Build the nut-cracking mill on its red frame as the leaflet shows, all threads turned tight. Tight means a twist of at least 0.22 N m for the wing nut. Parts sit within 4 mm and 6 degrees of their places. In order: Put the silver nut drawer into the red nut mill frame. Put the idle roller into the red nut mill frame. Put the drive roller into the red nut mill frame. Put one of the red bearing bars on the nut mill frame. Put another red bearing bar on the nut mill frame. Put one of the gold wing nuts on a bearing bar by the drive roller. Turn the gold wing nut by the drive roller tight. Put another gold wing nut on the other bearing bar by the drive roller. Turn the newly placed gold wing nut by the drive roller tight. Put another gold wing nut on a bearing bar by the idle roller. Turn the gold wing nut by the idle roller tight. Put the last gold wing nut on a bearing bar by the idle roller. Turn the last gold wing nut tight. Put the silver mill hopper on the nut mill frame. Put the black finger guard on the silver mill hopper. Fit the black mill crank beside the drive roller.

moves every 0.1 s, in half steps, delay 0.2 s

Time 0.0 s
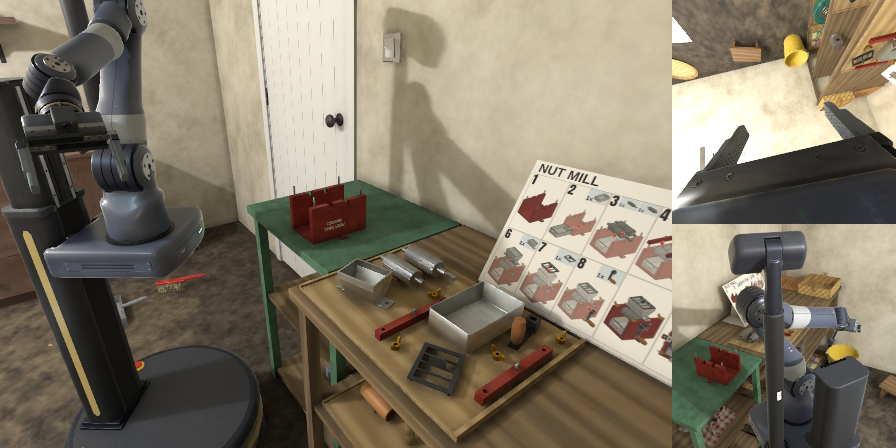C525 R401552401545562436579505560110e374484517

hold
B501498502
B502492506
B504484511
B506476516
B508468522
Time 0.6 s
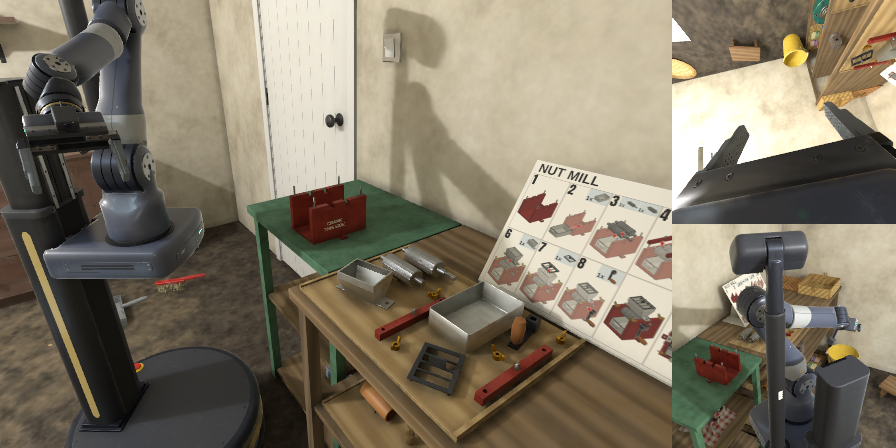C525 R404552398547562437578505562110e374484514

B509462527
B512455533
B514449536
B515444540
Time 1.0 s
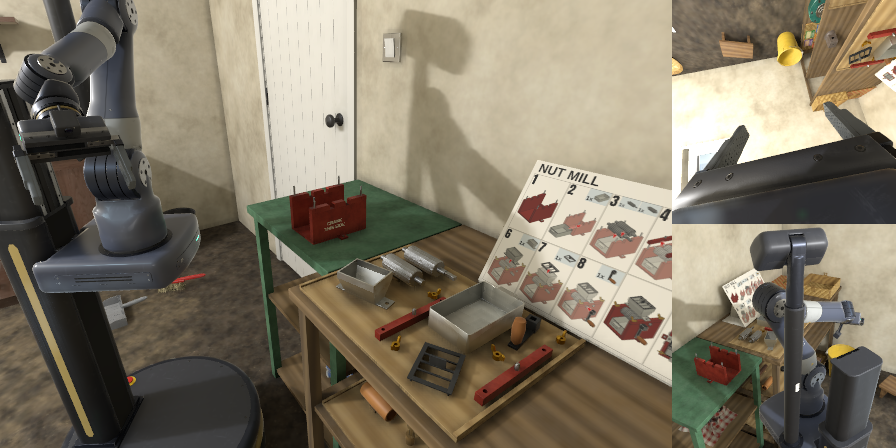C525 R413552386551562441573505568110e375484498

B516440543
R502500499 B517437545
B518435546
B518434547
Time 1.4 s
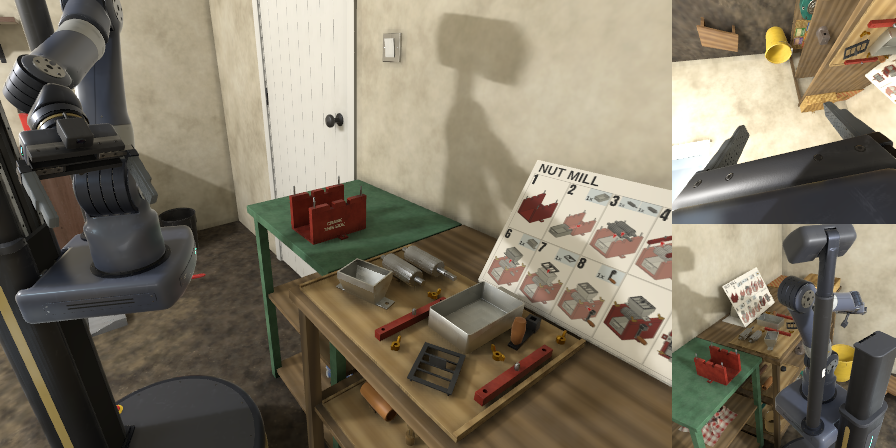C525 R432552367558562448564505577110e379484474

B519431549
B519431549
B519433548
B518436546
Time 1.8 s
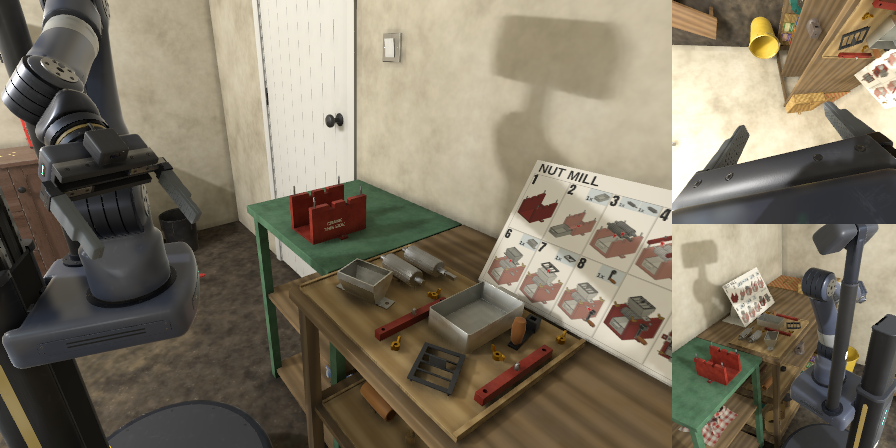C525 R456552349565562457552505585110e388484447

B517440543
B515444540
B514448537
B512453534
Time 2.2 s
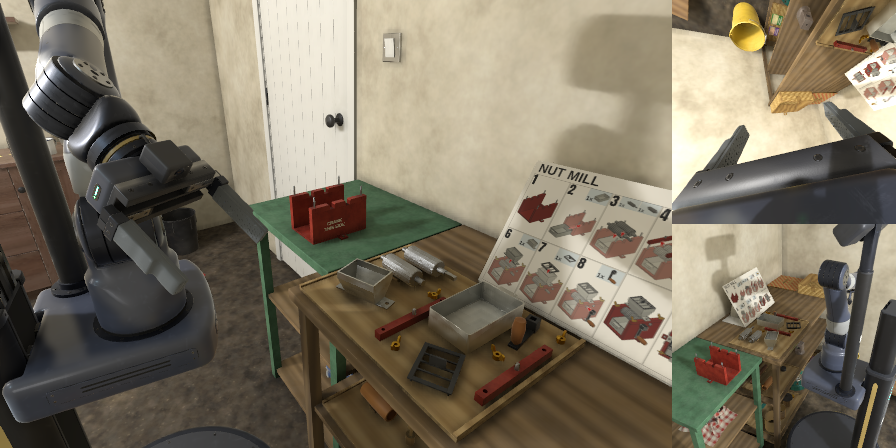C525 R479552337570562466540505592110e399484425

B511459529
B508467523
B506474518
B505481514
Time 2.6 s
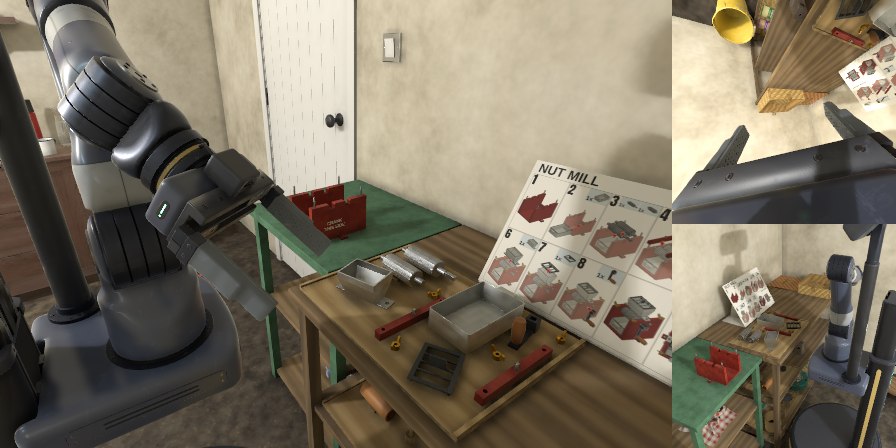C525 R498552329573562473531505595110e409484410

B503490507
hold
hold
hold
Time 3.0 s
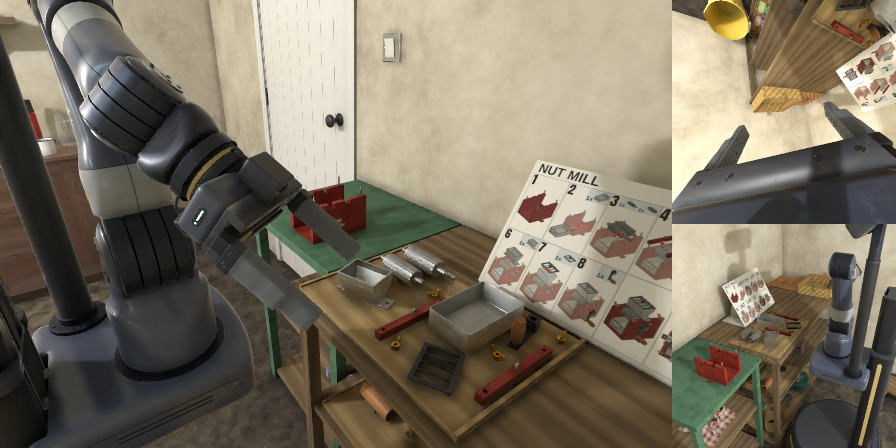C525 R502552328574562474529505596110e412484406

hold
R514508504502496509460
R526514509504492517460
R539522514508488525460
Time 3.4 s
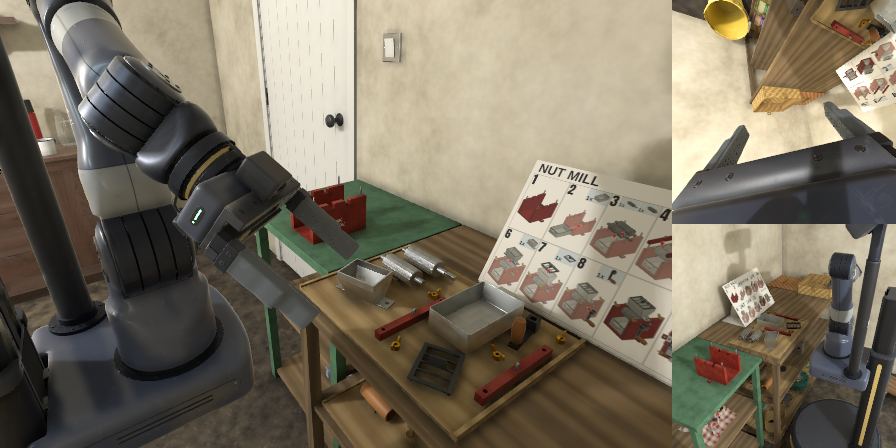C525 R503553329572566477527505596103e412483405

R545526522509486529463
R552530529509484532500
R556532534508482530500
R558534539508482530500
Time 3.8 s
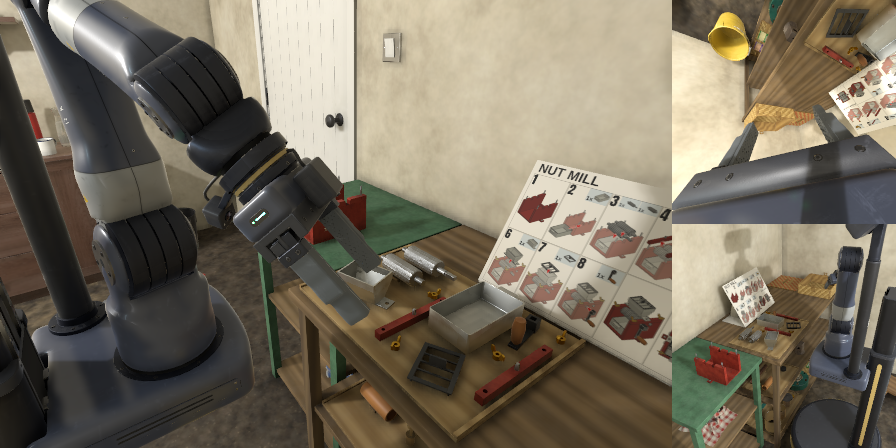C525 R511558333559579486517504598072e417479390

R562534550508480530500
R566536557507480529500
R567538561505478527500
R568538568504478526500
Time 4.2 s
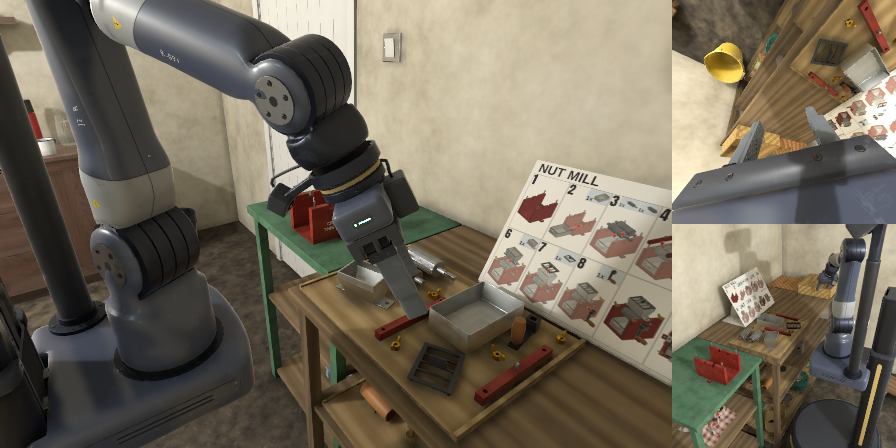C525 R524566343540591498502502600062e432476377

R566536573501480523500
R566536575500480521500
R564536577499480520500
R561536579498482515500
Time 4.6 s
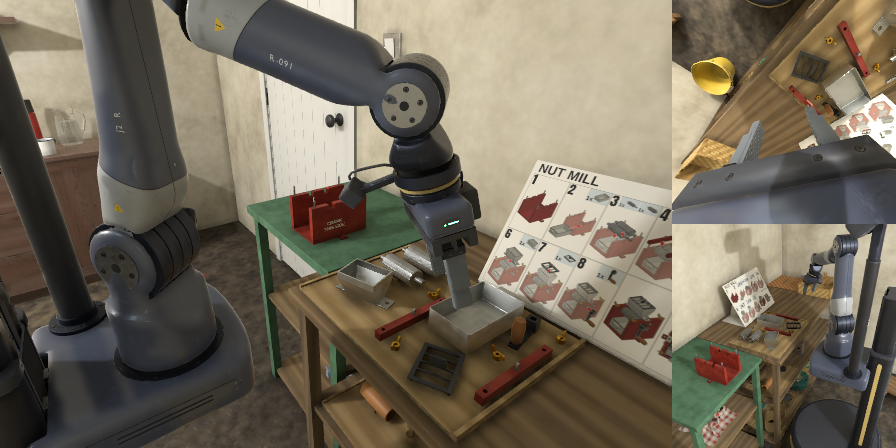C525 R539574359522597503486500599062e453478372

R557534578496482514500
R558534579495482512500
R560532581495482512500
R555530579496484511500
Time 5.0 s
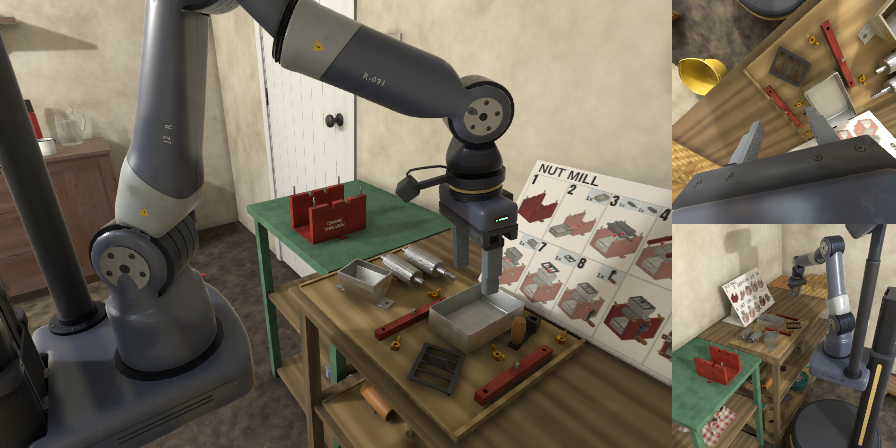C525 R553582376510600501473501596062e472484376

R555532579495484510500
R557532580494484511500
R555532579495484512500
R555532579498484513500
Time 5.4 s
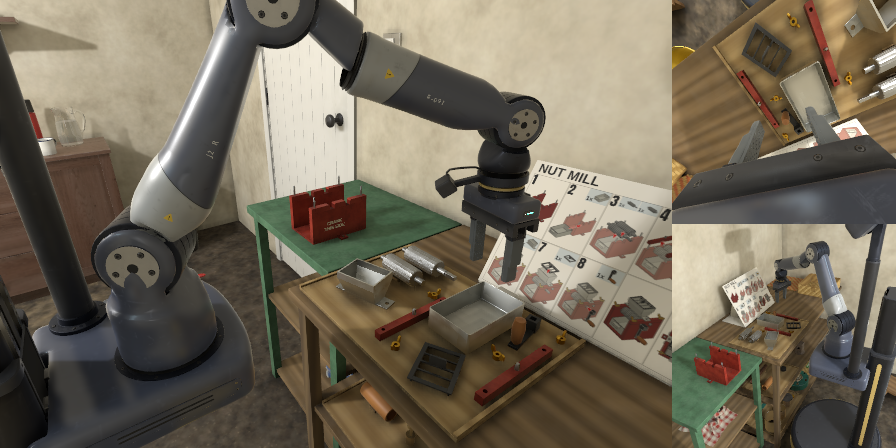C525 R567590396499600497459503591062e489495384

R555532579496484511500
R556536576496484511500
R556542571498486510500
R553544558500492506500
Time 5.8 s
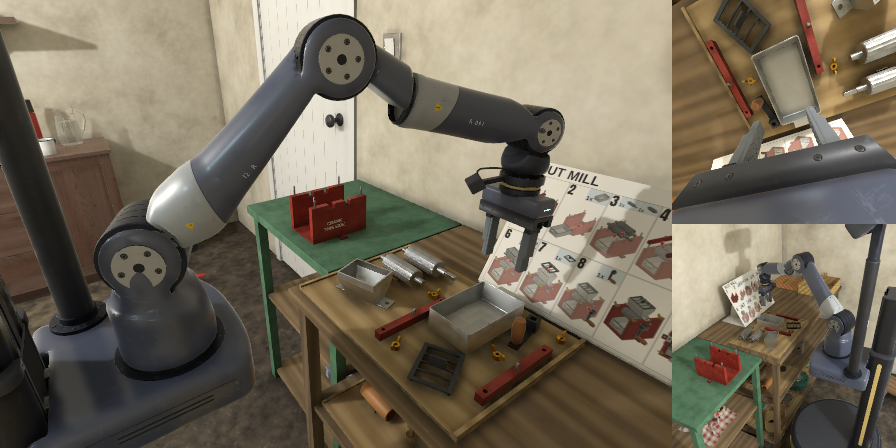C525 R578596411491599494450501586062e505513395

R545542543500496503500
R532532528
R519524515500498500500
R508510506
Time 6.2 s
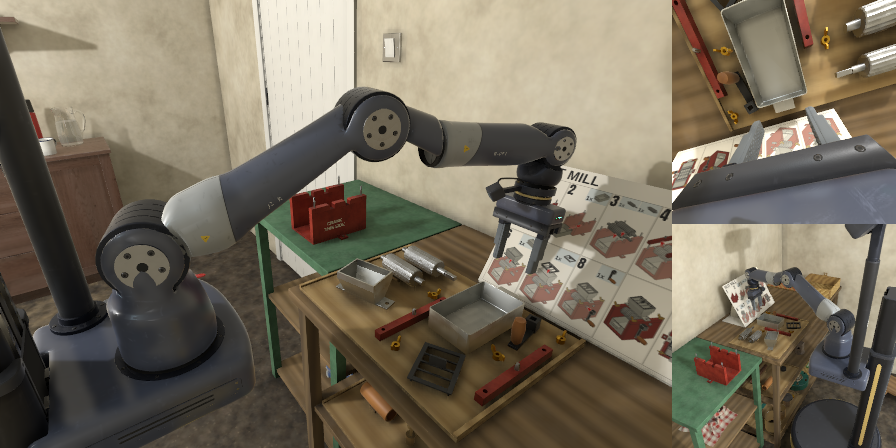C525 R588606422488599492446500584062e515534401

hold
R500498500
hold
hold
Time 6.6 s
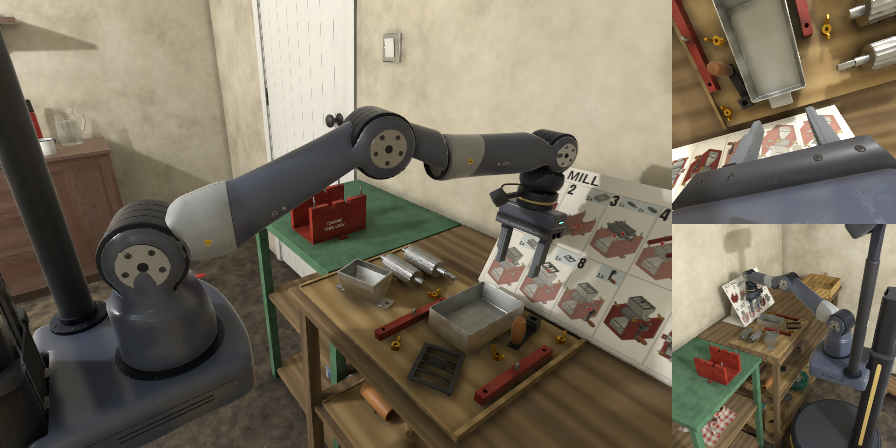C525 R589607422488599492445500584062e516537402

hold
hold
R499496498
R497496497
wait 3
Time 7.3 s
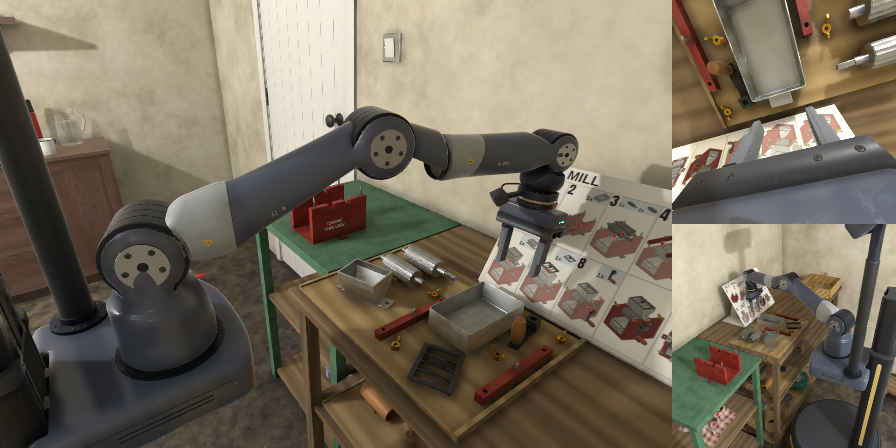C525 R589607422488599492445500584062e516537402

hold
R499498498
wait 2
R492522494
R485548489
R484556488
R488552489
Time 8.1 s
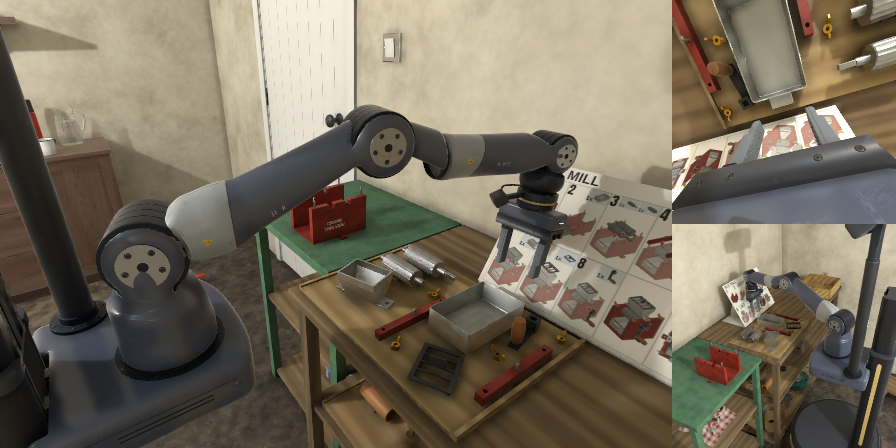C525 R588611421488599492445500584062e516536401

R492542494
R495532497
R497516497
R497504497
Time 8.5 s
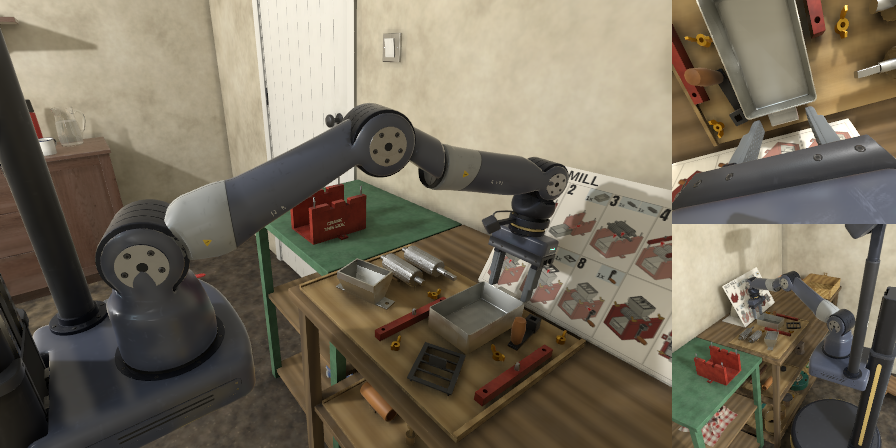C525 R586621420488599492445500584062e516537401

hold
hold
R500498500500500500460
R500498500500500500460
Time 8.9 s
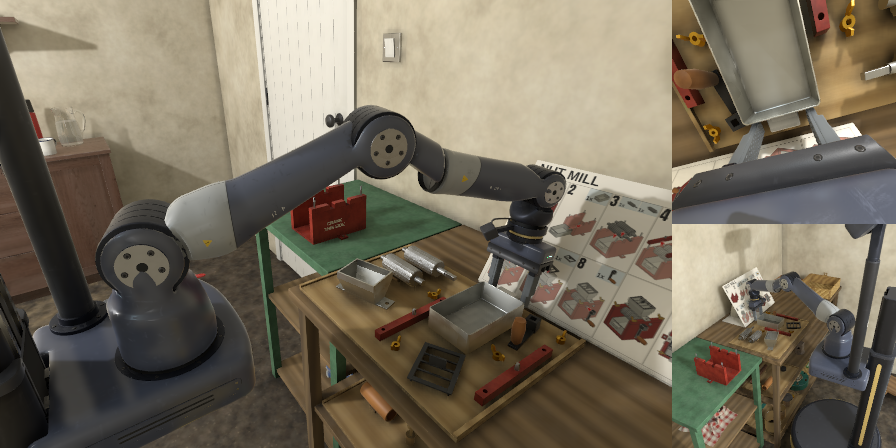C525 R586623419488599492445500584062e516537401

R497498500500500500460
R497498500502500499460
R499498498502500499460
hold
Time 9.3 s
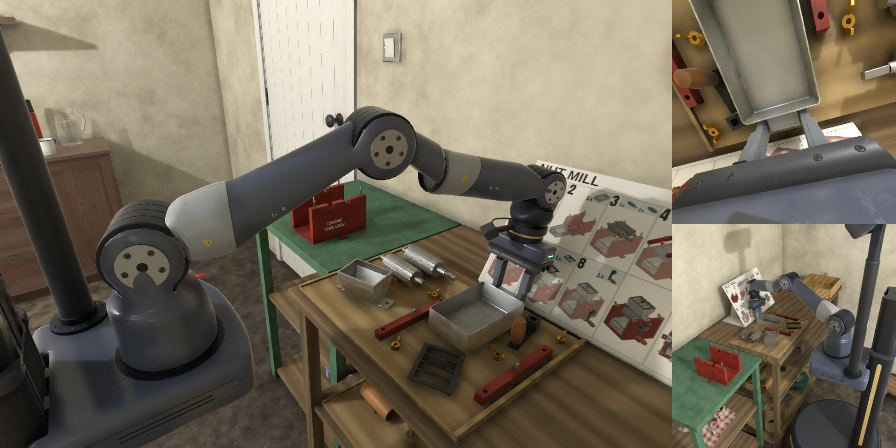C525 R586623420488599492445500584039e516537401

R499500498500500500500
hold
hold
R500470500
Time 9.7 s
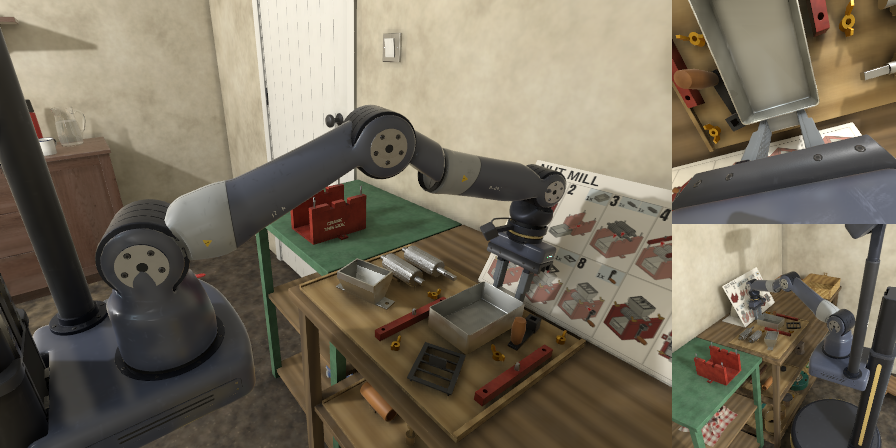C525 R586623419488599492445500584039e516537401

R497438500
R490402504500494500500
R479390510503484500500
R457406521504464499500
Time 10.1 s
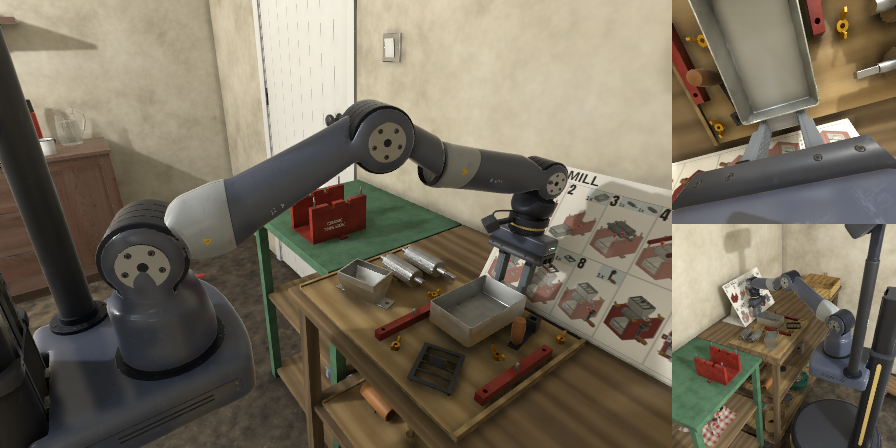C525 R585611420489599493444500583039e514530400

R434436534506446500500
R424462540507438502500
R422474539508436501500
R420482536507436499500
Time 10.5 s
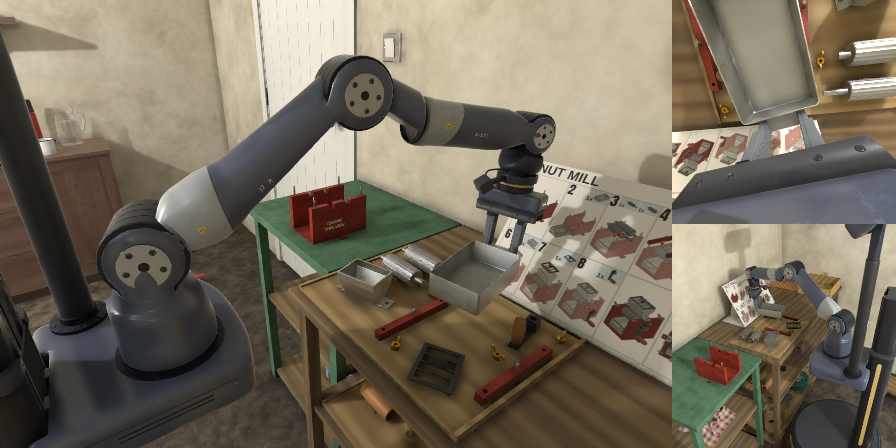C525 R575597425492599494422498562039e502513402

R414482532506436498500
R410484531504436499500
R409484529504436499500
R406486526503436497500
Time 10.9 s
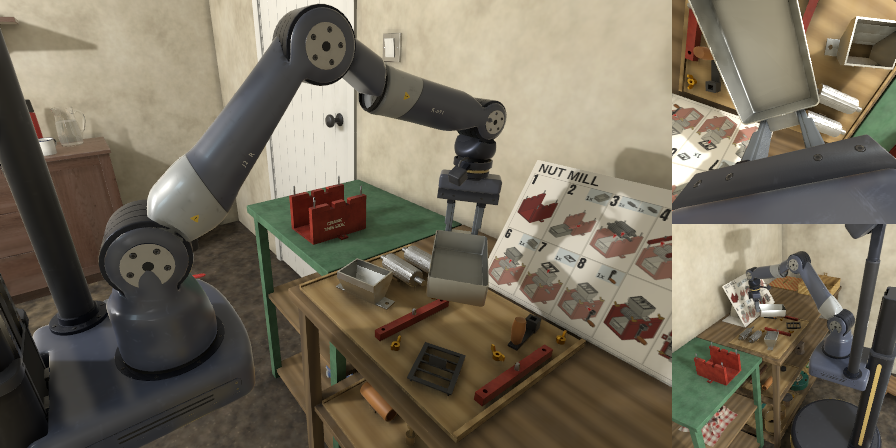C525 R555593434496600497401497512039e488499402

R403488523503438497500
R399488521503436497500
R396488521500436497500
R394488518499436496500
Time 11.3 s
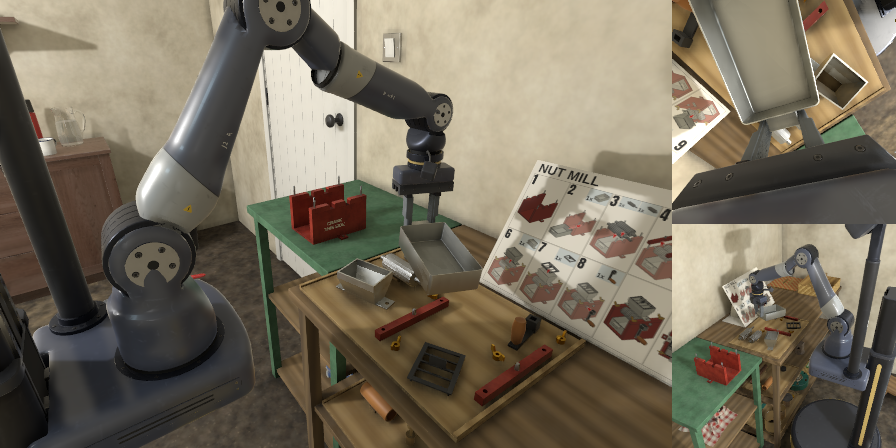C525 R537591439499600499405499469039e473489401

R391490515500436494500
R387490513500436494500
R387492513499438496500
R387494511499438496500
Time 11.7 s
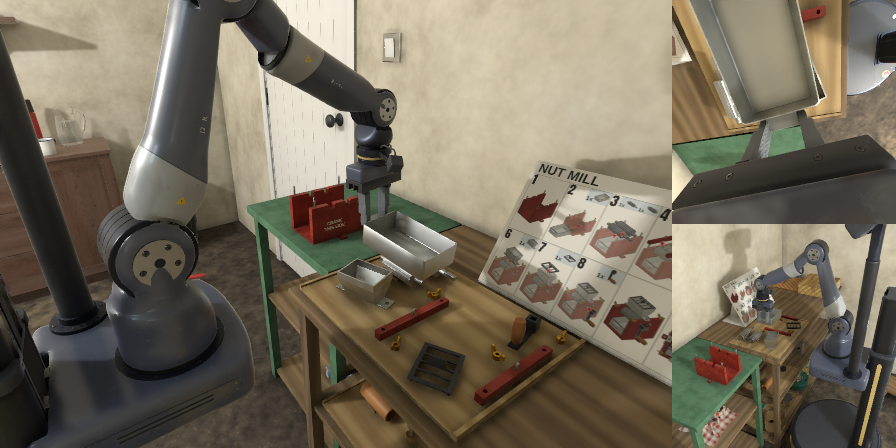C525 R513590443504600500431503427039e457481397

R382494507498436494500
R378494506498438494500
R378494506498438494500
R382496505498442494500
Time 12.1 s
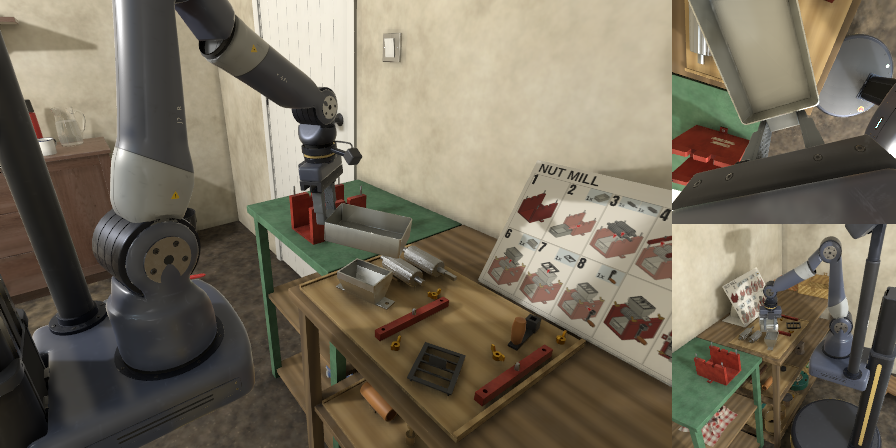C525 R484588445508600502480504402039e443477389

R385496502496444493500
R397498500496450495500
R412498500496458495500
R439498500497472497500
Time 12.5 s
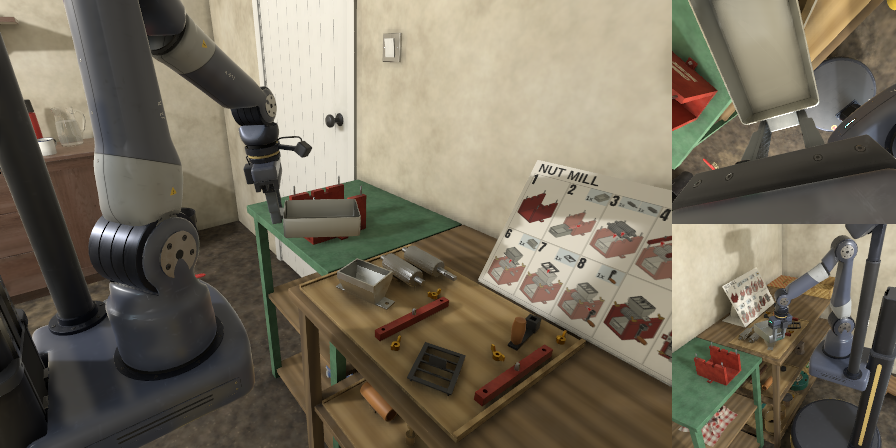C525 R462588446512599504518502402039e435476381

R460498500499482498500
R483498502500492500500
R496498501
hold
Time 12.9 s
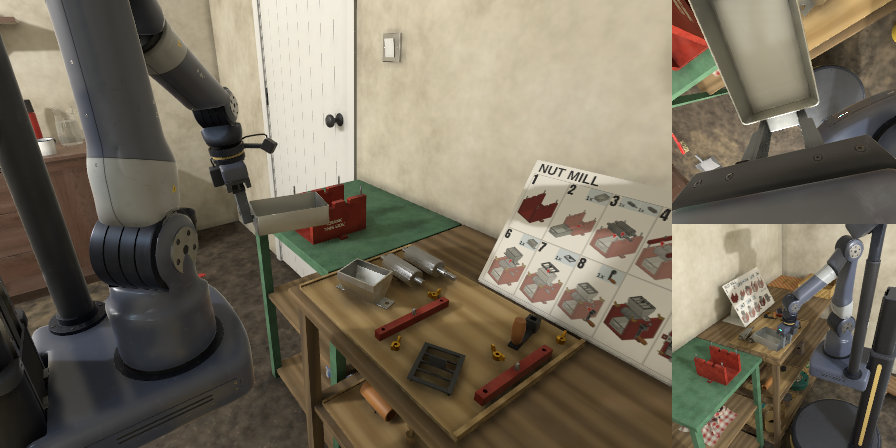C525 R450588446512599505538500407039e434476379

hold
R502498499500500497500
hold
hold
hold
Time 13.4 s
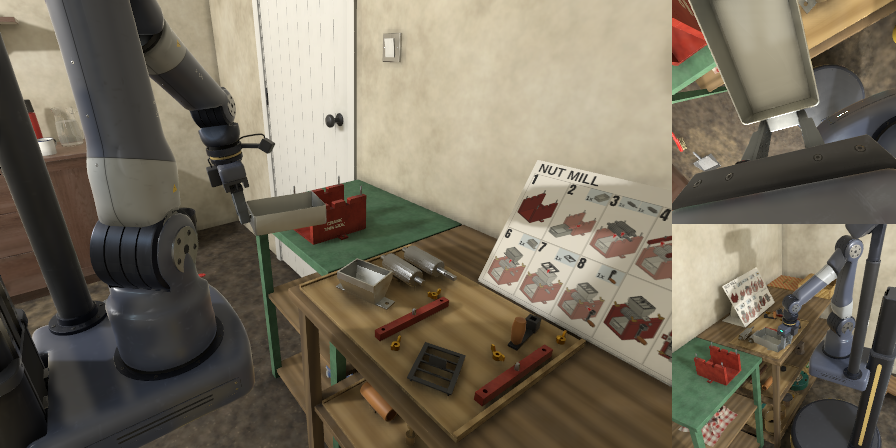C525 R450588446513599504538499407039e434476379

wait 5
R494514521
R484532546
R475546569
R472552580
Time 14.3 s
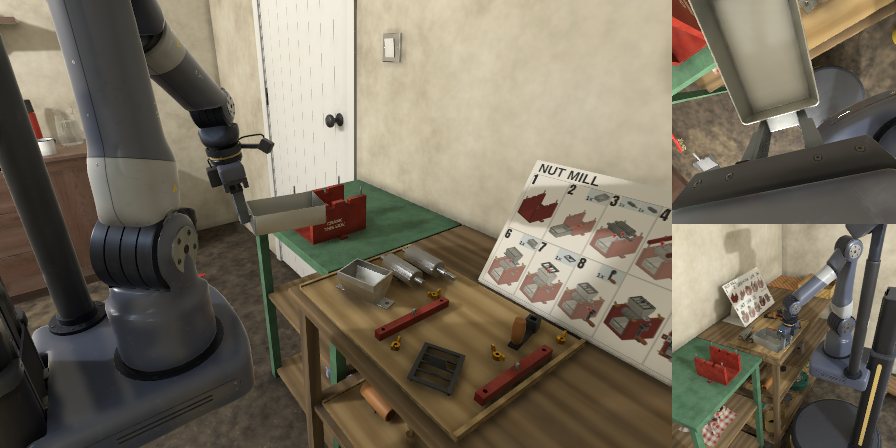C525 R449591449513599504538499407039e435477386

R470558587502502499500
R468558589
R470558587
R470554584501500502500
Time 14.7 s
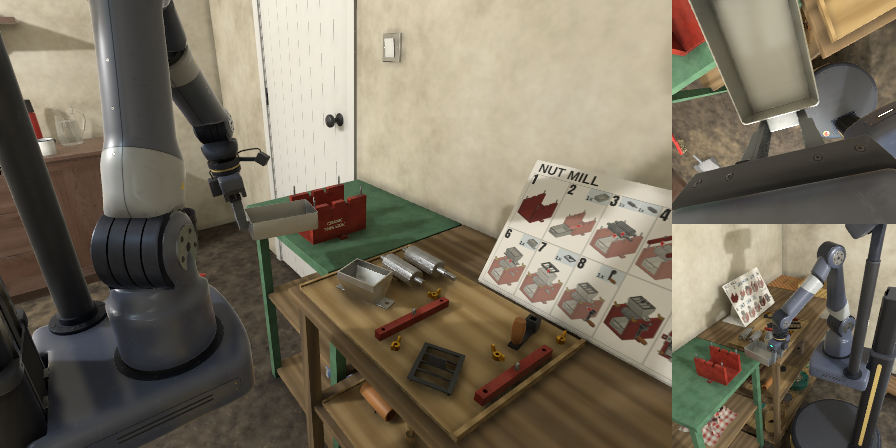C525 R442604470513599504537498407039e434483411

R473550579
R477544568
R482534553
R488520535502502499500
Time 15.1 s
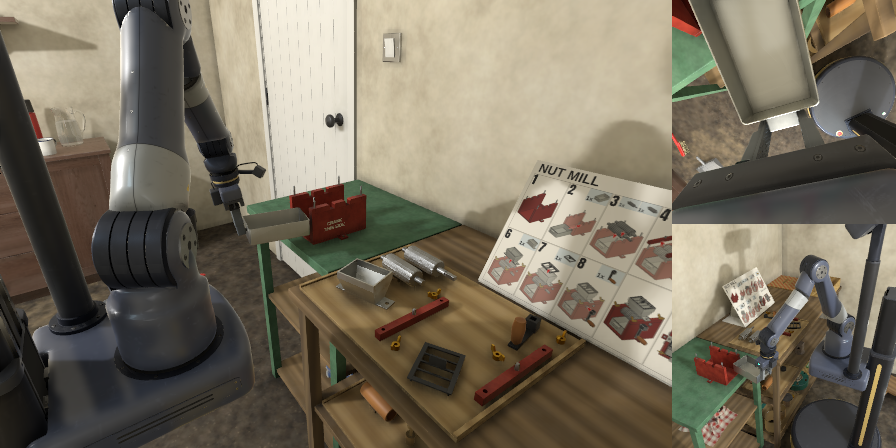C525 R436615485512599503537498407039e431494430

R491510521
R496508514502498499500
R506504500502492499500
R515500490502486499500
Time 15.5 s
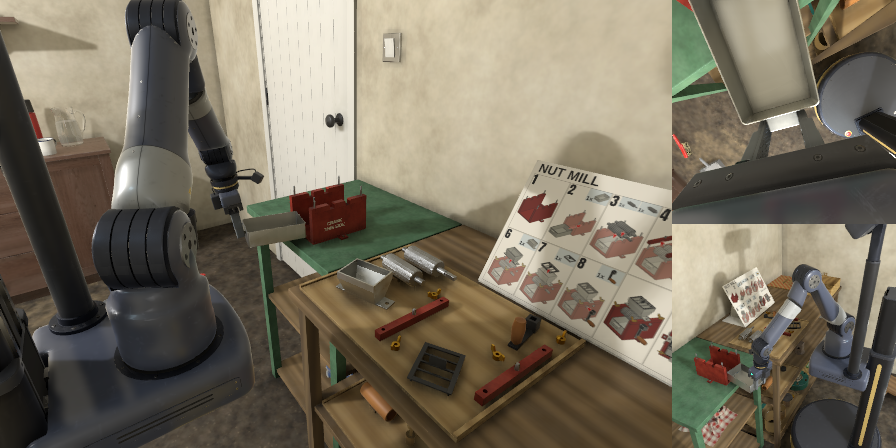C525 R433620493513599503536499407039e430498436

R525498483502478499500
R534498484500476500500
R539496490500478500500
R544496499502482499500
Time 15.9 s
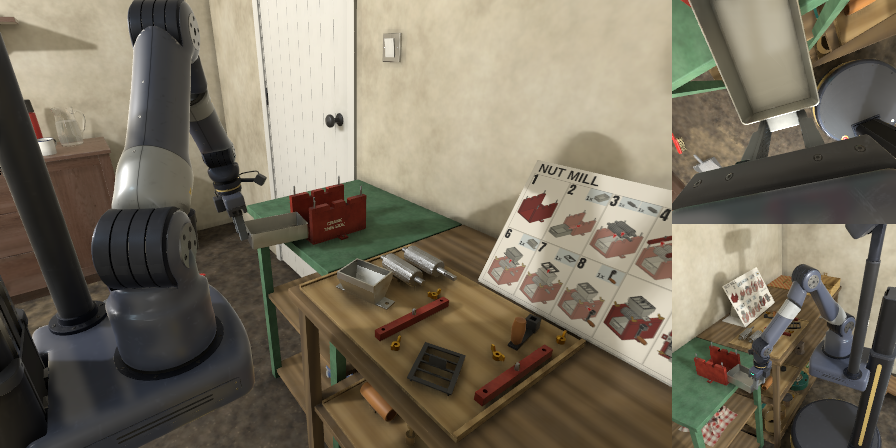C525 R438621490512599505547499412039e433497434

R546498510502488499500
R548500519
R556500528
R566500536
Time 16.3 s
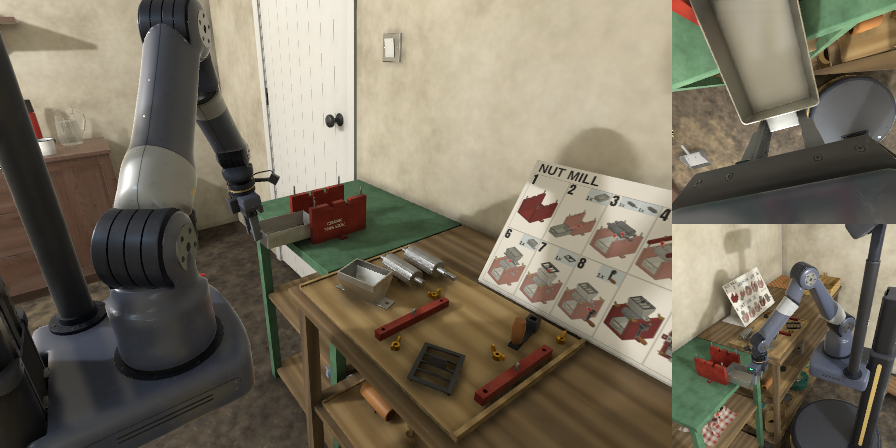C525 R448621492511599506555499417039e438497435

R570502540
R567502540
R561502537502500496500
R552500532
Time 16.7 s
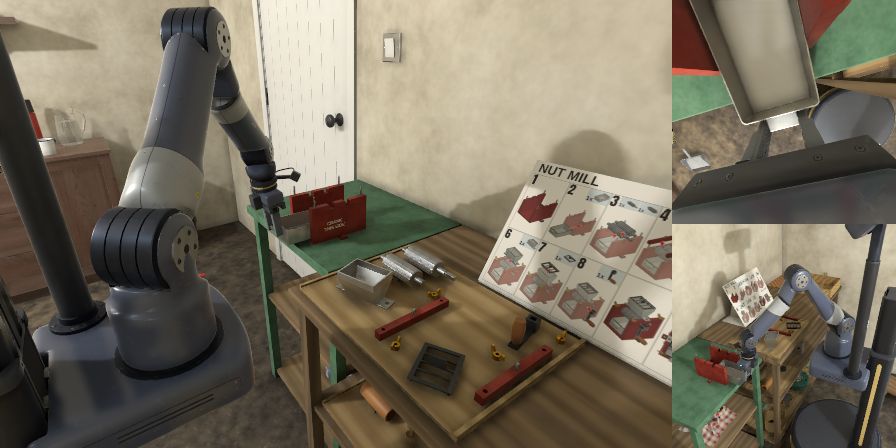C525 R461622499511599506555499417039e445503440

R535500522
R525498513
hold
R503498500
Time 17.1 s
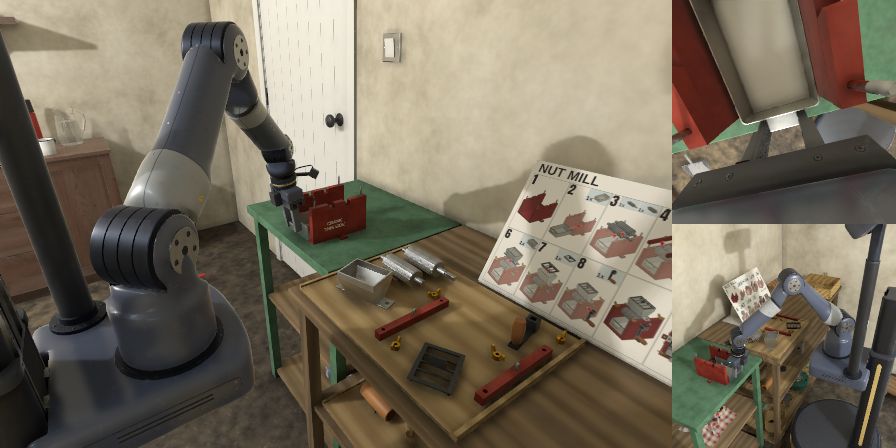C525 R471623506512599506555499417039e450507442

hold
hold
R500496497
hold
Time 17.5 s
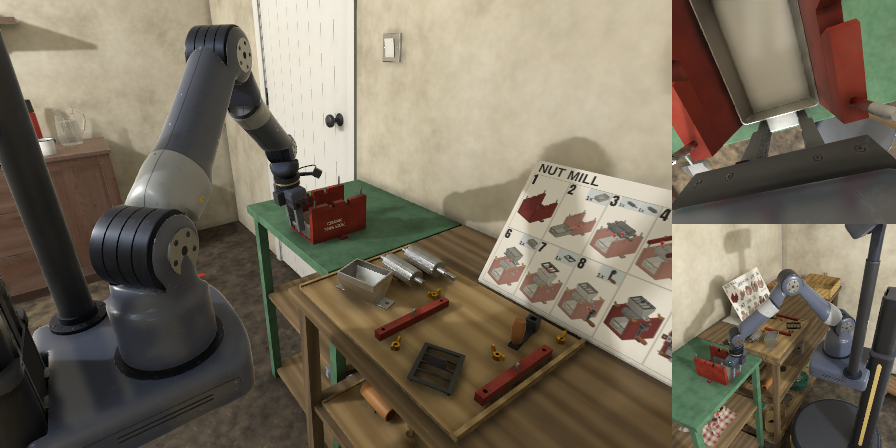C525 R471623507512599506555499417039e450507443

hold
R499494498
hold
R500496497
R500498497
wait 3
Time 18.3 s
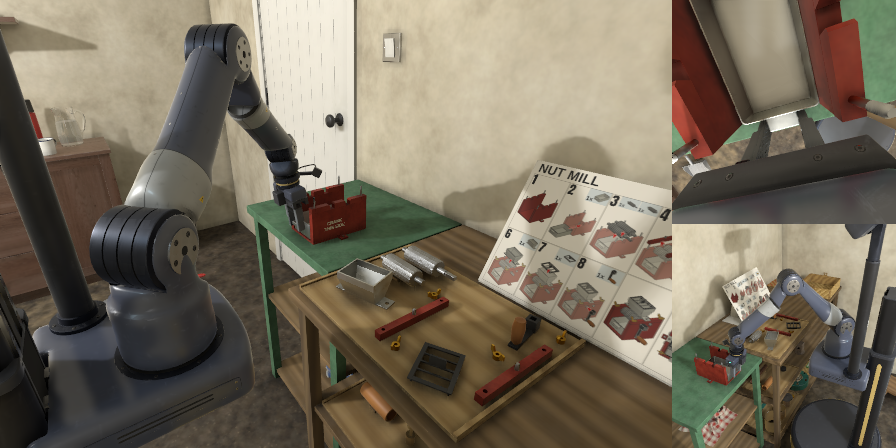C525 R471622506512599506555499417039e450506442

R502496499
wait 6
R507500502500502500500
R514502507
R515504508
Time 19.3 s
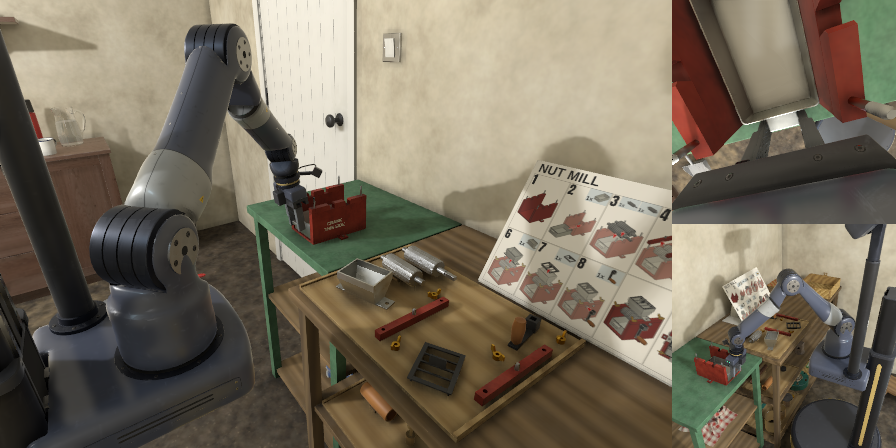C525 R472622507512599506555499417039e450507443

R514502507
R507500502
hold
hold
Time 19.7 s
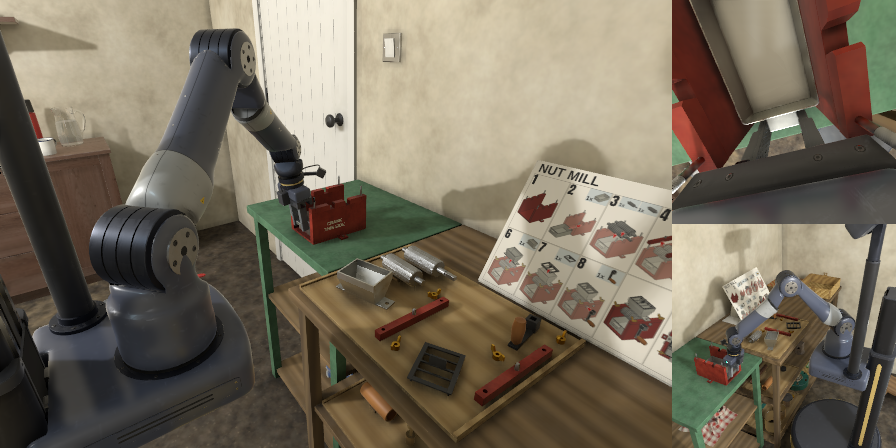C525 R474623509512599506555499416039e451508444

R503502500498500501517
hold
hold
hold
hold
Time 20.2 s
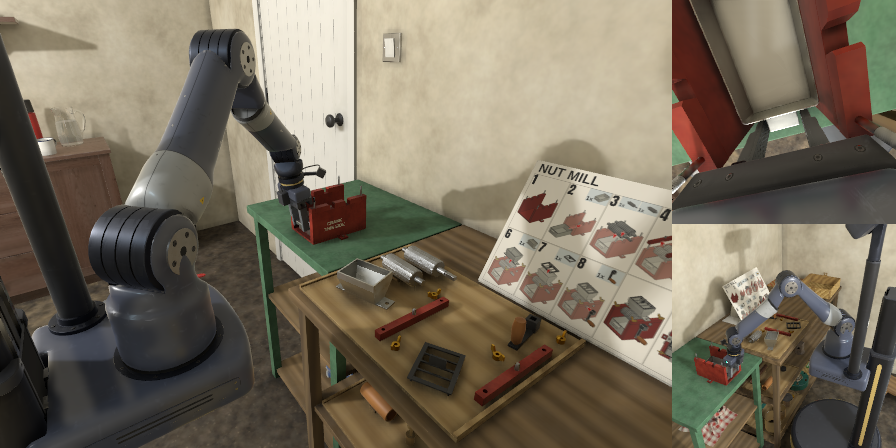C525 R474623509512599507555499416056e451509444

hold
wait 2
R497474497
R491444492
R483414486
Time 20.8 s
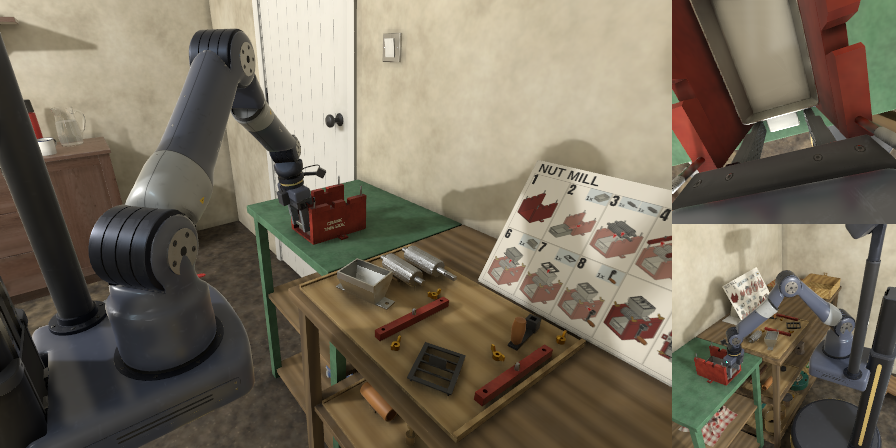C525 R474620508512599506555499416056e451508443

R477400480
R486398472501508502500
R500410460506516500500
R520440450508526501500
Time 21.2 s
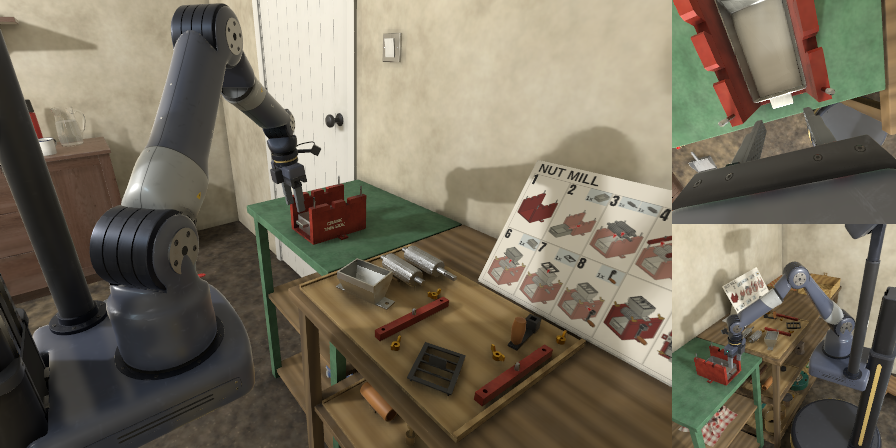C525 R470599504512599507551500414056e447496432

R536464444511532501500
R545482442513534502500
R544488443514534501500
R545490442514536501500
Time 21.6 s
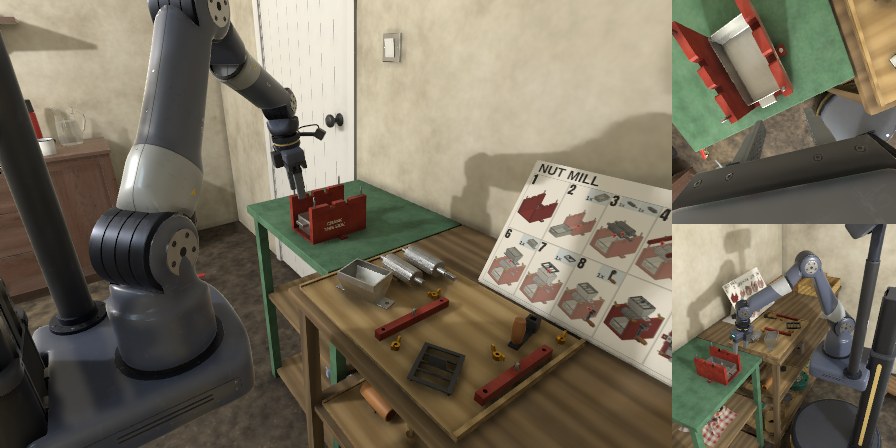C525 R477592494513598512533507406056e448488419

R545490445513536502500
R548492442512536505500
R548494442511536504500
R549494444513536502500
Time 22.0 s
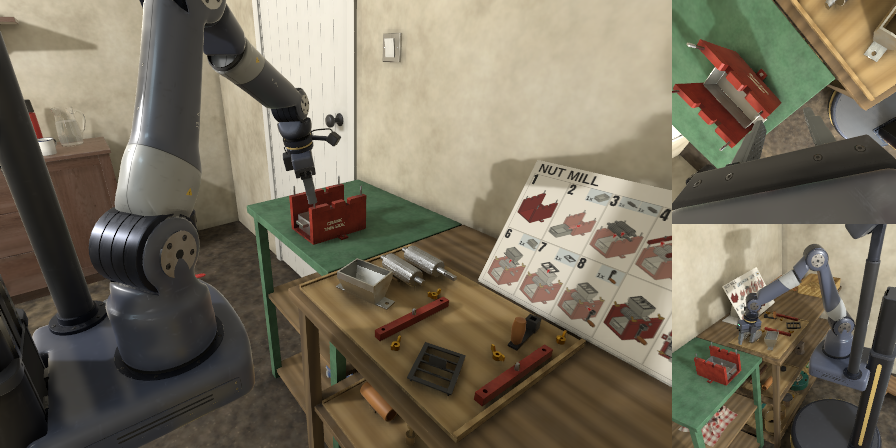C525 R487591482515597518506518402056e449484409

R548498448511534504500
R551500445510536505500
R552502447508536503500
R552504450510536502500
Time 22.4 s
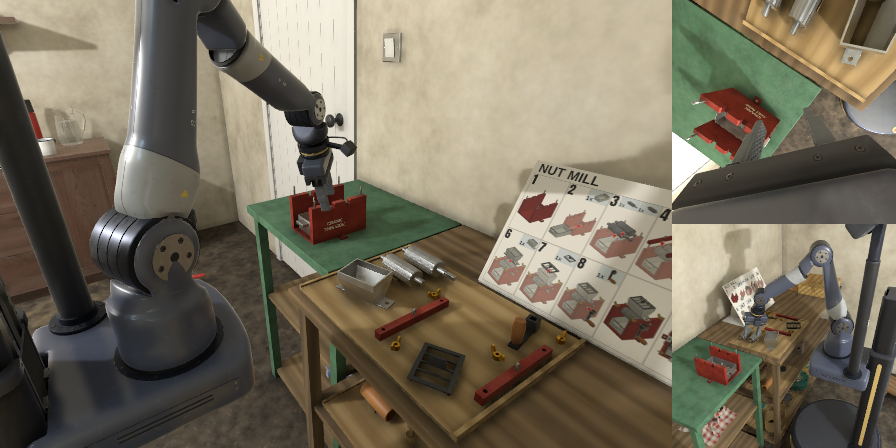C525 R499590469518596522476526407056e451481402

R555508447508536503500
R555512450508536503500
R556516451507538502500
R557518450505538503500
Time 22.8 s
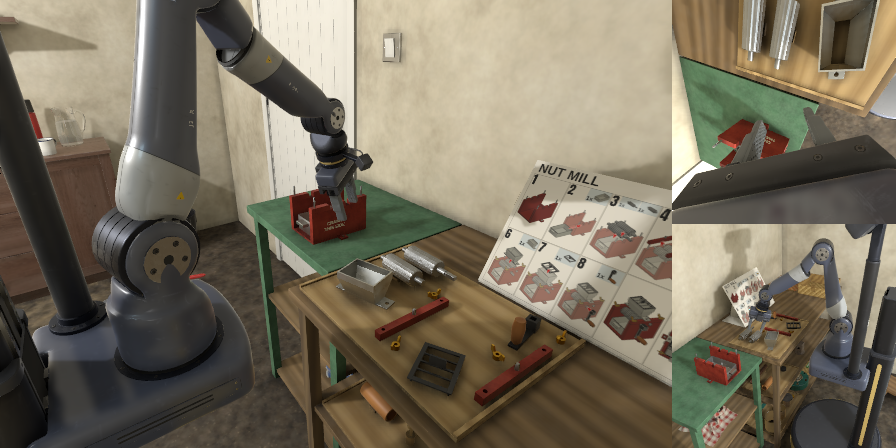C525 R509592459521595523454531417056e454481398

R557520453505536503500
R560528453506536500500
R561536457506536500500
R554548471504528502500
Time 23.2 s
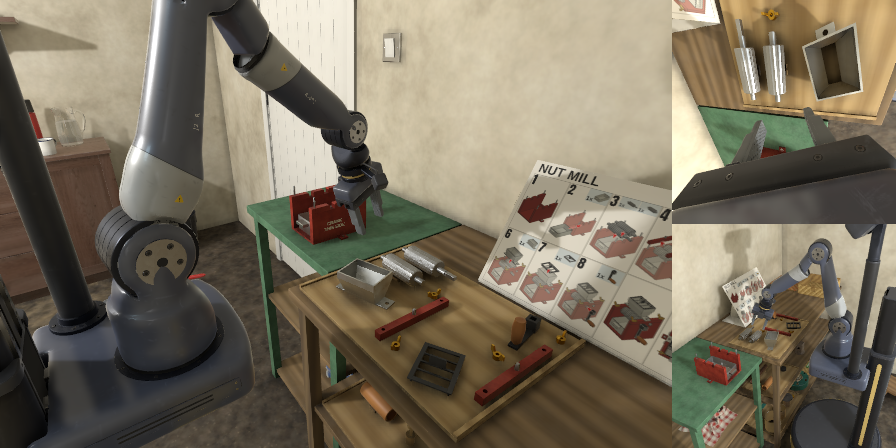C525 R524598448526594521430533437056e461483398

R545558485503520500500
R530552495502510499500
R514534501
R504516502
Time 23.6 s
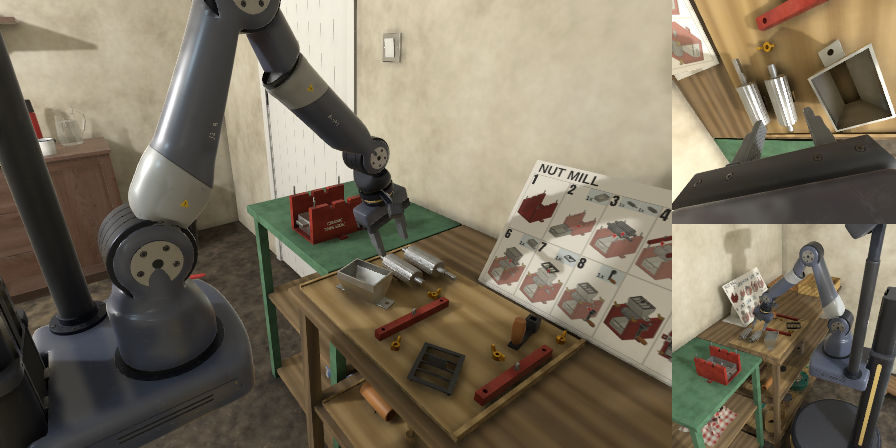C525 R532608446528594519422534447056e471488403

R500502500
hold
hold
R499500498
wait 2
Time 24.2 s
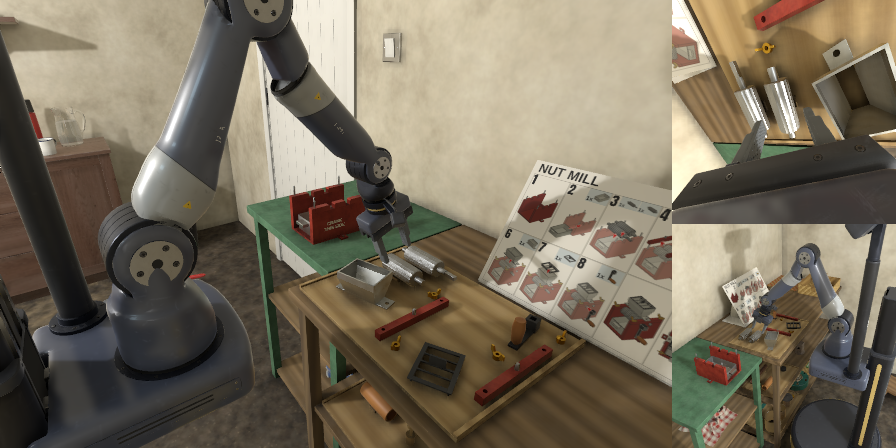C525 R532611446528594519422534447056e473490404

R497502500
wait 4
R500500497
hold
hold
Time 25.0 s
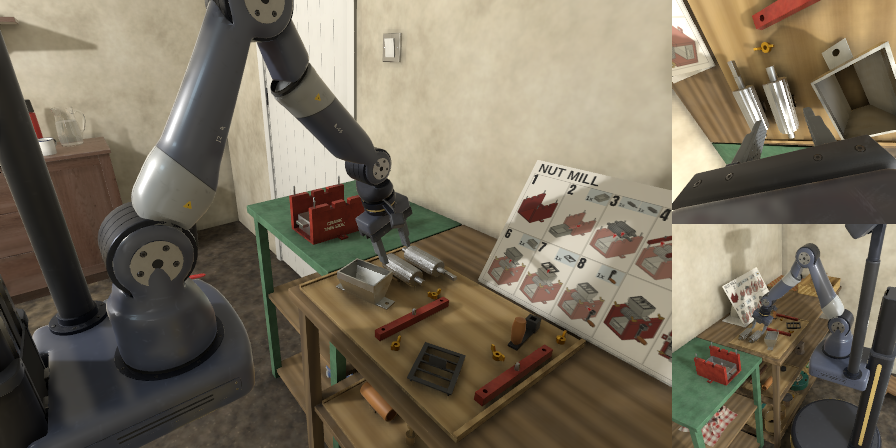C525 R532611446528594519422534447056e473490404

R500500500
hold
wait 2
R507520505500502500500
R516542510498502501500
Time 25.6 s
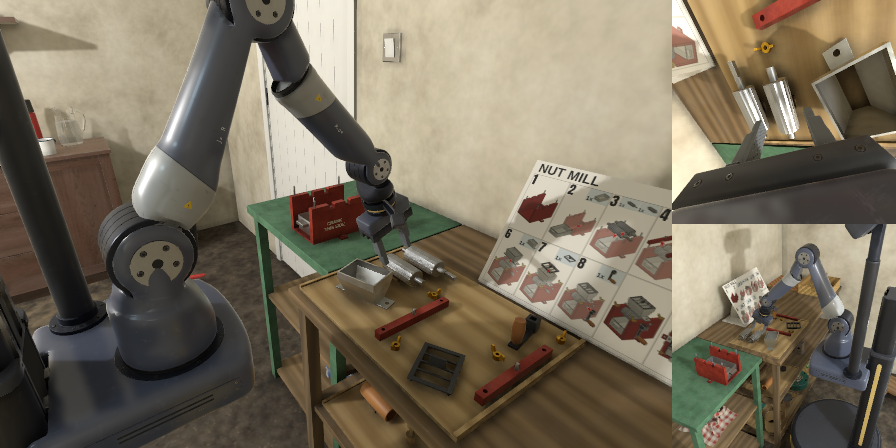C525 R532611446528594519422534447056e473490404

R518550511498502501500
R516546510
R512538508
R510526505
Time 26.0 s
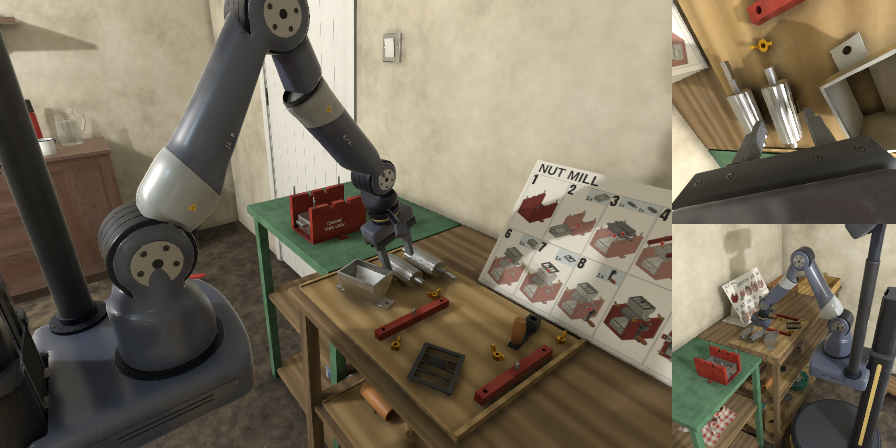C525 R536622448528594518421533448056e481497410

R503514500
R502504499
hold
hold
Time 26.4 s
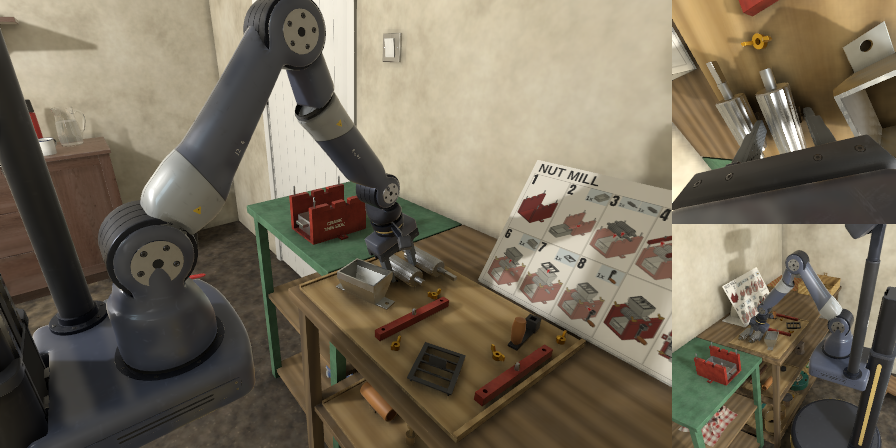C525 R537625449528594518421533448056e483499412

R499498498
hold
hold
R499496498
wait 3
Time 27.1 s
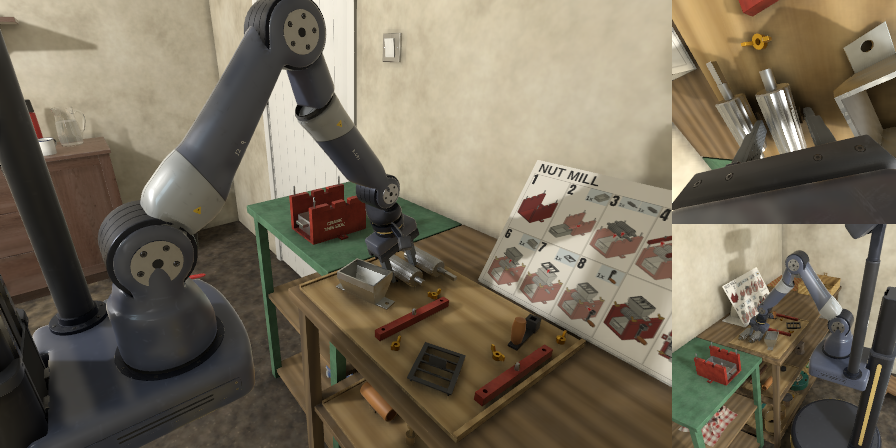C525 R537625449528594518421533448056e483499411

R499500498500500500460
R499500498500500500460
R499498498500500500460
R499498498500500500460
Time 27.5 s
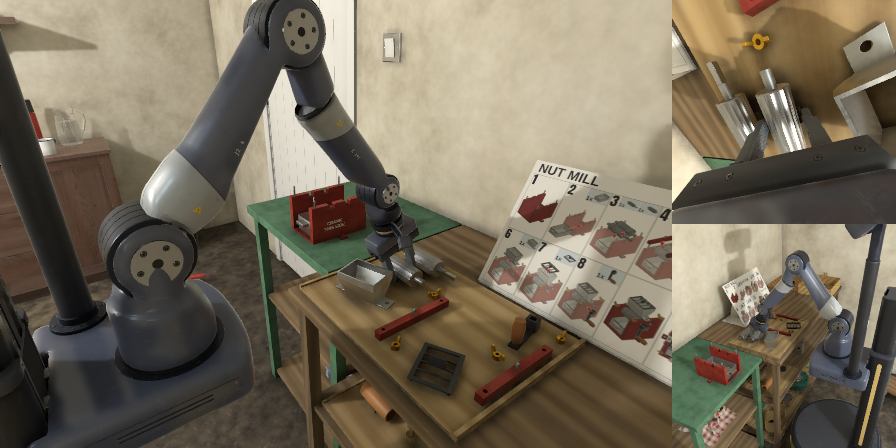C525 R537625449528594518421533448041e483499412

R499498498500500500490
R499498498500500500490
R499498498500500500490
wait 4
R499472498
R497442500
R495408510
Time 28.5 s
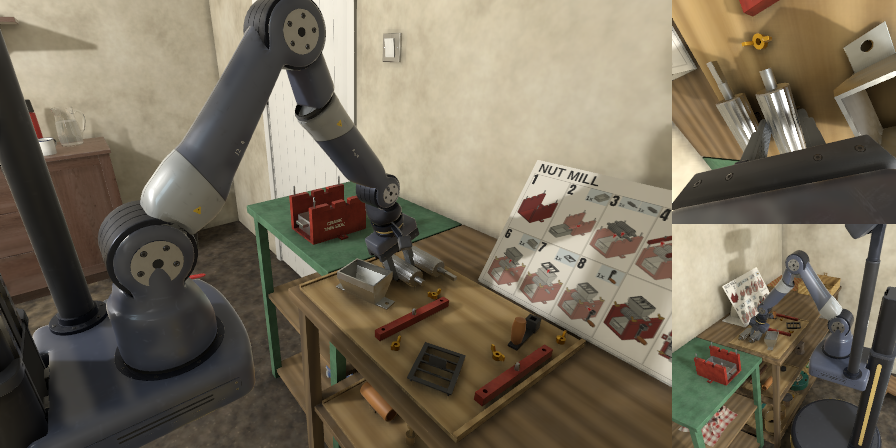C525 R537622449527595518421533448041e482498411

R487392522
R477400544
R467418566
R460438582501500502500
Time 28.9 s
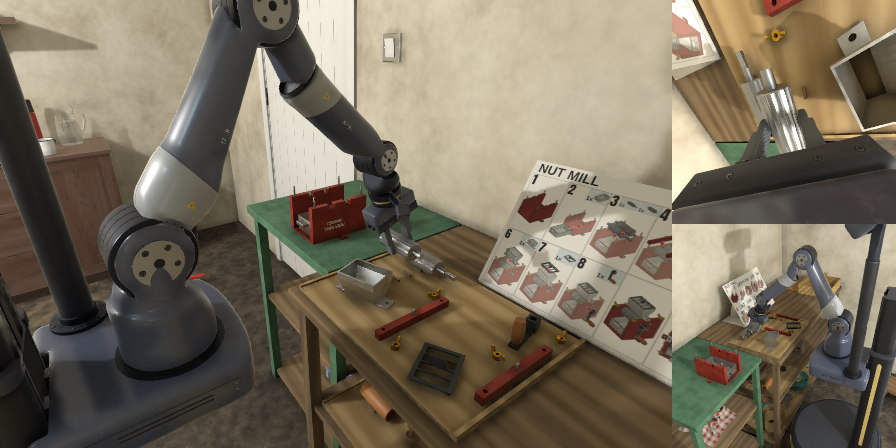C525 R533603456528595517421533448041e471490406

R457448588
R453456589
R453458589
R453462589501500502500
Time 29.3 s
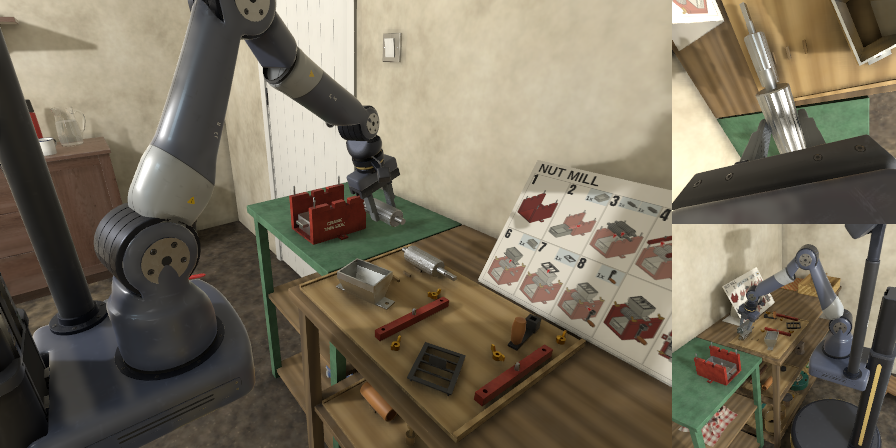C525 R524594475527595517421532448041e464489411

R453464592
R453472589
R451476593
R451482590501500502500
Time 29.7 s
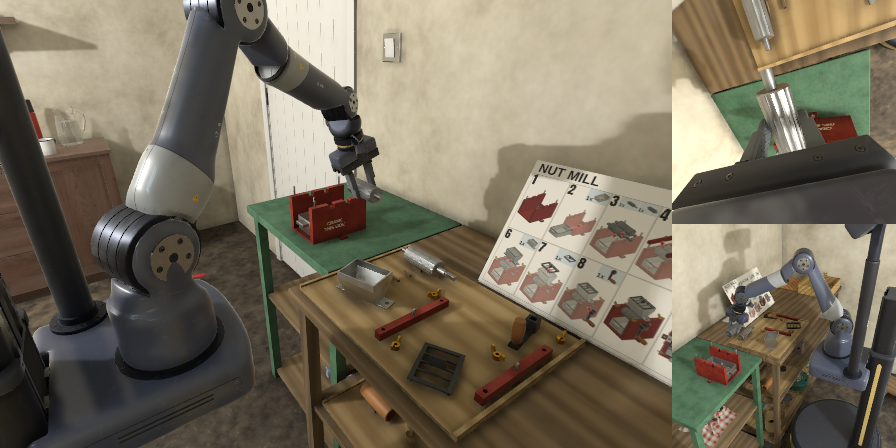C525 R514588496526595517420531448041e461492420

R451486590
R453492589
R454500588500498500500
R464520568
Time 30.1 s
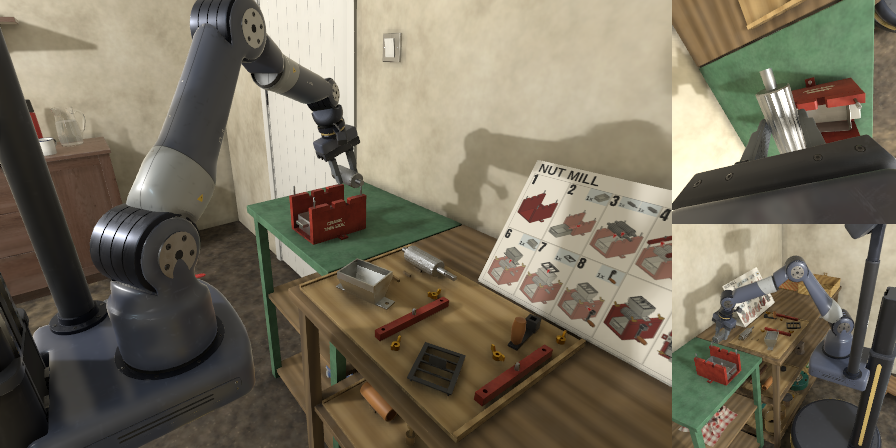C525 R503588516526595517420530448041e458499432

R476536545501500502500
R489534518
R495524504
R499510498
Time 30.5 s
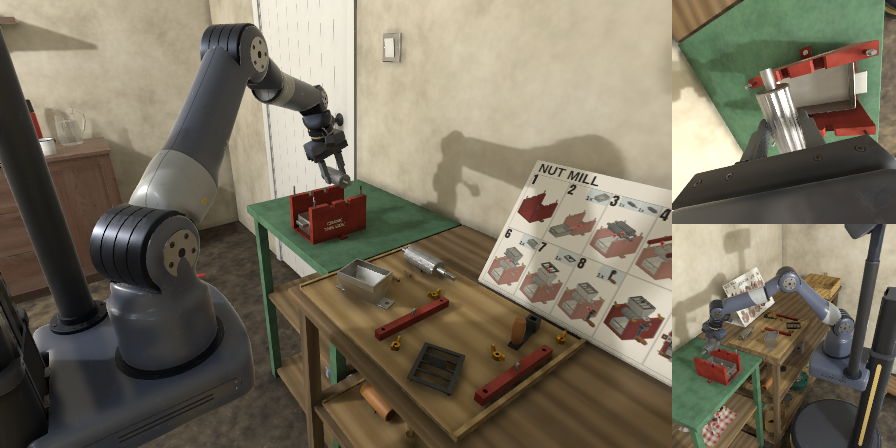C525 R499595525525596516420529448041e458508441

hold
hold
hold
hold
hold
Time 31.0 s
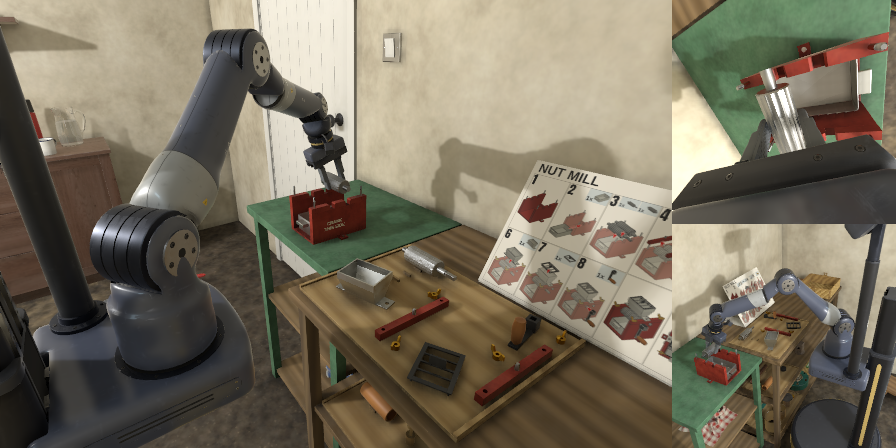C525 R499597525525595517420530448041e458509442

R500490494
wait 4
R499492496
hold
R499490496502500499500
R500490497
hold
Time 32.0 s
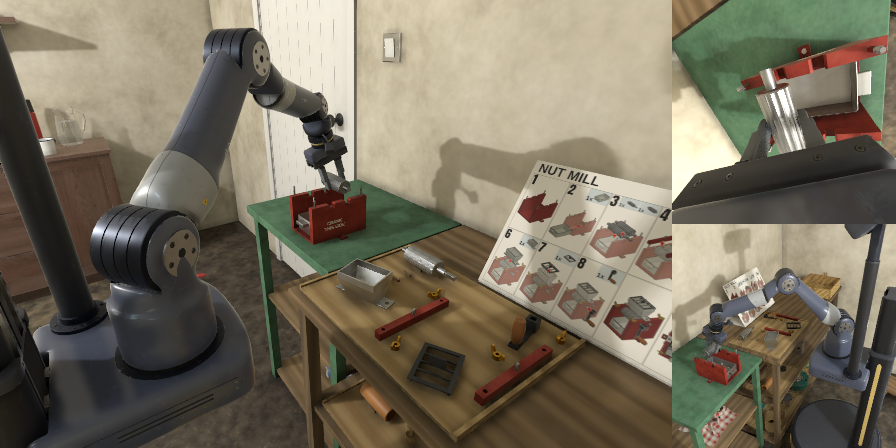C525 R499597525525595517420530448041e458508441

hold
hold
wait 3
R497504497499500498500
R497516497
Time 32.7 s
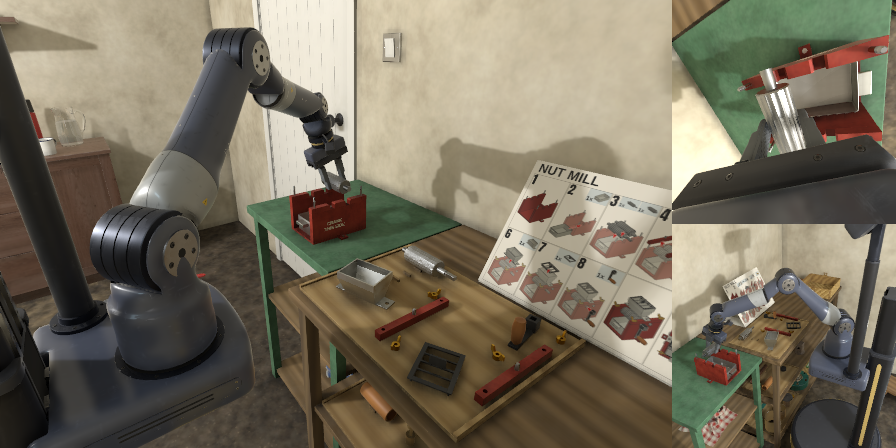C525 R499597525525595517420530448041e458508441

R497522500
R499518498
R497516497
R499514496
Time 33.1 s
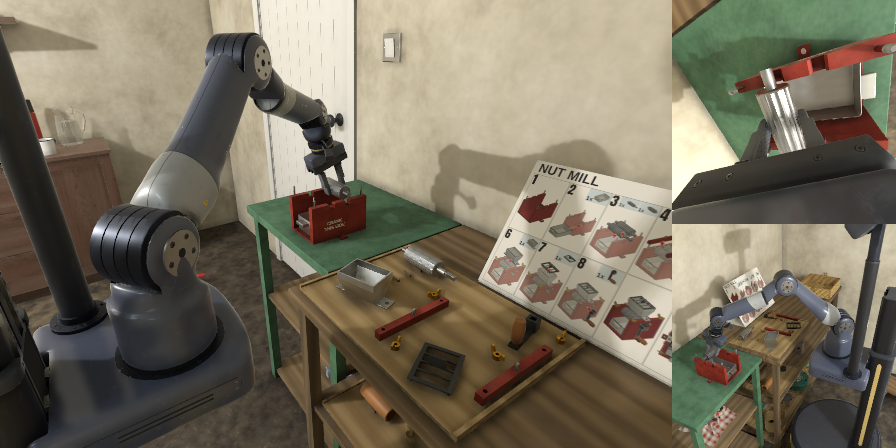C525 R499603525525595516420530448041e458511444

R499514496
R499510496
hold
R499494498
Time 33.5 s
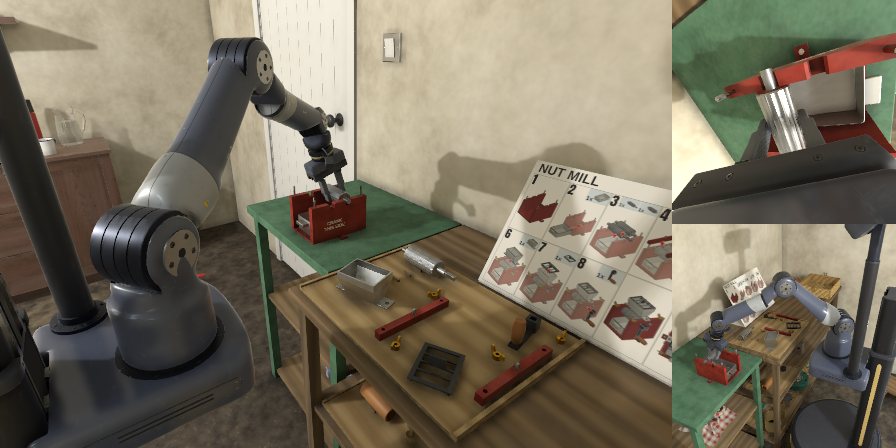C525 R499608525525595516420530448041e459512445

hold
hold
R500498497500500500511
hold
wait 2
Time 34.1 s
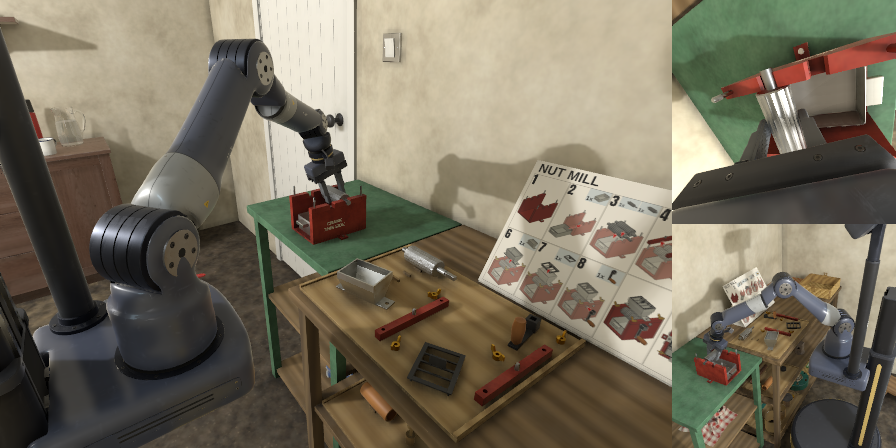C525 R499607525525595516420530448050e459512445

hold
hold
hold
hold
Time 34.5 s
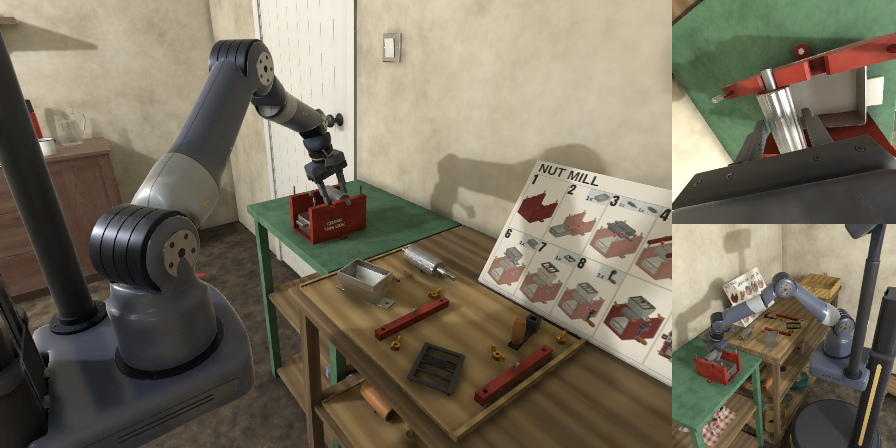C525 R499608525525595516420530448052e459513445

R492474494500500500504
R487446488
R488426474502500499500
R497424460503500500500
R523444441506500500500
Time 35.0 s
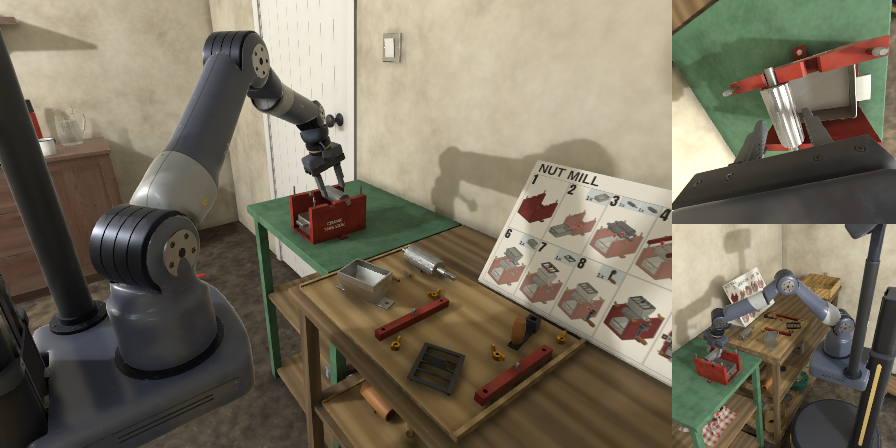C525 R497598523526595516420530448052e456506440

R546476422507498502500
R558494415507498502500
R560498413507500502500
R558502415507500502500
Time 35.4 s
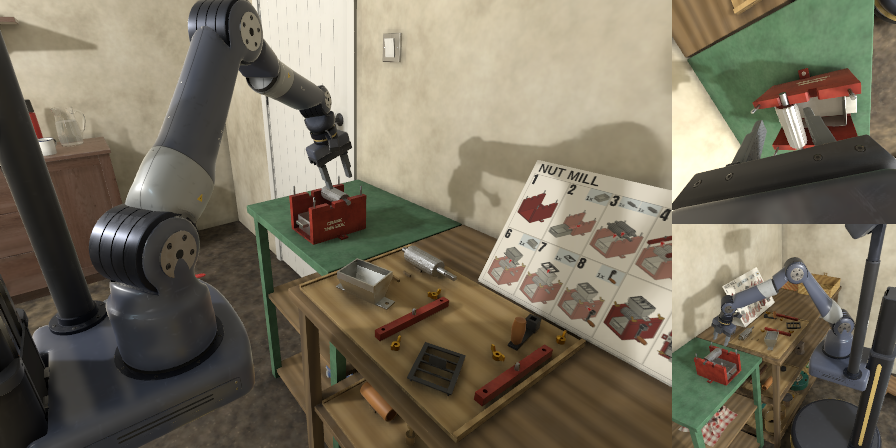C525 R505591507524595521421532448056e459496427

R560504416
R560504416503498500500
R560506413
R558510415500500497500
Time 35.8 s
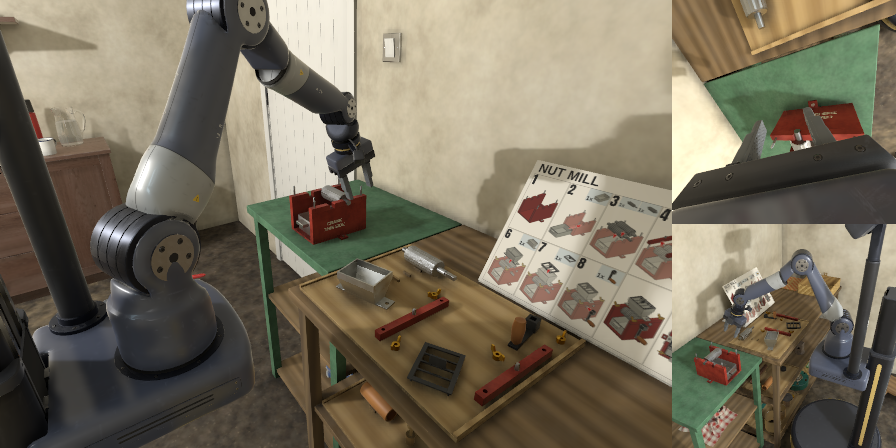C525 R520592487523594526421533449056e463491417

R561512415497502497500
R560514416495502497500
R560518413493502495500
R559526419493502495500
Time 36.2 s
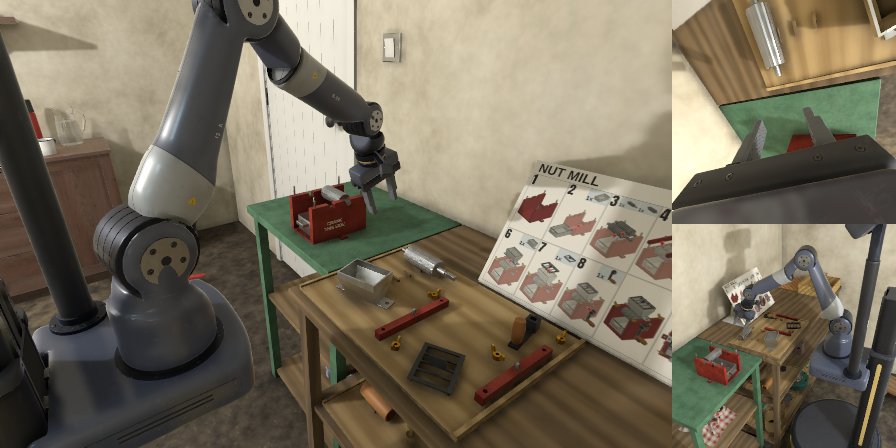C525 R532595471525594524421534449056e468490410

R559538428493500495500
R549548452496500495500
R536552477497502497500
R523544493
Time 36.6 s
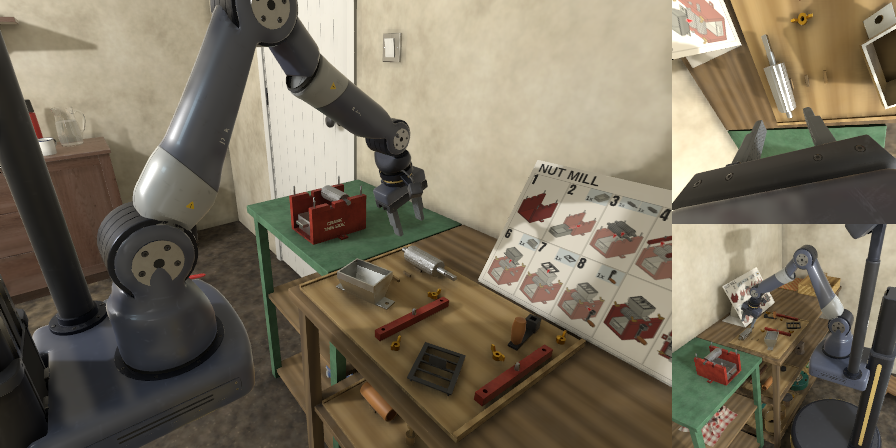C525 R545605456528594520422534448056e476493407

R513532499499500498500
R503516500
hold
hold
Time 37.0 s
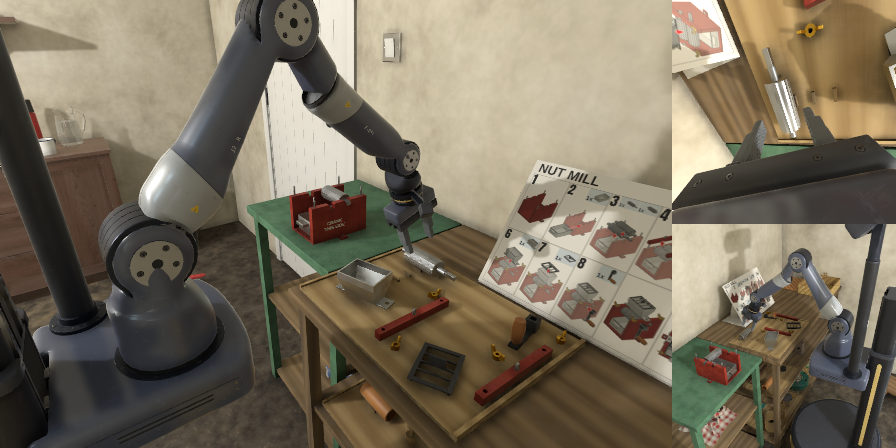C525 R548611456528594519422534448056e481497410

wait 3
R500498500
hold
hold
R499500498
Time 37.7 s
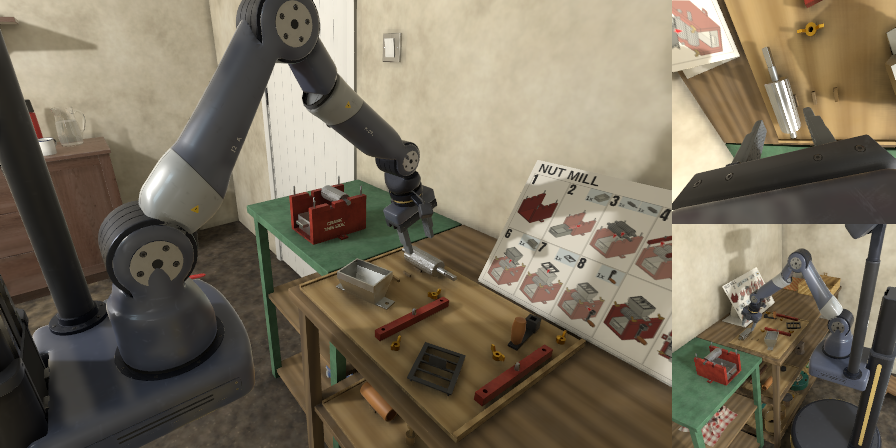C525 R548611456528594519422534448056e481497410

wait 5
R507520502
R512542505
R515550508
R514546509
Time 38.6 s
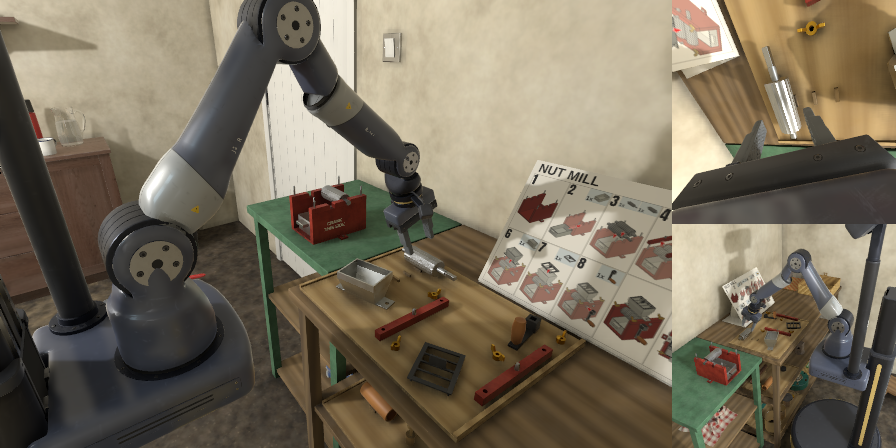C525 R548614457528594519422534448056e484500412

R511538506
R508526503
R503512500
hold
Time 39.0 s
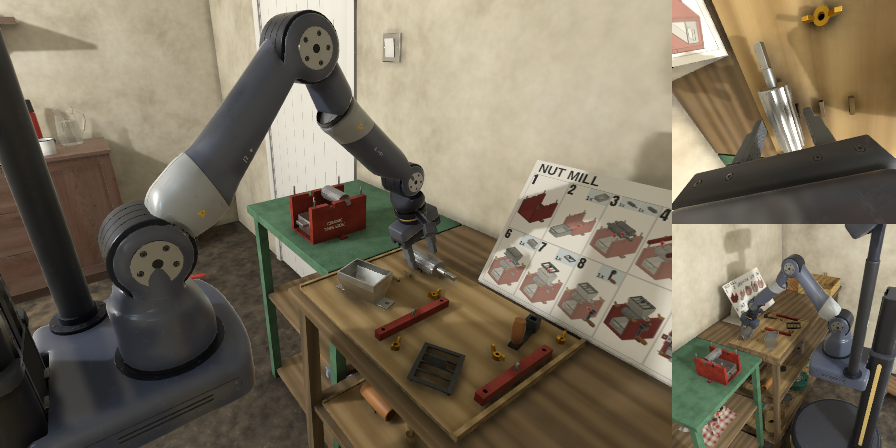C525 R551624459528594519422534448056e489506415

R499498498
hold
R499498498500502500460
R499498498500502500460
R499498498500500500460
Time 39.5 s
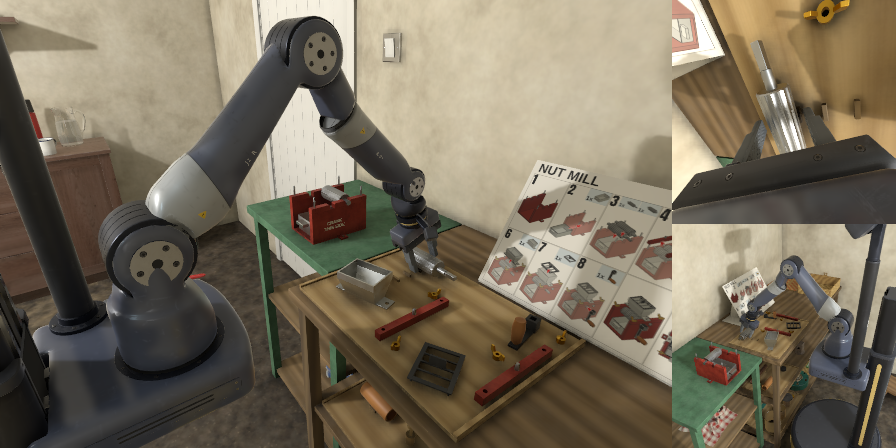C525 R552625459528594519422534448056e489506415

R499498498500498500460
R497500497500500500490
R497500497500500500490
R497500497500500500490
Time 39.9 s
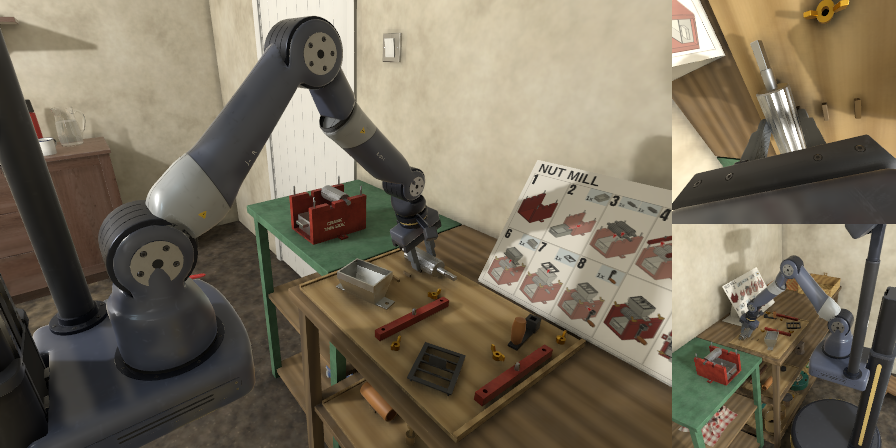C525 R552625459529594519422534448041e489506415

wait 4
R497472497
R497442500
R492406509
R479388518
R461396537503500495500
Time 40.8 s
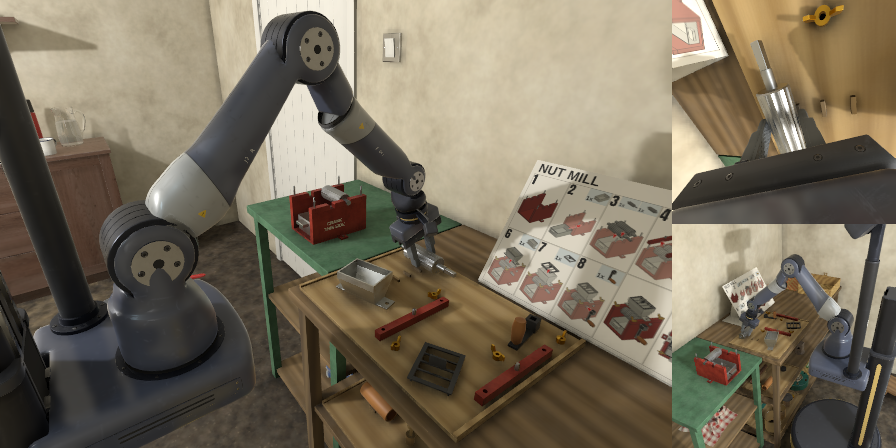C525 R551615459528594518421533448041e485501413

R444422551
R433442563505500496500
R427448569505500496500
R424456568503498495500
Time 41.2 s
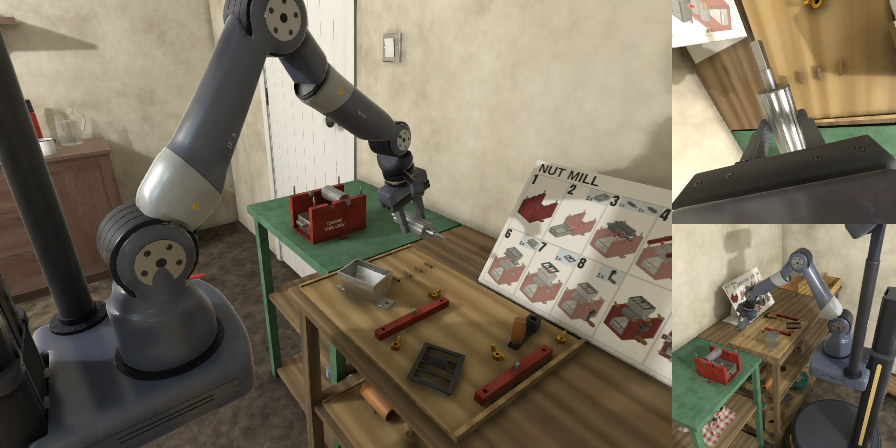C525 R541600468530593519422536449041e472493412

R423458570505498493500
R423464567506500495500
R422466568505500496500
R422472568505500496500
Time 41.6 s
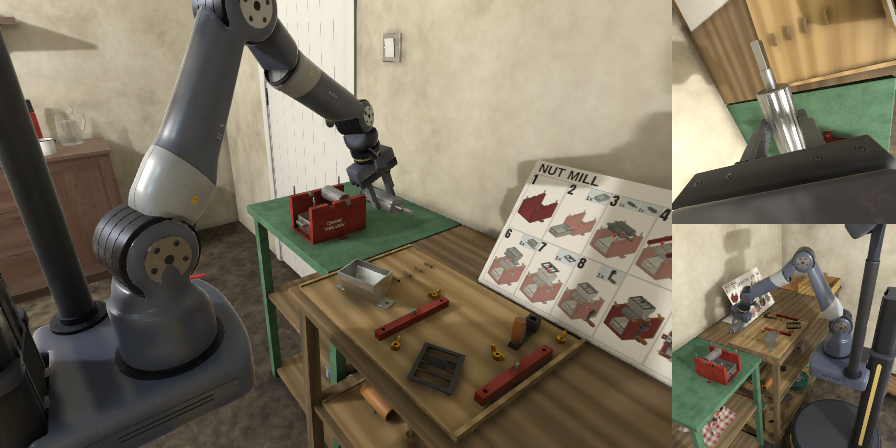C525 R525592483534592522424540449041e462490415

R421476571505500496500
R420482570505500496500
R422488568505500496500
R422492568505500496500
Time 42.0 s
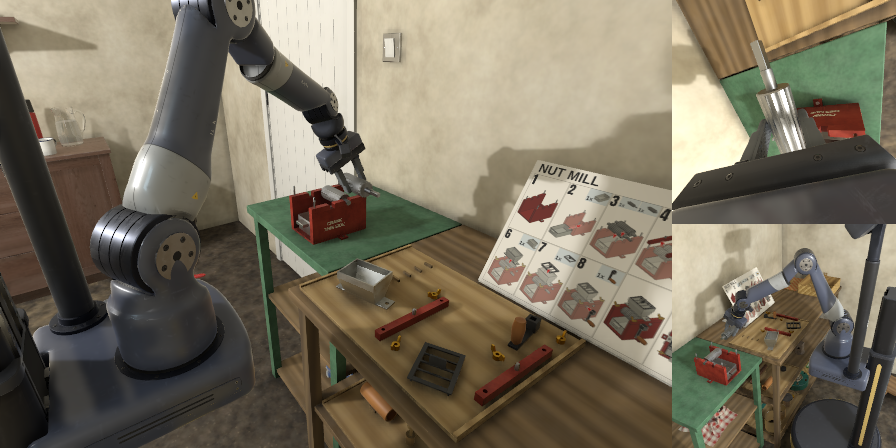C525 R506587501537590524425544451041e454491421

R423498567505500493500
R438518551
R459536533503498497500
R481538514
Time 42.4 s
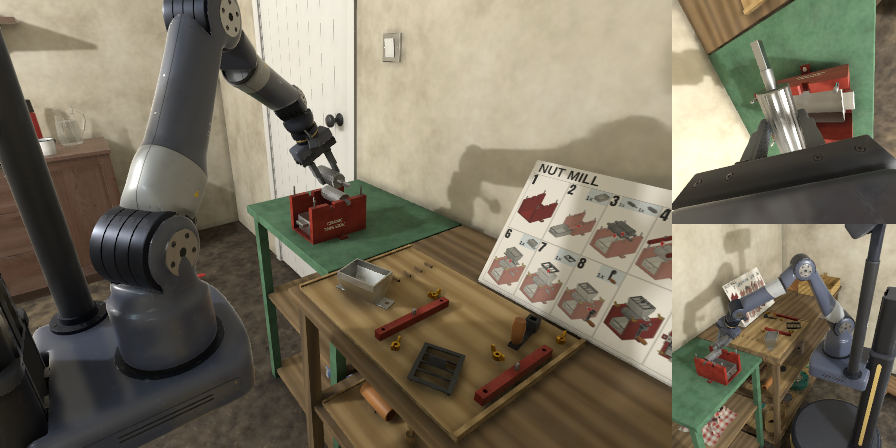C525 R490590516540588526426548452041e448495430

R494524502
R499510496
hold
hold
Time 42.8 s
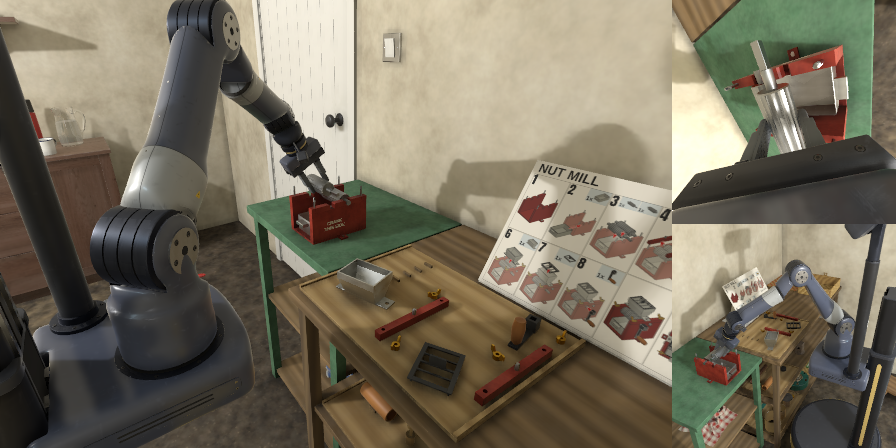C525 R488597518540588527427548452041e448498434

hold
hold
hold
R500490497
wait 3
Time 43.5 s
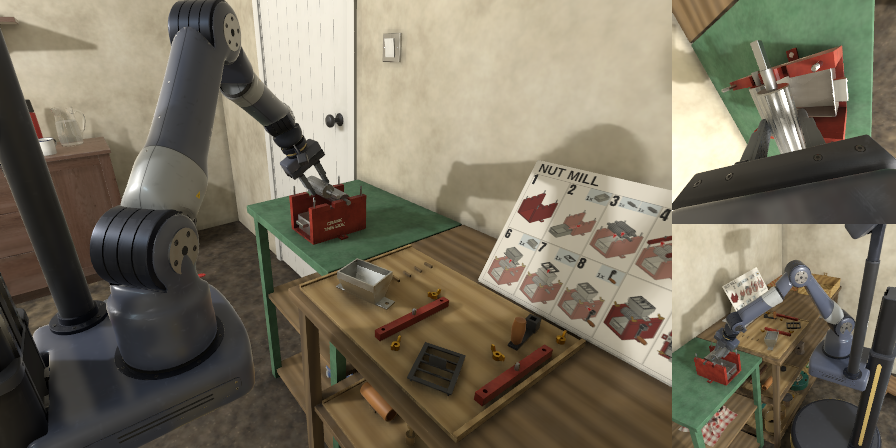C525 R488597518540588527427548452041e448498434

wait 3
R499504496500502497500
R499516496
R499520496
R499516496
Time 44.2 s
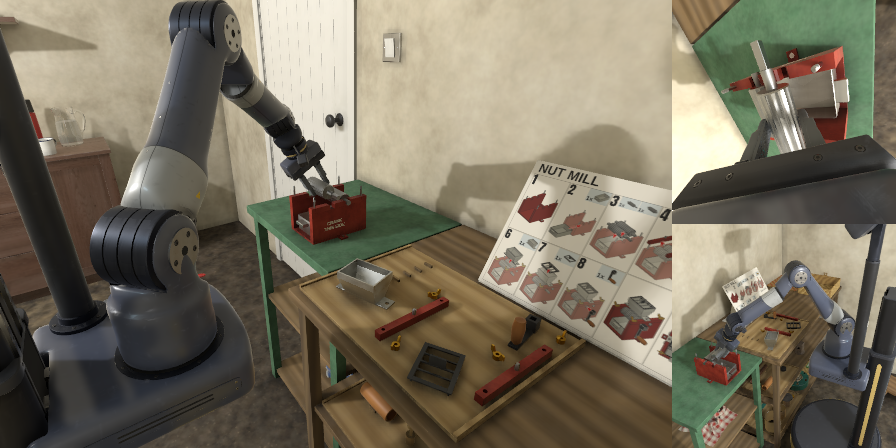C525 R488600518541587526427549452041e448499435

R499514496
R499514496
R499514496499500498500
R499510496
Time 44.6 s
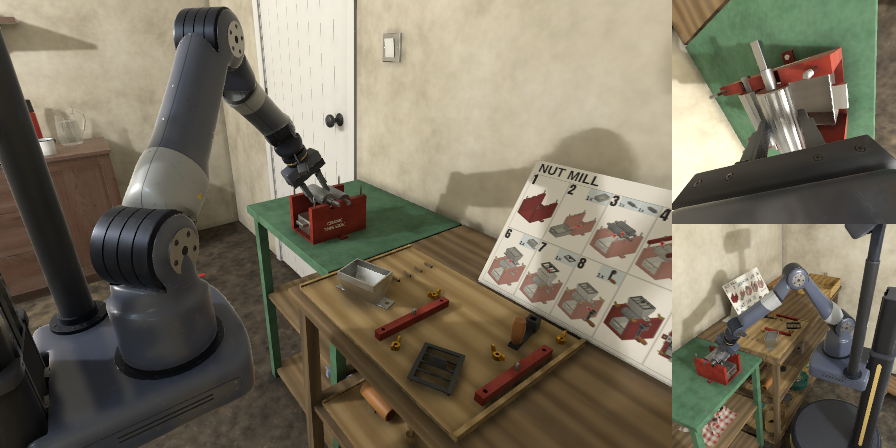C525 R488605518541587526427549452041e449501437

R497502497
hold
hold
hold
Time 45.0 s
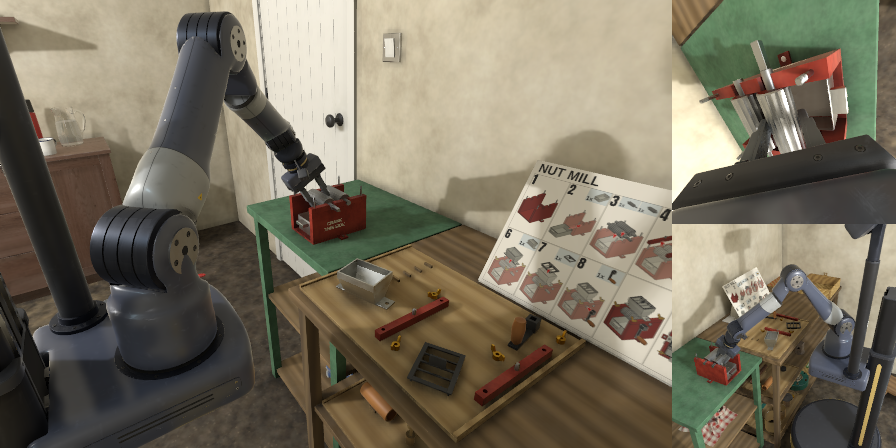C525 R488607518541587526427549452041e449502438

hold
R500498497500500500510
R500498497500500500506
hold
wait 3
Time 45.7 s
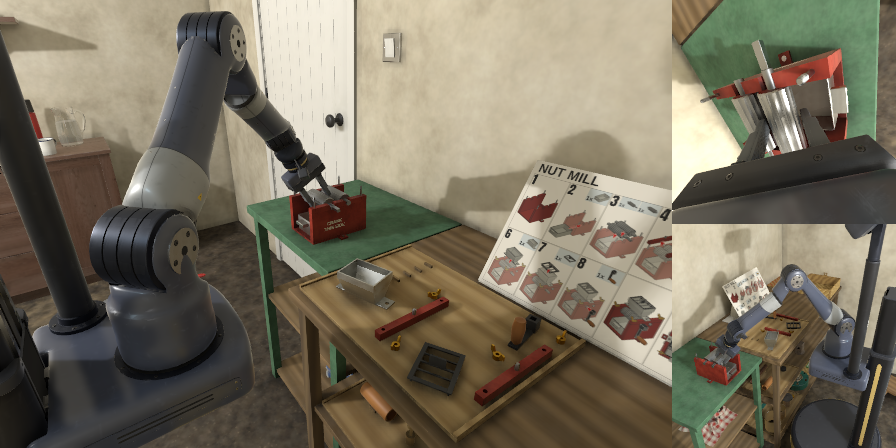C525 R488607518541587526427549452047e449502438

hold
hold
R500500497
hold
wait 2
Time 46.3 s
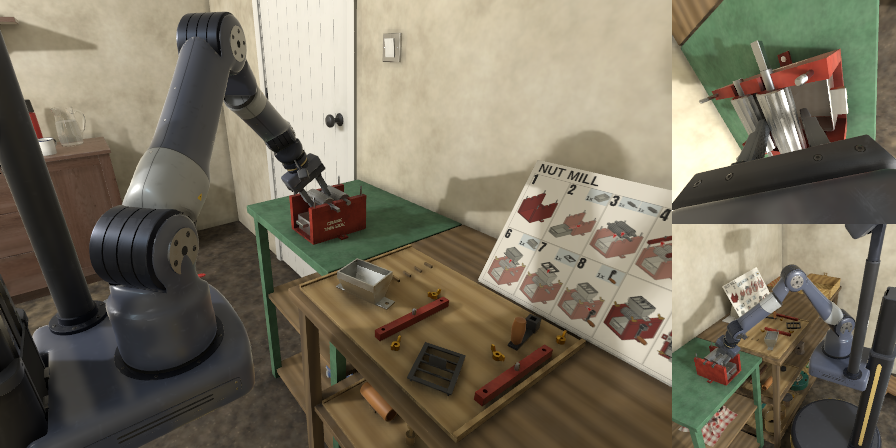C525 R488607518541587526427549452047e449502439

R492472494
R482440489
R474414483
R476404476500498500500
R497414457496492498500
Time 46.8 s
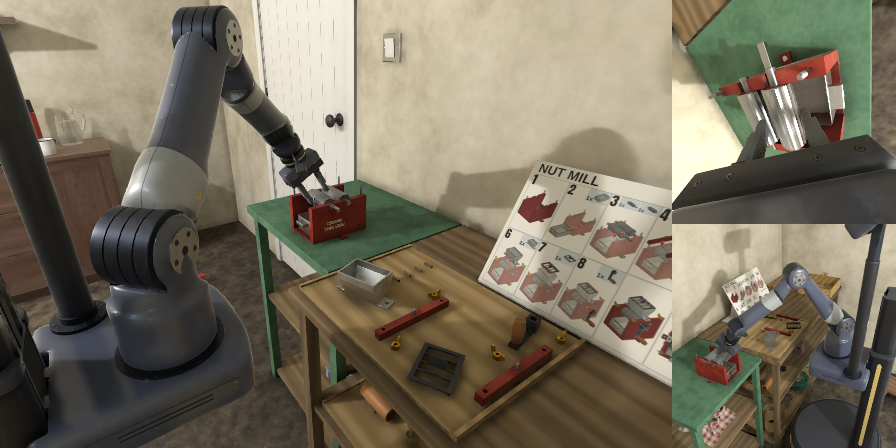C525 R486599516541587526427549452047e446496432

R524432439492486499500
R552464426489480499500
R568488417486474499500
R574500414485472498500
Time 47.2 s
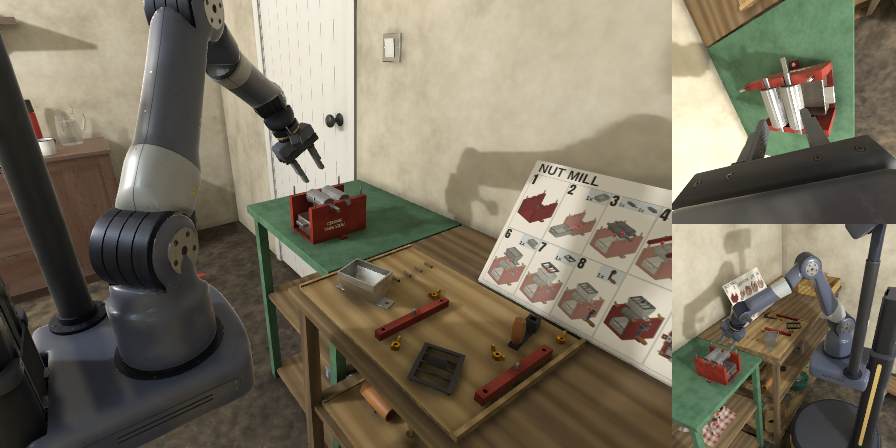C525 R489582504539588526433547443047e446487419

R573502413486474496500
R570502413487474498500
R571502411487472498500
R569502411486472496500
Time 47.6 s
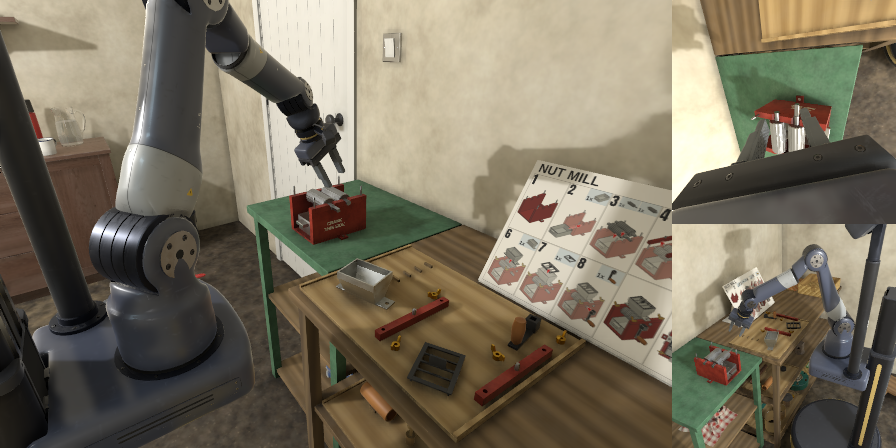C525 R503583488536590524445541427047e451484408

R569504408486472496500
R566504411486474496500
R566506408486474496500
R563506405487472498500
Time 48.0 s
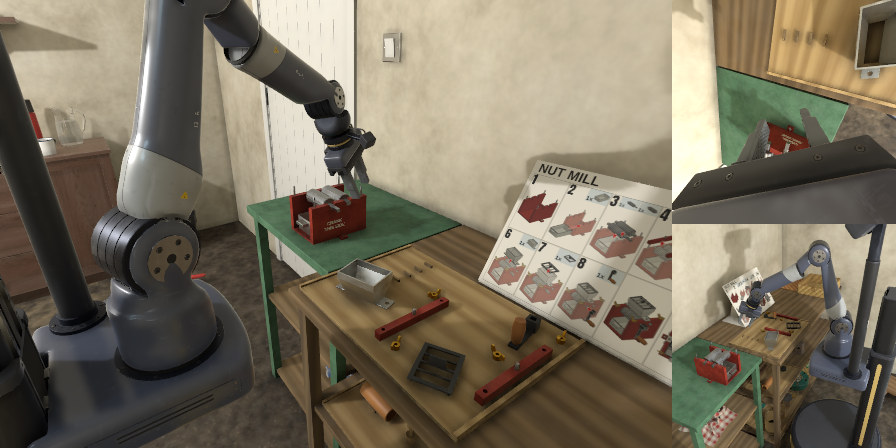C525 R518584468532592523463534414047e455482401

R560508405489472496500
R559508403488472495500
R558510402488472495500
R557512400489472496500
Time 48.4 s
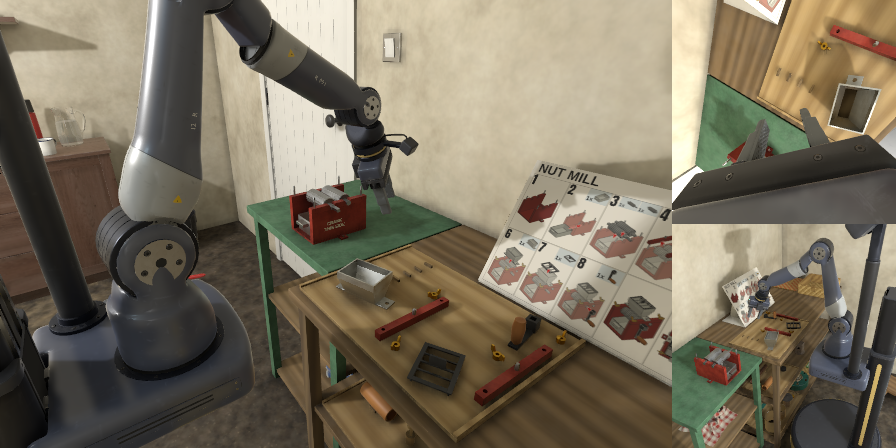C525 R532585448530593521482527405047e460482394

R552514402489472496500
R550516399489472494500
R545518397489472494500
R541518395489472494500
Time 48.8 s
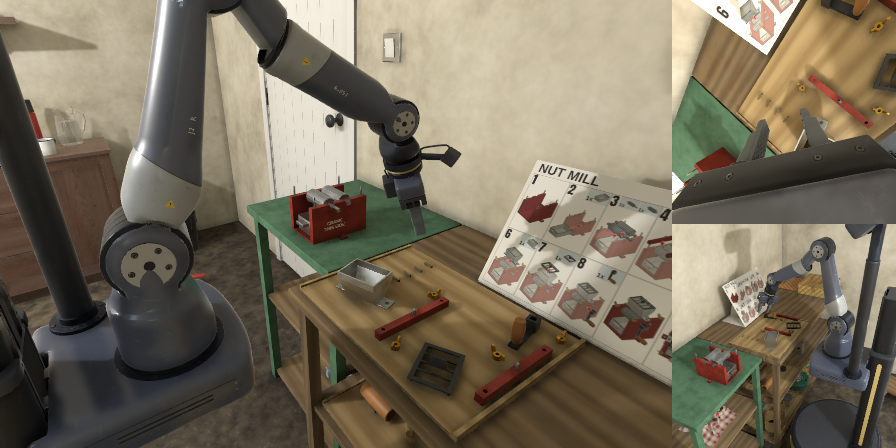C525 R544588427528594520504520402047e466483388

R537520396489472494500
R534522396489474494500
R534522393491474492500
R533522395492474494500
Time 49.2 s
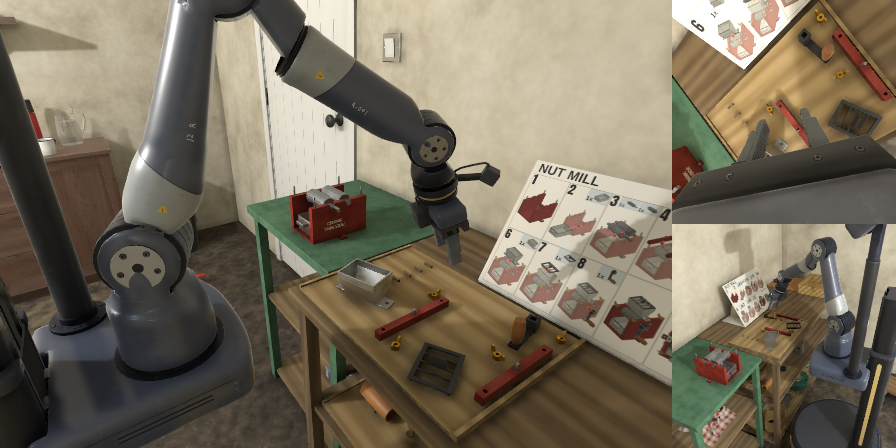C525 R553593405528594520525513404047e472485381

R533522397490474495500
R535528398489474494500
R535536406491476492500
R533550431493482495500
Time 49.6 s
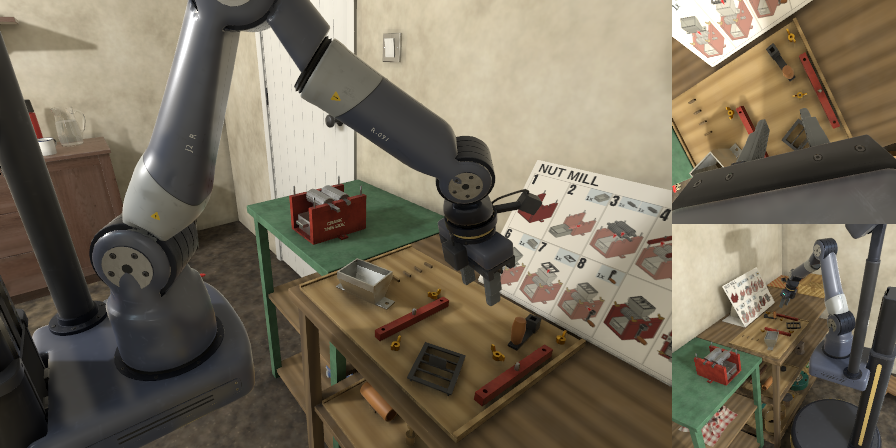C525 R560598382528594520544506410047e481489373

R530560461495488497500
R521550487496494498500
R513536499
R505518503
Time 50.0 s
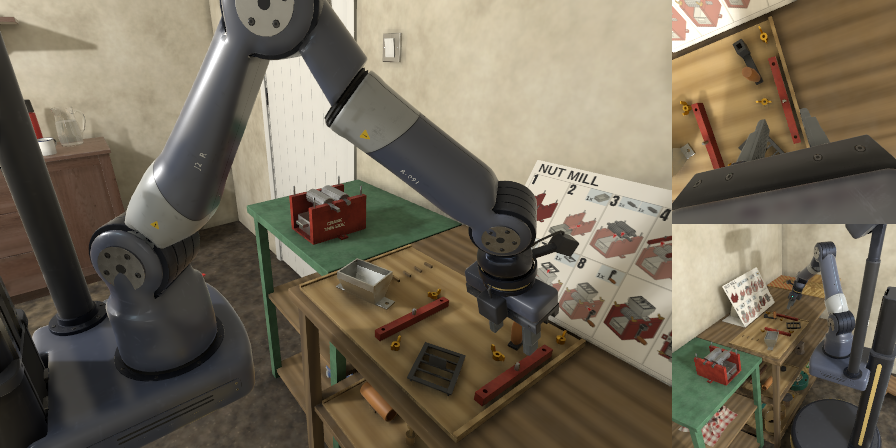C525 R567609369528594519555501416047e491497367

hold
hold
hold
hold
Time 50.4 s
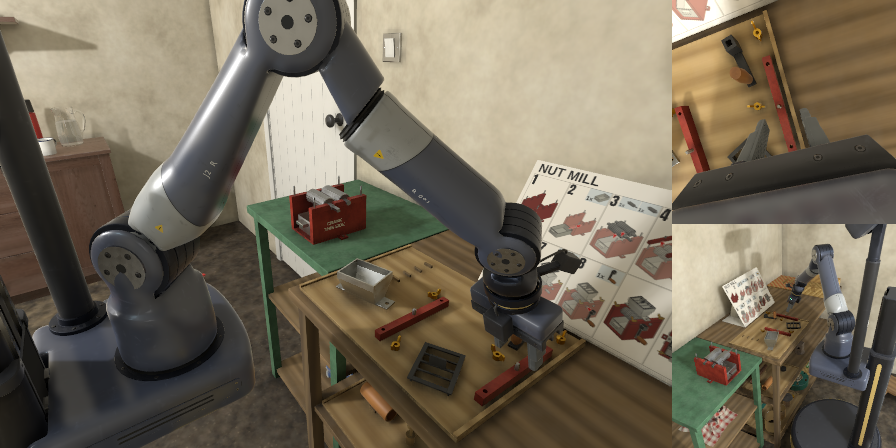C525 R569613370528594519555500417047e493498367

R497498503
hold
R498498501
hold
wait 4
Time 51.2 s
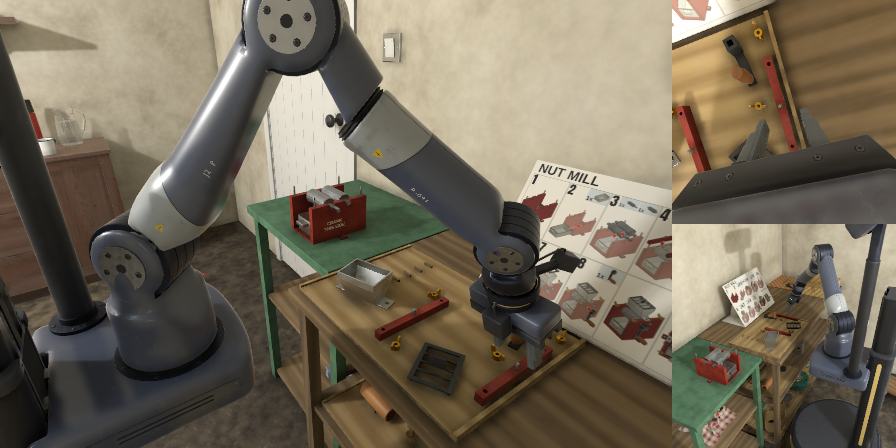C525 R569613370528594519555500417047e492498368

R499498498500500500475
hold
hold
hold
hold
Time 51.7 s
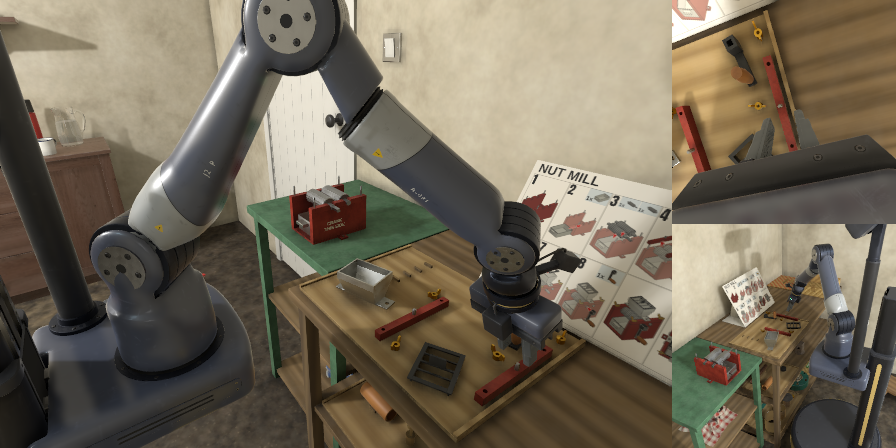C525 R569612370528594519555500417022e492498368

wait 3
R502514509
R509530516
R512536516
R511536512500498500500
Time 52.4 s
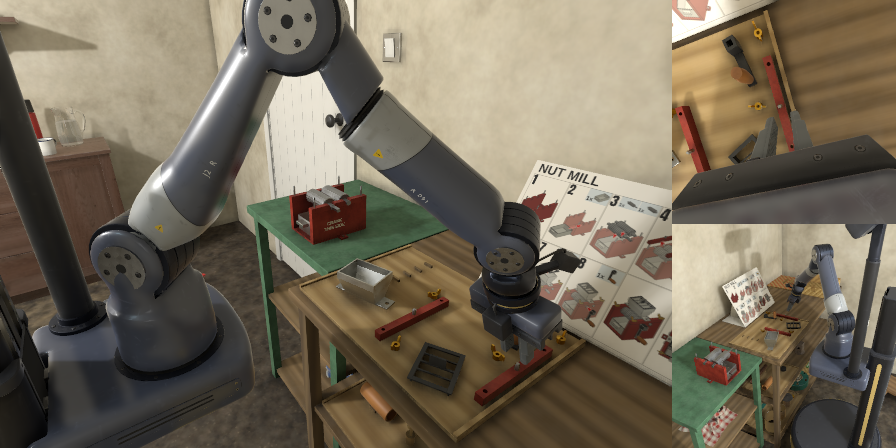C525 R569616372528594519555500416022e495500368

R508536509
R508532506
R507526505
R504520505
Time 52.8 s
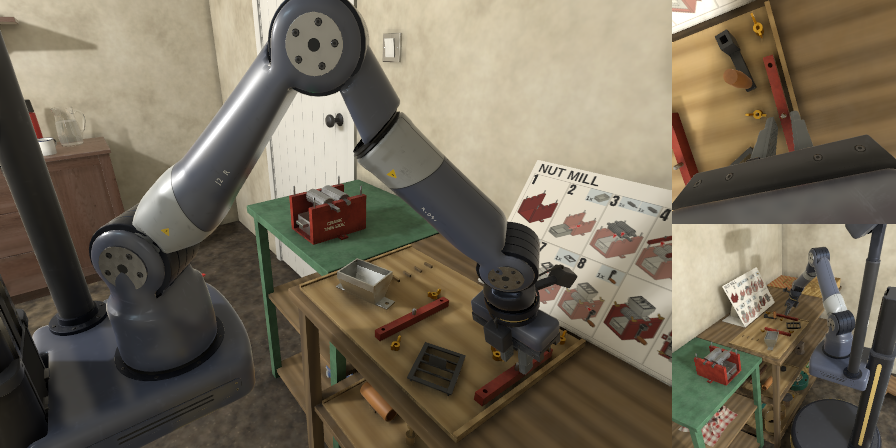C525 R572623374528594519556500417022e500505369

R503510503
hold
hold
hold
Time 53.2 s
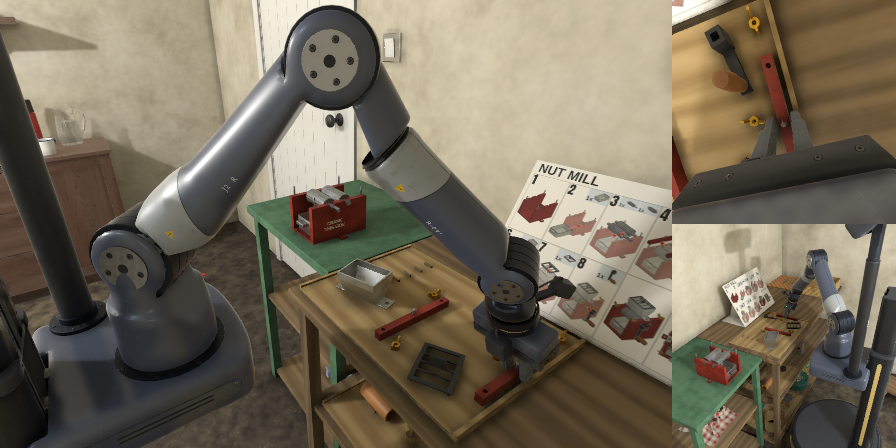C525 R573626374528594519556500417022e502507369

R497498500500500500478
hold
hold
hold
hold
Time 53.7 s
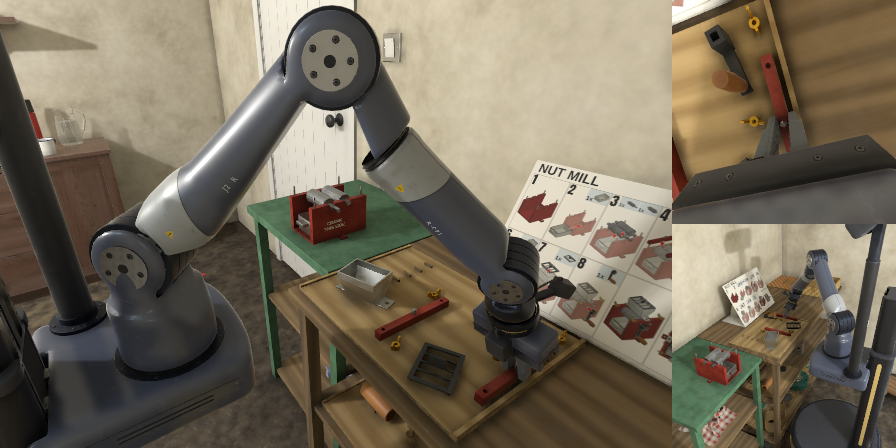C525 R573626374528594519556500417015e502507369

hold
R500472500
R498442501
R495416510
R488406523
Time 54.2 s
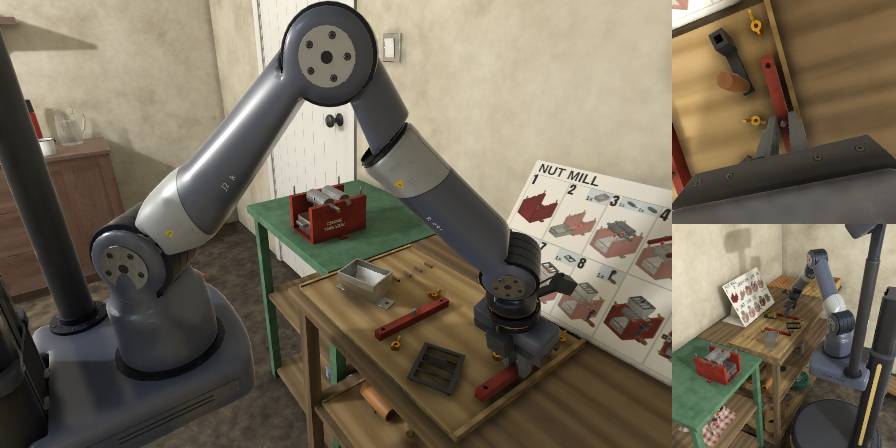C525 R573621374528594519556500417015e499504369

R478414548
R468432570
R462452584
R458462589
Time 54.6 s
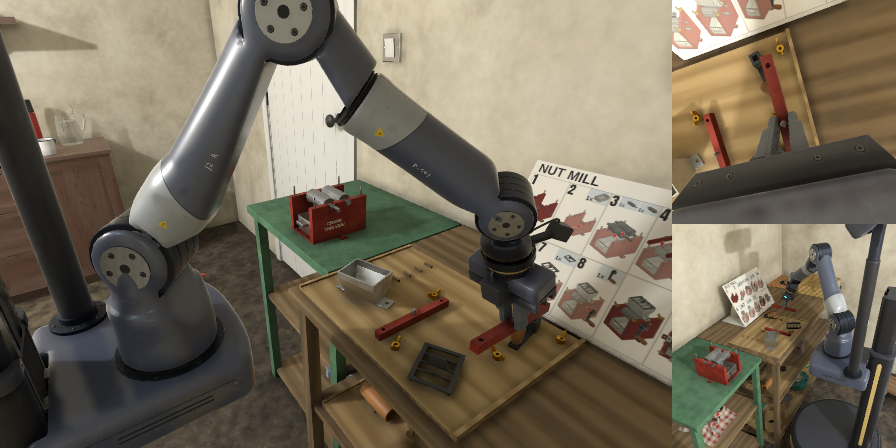C525 R568603384528594519556500417015e488494375

R457466593503500500500
R458466592
R457466593
R455470592
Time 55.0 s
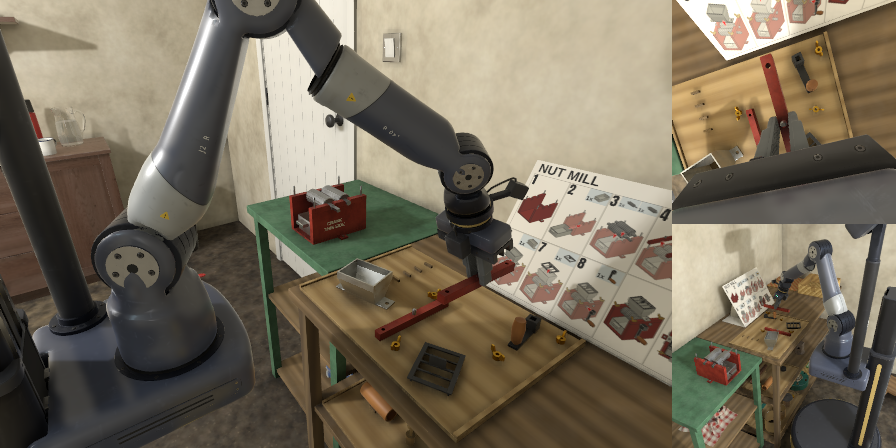C525 R559596404528594519555501417015e478488383

R454470593
R455470592
R455472592
R454476590
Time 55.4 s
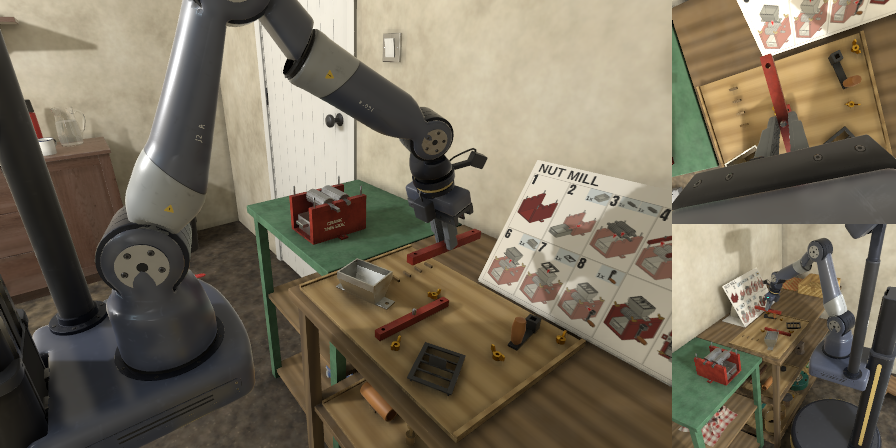C525 R550590425528594519555500417015e470484390

R454476590
R453476592
R451478590
R450482589
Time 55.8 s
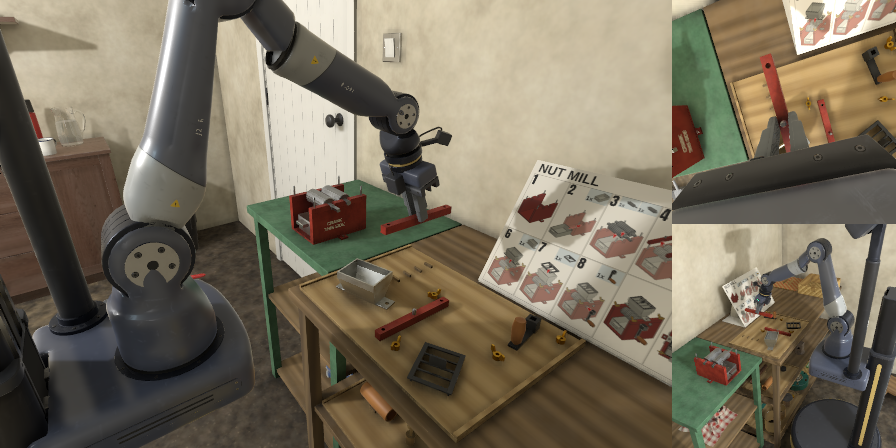C525 R538585447528594519555500417015e464483396

R450484589
R448486590
R448488590
R446490590
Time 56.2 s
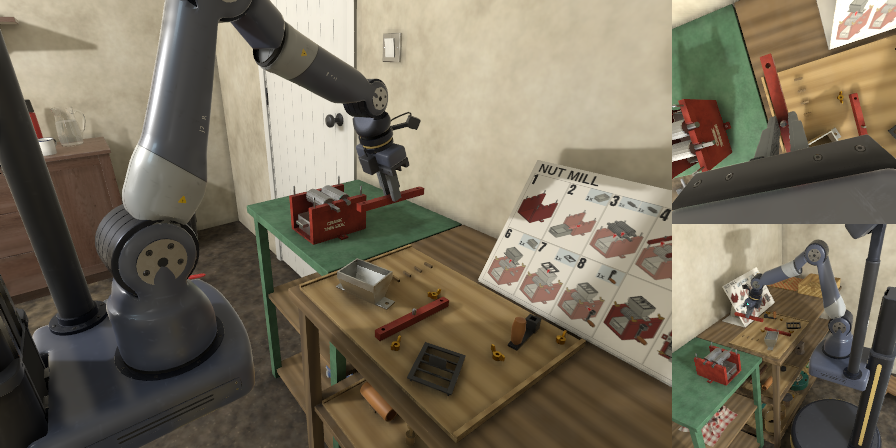C525 R529582465528594519555500417015e461484403

R444494588
R444496588
R444498585501500502500
R443496587
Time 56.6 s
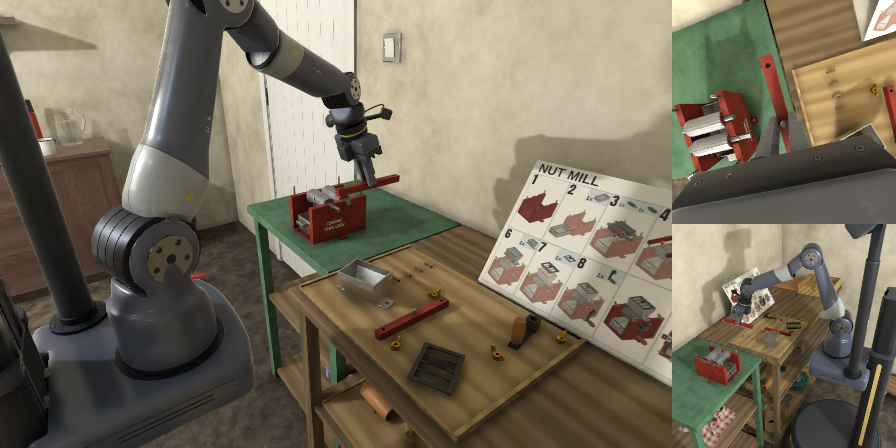C525 R517582485529594518555500417015e458487412

R443498587
R447504583
R459524565
R473542539
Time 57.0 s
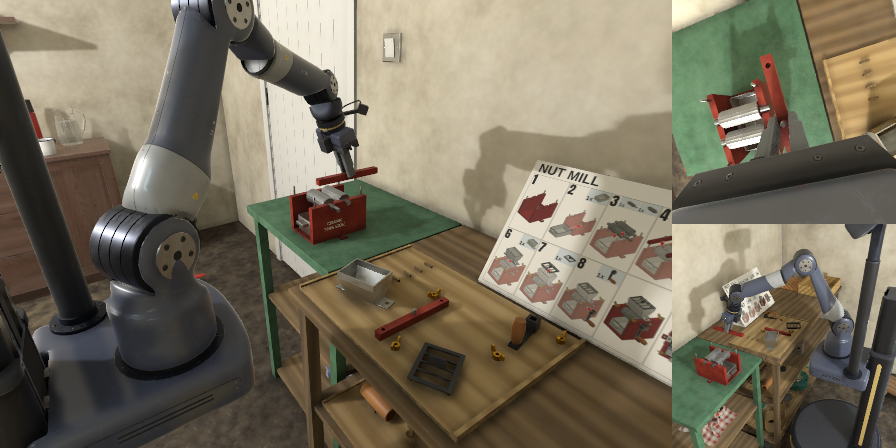C525 R505582504528594518555500416015e456492423

R486540517
R495530504
R500512497
hold
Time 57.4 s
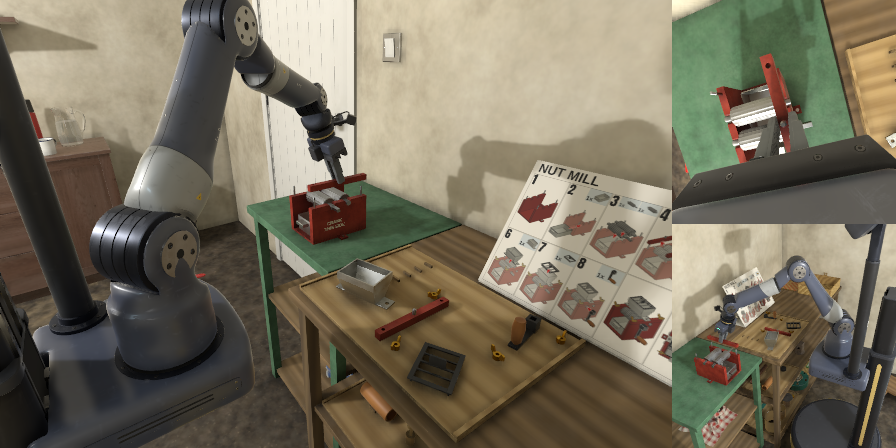C525 R501591510528594519555500417015e456496429

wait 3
R499496496
R500496494
hold
hold
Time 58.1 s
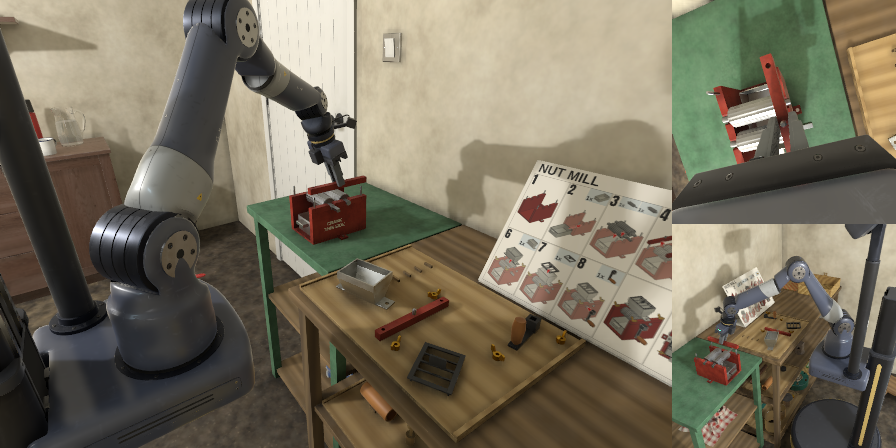C525 R502592509528594519555500417015e456497429

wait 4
R500506497500500497500
R499518498500498497500
R497524497
R499520496502500499500
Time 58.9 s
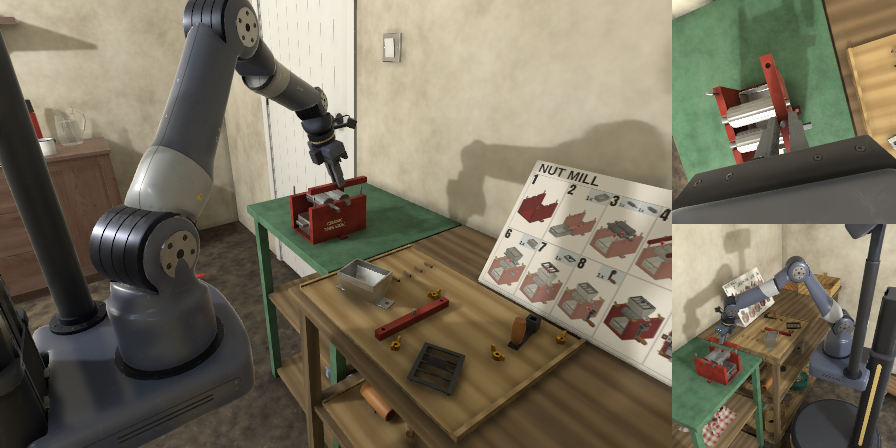C525 R502593510529594519555500417015e456497430

R500518497
R500518497
R500518497
R499516496
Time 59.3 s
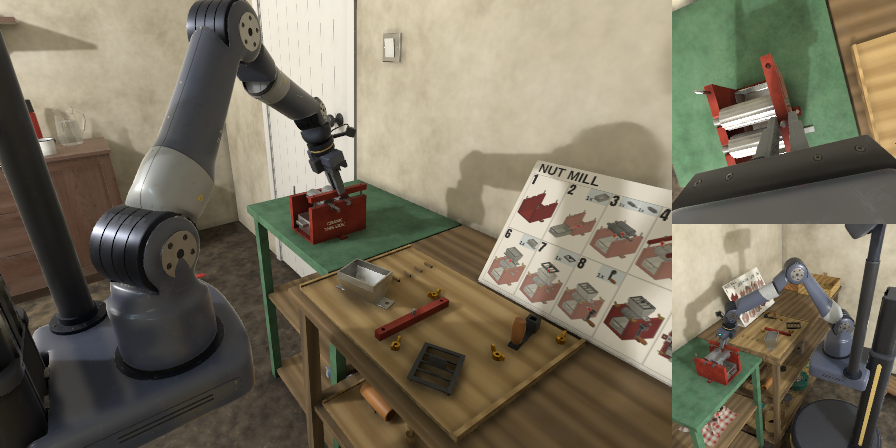C525 R502599510529594519556500417015e457499432

hold
hold
R500498497
hold
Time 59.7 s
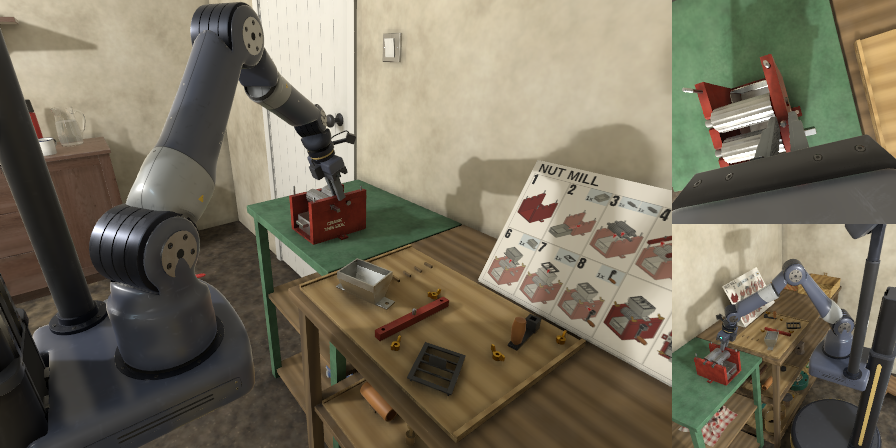C525 R501601509529594519555500417015e457500433

R500500497500500500513
hold
hold
hold
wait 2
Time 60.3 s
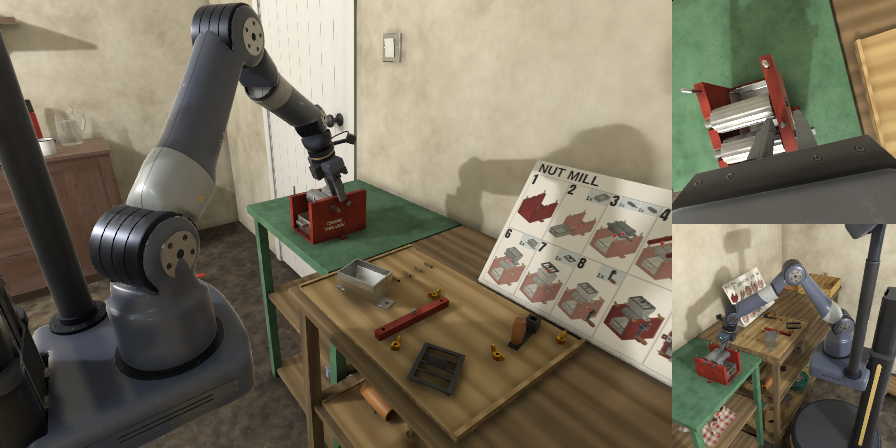C525 R501602509529594519555500417028e457500433

R491470492500500500507
R486444483
R494430460503498500500
R513438439
R534460420503500503500
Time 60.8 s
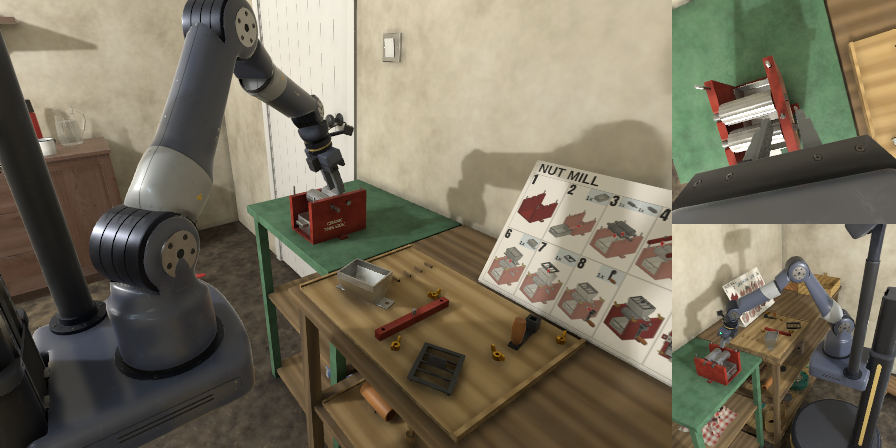C525 R500590504529594520556501417035e455494427

R550490411501500504500
R556502406501500504500
R555502402
R549504401501500502500
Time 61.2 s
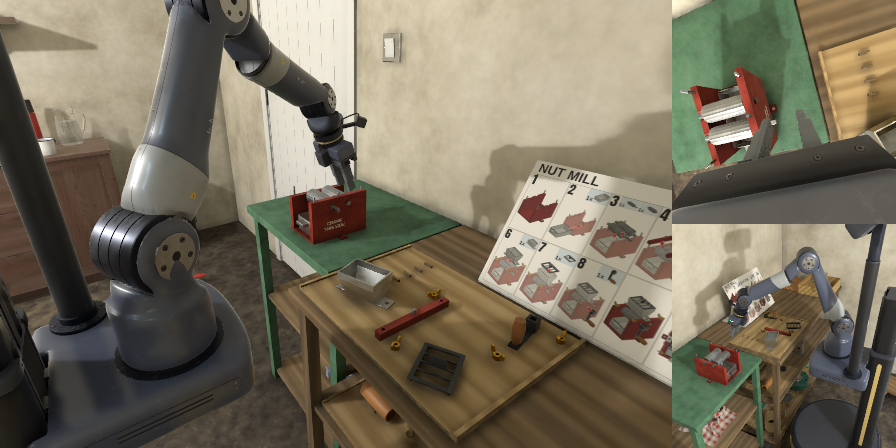C525 R510588487526594521556503417035e457487413

R545506400500500503500
R543508397
R540510396498500501500
R534512396497500503500
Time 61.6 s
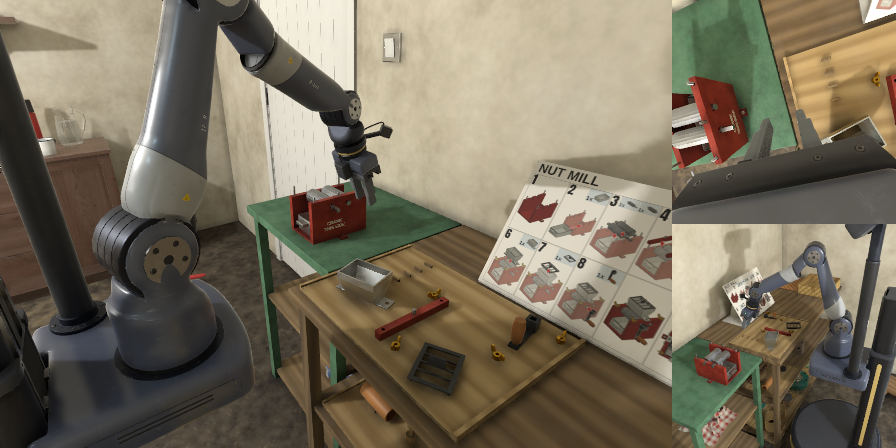C525 R520589465525594522556505418035e459484403

R530516394
R525518388496502501500
R518520389494502502500
R516520391493500501500
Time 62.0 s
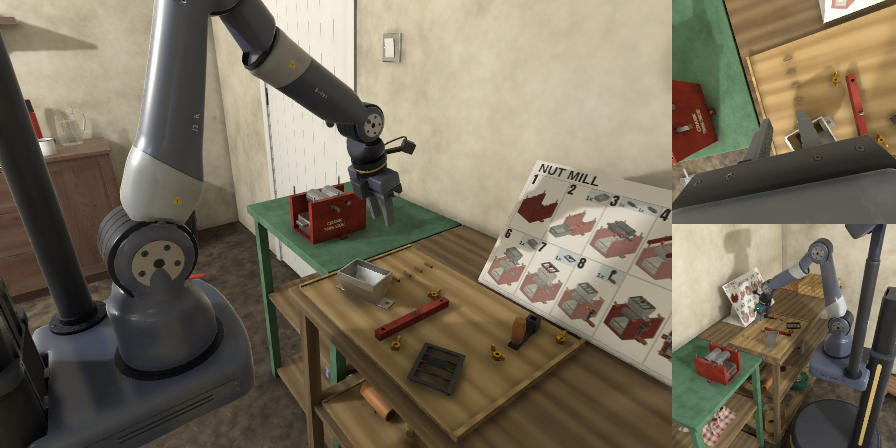C525 R526593442523595521556504417035e460482394

R515524392494500500500
R515530392494502500500
R516536399493502501500
R516552427
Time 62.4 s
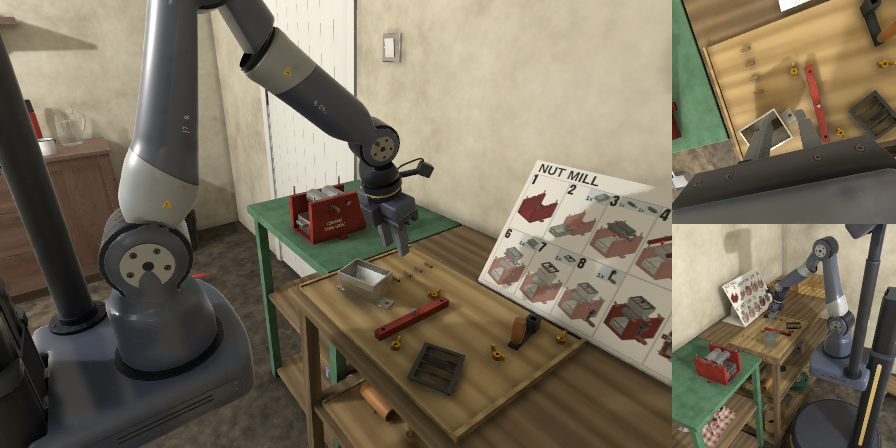C525 R530598418522596517556502417035e462481387

R517562459
R514554483
R509536498
R504518502
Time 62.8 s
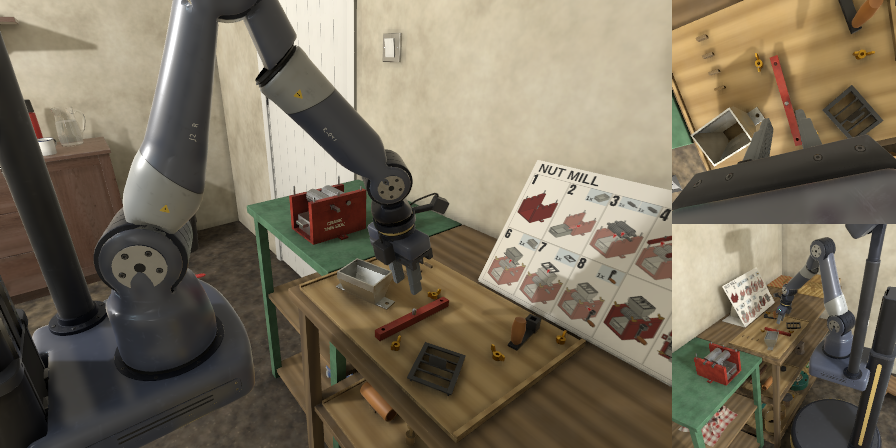C525 R533611408522596515556501417035e472485386

hold
hold
hold
hold
R500500500
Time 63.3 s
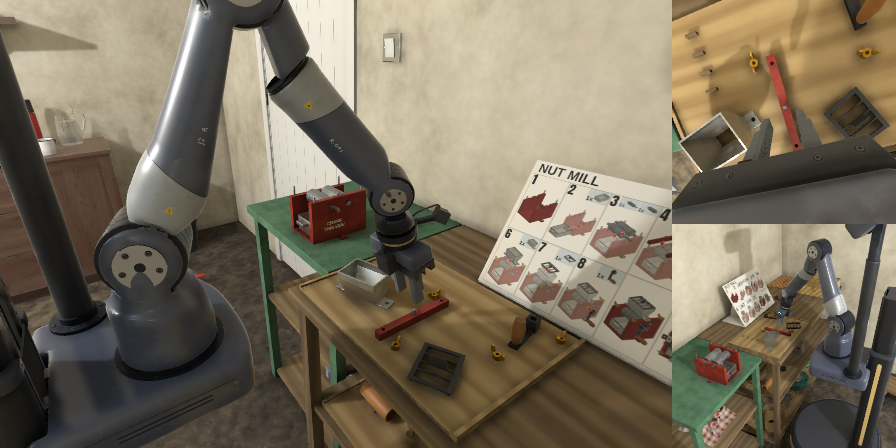C525 R534612408522596515556500417035e475486387

R501500502
R500500500498500501500
hold
hold
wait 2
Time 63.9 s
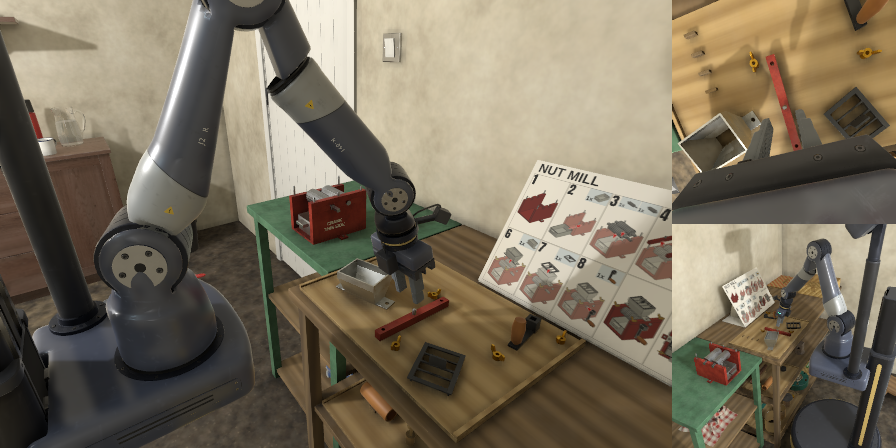C525 R534613408521597514556500417035e475487387

hold
R504522502505500493500
R508544503509498489500
R511552504508498491500
R511548504
R510540505500500497500
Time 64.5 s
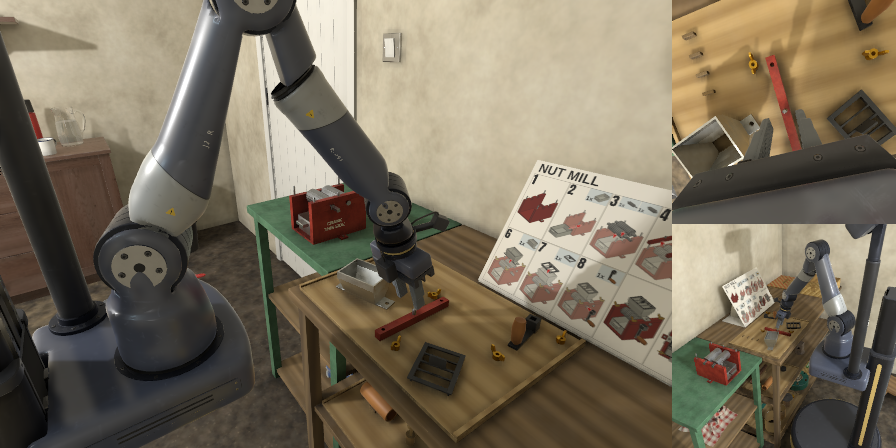C525 R535619409526595519556501417035e481490388

R508530503
R504516502
hold
hold
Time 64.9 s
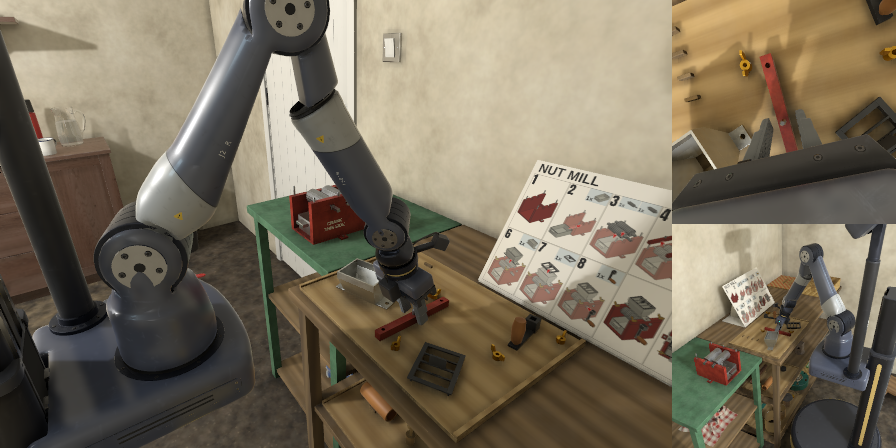C525 R537627410527594519556501417035e488495390

R497498500500500500464
hold
hold
hold
hold
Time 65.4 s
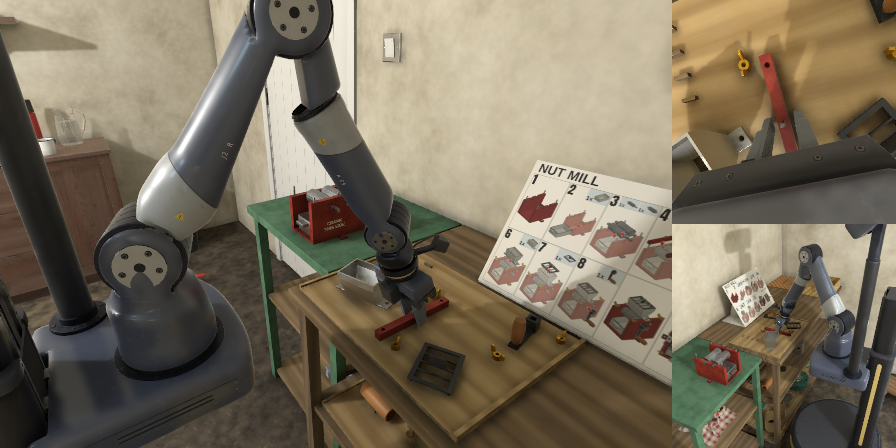C525 R537627410527594519556500417021e487495390

hold
hold
hold
R500472500
R498440501
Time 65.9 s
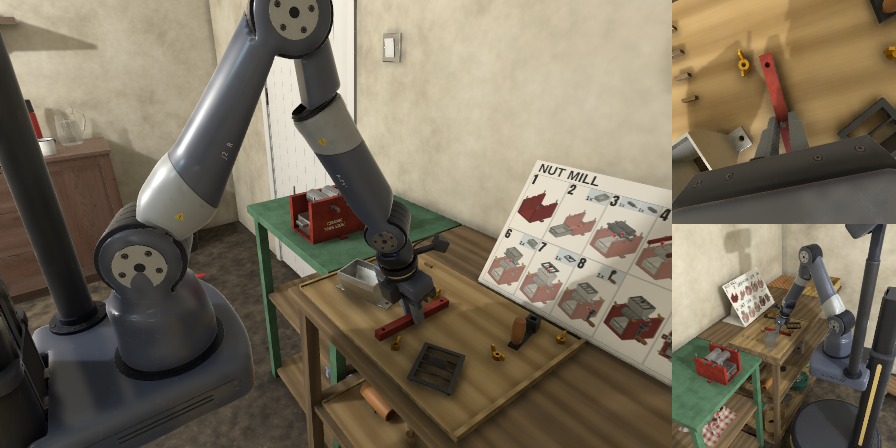C525 R537627410527594519556500417015e487495390

R495412510502500499500
R488402526
R481414551
R473432576
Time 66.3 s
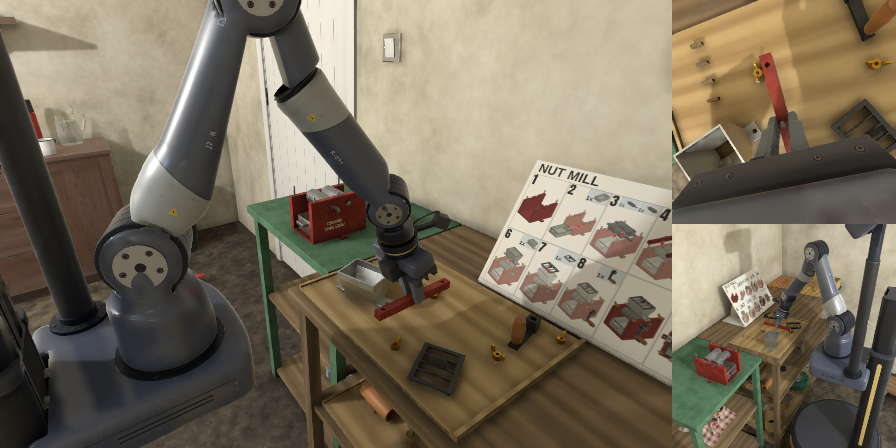C525 R536611413528594519556501417015e474486388

R468448591
R465458594
R464462595
R463464598
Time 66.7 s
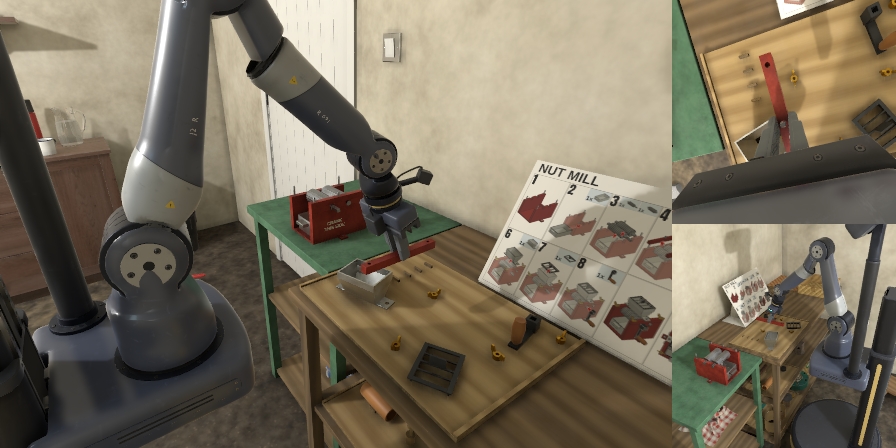C525 R530599431528594519556500417015e463482392

R464466595
R463466598503500500500
R462468597
R461470598
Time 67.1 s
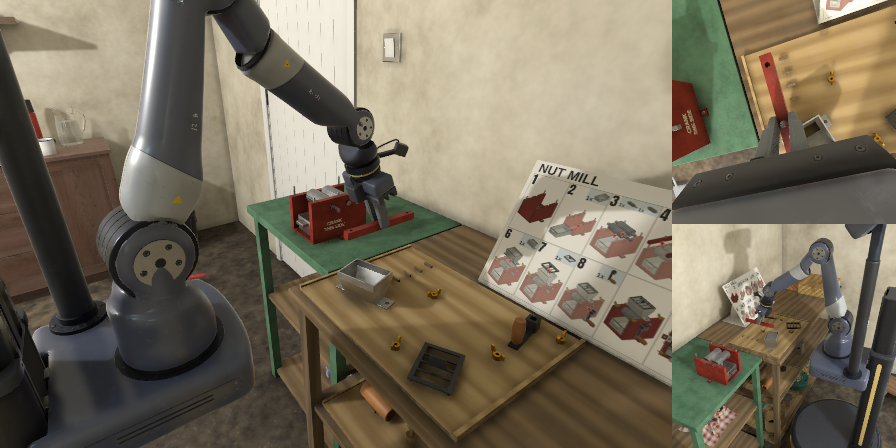C525 R521591455528594519556500417015e458482398

R459470599
R461474598
R459476596
R458478595501500502500
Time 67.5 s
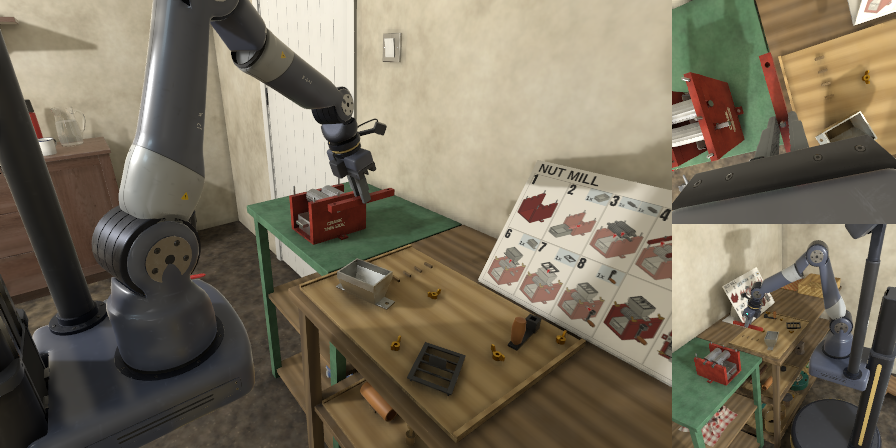C525 R514586474528594519556500417015e455484406

R456480596
R455484598
R455490595
R454492593
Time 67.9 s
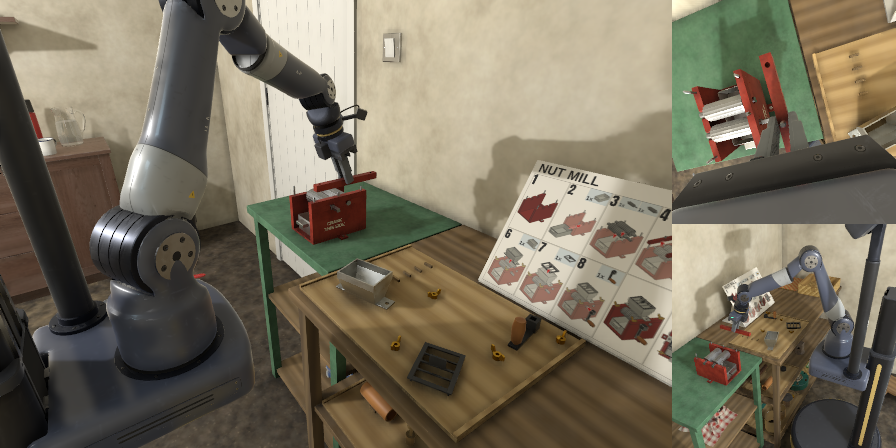C525 R504582496528594519556500417015e454488417

R454494593
R454496593
R452500595
R454504588
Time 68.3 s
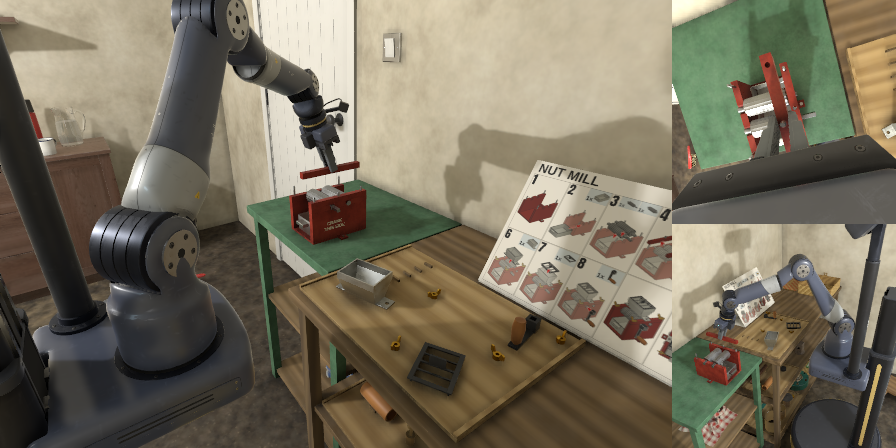C525 R493582520528594519555500417015e452497431

R464522568
R475540548
R487540522
R495528504
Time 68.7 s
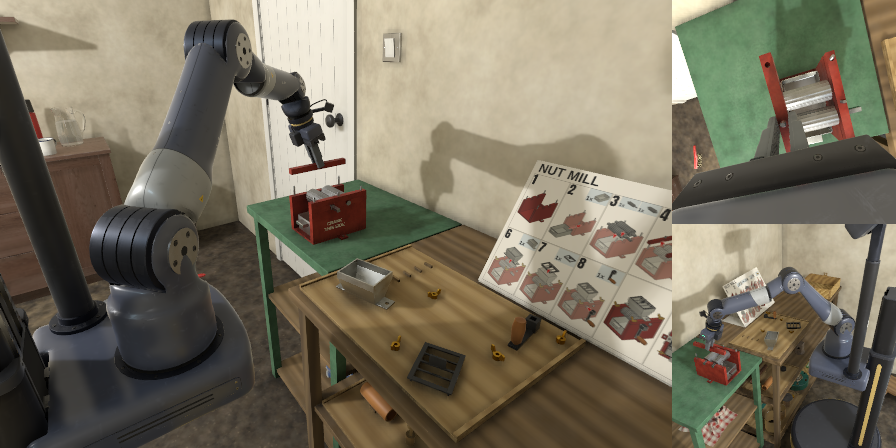C525 R486589534528594519556500417015e450507443

R500514497
hold
hold
hold
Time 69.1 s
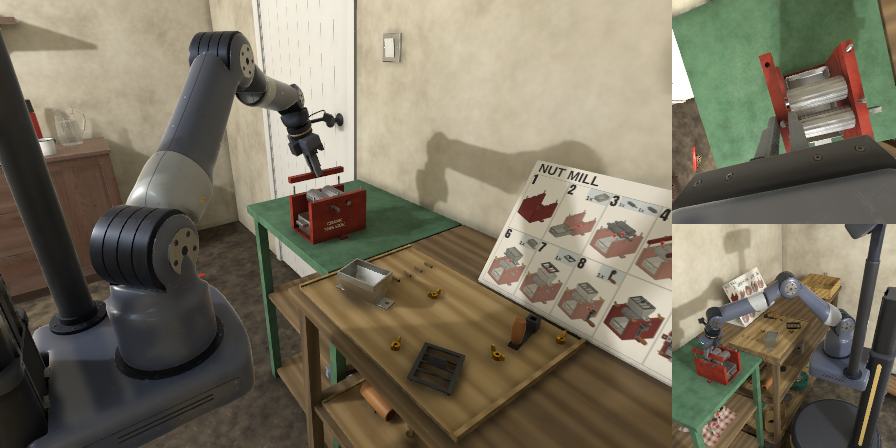C525 R486592534528594519556500417015e450509445

hold
hold
R499494496
R498494494
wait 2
R500496497
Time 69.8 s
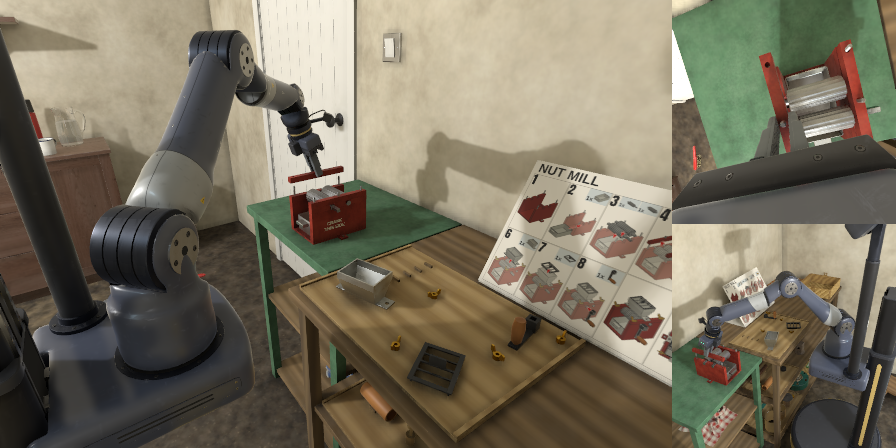C525 R485592534528594519556500417015e450509444

hold
hold
hold
R499494496
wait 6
R499508498500500497500
R500520500
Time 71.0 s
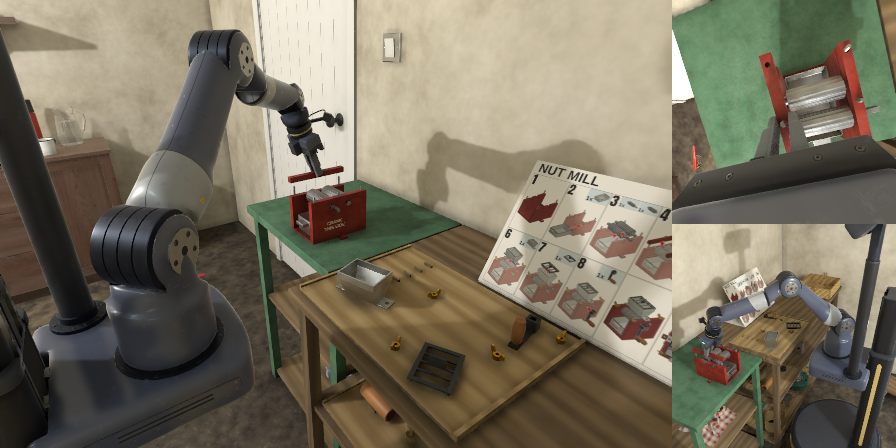C525 R485592534528594519556500417015e450509444

R499524498500502497500
R500520497
R499518498
R500520497
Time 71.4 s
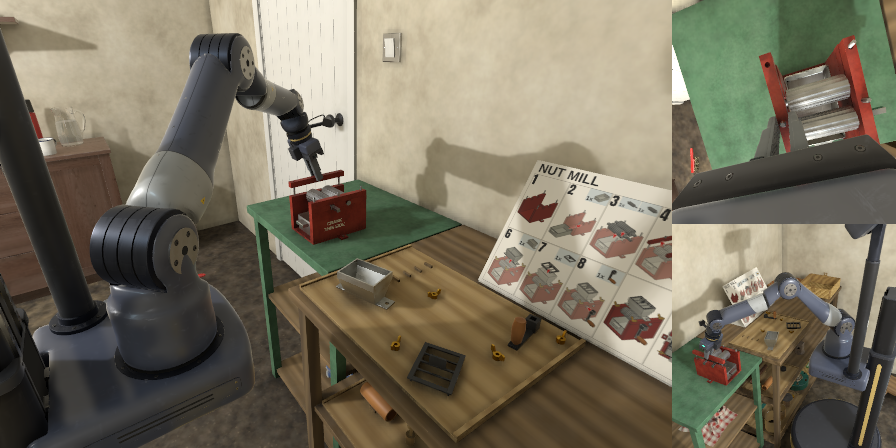C525 R485596534530594519555499417015e450511446

R499518496
R499514496
R500508497
R500500497
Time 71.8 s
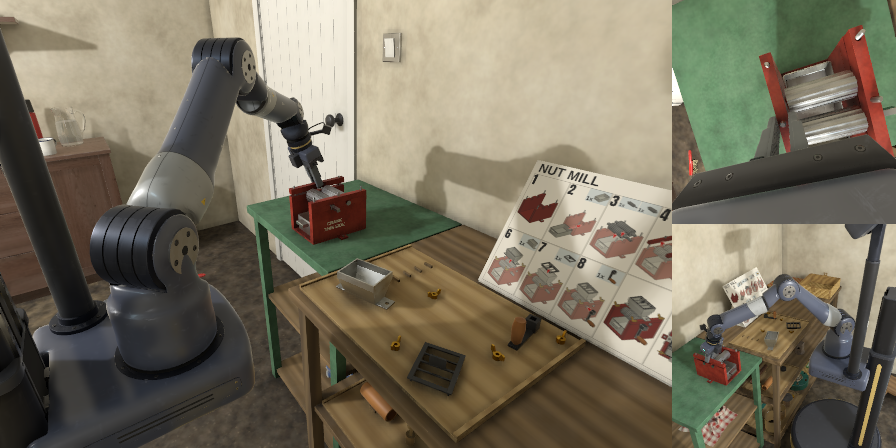C525 R485602534530593519555499417015e450512447

hold
hold
R500500497500500497513
hold
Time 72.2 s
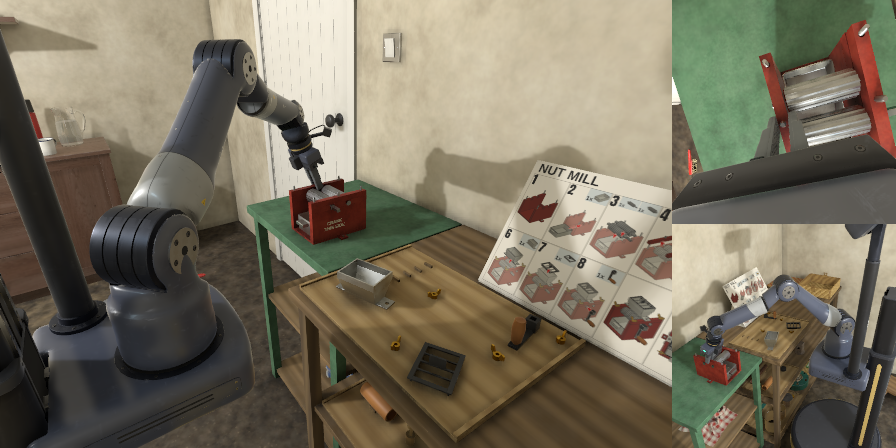C525 R485602534529594519555499416015e451513447

hold
R499498498
hold
hold
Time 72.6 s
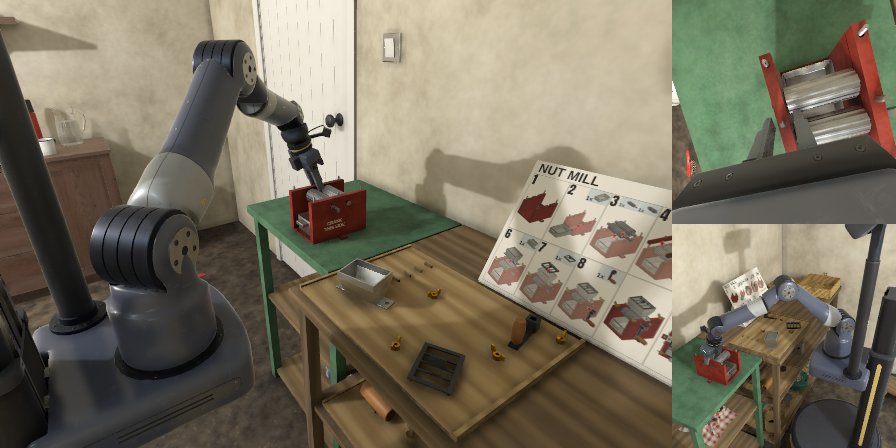C525 R485602534530593519555499416028e450513447

hold
R491470492500500500507
R486442483
R498430462501498502500
R523438441
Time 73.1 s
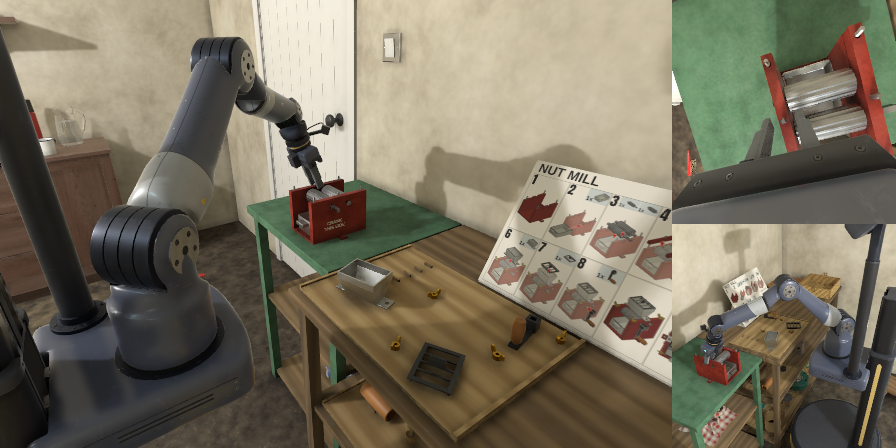C525 R484597532530593519555499417035e449509445

R548462427500498500500
R565486419
R572500416500498500500
R575500413
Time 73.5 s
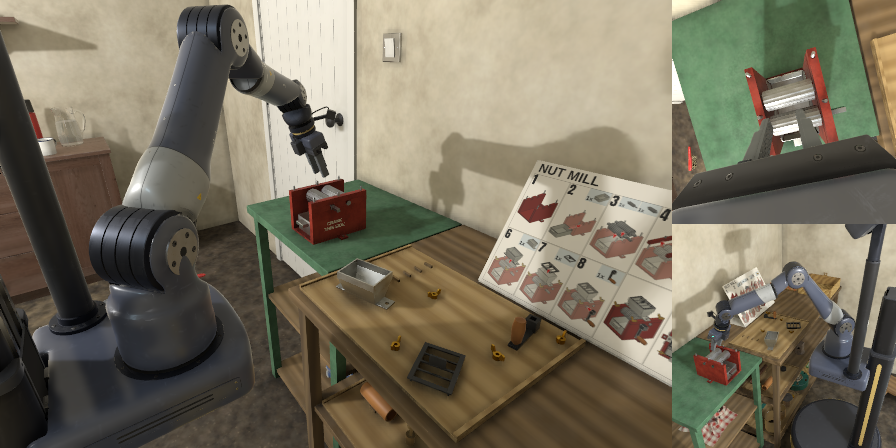C525 R495588515530594520557499418035e452498433

R574500414498498501500
R574500414498498501500
R574500414498498501500
R574500412498498501500
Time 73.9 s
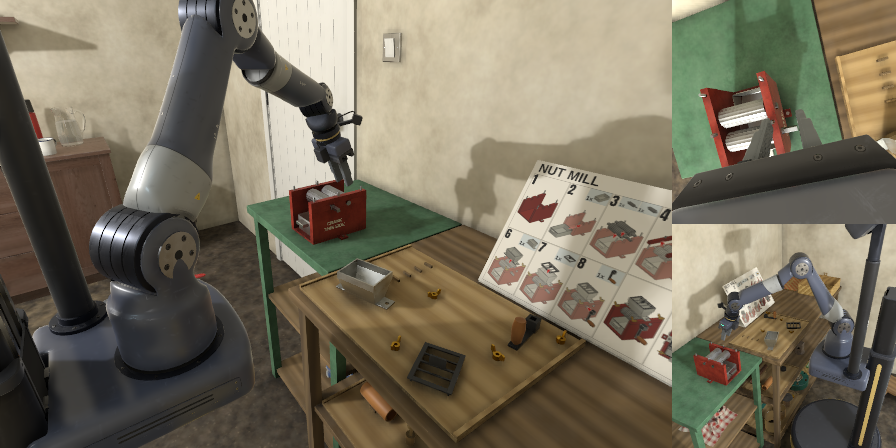C525 R509589500528594520558500419035e458492422

R575500413498498501500
R574500414498498501500
R572502416498498501500
R573504413497498503500
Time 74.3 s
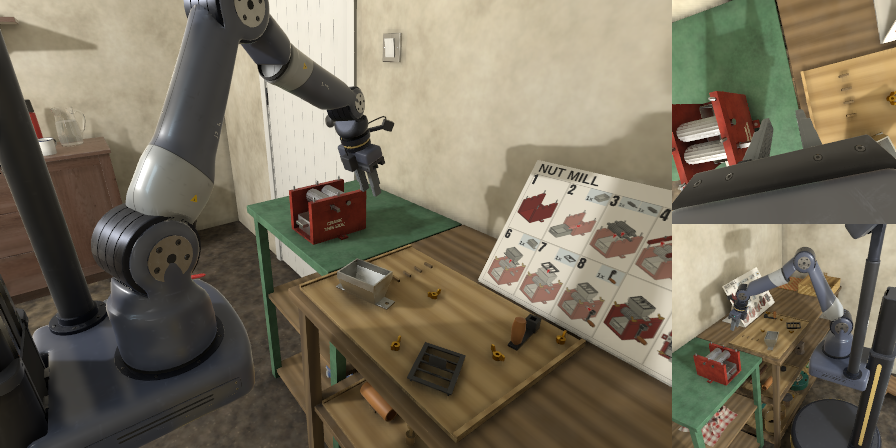C525 R527589479526594520560500420035e464490414

R573504413497498503500
R575504413497498503500
R574506414495498504500
R573508413495498504500
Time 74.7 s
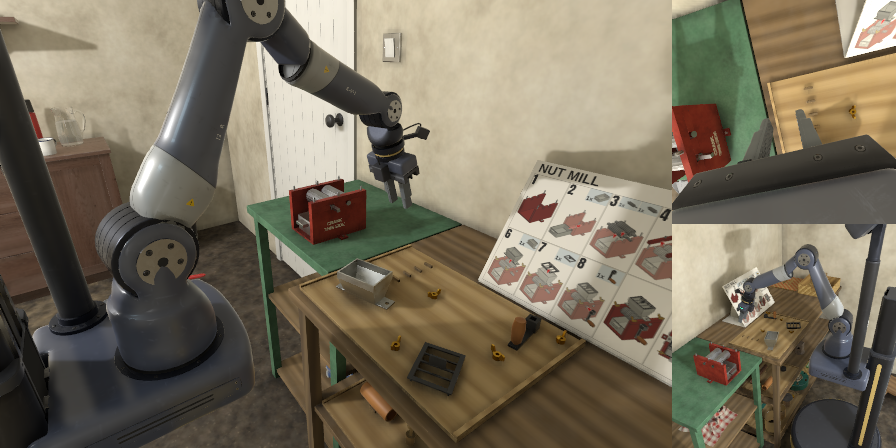C525 R541590463524595519561500421035e472490407

R571506414495498504500
R573506413494498505500
R571510414494498505500
R571512414492498507500
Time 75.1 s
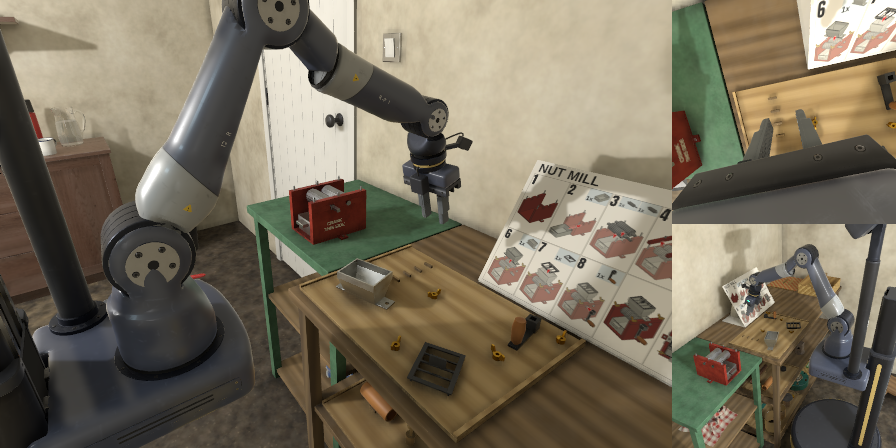C525 R560592442519597515563500422035e481493401

R570512413492498507500
R570512413492498509500
R570512416492498509500
R571514414491498508500
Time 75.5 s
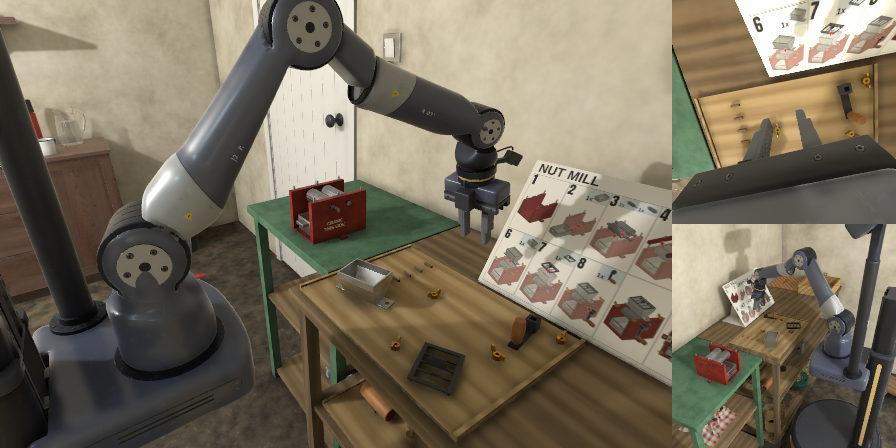C525 R573595426513599511564500423035e493501396

R567514415491498508500
R568514414491498508500
R568520414492498509500
R562528422492498509500
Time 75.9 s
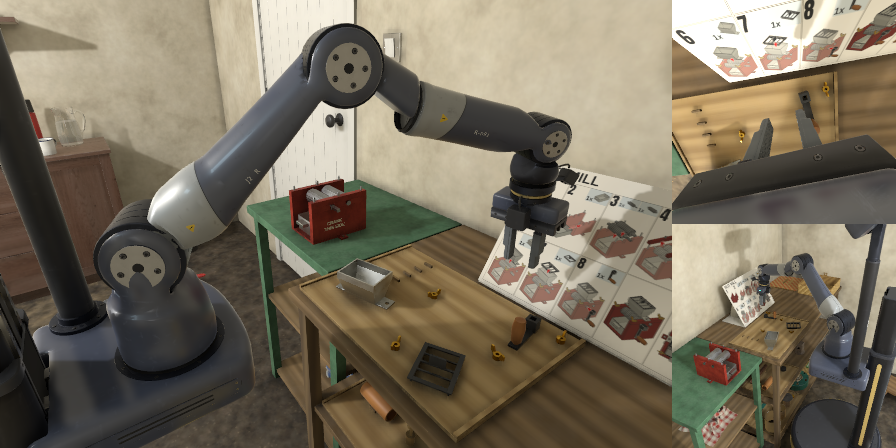C525 R591599405505600504566500424035e507514390

R548546440494498505500
R531560460497498503500
R515552481
R505536493499500498500
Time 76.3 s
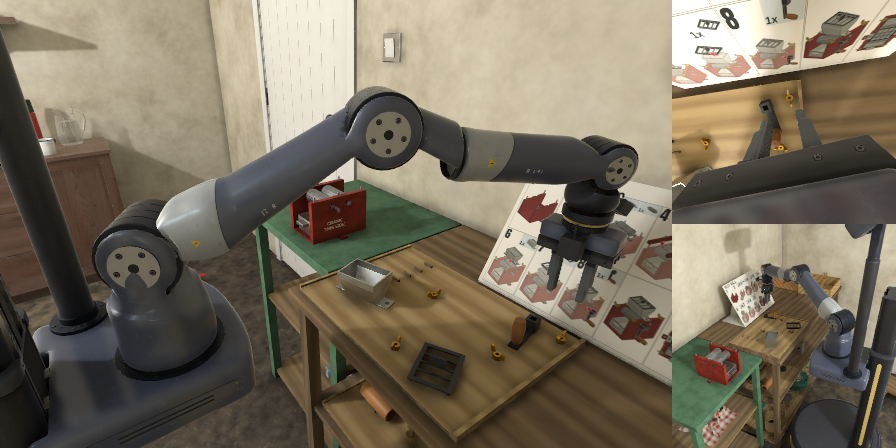C525 R600608394500600501567501425035e518532385

R500516500
hold
hold
R497498500
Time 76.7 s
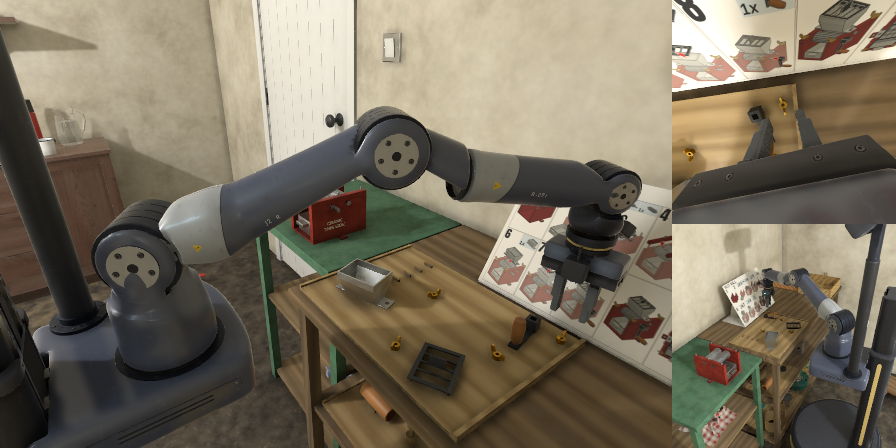C525 R601613393500600500567500425035e519535385

hold
hold
R499498498
R499496496
hold
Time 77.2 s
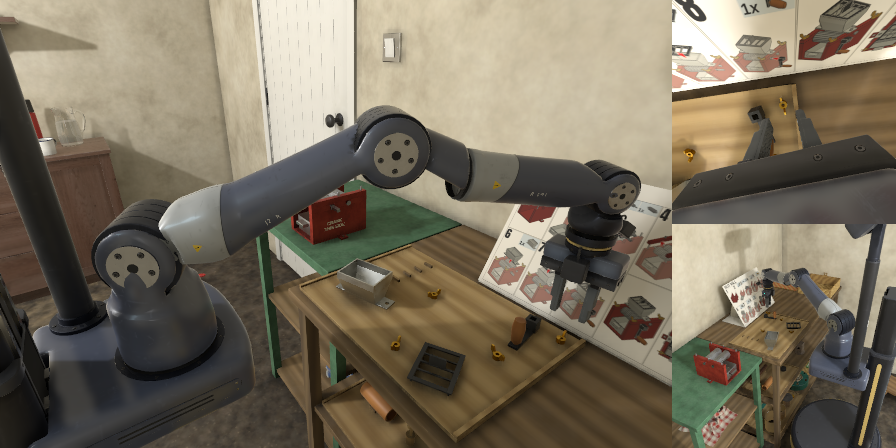C525 R601613393500600500567500425035e519535385

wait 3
R498500501
R497500503
hold
hold
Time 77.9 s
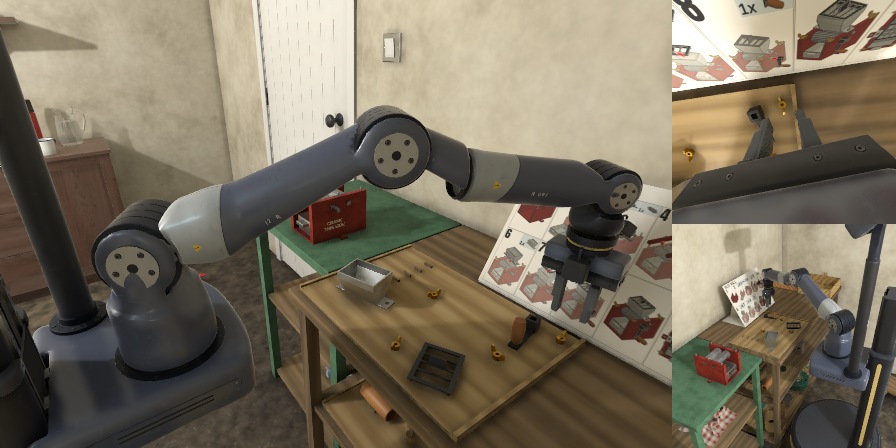C525 R601613393500600500567500425035e519535385

hold
R497514503500508500485
R497530505500516500500
R497544505498518501500
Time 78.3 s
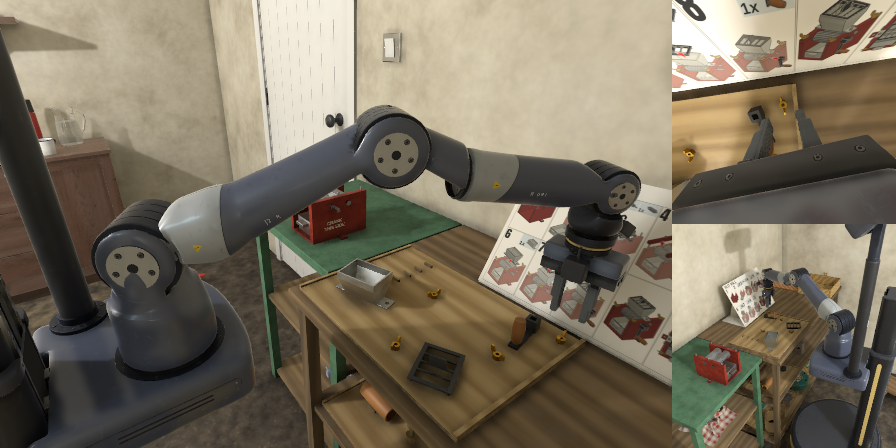C525 R601615394500600500563500423027e519535385

R497548505500518500500
R497542503500512500500
R497528500
R498514501
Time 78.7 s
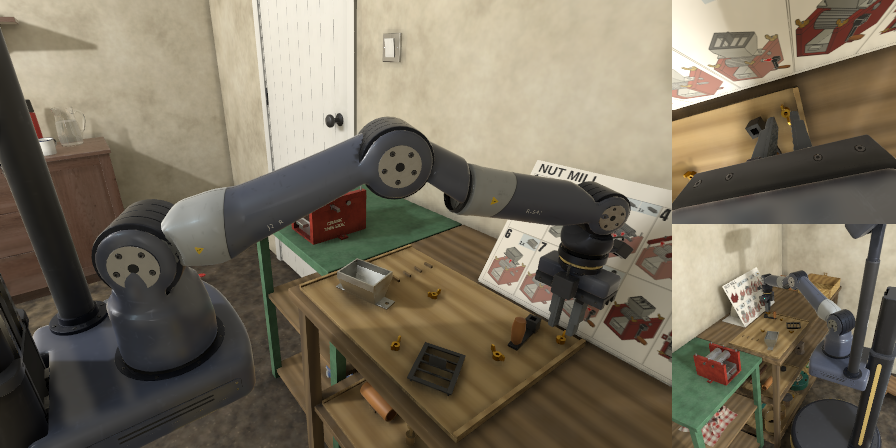C525 R600624394500600500555500417020e520540386

R498502501
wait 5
R499500498
R500502497
R500506497
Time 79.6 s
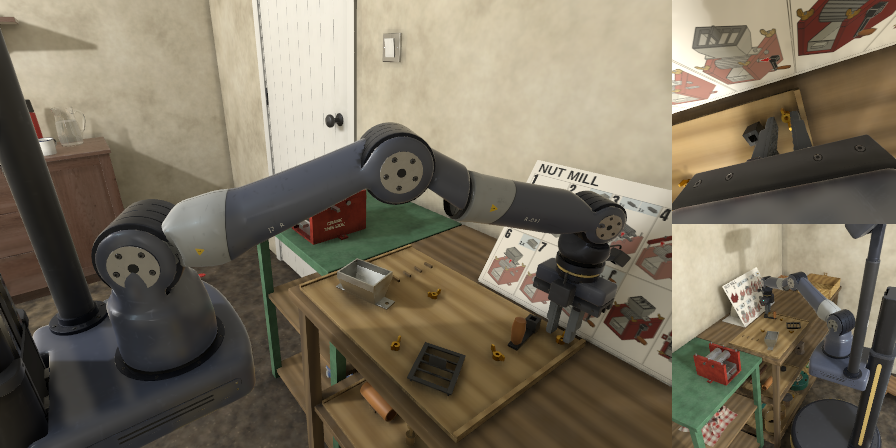C525 R600626394500600500555500417020e521541386

R499510498
R499514498
R499514498
hold
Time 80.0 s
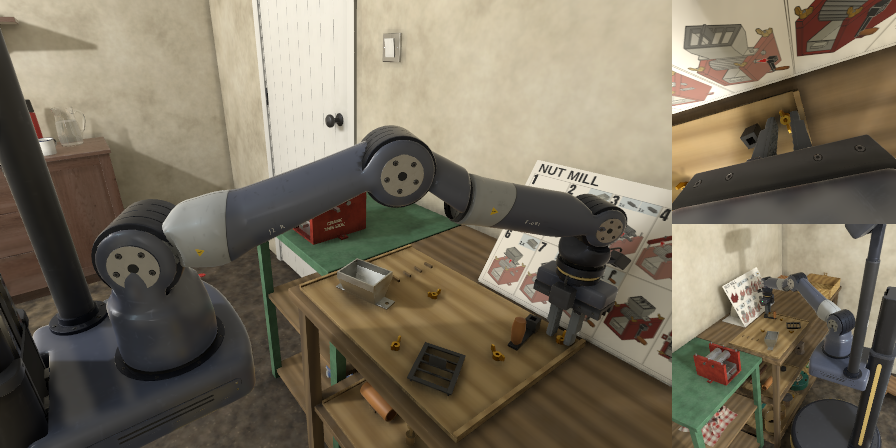C525 R601629394500600500555500417020e521543386

R498502501
hold
hold
R498500501
R498498501
R498496501
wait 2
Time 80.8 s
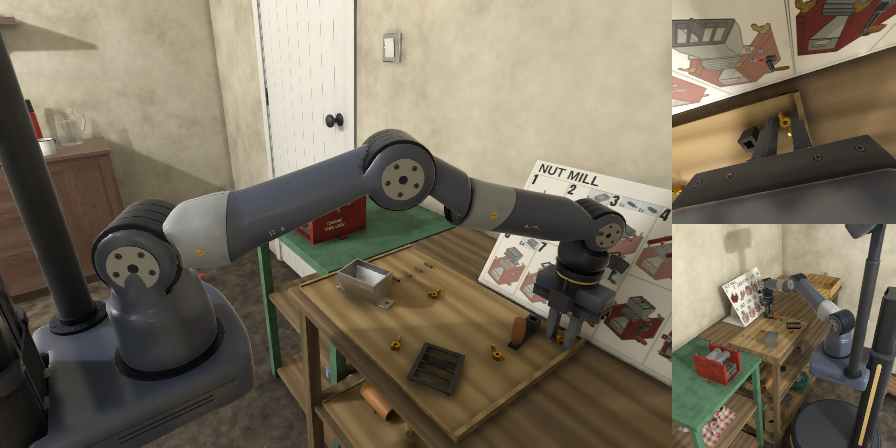C525 R601629394500600500555500417020e521543386

R497498500
hold
R497498500500500500479
hold
hold
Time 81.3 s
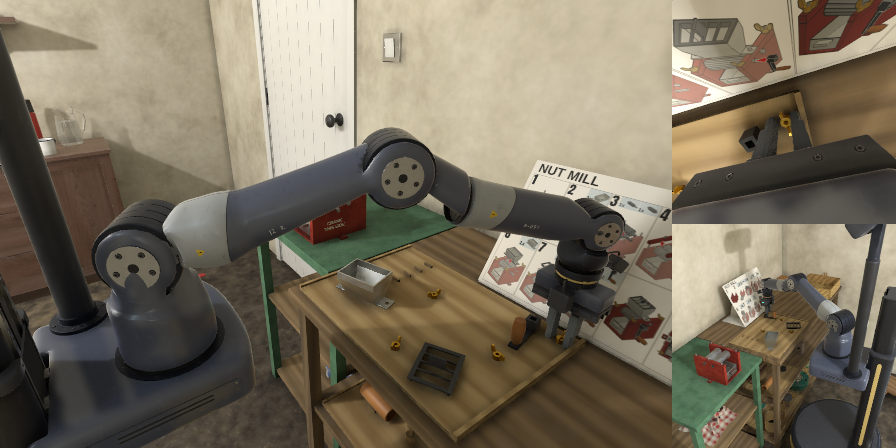C525 R601629394500600500555500417016e521542386

R500498500
hold
hold
hold
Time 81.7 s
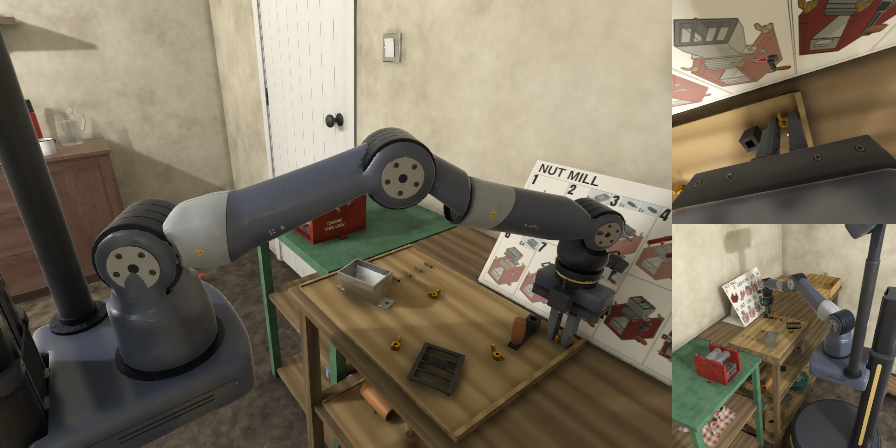C525 R601629394500600500555500417013e521543386

R497470500
R496440501
R490414506502500499500
R479408518503500497500
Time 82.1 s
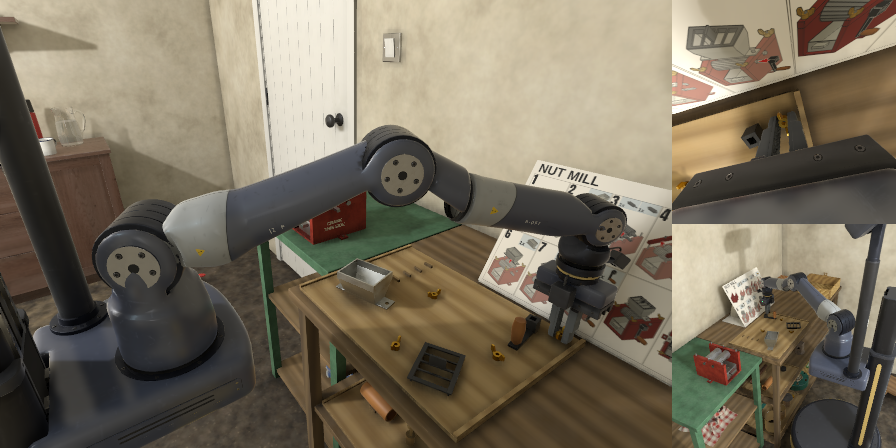C525 R600621395500600500555500417013e520539386

R461416537503500495500
R442434553505500490500
R432450562505500490500
R427456569508500491500
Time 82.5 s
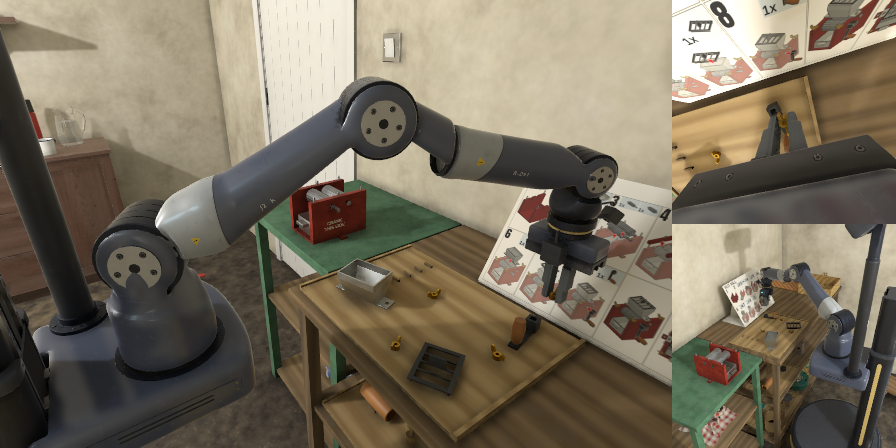C525 R593606402505600502555500417013e511520388

R427462569508500491500
R426462570506500492500
R423462570506500492500
R426466567505500493500
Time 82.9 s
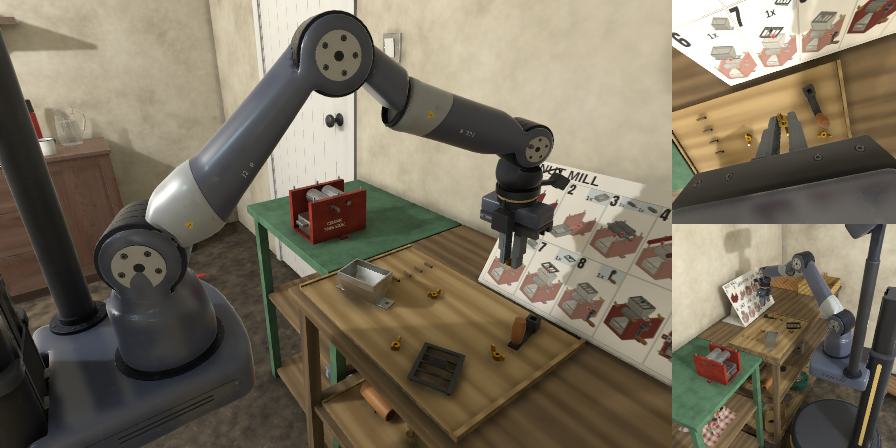C525 R577597417512599507555499417013e496503393

R424468568505500493500
R423468570506500495500
R421468571505500496500
R424472568503500497500
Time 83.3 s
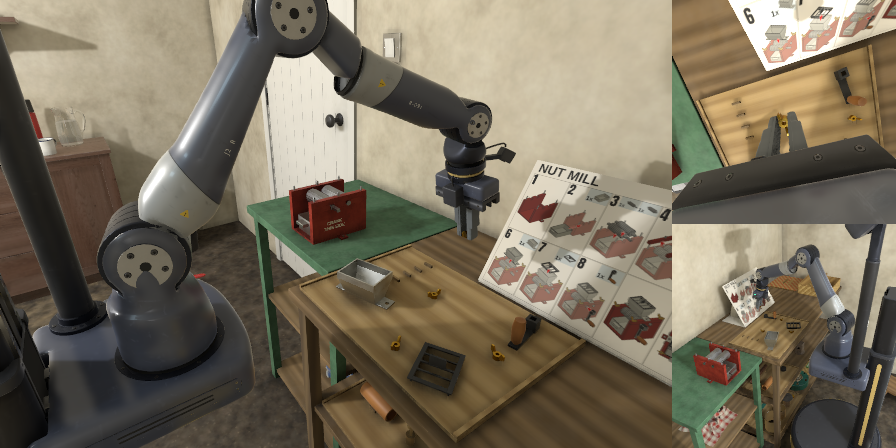C525 R558589435518598511555499416013e482492397

R424474568503500497500
R423476570
R423478570
R420480570
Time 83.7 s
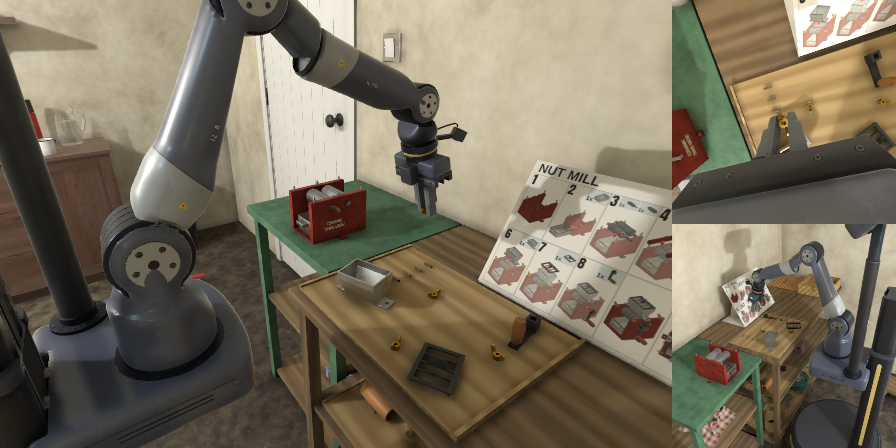C525 R544584448520597512555499416013e470487400

R420482570500500503500
R419486571498500504500
R419490571498498507500
R419494568497498508500
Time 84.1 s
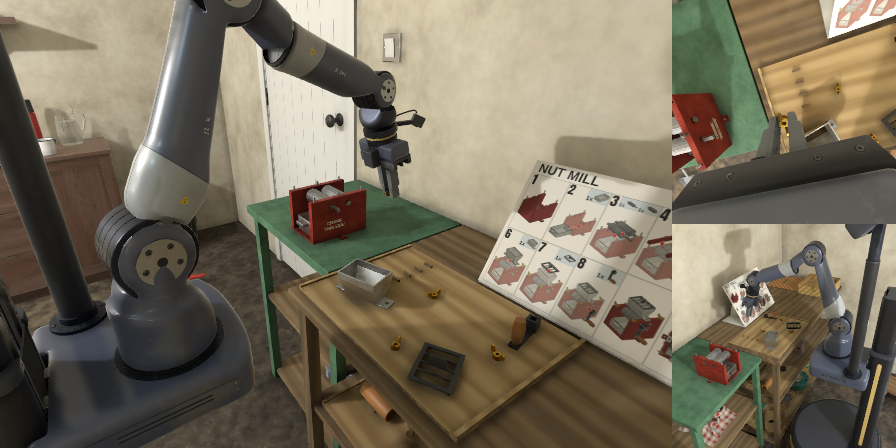C525 R524581466519598511555499416013e462485404

R417496569494500511500
R417498569495500512500
R416500568493500514500
R416500568493500514500
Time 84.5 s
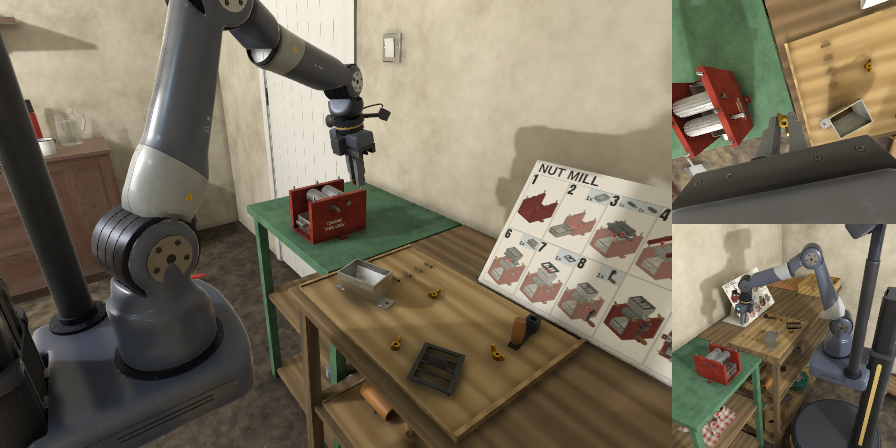C525 R506580481511599507555499416013e458487411

R419502568492500512500
R423506564494500511500
R437524549495500510500
R458542531498500507500
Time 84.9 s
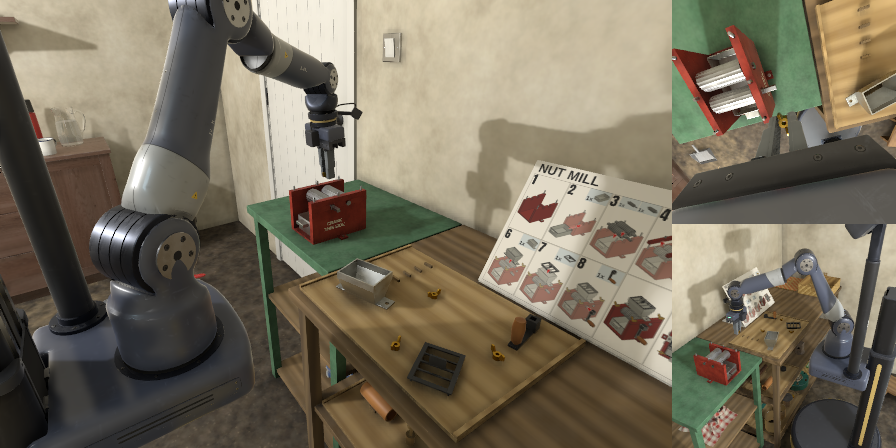C525 R490581494504600501555499416013e455491422

R479544516
R493532504
R500516497
hold
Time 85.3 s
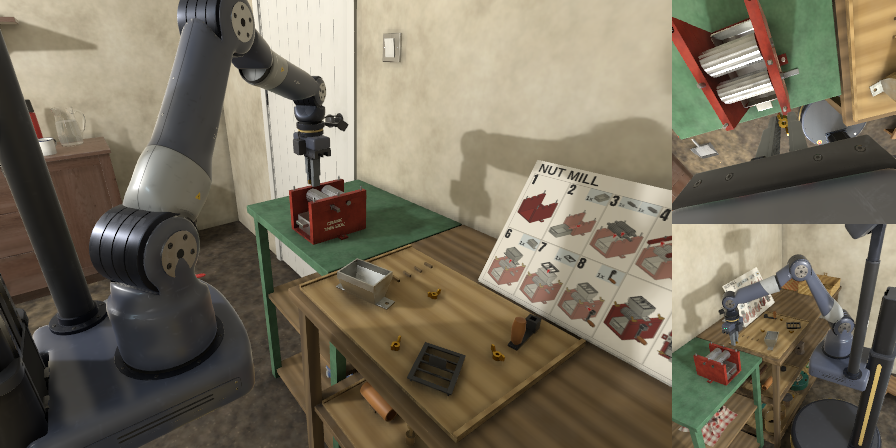C525 R485589499501600500555500416013e455495428

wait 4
R502498496
hold
hold
hold
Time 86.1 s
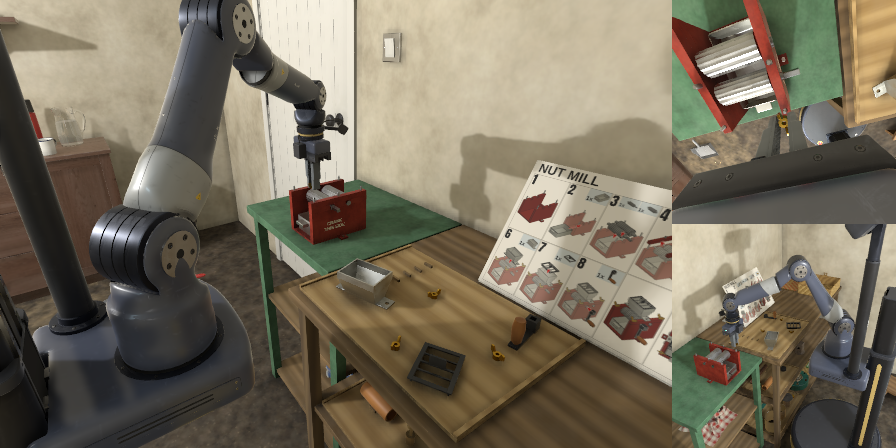C525 R485590499501600500555500416013e455495428

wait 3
R500512497
R499524496
R499526496
R497522497
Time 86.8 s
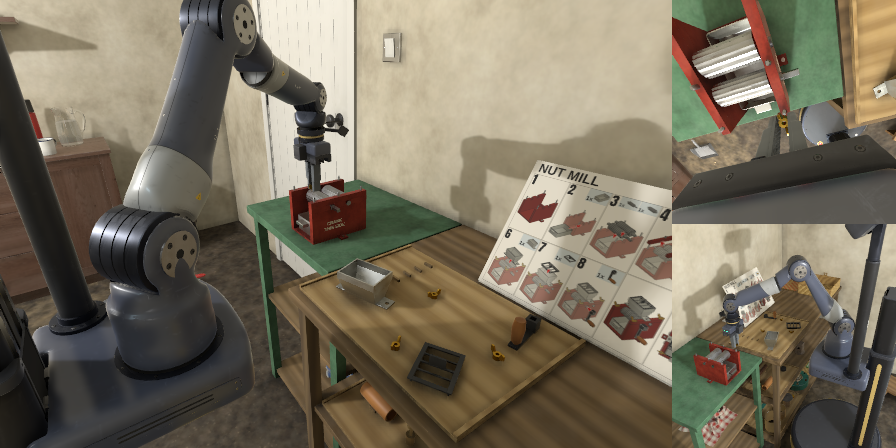C525 R485593499501600500555500416013e456496429

R499518498
R500516497
R500514497
R500512497500506500500
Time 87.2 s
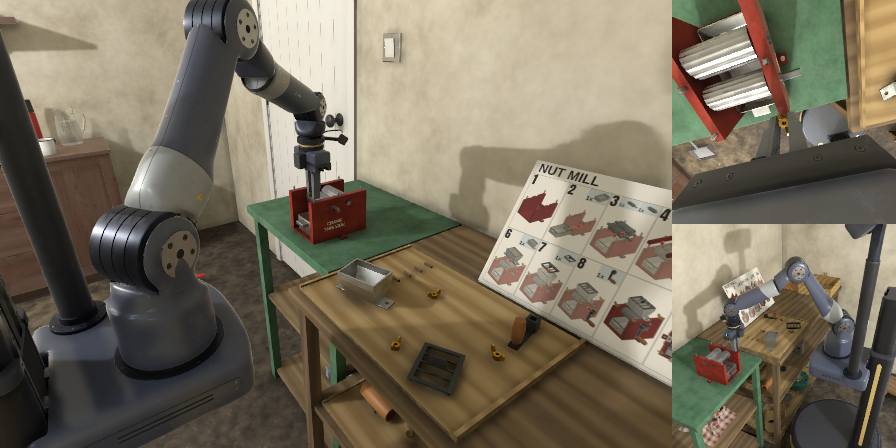C525 R485598499501600500555500416013e456497430

R500506497501544502500
R500506497501586502500
R500506497501606502500
R500506497500608503500
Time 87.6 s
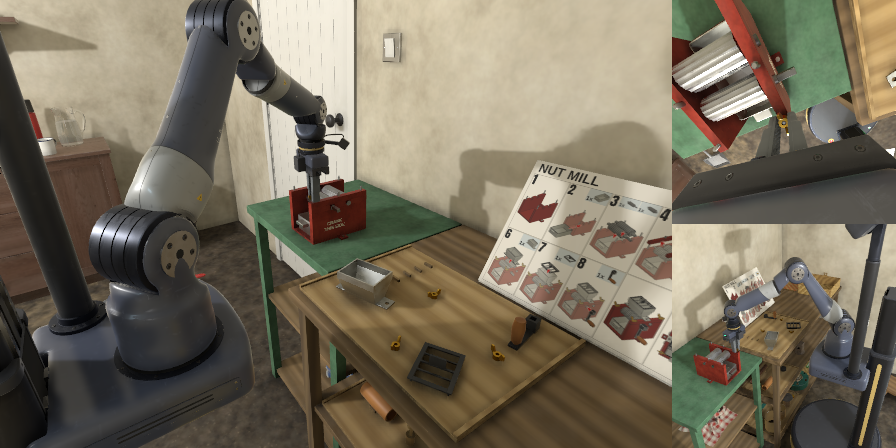C525 R485599499501600500515500401013e456498431

R500506497500608503500
R500504497501600502500
R500504497500564500500
R500504497500524500500
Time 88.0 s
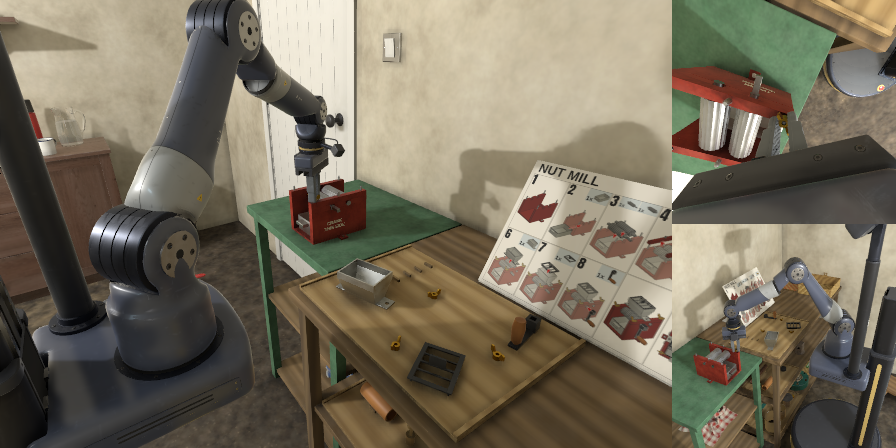C525 R485599499500600500444500417013e456498431

hold
R500504497500502500500
hold
R500504497500500500520
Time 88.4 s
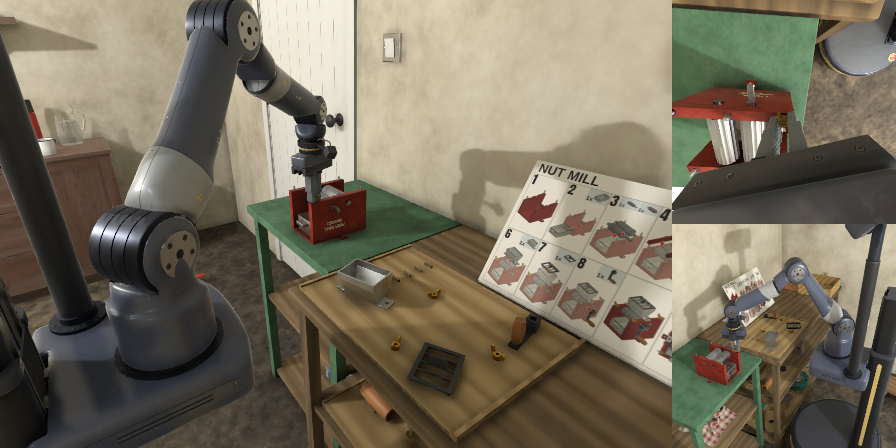C525 R485599499500600500440500420013e456498431

R500498497
R500492497
R500490497
hold
hold
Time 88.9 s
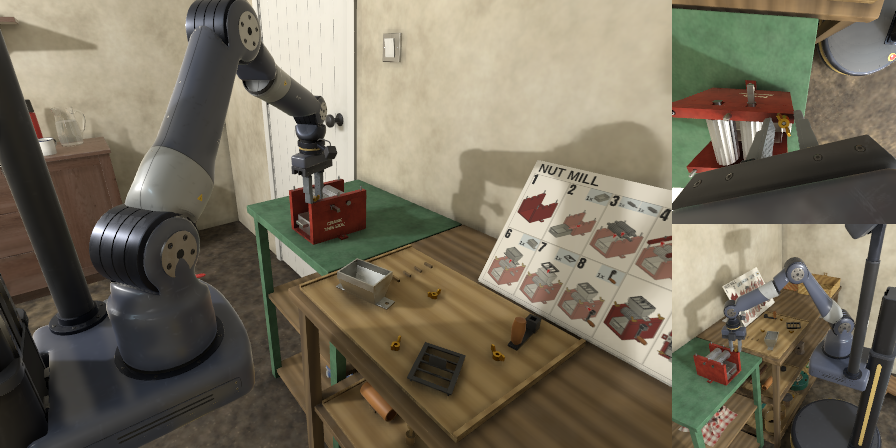C525 R485598498500600500441500420033e456498431

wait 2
R508496482
R515496468
R510496462500492500500
R498498464500484500500
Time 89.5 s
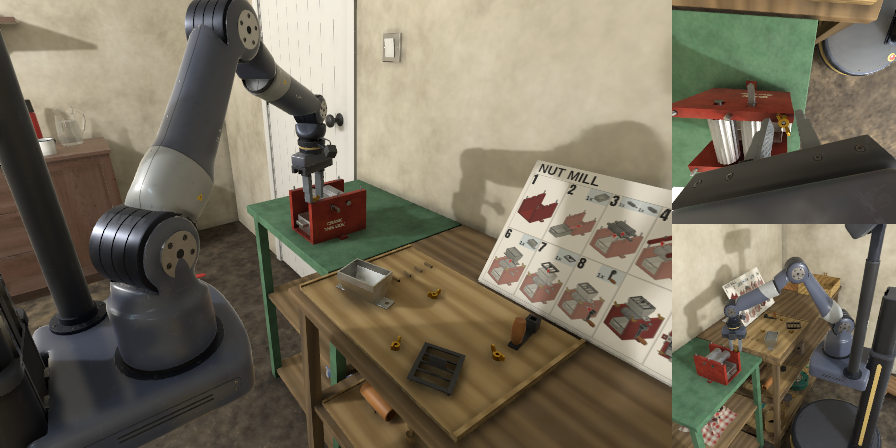C525 R486598496500600500441500420033e457496428

R487500469500480500500
R478500472498480501500
R473498487500480500500
R470498502500480500500
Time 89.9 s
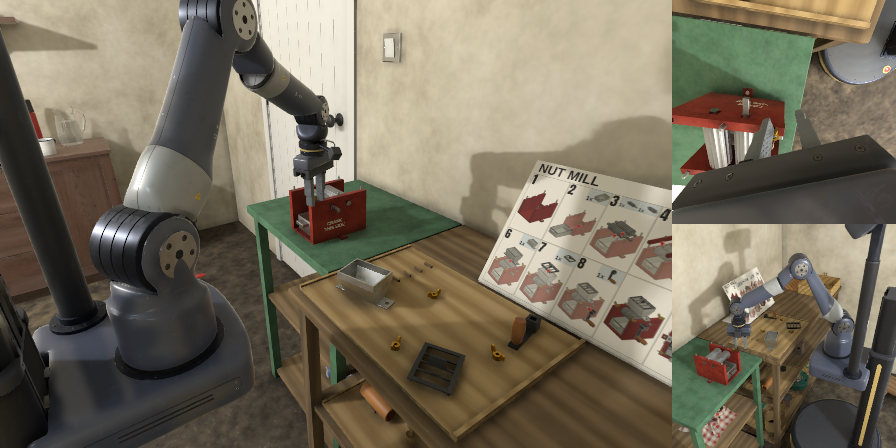C525 R484598489500600500452500412033e455493424

R469498511500480500500
R471498515498480501500
R484498522500480500500
R501500526500480500500
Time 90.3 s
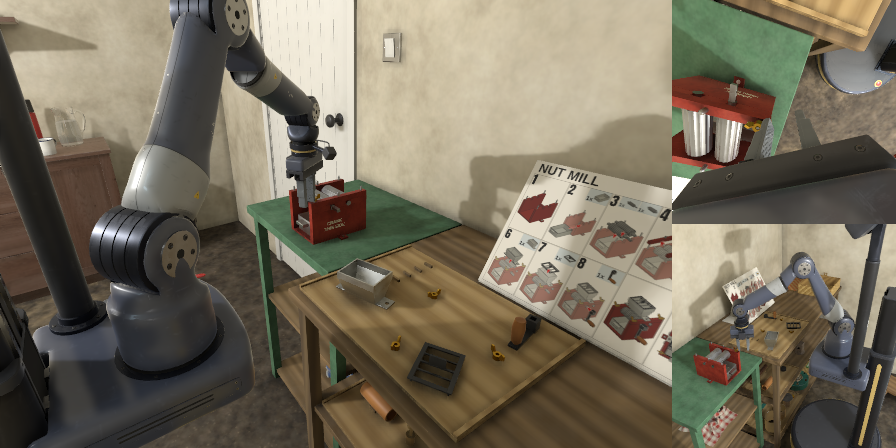C525 R479598491500600500464500407033e453493425

R512500526500480500500
R521500524501480502500
R533500514503480500500
R538498498502480499500
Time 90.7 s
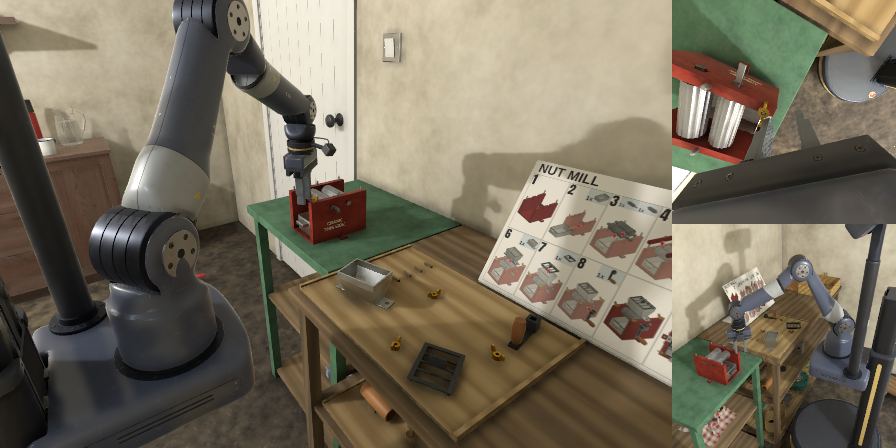C525 R480598497500600500480500402033e454496429

R540498491500480500500
R539498487500480500500
R527500479500480500500
R513498470502480499500
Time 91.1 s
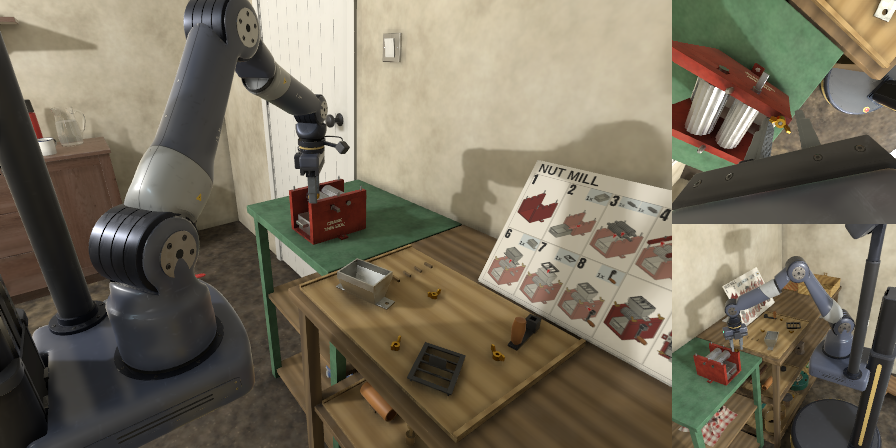C525 R488598496500600500496500400033e458497429

R502498466502482499500
R492498467499482498500
R480498477499480498500
R471498488500480500500
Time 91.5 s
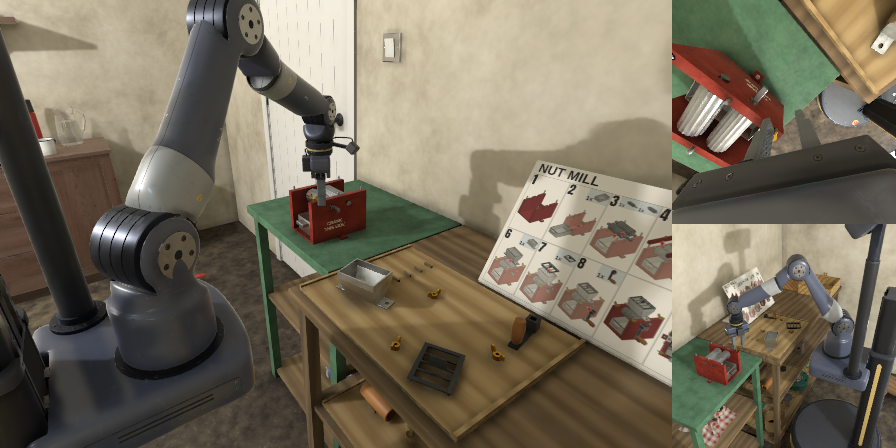C525 R490598491500600501509501400033e458494426

R465498493500480500500
R467498499500480500500
R476500513500480500500
R485498526498480501500
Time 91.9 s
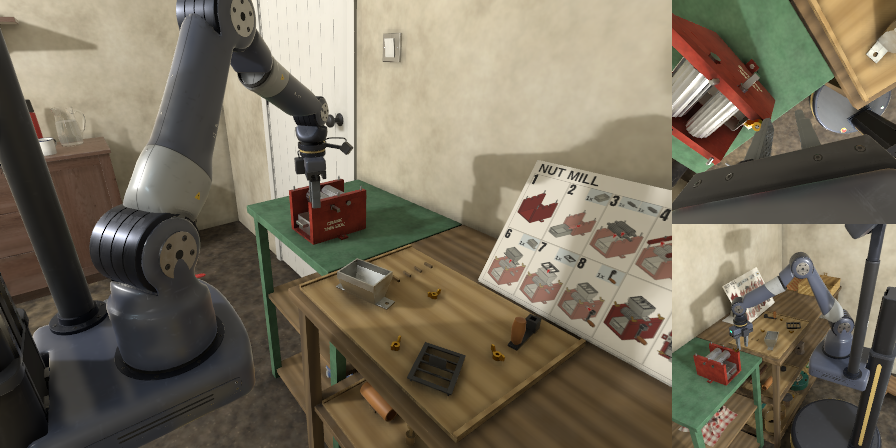C525 R484598489501600500523500403033e455493424

R497498530500480503500
R508500530501480502500
R522500526502480499500
R533500519502480499500
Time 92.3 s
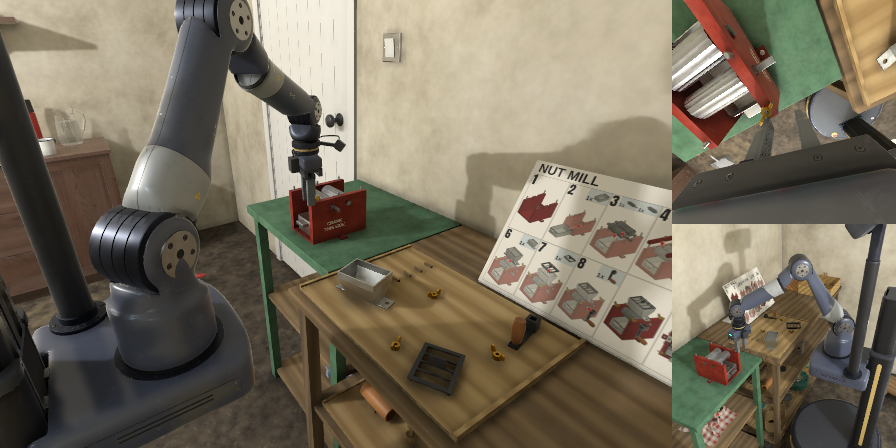C525 R482598495500600500540500408033e455495428

R537498513500480500500
R538498507500482500500
R530498492500482500500
R526498478502480499500
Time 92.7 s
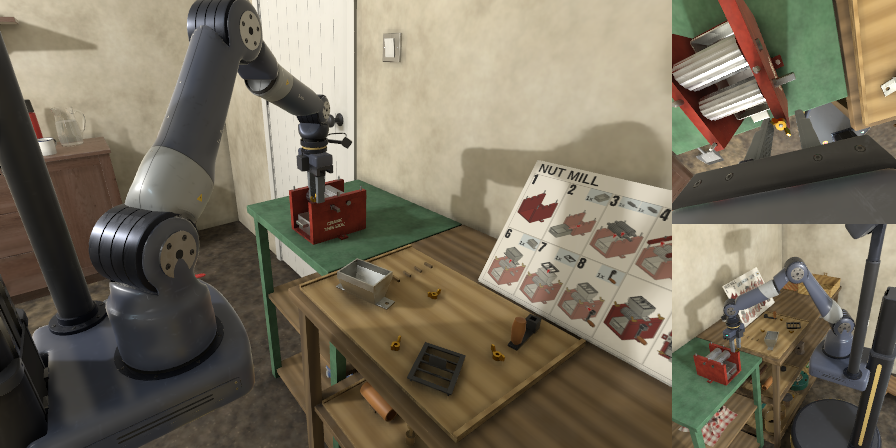C525 R489598499500600499553500415033e459499431

R516498470502480499500
R504498468500480500500
R491500471500480500500
R481498475500482500500
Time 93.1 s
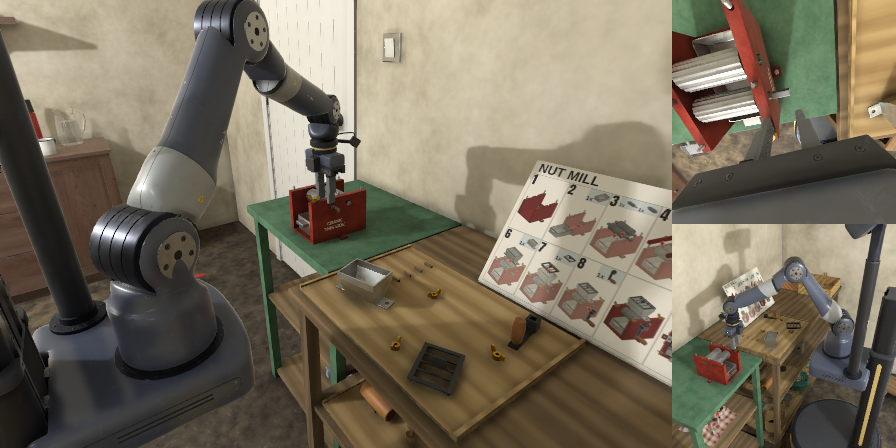C525 R493598495500600500564500423033e460497428

R473498478500480500500
R471498485500480500500
R472500501500480500500
R473498515500480500500
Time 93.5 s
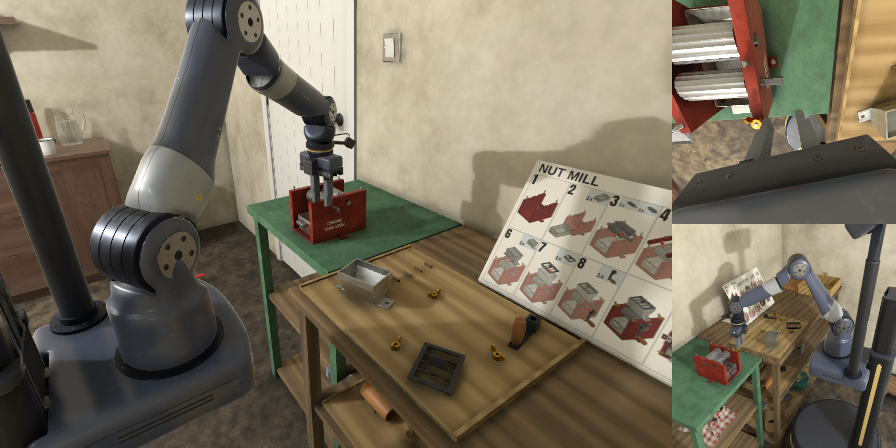C525 R489598490500600500575500434033e457494425

R483498526500480500500
R494498532500480500500
R506500534500480500500
R515500532501482502500
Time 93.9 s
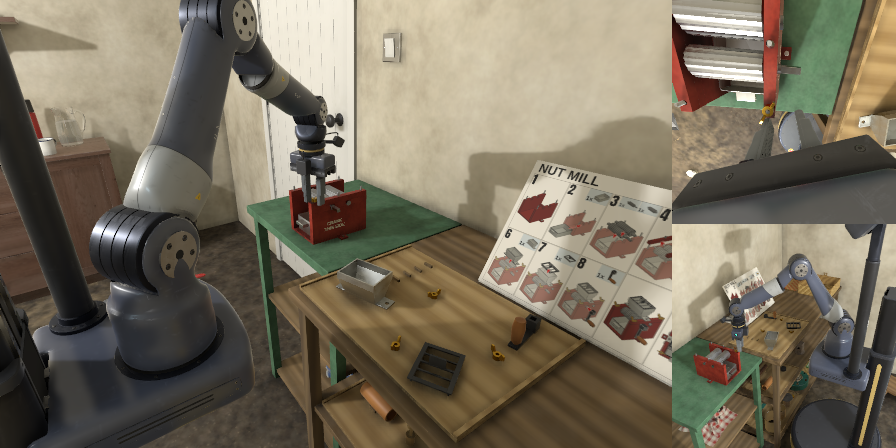C525 R485598494500600500584500446033e456496428

R513498521501490502500
hold
R500498497502500499500
hold
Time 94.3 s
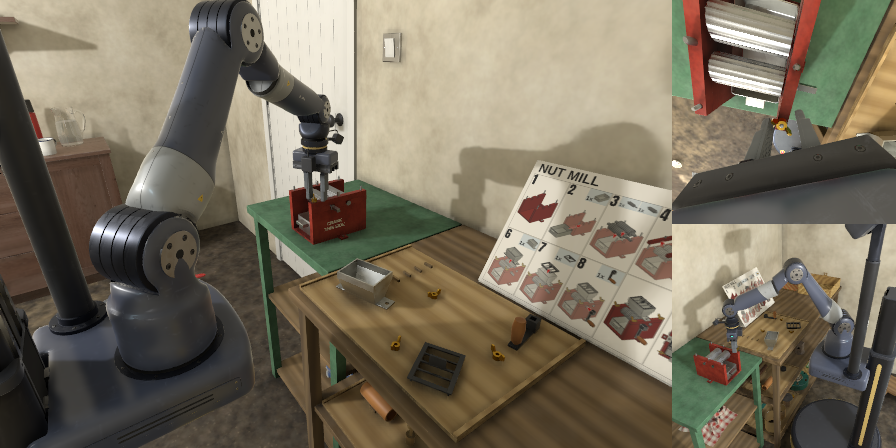C525 R487598500500600500589500455033e458499432

hold
R512498508500492500500
R524498516500484500500
R532500506500480500500
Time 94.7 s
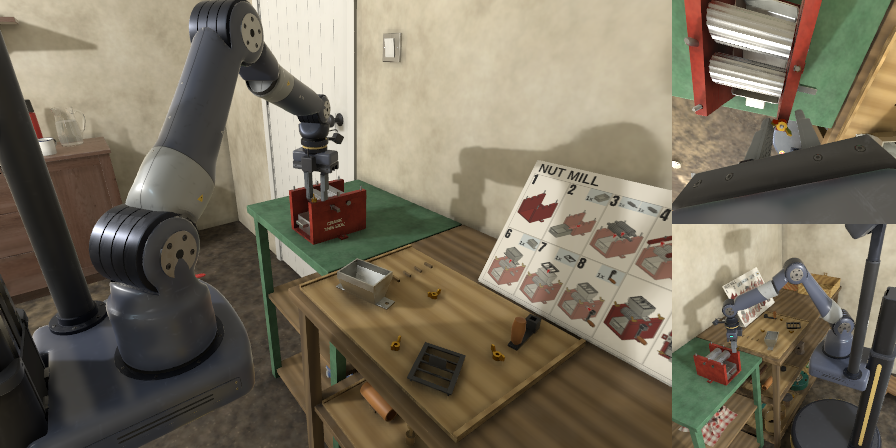C525 R487598500500600500590500457033e458499432

R532498494500480500500
R525498481502480499500
R516498473502480499500
R504498468500480500500
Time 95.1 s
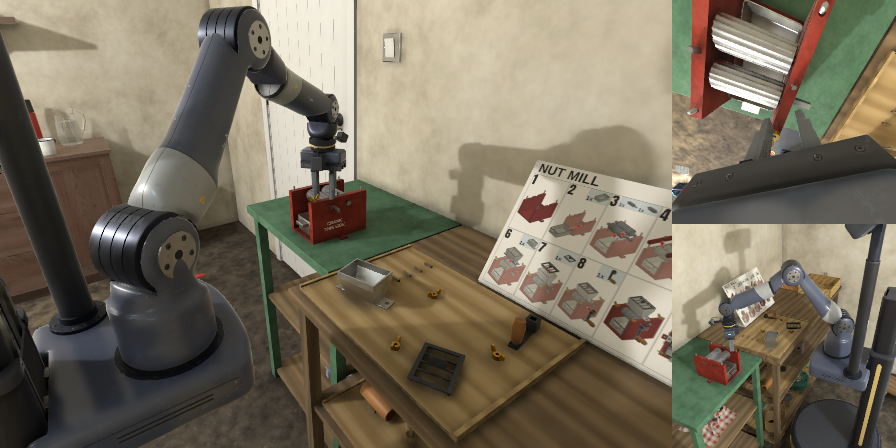C525 R493598501500600500595500469033e461501432

R495500467499480498500
R488498468499480498500
R479498476500480500500
R471498488500480500500
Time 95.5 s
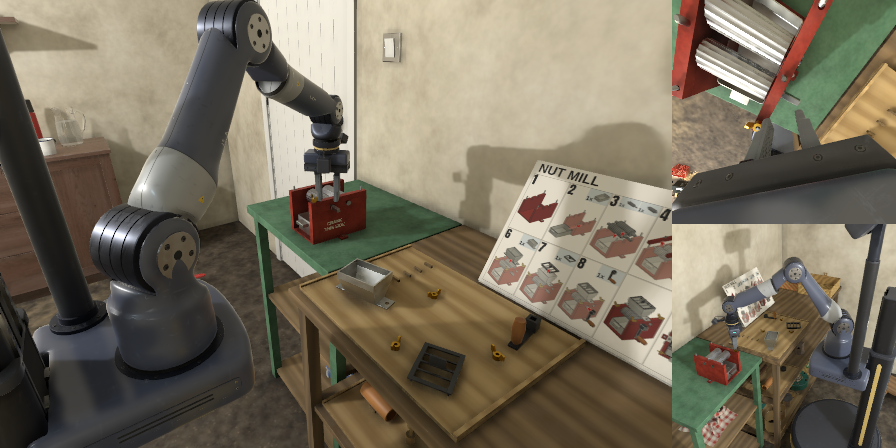C525 R494599495500600500599500484033e460497429

R467498499500480500500
R471498515500480500500
R478498527500480500500
R488498535500480500500
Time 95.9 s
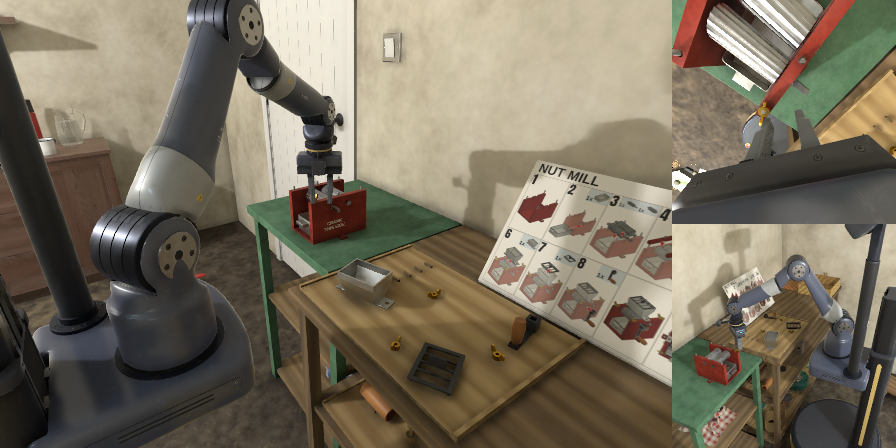C525 R488598494500600500600500499033e457496428

R493498538501480502500
R503498537501480502500
R511500528501482502500
R502500509
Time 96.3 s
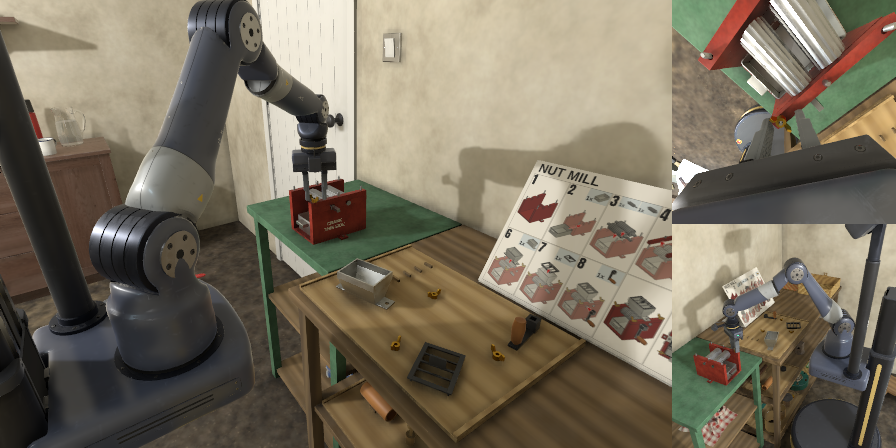C525 R486598502500600499599500516033e457500433

R489500488502496499500
R486500472
R492500467
R497500476
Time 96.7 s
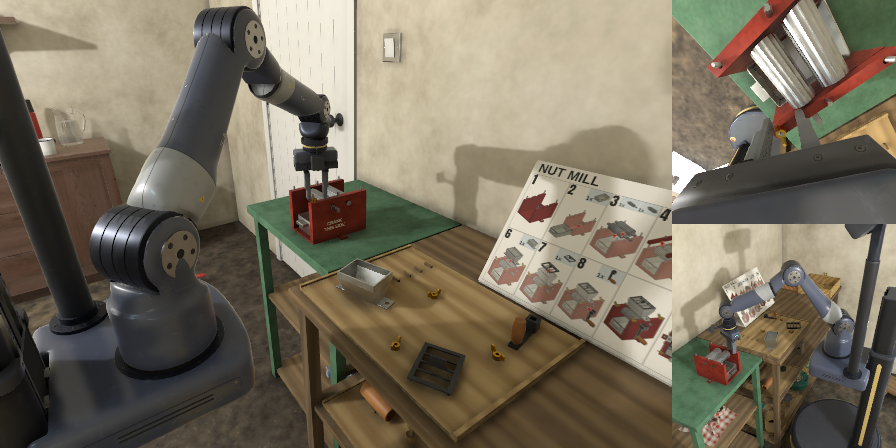C525 R485599502500600500598500522033e457499433

hold
hold
hold
R499498496500500500467
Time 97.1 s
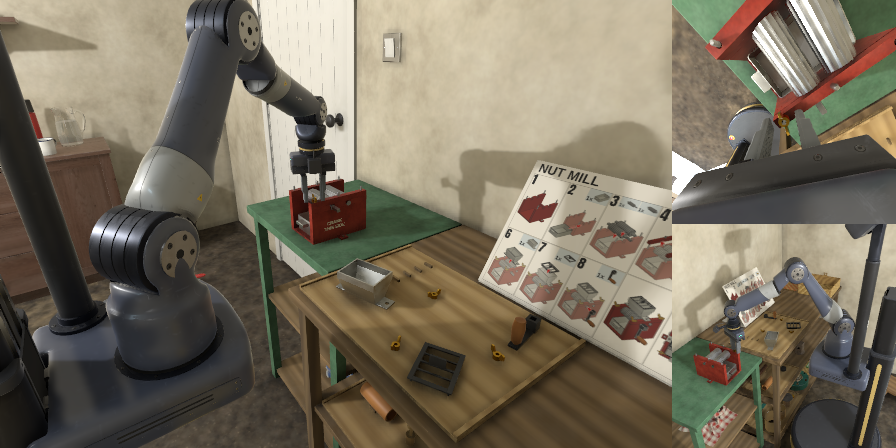C525 R485599499500600500598500521033e457498431

hold
hold
hold
hold
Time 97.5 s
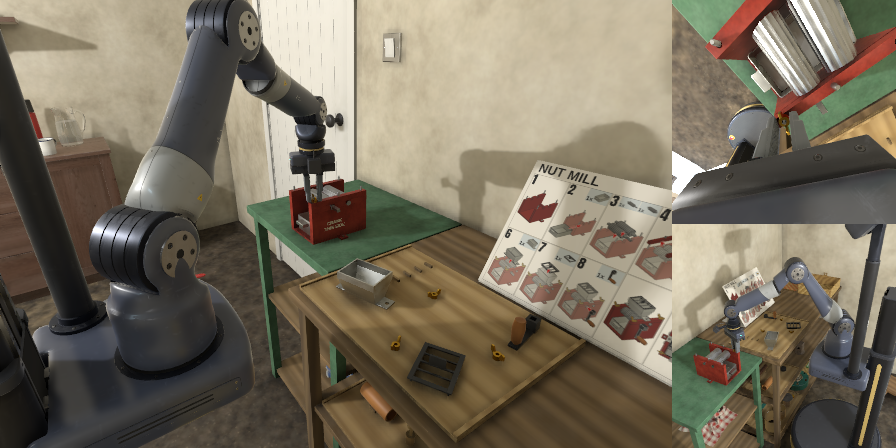C525 R485599498500600500598500521014e456498431

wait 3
R499498498500542500500
R499498498501582502500
R499498498501594502500
R500498497500594503500
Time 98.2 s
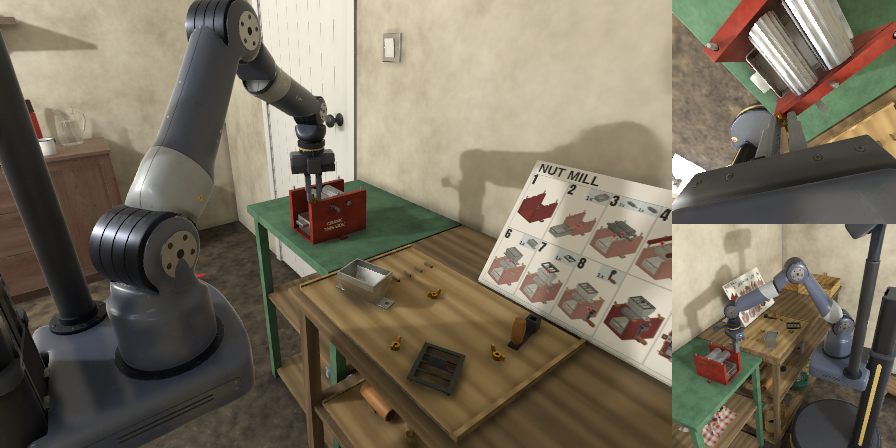C525 R485599498501600500600499500013e456498431

R500498497500598503500
R500498497501596502500
R500498497501596502500
R500498497501596502500
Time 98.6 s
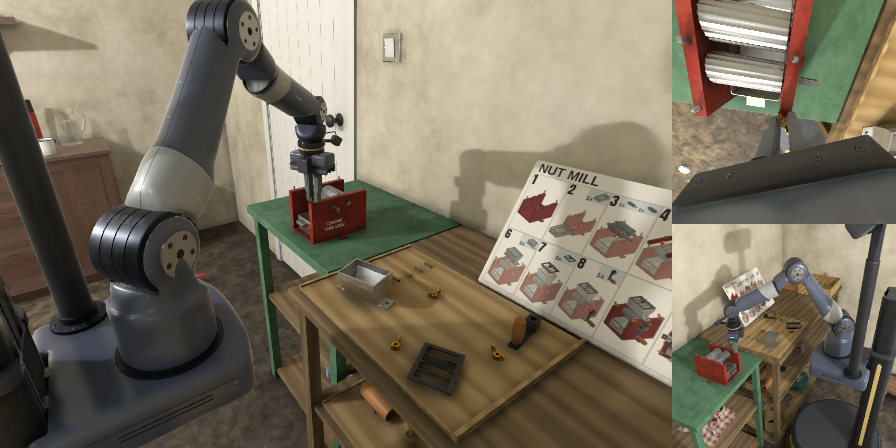C525 R485599498500600500575500433013e456498431

R500496497501596502500
R500496497500596500500
R500496497500596500500
R500498497501592502500
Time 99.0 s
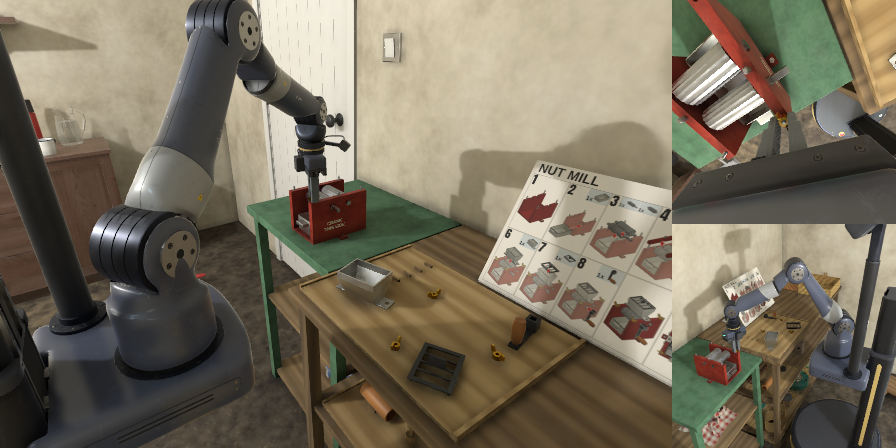C525 R484599499500600500503500400013e456498431

R500498497501558502500
hold
hold
hold
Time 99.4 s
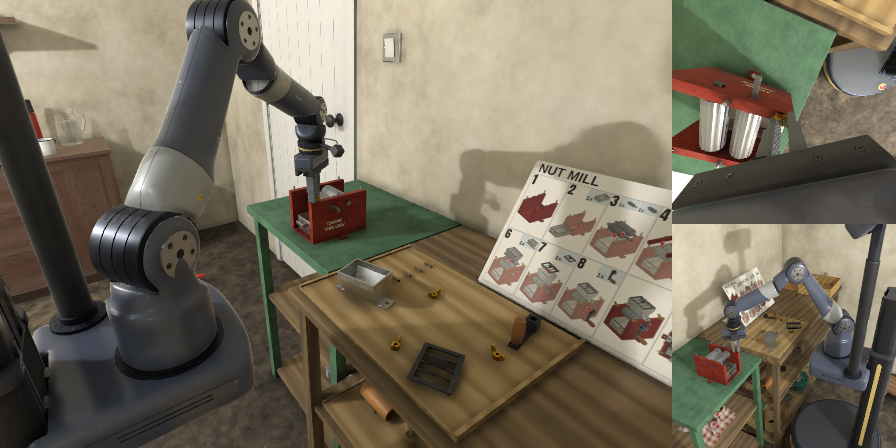C525 R485599499500600500462500408013e457498431

R500498497500504500523
hold
hold
hold
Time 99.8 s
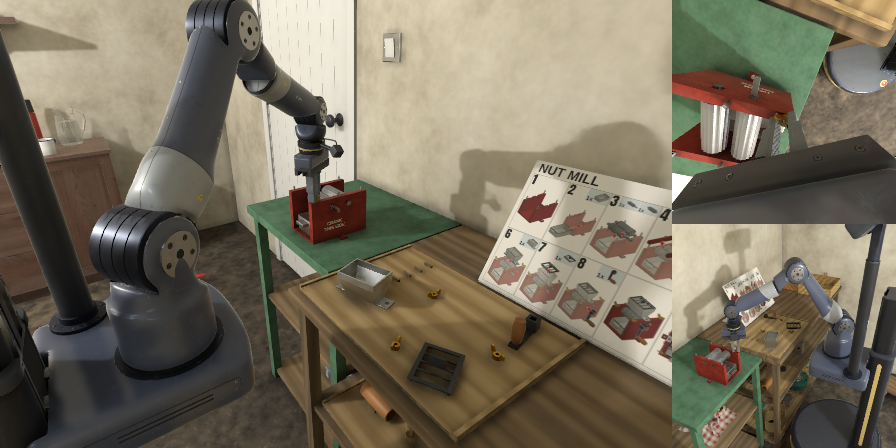C525 R485599498500600500460500408027e457498431

hold
hold
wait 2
R500468497
R503440495
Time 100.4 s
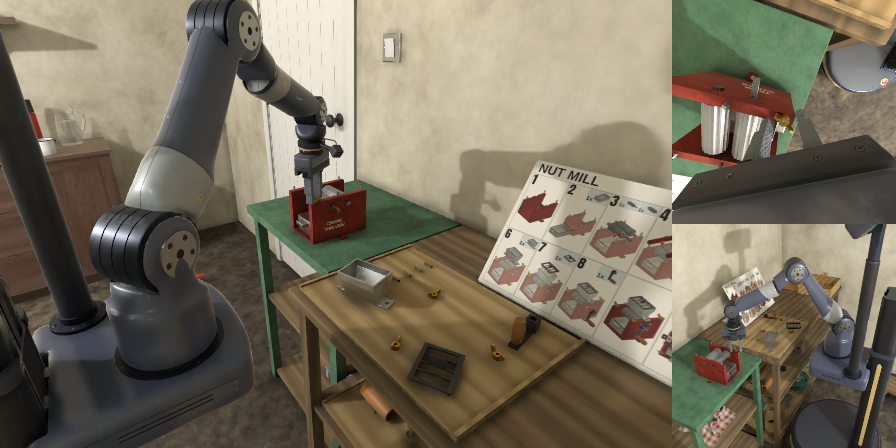C525 R485599498500600500460500408036e457498431

R521428479503504497500
R543434458505510493500
R562458438506516492500
R576486426508518491500
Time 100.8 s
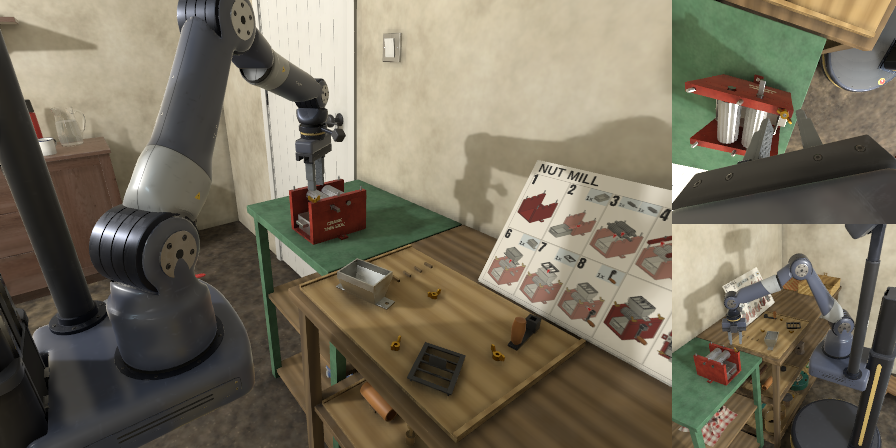C525 R489586494503600502457503410036e456492423

R581500422509518489500
R579500420509520489500
R578500419508520491500
R579502418506520492500
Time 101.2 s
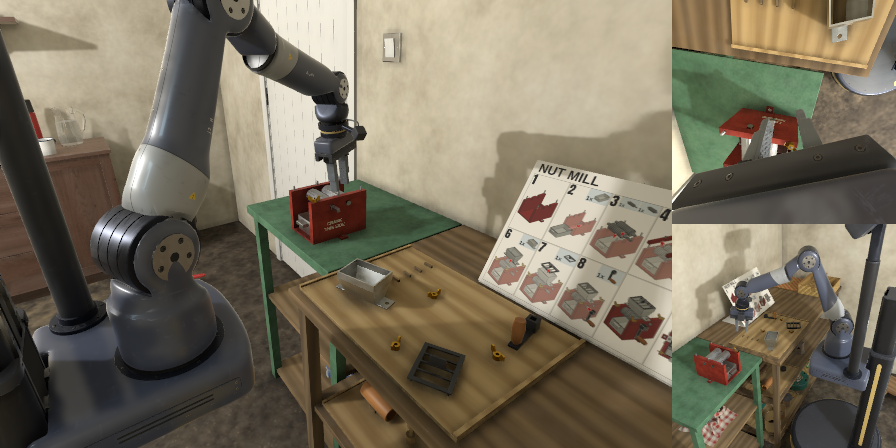C525 R506584478510599508445512417036e458487412

R577504417508518493500
R574506417509518495500
R574506414507520496500
R570506416505520496500
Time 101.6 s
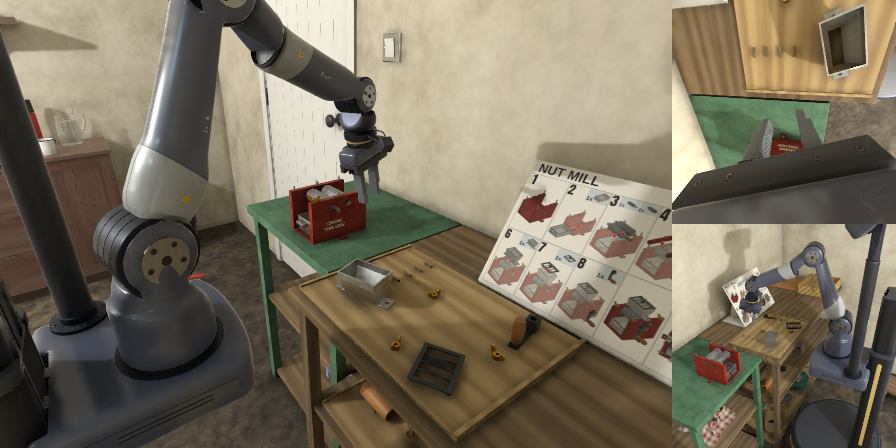C525 R523585460516598512434520427036e462484403

R567510413504518499500
R566512411504518502500
R563514411501520502500
R560516411500520503500
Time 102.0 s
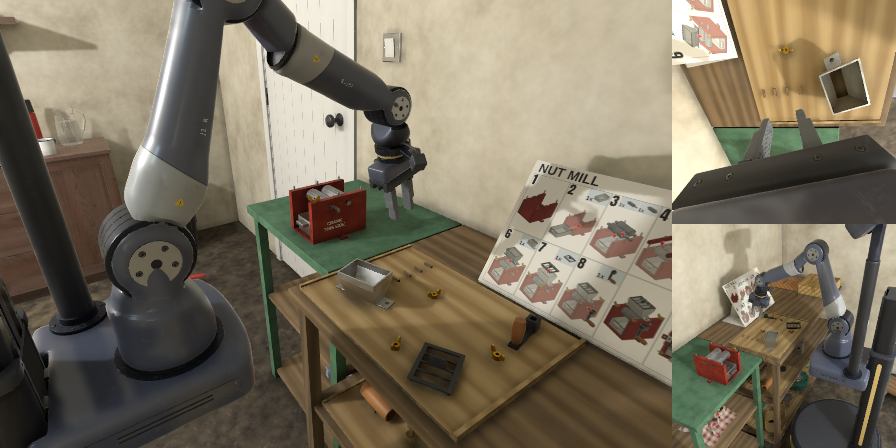C525 R540588439518597513423522440036e467485396

R557518408500518506500
R554522403499518508500
R546524404496518511500
R545526402492518512500
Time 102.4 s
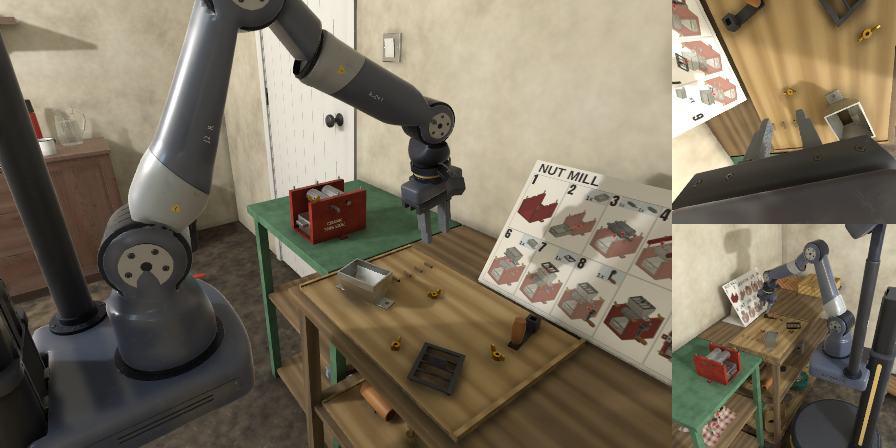C525 R551592421515598512415519450036e476488391

R544526401492520512500
R542528402492520512500
R542534405492518512500
R540542409494516511500
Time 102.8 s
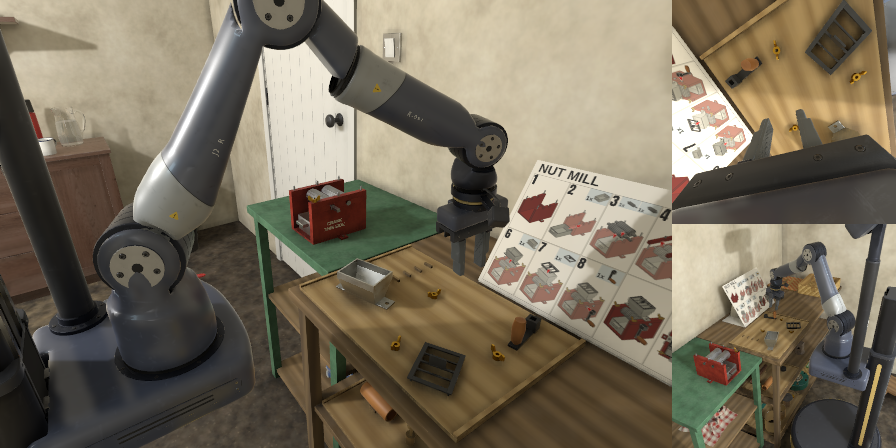C525 R561598400507600505408508462036e487494385

R530556431494512508500
R516562460495508504500
R507554481
R502536493
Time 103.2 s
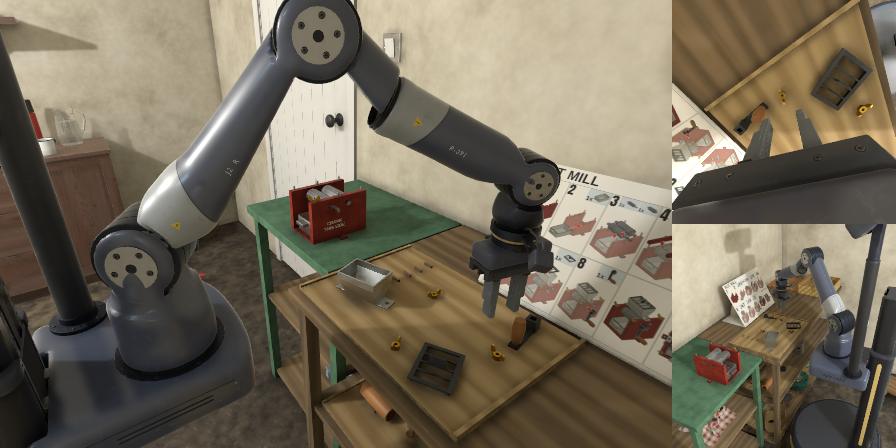C525 R568610385500600501404500471036e499503380

R499518498
hold
hold
hold
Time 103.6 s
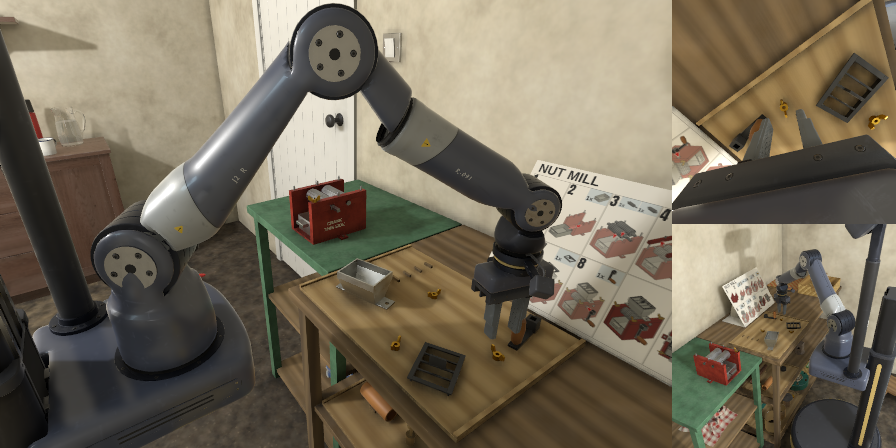C525 R568615384500600500404500471036e501505380

R498498501
hold
R497498503
R497498503
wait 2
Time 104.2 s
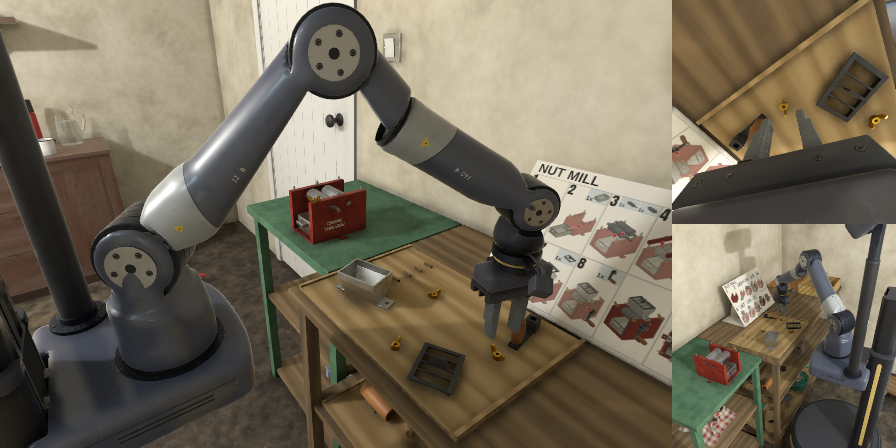C525 R568615385500600500404500471036e501505380

R498498501
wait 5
R499500498
hold
hold
R499498498
hold
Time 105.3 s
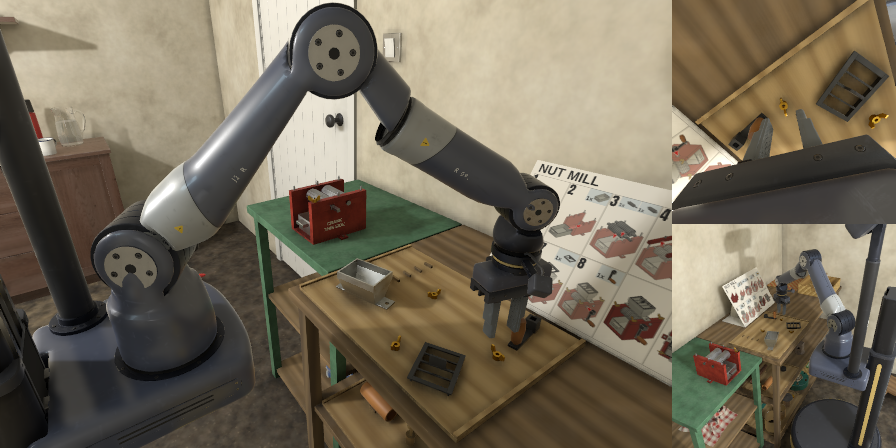C525 R568615385500600500404500471036e501505380

R499500498
R499516498
R499532496
R500538497498500501500
R499538498
R498536501
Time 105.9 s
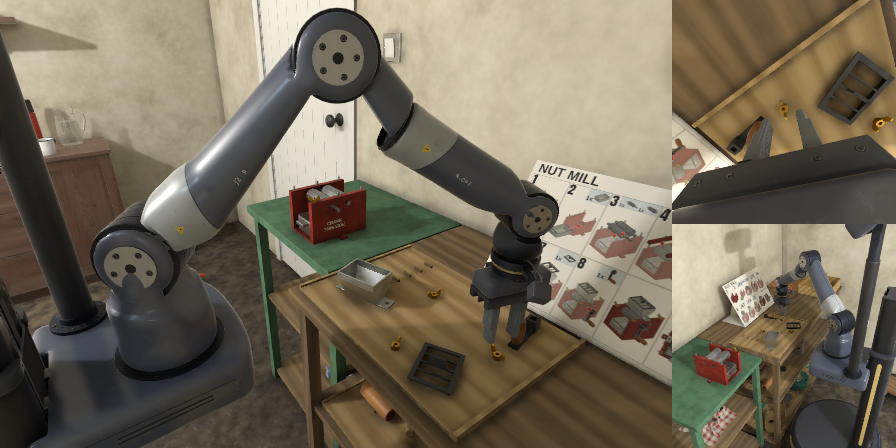C525 R568620384500600500404500471036e503508380

R497534500
R499526498
R499520498
R500510500
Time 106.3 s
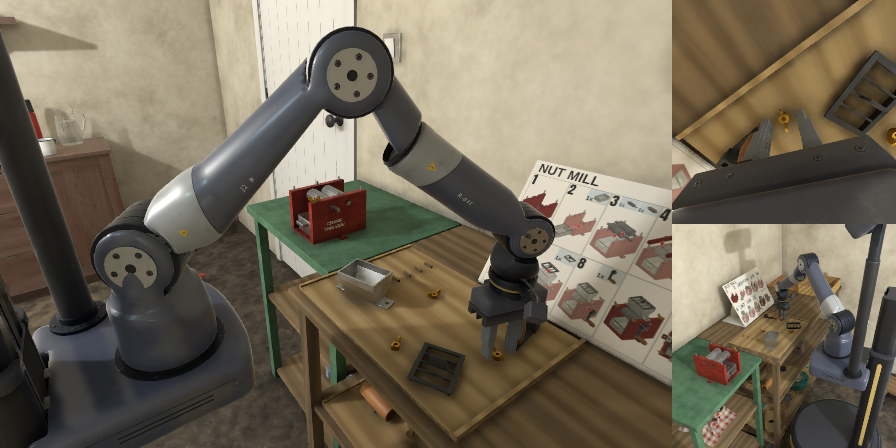C525 R568628384500600500404499471036e506512381

hold
hold
R498500501
R498498501
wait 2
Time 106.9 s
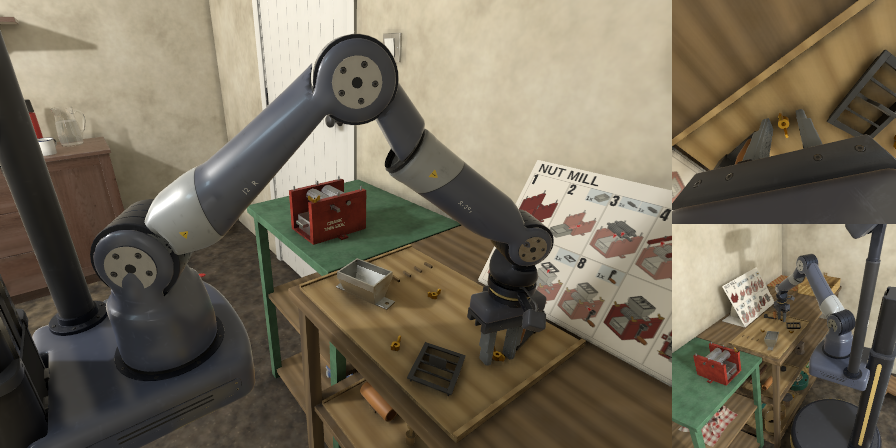C525 R568629384500600499404499471036e507513381

R499498498
hold
R499498498500500500464
hold
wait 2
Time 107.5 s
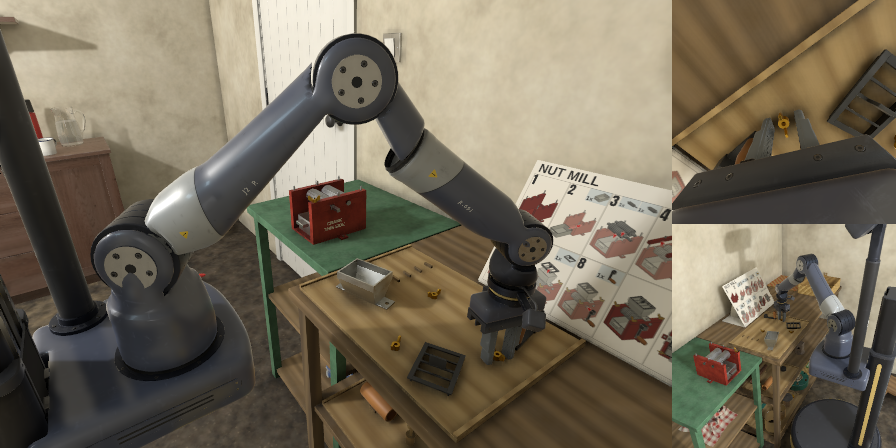C525 R568629384500600500404499471018e507513381

hold
hold
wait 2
R497470500
R498440501502500499500
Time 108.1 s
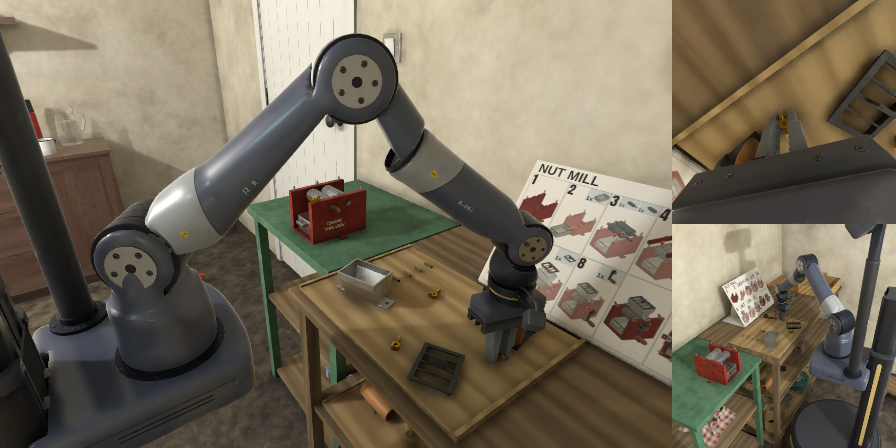C525 R568628384499600499404499471013e507513381

R495416510
R489406520502496496500
R480408544503490492500
R471422565505486488500
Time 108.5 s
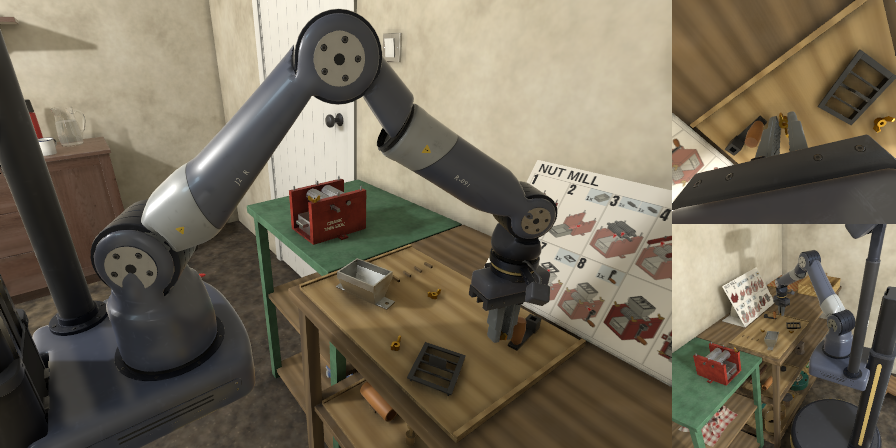C525 R568613386502600500405502470013e499504381

R466434580507484486500
R463444585507482486500
R461448587505482485500
R463448585506482482500
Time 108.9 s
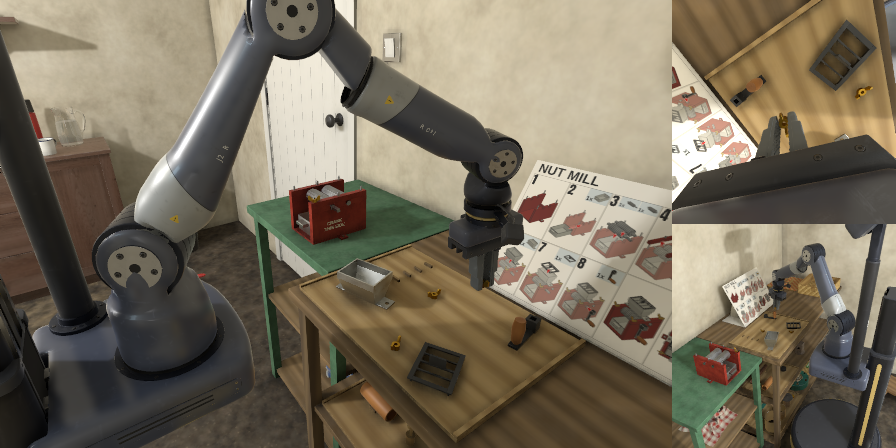C525 R560597405513599506410514458013e485493386

R464446587506482482500
R463448585504482483500
R466452577504484486500
R472460562505486488500
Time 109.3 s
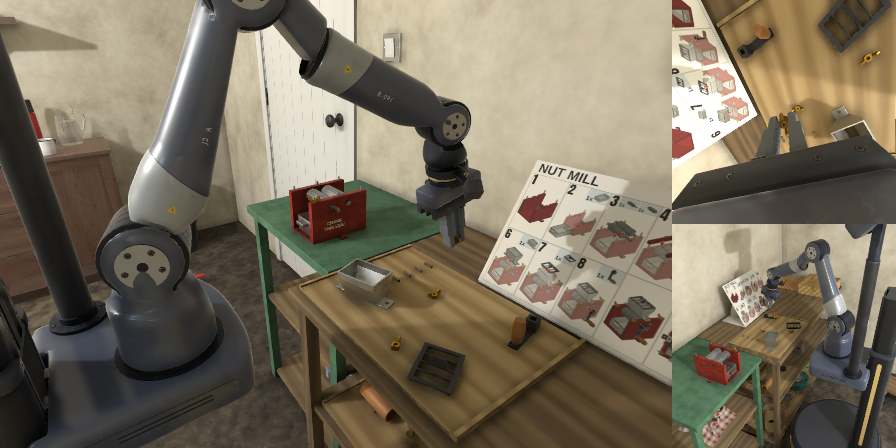C525 R552585424525596511420527447013e472485390

R481472545502490490500
R487480530502494493500
R493490514
R497496503
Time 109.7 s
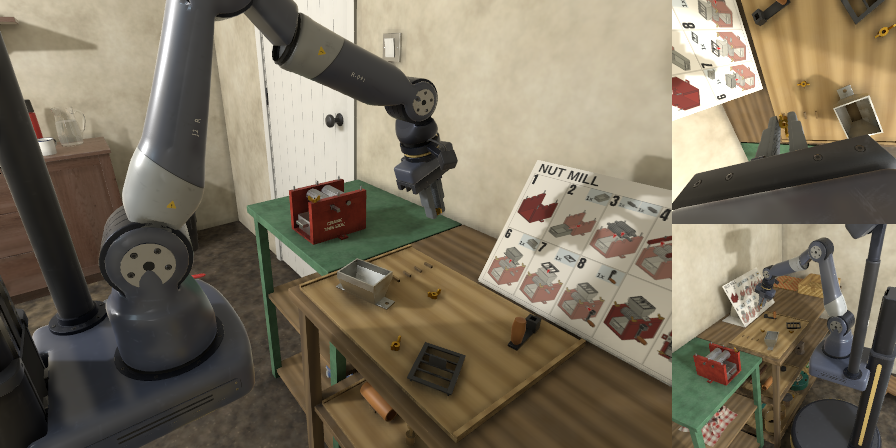C525 R548580433530594515425533442013e465483392

hold
hold
B500503500
B499512500
B498524500
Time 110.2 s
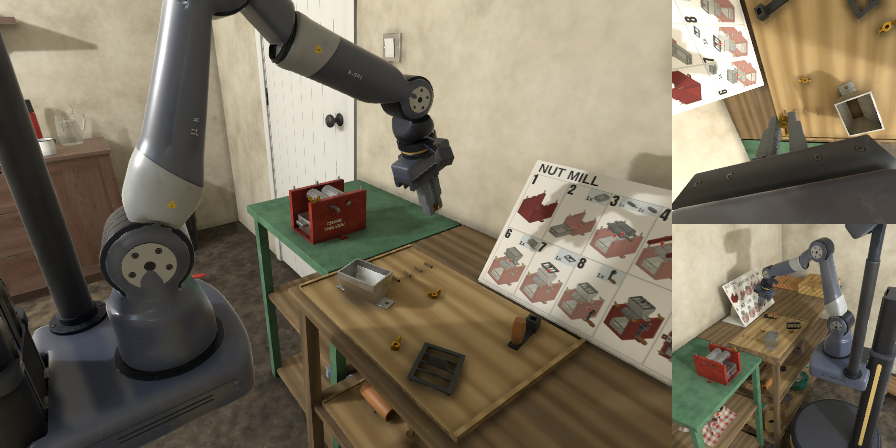C525 R548580433530594515425533443013e464483392

B498537500
B498547500
B497554500
B496559500
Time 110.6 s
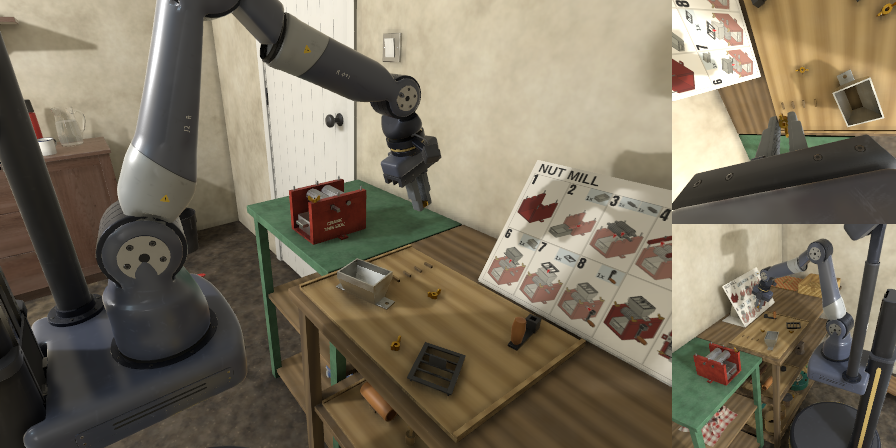C525 R541580443530594515425533443013e455483404

B496562500
B497562500
B497559500
B497553500
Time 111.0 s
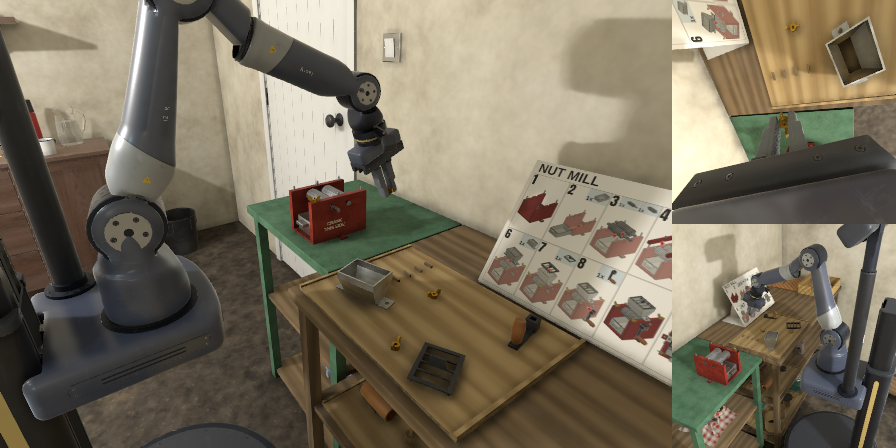C525 R525580464530594515425533443013e439483425

B497544500
B498533500
B499521500
B500509500
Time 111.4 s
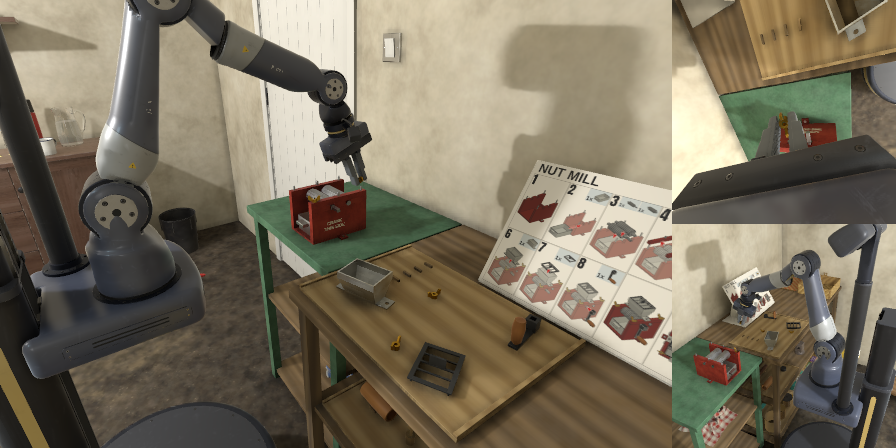C525 R511580481530594515425533442013e427483441

hold
hold
hold
hold
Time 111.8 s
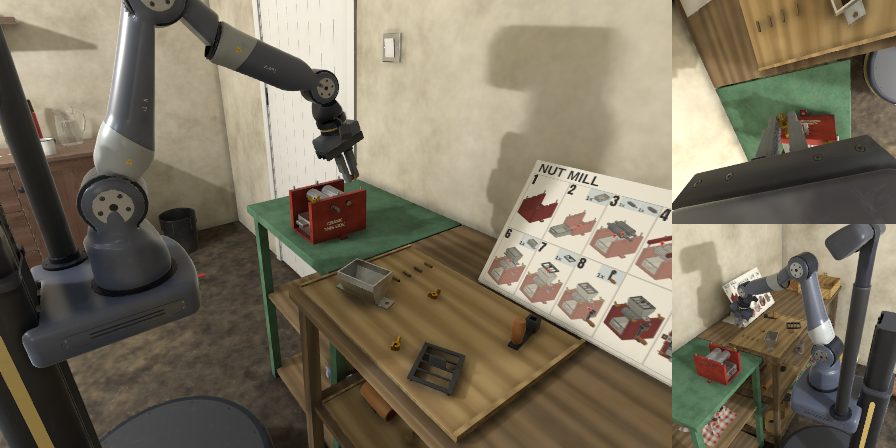C525 R509580484530594515425533443013e426483443

R480500517497496503500
R459500535492490507500
R440500553491486511500
R430500563489482515500
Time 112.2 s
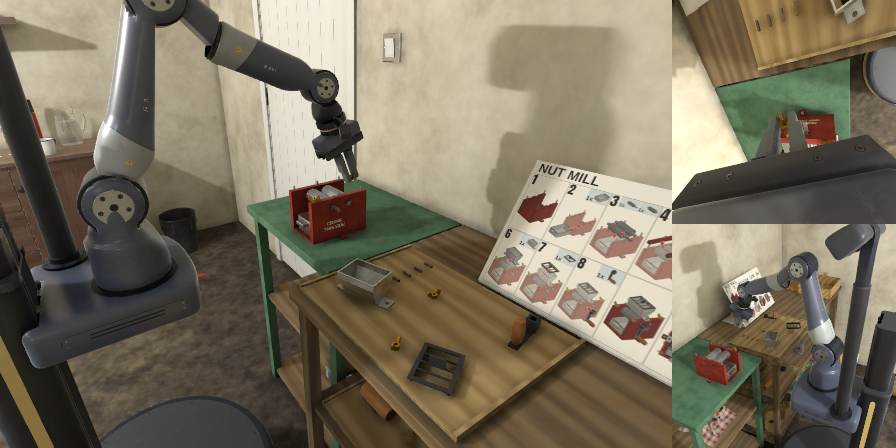C525 R506580487528595514426531440013e425483444

R423500570488480516500
R423502570489482515500
R424500568489482515500
R423500570490480516500
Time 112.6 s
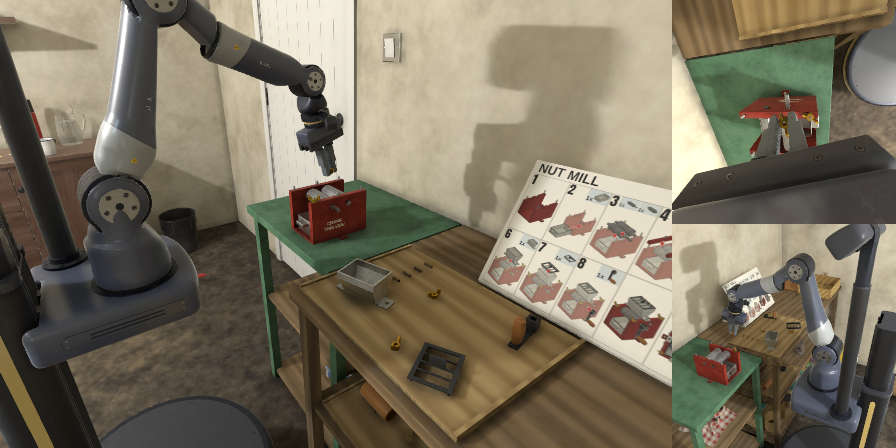C525 R491580501517598508432518429013e422483450

R424504568492480518500
R429510562492482515500
R444528549495486512500
R465542530498490507500
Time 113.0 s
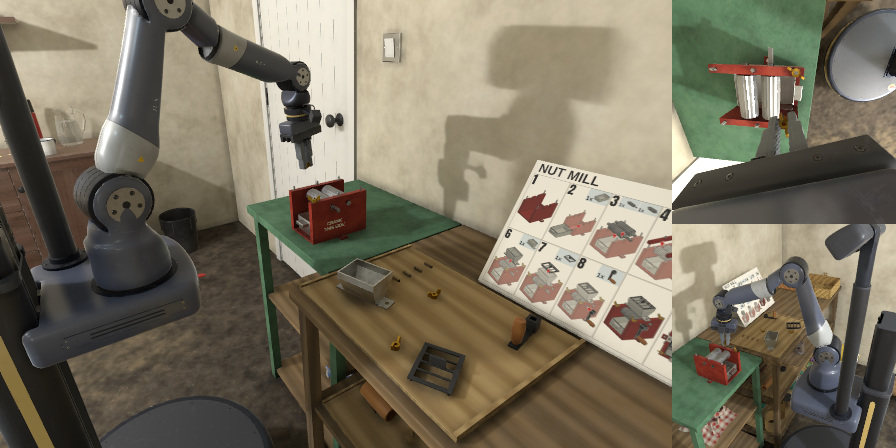C525 R475581516505600502442504419013e422486459

R485540513
R495532504500500503500
R499516498
hold
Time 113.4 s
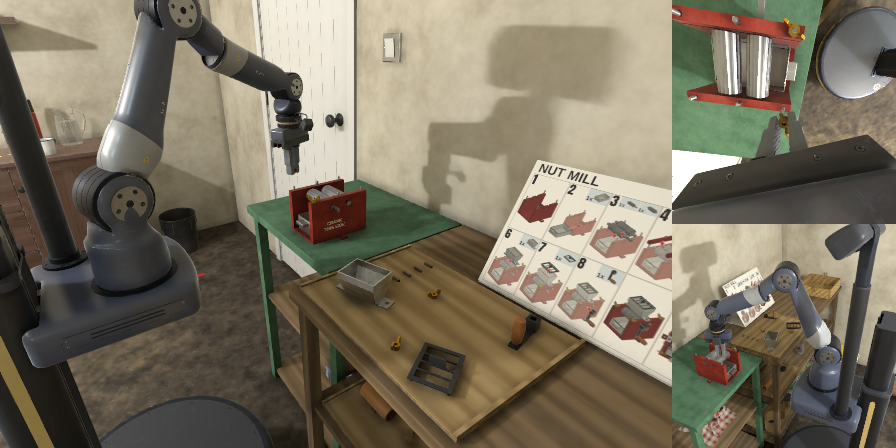C525 R468589522500600500447500415013e423489464

hold
R500498497
hold
hold
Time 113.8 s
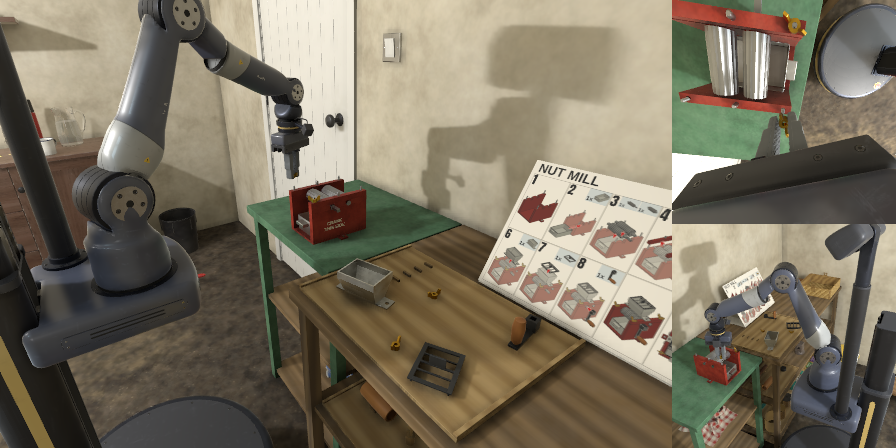C525 R468590522500600500446500416013e424489464

R500498497
R502498496
hold
hold
hold
hold
R500498497
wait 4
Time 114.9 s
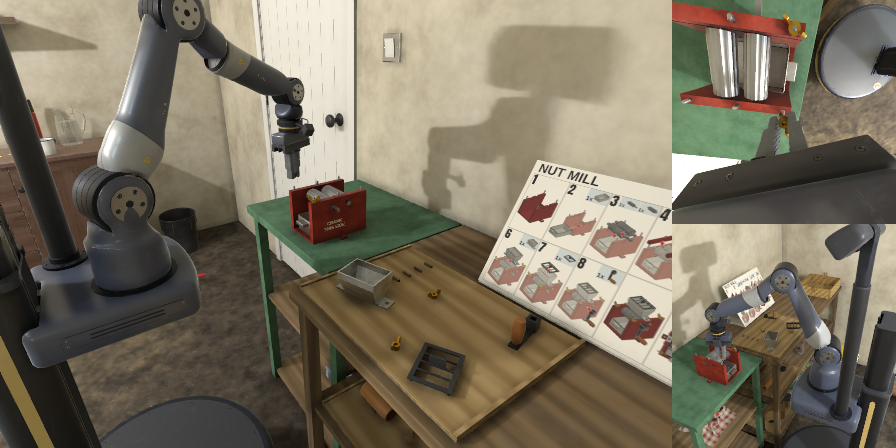C525 R469590522500600500446500416013e424489464

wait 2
R500512500
R500526500
R500530500
R500526500
R499520498
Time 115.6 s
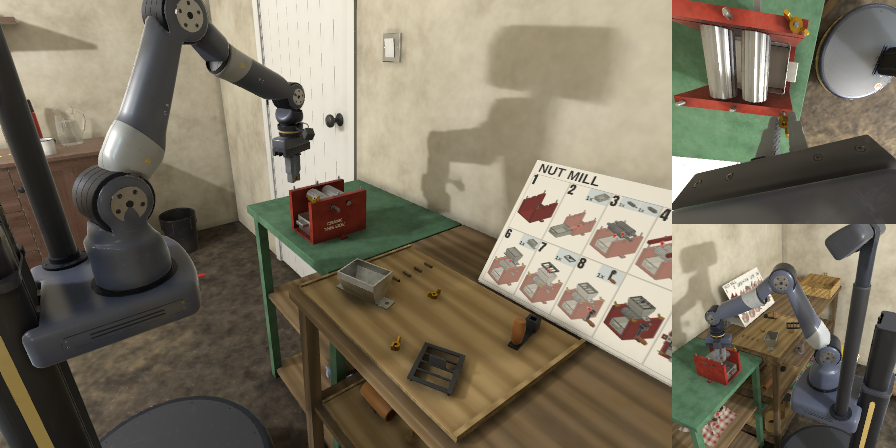C525 R469595522500600500446499416013e425490466

R499514498
R499516498
R499522498500502500500
R499524498500516500500
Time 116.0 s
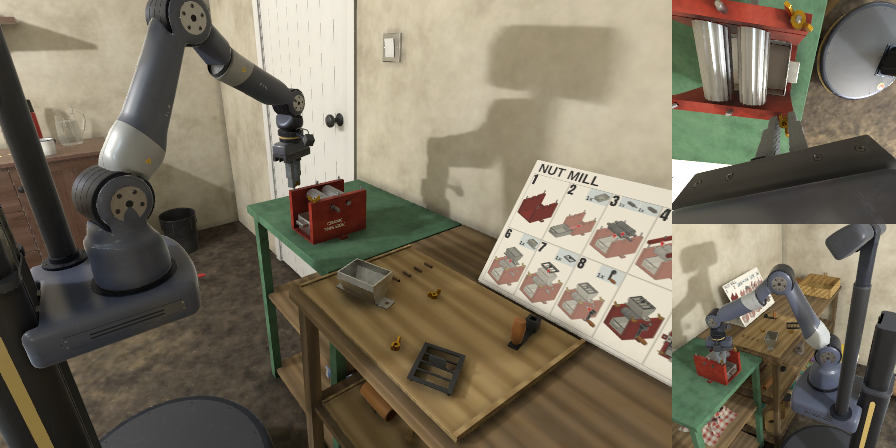C525 R469597522500600500446500416013e426491467

R500512497500530500500
R499506496500538500500
R499506496500540500500
R499506496500538500500
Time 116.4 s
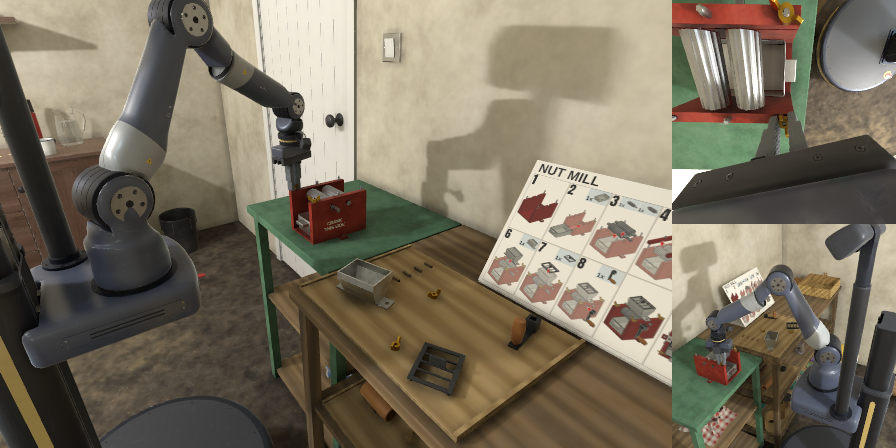C525 R468599523500600500432500427013e426492468

R499506496498538501500
R499506496498538501500
R499506496500540500500
R499506496500538500500
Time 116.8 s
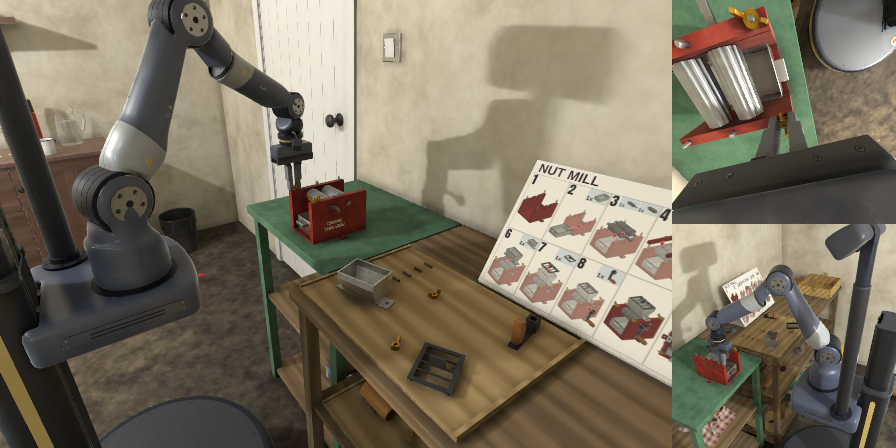C525 R468599522500600500414500450013e426492468

R499506496500538500500
R499506496500540500500
R499506496498538501500
R499506496498524501500
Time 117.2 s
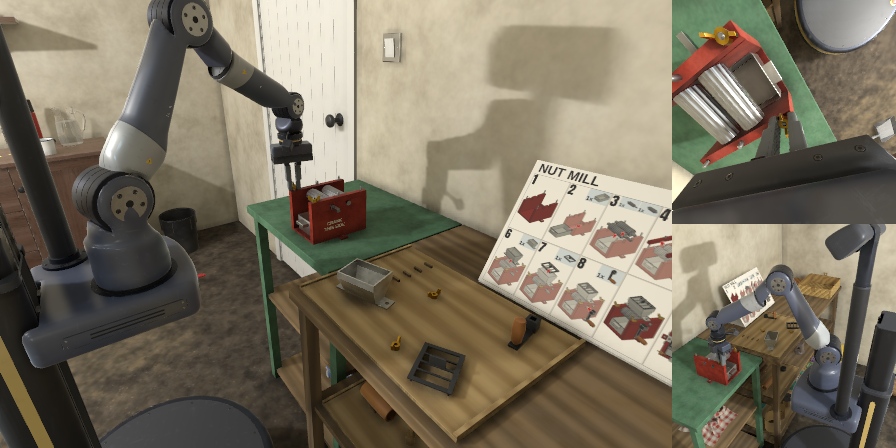C525 R468599522501600500402500480013e426492468

hold
hold
R500500497500500500520
R499494498
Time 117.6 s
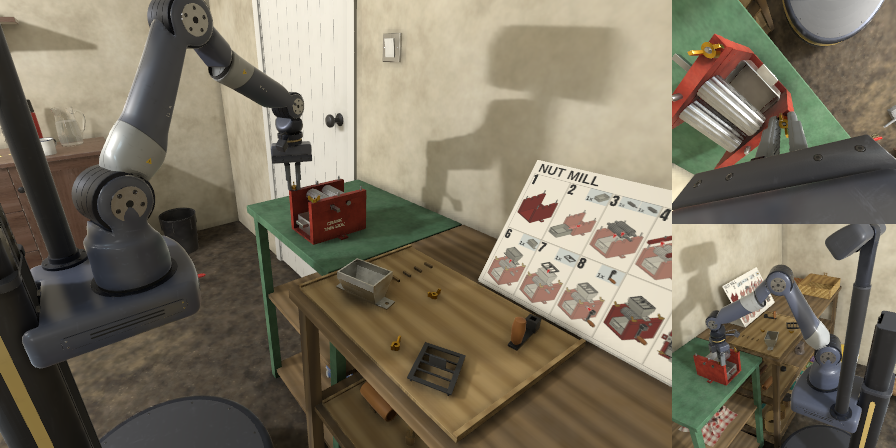C525 R468599522500600500401500486013e426492468

R500492500
hold
hold
hold
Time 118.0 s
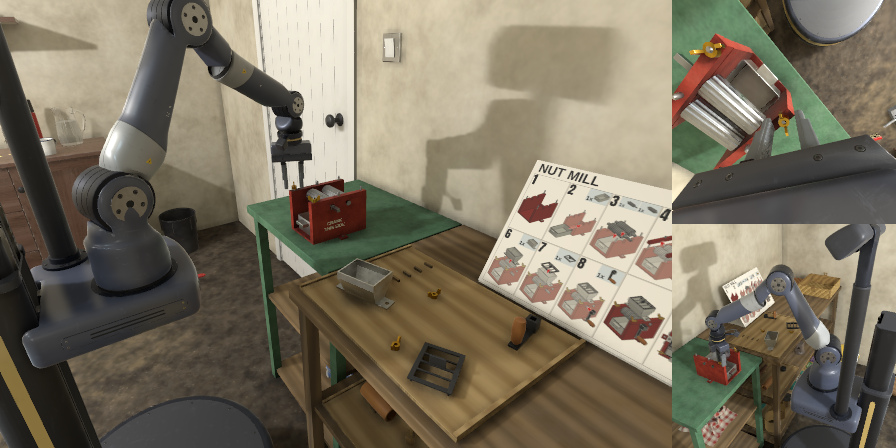C525 R468598523500600499401500486033e426491468

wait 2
R494498481
R488498465
R481498466500494500500
R472498477500486500500
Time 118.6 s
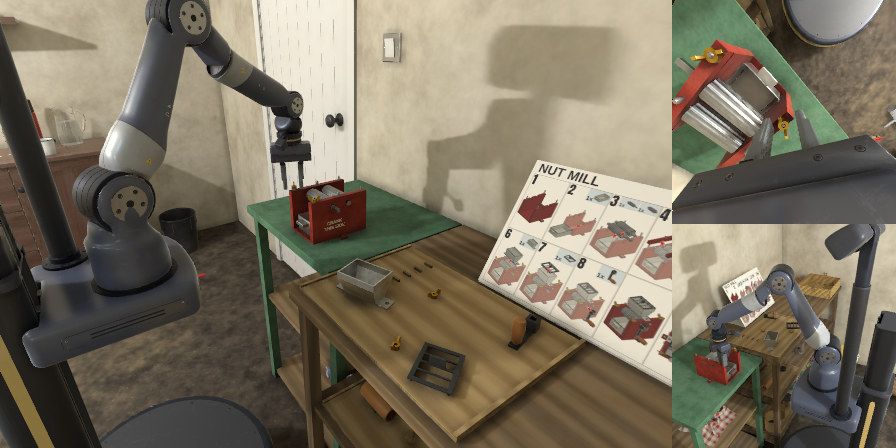C525 R467598518500600500401500486033e425490465

R468498488500484500500
R466498498500484500500
R474498512500484500500
R483498526501484502500
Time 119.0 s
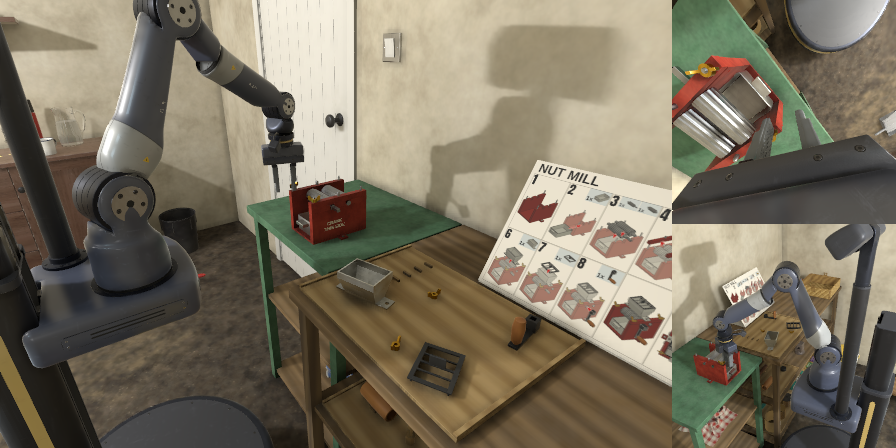C525 R461598516501600500403501476033e421487463

R489500530501484502500
R492500531500484500500
R507498526500484500500
R523498517500484500500
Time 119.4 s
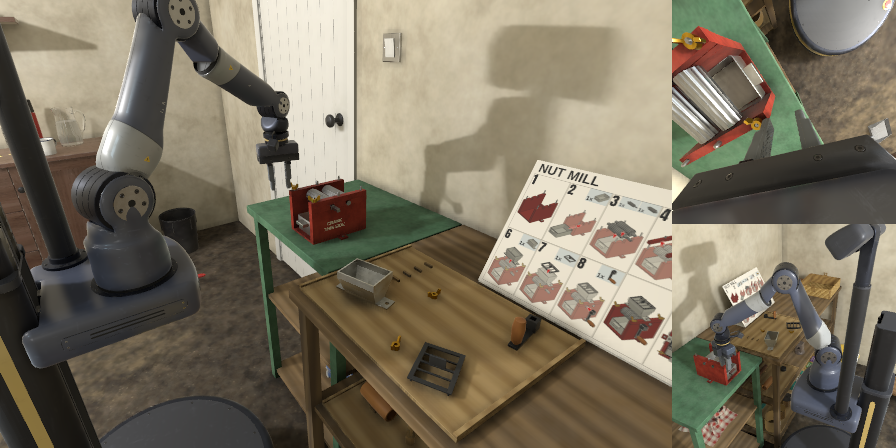C525 R459598523501600500407500464033e421489466

R533498508500484500500
R534500500502484499500
R529500485502484499500
R523498469500484500500
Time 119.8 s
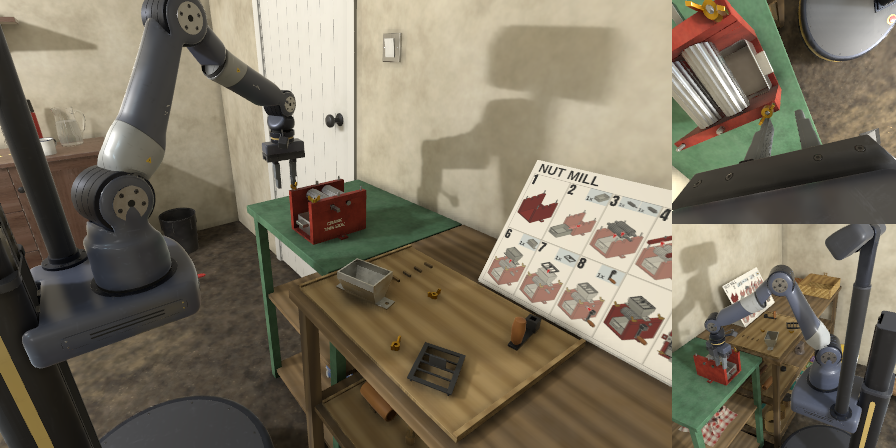C525 R464598525500600500412500453033e424491468

R522498462500484500500
R517498461500486500500
R500500463500486500500
R482500470500484500500
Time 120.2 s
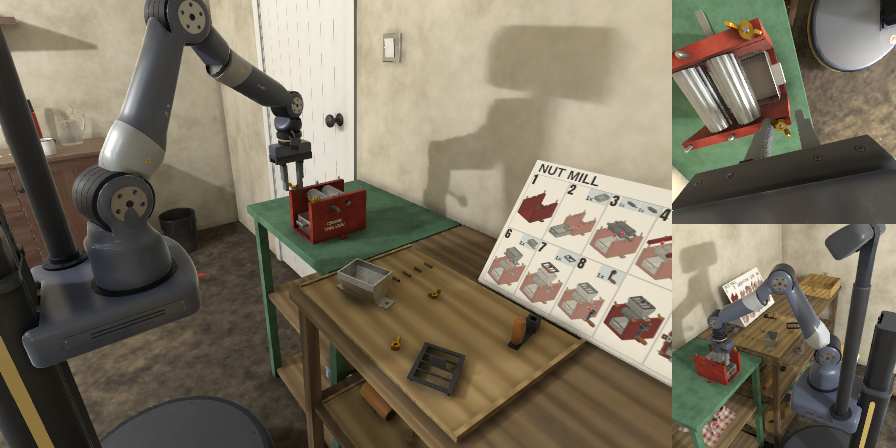C525 R469598518500600500419500442034e426490465

R473498478500484500500
R470498487500484500500
R470500502500484500500
R472500516500484500500
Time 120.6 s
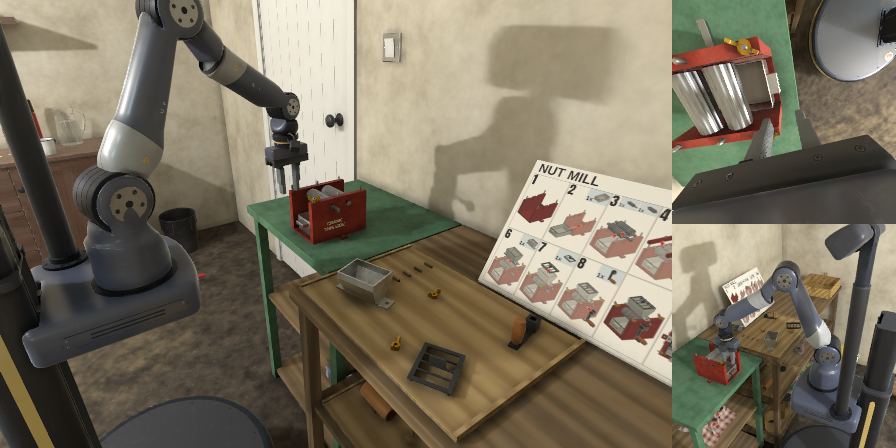C525 R464598514500600500425500434033e423487462

R477500525500484500500
R482498529500484500500
R498498528500484500500
R514498525501484502500
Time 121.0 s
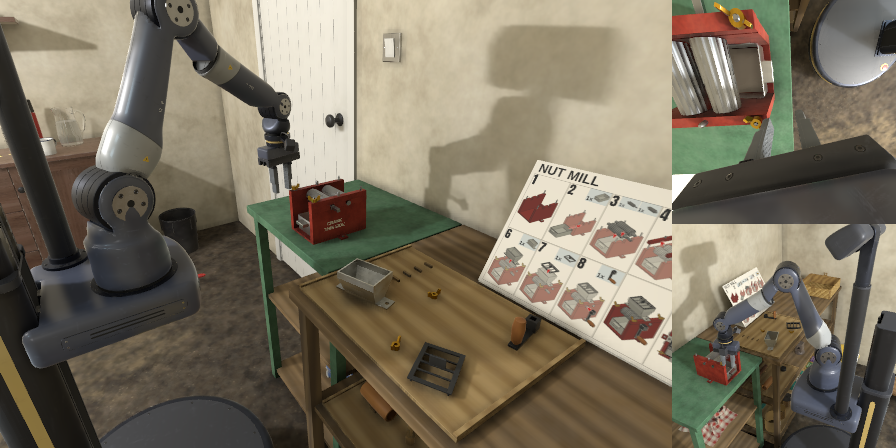C525 R460598519501600500434500425033e421488464

R526500517501484502500
R533500511502484499500
R536498495502484499500
R534498481500486500500
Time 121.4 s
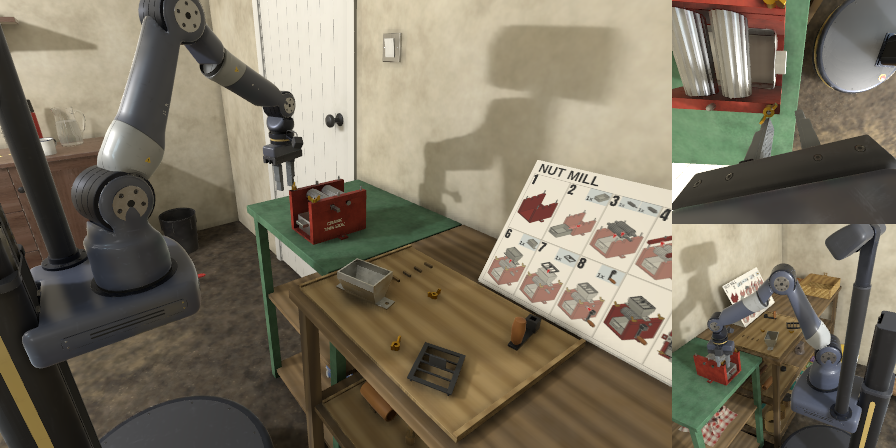C525 R465598523500600500445500417033e424490467

R532498472500486500500
R526500469500484500500
R511500467500484500500
R497498466500484500500
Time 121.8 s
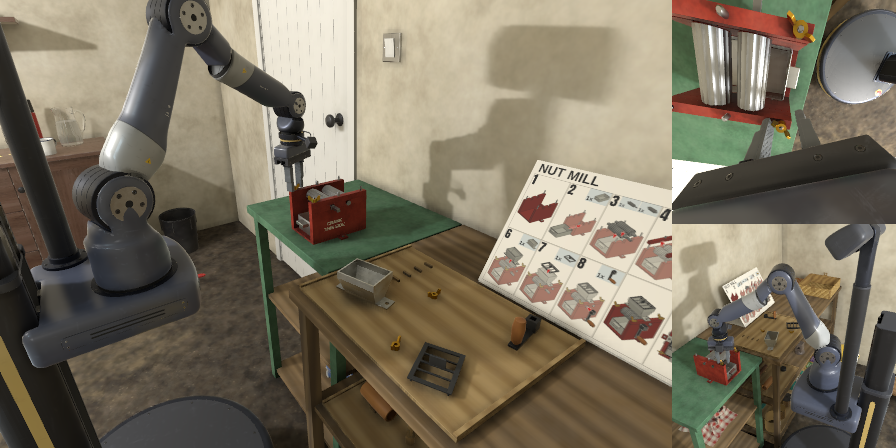C525 R471598519500600500454500411033e427491465

R484498472500484500500
R474498480500484500500
R468500494499486498500
R467500505500486500500
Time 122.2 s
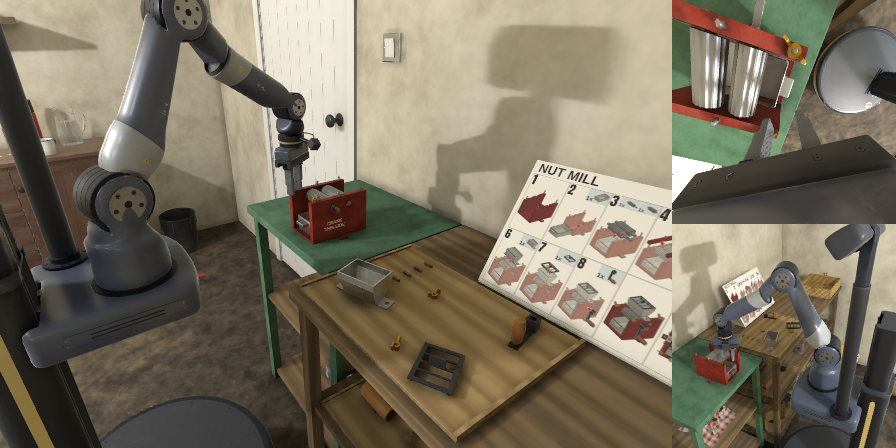C525 R468598513500600500465500406033e425488462

R468500512500484500500
R473498518500484500500
R488498526500484500500
R505498530501484502500
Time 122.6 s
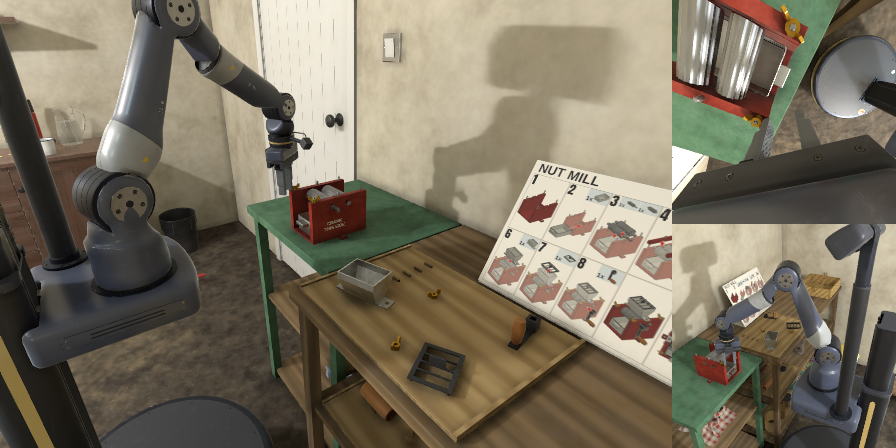C525 R462598516501600500476500403033e422487463

R518500527501484502500
R527500519500484500500
R536500508502484499500
R537498500502486499500
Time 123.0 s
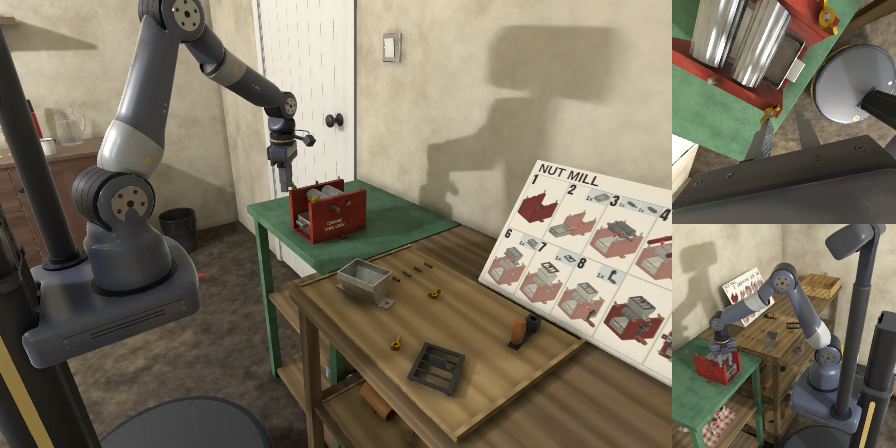C525 R466598521500600499489499401033e424490466

R526498496502492499500
hold
hold
R500500497500500500500
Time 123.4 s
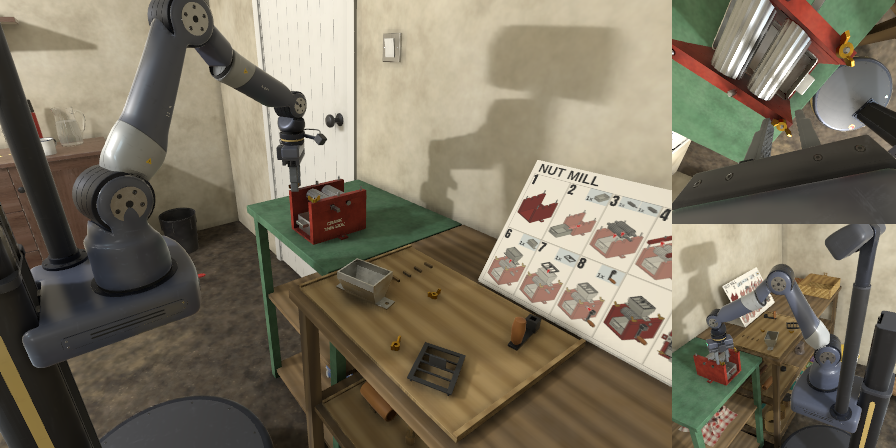C525 R470598521500600500494500400033e427491467

R503498497500498500500
R513498491500492500500
R522500483500488500500
R520500472500486500500
R508498467500484500500
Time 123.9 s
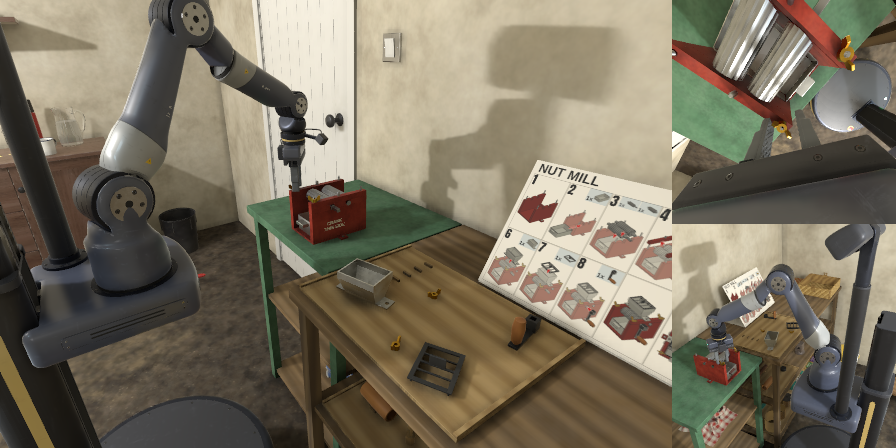C525 R472598520500600500498500400033e428492466

R494498468500484500500
R479498473500484500500
R470498481499484498500
R468498491499484498500
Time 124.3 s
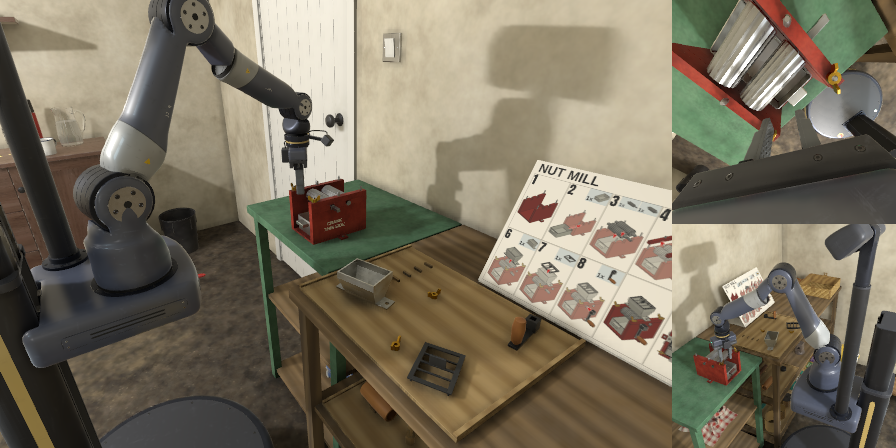C525 R473599514500600501510501400033e427489463

R466498500500484500500
R469500511501484502500
R480500523500484500500
R491498529500484500500
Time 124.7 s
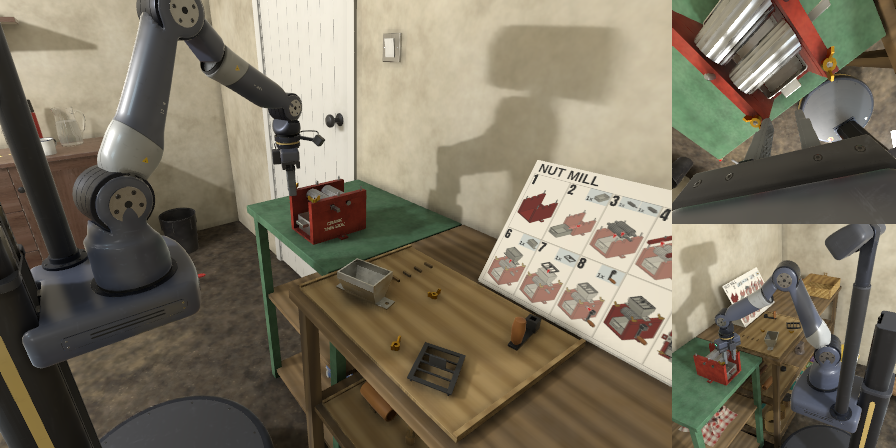C525 R466598513501600500522500402033e423488462

R505498530501484502500
R521498527501484502500
R532500522500484500500
R537500515500486500500
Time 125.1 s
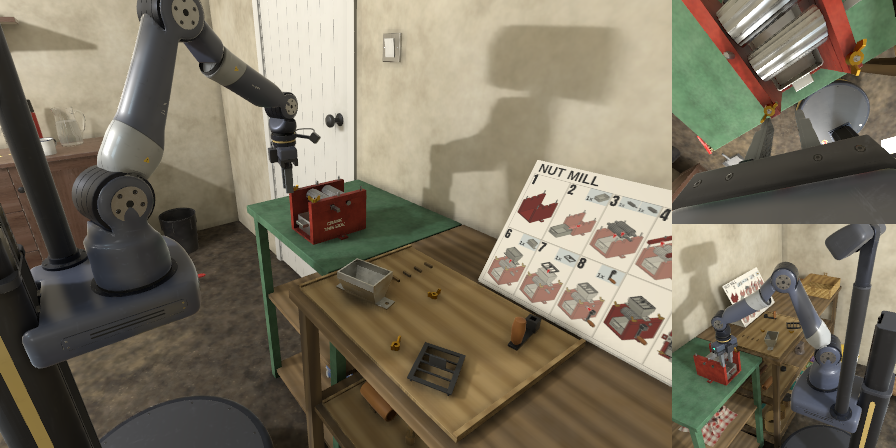C525 R466598520500600500535500406033e425490466

R538498504500486500500
R531498497500486500500
R510500499502490499500
R487502506
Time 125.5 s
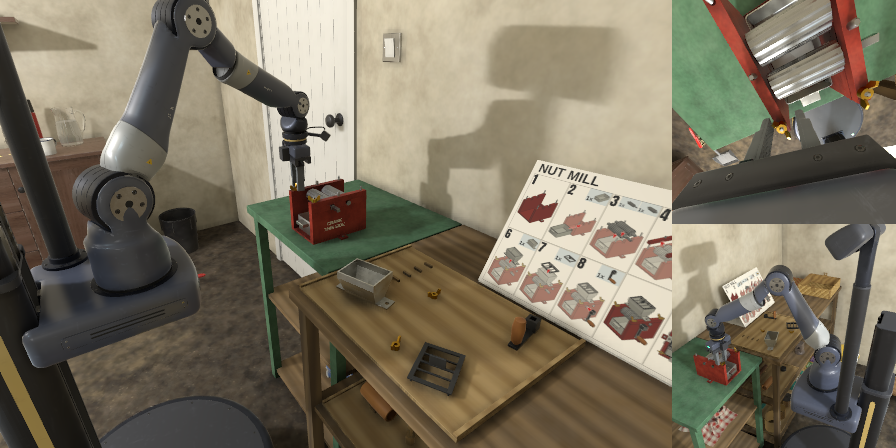C525 R473599522500600500544500410033e429493468

R470502505
R466500498
R479498494
R492498497
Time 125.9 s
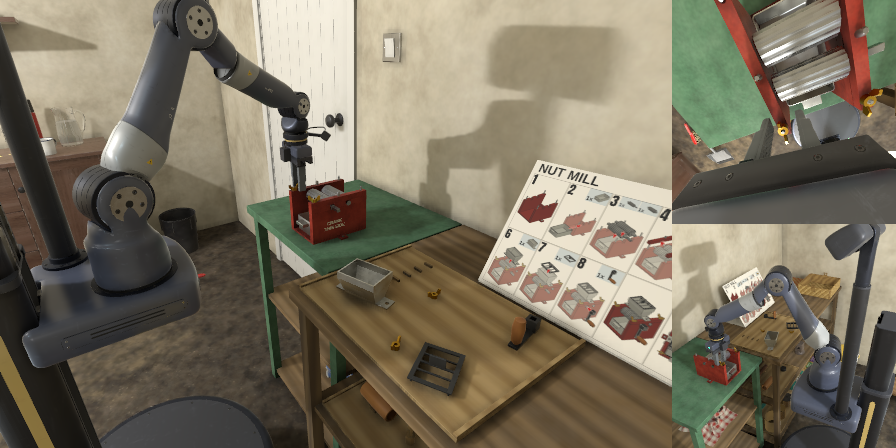C525 R469599523500600500547500412033e427492468

hold
hold
R500500497500500500466
hold
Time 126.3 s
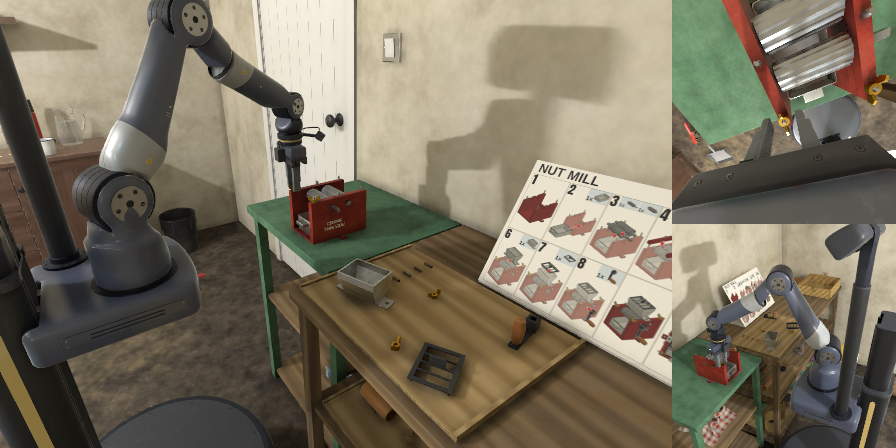C525 R468599523500600500547500412033e426491468

hold
hold
hold
hold
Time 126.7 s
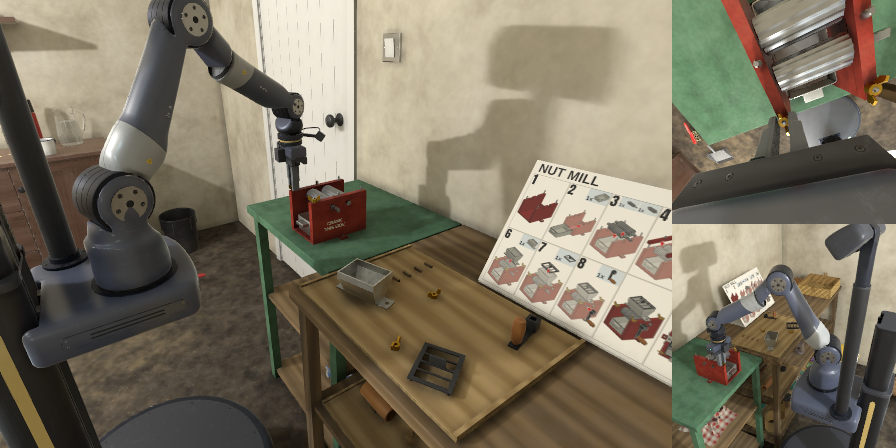C525 R468599523500600500547500412013e426492468

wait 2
R500498497500540500500
R500498497500582503500
R499498498500596503500
R499498498500594500500
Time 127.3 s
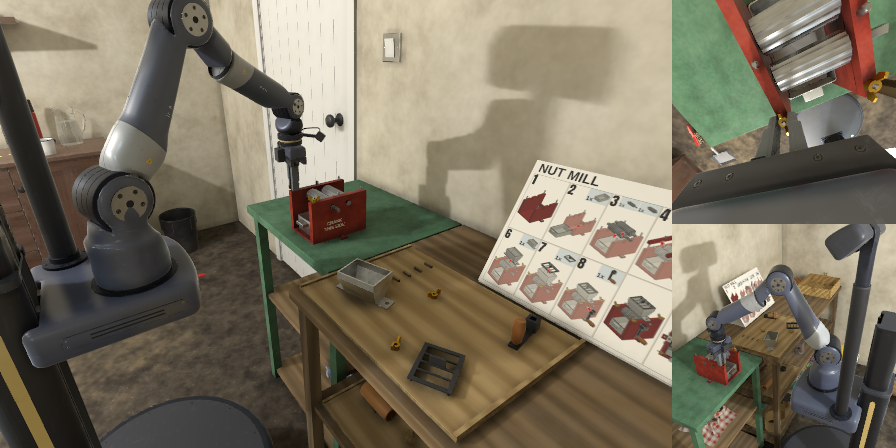C525 R468599523500600500527500404013e426492468

R500498497500596500500
R500498497501598502500
R500498497501596502500
R500498497500596500500
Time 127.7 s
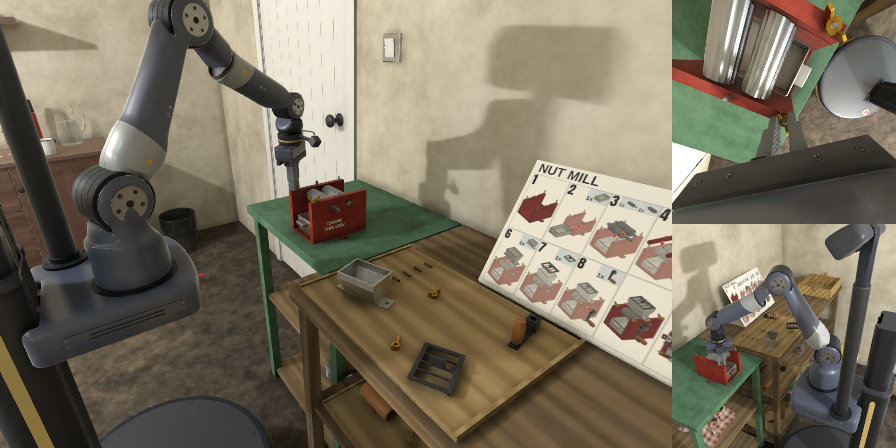C525 R468599523500600500448500415013e426492468

R499498498500596500500
R499498498500596500500
R499498498500598500500
R499498498500592500500
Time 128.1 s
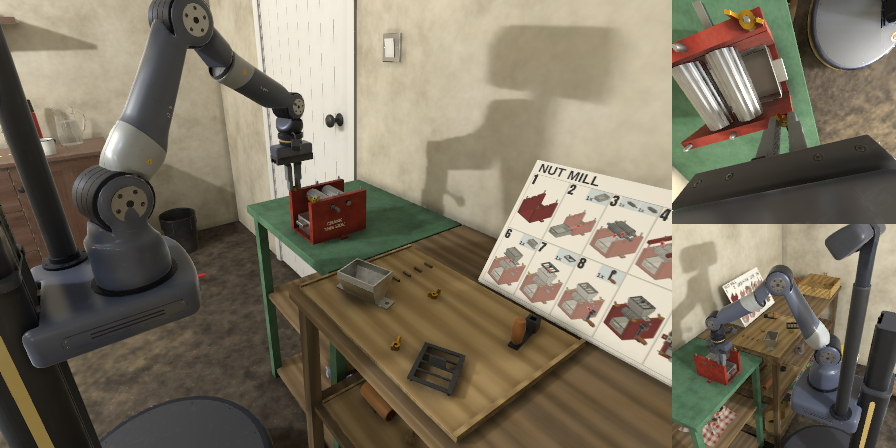C525 R468599523500600500408500461013e426492468

R500498497500558500500
hold
hold
hold
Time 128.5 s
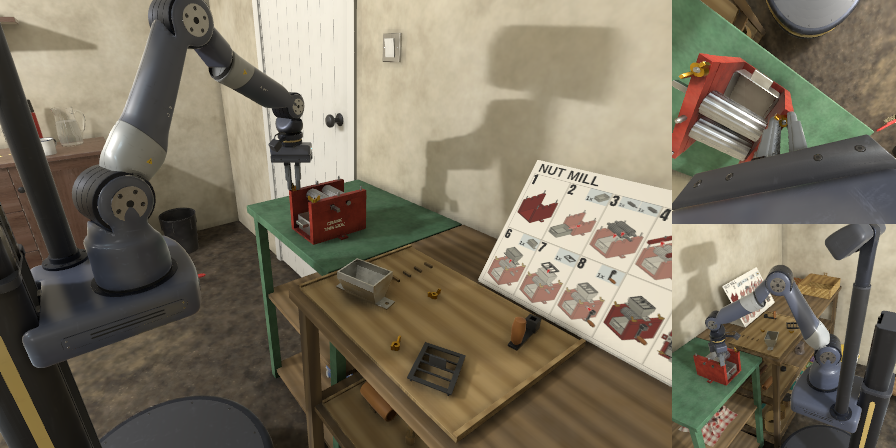C525 R468599523500600499401500512013e426492468

R499498498502504499523
hold
R500498497500502500500
hold
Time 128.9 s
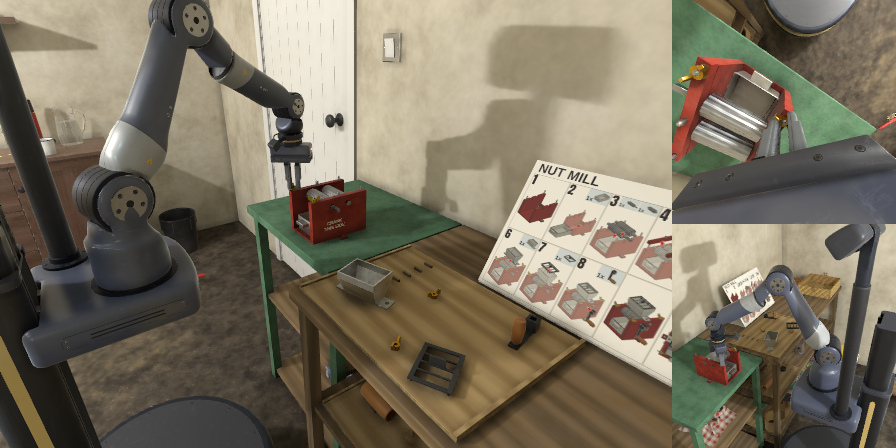C525 R468599523501600500401501513021e426492468

hold
hold
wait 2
R499472498
R503444495500498500500
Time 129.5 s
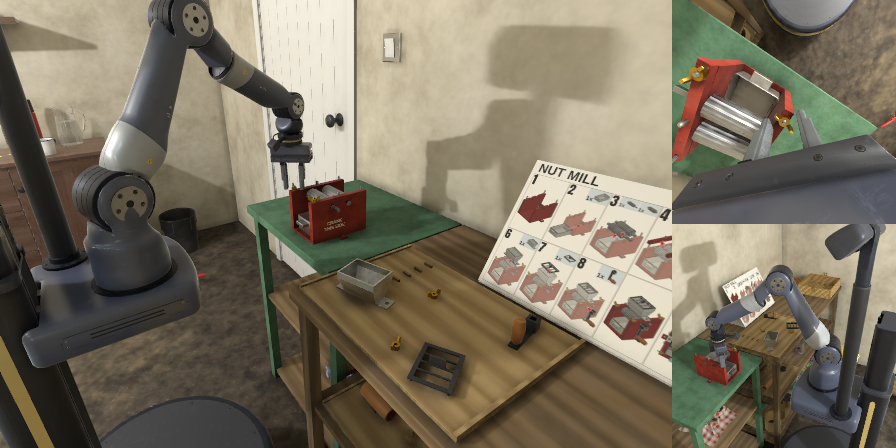C525 R468599523500600500401500513036e426492468

R519428473502486496500
R539432447502472493500
R559458422501458489500
R575486406500448484500
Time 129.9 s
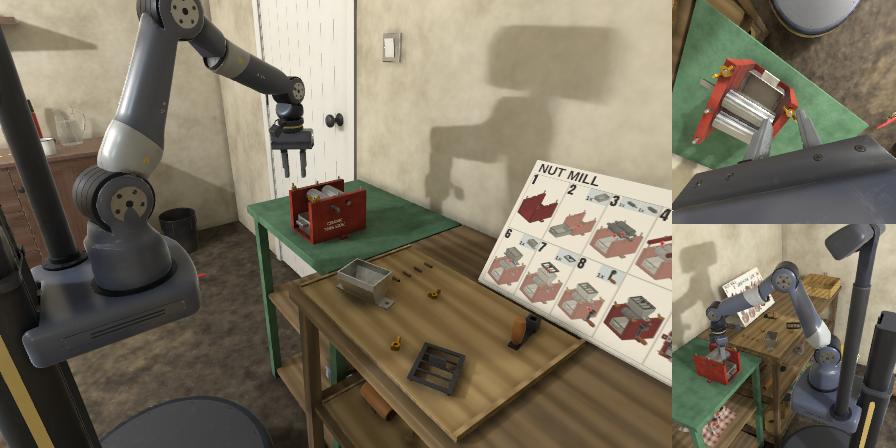C525 R473586517503600501400503503036e423487460

R578500398500444484500
R575502395497442484500
R576502392494440484500
R571504393493442485500
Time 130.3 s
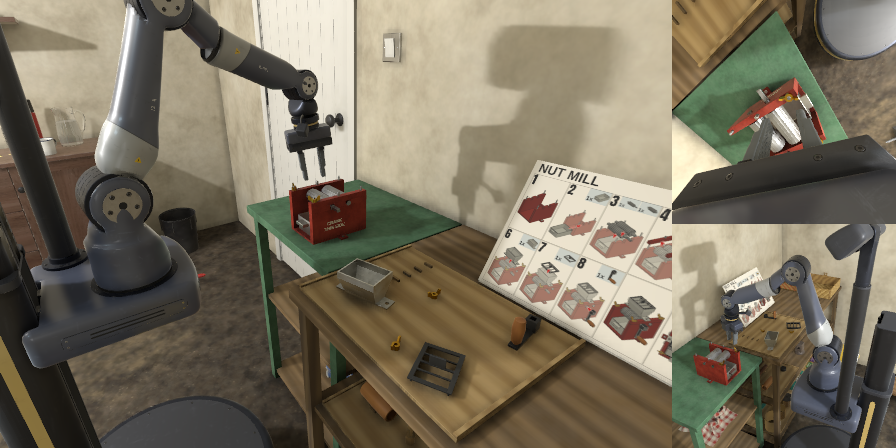C525 R489584496513599504408513462036e424484449

R569506390491442487500
R566506390489442488500
R563508390489442488500
R560512387488442489500
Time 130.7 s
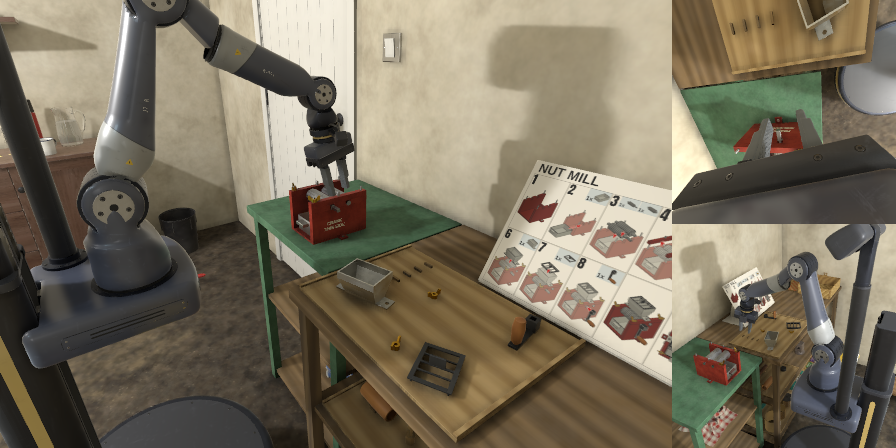C525 R506586469520598506440518422036e427483441

R552514386486442493500
R546516386485442498500
R541518380484440500500
R534522380484442503500
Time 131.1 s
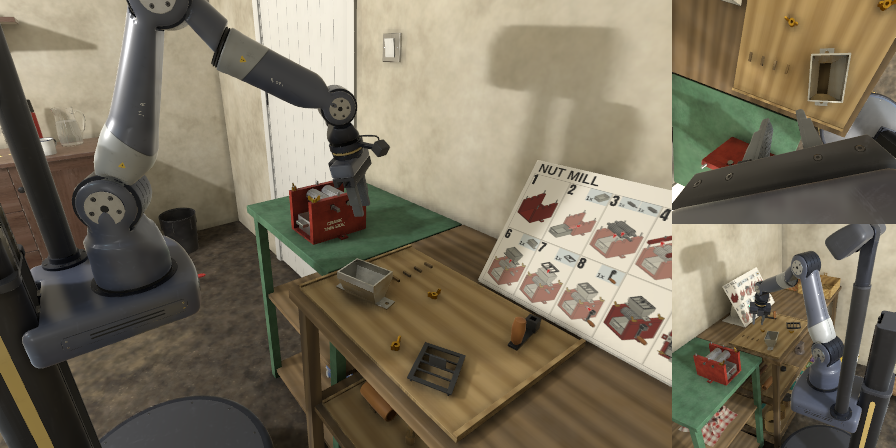C525 R517589447521597507475512404036e434485433

R524528378484442506500
R517530379484442509500
R514530379486442512500
R511532379488442513500
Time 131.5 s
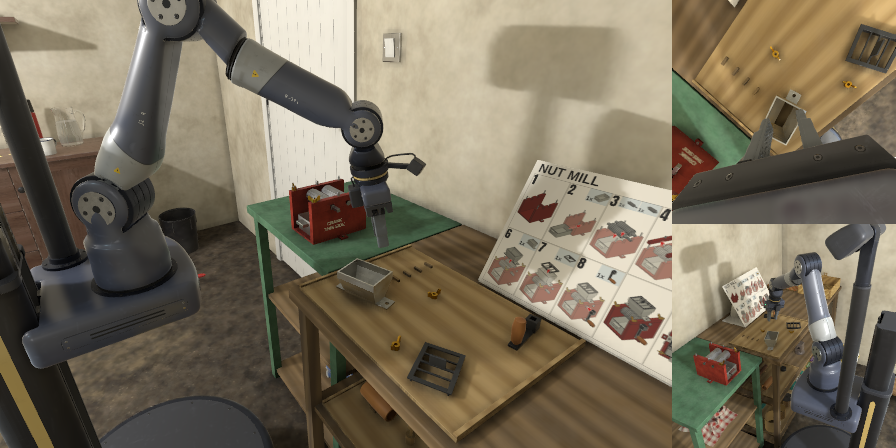C525 R523595421514599505519502402036e444490423

R509540386491444514500
R510548399492450512500
R508556430494466508500
R503560460495480504500
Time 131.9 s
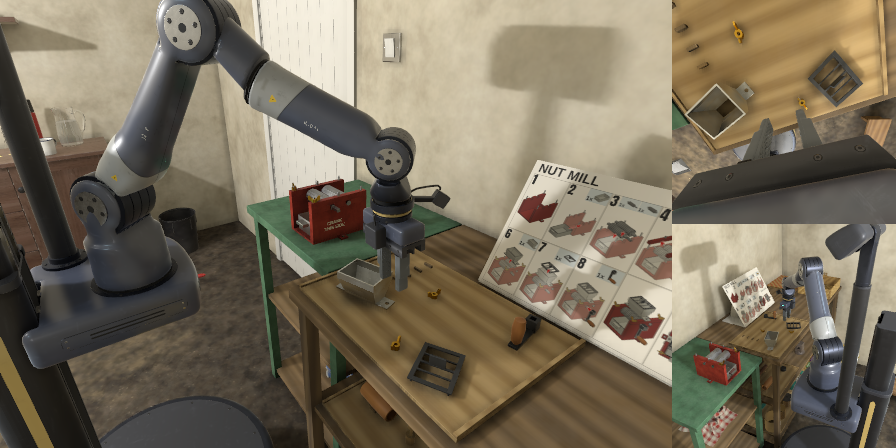C525 R525603396502600502557500418036e455500412

R501552483497490503500
R499534496
R498516501
R498504501
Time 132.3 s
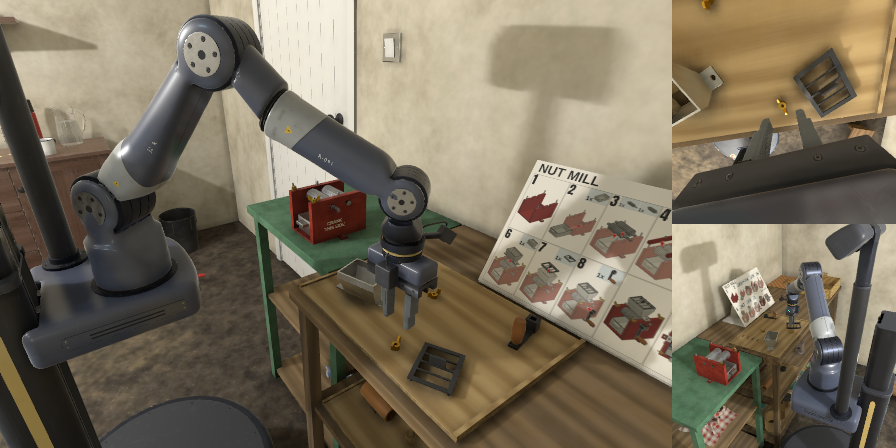C525 R526615390499600500564501424036e460506409

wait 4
R498498501
R497498503
R497498503
hold
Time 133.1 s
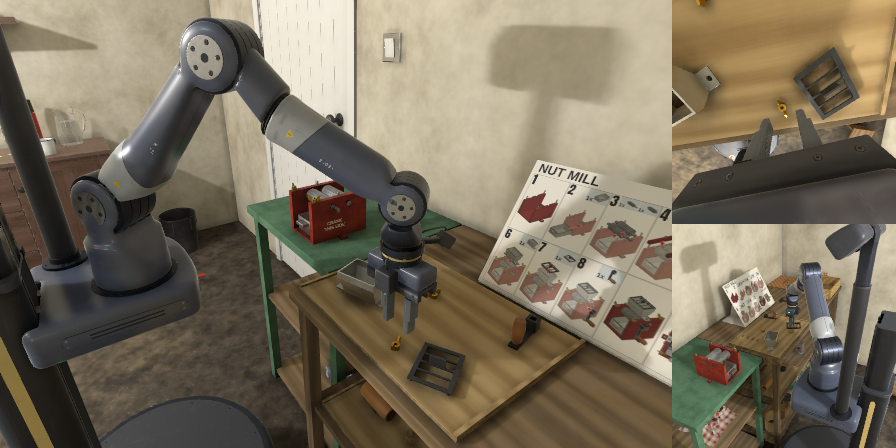C525 R526615391500600500564500423036e460506409

hold
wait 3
R498506501500492500500
R498512501500486500500
R497516503500482500500
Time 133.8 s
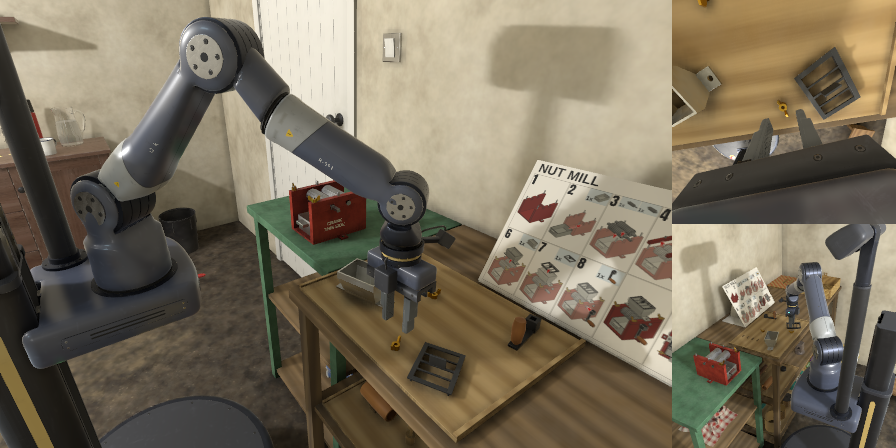C525 R526616391500600500566500425036e461506409

R497520503500478500500
R498526501500478500500
R498528501499480498500
R498534501499486498500
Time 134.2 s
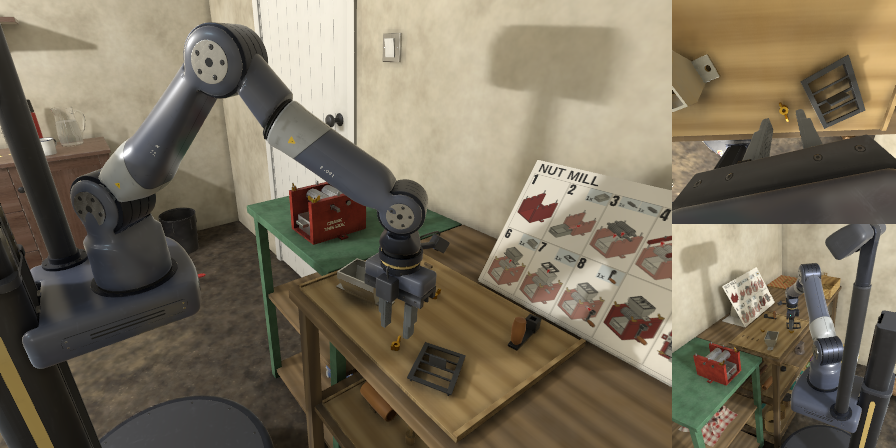C525 R526621391499600500578501437036e462509409

R497536500500492500500
R499532498
R498524501
R498512501
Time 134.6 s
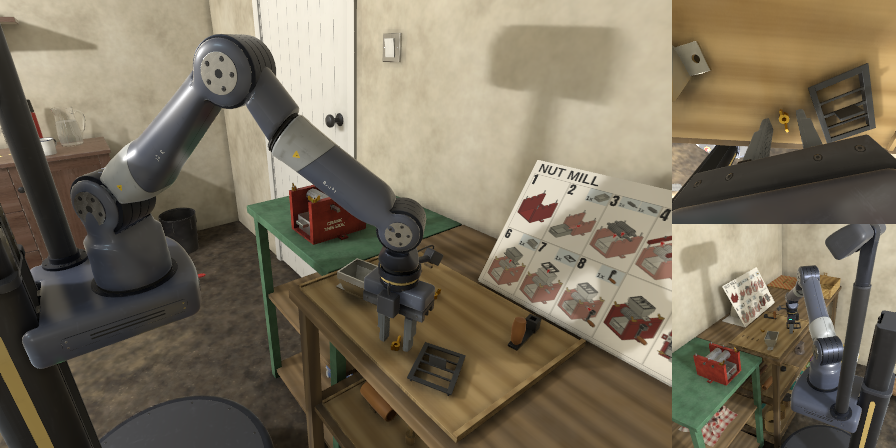C525 R525628391499600500581500442036e465512408

hold
hold
R498500501
R498498501
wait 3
R499498498502500499464
hold
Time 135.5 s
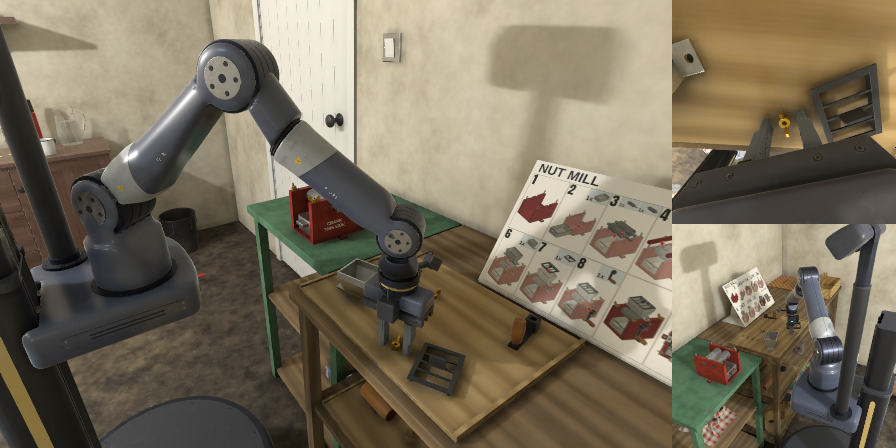C525 R525629392500600500581500442036e466513408

hold
R498498501
hold
hold
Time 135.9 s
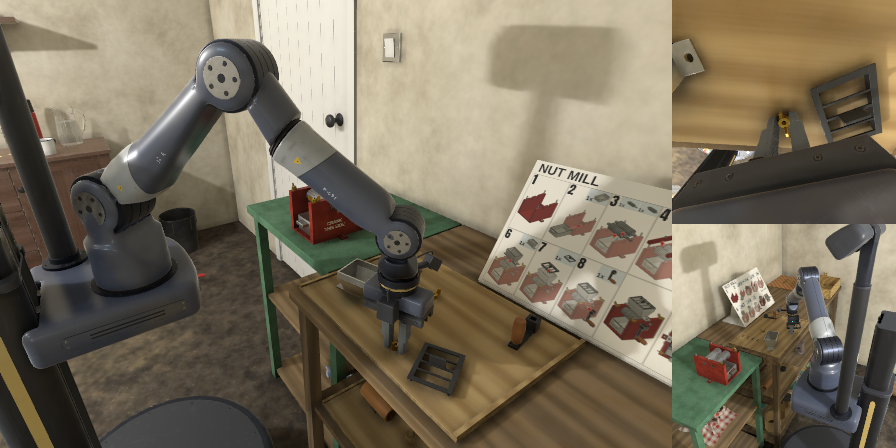C525 R525629391500600501581500442014e466513408

hold
hold
R498472501
R498442501
R498416510
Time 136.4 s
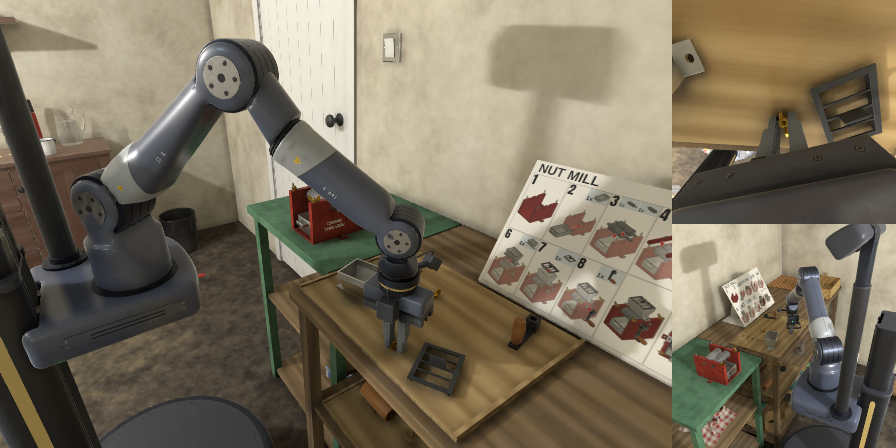C525 R525627392500600501581500442013e465512408

R498408525500498497500
R498412552501498492500
R496428575504500489500
R495444586504500489500
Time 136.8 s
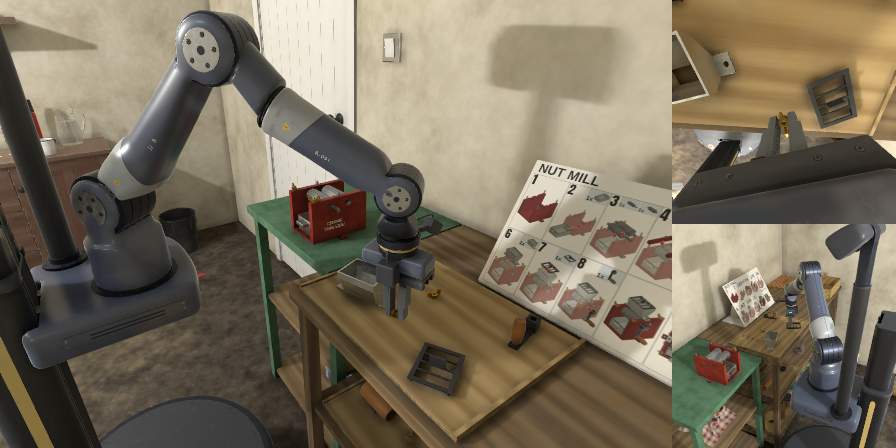C525 R525607400505600501582497442013e456501413

R496452596504500486500
R496458599504500486500
R495460597504500489500
R496460599504500489500
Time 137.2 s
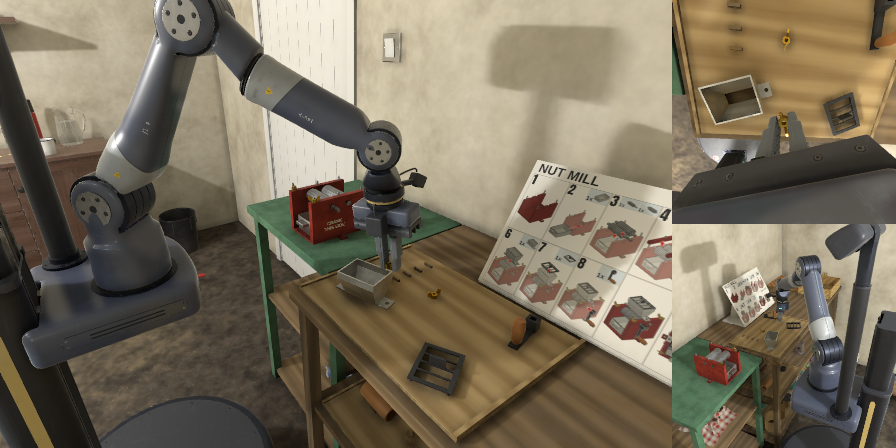C525 R525597420514599503581490442013e447492423

R496462602503500492500
R493464602503500492500
R493466599502500493500
R494468600503500495500
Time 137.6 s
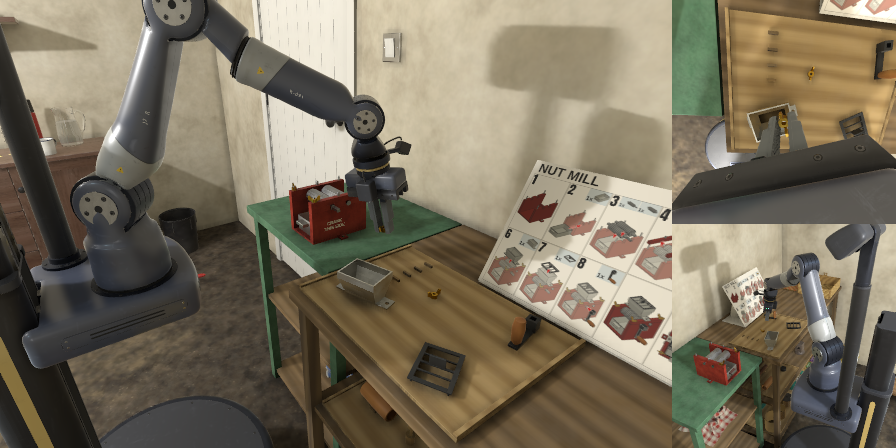C525 R523589442521598504580485442013e440488431

R494472600
R492476600
R493476604
R491482603500500503500
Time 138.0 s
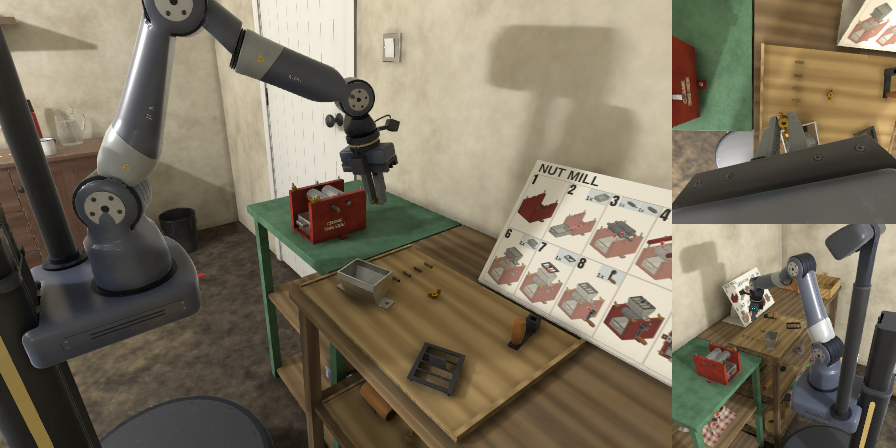C525 R522583462523597505579484441013e437487439

R490486601498498507500
R488492606499498511500
R488496606499500514500
R489498603498500515500
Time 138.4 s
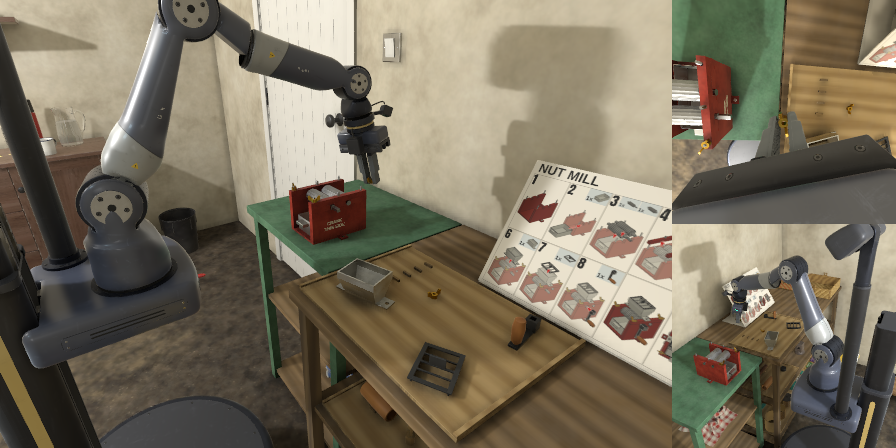C525 R520580485518598504580487442013e439490449

R487500601498500515500
R487502604498500515500
R488508596499500514500
R491526574499500511500
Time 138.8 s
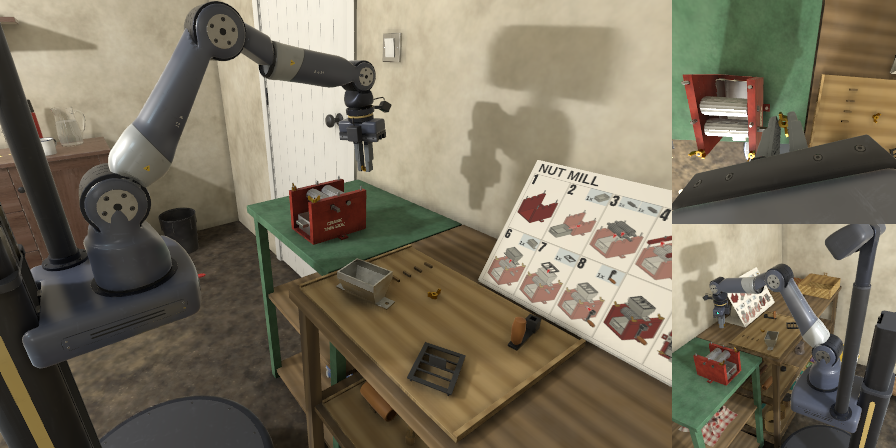C525 R518580508507600501581495442013e446500462

R494544551499500508500
R497542524
R498530507
R499516498
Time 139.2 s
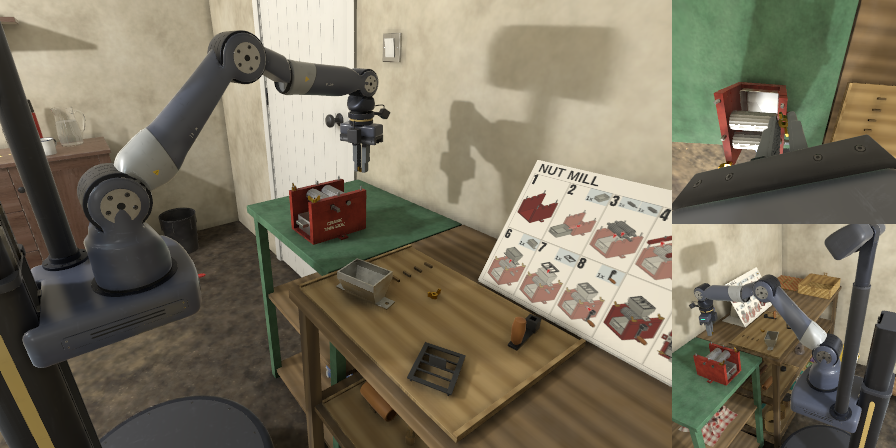C525 R517589521500600500581500442013e451510470

hold
hold
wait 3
R499498496
hold
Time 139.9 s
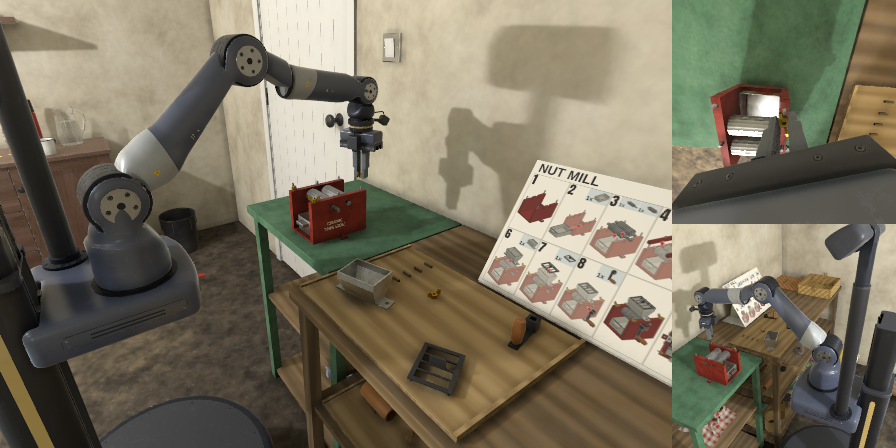C525 R517590520500600500581500442013e452510470

R500498497
hold
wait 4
R497512497
R497524497
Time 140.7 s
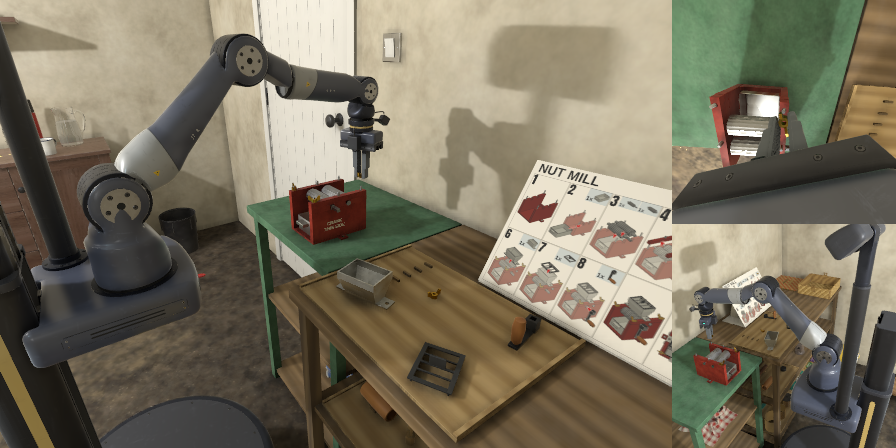C525 R517590520500600500581500442013e452510470

R499526498
R499522498
R497518497
R497516497
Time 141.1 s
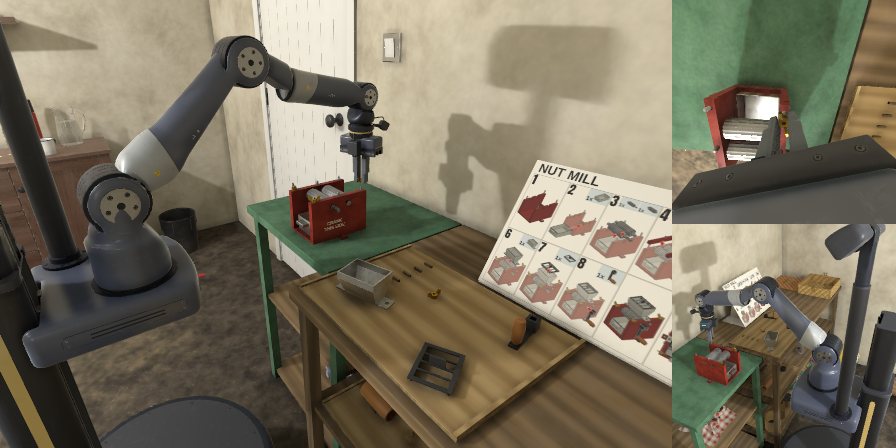C525 R517595520500600500581500442013e452511471

R499514498
R499516498498506501500
R499508498500544503500
R499504496501586502500
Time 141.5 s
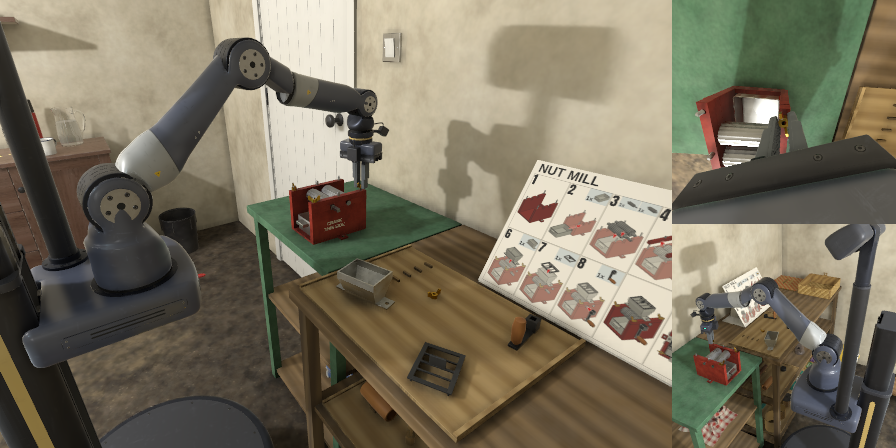C525 R517599520500600500581500441013e453512471

R499504496501606502500
R499504496501610502500
R499504496501608502500
R499504496500600503500
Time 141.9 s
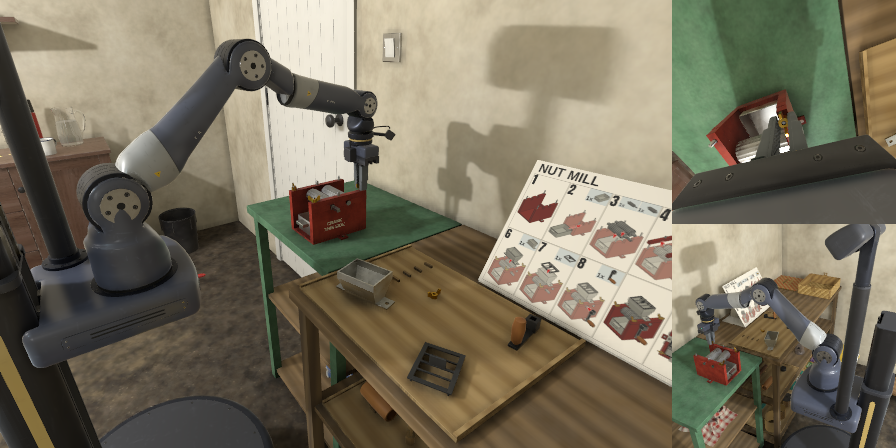C525 R517599520501600500531500405013e453512471

R499504496501564502500
R499504496501524502500
hold
hold
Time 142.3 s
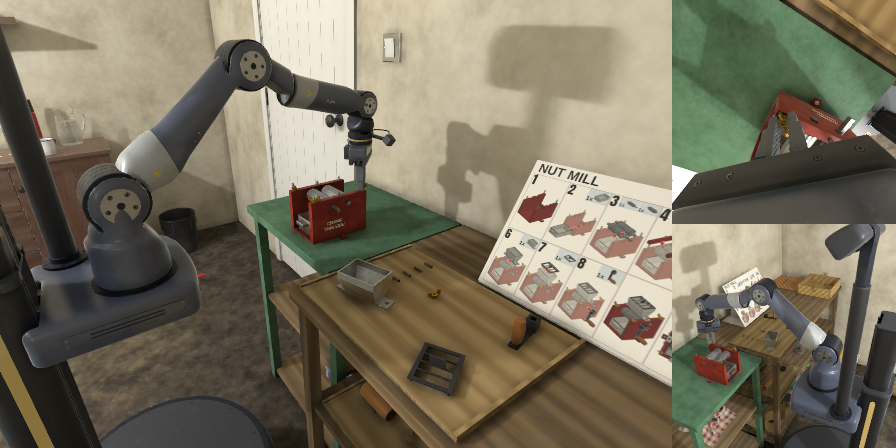C525 R517599520501600500475500403013e453512472

R499498496500500500520
R499492496
R499490498
hold
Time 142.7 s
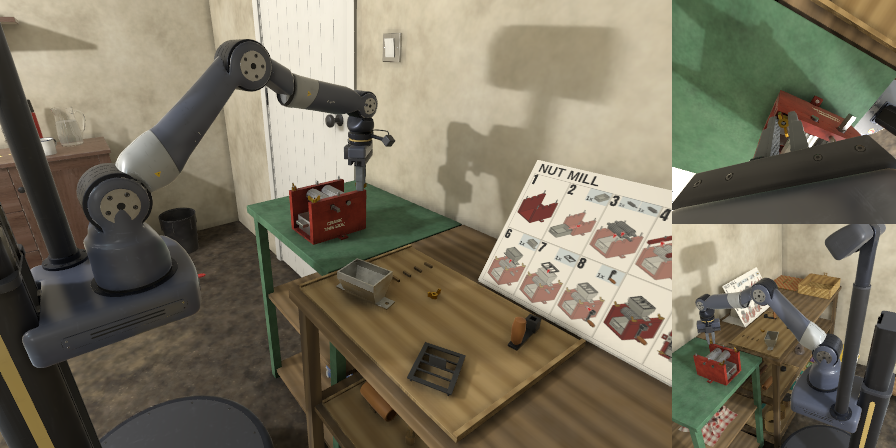C525 R517599520500600500473500404024e453512471

hold
hold
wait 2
R487496509
R475496519500498500500
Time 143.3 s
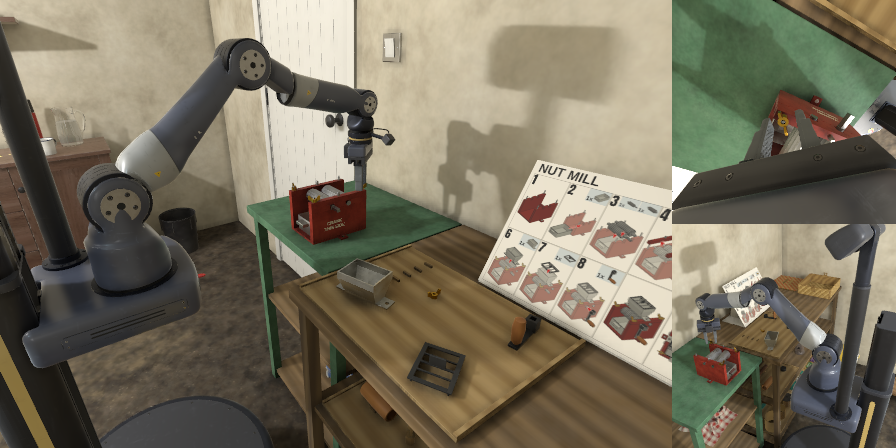C525 R517598520500600500473500404033e453512471

R477498528500492500500
R488500532500486500500
R501500528500482500500
R510498526501482502500
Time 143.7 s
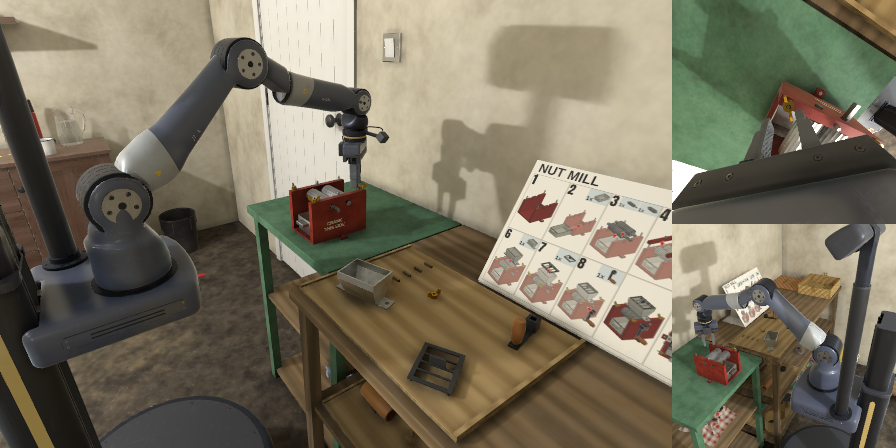C525 R513598526500600500479500402034e451513474

R520498517501482502500
R528498505502480499500
R533498495502480499500
R532498491500482500500
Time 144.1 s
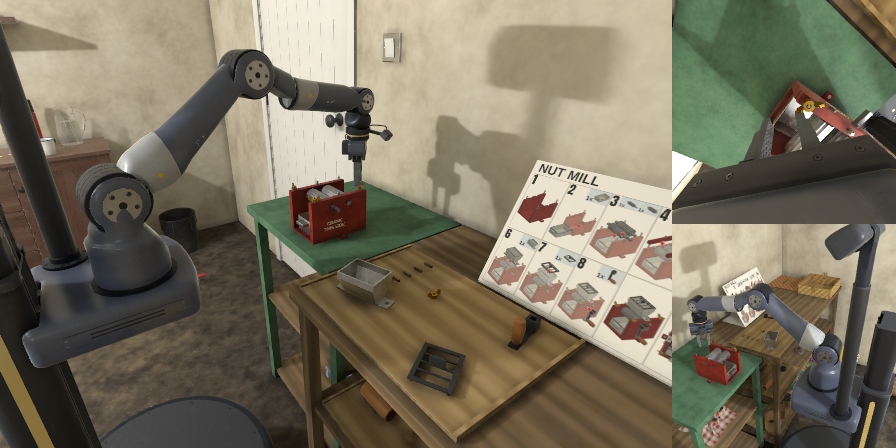C525 R517598530500600500495500400033e454518477

R524498479499482498500
R508498469500482497500
R498498464502480499500
R490498464500480500500
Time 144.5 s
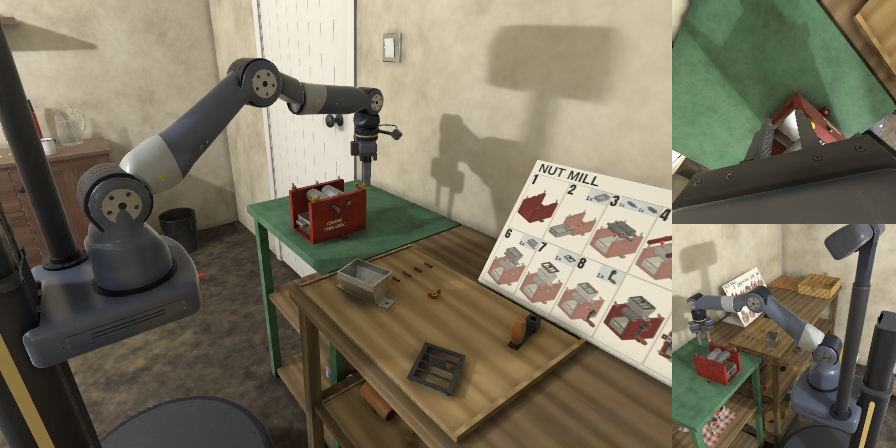C525 R521598526500600501509501400033e456520475

R476498473498482501500
R463498485500482500500
R458498491500482500500
R459498496498482501500
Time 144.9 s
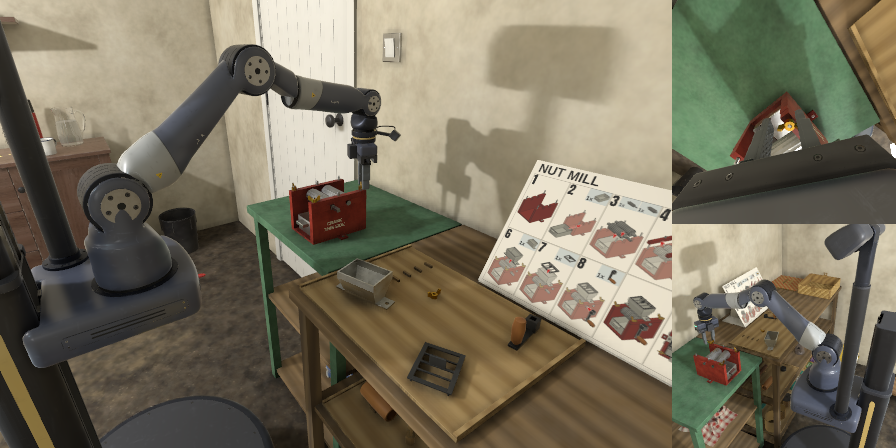C525 R516598521500600501523501403033e453513472

R468498509498482501500
R476498521500482500500
R487498527500482500500
R497498530500482500500
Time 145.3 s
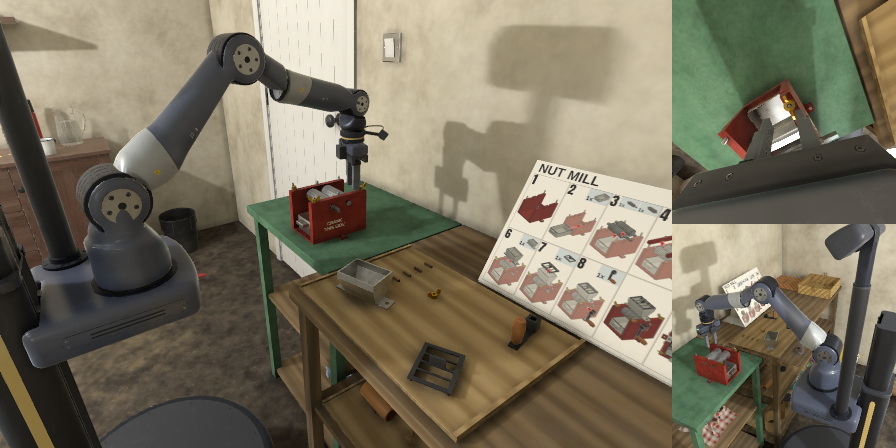C525 R510598523500600500535500406034e449509472

R511498525500482500500
R523500517500480500500
R529500512502480499500
R529498506502482499500
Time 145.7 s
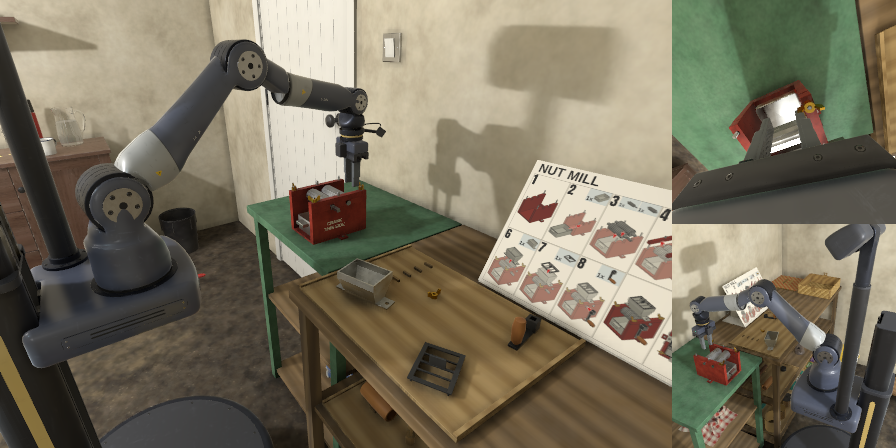C525 R512598528500600499548499412033e451514476

R526498490500482500500
R522498476500482500500
R511498467502482499500
R501498462502482499500
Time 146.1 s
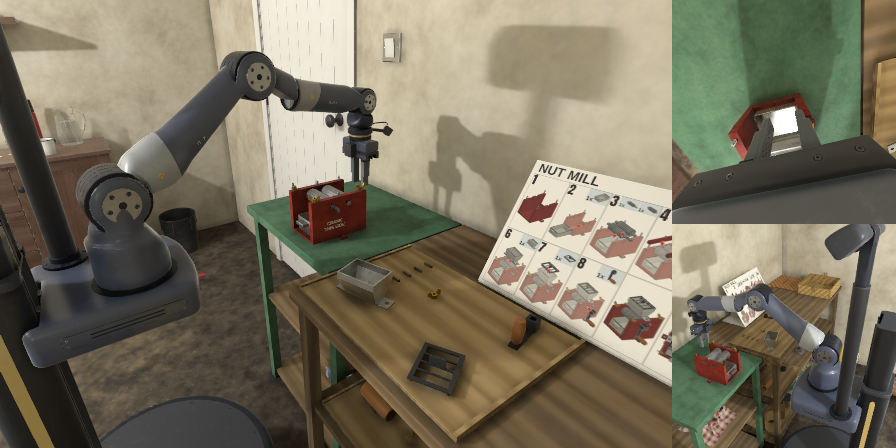C525 R517598528499600500560500420033e454518476

R487498464500482500500
R475498466500482500500
R469498471499482498500
R465498478497480500500
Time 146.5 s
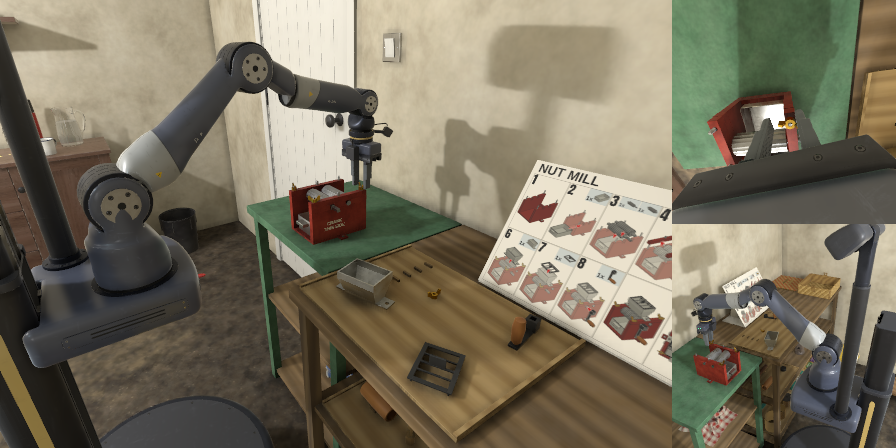C525 R516598521500600501570501429033e452512471

R466498495498482501500
R468500509500482500500
R477498520500482500500
R485498526498482501500
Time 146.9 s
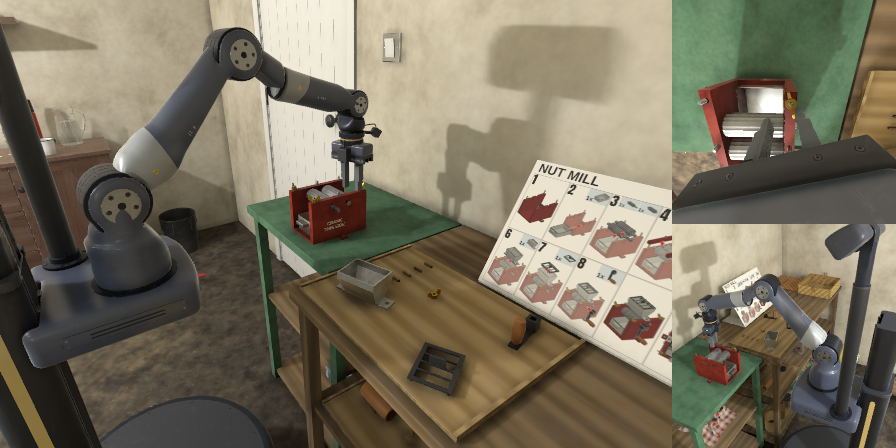C525 R508598520501600500581500441034e448507470

R499498530501482502500
R511500528501480502500
R518498524500480500500
R523498520502482499500
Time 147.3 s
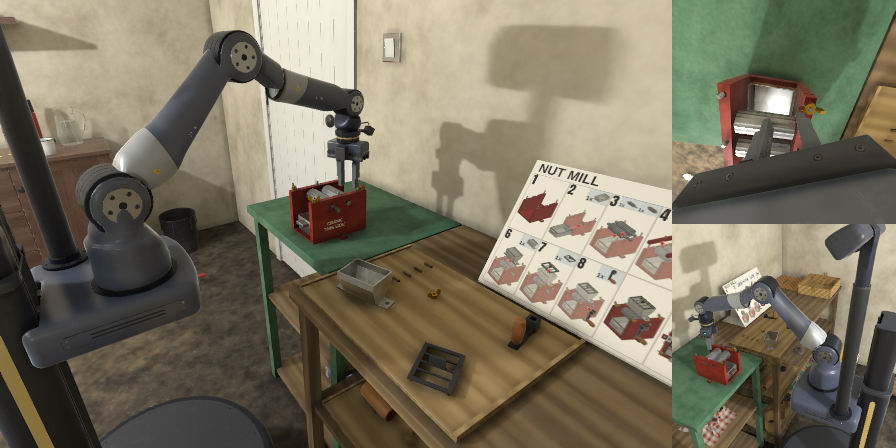C525 R508598525499600500588500452033e449510473

R527498503502482499500
R528498486502482499500
R523498475502480499500
R515498466500482500500
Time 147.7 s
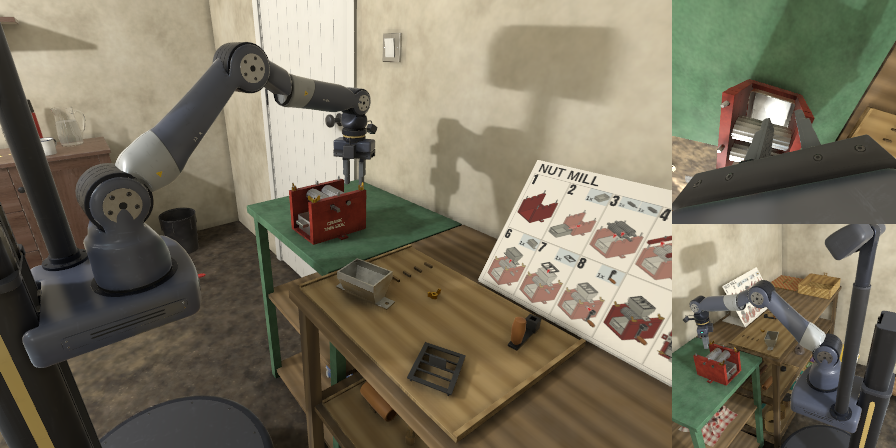C525 R514598526500600500594500466033e452514475

R503498460500482500500
R494498460499484498500
R495498470499490498500
hold
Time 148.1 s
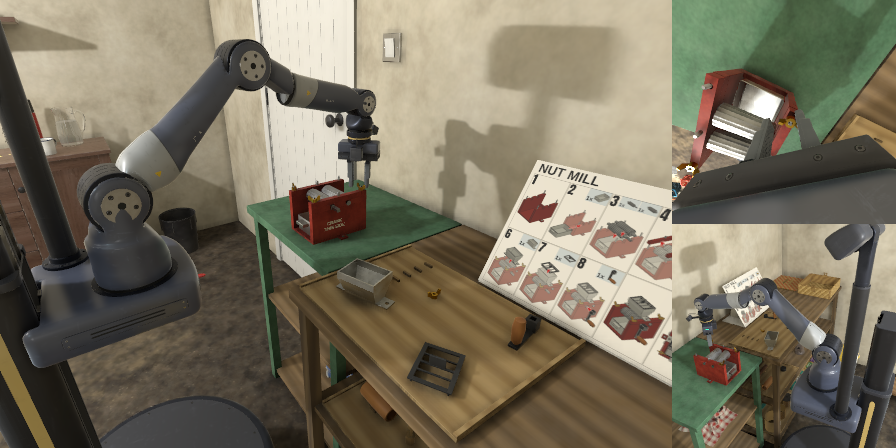C525 R515598519500600500598500479033e452511471

R499500498
hold
hold
hold
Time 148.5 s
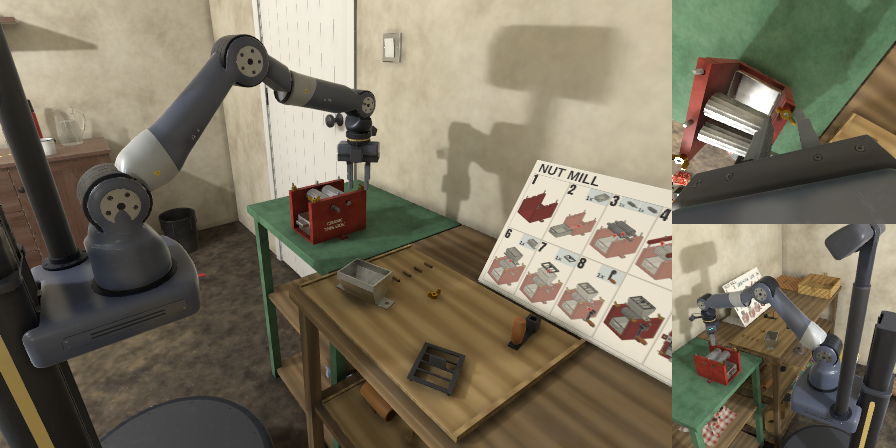C525 R515598518500600500598500479033e452510470

R490498485500492500500
R479498476500484500500
R471498482500482500500
R468498494500482500500
R470498508500482500500
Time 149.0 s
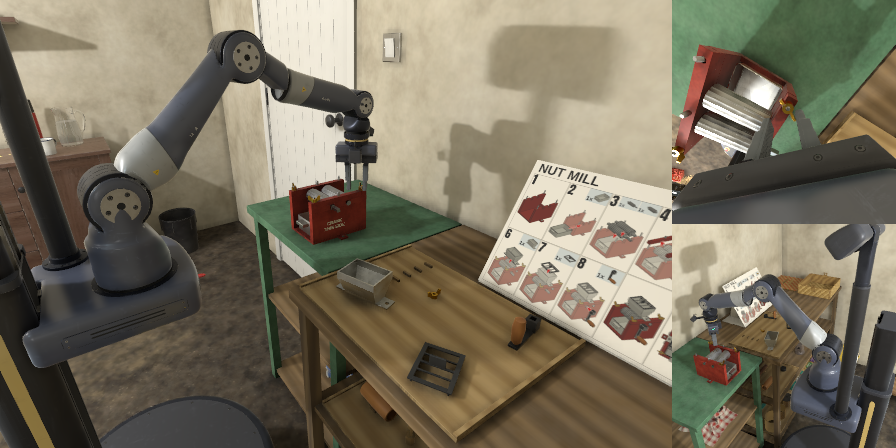C525 R511598515500600500599500488034e449506468

R480498520500482500500
R490498528500480500500
R495500531500480500500
R502498530500482500500
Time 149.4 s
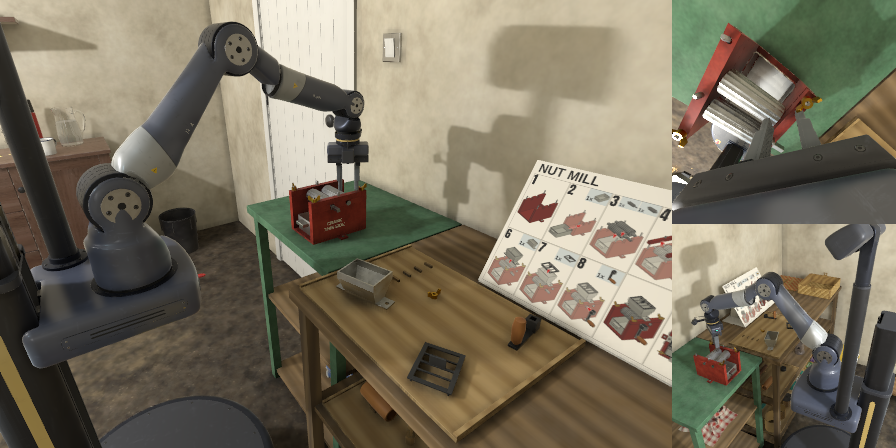C525 R507598518500600500600500501034e447506470

R514498525501482502500
R525500513503482500500
R531500502502480499500
R531498487502480499500
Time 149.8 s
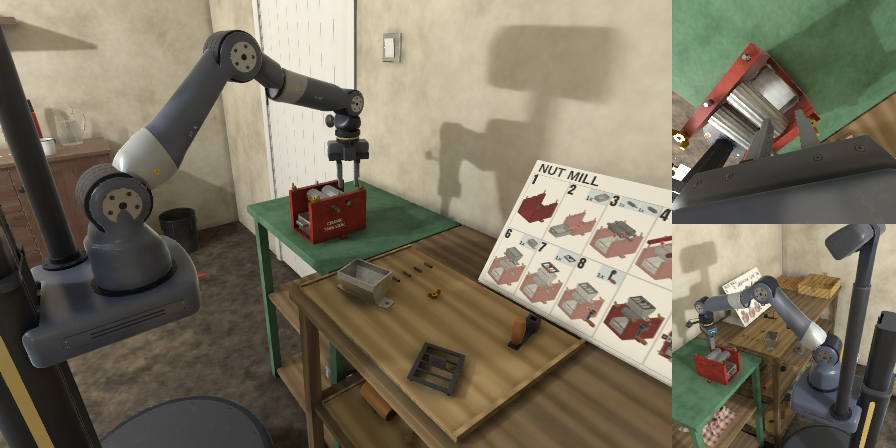C525 R509598524499600500599501515033e449510473

R527498474500482500500
R519498464499482498500
R514498458500482497500
R504498456502482499500
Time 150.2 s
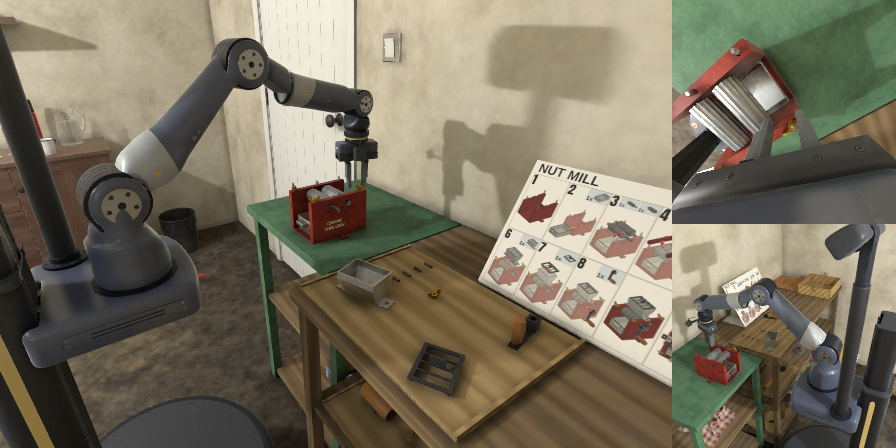C525 R514598522499600500596501529033e452512472

R497498463500482500500
R502500487
R509502511
R505502527
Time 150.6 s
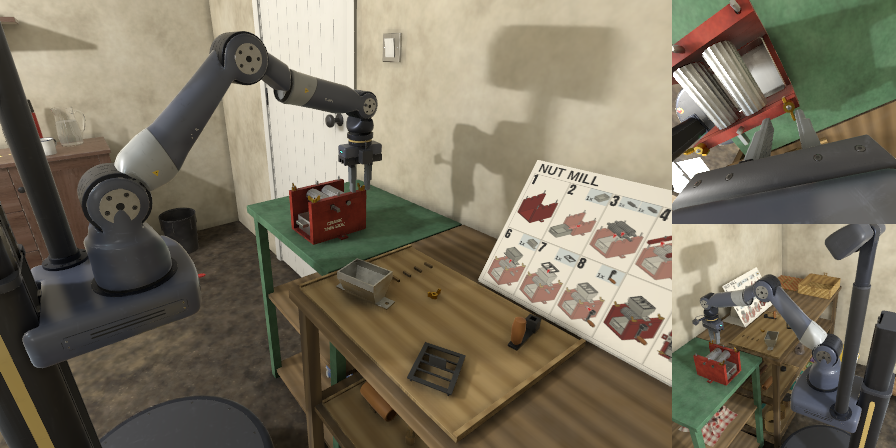C525 R516598514500600500591500541033e452509468

R499500533
R496500520
R498498504
hold
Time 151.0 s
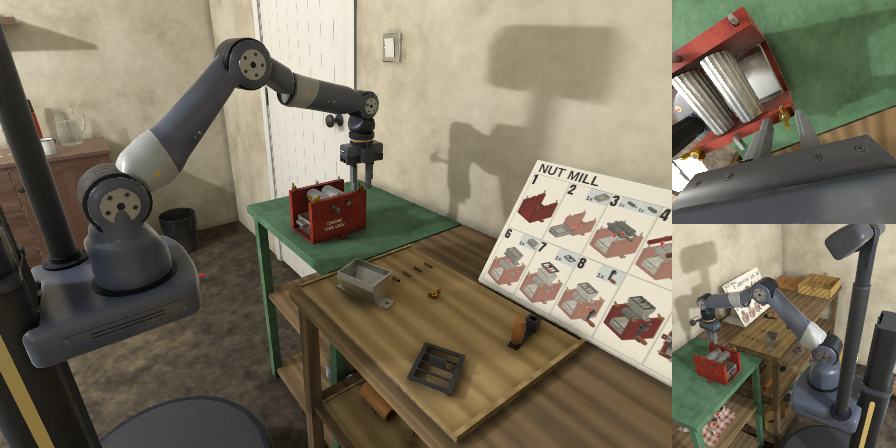C525 R517599520500600500591500541033e453513471

hold
R499498498500498500466
hold
hold
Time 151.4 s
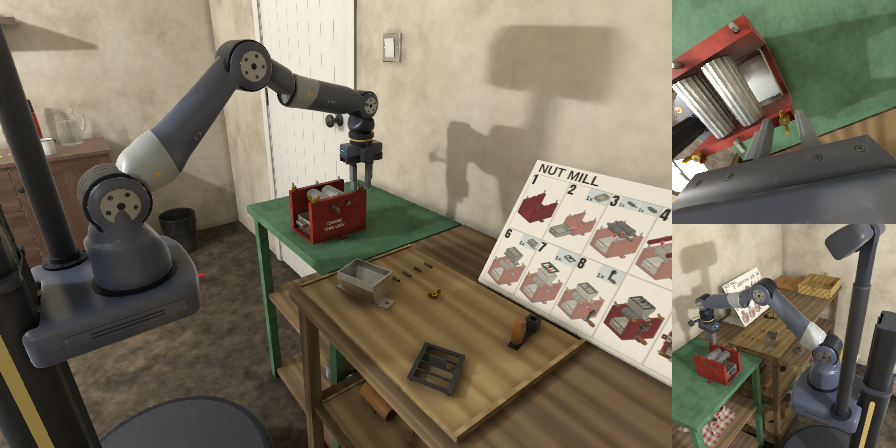C525 R517599520500600500591500541033e453513471

hold
hold
hold
hold
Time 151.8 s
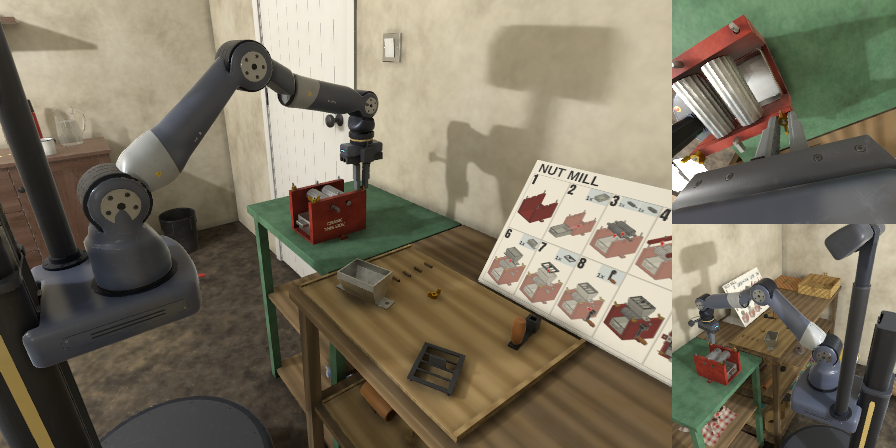C525 R517599520500600500591500542013e453513472

hold
R497498497500542500500
R497498497500582500500
R497498497500594500500
R497498497501596502500
R497498497501596502500
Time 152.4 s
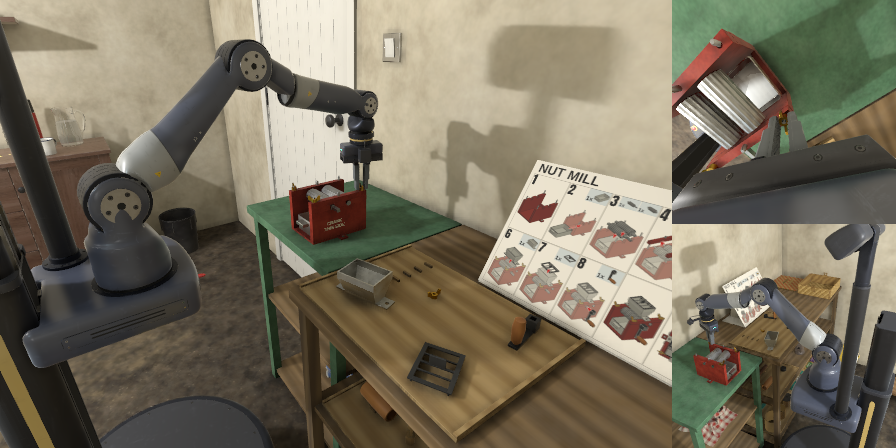C525 R517599520500600500600500495013e453512472

R497498497501598502500
R499498498500596503500
R499498498500598503500
R499498498501598502500
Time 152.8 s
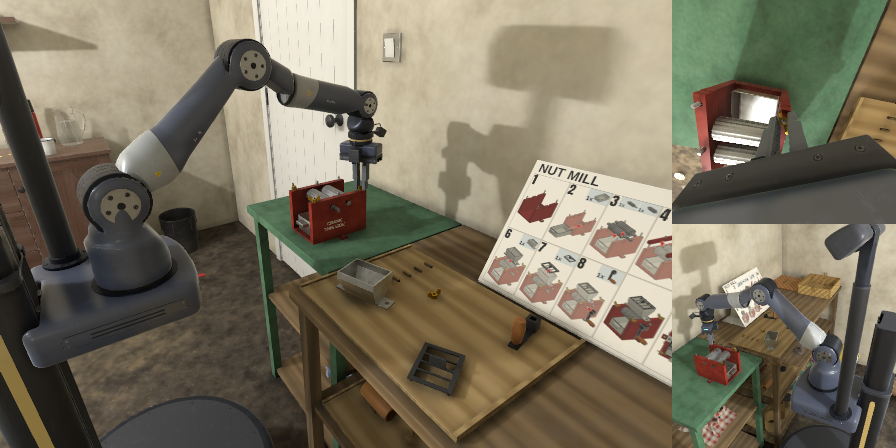C525 R517599520501600500578500437013e453512472

R499498498503596500500
R500498497501598502500
R500498497500592500500
R500498497500558500500
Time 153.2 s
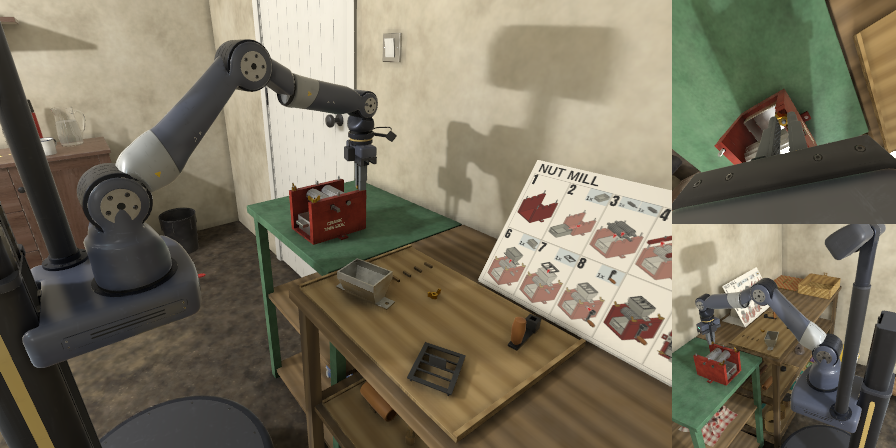C525 R517599520500600500516500401013e453512472

hold
R499498496500506500500
hold
R499498496500504500523
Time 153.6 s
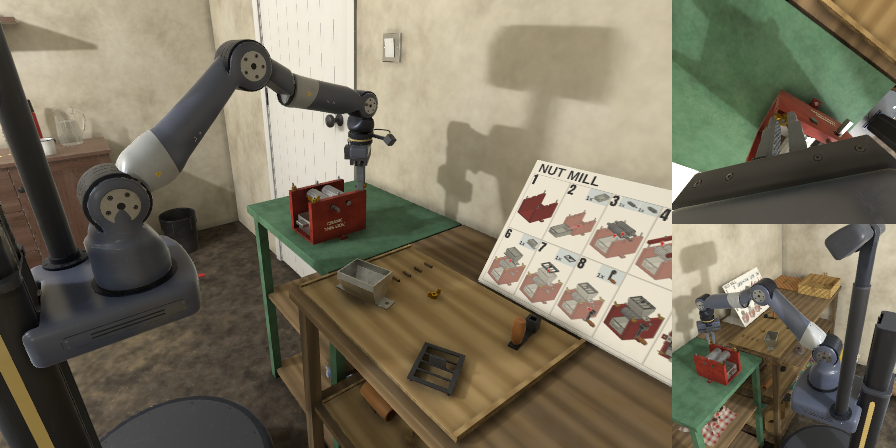C525 R517599520500600500483500402013e453512472

hold
hold
hold
hold
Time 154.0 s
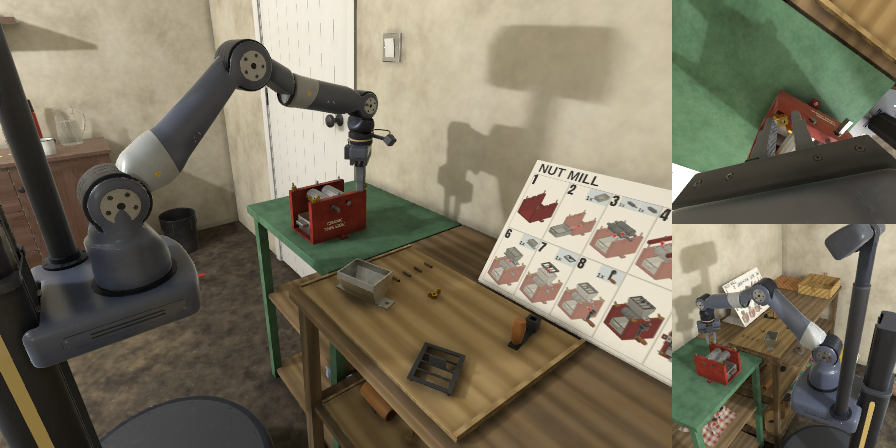C525 R517599520500600500481500402032e453512471

hold
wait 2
R499472498
R500446494502498499500
R509428477502494493500
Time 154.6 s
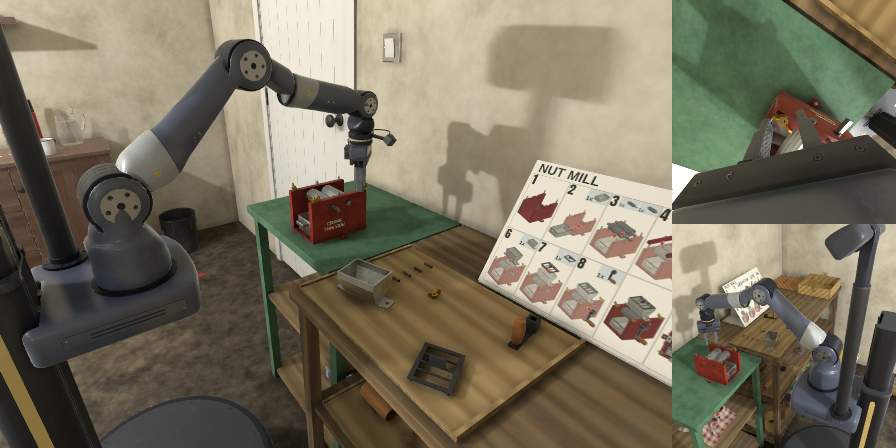C525 R517595520500600500481500402036e453512471

R517432453502488490500
R530456428504482486500
R539486411504480480500
R541500401503478479500
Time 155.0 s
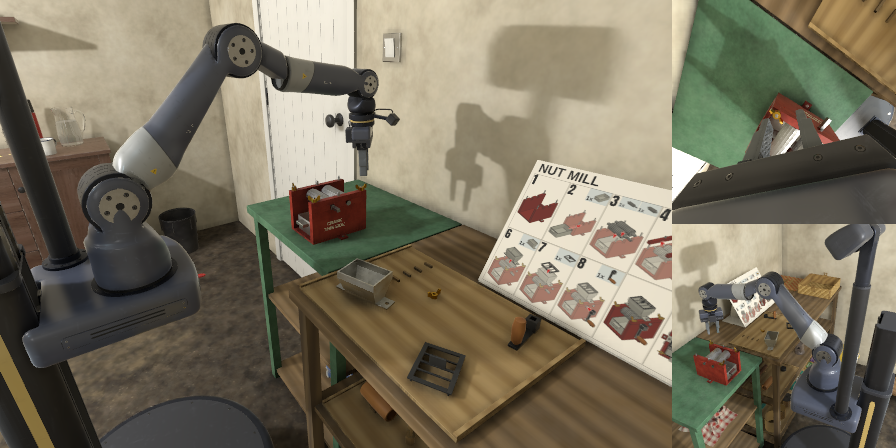C525 R522584508509600503492504400036e449503464

R538502403501476480500
R538504401500476484500
R537506399498476486500
R537510402498478489500
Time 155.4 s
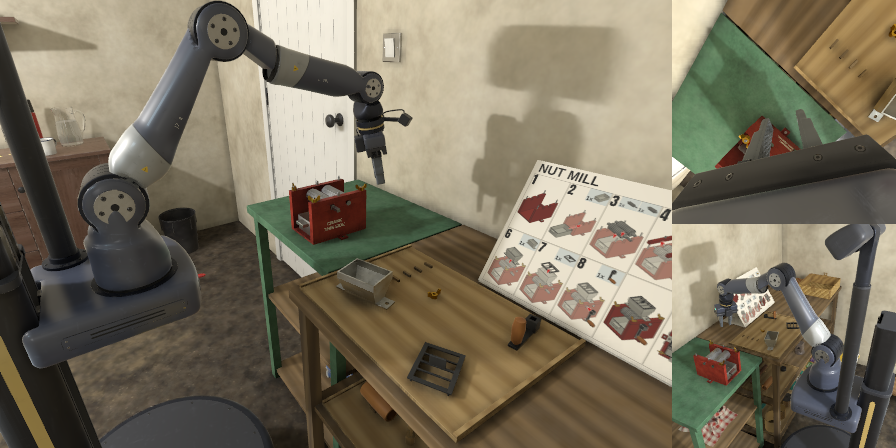C525 R530585490520598507508505400036e447496452

R537514402496478493500
R535518400493478498500
R534522399493476501500
R532526403491476505500
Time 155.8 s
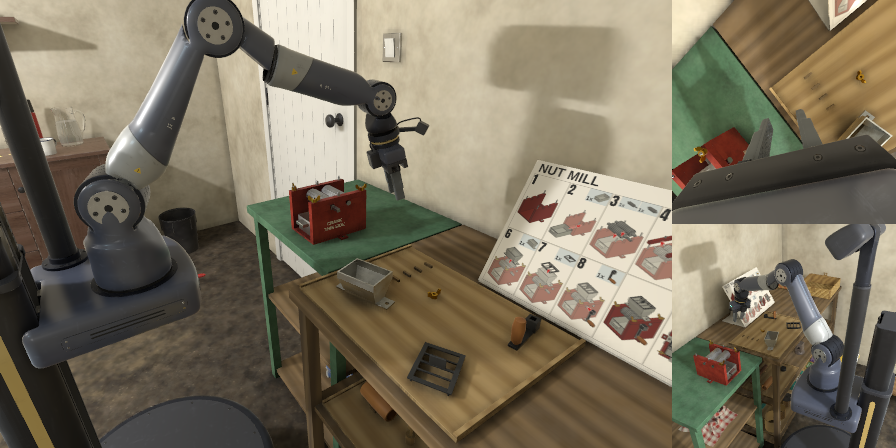C525 R539589466523597508528502404036e450496443

R529532406489478512500
R528534407490478516500
R528538407489478518500
R525546410489480518500
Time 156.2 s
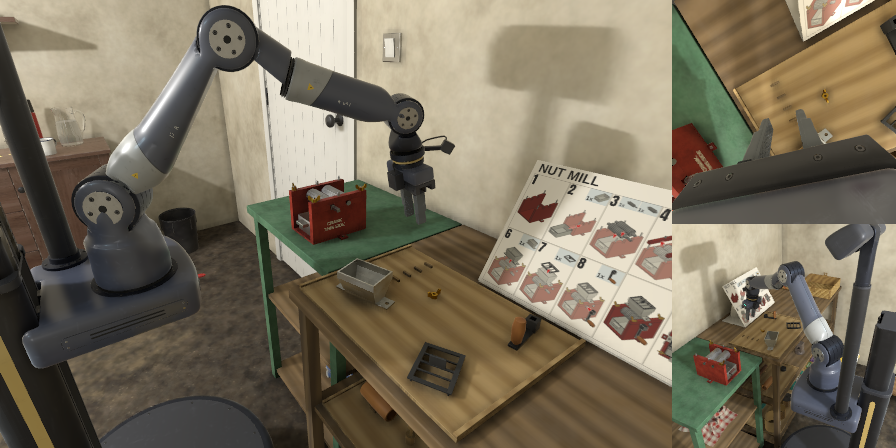C525 R546596445512599505544499410036e459503435

R521554418492482518500
R515562442495486512500
R510562465497492505500
R504548486497496503500
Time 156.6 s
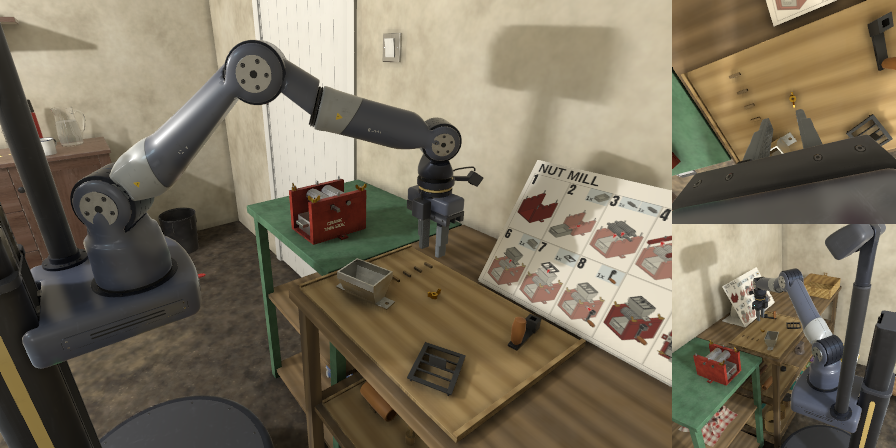C525 R550607431501600501555501416036e471516429

R499534496
R497516500
R497504500
hold
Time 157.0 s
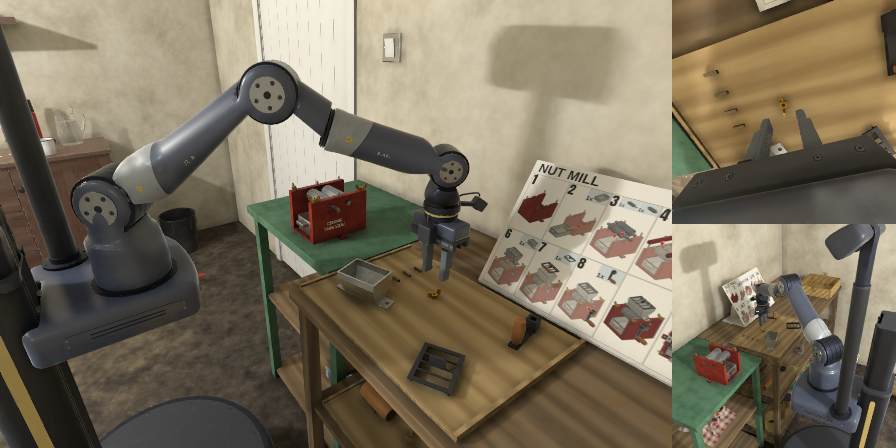C525 R550615429499600500556500417036e474521428

hold
hold
hold
R497498503
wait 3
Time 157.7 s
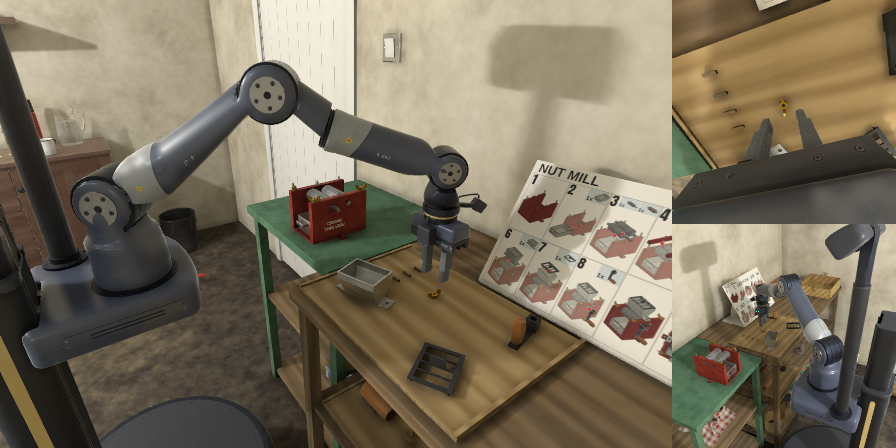C525 R550615429500600500556500417036e474521428

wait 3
R500508500502508499500
R500520500502514499500
R500532500500518500500
R503538500500518500500
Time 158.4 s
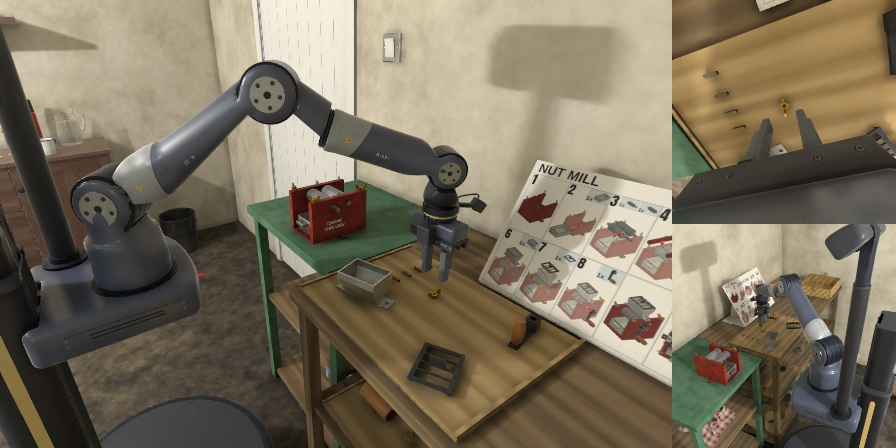C525 R551617429500600500552500414036e474522428

R502542499500514500500
R499538498500508500500
R497532500
R498522501
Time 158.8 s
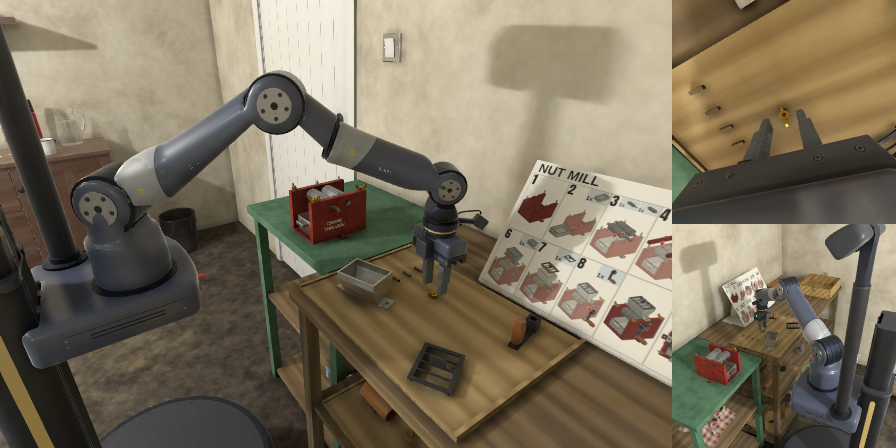C525 R551625429500600500543500410036e477527428

R500512500
hold
hold
R500500500
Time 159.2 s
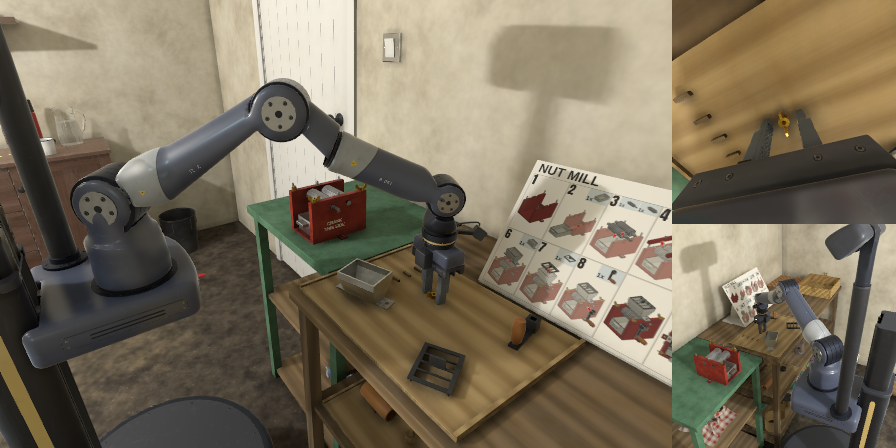C525 R551629429500600500542500409036e478529428

R500498500
hold
hold
hold
R497498500500500500464
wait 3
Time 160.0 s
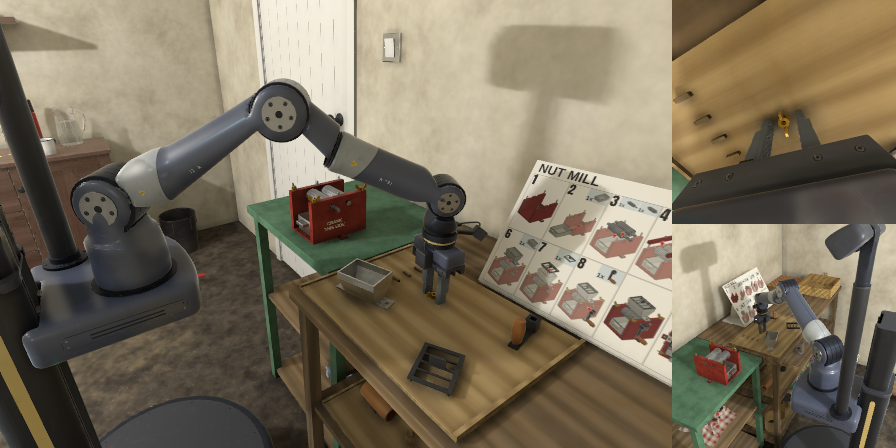C525 R551629429500600500542500409024e478529428

hold
hold
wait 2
R499468498
R498436501
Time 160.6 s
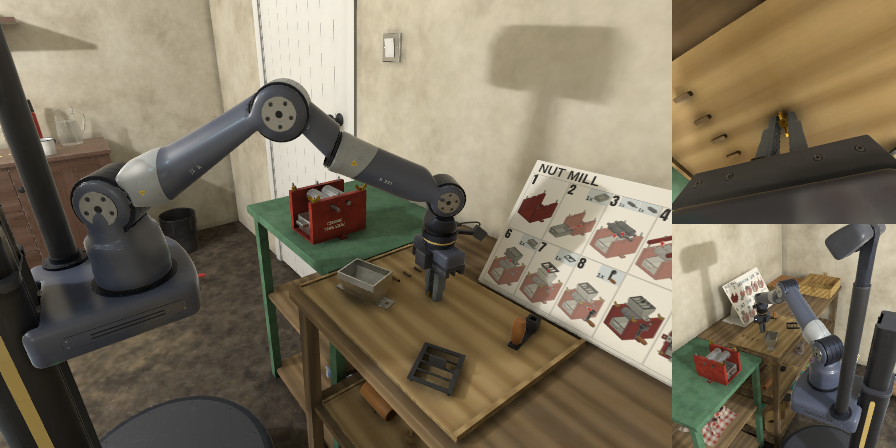C525 R551629429500600500542500409013e478529428

R492412512502500496500
R487402527503500495500
R477408552503500492500
R469428574505500488500
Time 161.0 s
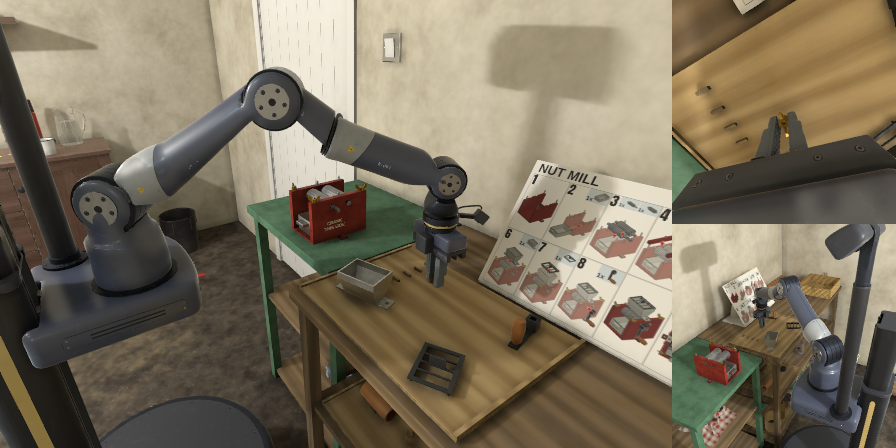C525 R550615431502600501542500409013e472518429

R464444587507500486500
R464450592508500488500
R462454594506500489500
R461456595505500488500
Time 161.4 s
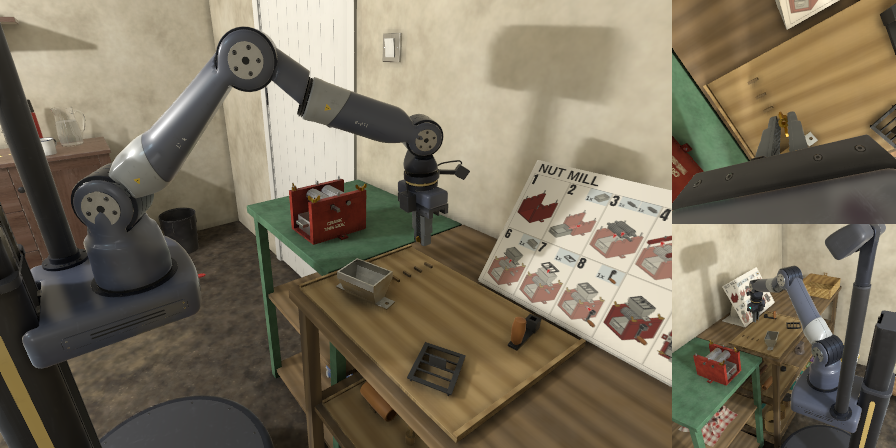C525 R544600448511599505542500409013e460504436

R458458598505500488500
R458460595505500490500
R458462598505500493500
R459466596505500496500
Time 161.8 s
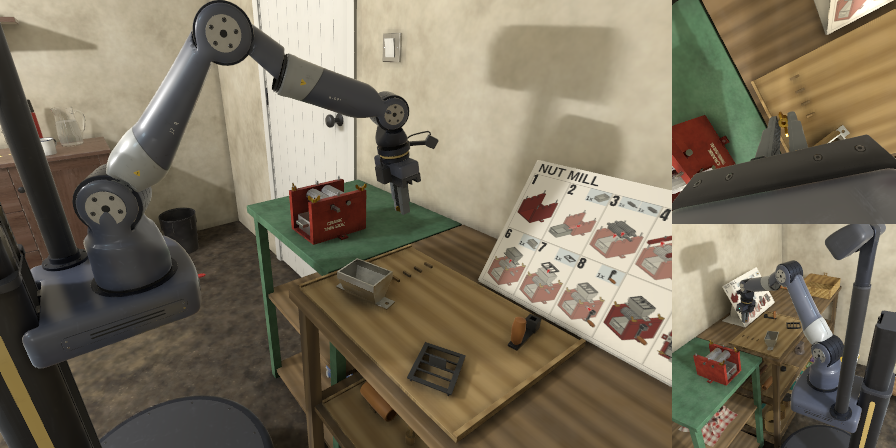C525 R535591469520598508542499409013e449496444

R458468598503498497500
R456470599
R455476600501500502500
R453482599500500506500
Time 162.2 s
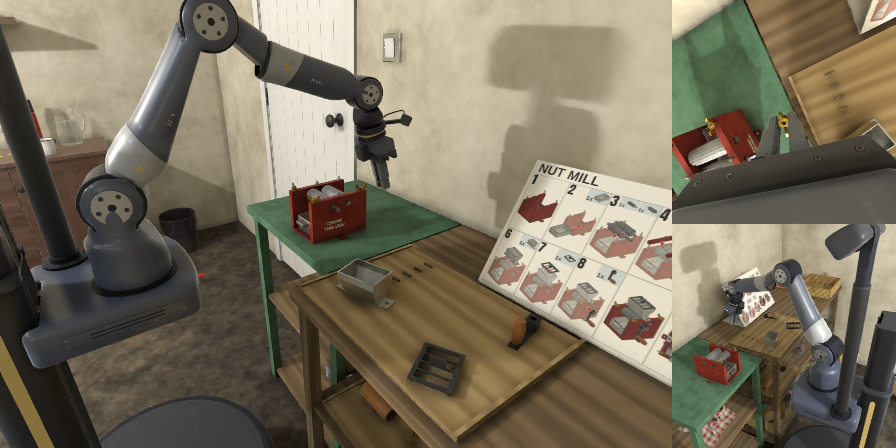C525 R525583493523597510543500409013e442493452

R452488597497500508500
R452492597495500512500
R452496597495500515500
R451498599493500517500
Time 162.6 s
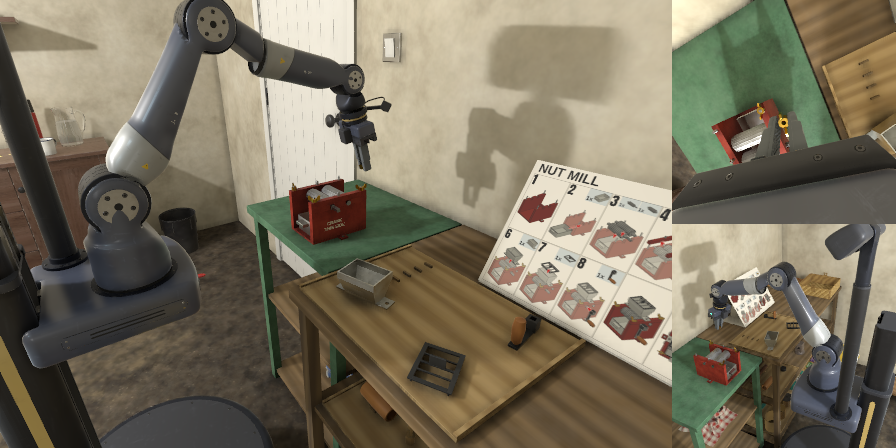C525 R516580513519598508542500409013e441496462

R449500597493498517500
R451506593494498518500
R461526574495500515500
R474544552496500511500
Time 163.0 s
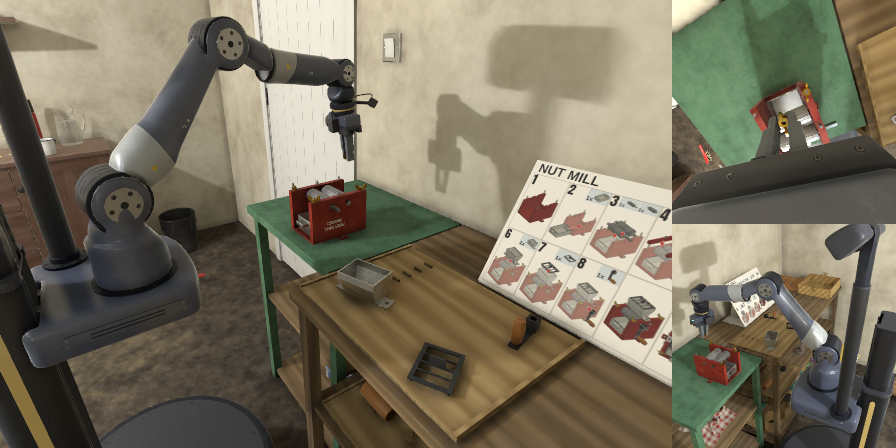C525 R506580535507600503543500410013e443507476

R485542526
R495532507
R499516498
hold
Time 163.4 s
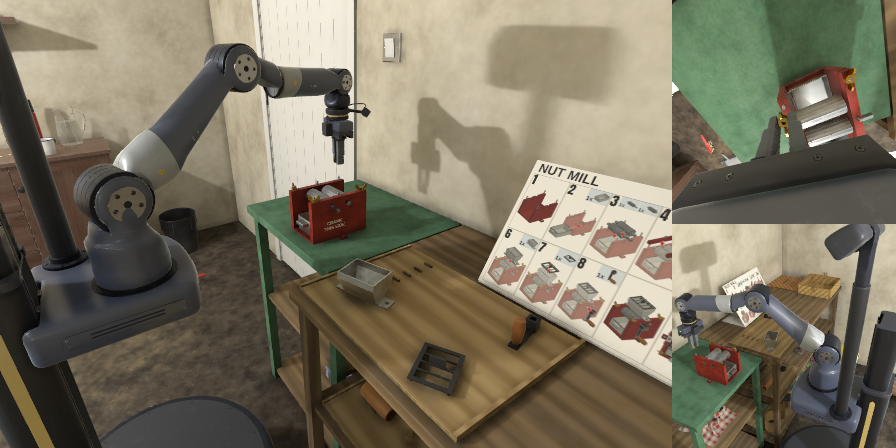C525 R501589545500600500542500409013e445515483

hold
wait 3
R500498494
hold
hold
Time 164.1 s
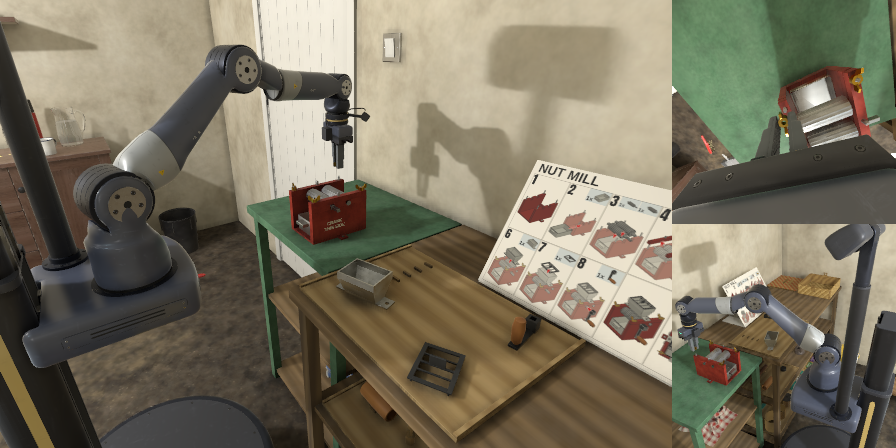C525 R501590545500600500542500409013e445515483

hold
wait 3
R500512497
R500526497
R500530497
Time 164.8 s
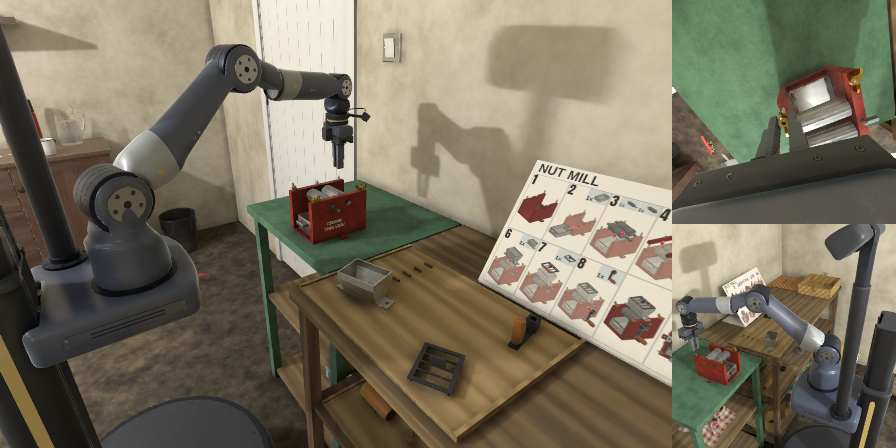C525 R501591544500600500542500409013e445515483

R499526498
R497520497
R497516497
R500512497
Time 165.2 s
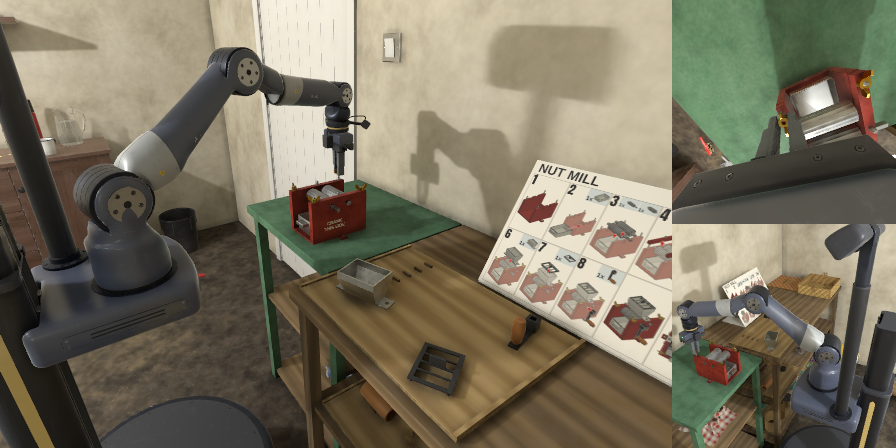C525 R501597544500600500542500409013e446516483

R500512497500508500500
R500508497500546500500
R500508497500586500500
R500508497498606501500
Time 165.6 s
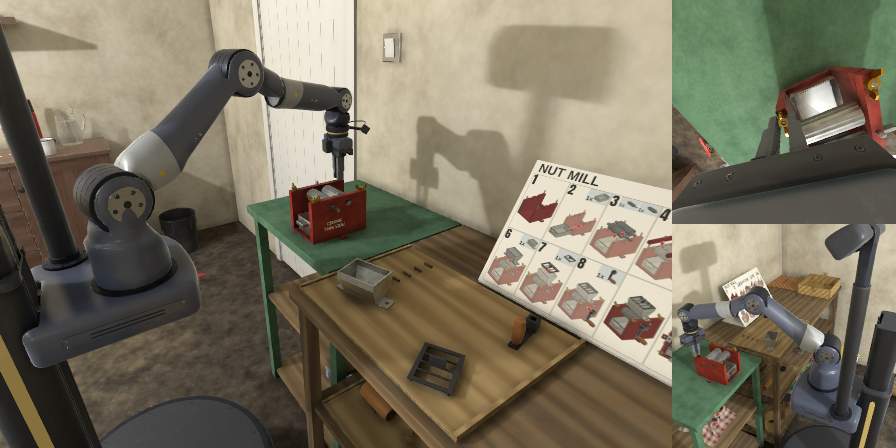C525 R501599544500600500537500407013e446517484

R500508497500608503500
R500508497501608502500
R502508496501602502500
R502508496500566500500
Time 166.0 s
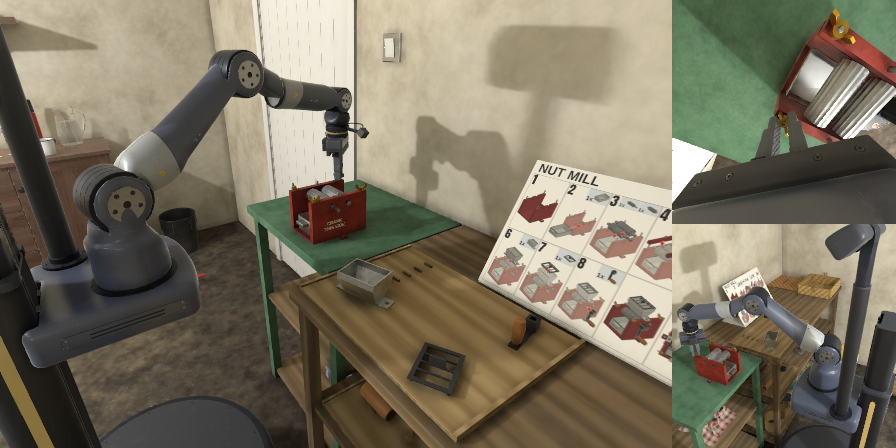C525 R501599544500600500462500408013e446517484

hold
R500508494500504500500
hold
R500506494500500500520
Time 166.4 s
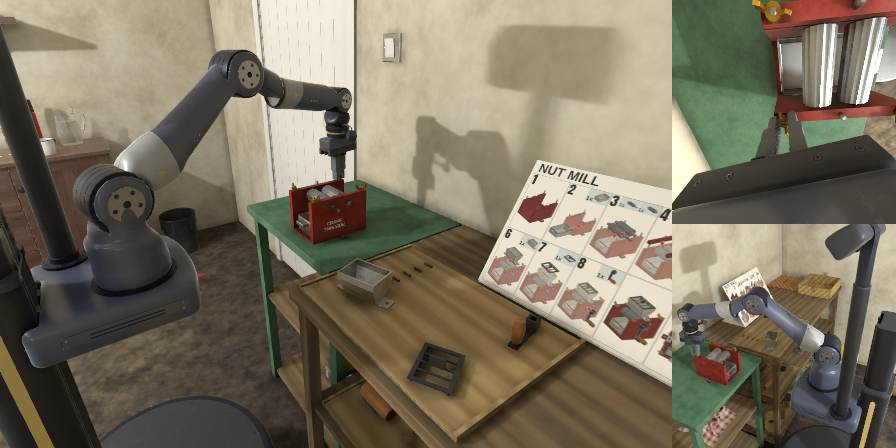C525 R501599545500600500430500429013e446517484

R499500496
R500492497
hold
hold
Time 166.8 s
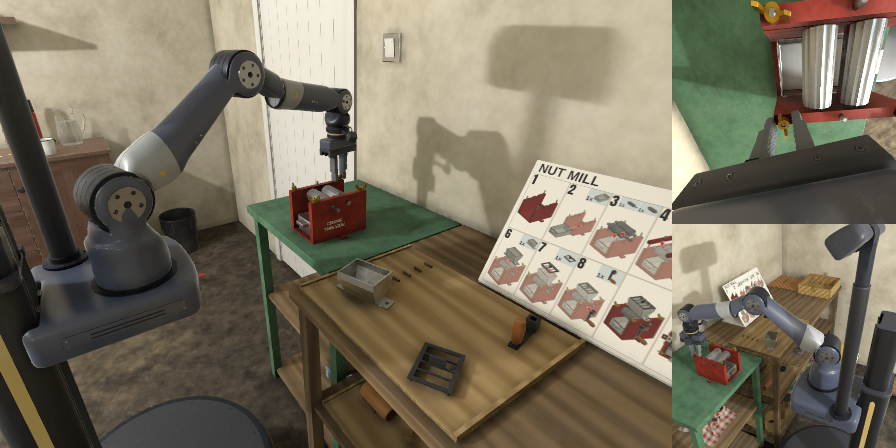C525 R501599544500600500430500429033e446517484

hold
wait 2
R506496482
R510496465
R503496460500494500500
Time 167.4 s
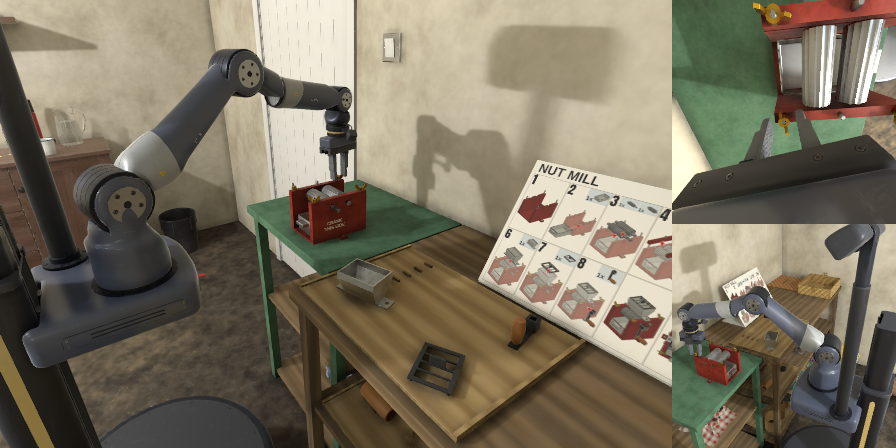C525 R501598544500600500430500429033e446516483

R493498464500486500500
R482498470500480500500
R475500477498480501500
R472500492500482500500
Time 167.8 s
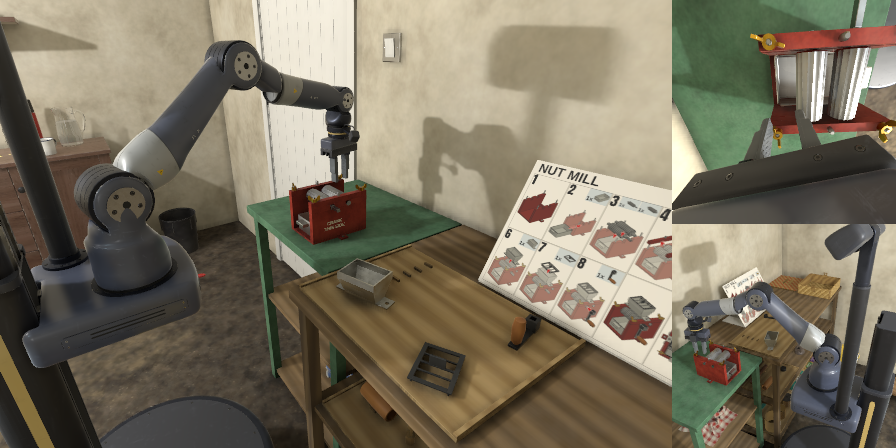C525 R501598537500600500435501424034e445510479

R474498510500482500500
R472498516500482500500
R473498521500480500500
R488498523500480500500
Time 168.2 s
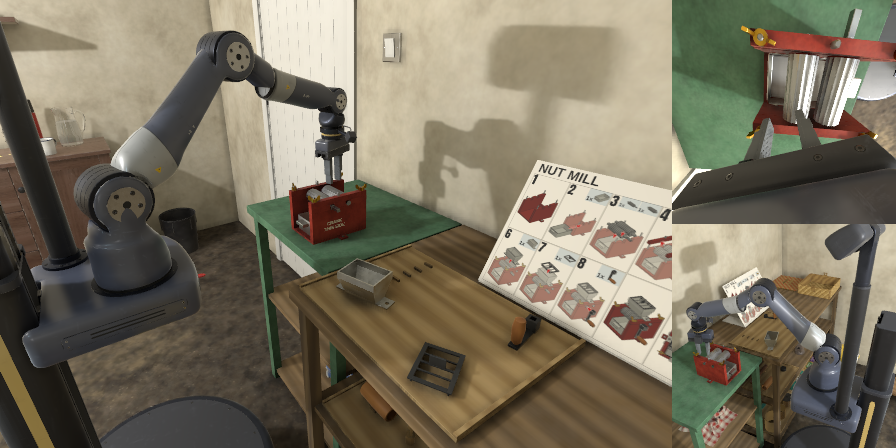C525 R495598537500600500448500415033e442508479

R504498526500482500500
R517500525500482500500
R524500522500482500500
R532500506502480499500
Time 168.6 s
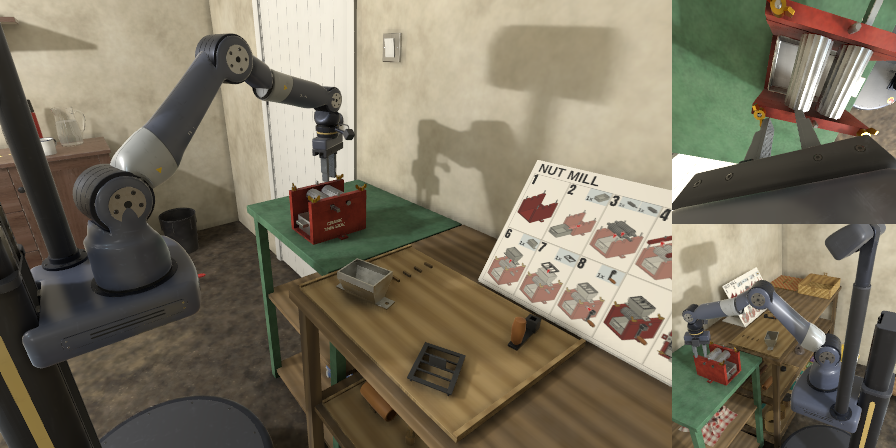C525 R494598541500600499459500409033e442512482

R536498493502482499500
R539498484502482499500
R535498480500482500500
R522498473500482500500
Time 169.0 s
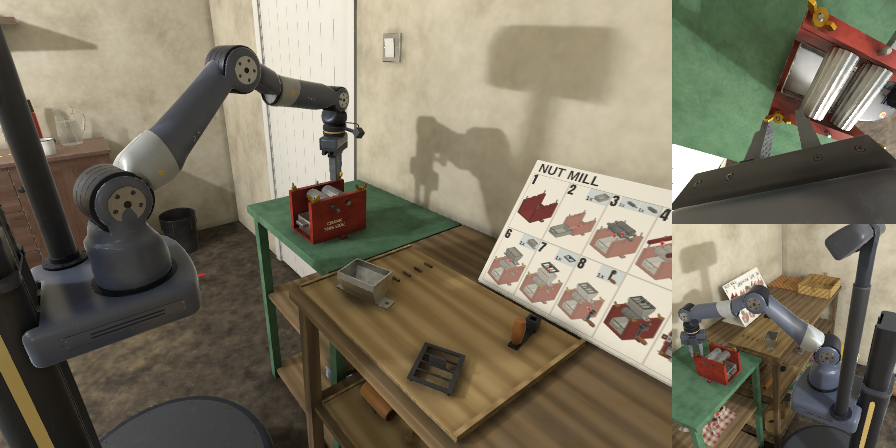C525 R502598543500600500474500403033e447516483

R508498467502482499500
R497496466500482500500
R487498469500482500500
R476498481500482500500
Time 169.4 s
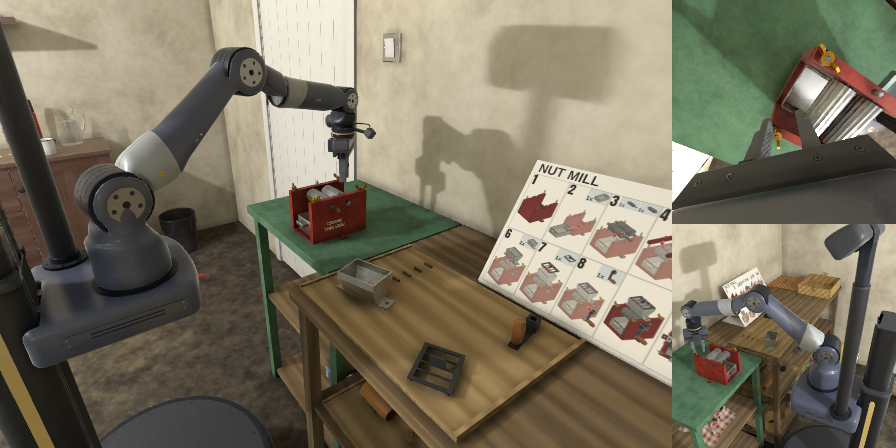C525 R505598538500600500486500401034e448514480

R468498494500482500500
R466498500500480500500
R468498506500480500500
R479498518500482500500
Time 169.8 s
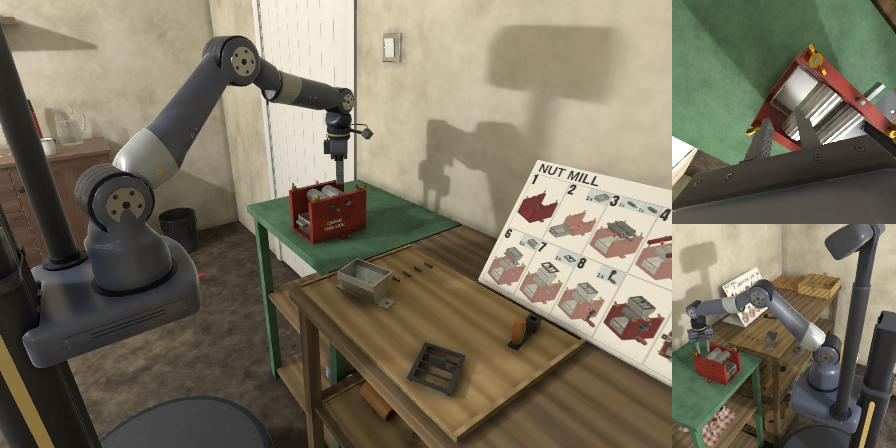C525 R500598535500600500500500400033e444509478

R490500528498482501500
R502500530498482501500
R512498529500482500500
R526498520502480499500
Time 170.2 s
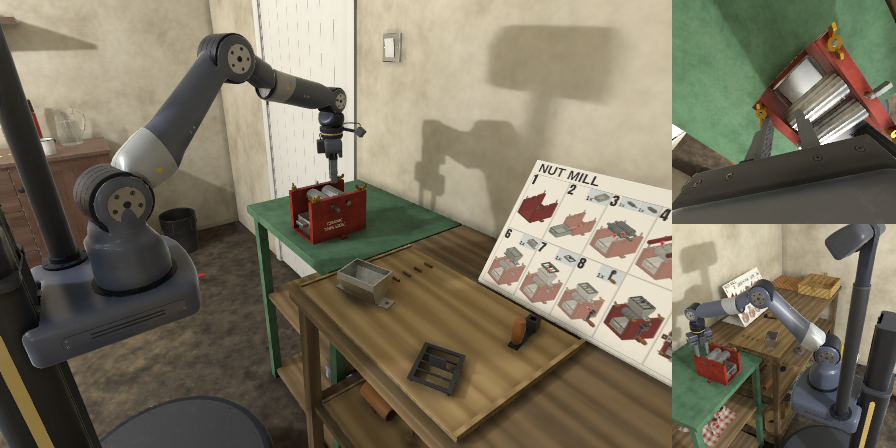C525 R497598539500600499514499401033e444511481

R535498512502480499500
R539498506502482499500
R538500498500482500500
R531500484500482500500
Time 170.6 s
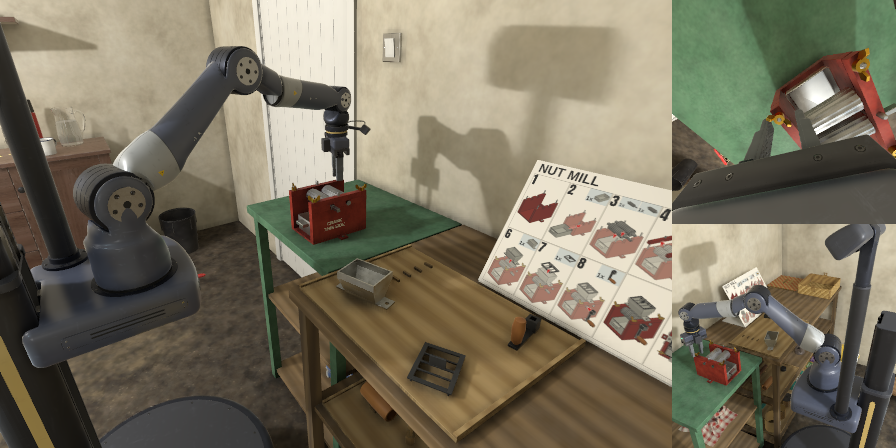C525 R502598543500600500529500404033e447518484

R522498473502482499500
R509496468502482499500
R497498466500482500500
R484498472500482500500
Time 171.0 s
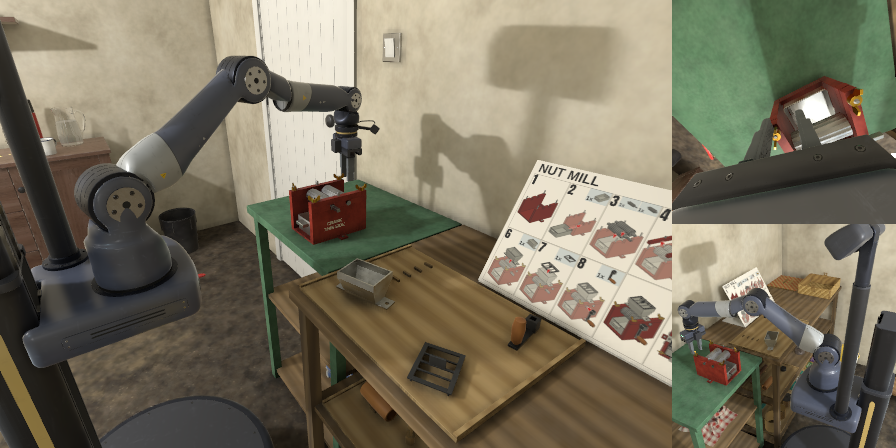C525 R508599541500600500542500409034e450519482

R474498480500482500500
R468498485500482500500
R468498494500480500500
R473498508500480500500
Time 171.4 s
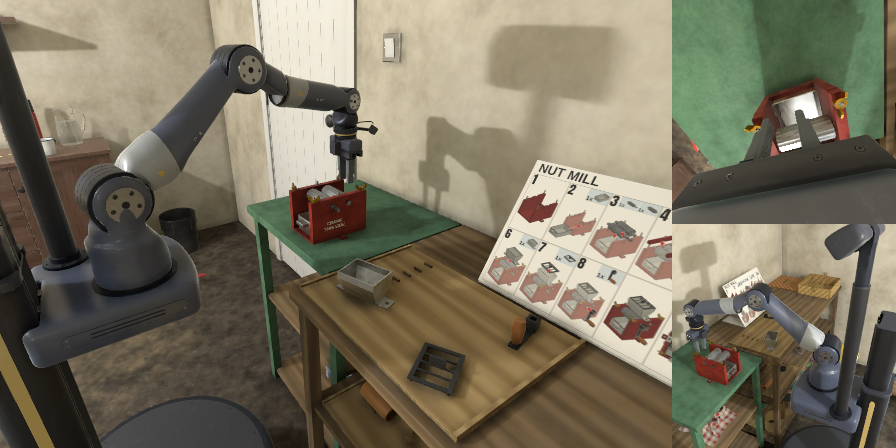C525 R505598535500600500554500416033e447512478

R479498521500482500500
R488498529500482500500
R499500533500482500500
R513500531500482500500
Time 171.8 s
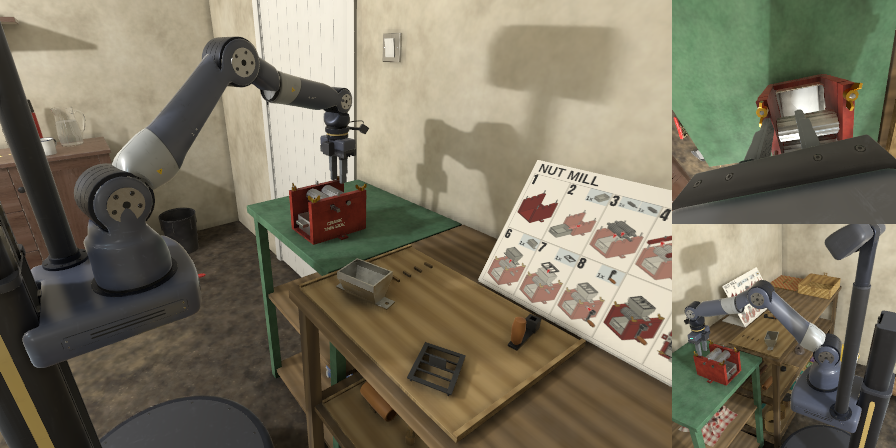C525 R500598538500600500565500424033e445512480

R521498527500482500500
R516498518
R507498505500496500500
hold
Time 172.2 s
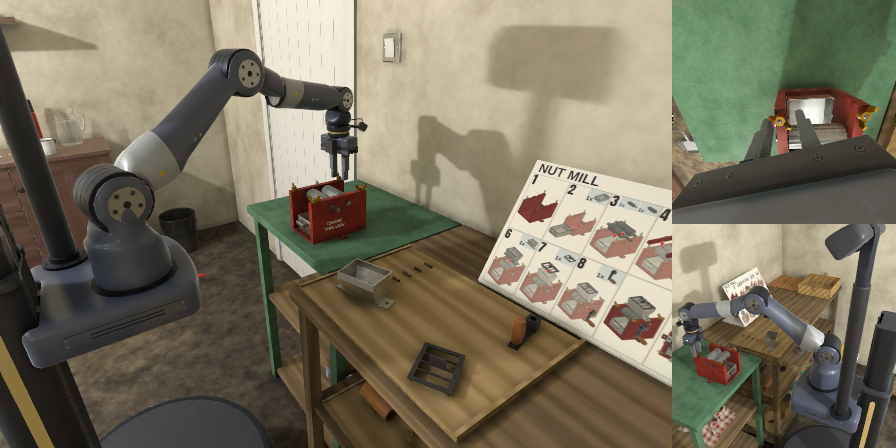C525 R503598545500600500575500433033e447519484

hold
R514498504502492499500
R528498508500484500500
R533500498500482500500
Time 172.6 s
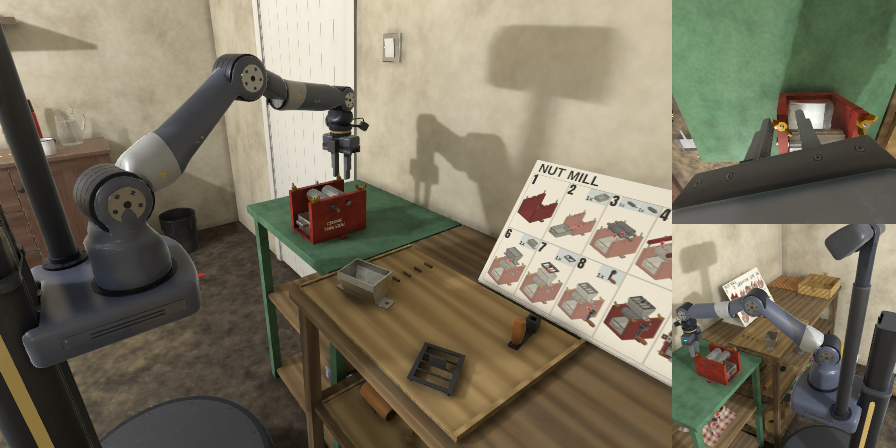C525 R503598545500600500576500435033e448520485

R529500485500482500500
R519498476500482500500
R508498469502482499500
R495496467502482499500
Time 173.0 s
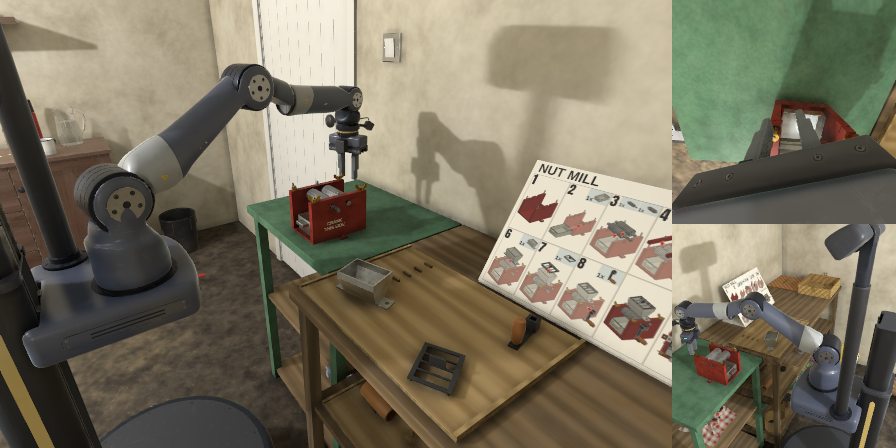C525 R510599544500600499584500446034e452524485

R485498468500482500500
R479498473500482500500
R474498483500480500500
R469498498500480500500
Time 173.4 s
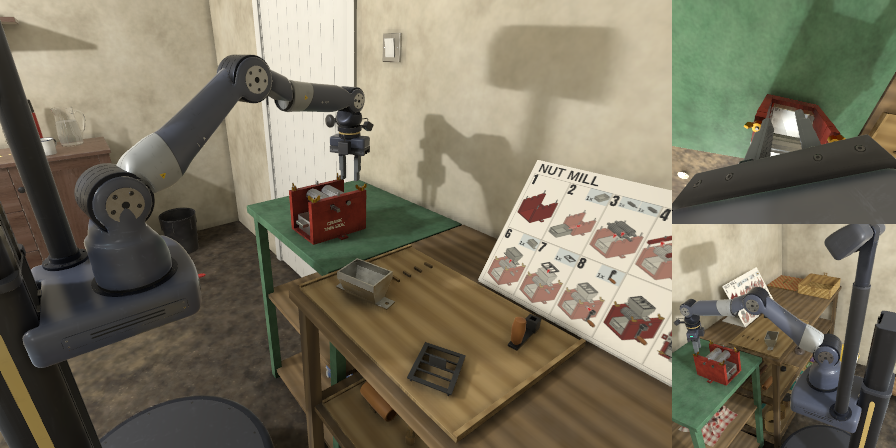C525 R508599538500600500591500458033e450517480

R469498511500482500500
R476498521498482501500
R487498530498480501500
R495500536500480500500
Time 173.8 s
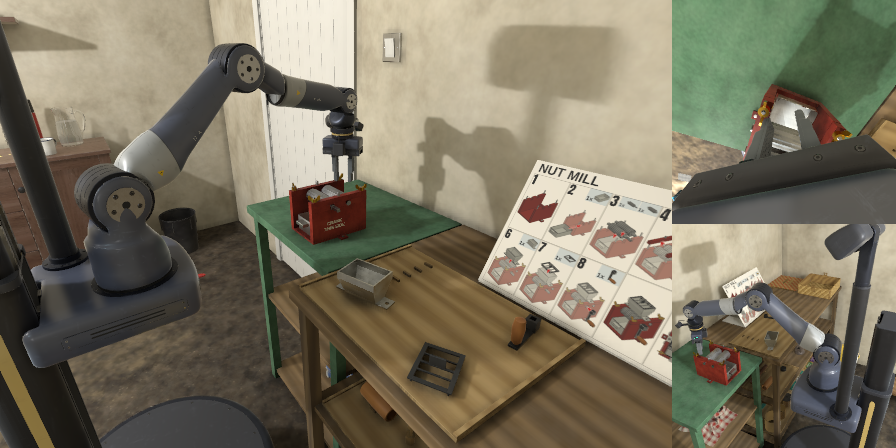C525 R503598539500600500596500471033e447514481

R502500538500482500500
R512498535501482502500
R518498524503484500500
R504500507502490499500
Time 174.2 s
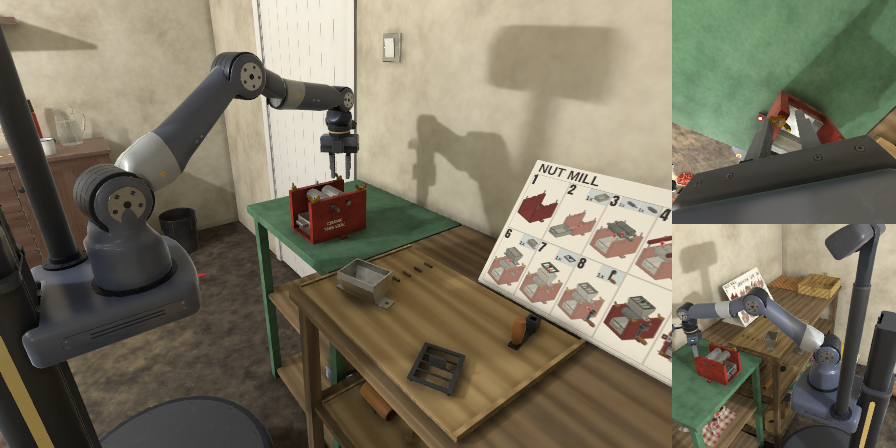C525 R503599547500600499599500487033e448522486

R483500493
R479500479
R484500469
R490500477
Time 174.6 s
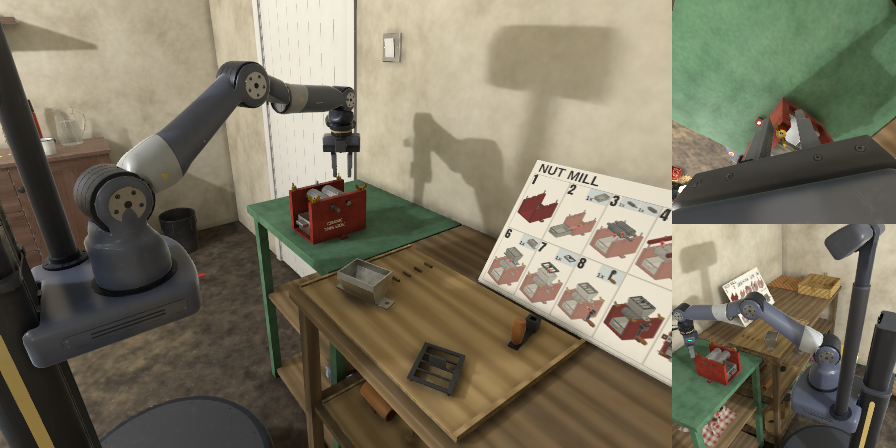C525 R502599548500600500600500492033e447520486

R496498490
hold
hold
R499498498500500500466
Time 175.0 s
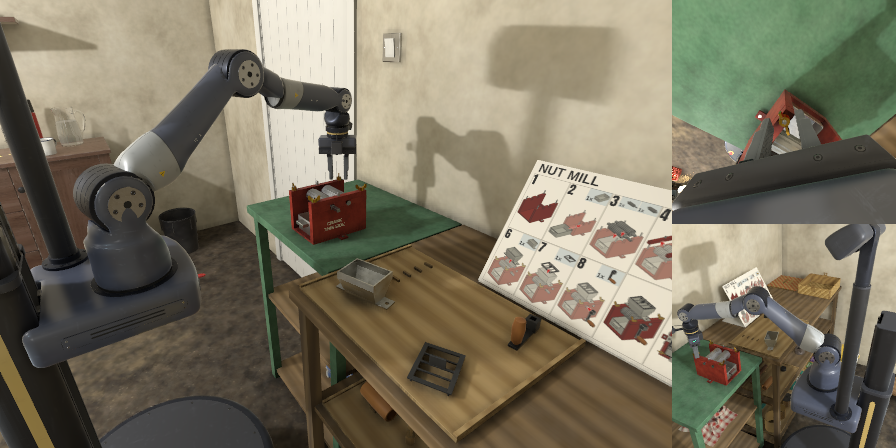C525 R501599544500600500600500492033e446517484

hold
hold
hold
hold
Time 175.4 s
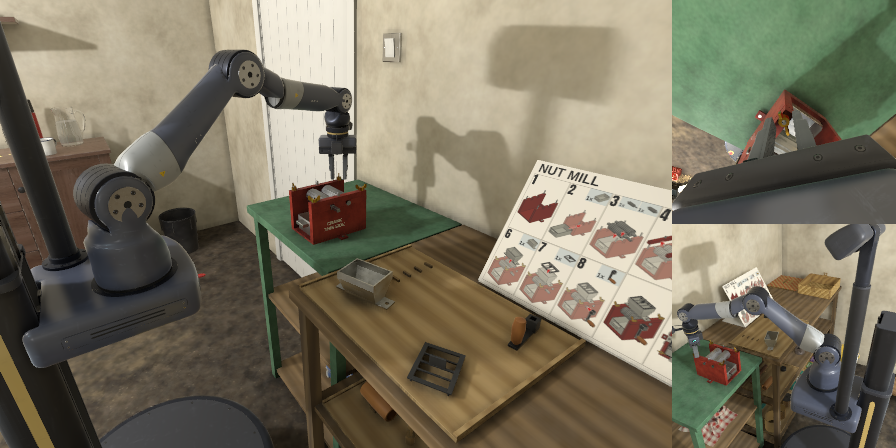C525 R501599544500600500600500492017e446517484

hold
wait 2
R500498497501540502500
R500498497501580502500
R500498497501596502500
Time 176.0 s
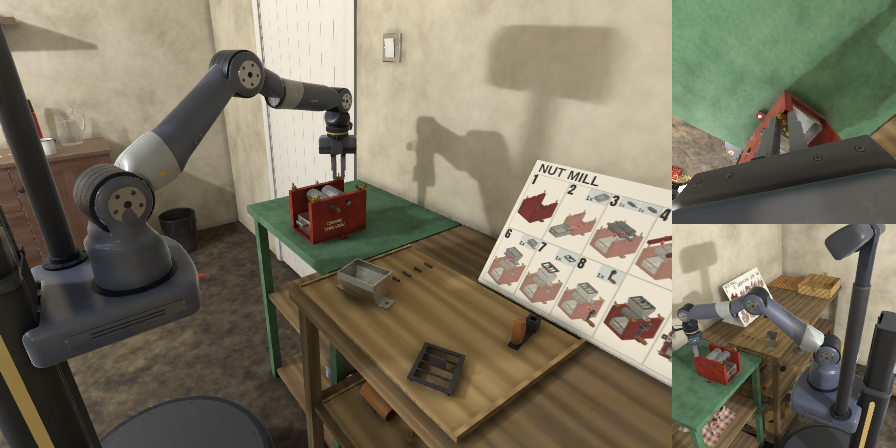C525 R501599544500600500599500488013e446517484

R500498497501598502500
R499498498501598502500
R499498498501594502500
R499498498501596502500
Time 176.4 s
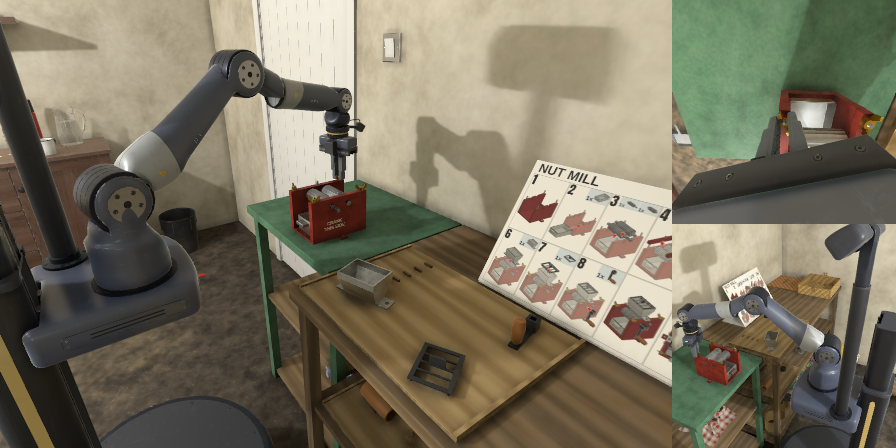C525 R501599544500600500567500426013e446517484

R500498497501598502500
R500496497501598502500
R499496498501598502500
R499498498501596502500
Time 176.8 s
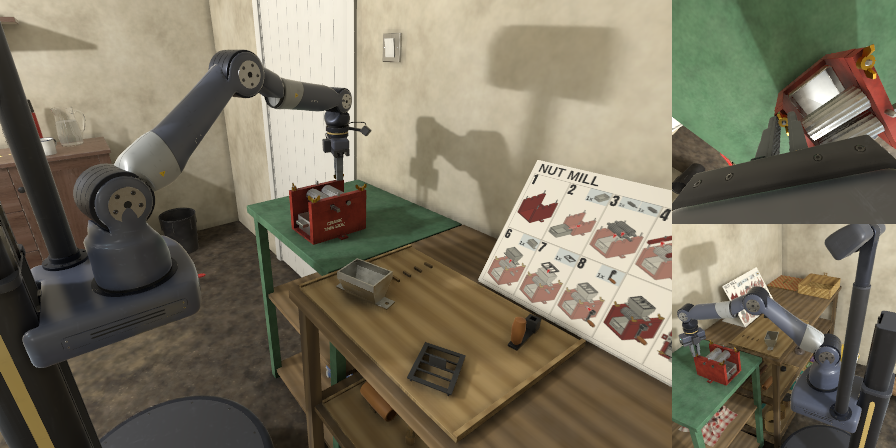C525 R501599544500600500491500400013e446517484

R499498498500590500500
R500498497500558500500
hold
hold
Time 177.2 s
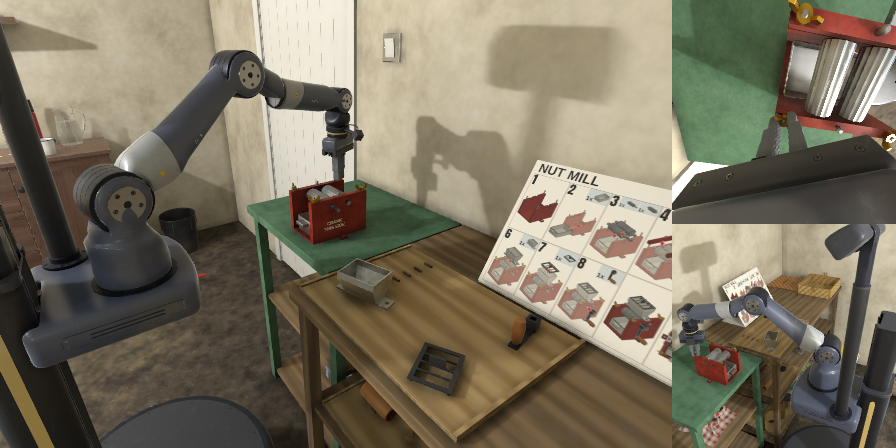C525 R501599544500600499439500421013e446517484

hold
R499498498500504500523
hold
hold
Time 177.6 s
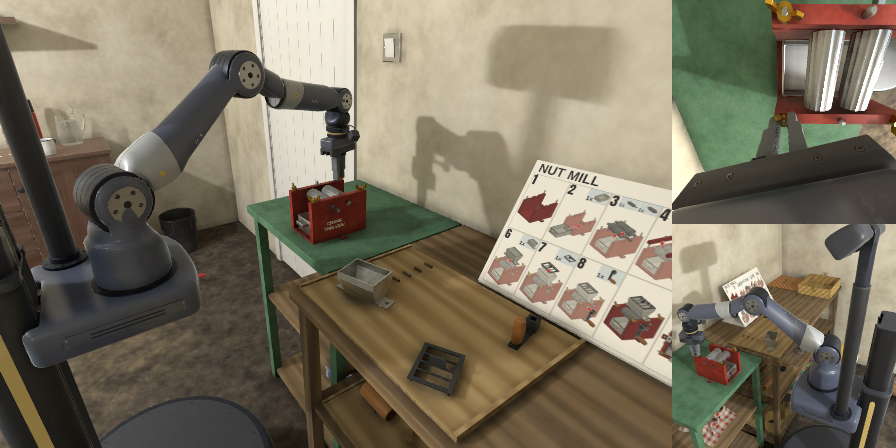C525 R501599544500600499436500423014e446517484

hold
hold
hold
hold
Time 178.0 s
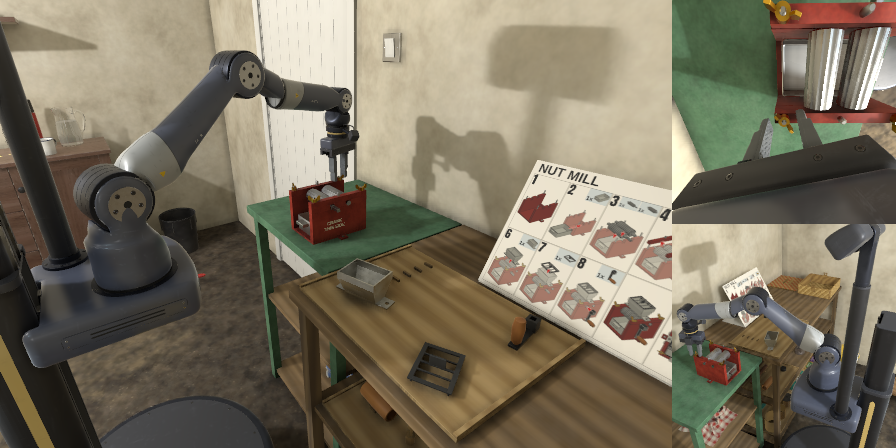C525 R501599544500600499435500424036e446518484

hold
R500468497502500499540
R501438492502498499540
R503428470502488496540
R507436447503480492540
R508458427505472490540
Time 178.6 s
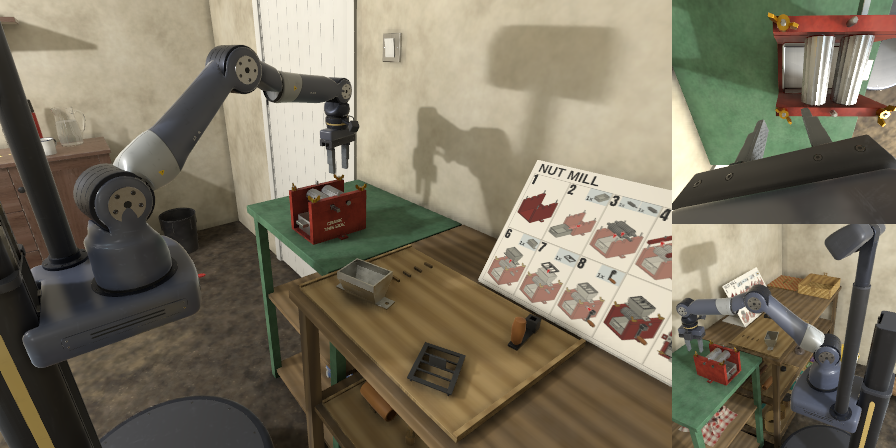C525 R501589542502600500438501421059e444512481

R509486413505468488540
R511498409504466486533
R511498406502464485500
R509498404502464485500
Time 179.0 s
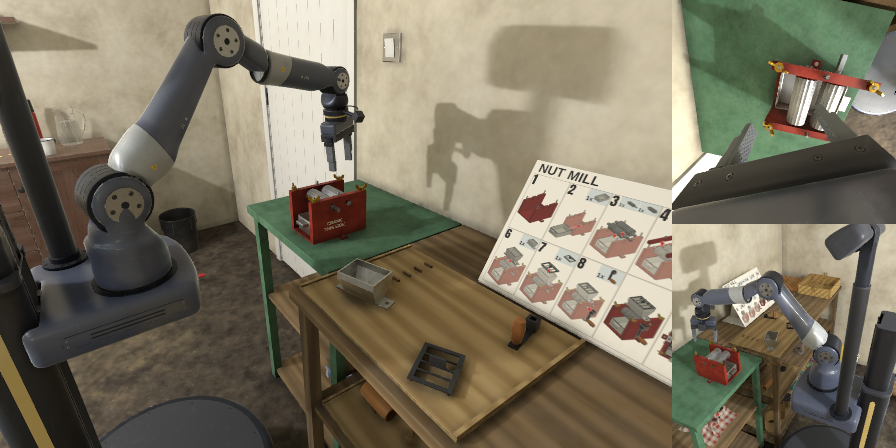C525 R503584525510599506459509409095e439498467

R509500404501464486500
R509500404498464486500
R508502406498466486500
R508502403498464486500
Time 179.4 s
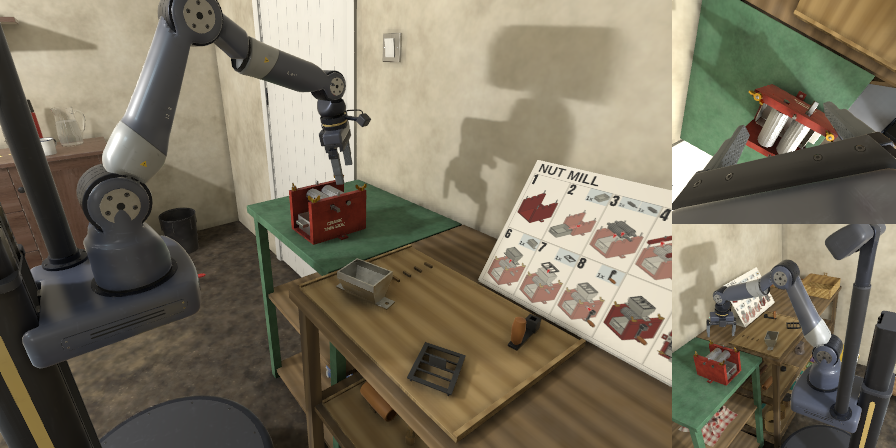C525 R506585504518598511486513402110e433489454

R507502401498464486500
R507504401497464487500
R505504403495464488500
R506506400496464490500
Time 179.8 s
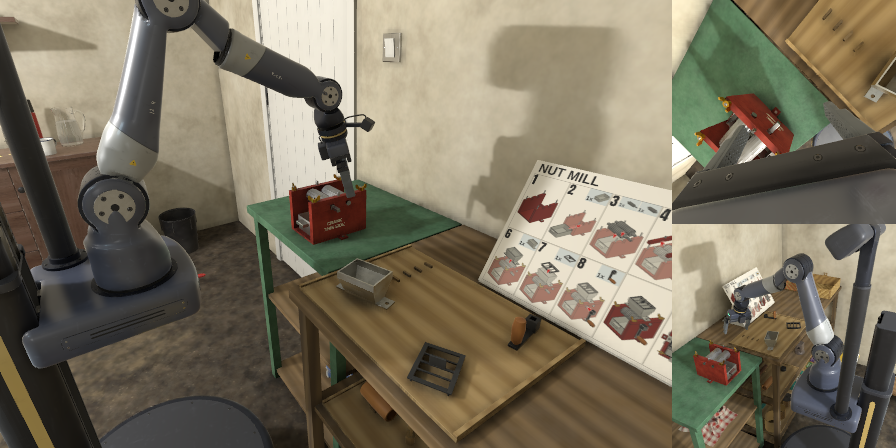C525 R507585483525596516515513402110e429484443

R504508401495464491500
R503510397493462492500
R501512398493462492500
R501514398495464494500
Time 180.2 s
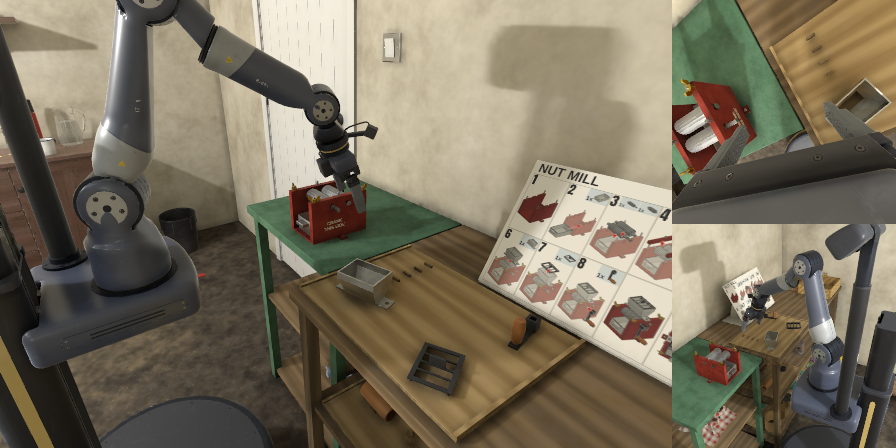C525 R508588459526594521545508411110e427482434

R502516395495462494500
R503520400495462494500
R503528402495464494500
R508544430496472495500
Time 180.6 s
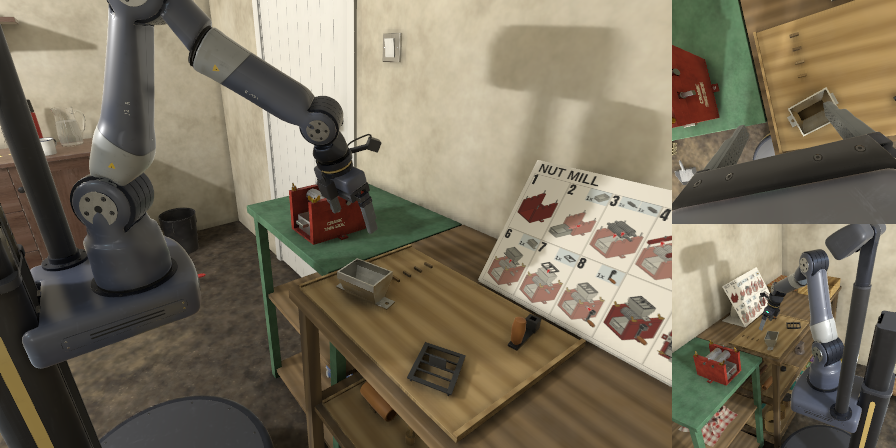C525 R509591439524594525566503425110e429483426

R511558461496480498500
R511554485496488498500
R507536502
R502518506
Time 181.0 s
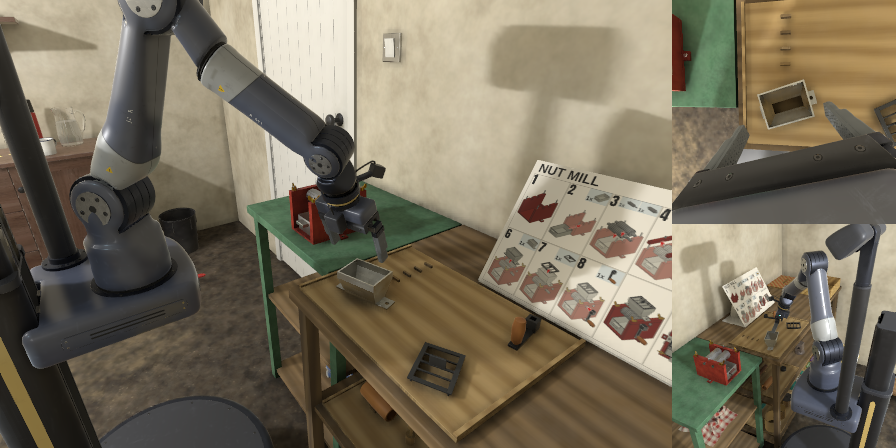C525 R511602429521594527578500437110e439487421

hold
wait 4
R498500501
hold
R498500501
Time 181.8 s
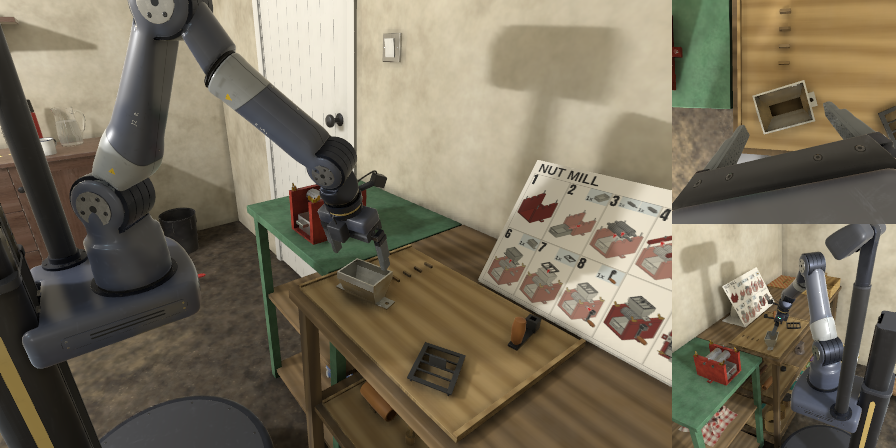C525 R512604430522594526578500437110e441488422

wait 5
R502522506
R506546510501500502500
R509552511
R509546511
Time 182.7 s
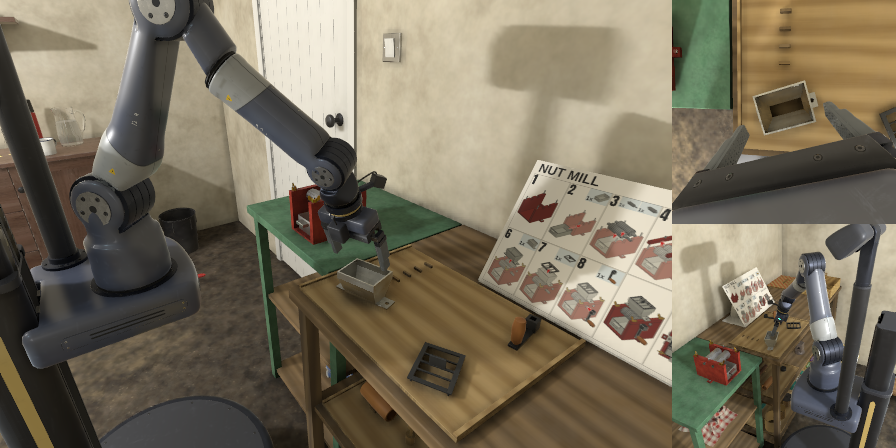C525 R512608431521594527578500437110e444491422

R506538510
R505528509
R504514505
hold
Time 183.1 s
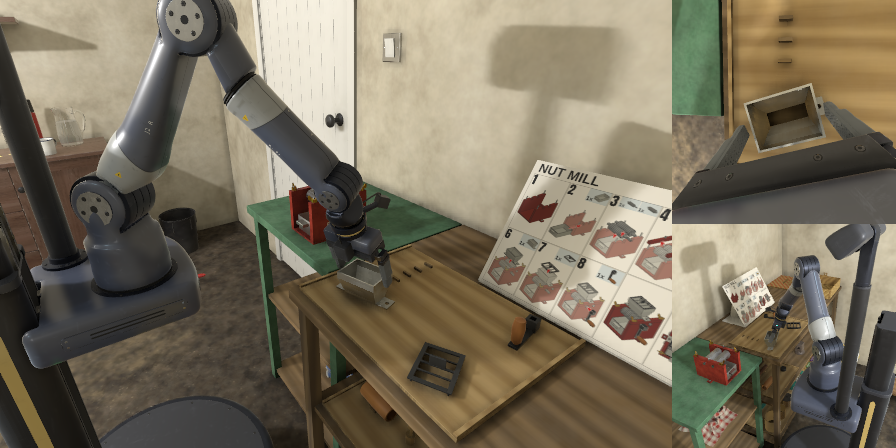C525 R514617433521594527578501437110e451495422

R499498498
hold
R499498498500500500460
R500498500498500501460
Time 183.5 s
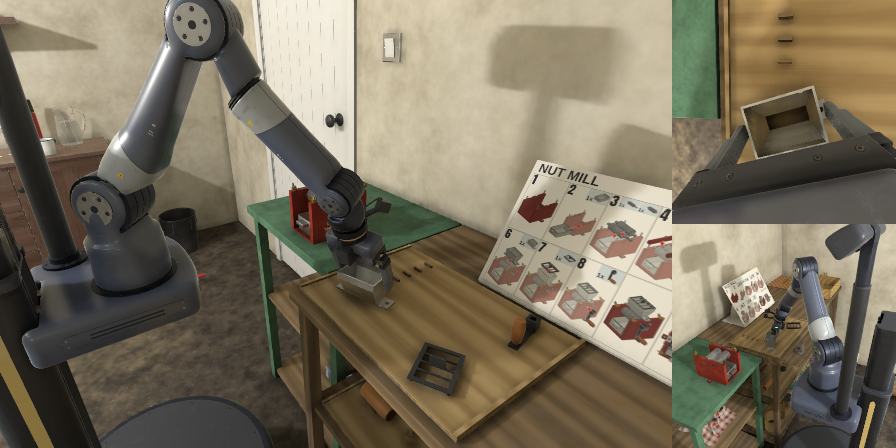C525 R514619433521594527578501437110e452496422

R500498500500500500460
R498500501500500500460
R497500500500500500490
R497500500500500500490
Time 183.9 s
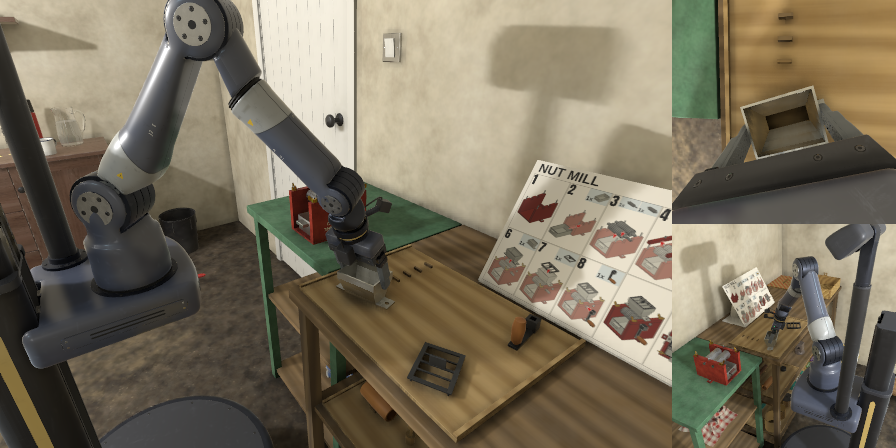C525 R514618433521594527578501437093e452496422

R499500498500500500490
hold
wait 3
R500474500
R498444501
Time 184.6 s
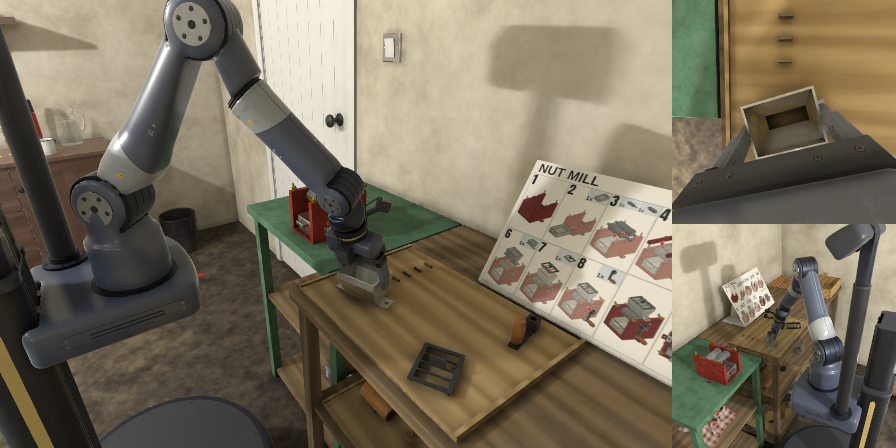C525 R514618433520594527578501437093e451496422

R498416510
R497404524500502500500
R495406546500504500500
R494420566500506500500
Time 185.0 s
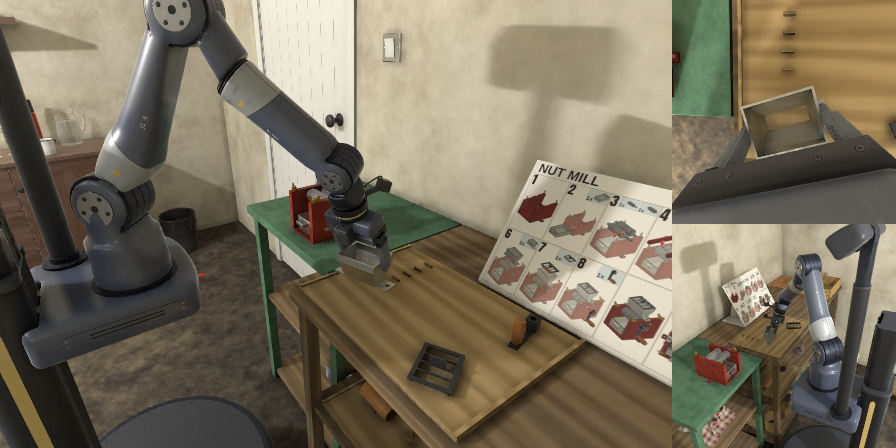C525 R514603436521594526577501437093e441489424

R493434583500508500500
R491442590502508499500
R491448593503508500500
R488450596501508502500
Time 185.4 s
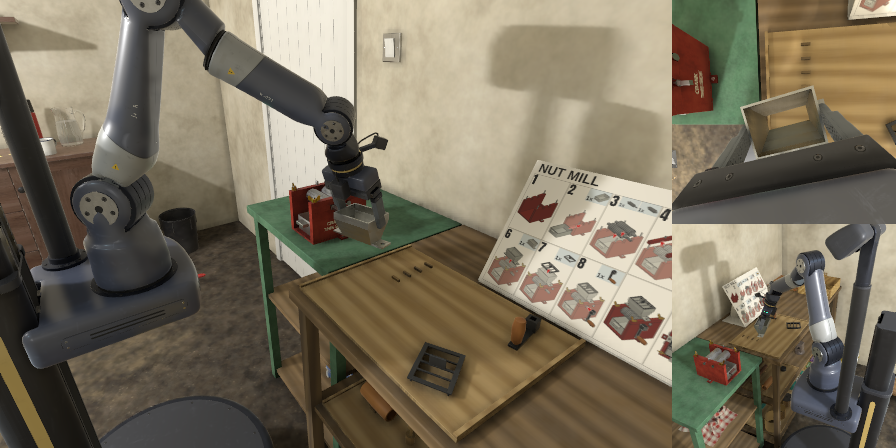C525 R512586455523594524573500432093e431483431

R486454594500508500500
R483456597502508499500
R482462595503508500500
R478464596503510500500
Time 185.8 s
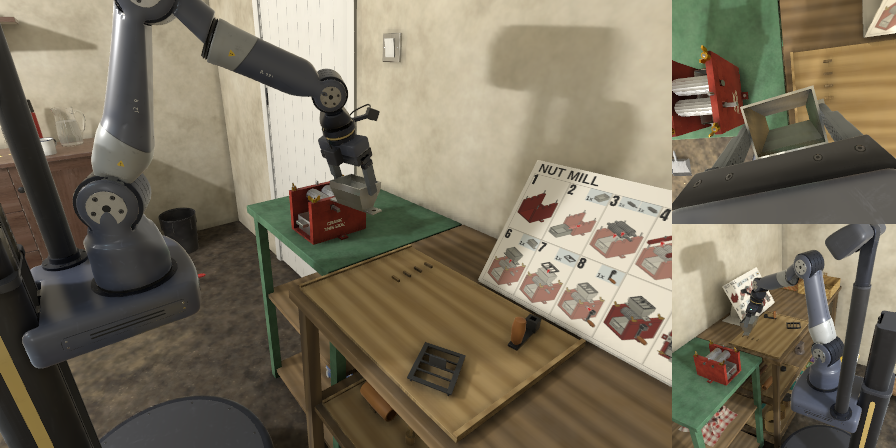C525 R510578473524594523569500428093e425482437

R475470596500510500500
R469476599500510500500
R465486597502510499500
R461494595503510500500
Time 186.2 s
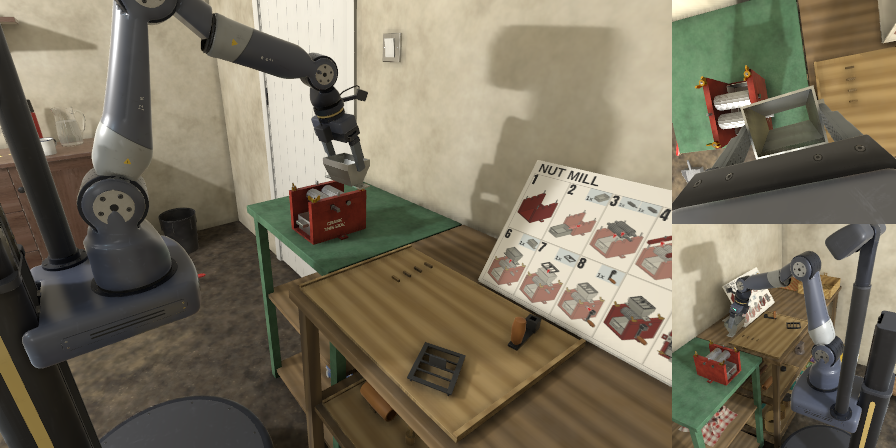C525 R504572495526594521563500422093e423482443

R459500594503510500500
R461506592500510500500
R468524570500506500500
R478542545503504500500
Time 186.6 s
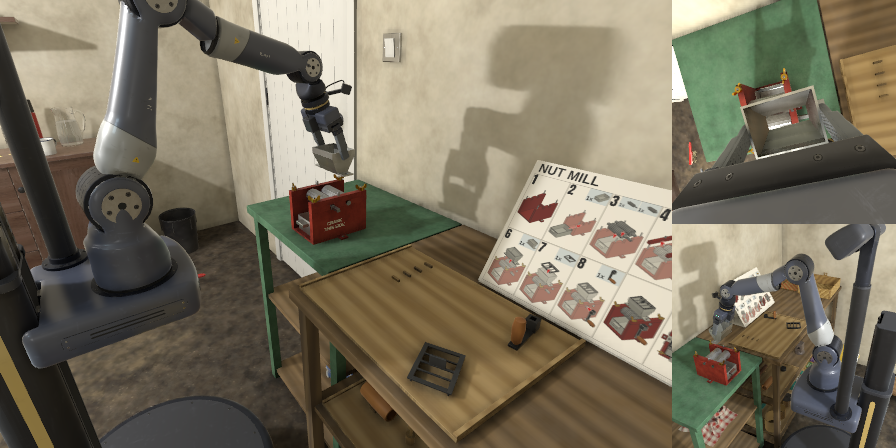C525 R495572518528594518556499417093e422484452

R490542522
R497530505
R500516497500500500500
hold
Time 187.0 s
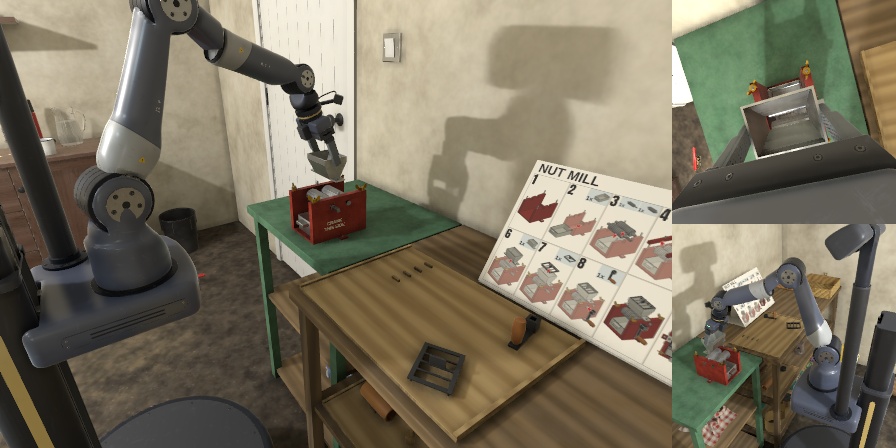C525 R493580522528594519555500417093e424486457

hold
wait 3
R499496496
hold
hold
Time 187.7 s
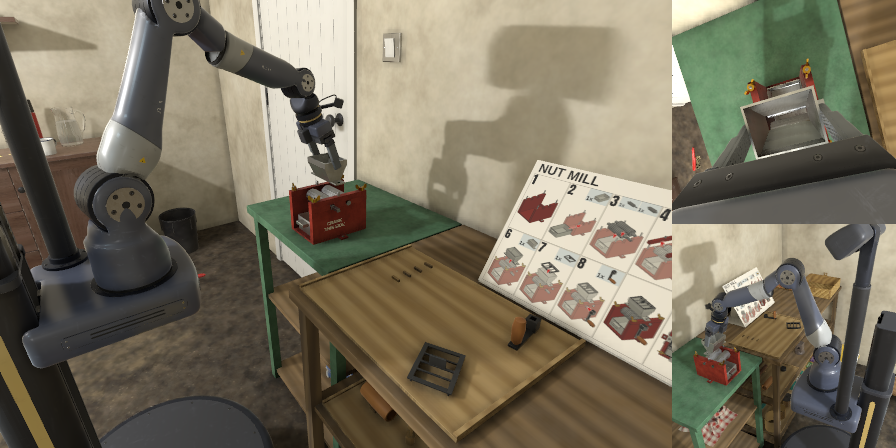C525 R493581522528594519555500417093e424486457

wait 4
R500512497
R500524497
R499526498497500500500
R497524497
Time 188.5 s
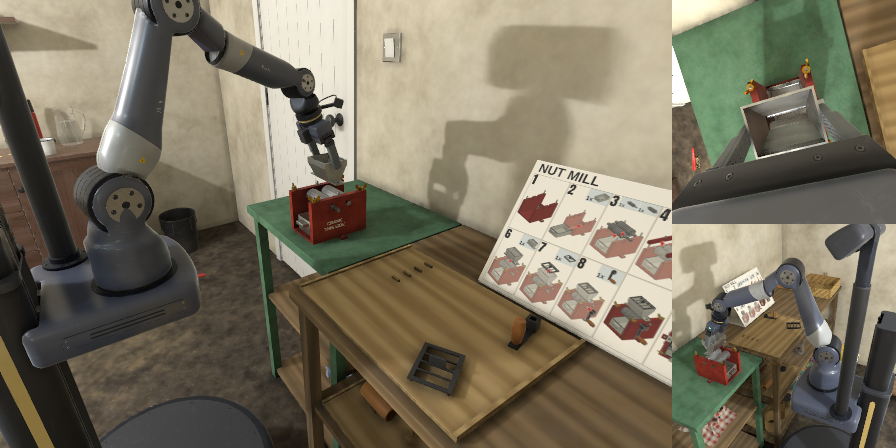C525 R493583522528594519555500417093e425487458

R499522498
R500520497
R500520497
R499516498
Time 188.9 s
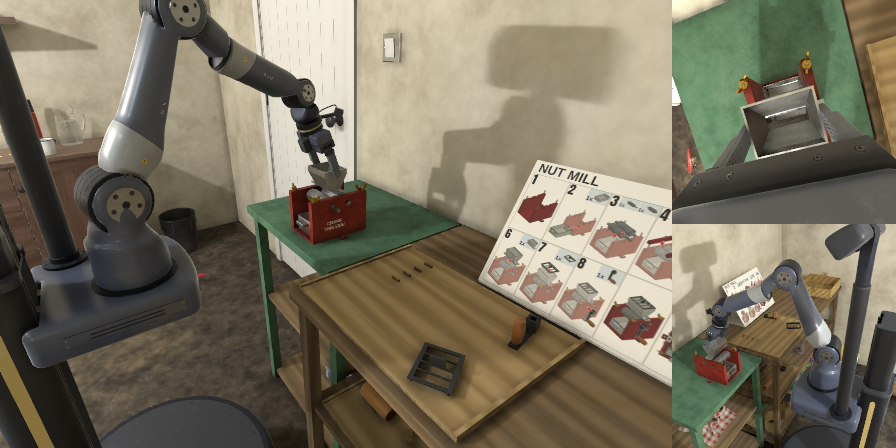C525 R493588522528594517555499416093e427488460

R499514498500500500500
hold
hold
R500516500
R502520499
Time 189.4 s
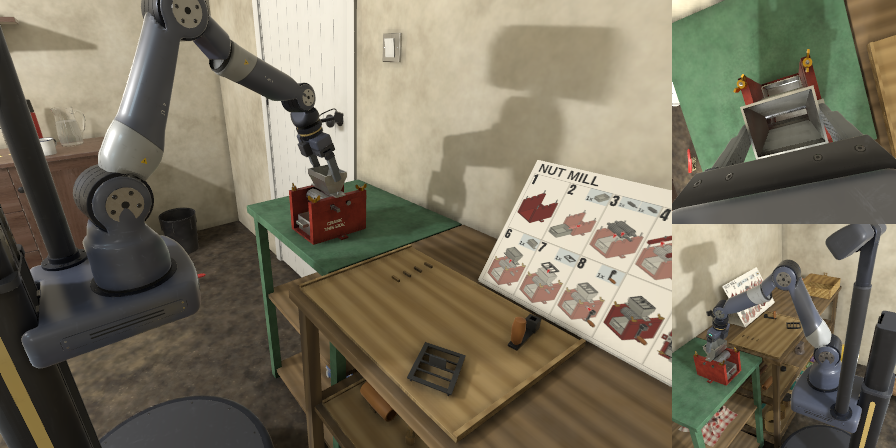C525 R493590522528594518555500416093e427488460

hold
hold
R500510500
R499502498
R499500498
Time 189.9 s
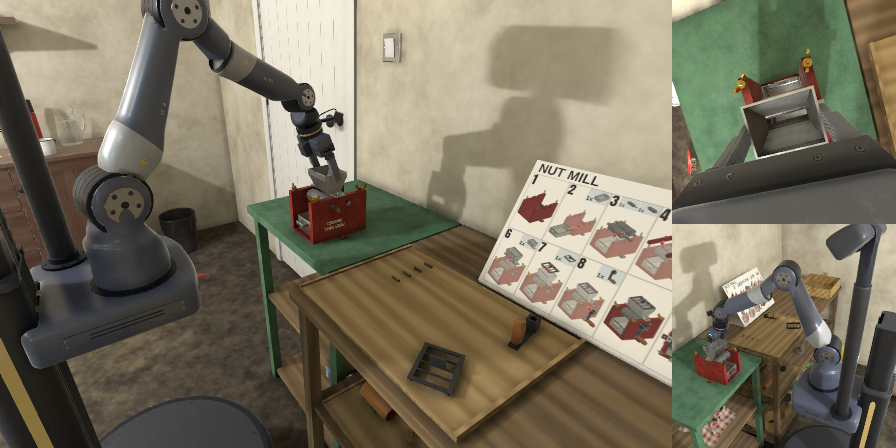C525 R493590522529594518555500416093e427488460

hold
hold
R500500497500500500517
hold
hold
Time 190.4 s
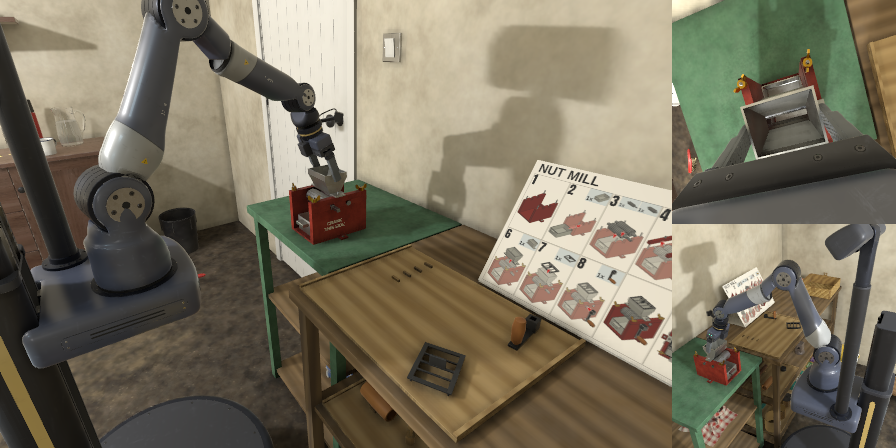C525 R493590522529594518555500416093e427488460

hold
hold
hold
R492474494
R485448486
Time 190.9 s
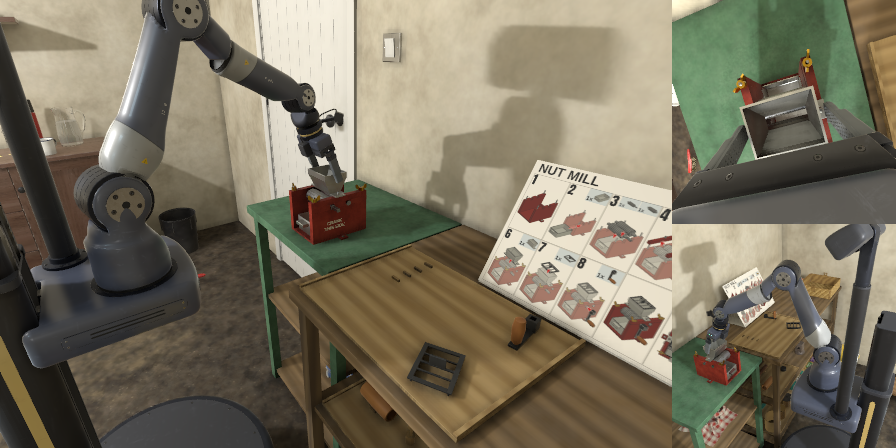C525 R493590522529594518555499416110e427488460

R488434465500506500500
R500436442501510502500
R521460421501516502500
R536486408501520502500
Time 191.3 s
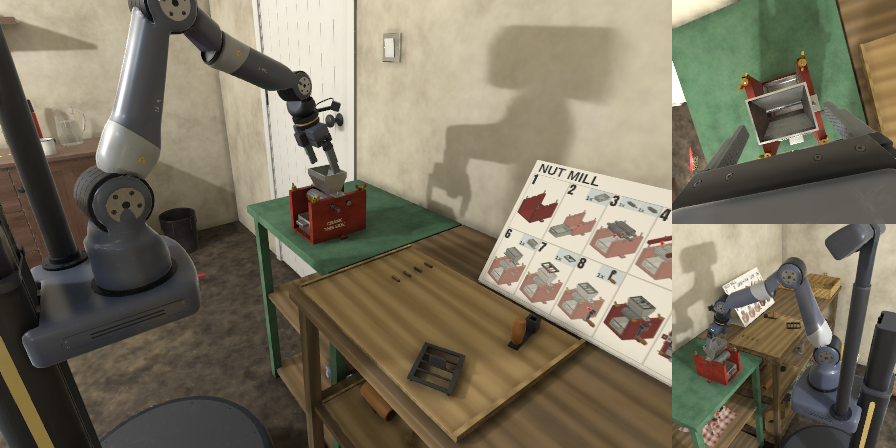C525 R492577515529594517552500414110e421483452

R544500401501522502500
R545502400501522502500
R542502399501524502500
R542504399501524502500
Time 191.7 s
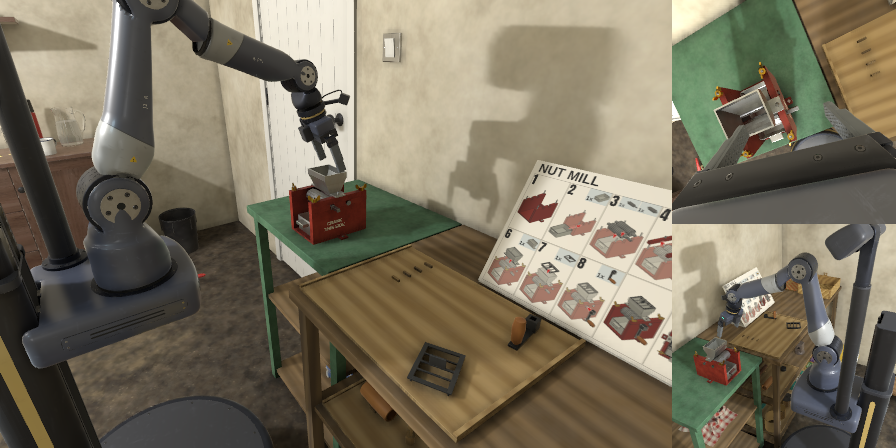C525 R499576497530594515539502408110e421481444

R541506401500522500500
R539506402500522500500
R537506402500522500500
R537510399500524500500
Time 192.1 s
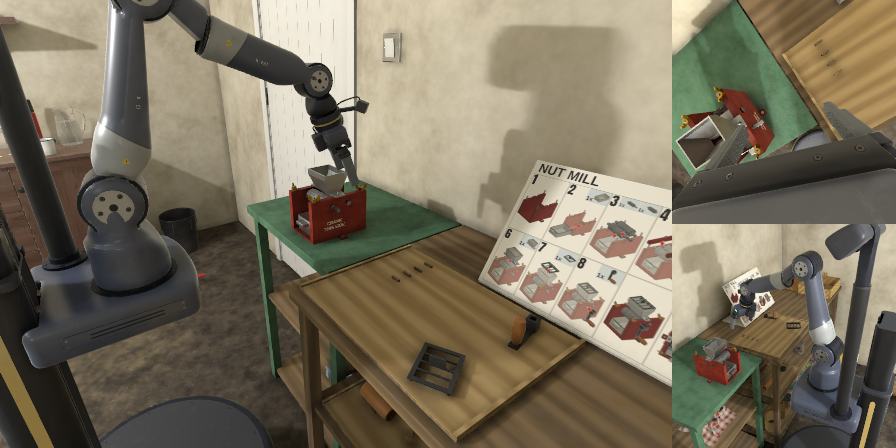C525 R508577475531594510523503403110e423481439

R535512400500524500500
R534514396498524501500
R533514397498522501500
R530516400500522500500
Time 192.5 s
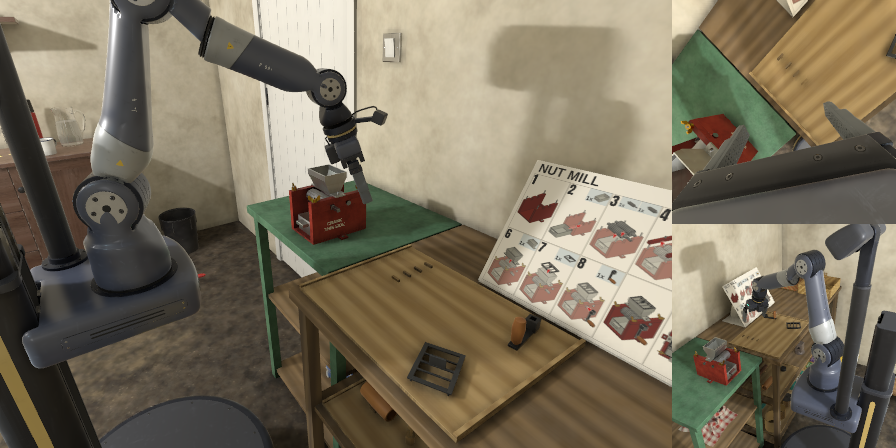C525 R517579453532595505505504400110e427482434

R528520398499524498500
R527522397497524500500
R523526398497522500500
R520528395497522500500
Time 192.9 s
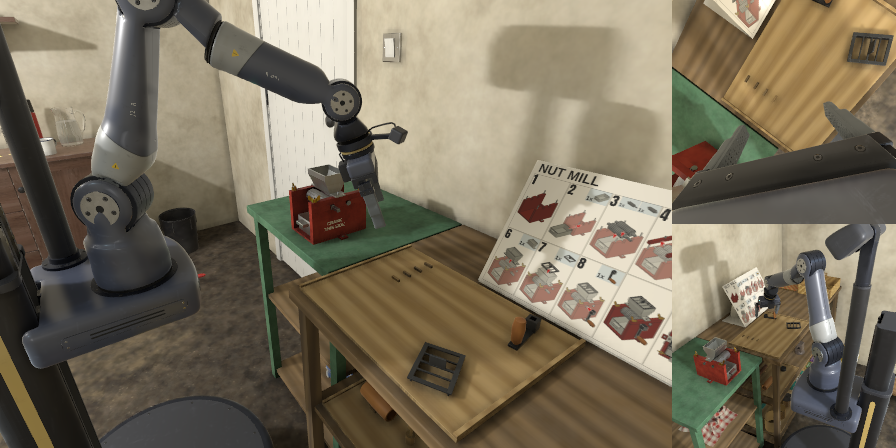C525 R523583431532595500488504401110e433484428

R517530398497524500500
R517532398497524500500
R516532399496522498500
R516534399496522498500
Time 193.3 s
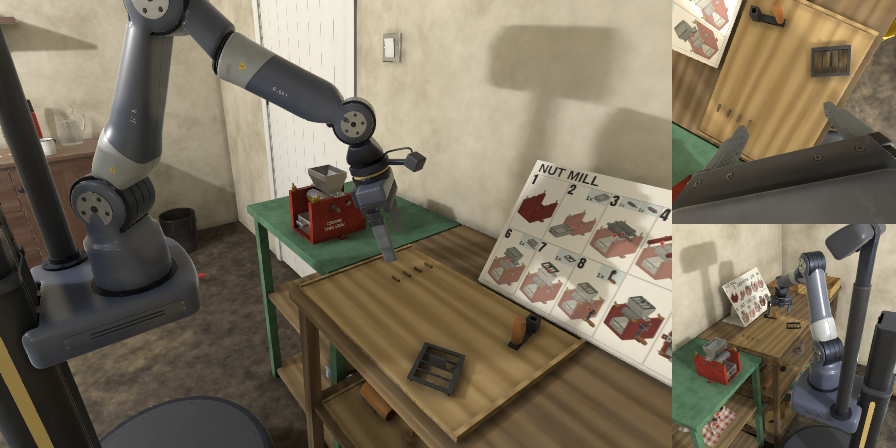C525 R528591406531595492469502405110e441488421

R519540404496522498500
R520548414496518498500
R520556435497514497500
R520558459499508498500
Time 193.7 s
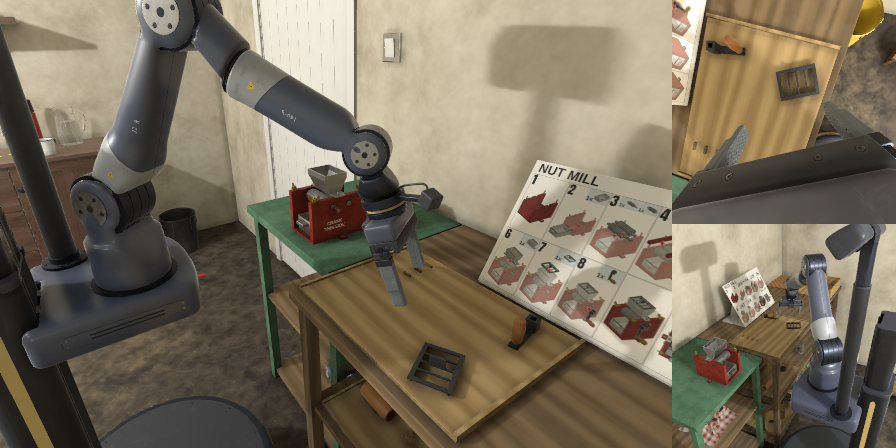C525 R532598388530594486456500410110e449495412

R516548478
R511530491499502498500
R503514497
hold
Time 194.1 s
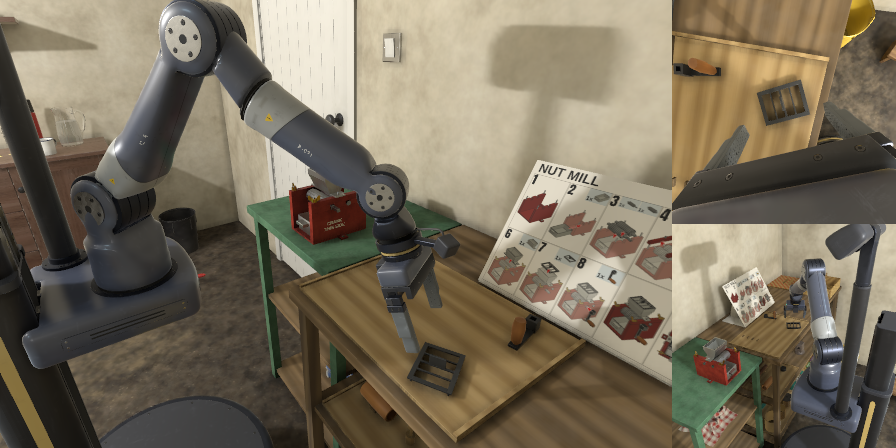C525 R536610379530594484451500413110e456502408

hold
hold
hold
hold
hold
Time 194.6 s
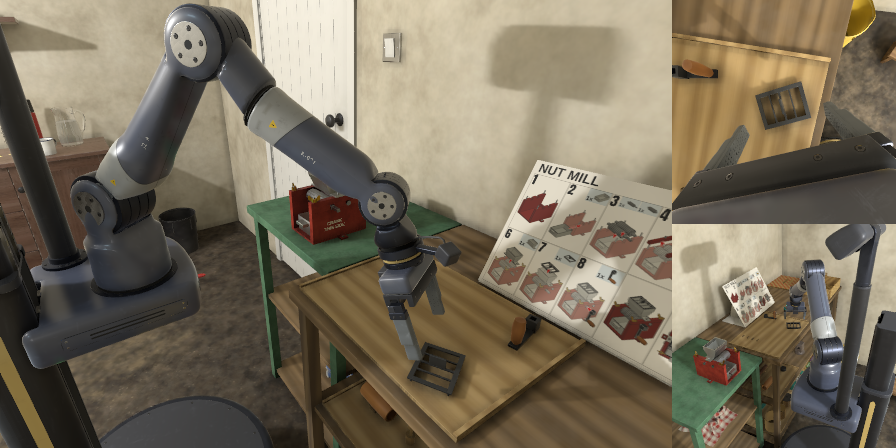C525 R536611379530594483451500413110e456502408

R498500501
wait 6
R507522499500498500460
R516542497500498500460
R519552494500500500460
R516546494500500500460
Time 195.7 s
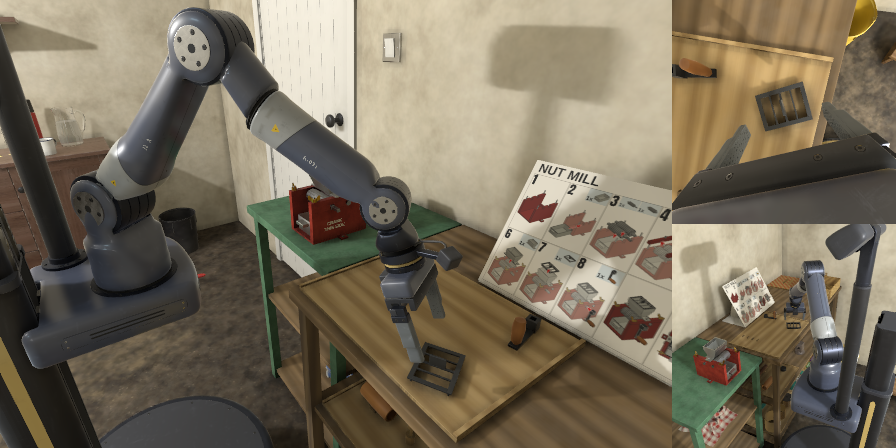C525 R538616379530594484452500412096e459506407

R510538494500500500460
R506526495499500498460
R503514497499500498460
R500502500500500500465
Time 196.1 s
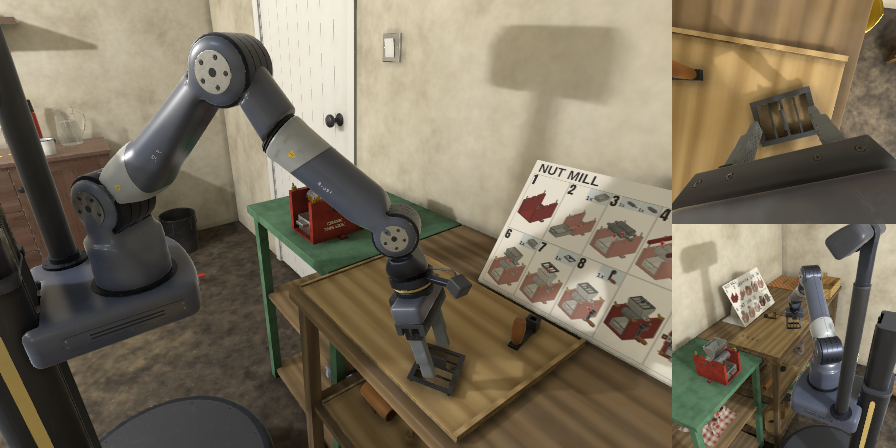C525 R541625377530594483452500412056e464512406

hold
hold
hold
R500498500500500500474
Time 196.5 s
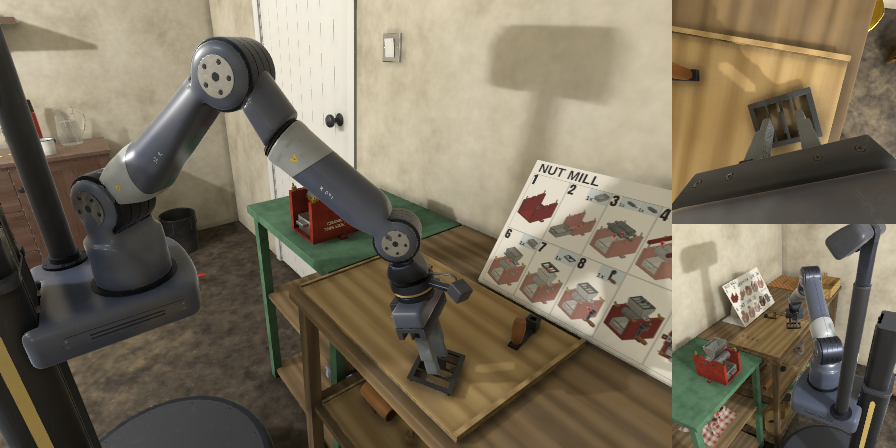C525 R541625377530594483452500412025e465512406

hold
R498500501
hold
hold
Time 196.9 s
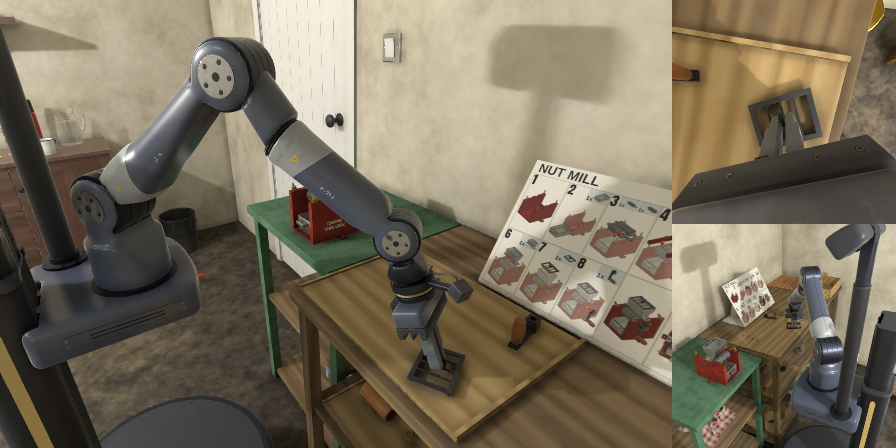C525 R541625377530594483452500412003e465512406

hold
R498472501
R498442501
R495416510500498500500
R491408523500494500500
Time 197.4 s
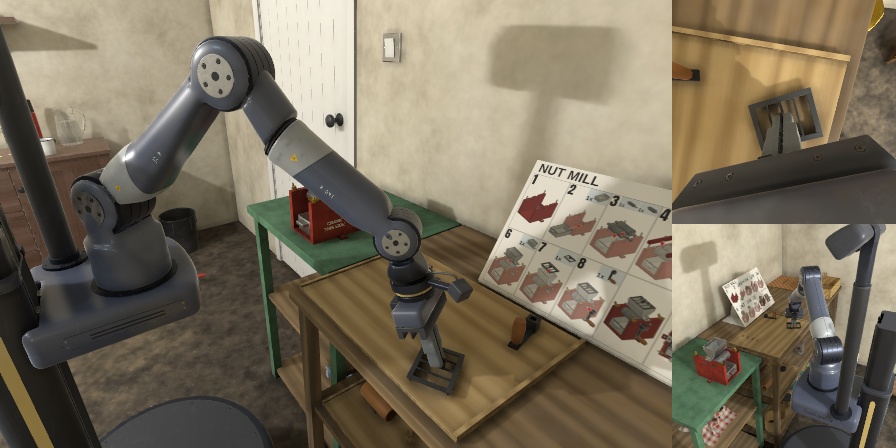C525 R541619378530594483452500412002e462509407

R485408547501490502500
R480424568500486503500
R476438582500482503500
R474448592501480504500
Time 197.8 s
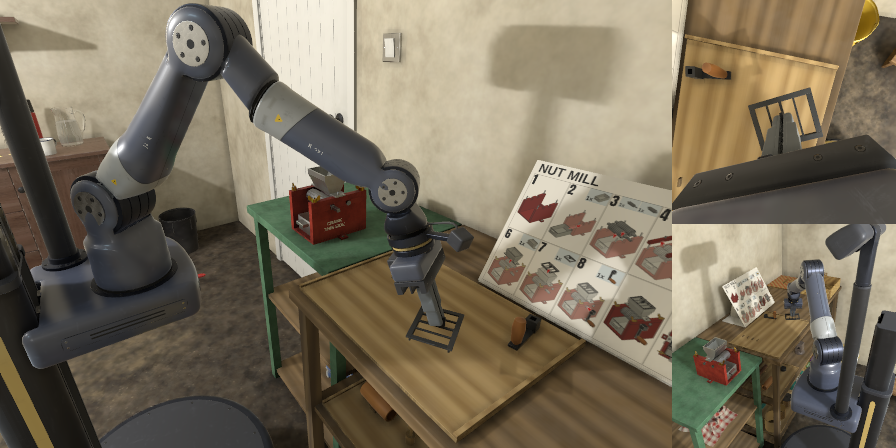C525 R539602385530594485457500410002e453498413

R471452594503480503500
R472452596501480502500
R472454593500480503500
R472456596501480504500
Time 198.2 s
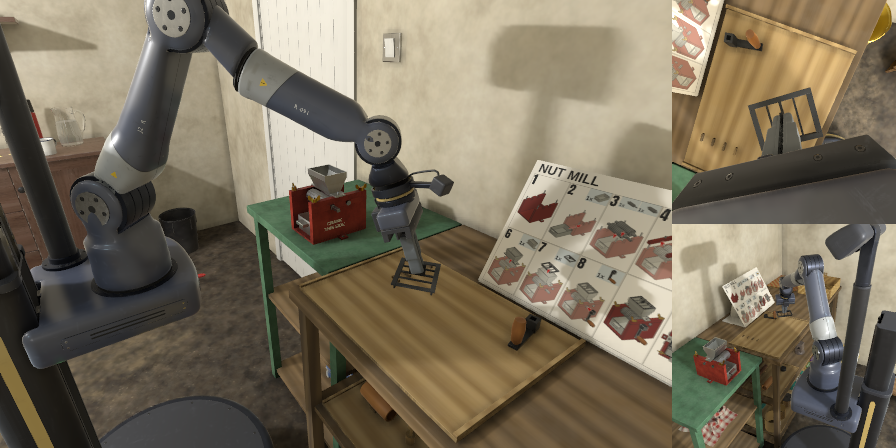C525 R533590407530595490472499404002e443490421

R469458593503480503500
R469458593501480502500
R469462596501478502500
R469464599501478502500
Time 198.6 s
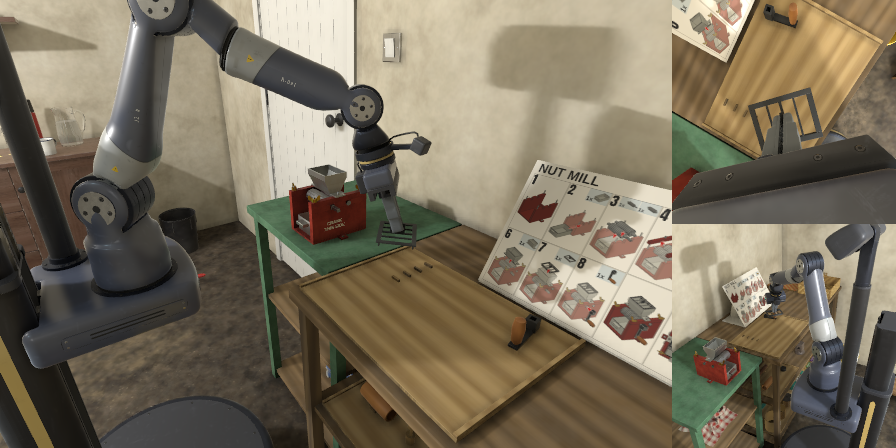C525 R527581425529595494485499401002e434485428

R469466596503480500500
R468466597503478500500
R466468598503478500500
R466472601501478502500
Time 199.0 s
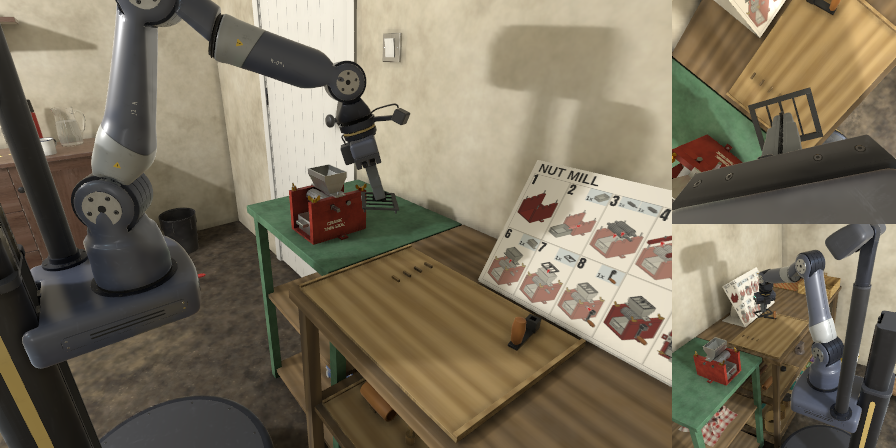C525 R520574446530596500501499400002e427482434

R466476601502478499500
R465480602502478499500
R462484599502478499500
R463490598503478500500
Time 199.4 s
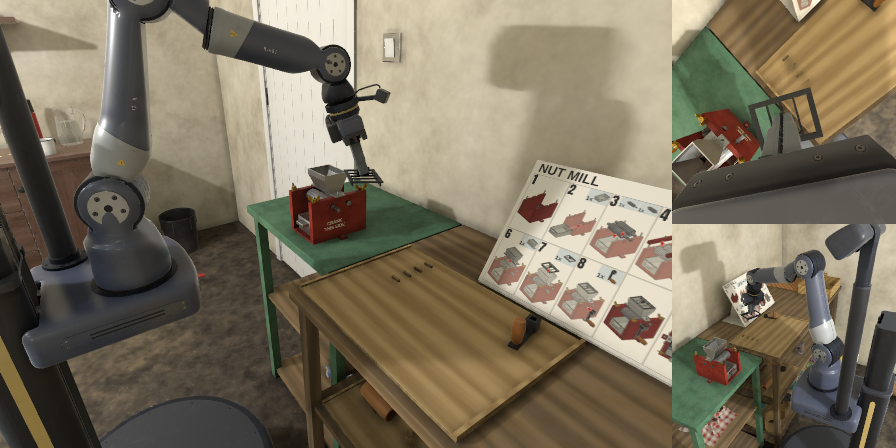C525 R513568469529595505518500402002e422481438

R463494601502478499500
R462496602502476499500
R460498601503476497500
R461500598503478497500
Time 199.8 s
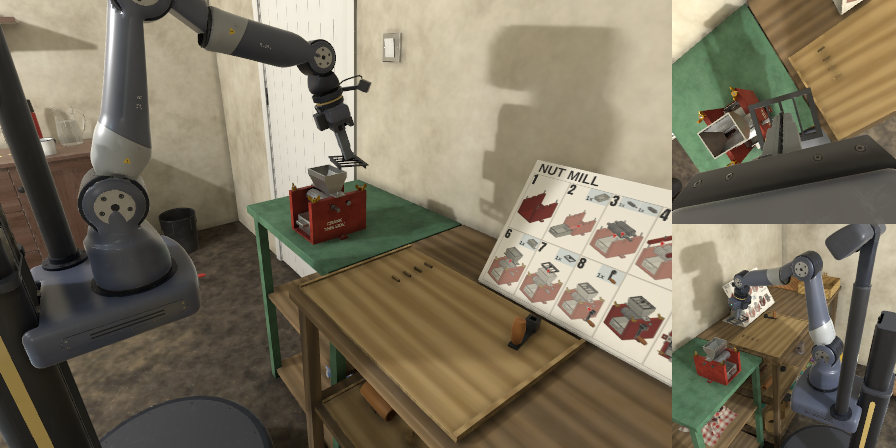C525 R505566491529595510534500406002e420481444

R462500599503478497500
R464506595502480499500
R471526573502484499500
R481544548502488499500
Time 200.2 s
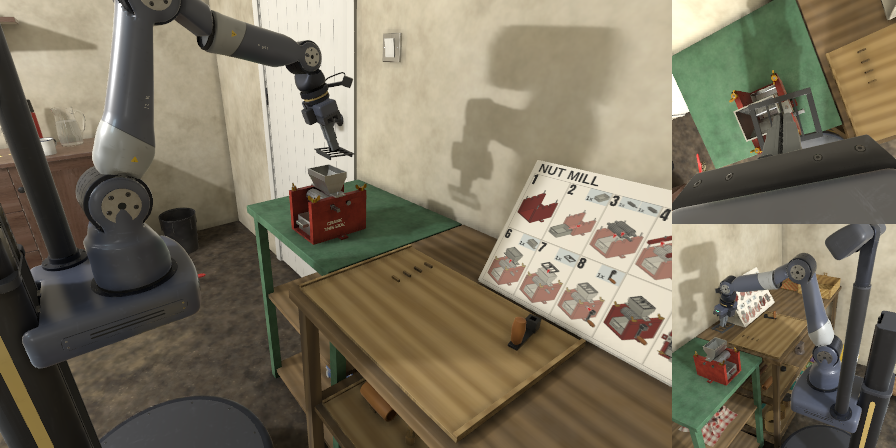C525 R497566513529594516549500413002e421483451

R491542521502494499500
R497532505
R499516498
hold
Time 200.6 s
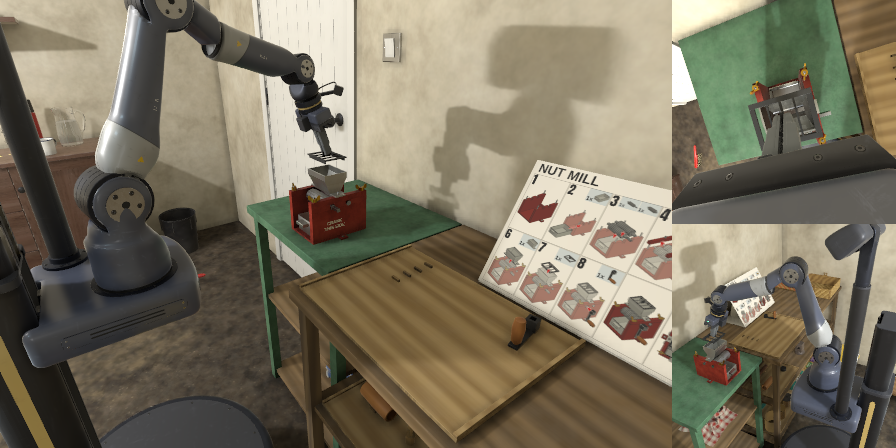C525 R493575522528594519555500417002e423485456

hold
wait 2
R502498496
hold
hold
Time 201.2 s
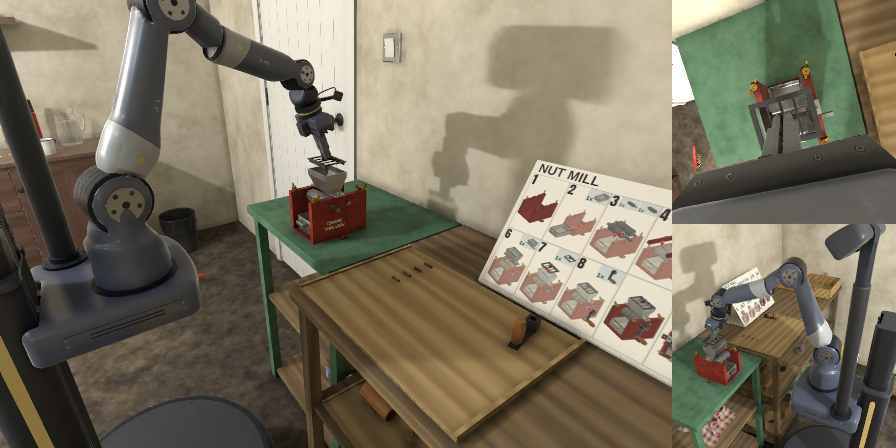C525 R493576522528594519555500417002e423485456

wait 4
R500504497500500494500
R499508496501500489500
R497510497499500487500
R497510497499500487500
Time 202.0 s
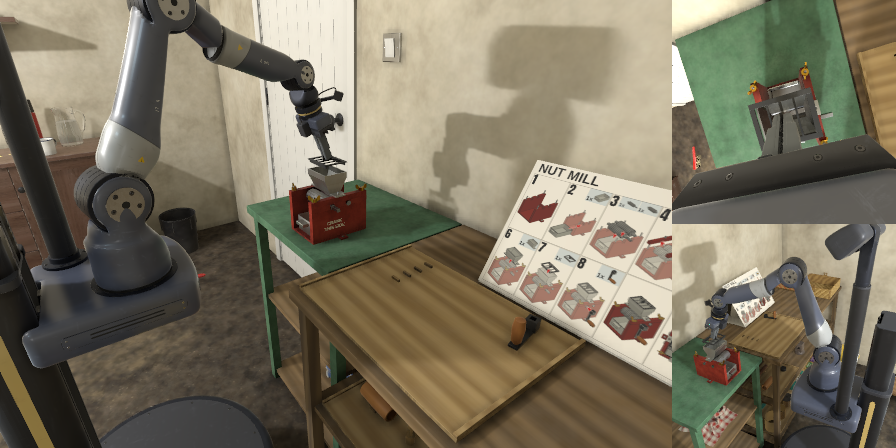C525 R493577522531593519555499417002e422485456

R497510497499500490500
R497506497501500492500
R494504500
R492504499500500500500
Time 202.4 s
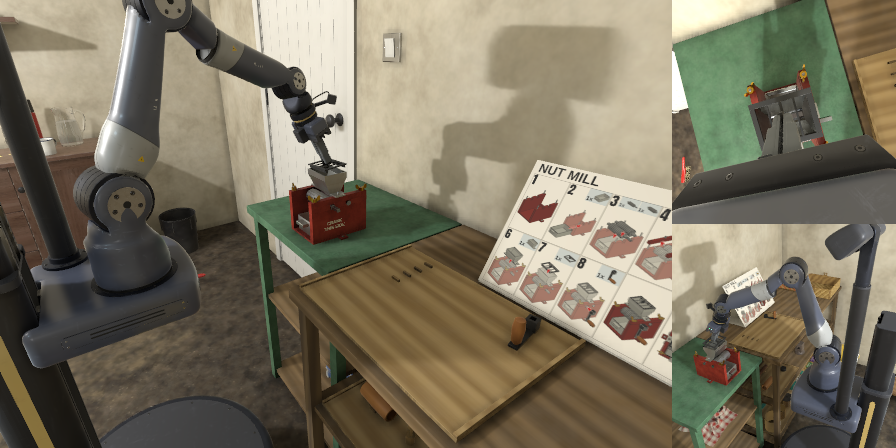C525 R493580521539590519555493417002e421485456

R494508500499500508500
R499510498500500516500
R506512498502500517500
R505514496501500513500
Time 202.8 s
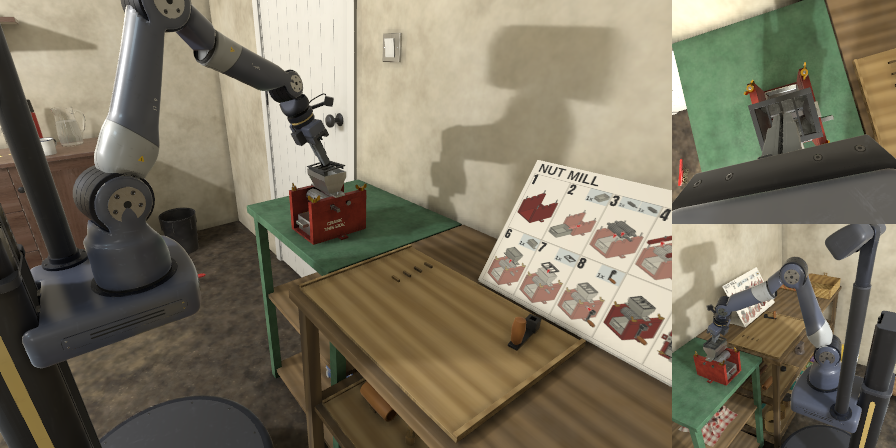C525 R492581522536591519555495417002e422485457

R502514496
hold
hold
R499494496
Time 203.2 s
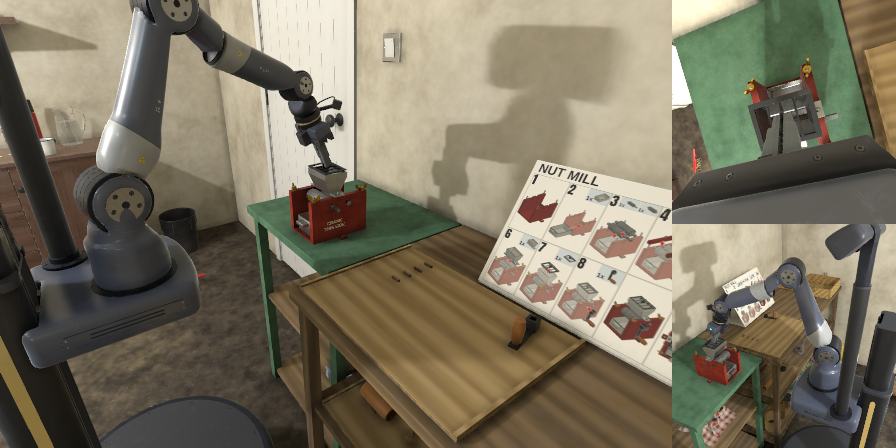C525 R493582522530593521555501417002e424486457

R499478496
R500468497
R499468496
R500480497
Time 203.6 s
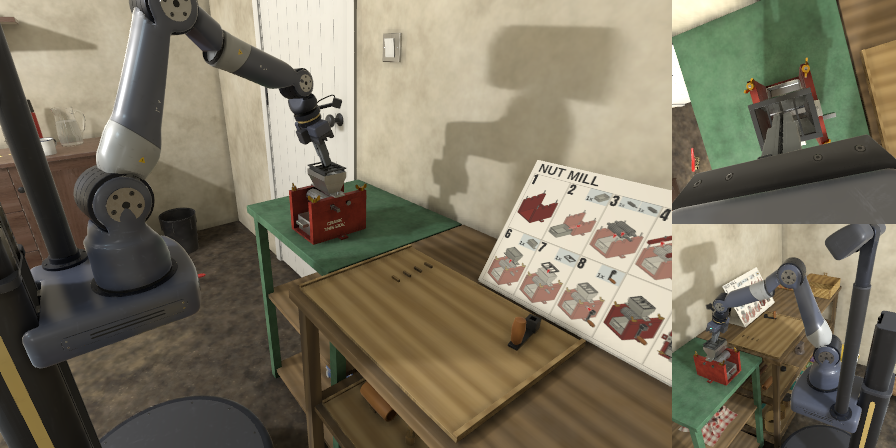C525 R493579522529594519555500417002e423485456

hold
hold
hold
hold
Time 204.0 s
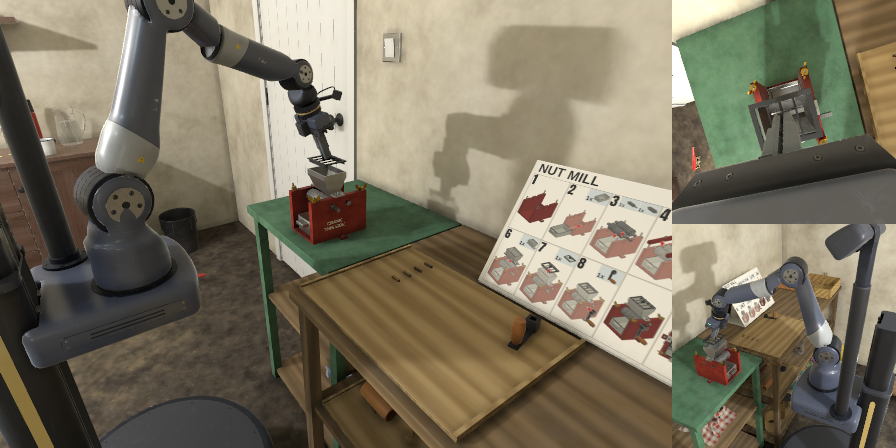C525 R493576521529594519555500417002e422485455

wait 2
R500504497499500496500
R499510498499500490500
R499512498499500487500
R497510497499500487500
R497510497499500490500
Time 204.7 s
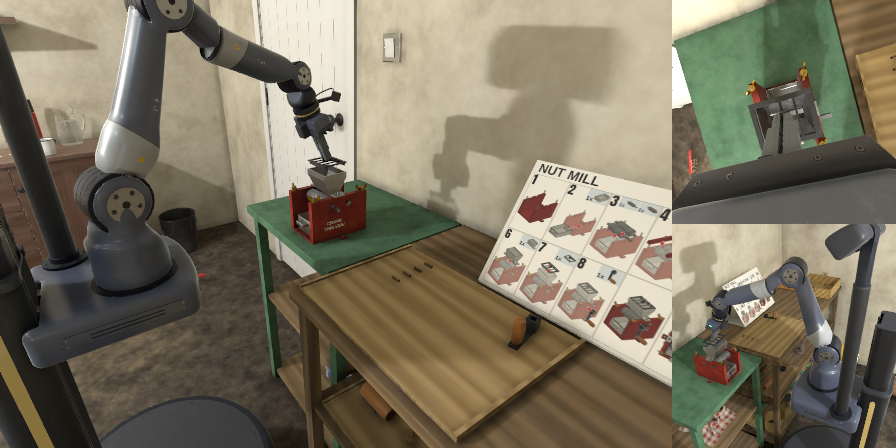C525 R493578521534592518555497417002e421485456

R496508498499500493500
R494506500
R492504499
R496506498501500507500
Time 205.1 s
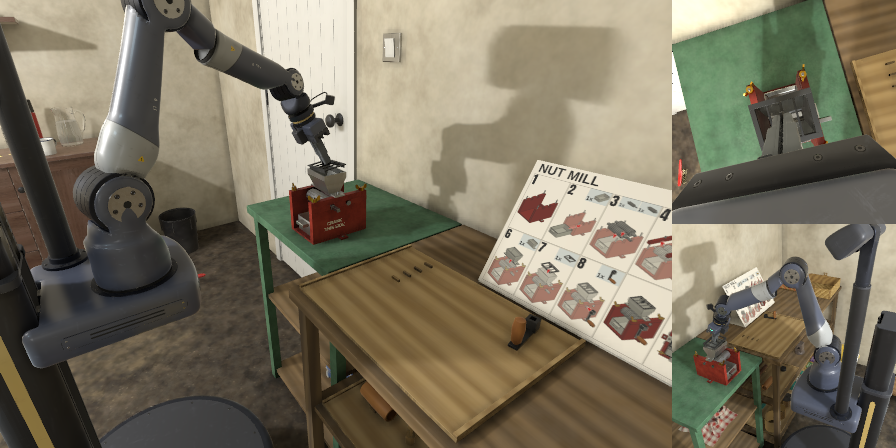C525 R492580521540590518555492417002e420484456

R502510499502500517500
R504514499502500517500
R503516497501500513500
hold
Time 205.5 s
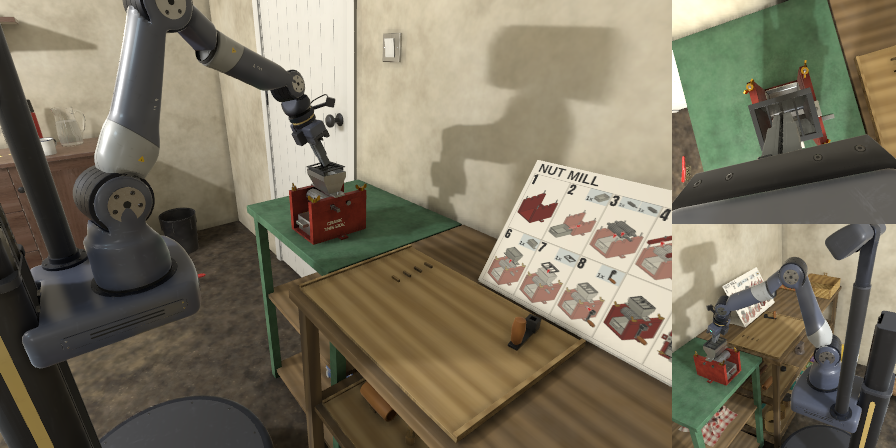C525 R492581522533592519555497417002e423485457

R499512496495500504500
hold
hold
R496494495494500502500
R496478495
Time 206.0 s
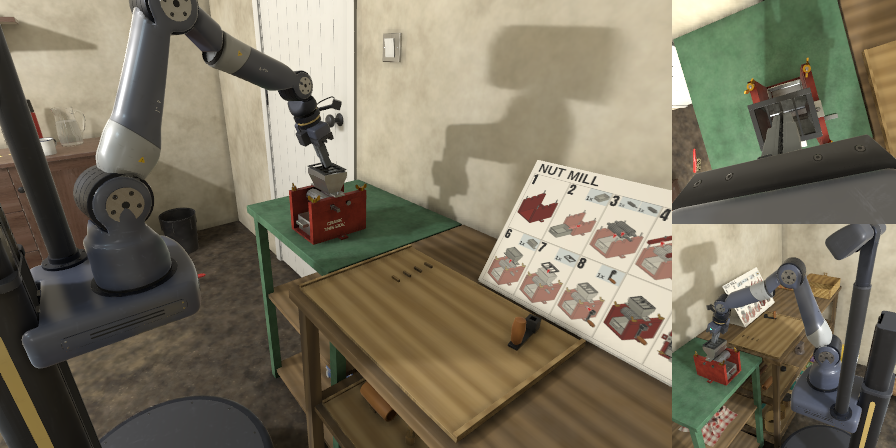C525 R493582522530593521555501417002e424486457

R500468497
R500470497
R500482497
R499492498
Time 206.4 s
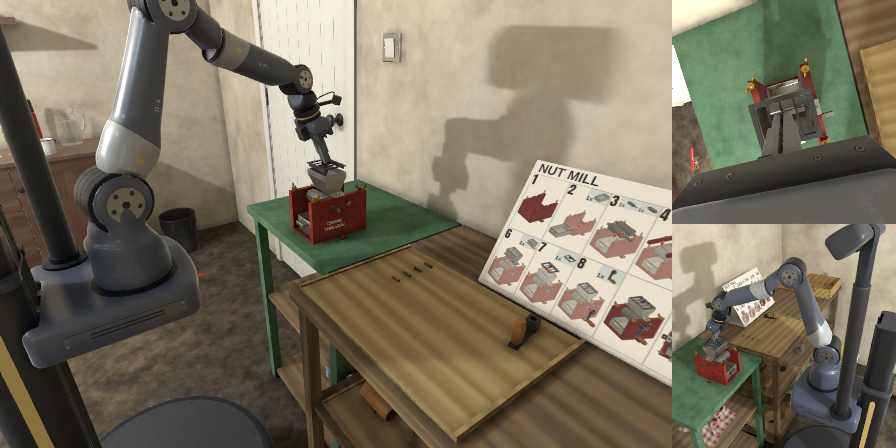C525 R492577521529594518555499417002e422485456

hold
hold
hold
hold
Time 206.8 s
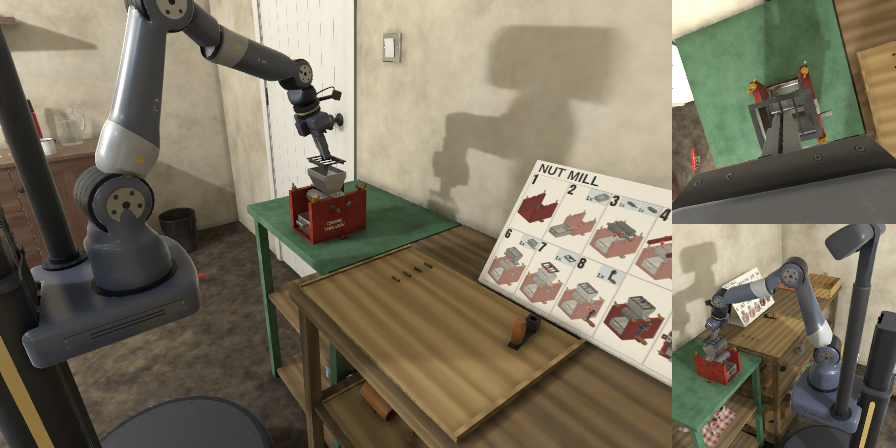C525 R492576521529594518555499417002e422485455

hold
R500504497500500494500
R500510497499500490500
R500512497499500487500
R499512498499500487500
R499508498499500490500
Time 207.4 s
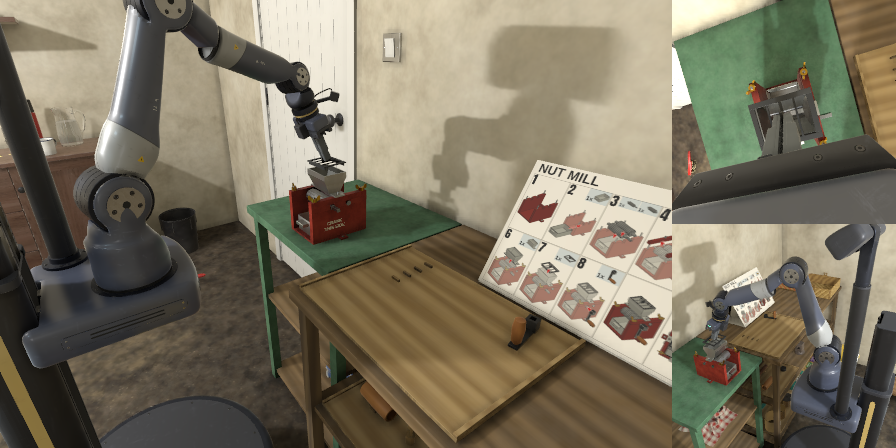C525 R493578521535592518555496417002e421485456

R499508498499500493500
R496506498
R492504499
R494506500501500507500
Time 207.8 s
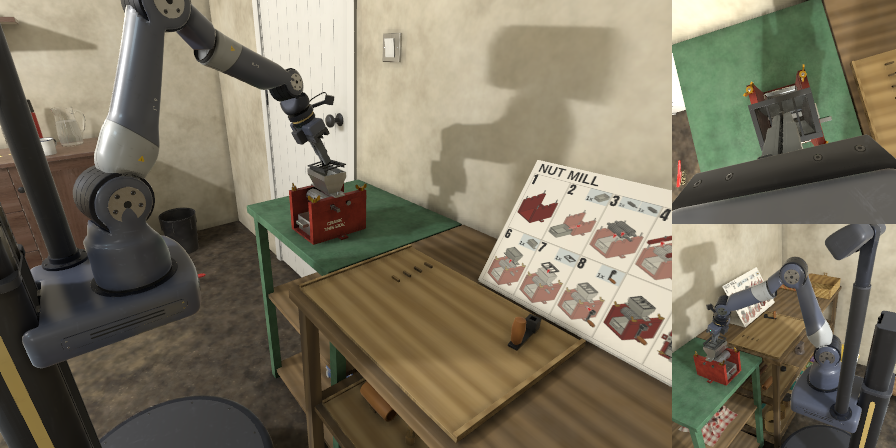C525 R492580521540590518555492417002e421485456

R500510500502500517500
R504514499502500517500
R503516497501500513500
R502514496
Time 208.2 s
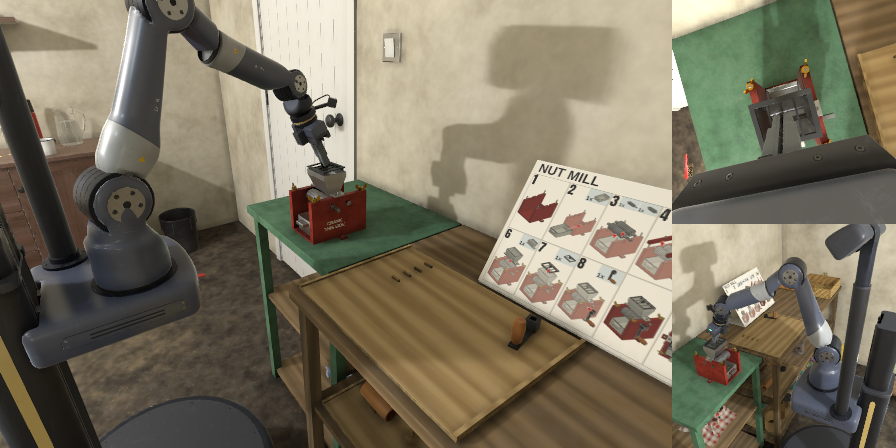C525 R492581522532593520555499417002e423485457

R499512496
hold
R496510495494500502500
hold
hold
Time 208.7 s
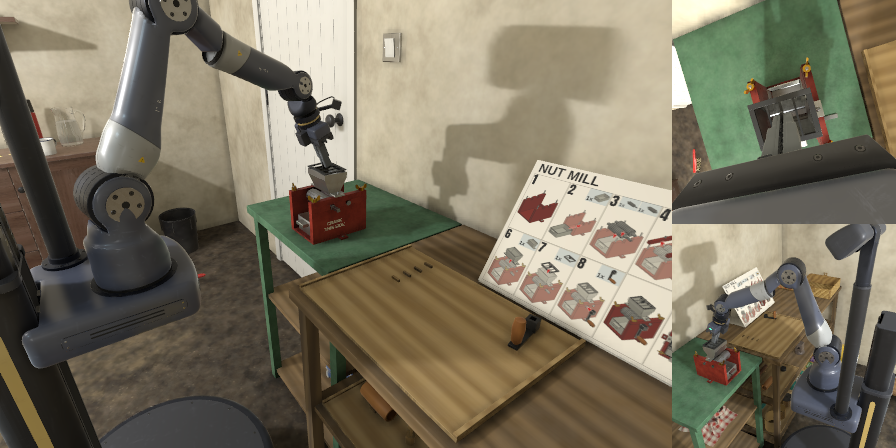C525 R493582522530593521555501416002e424486457

R496494495
R496478495
R500468497
R500470497
R500480497
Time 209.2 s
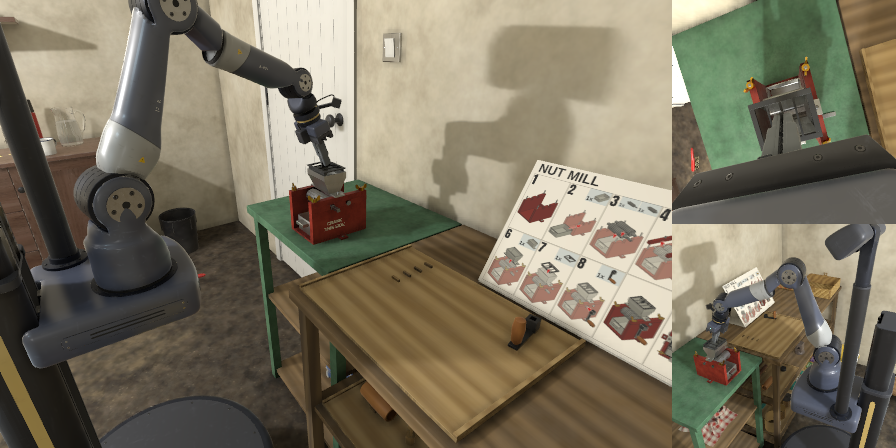C525 R492579521529594518555499417002e423485456

hold
hold
hold
hold
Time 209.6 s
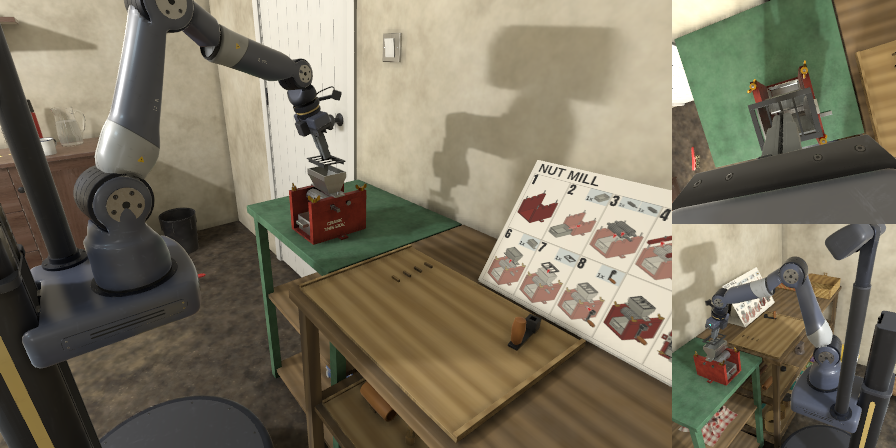C525 R492576521529594518555499416002e422485455

R499510498
R500518500
R500518500
R500512500
R500506497
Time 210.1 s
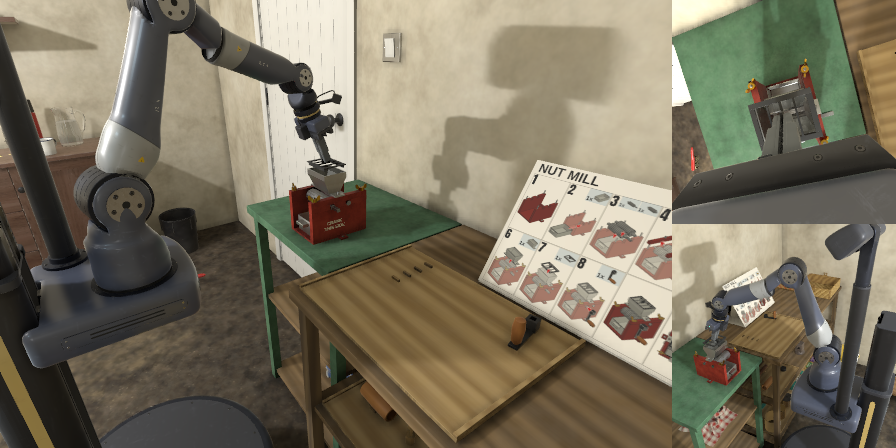C525 R493579522529594518555499416002e423486456

R500502497
hold
hold
hold
hold
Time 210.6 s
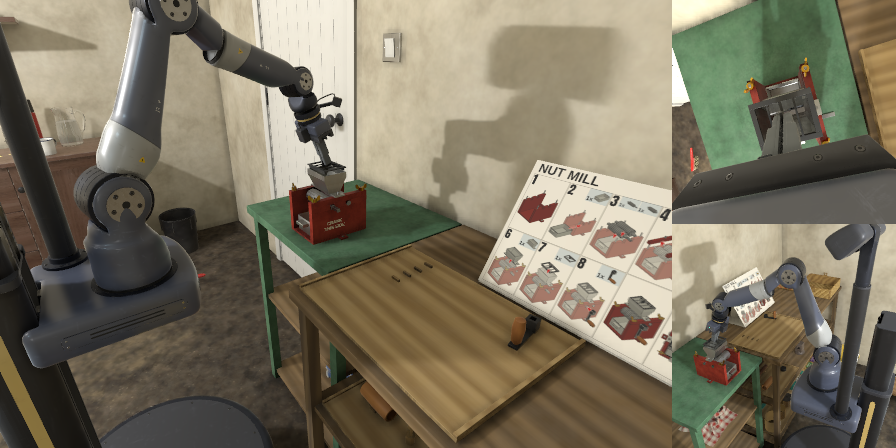C525 R493580521529594518555499417002e424486457

hold
R497500497
R497502497
R499506498
R500510497
R500512497
R499510498
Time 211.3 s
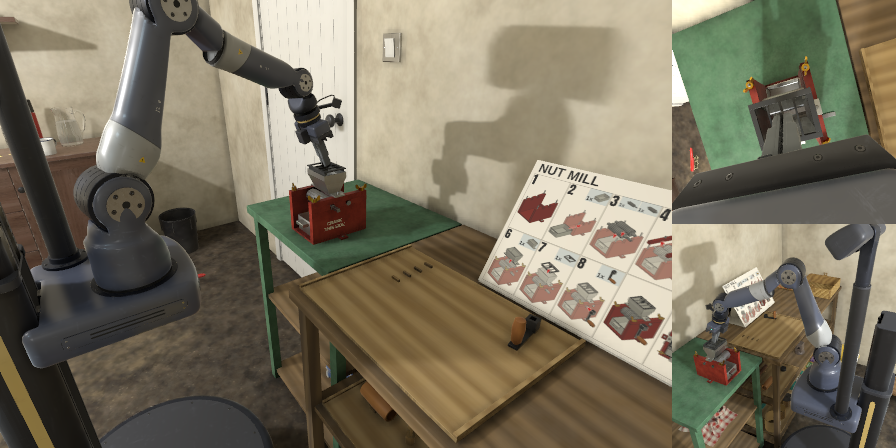C525 R492582521529594518555499417002e424486457

R499504498
hold
hold
R500500497500500500511
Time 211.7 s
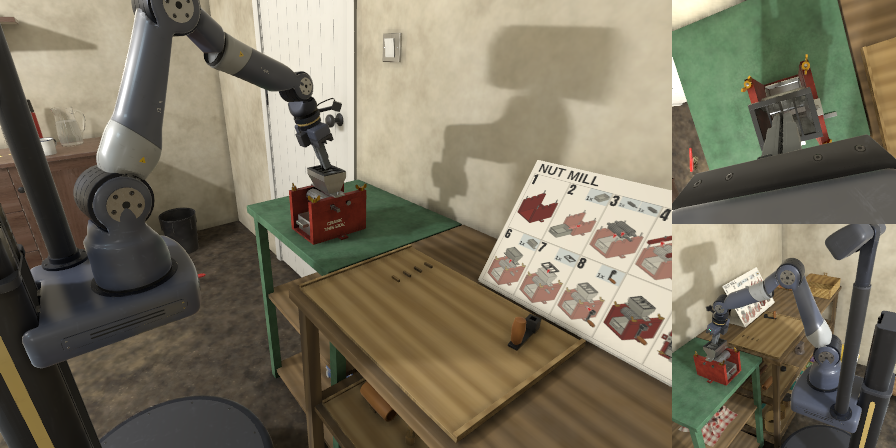C525 R492583521529594518555499417002e424486458

hold
hold
hold
hold
hold
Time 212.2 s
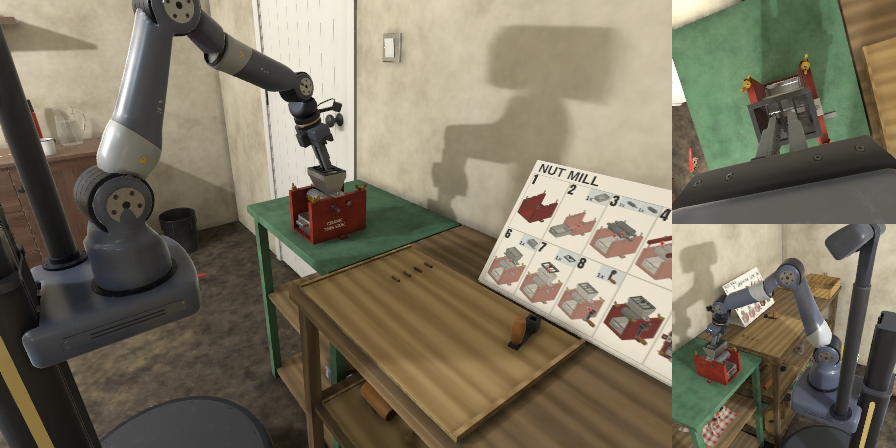C525 R492583521529594518555499417013e424486458

R492478494500500500532
R488454489
R500436482
R519432476500496500500
R550454472502492499500
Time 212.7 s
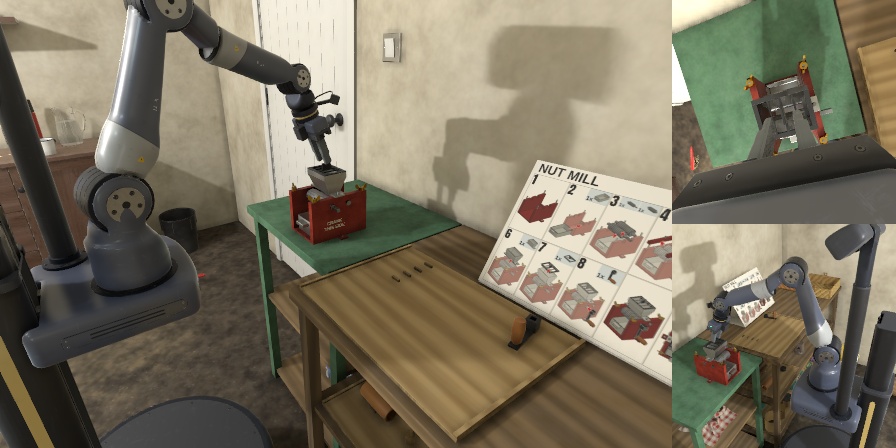C525 R492573519529594518555499417041e421484454

R576484471500492497500
R580500476500494497500
R565500480500494497500
R546498486500494497500
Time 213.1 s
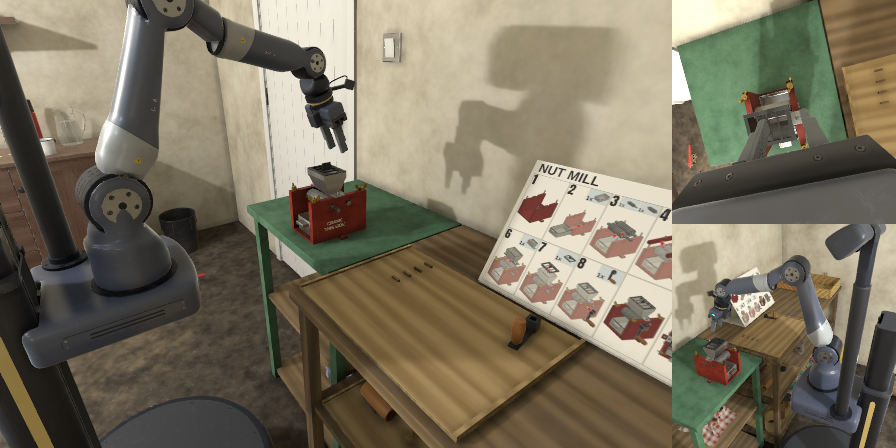C525 R505569514529594520559499420045e426485452

R531498489
R514498495
R503498497
R499498498
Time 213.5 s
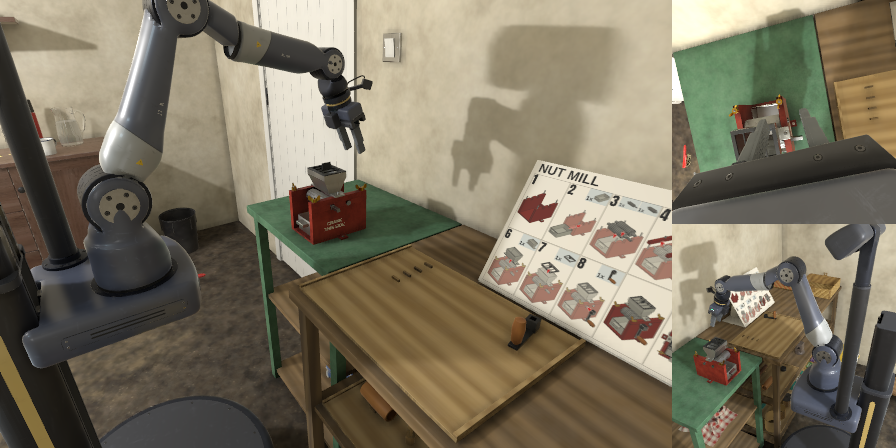C525 R513569512529593521562498421045e431487453

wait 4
R497500500
hold
hold
hold
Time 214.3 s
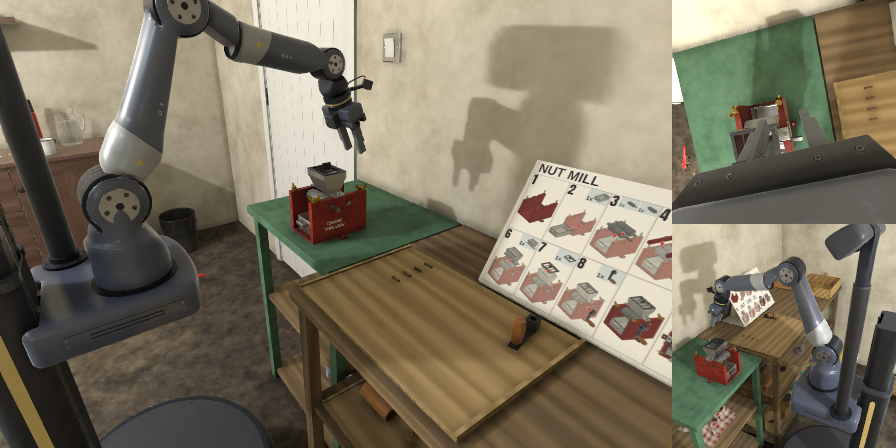C525 R512569512530593521562498421045e430487453

B500498500
B500492500
B500483500
B500474500
B500466500
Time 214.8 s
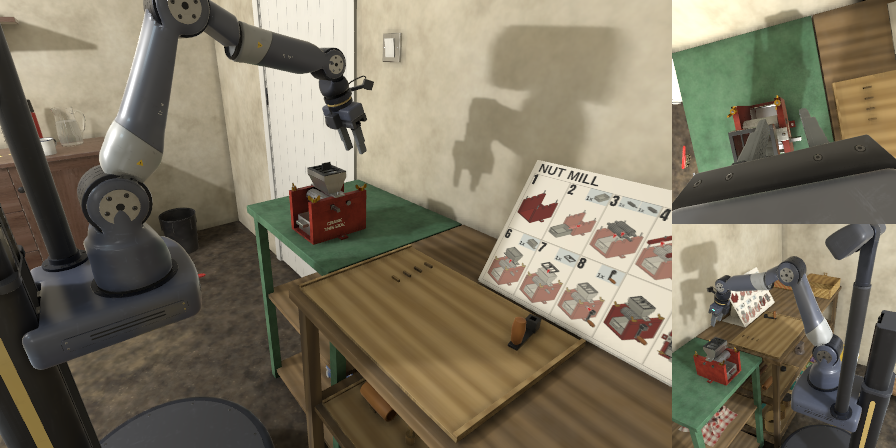C525 R514569510530593521562498421045e432487450

B500457500
B501451500
R500498497 B501444500
B500439500
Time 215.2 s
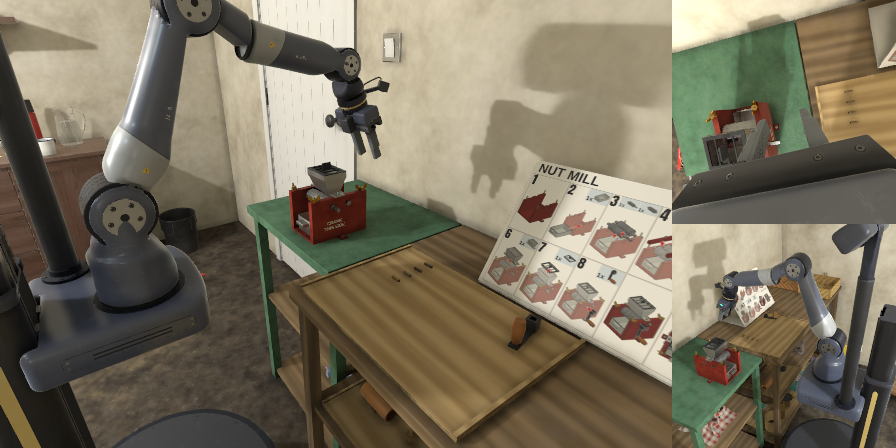C525 R526569492530593521562498421045e442487435

B500437500
B501432500
B501433500
B500430500
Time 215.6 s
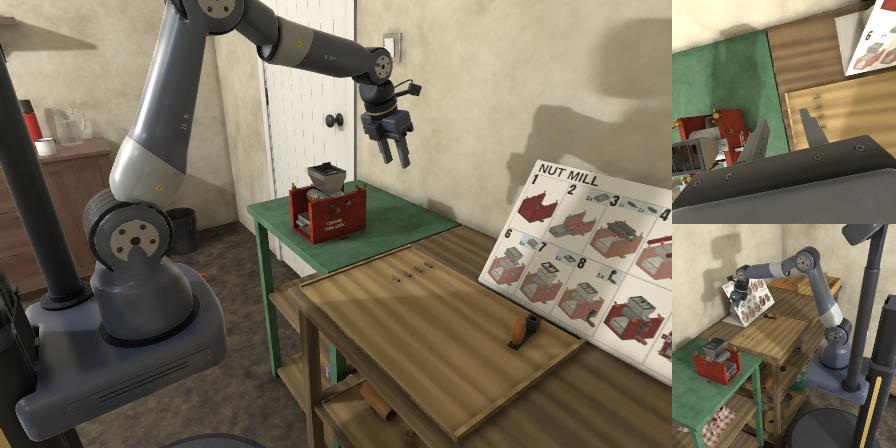C525 R542569469530593521562498421045e458487412

B500433500
B500433500
B501438500
B501442500
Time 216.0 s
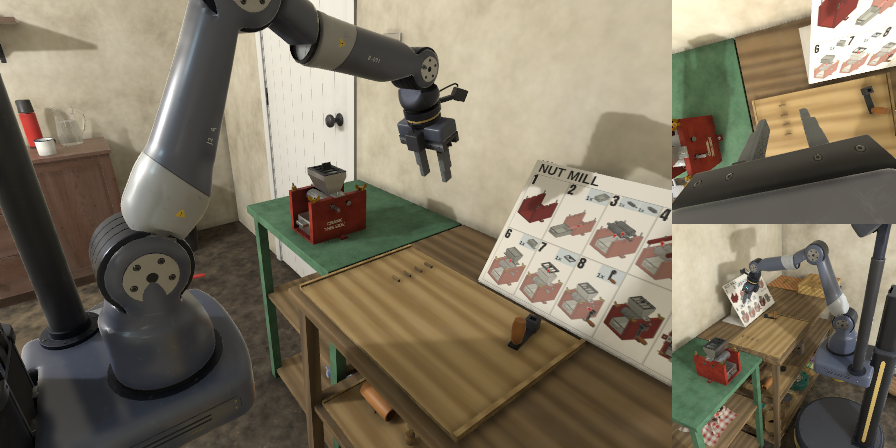C525 R557569447529593521562498421045e475487387

B500448500
B500453500
B500459500
B500467500
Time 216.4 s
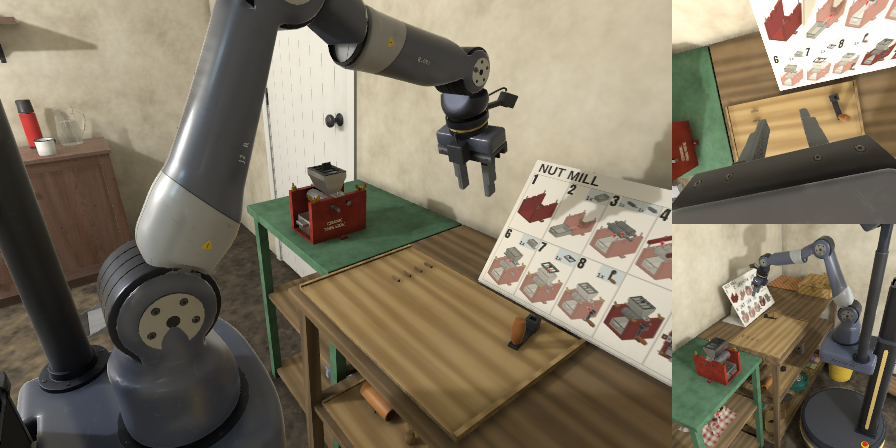C525 R570569427529593521562498421045e488487368

B500476501
B501486500
hold
hold
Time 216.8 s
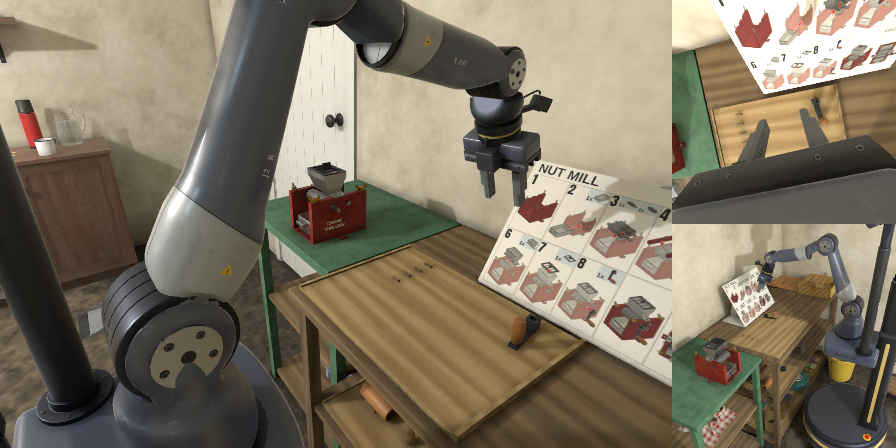C525 R577569418529593521562498421045e495487359

hold
hold
hold
R509514495495498507500
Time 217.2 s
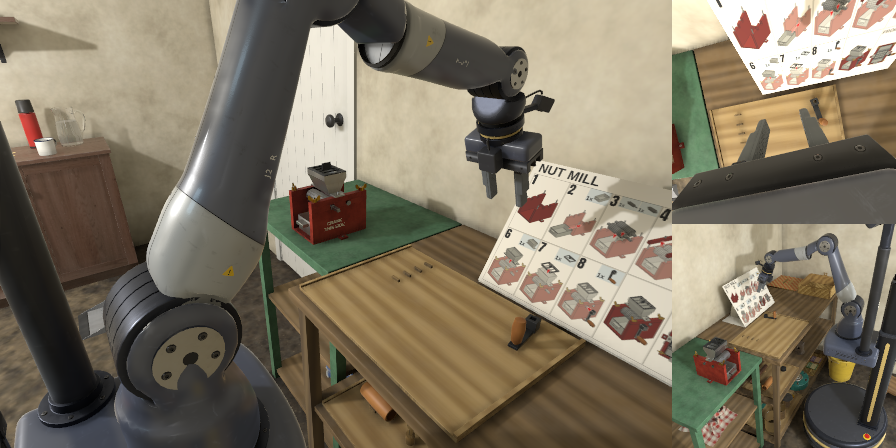C525 R577569418530593521562498421045e495487359

R519532489488498513500
R531548484483496520500
R537558481480496523500
R541564480478496524500
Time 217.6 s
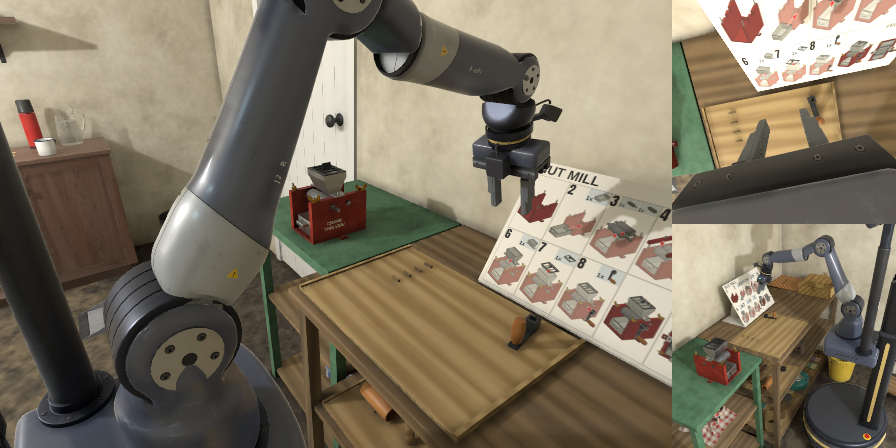C525 R581575417520597514563498423045e503492363

R537560481480496526500
R538560480478494527500
R538562480480494526500
R534572478481496524500
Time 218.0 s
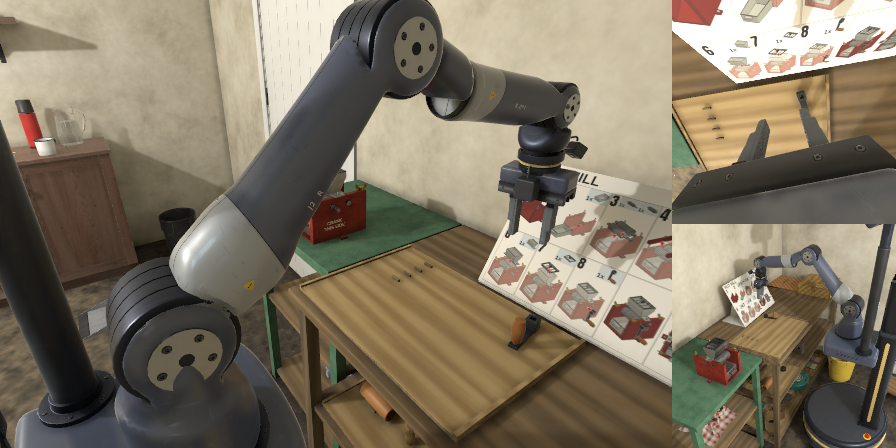C525 R591591412498600496567498426045e520510371

R527578476483496523500
R517576480488496516500
R504564486492498509500
R496546490
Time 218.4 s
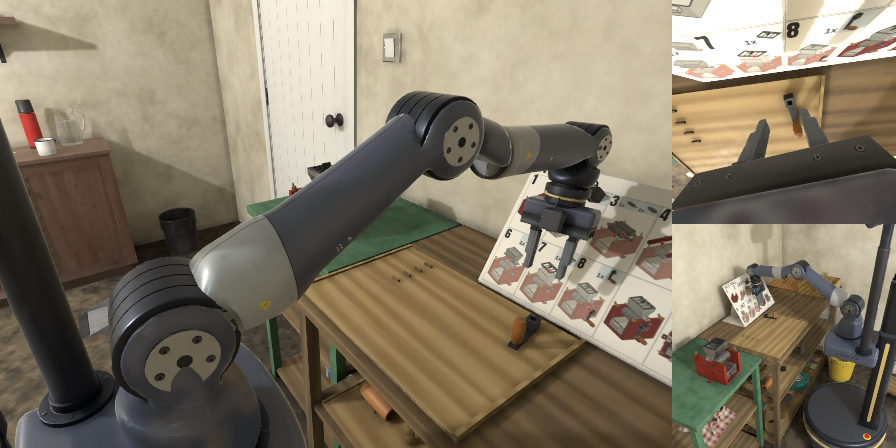C525 R596606408484598485569500427045e533534375

R496532493
R496514495
R497502497
hold
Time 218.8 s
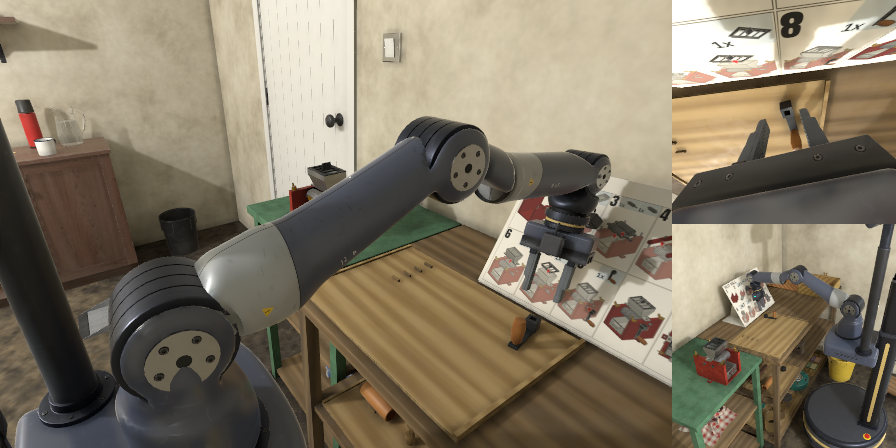C525 R595614407482597483569500428045e534537376

hold
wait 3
R494520490500502500500
R489544481
R486554481500502500500
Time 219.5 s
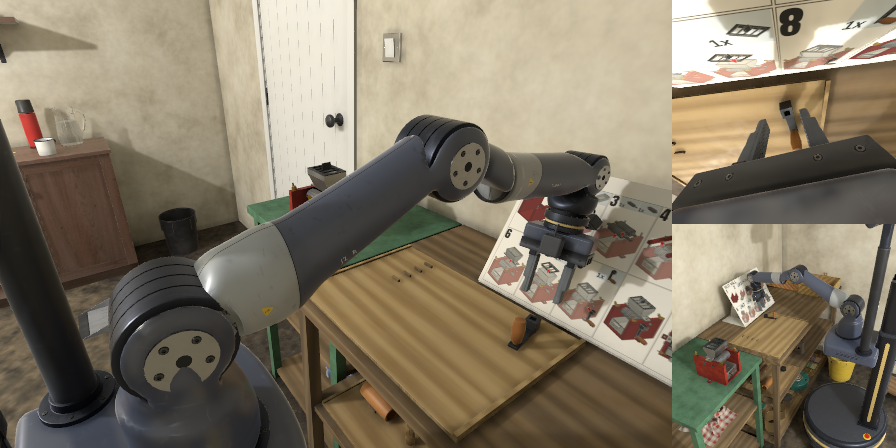C525 R595614407483597484569500428045e534536376

R487550485
R489542488
R492532491
R496516495
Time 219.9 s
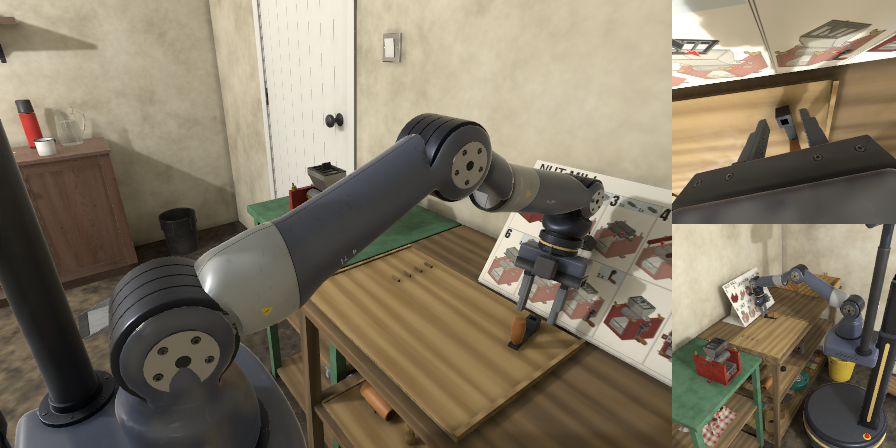C525 R593625403482597484568500427045e535536375

hold
hold
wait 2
R499498498500500500460
R499498498500500500460
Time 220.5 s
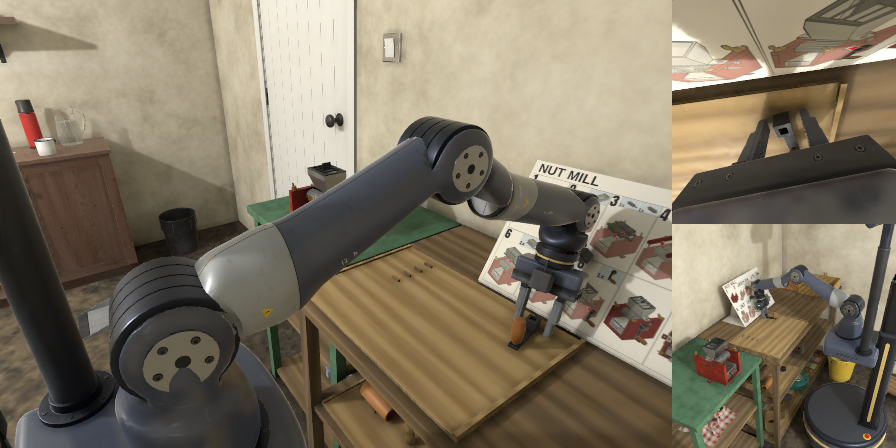C525 R592628402482597484568500427045e535537375

R499498498500500500460
R499498498500500500467
hold
hold
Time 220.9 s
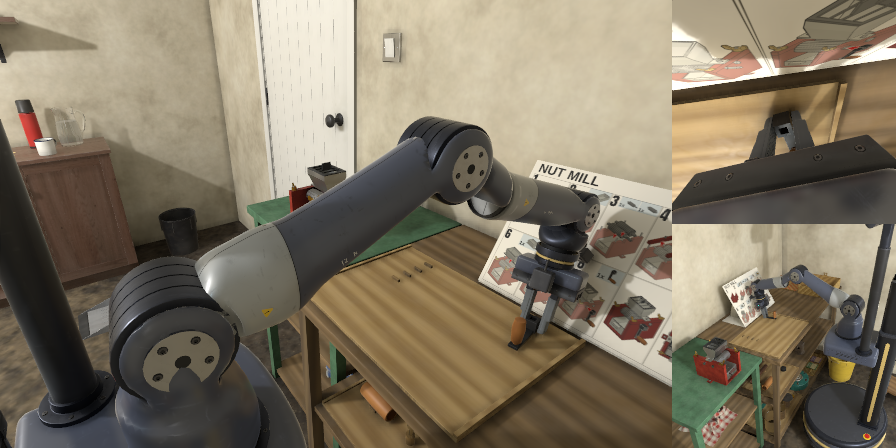C525 R592628402482597483568500427021e535537375

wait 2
R499472498
R496440501
R485410516508494503500
R468398533518486508500
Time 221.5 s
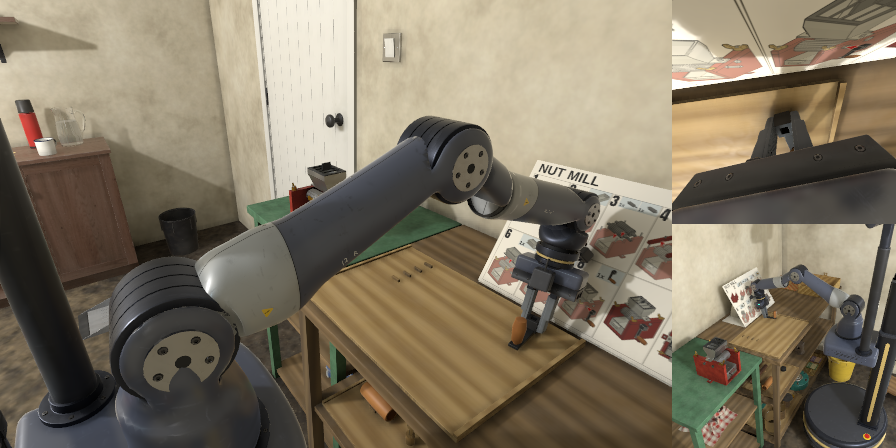C525 R592624402482597484568500427021e534533374

R445418559530476513500
R425448581541468517500
R415468595548462516500
R415474595552462513500
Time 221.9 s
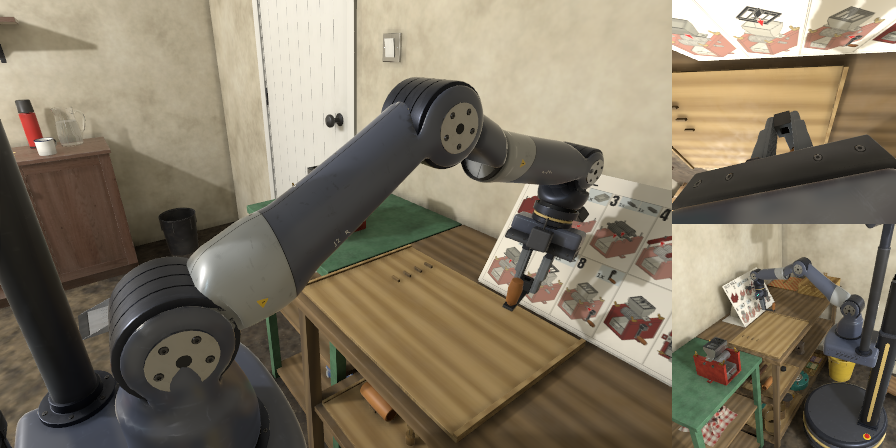C525 R583607412476597498577517438021e527521373

R414476593553464509500
R416478592555466508500
R417478591555468505500
R417480593557468501500
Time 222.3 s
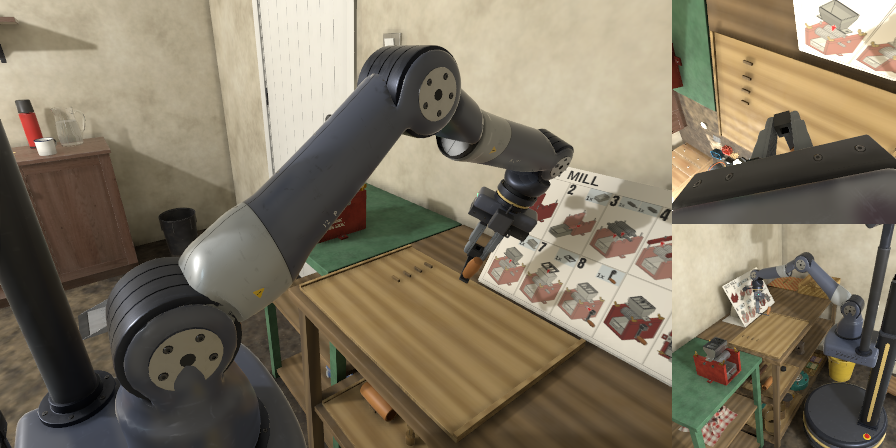C525 R565601433465590526587542473021e520514375

R414480593560470498500
R417482591558472497500
R419484589559476494500
R419488589559478491500
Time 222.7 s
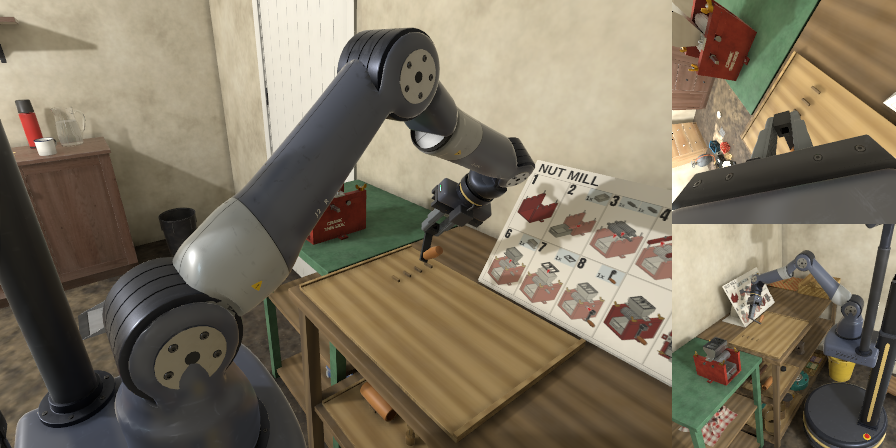C525 R546597454455573552588545514021e515511379

R419488589560480490500
R419490589562482489500
R420494585559488486500
R425498581555492487500
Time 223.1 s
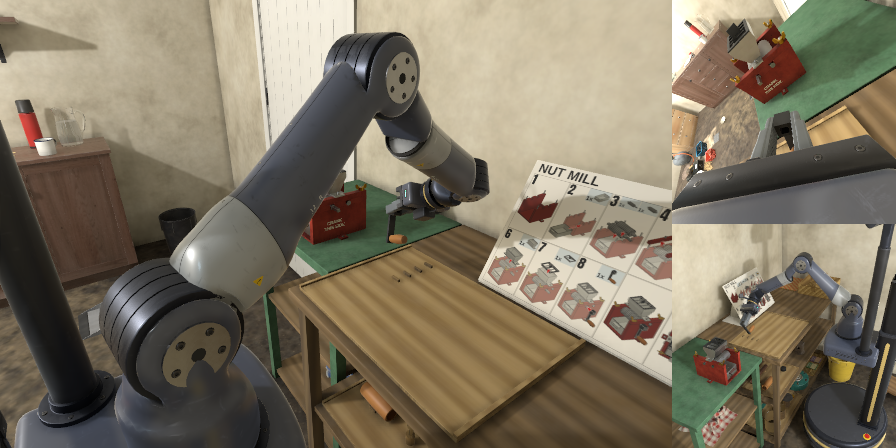C525 R526594476448544573585522547021e511515387

R437514571539494490500
R452528558523496493500
R471528536
R483522520503500500500
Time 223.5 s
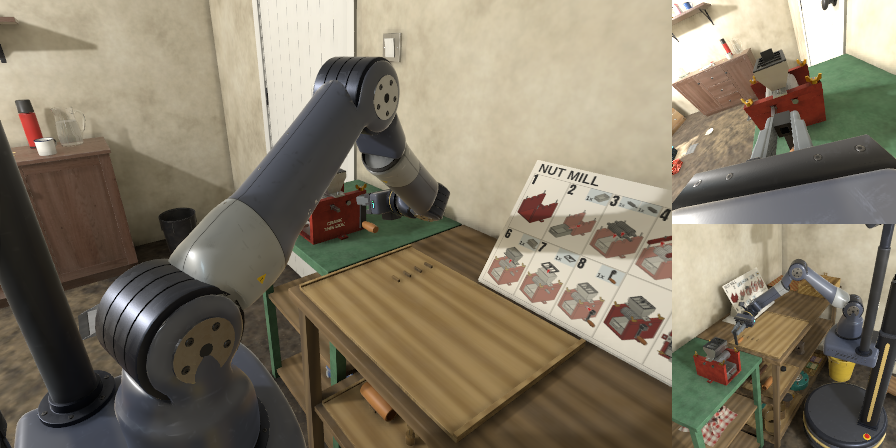C525 R513597492446526580583500555021e508523397

R492512507
hold
hold
hold
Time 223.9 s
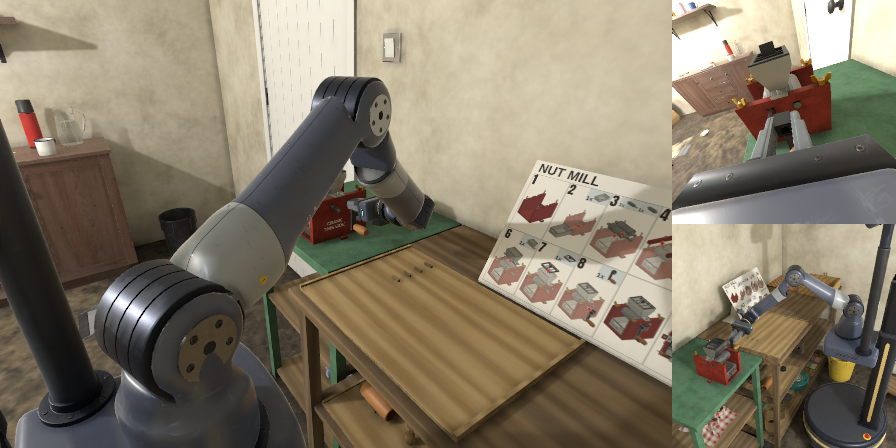C525 R510601495446525581583500555021e507526399

R499498498
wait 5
R502496496
R500496494
R500496494
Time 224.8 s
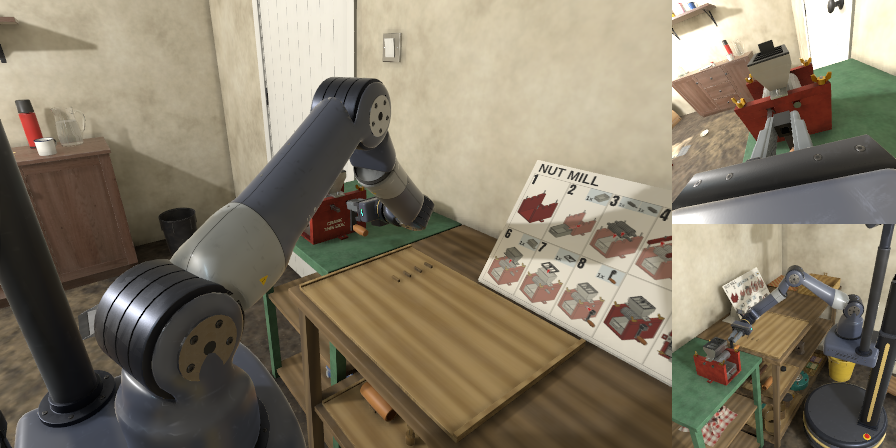C525 R510601495446525581583500555021e507526399

hold
hold
hold
hold
hold
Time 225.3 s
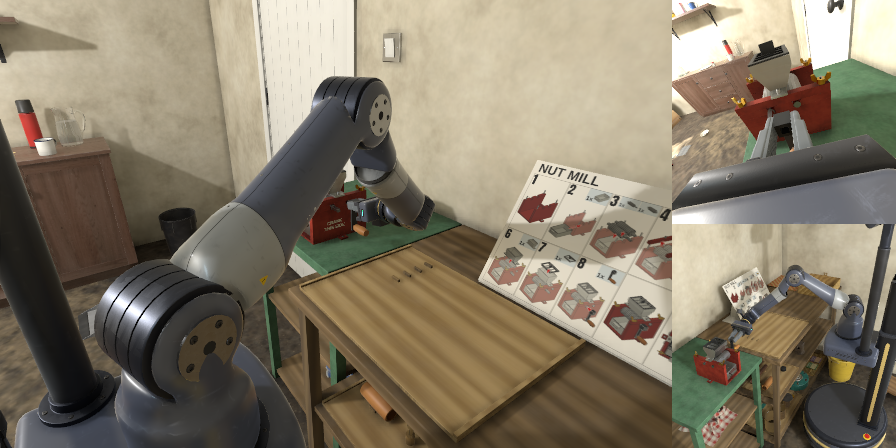C525 R511601495446525581583500555021e507526399

hold
R485508498506500495500
R469518501509500489500
R462524502511500488500
R463522500511500488500
R473516502508500491500
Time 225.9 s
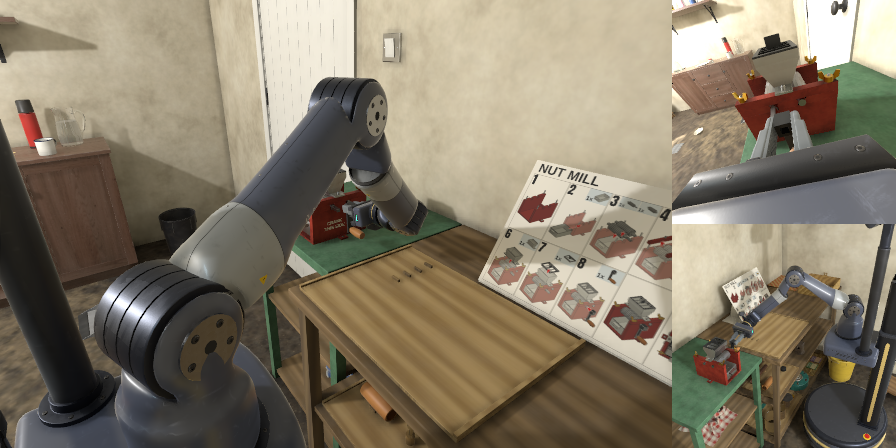C525 R505604495448523582583492555021e505526401

R481506506503500495500
R485500507
R491498508
R495496504
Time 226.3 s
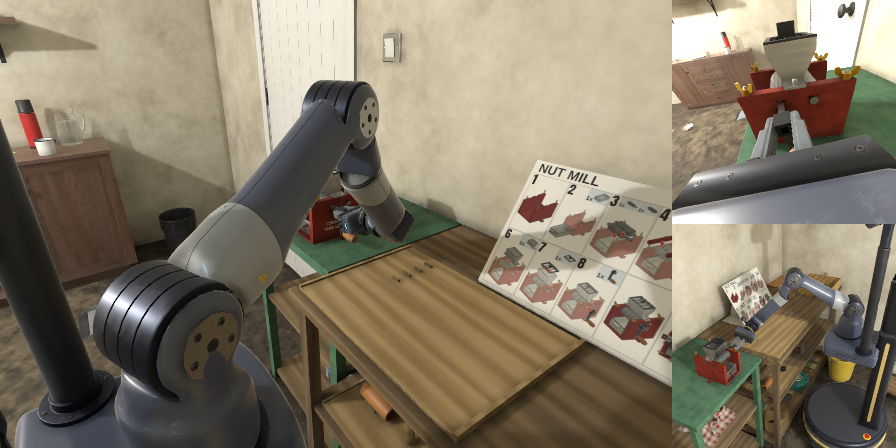C525 R501607497449523583582486555021e503527403

hold
hold
hold
R495498504
R491498514
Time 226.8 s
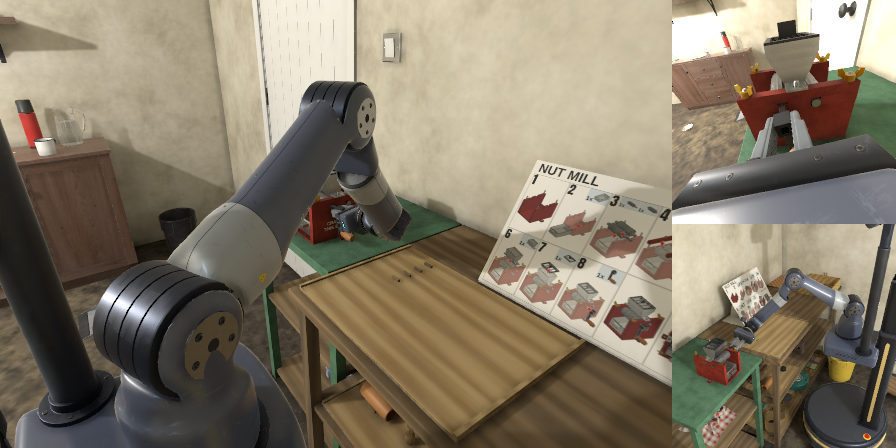C525 R500607498449523583583486555021e502528403

R489496515495500507500
R491496514490500516500
R495498507490500519500
R500498503489500518500
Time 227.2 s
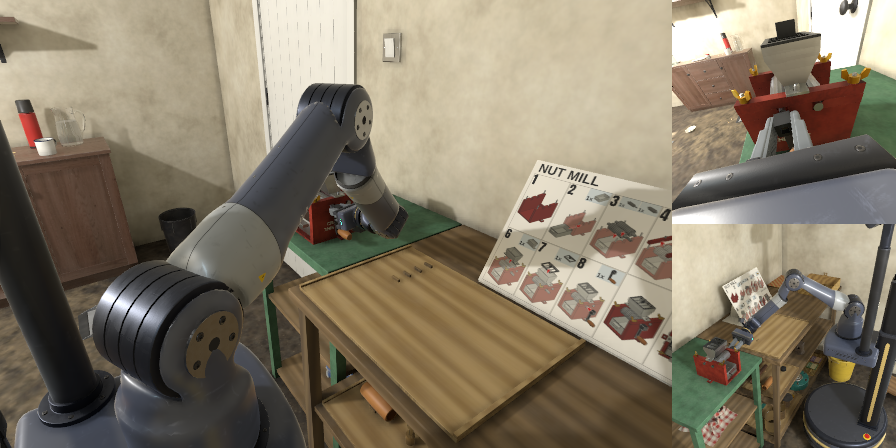C525 R498607501448523582583493555021e501529405

R500498500487500519500
R500498500489500518500
R502498499494500511500
hold
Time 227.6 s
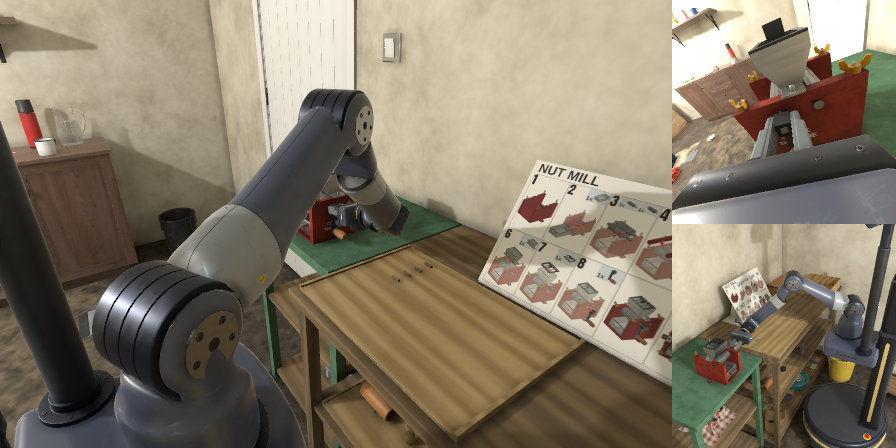C525 R498607502444523580583509555021e502531406

R502498499505502493500
R502498499509502486500
hold
hold
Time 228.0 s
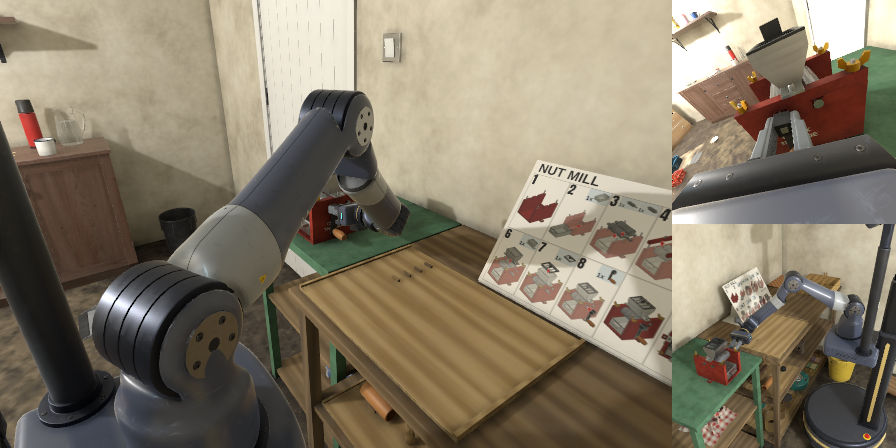C525 R498607502445523580583506555021e502531406

hold
R500496497502500499518
hold
R500498497
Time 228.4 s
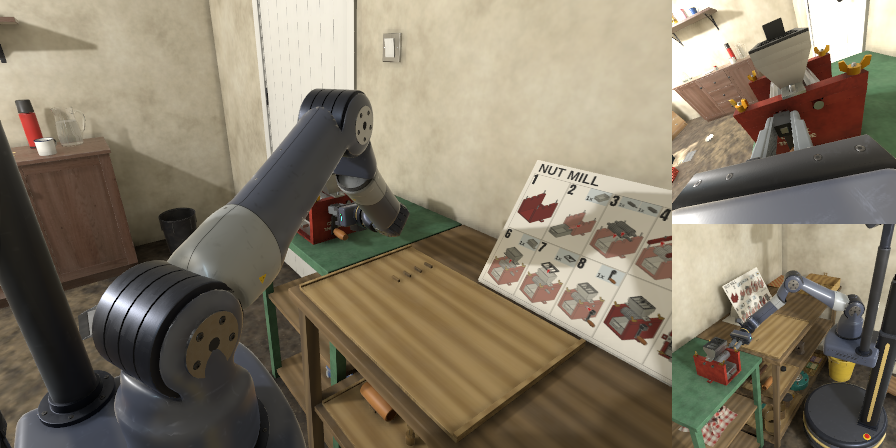C525 R498606502445523581583504555027e502530405

hold
hold
hold
R511492480
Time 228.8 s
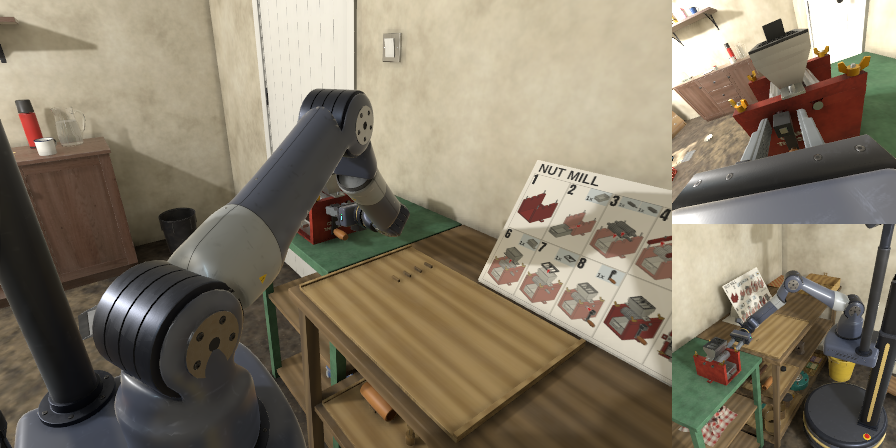C525 R498606502445523581583504555039e502531405

R524486461
R537478442
R544472432
R544462432
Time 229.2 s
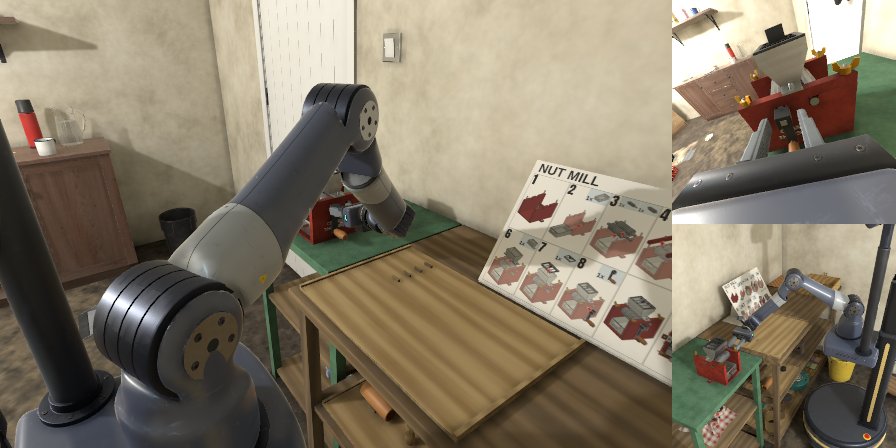C525 R503604495446523581583504555039e505527401

R538456437
R534456444
R527462455
R521472469
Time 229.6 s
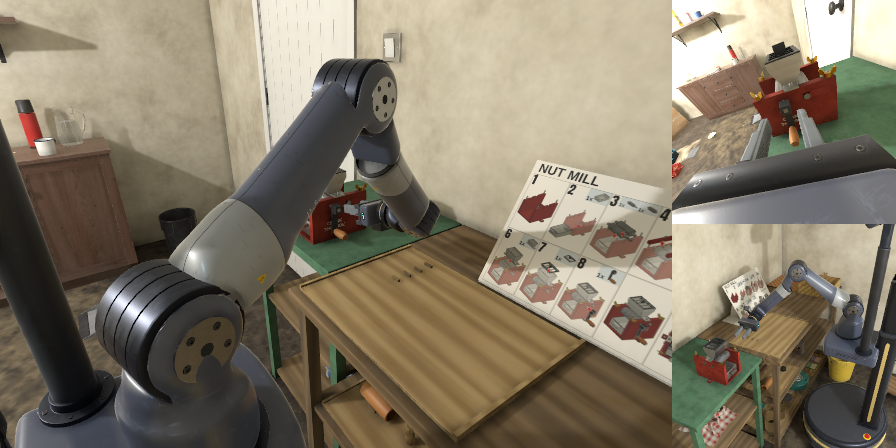C525 R512596481446523581583504555039e509518392

R513482478
R505492488
hold
hold
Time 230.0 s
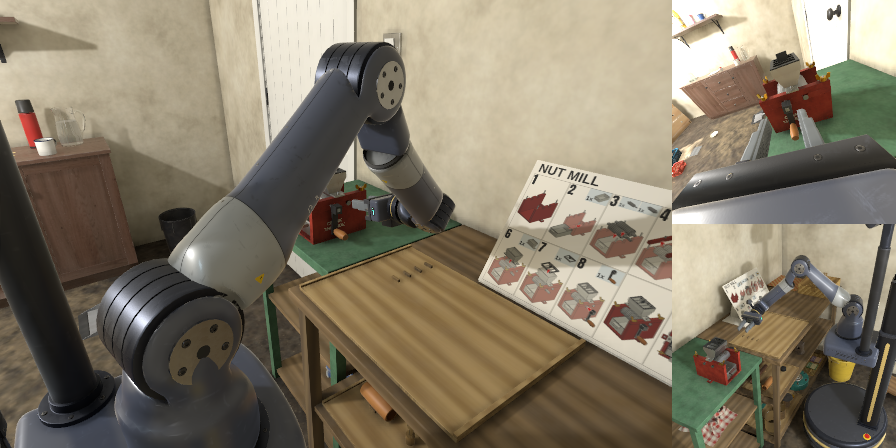C525 R515592477445523581583504555039e510515388

hold
hold
hold
hold
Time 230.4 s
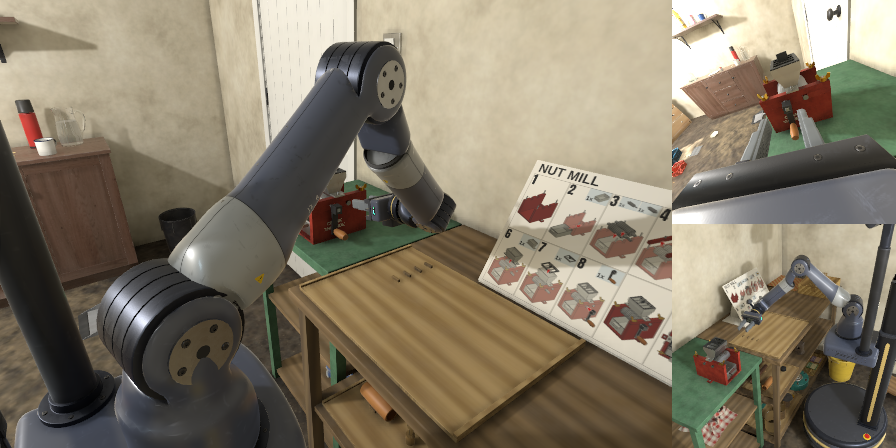C525 R515592477445523581583504555039e510515388

hold
hold
hold
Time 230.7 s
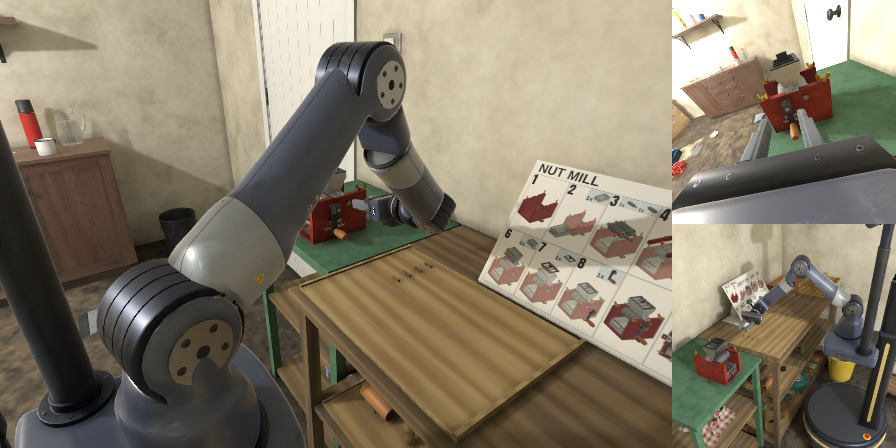C525 R515592477445523581583504555039e510515388

hold
hold
hold
hold
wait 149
done
